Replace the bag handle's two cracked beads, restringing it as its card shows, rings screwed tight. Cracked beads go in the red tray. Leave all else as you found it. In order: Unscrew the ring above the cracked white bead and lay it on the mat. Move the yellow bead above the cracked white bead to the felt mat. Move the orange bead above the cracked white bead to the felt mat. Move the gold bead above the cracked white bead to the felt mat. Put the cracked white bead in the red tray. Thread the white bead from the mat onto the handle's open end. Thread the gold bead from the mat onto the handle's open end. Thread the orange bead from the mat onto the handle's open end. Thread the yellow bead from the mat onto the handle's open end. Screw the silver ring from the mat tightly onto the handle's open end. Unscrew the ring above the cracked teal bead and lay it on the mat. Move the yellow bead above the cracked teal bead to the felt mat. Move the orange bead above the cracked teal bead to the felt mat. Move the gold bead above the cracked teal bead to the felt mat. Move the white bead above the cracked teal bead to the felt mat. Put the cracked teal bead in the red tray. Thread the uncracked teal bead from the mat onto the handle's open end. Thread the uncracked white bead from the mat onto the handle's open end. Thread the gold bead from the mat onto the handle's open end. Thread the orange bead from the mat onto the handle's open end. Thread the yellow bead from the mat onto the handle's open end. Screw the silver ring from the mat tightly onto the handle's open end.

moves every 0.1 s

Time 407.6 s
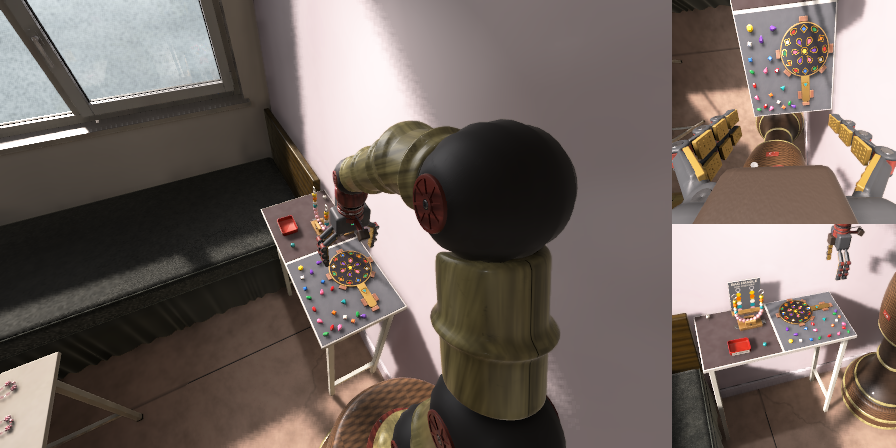C547 R510667372500600499592500539132e531538289

R501499499
B500502498
B500508491
B501516482
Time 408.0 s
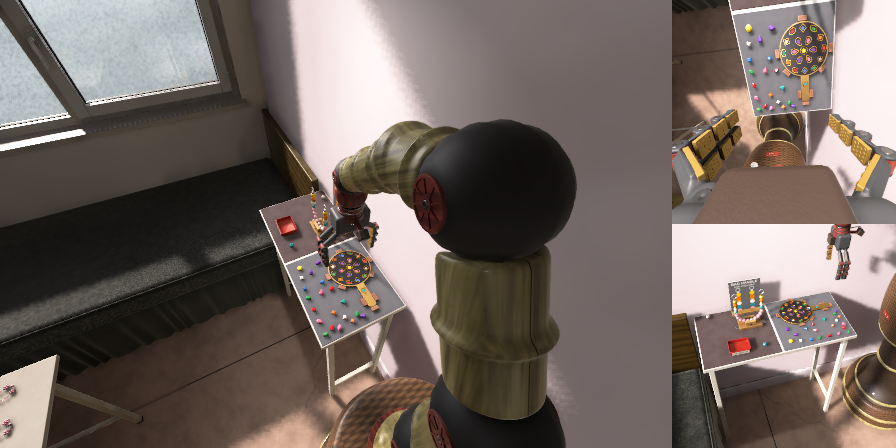C547 R509667372500600499592500539132e530538288

B501525473
B502533465
R498498498 B502540457
B503547449
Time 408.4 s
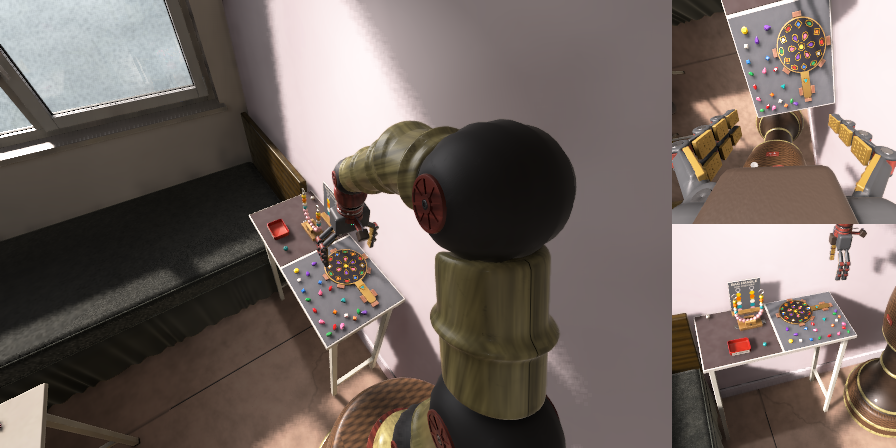C547 R509667372500600499592500539132e532538289

B504553442
B505559436
B505563431
B505567428
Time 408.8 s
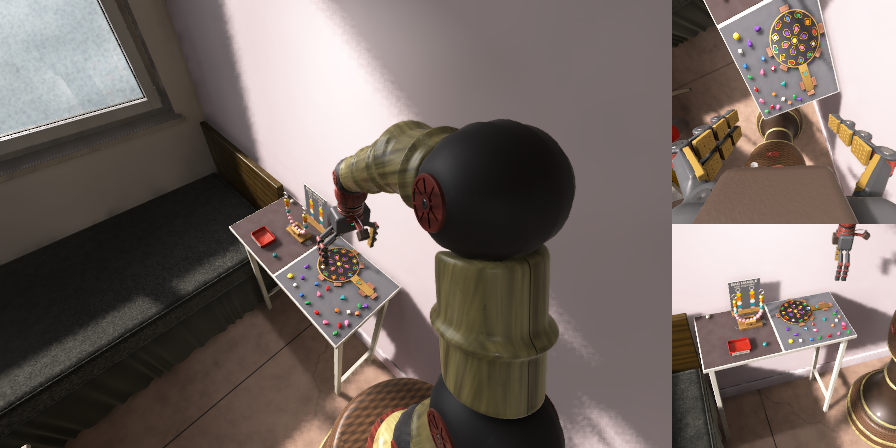C547 R509667372500600499592500539132e532538290

B506569425
B506570423
B507571423
B506571424
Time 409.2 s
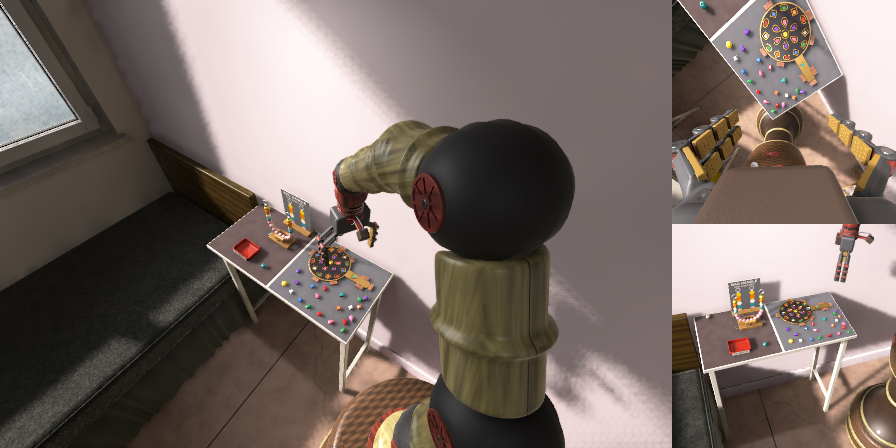C547 R509667372500600499592500539132e533538291

B506569425
B506566428
B505562432
B504558437
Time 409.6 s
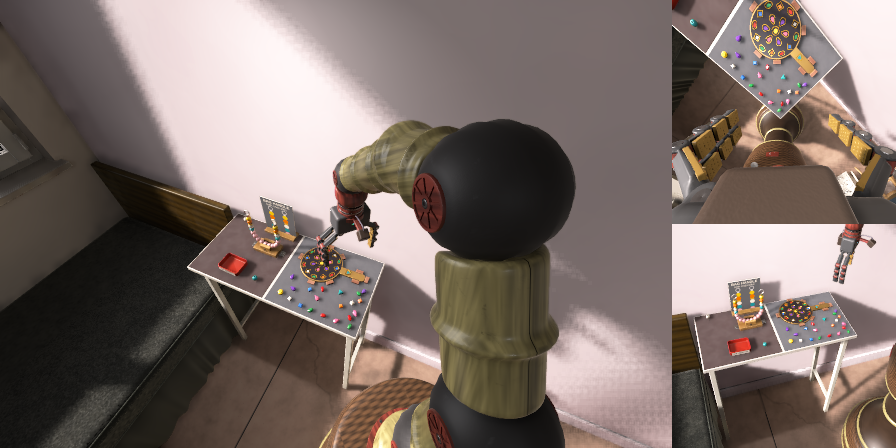C547 R510667372500600499592500539132e533538290

B504552443
B504546450
B503539458
B501532466
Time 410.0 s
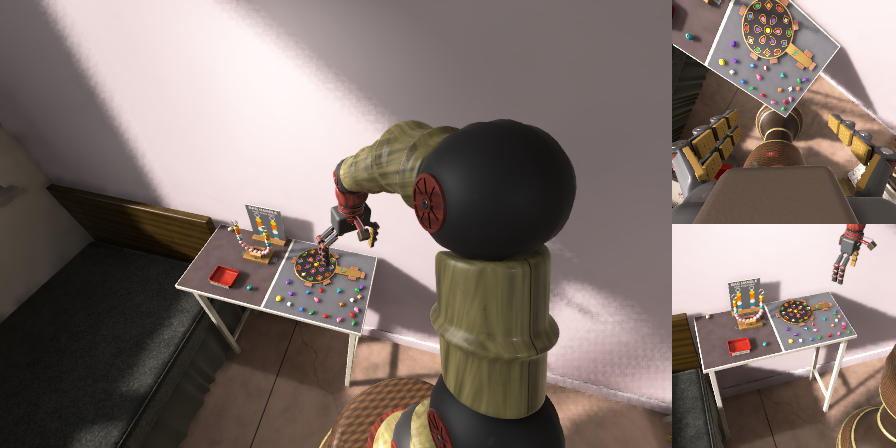C547 R510667372500600499592500539132e533538290

B501524474
B501515483
B500507492
B501505497
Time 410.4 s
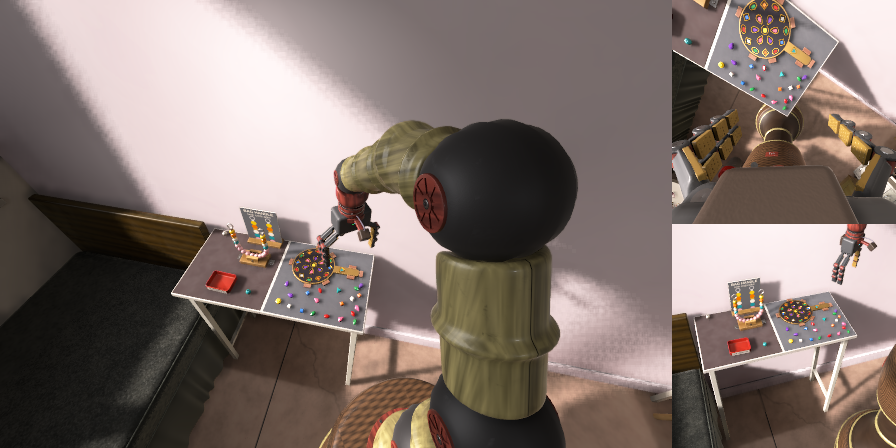C547 R510667372500600499592500539132e532538289

B502510495
B505518490
B507526484
B509534480
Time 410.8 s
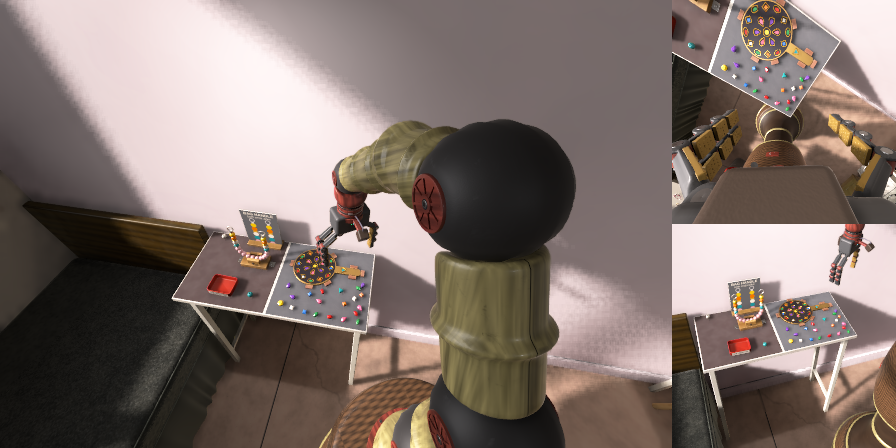C547 R509667372500600499592500539132e531538289

B511542476
B513549472
B515554468
B517559465
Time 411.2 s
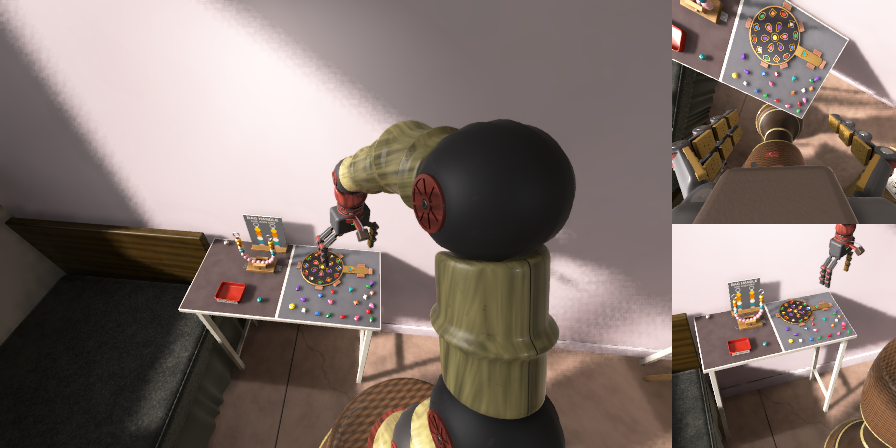C547 R509667372500600499592500539132e530538289

B518564463
B519568461
B520570459
B520572458
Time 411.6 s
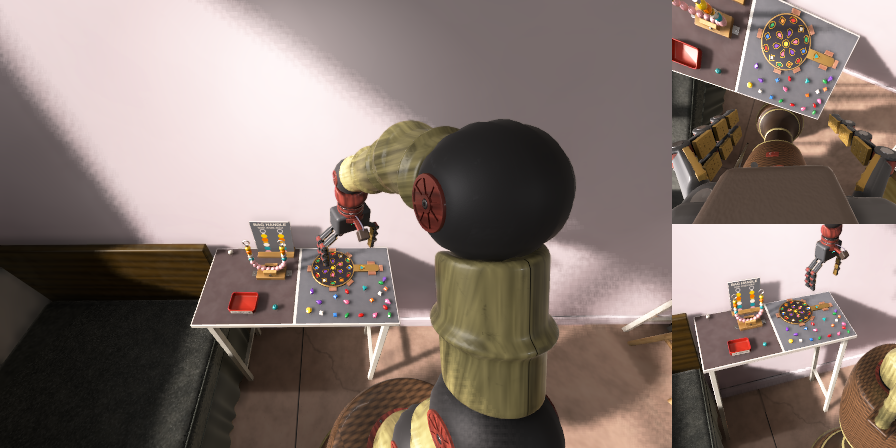C547 R510667372500600499592500539132e534538290

B520572457
B521572458
B521571459
B520569460
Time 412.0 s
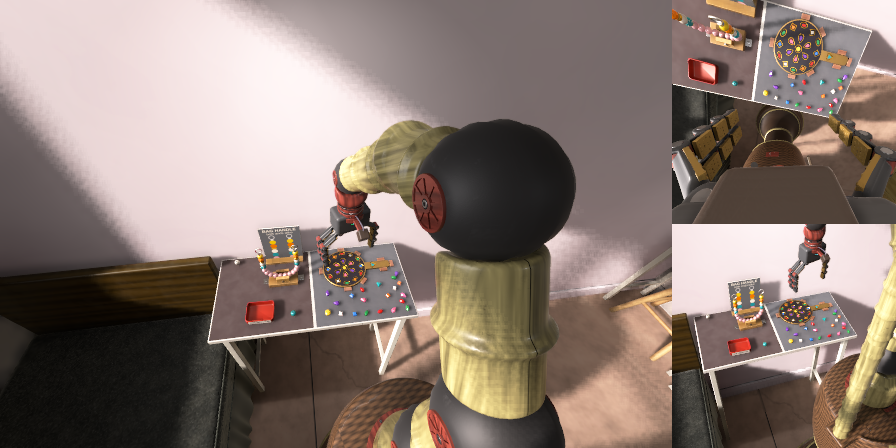C547 R510667372500600499592500539132e531538289

B518565461
B517561464
B515557467
B514551470
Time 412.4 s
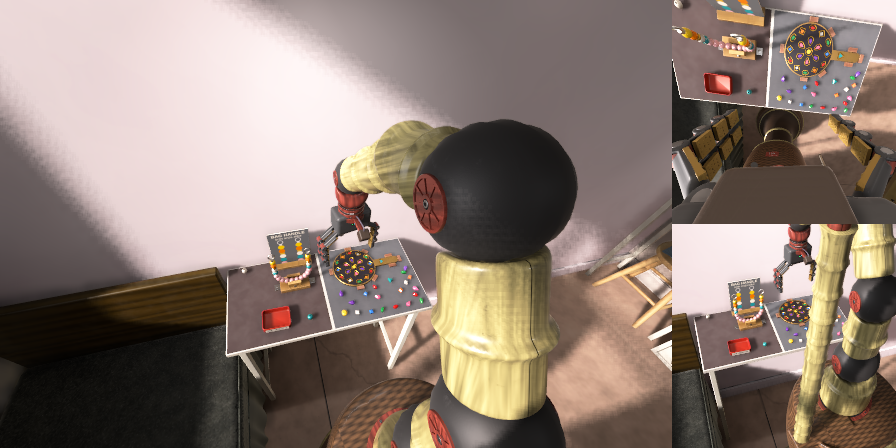C547 R510667372500600499592500539132e534538289

B512545474
B510538478
B508530482
B506522487
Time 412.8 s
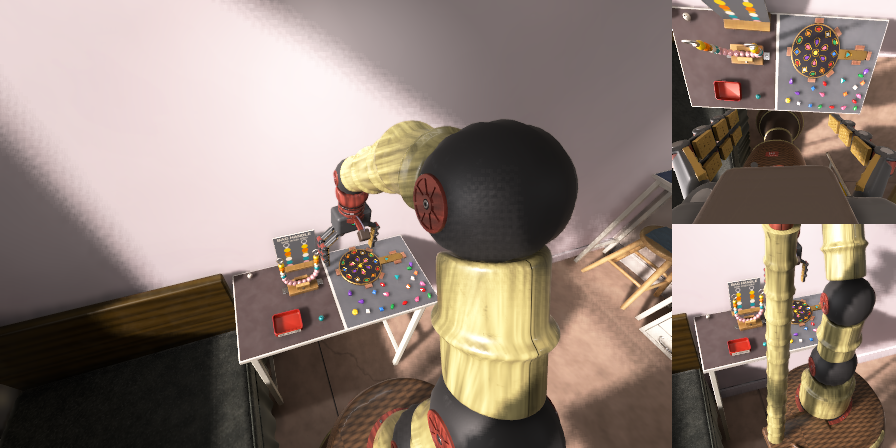C547 R511667372501600499592500539132e533538289

B504514492
hold
hold
hold
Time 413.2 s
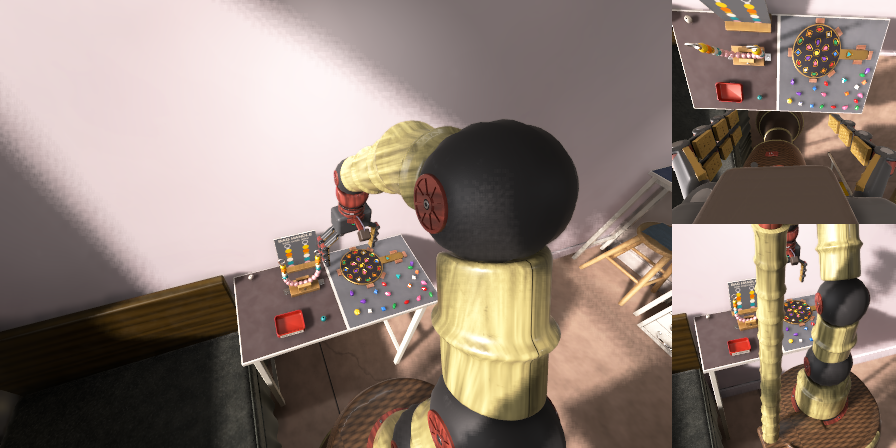C547 R510667372500600499592500539132e531538289

hold
hold
R495501503500500500460
R491503508501501500460
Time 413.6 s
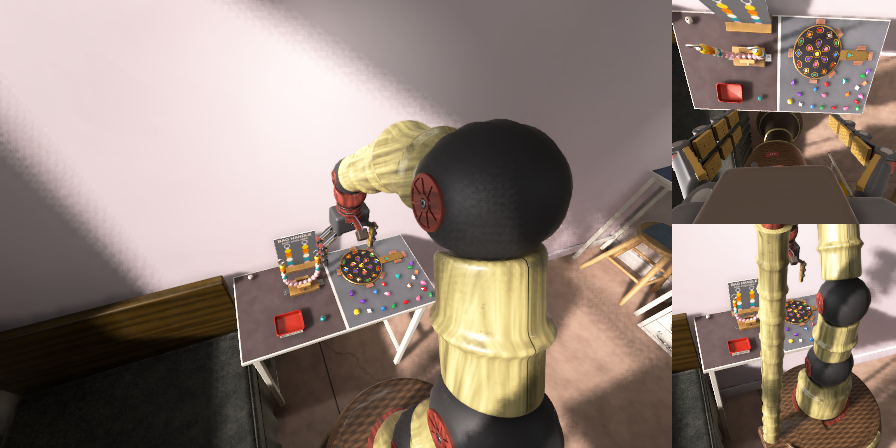C547 R508667373500600499592500539132e531538290

R482508516501502500460
R473511523501502501500
R467515528500502501500
R465516530500502501460
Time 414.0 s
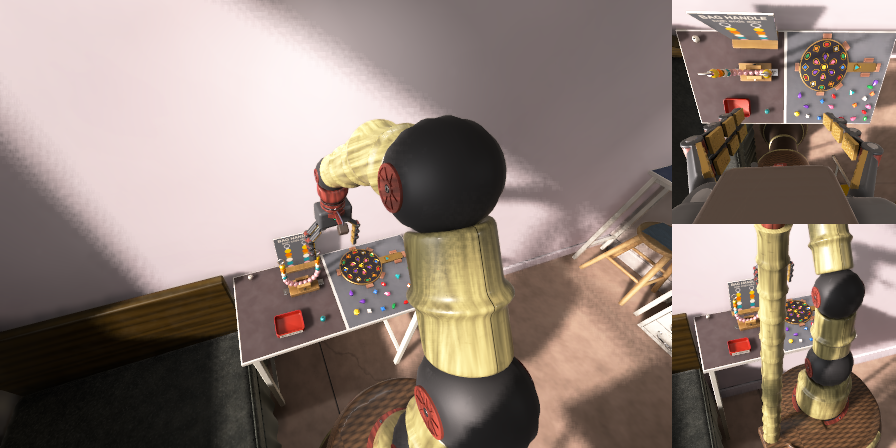C547 R497673383501600499593500536115e525542300

R466515529501503501460
R469513526501503501460
R478509518501502501460
R486505511501501501460
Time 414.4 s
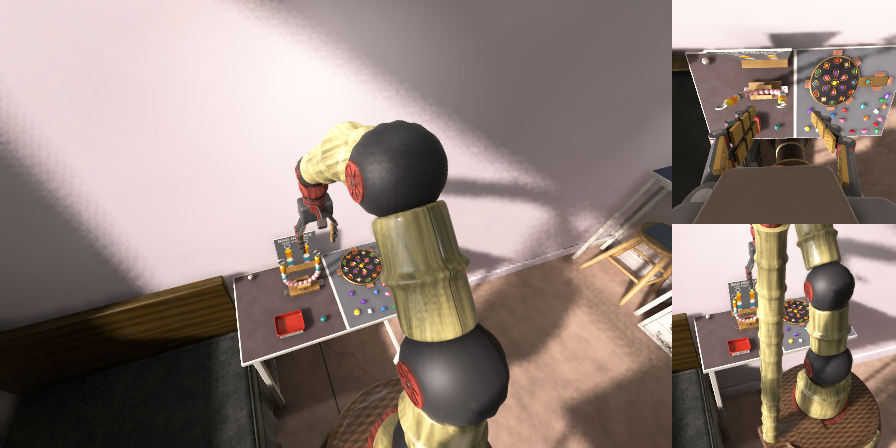C547 R486679392501600499595500532085e518549311

R495501504501500501460
R500498501501500501460
R502498499500500500460
R501498500500500500468
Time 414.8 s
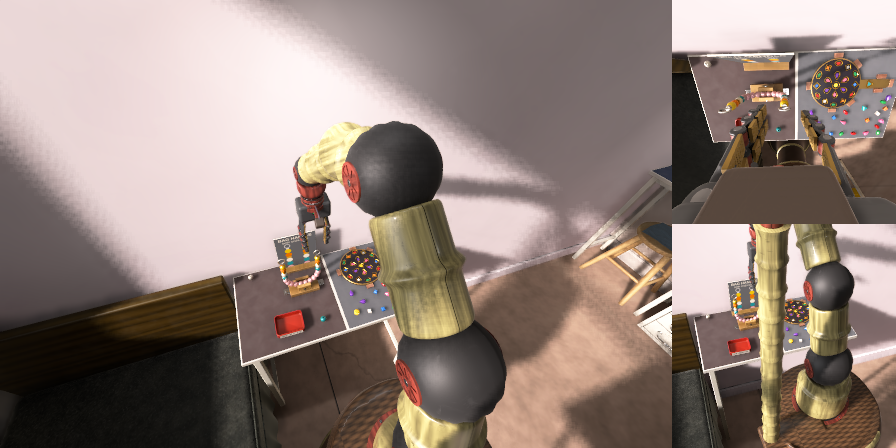C547 R485679393500600500595500532051e517550312

R501499500
hold
hold
hold
hold
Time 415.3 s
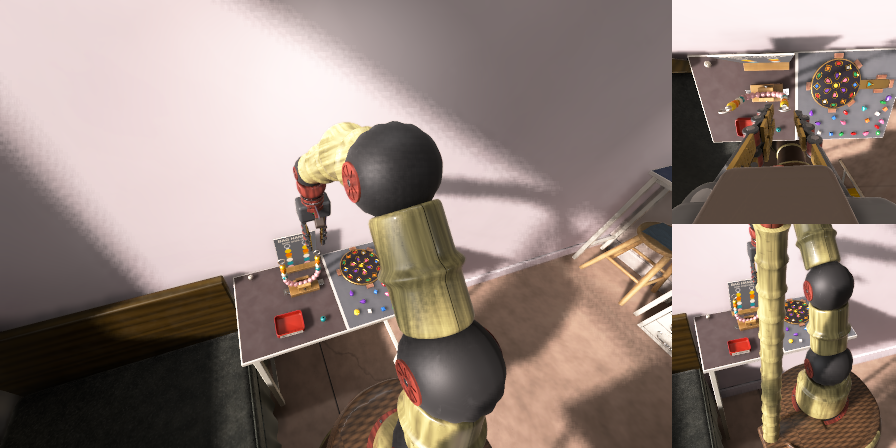C547 R485679393500600500595500532032e517550312

hold
R502497499
hold
hold
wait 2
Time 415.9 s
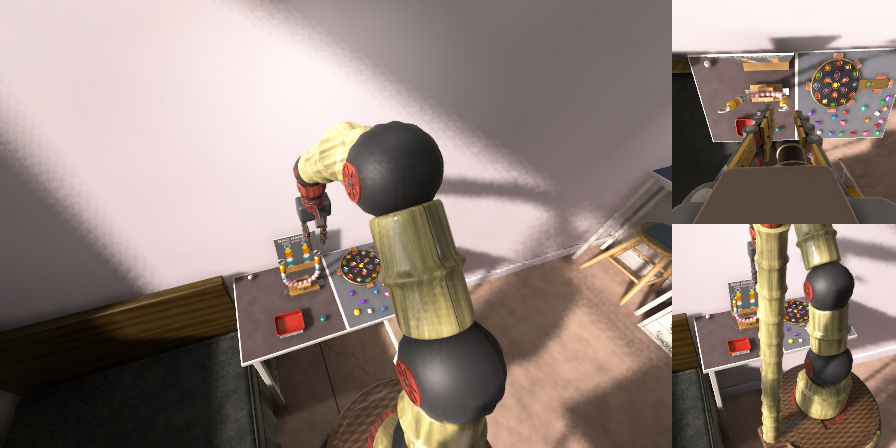C547 R485678393500600500595500532032e517550312

R501498499500522500500
R501498499500544500500
R501498499500554501500
R502499499500555501500
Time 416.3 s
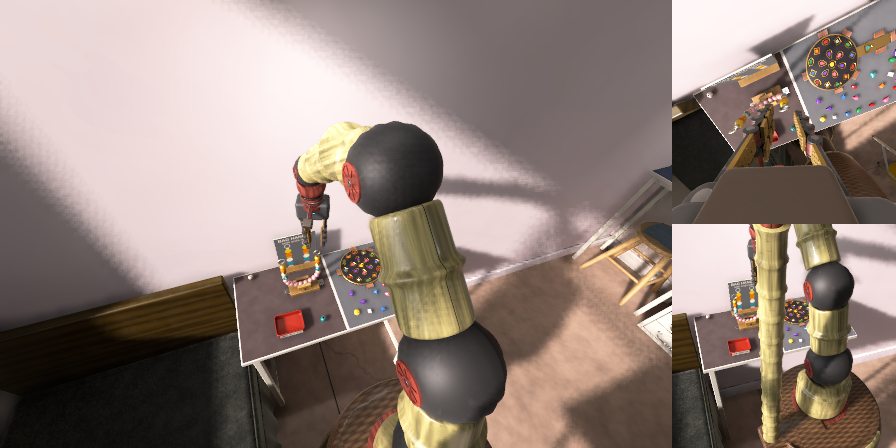C547 R485678393500600500599500484032e517550312

R502499499500555500500
R502498499500555500500
R501498499500555500500
R501498499500552501500
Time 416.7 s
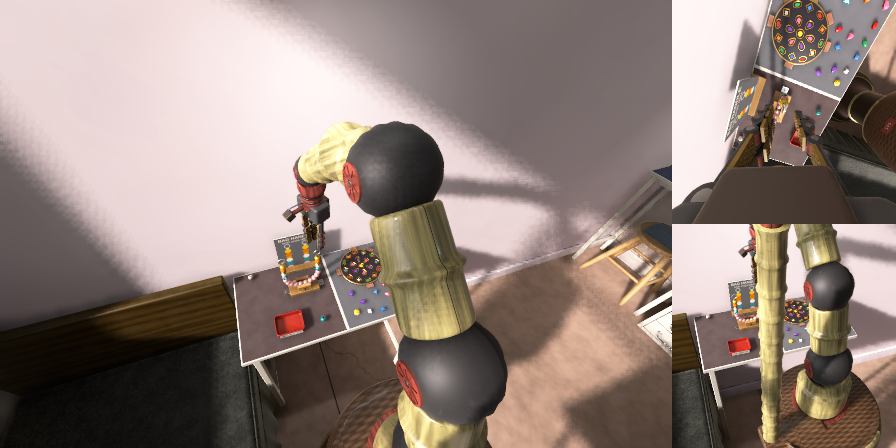C547 R485678393500600500559500419032e517550312

R501499499500533501500
R501498499500513500500
hold
R501498500
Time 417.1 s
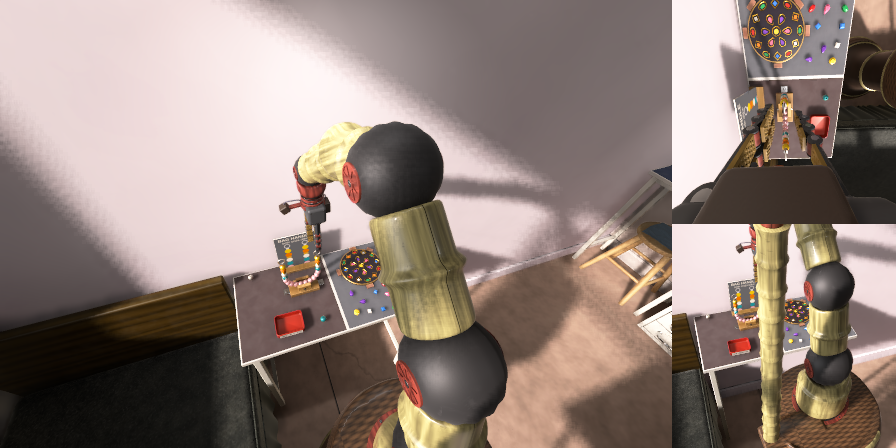C547 R485678393500600500532500405032e517550312

hold
hold
hold
R502505498
R503512498
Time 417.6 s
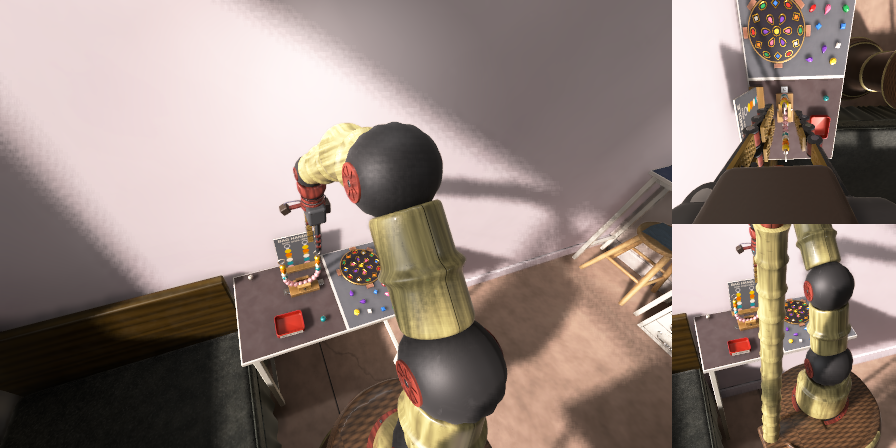C547 R485679393500600500533500405032e517550312

R503521498
R502524500501500500468
R502523499
R501517499
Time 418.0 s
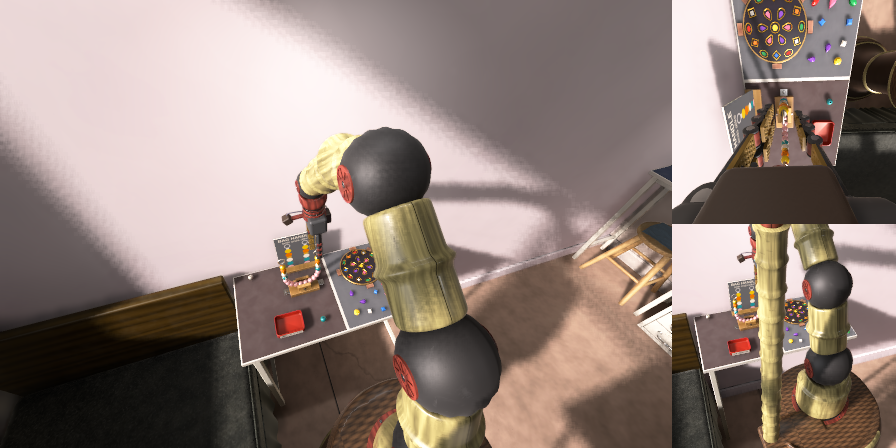C547 R486690393501600500533500405032e516554316

R501508499500500501500
hold
hold
hold
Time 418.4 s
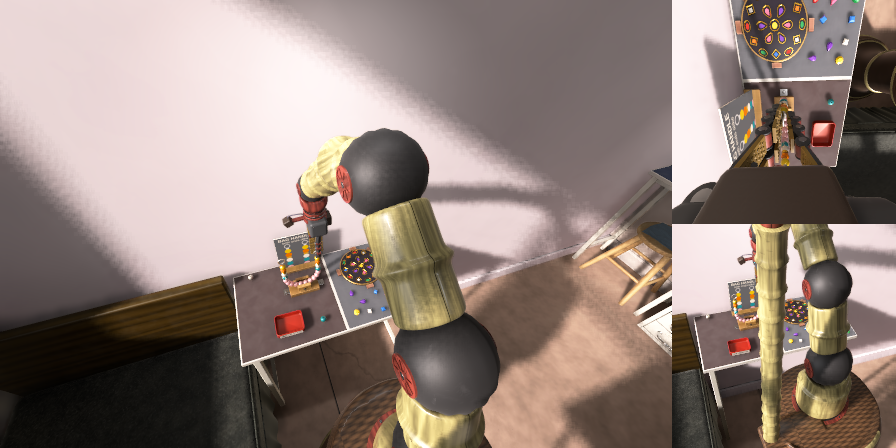C547 R486691393500600500533500405005e516555317

hold
hold
R502498498500477500500
R501498499500454500500
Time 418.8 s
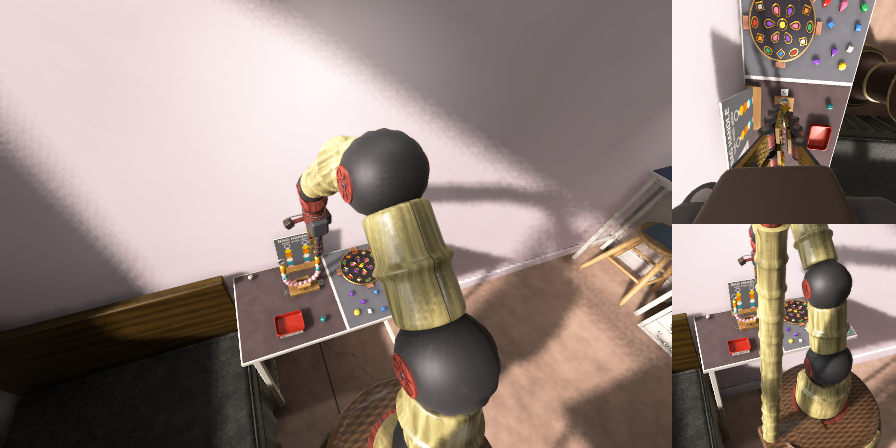C547 R486691393500600500550500414003e516555316

R502498499500443499500
R502498498500442499500
R502498498500442500500
R502498498500442500500
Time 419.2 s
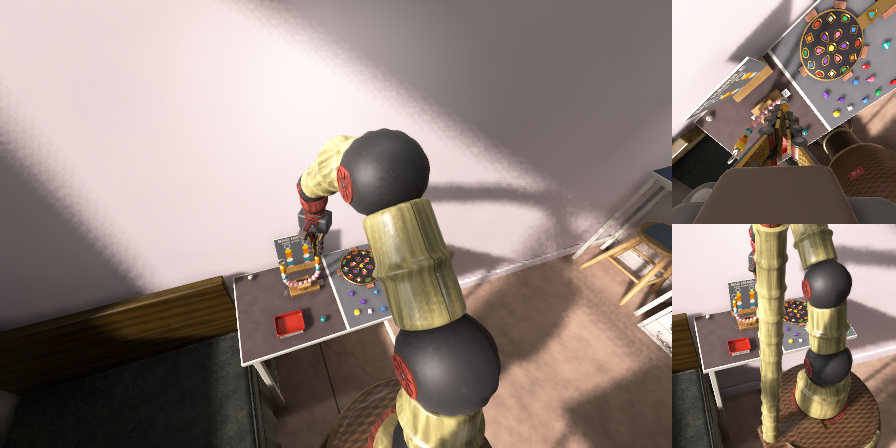C547 R486691393499600500597501477003e516555316

R502498498500442499500
R502498498501442499500
R503498498501442499500
R503498498500442500500
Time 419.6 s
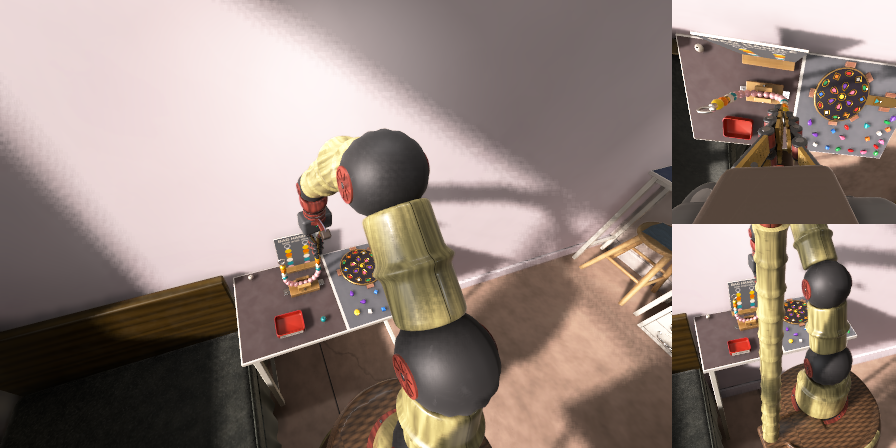C547 R486691393500600500583500556002e516555316

R503498498500441499500
R503498498501441499500
R503498498501442500500
R503498499500442500500
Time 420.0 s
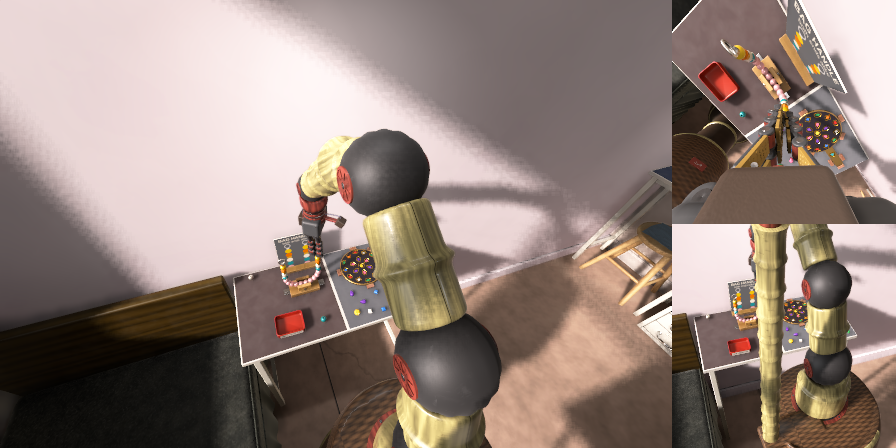C547 R486691393499600500516500599002e516555316

R503498499500442499500
R504498499501442499500
R504498499501442500500
R503498500501442500500
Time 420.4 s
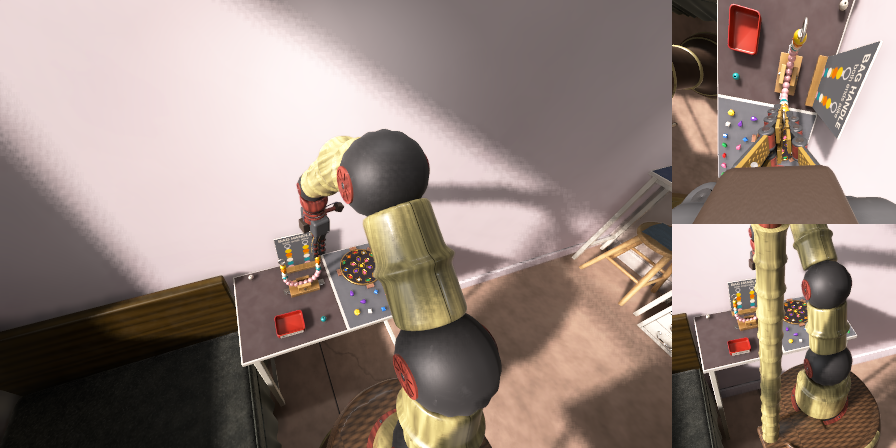C547 R486691393499600499439500579002e516555317

R503498500501442499500
R503498500501442499500
R503498500501442500500
R503498500501445500500
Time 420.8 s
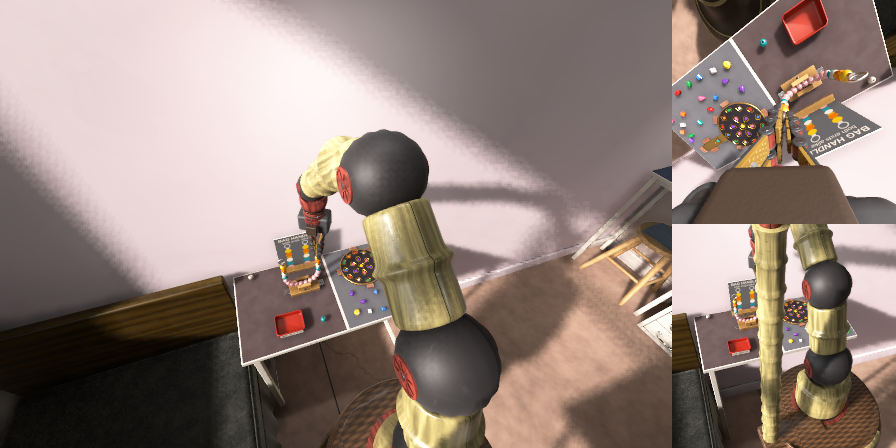C547 R486691393500600499400500509002e516555317

R503499500501464500500
hold
hold
hold
R501499499500500500500
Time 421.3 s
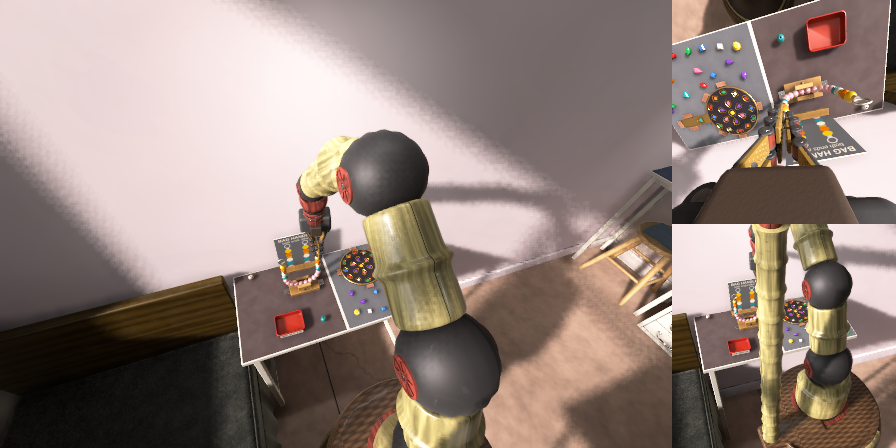C547 R486691393500600499401500488002e516555317

hold
hold
hold
R501498499
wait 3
R501498500500500500525
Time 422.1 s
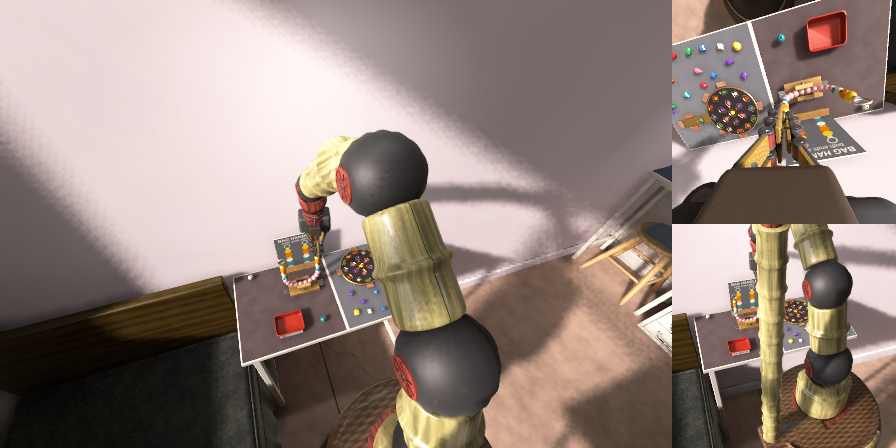C547 R485691392500600499401500488002e515555317

R501499500500501500500
R501499500501502501500
hold
hold
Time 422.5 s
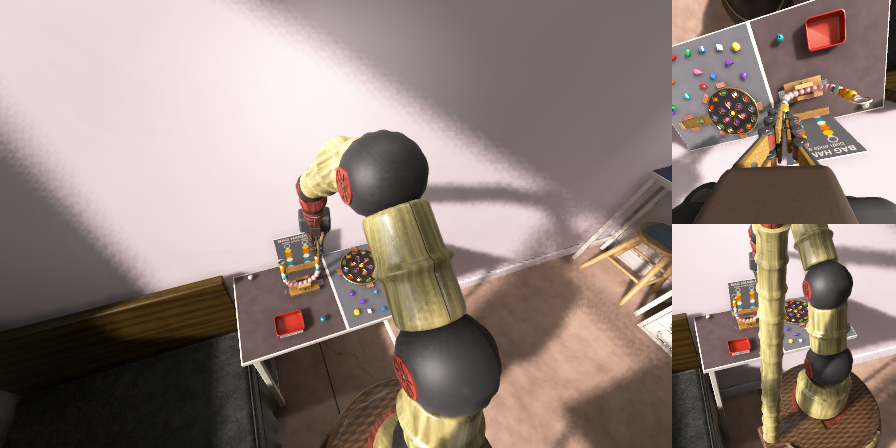C547 R485691393500600500401500489005e515555317

R501499500500505500500
R502498499500524500500
R502498499500544500500
R502498499500555501500
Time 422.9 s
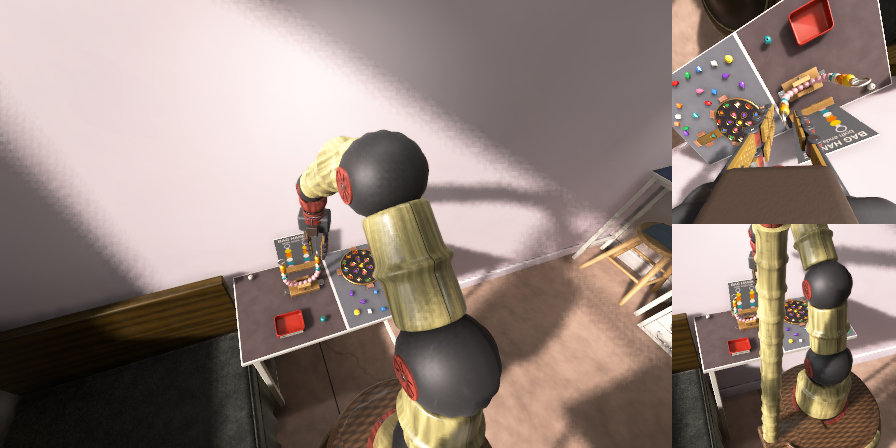C547 R485691393500600500402500521031e516555317

R501498499500558501500
R501498499500558500500
R501498499500558500500
R501498500500558500500
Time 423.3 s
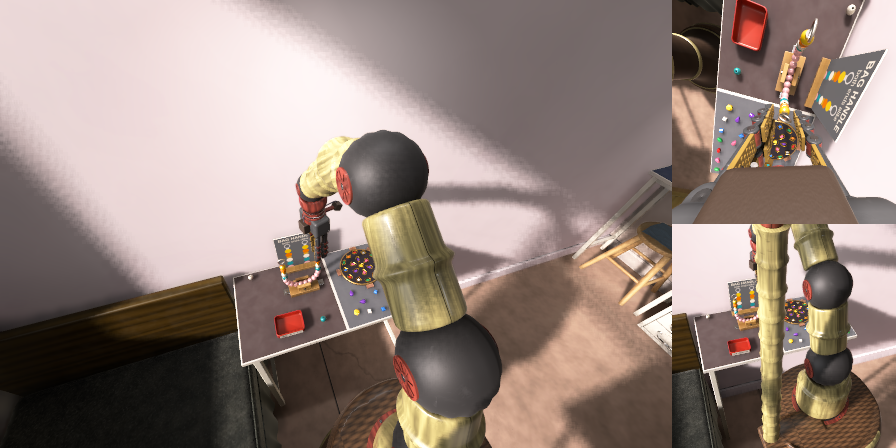C547 R485691393500600500449500586031e516555316

R501498500500558501500
R501499500500557501500
R501499499500557501500
R501498499500558500500
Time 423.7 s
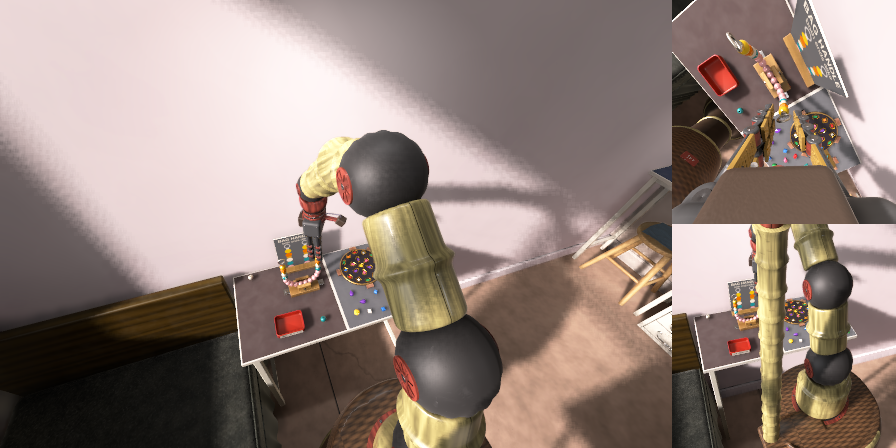C547 R485691393500600500528500596031e516555317

R501498499500558500500
R501498499500558501500
R502499499500558501500
R502498500500558501500
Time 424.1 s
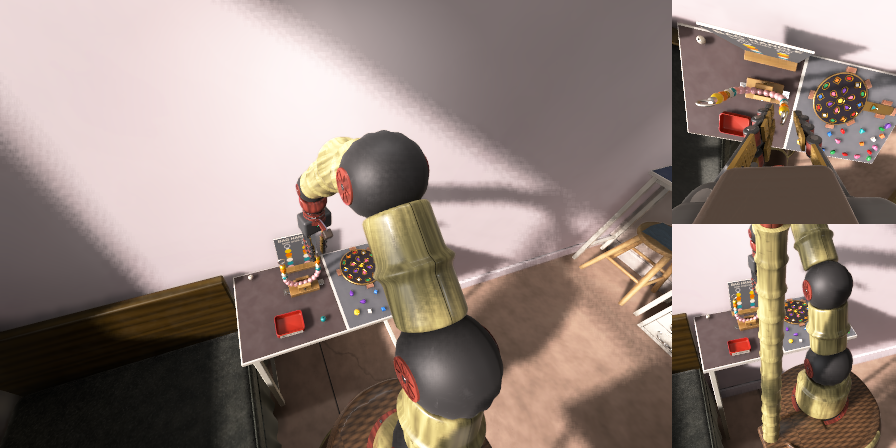C547 R485691393500600500589500545031e516555316

R501498500499557501500
R501498499499557501500
R501499499500558500500
R501498499500558500500
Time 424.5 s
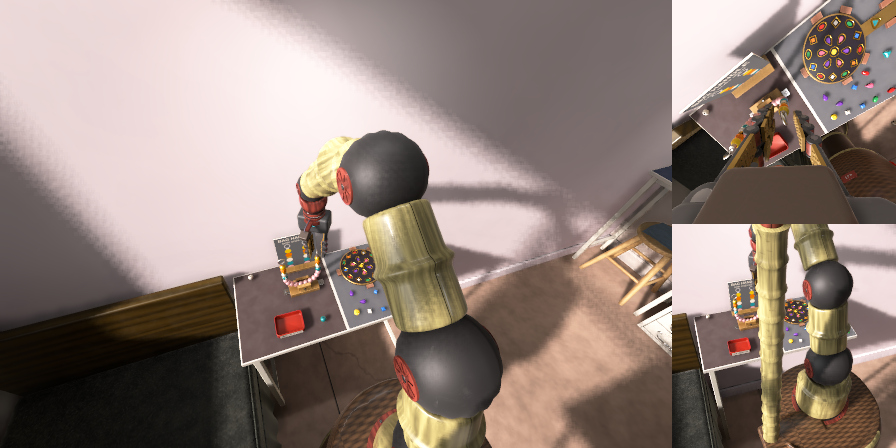C547 R485691393500600500594500465031e516555316

R501498499500558500500
R502498499500558501500
R501499499500558501500
R501498500500557501500
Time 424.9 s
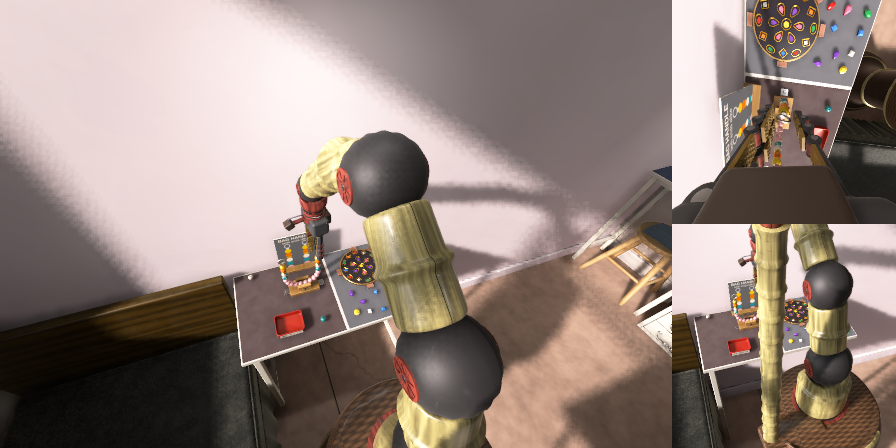C547 R485691393500600500538500407031e516555316

R501498499500557500469
R501499499500558500500
R501499499500558500500
R501498500500558501500
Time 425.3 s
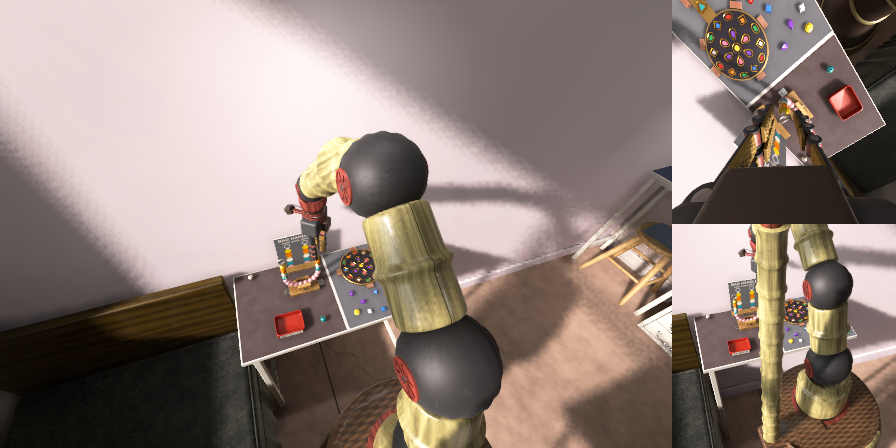C547 R485691393500600500458500409031e516555317

R502498500500554501500
R502498499500535500500
R501499499500511500500
R501498499500482500500
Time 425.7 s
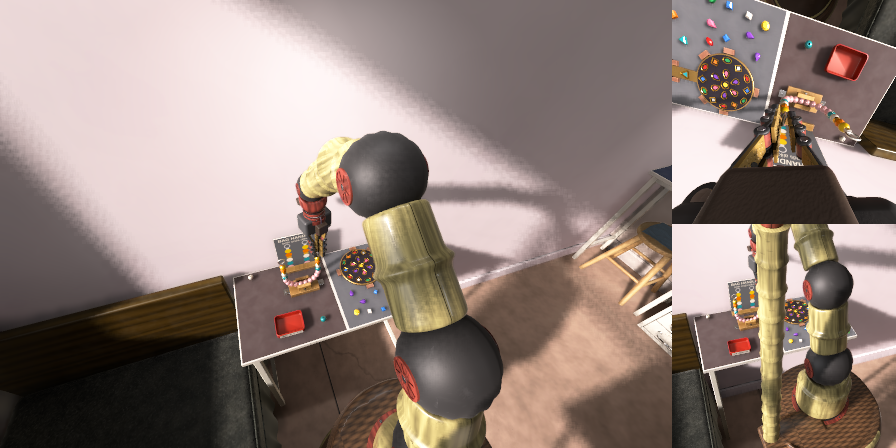C547 R485691393500600500419500441007e516555317

R501498499500459500500
R501498499500448500500
R501498499501446500500
R501498499500446500500
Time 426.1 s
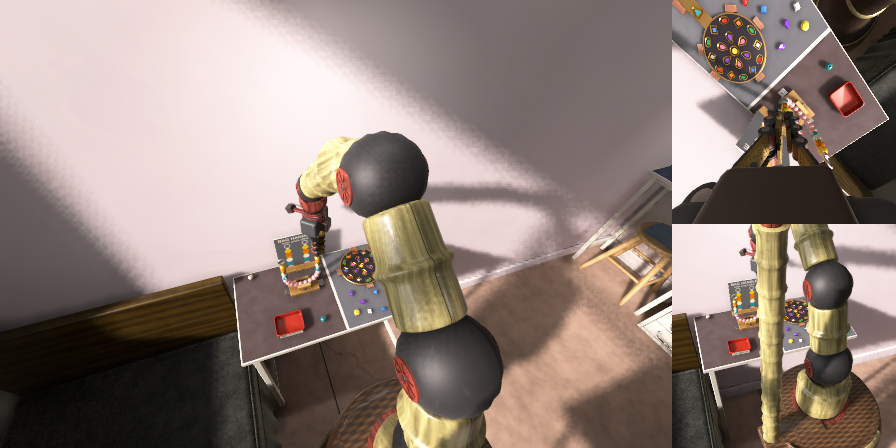C547 R485691393500600500472500404003e516555316

R501498499500445500500
R501498499500445500500
R501498499501446500500
R501498499500446500500
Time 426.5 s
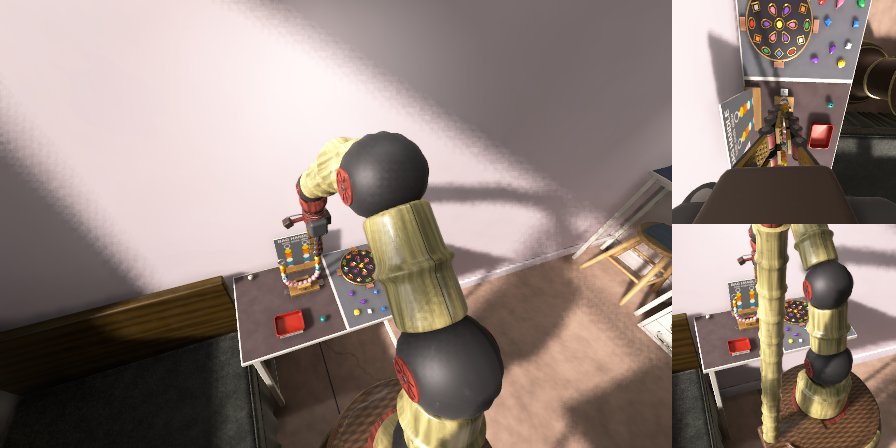C547 R485691393500600500547500412003e516556316

R501498499500446500500
R501498499501445500500
R501498499501445500500
R501498499500446500500
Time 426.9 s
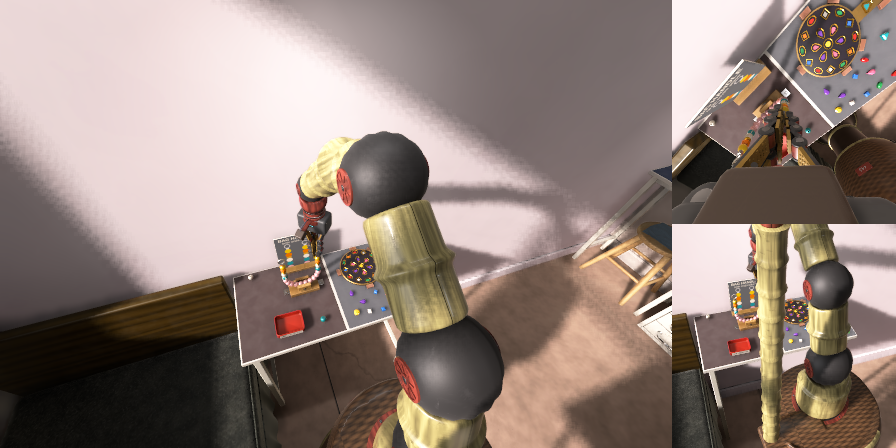C547 R485691393500600500595500470002e516556316

R501498499500446500500
R502498499501446500500
R502498499501445500500
R502498499501445500500
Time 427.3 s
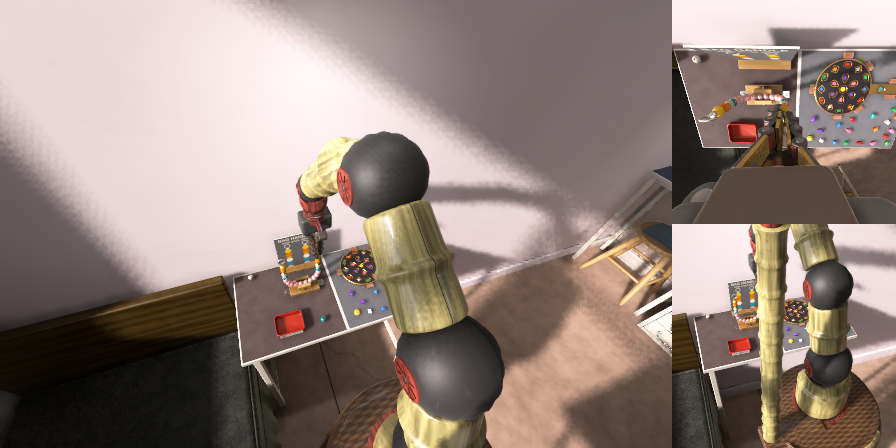C547 R485691393500600500589500545002e516556316

R502498499501446500500
R502498499501446500500
R502498499500446499500
R502498499500446500500
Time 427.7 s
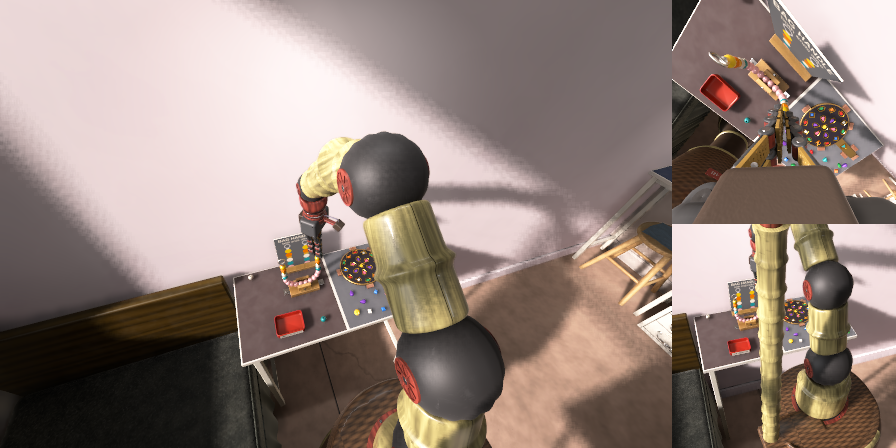C547 R485691393500600500533500594002e516556316

R502498499501446500500
R502498499501445500500
R502498499500445500500
R502498499500446500500
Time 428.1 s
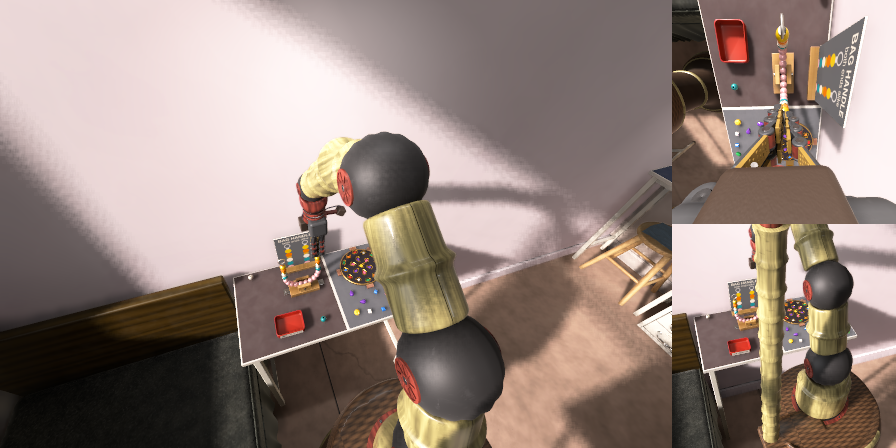C547 R485691393500600499458500591002e516556316

R502497499501446500500
R502497499501445500500
R502496499501445500500
R501496499501446499500
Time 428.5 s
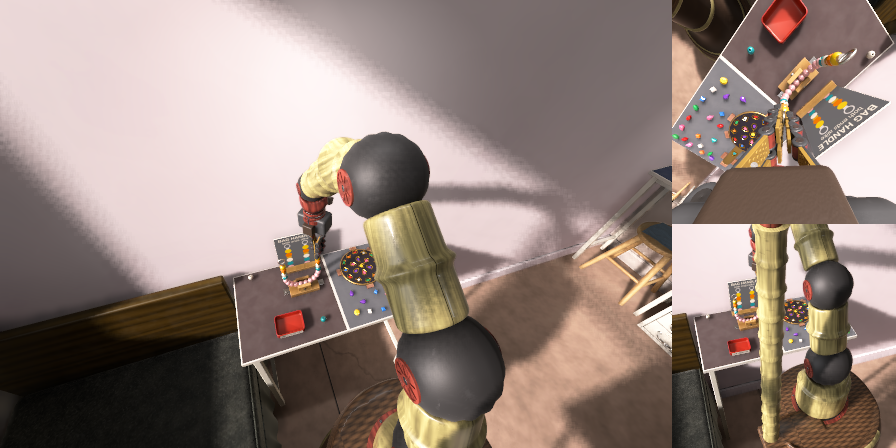C547 R486691392500600500406500535002e516556316

R501495499501449500500
R501495499500467500500
R502495499500487500500
hold
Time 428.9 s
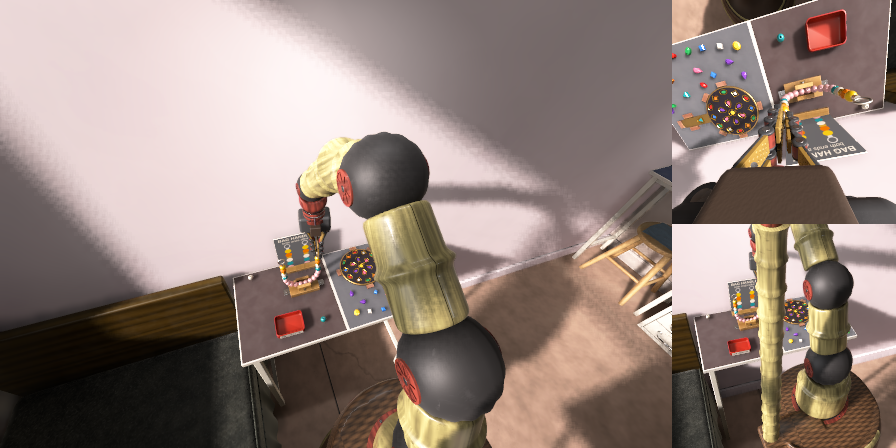C547 R486691392500600500401500487002e516556315

hold
R501496499500501500525
R501497499
R501497499500502500500
R501498499
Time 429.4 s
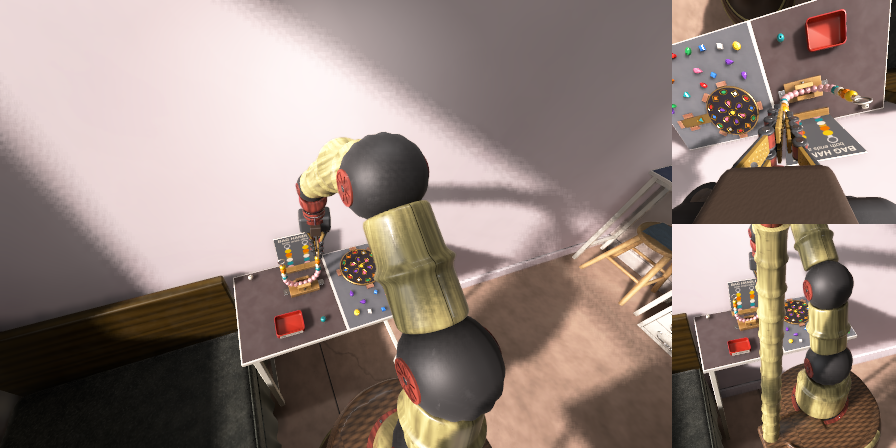C547 R485691392500600500401500489005e516556316

R501498499500502500500
R501499500500506500500
R501499500500524500500
R501499500500544501500
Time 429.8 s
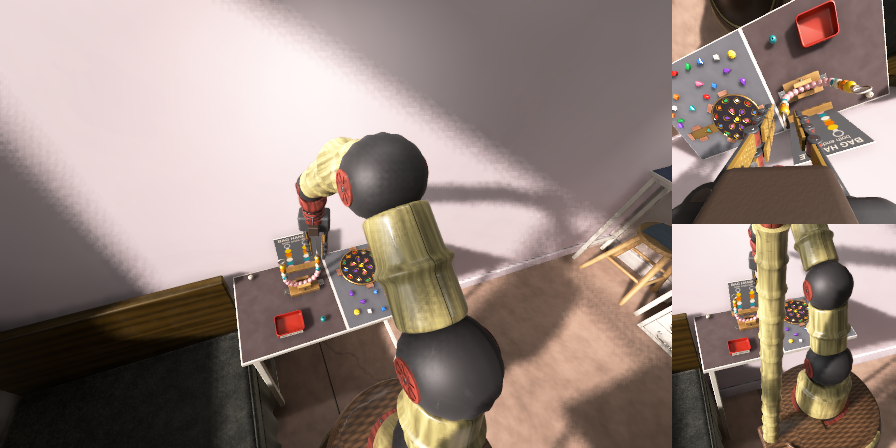C547 R485691393500600499401500511031e516556316

R501498499500556501500
R501498499500558500500
R501498499500558500500
R501499500500557500500
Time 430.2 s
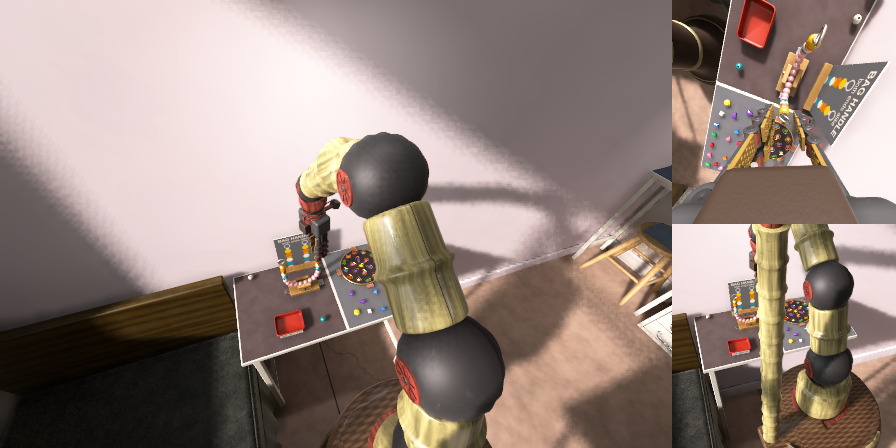C547 R485691393500600500432500574031e516556316

R501499500500558500500
R502499499500558500500
R501498499500558501500
R501498499500557501500
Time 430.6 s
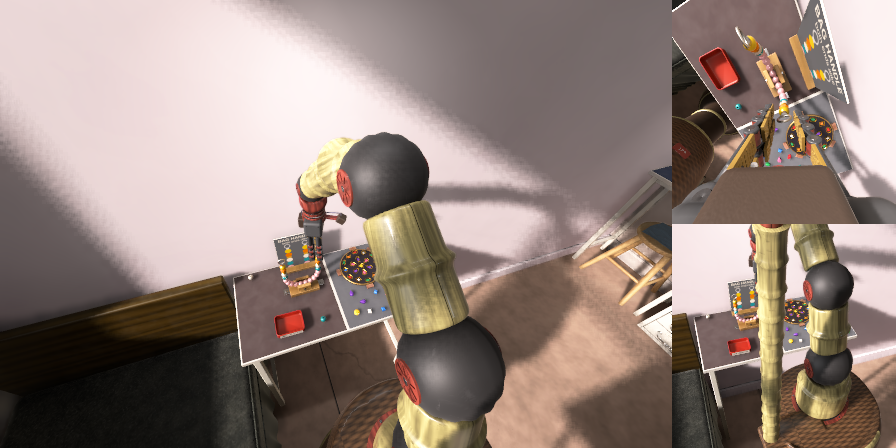C547 R485691393500600500518500598031e516556316

R501498499500557500500
R502498499500558500500
R501498499500558500500
R501499499500558501500
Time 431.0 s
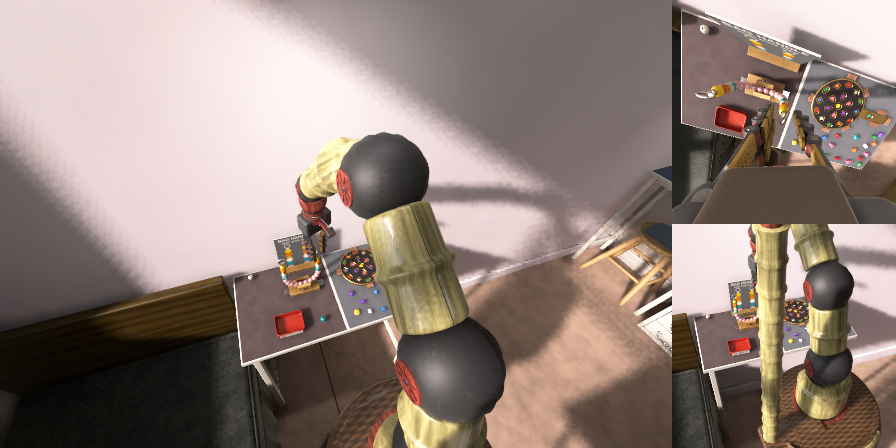C547 R485691393500600500584500554031e516556316

R501499500500558501500
R502498500500558501500
R502498499500557500500
R501498499500557500500
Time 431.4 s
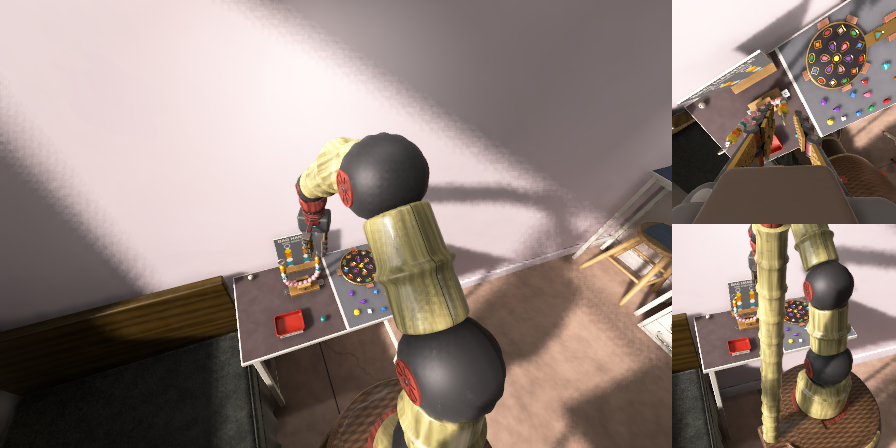C547 R485691393501600500597499475031e516556316

R501499499500558501500
R501498499500558501500
R502499499500558501500
R501498499500558501500
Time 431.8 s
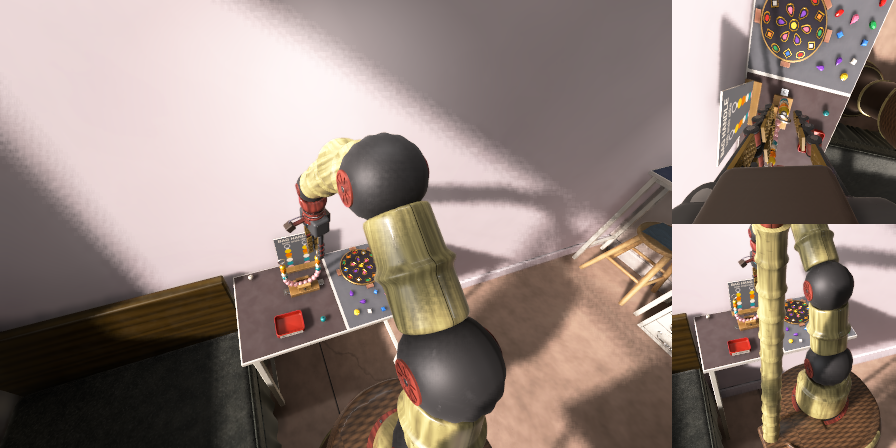C547 R485691393500600500556500417031e516556316

R501499499500558501500
R501498499500557500469
R501498499500557500500
R501498500500558501500
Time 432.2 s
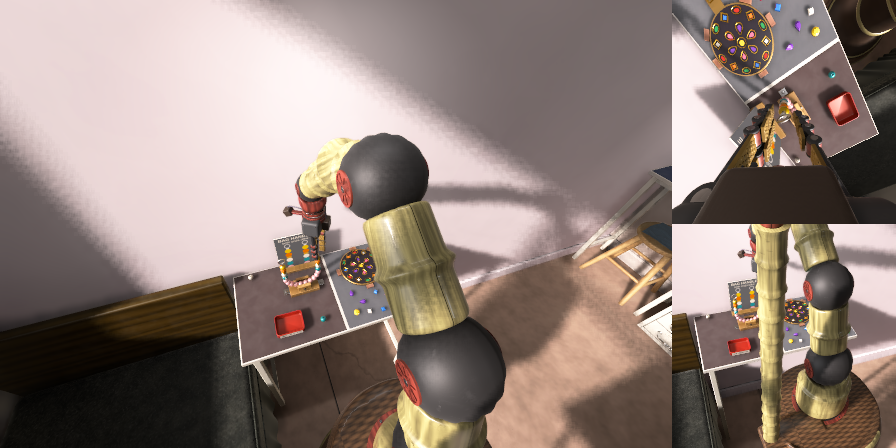C547 R485691393500600500468500405031e516556316

R501499500500558501500
R502499499500554501500
R501498499500535500500
R501498499500512500500
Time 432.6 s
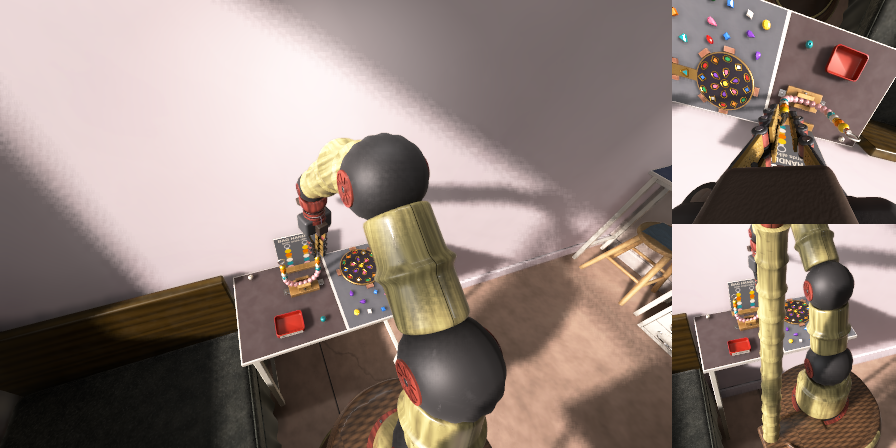C547 R485691393500600500419500441012e516556316

R501498499500482500500
R501498499500459500500
R501498499500447500500
R501498499500445500500
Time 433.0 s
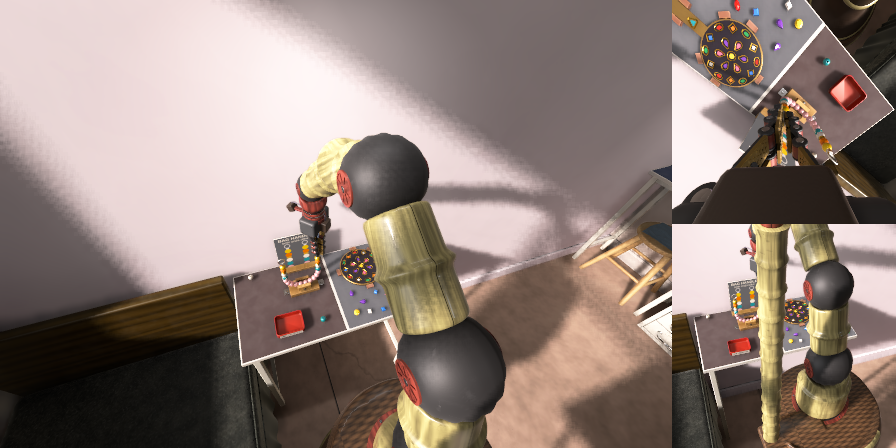C547 R485691393500600500463500407003e516556316

R501498499500446500500
R501498499500446500500
R501498499500446500500
R501498499501446500500
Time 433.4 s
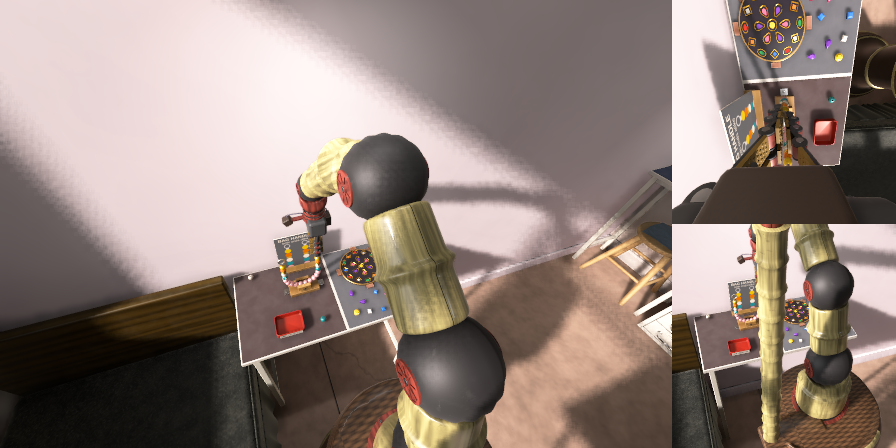C547 R485691393500600500538500407003e516556316

R501498499501445500500
R501498499501445499500
R501498499500446499500
R501498499500446500500
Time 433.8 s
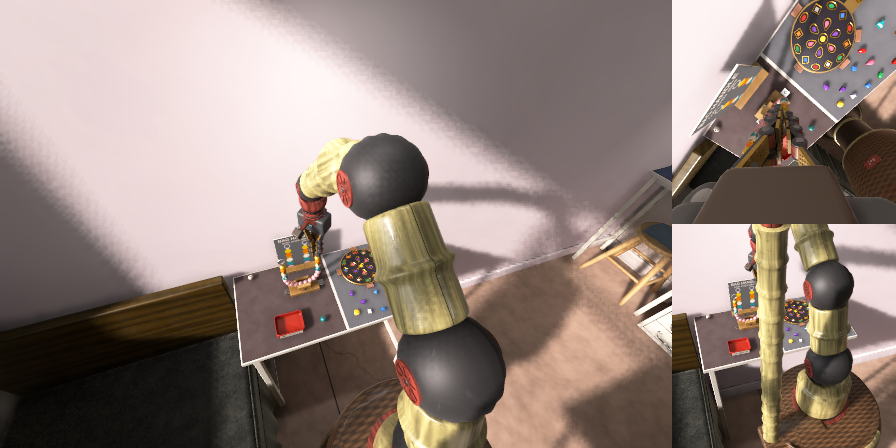C547 R485691393500600499592500460002e516556316

R501498499501446500500
R501498499501445500500
R501498499501445500500
R501498499501446500500
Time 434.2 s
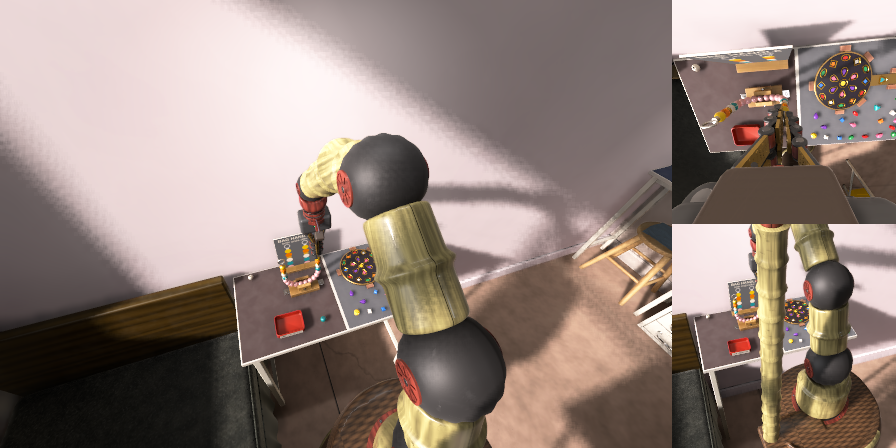C547 R485691393500600500593500536002e516556316

R501498499501446500500
R501498499501446500500
R501498499501446500500
R501498499501446500500
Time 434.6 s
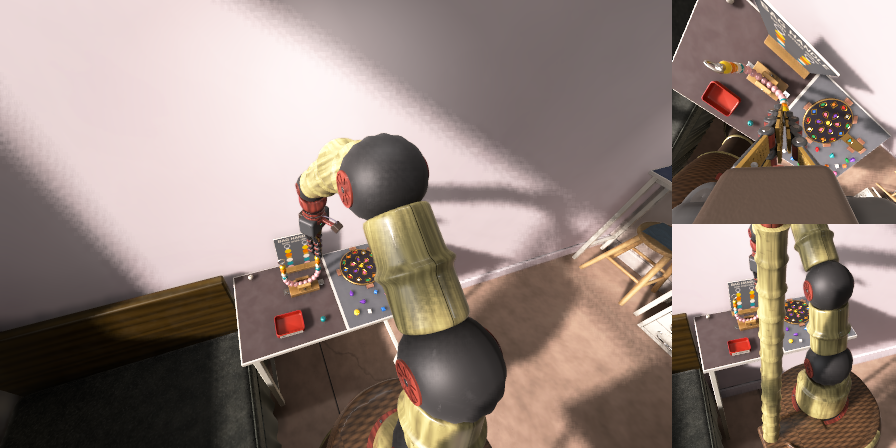C547 R485691393500600500542500591002e516556316

R501498499500445500500
R501498499500445500500
R501498499500446500500
R501498499501446500500
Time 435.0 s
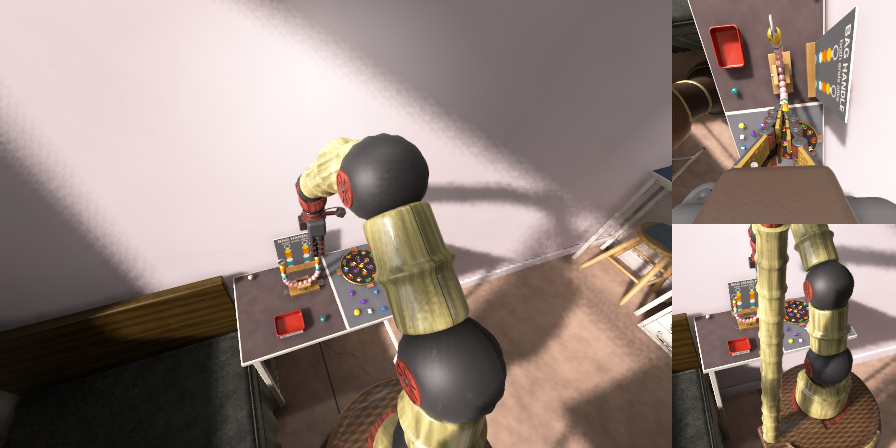C547 R485691393500600500467501594002e516556316

R501498499501446500500
R501497499500445500500
R501497499500445500500
R501496499500446500500
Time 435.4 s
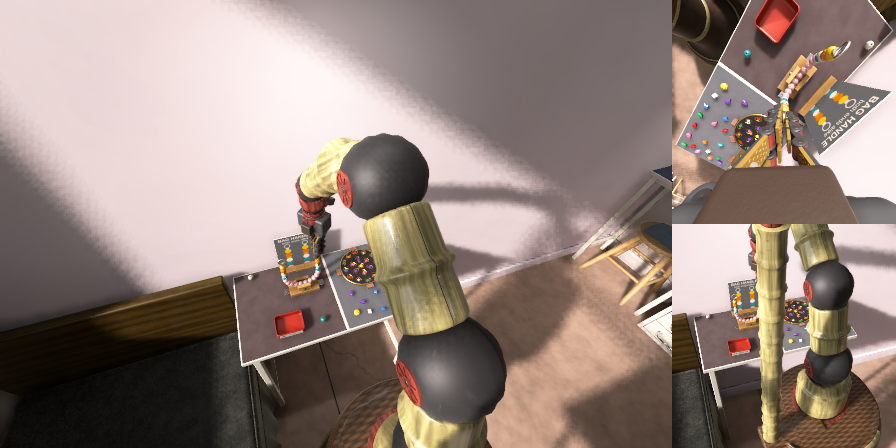C547 R485691392500600500410500544002e516556316

R501496499500446500500
R501495499500449500500
R501495499500467500500
R501495499500487500500
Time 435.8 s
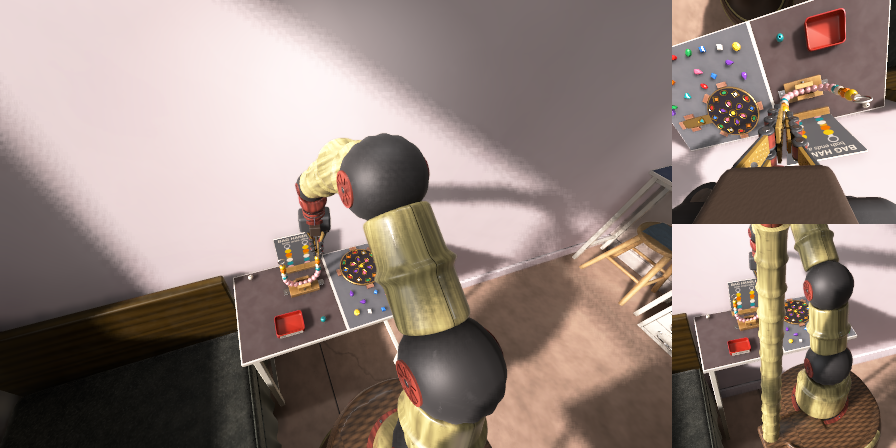C547 R485691392501600500401500488002e516556315

hold
hold
R501496499500501501525
R501497499
R501498499500501500500
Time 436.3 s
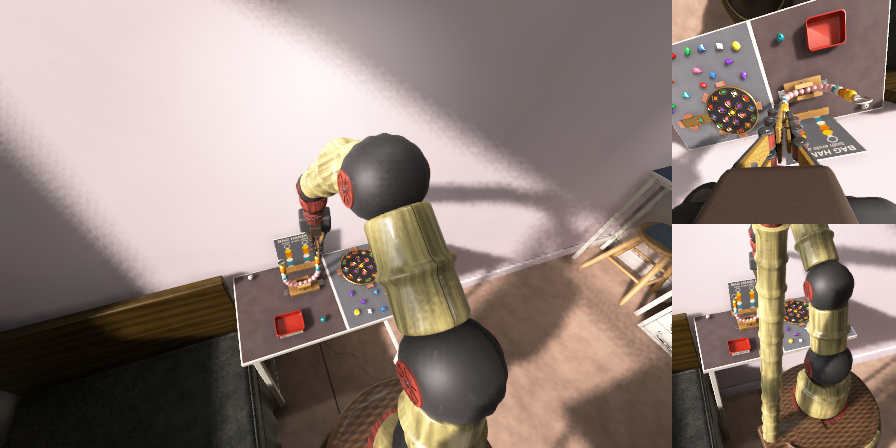C547 R485691392500600500401500488002e516556315

R501498499500502500500
hold
R502500499500505500500
R502500499500524500500
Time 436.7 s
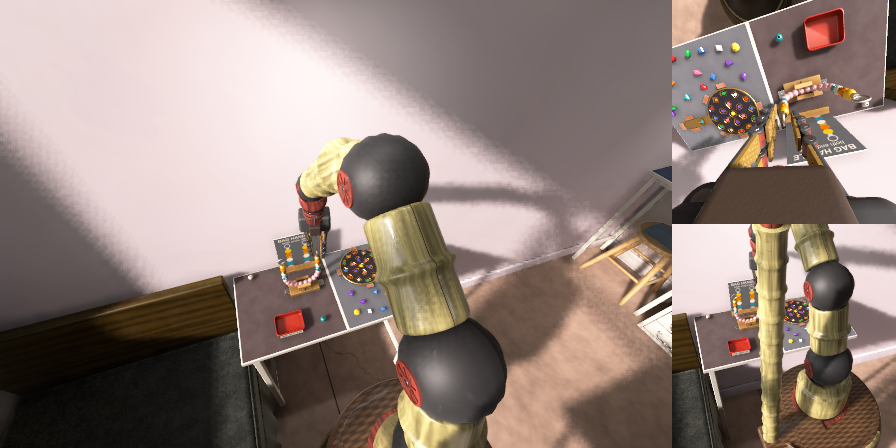C547 R485691393500600500400500492027e516556316

R501499499500544500500
R501498499500555501500
R501498499500557501500
R501499499500558500500
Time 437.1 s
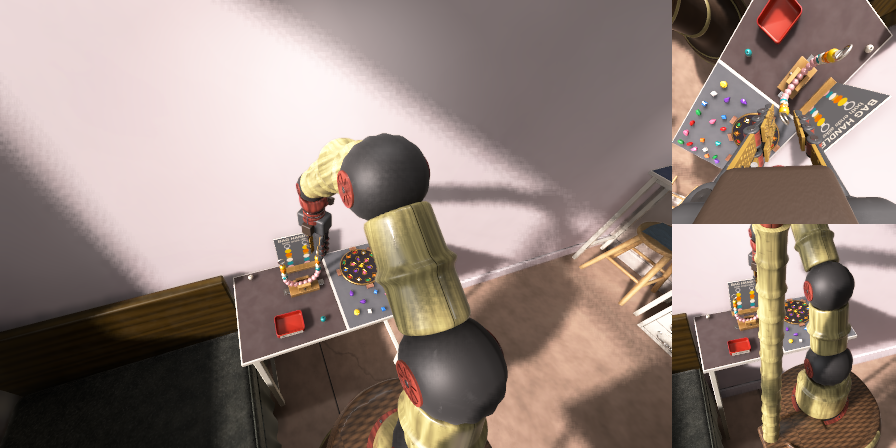C547 R485691393500600500419500558031e516556316

R501499500500558500500
R501499500500558500500
R502498499500557501500
R501498499500557501500
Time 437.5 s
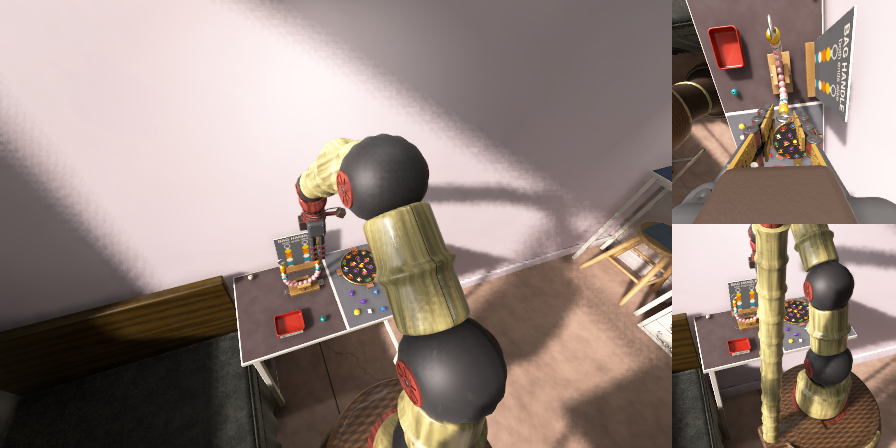C547 R485691393500600500487500599031e516556316

R501498499500558501500
R501498499500558500500
R502498499500558500500
R501498500500557501500
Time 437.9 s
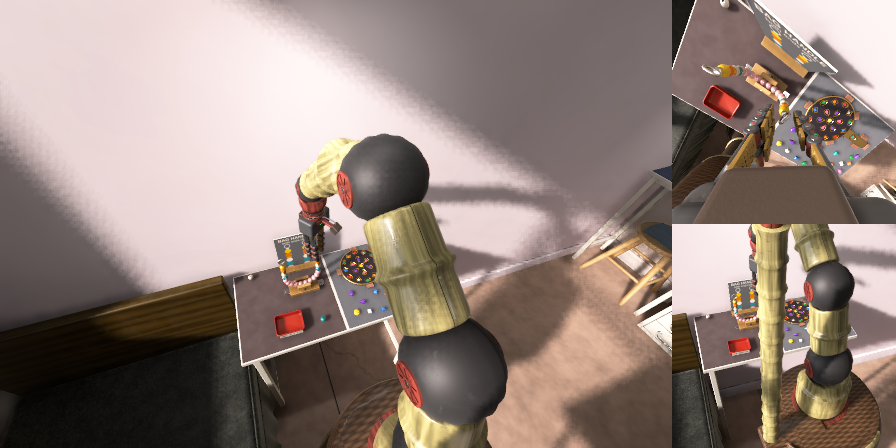C547 R485691393500600500564499577031e516556316

R501499500500557501500
R501499499499558501500
R501498499499558501500
R502498499500558500500
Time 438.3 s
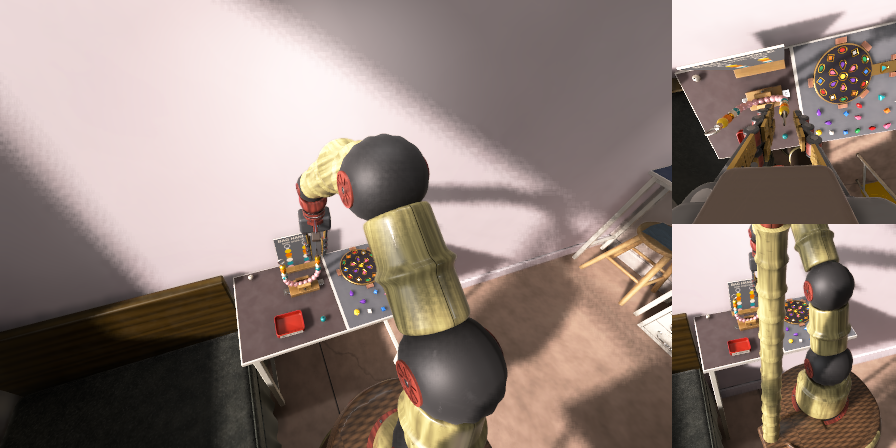C547 R485691393500600500600500506031e516556316

R502498499500557500500
R501498499500557500500
R501498500500558501500
R501499500500558501500
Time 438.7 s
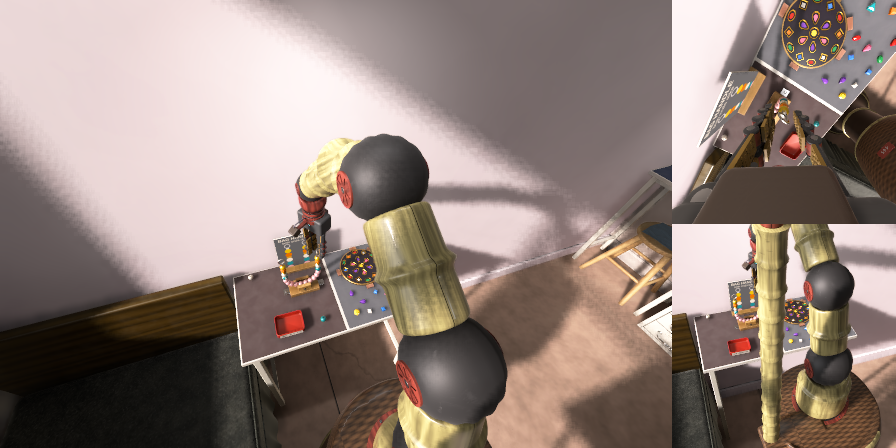C547 R485691393500600500572500431031e516556316

R501499499500558501500
R501498499500557500500
R501498499500557500469
R501498499500558500500
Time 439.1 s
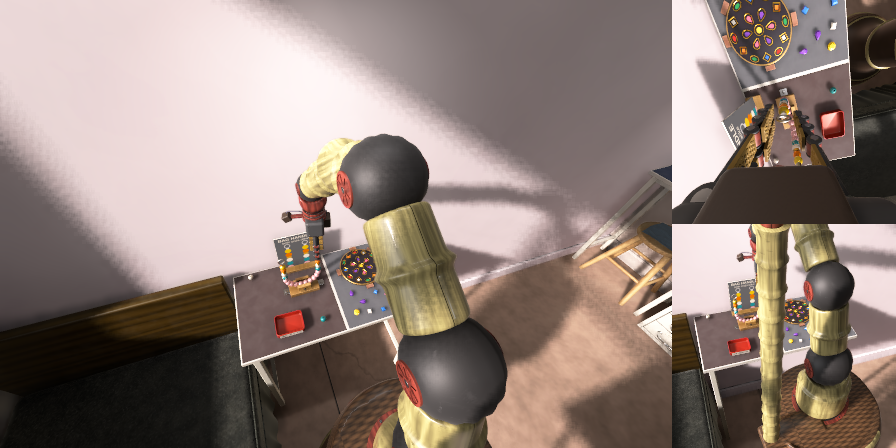C547 R485691393500600500499500400031e516556316

R501499499500558501500
R501498500500558501500
R502498500500554500500
R502498499500535500500
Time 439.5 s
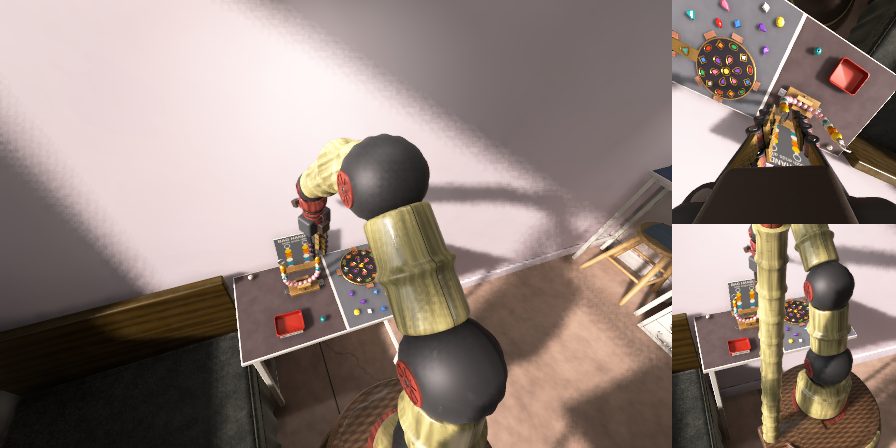C547 R485691393500600500427500432023e516556316

R501499499500511500500
R501499499500482500500
R501498499500460500500
R501498499500449500500
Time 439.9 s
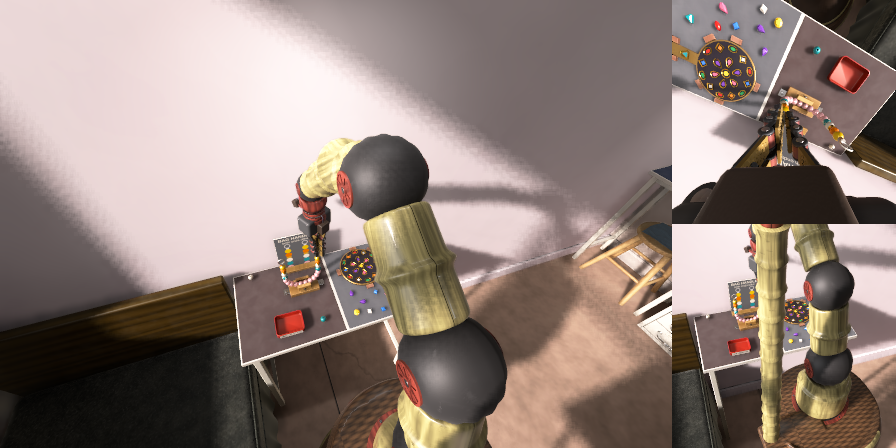C547 R485691393500600500438500421003e516556316

R501498499500447500500
R501498499500446500500
R501498499501446500500
R501498499501447500500
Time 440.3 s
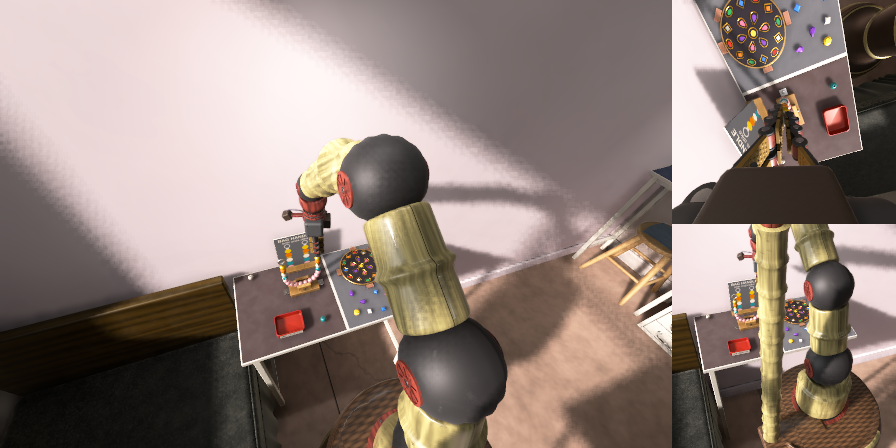C547 R485691393500600500509500400003e516556316

R501498499500447500500
R501498499500447500500
R501498499500446500500
R501498499501446500500
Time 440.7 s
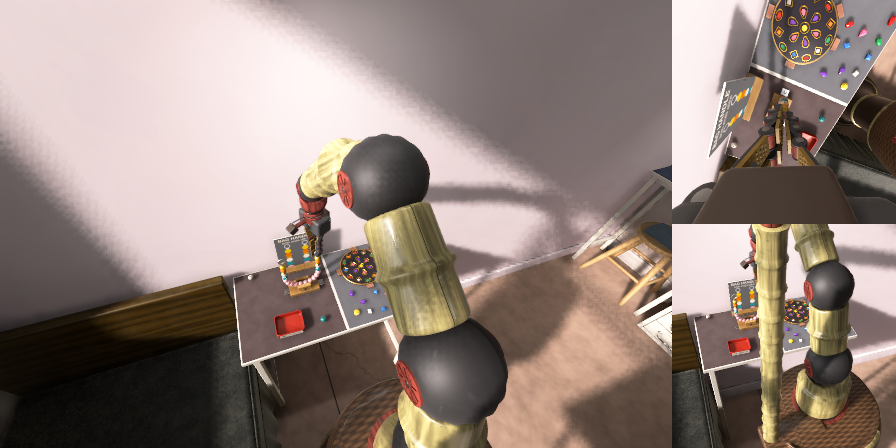C547 R485691393500600500575500434002e516556316

R501498498501447500500
R501498498500447500500
R501498499500447499500
R501497498501447500500
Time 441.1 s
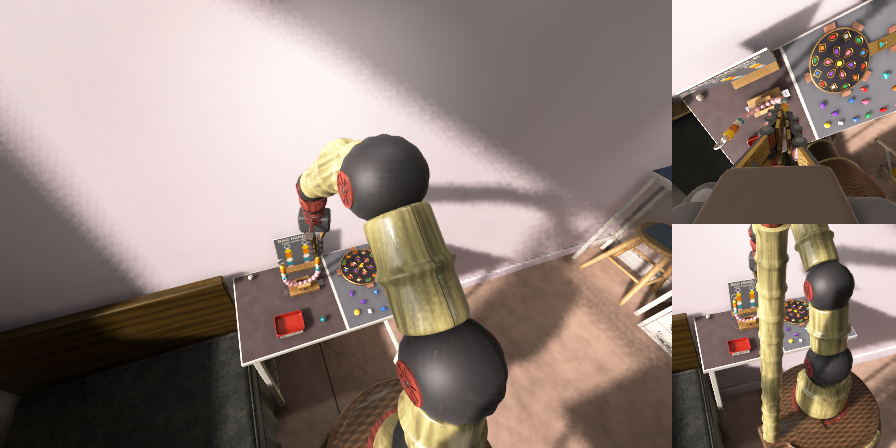C547 R485691393500600500600500504002e516556315

R501497498500446500500
R501497499500446500500
R501496499500447500500
R502496499501447500500
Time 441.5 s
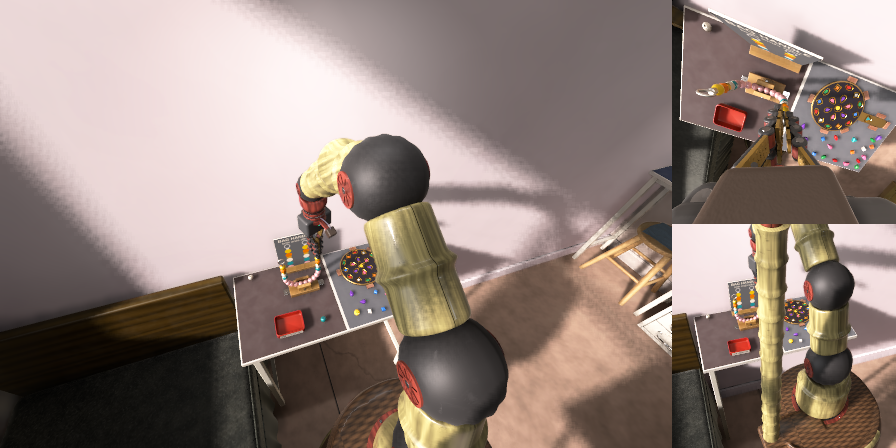C547 R485691392500600500570500571002e516556315

R502495499501450500500
R501496499500468500500
R501498499500487500500
Re496500509
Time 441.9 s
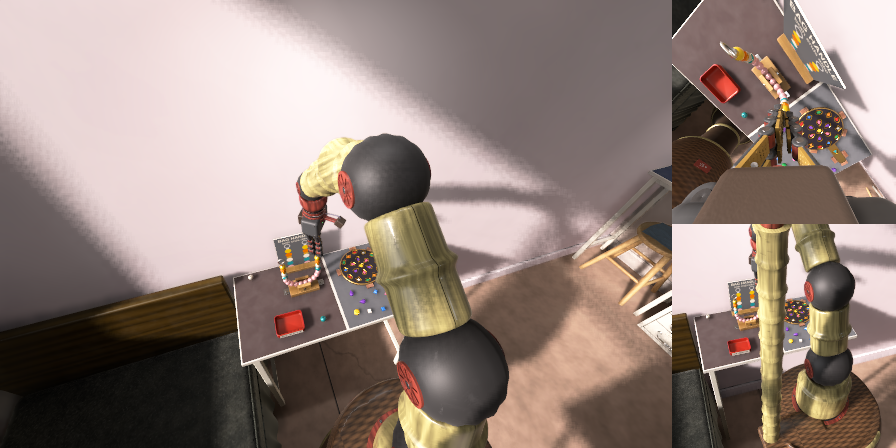C547 R485690393500600500529500596002e516556316

R501499500500500500500
hold
hold
hold
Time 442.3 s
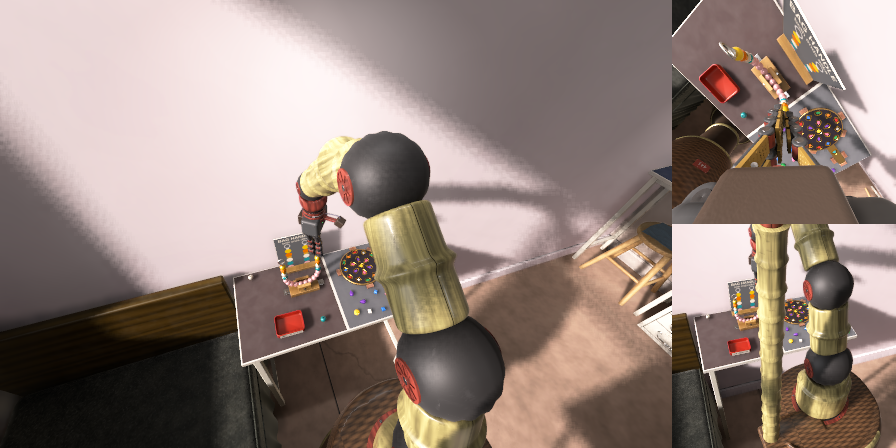C547 R485690393500600500529500596002e516555316

R501496499
R501495499
R501495499
hold
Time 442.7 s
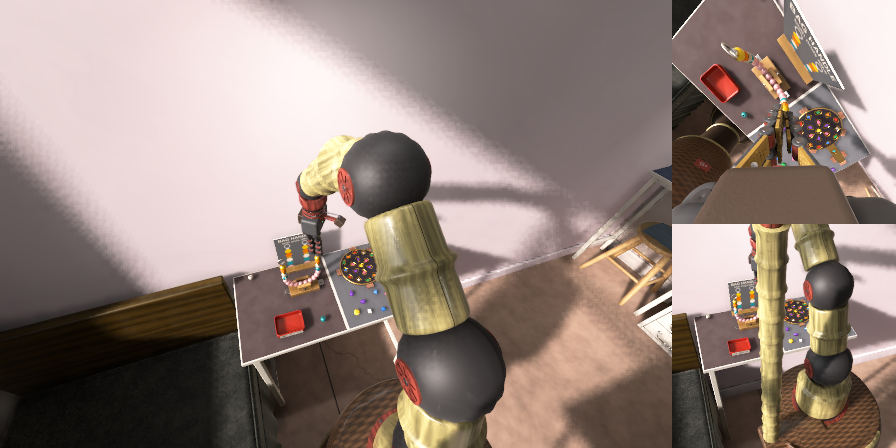C547 R485689393500600500529500596002e516555315

hold
hold
R503495495
R506491488500499500500
R512491473500498500500
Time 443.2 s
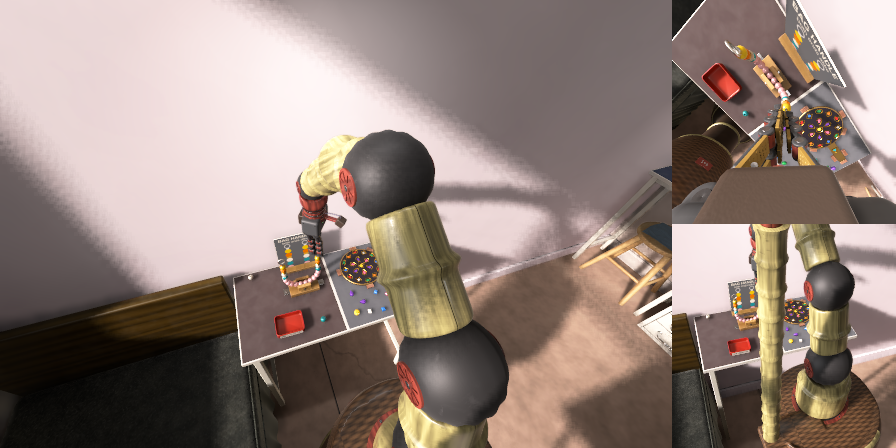C547 R486688390500600500529500596002e517553313

R518495459500497500500
R521503450500496500500
R521511449499496500500
R520522453499496499500
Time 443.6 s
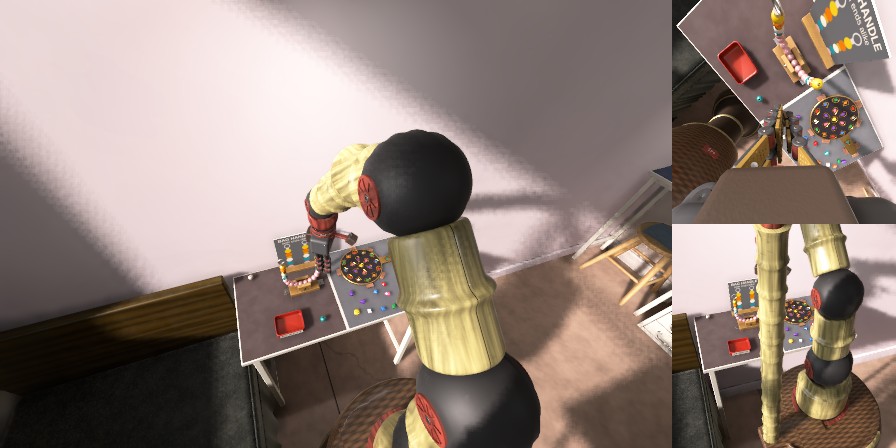C547 R493689373499600501524499597002e521547302

R518532459499496499500
R515540466499496500500
R512546472500496500500
R510550479500496500500
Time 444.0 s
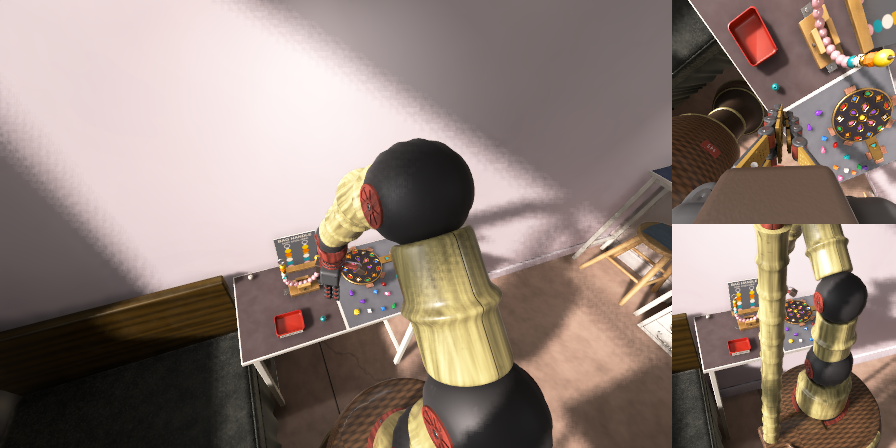C547 R499705358500600500518500598002e521550303

R507552484500496500500e487526532
R505552490500497501500e486529536
R503548494501497501500
R502536498501498500500
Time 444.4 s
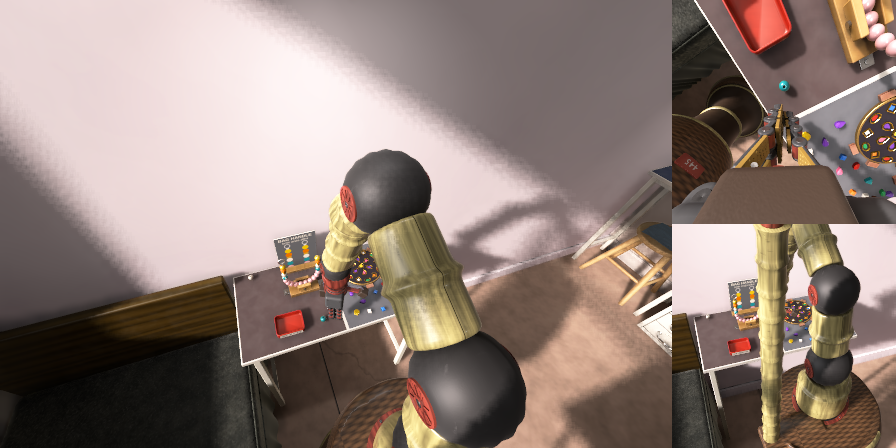C547 R501727353500600499514501599002e516562316

R501522499
R501508499
hold
R501498500
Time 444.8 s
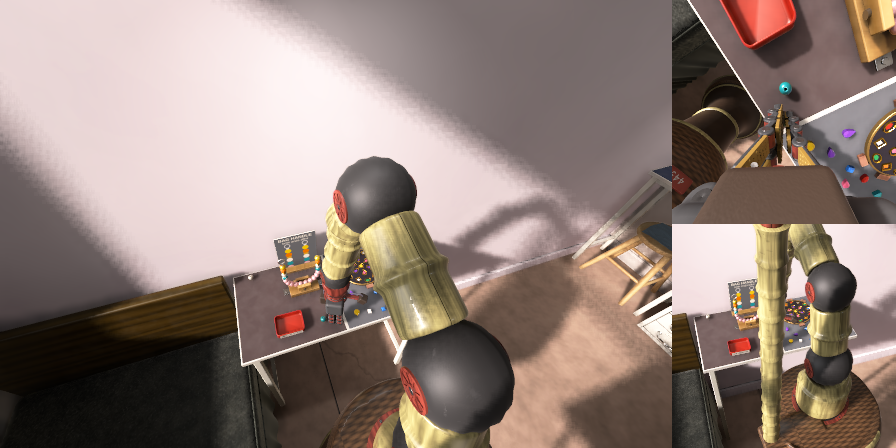C547 R501734353500600500513500599002e515566319

hold
hold
hold
hold
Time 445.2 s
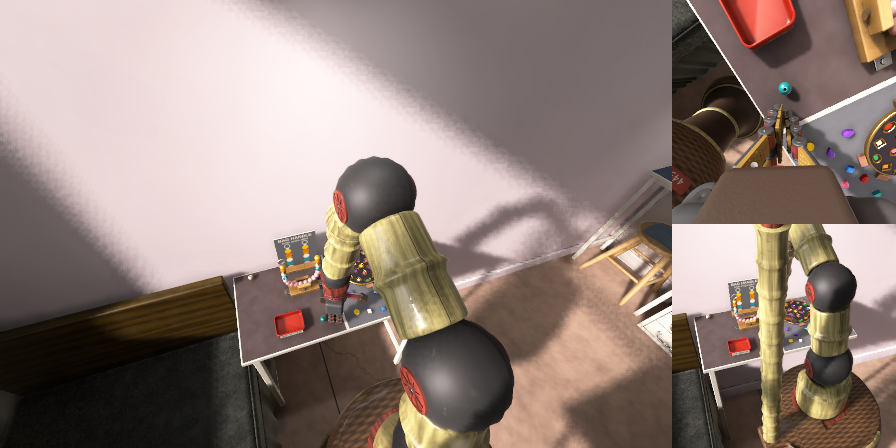C547 R501734353500600500513500599002e514566319

R501498500
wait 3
R501500499
R501501499
R501503499
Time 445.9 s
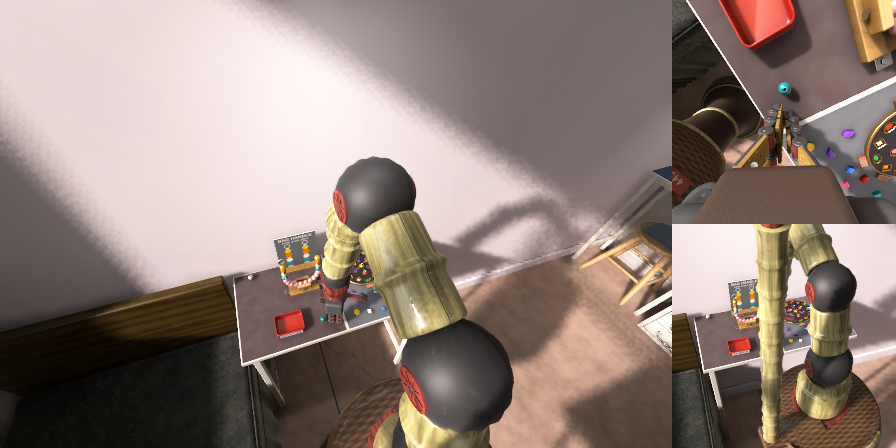C547 R501734353500600500513500599002e514566320

R501503500
R501499499
hold
hold
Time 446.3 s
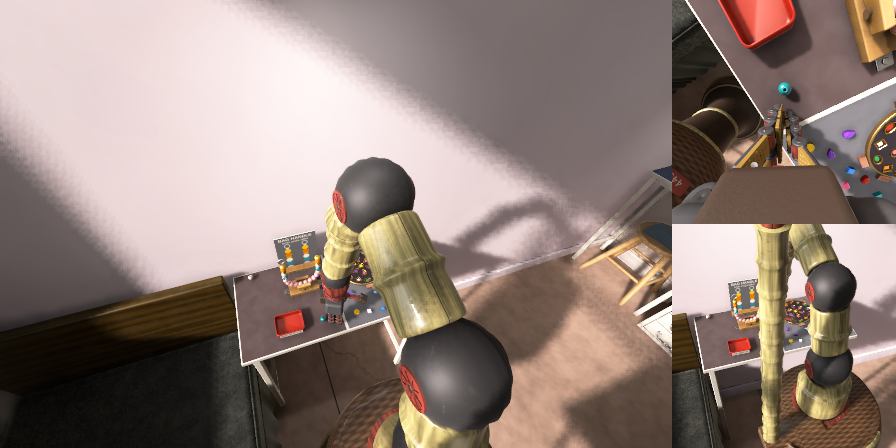C547 R501734353500600500513500599002e514567320

hold
hold
hold
R501499500500500500526
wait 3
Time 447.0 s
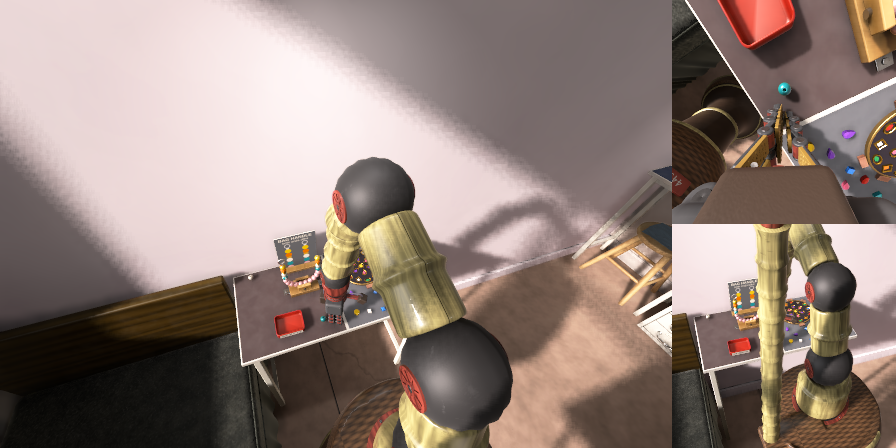C547 R501734354500600500513500599007e514567320

hold
R501498499
hold
hold
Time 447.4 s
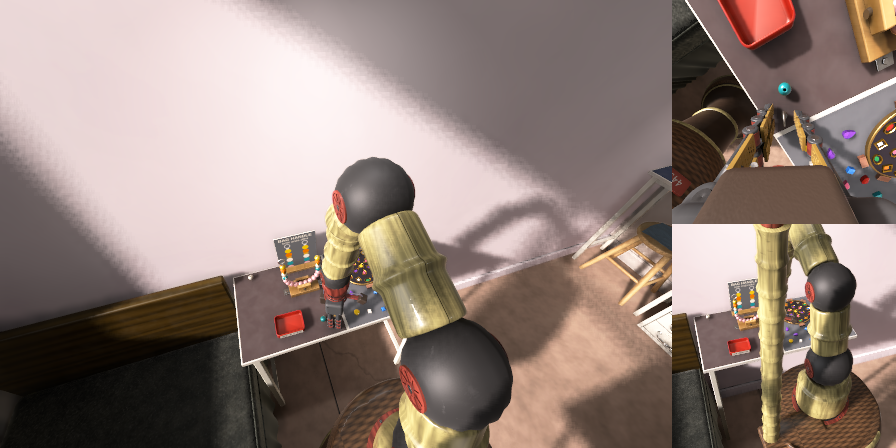C547 R501734353500600500513500599032e514567320

hold
hold
R501491500500502501500
R501482500500504501500
R501467500500510501500
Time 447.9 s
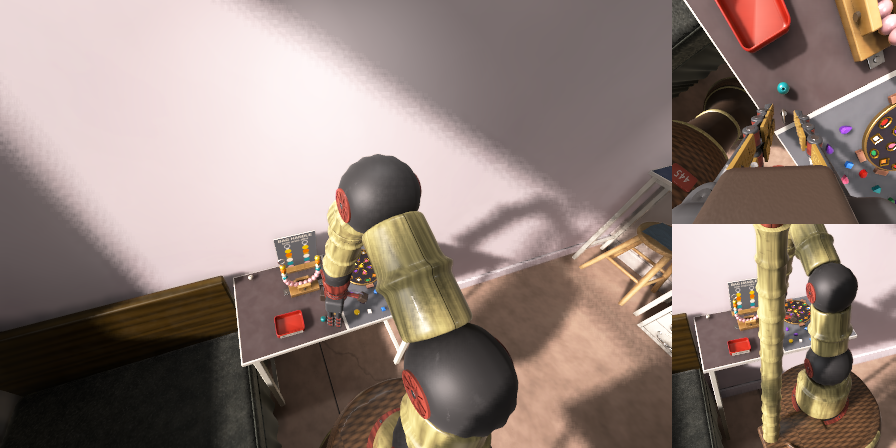C547 R501730353500600500517500599032e515564318

R501456498500515500500
R501448499500519500500
R501447499500519500500
R500446502500520500500
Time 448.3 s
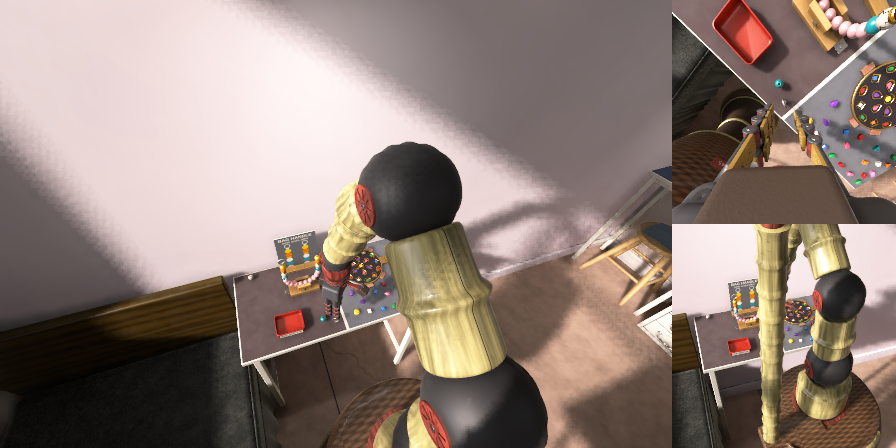C547 R501710353499600501541499591032e520552305

R499447505499520500500
R496449513499520500500
R493454521499520500500
R488463532499520500500
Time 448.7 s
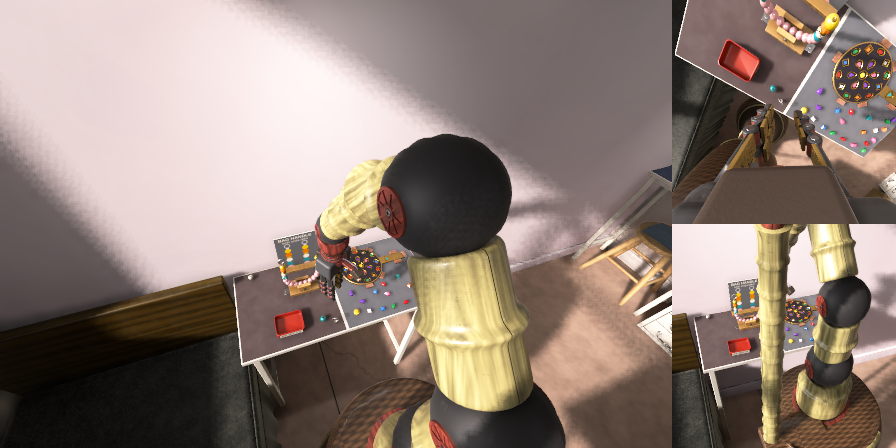C547 R498690360500600501565500576032e524544294

R485473540499520500500
R482484546500520500500
R482491548500519500500
R482496548500519501500
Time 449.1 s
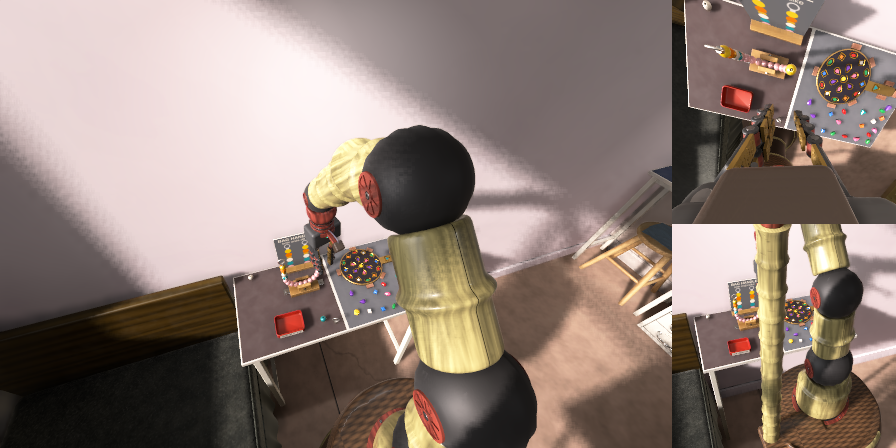C547 R492685376500600500582500557032e521546303

R483499546501519501500
R486504537501516500500
R490509526501513500500
R496519513501509501500
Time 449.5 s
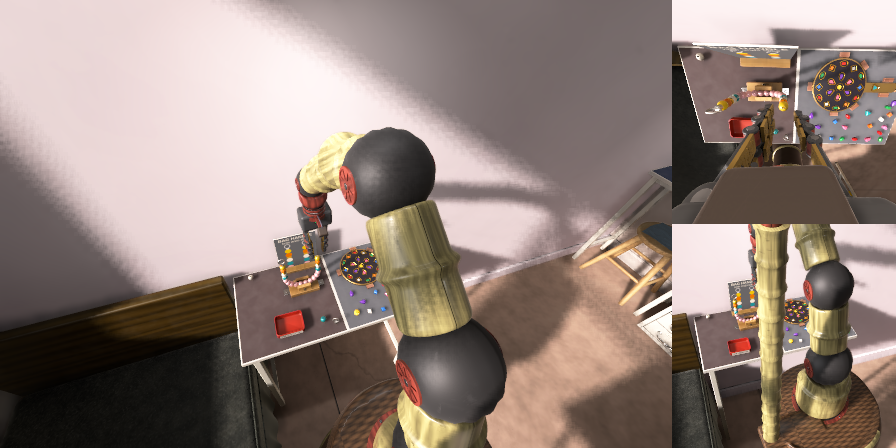C547 R485687393500600500594500535032e517553314

R500527504501506501484
R502527499
R501519499
R501510499
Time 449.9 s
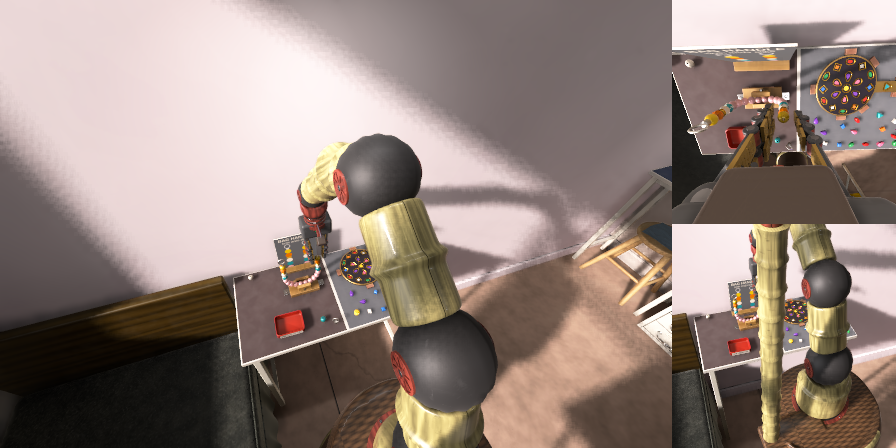C547 R485698393500600500595500532032e515558319

hold
hold
hold
hold
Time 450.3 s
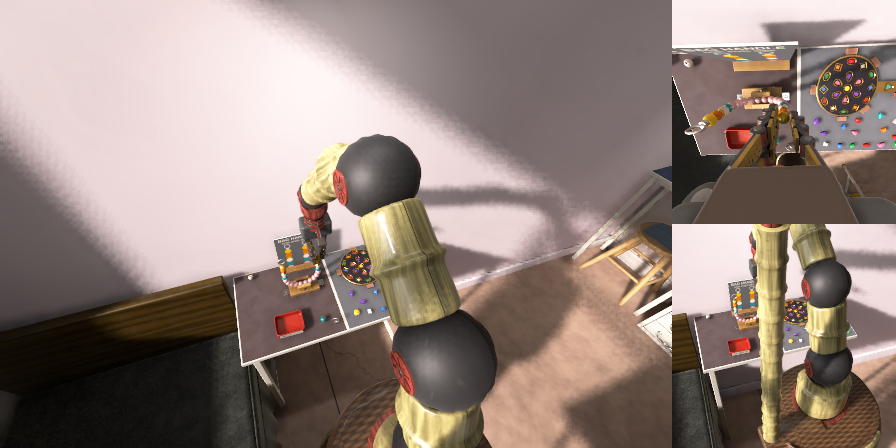C547 R485698393500600500595500532019e515558320

hold
R501491499
R501482499
R501470499
R500464497
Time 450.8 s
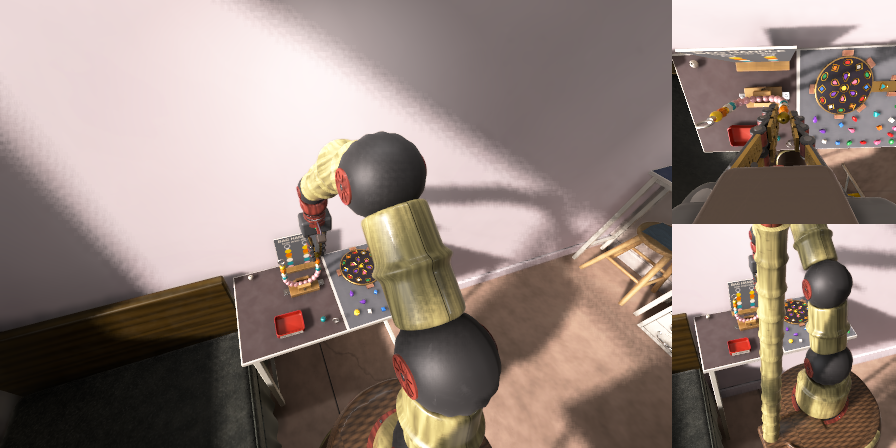C547 R485692393500600500595500532018e516555316

R493463492
R483467485
R470480475
R461493468
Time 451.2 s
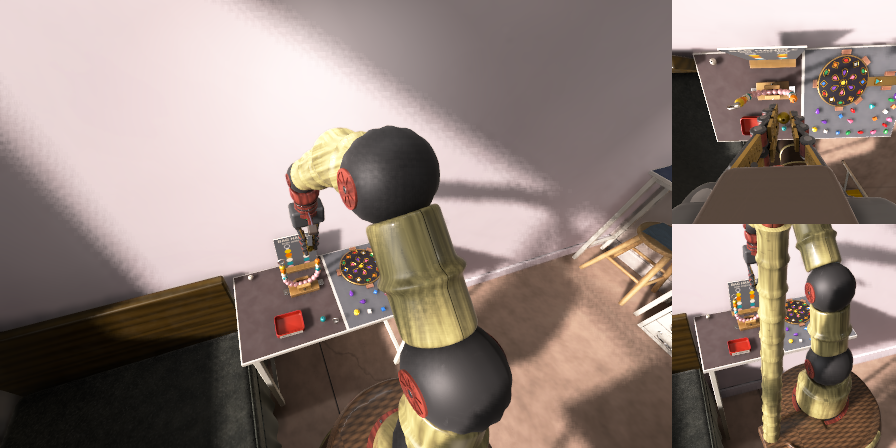C547 R478680388500600501595500532018e515550309

R458508464
R460518466
R466530471
R472539476
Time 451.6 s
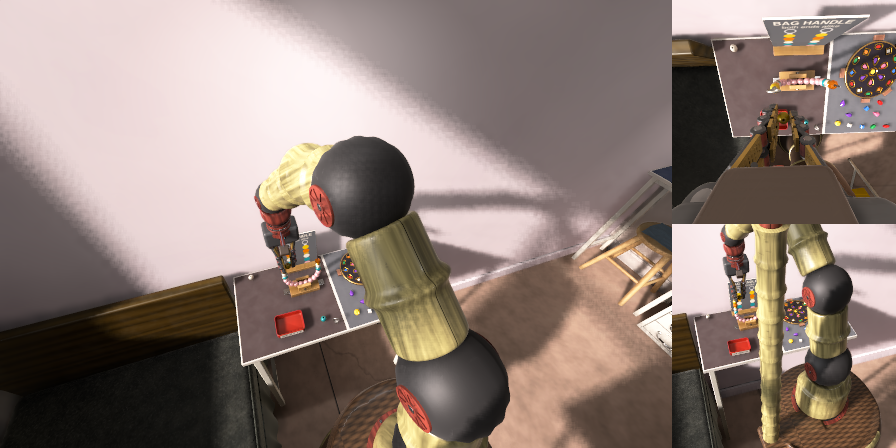C547 R462686375501600501595499532018e507551306

R478547481
R483551485
R489554489
R493556492
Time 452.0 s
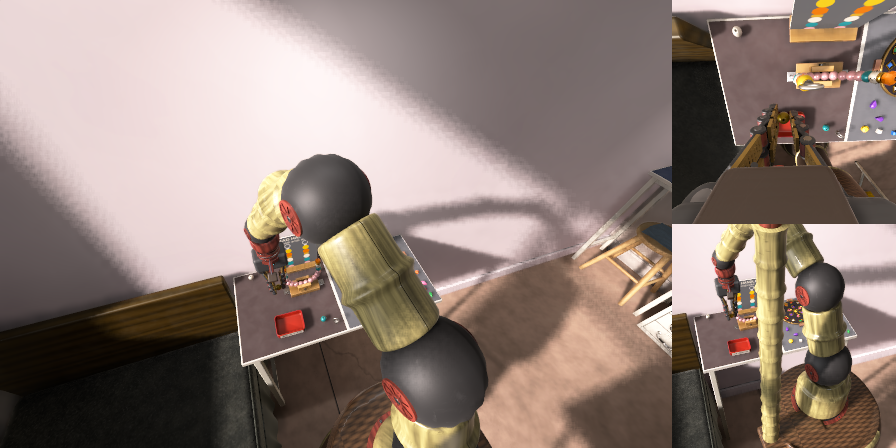C547 R454707368501600500595499532018e498560311

R497556495
R499555497
R500547499
R501536499
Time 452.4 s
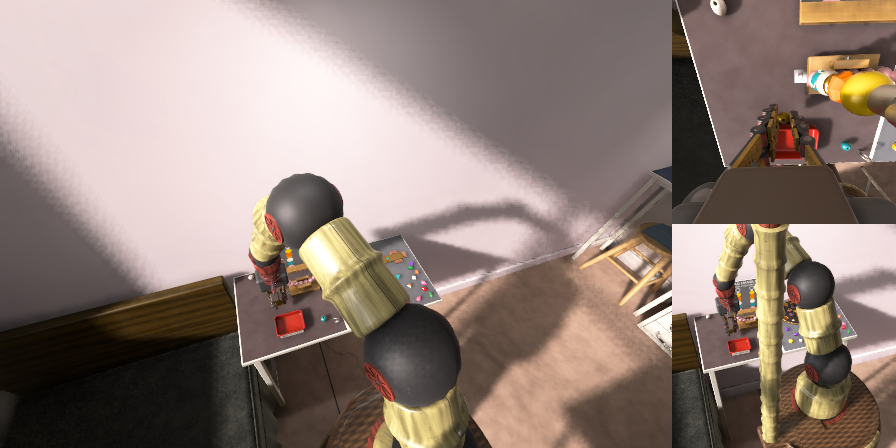C547 R453729366501600500595499532018e490574319

R501522500
R502513499
hold
R502500500
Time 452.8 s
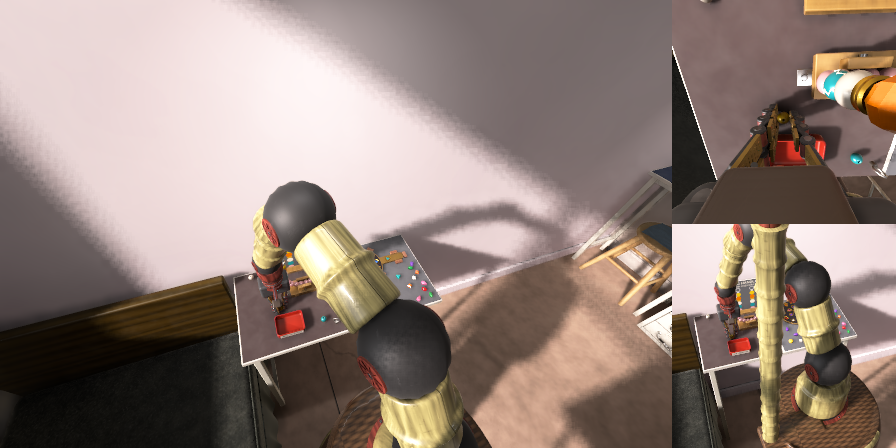C547 R453736366500600500595500532018e488578322

hold
hold
R501499500500500500514
hold
hold
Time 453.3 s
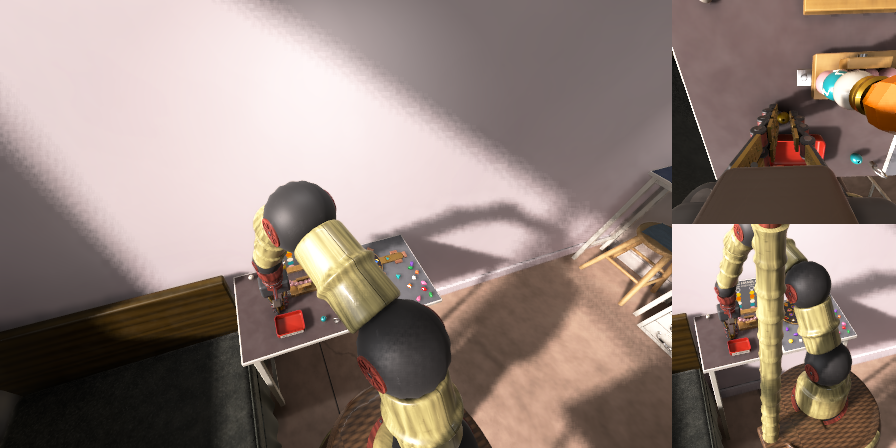C547 R453736367500600500595500532018e488578322

hold
hold
hold
hold
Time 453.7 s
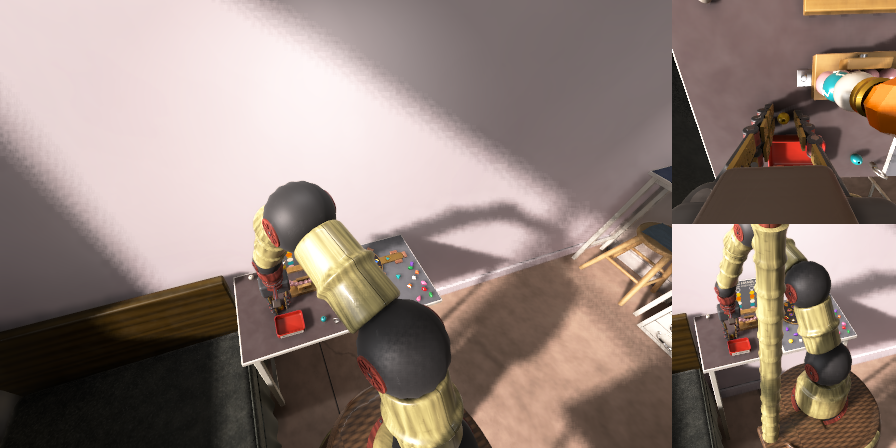C547 R453736367500600500595500532032e488578322

hold
R501492499
R501483499
R501468500
R502457499
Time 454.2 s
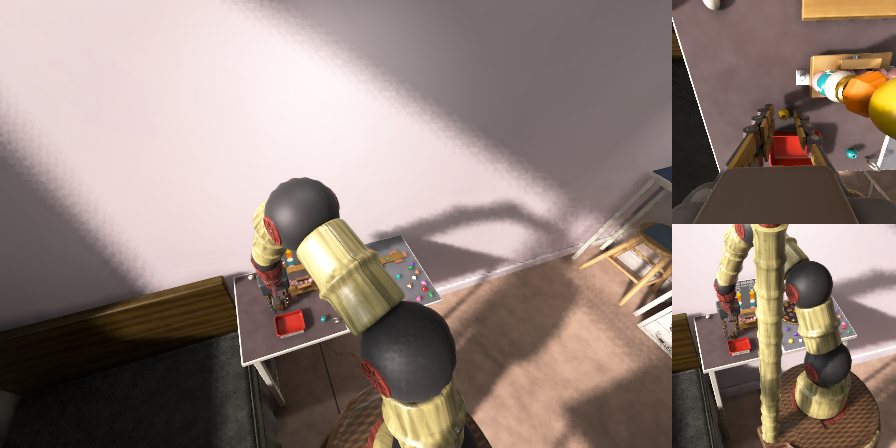C547 R453730366500600500595500532032e490574319

R501448500
R502445499
R501443500
R503444501
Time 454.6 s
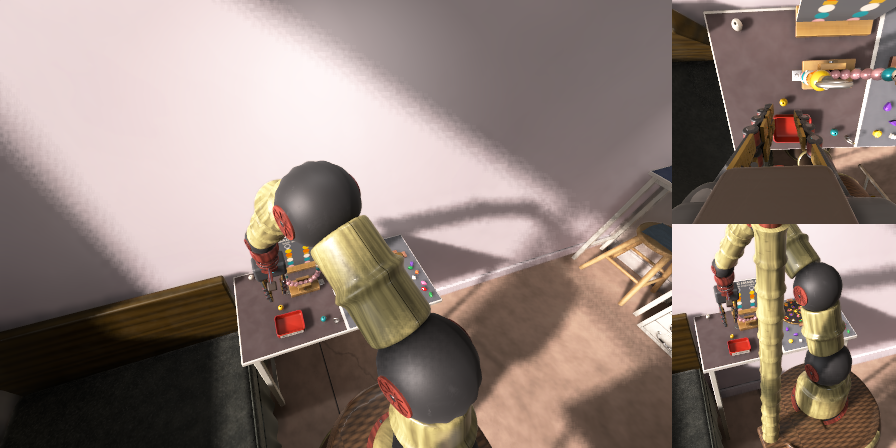C547 R453709367500600501595500532032e497561311

R507445505
R514448510
R523455517
R532464524
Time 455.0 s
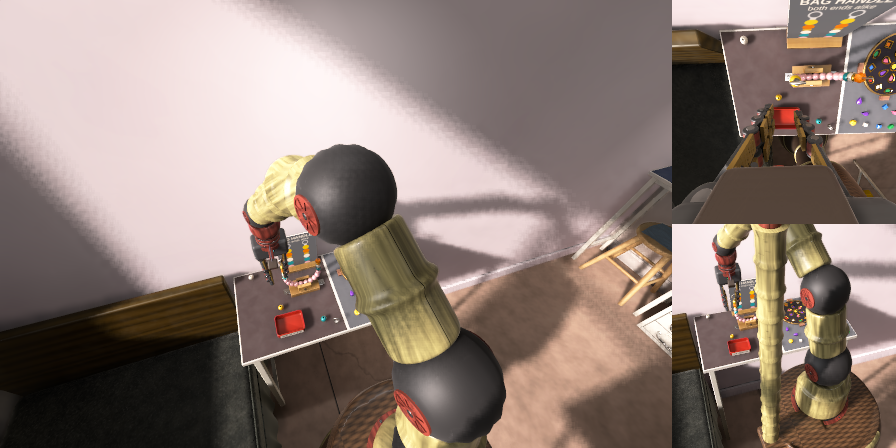C547 R456690370500600501595500532032e506552305

R538476530
R542486532
R544494533
R543498533
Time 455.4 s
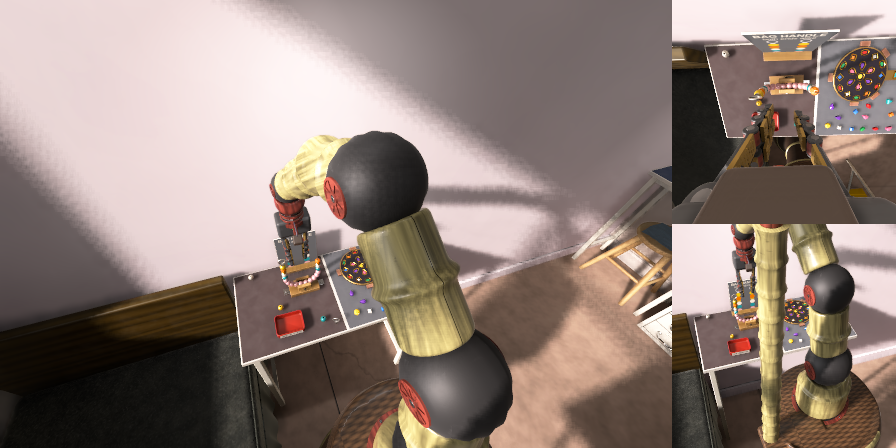C547 R473682383499600500595501532032e513550308

R538504529
R530509522
R518519512
R507528504
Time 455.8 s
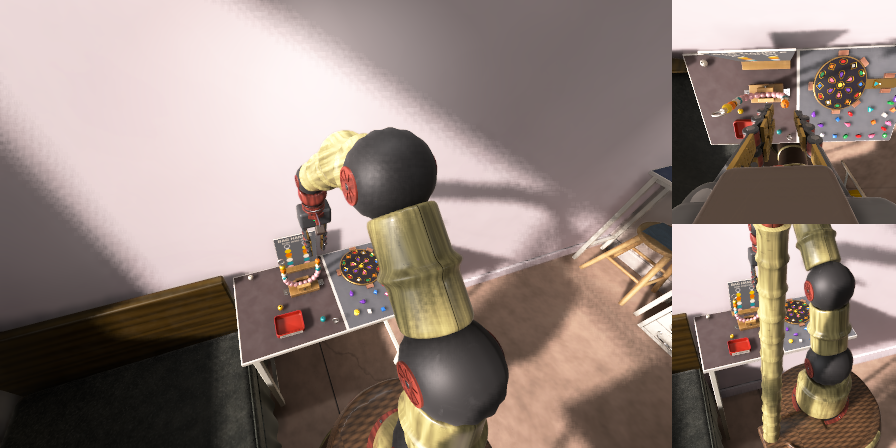C547 R485686393499600499595501532032e516553314

R501534500
R500535499501500500483
R501528499
R501518499
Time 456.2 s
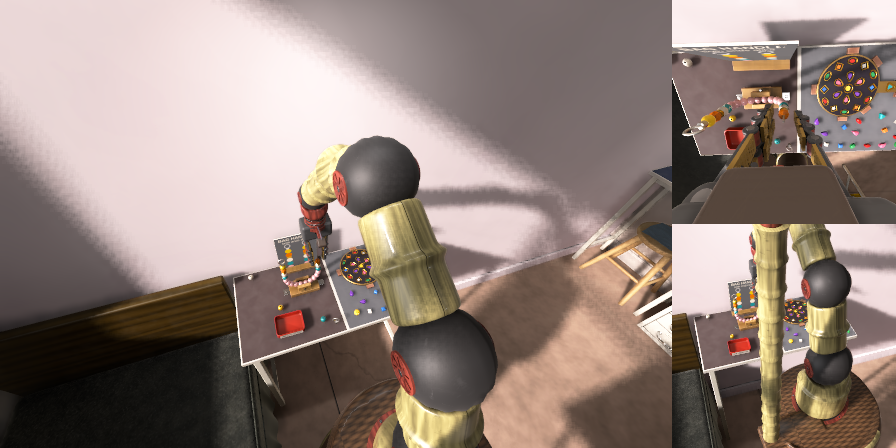C547 R486700393500600500595500532032e515560320

R501507499
R501502498
hold
hold
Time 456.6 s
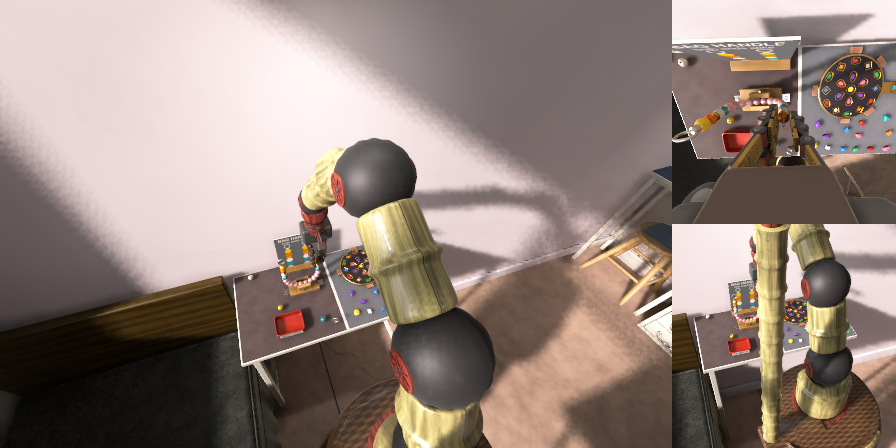C547 R485702393500600500595500532018e514561321

hold
hold
hold
hold
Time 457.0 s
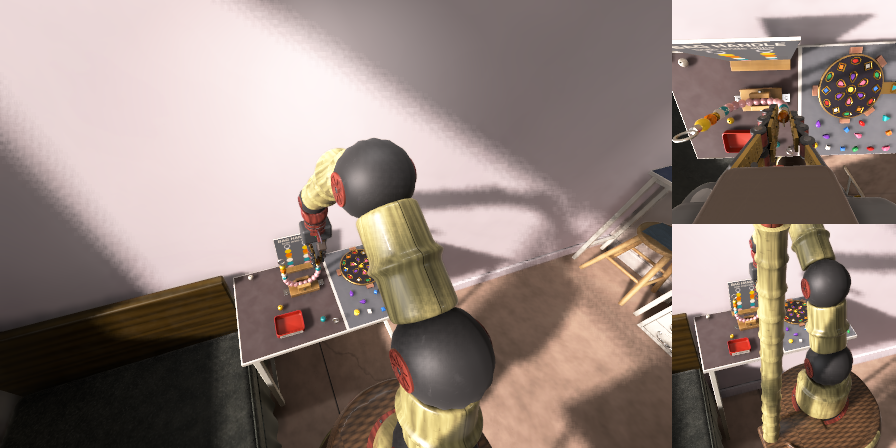C547 R485702393500600500595500532018e514561321

R502499498
hold
hold
hold
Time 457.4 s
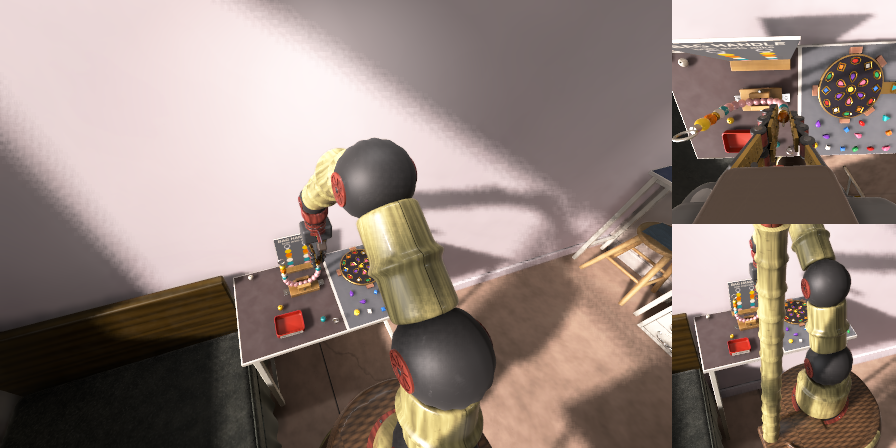C547 R486702393500600501595500532018e514560321

R501493499
R501484499
R501472499
R501464498
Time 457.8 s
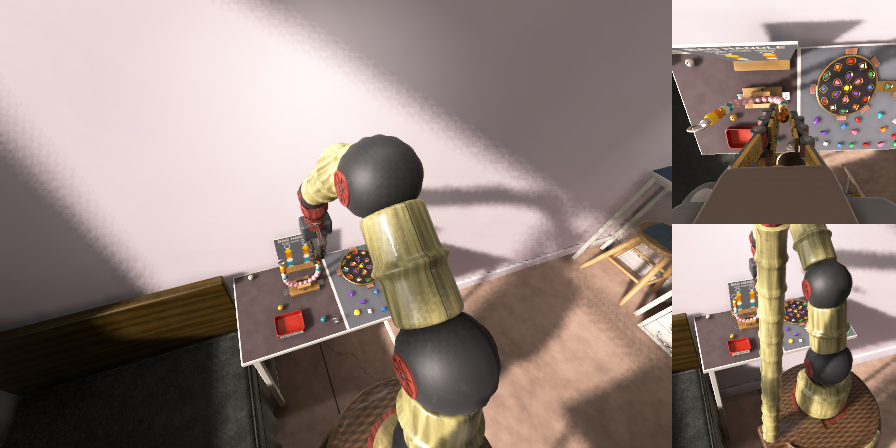C547 R486695392500600501595500532018e515558318

R500462495
R497467490
R492481479
R488499469
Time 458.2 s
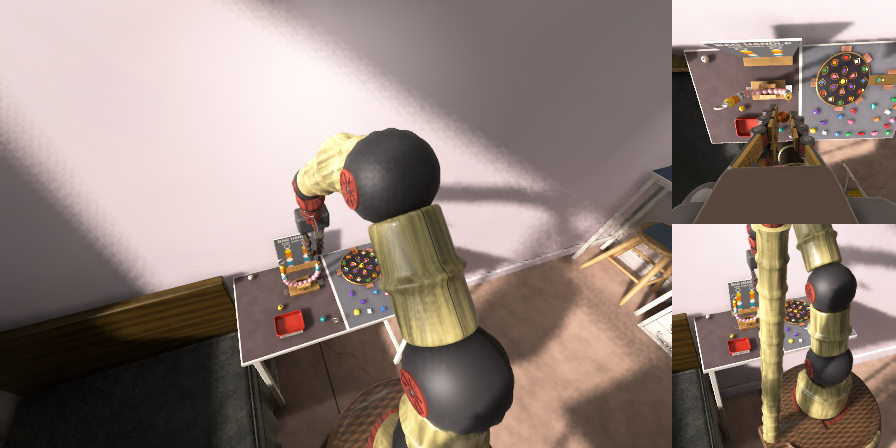C547 R483685387500600501595500532018e516551311

R487520466
R489536470
R492547479
R495551486
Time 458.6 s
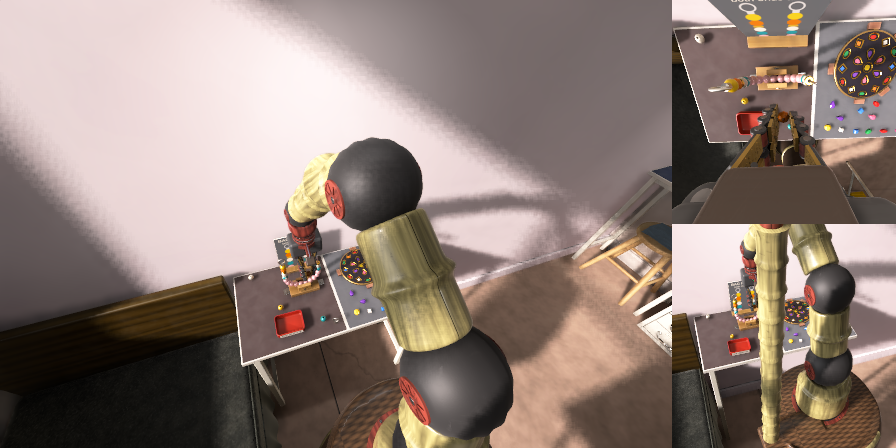C547 R478701377500600501595500532018e512554311

R498553490
R499552493
R500552494
R501551496
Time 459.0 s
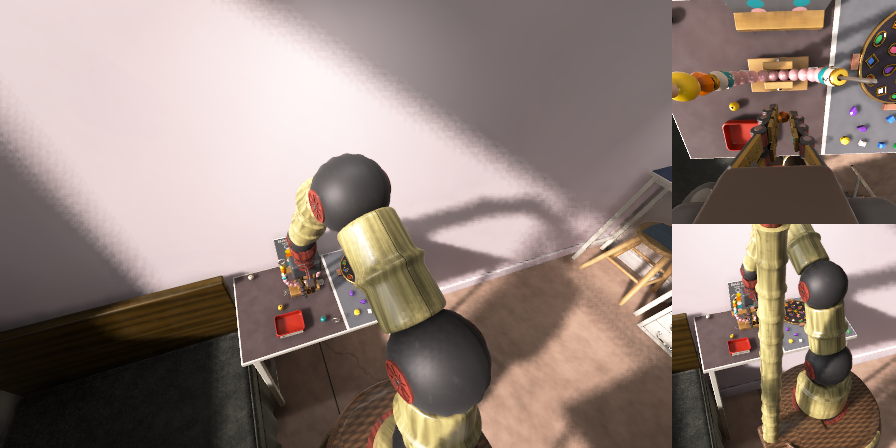C547 R478723374500600500595500532018e506565320

R501543498
R501532499
R501518500
R501510499
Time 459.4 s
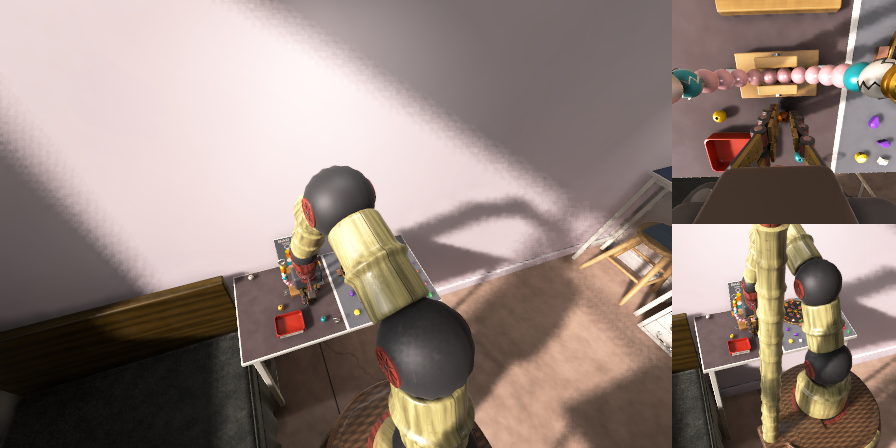C547 R478736373500600500595500532018e503575326

R501503500
hold
R501501500
hold
R501499500
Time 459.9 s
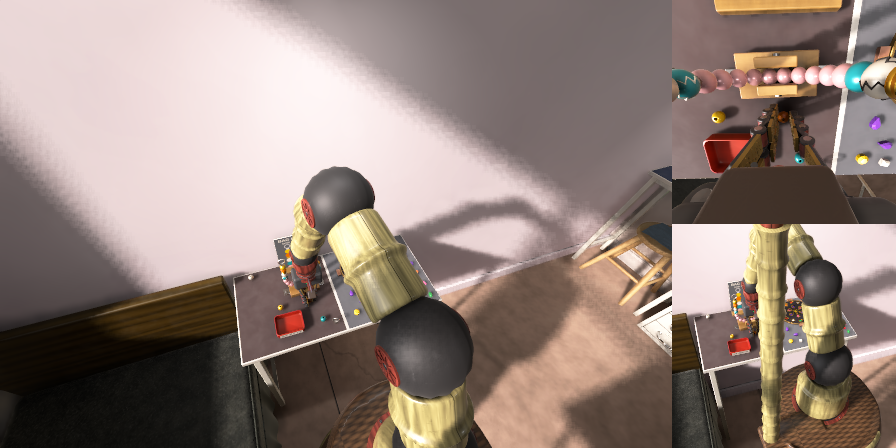C547 R477736374500600500595500532018e502575327

hold
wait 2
R501498499
hold
hold
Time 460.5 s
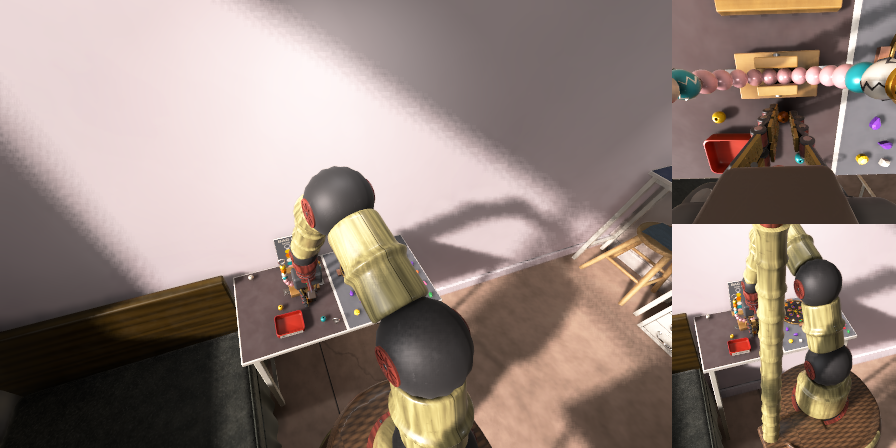C547 R478736373500600500595500532018e502575327

hold
R502498499500500500514
hold
R501498500
hold
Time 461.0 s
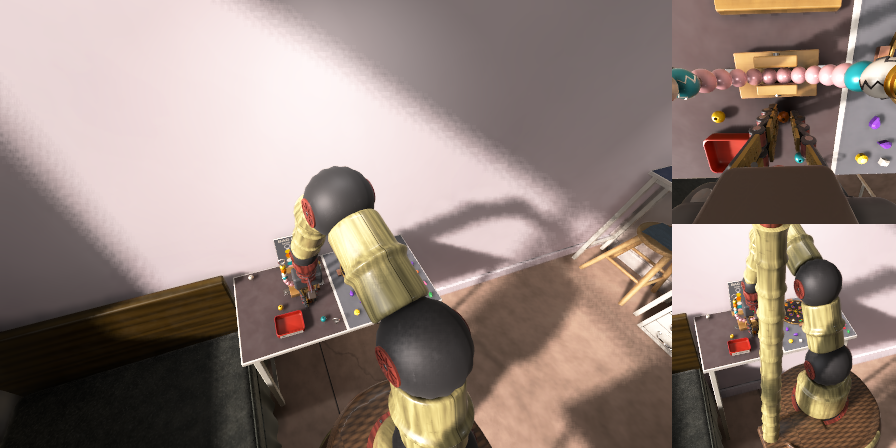C547 R478736373500600500595500532023e503575327

hold
hold
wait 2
R501493499
R501485499
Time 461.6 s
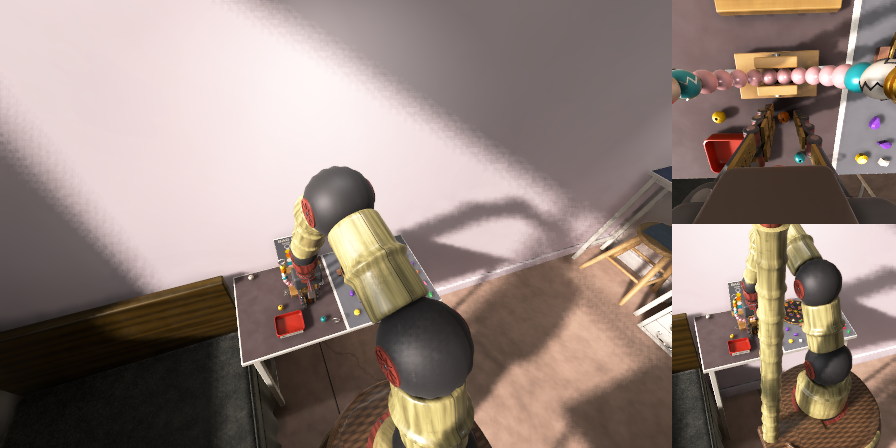C547 R478735373500600500595500532032e503575326

R501470500
R502457499
R501447500
R501444500
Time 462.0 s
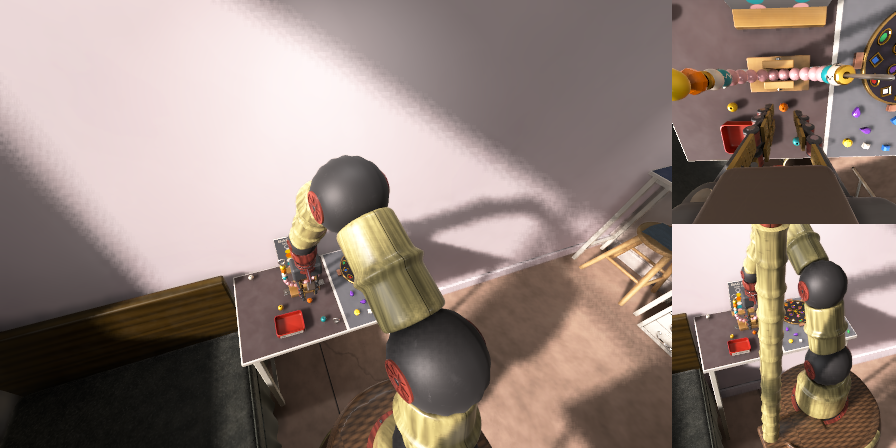C547 R478720373500600501595500532032e507564319

R501443501
R503444503
R505445510
R509450518
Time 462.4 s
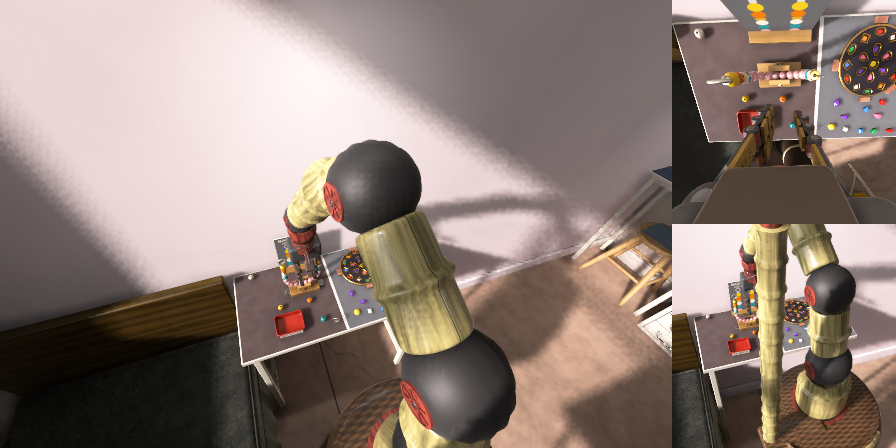C547 R478698375500600501595500532032e513553309

R514463530
R517478539
R516492538
R513501529
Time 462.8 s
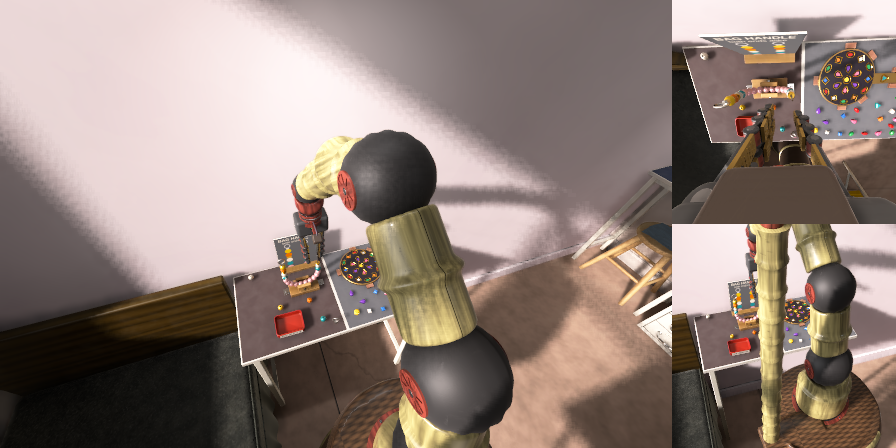C547 R484687389499600500595501532032e516553313

R508512514
R504522503
R502531499
R501534499501500500481
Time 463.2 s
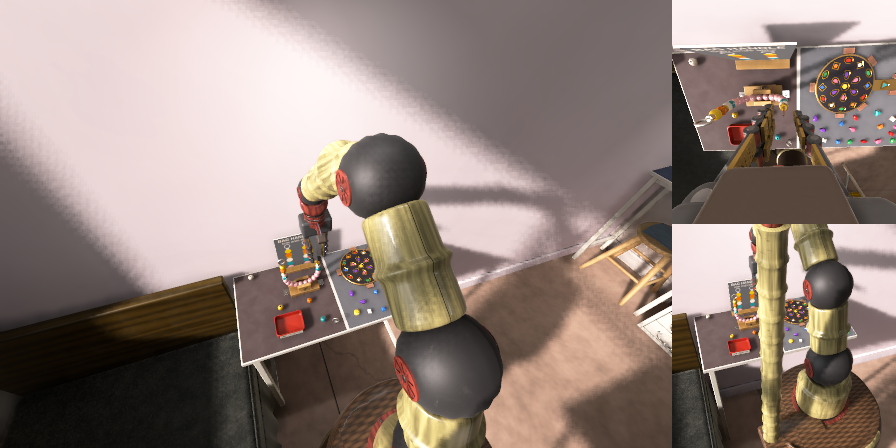C547 R486696393500600500595500532032e515558318

R501528500
R501519499
R501508500
hold
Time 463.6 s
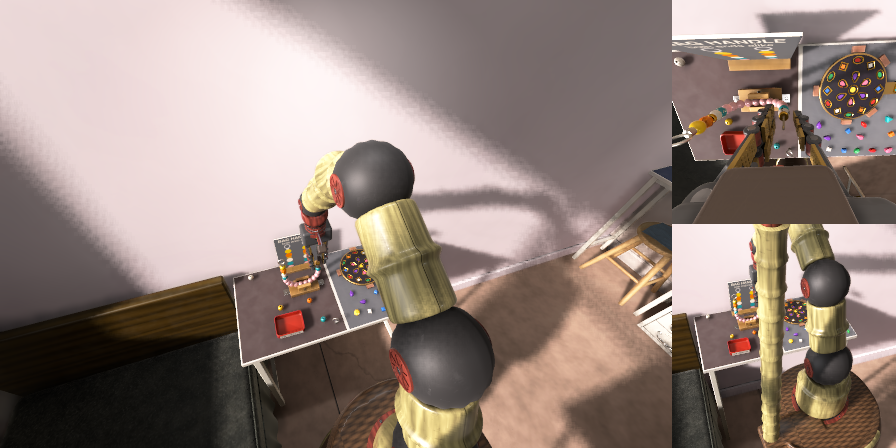C547 R486705392500600500595500532028e514562322

hold
hold
hold
hold
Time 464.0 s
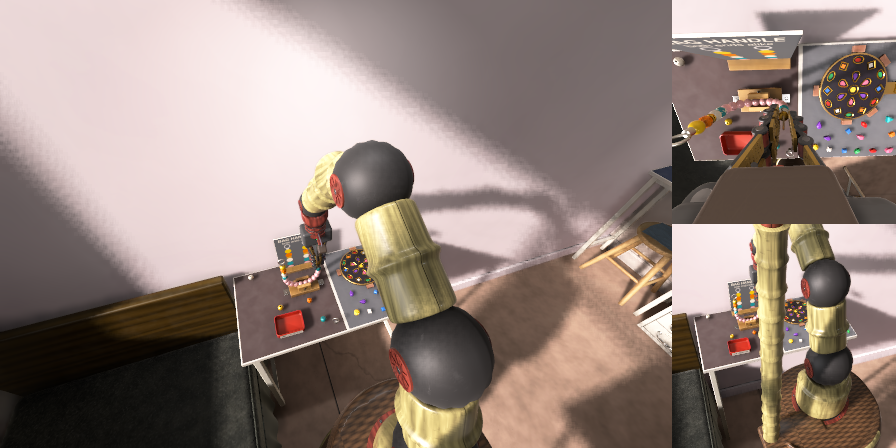C547 R486705393500600501595500532015e514562322

R501492499
R501484499
R501473499
R502466499
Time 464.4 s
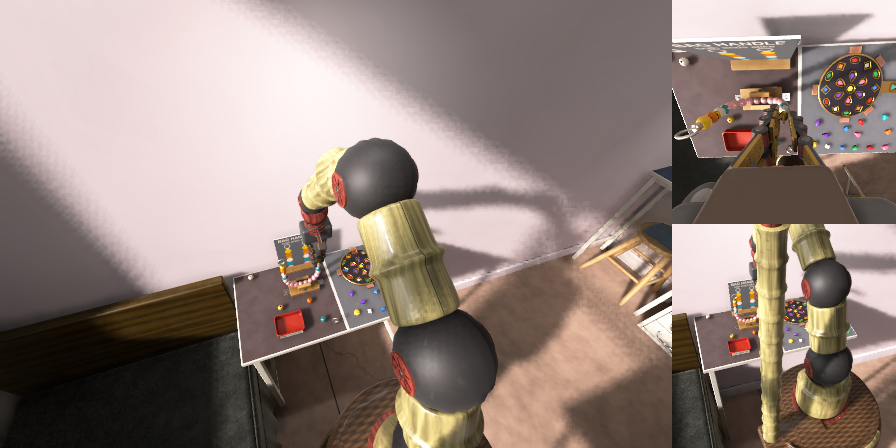C547 R486700392500600501595500532015e515559319

R502463499
R503468495
R506481485
R509496475
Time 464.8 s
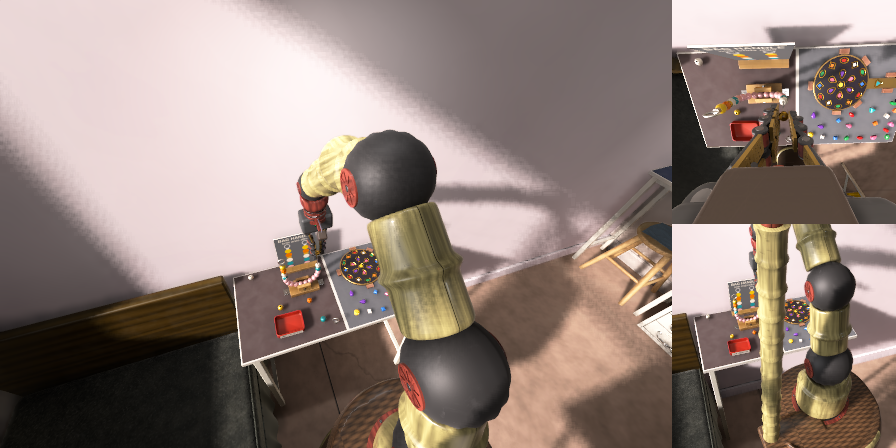C547 R486688390500600501595500532015e517553313

R511518470
R510534472
R508546478
R506549486
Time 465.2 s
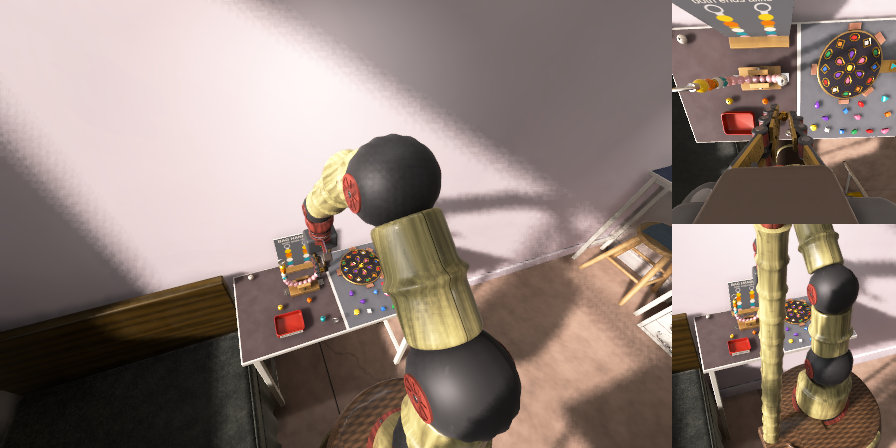C547 R490700380500600501595500532015e517554313

R504551491
R504552493
R503551495
R502548497
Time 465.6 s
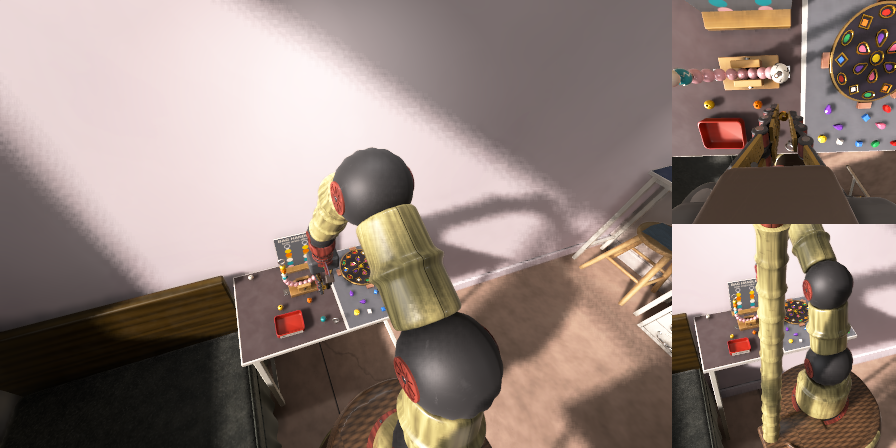C547 R491722377500600500595500532015e513565322

R501540498
R501530499
R501518499
R501510499
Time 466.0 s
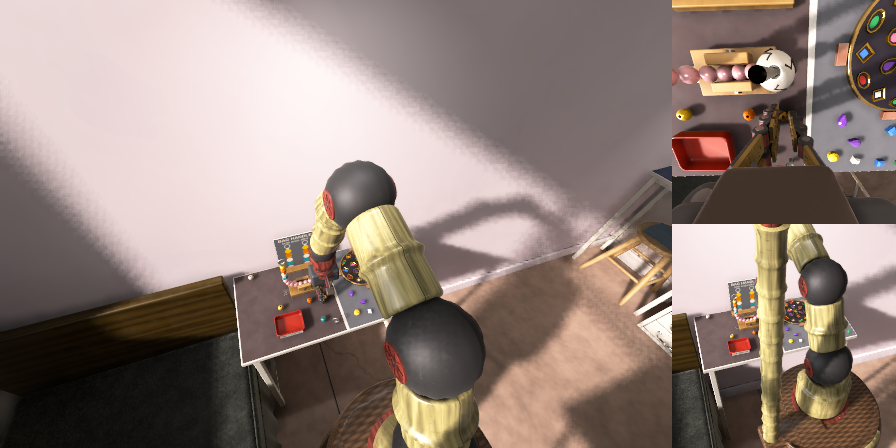C547 R491736376500600500595500532015e510574329

hold
R501500499
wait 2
R501500499500500500517
hold
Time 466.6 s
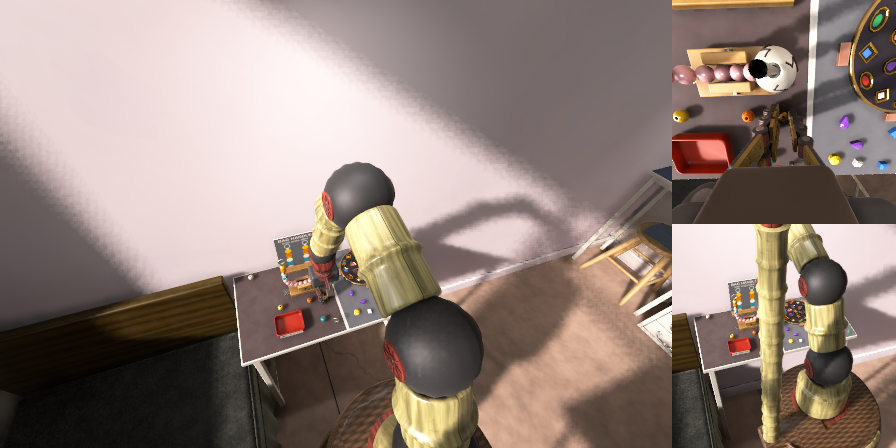C547 R491737376500600501595500532015e510575329

hold
hold
hold
hold
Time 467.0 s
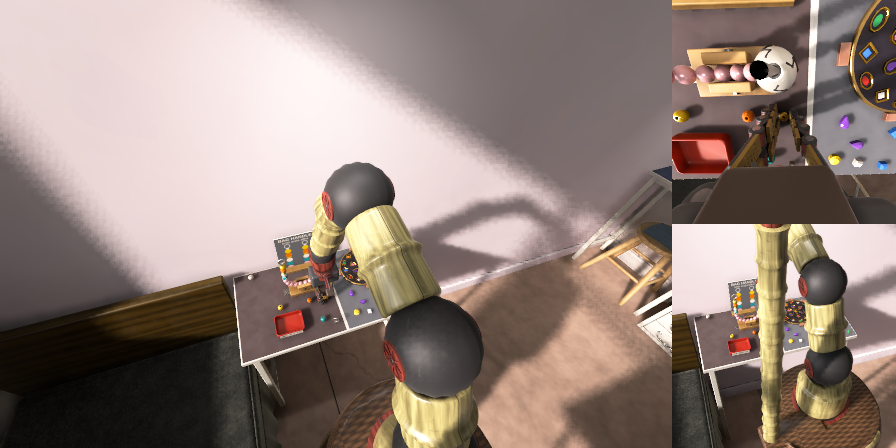C547 R491737376500600501595500532024e510575330

hold
hold
hold
hold
R501492499
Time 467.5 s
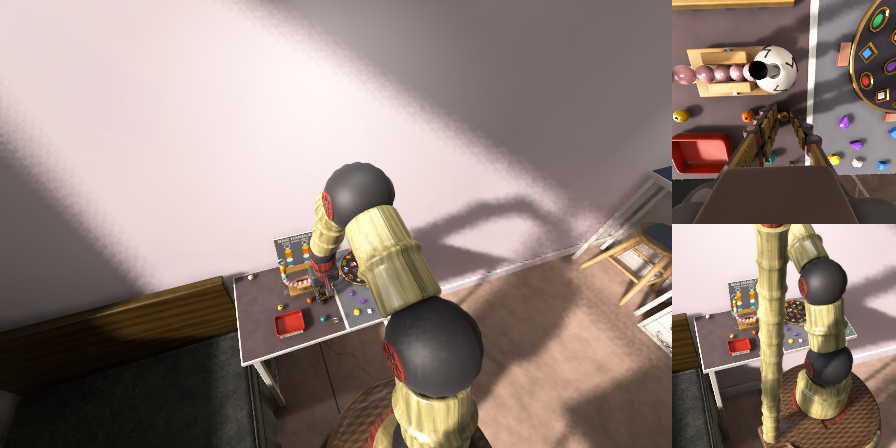C547 R491737376500600501595500532030e510575330

R501483499
R501466500500500500500
R501453500
R501443501
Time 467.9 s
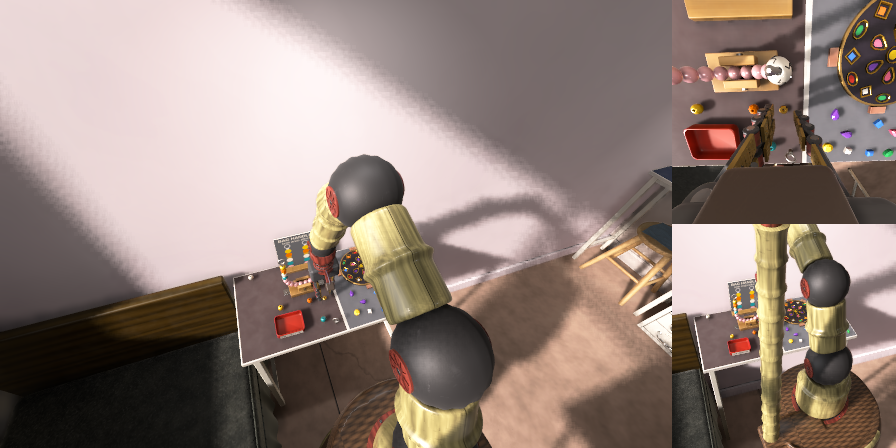C547 R491726376500600501595500532032e513567323

R500441502
R499441504
R498441507
R498442510
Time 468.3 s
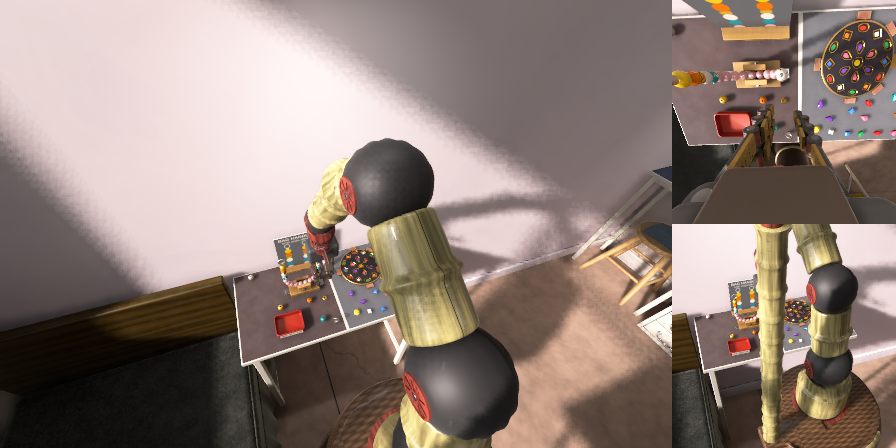C547 R490702378500600501595500532032e517555312

R496444515
R493454523
R491468531
R492495528
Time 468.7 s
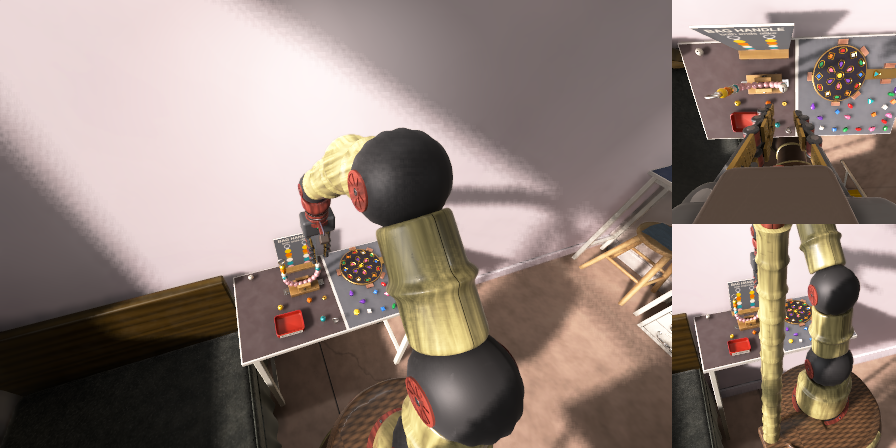C547 R487684387500600501595500532032e518550310

R494518522
R497534510
R500537503
R502538499
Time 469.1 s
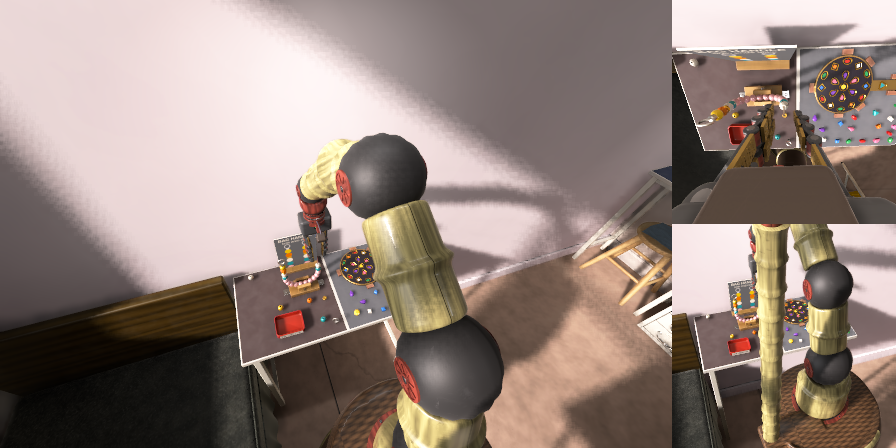C547 R485695392500600500595500532032e515557317

R502537499501500500484
R501531499
R501521499
R501510499
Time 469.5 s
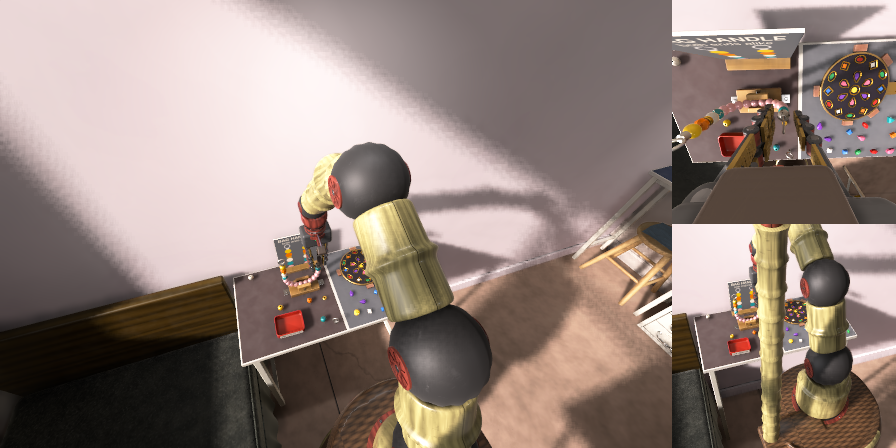C547 R486708392501600500595499532032e513564323

hold
hold
hold
hold
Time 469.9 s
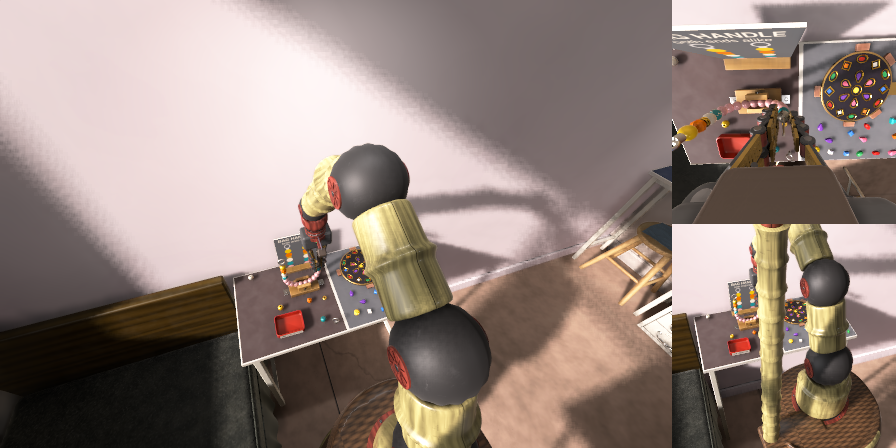C547 R486709392500600501595499532018e513564324

hold
R501491500
R501483499
R501472499
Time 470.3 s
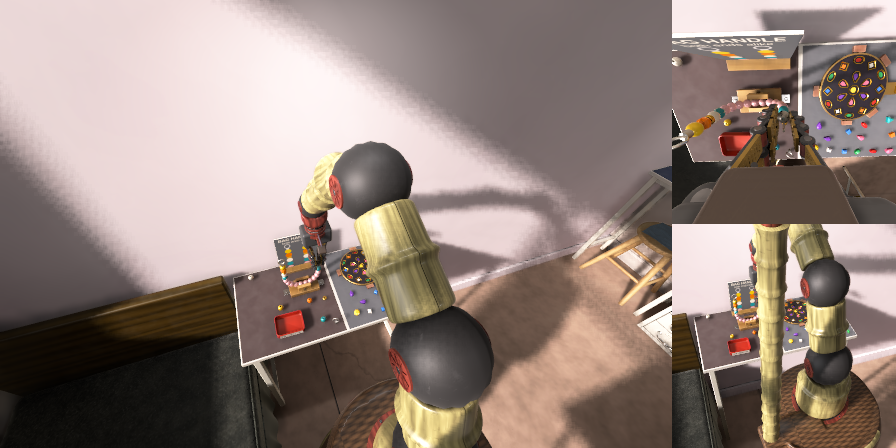C547 R486705392500600501595499532018e513562322

R502465499
R502460499
R501461498500499500500
R497467493499494500500
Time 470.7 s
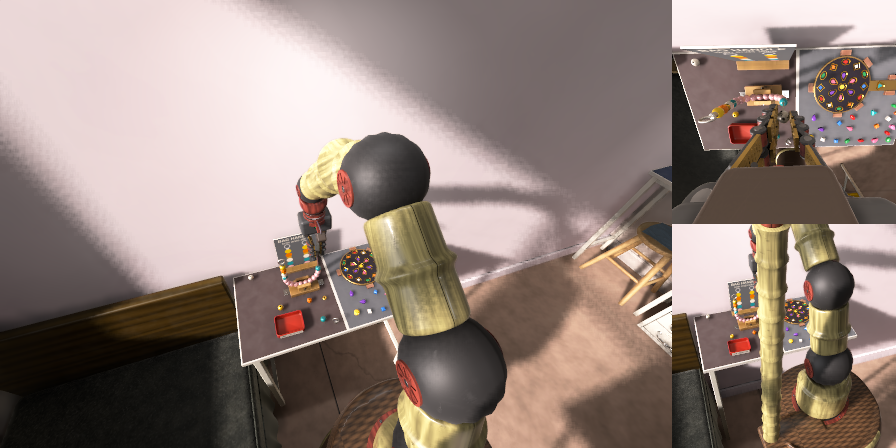C547 R485690392500600501594499533018e516555316

R492475486499487500500
R487483479500483500500
R484491472500482500500
R483496469500481500500
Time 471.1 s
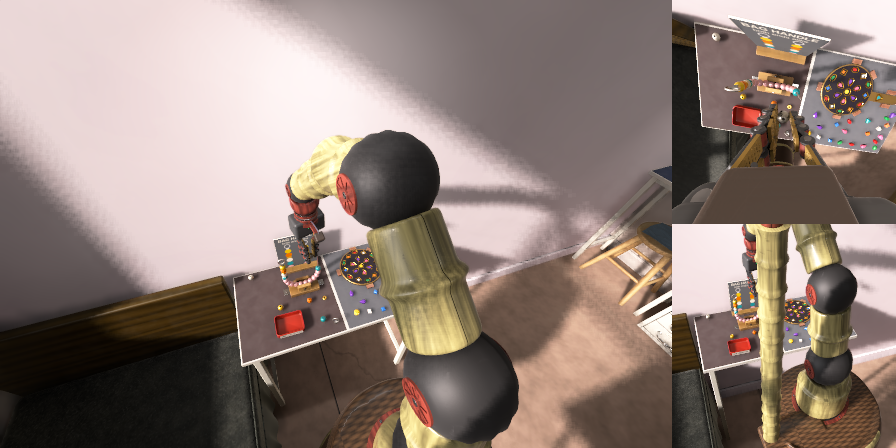C547 R480684383500600501584499554018e516551308

R483499470500481500500
R483501471499481500500
R484504471499481500500
R484507471499481501500
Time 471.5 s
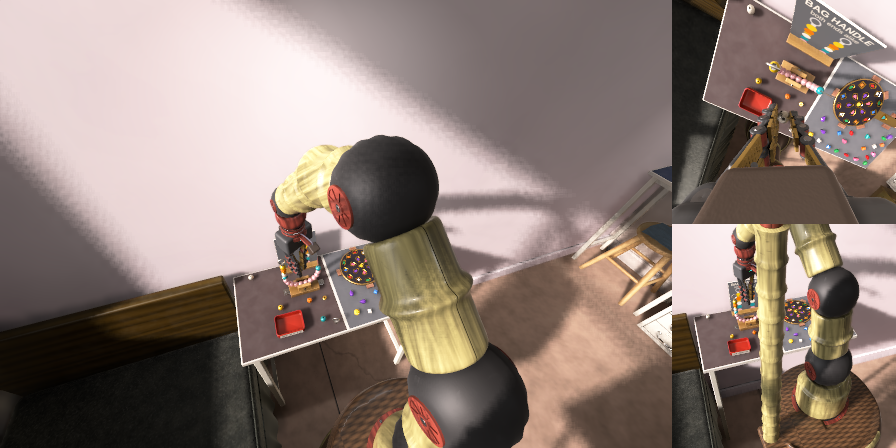C547 R472686371500600501566499575018e513548302

R485509471500481501500
R485512473500482500500
R486516474500482500500
R487520477499481500500
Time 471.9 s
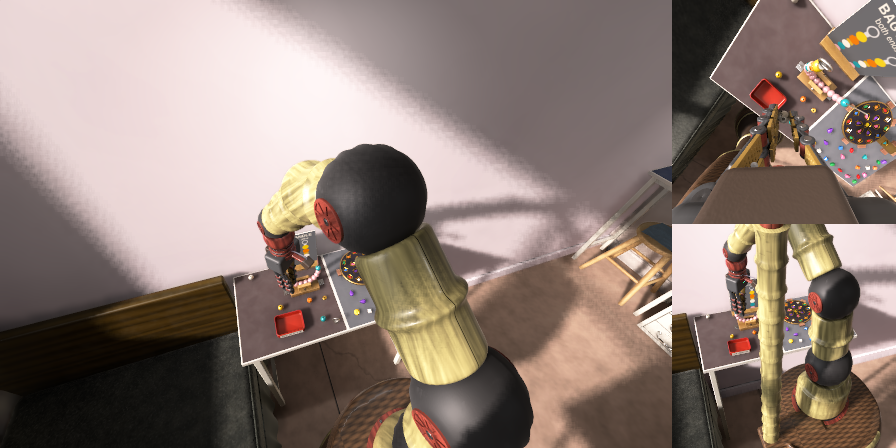C547 R466692361500600501544499590018e510549299

R489522479499481501500
R490525482500481501500
R492527483500481501500
R493529486500481500500
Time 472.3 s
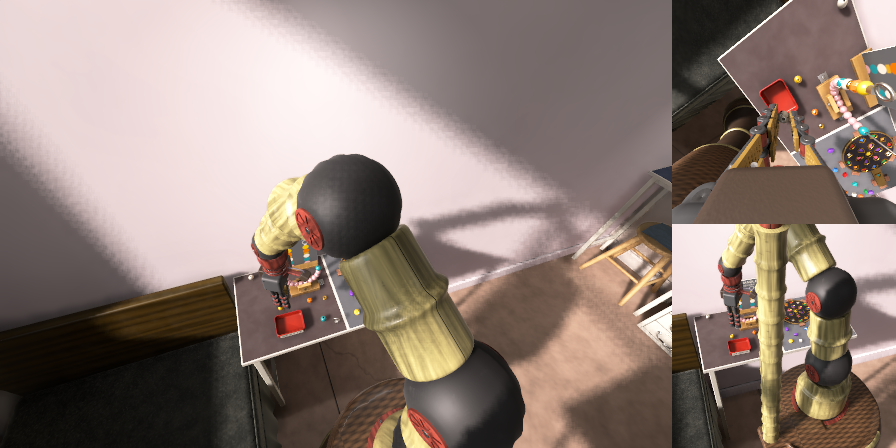C547 R461703354500600500517500598018e505553301

R495530489500481500500
R496531492500481501500
R498531494500482501500
R499532495500482500500
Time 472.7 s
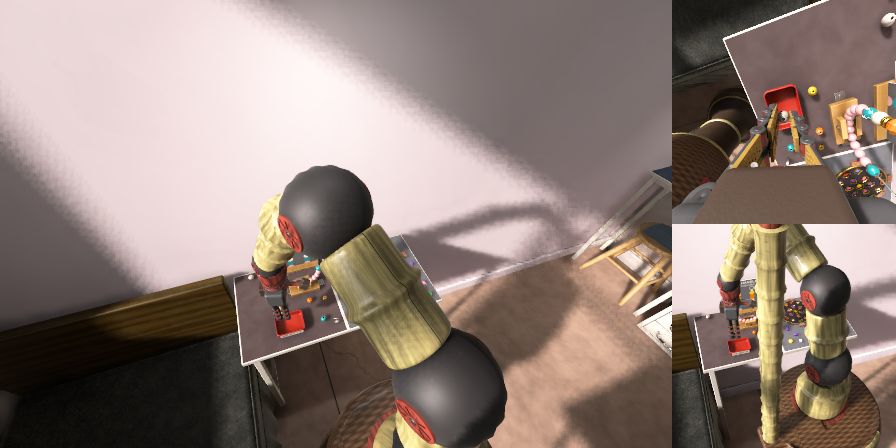C547 R460717351500600500491500600018e499559305

R499531496500482500500
R500526497500485501500
R501518499501489501500
R502508500501494501500
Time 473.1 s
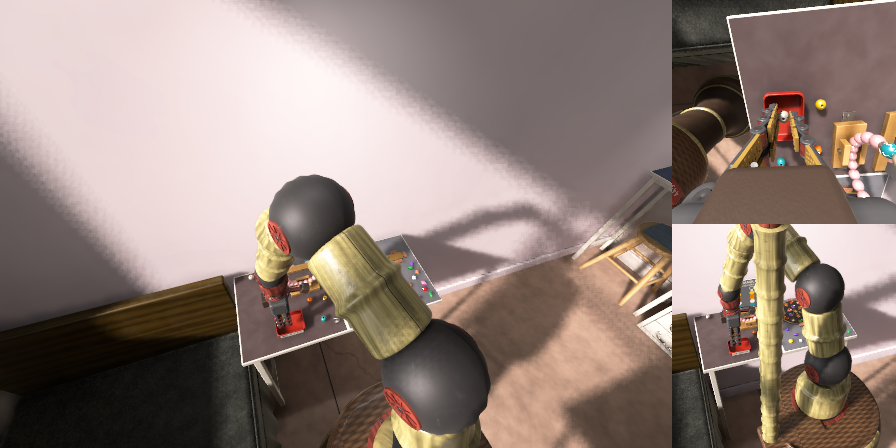C547 R459727350500600500471500596018e494566310

hold
hold
hold
hold
R501503500
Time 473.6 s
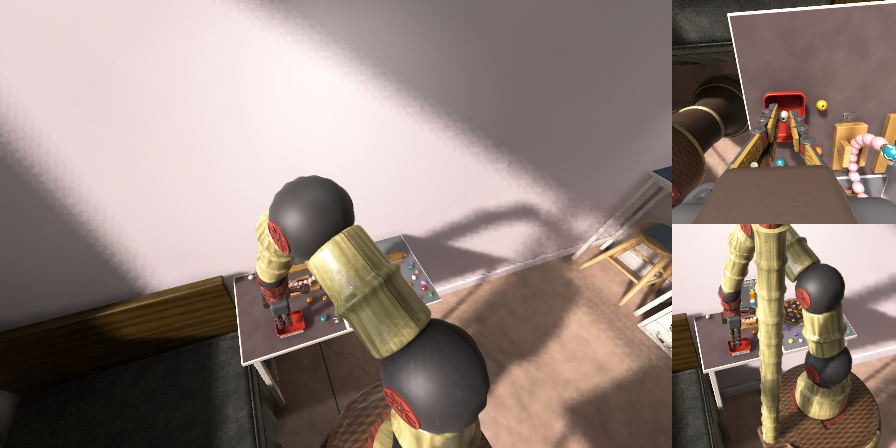C547 R459727350499600500471500596018e494567310

R501508500
R501514500
R501515500500501500500
R501513500
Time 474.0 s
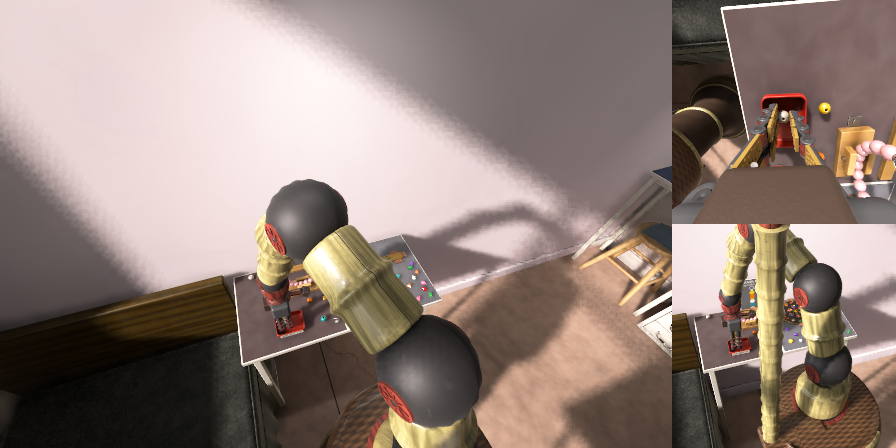C547 R459732350500600500471500596018e492571313

R501508500
hold
hold
R501499499
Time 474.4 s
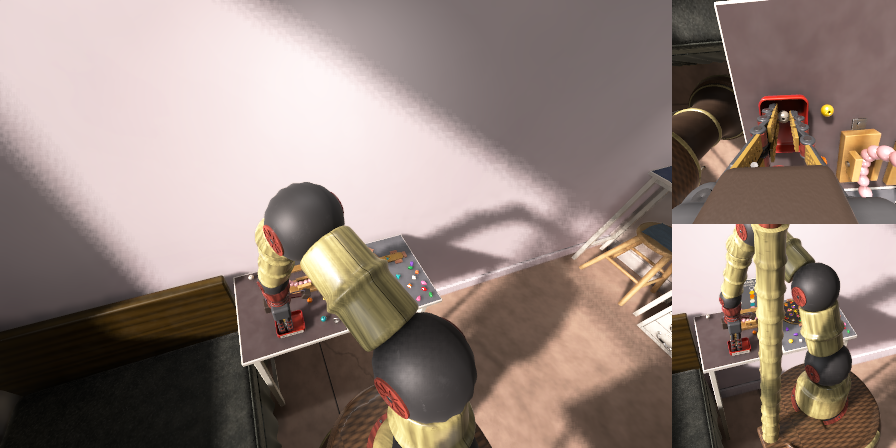C547 R459735350500600500472500596018e491572314

hold
R501499499500500500505
hold
hold
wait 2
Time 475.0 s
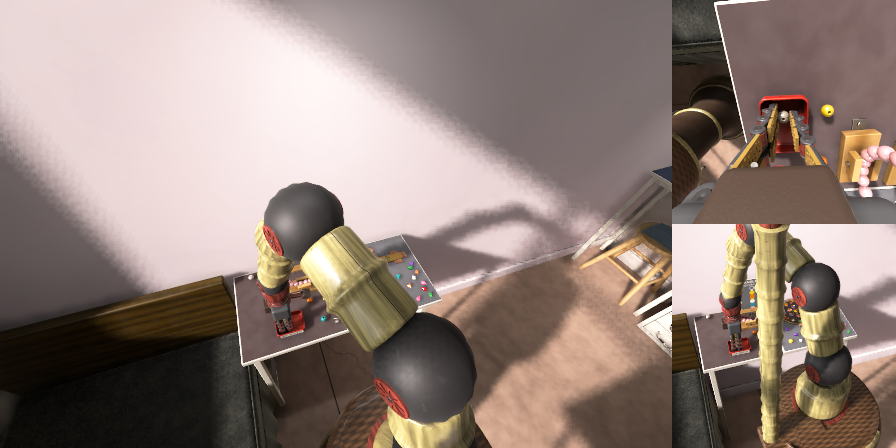C547 R459735350500600500472500596020e491572314

hold
R501498500
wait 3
R501491500
R501483500
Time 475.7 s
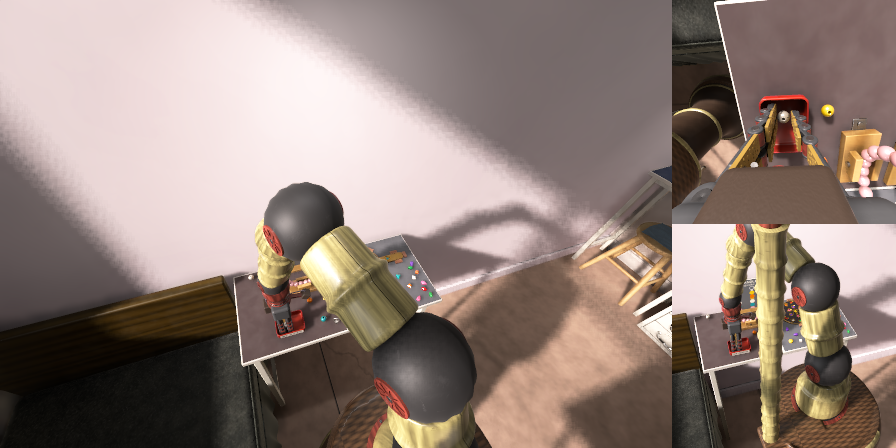C547 R459735350500600500472500596023e491572313

R500473501500502501500
R499468502500506501509
R493471509500512501500
R488479514499517502500
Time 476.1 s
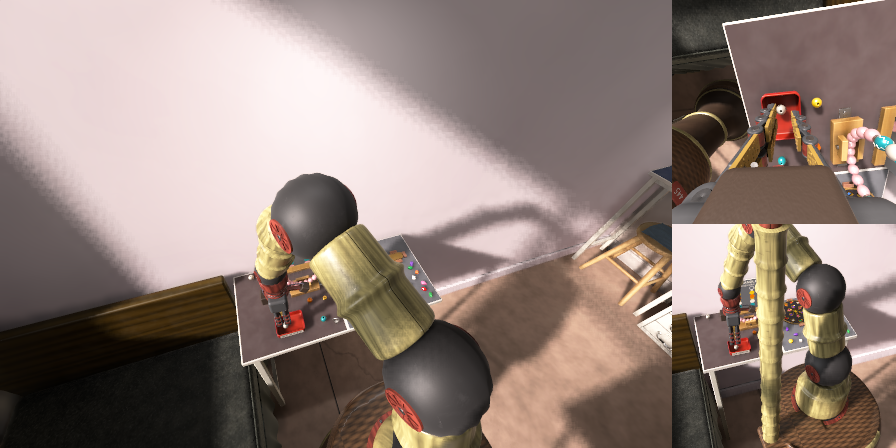C547 R458724352498600500480499598023e495565310

R484488519499519502500
R482491522500520502500
R483494521500520502500
R482494522500519503500
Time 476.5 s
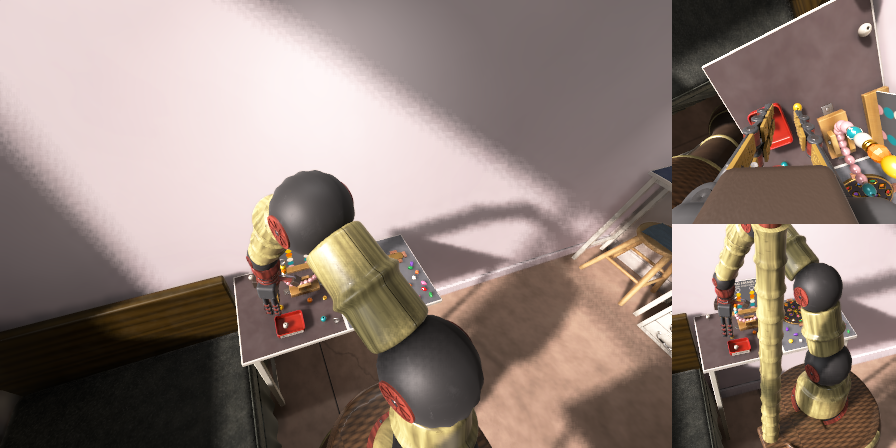C547 R451720359496600500505500600032e494566312

R483495521500519503500
R483496522501519503500
R482497522501519503500
R482498522501520502500
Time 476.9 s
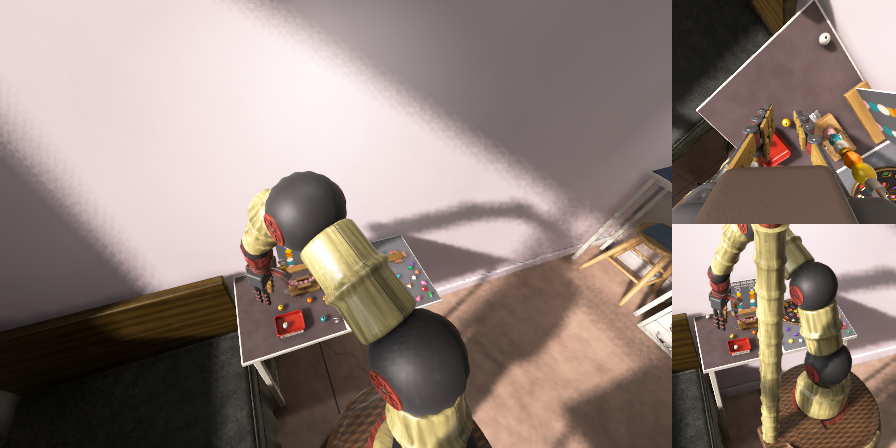C547 R443719369493600502535500594032e491569316

R482498522501520502500
R483498522502519502500
R483499522502519503500
R483500522502519503500
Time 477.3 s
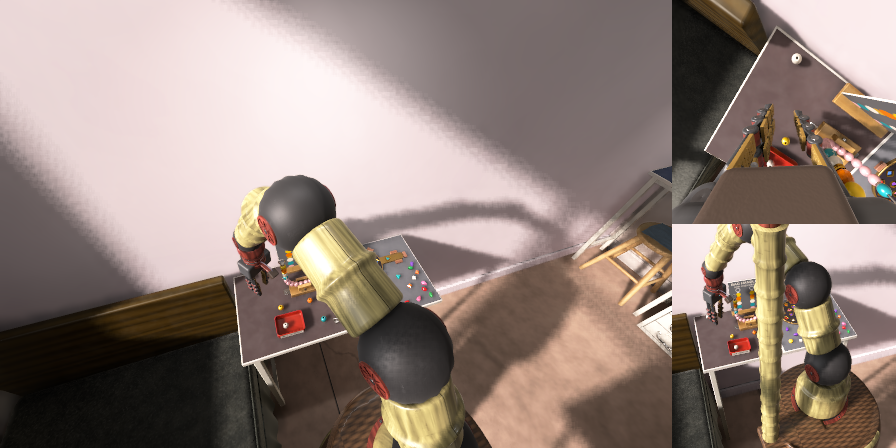C547 R435719379492599506560500580032e488574319

R482501522502519502500
R482502522502519502500
R483504521502520502500
R483505521503520502500
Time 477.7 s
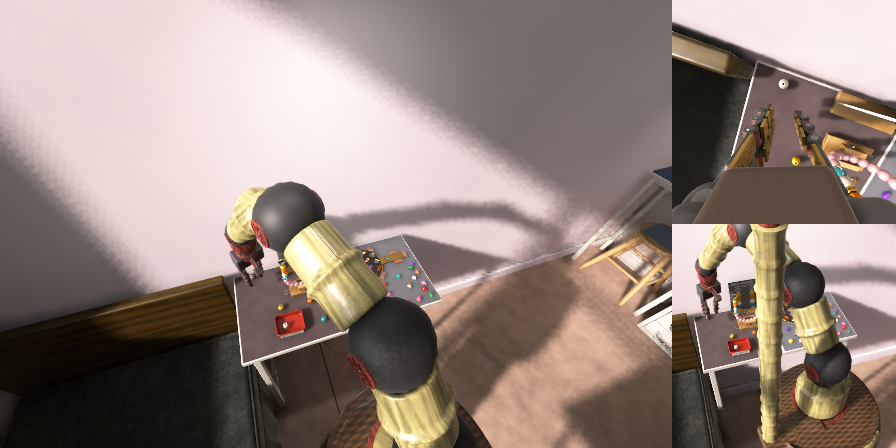C547 R428721388492599511579500561032e484580322

R484508519503519502500
R486512517502518502500
R491515512502516501500
R496513507502513501500
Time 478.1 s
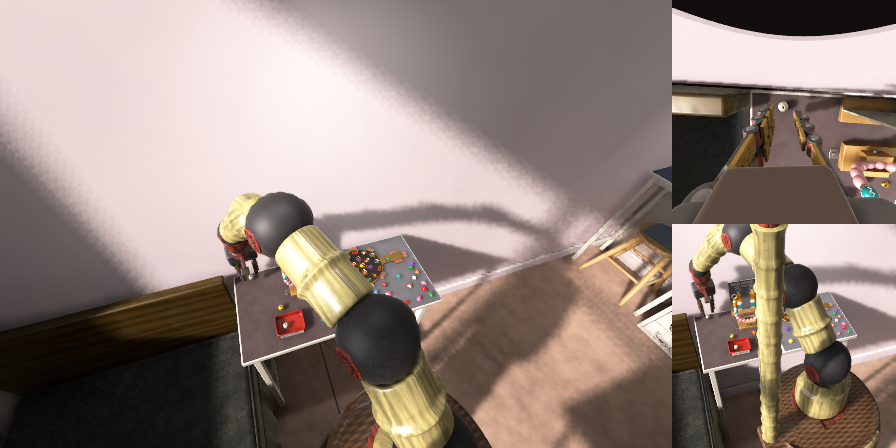C547 R422726395494599515591500541032e479588326

R500508502
R501500500501503501500
hold
hold
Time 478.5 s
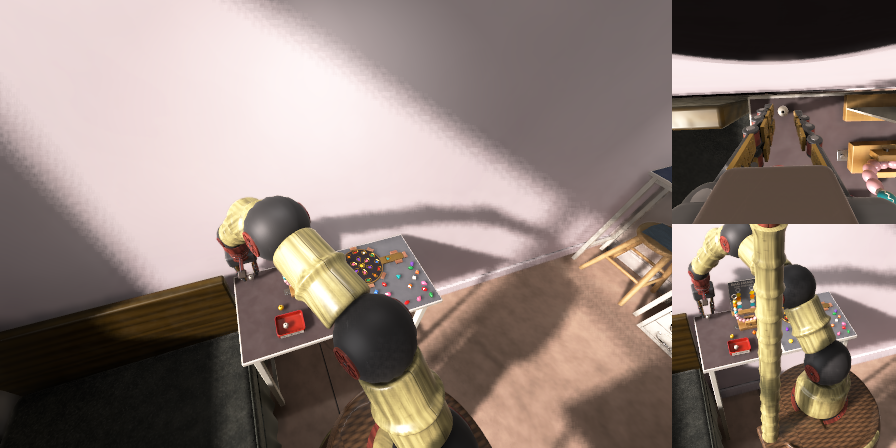C547 R421729396495598517595500531032e478589326

hold
hold
R501502500
R501506501
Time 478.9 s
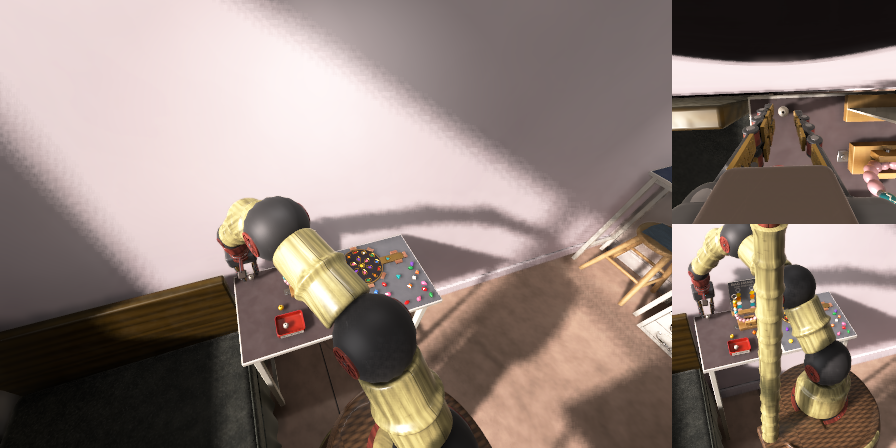C547 R421730396495598517595500532032e478590326

R501510501
R500511502500500500484
R501510501
R501506500
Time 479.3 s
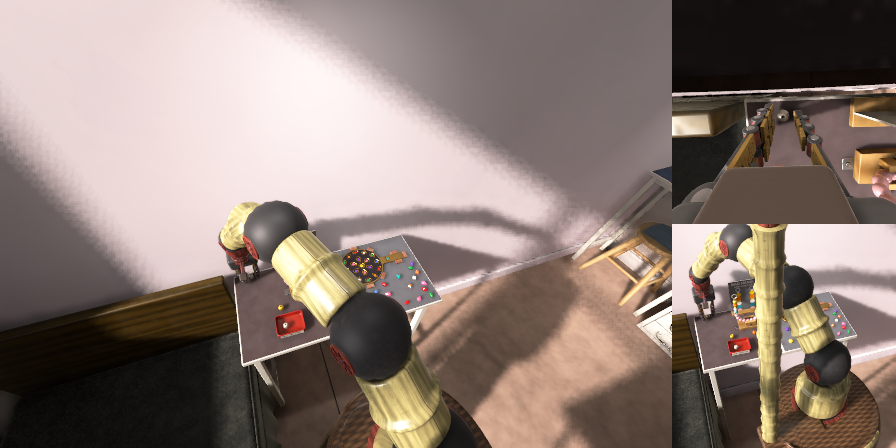C547 R421734397495598517595500532032e477594328

R501503499
hold
hold
hold
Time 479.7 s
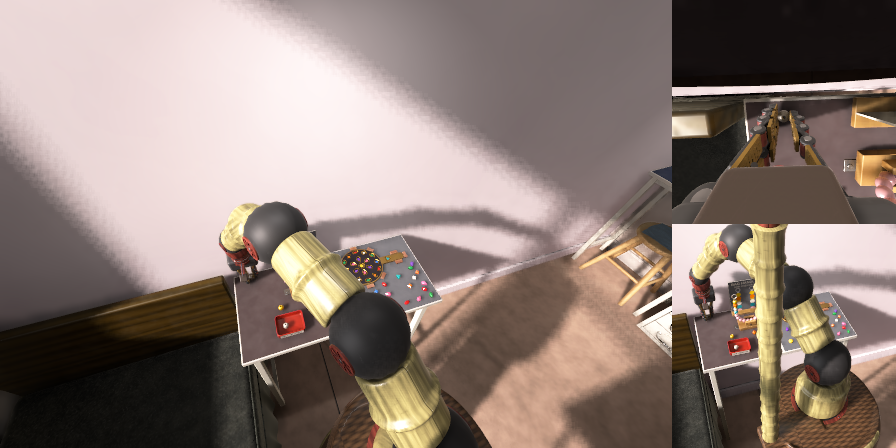C547 R421736397495598517595500532018e476594328

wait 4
R502497499
hold
hold
R501498500
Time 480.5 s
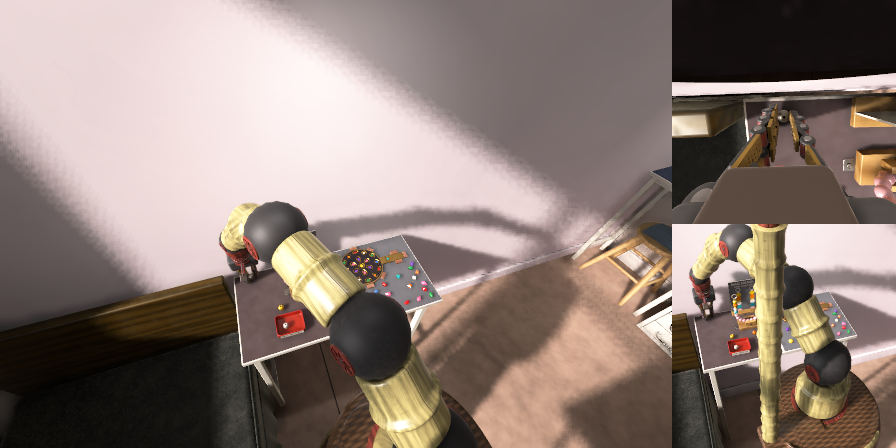C547 R421735397495598517595500532018e476594328

hold
R501497500
R501491499
R502483499
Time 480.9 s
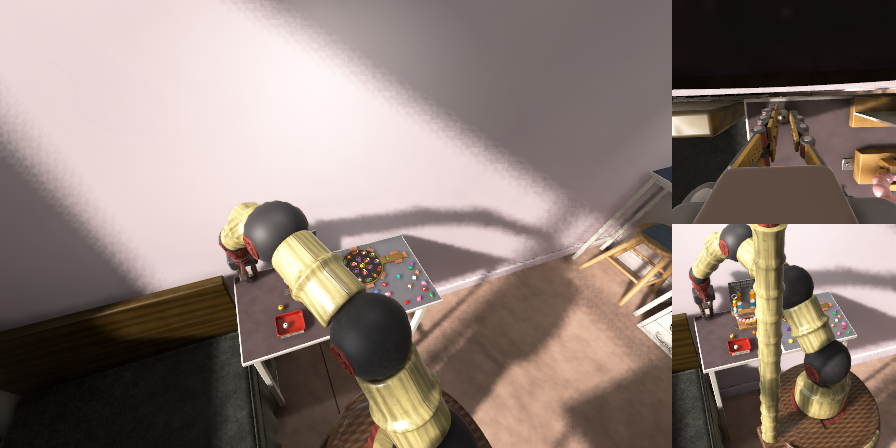C547 R421734397495598517595500532018e477594327

R503469499
R505457499
R508448499
R513446499
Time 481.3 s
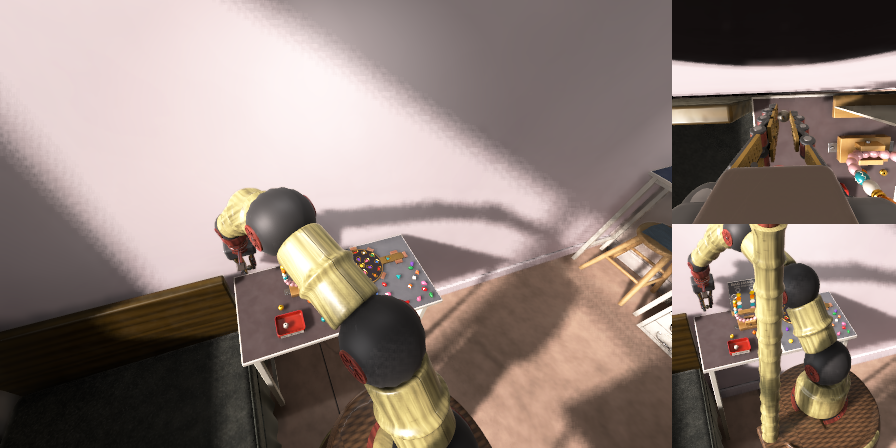C547 R423717397494598517595500532018e481583324

R520447498
R526450498
R533455497
R539460497
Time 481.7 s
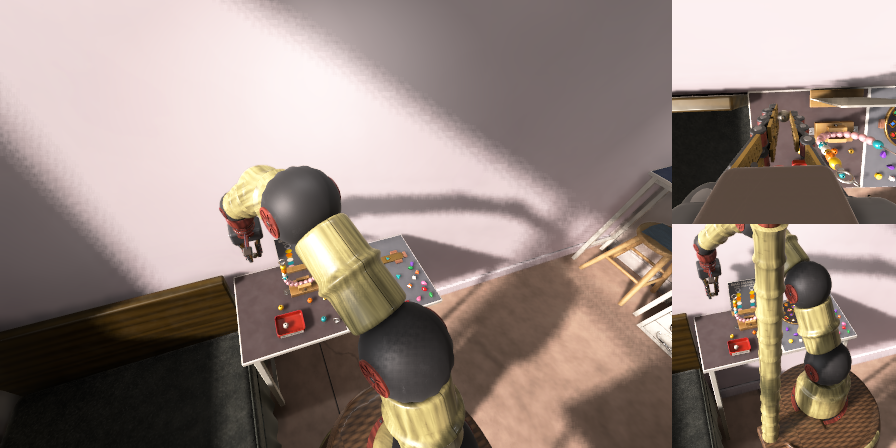C547 R433697396494598517595500532018e490569318

R545466497
R548472497
R552479496
R554483496
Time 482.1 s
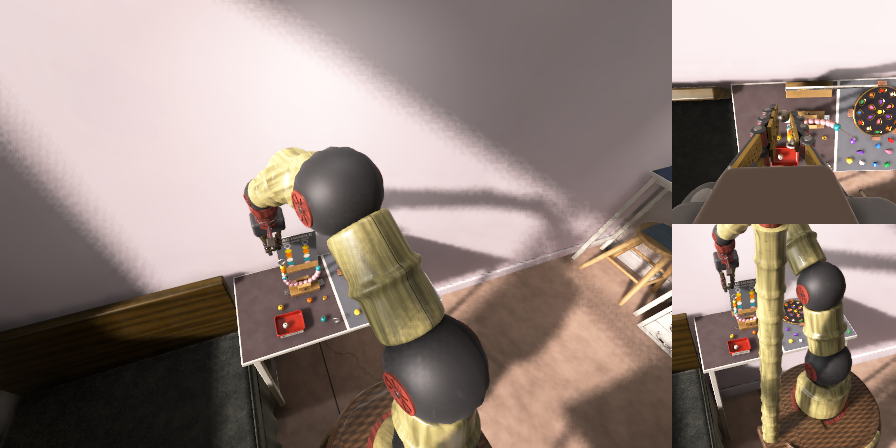C547 R453687395494598517595500532018e502558312

R555488496
R555492496
R555496495
R554498496
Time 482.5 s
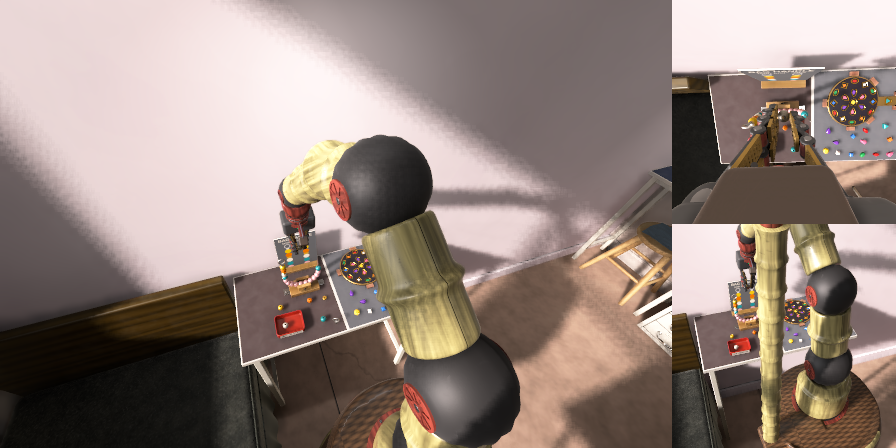C547 R474684393494598517595501532018e514551307

R545503496500500499500
R534508497
R519512498
R507512500
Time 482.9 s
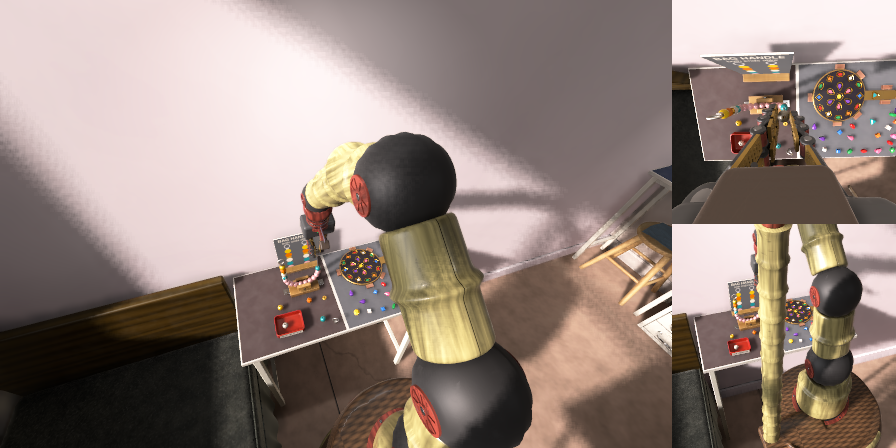C547 R486688392494598517595500532018e519550307

R501508499
hold
hold
hold
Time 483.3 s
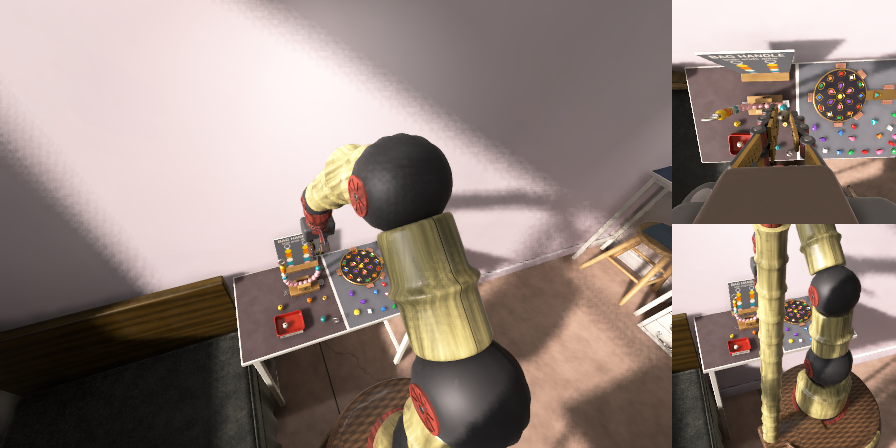C547 R486690392495598517595500532018e519551308

hold
R501500500
R501502500
R501503499
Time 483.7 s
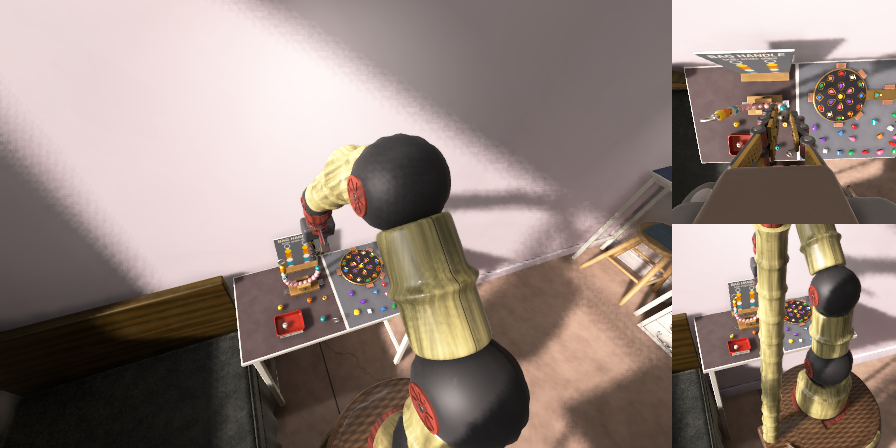C547 R486691392495598517595500532018e519552308

R501502499
R501502499
R501502499
hold
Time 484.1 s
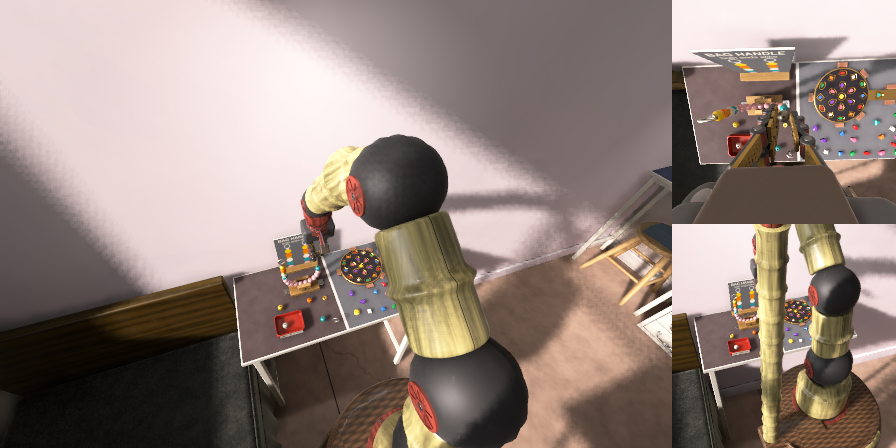C547 R486692392495598517595500532018e518552309

R501499500
hold
hold
R501504499
R501511499
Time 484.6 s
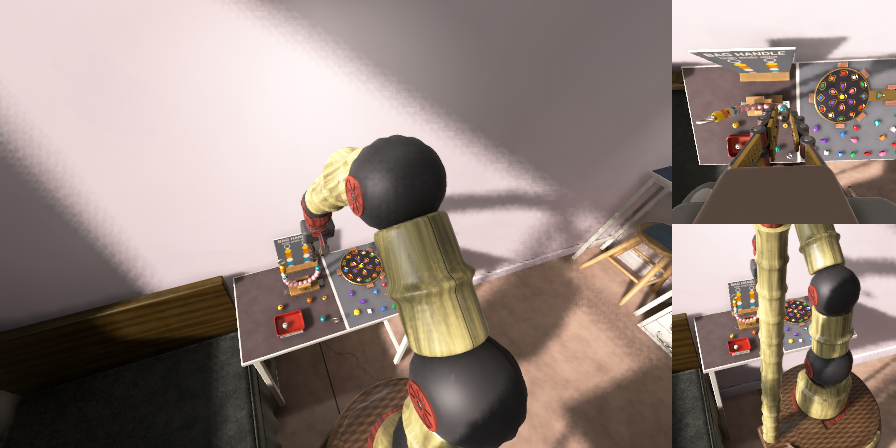C547 R486694392495598517595500532018e518553309

R502520499
R501524500
R501526499
R501523499
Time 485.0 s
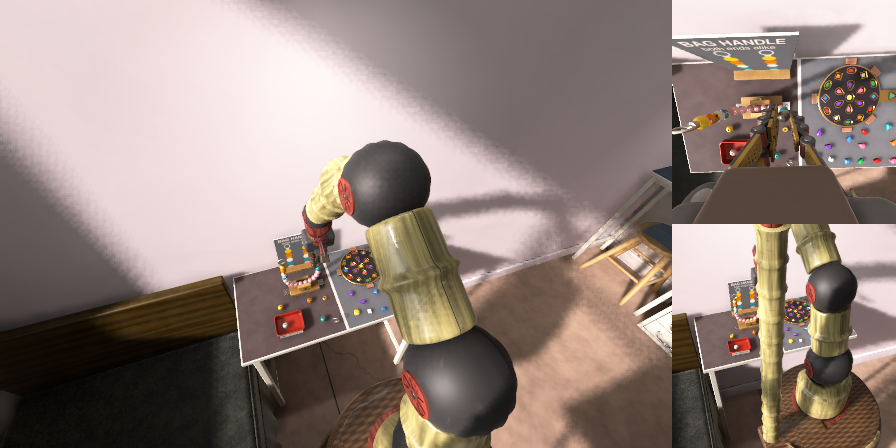C547 R486704392495598517595500532018e516557314

R502516499
R501509499
hold
R501500499
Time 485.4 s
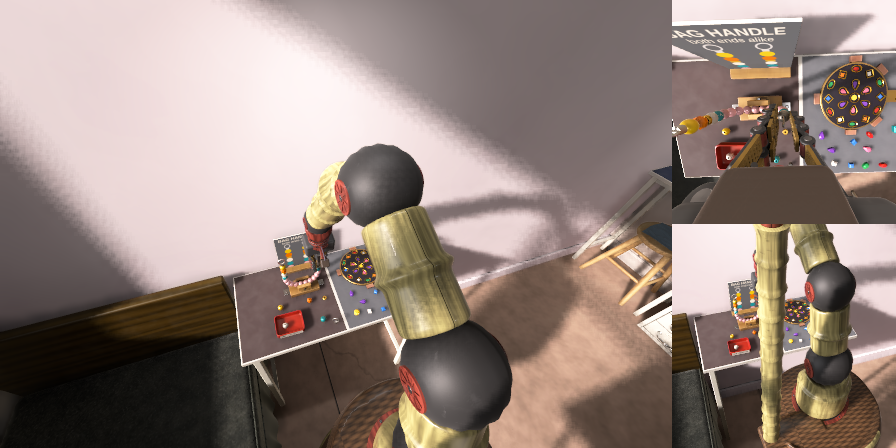C547 R486708392495598517595500532018e515560317

hold
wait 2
R501498499500500500514
hold
hold
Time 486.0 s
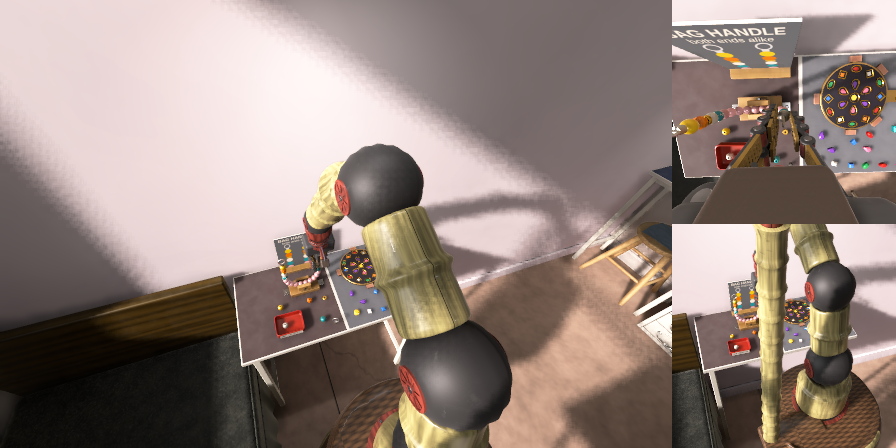C547 R486708392495598517595500532020e515560317

hold
hold
hold
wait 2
R502492500
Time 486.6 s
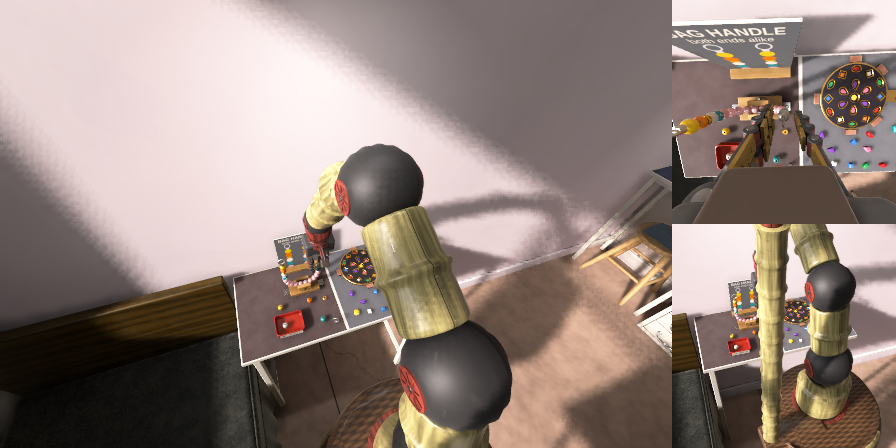C547 R486708392495598517595500532033e515560317

R502484500
R501469500
R501458498
R501454499
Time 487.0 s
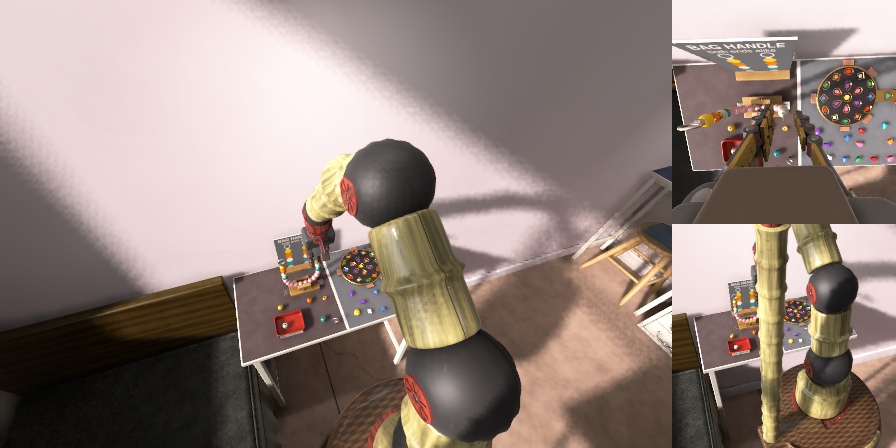C547 R486698392495598517595500532033e517554311

R502460497
R505474489498500500500
R508491479497500499500
R511513472496500499500
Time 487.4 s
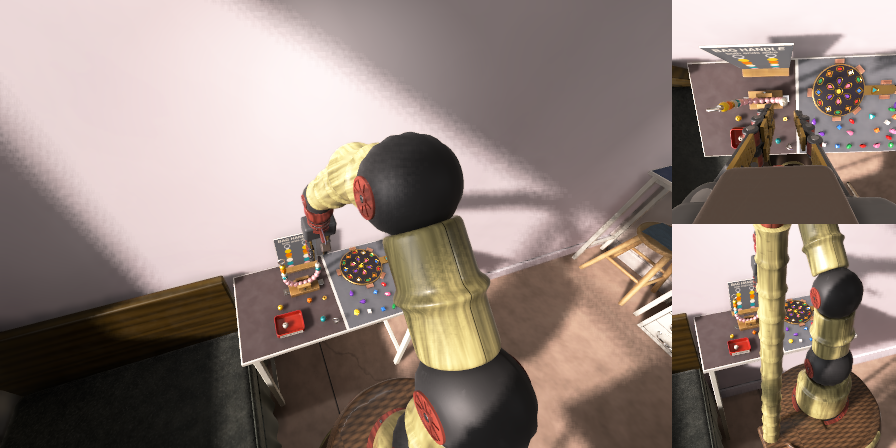C547 R487687388495599515595500532033e520549304

R511530472496500498500
R509545477495500498500
R506550485495500498500
R504552490495500499500
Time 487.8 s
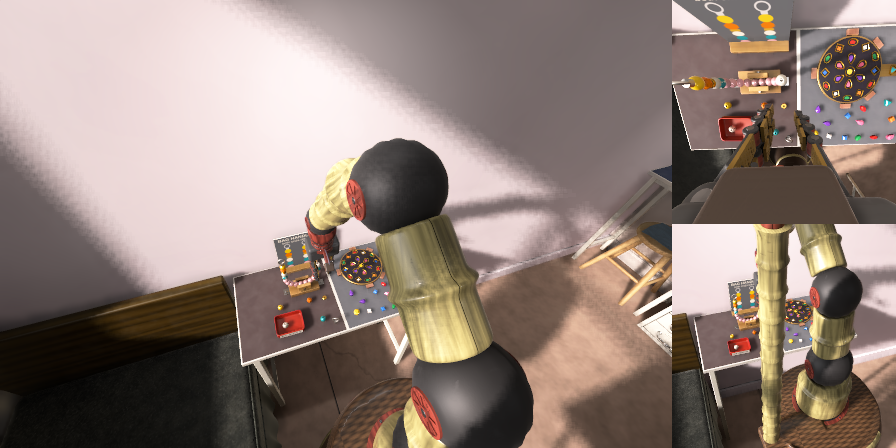C547 R490703379498600509595499532033e518554310

R503552493495500499500
R503550494496500499500
R502544497496500499500
R502532498
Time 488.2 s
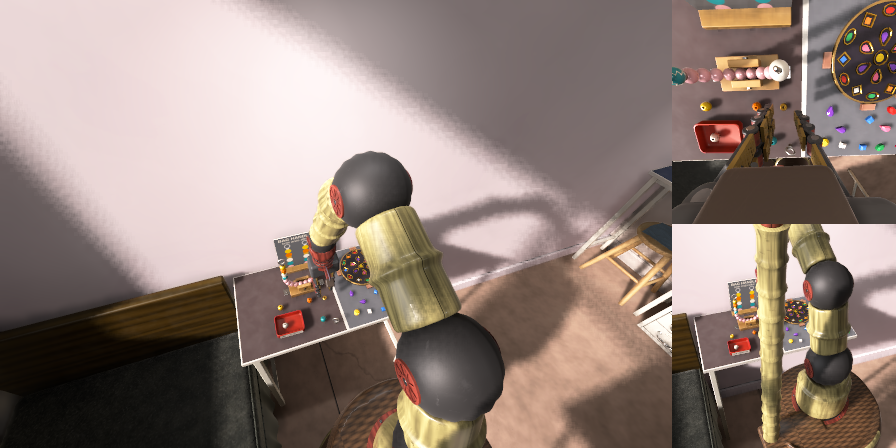C547 R491724376500600502595500532033e513567322

R501520499499500500500
R501508499
R501501498500500500500
R501498499
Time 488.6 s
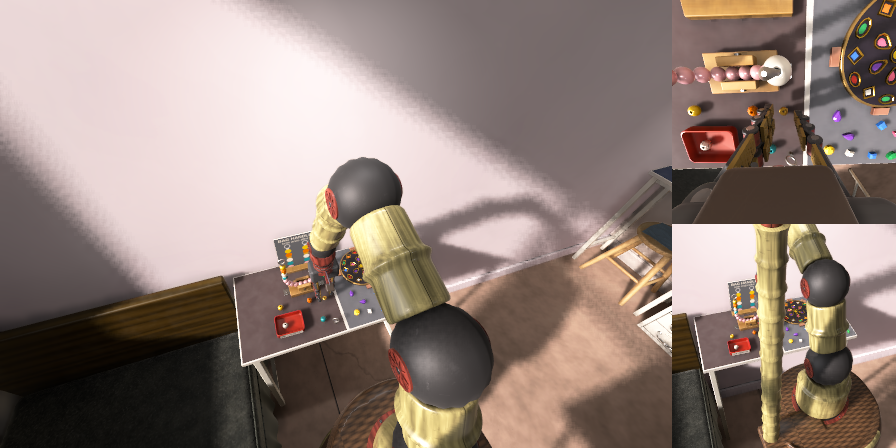C547 R491730376500600501595500532033e512571325

hold
hold
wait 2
R501499500
hold
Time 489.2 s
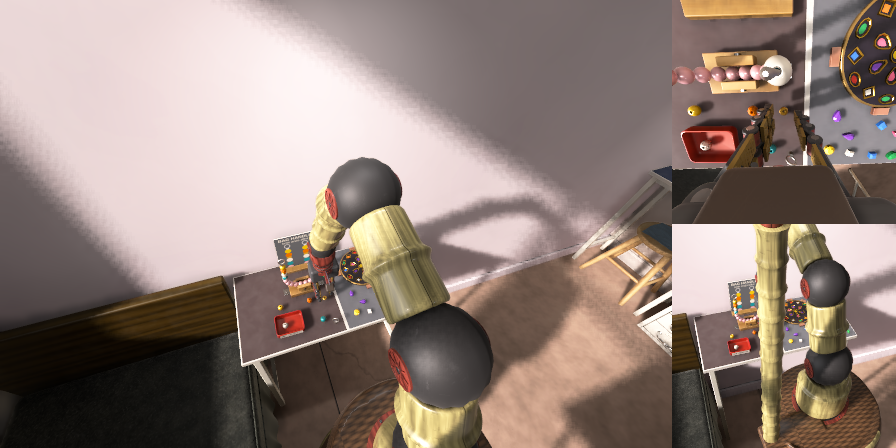C547 R491730376500600501595500532033e512571326

hold
hold
R502505499
R502511499500500500480
R502515499
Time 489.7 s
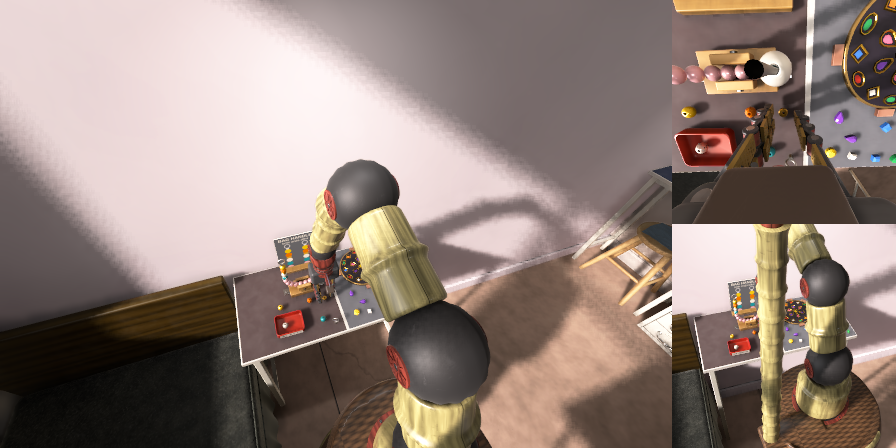C547 R491734376500600500595500532033e511573327

R501512501
R502507499
R501501499
hold
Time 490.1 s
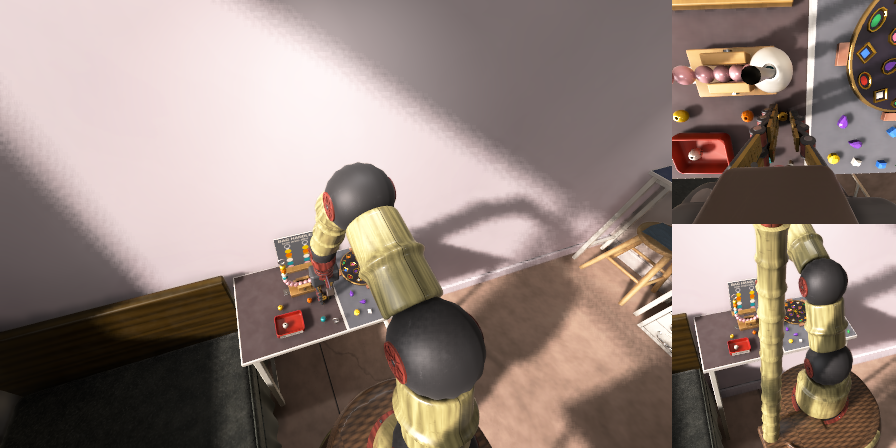C547 R491737376500600500595500532015e510575329

hold
hold
hold
R501492500
R501484500
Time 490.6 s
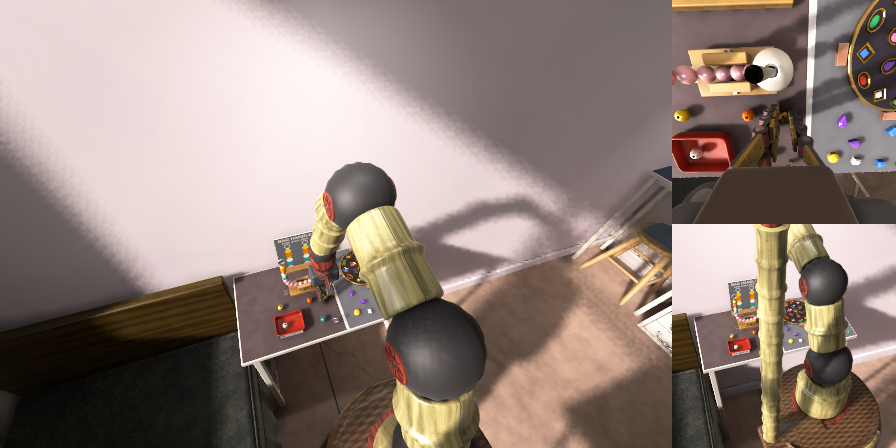C547 R491735376500600500595500532015e511575328

R501469500
R501458500
R500449502
R500446502
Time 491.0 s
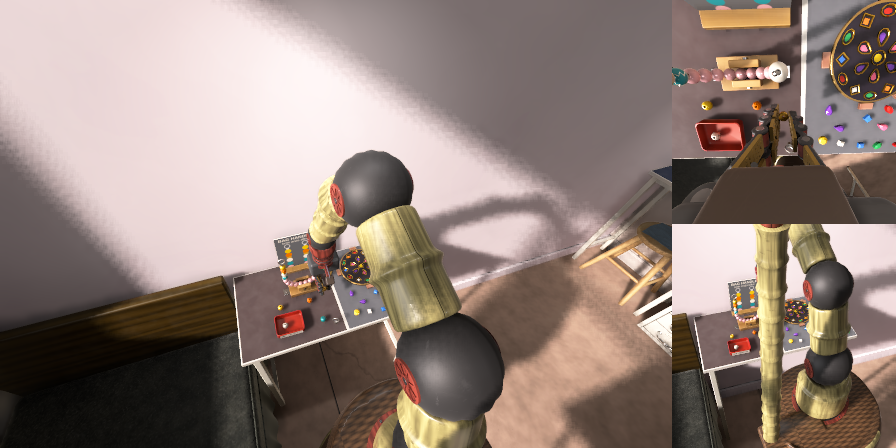C547 R491718377500600501595500532015e514565321

R499445506
R498446508
R496447514
R494451520
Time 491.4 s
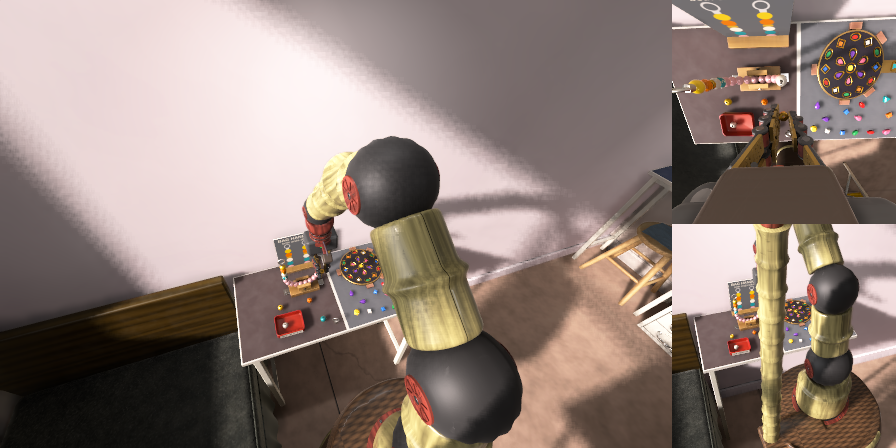C547 R490699380500600501595500532015e517554312

R491464528
R490480531
R492496524
R496505514
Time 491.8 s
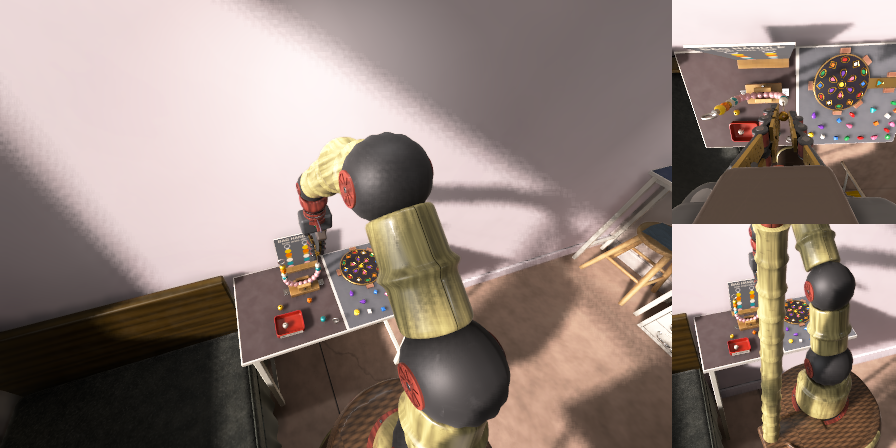C547 R486690392500600500595500532015e516555314

R500505504
hold
hold
hold
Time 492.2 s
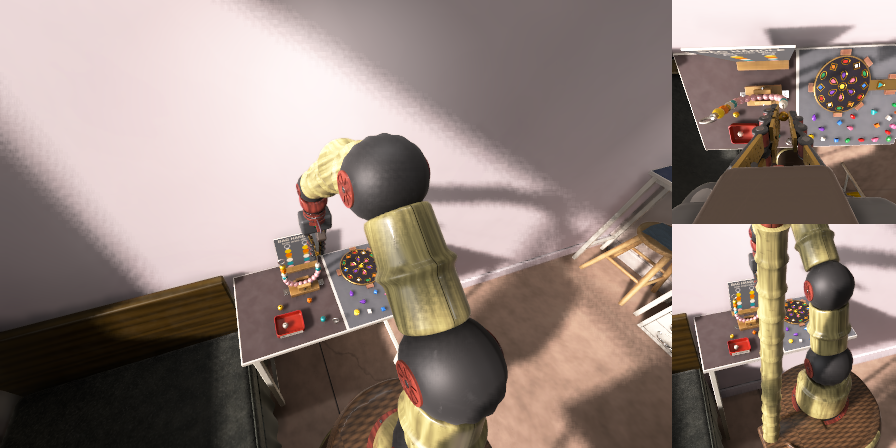C547 R486691393500600500595500532015e516556316

hold
R501501500
R501502500
R501502499
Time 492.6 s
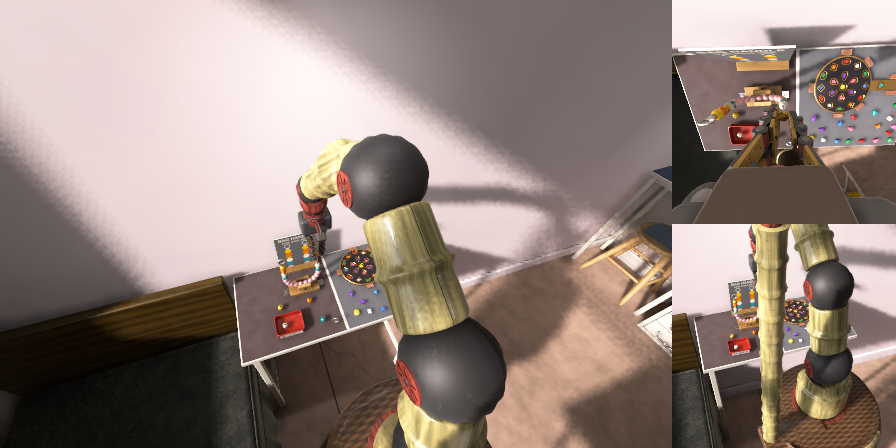C547 R486692393500600500595500532015e516556316

R501502499
R501502499
R501503499
hold
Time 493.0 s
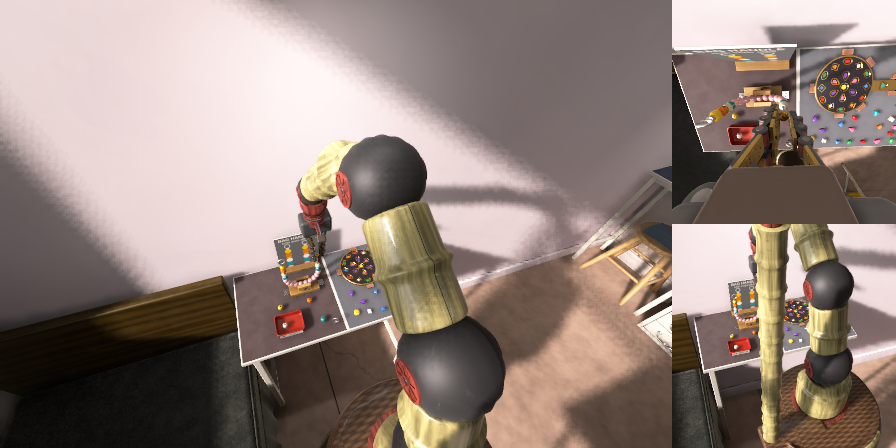C547 R485694393500600500595500532015e515557317

hold
hold
hold
R501505500
R501512500
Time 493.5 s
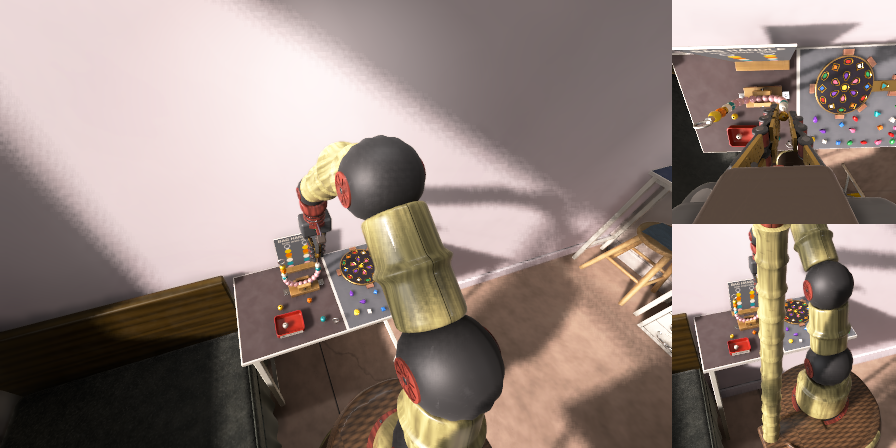C547 R485696393500600500595500532015e515557318

R502521499
R501523500
R501519499
R501511499
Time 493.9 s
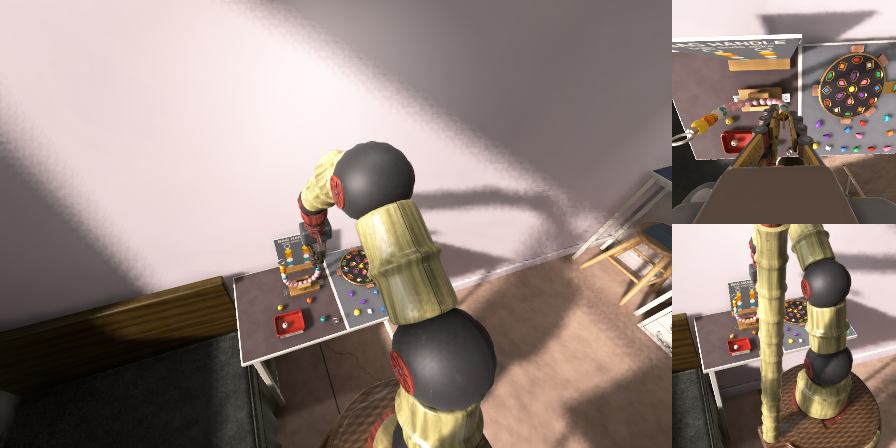C547 R485704393500600500595500532015e514562321

R502503499
hold
hold
hold
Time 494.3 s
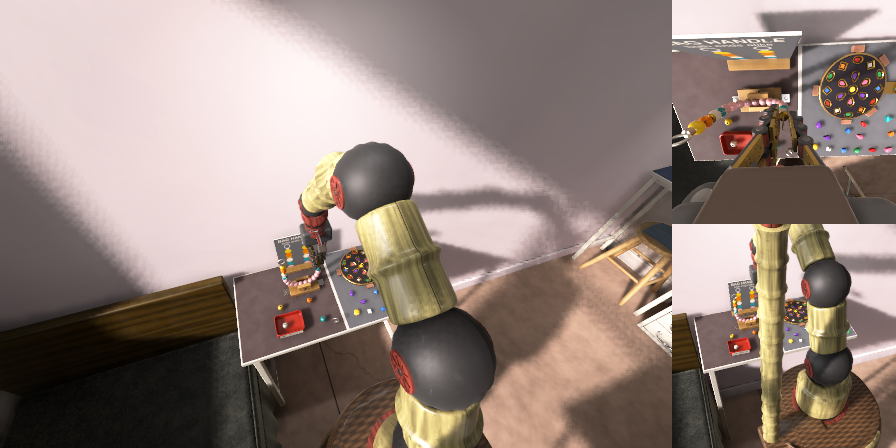C547 R486705393500600501595500532015e514562322

R501499500500500500518
hold
R501499499
hold
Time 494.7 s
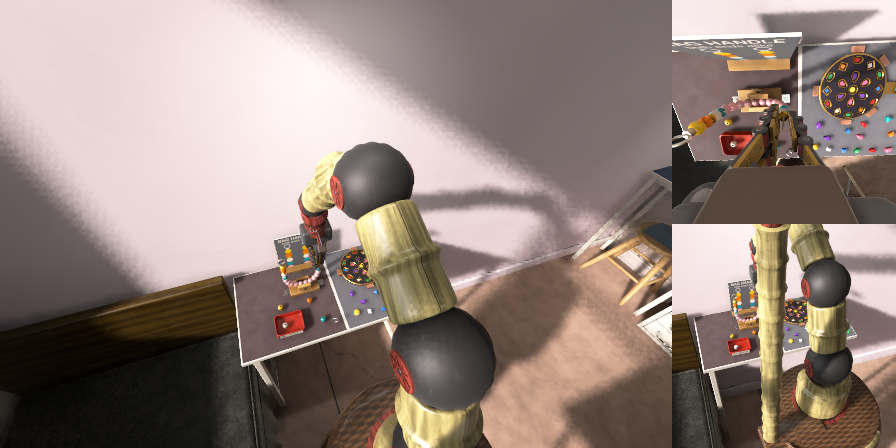C547 R486705393500600500595500532015e514562322

hold
hold
hold
hold
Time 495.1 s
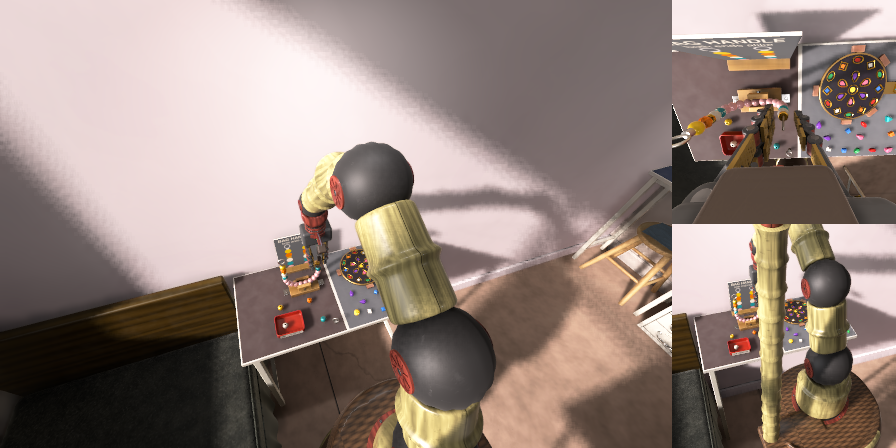C547 R486705393500600500595500532033e514562322

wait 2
R501492499
R501483499
R501470500
R501461499
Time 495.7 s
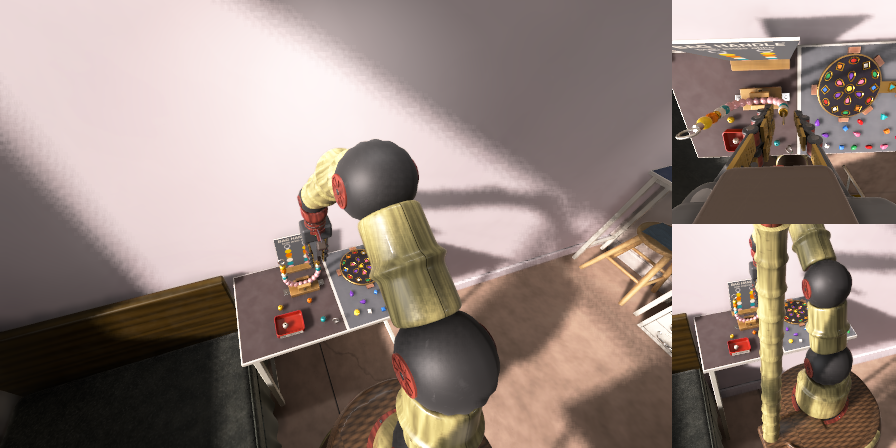C547 R486699393500600501595500532033e515559319

R501463498
R499471495
R495484483
R490496471
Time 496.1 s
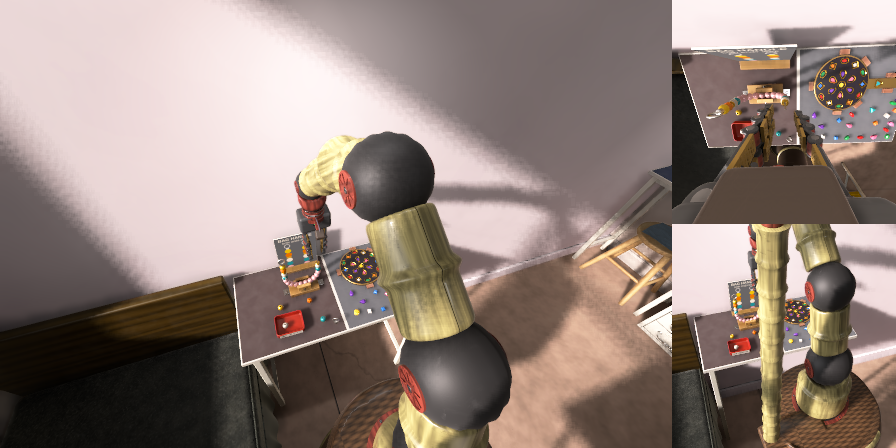C547 R484688390500600501595500532033e516553312

R487512463
R486525462
R489539470
R493548480
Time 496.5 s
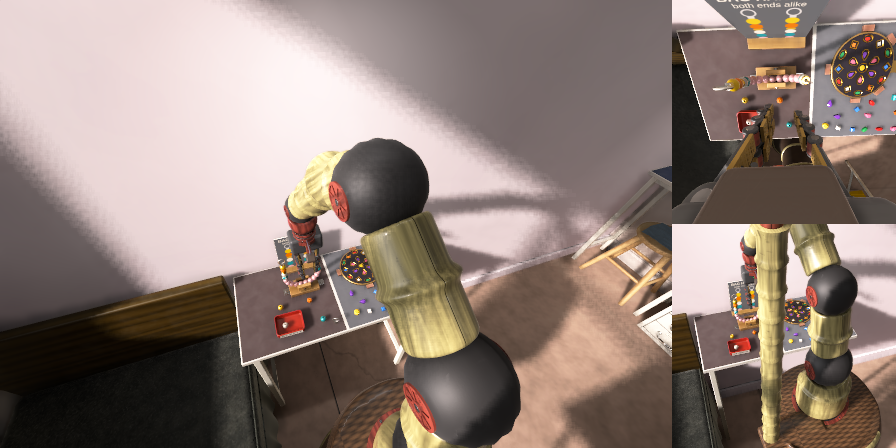C547 R479697377501600501595499532033e513554310

R498552489
R500552494
R501549497
R501544498
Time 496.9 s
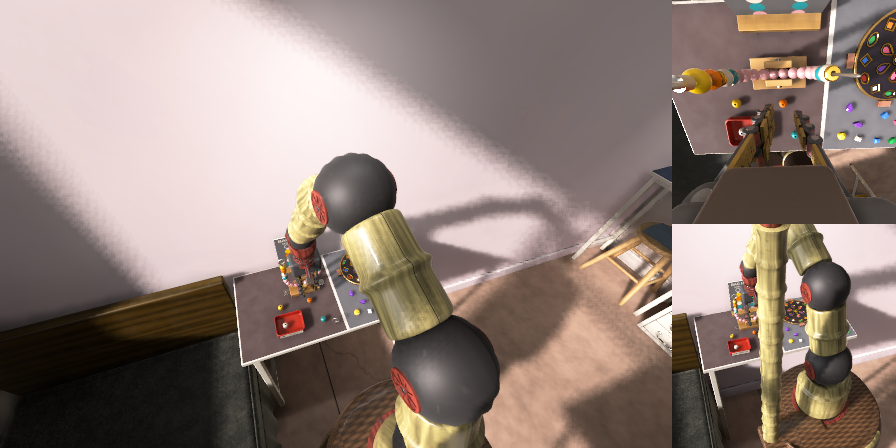C547 R478719373501600500595499532033e507565318

R501533499
R501521499
R501508500
hold
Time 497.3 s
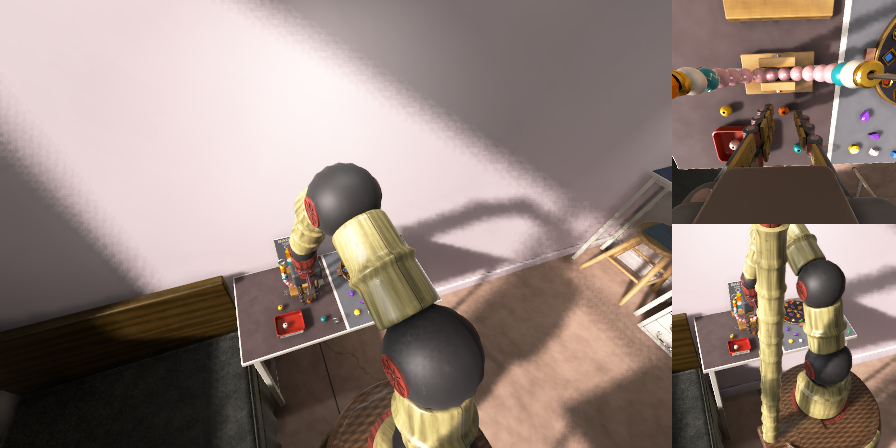C547 R478730373500600500595500532033e504571323

hold
hold
hold
R502505500
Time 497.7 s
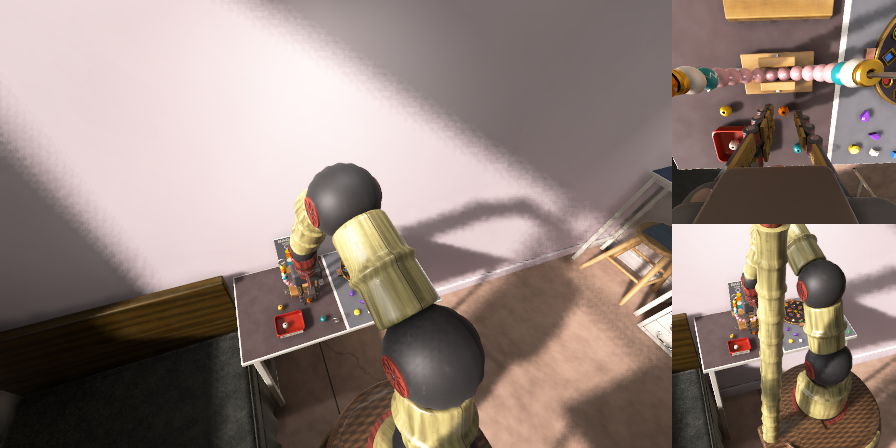C547 R478730373500600501595500532033e504571323

R502511501500500500483
R502515500
R501513500
R501507499
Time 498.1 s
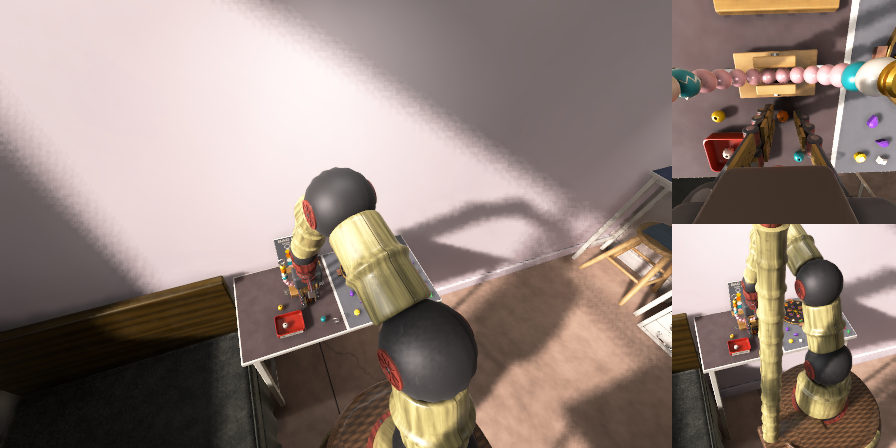C547 R478736373500600500595500532030e503575326

hold
hold
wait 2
R501499500
hold
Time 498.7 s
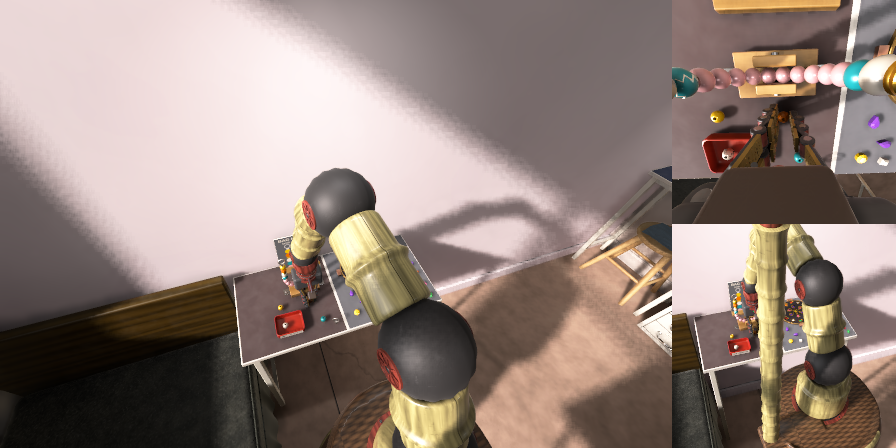C547 R478736373500600500595500532018e503576326

hold
R501492499
R502483500
R501468501
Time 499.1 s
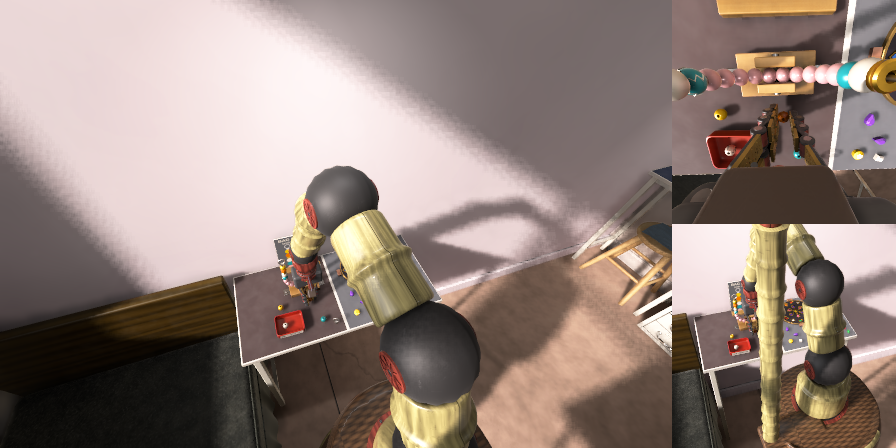C547 R478732373500600501595500532018e504574325

R502456501
R502448502
R503445504
R504444507
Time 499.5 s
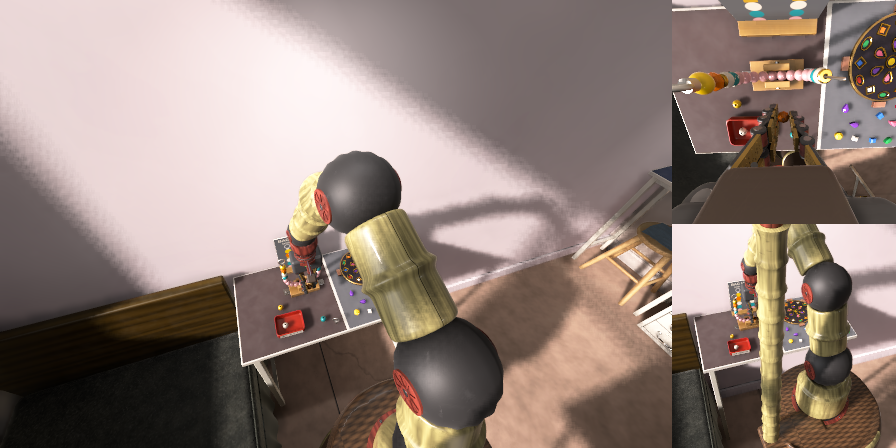C547 R479711375500600501595500532018e509562316

R505445511
R508448518
R511453525
R514466533
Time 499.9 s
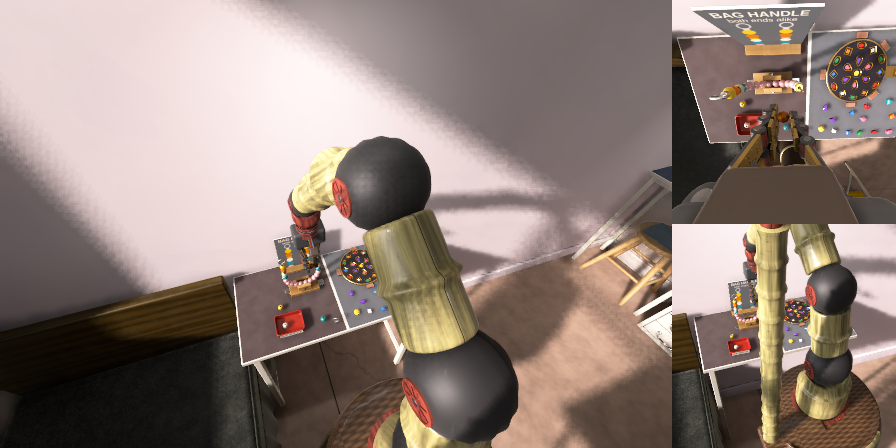C547 R482691383500600501595500532018e514553310

R515482536
R512497528
R508505516
R504505505
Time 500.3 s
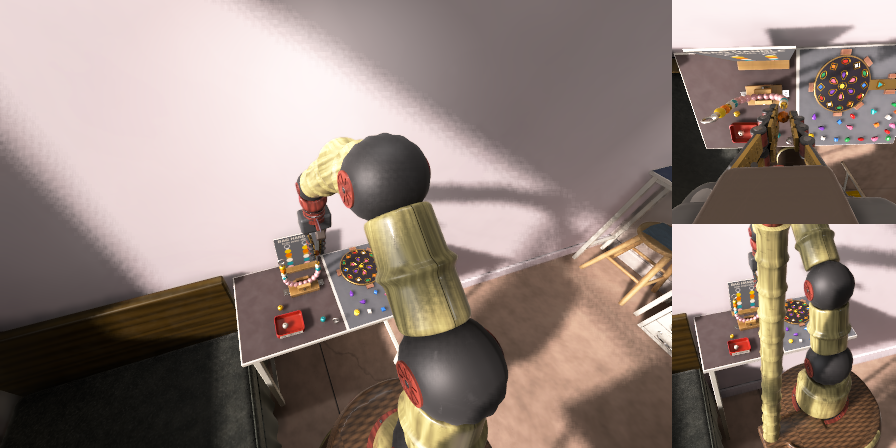C547 R486691392500600500595500532018e516556315

hold
hold
hold
hold
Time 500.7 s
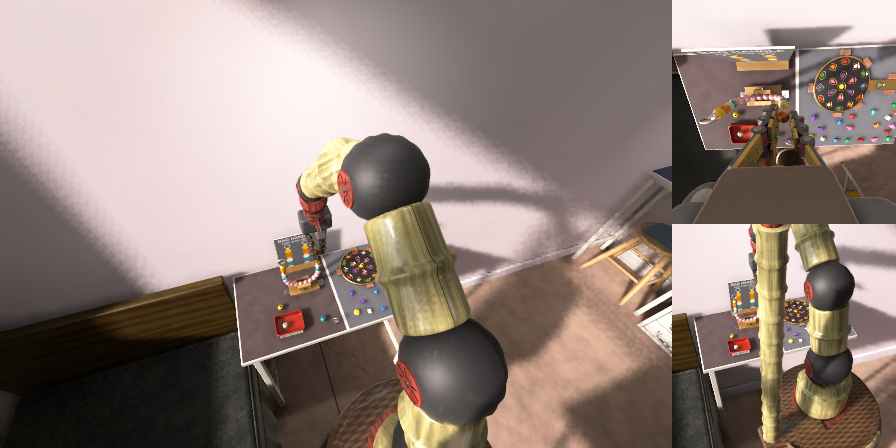C547 R486691393500600500595500532018e516556316

R500500500
R500501499
R501502499
R501503499
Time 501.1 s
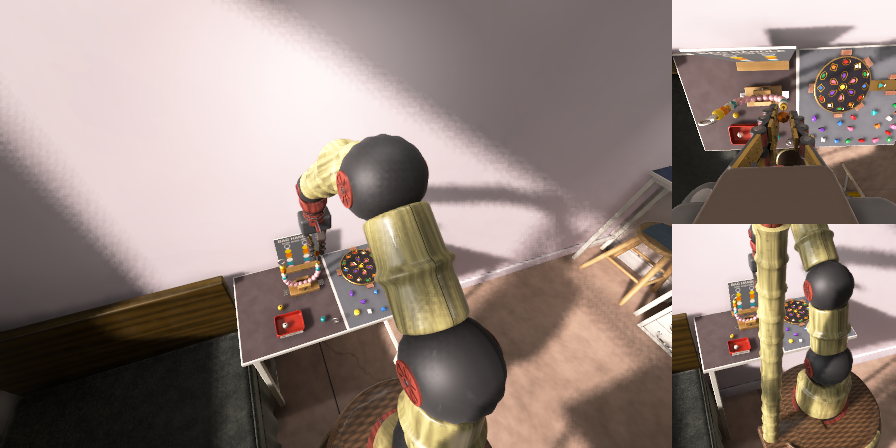C547 R485692393500600500595500532018e516556316

R501503499
R501502499
R501501499
hold
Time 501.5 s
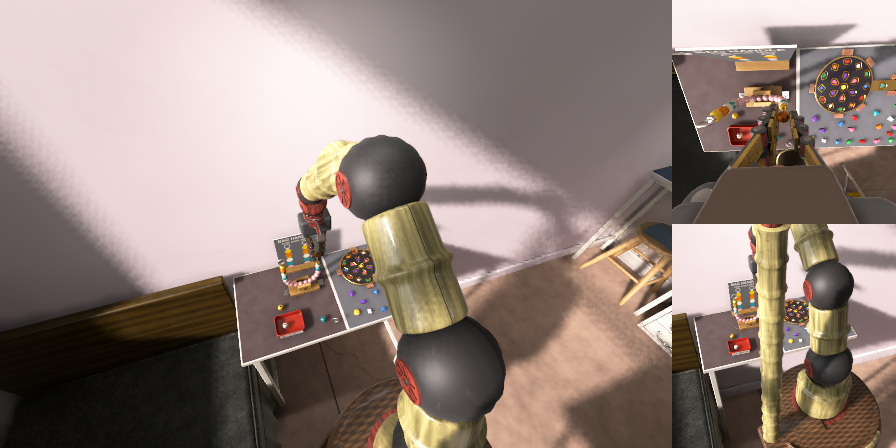C547 R485693393500600500595500532018e515557317

hold
hold
R502504500
R502510500
R501517499
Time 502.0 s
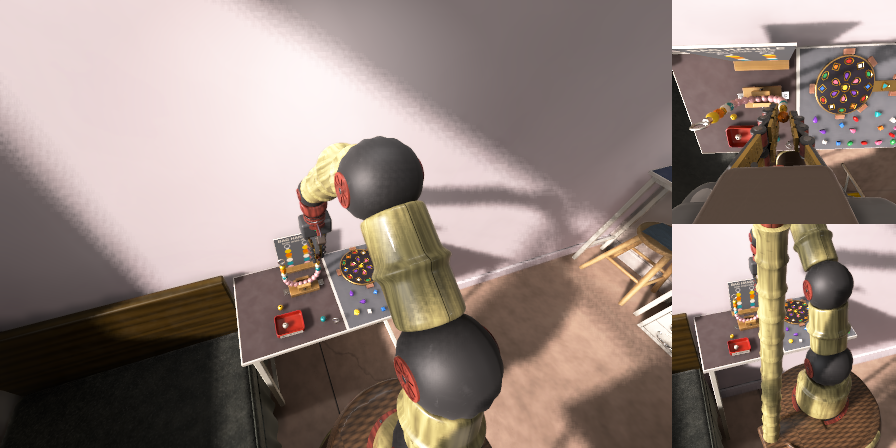C547 R485697393500600500595500532018e515558318

R501519499
R501516499
R501509499
R501502499
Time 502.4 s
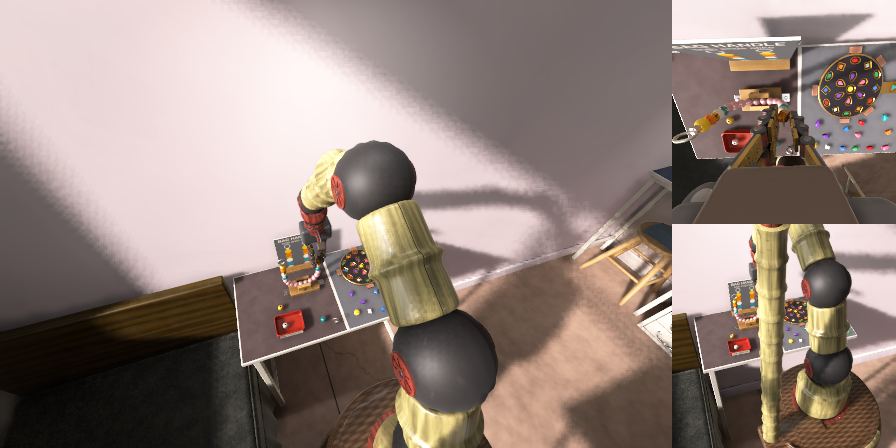C547 R485703393500600500595500532018e514561321

hold
hold
hold
R501500499500500500514
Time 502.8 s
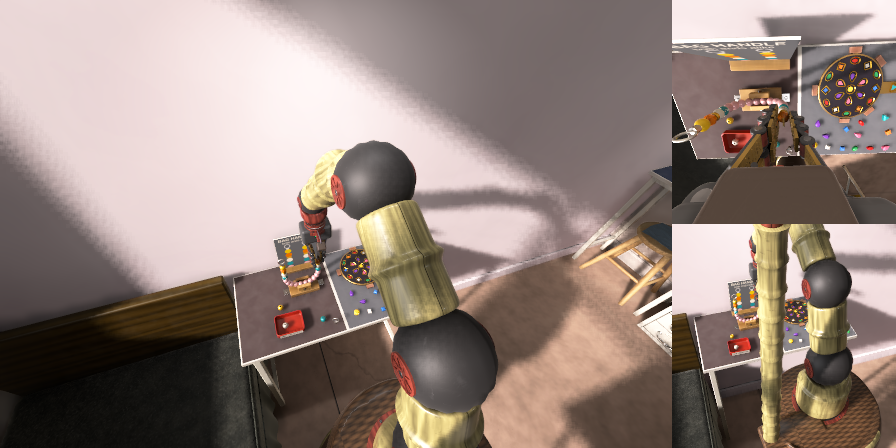C547 R485703393500600500595500532018e514561321

hold
hold
hold
R501499500
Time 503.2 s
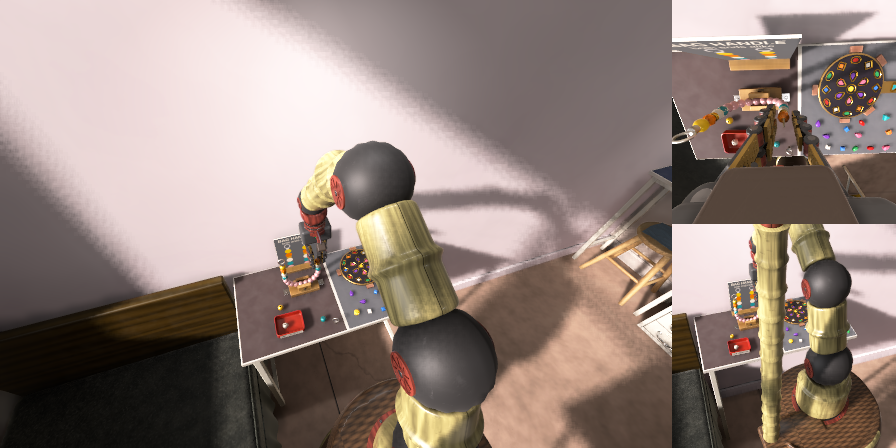C547 R485703393500600500595499532030e514561321

hold
hold
hold
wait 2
R501491499
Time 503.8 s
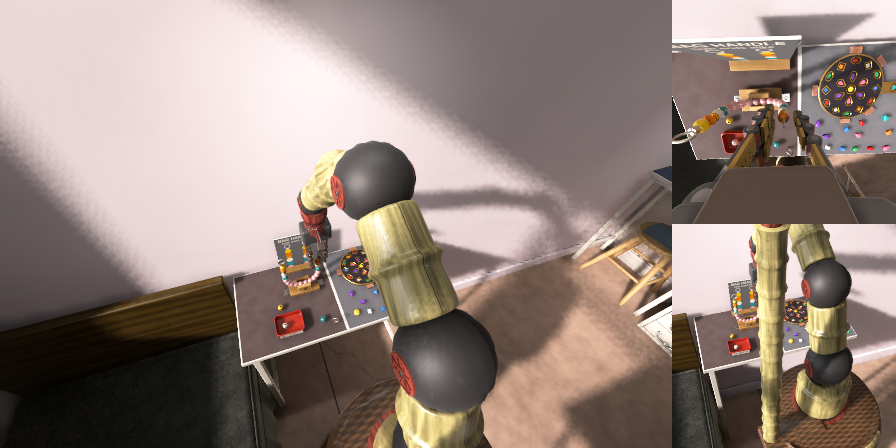C547 R485703393500600500595500532032e514561321

R501482499
R501467499
R500458497
R491455491
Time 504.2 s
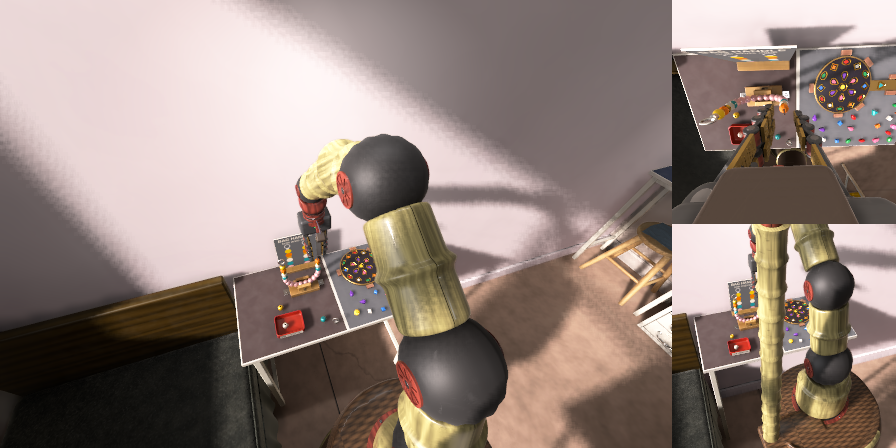C547 R485689392500600501595500532032e516556315

R481461482
R469476473
R461490468
R459505466
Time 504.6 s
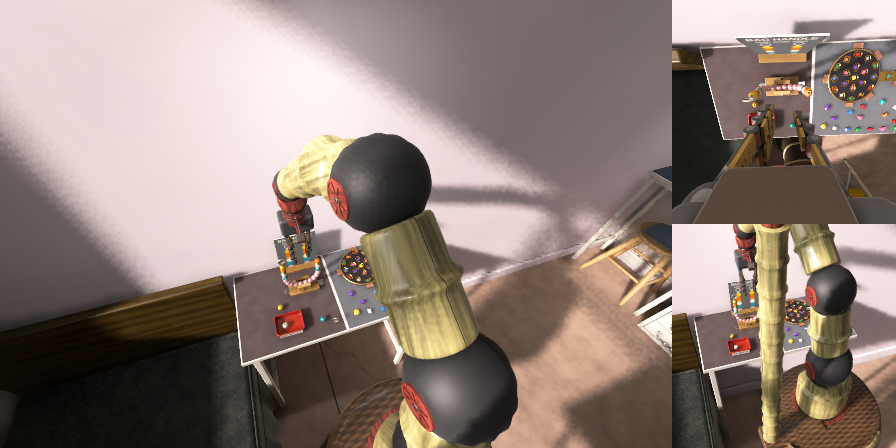C547 R473681383501600501595499532032e513551307

R461515467
R467528471
R472538475
R479546481
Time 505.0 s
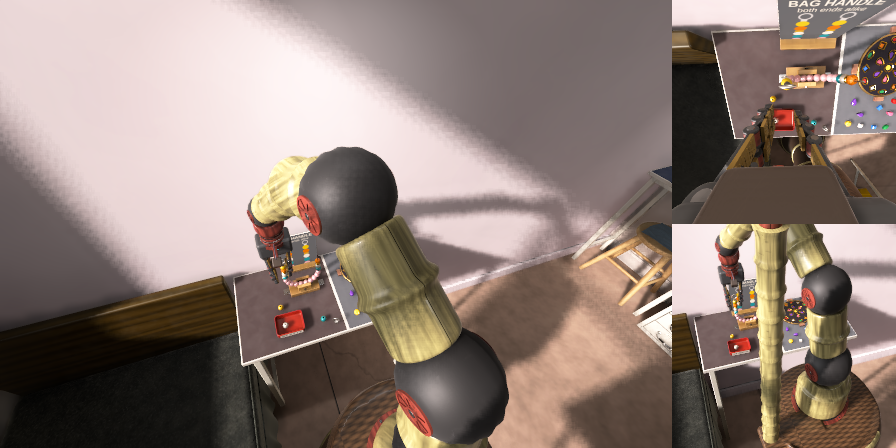C547 R458694371501600501595499532032e505554306

R484550485
R489552490500500502500
R493552493
R497551495
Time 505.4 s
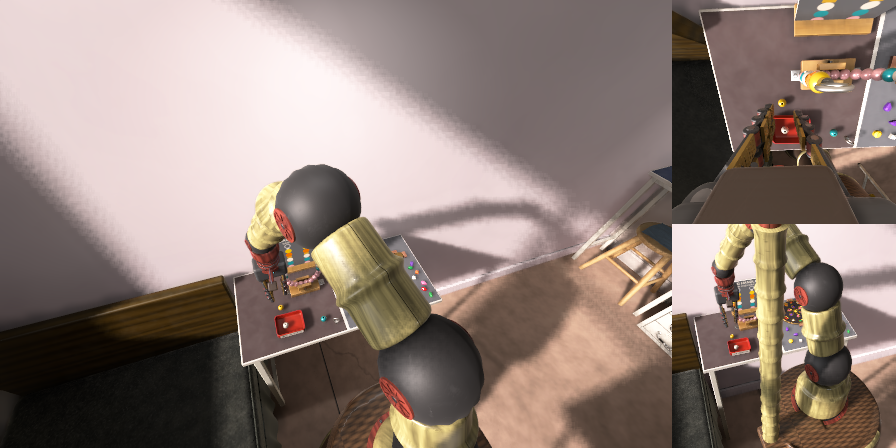C547 R453716367501600500595499532032e496564312

R499547496
R500535499
R501522499
R502509500
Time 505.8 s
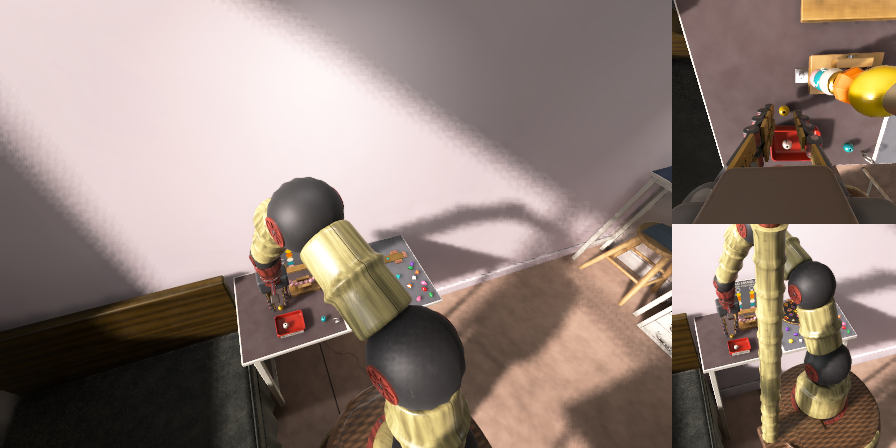C547 R453729366500600500595500532032e491573318

hold
hold
hold
R502506500
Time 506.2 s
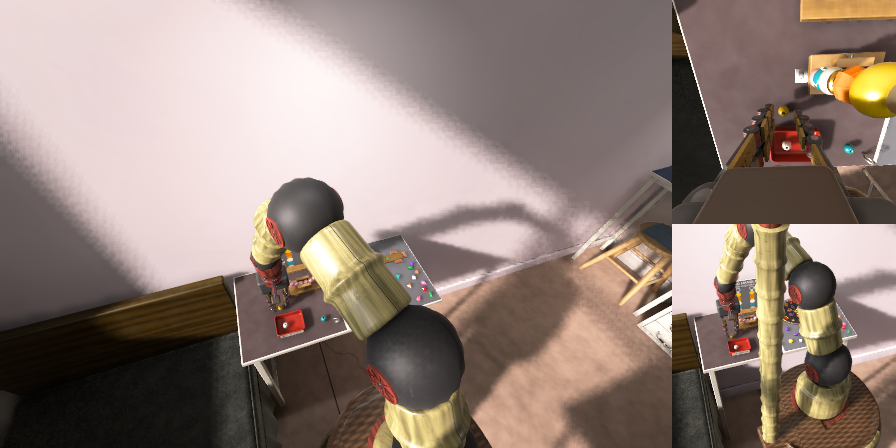C547 R453730366500600501595500532032e491574318

R502512500500500500484
R503515500
R502513500
R502507499
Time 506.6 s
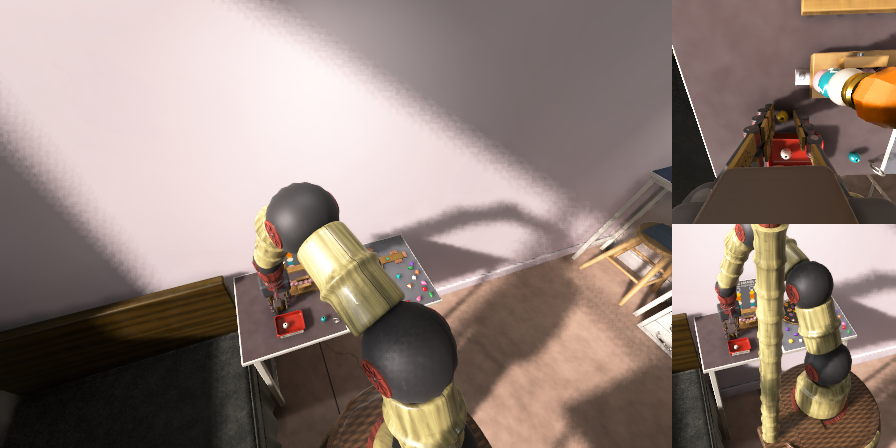C547 R453736366500600500595500532030e490578321

hold
R501498499
hold
hold
hold
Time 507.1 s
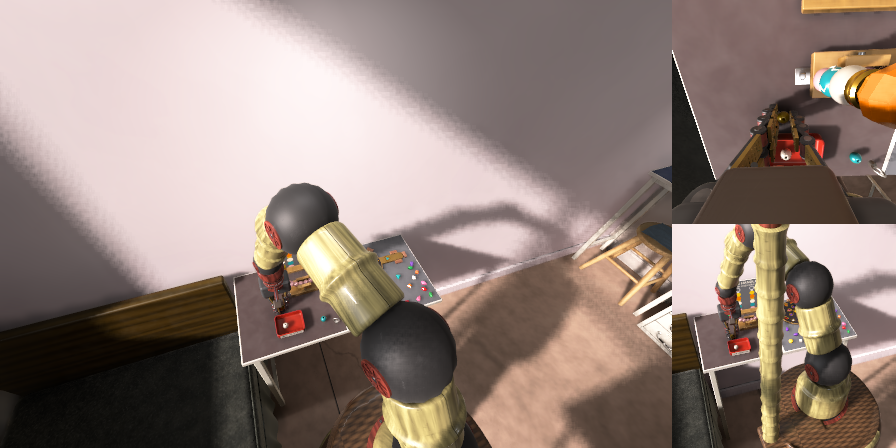C547 R453736366500600501595500532018e489578321

R501491500
R501481500
R502464500
R503451500
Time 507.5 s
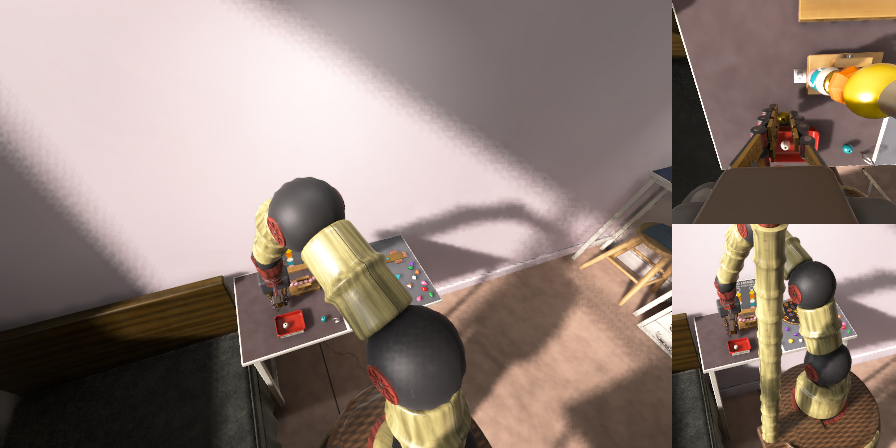C547 R454727366500600501595500532018e492574318

R504442502
R507440504
R510440507
R513441510
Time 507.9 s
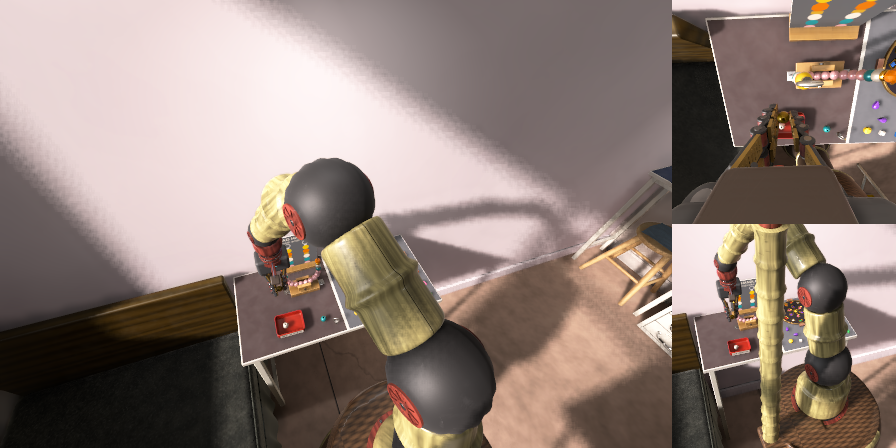C547 R456703369499600501595500532018e500560310

R518443514
R524447519
R532455525
R538465530
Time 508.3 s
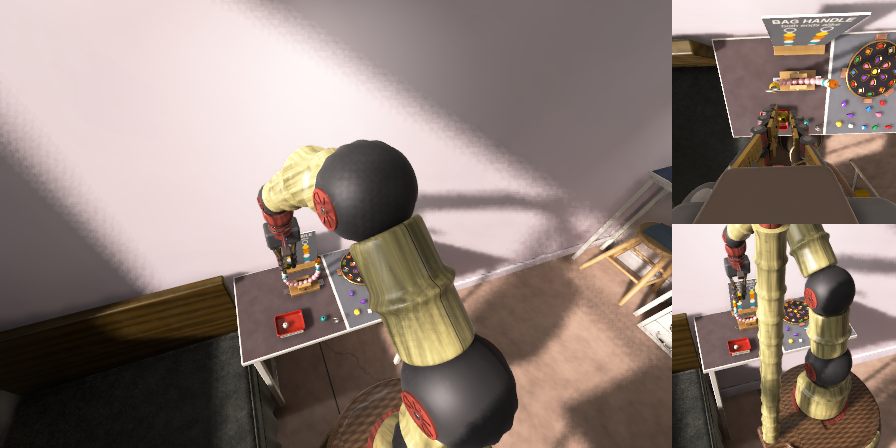C547 R466684377499600501595501532018e509551305

R543480534
R544493535
R540511531
R532523525
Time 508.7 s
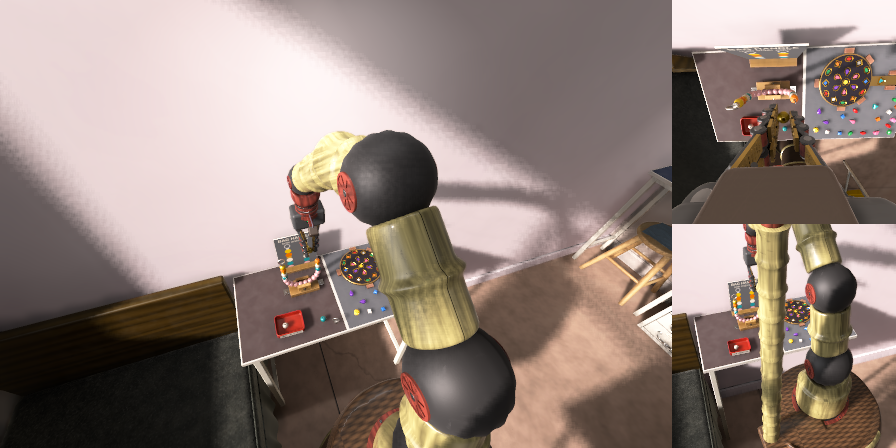C547 R480682389499600500595501532018e516552310

R520526514
R509520506
R503510500
hold
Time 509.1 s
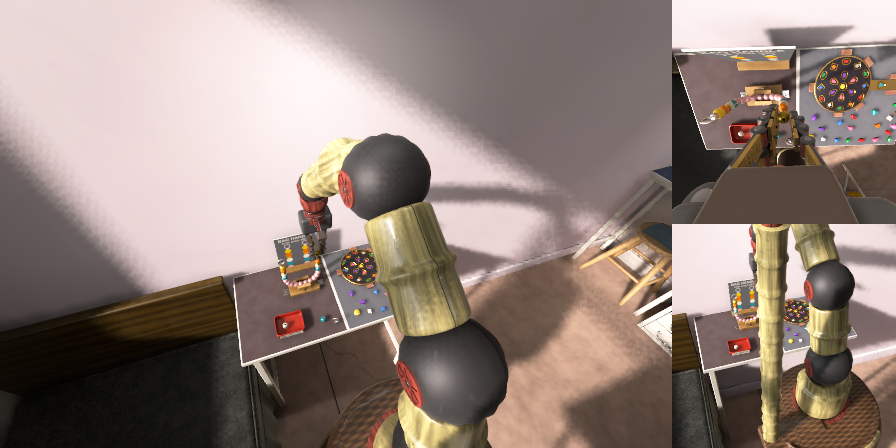C547 R486691393500600500595500532018e516556316

hold
hold
hold
R501500500
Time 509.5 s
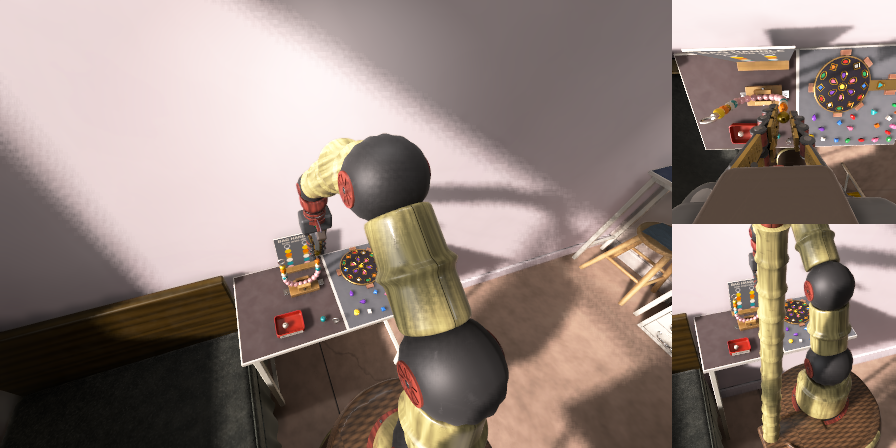C547 R486691393500600500595500532018e516556316

R501502500
R501503499
R501502499
R501502499
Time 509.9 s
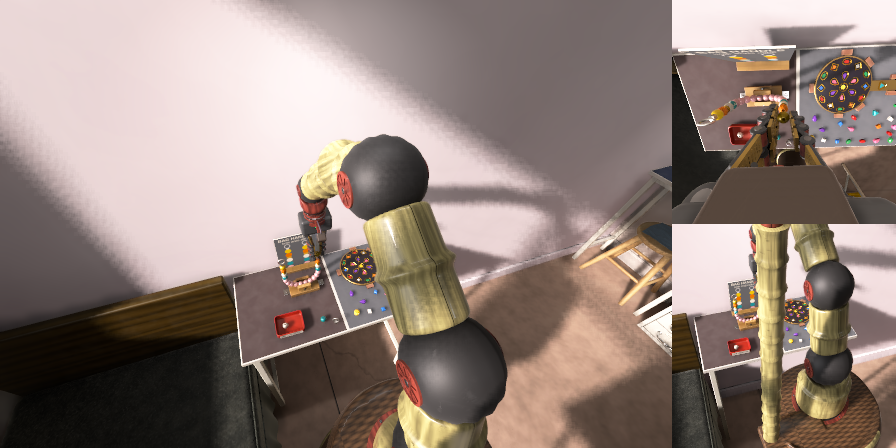C547 R485693393500600500595500532018e516556316

R501502499
hold
hold
hold
R501505499
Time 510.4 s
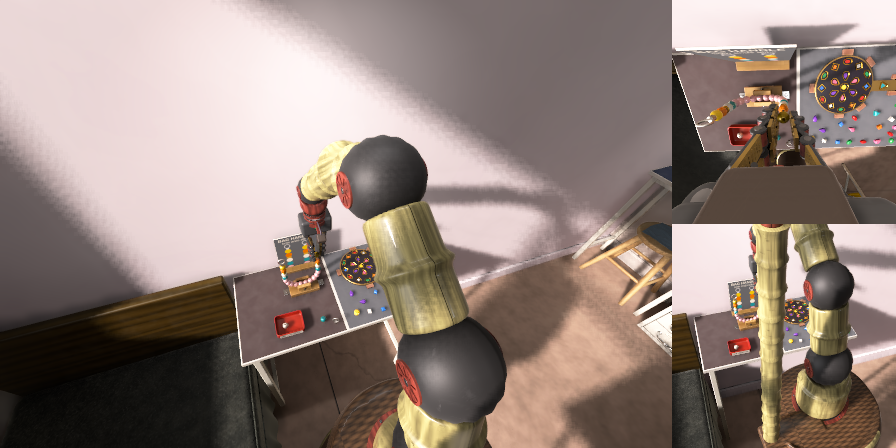C547 R485693393500600500595500532018e516557317

R501510499
R502512499
R501508500
R501504499
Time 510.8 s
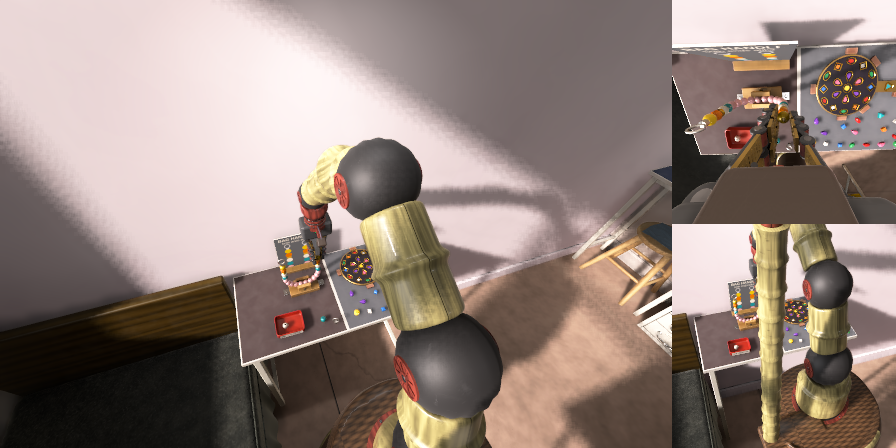C547 R485698393500600500595500532018e515559319

R501500499
hold
hold
R501499500500500500514
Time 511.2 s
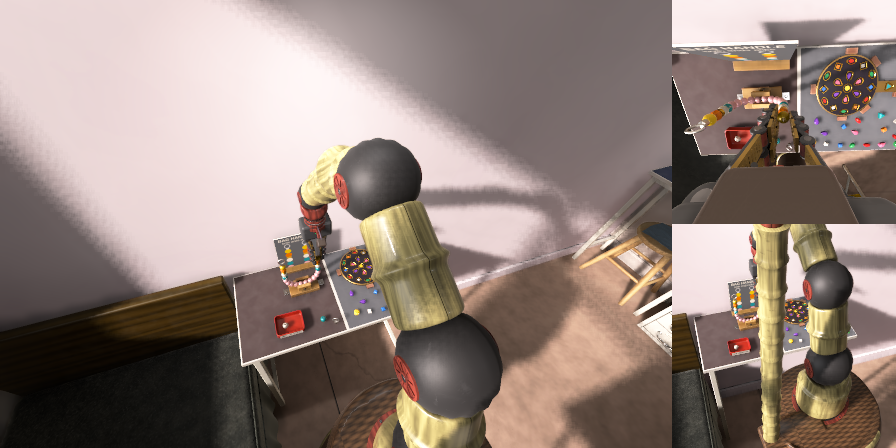C547 R485698393500600500595500532018e515559319

hold
hold
hold
hold
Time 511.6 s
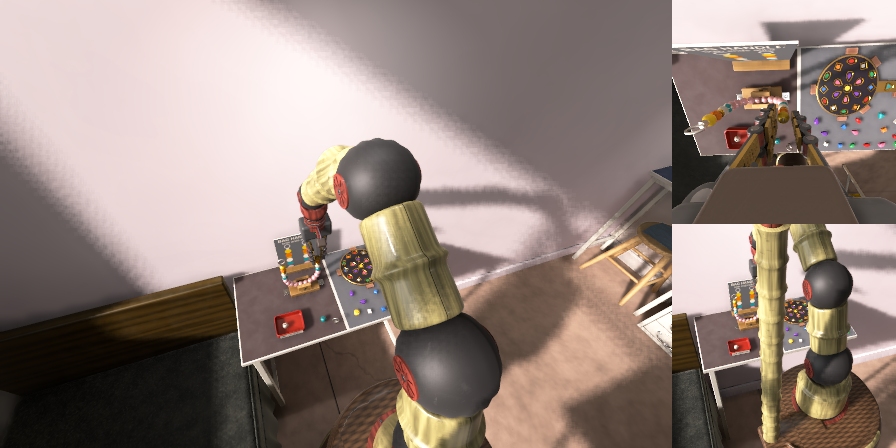C547 R485698393500600500595500532028e515559319

hold
hold
hold
R501492499
R501484499
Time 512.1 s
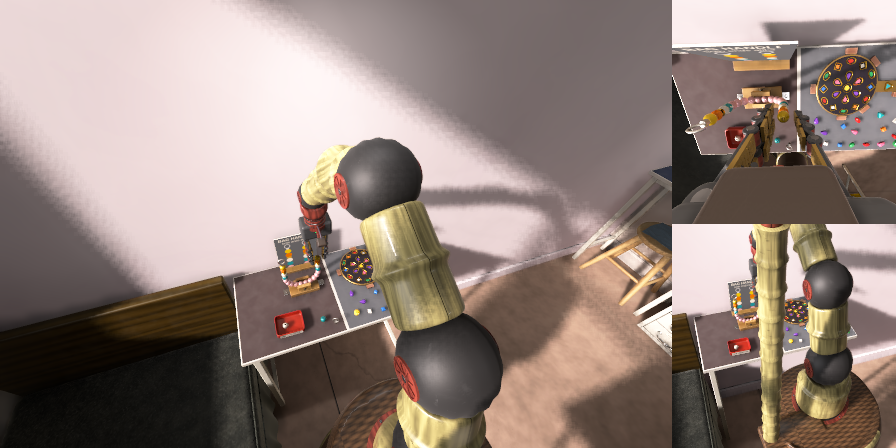C547 R485697393500600500595500532032e515559318

R502476499500499500500
R503473496500497500500
R506477487500493500500
R510485477500487500500
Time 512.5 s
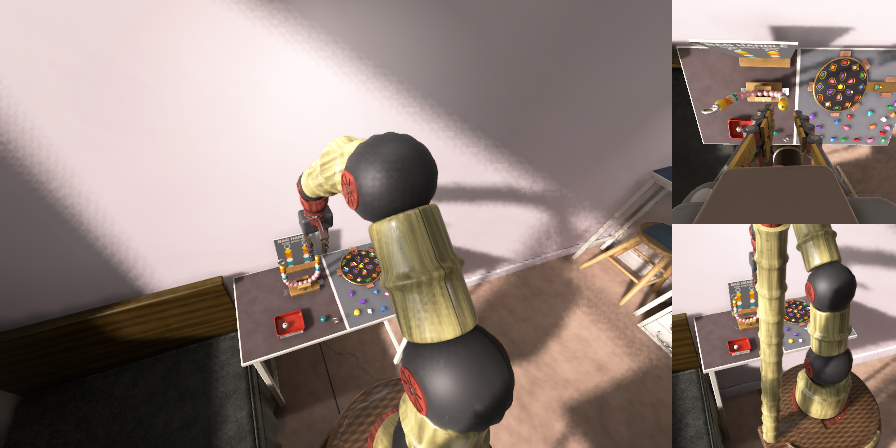C547 R487688389500600501592500538032e517554313

R514494468500483500500
R515498465500482500500
R515503463499482500500
R515506464499481499500
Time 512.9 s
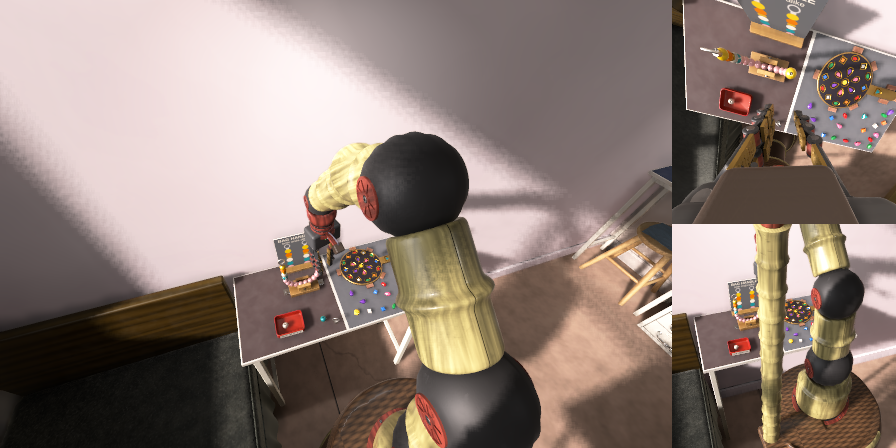C547 R492688376499600501579500561032e521548304

R515510466500481499500
R514514467500481500500
R513519469499482500500
R512523472499482500500e499502504
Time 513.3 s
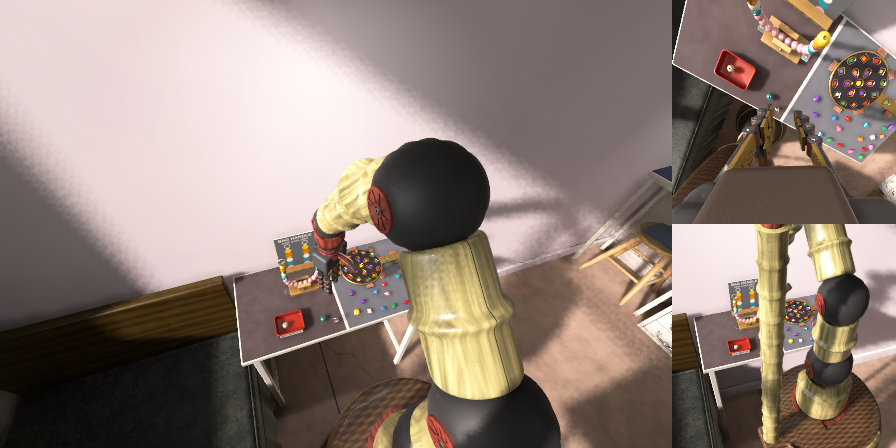C547 R497695363500600500560500580032e523547298

R510528477500482500500
R509531481500481500500
R508534484500481500500
R506534488500481500500
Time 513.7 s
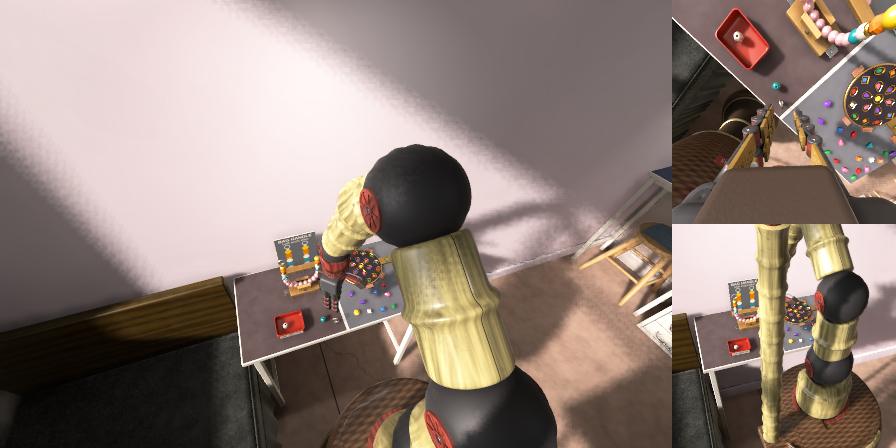C547 R500710356499600500537500593032e522551302

R504536491500482500500
R503535495500483500500
R502528497500486500500
R502518499501490500500
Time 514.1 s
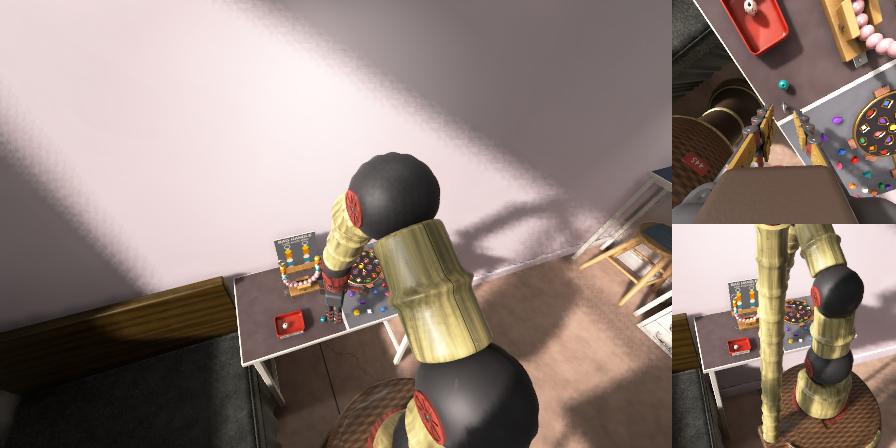C547 R501723353500600499515501599032e518559311

R501508499501495500500
hold
hold
hold
hold
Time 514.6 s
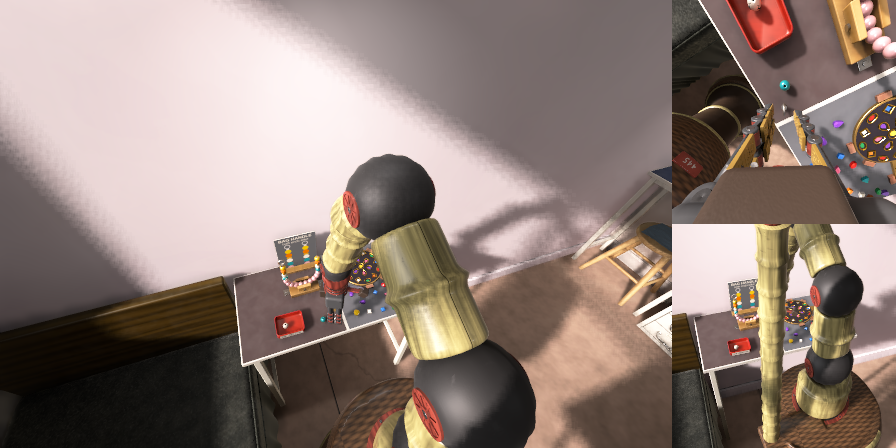C547 R501725353500600500512500599032e518560312

R501504500
R501509499
R502517499
R502520499500500500468
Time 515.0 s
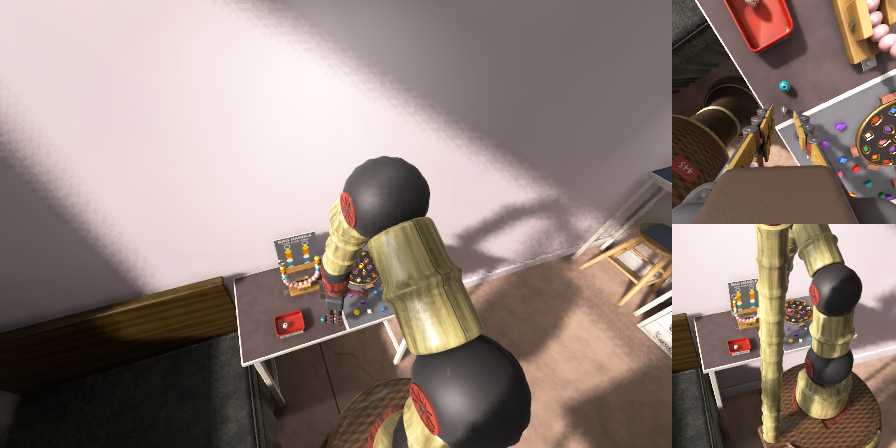C547 R501729354500600500512500599032e516563315

R502518499
R501511500
R501505499
hold
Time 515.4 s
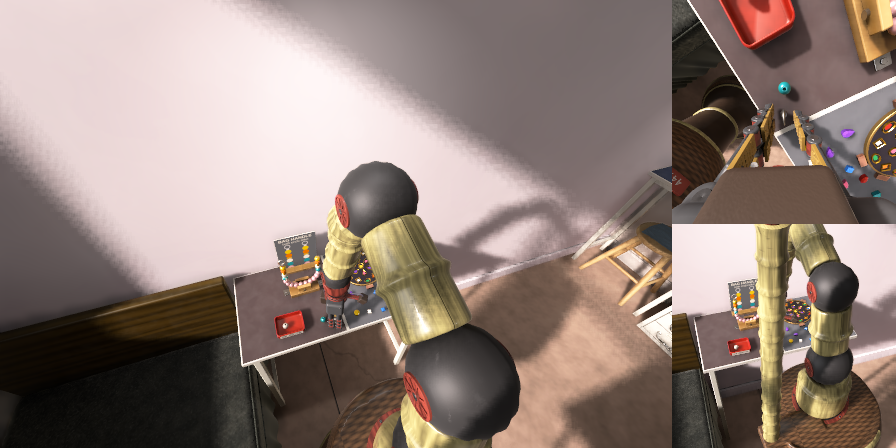C547 R501735353500600500512500599031e515567318

hold
hold
hold
hold
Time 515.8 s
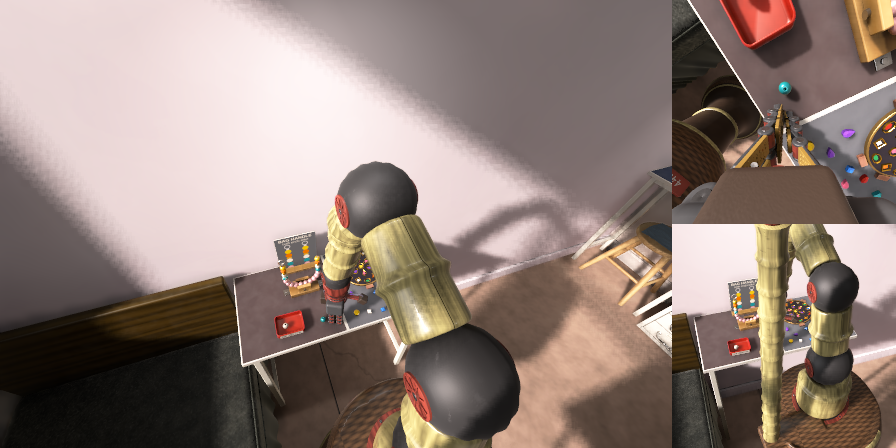C547 R501735353500600500512500599003e515567319

hold
R501491499
R501482500500498500500
R500466501500495501500
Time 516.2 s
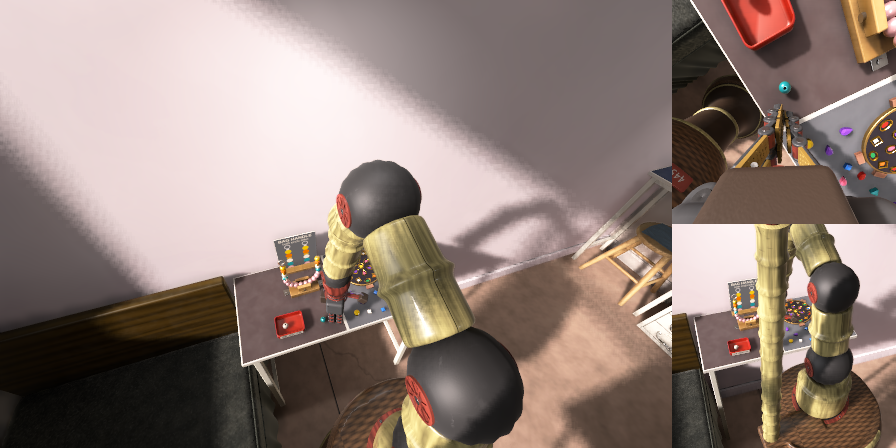C547 R501732353500600500511500599003e516565316

R500454502500491500500
R498445506500489500500
R497443510500488500500
R494444517499488500500
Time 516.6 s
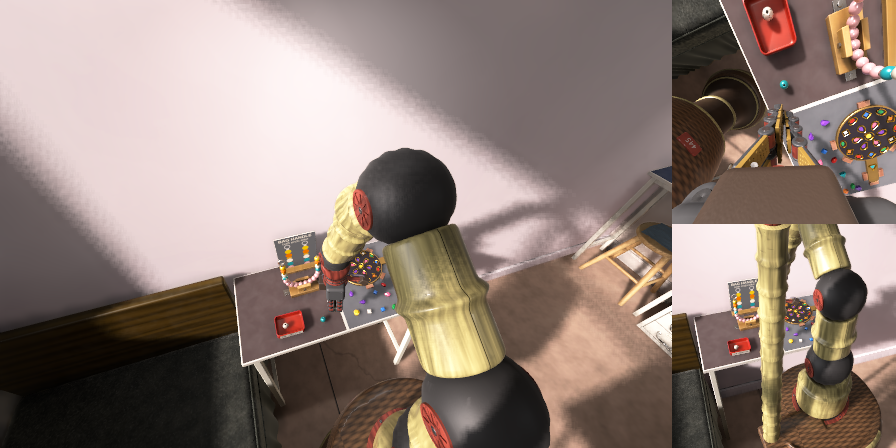C547 R500711356499600501497499600002e521553304

R491447524499487500500
R488454532499487499500
R485461539500488500500
R483471545500488500500
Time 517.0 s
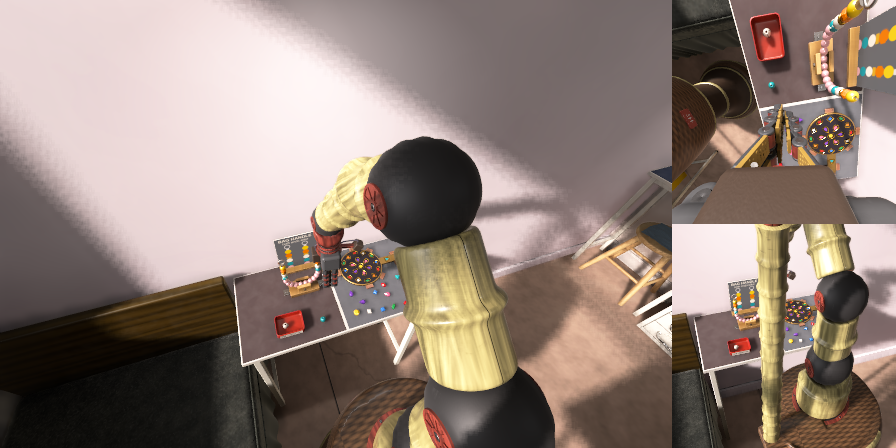C547 R495693368500600500480500598002e522548301

R481479549500488500500
R481489550500488500500
R482496546501489500500
R488503533501492501500
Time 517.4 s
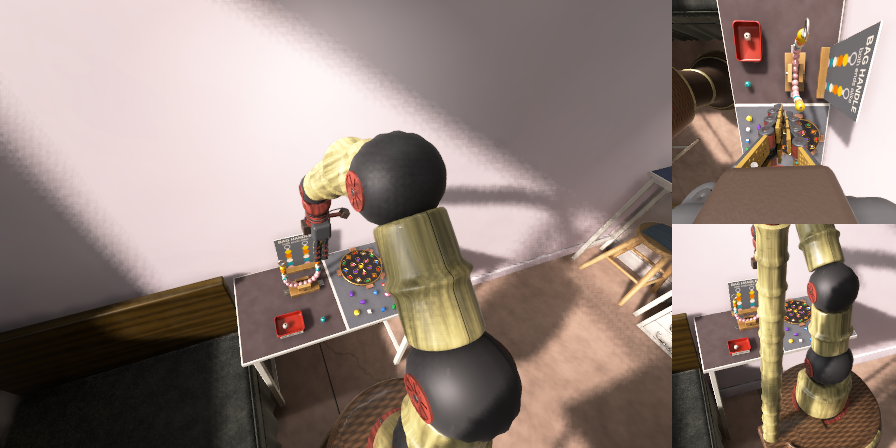C547 R488687386500600498465501594002e518553312

R493506519502495501500
R498504506
R501500500501499500500
hold
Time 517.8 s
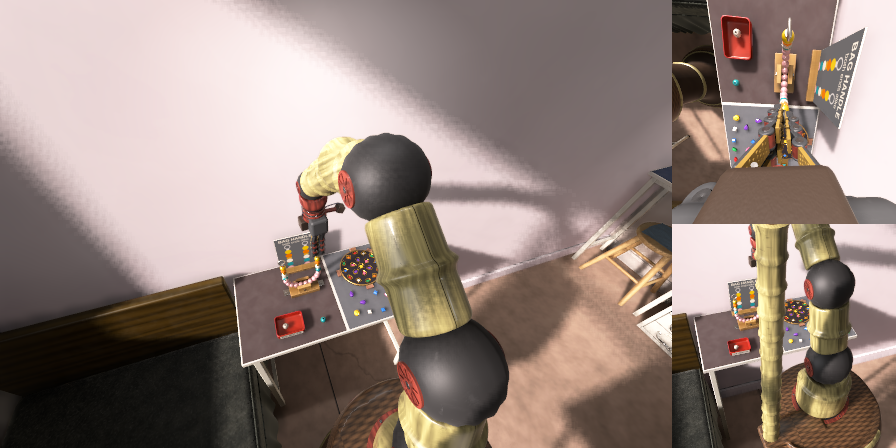C547 R485690393500600500459500591002e516555315

hold
hold
hold
R501499499
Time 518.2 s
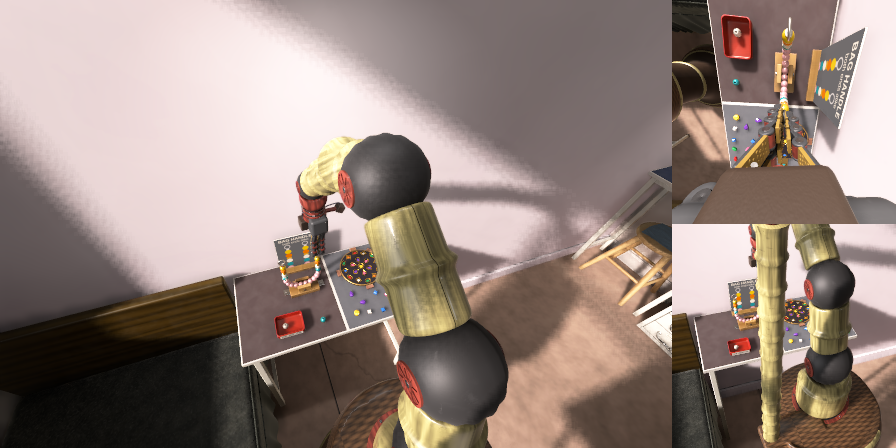C547 R485690393500600500459500591002e516556315

R501500499
R501502499
R501502500
R501502500
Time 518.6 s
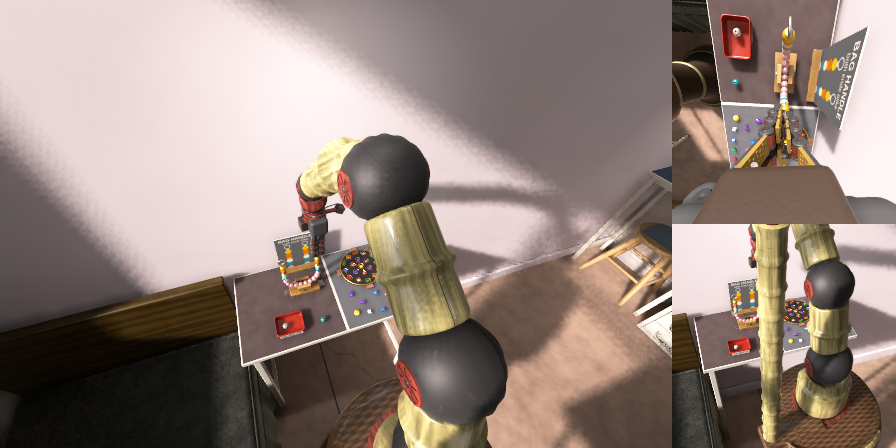C547 R485691393500600500459500591002e516556316

R501502499
R501503499
R501498499
hold
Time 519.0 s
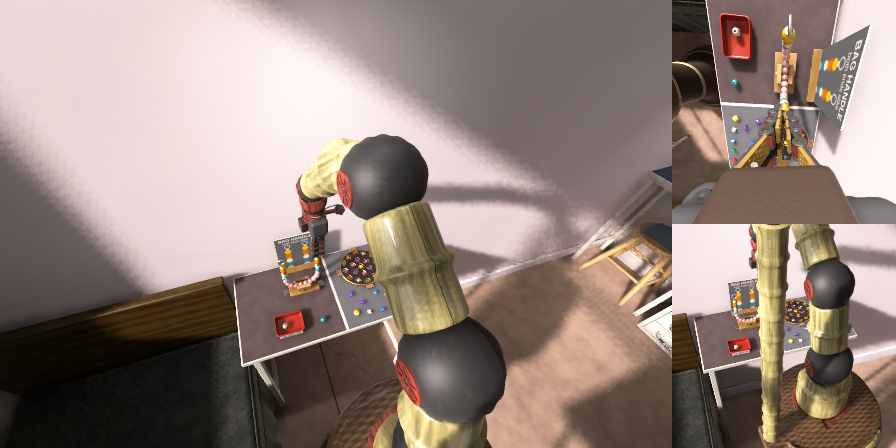C547 R485692393500600500459500591002e516557317

hold
hold
hold
hold
R501499499500523500500
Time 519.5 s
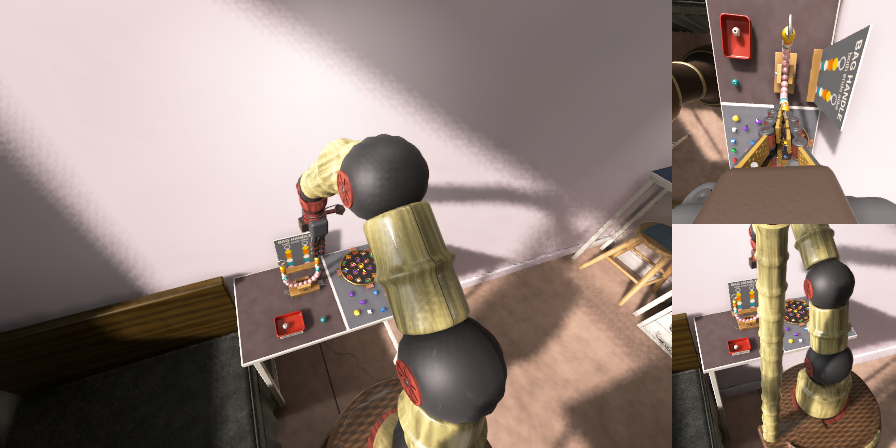C547 R485692393500600499461500592002e516556316

R501499499500546500500
R501499499500557500500
R501499499500557500500
R501499499500557500500
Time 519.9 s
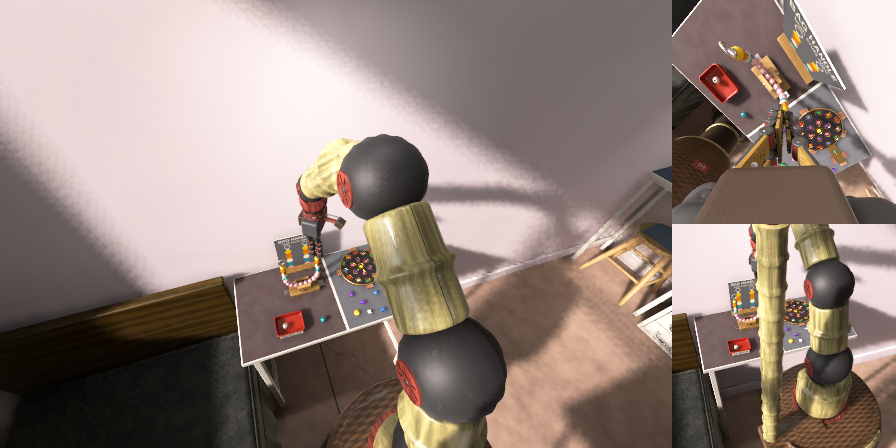C547 R485692393500600500539500592002e516556316

R501499499500558500500
R501499499500558500500
R501499499500558500500
R501499499500558500500
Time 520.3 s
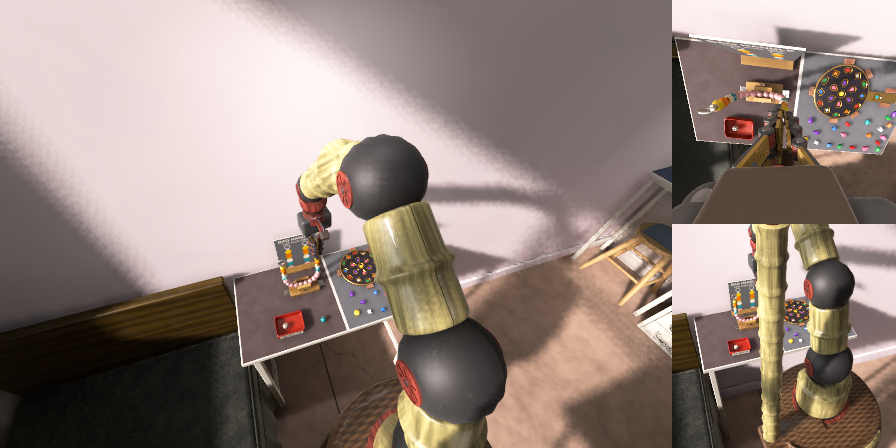C547 R485692393500600500594500534002e516556316

R501499499500558500500
R501499499500558500500
R501499499500558500500
R501499499500557500500
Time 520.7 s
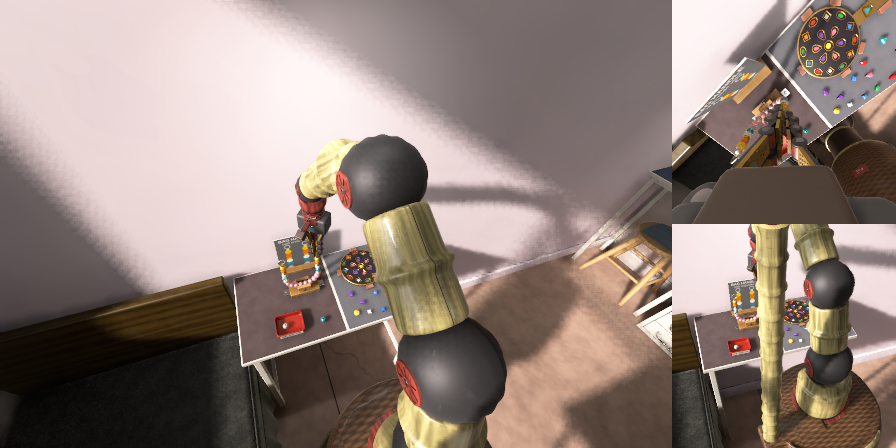C547 R485692393501600500589499454002e516556316

R501499499500557501500
R501499499500558501500
R501499499499558501500
R501499499499558500500
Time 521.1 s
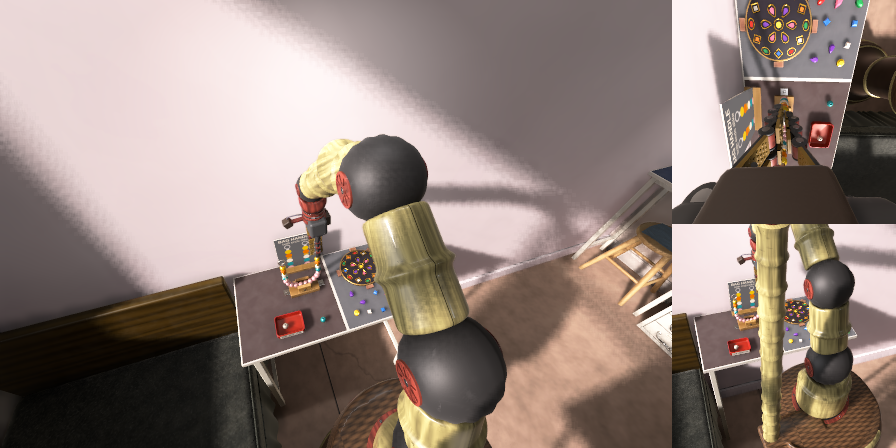C547 R485692393500600499528499404002e516557316

R501498499499558500500
R501497499500558501500
R501497499500558501500
R501496499500558501500
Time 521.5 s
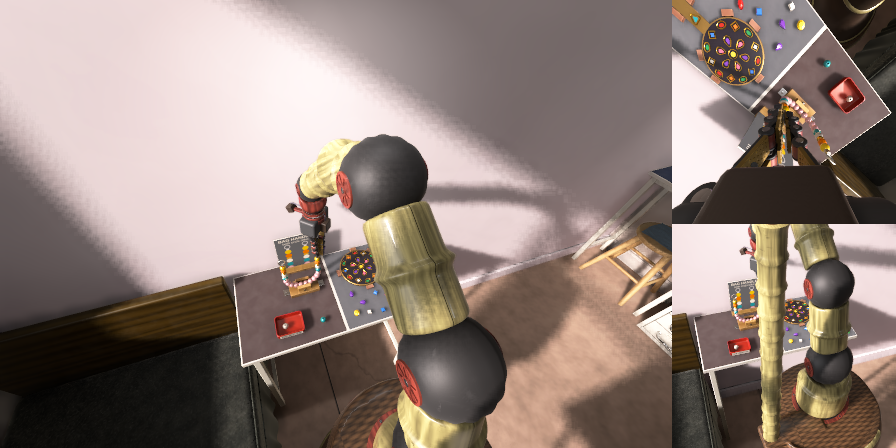C547 R485692393500600499448500414002e516556316

R500496499500554501500
R500496499500535501500
R500495499500514501500
hold
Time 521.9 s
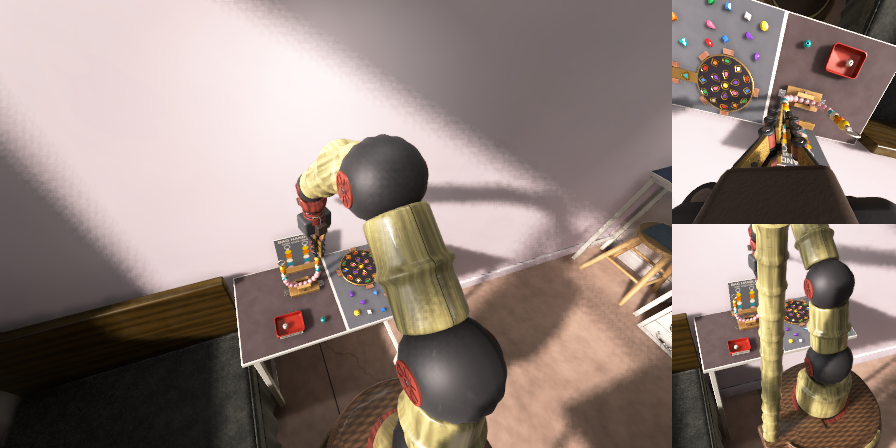C547 R485692392500600499418500443002e516556316

hold
R501496499500499501525
R501497499
R501497499500498501500
hold
R501498498500498500500
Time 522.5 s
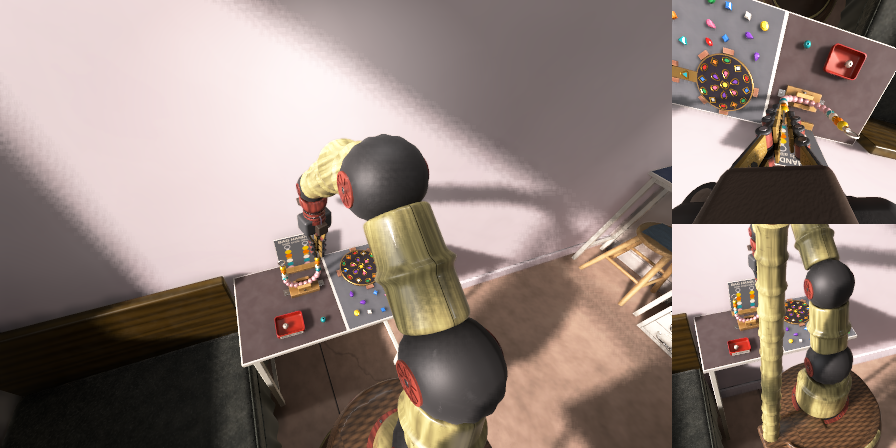C547 R485692393500600499419499441012e516556316

R501498500500494500500
R501499500500475500500
R501499501500456500500
R501499499500445500500
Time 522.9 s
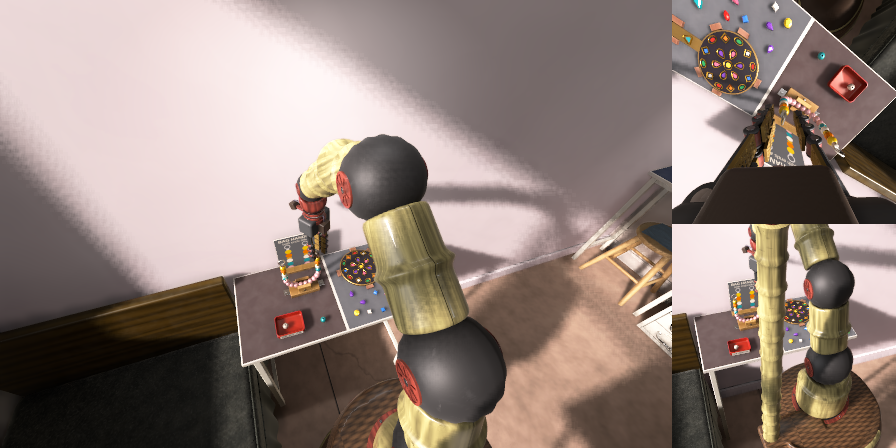C547 R485692393500600499450499413031e516557316

R501498499500442500500
R501498499500442500500
R501498499500442500500
R501498499500442501500
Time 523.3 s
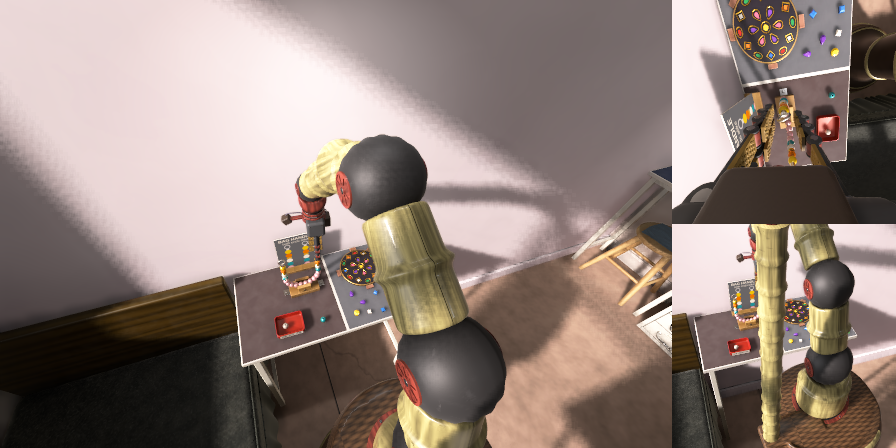C547 R485692393501600499530499405031e516557316

R501498499500442501500
R502499499500442500500
R502499500501442500500
R501498500500442500500
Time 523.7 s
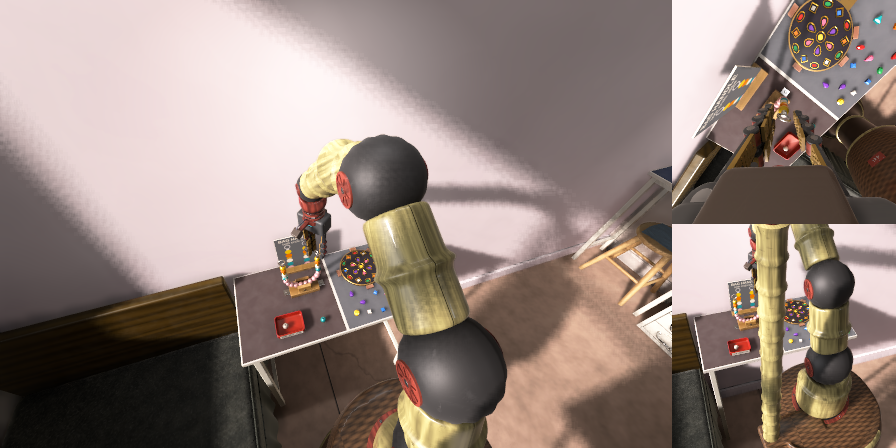C547 R485692393500600500590500457031e516557316

R501498499500443500500
R501498499500443500500
R502499499501442500500
R501498500501442500500
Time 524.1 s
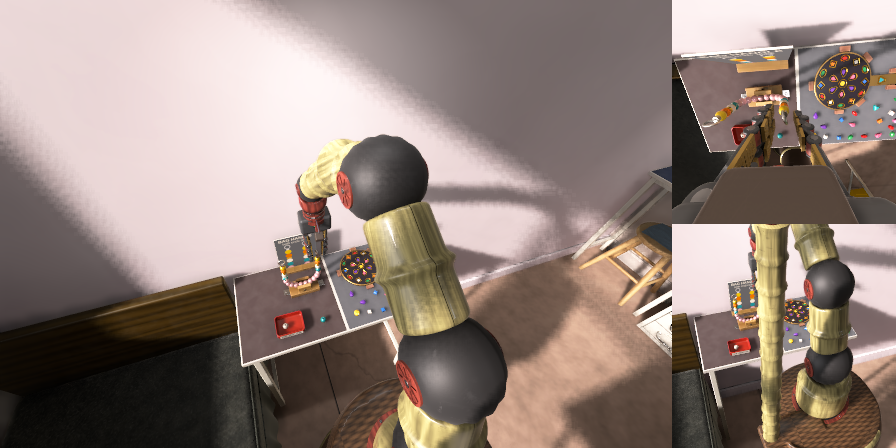C547 R485692393500600500593500537031e516556316

R501498499500442500500
R501498499500442500500
R501499500500442500500
R501499500501442500500
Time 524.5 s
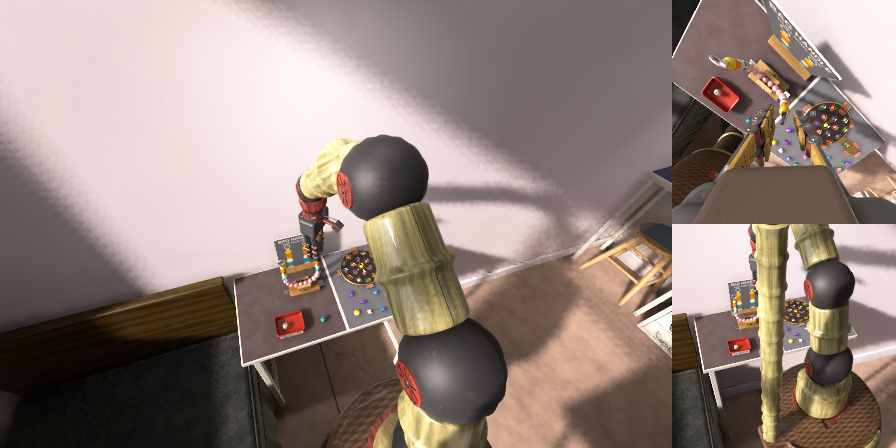C547 R485692393500600500536500593031e516556316

R501498500501442500500
R502498499500442500500
R502498499500443500500
R501499499500443500500
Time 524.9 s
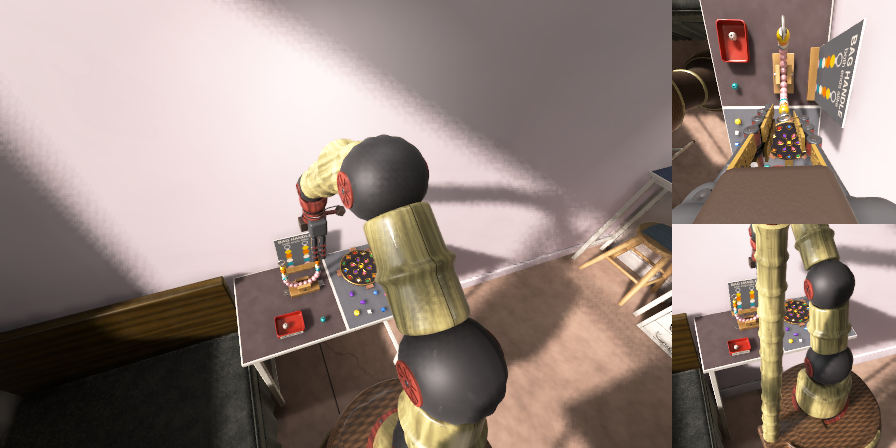C547 R485692393500600500456500590031e516557316

R501498499501442500469
R501498499501442500500
R501498499500442500500
R501499499500442500500
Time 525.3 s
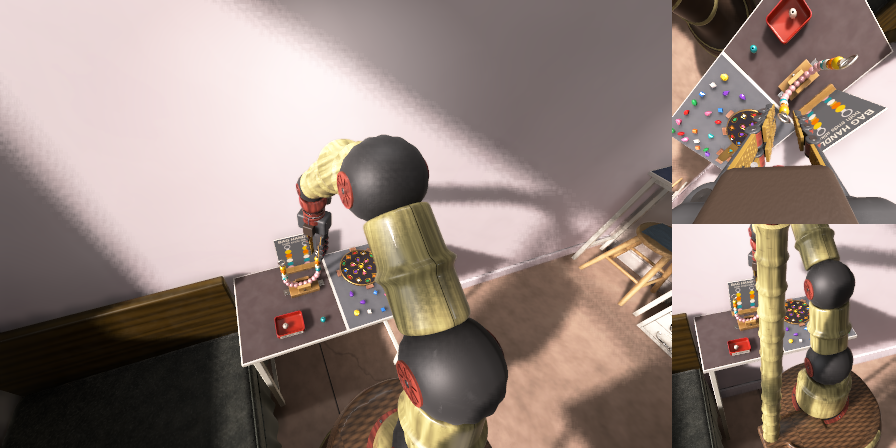C547 R485692393500600499404500529025e516556316

R501499500500446500500
R502498499500465500500
R501498500500488500500
R500498500500518501500
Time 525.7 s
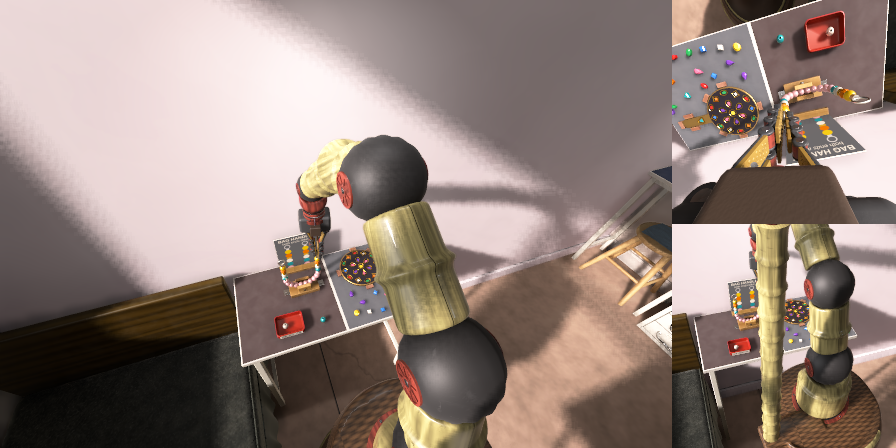C547 R485692393500600499400500491003e516557316

R501498500500541501500
R501498500500553500500
R501498500500555500500
R501498500500555500500
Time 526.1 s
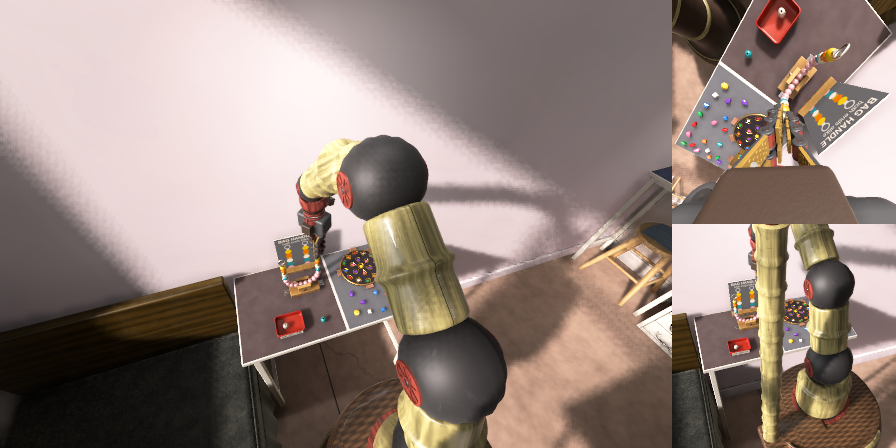C547 R485692393500600499419500559003e516557317

R501498499500554501500
R501498499500554501500
R501498499500554500500
R501498499500555500500
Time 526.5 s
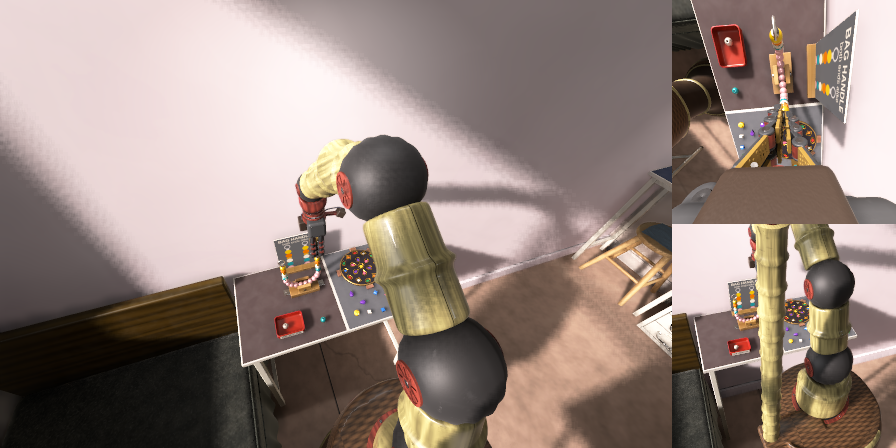C547 R485692393500600499483501599002e516557316

R501498499500555501500
R501498499500554501500
R501498499500554500500
R501498499500554500500
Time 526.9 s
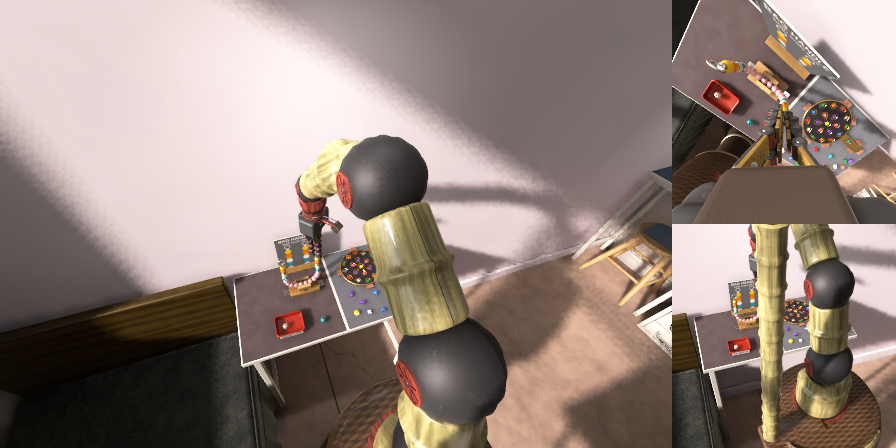C547 R485692393500600500557500582002e516557316

R501498499500554500500
R501498499500554500500
R501498498500555500500
R501498498500555500500
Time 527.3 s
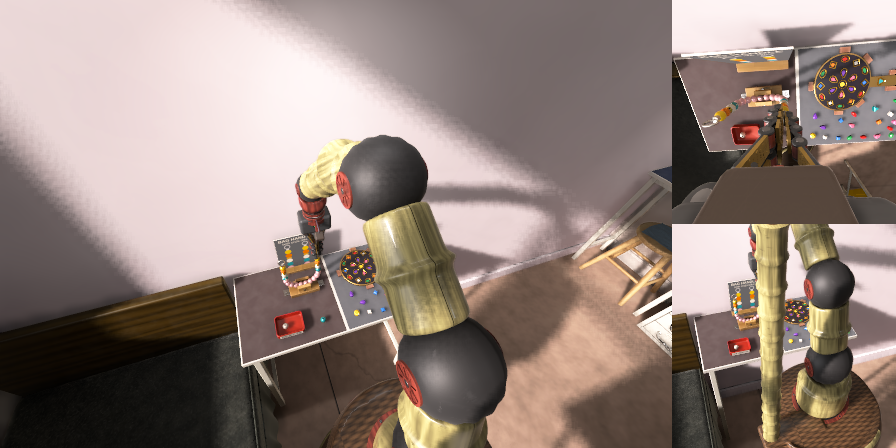C547 R485692393500600500598500519002e516557316

R501498498500554500500
R501498498500554500500
R501498498500554500500
R501498498500554500500
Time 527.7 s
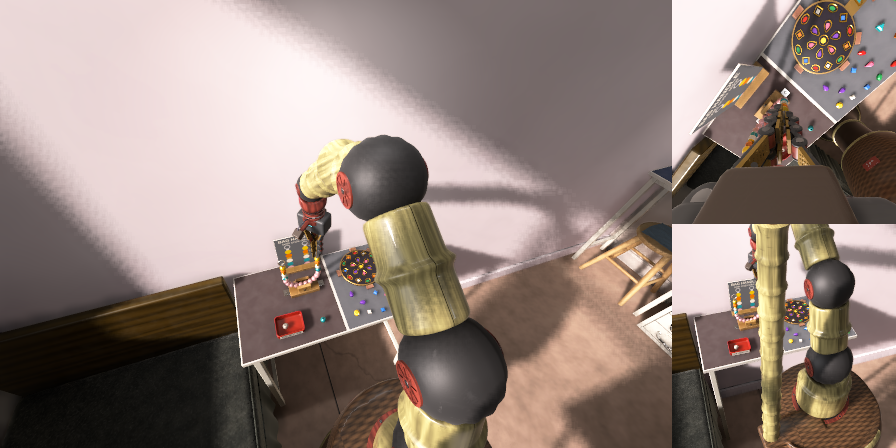C547 R485692393500600500584500445002e516557316

R501498498500554500500
R500498498499555500500
R500498498499555500500
R500498498500554500500
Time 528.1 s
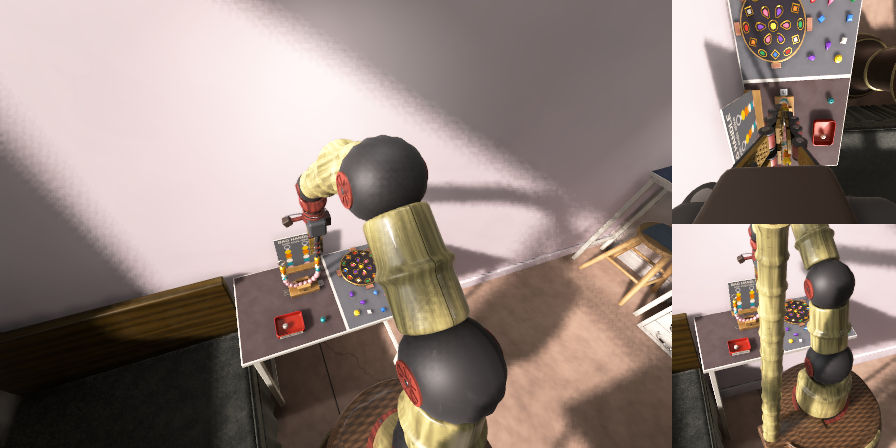C547 R485692393500600499521499402002e515557316

R500498498500554500500
R500498499499554501500
R500498499499554501500
R500498499500555500500
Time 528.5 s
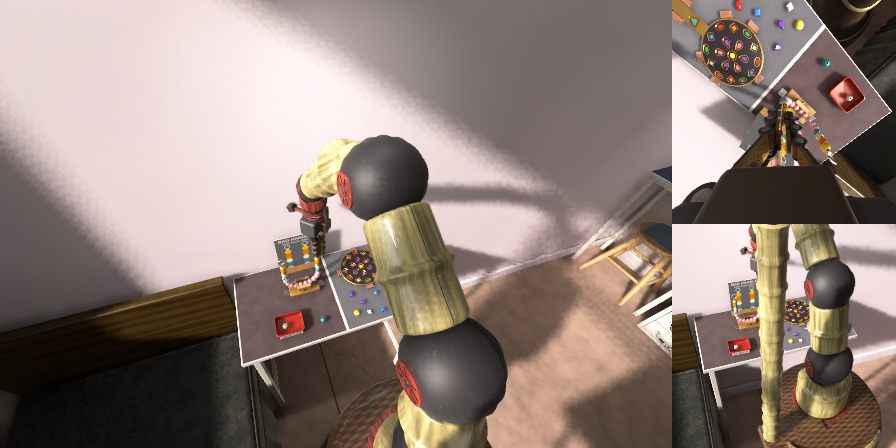C547 R485692393500600499447500415002e516557316

R500498499500551500500
R500498499500533501500
hold
hold
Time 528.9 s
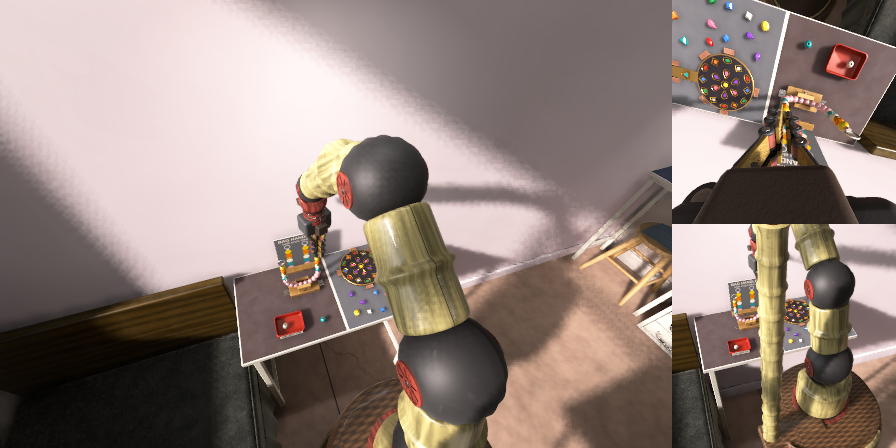C547 R485692393500600500419500442002e516557316

hold
R500498499500500501525
R500498499500499501500
hold
R500498499500498501500
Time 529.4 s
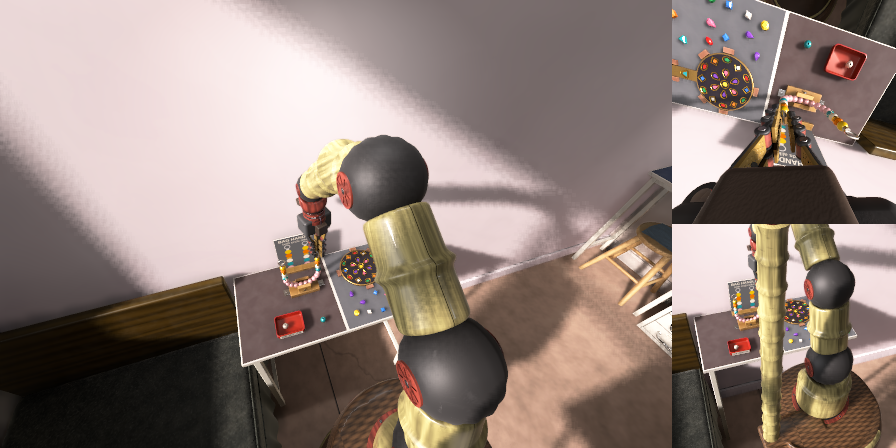C547 R485692393500600500419500441010e516557316

R501498500500498500500
R502498500500494500500
R502498500500476500500
R502499499500456500500
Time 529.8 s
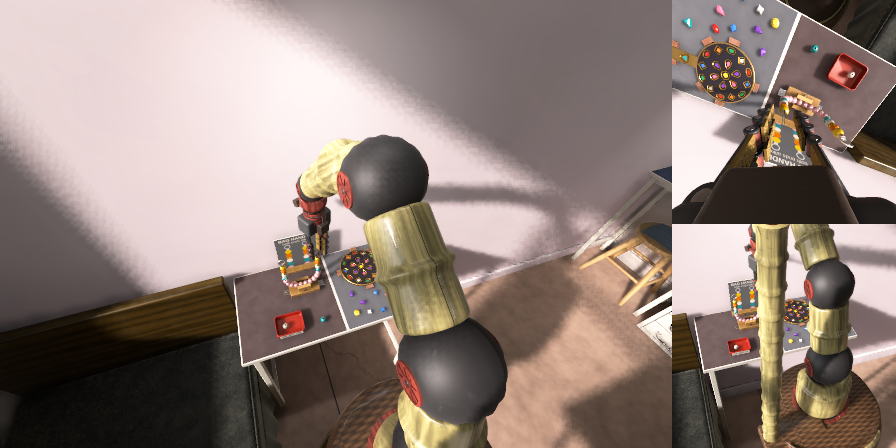C547 R485692393500600499435499424031e516557316

R501499499500445500500
R501499499500443500500
R501498499500442500500
R501498499500442500500
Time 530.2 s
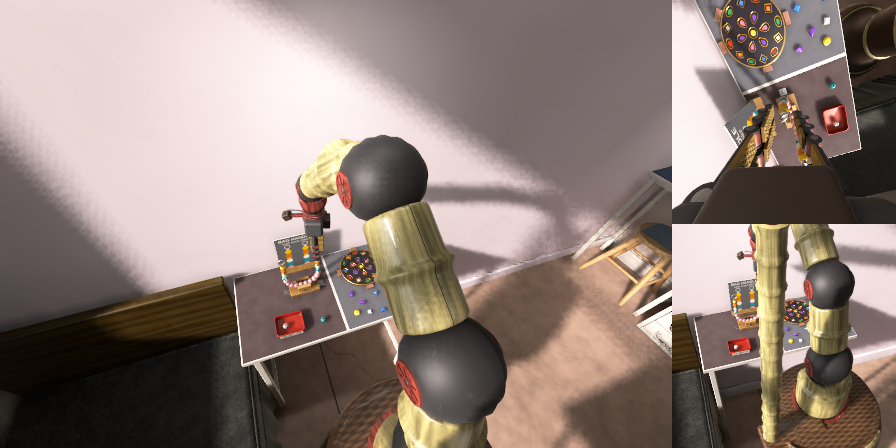C547 R485692393500600499511499401031e516557316

R501498499500442500500
R501498499500442500500
R502499499500442500500
R502499499500443500500
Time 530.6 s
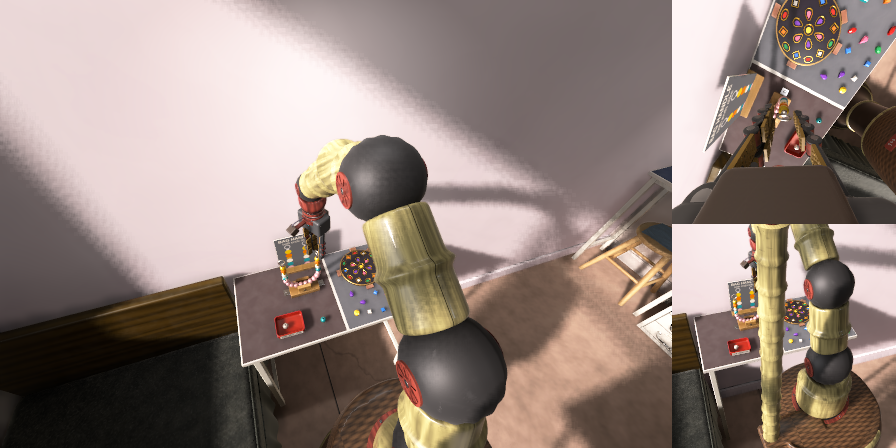C547 R485692393501600499580499440031e516557316

R501498499500443500500
R501498500500442500500
R501498500500442500500
R501499500500443501500
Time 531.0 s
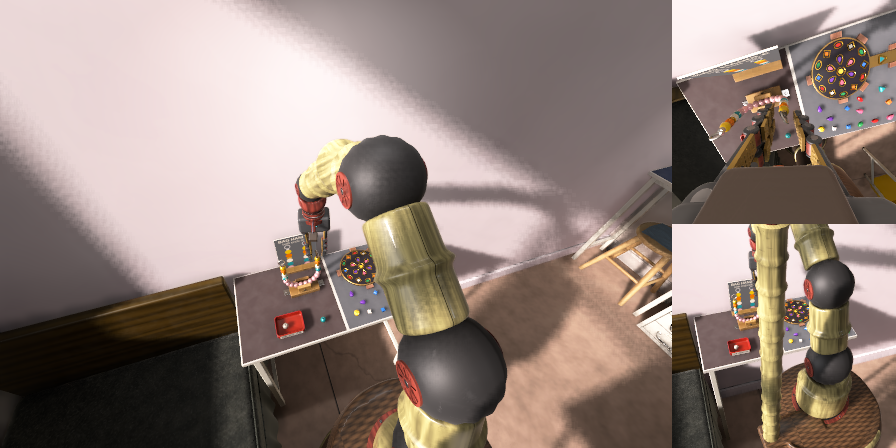C547 R485692393501600499598499518031e516557316

R501498499500443501500
R502498499501442500500
R502498499501442500500
R501499499500442500500
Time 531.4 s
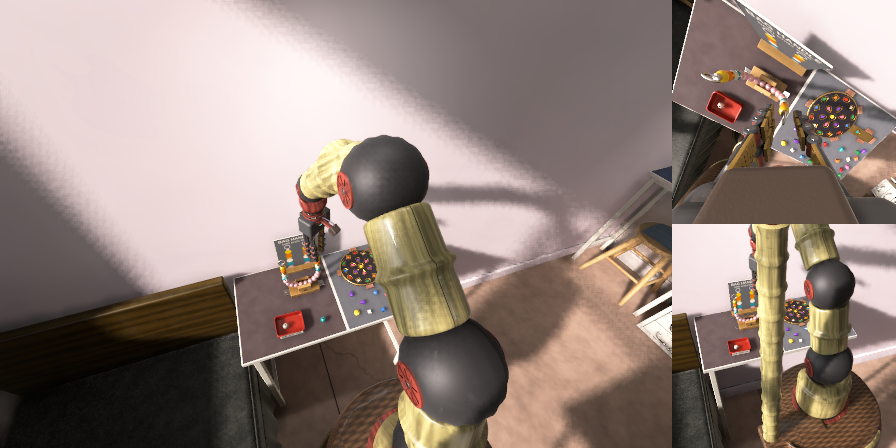C547 R485692393500600500554500584031e516556316

R501499499500442500500
R501499500501442500500
R501498500501443500500
R501498499500443500500
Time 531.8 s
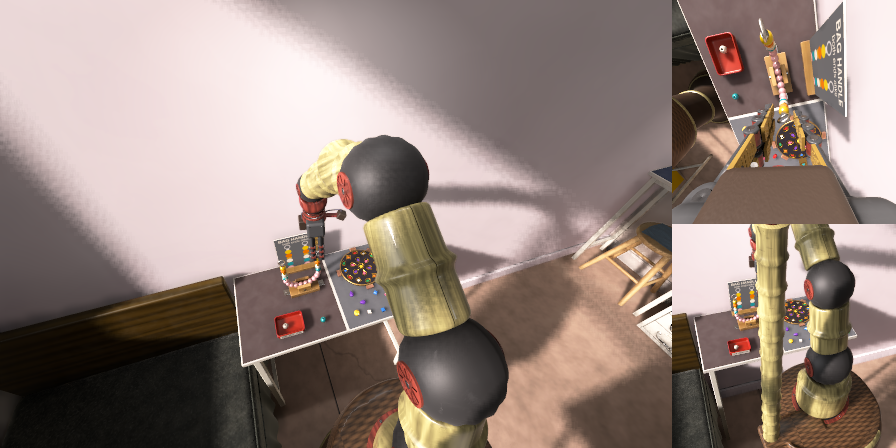C547 R485692393500600500476500597031e516557316

R501498499500442500500
R502499499500442500469
R502498499501442500500
R501498499501443500500
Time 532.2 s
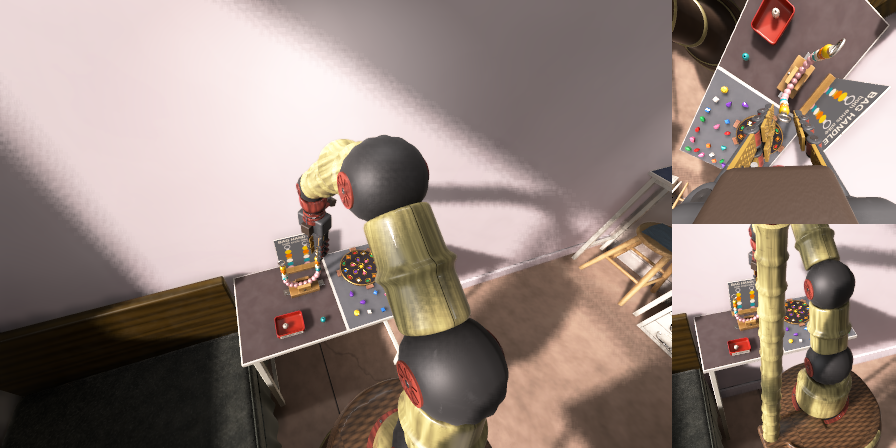C547 R485692393500600500412500548030e516557316

R501498499500443500500
R501499499500446500500
R501499500500464500500
R500498501501485501500
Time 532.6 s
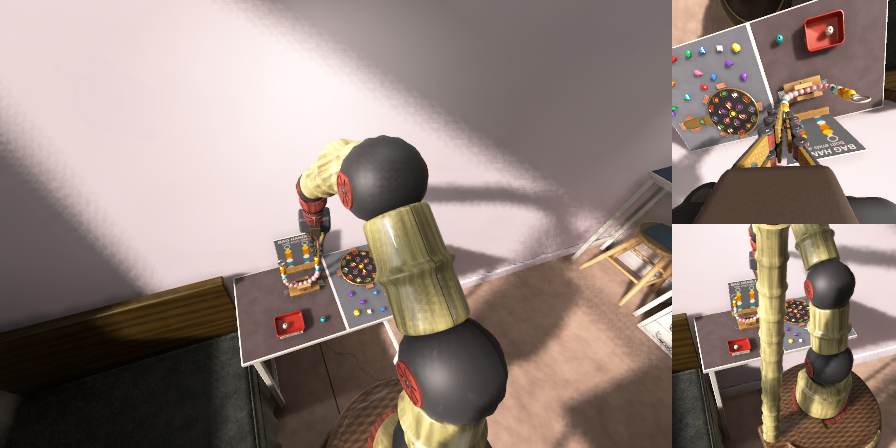C547 R485692393500600499401500488003e516557316

hold
R501498500500500500500
hold
hold
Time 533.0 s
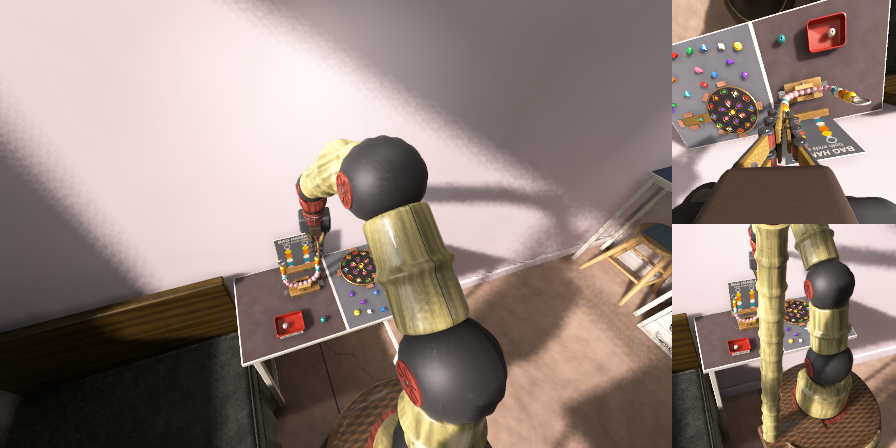C547 R485692393500600499401500487003e516557317

R500498500500522501500
R500498500500543501500
R501498500500554501500
R501498500500555501500
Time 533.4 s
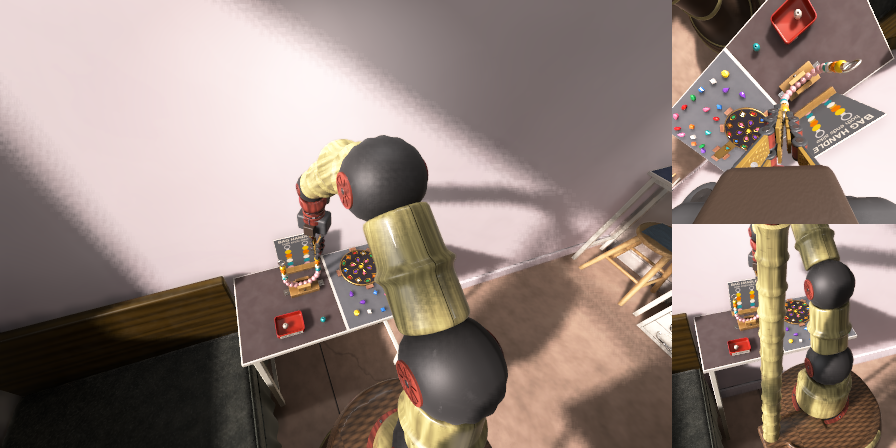C547 R485692393500600499409500542002e516557317

R501498500500555501500
R501498500500555500500
R501498500500555501500
R501498500500554501500
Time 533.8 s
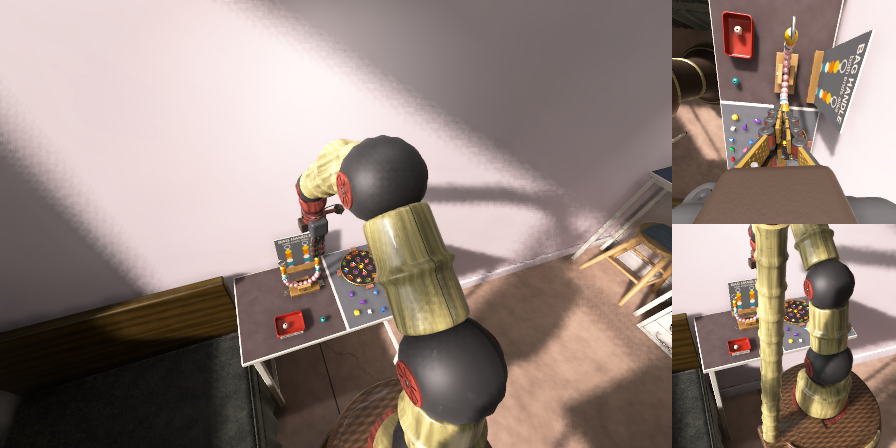C547 R485692393500600499456501590002e516557316

R502498499500554501500
R502498499500554500500
R502498499500554500500
R502498499500554501500
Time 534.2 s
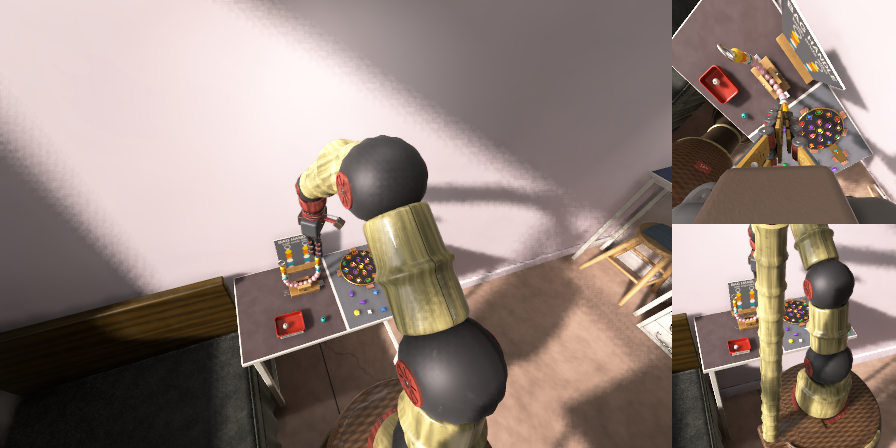C547 R485692393500600499540501592002e516557316

R502498499501554501500
R502498499500554500500
R502498498500554500500
R501498498500555500500
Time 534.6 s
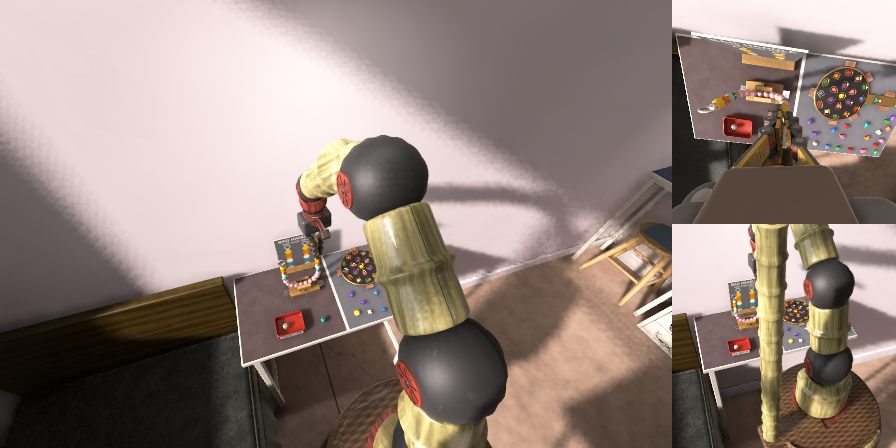C547 R485692393500600499588500547002e516557316

R501498498500554500500
R501498498500554500500
R501498498500554500500
R501498498500554500500
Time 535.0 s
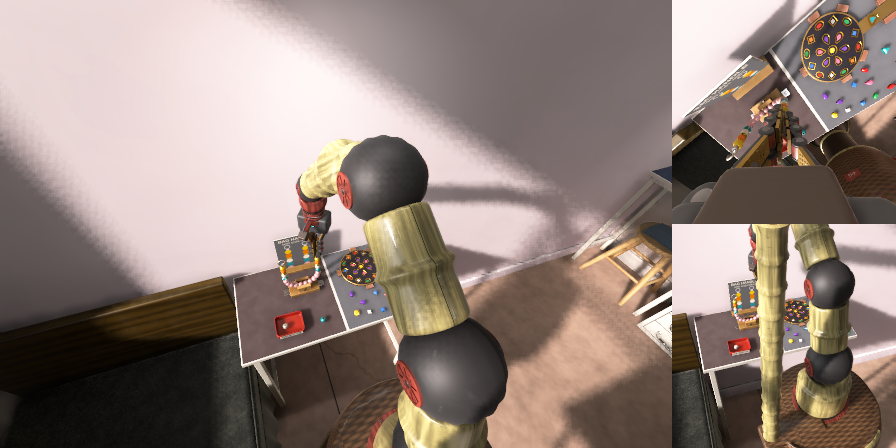C547 R485692393500600499593500463002e516557316

R501498498500554500500
R500498498500554500500
R500498498499554500500
R500498498499554500500
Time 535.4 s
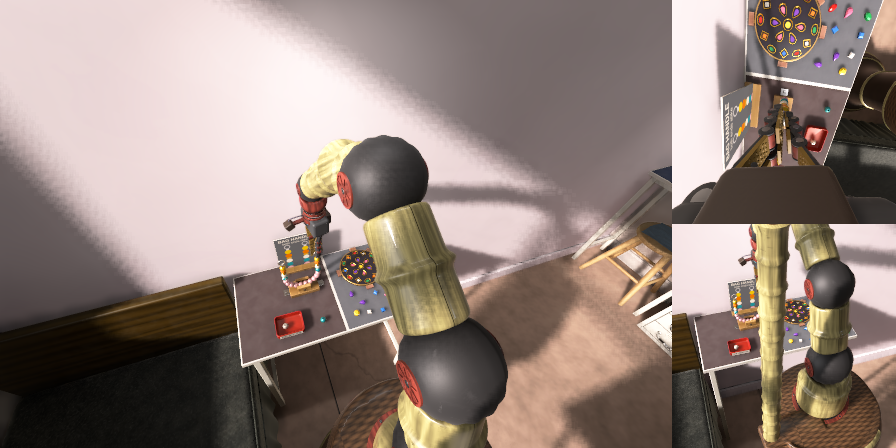C547 R485692393500600499541499409002e516557316

R500498498500554500500
R500497498500553500500
R500497499499544500500
R500497499499534500500
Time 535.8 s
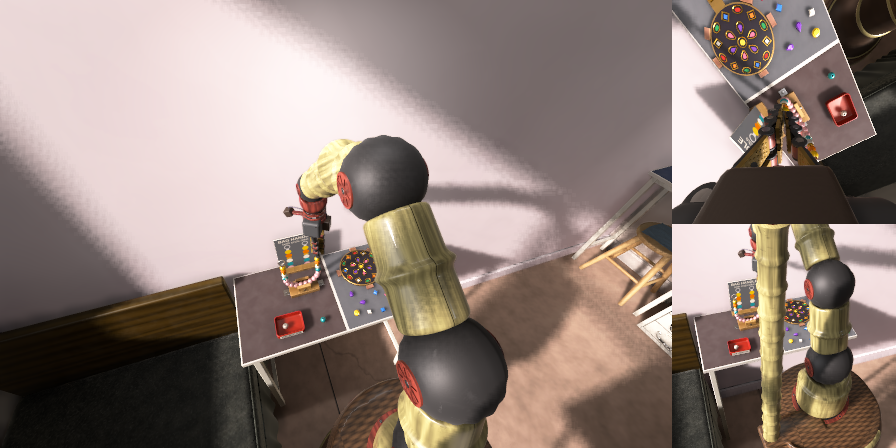C547 R485692393500600499474499403002e516557316

R500497499500528500500
R500497499500527500500
R500497499499528501500
R500497499499528501500
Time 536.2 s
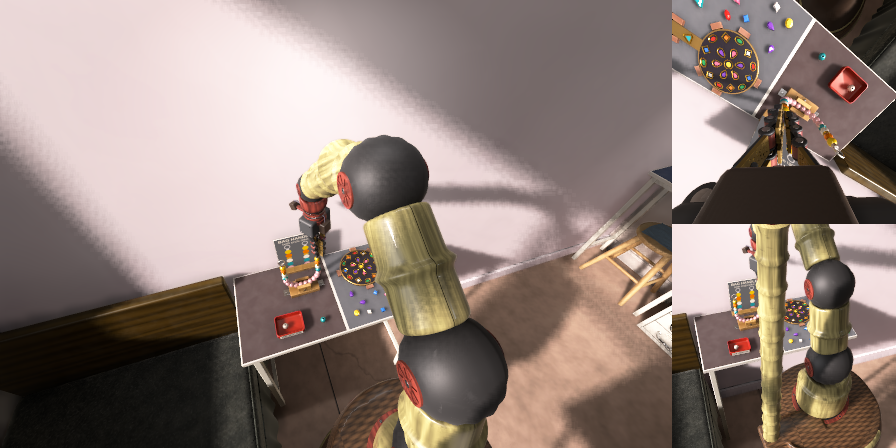C547 R485692393500600499439499421002e516557316

R500497499500527500500
R500497499500525500500
R500497500500517501500
hold
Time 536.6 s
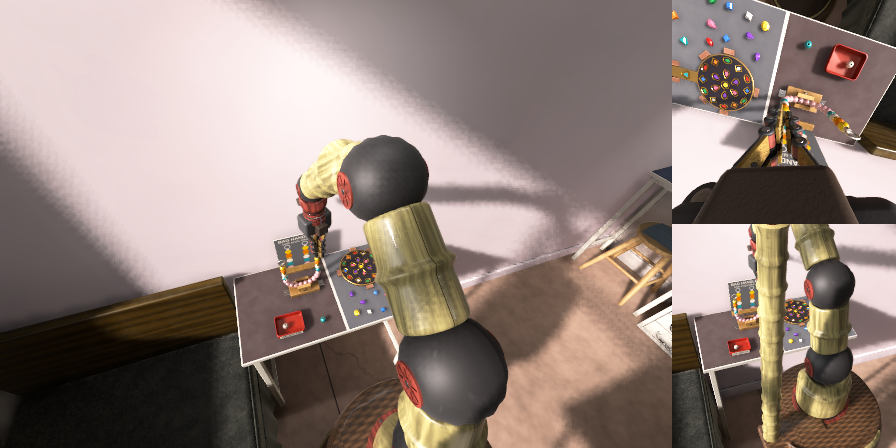C547 R485692393500600500418500442002e516557316

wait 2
R500497500500499501525
hold
R500497500500498501500
hold
R500497500500498501500
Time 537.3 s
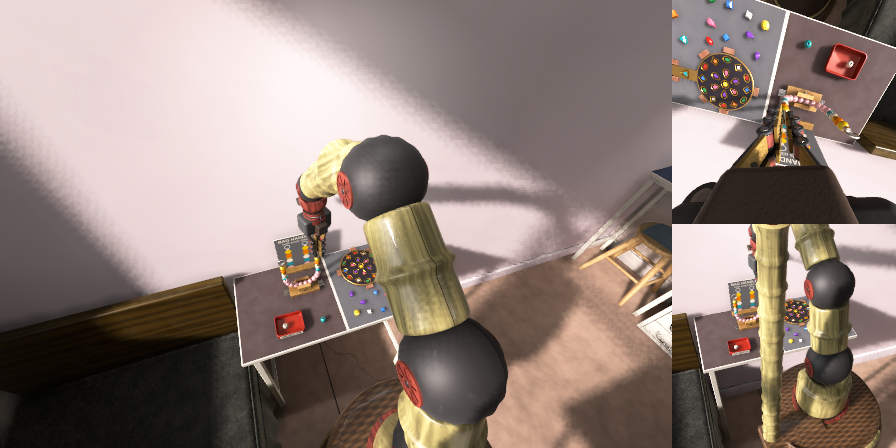C547 R485692393500600500419500441006e516557316

R501499498500494500500
R502499499500476500500
R502499499500456500500
R502499499500445500500
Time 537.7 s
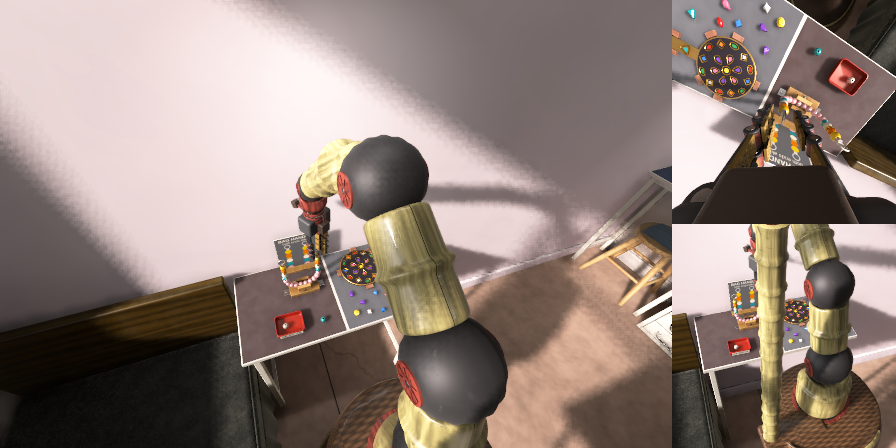C547 R485692393500600499442499418031e516557316

R501499499500442500500
R501498499500442500500
R501498499500442500500
R501498499500442500500
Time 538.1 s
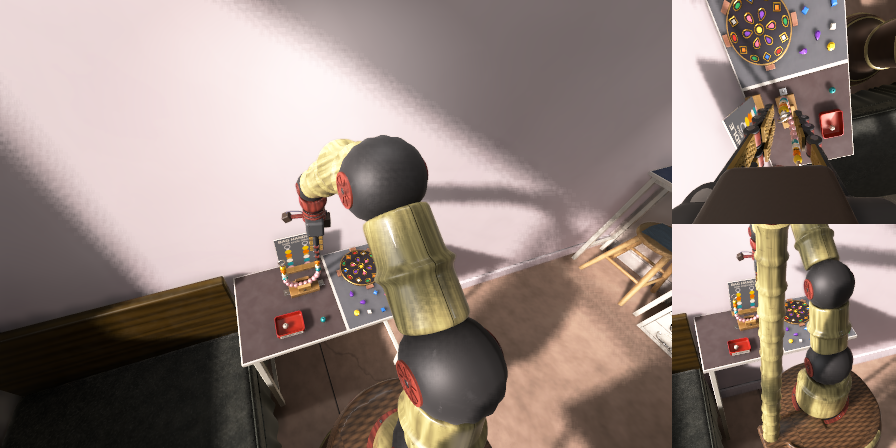C547 R485692393500600499520499402031e516557316

R501499499500442500500
R501499499500442500500
R502499499500442500500
R502498499500443500500
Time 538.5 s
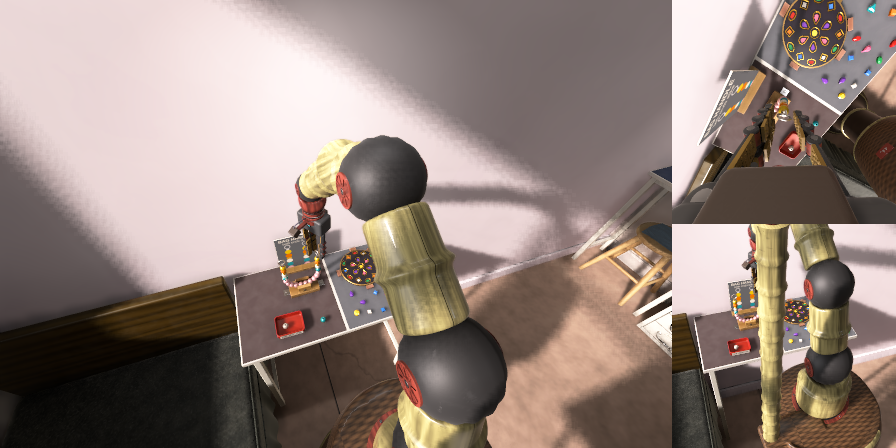C547 R485692393501600499586499449031e516557316

R501498500500443500500
R501498500500442501500
R501498500500442501500
R502498499501442500500
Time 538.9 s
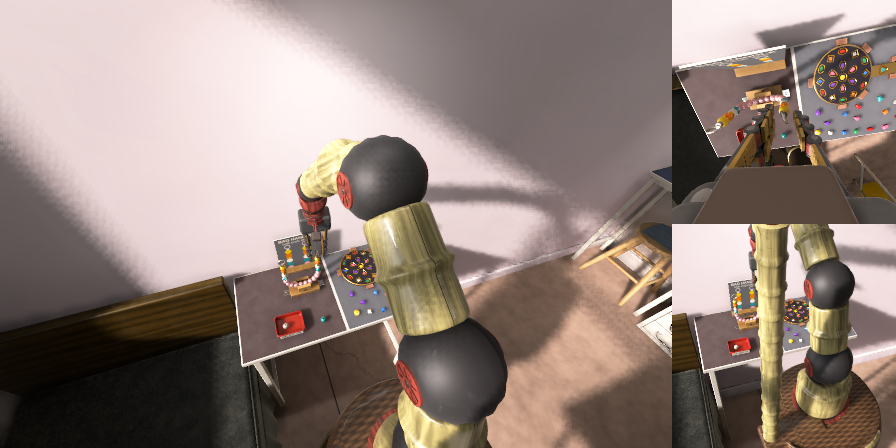C547 R485692393500600499596500528031e516557316

R501499499501442500500
R501499499500442500500
R501498500500443500500
R501498500501443500500
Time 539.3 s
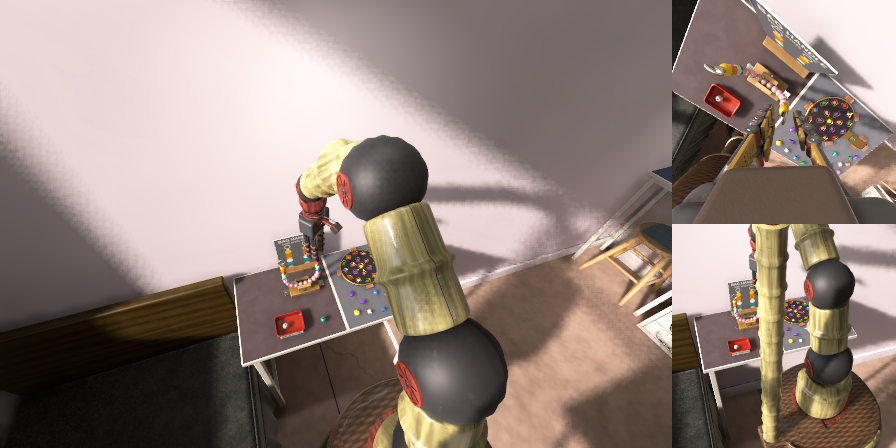C547 R485692393500600500545500589031e516557316

R501498499501442500500
R502499498500442500500
R501498499500442500500
R501499500500442500500
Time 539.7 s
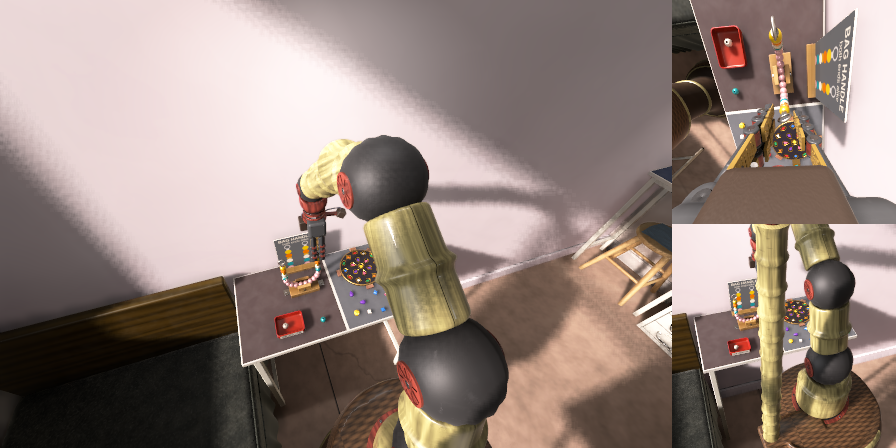C547 R485692393500600500465500594031e516557316

R501498500501442500469
R502499499501442500500
R501498499500442500500
R501498499500443500500
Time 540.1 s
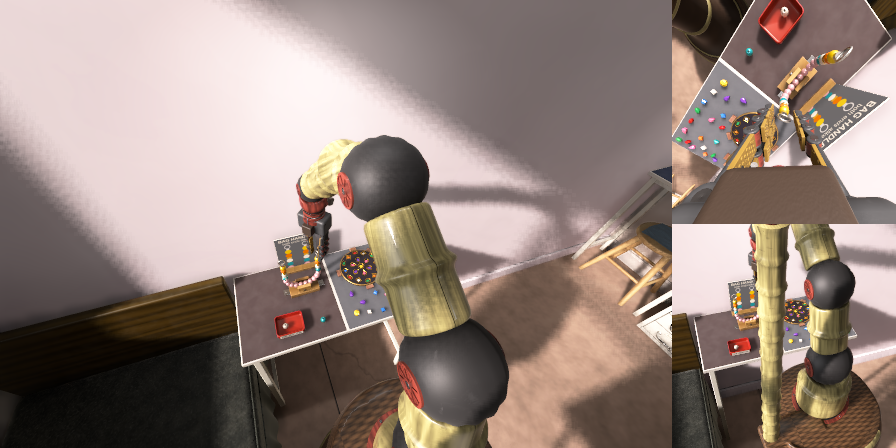C547 R485692393500600500408500538031e516557316

R501498499500446500500
R502499499500464500500
R501499499500485500500
R501498500
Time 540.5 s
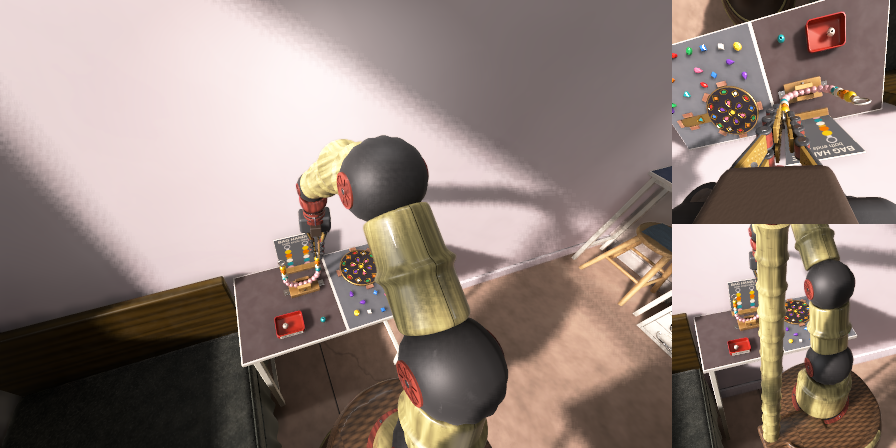C547 R485692393500600499401500487003e516557316

hold
hold
R501498500500513501500
R500498500500527501500
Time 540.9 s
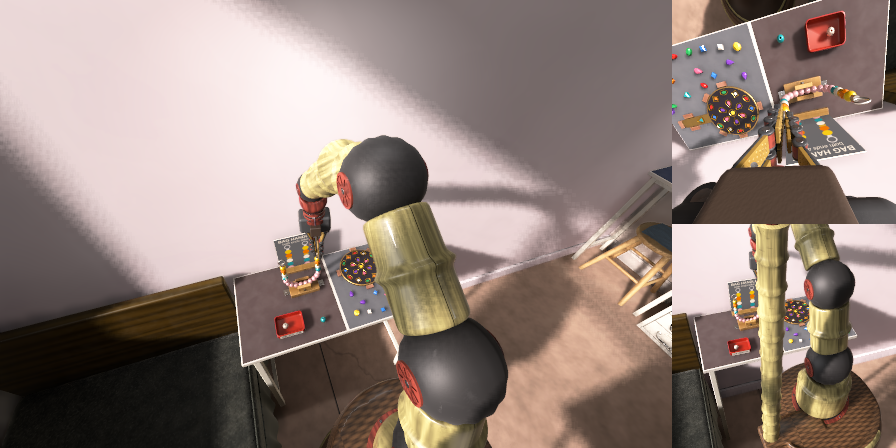C547 R485692393500600499400500493003e516557316

R500498500500534500500
R501498500500534500500
R501498500500534501500
R501498500500534501500
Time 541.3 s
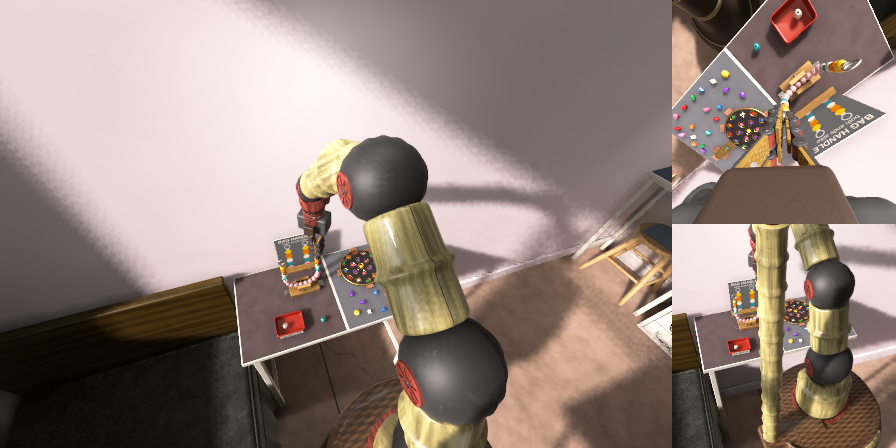C547 R485692393500600499408500539002e516557316

R501497500500534501500
R501497500500534501500
R501497500500534501500
R501497500500534500500
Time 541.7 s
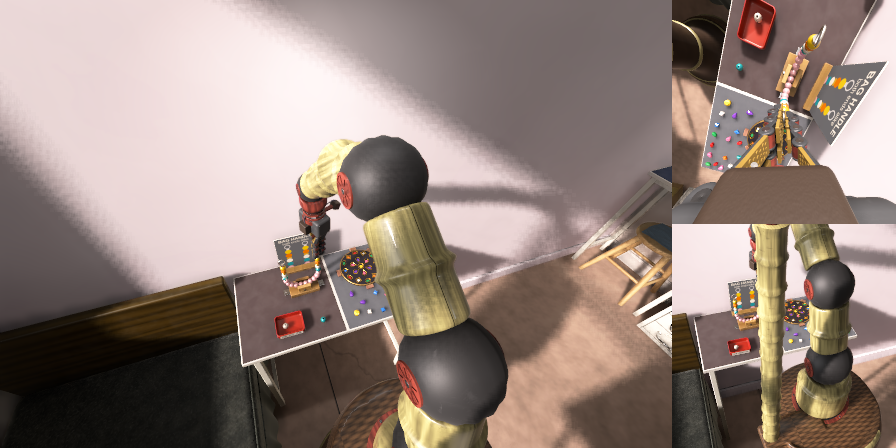C547 R485692393500600499437500578002e516557316

R501497500500533500500
R501497499501533501500
R501497499501534501500
R501497499500534501500
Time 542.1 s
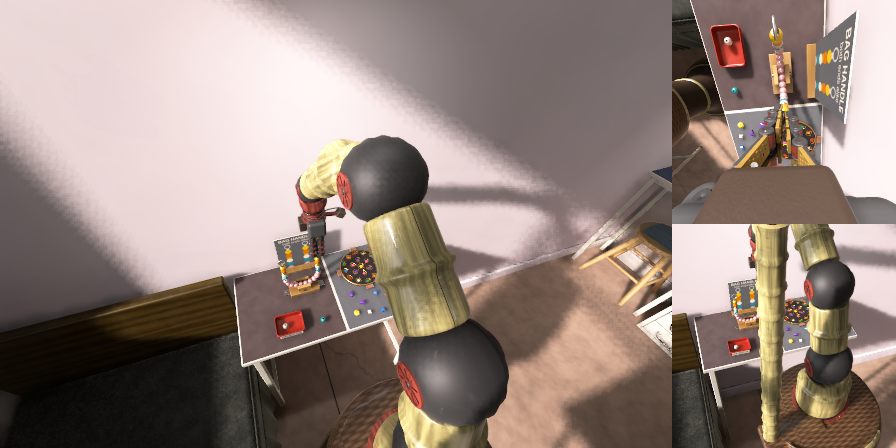C547 R485692393500600500480500598002e516557316

R502497499500534501500
R502497499500533501500
R502497499500533500500
R502497499500534500500
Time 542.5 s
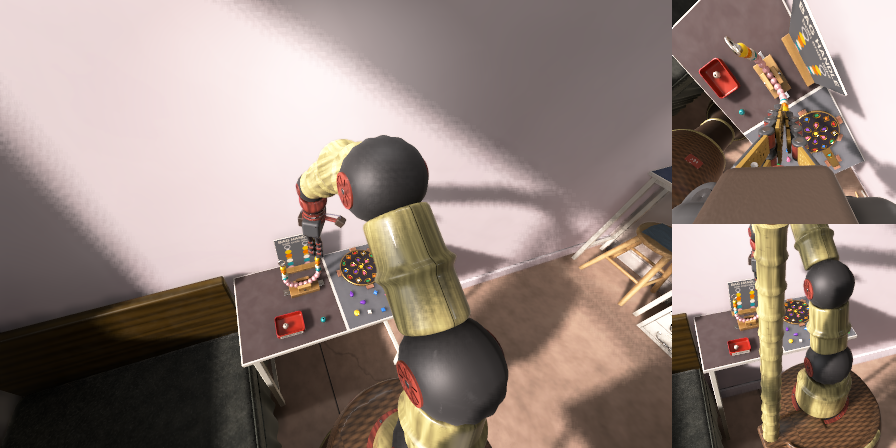C547 R485692393500600499527501596002e516557316

R502497499501534501500
R502497499501533501500
R501497499500533500500
R501497499500534500500
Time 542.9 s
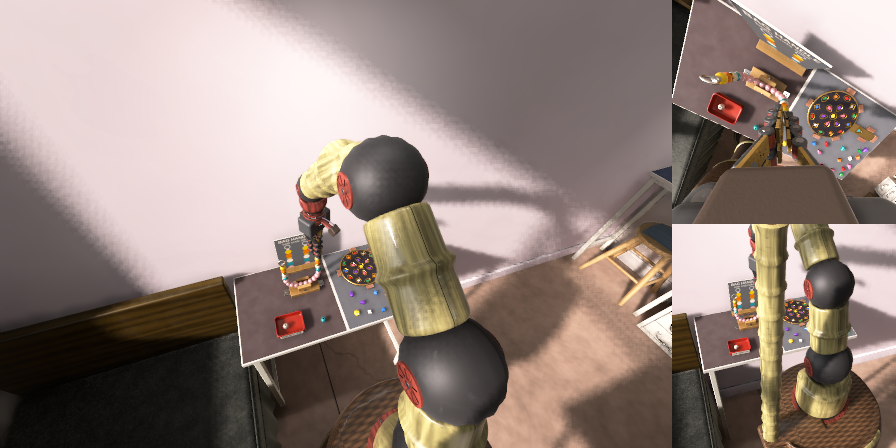C547 R485692393500600499569500573002e516557316

R501497498500534500500
R501497498500533500500
R501497498500533500500
R501497498500534500500
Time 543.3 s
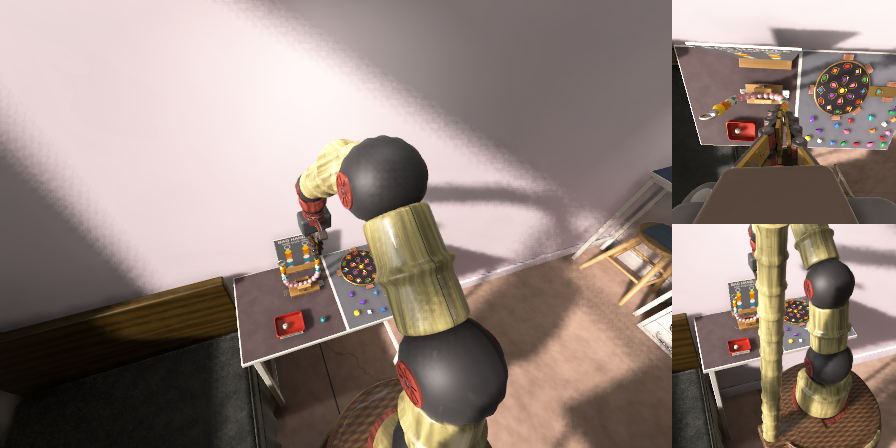C547 R485692392500600499594500533002e516557316

R501497498500534500500
R501497498500534500500
R501497498500533500500
R501497498500533500500
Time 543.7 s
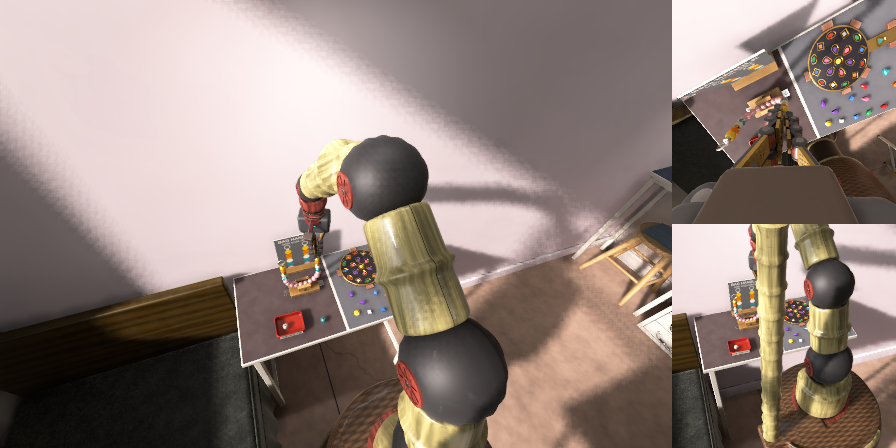C547 R485692392500600499599500485002e516557316

R501497498500534500500
R501498499500499500500
hold
hold
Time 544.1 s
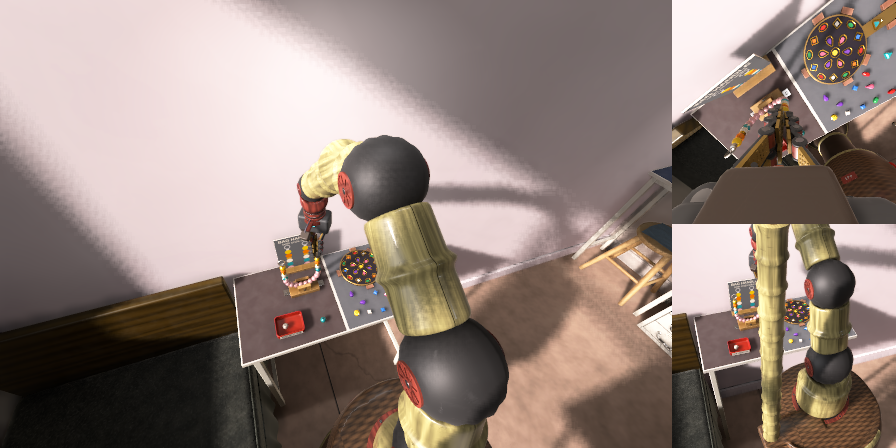C547 R485692393499600500597501476003e516557316

hold
hold
R501498498500501499526
hold
hold
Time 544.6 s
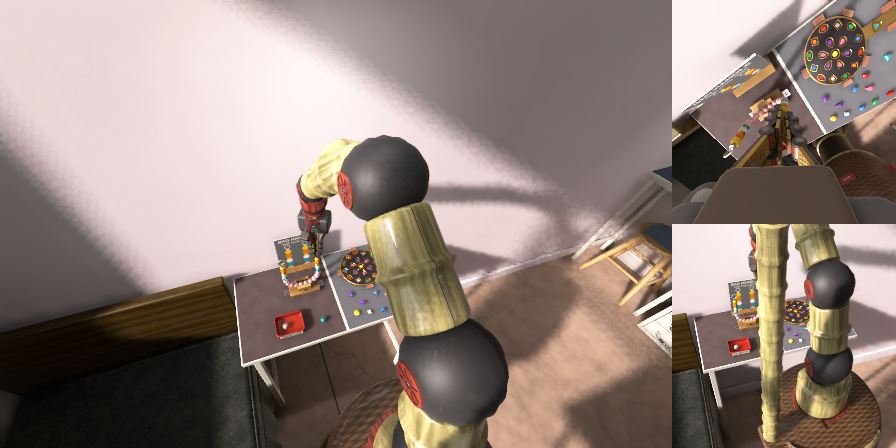C547 R485692393500600500597500478002e516557316

hold
hold
hold
R501499500
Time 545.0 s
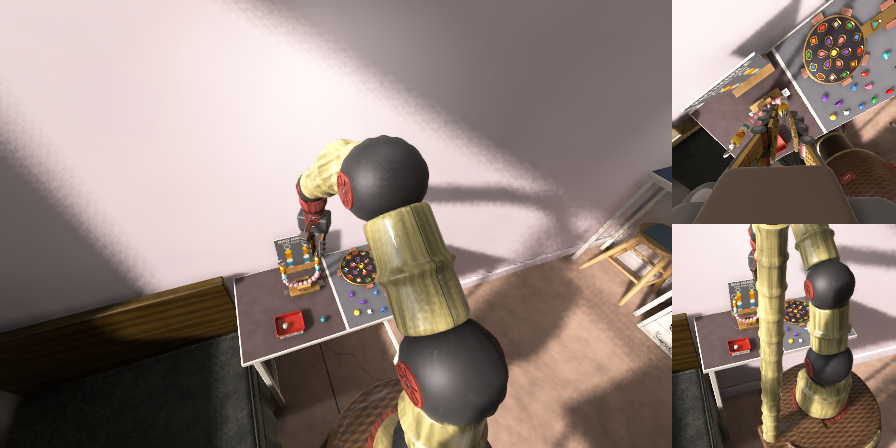C547 R485692393500600500597500477018e516557316

hold
R501499500
hold
hold
R501492499
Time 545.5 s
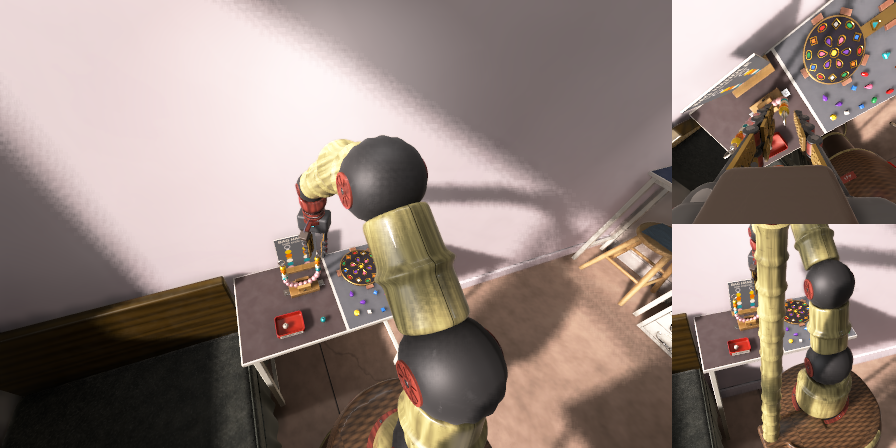C547 R485692393500600500597500476032e516557316

R501485499
R501476499500502500500
R500473498500504500500
R494478497500509500500
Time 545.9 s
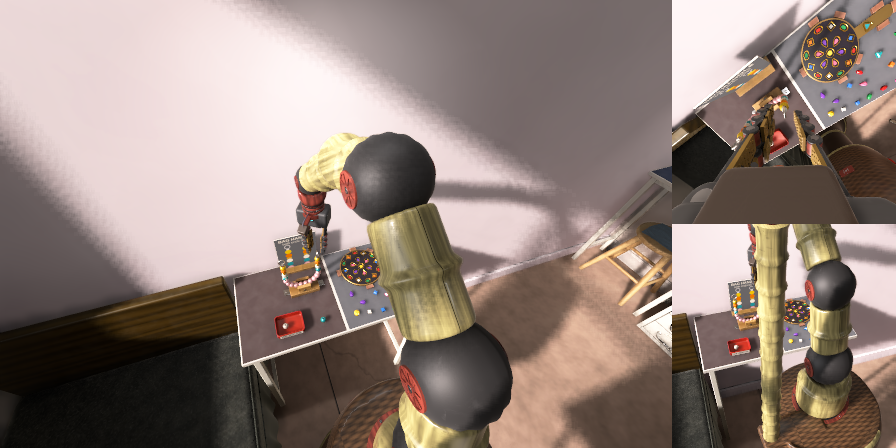C547 R485684393500600500596500474032e517554313

R488487494500515500500
R484493494500518500500
R483495493500518500500
R483496493499518500500
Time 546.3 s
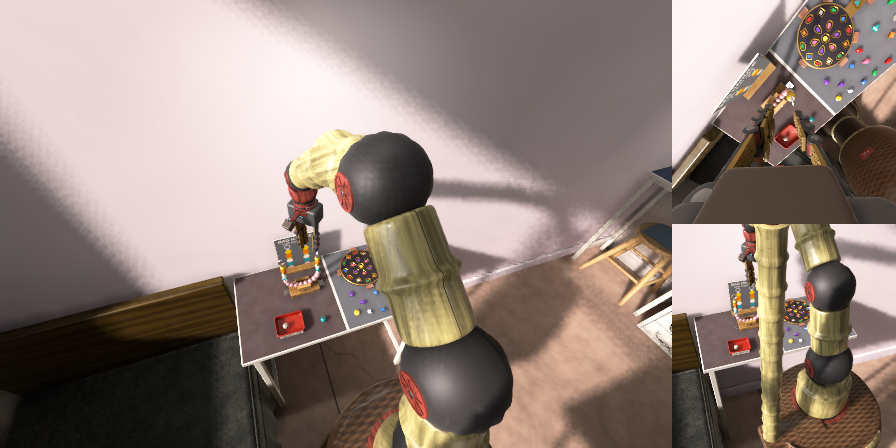C547 R479681391501600500588499452032e515553311

R483497492500519500500
R483497493500519501500
R483497493500518501500
R483498493500518501500
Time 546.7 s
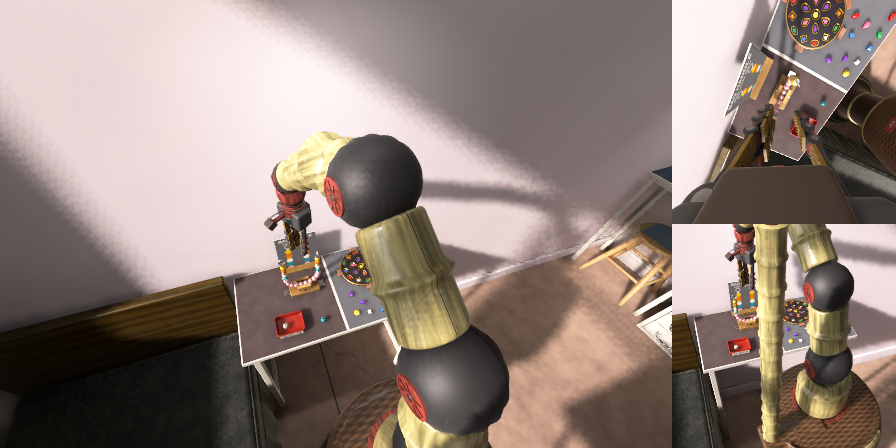C547 R472680388501600499574499433032e512553310

R483499493500518500500
R483499493500518500500
R483499493500518501500
R483500492500518501500
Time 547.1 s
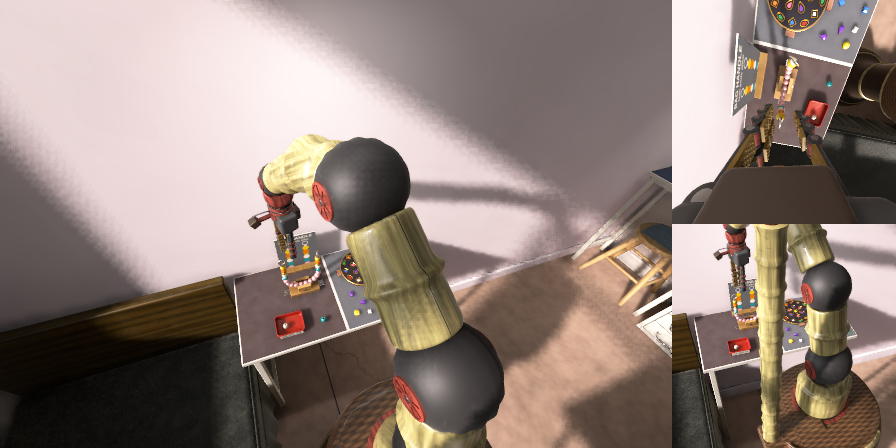C547 R464680386501600500552499414032e509553309

R484502492500518501500
R487503494500516501500
R491505496500513500500
R496502498500508500500
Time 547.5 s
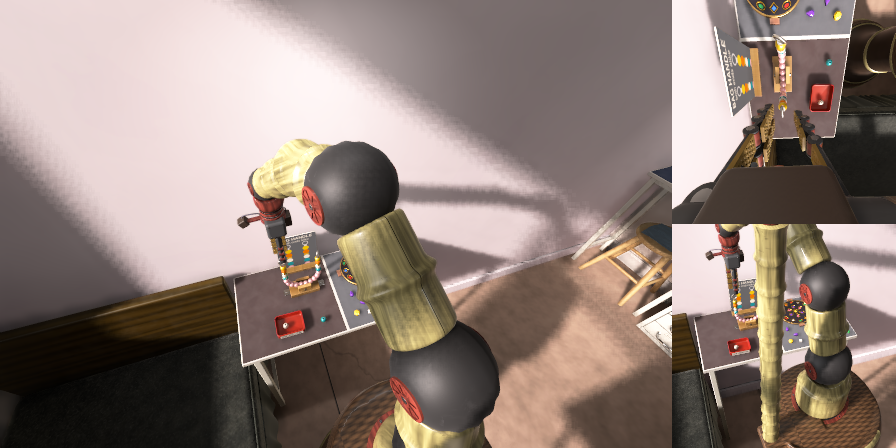C547 R458682383500600499531499405032e506555310

R499500498
R501498499
hold
hold
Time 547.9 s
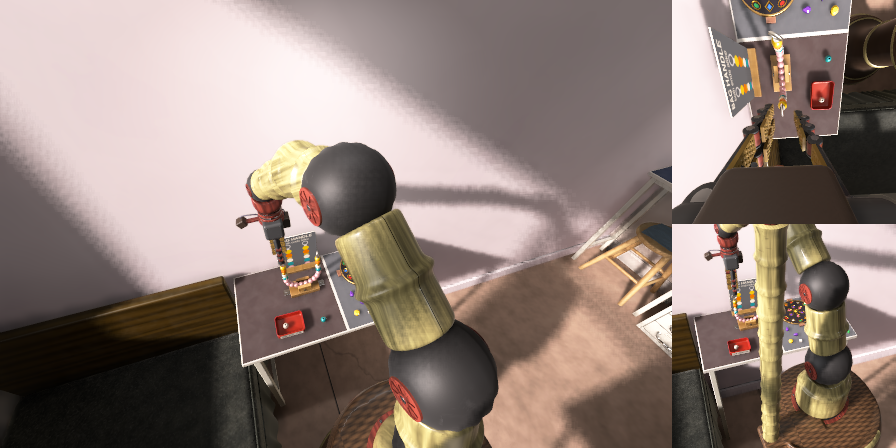C547 R457683383500600499528499404032e505555310

R501502500
R501507500
R501514500
R501519500500500500468
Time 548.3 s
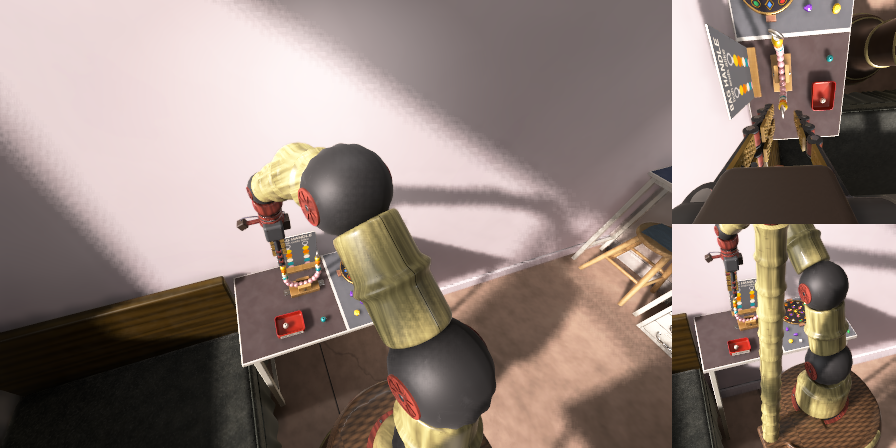C547 R457686383500600499528499404032e504556311

R502518500
R502512499
R502505499
hold
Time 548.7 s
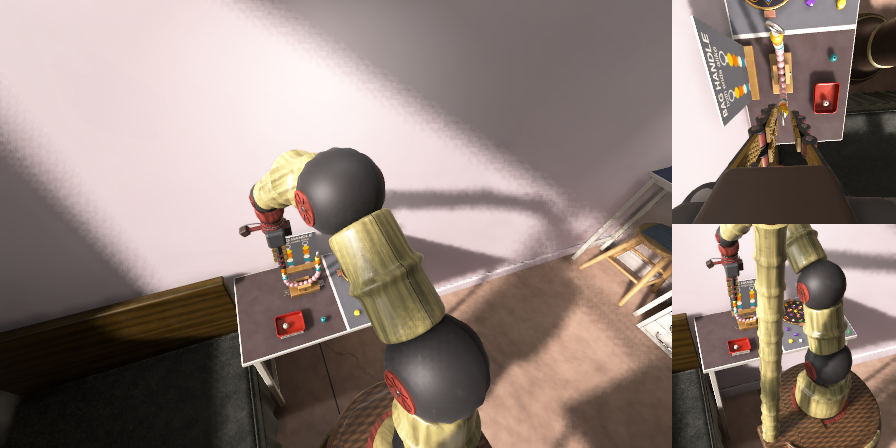C547 R457692383501600499528499404018e503559313

hold
hold
hold
hold
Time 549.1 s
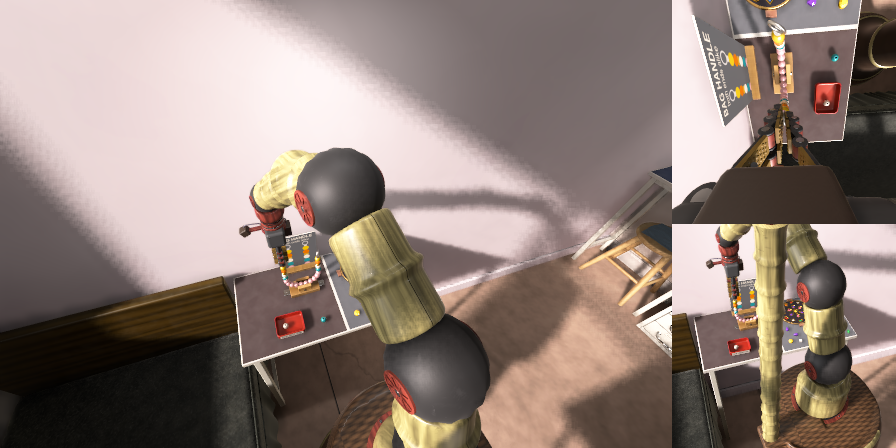C547 R457692383500600500529500404003e503559313

R502498498500479500500
R501498499500457500500
R501498499500445500500
R501498499500443500500
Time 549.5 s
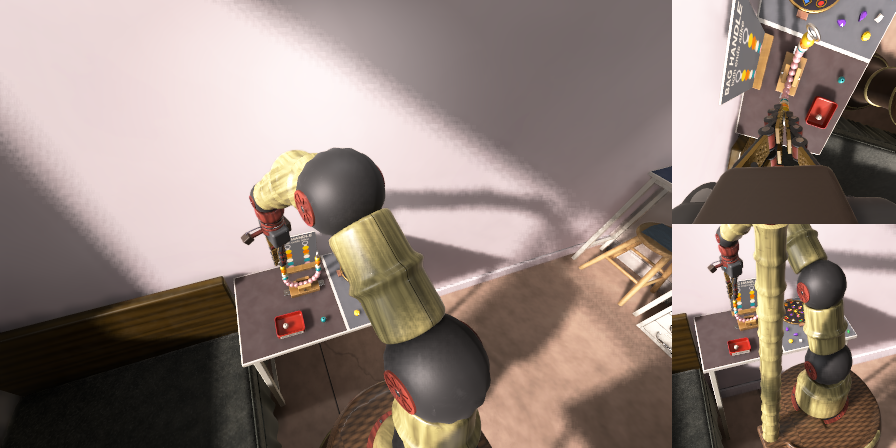C547 R457692384500600500570500428003e503559313

R501498499500444499500
R502498499500444499500
R502498499500444499500
R502498499500444500500
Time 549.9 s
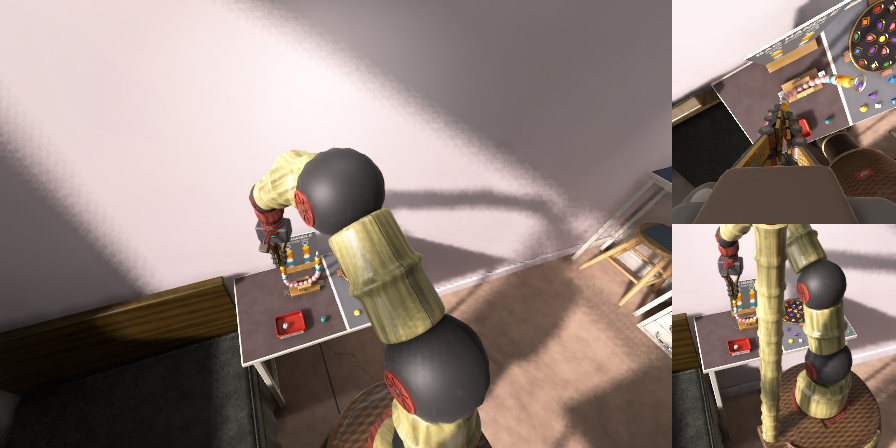C547 R457692384500600500600500500002e503559313

R502498499500444499500
R502498499501444499500
R502498499501444499500
R502498499500445500500
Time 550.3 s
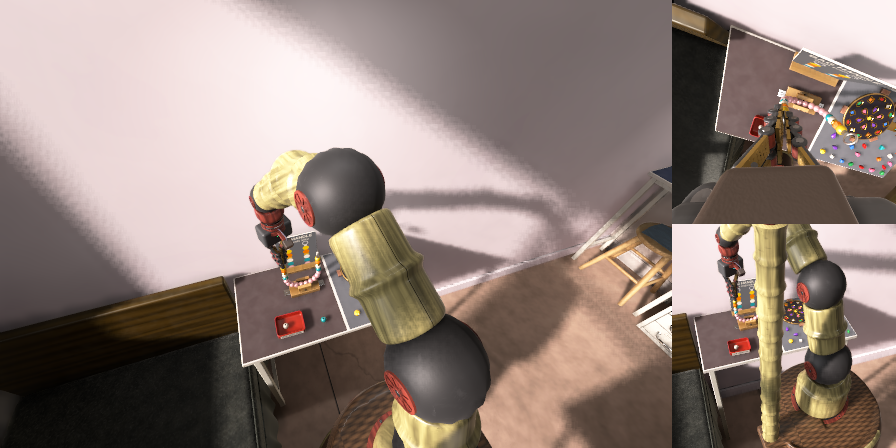C547 R457692384500600500570500571002e503559313

R502498499500445499500
R502498499501444499500
R502498499501444500500
R502498499501444500500
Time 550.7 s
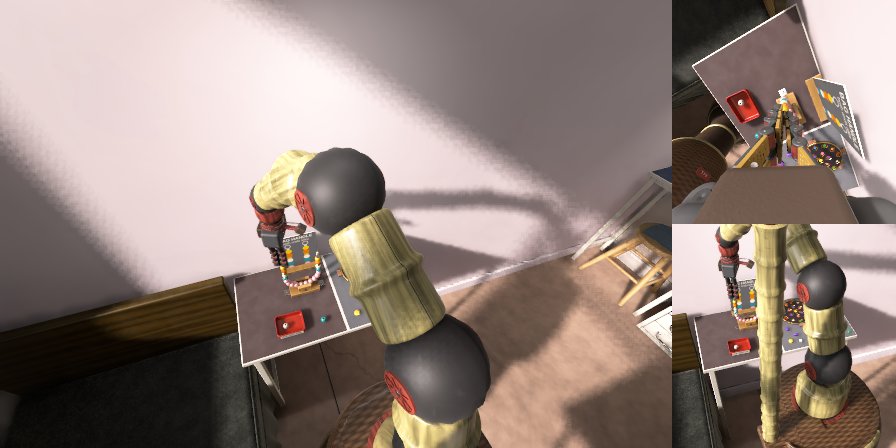C547 R457692384500600500499500600002e503559313

R502498499501444500500
R502498499501444500500
R502498500501444500500
R502498500501444500500
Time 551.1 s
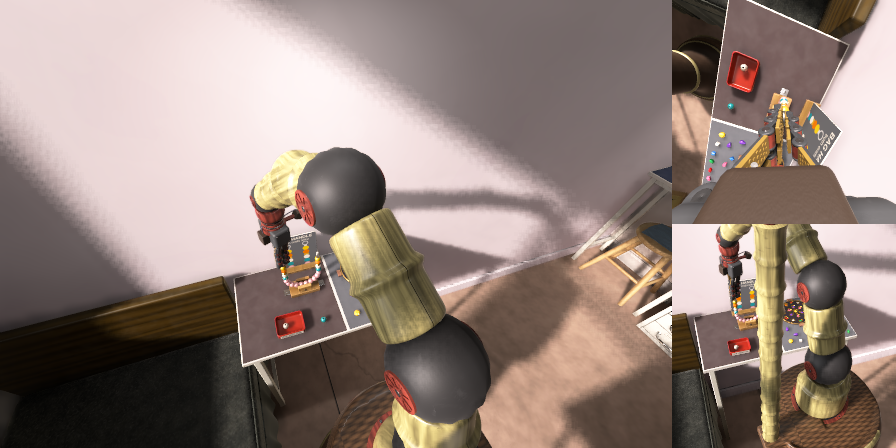C547 R457692383500600500428500569002e503559313

R501498500501444500500
R501498499501445500500
R501498499501445500500
R501498499501448501500
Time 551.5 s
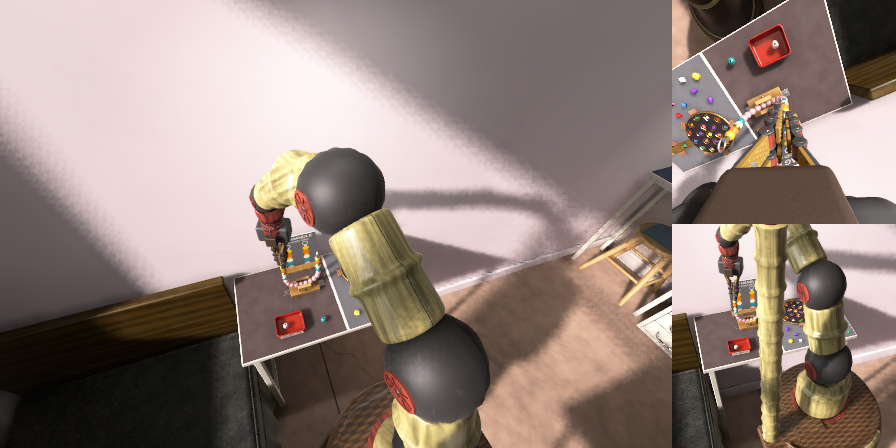C547 R457692384500600500400500498002e503559313

R501498499501466501500
R501498499501486501500
hold
R501498500500500501500
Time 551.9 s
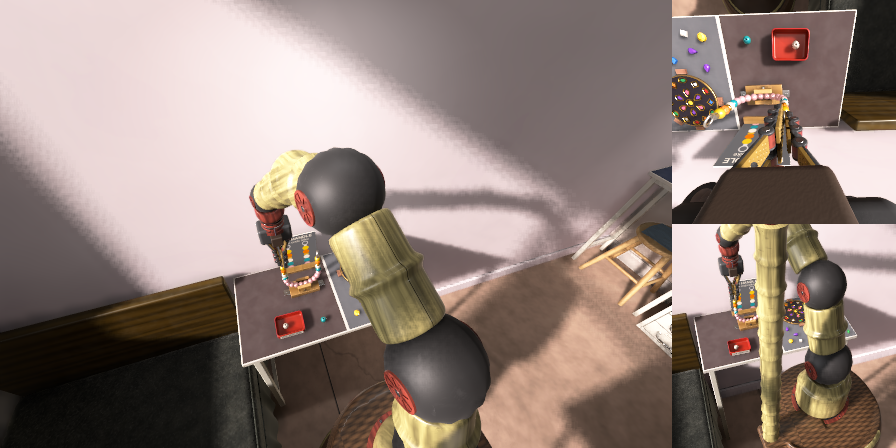C547 R457692383500600500405500468002e503559313

hold
hold
R501498499501501501525
hold
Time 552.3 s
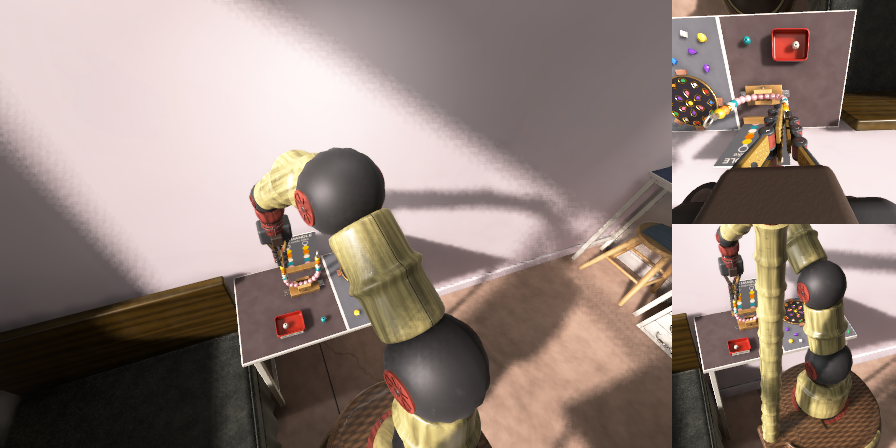C547 R457692384500600500405500468002e503559313

R501498499500501501500
R501498499500502501500
hold
R502498500500505500500
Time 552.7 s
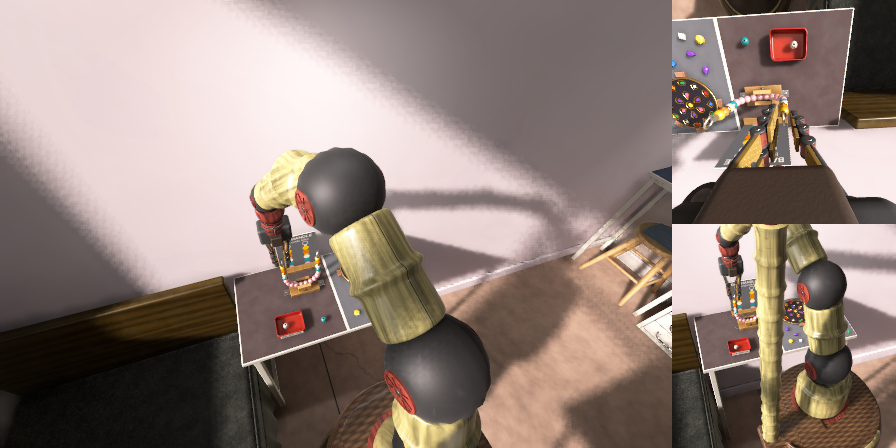C547 R457692384500600500405499470024e503559313

R502498500500524500500
R502499500500544500500
R501499499500555501500
R501498499500557501500
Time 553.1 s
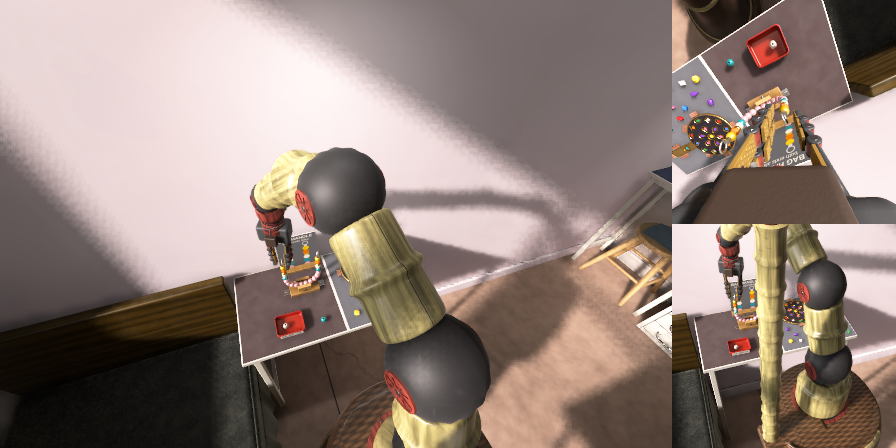C547 R457692384500600500401500511031e503559313

R501498499500558500500
R502498499500558500500
R501498500500558500500
R501498500500558500500
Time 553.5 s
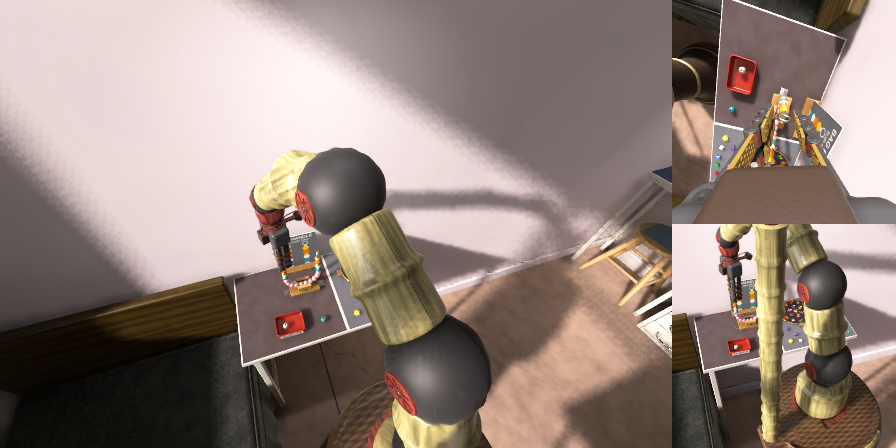C547 R457692384500600501449500586031e503559313

R501498500500558500500
R502499499500558501500
R502498499500558501500
R502498499500557500500
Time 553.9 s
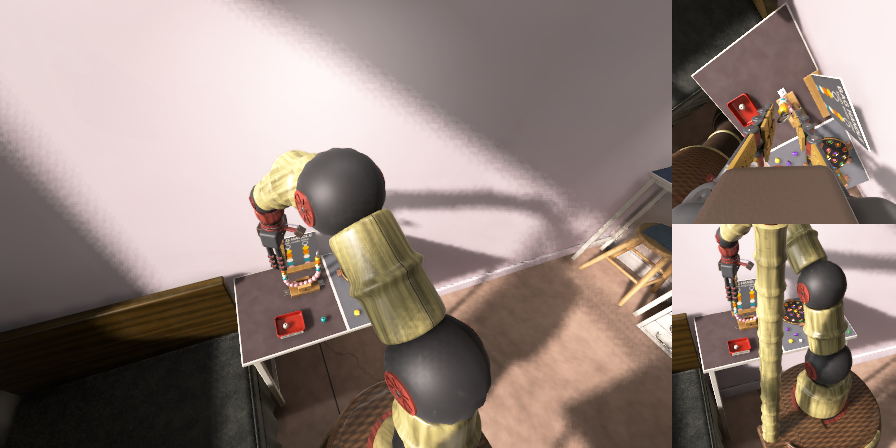C547 R457692384500600501529499596031e503559313

R501498499500557500500
R501499499500558501500
R502498499500558501500
R502498500499558501500
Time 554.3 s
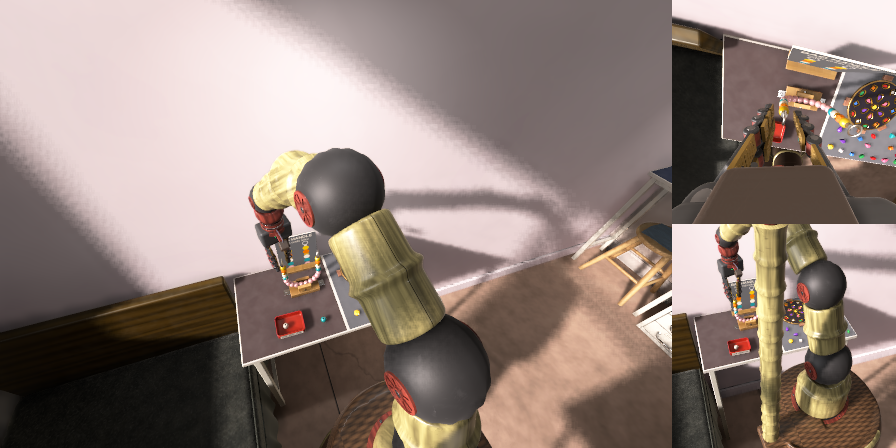C547 R457692384501600500590499544031e503559313

R501498500499558500500
R501499500500558500500
R501498499500557500500
R502498498500557501500
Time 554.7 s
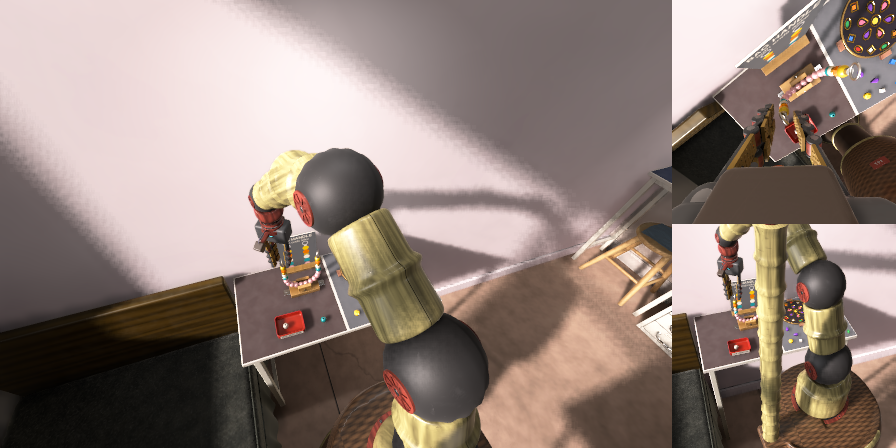C547 R457692384501600499594499465031e503559313

R502498499500558501500
R502499499500558501500
R501498500500558500500
R501498499500558500469
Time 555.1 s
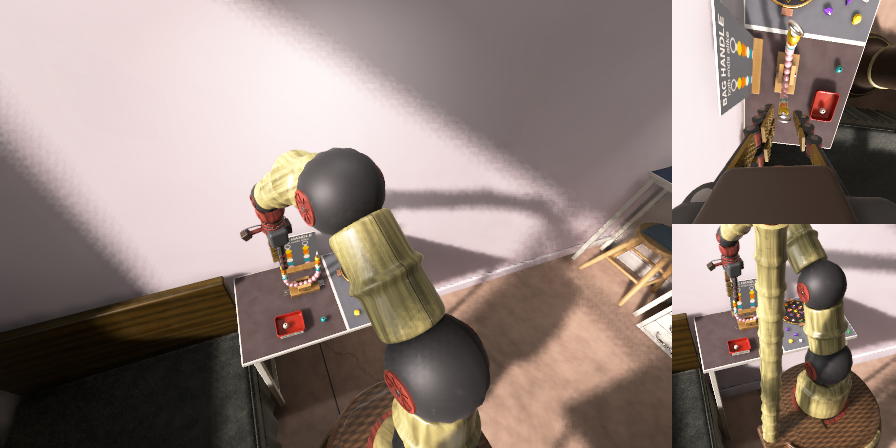C547 R457692384500600499538499407031e503559313

R501498499500558500500
R501499499500558501500
R501498500500558501500
R501498500500554501500
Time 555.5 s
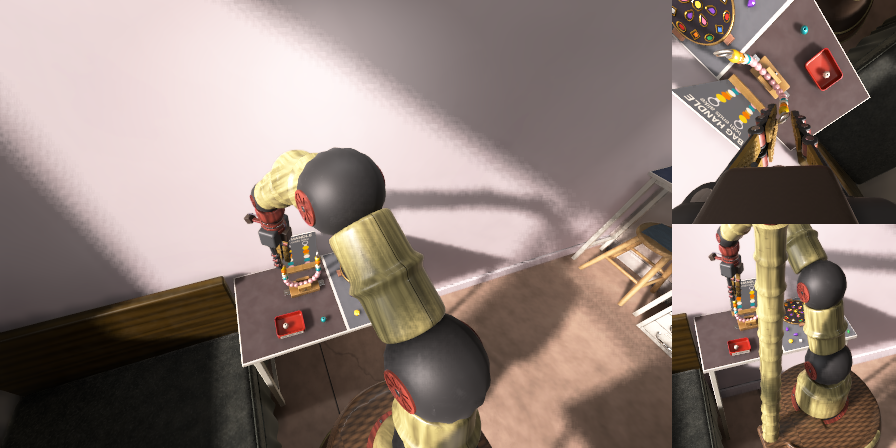C547 R457692384500600499467499406023e503559313

R502498499500535500500
R502498498500511500500
R502497499500481500500
R502497499500459500500
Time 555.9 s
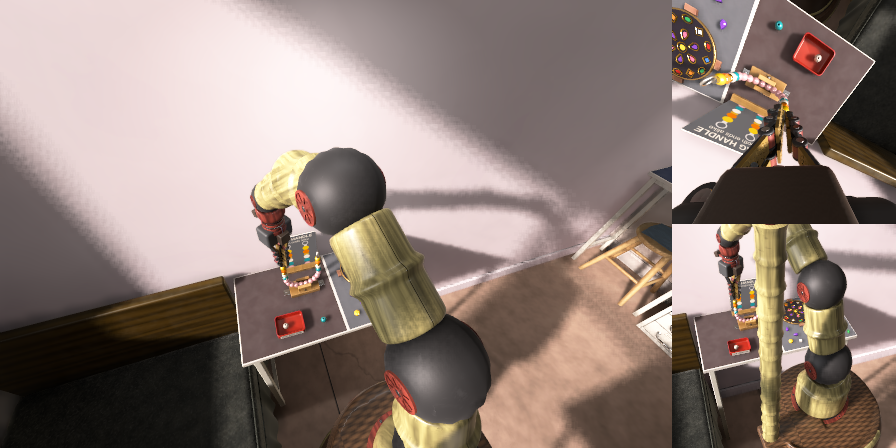C547 R457692384499600500440499420003e504559313

R502497499500448500500
R502497499500445500500
R502497499500445499500
R502497499501445499500
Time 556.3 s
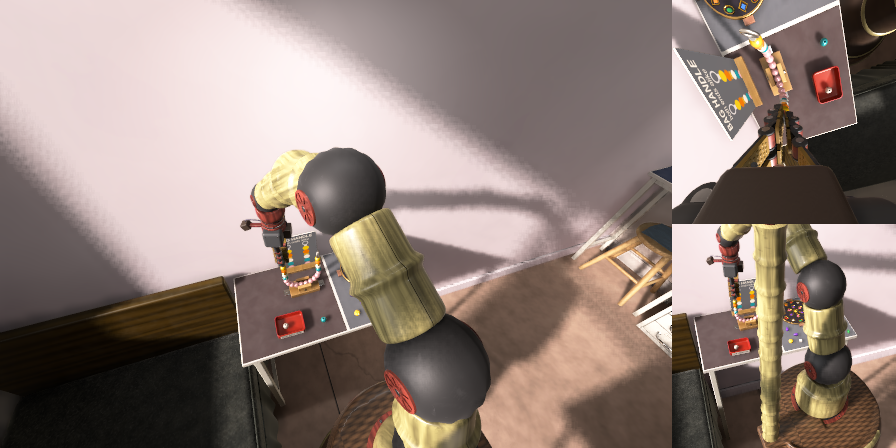C547 R457692383500600499501499400003e503559313

R502497499500445500500
R502497499500446500500
R502497499500446499500
R502497499501446499500
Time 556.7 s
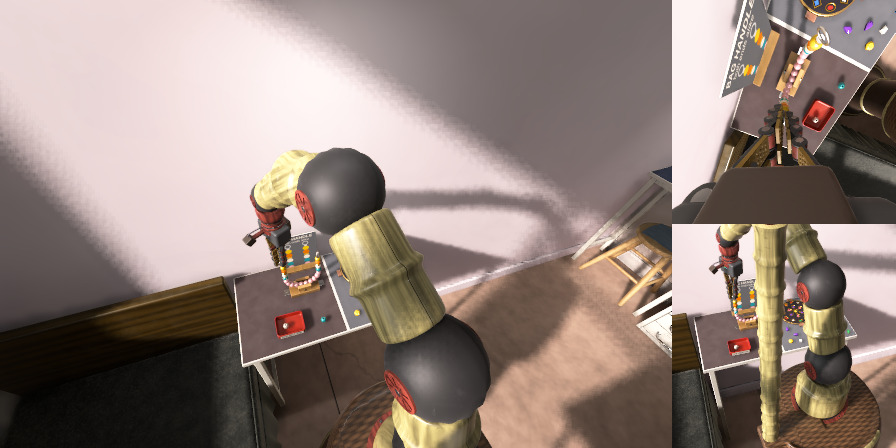C547 R457692383500600499577499436003e503559313

R502498499501445499500
R502498499501445500500
R502498500500446499500
R502498500501446499500
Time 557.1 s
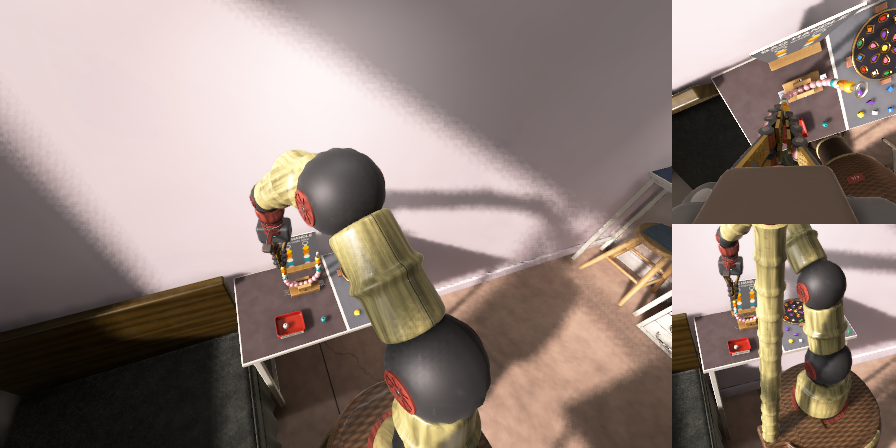C547 R457692383500600499600500508003e503559313

R502498500501446500500
R502498500501446500500
R501498500501445500500
R501498500501445500500
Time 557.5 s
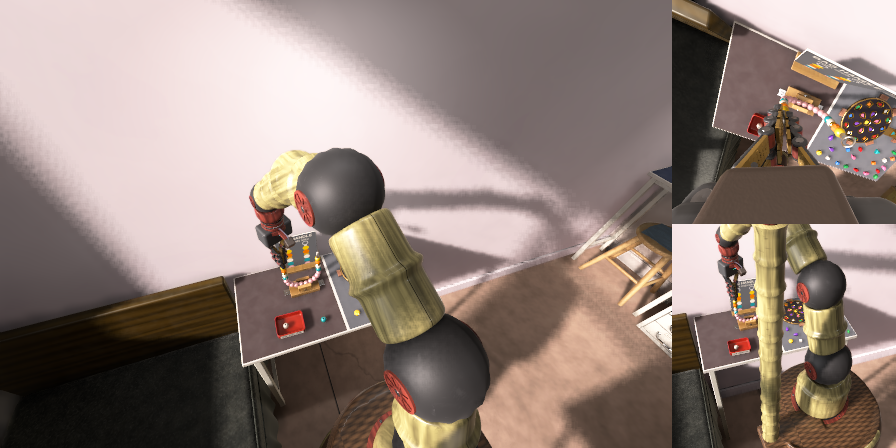C547 R457692384500600500566500575003e503559313

R501498500501446500500
R501498499501446500500
R501498499501446500500
R501498499501446500500
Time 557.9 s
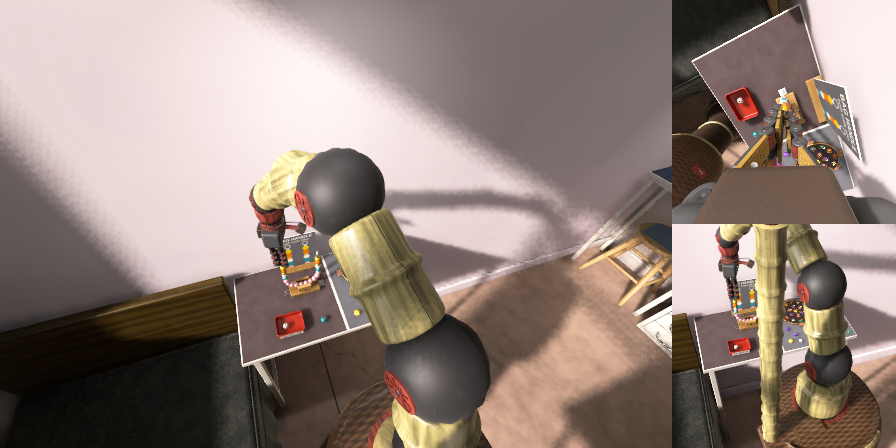C547 R457692384500600500495500600003e503559313

R501498499501445500500
R501498499501445500500
R501498499500446500500
R501498499500446500500
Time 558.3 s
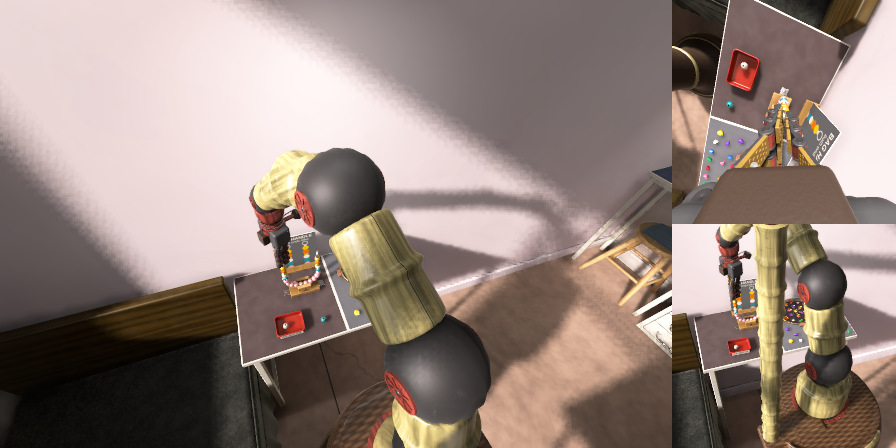C547 R457692384500600500426500568003e503559313

R501498499501446500500
R501498499501445501500
R501498499500445500500
R501498499500449500500
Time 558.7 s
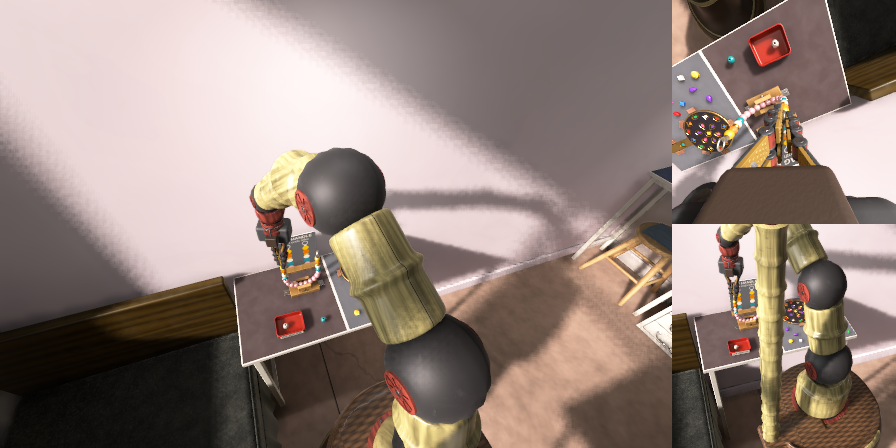C547 R457692384500600500400500497003e503559313

R501498499500468500500
R502498499500487501500
hold
hold
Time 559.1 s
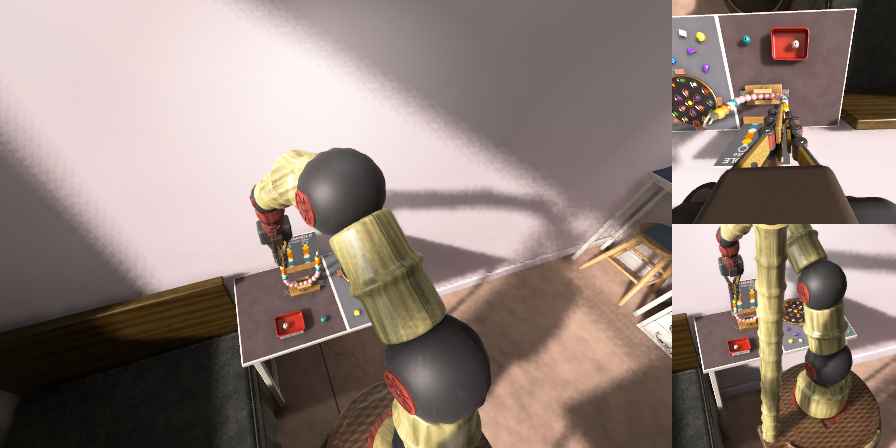C547 R457692384500600500405500468003e503559313

R501498499500501500525
hold
R501498499500502501500
R502498499500502501500
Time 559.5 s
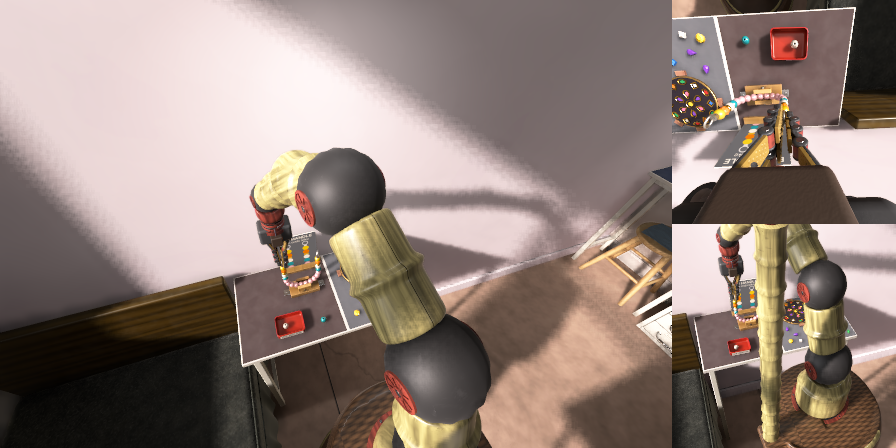C547 R457692384499600500405499470007e503559313

R502498499
R501498499500505500500
R501498500500524500500
R501498500500544500500
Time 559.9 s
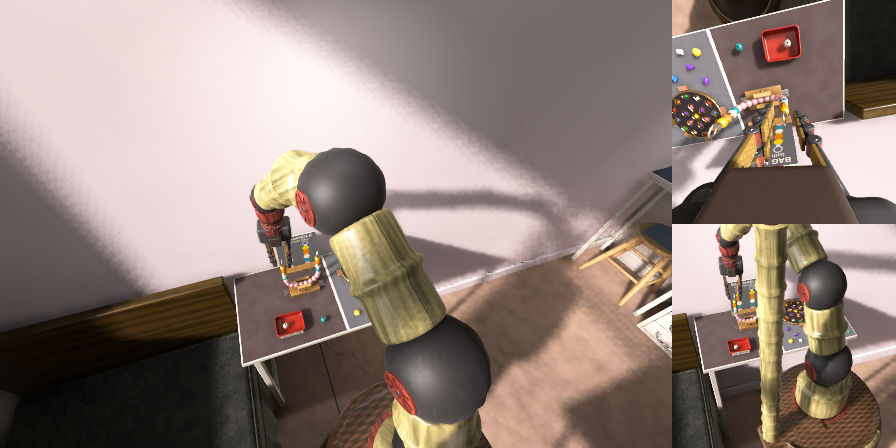C547 R457692384500600500400500492031e503559313

R502498500500555501500
R501498499500558501500
R502498499500558500500
R501498499500558500500
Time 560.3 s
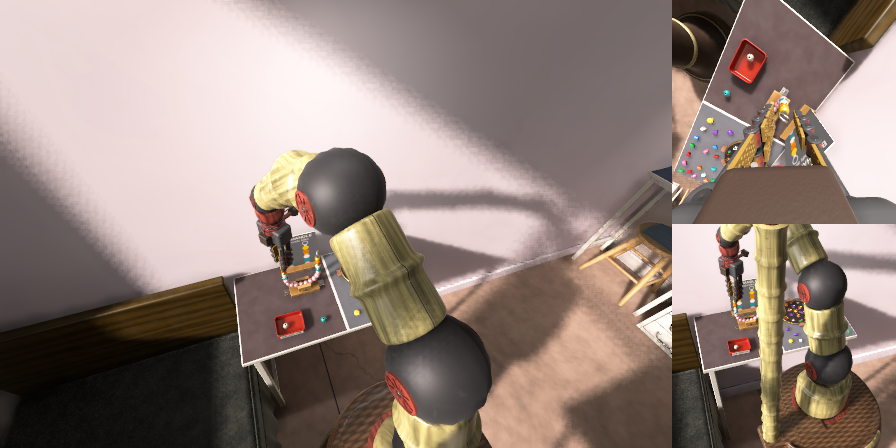C547 R457692384500600501426500567031e503558313

R501499500500558501500
R501499500500558501500
R502498499499557500500
R501498499499557500500
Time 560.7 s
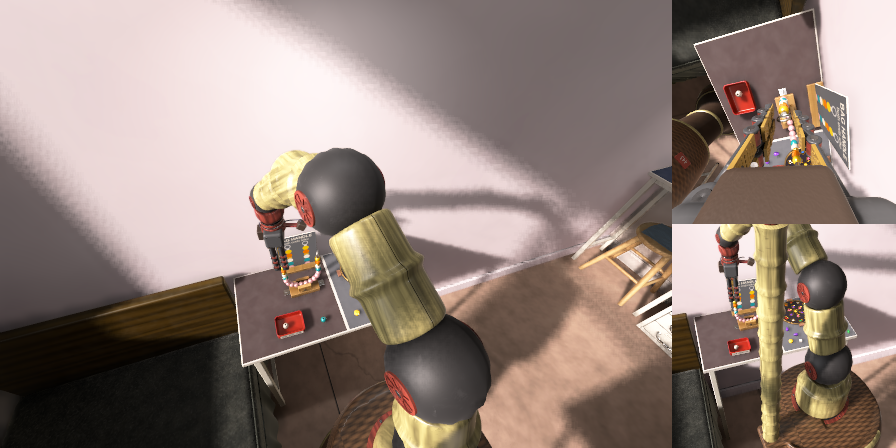C547 R457692384500600500498500600031e503559313

R501498499500558500500
R502499499500558500500
R502498499500558501500
R502498500500558501500
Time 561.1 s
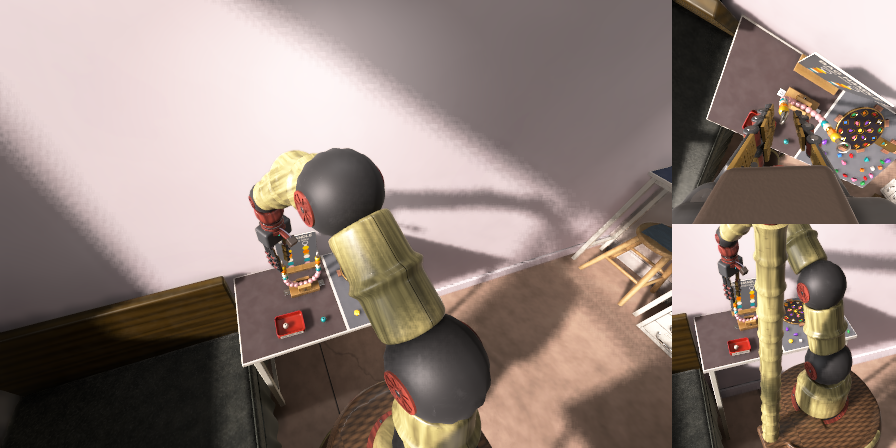C547 R457692384501600500572499569031e503559313

R502498500500558500500
R501498499500557500500
R501499499500557501500
R501498499500558501500
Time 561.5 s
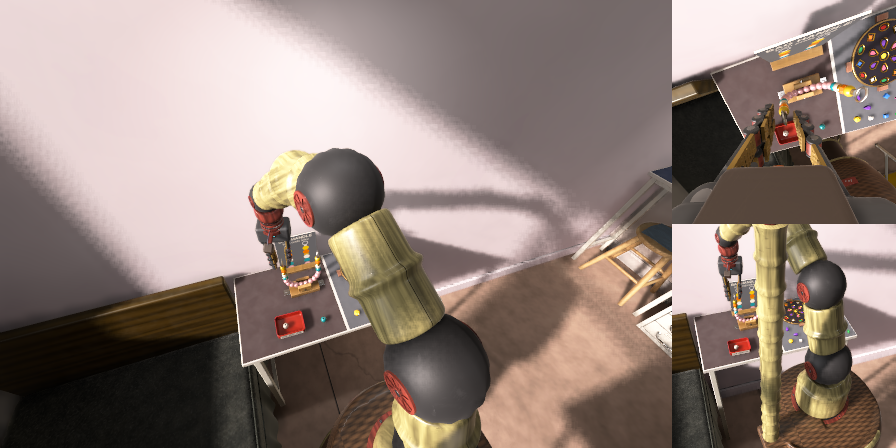C547 R457692384501600500600499495031e503559313

R502498499500558501500
R501498499500558500500
R501499499499558500500
R501498500500558501500
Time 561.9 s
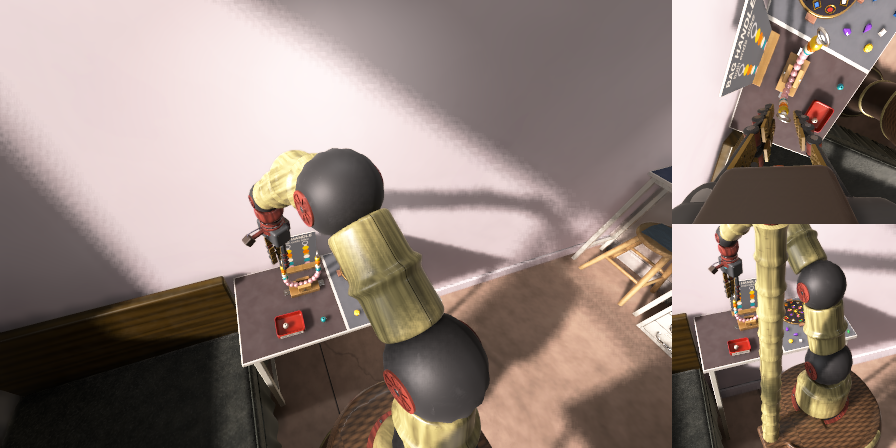C547 R457692384501600499564499423031e503559313

R502498500500558501500
R502498499500557501469
R501498499500557500500
R501498499500558500500
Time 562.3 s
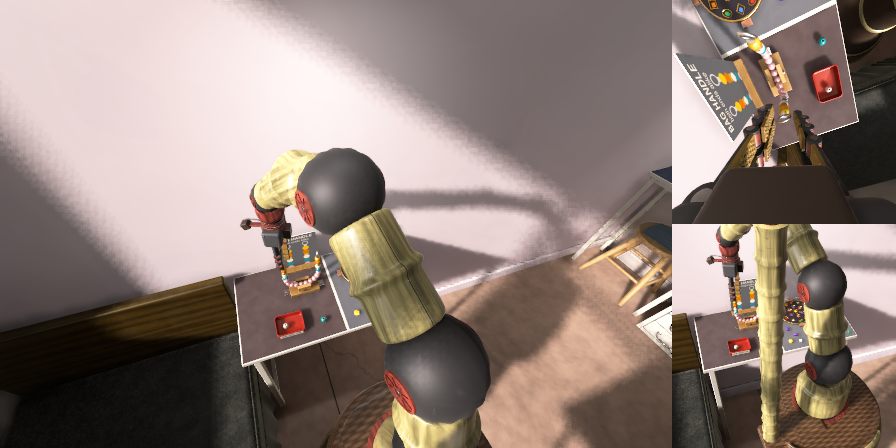C547 R457692384500600499487499401031e503559313

R501499499500558500500
R502499499500554501500
R501498500500535501500
R501498499500512500500
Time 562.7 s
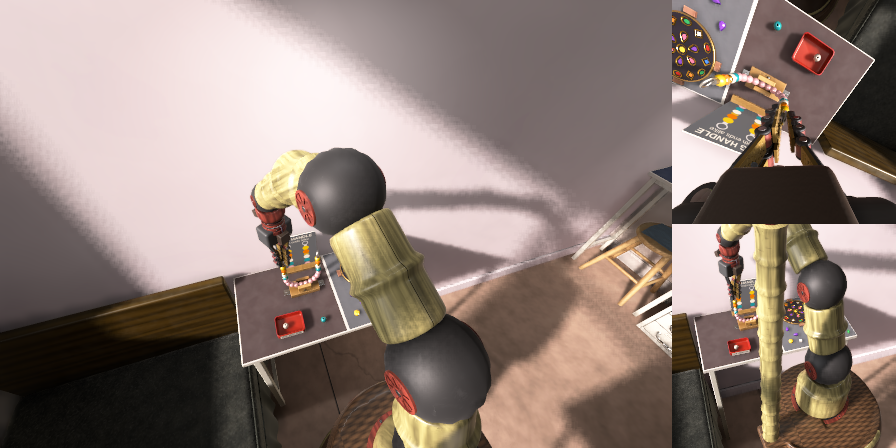C547 R457692384499600500432499427005e503559313

R501498499500482500500
R502497499500459500500
R502497499500447500500
R502497499500445500500
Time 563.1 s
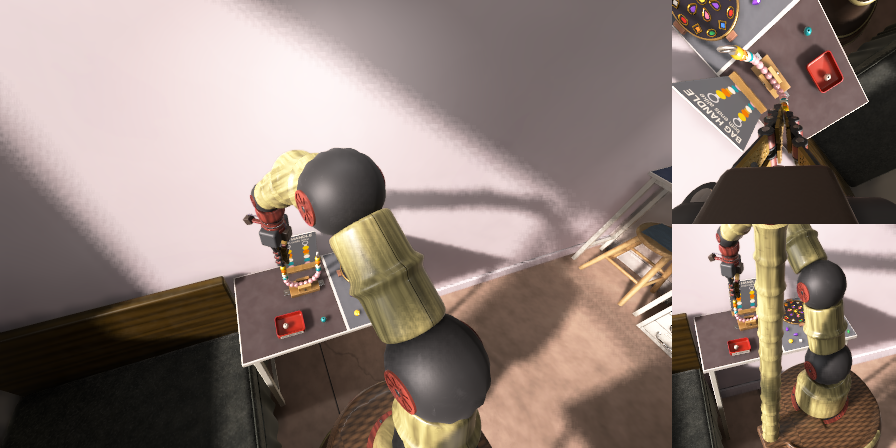C547 R457692383500600499482499402003e503559313

R502497499500446500500
R502498499500446500500
R502498499501446499500
R502498499501445500500
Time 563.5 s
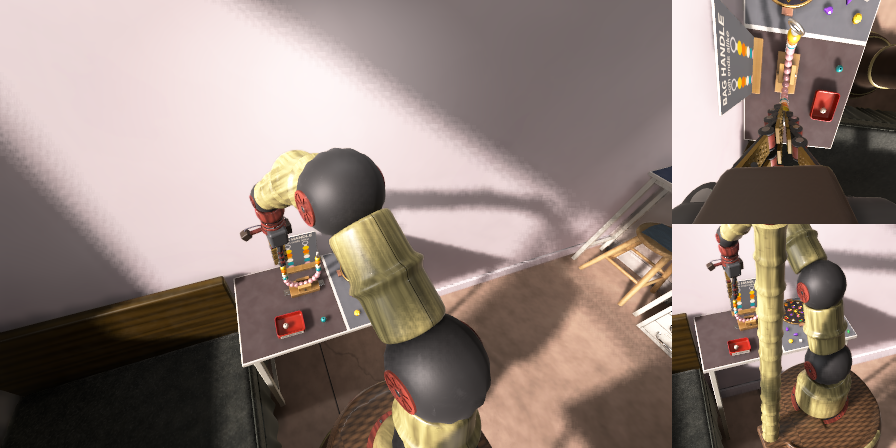C547 R457692384500600500555500417003e503559313

R502498499500445500500
R502498499500446499500
R502498499501446499500
R502498499501446499500
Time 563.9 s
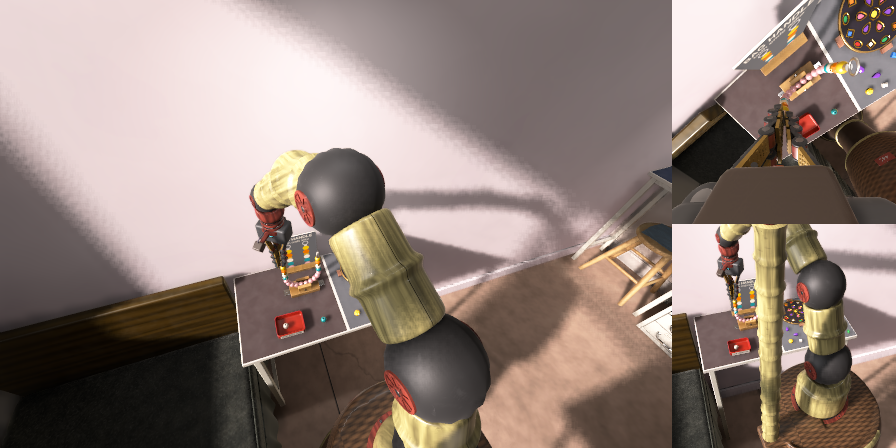C547 R457692383500600499598500479003e503559313

R502498499501446499500
R502498499501445499500
R502498499501445500500
R502498500501446500500
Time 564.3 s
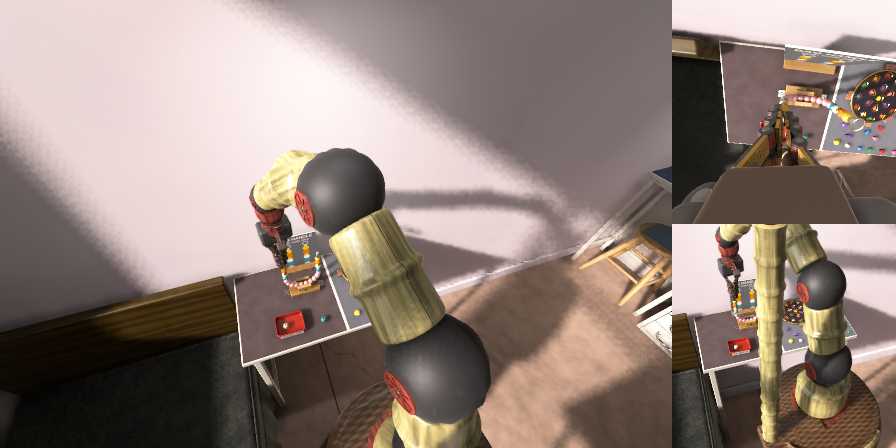C547 R457692383500600500585500553003e503559313

R502498500501446500500
R501498500501446500500
R501498499501445500500
R501498499501445500500
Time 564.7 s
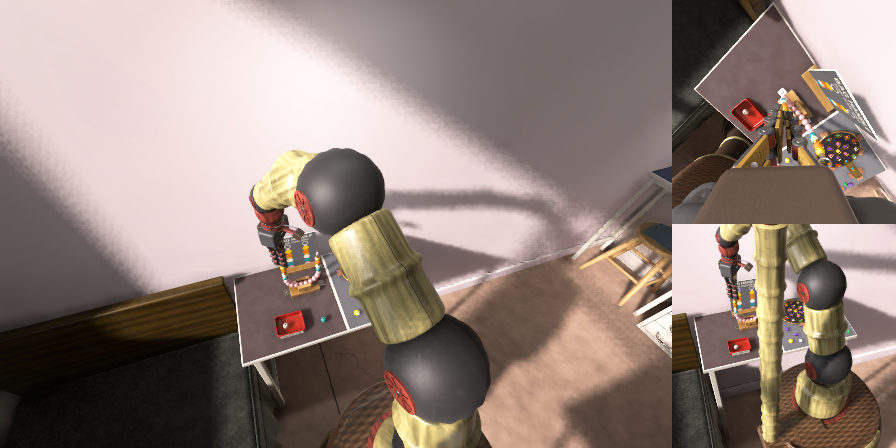C547 R457692384500600500533500594003e503559313

R501498499501446500500
R501498499501446500500
R501498499501446500500
R501498499501446500500
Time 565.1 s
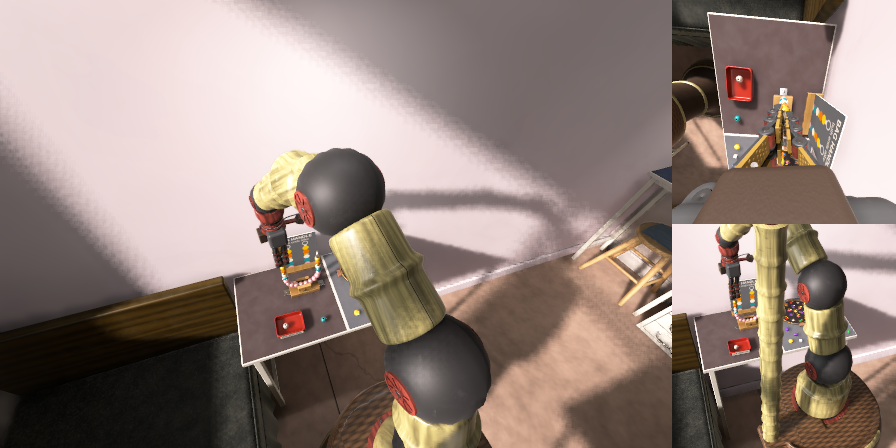C547 R457692384500600500449500586003e503559313

R501497499500445500500
R501497499500445500500
R501496499500446500500
R501496499501446501500
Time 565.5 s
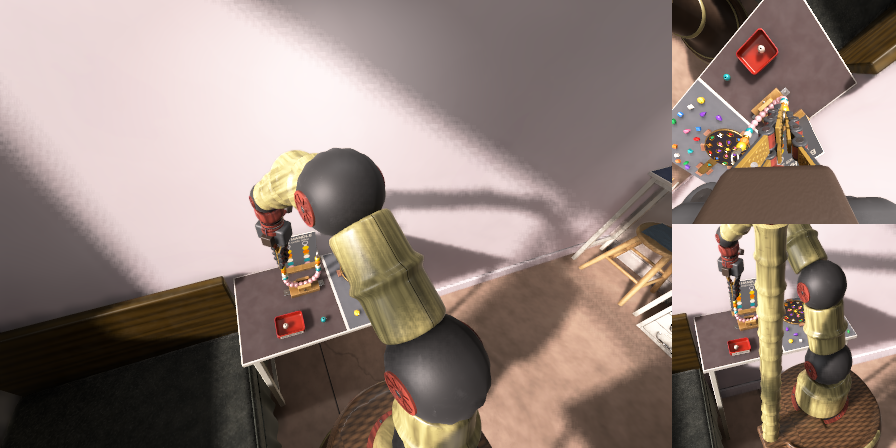C547 R457692383500600500403500526003e503559312

R501495499500446501500
R501495499500449500500
R501495499500467500500
R501495499500487501500
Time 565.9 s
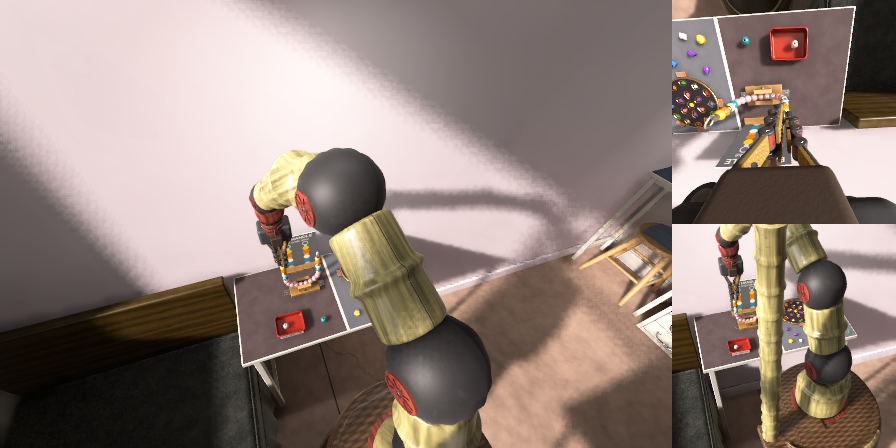C547 R457692383500600500405500469003e503559312

hold
hold
R501496499500501500525
hold
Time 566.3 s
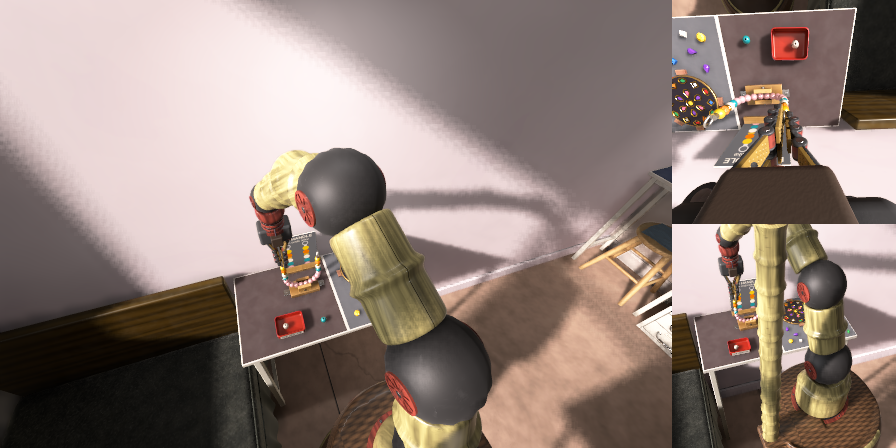C547 R457692383500600500405500469003e503559312

R501497499500502501500
hold
R501498499500502501500
R502499500500506500500
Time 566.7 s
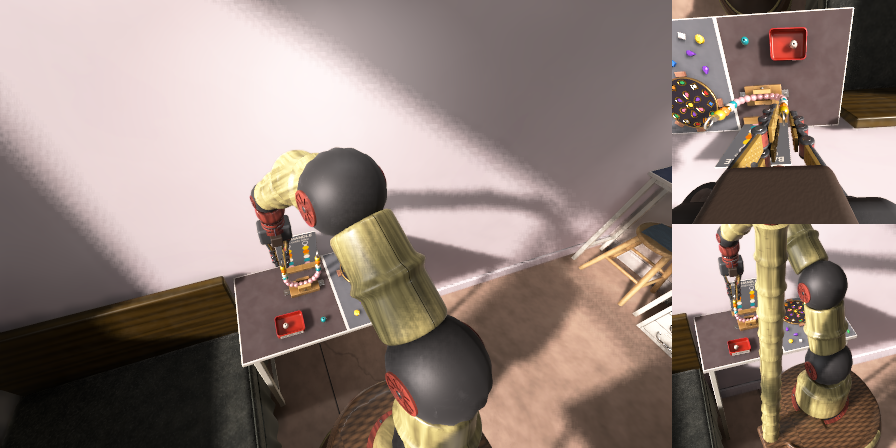C547 R457692384499600500405499470017e503558313

R502499500499524500500
R501499500499544500500
R501499500500556500500
R502498499500558500500
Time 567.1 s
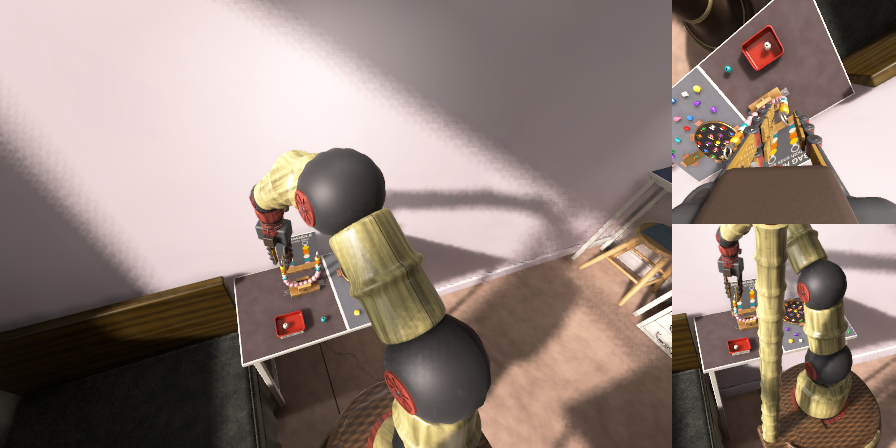C547 R457692384500600500405500532031e503559313

R502498499500558501500
R502498499500558501500
R501498499500557500500
R501498500500557500500
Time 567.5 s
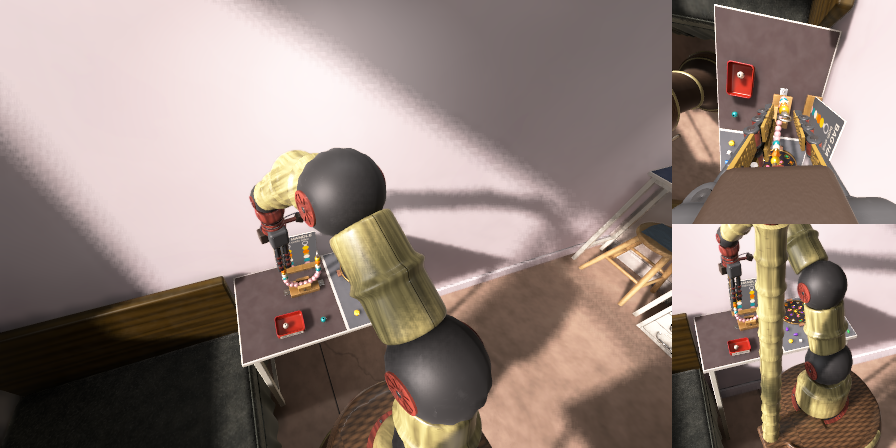C547 R457692384500600501458499591031e503559313

R501498500500558500500
R501499499500558501500
R501498499500558501500
R502498499500557500500
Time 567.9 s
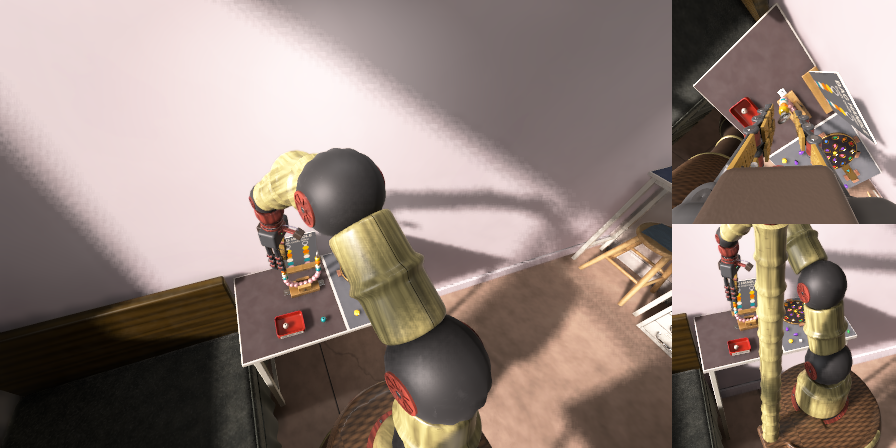C547 R457692384500600501539499592031e503559313

R502498500500557500500
R501499499499558501500
R501498499500558501500
R502498499500558500500
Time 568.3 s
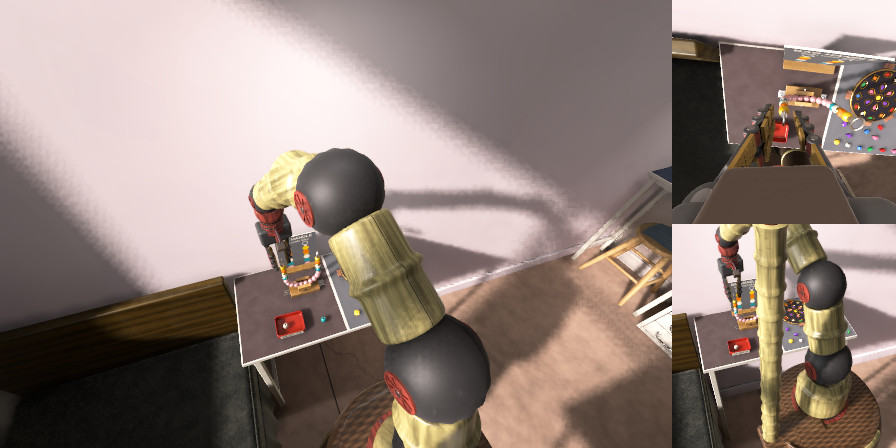C547 R457692384501600500594499535031e503559313

R502498499500558500500
R502499500500558501500
R501498500500557501500
R501498499500557501500
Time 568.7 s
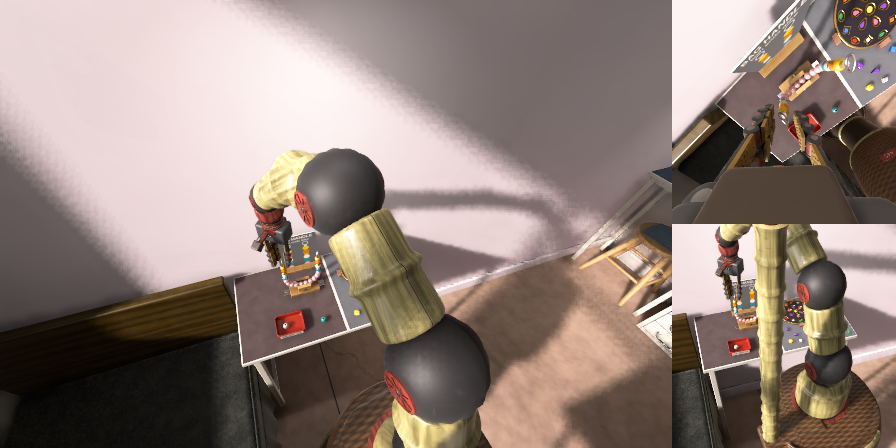C547 R457692384501600500593499464031e503559313

R501498499500558501500
R501499499500558501500
R502498499499558500500
R502498499499557500469
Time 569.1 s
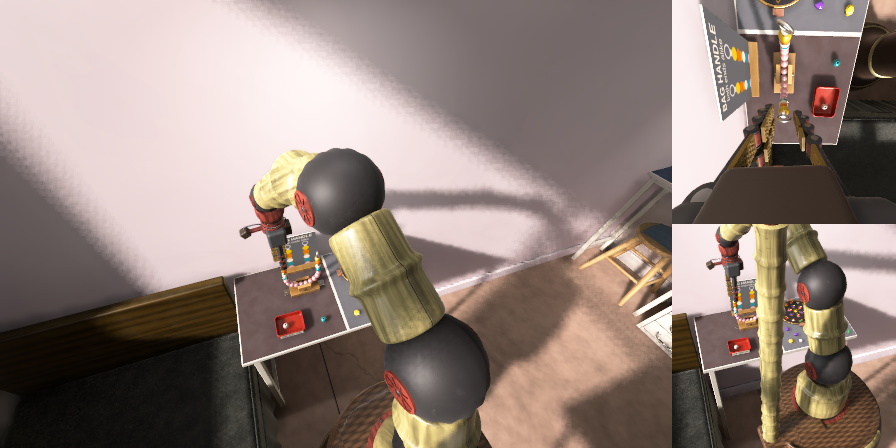C547 R457692384500600499528499404031e503559313

R501498500500557501500
R501499499500558501500
R501498499500558500500
R502498499500554500500
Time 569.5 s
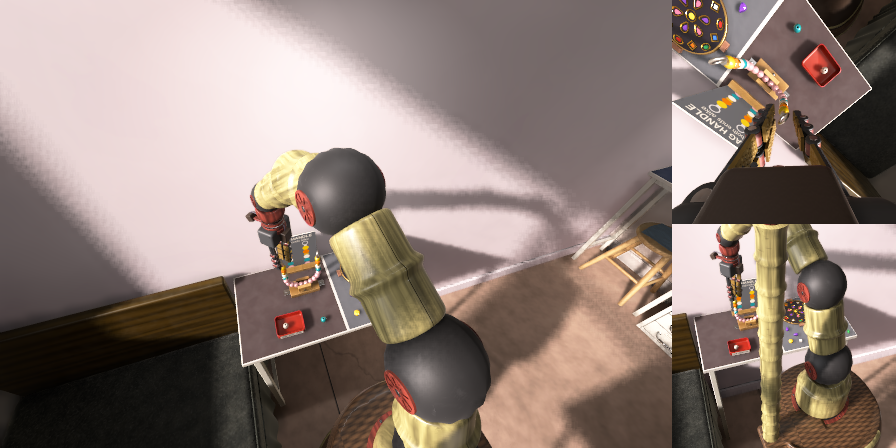C547 R457692384500600499449499414026e503559313

R501498500500535500500
R501498499500511500500
R501498500500481500500
R501498499500458500500
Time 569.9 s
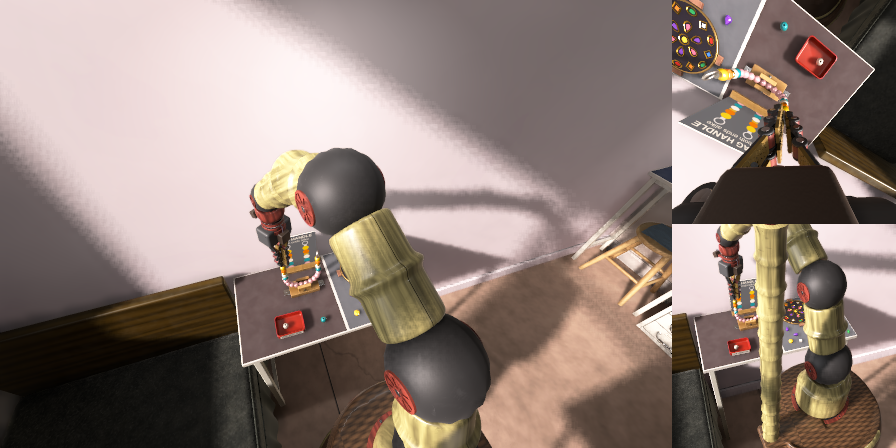C547 R457692384500600499447499415003e503559313

R502498499500446500500
R502498499501444500500
R502498499501444500500
R502498499500444500500
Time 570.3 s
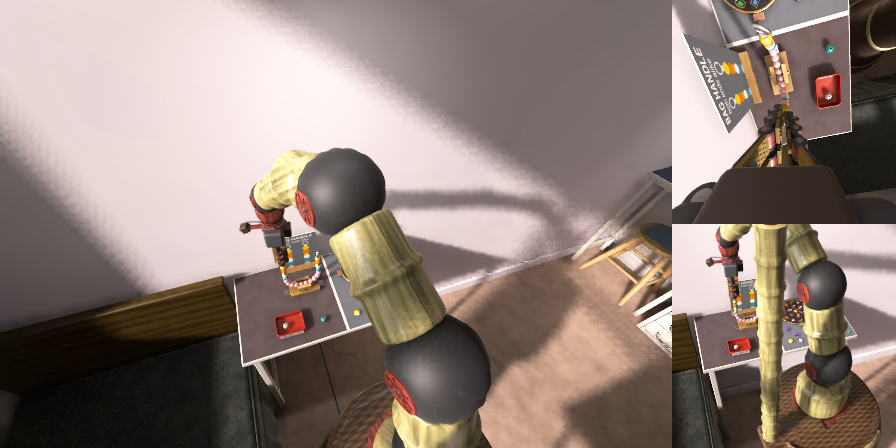C547 R457692384500600500523500403003e503559313

R502498499500444500500
R502498499500444500500
R502498499500444499500
R502498499500444499500
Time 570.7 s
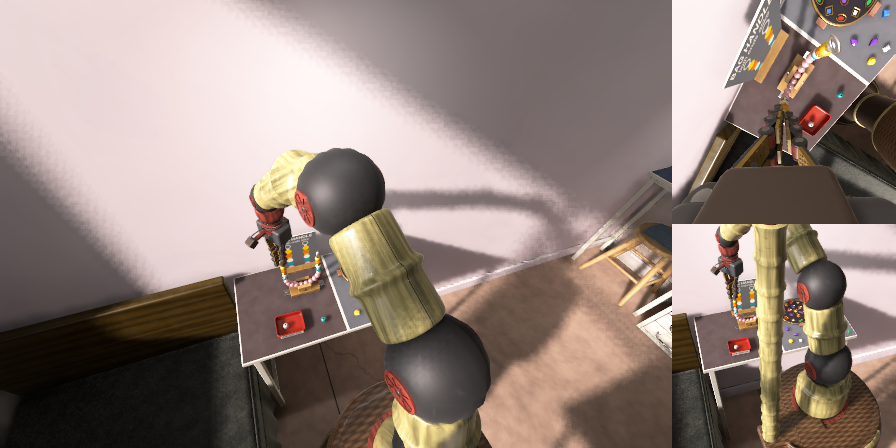C547 R457692384500600499586499448003e503559313

R502498499500444500500
R502498499500444500500
R502498499501444499500
R502497499501444499500
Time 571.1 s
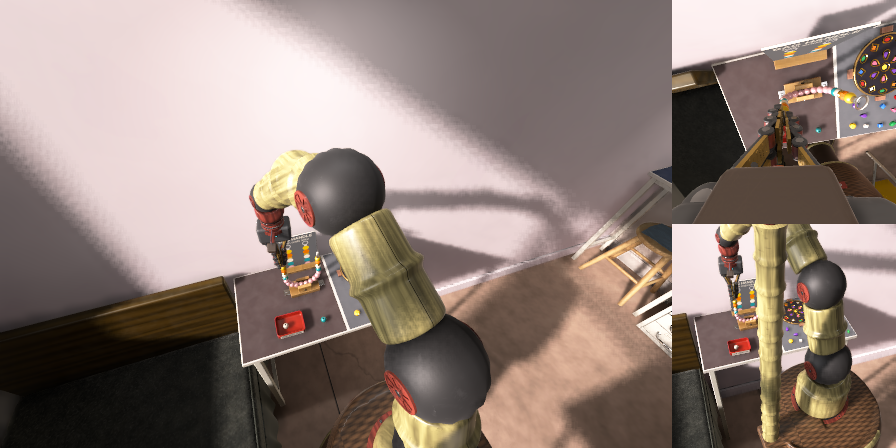C547 R457692384501600500597500525003e503559313

R502497499501444500500
R502496499500444500500
R502496499501444499500
R502495499501448499500
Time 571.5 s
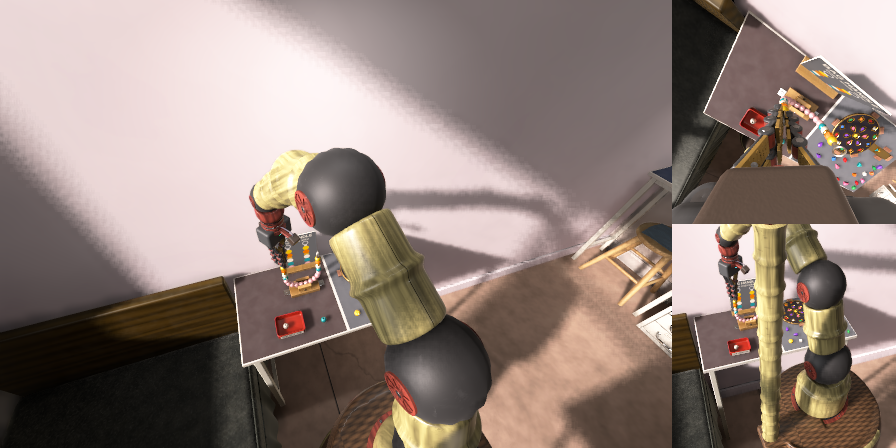C547 R457692383501600500550499587003e504559312

R501495499501466500500
hold
hold
hold
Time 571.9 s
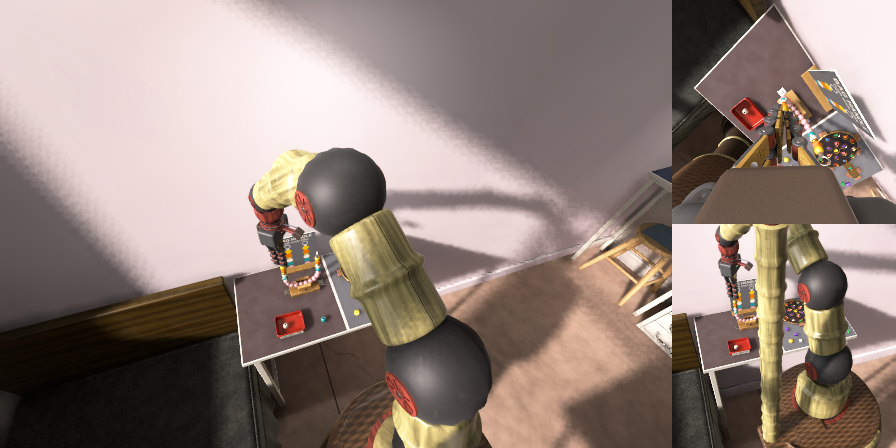C547 R457691384500600501532499595003e503558312

R500492499500500500500
R498485496500499500500
R487482486500497500500
R475488475500496500500
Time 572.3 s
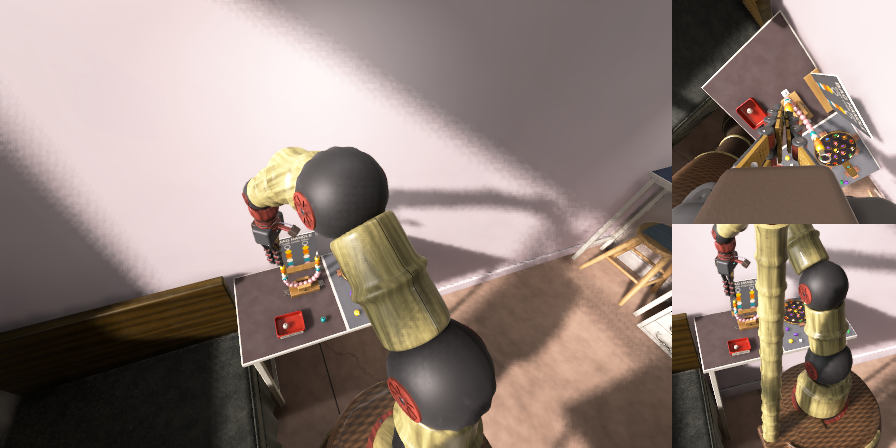C547 R453686380500600501529499596003e503556310

R467505468500496500500
R466522467499496500500
R473538473499495500500
R480547480500495501500
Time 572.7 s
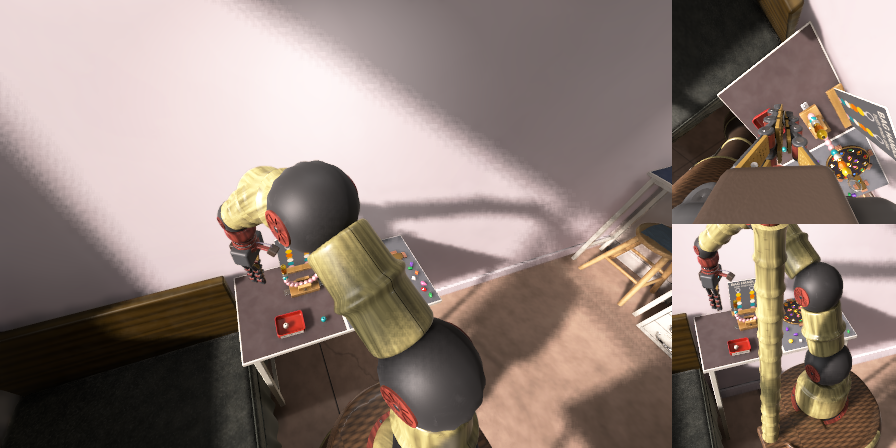C547 R440697369502600501523499597003e495559308

R487553486500495502500
R492555490500496502500
R496556494500496501500
R498556496500495501500
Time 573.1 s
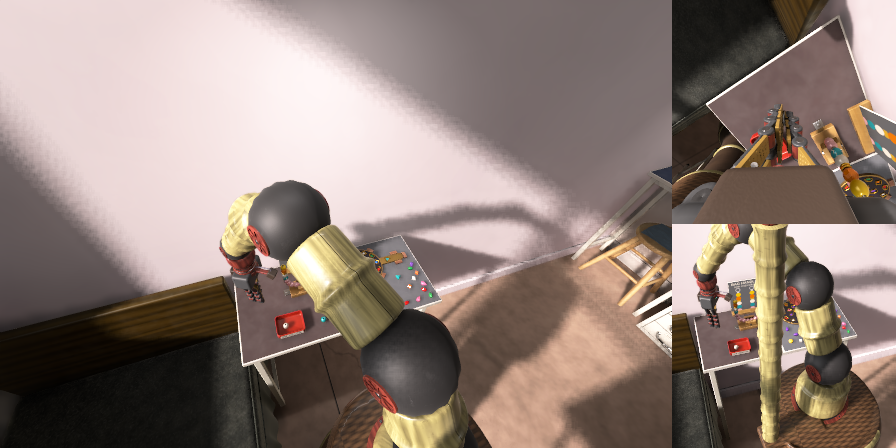C547 R436720365501600500517500599003e486571313

R499548497501496501500
R501537499501497501500
R502522499
R503513500
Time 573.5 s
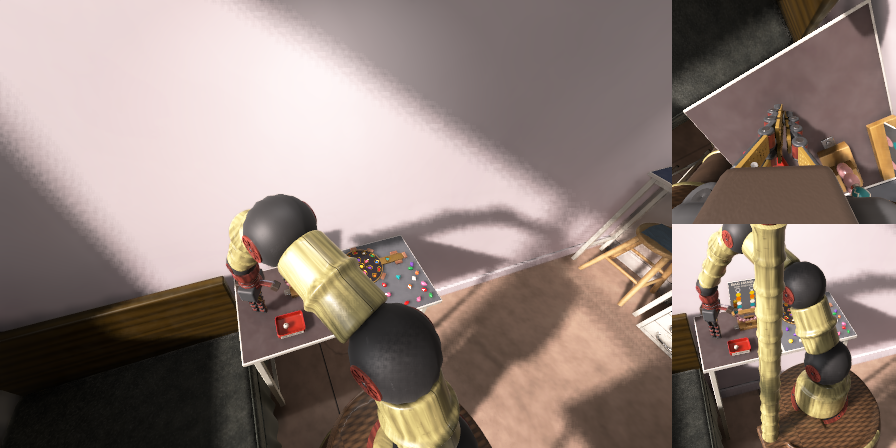C547 R437734364500600500513499599003e482581317

R501504500
hold
hold
R501499500500500500526
hold
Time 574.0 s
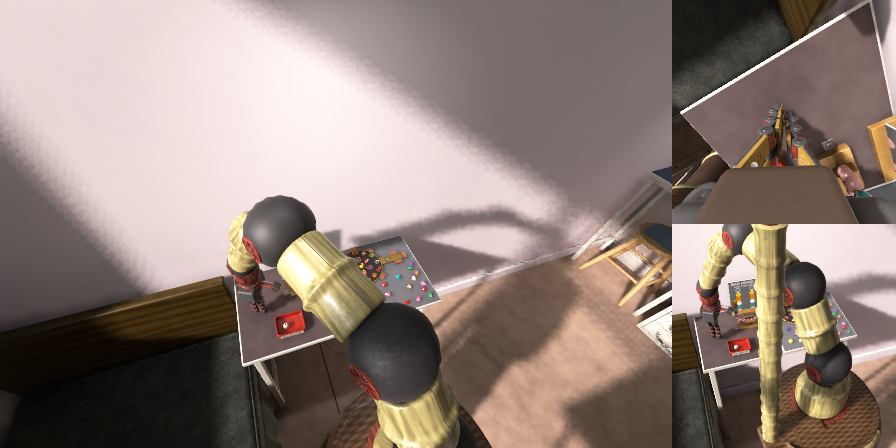C547 R436735365500600501513499599003e481582318

hold
R502499499
hold
hold
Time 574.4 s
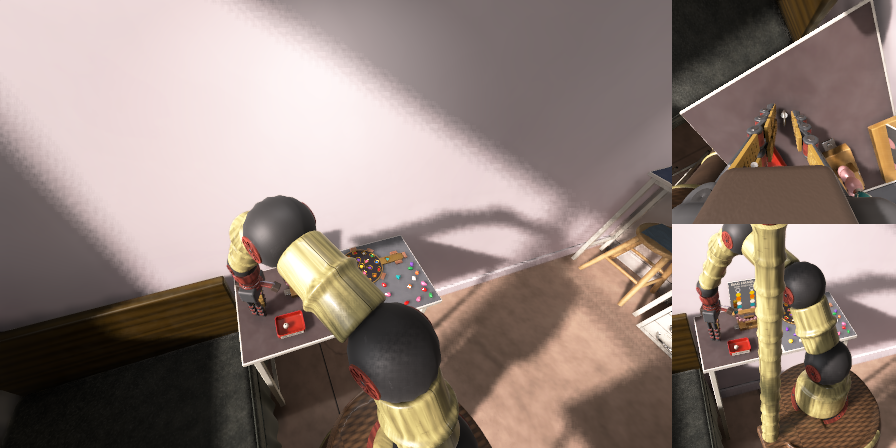C547 R436735364500600501513499599029e481582318

hold
hold
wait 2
R501491500500501500500
R501482500500503500500
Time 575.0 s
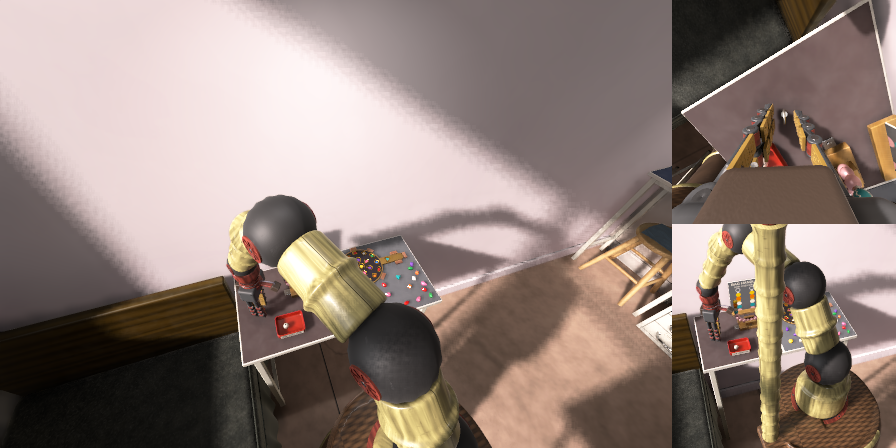C547 R436734364500600501514499599032e481581318

R501469500500509500500
R501461499500515500500
R501457499500519500500
R502458499500520500500
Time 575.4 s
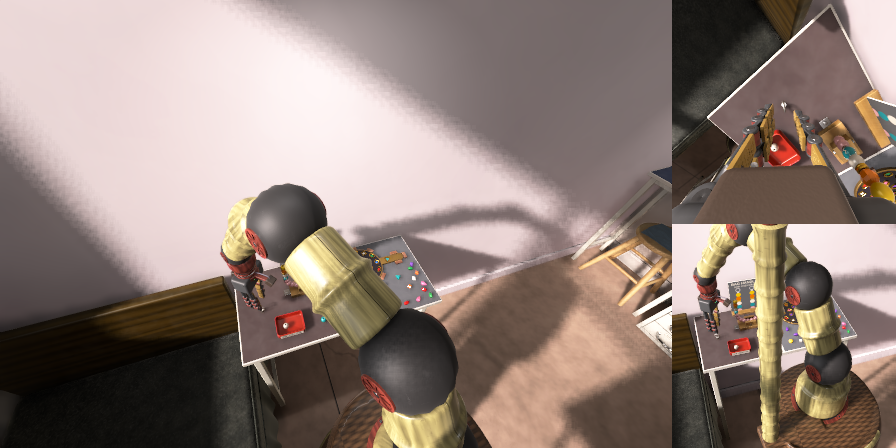C547 R436719365500600501535499594032e485573313

R501458500499520500500
R502457500499520500500
R503457502499520500500
R506458504500520500500
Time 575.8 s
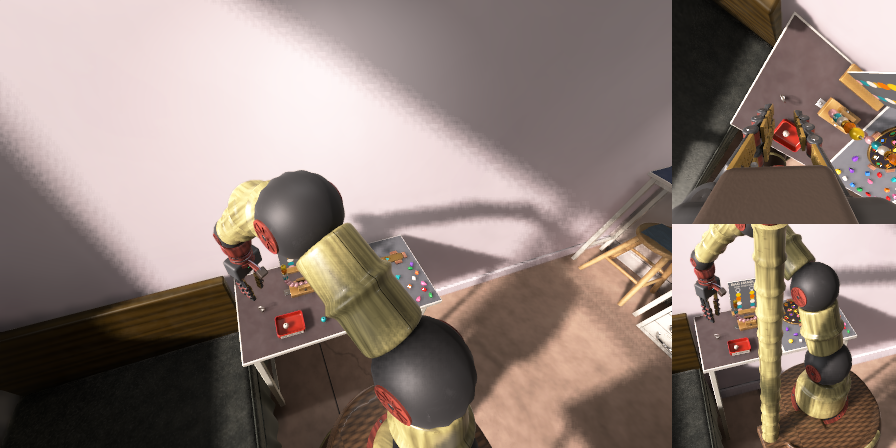C547 R437702365500600501560499580032e491563308

R512462509500520500500
R518466514500519500500
R524473520499519500500
R528481524499520500500
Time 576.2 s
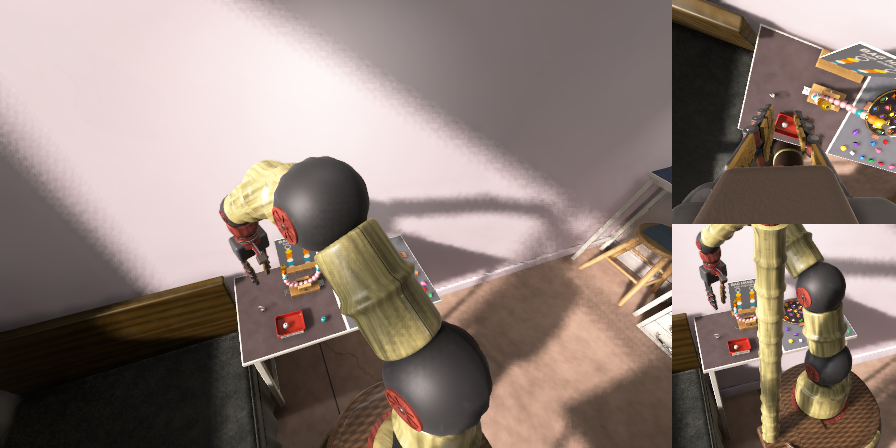C547 R444689372500600500580500560032e498557307

R531491526500520499500
R530496526500519499500
R527500523500517500500
R523503519500515500500
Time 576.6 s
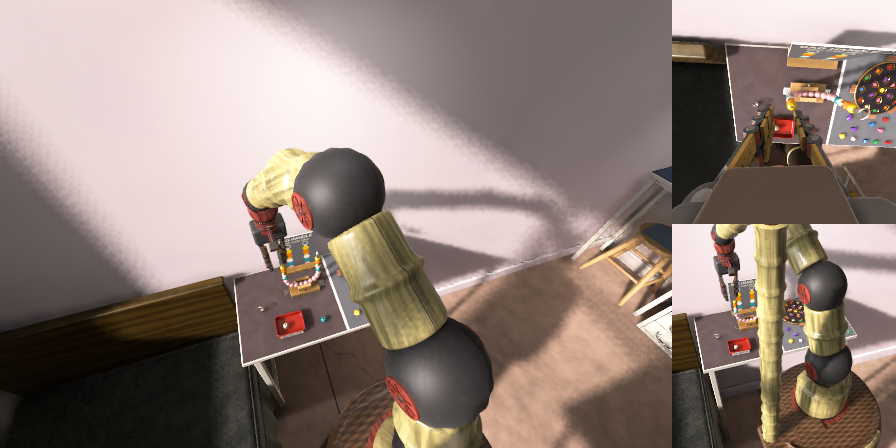C547 R455689382500600500593500537032e503557311

R514513510501510500500
R506522503501505500484
R501524499500502500500
R500519499
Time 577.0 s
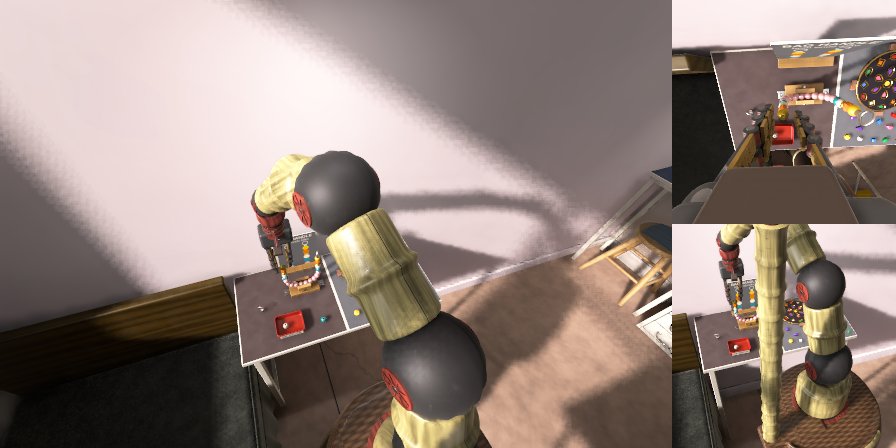C547 R457696384501600499595500530032e502561315

R501510499
R502502499501500500500
hold
hold
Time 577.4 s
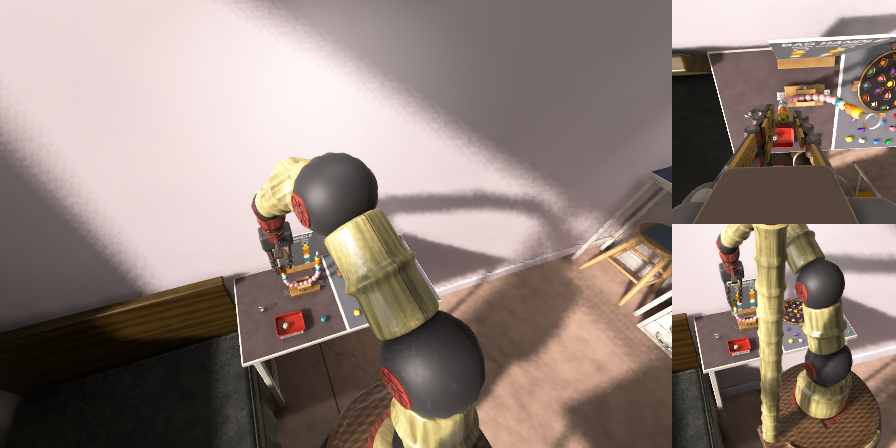C547 R457699384501600500595499530027e501562316

R501499499
hold
hold
hold
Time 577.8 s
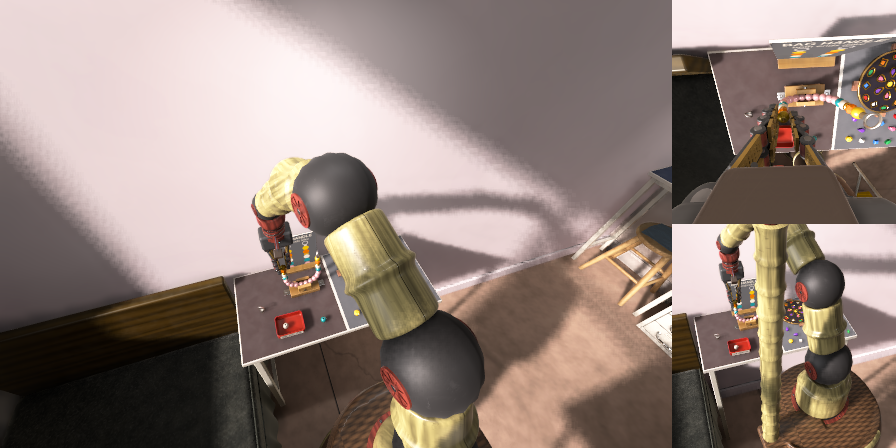C547 R457699384501600500595499530018e501562316

R502492499
R502484499
R502473499
R505470498
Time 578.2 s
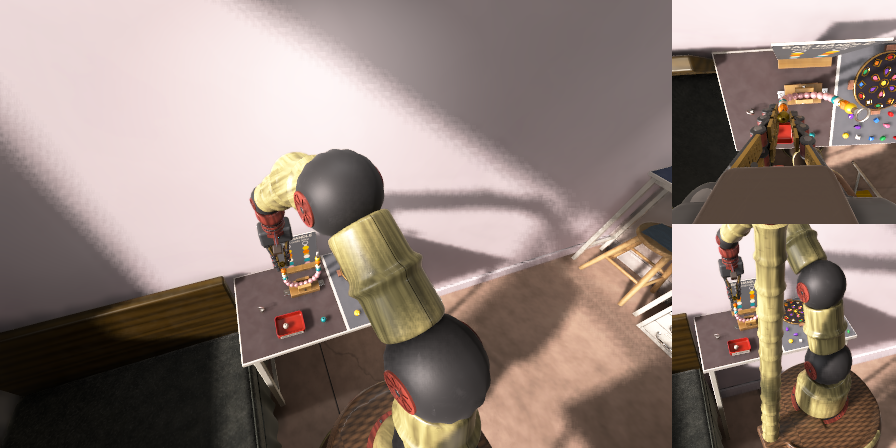C547 R458692383501600500595499530018e503559313

R516477493
R529490487
R537510483
R539526483
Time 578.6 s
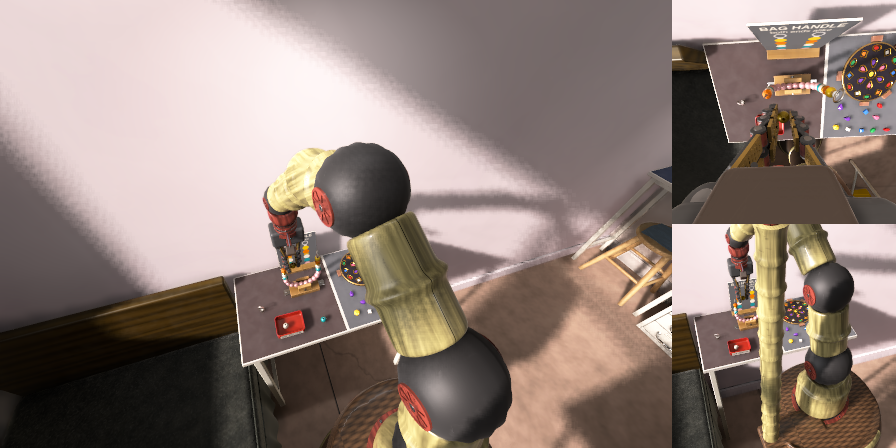C547 R469691379500600500595500530018e509554309

R532541485
R523548490
R515553493
R511554495
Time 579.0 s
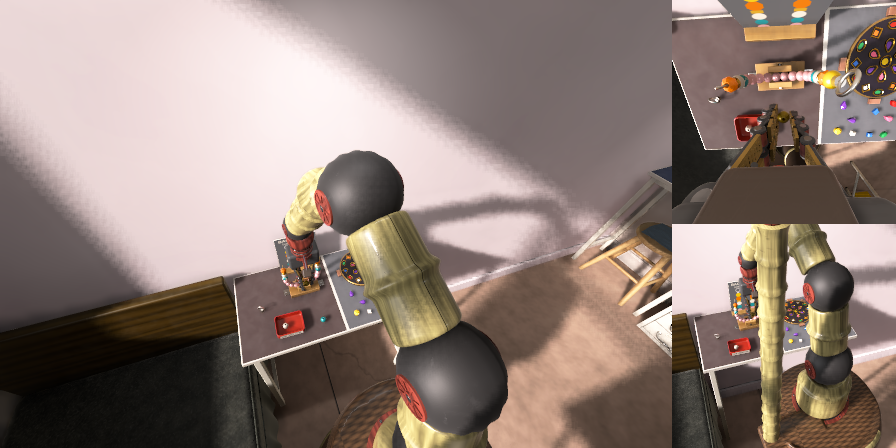C547 R477712375501600500595499530018e509560314

R508554496
R506552497
R504544498
R502533499
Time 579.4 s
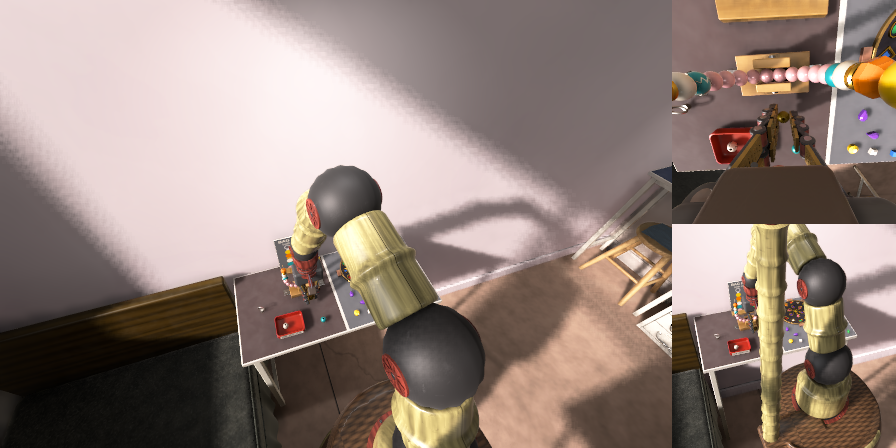C547 R479733373501600500595499530018e505573324

R501520499
R501512499
hold
hold
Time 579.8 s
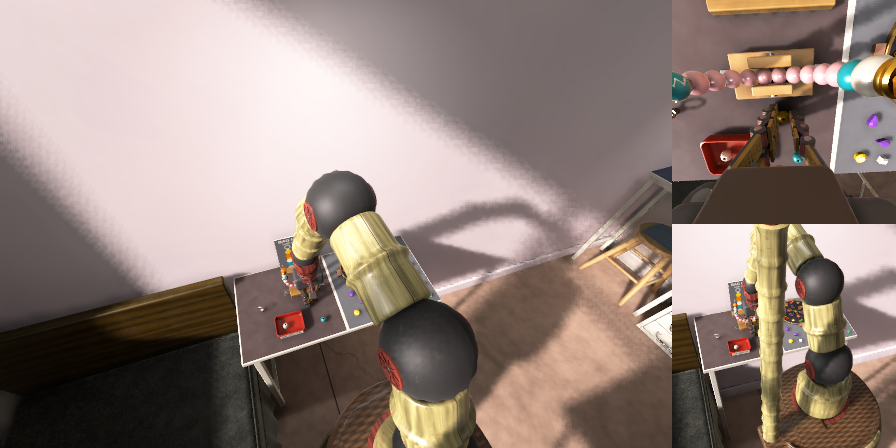C547 R479737374501600500595499530018e503577327

R501500499500500500514
hold
hold
hold
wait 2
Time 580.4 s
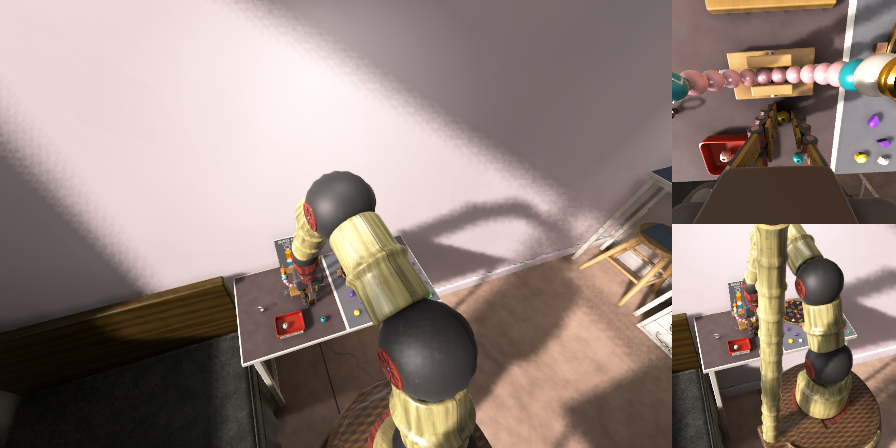C547 R479738373501600500595499530027e503577327

R501498500
hold
hold
hold
R501492499
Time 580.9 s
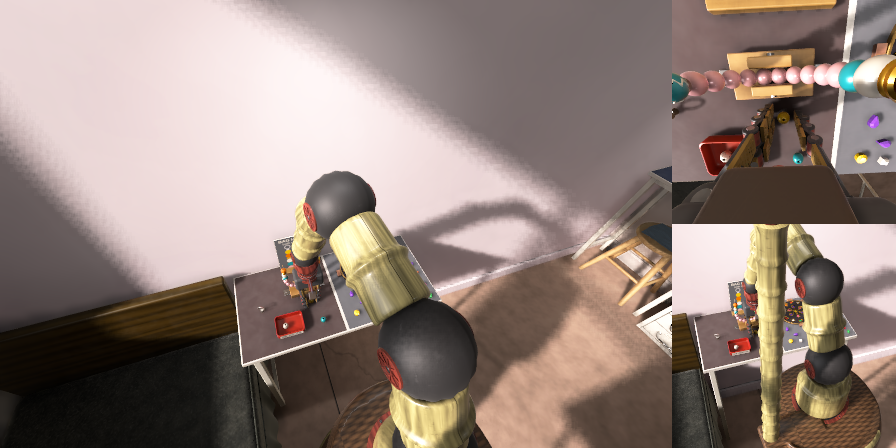C547 R479738373501600500595499530032e503577327

R501484499
R501469500
R501457500
R501449499
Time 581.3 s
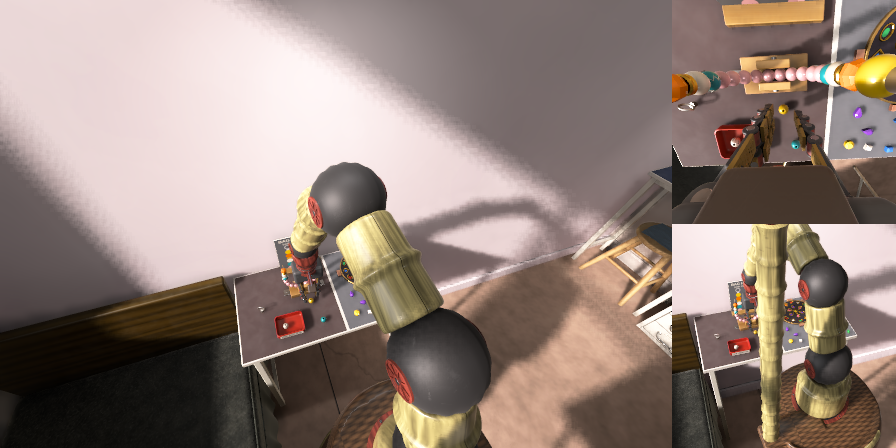C547 R479724373501600500595499530032e506570321

R501446499
R501444499
R501444501
R500445500
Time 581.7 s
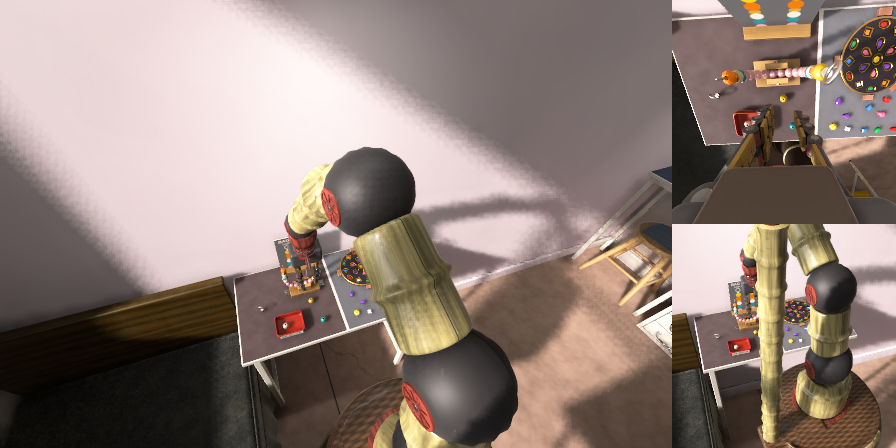C547 R479702374501600501595499530032e511557311

R497448502
R488460506
R477474511
R465488516
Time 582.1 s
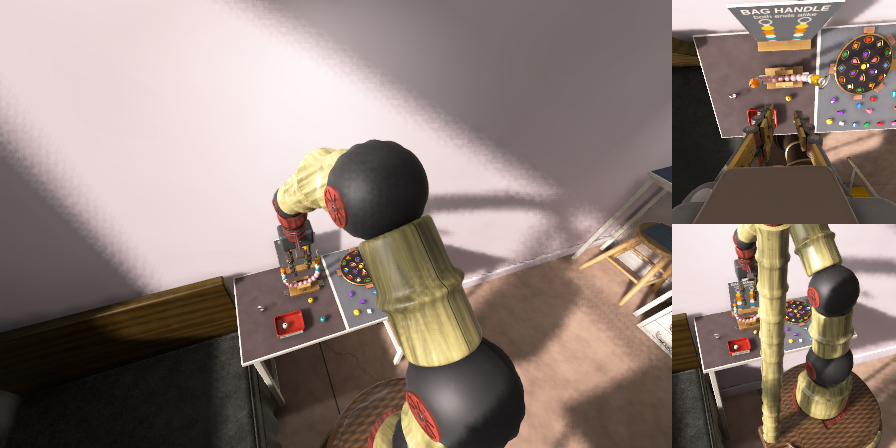C547 R471688377501600500595499530032e512552306

R459496519
R462500517
R472501512
R486507506
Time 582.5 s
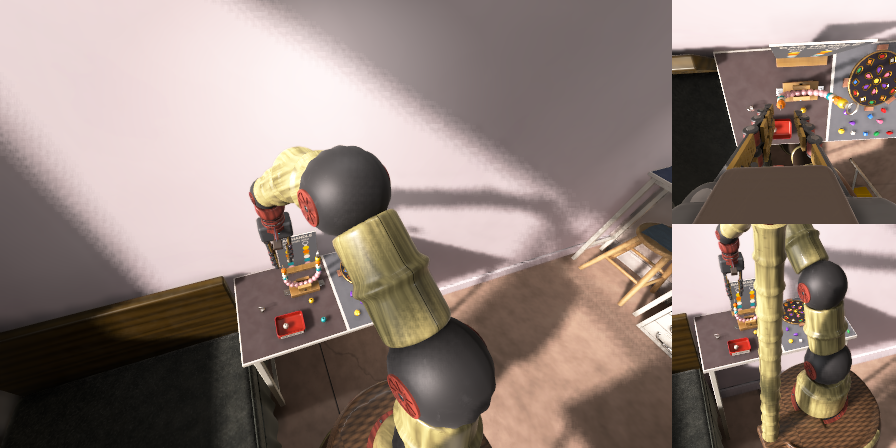C547 R458689383502600500595499530032e505557311

R497515501
R502525499
R501530500500500501483
R501527500
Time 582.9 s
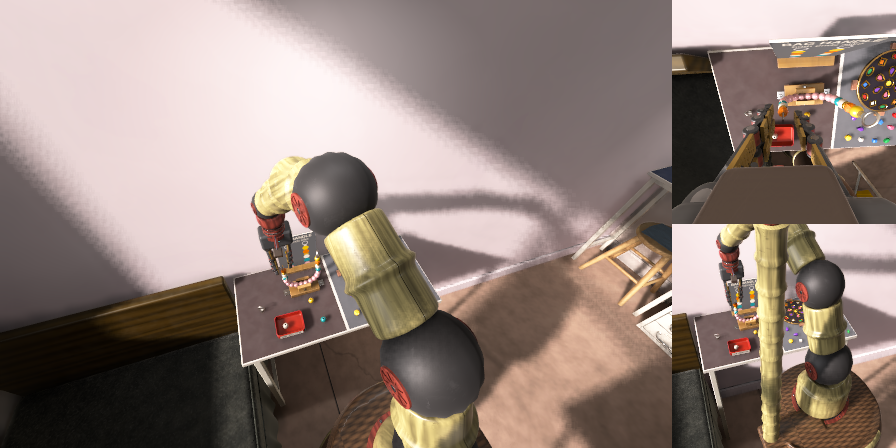C547 R457700384501600500595499530032e501562316

R501519500
R502508499
hold
hold
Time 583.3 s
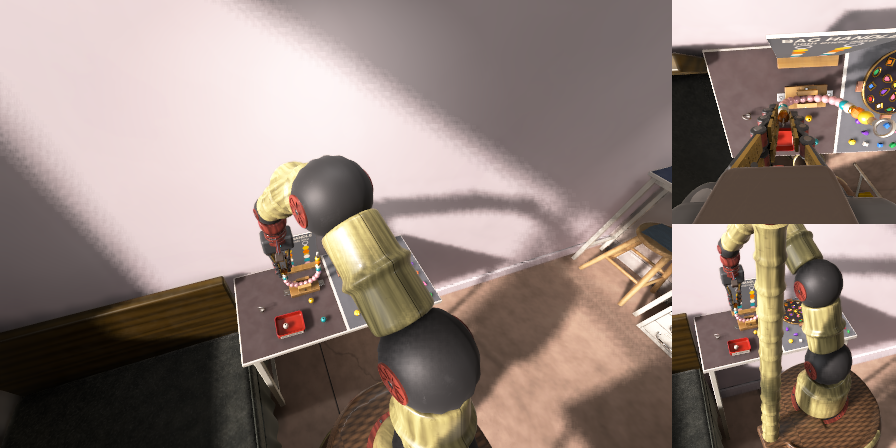C547 R458704384501600500595499530018e501564317

R501498499
hold
hold
hold
R501492499
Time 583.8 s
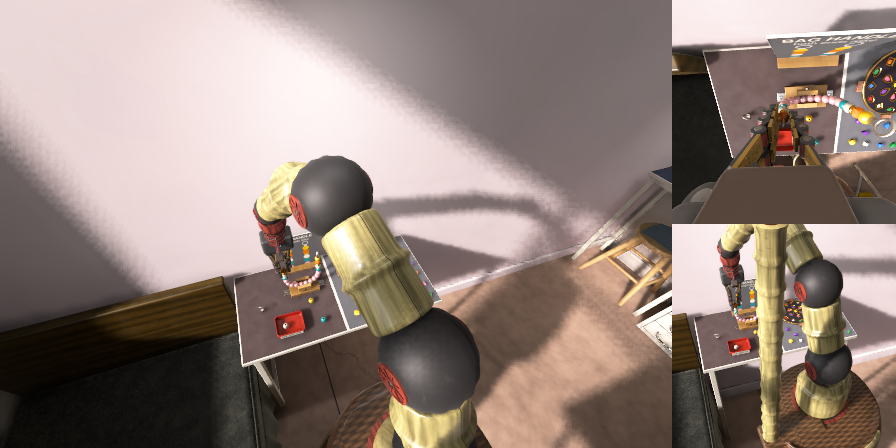C547 R457704384501600500595499530017e500564317

R501484499
R501473499
R502467499
R500467499
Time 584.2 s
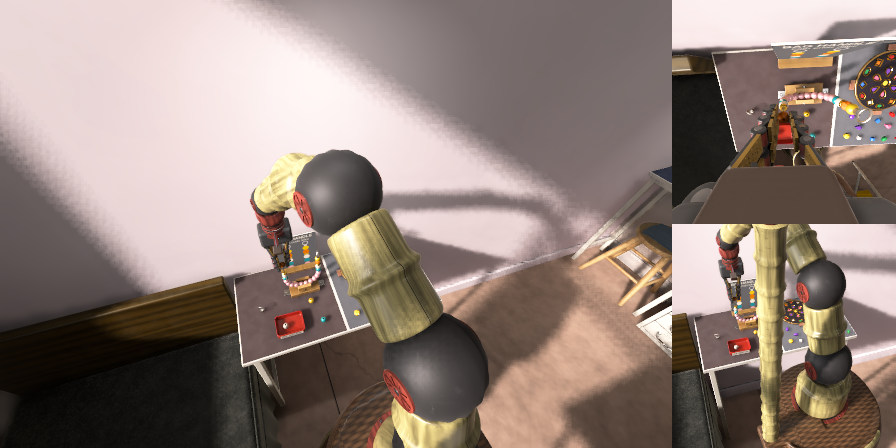C547 R457693384500600500595500530018e503560314

R496474498
R483487494
R472500490
R467518487
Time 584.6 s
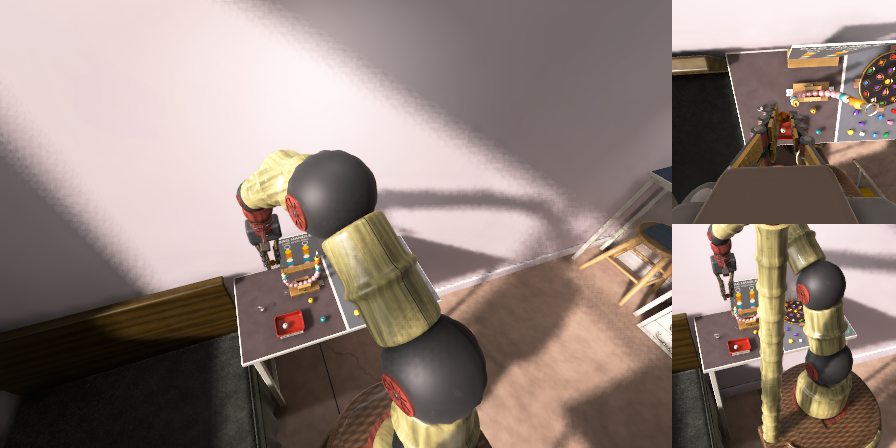C547 R450689382501600500595499530017e500559312

R470533488
R479544491
R488549494
R494551497
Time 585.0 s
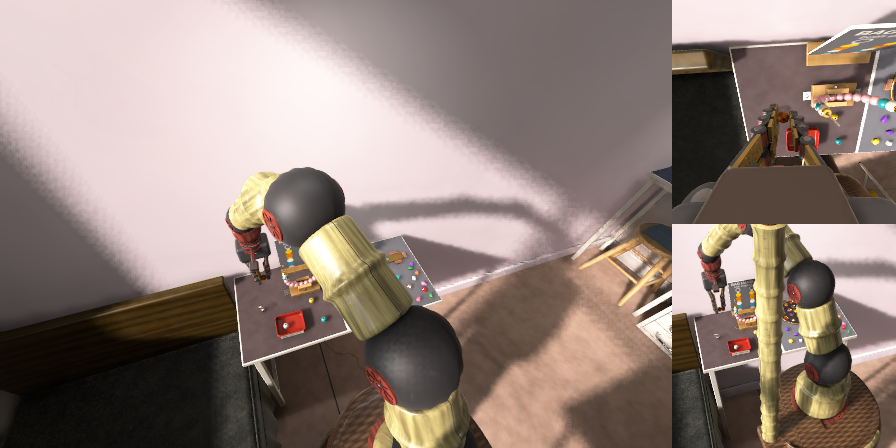C547 R441708378501600499595499530017e492568316

R498553498
R501553499
R502550499
R502541499
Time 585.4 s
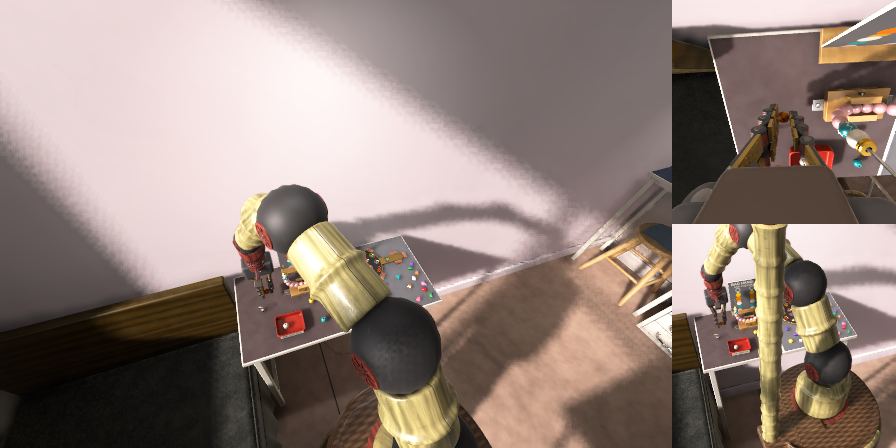C547 R440730377501600499595499530017e485581323

R502530500
R502518500
R502510499
R501503499
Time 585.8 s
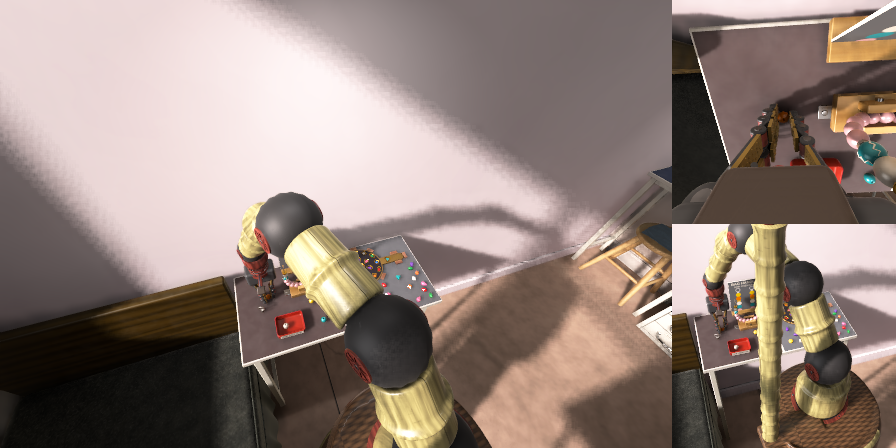C547 R440737377501600500595499530018e483587325

hold
hold
R501500499500500500515
hold
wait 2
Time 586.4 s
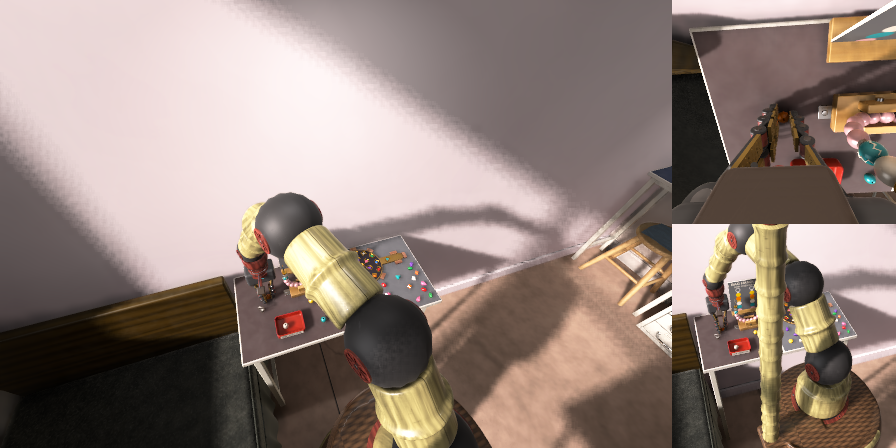C547 R440737378501600500595499530018e483587326

hold
R502498500
hold
hold
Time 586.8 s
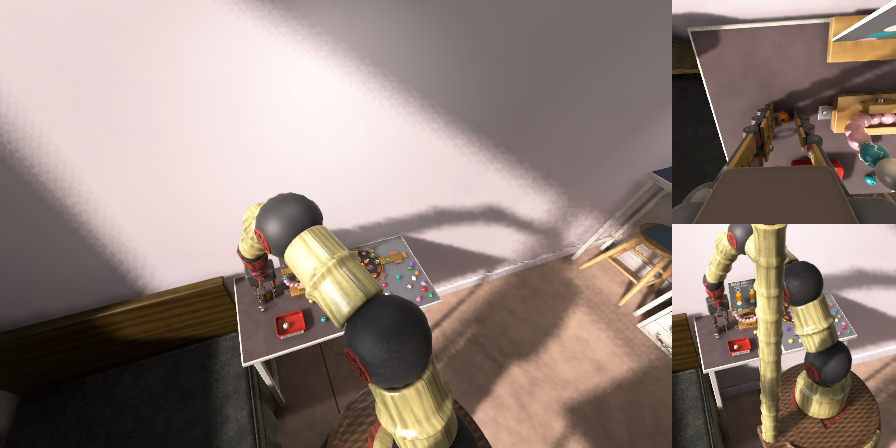C547 R440738377501600500595499530033e483587325

hold
hold
R501492499
R501483499
R501468500
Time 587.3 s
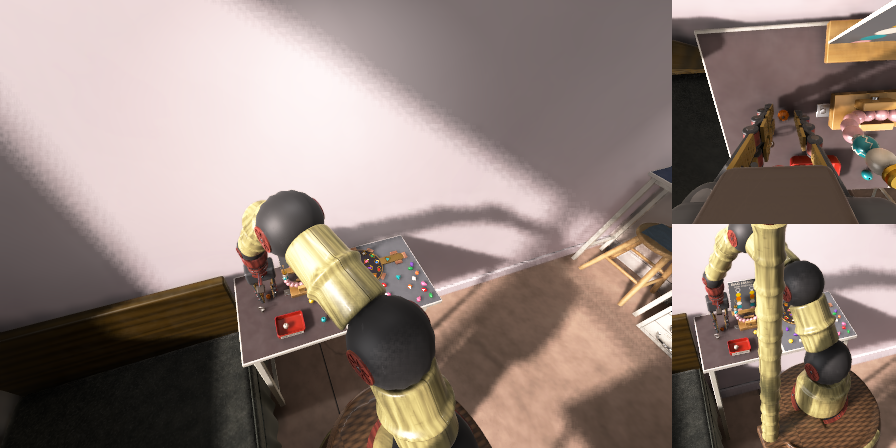C547 R440734377501600500595499530033e484585324

R501456499
R501447500
R501444499
R502444500
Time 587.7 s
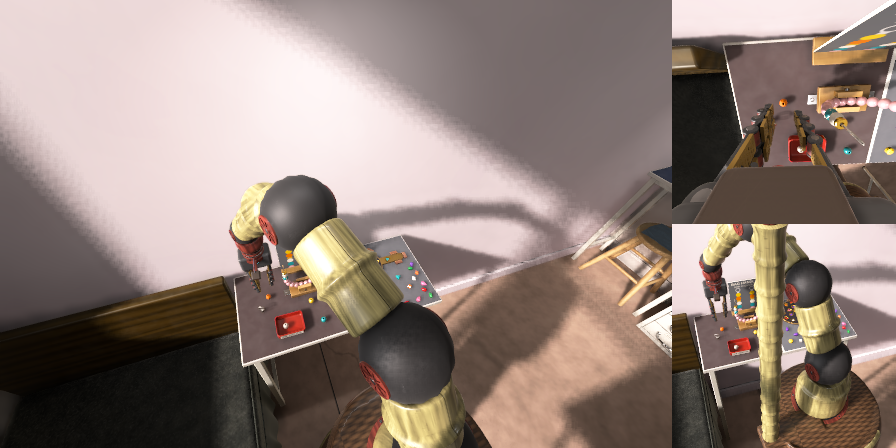C547 R440713377500600500595500530033e489573319

R504444501
R510445503
R517448505
R528461509
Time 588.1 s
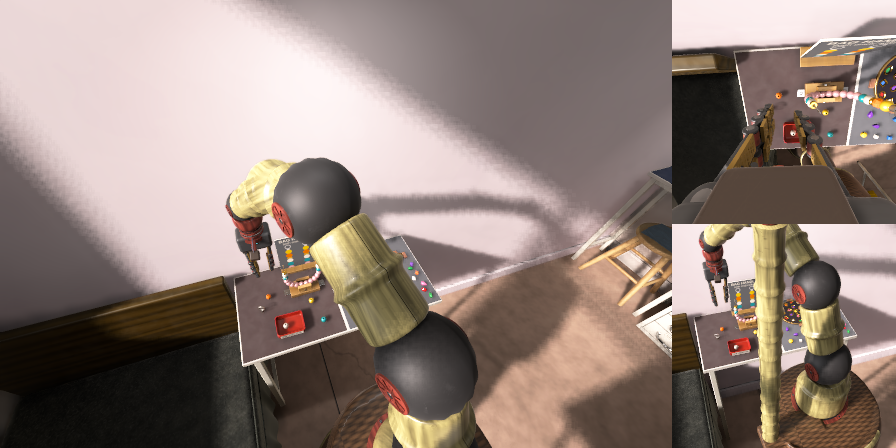C547 R444692379500600500595500530033e496562312

R536476512
R536492511
R528501509
R516513504
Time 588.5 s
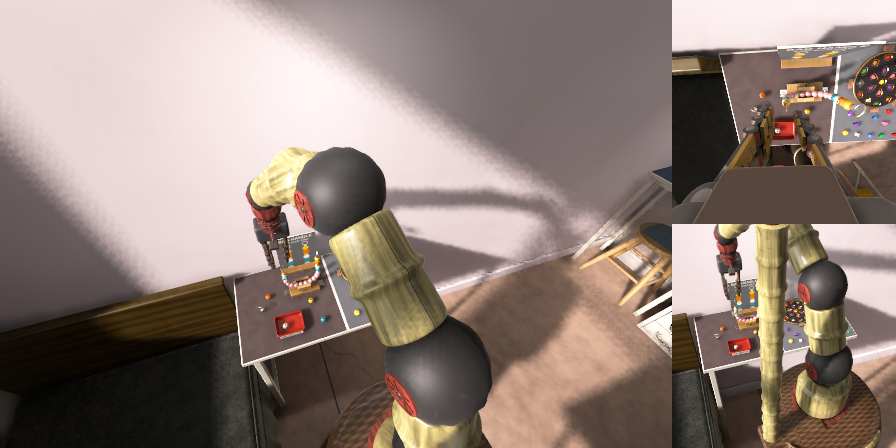C547 R456690383500600500595500530033e503558312

R507522501
R501531499
R501533500501500500480
R502528500
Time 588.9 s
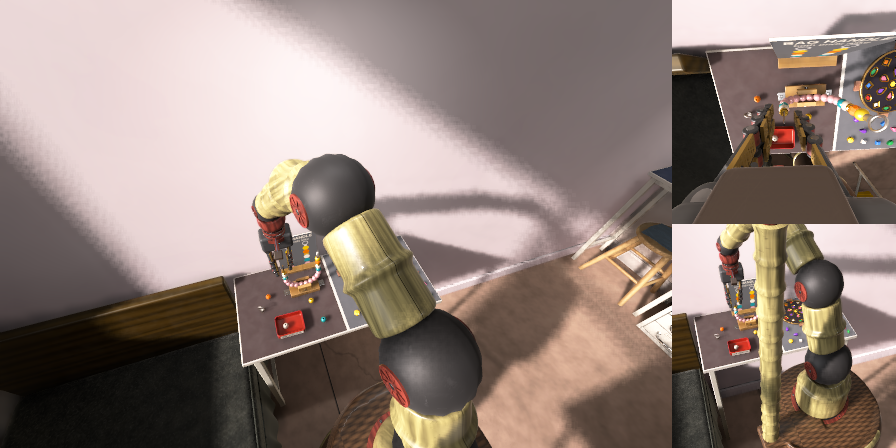C547 R457701384501600500595499530033e501563316

R502518499
R501507499
hold
hold
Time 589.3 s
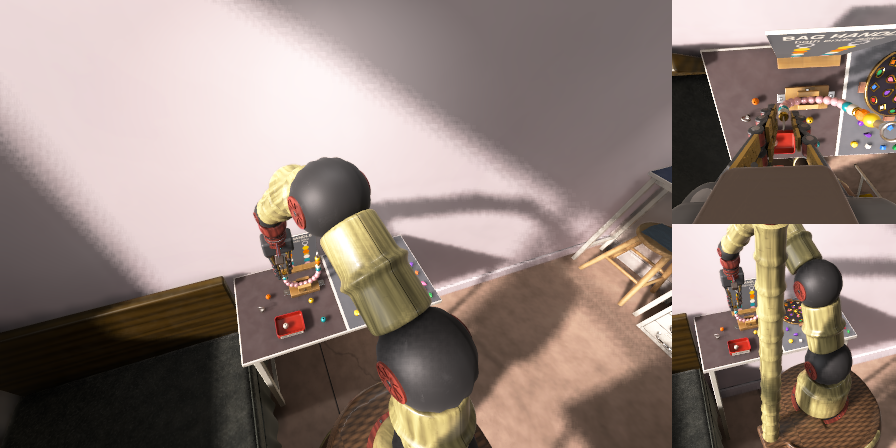C547 R457706384501600500595499530018e500565318

hold
hold
hold
R502492499
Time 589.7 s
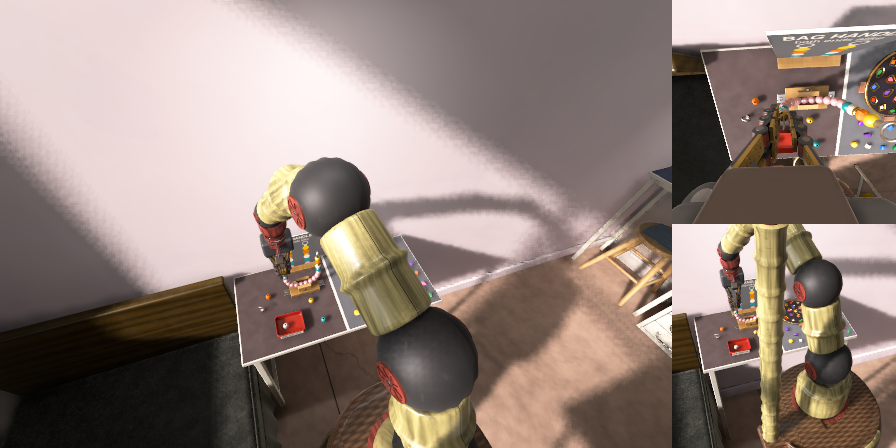C547 R457706384501600500595499530015e500565318

R502484499
R502472500
R501465499
R500463500
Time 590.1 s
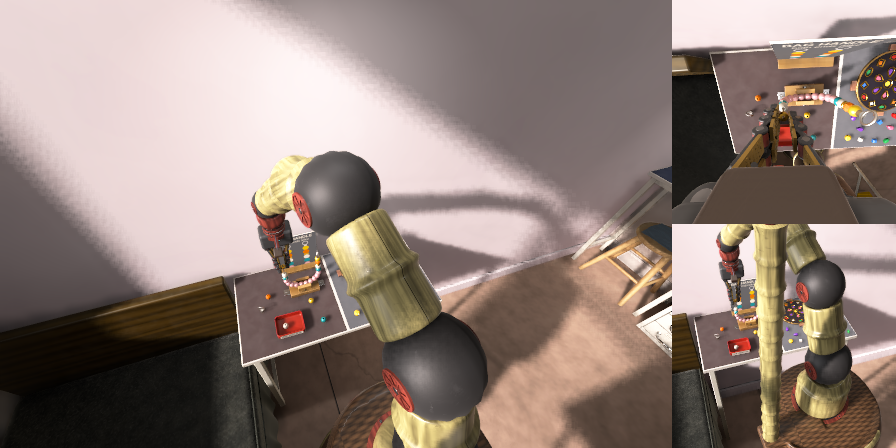C547 R457695383500600501595499530015e502561314

R498469501
R488481507
R477494513
R471514517
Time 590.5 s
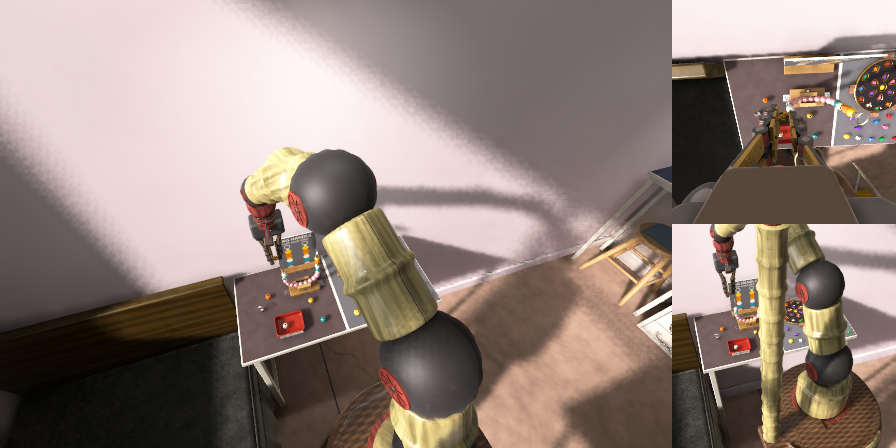C547 R450689388501600500595499530015e500560315

R471531517
R478544512
R486549507
R494552503
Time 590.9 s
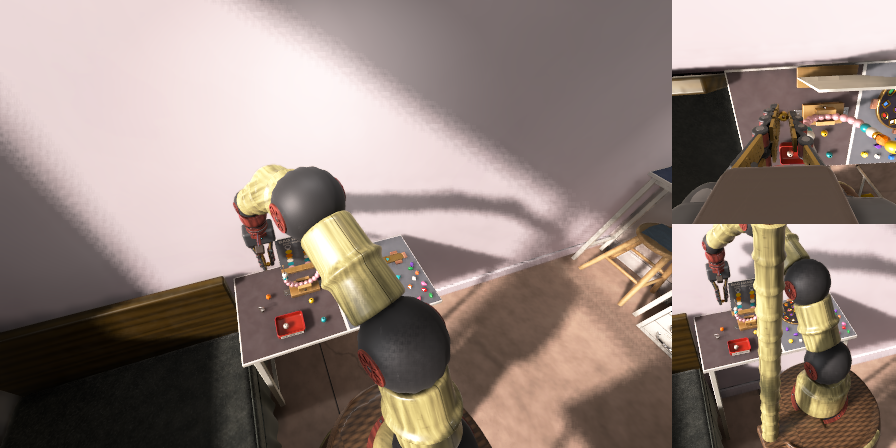C547 R443705392501600500595499530015e492573323

R498553502
R501554500
R501552500
R502544499
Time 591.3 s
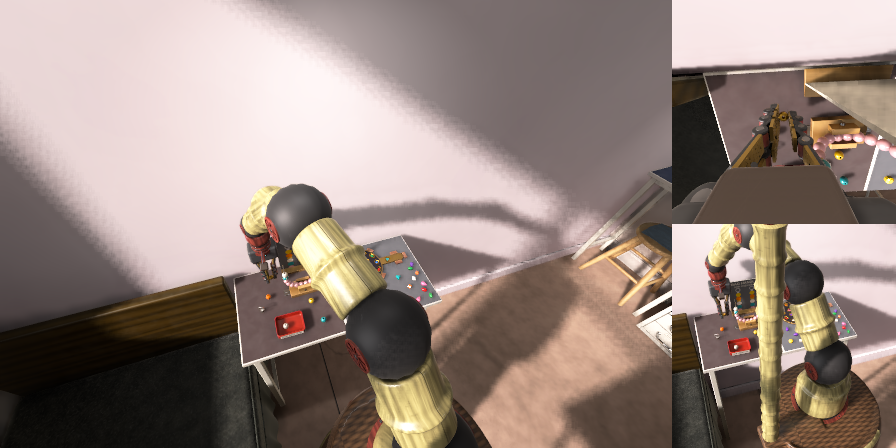C547 R441730392501600500595499530015e487586330

R502533499
R502520499
R502511499
hold
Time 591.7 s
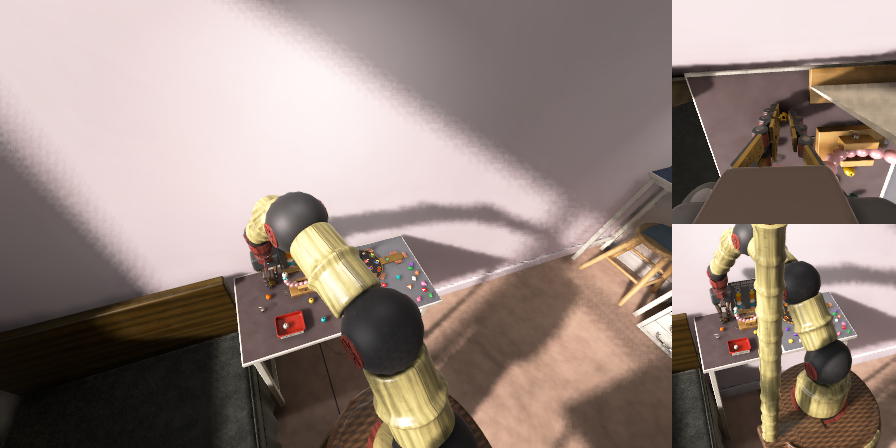C547 R442738392501600500595499530015e485593333

hold
R501500499500500500517
hold
hold
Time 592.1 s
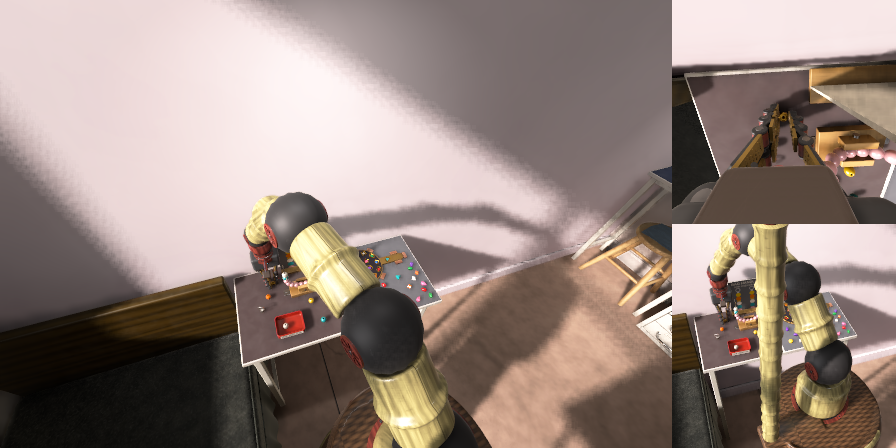C547 R441738392501600500595499530017e484593333

hold
hold
hold
hold
hold
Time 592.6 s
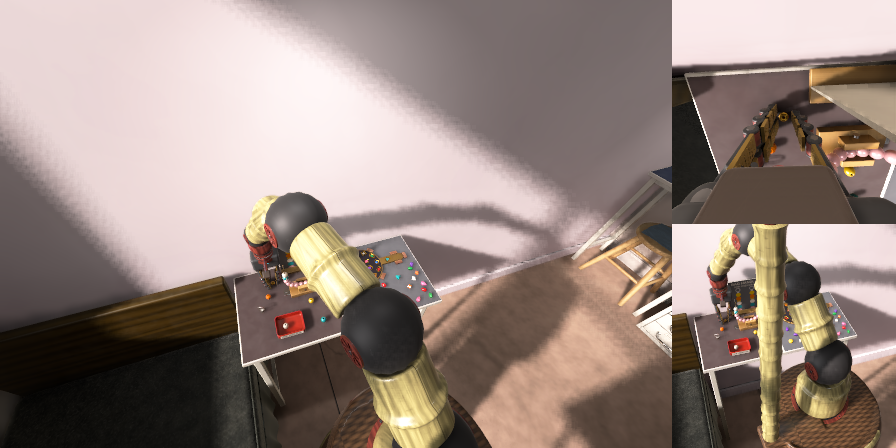C547 R441738393501600500595499530030e484593333

R502492500
R502482500
R501465500
R501451499
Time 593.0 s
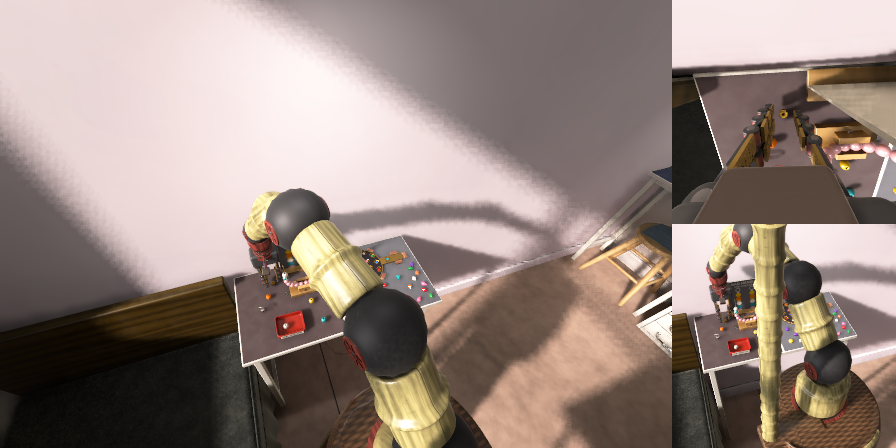C547 R442732392501600500595499530032e486588330

R502442498
R502439499
R502439499
R503439499
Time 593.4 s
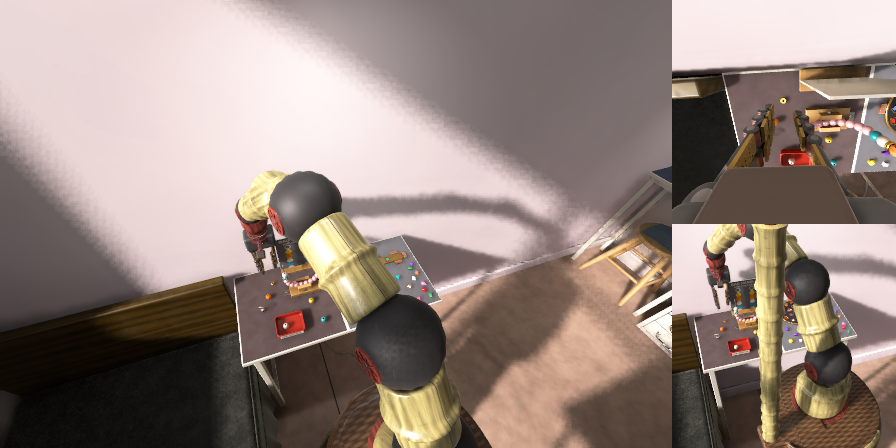C547 R442708392500600501595499530032e491574324

R511444494
R519449490
R530467483
R536484480
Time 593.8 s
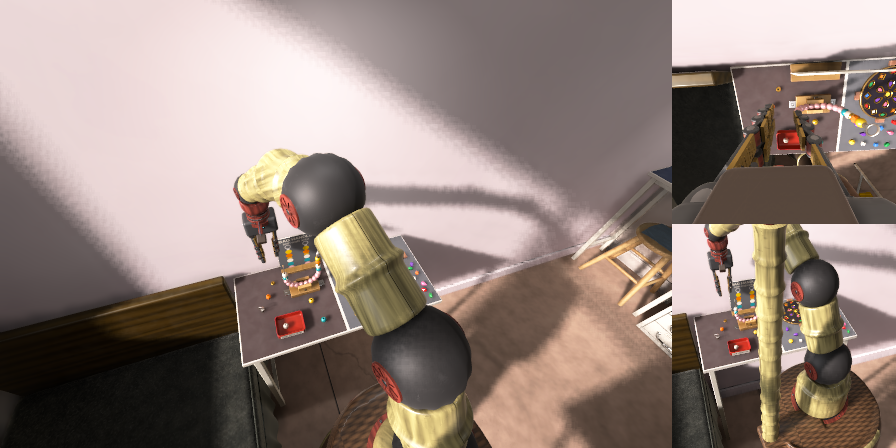C547 R448689389500600501595500530032e499561315

R532500482
R521507489
R510520495
R504530498
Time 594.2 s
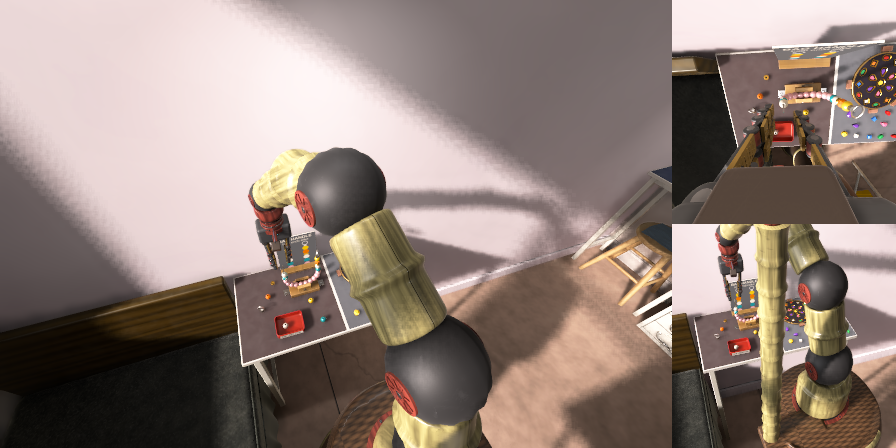C547 R457692384500600501595500530032e502559313

R501537499
R502537499500500500484
R502530499
R502520499
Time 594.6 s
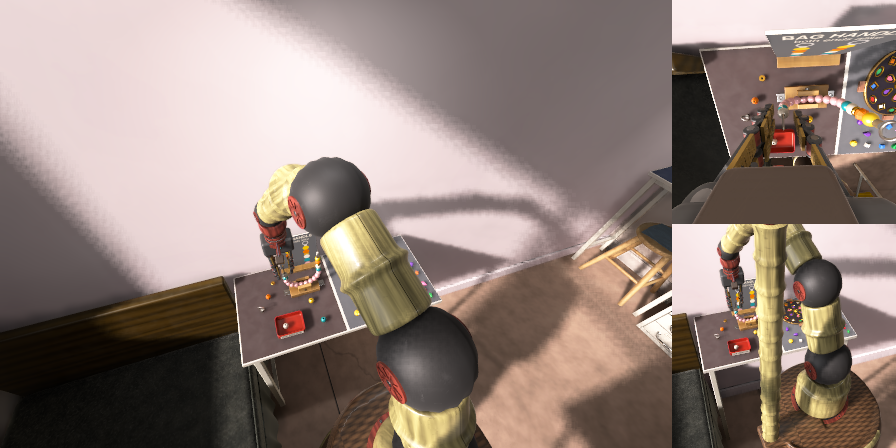C547 R458707383501600500595499530032e500566318

R501509499
R501502499
hold
hold
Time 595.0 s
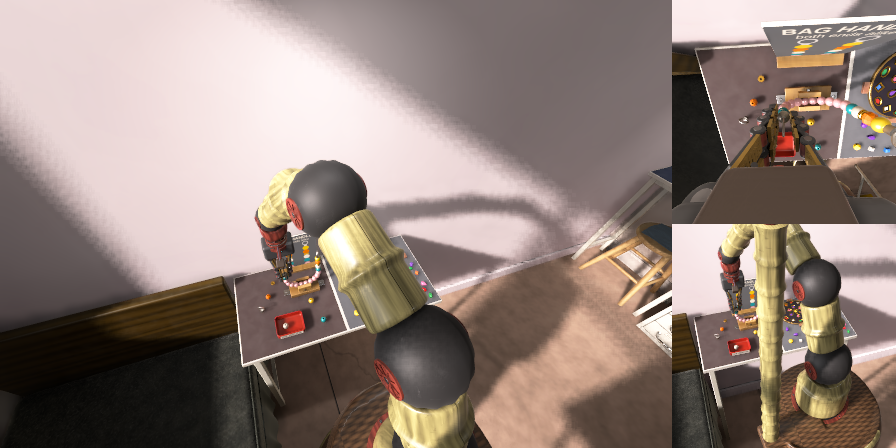C547 R457710383501600500595499530018e499567319

hold
hold
R501491499
R502483499
R501471499
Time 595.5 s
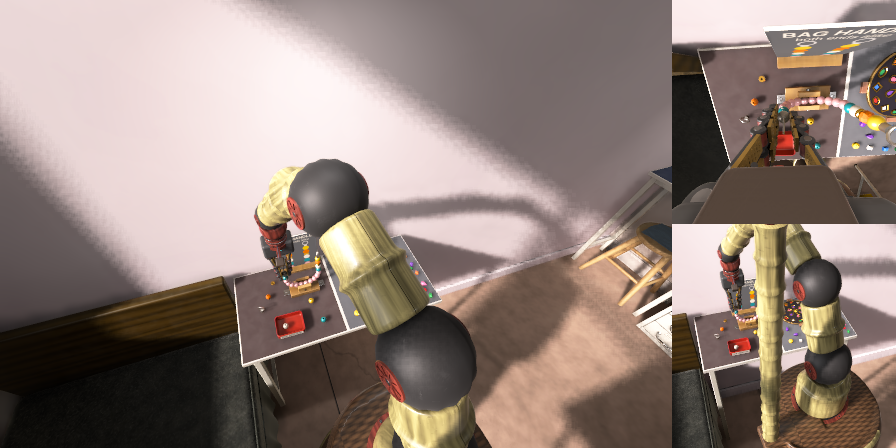C547 R457707383501600500595499530018e500566318

R502465499
R501460499
R501461497
R497470488
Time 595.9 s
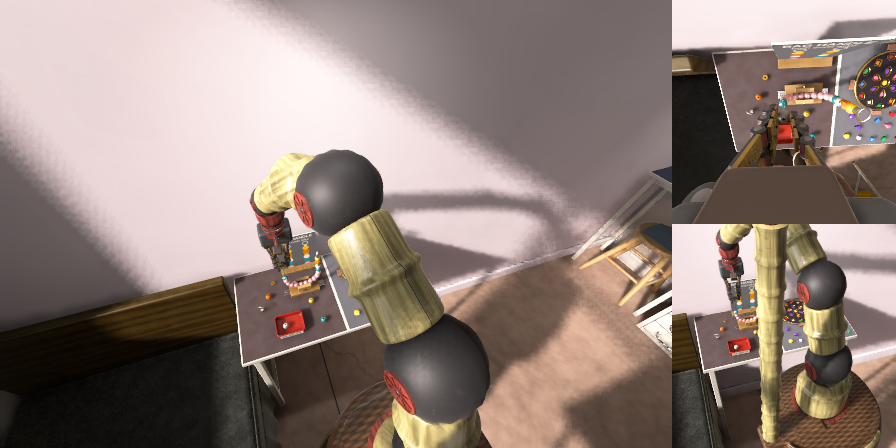C547 R457692383501600501595499530018e503559313

R493484477
R490507470
R490527470
R493543476
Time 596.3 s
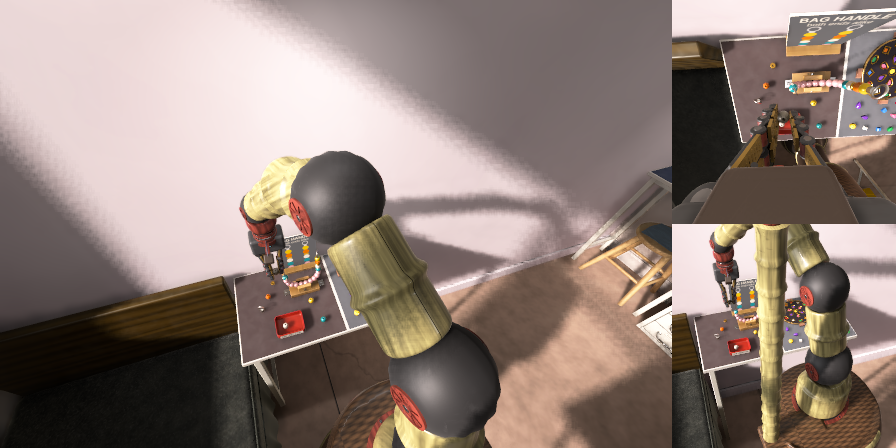C547 R453694373501600501595499530018e501557308

R495550484
R498553490
R499554492
R500553495
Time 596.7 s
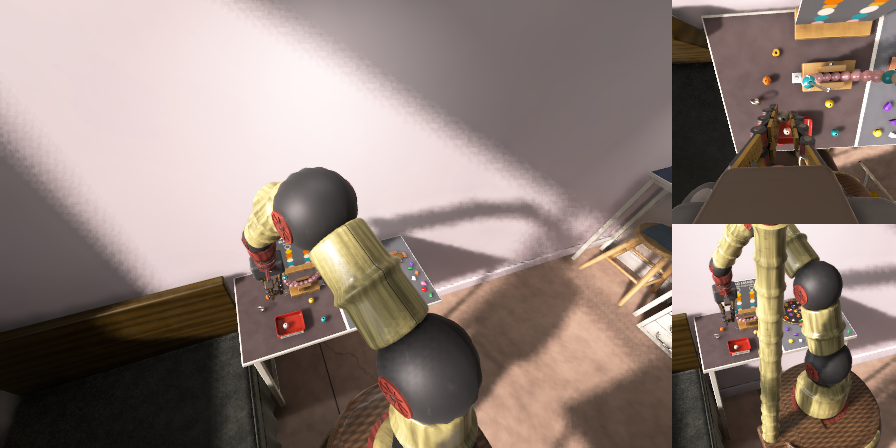C547 R452713368501600500595499530018e494567314

R501551496
R501543498
R501532499
R501520500
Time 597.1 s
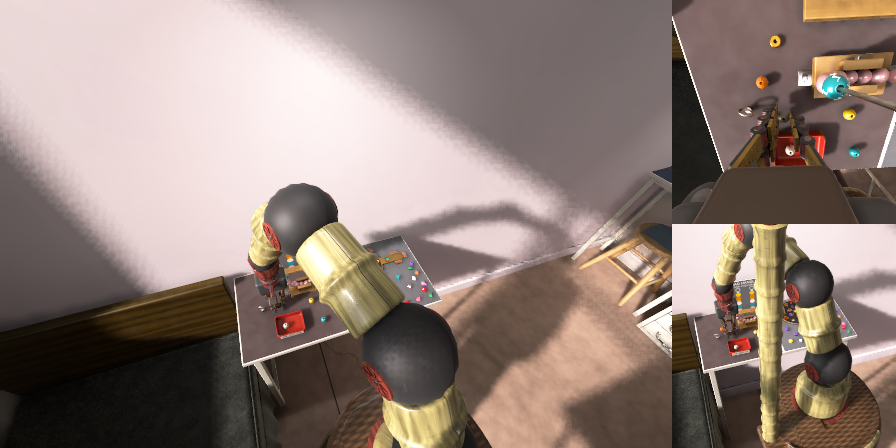C547 R451735367501600500595499530018e489578320

R502511500
hold
hold
R502501499500500500514
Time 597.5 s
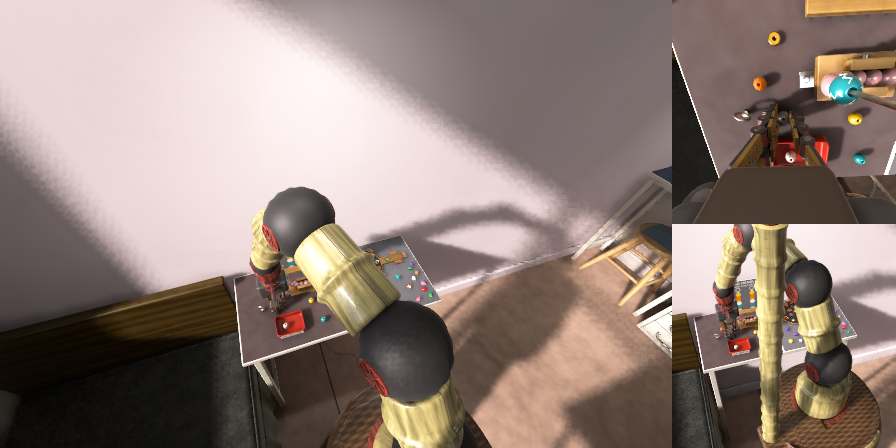C547 R451737367501600500595499530018e488580321

hold
hold
hold
hold
hold
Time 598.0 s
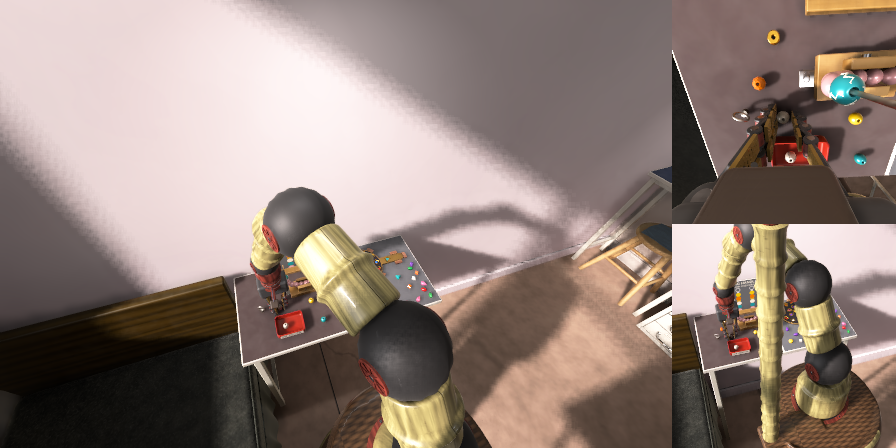C547 R451738367501600500595499530028e488581321

R501498500
hold
hold
hold
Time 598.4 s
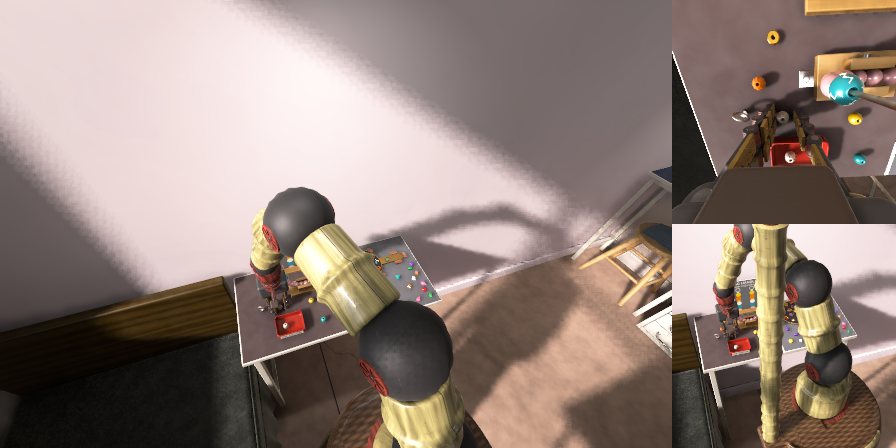C547 R451738367501600500595499530032e488581321

R500491500
R500482500
R501467500
R502455499
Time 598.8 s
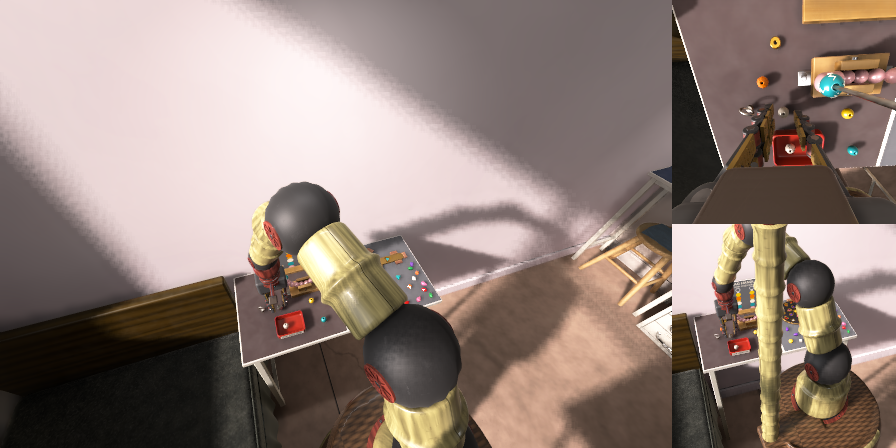C547 R452732367501600500595499530032e490576319

R502446499
R502443499
R502442500
R501442502
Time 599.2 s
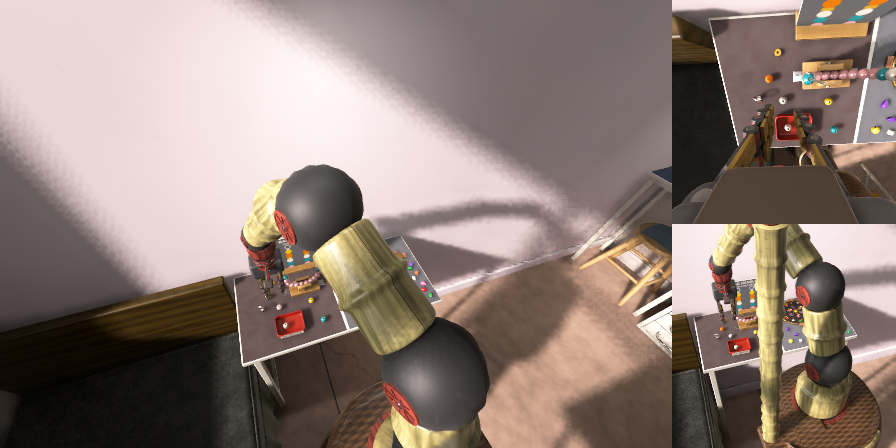C547 R451706367500600501595499530032e497563311

R504445506
R506449514
R510463525
R514479533
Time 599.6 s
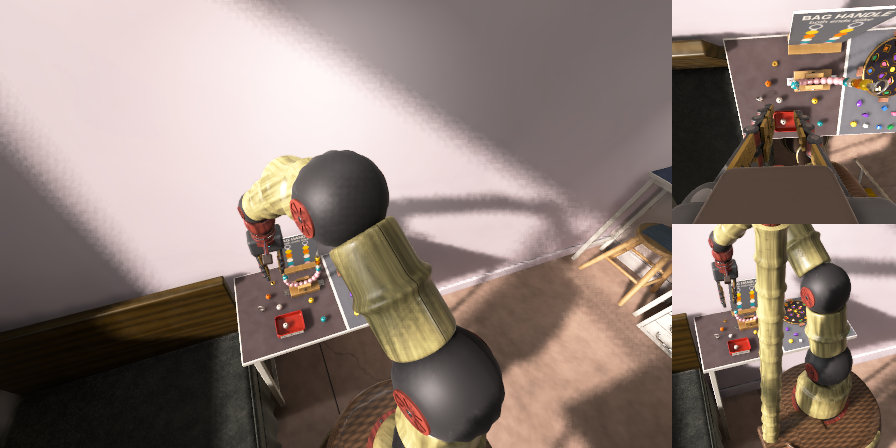C547 R454689375500600500595499530032e503555307

R514494533
R511502527
R506512515
R504521504
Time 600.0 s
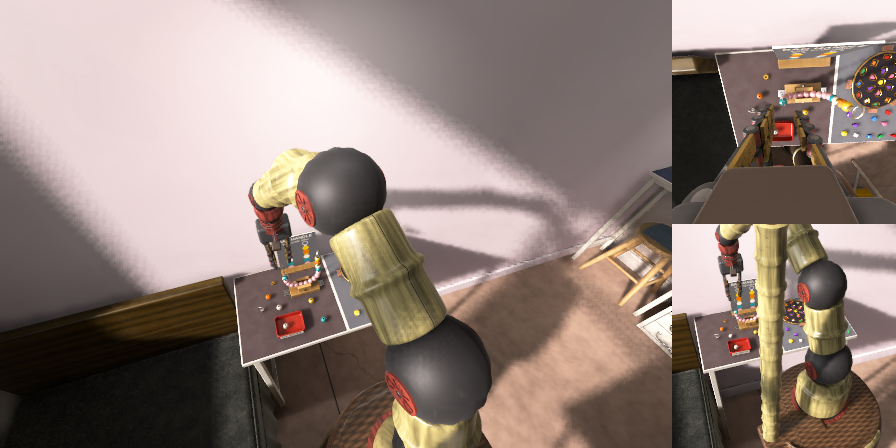C547 R457692384501600500595499530032e503558312

R502530498
R501536498
R501538499
R501536500500500500484
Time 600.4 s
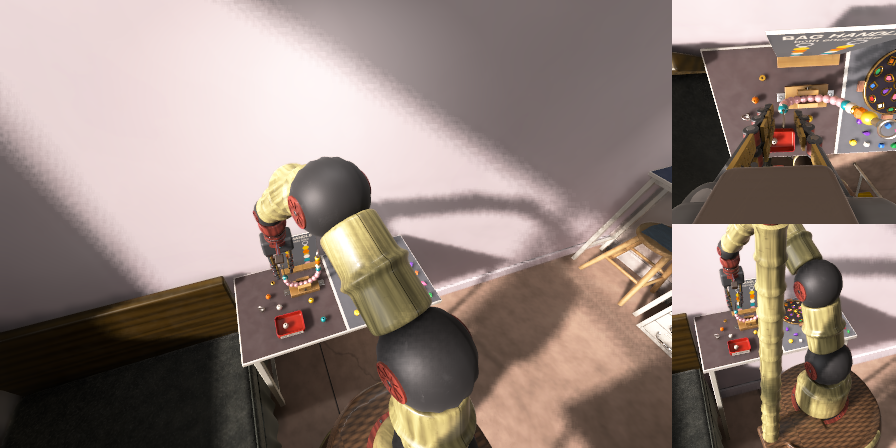C547 R457707383501600500595499530032e500565318

R502528500
R502520499
R501508499
R501501499
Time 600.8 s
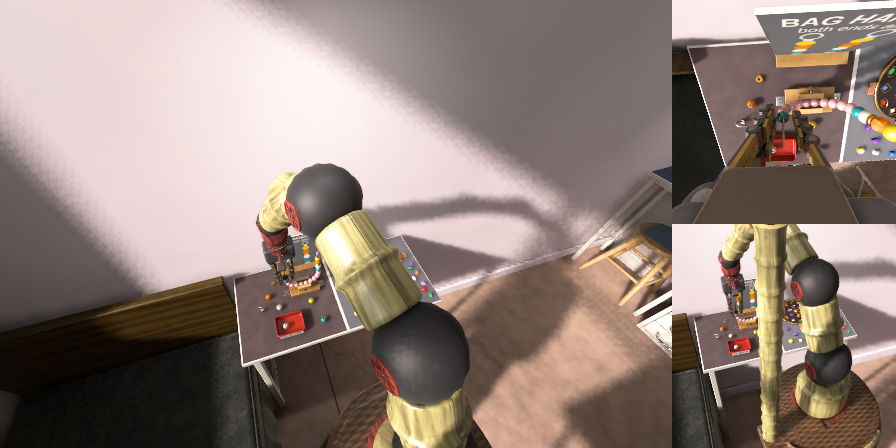C547 R457715383501600500595499530024e498570321

hold
hold
hold
hold
hold
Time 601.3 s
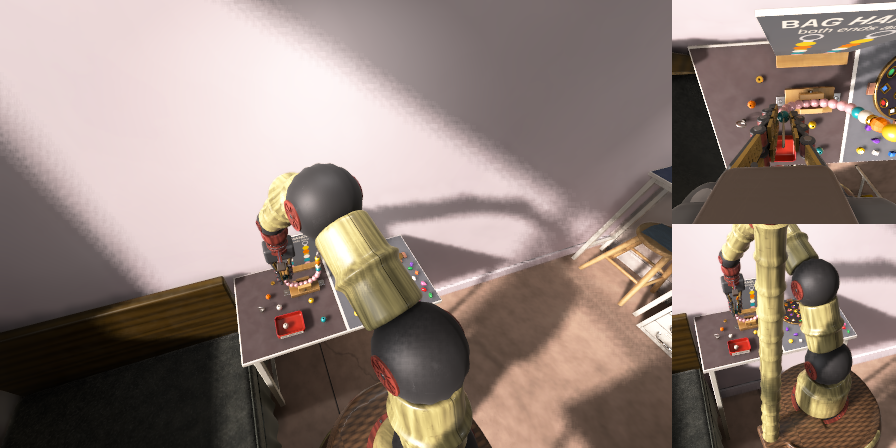C547 R457715383501600500595499530018e498570321

R501491499
R501482499
R501470499
R502464499
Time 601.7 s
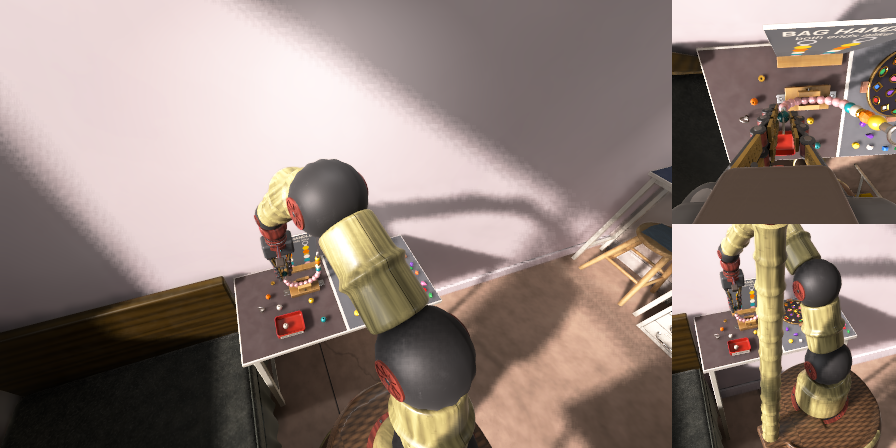C547 R457707383501600500595499530018e499567319

R502459500
R502460499500499500500
R501461498500496500500
R502466495500493500500
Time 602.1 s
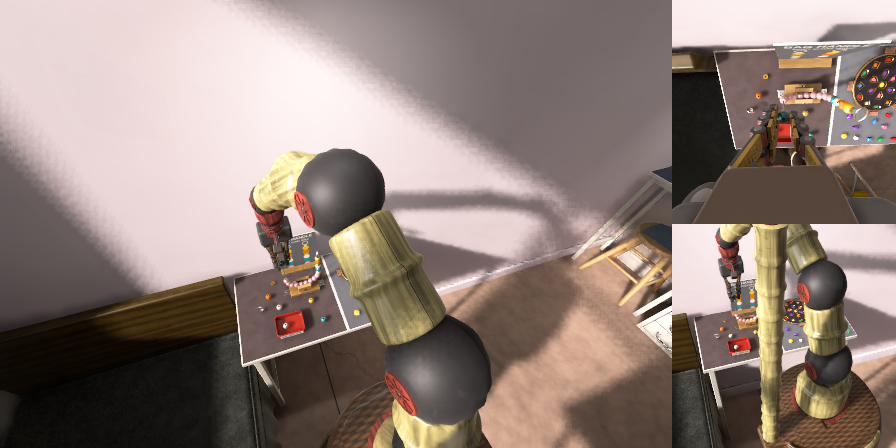C547 R457691383501600501594499533018e503559313

R505474488500488500500
R507483480500483500500
R509492473499481500500
R509497471499481500500
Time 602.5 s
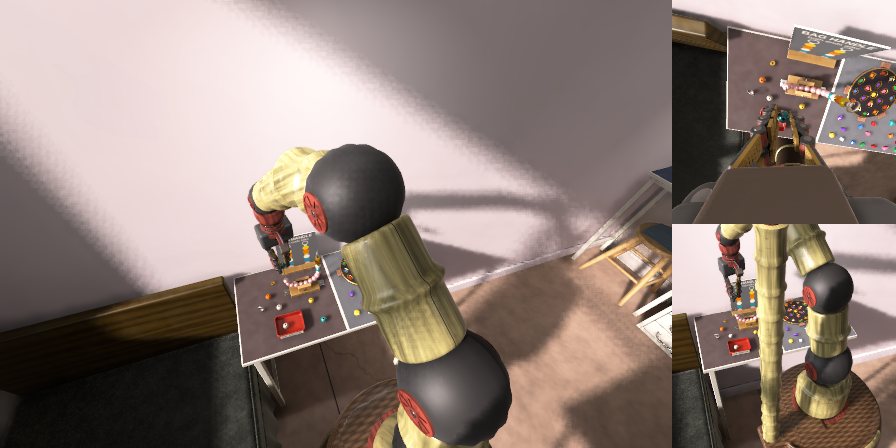C547 R460685375500600500584499554018e507553306

R509503472500481500500
R508506473500480500500
R508510475500480499500
R507514476500481499500
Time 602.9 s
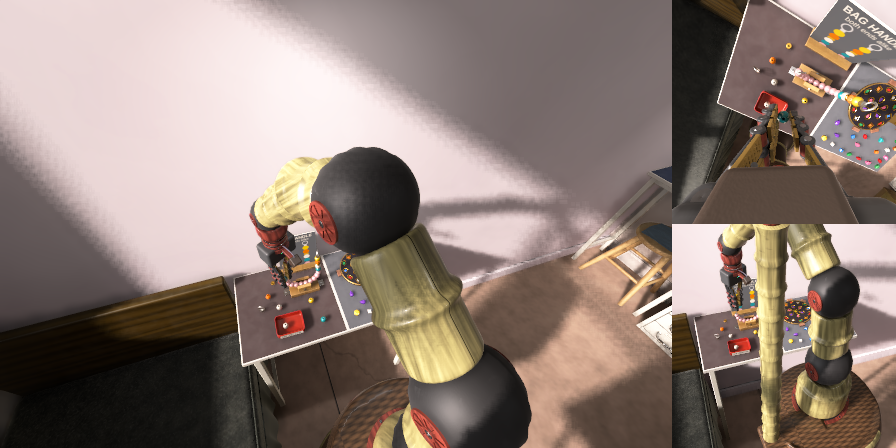C547 R462689364501600501565499576018e509550300

R507519478499481500500
R506520482499481500500
R506522485500481500500
R505524486500481500500
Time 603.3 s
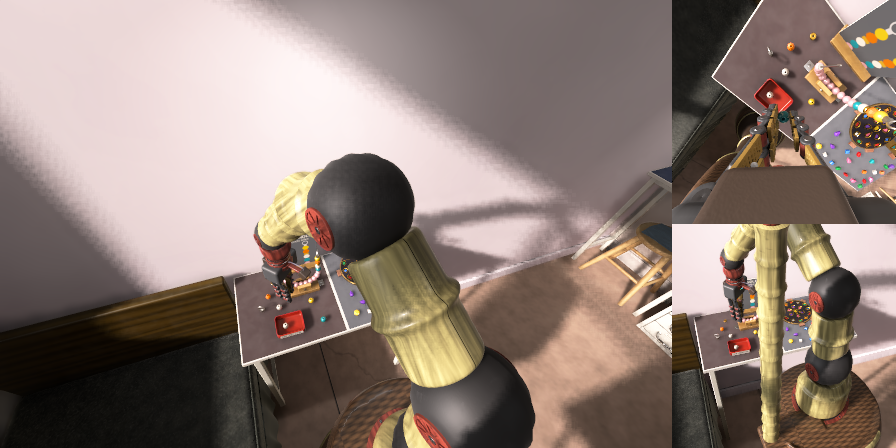C547 R464698357501600501542499591018e508552299

R504525489500481500500
R504526491500480500500
R503527493500480501500
R503528493500481500500
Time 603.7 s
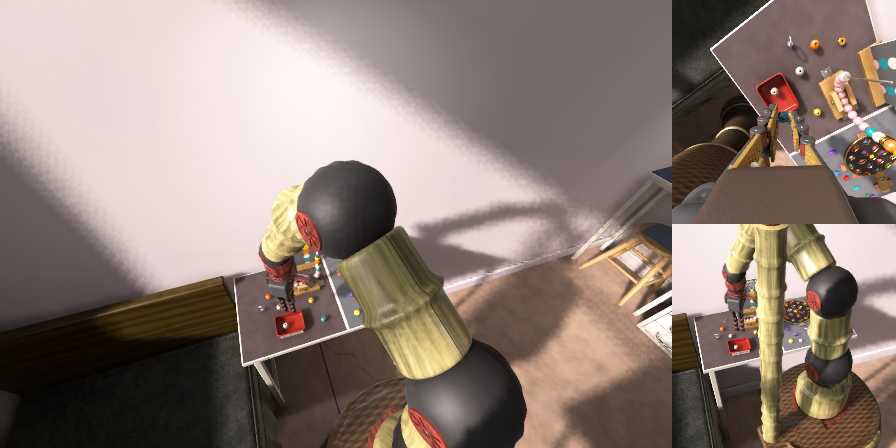C547 R465710354500600500515500599018e504556303

R503527495500481500500
R503527496500481500500
R502527497501481501500
R501526498501481501500
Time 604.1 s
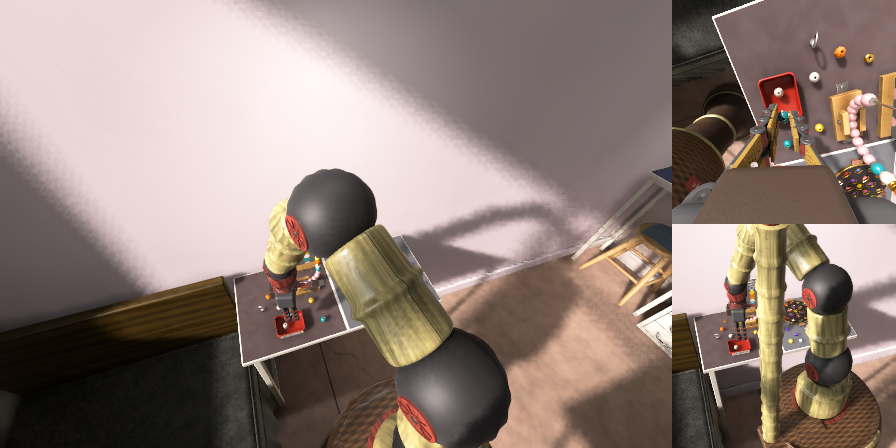C547 R466722352500600501488499599018e500562308

R502522498500484500500
R501517499500488500500
R501508500501493500500
R502502499
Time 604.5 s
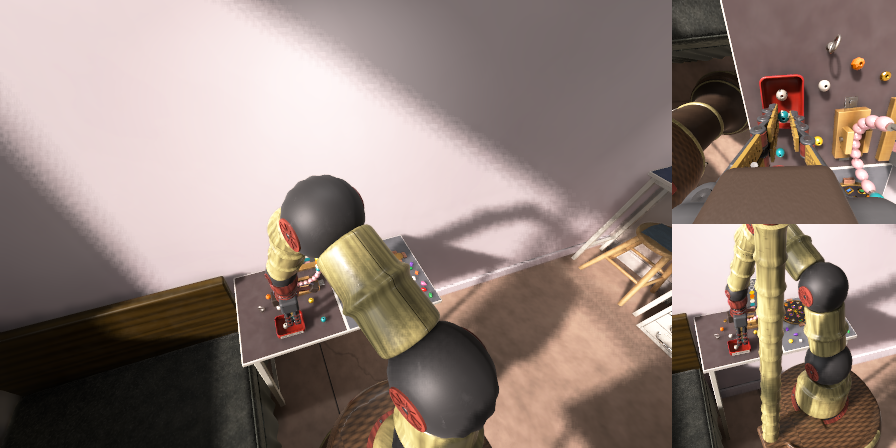C547 R466728352501600501473499596018e498567311

hold
hold
R503502500
R504507501
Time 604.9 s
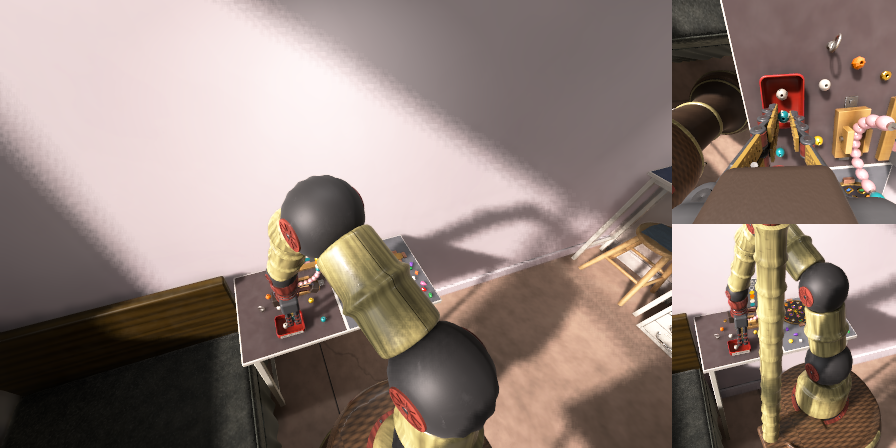C547 R466729352501600501473499596018e497567312

R504514500
R502516500500499501500
R501514499
R501509500
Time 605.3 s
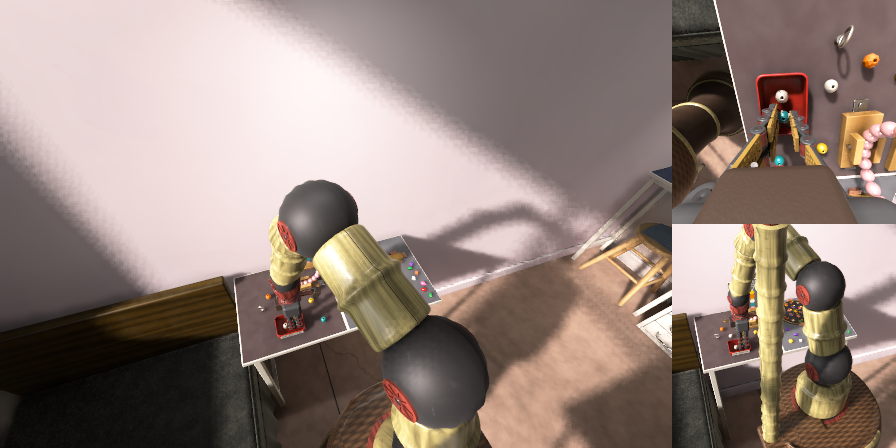C547 R467736352500600501472499596018e496572314

hold
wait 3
R501500499500500500504
hold
hold
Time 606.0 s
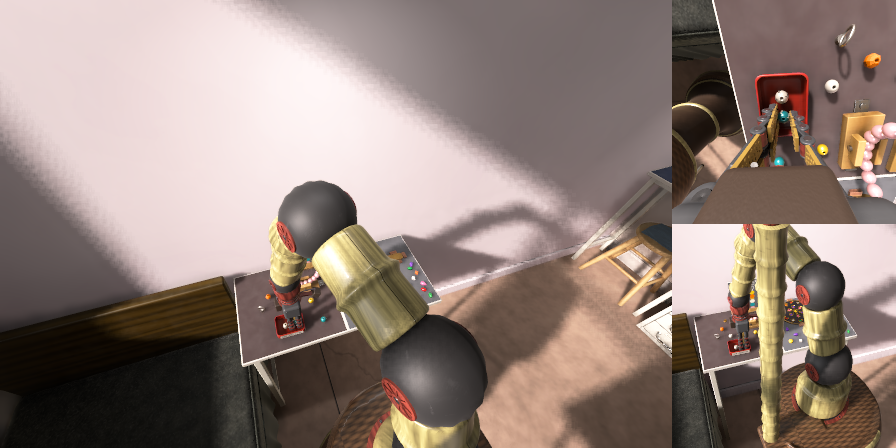C547 R467736353500600501472499596018e495573315

hold
hold
hold
hold
hold
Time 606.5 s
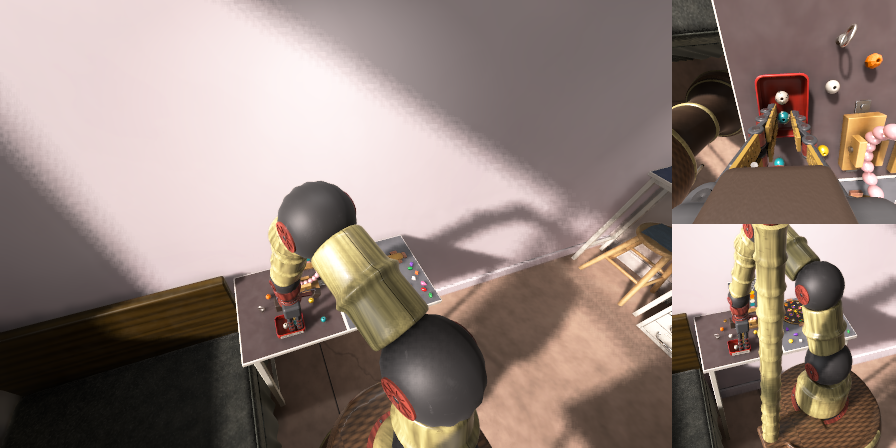C547 R467737352500600501472499596022e495573315

hold
R501491500
R501483500500501500500
R501477500500502500500
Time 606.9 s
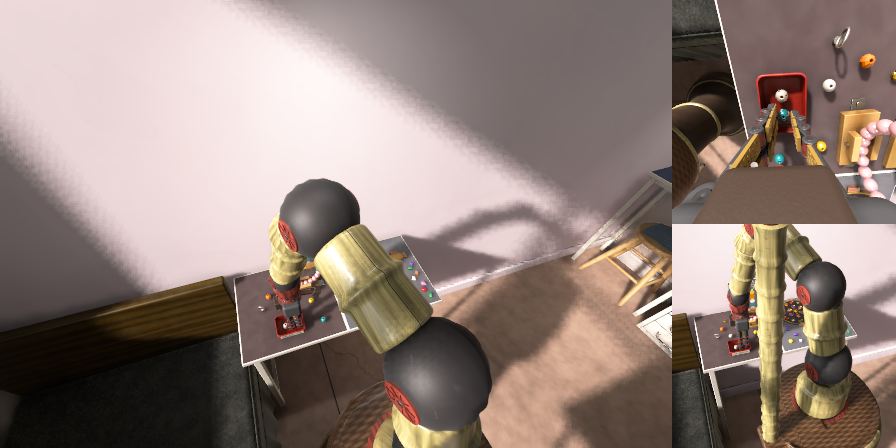C547 R467733352500600501473499596022e496571314

R503477499500504500510
R506482500500510500500
R509489501499516500500
R511495502499519500500
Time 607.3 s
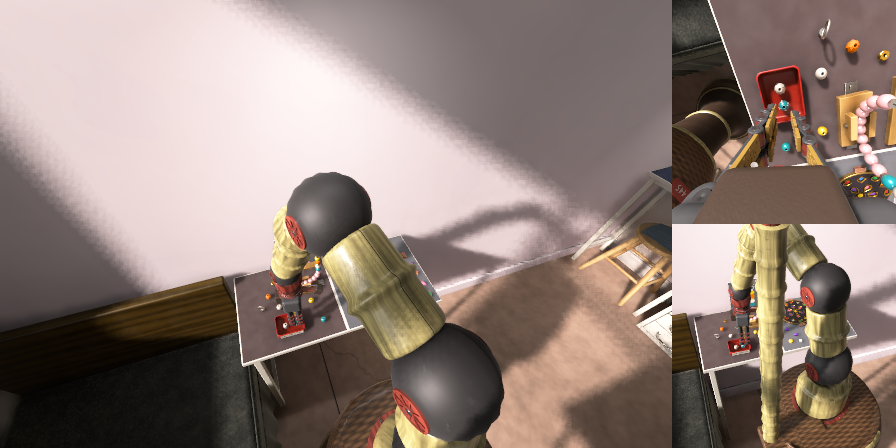C547 R469727353500600500489500599023e499566311

R512496502500520500500
R513497501500520500500
R513497500500519500500
R514498500500519500500
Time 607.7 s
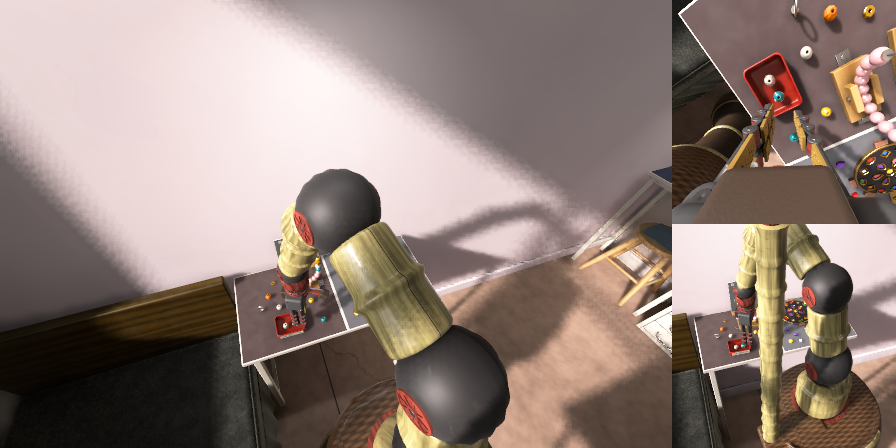C547 R474726353500600500517500599032e502565311

R513498501500519500500
R513498502500519500500
R513498502500519500500
R513498501500519500500
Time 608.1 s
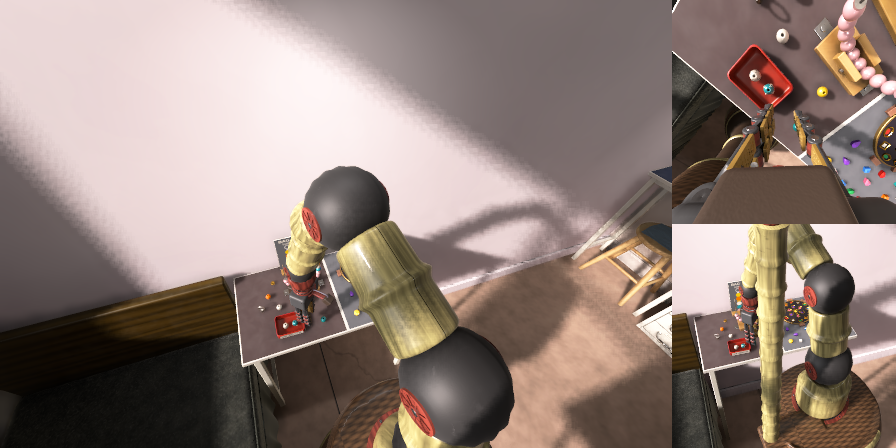C547 R479726354500600500543500590032e505564312

R513499501500520500500
R513499501500520500500
R513500501500519500500
R513500501500519500500
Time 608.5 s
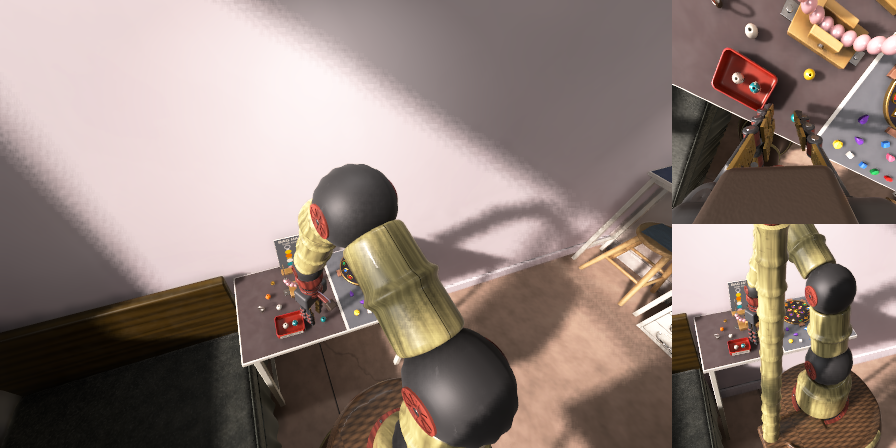C547 R483726355500600500567500574032e507564312

R514500501500519500500
R513501501500519500500
R513502501500519500500
R512503501500519500500
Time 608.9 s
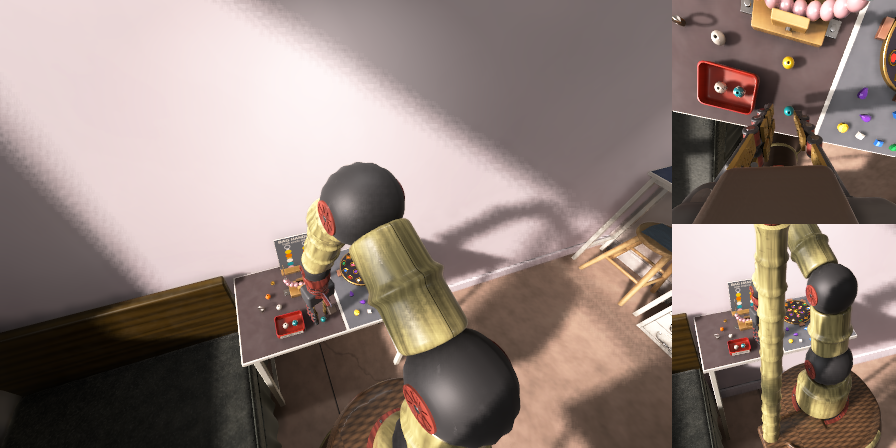C547 R488728355500600500585500553032e510564314

R511504501500519500500
R509506500500518500500
R506506500500516500500
R503503500500510500500
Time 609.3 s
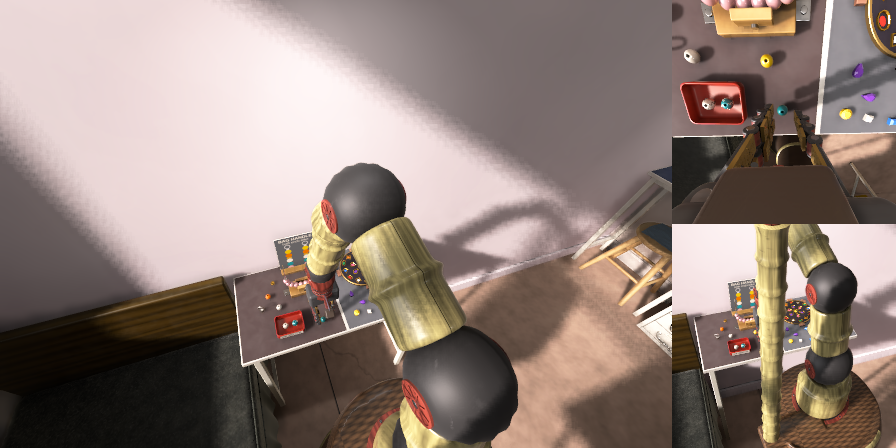C547 R491730355500600500595500531032e511566316

R501500500
hold
hold
R501505500
R500512500501500500483
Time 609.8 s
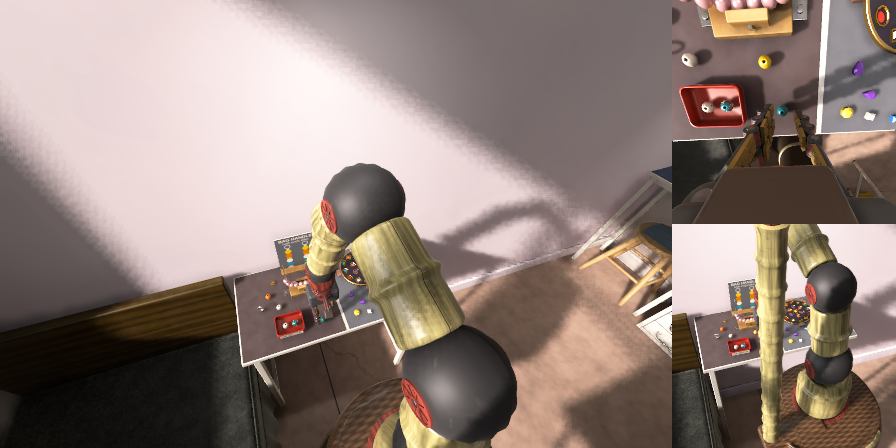C547 R491731356500600500595500530032e510567317

R500515500
R501513499
R502507499
hold
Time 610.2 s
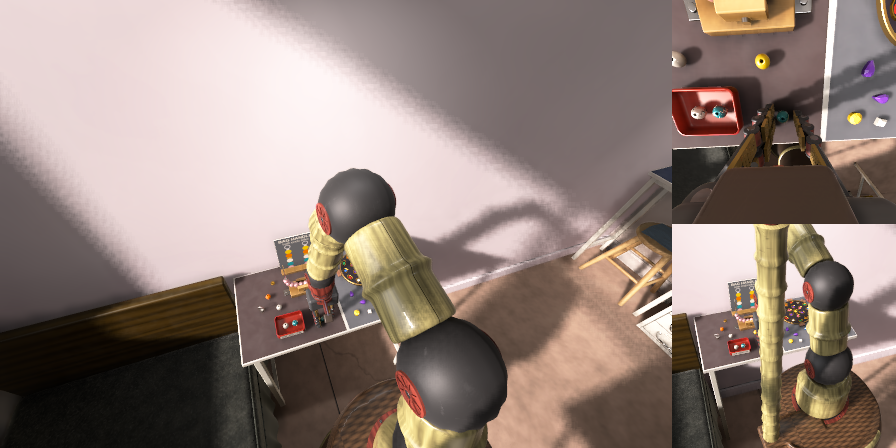C547 R491737355501600500595499530028e509571319

hold
hold
hold
hold
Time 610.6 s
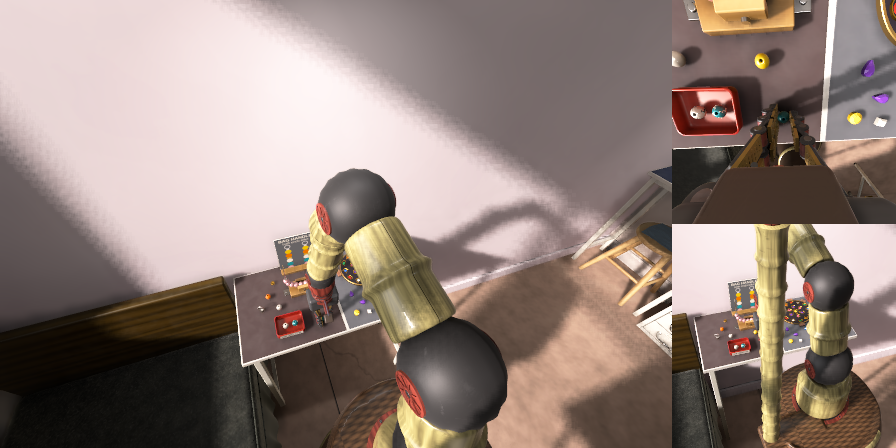C547 R491737356501600500595499530018e509571319

R501491500
R501481500
R500465501
R499453501
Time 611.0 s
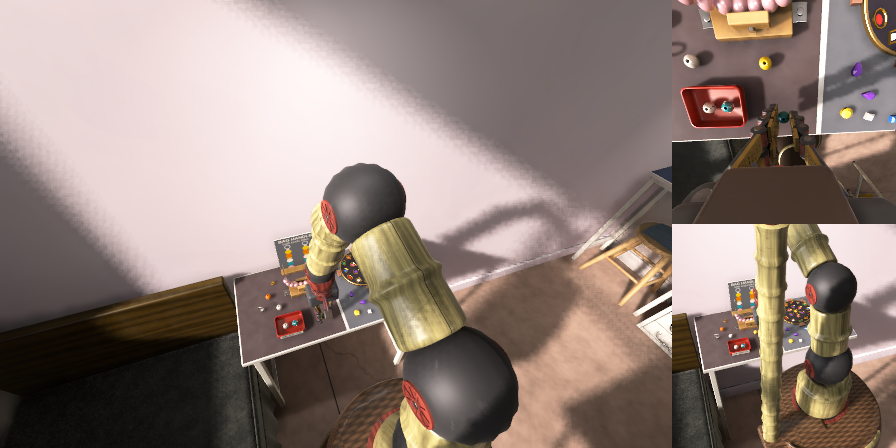C547 R491728356501600501595499530018e511566315

R495445504
R492443506
R486444512
R480447517
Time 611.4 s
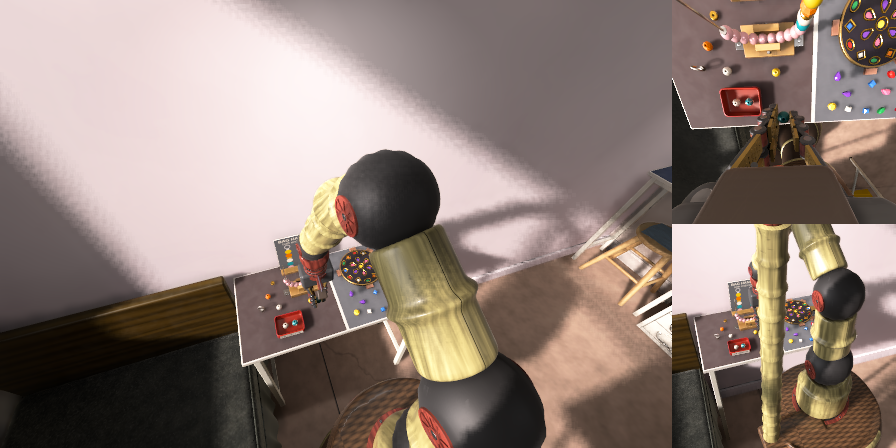C547 R487708359500600501595499530018e515553304

R473453523
R468460527
R463471531499500500500
R459480534
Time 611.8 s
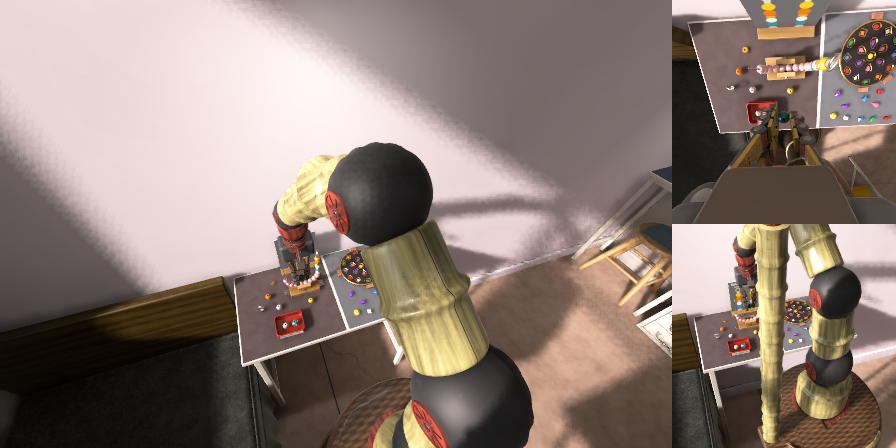C547 R472691372501600500595499530018e512551303

R459490534
R462496531
R473502522
R485505513
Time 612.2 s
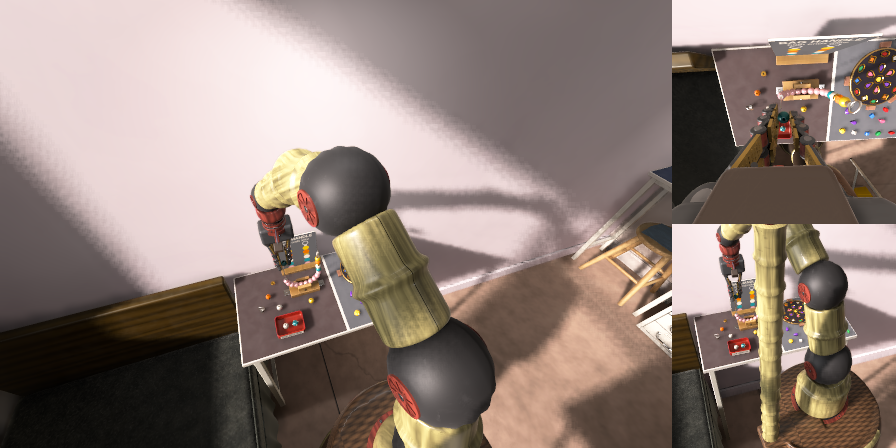C547 R459691382502600499595499530018e505557311

R495504505
R499500501
hold
hold
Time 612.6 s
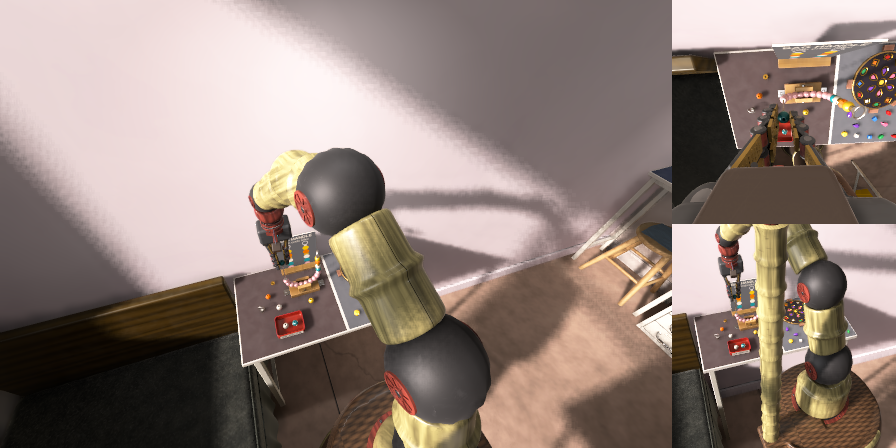C547 R457692384501600500595499530018e503559313

hold
R501500500
R502501499
R502503499
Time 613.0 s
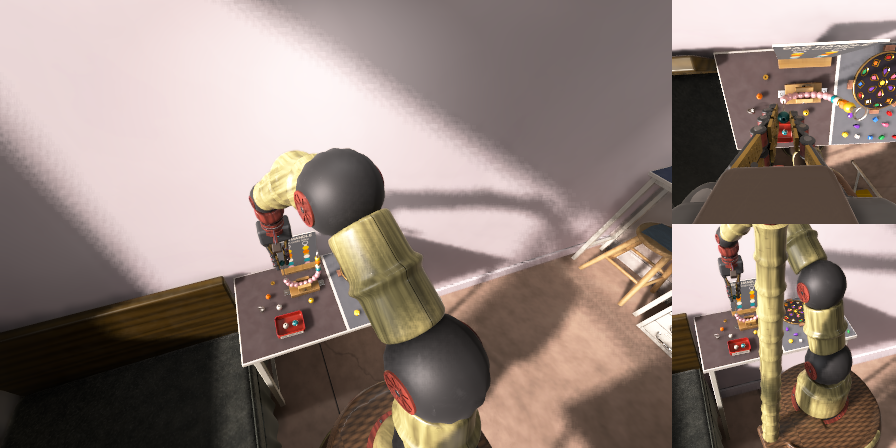C547 R457693383501600500595499530018e503559313

R502503499
R501503499
R501502500
hold
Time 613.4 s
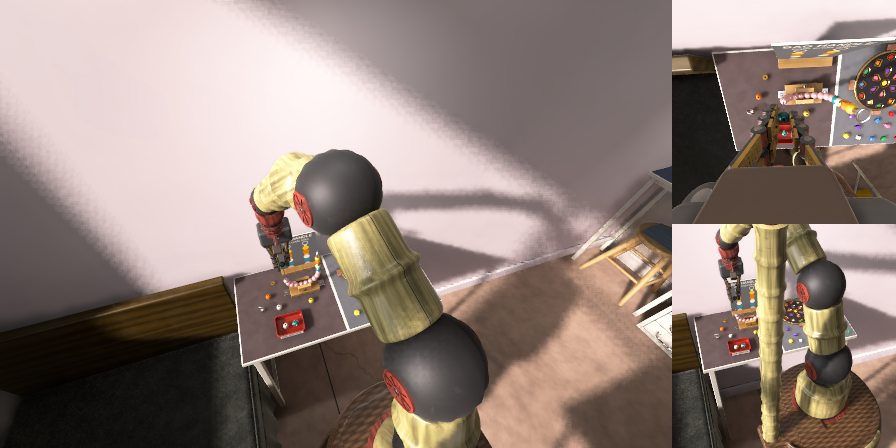C547 R457694384501600500595499530018e503560314

hold
hold
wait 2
R501506499
R501515499
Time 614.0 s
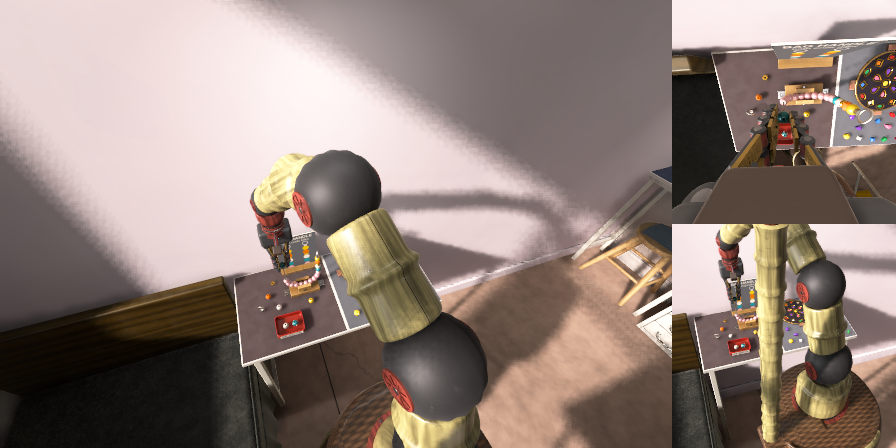C547 R457695384501600500595499530018e502560314

R502525499
R502530499
R502533499
R501530499
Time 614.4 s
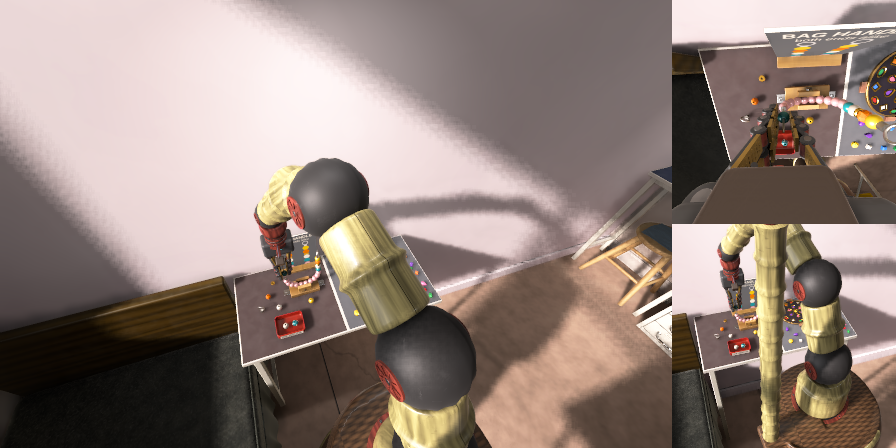C547 R457709383501600500595499530018e499566319

R501522499
R501513499
hold
hold
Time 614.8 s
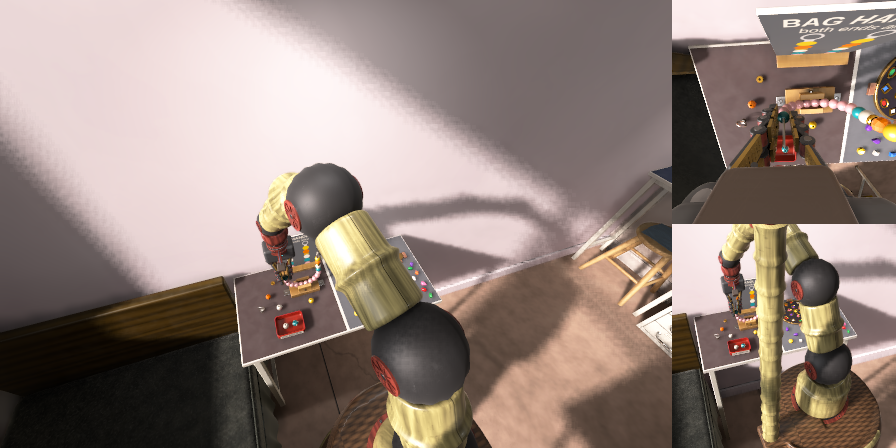C547 R457715383501600500595499530018e498570321

hold
hold
R501499500500500500514
hold
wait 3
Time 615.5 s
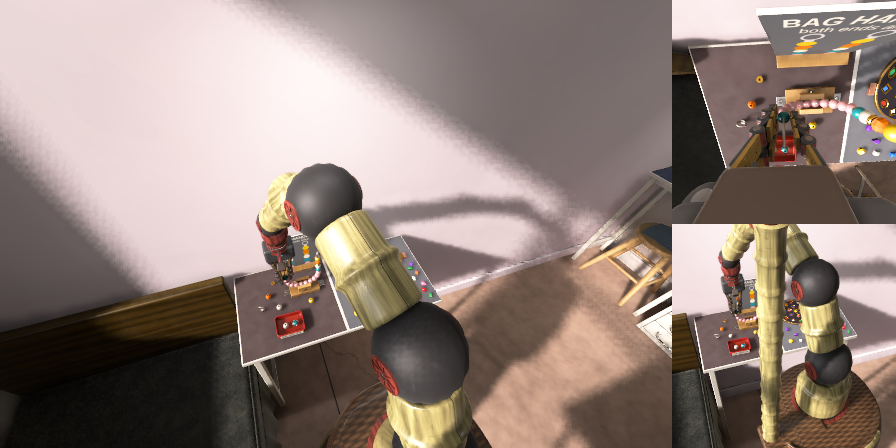C547 R457715384501600500595499530023e497570321

R502498499
hold
hold
hold
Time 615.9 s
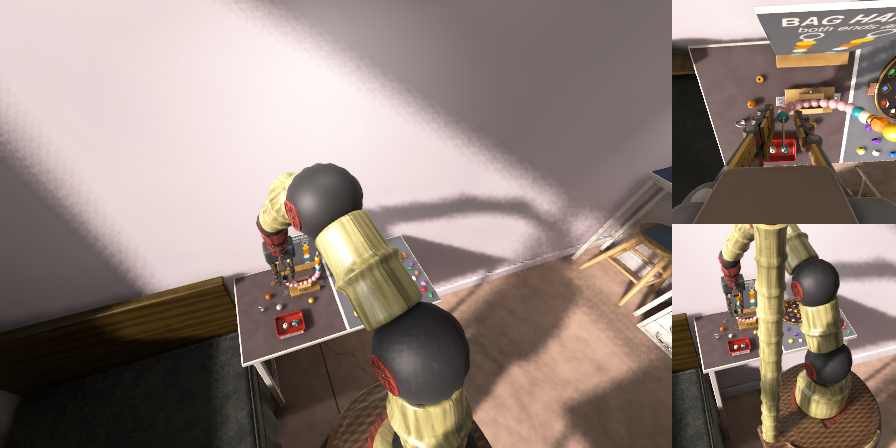C547 R457715383501600500595499530032e498570321

hold
R501492500
R501483500
R501468499
R502458498
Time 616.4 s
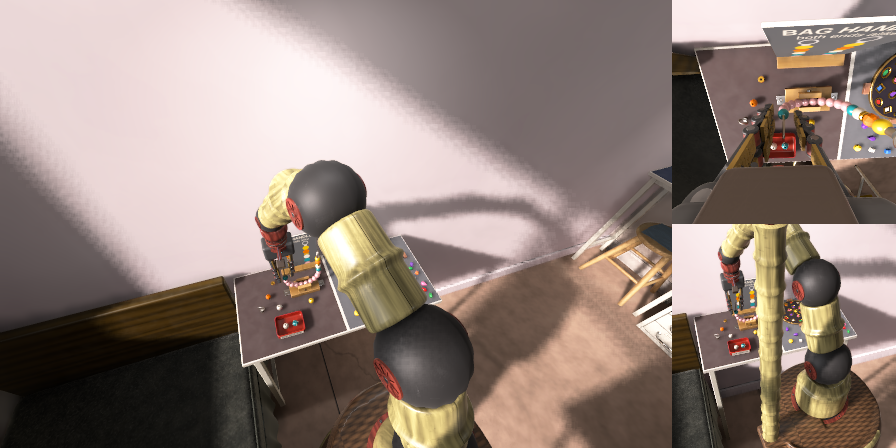C547 R458709383501600500595499530032e499567319

R501452499
R501454498
R500464497
R498476492
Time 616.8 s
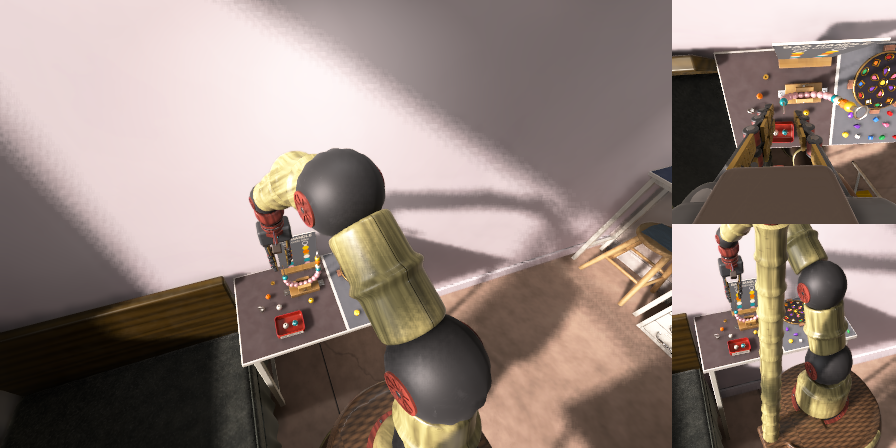C547 R457691383500600501595499530032e503558312

R494488480
R490495469
R490511466
R491526472
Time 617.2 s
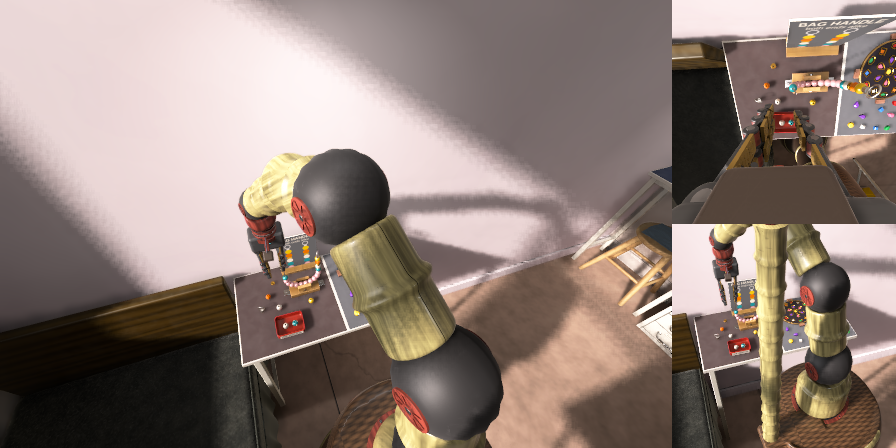C547 R453690373501600501595499530032e503555306

R495542481
R497549490
R499553494
R500552496
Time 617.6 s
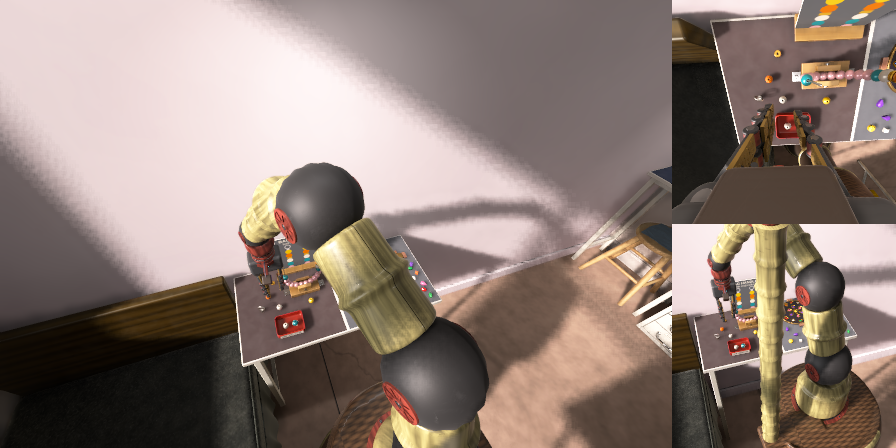C547 R451709368501600500595499530032e496563311

R502549497
R502543499
R502532500
R501520500
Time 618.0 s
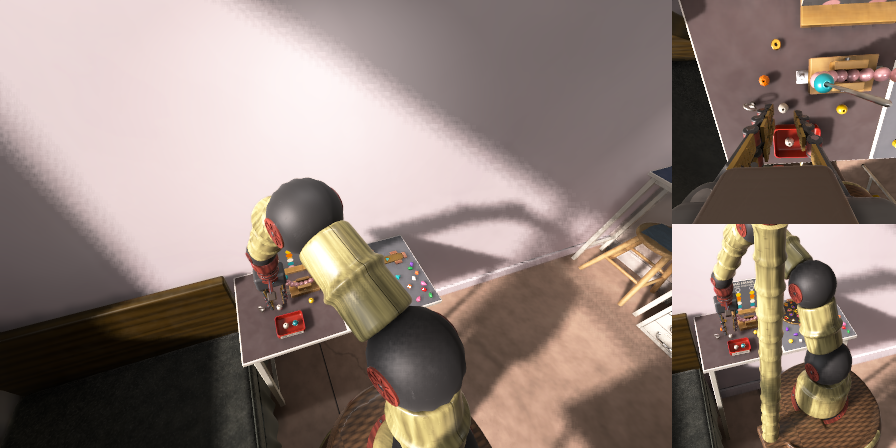C547 R451728367501600499595499530032e491574318

R501508500
hold
hold
hold
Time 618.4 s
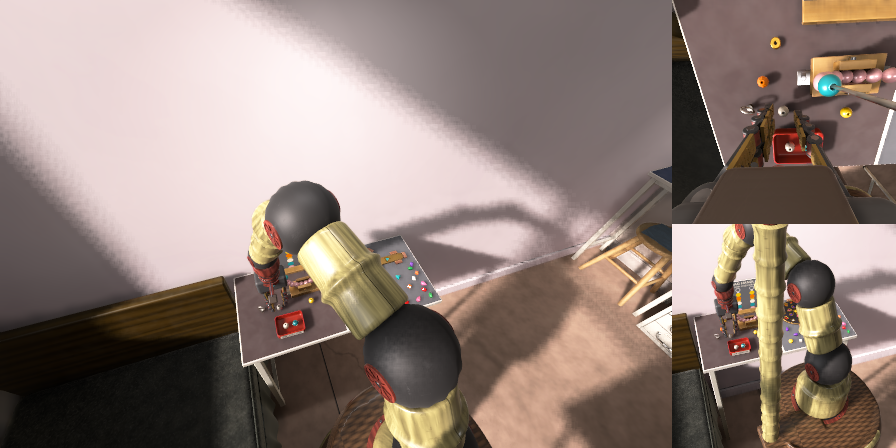C547 R451731367501600500595499530032e490576319

R502505499
R502512499500500500484
R503515498
R501512499
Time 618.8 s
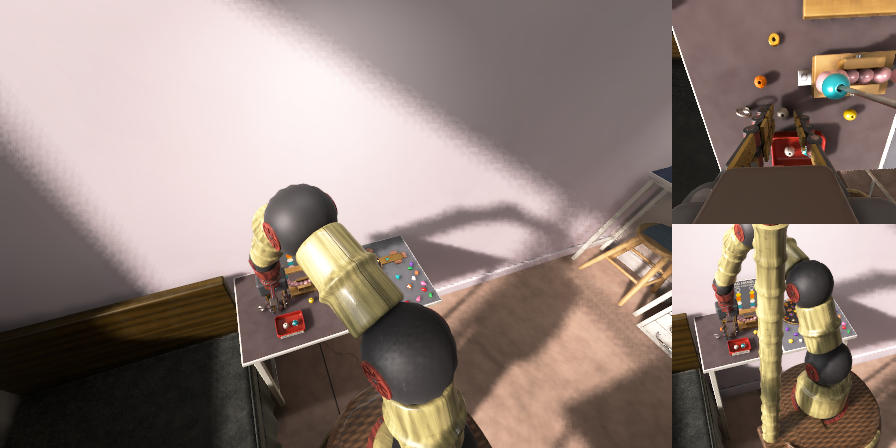C547 R452735367501600500595499530032e489579320

R501507499
hold
hold
hold
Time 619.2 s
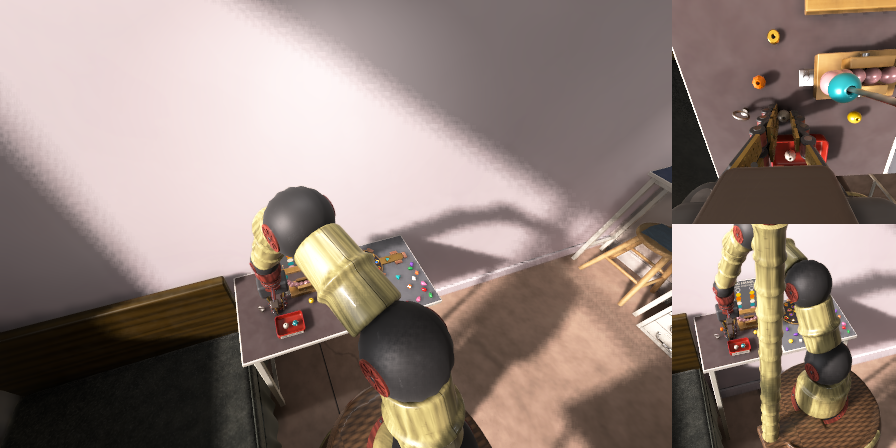C547 R452737366501600500595499530019e488580321

hold
hold
R501492500
R501483500
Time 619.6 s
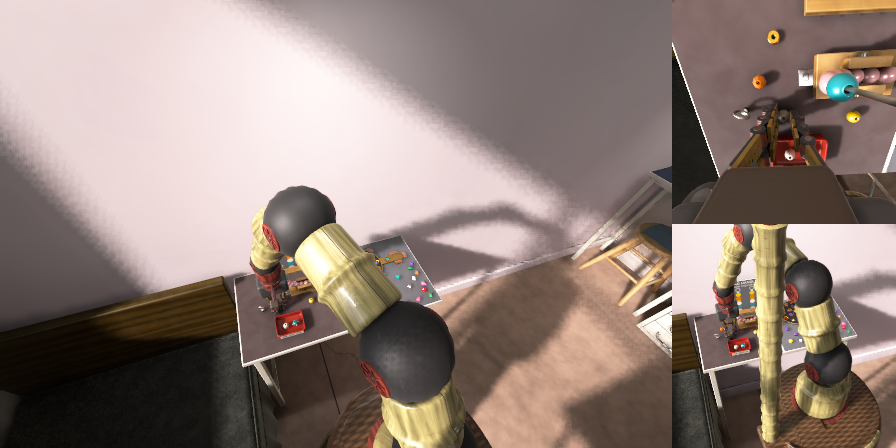C547 R452737366501600500595499530019e488580321

R502469500
R503458500
R502449502
R502446503
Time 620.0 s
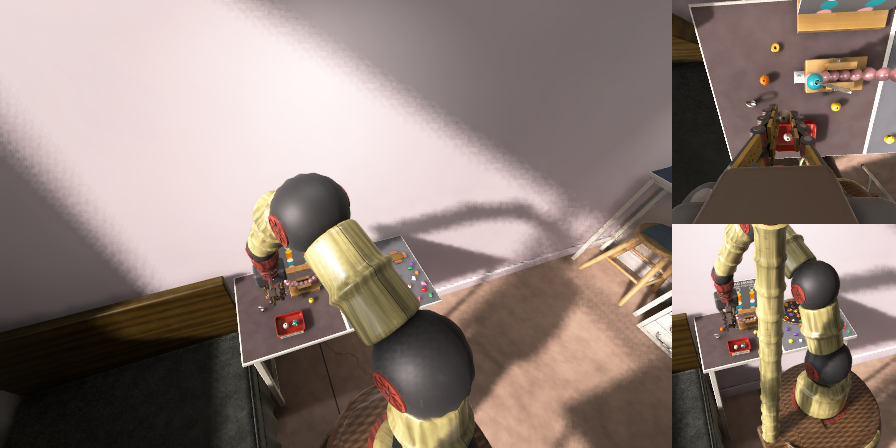C547 R452719367501600500595499530019e493570315

R503445505
R504445508
R506447513
R508452520
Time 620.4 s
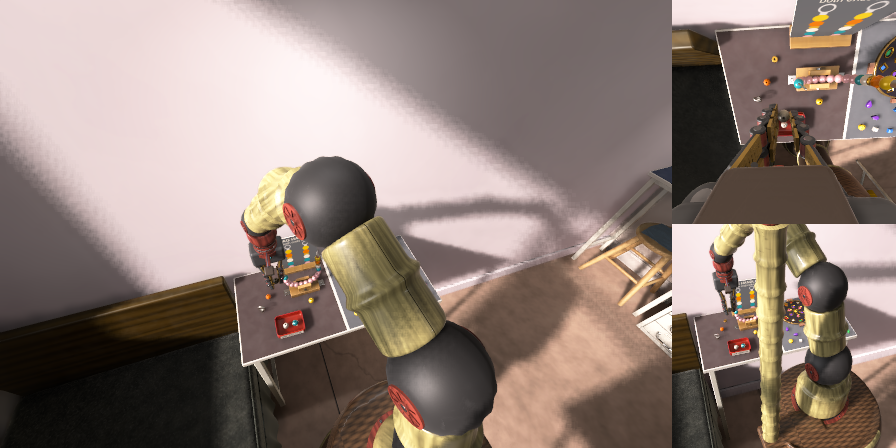C547 R453697372501600500595499530019e500559309

R511465528
R513479531
R510495524
R506504513
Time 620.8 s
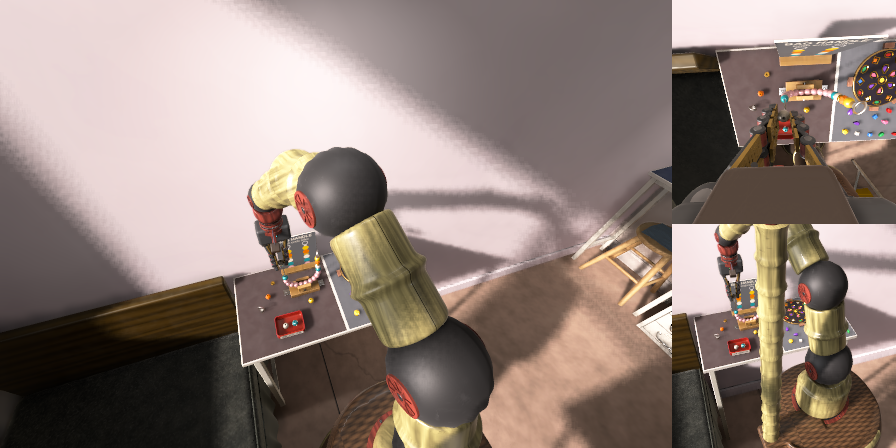C547 R457691382501600499595499530019e503558311

R503505503
R501500500
hold
hold
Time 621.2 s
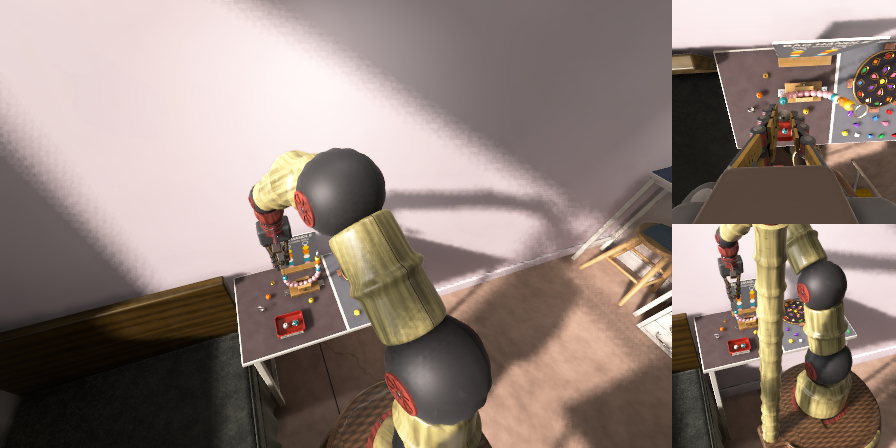C547 R457692383501600500595499530019e503559313

R502499500
R502500500
R501501500
R501502499
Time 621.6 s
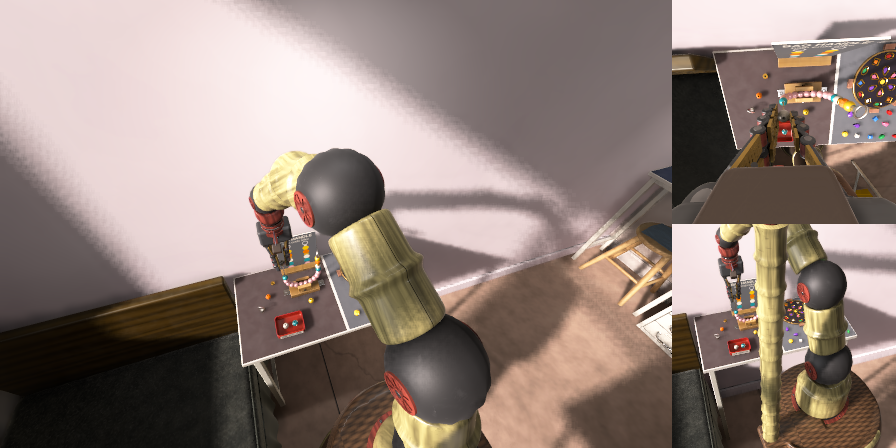C547 R457693383501600500595499530019e503559313

R501502499
R502503499
R501502499
R501501499
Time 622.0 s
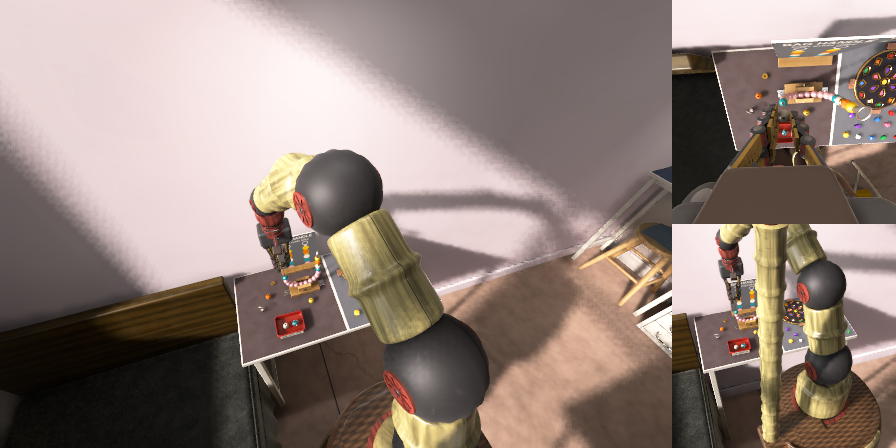C547 R457694383501600500595499530019e503560313

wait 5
R502498499
hold
hold
R502504499
R502510499
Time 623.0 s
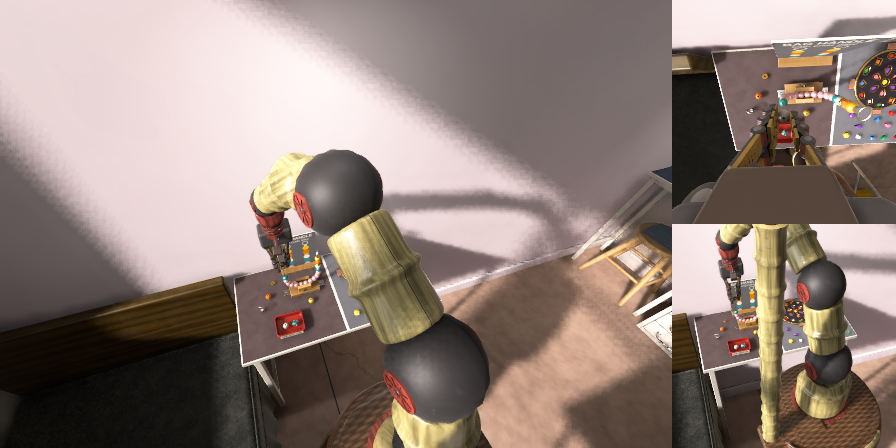C547 R457695383501600500595499530019e502560314

R502520499
R502525499
R502527499
R501523499
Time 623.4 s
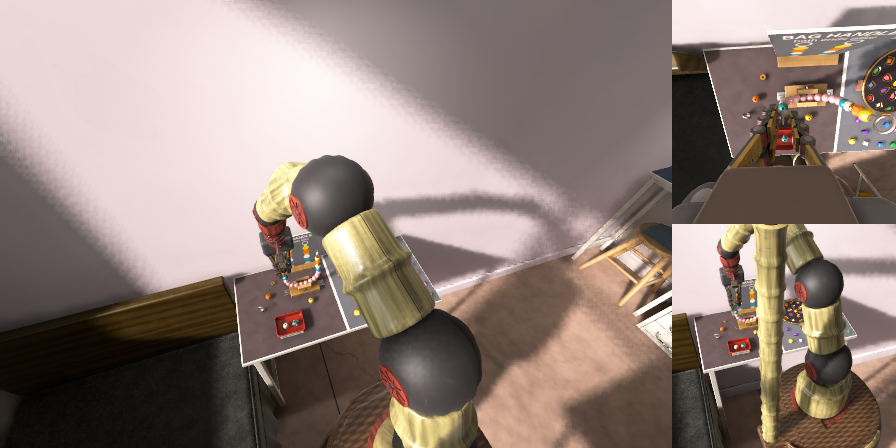C547 R458705383501600500595499530019e500564317

R501516499
R501509499
R502503499
R502500499
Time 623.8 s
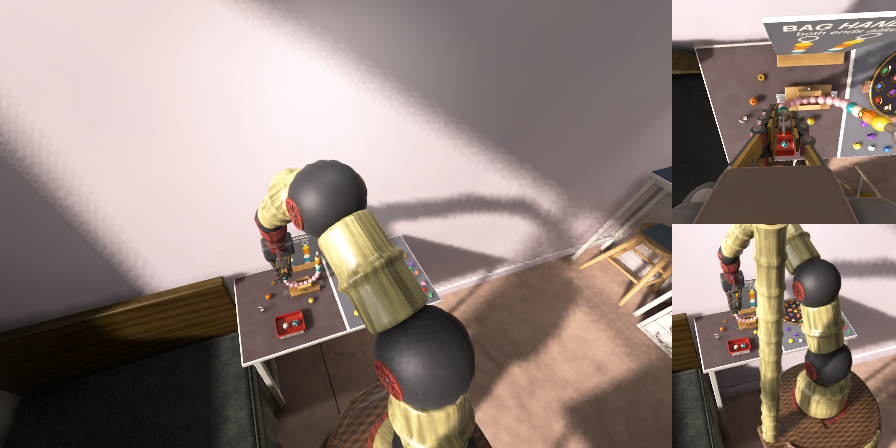C547 R458710383501600500595499530019e499567319

hold
hold
R502498499500500500513
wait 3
R501498499
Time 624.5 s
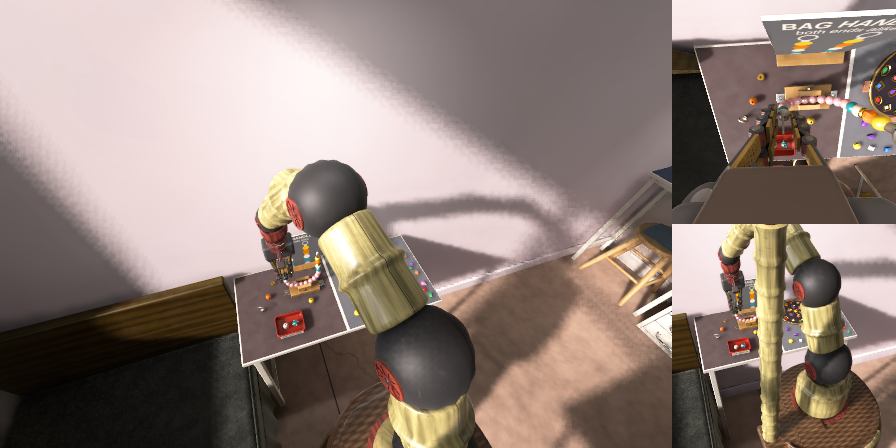C547 R458710383501600500595499530025e499567319

hold
hold
hold
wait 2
R502492499
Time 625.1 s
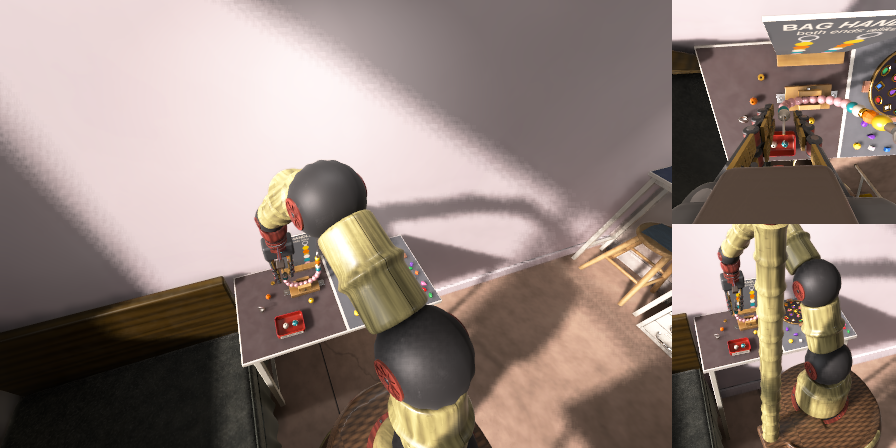C547 R457710383501600500595499530032e499567319

R502483499
R501469500
R501459499
R501455500
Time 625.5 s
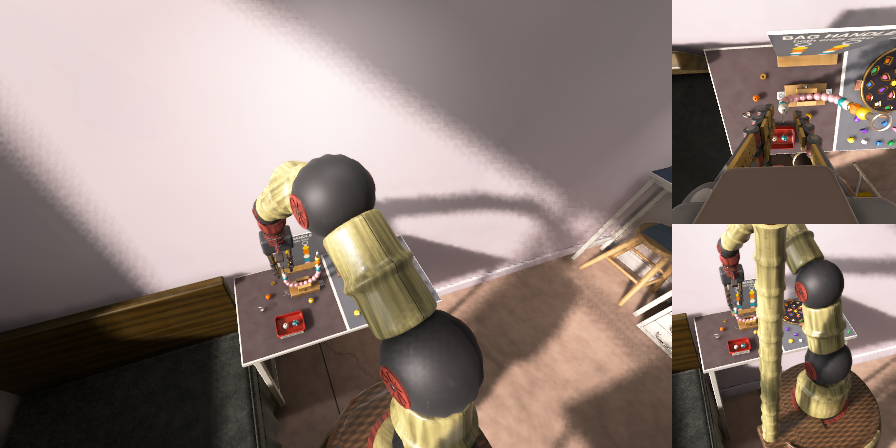C547 R458700383501600500595499530032e502562315

R499460501
R490474506
R479490512
R473511517
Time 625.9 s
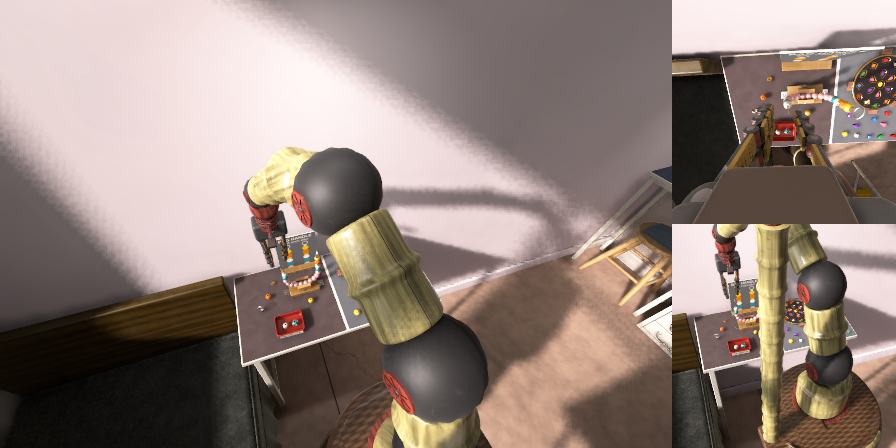C547 R454688385501600500595499530032e501559314

R472529517
R478542513
R486548508
R493551504
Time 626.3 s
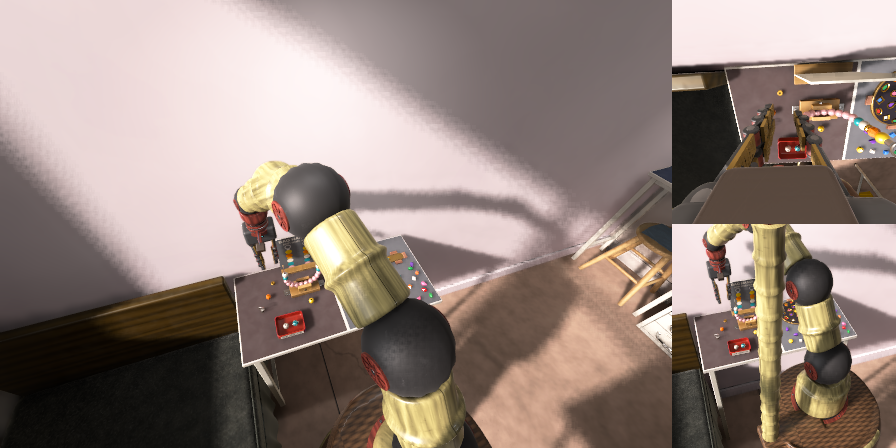C547 R444704391502600499595498530032e493572322

R496551502
R498550502
R499546501
R500535500
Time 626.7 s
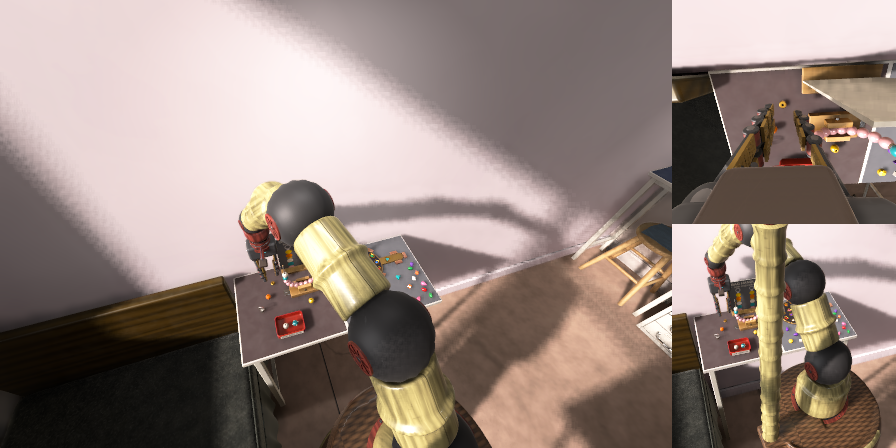C547 R442725392502600499595499530032e487585329

R501521499
R502508500
R502501499
hold
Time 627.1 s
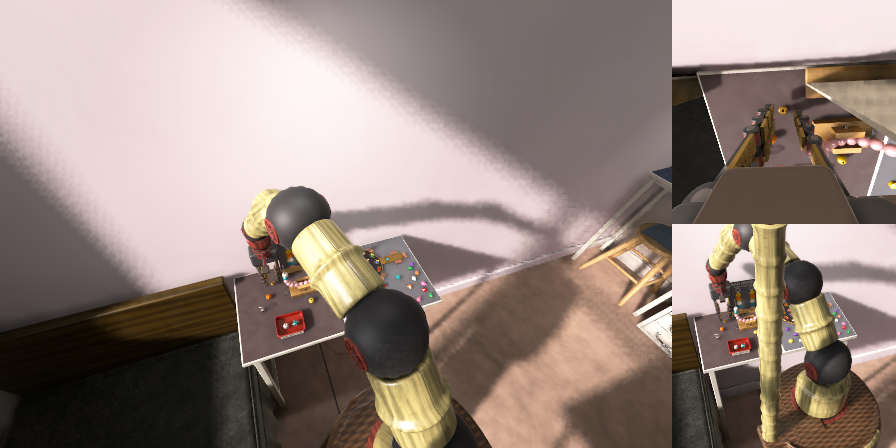C547 R442731392501600500595499530032e486588331

hold
R502505500
R503512500500500500480
R503516499
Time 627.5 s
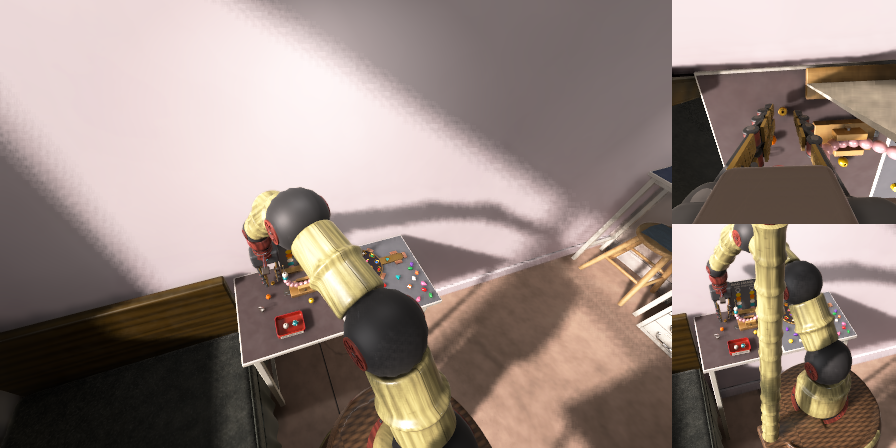C547 R442734392501600500595499530032e486590332

R502513499
R502507498
hold
hold
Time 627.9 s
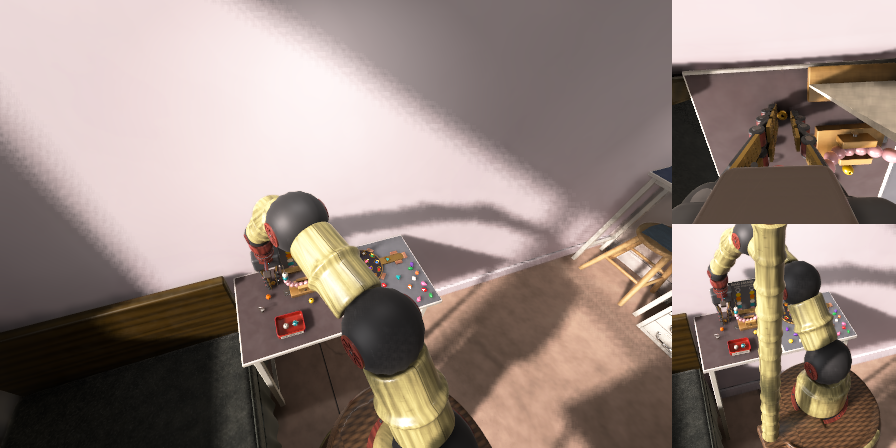C547 R442738392501600500595499530017e485592332

hold
hold
hold
hold
R501492500
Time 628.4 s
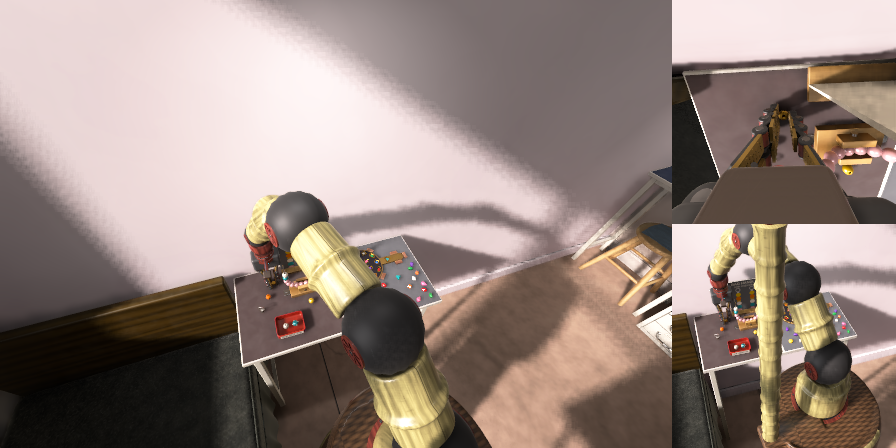C547 R442738392501600500595499530015e485592332

R501483500
R501468500
R502457498
R503448498
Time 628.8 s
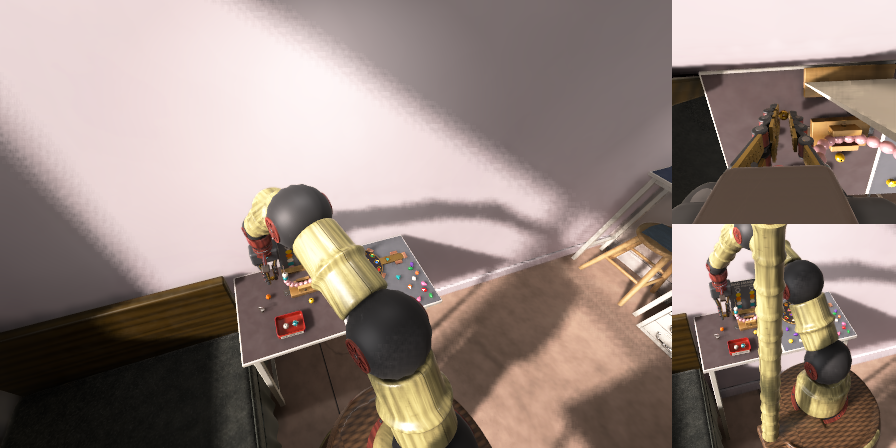C547 R442727392501600500595499530015e488585329

R505446497
R507445496
R510445495
R515447492
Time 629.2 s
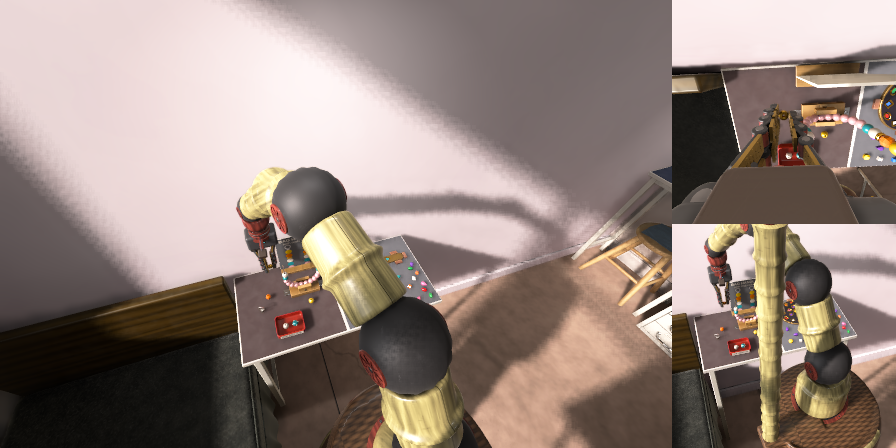C547 R444708391501600501595499530015e493571322

R521452488
R528465484
R531479482
R525495486
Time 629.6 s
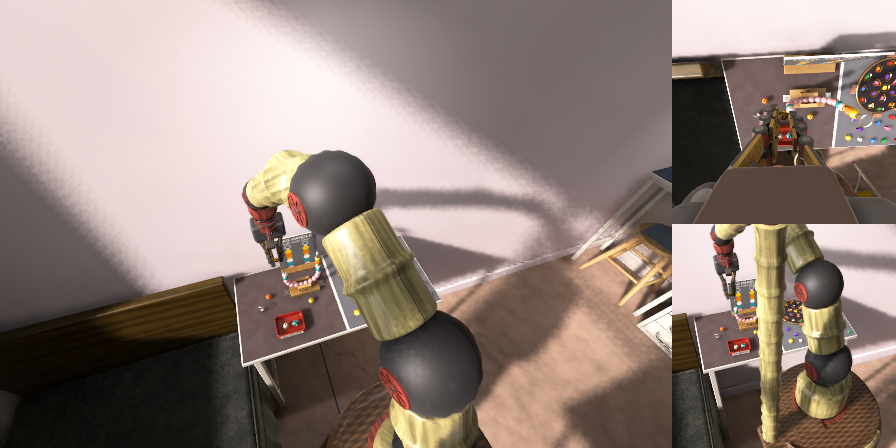C547 R454691385501600501595499530015e502560314

R514504492
R506506497
hold
hold
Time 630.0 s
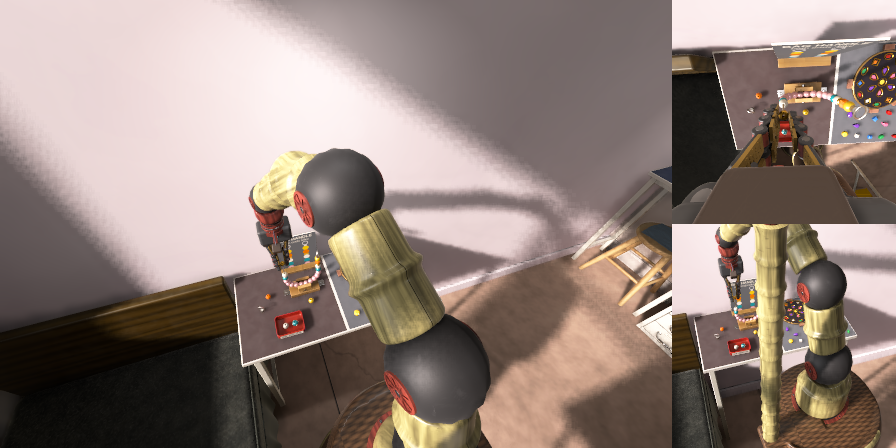C547 R458693383501600500595499530015e503559313

hold
hold
hold
R501500500
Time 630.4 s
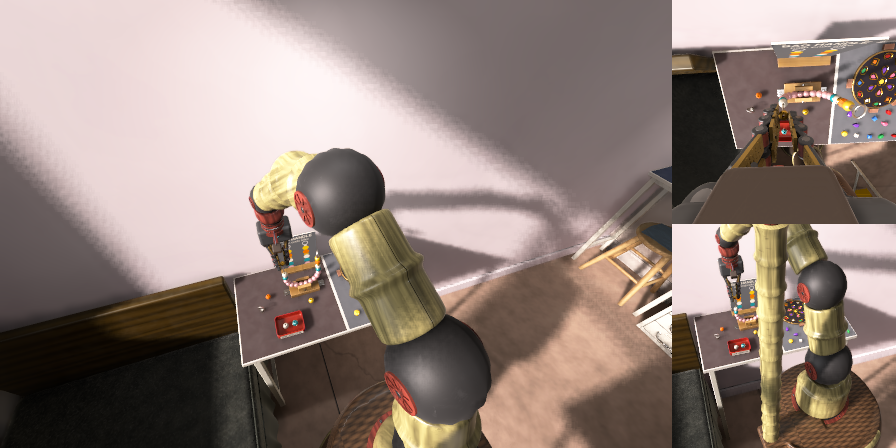C547 R458692383501600500595499530015e503559313

R500501500
R501502499
R501502499
R502503499
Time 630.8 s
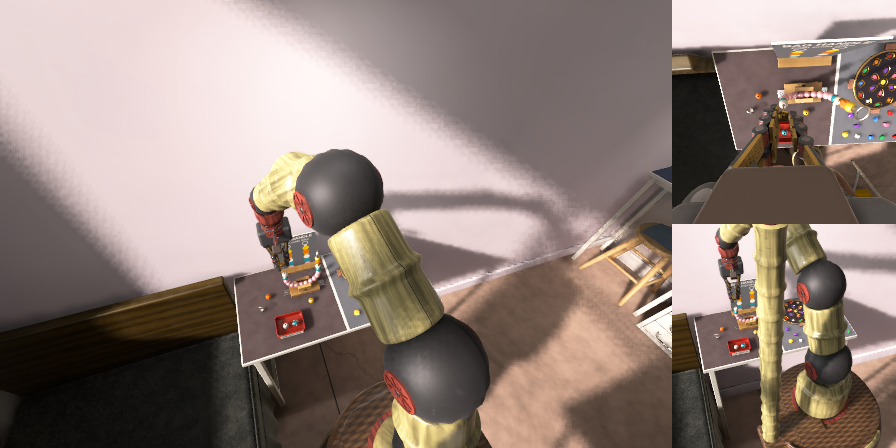C547 R457694383501600500595499530015e503559313

R501503499
hold
R501500499
hold
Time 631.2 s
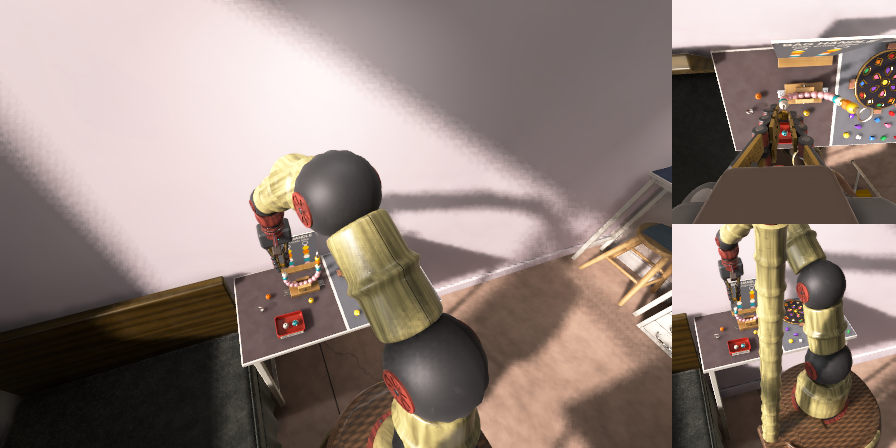C547 R457695383501600500595499530015e502560314

hold
hold
R502504499
R502512499
R502521499
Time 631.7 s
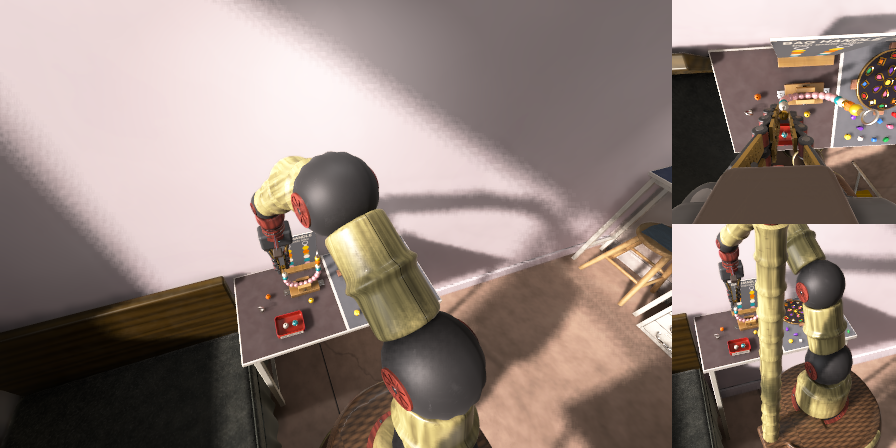C547 R457699383501600500595499530015e502561315

R501524499
R501519499
R502511499
R502503500
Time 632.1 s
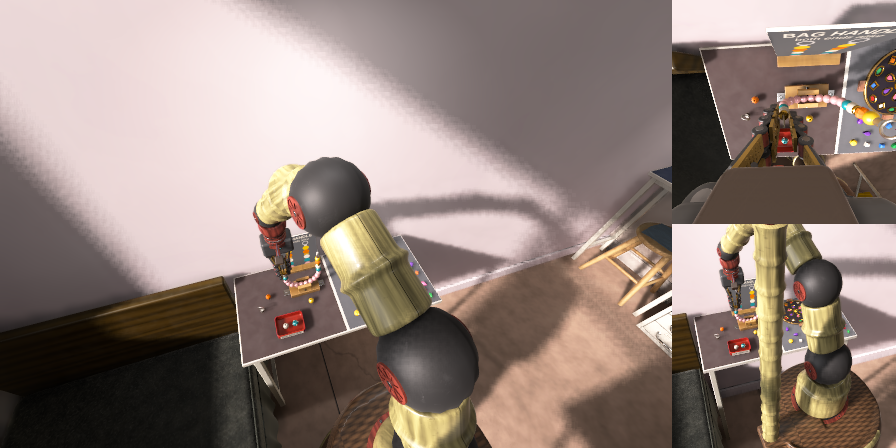C547 R458706383501600500595499530015e500565317

R502500499
hold
hold
R501499499500500500517
hold
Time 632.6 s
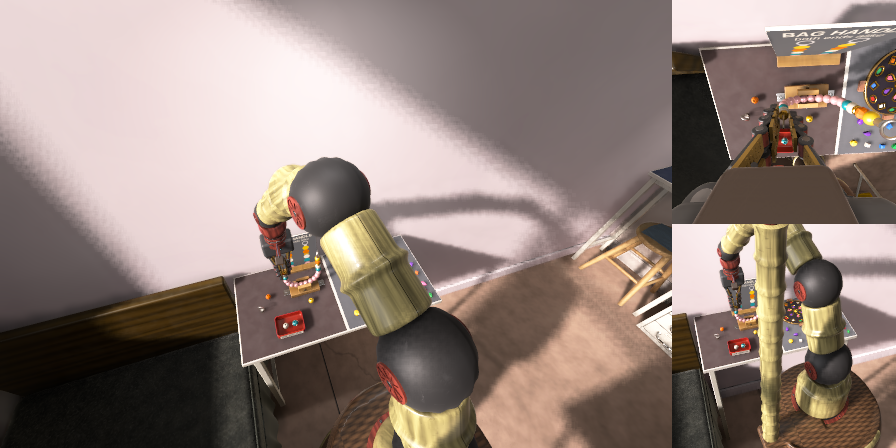C547 R457706383501600500595499530015e500565318

hold
hold
hold
hold
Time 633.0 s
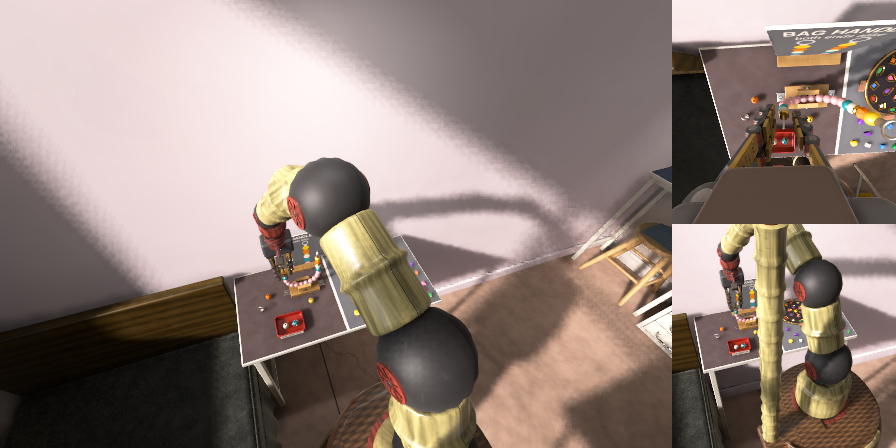C547 R457706383501600500595499530032e500565318

hold
hold
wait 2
R501492500
R501484500
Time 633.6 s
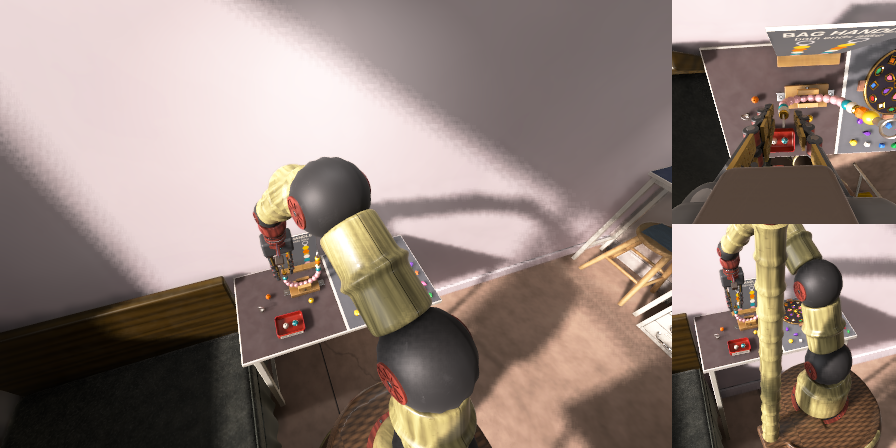C547 R457705383501600500595499530032e500565317

R501470500
R502461499
R501461499
R498470498
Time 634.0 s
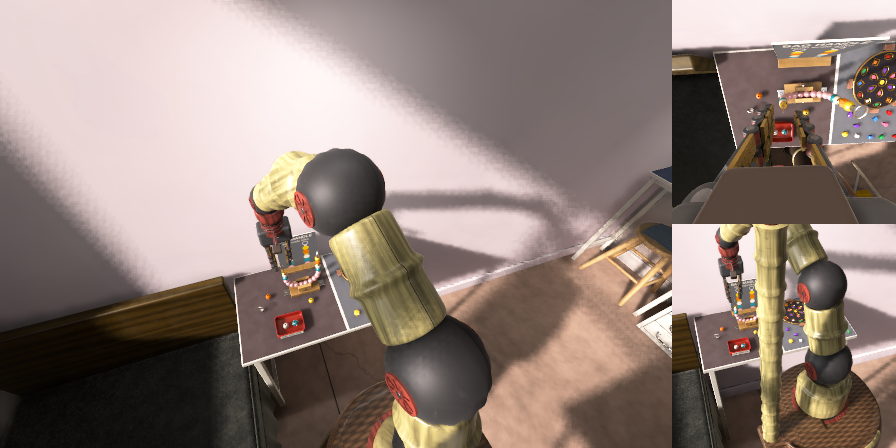C547 R457691383501600500595499530032e503559313

R486483495
R473495492
R467514489
R468529488
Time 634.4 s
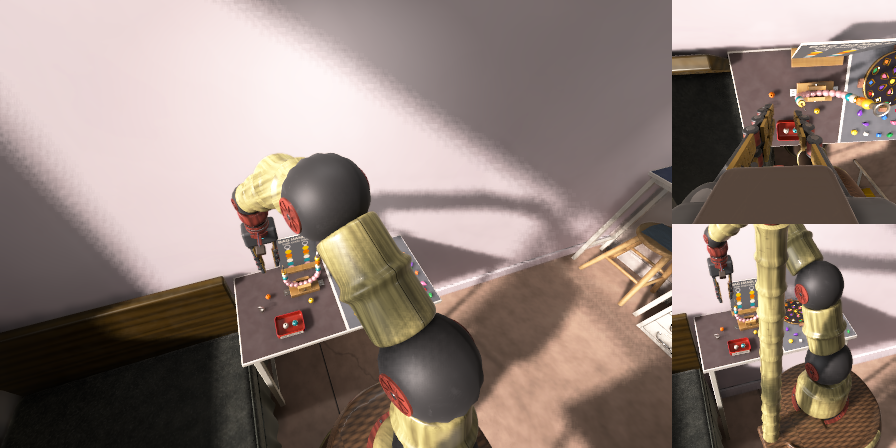C547 R446692380502600500595498530032e498560312

R476541491
R485547494
R494551496
R498551498
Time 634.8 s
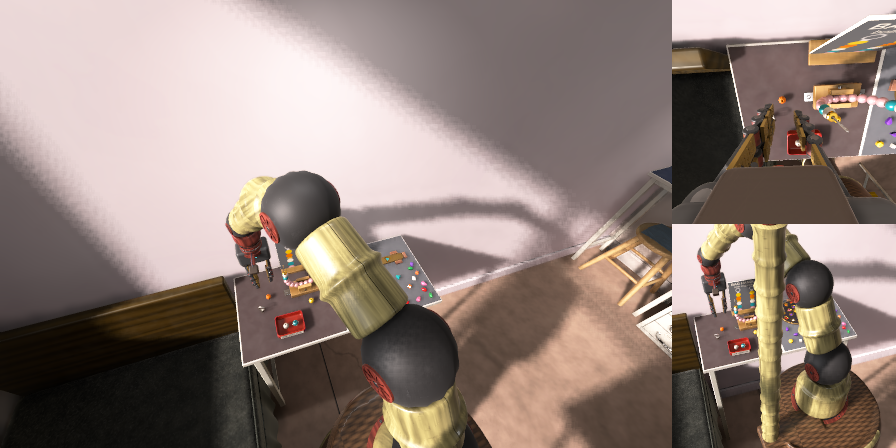C547 R440712377502600500595498530032e490570317

R500549499
R501544500
R502533499
R502520499
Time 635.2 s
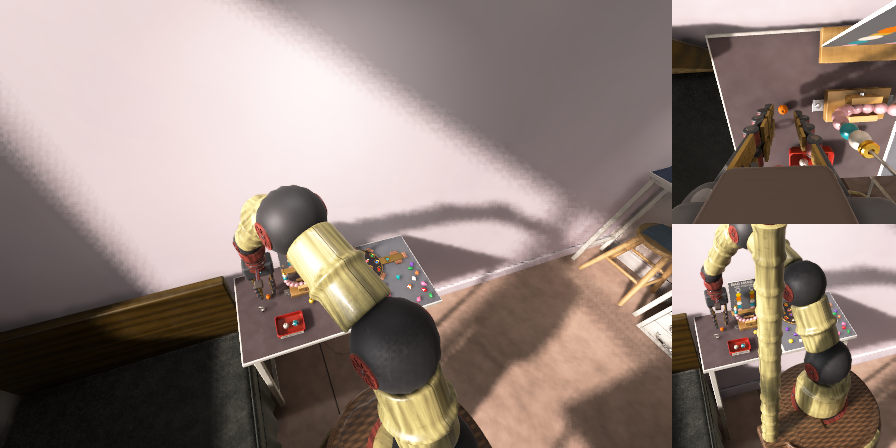C547 R440729377502600500595498530032e485581322

R501507500
R502502499
R502499499500500501500
hold
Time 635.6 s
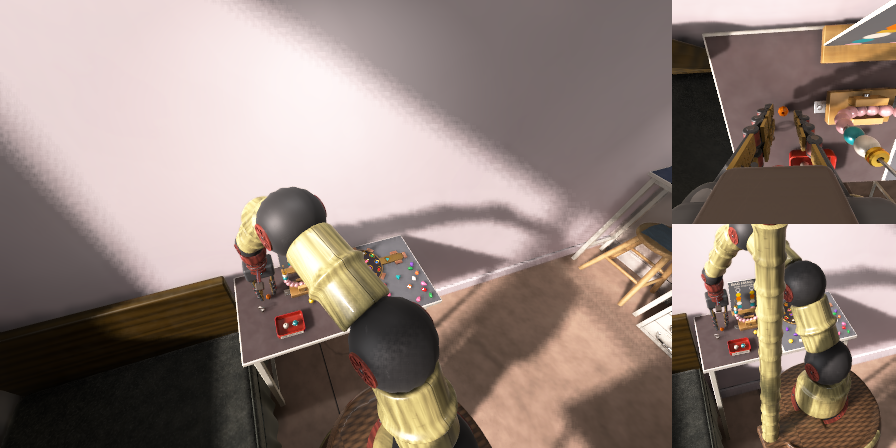C547 R440731377501600500595499530032e485582323

hold
R501505499
R502511499500500500483
R502515499
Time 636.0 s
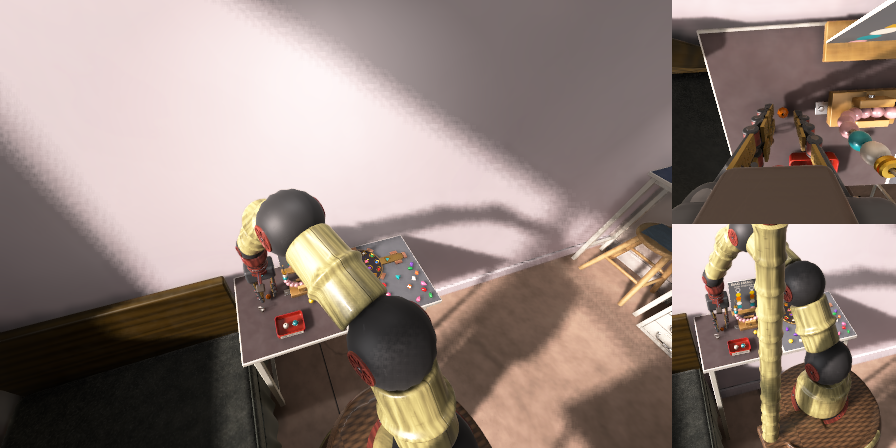C547 R440734377501600500595499530032e484584324

R502512500
R502507499
hold
hold
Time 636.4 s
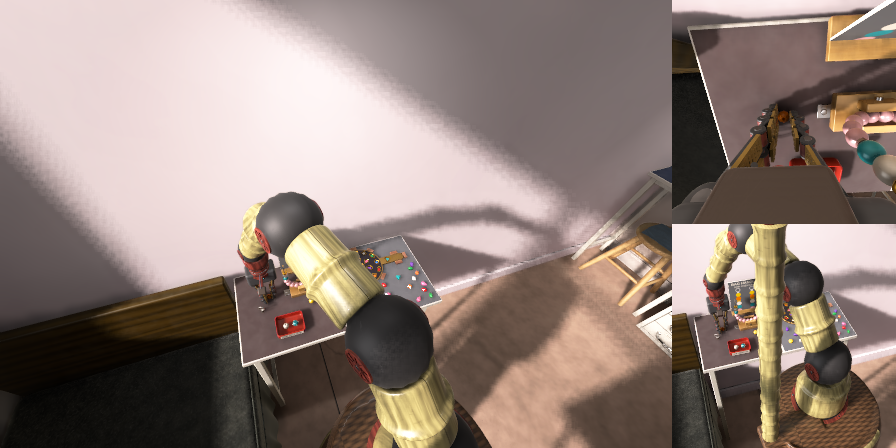C547 R441737377501600500595499530018e483587325

hold
hold
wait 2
R501491500
R501483499
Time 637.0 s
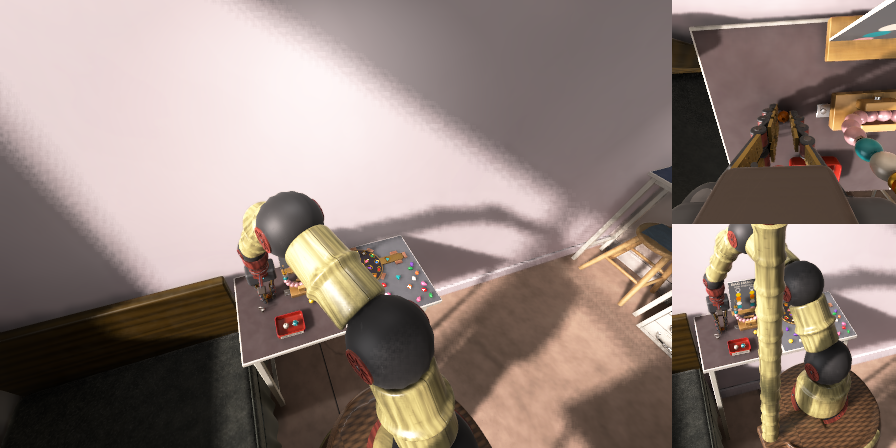C547 R440735377501600500595499530018e484586325

R501469500
R503458499
R503448501
R505445501
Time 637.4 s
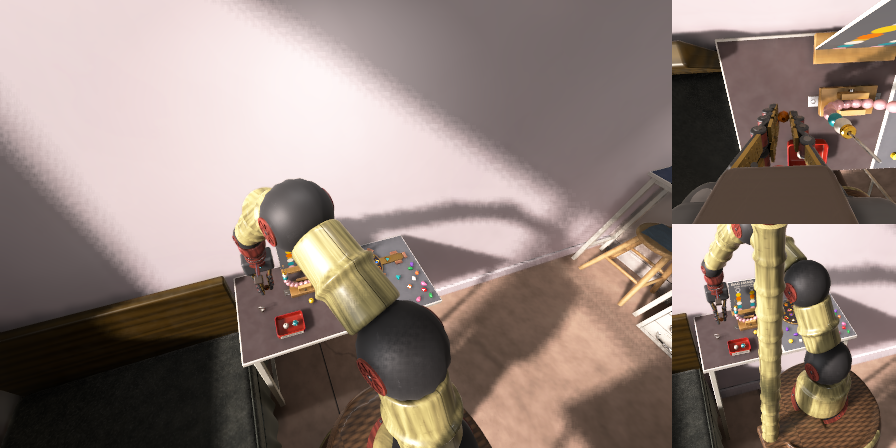C547 R441718377500600500595499530018e488576320

R507444502
R511445503
R517447505
R523451507
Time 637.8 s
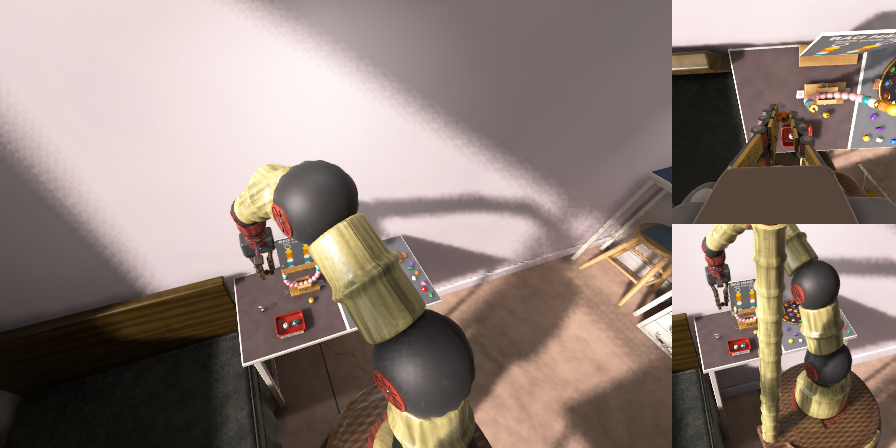C547 R445699379500600500595500530018e496564314

R530464509
R534479511
R527495509
R516505505
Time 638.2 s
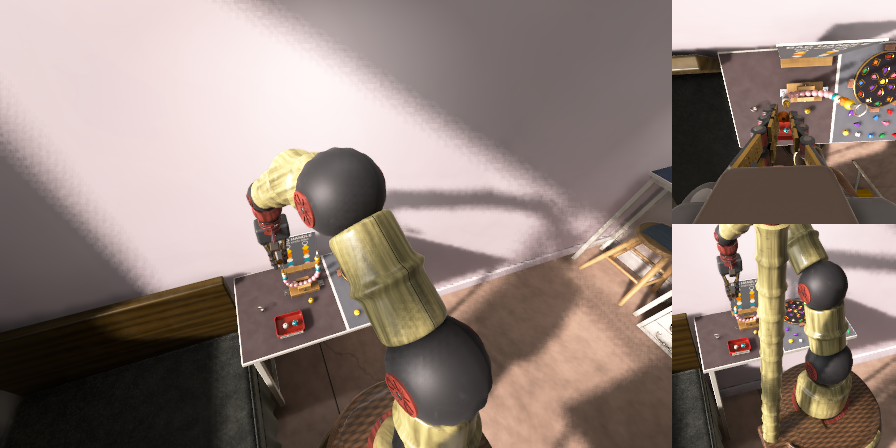C547 R456690383500600500595500530018e503558312

R506506501
hold
hold
hold
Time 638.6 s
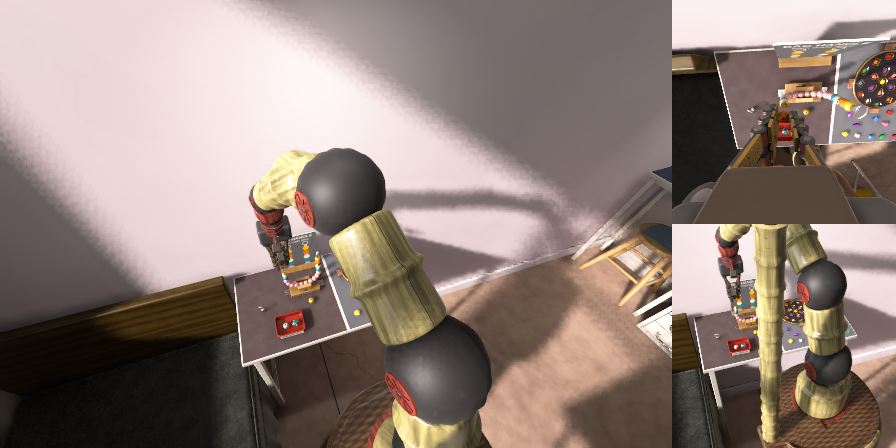C547 R457692383501600500595499530018e503559313

R502498500
R502500500
R501501500
R501502499
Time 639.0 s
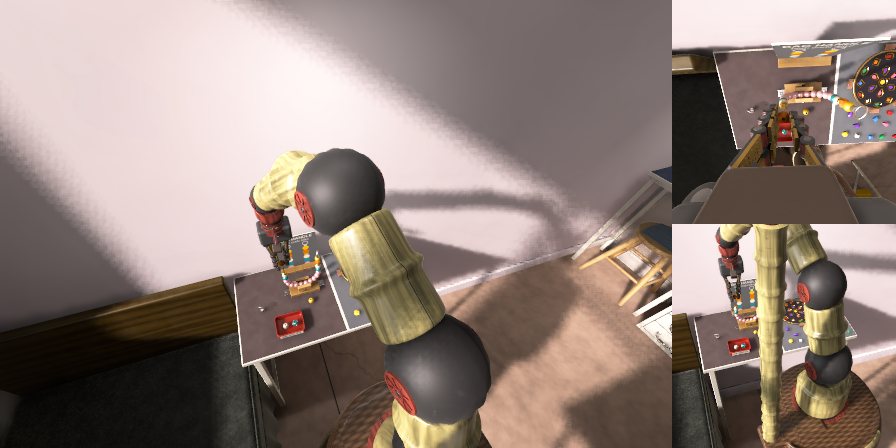C547 R457693383501600500595499530018e503559313

R501502499
R502503499
R502502500
R502501500
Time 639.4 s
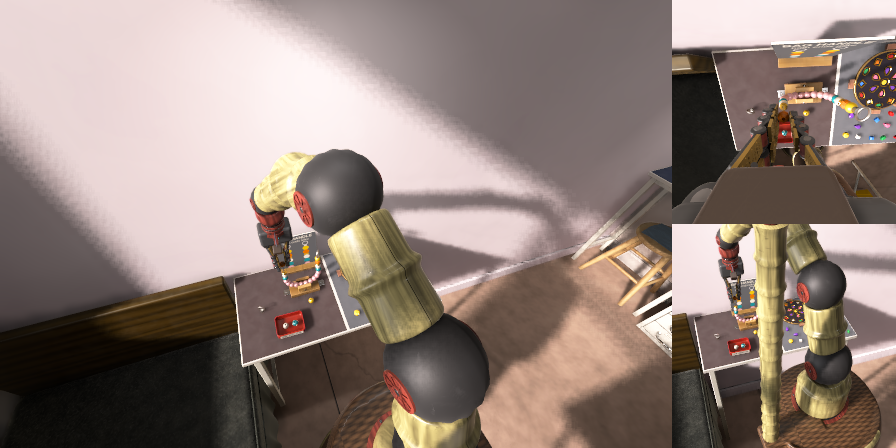C547 R457694383501600500595499530018e503560314

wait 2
R501498499
R501499499
R501504499
R501510499
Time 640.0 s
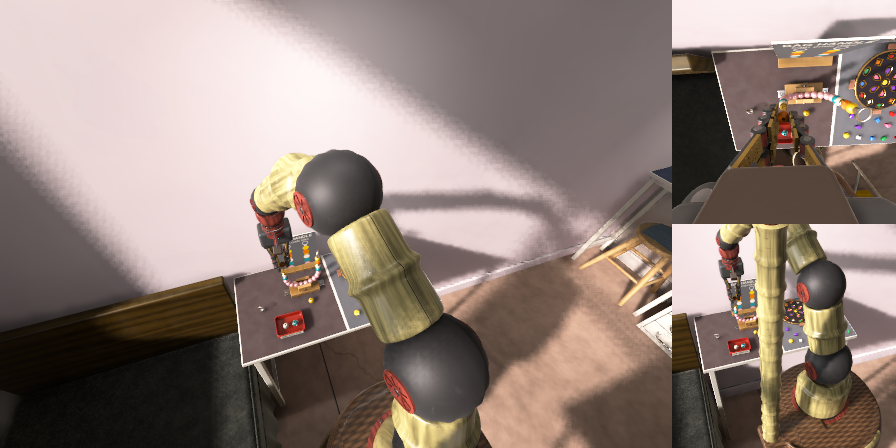C547 R457695383501600500595499530018e502560314

R501516499
R502519499
R502516499
R502510499
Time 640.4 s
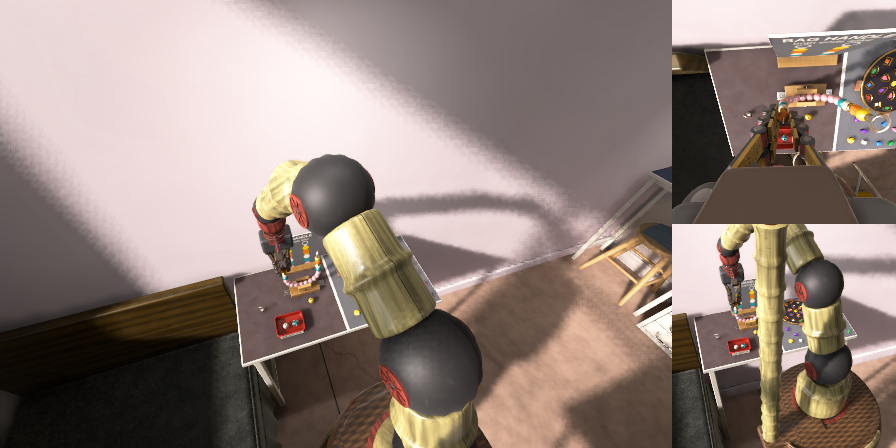C547 R457703383501600500595499530018e501564317

hold
hold
hold
R501498499500500500514
hold
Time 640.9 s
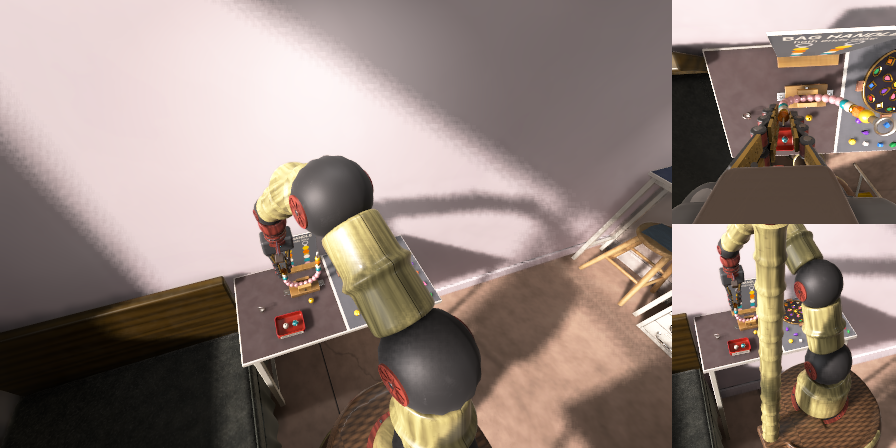C547 R457704383501600500595499530018e500564317

hold
hold
hold
hold
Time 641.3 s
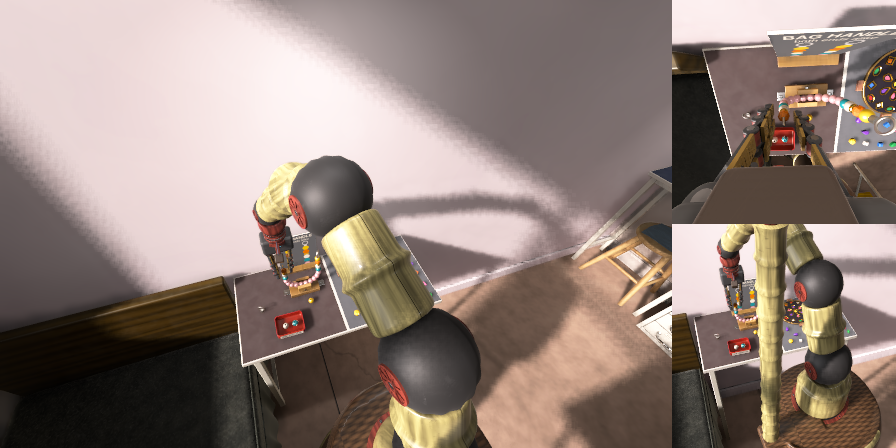C547 R457704383501600500595499530032e500564317

hold
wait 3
R502491499
R502481499
R502468500
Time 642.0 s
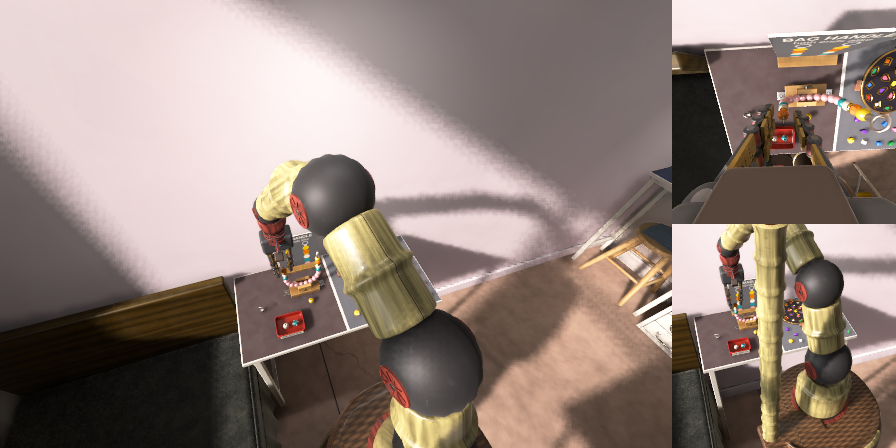C547 R458701383501600500595499530032e501562315

R503462499
R510467496
R520480491
R533499485
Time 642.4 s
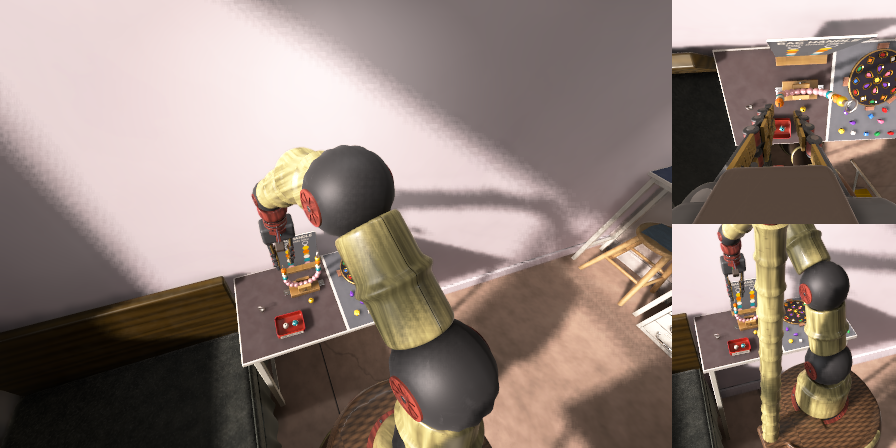C547 R461689382501600500595499530032e506556310

R541515483
R539534483
R530545488
R520554491
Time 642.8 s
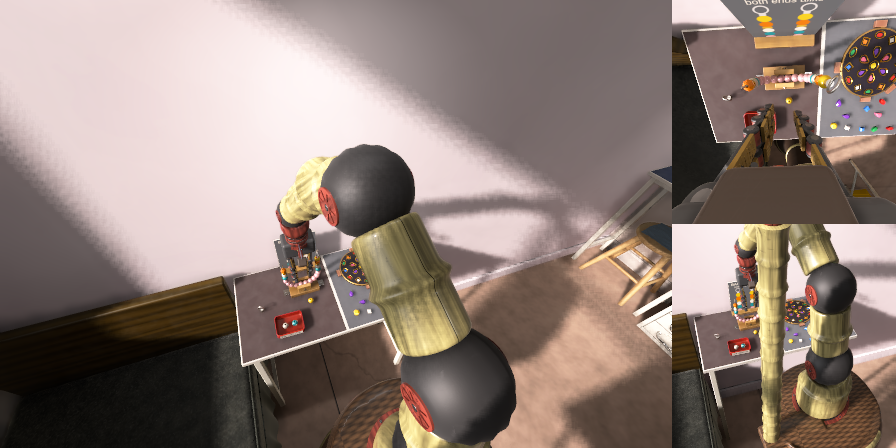C547 R475701376500600500595500530032e510557311

R513556494
R508554496
R506549497
R504537498
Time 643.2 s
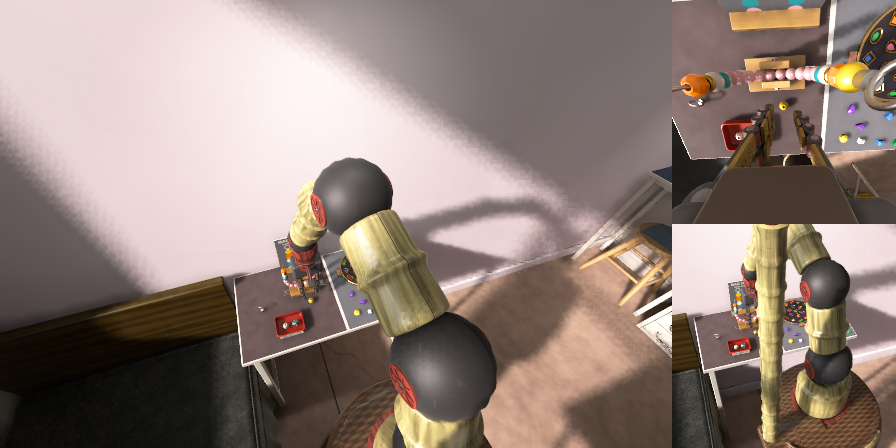C547 R479724373501600499595499530032e507568320

R502524499
R500510500
R501502499
hold
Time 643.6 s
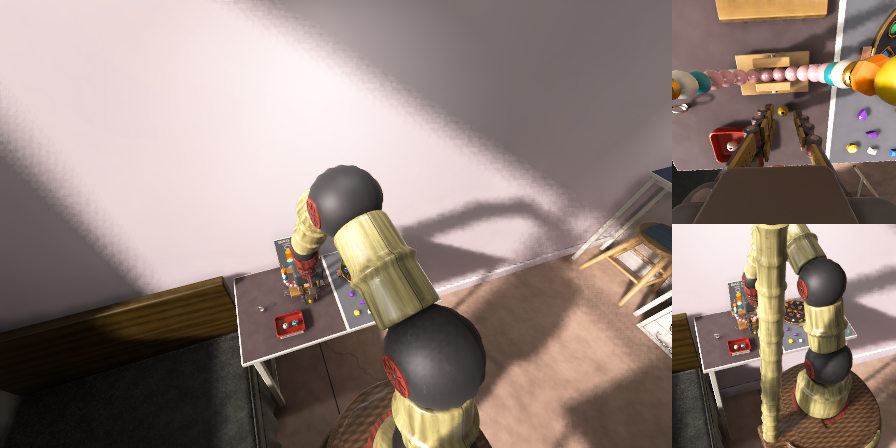C547 R479731373501600500595499530032e505572323

hold
R501505499
R501512499500500500484
R501515499
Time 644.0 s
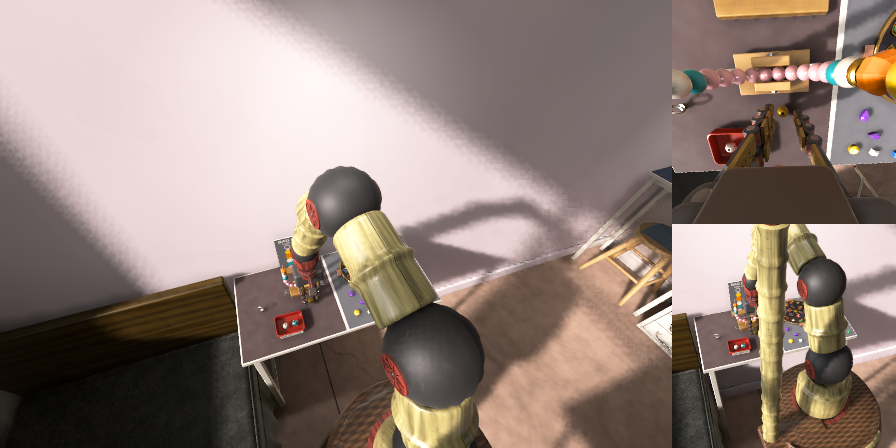C547 R479733373501600500595499530032e504574325

R501513499
R502507498
hold
R501498500
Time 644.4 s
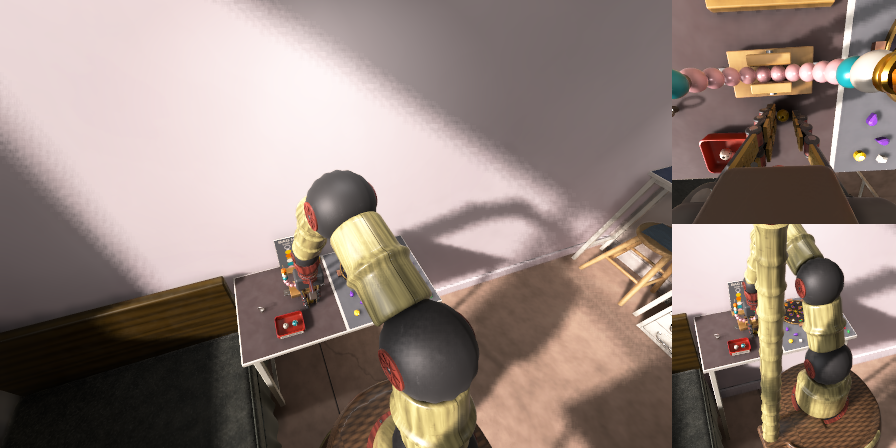C547 R480737373501600500595499530023e504576326

hold
hold
hold
hold
hold
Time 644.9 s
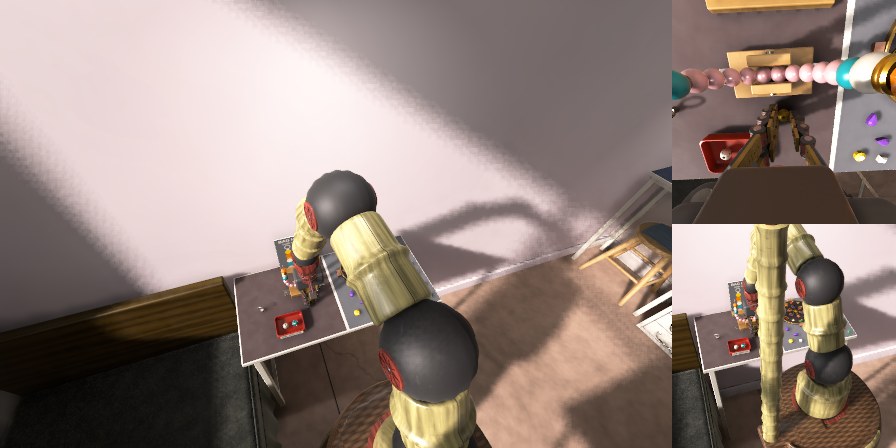C547 R479737373501600500595499530019e503577326

R501492499
R501482499
R501467500
R500455500
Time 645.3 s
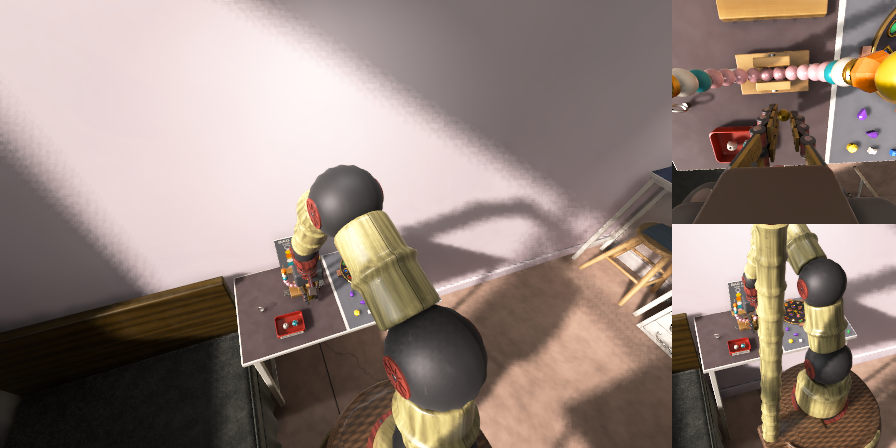C547 R479728373501600500595499530019e505572323

R498446501
R495443502
R492443503
R487444506
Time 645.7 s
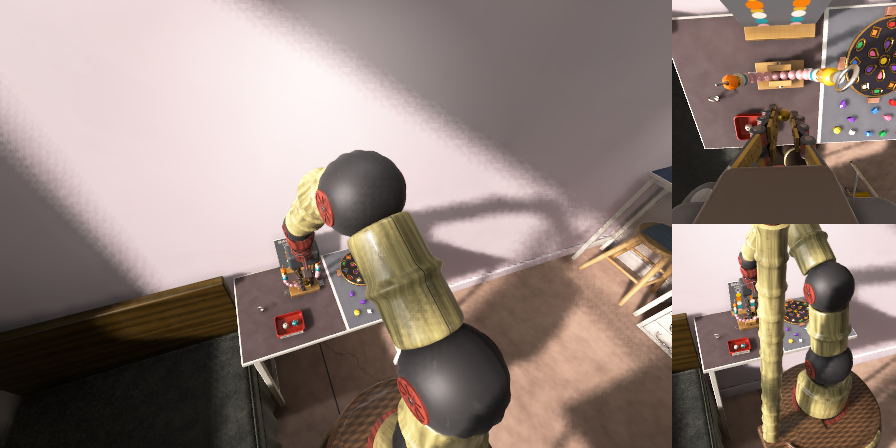C547 R476706374501600500595499530019e509560313

R480448509
R473454512
R465468516
R462483517
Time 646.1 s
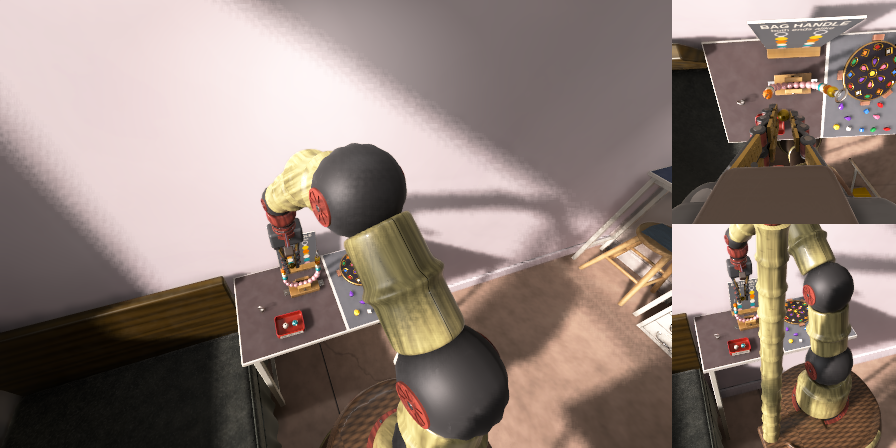C547 R464690380501600500595499530019e508555310

R471498513
R484505507
R495504502
hold
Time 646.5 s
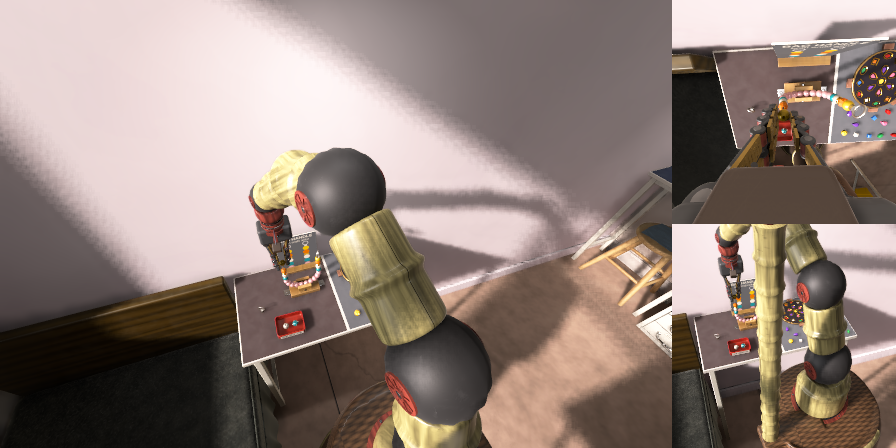C547 R458692383501600500595499530019e504558312

hold
hold
hold
hold
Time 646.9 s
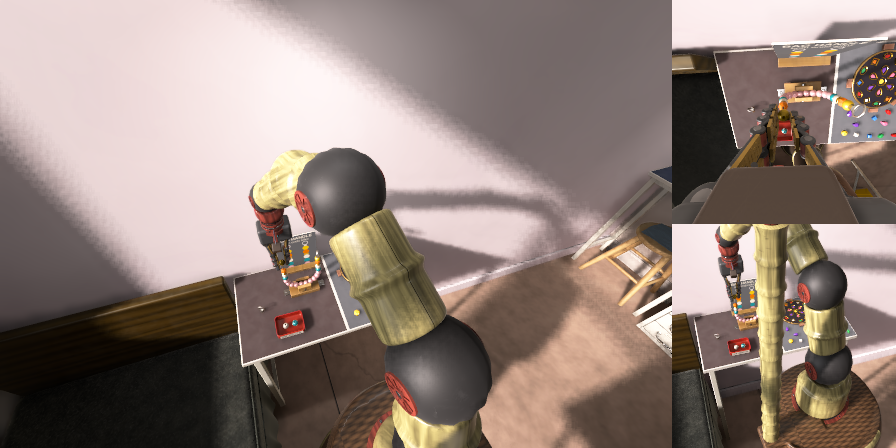C547 R457691383501600500595499530019e503558313

R501499500
hold
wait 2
R501499499
R501501499
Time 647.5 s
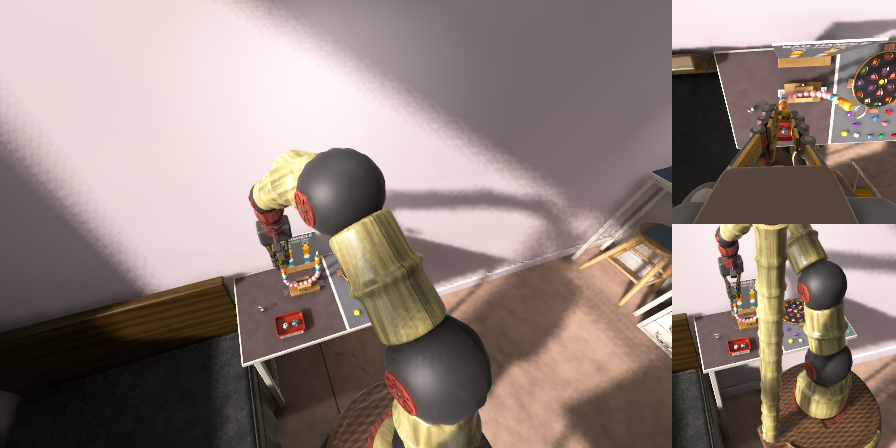C547 R457692383501600500595499530019e503559313

R501502499
R501502499
R501502500
R501503499
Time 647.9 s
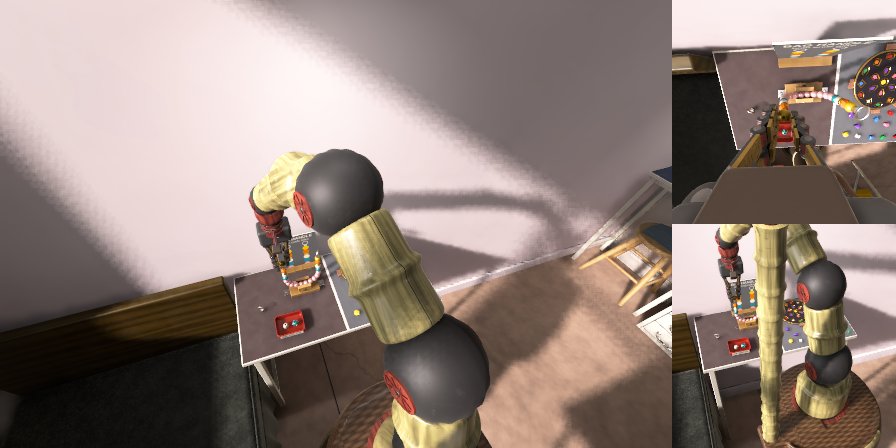C547 R457693383501600500595499530019e503559313

R502502499
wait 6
R502498499
hold
hold
hold
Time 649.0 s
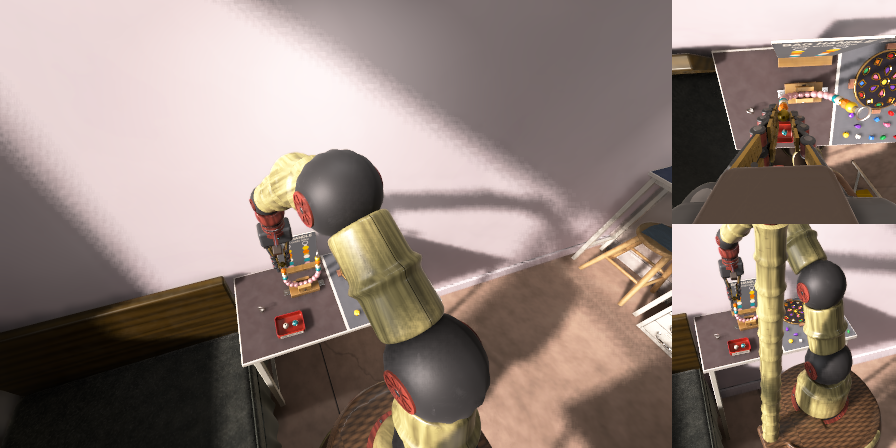C547 R457694383501600500595499530019e503559313

R501504499
R501510499
R501512499
R502508499
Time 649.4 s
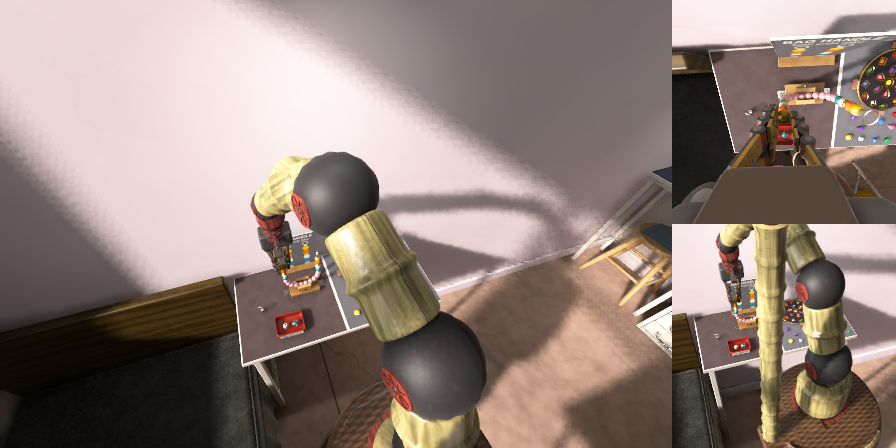C547 R457698383501600500595499530019e502561315

R502503499
hold
hold
R501499499500500500513
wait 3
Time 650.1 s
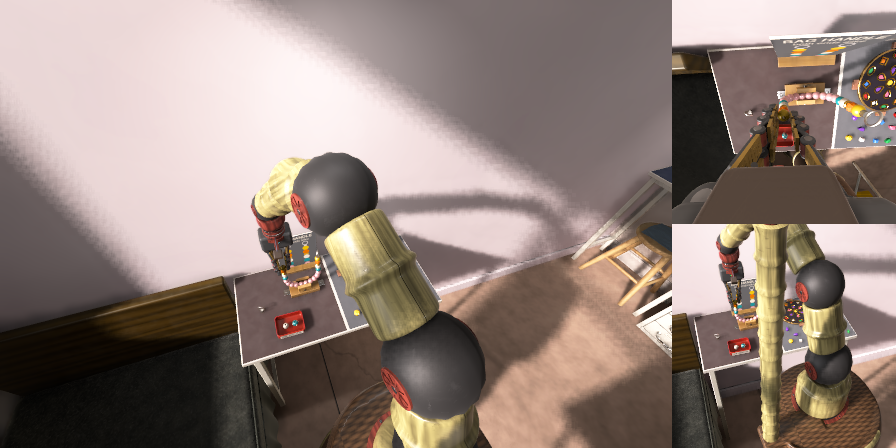C547 R457699383501600500595499530019e501562315

hold
hold
hold
hold
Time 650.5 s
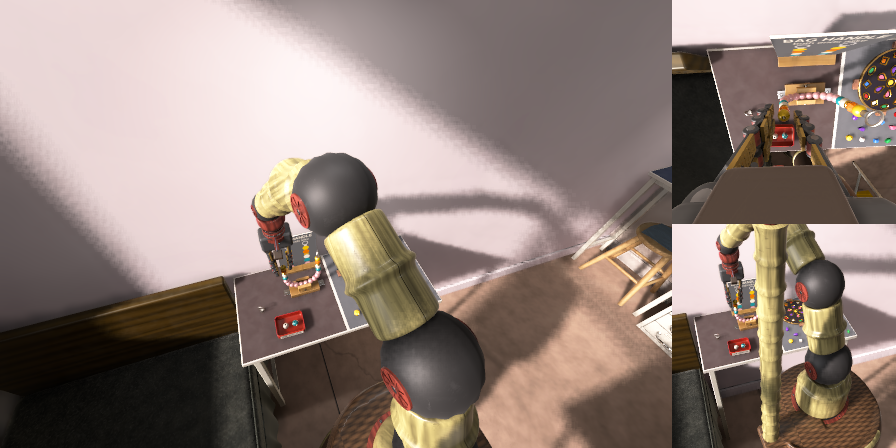C547 R457699383501600500595499530032e501562315

hold
hold
R502491500
R502484499
R501475499500499500500
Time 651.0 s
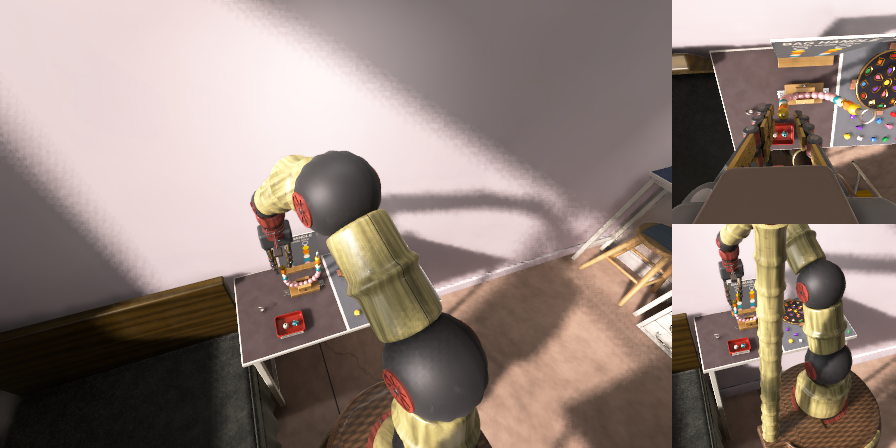C547 R458695383501600500595499530032e502560314

R499473497500497500500
R492477492500491500500
R485487485500486500500
R480496481500483500500
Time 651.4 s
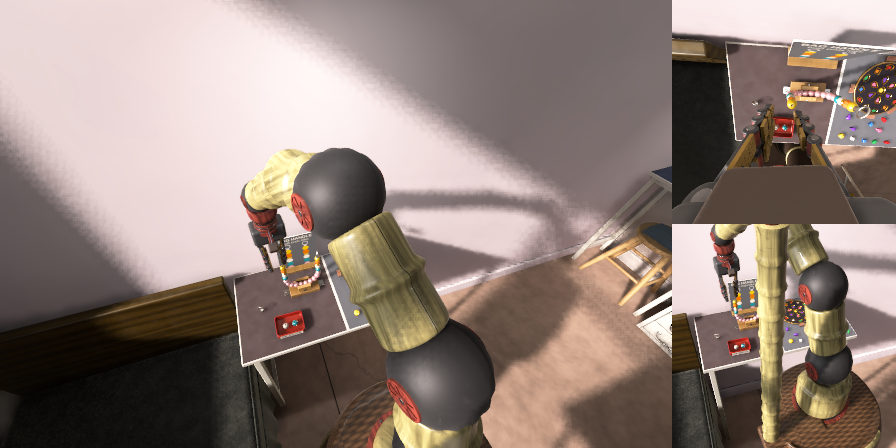C547 R453688379501600500590499544032e502557310

R478502479500482500500
R479507480500482500500
R481511481500482500500
R483516483500481501500
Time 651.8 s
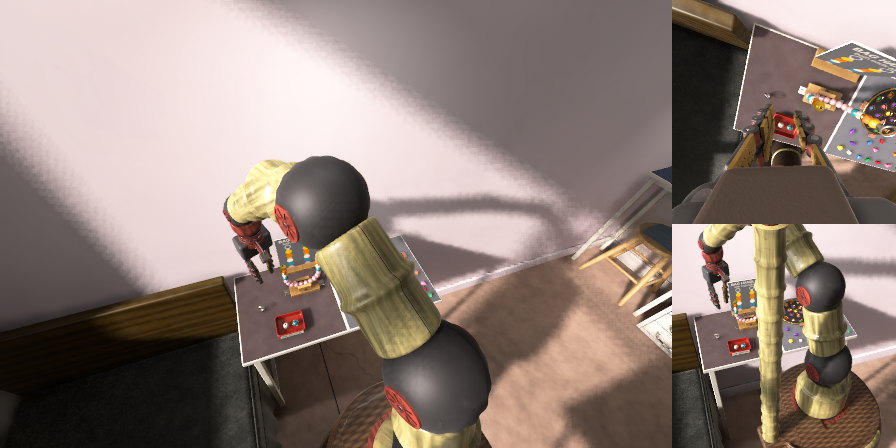C547 R444692371501600501576498565032e498558307

R485520485499481501500
R488523488499482500500
R490525490500482500500
R492527491500482501500
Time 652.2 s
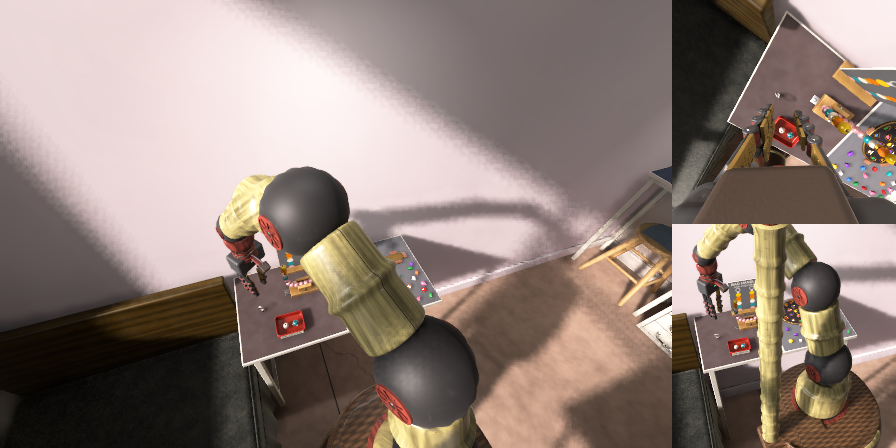C547 R439702367501600500556499583032e492562308

R494528493500482501500
R497529495500482501500
R498529496501482501500
R499529497501482500500
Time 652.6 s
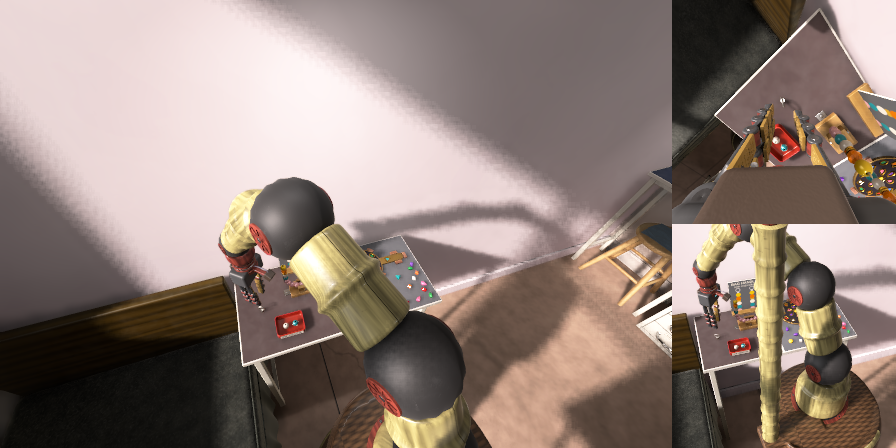C547 R437715365500600501532499595032e488569312

R499528498500482500500
R500524498500485500500
R501516500500489501500
R502507499501494501500
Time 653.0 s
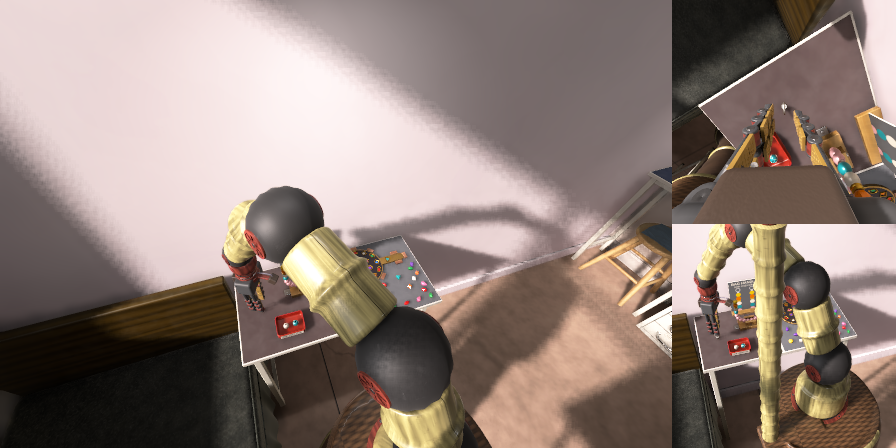C547 R437724364501600500515500599032e484575315

hold
R501498499
hold
hold
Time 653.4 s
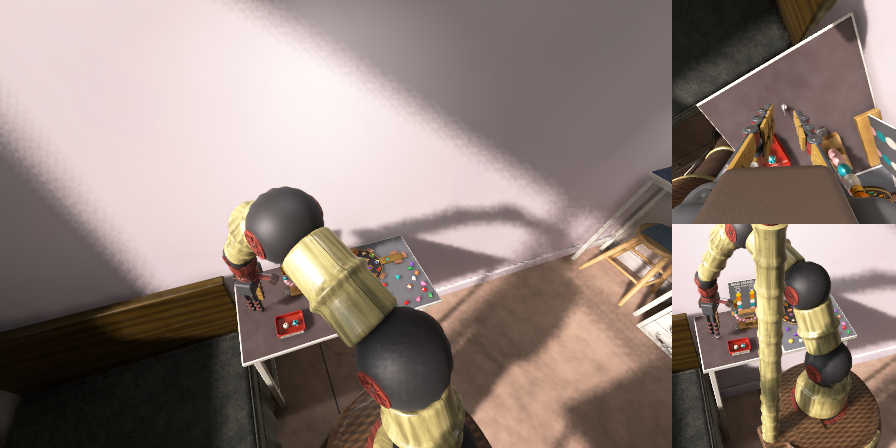C547 R436725365500600501513499599032e484575315

hold
R501503500
R501508499
R501516499
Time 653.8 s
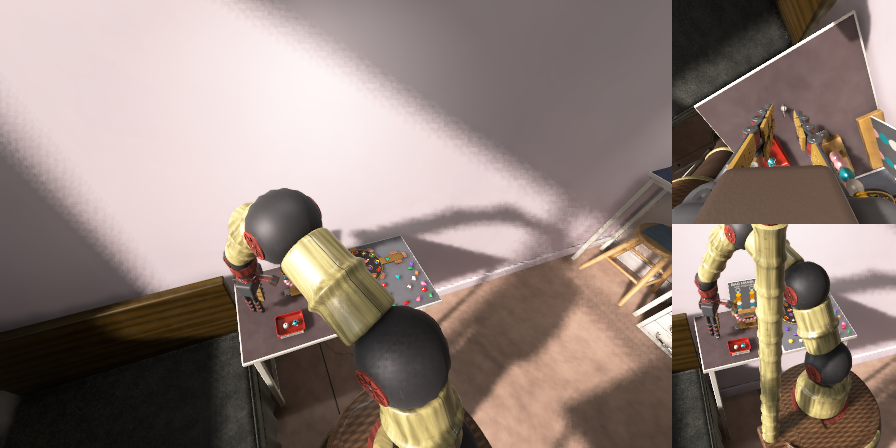C547 R436727365500600501513499599032e483576316

R500520500500500500468
R501519500
R501512500
R502504499
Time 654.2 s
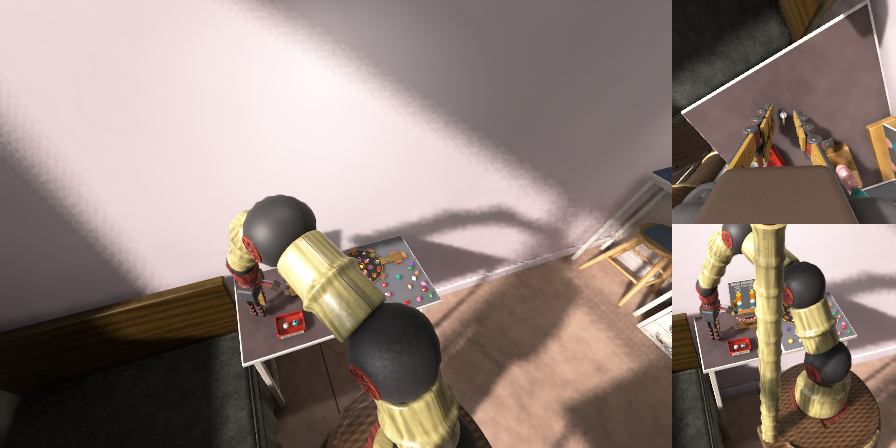C547 R436735365501600501513499599032e481582318

R502500499
hold
hold
hold
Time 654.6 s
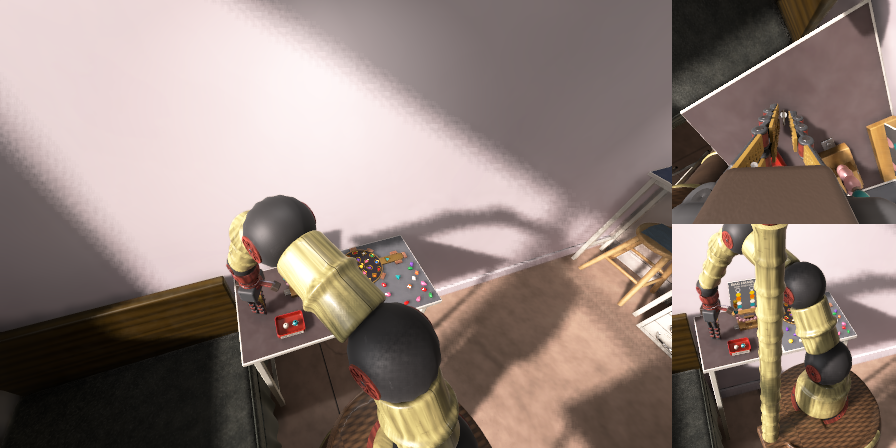C547 R436735365500600501513499599011e481582318

hold
hold
hold
R501490499
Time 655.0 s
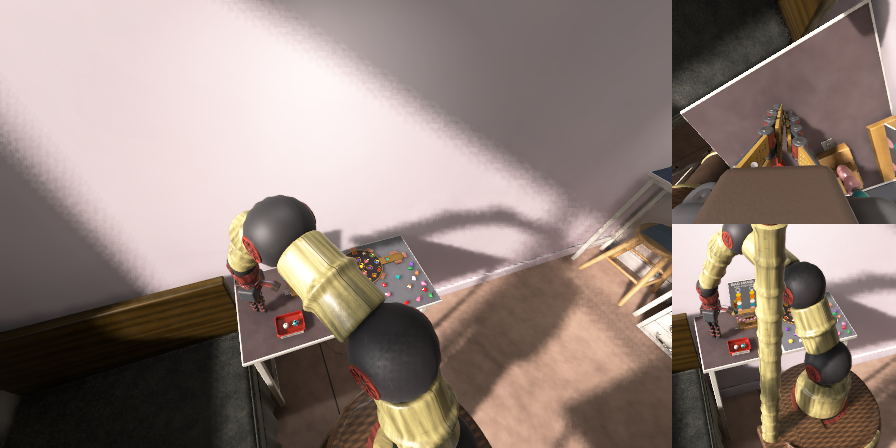C547 R436735365500600501513499599003e481582318

R501480500
R501464501
R503452501
R505444502
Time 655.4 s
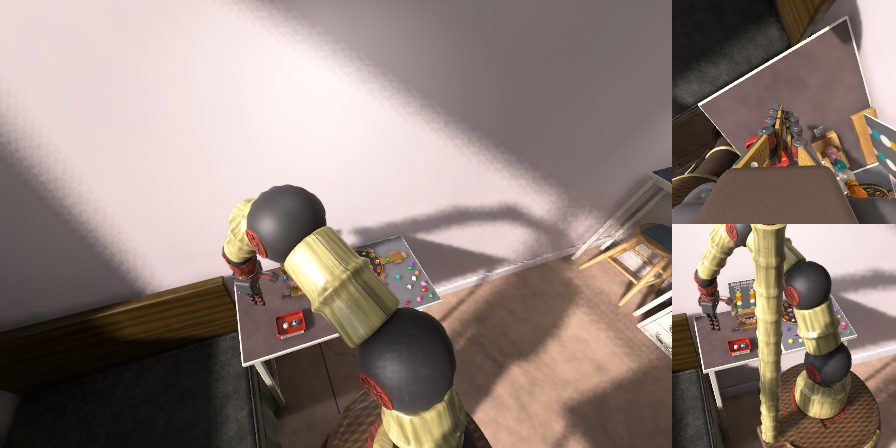C547 R437720365500600501513499599003e485574314

R508441504
R512442509
R516444513
R523449520
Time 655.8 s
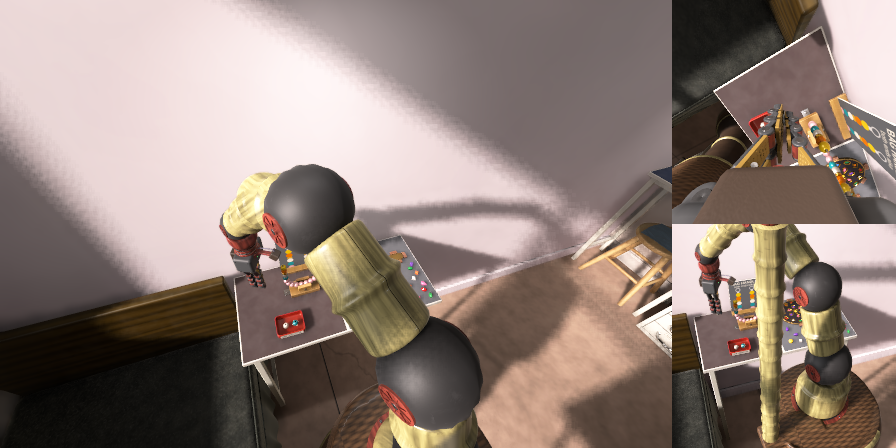C547 R440700369500600501513499599003e494561309

R530457525
R536472530
R537486531
R529499524
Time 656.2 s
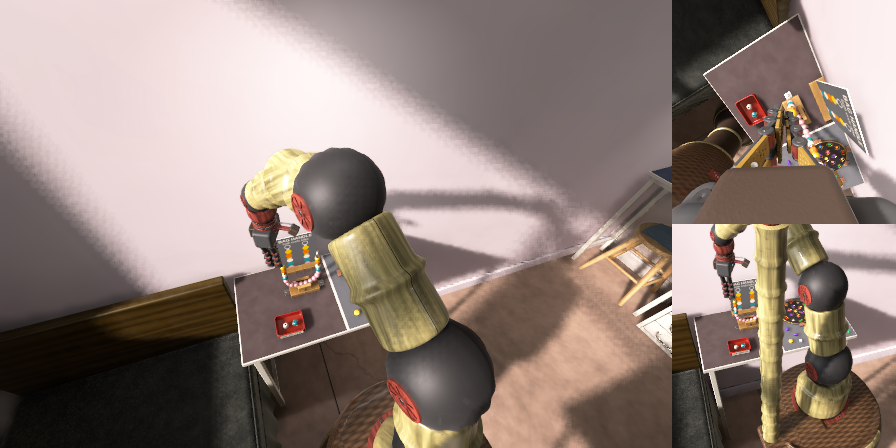C547 R455688382500600500513500599003e502557310

R517505514
R507505504
R502501500
hold
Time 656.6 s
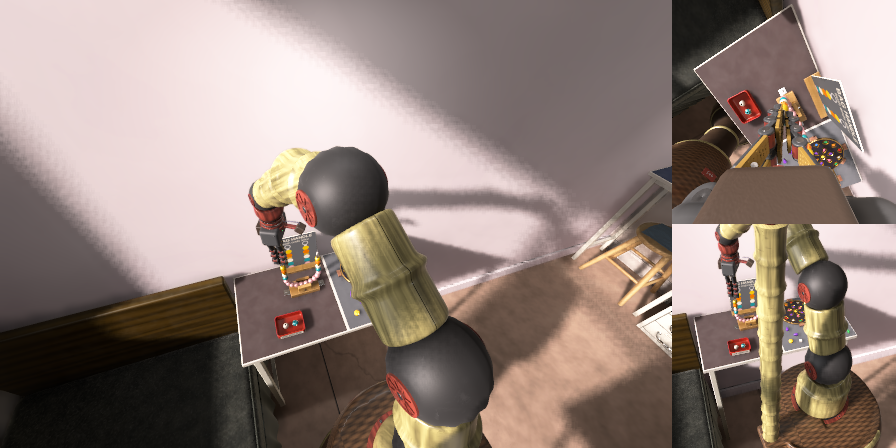C547 R457690383500600501513499599003e504558312

hold
hold
hold
hold
R501500499
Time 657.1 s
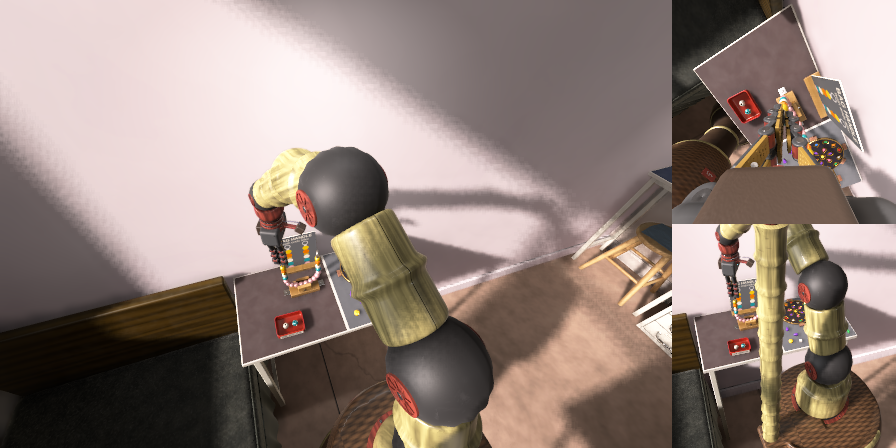C547 R457690384500600501513499599003e504558312

R501501499
R502502499
R502502500
R502502500
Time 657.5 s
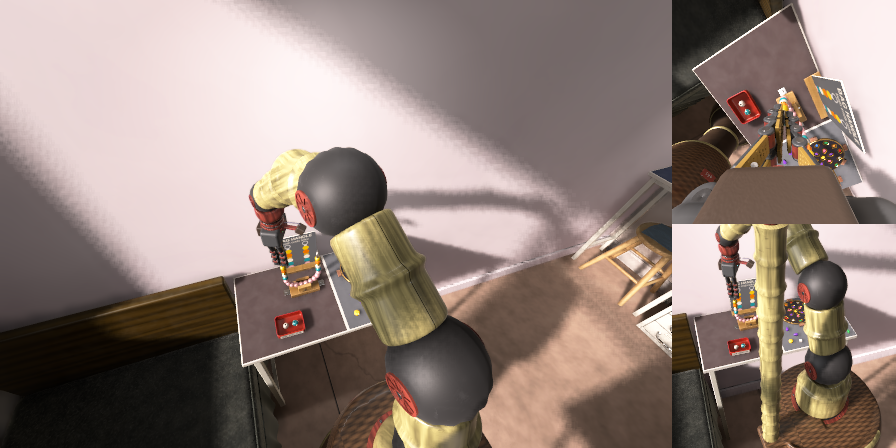C547 R457691384500600501513499599003e503558312

R501502500
R501501499
R502498499
R502498499
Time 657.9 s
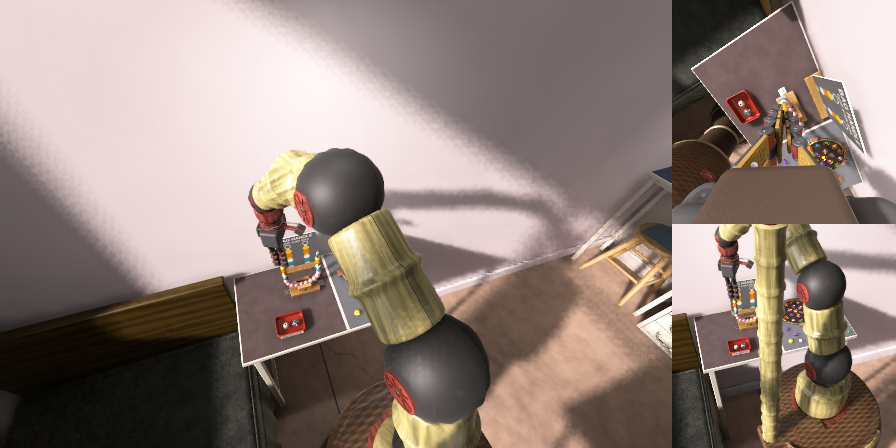C547 R457692384501600500513500599003e503559313

hold
hold
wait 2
R502499499501520501500
R502499499501541501500
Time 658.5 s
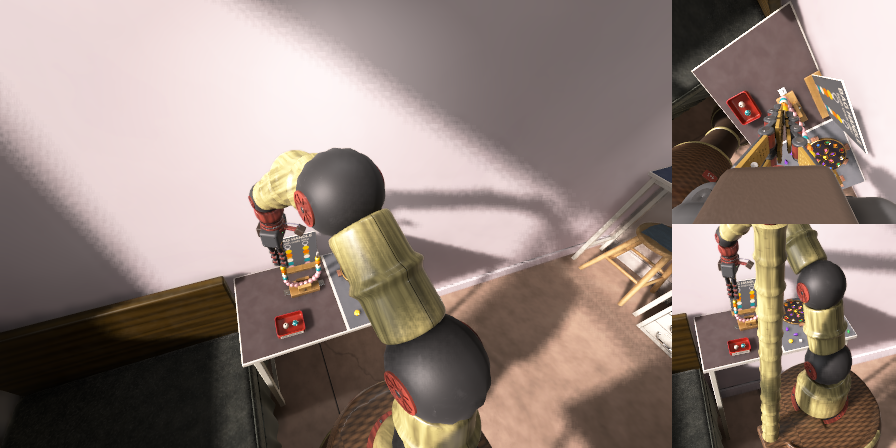C547 R457692384501600500522499598003e503559313

R502499500501552501500
R502499500501553501500
R502499500502554501500
R503499500502554501500
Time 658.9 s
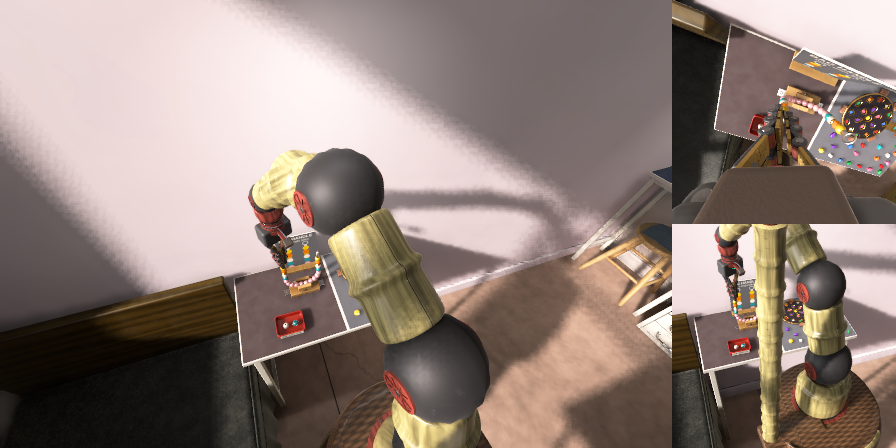C547 R457692384501600500582499557003e503559313

R503499500502553501500
R503499500502553500500
R503499499502553500500
R503499499502554500500
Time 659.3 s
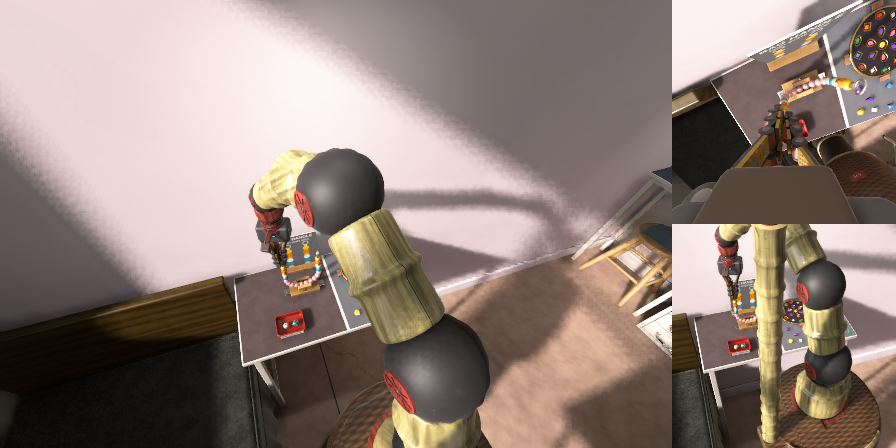C547 R457692384501600499599499486003e503559313

R503499499502554499500
R503499499502553499500
R503499499502553499500
R503499499502554499500
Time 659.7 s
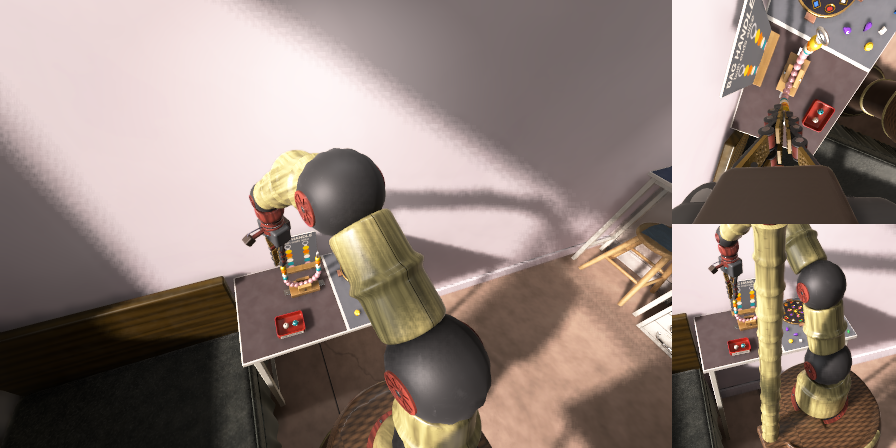C547 R457692384500600500563500422003e504559313

R503499499501554498500
R503498499501553498500
R503497499501553499500
R503497499500553499500
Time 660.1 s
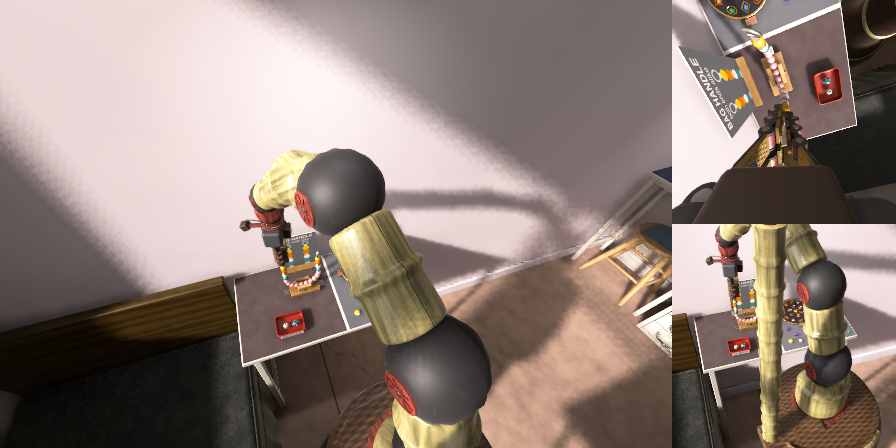C547 R457692384500600500493500400003e504559313

R503496499500554499500
R503496498500550499500
R503496498500532499500
R503495498499513499500
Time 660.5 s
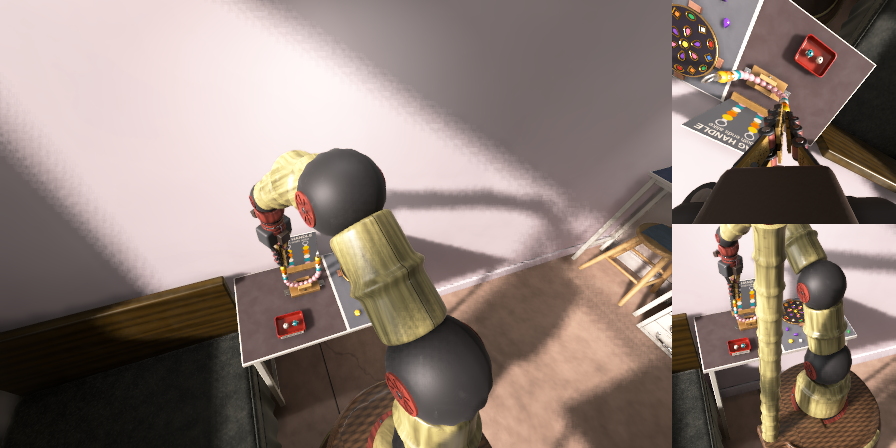C547 R457692383500600500437500422003e504559312

R503495498499503499500
hold
R503496498500500499525
hold
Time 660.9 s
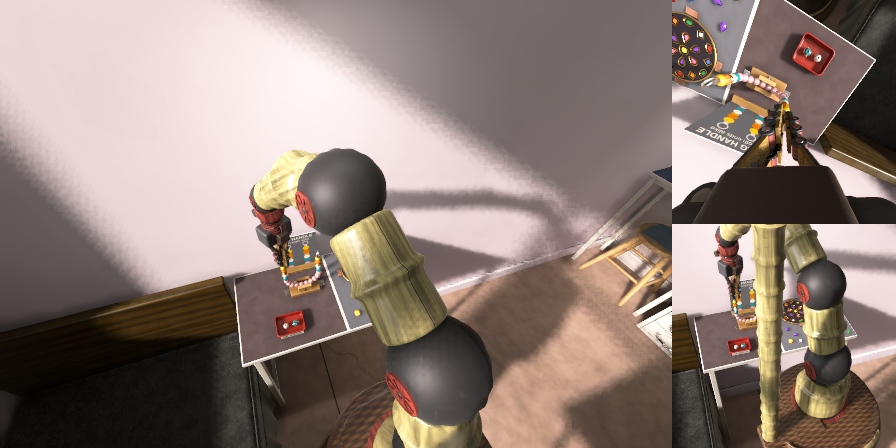C547 R458692383500600500433500426003e504559312

R503497499499499499500
hold
R503497499499499499500
R501499499500498499500
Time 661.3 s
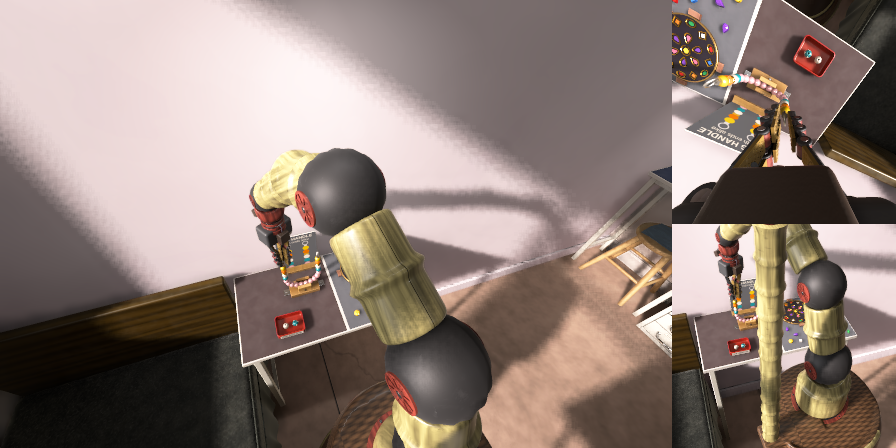C547 R458691384501600499434500425016e503559313

R500499499500494499500
R500499499500476500500
R501498500500456500500
R502498499500445500500
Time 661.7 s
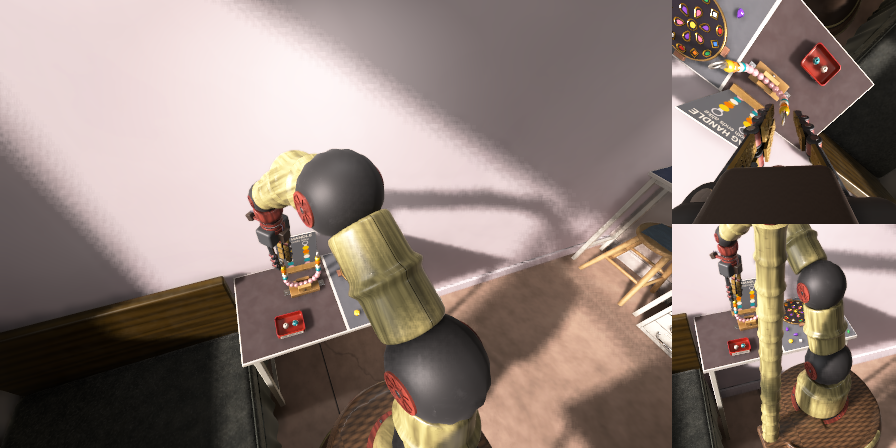C547 R457692384502600500453500412031e503559313

R502498499499443499500
R502498499499443499500
R501499500500443500500
R502499500500443500500
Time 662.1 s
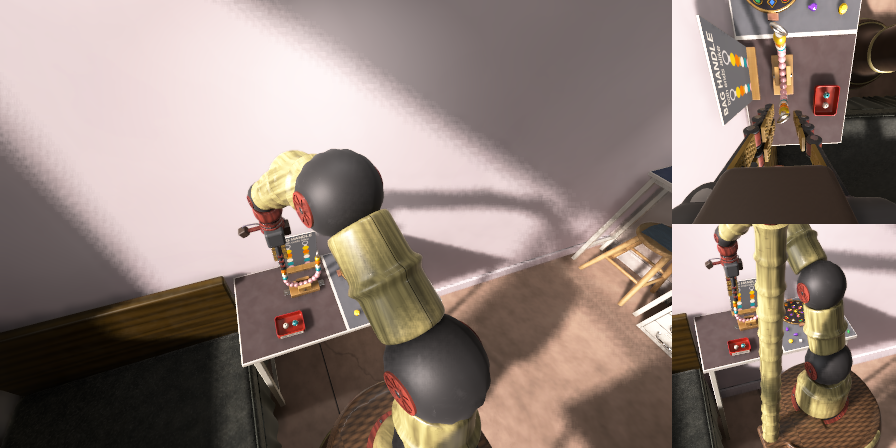C547 R457692384502600500540500409031e503559313

R502498499499442500500
R502497499499442500500
R501498500500442500500
R501499500500443500500
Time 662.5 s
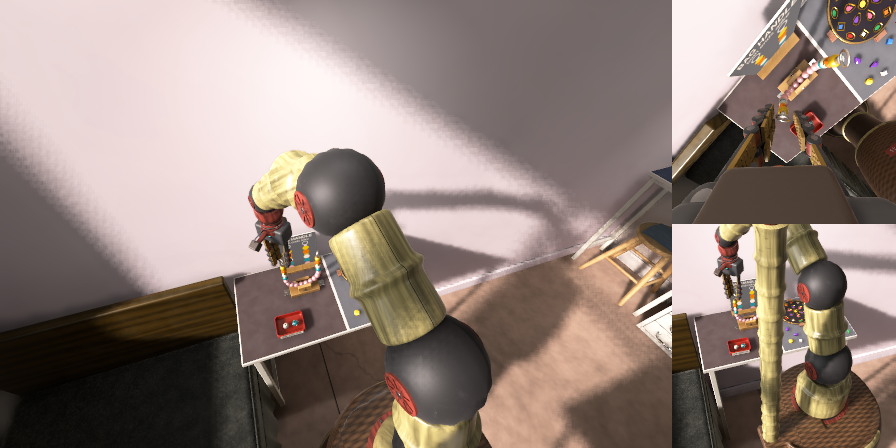C547 R457692384501600501595499467031e503559312

R501498499500443499500
R501498499500443499500
R501498499500442500500
R502498500499442500500
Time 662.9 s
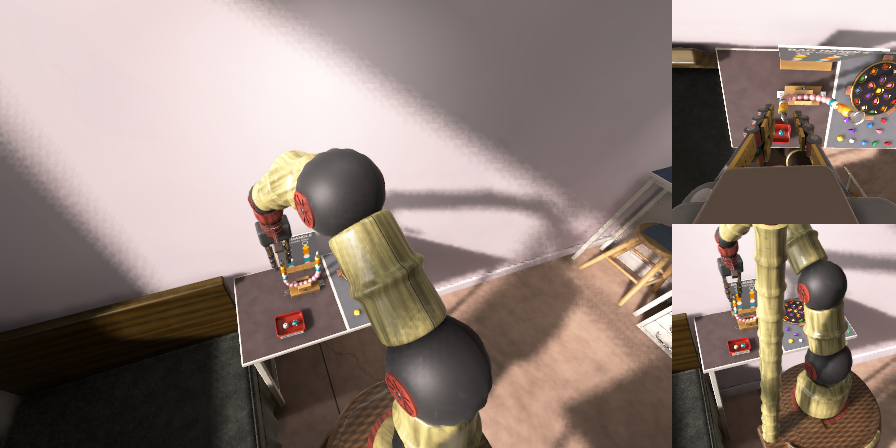C547 R457692384501600501588499547031e503558312

R502498500499442499500
R501498500500443499500
R501499499500443500500
R501498499500442500500
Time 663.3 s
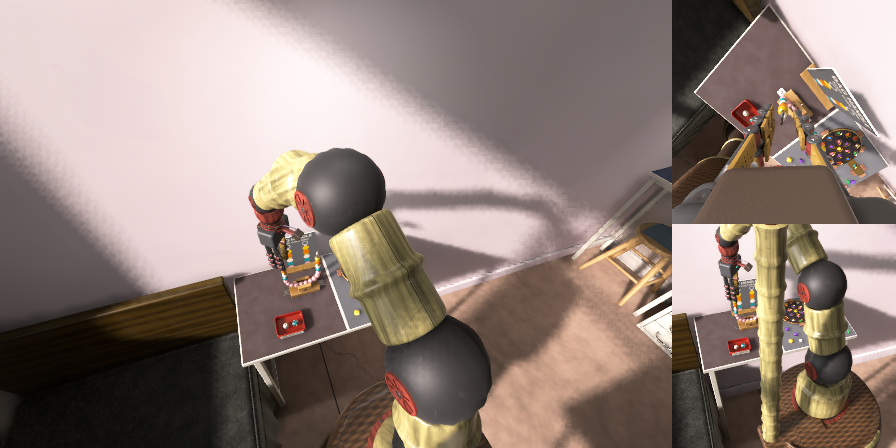C547 R457692384500600501527499596031e503558313

R502498499499442500500
R501498499499443500500
R501499499500443500500
R501498500500442500500
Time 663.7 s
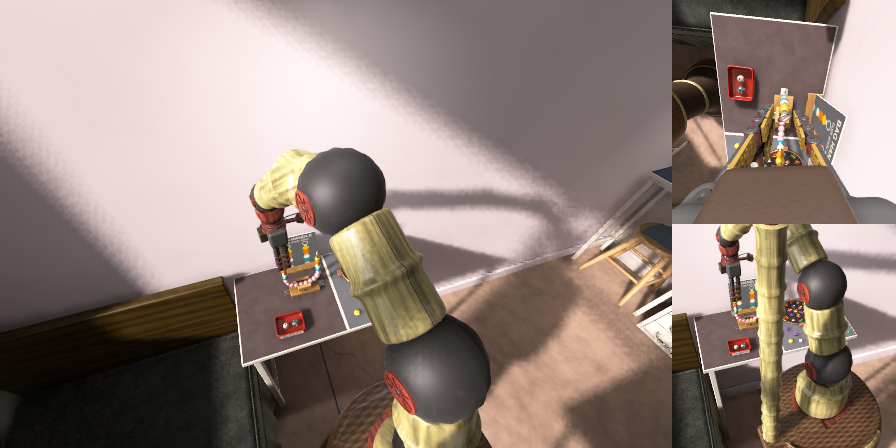C547 R457692384500600500448500585031e503559313

R502498499500442499469
R502498499500443500500
R501499499500443500500
R501498500500442500500
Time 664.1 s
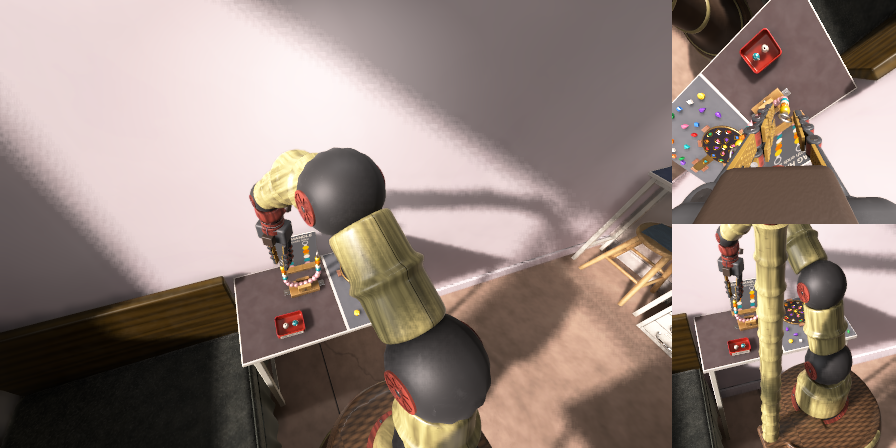C547 R457692384501600499402501520029e503559313

R501498500500446500500
R501498499500465500500
R503499498500489500500
R502498499500518500500
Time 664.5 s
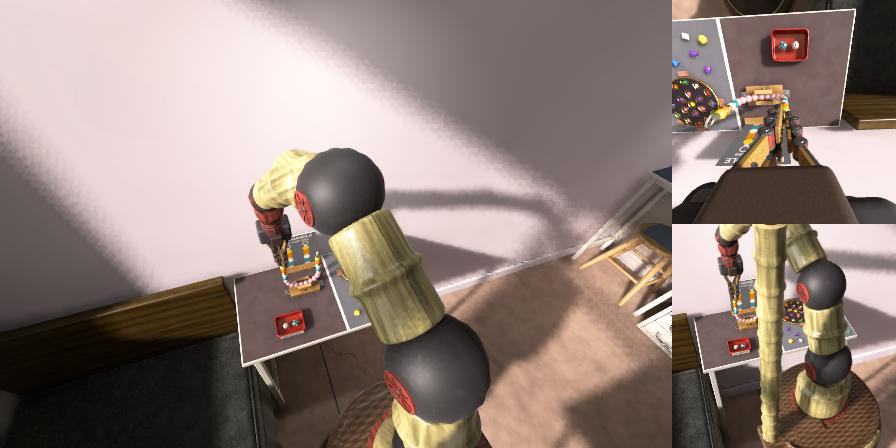C547 R457692384501600500405501470003e503559313

R502498499500541500500
R502498499500553500500
R502498499500555500500
R502498499500554500500
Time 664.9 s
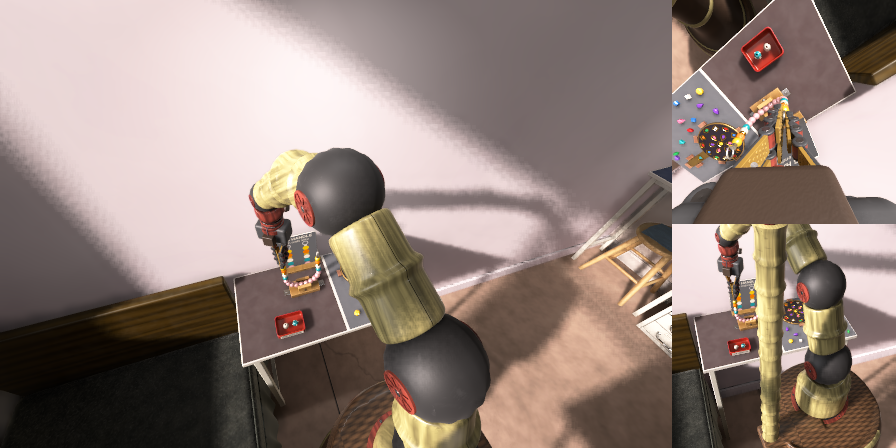C547 R457692384501600499406501534003e503559313

R502498499501554501500
R502498499501555501500
R502498499501555500500
R502498499500555500500
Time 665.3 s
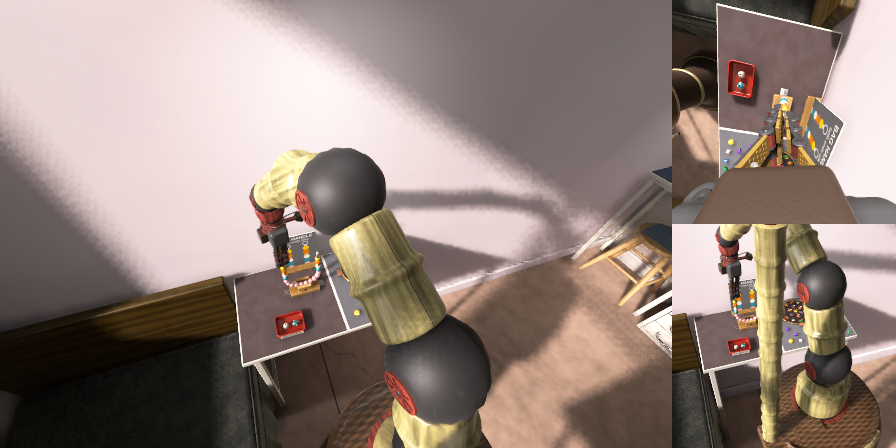C547 R457692383500600500456500590002e503559313

R503498499501554500500
R503498499501554500500
R503498499501554500500
R503498499501555500500
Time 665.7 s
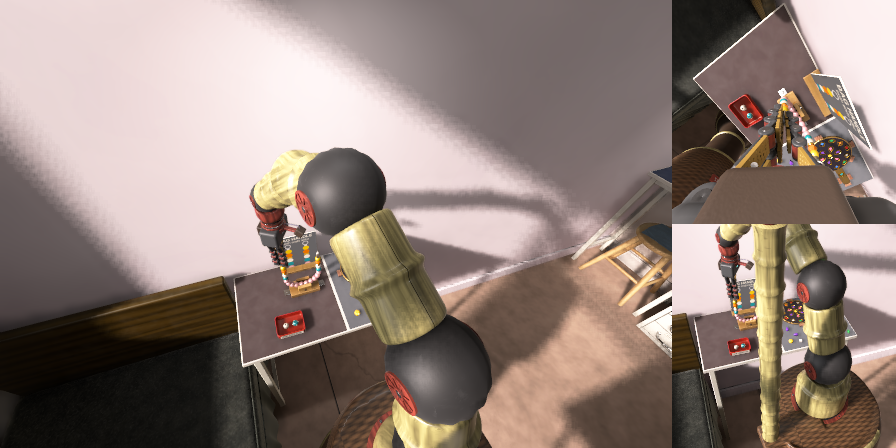C547 R457692384500600500531500595002e504558313

R503498499501555500500
R503498499501555500500
R503498499501554500500
R503498499501554500500
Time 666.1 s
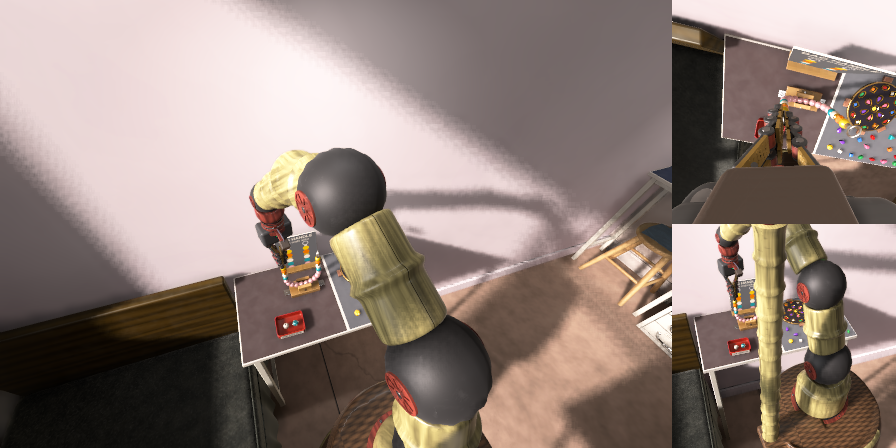C547 R457692384500600500589500546002e504558312

R503498499501555500500
R503498499501555499500
R503498499501554499500
R503498499501554499500
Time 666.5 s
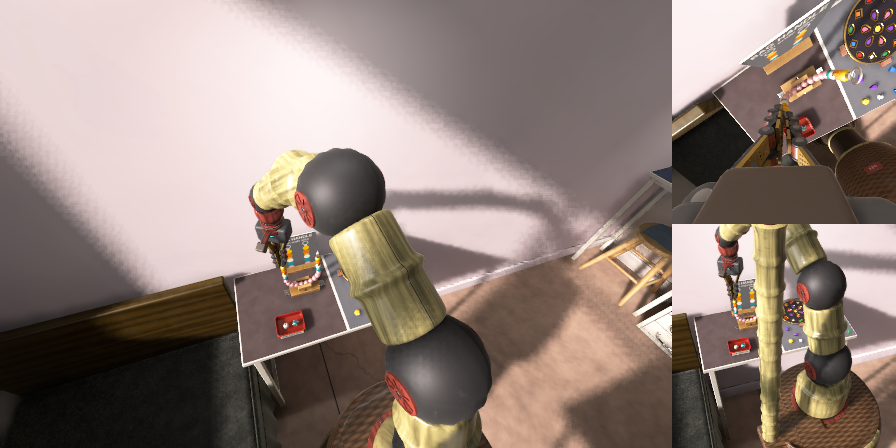C547 R457692384501600500596499471002e504559312

R503498499501555499500
R503498499501555499500
R503498499501554499500
R503498499501554499500
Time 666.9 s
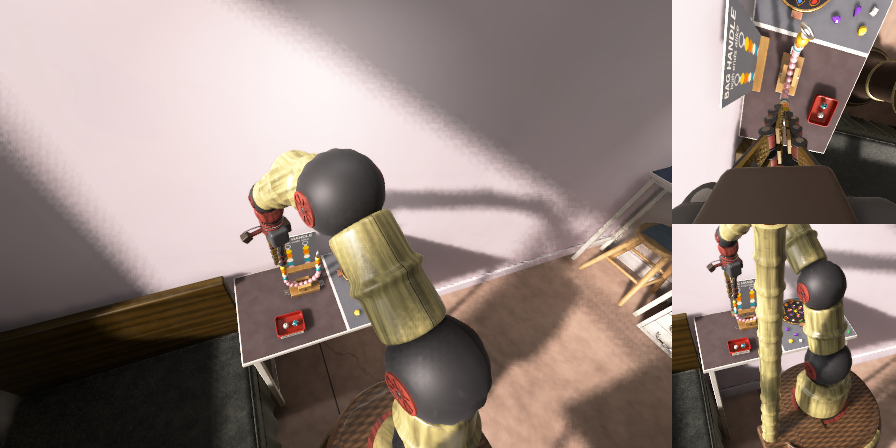C547 R457692384501600500557500418002e503559313

R503498499500555499500
R503498499500555500500
R503498499500554500500
R502498499500554499500
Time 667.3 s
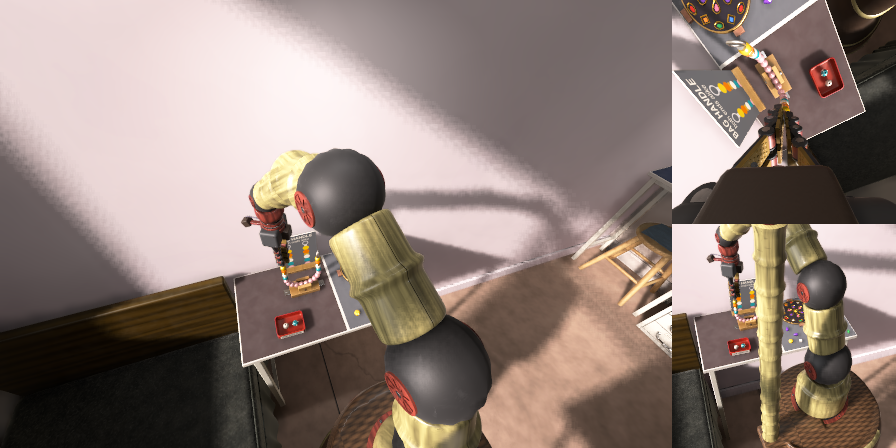C547 R457692384501600500474500404002e504559313

R502498499500551499500
R502498499500533500500
R502498499500513500500
hold
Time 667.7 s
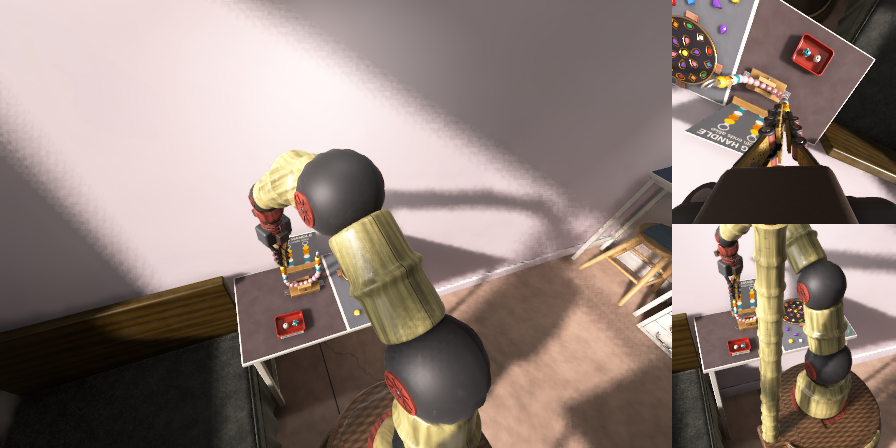C547 R457692384501600499432500427002e503559313

hold
R502498499500499500525
hold
R502498499500498500500
hold
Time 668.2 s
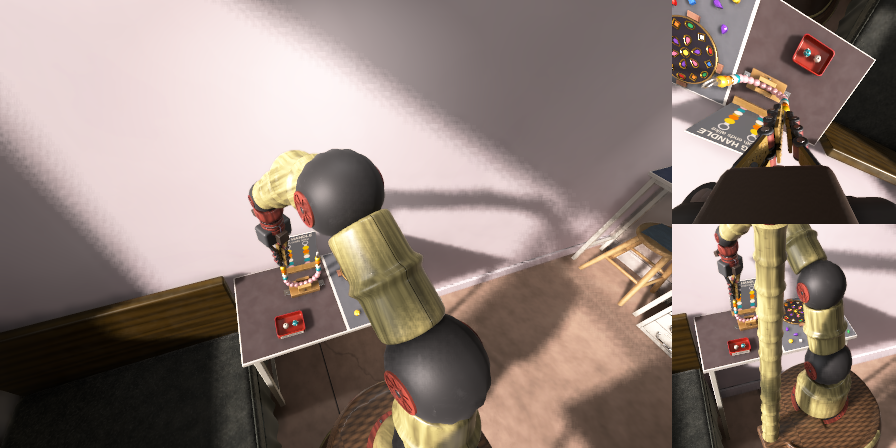C547 R457692384501600499433501426008e503559313

R502498499500498500500
R502498499500495500500
R501498499500476500500
R501498499500456500500
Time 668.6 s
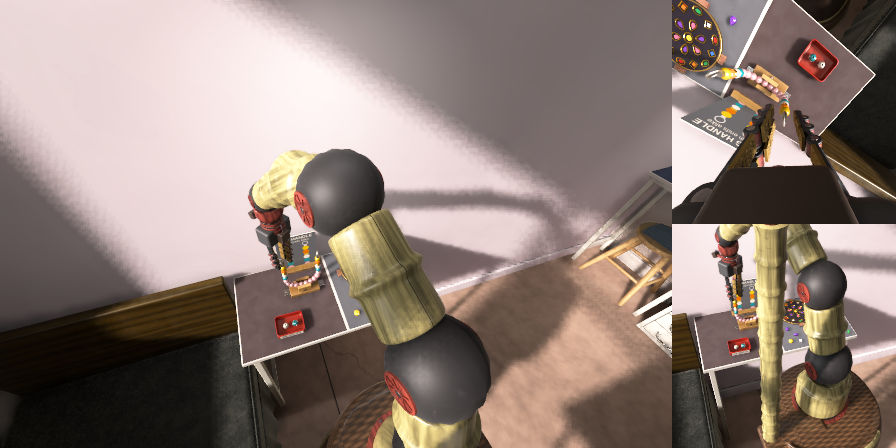C547 R457692384502600500451500413031e503559313

R501498500500444500500
R502498500500442499500
R502498500499442499500
R501499499499442500500
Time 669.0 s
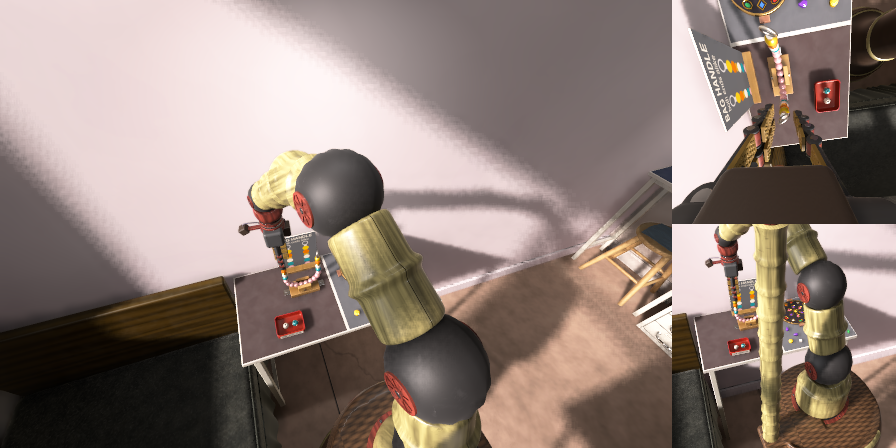C547 R457692384502600500530499405031e503559313

R501499499499442500500
R502498499500442500500
R501498500500442500500
R501498499500443500500
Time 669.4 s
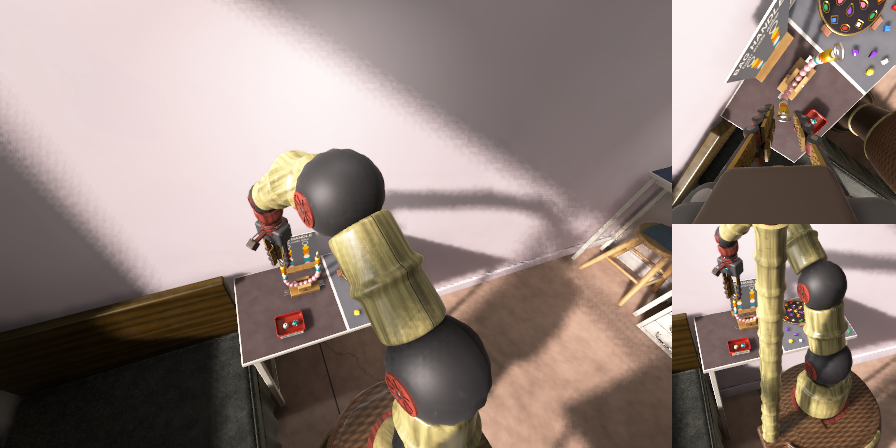C547 R457692384502600501590499457031e503559313

R501498499500443499500
R502498499500442499500
R502498500499442500500
R502498500499442500500
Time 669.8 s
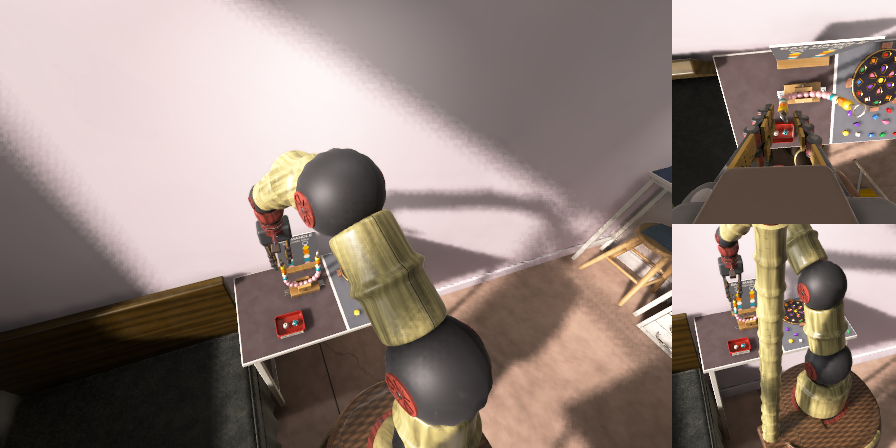C547 R457692384501600501593499537031e503559313

R501498500500442500500
R501498499500442499500
R501498499500442499500
R501498499500442500500
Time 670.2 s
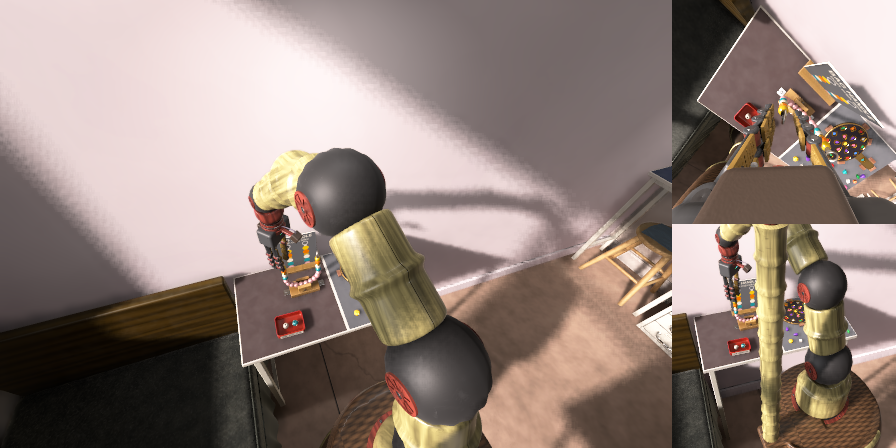C547 R457692384501600501536499593031e503558312

R501499500499442500500
R502498500499442500500
R501498500500442500500
R501498499500443500500
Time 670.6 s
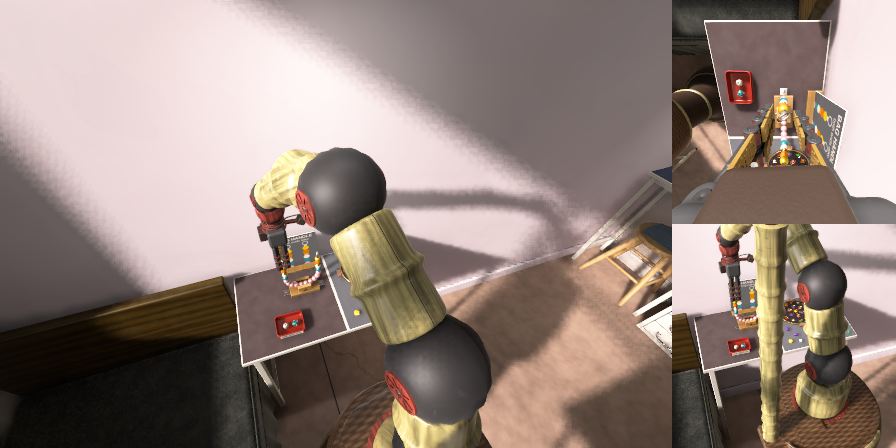C547 R457692384500600500456500590031e503559313

R501499498500443499500
R501498499500442499469
R501498499500442500500
R502498500499442500500
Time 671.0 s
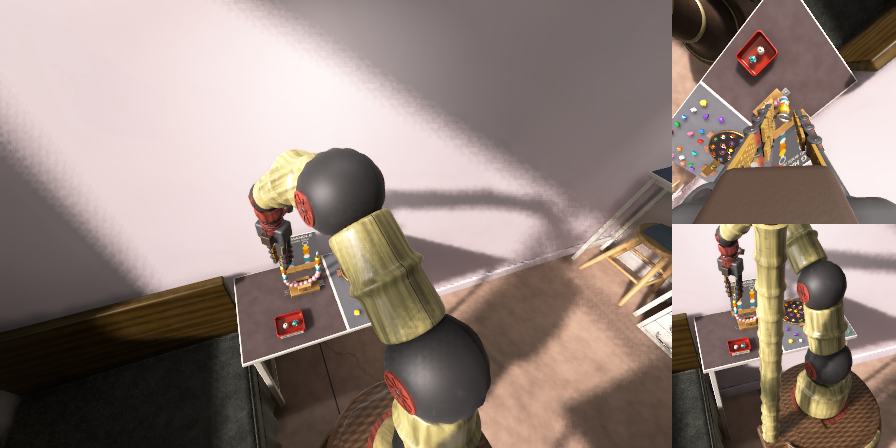C547 R457692384501600500404501529031e503559313

R502499499499442500500
R502499500500446500500
R501499499500464500500
R502498499500488500500
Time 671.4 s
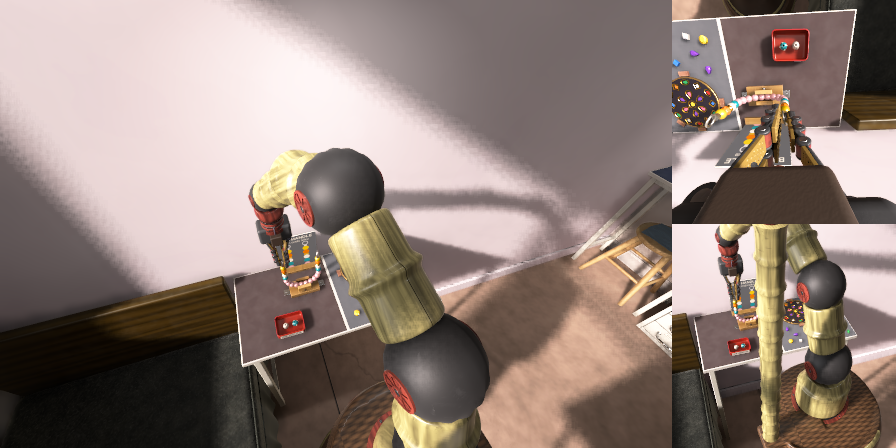C547 R457692384501600499405501467006e503559313

R502498499500518500500
R502498499500541500500
R502497499501553500500
R502497499501555501500
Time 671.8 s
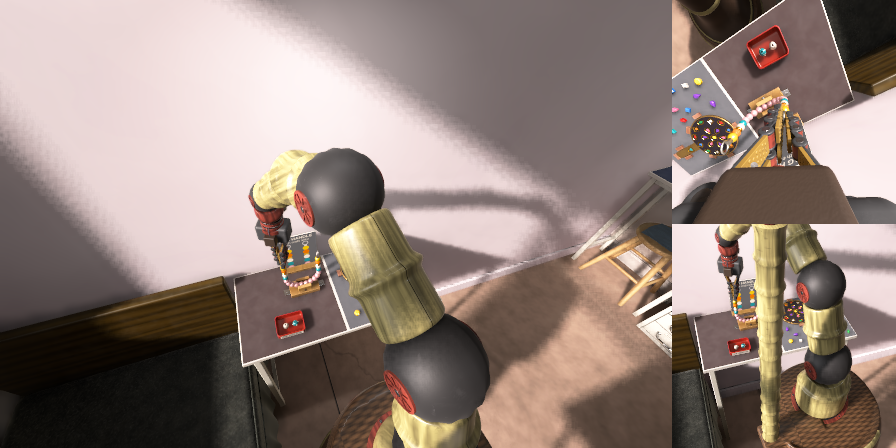C547 R457692383501600499403501523003e503559313

R502497499501555501500
R503497500501555500500
R503497500501555500500
R503497500501555500500
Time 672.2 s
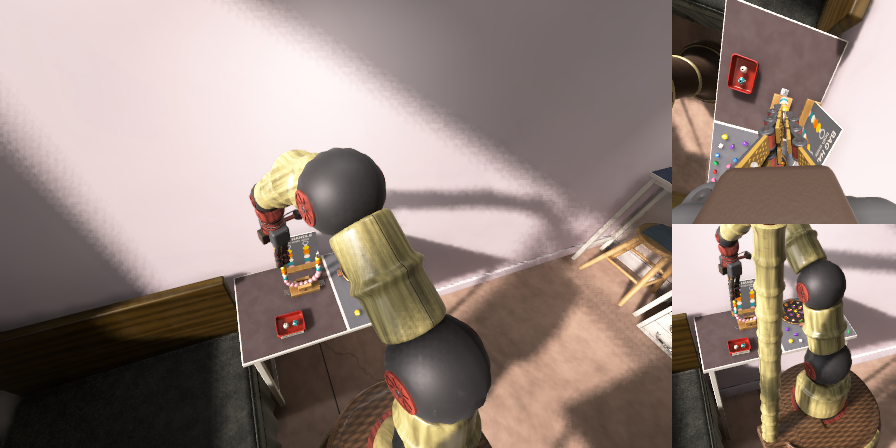C547 R458692383500600500446500584002e504559313

R503497499501555500500
R503497499501554500500
R503497499501554500500
R503497499501555500500
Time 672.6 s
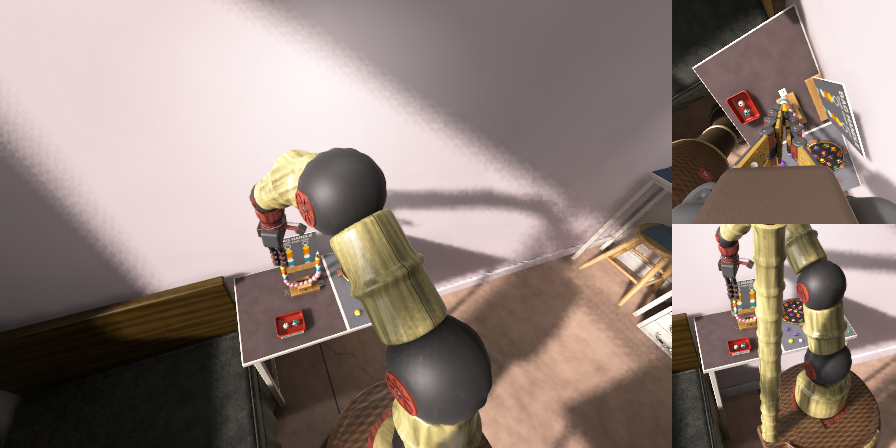C547 R457692383500600500520500598002e504558312

R503497499501555500500
R503497499501555500500
R503497499501555500500
R503497499501555500500
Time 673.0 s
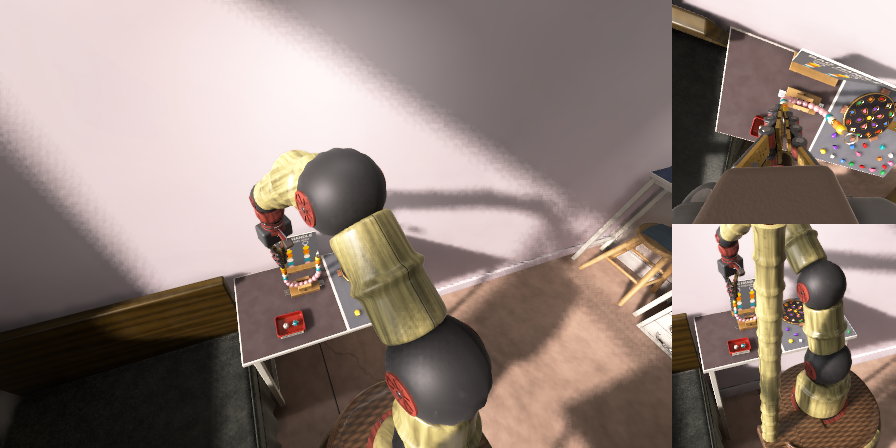C547 R457692383500600500583500556002e504558312

R503497499501554500500
R503497499501554500500
R503497499501555499500
R503497499501555499500
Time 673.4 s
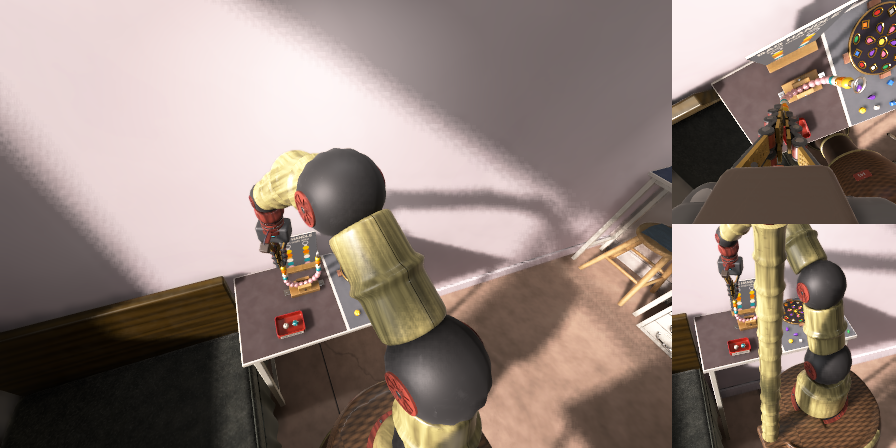C547 R457692384501600500598499482002e504559312

R503497498501555499500
R503497498501555500500
R503497498501555499500
R502497499500554499500
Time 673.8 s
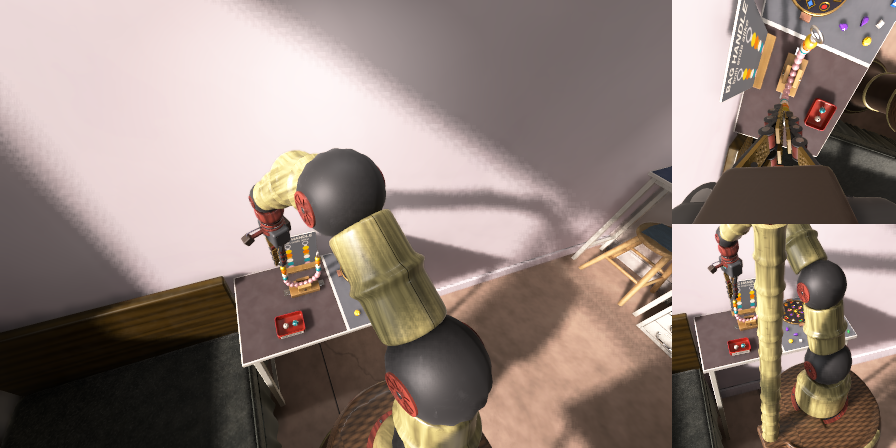C547 R457692383501600500558500418002e504559312

R502497499500554499500
R502497499501555499500
R502497499501555499500
R502497499500554500500
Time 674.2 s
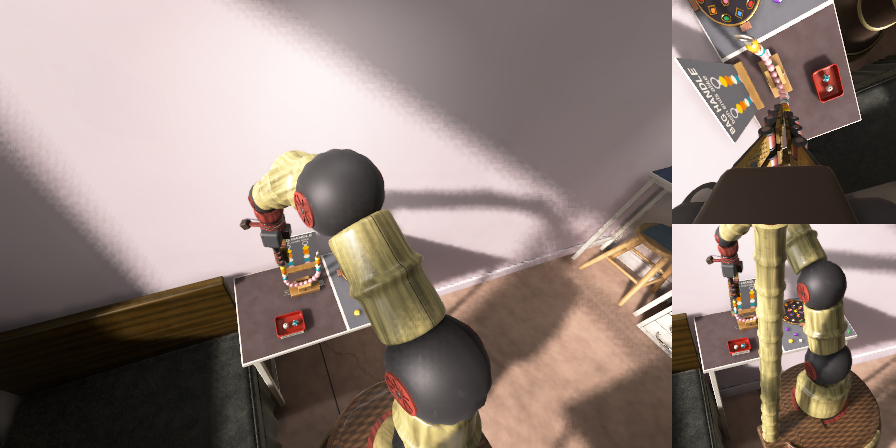C547 R457692384501600500484500401002e503559313

R502497499500554500500
R502497499500551500500
R502497499500533499500
R502497499500513500500
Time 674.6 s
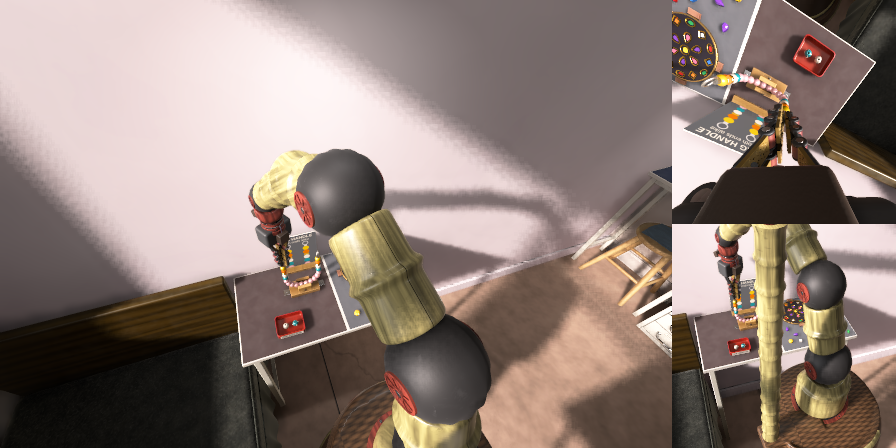C547 R457692383501600500433501426002e503559313

hold
hold
R502498499500500500500
hold
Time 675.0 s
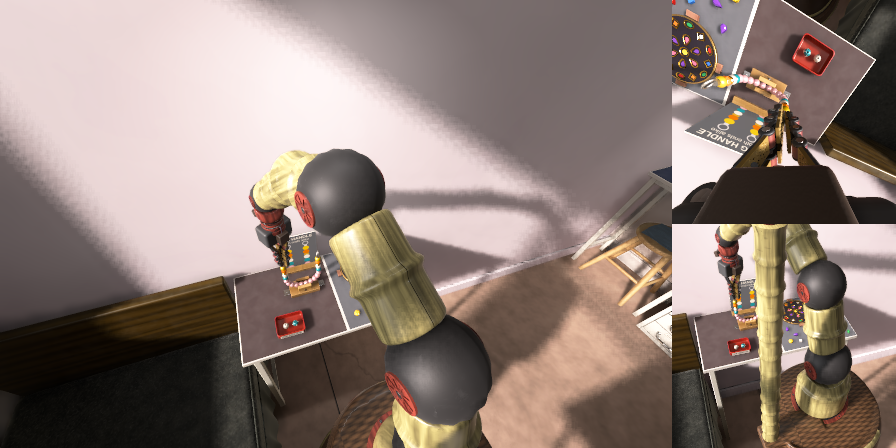C547 R457692383501600500432500427002e503559313

hold
hold
R501498499500500500500
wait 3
R502498499500500500525
R502498499500499500500
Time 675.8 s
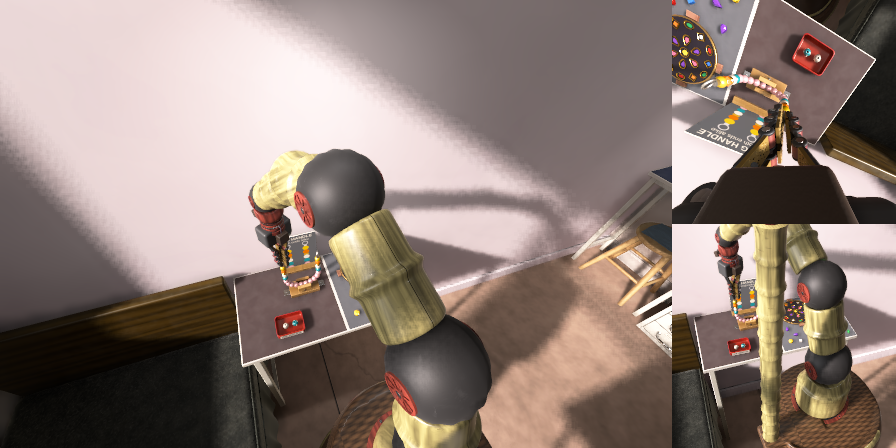C547 R457692383501600500432501427003e503559313

R502497499499498499500
hold
R501498500500498500500
hold
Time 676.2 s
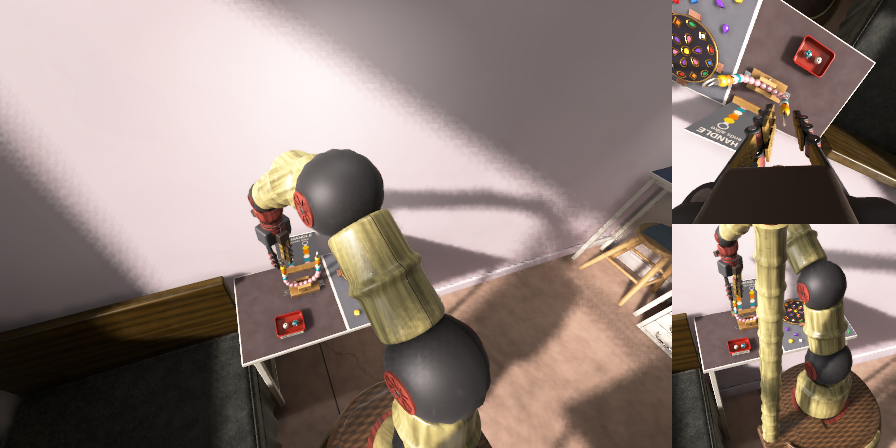C547 R457692384502600499434501425032e503559313

R502498499500495500500
R502498499500476500500
R501498500500456500500
R501498500500445500500
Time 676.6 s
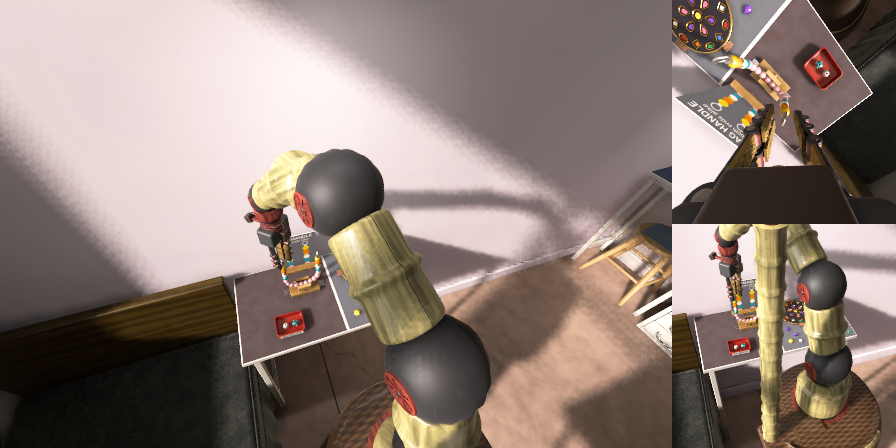C547 R457692384502600500470500405031e503559313

R501498499499443500500
R502498499499442499500
R502499500500442500500
R501499500500442500500
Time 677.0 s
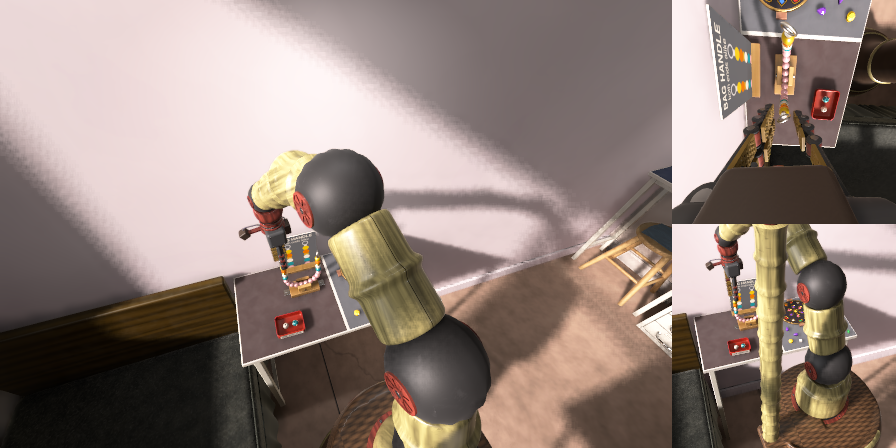C547 R457692384502600500550499413031e503559313

R501498499500442500500
R501498499500442499500
R502498499499443499500
R502498499499443500500
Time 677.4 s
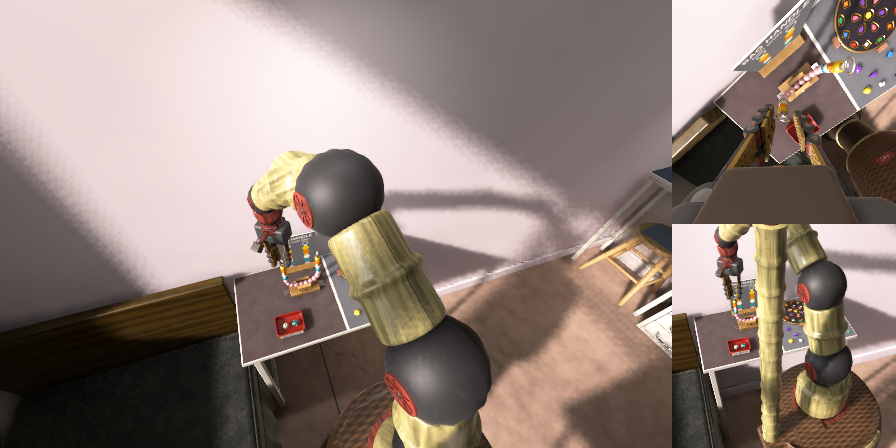C547 R457692384502600501597498477031e503559313

R501498500499442500500
R501498500500442500500
R501498500500442500500
R502498499500442500500
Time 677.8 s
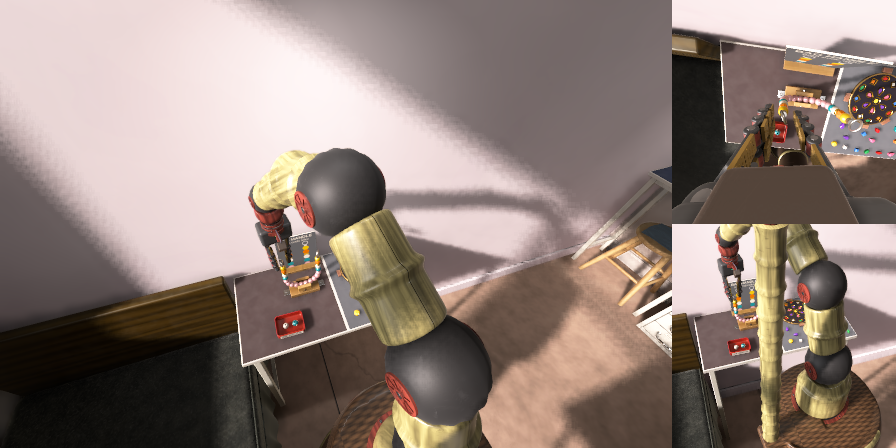C547 R457692384501600501583499556031e503559312

R502498499500442499500
R501498499500443499500
R501498500499443500500
R501498500499442500500
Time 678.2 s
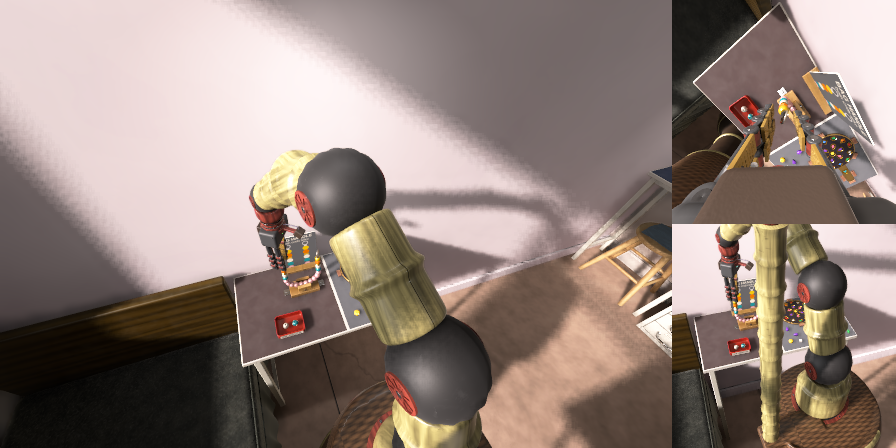C547 R457692384500600500516500599031e503559313

R502498500500442500500
R501499499500442500500
R501499498500443500500
R501498499500443500500
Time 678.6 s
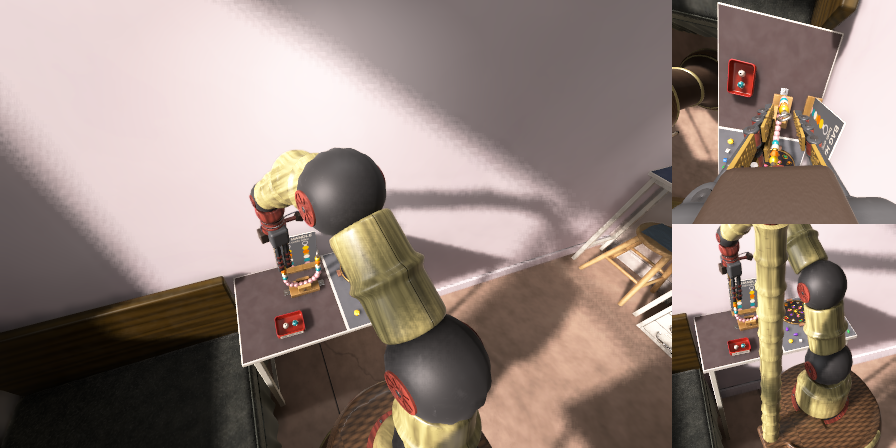C547 R457692384500600500439500579031e503559313

R501498499500442499469
R502498500500442499500
R501499499500442500500
R502498499499442500500
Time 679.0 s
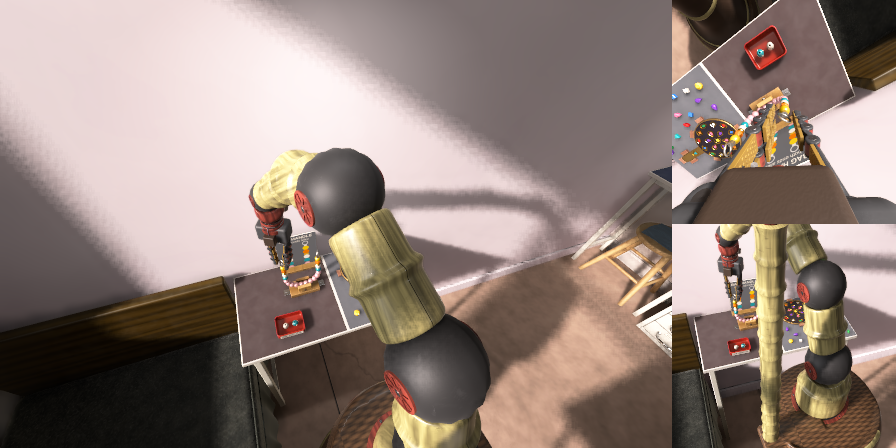C547 R457692384501600499400501508025e503559313

R502498499499446500500
R501498500500465500500
R502499499500485500500
R502498499
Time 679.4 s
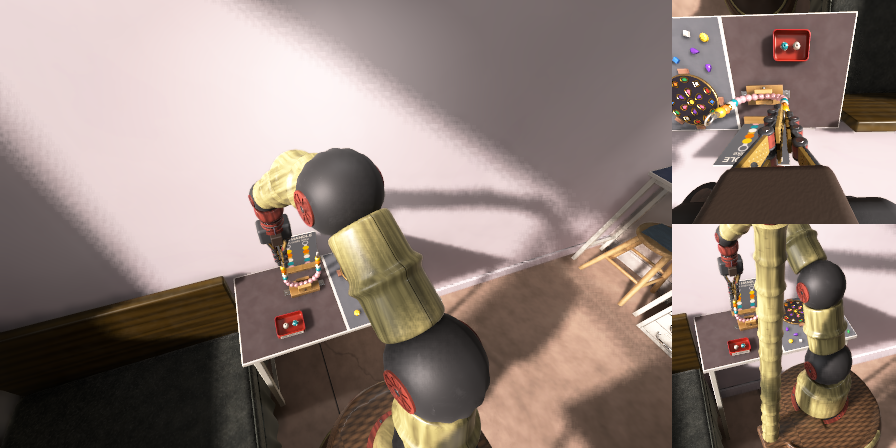C547 R457692384501600499406501466003e503559313

hold
hold
R502498499500522500500
R502498499500543500500
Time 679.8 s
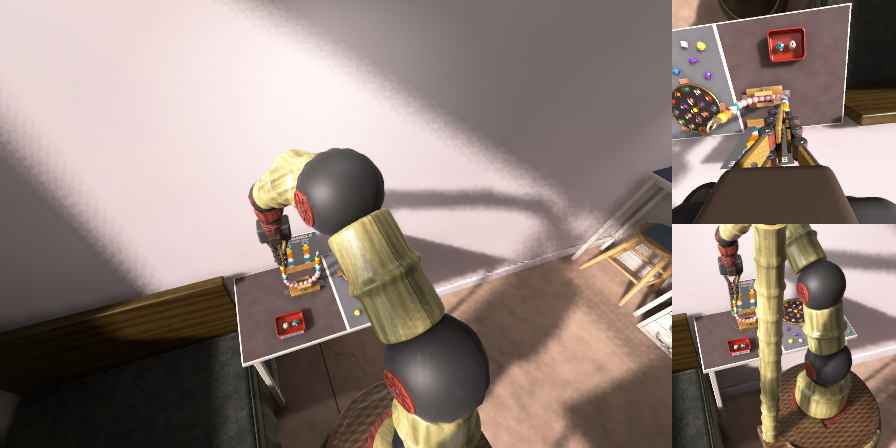C547 R457692384501600499401501485002e503559313

R502498499500553501500
R502498499501553501500
R502498499501554500500
R502498499500554500500
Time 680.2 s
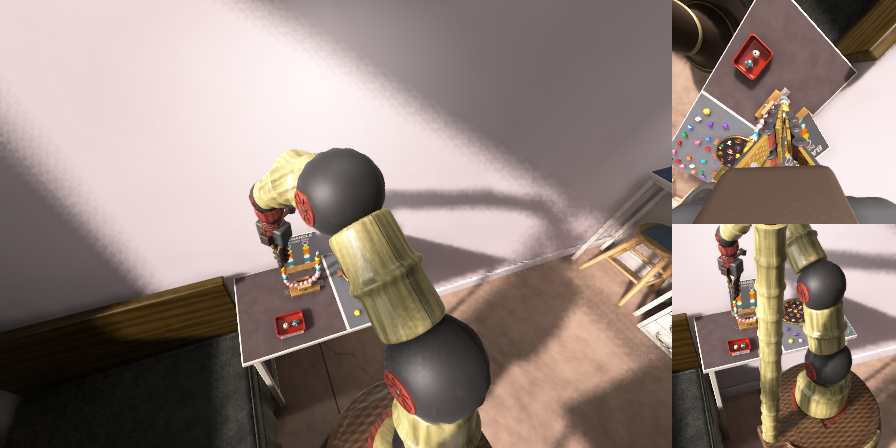C547 R457692384501600499417501556002e503559313

R502498499501554501500
R502498499501554501500
R502498499501554500500
R502498499501554500500
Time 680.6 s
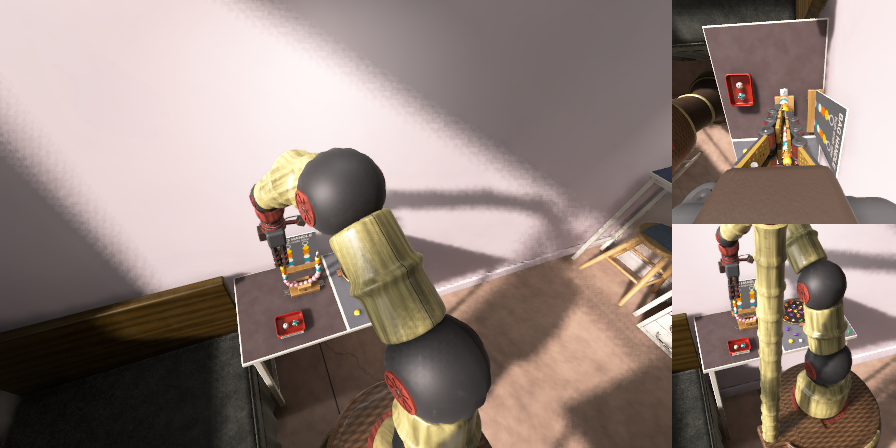C547 R457692383500600499479501598002e504559313

R502498499501554500500
R503498499501554500500
R503498499501554500500
R503498499501554500500
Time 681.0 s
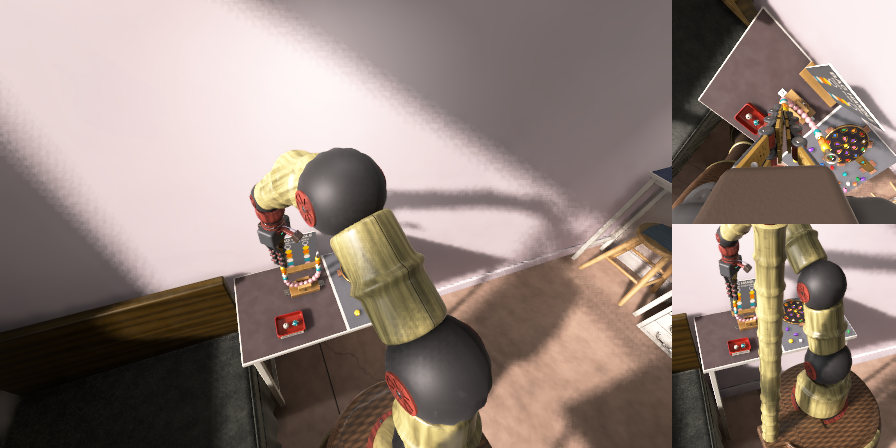C547 R457692383500600500552500585002e504559313

R503498499501554500500
R503498499501552499500
R503498499501542499500
R503498499501531499500
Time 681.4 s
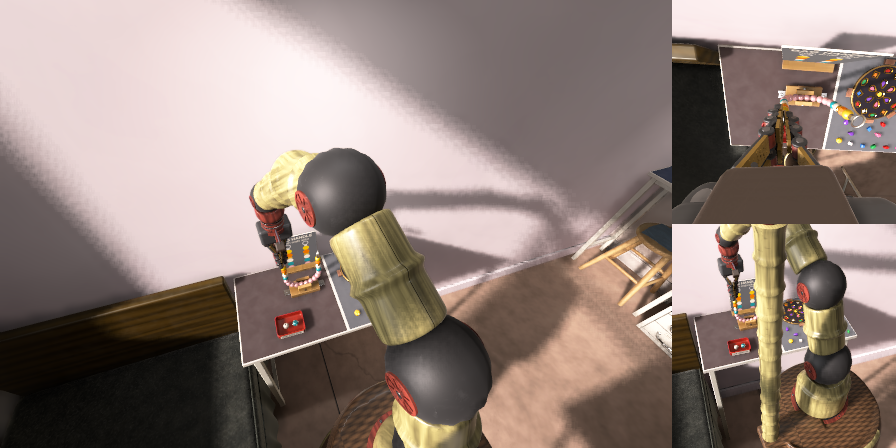C547 R457692384500600500593500536002e504558312

R503498499501525499500
R503498499501524499500
R503498499501524499500
R503498499501524499500
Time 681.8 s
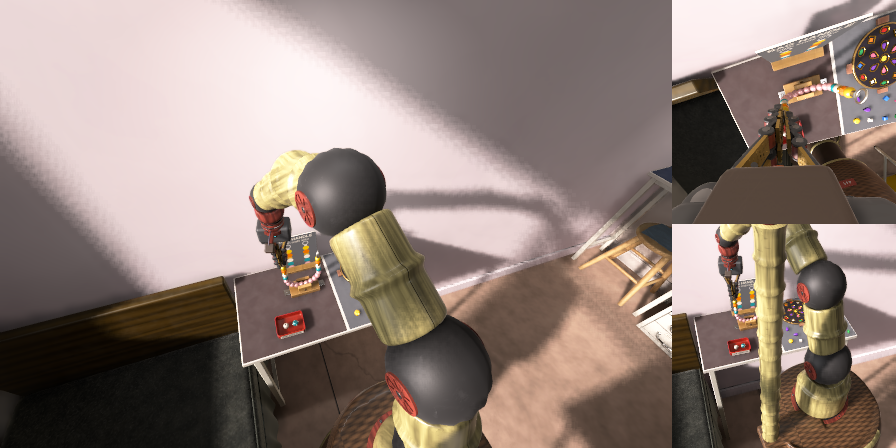C547 R457692384500600501600500503002e504559312

R503498499501524499500
R503498499501524499500
R503497499501524499500
R503497499501523499500
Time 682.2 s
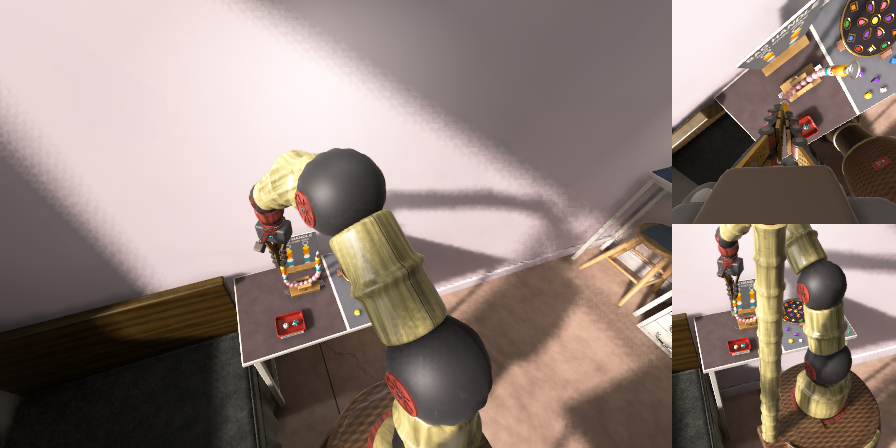C547 R457692384501600501596500473002e504559312

R503497499501523499500
R503497499500524499500
R503497499500524499500
R503497499501524499500
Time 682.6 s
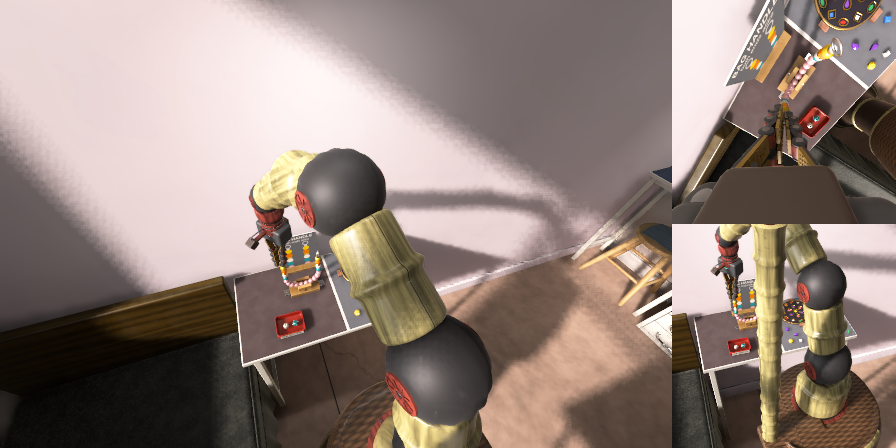C547 R457692383501600501580500440002e504559312

R503497499501524499500
R503497499500524499500
R501498499500500500500
hold
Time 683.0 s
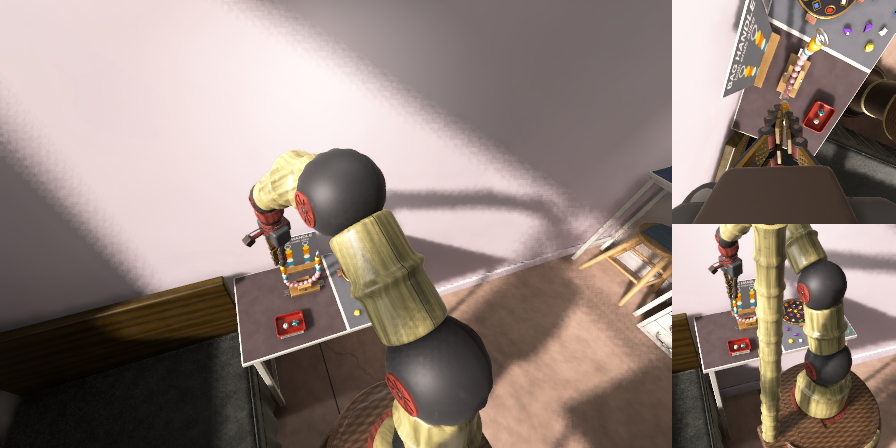C547 R457692384500600501573500432002e503559312

hold
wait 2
R502498499500501500526
hold
hold
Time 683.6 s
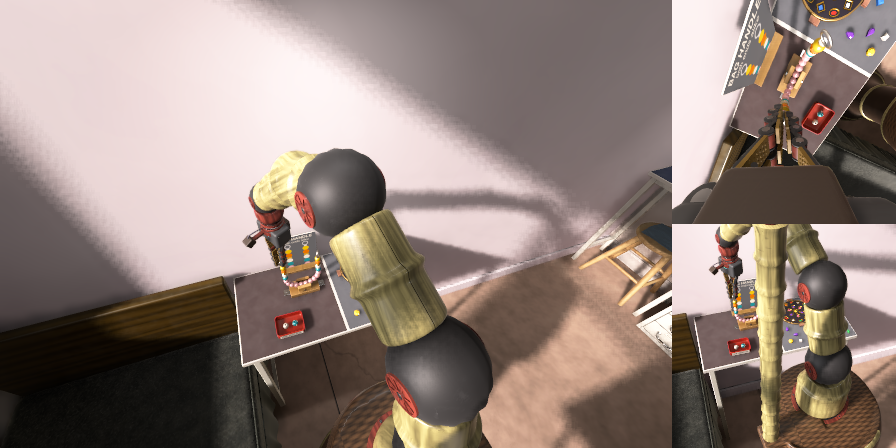C547 R457692384500600501573500432004e503559312

hold
hold
hold
hold
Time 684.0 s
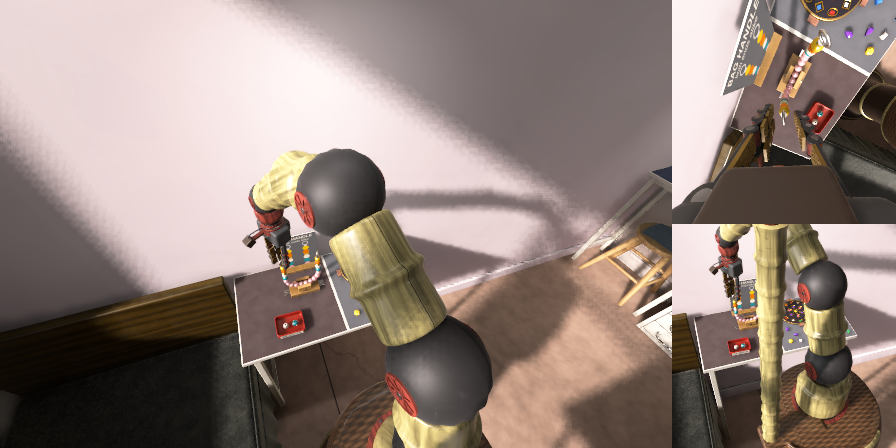C547 R457692384501600501573500431032e503559313

hold
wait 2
R501492499500498500500
R501484499499496500500
R502469498499491501500
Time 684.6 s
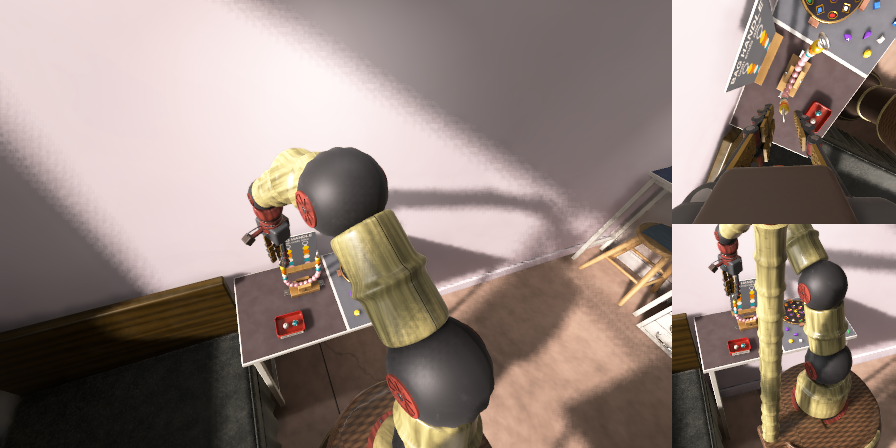C547 R457688383501600500575500434032e504558312

R504459494500487501500
R507457482500485500500
R511463468499484500500
R515473458499483500500
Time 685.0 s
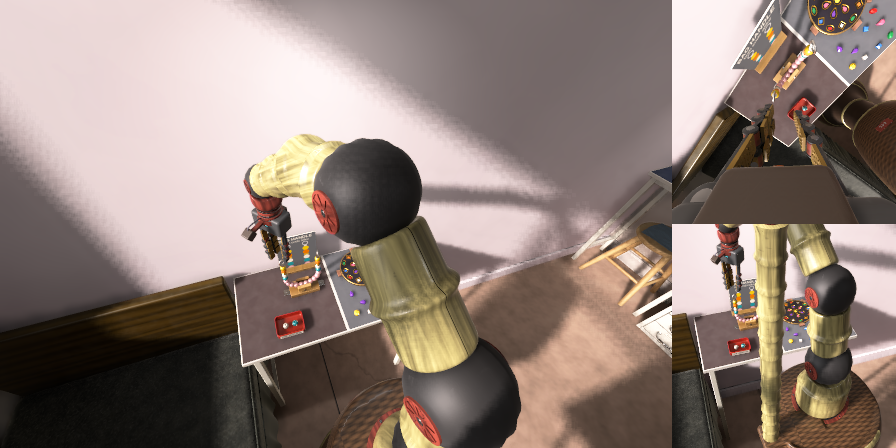C547 R460672375500600500588500452032e510549302

R517481453499483500500
R518488452499484499500
R516490456499486499500
R512493468499489500500
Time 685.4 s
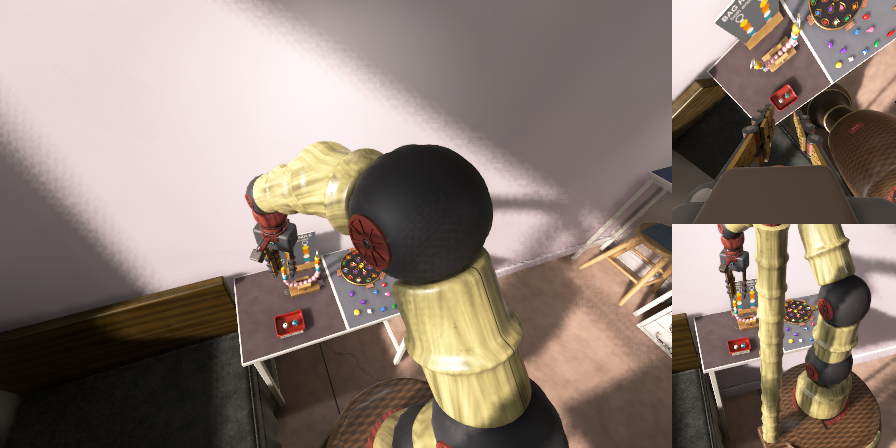C547 R466667357500600500596500472032e518542287

R508495480499493500500
R504498490
hold
hold
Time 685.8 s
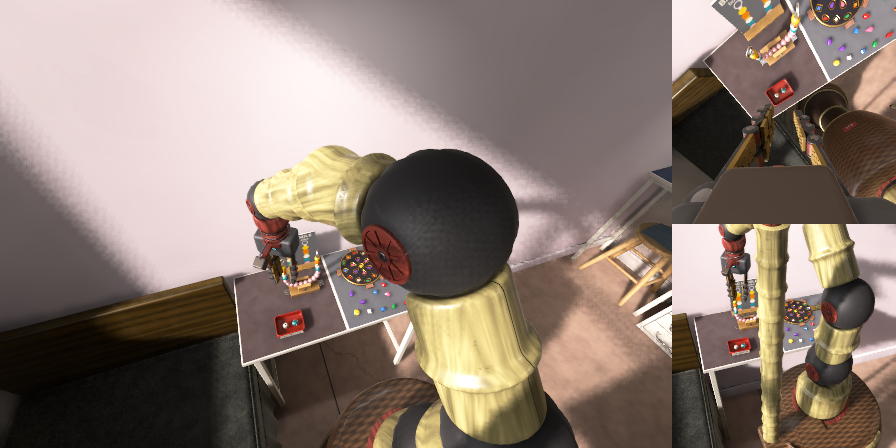C547 R467667353500600500597500476032e520540283

R502498499500500500500
R502498499
hold
hold
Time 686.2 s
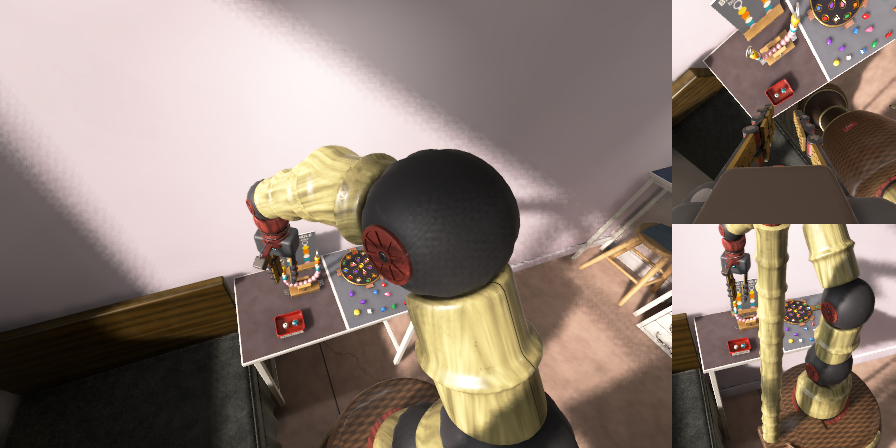C547 R467667353500600500597500476032e520540283

hold
hold
hold
hold
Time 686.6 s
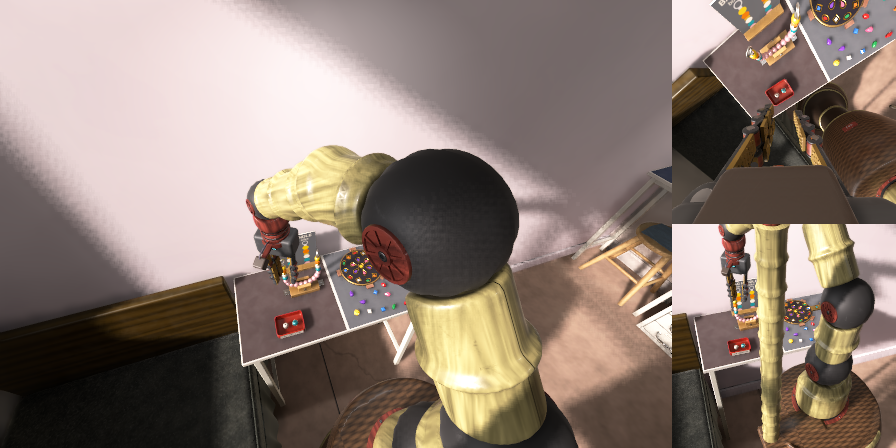C547 R467667353500600500597500476032e520540283

hold
hold
hold
hold
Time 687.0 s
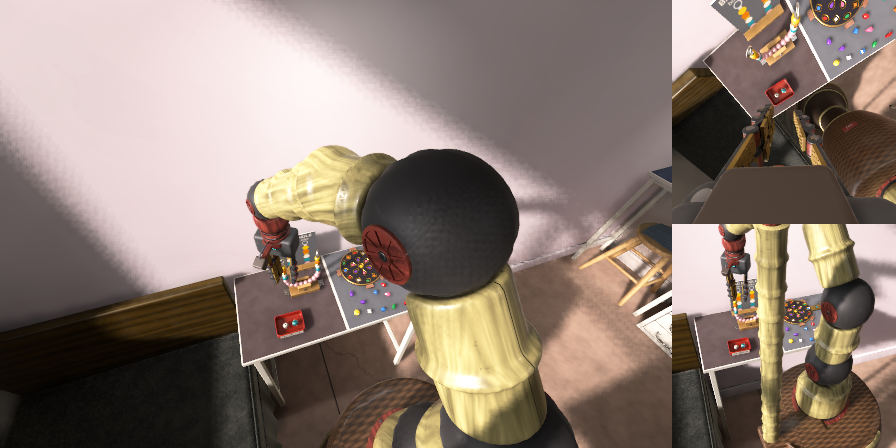C547 R467667353500600500597500476032e520540283

done
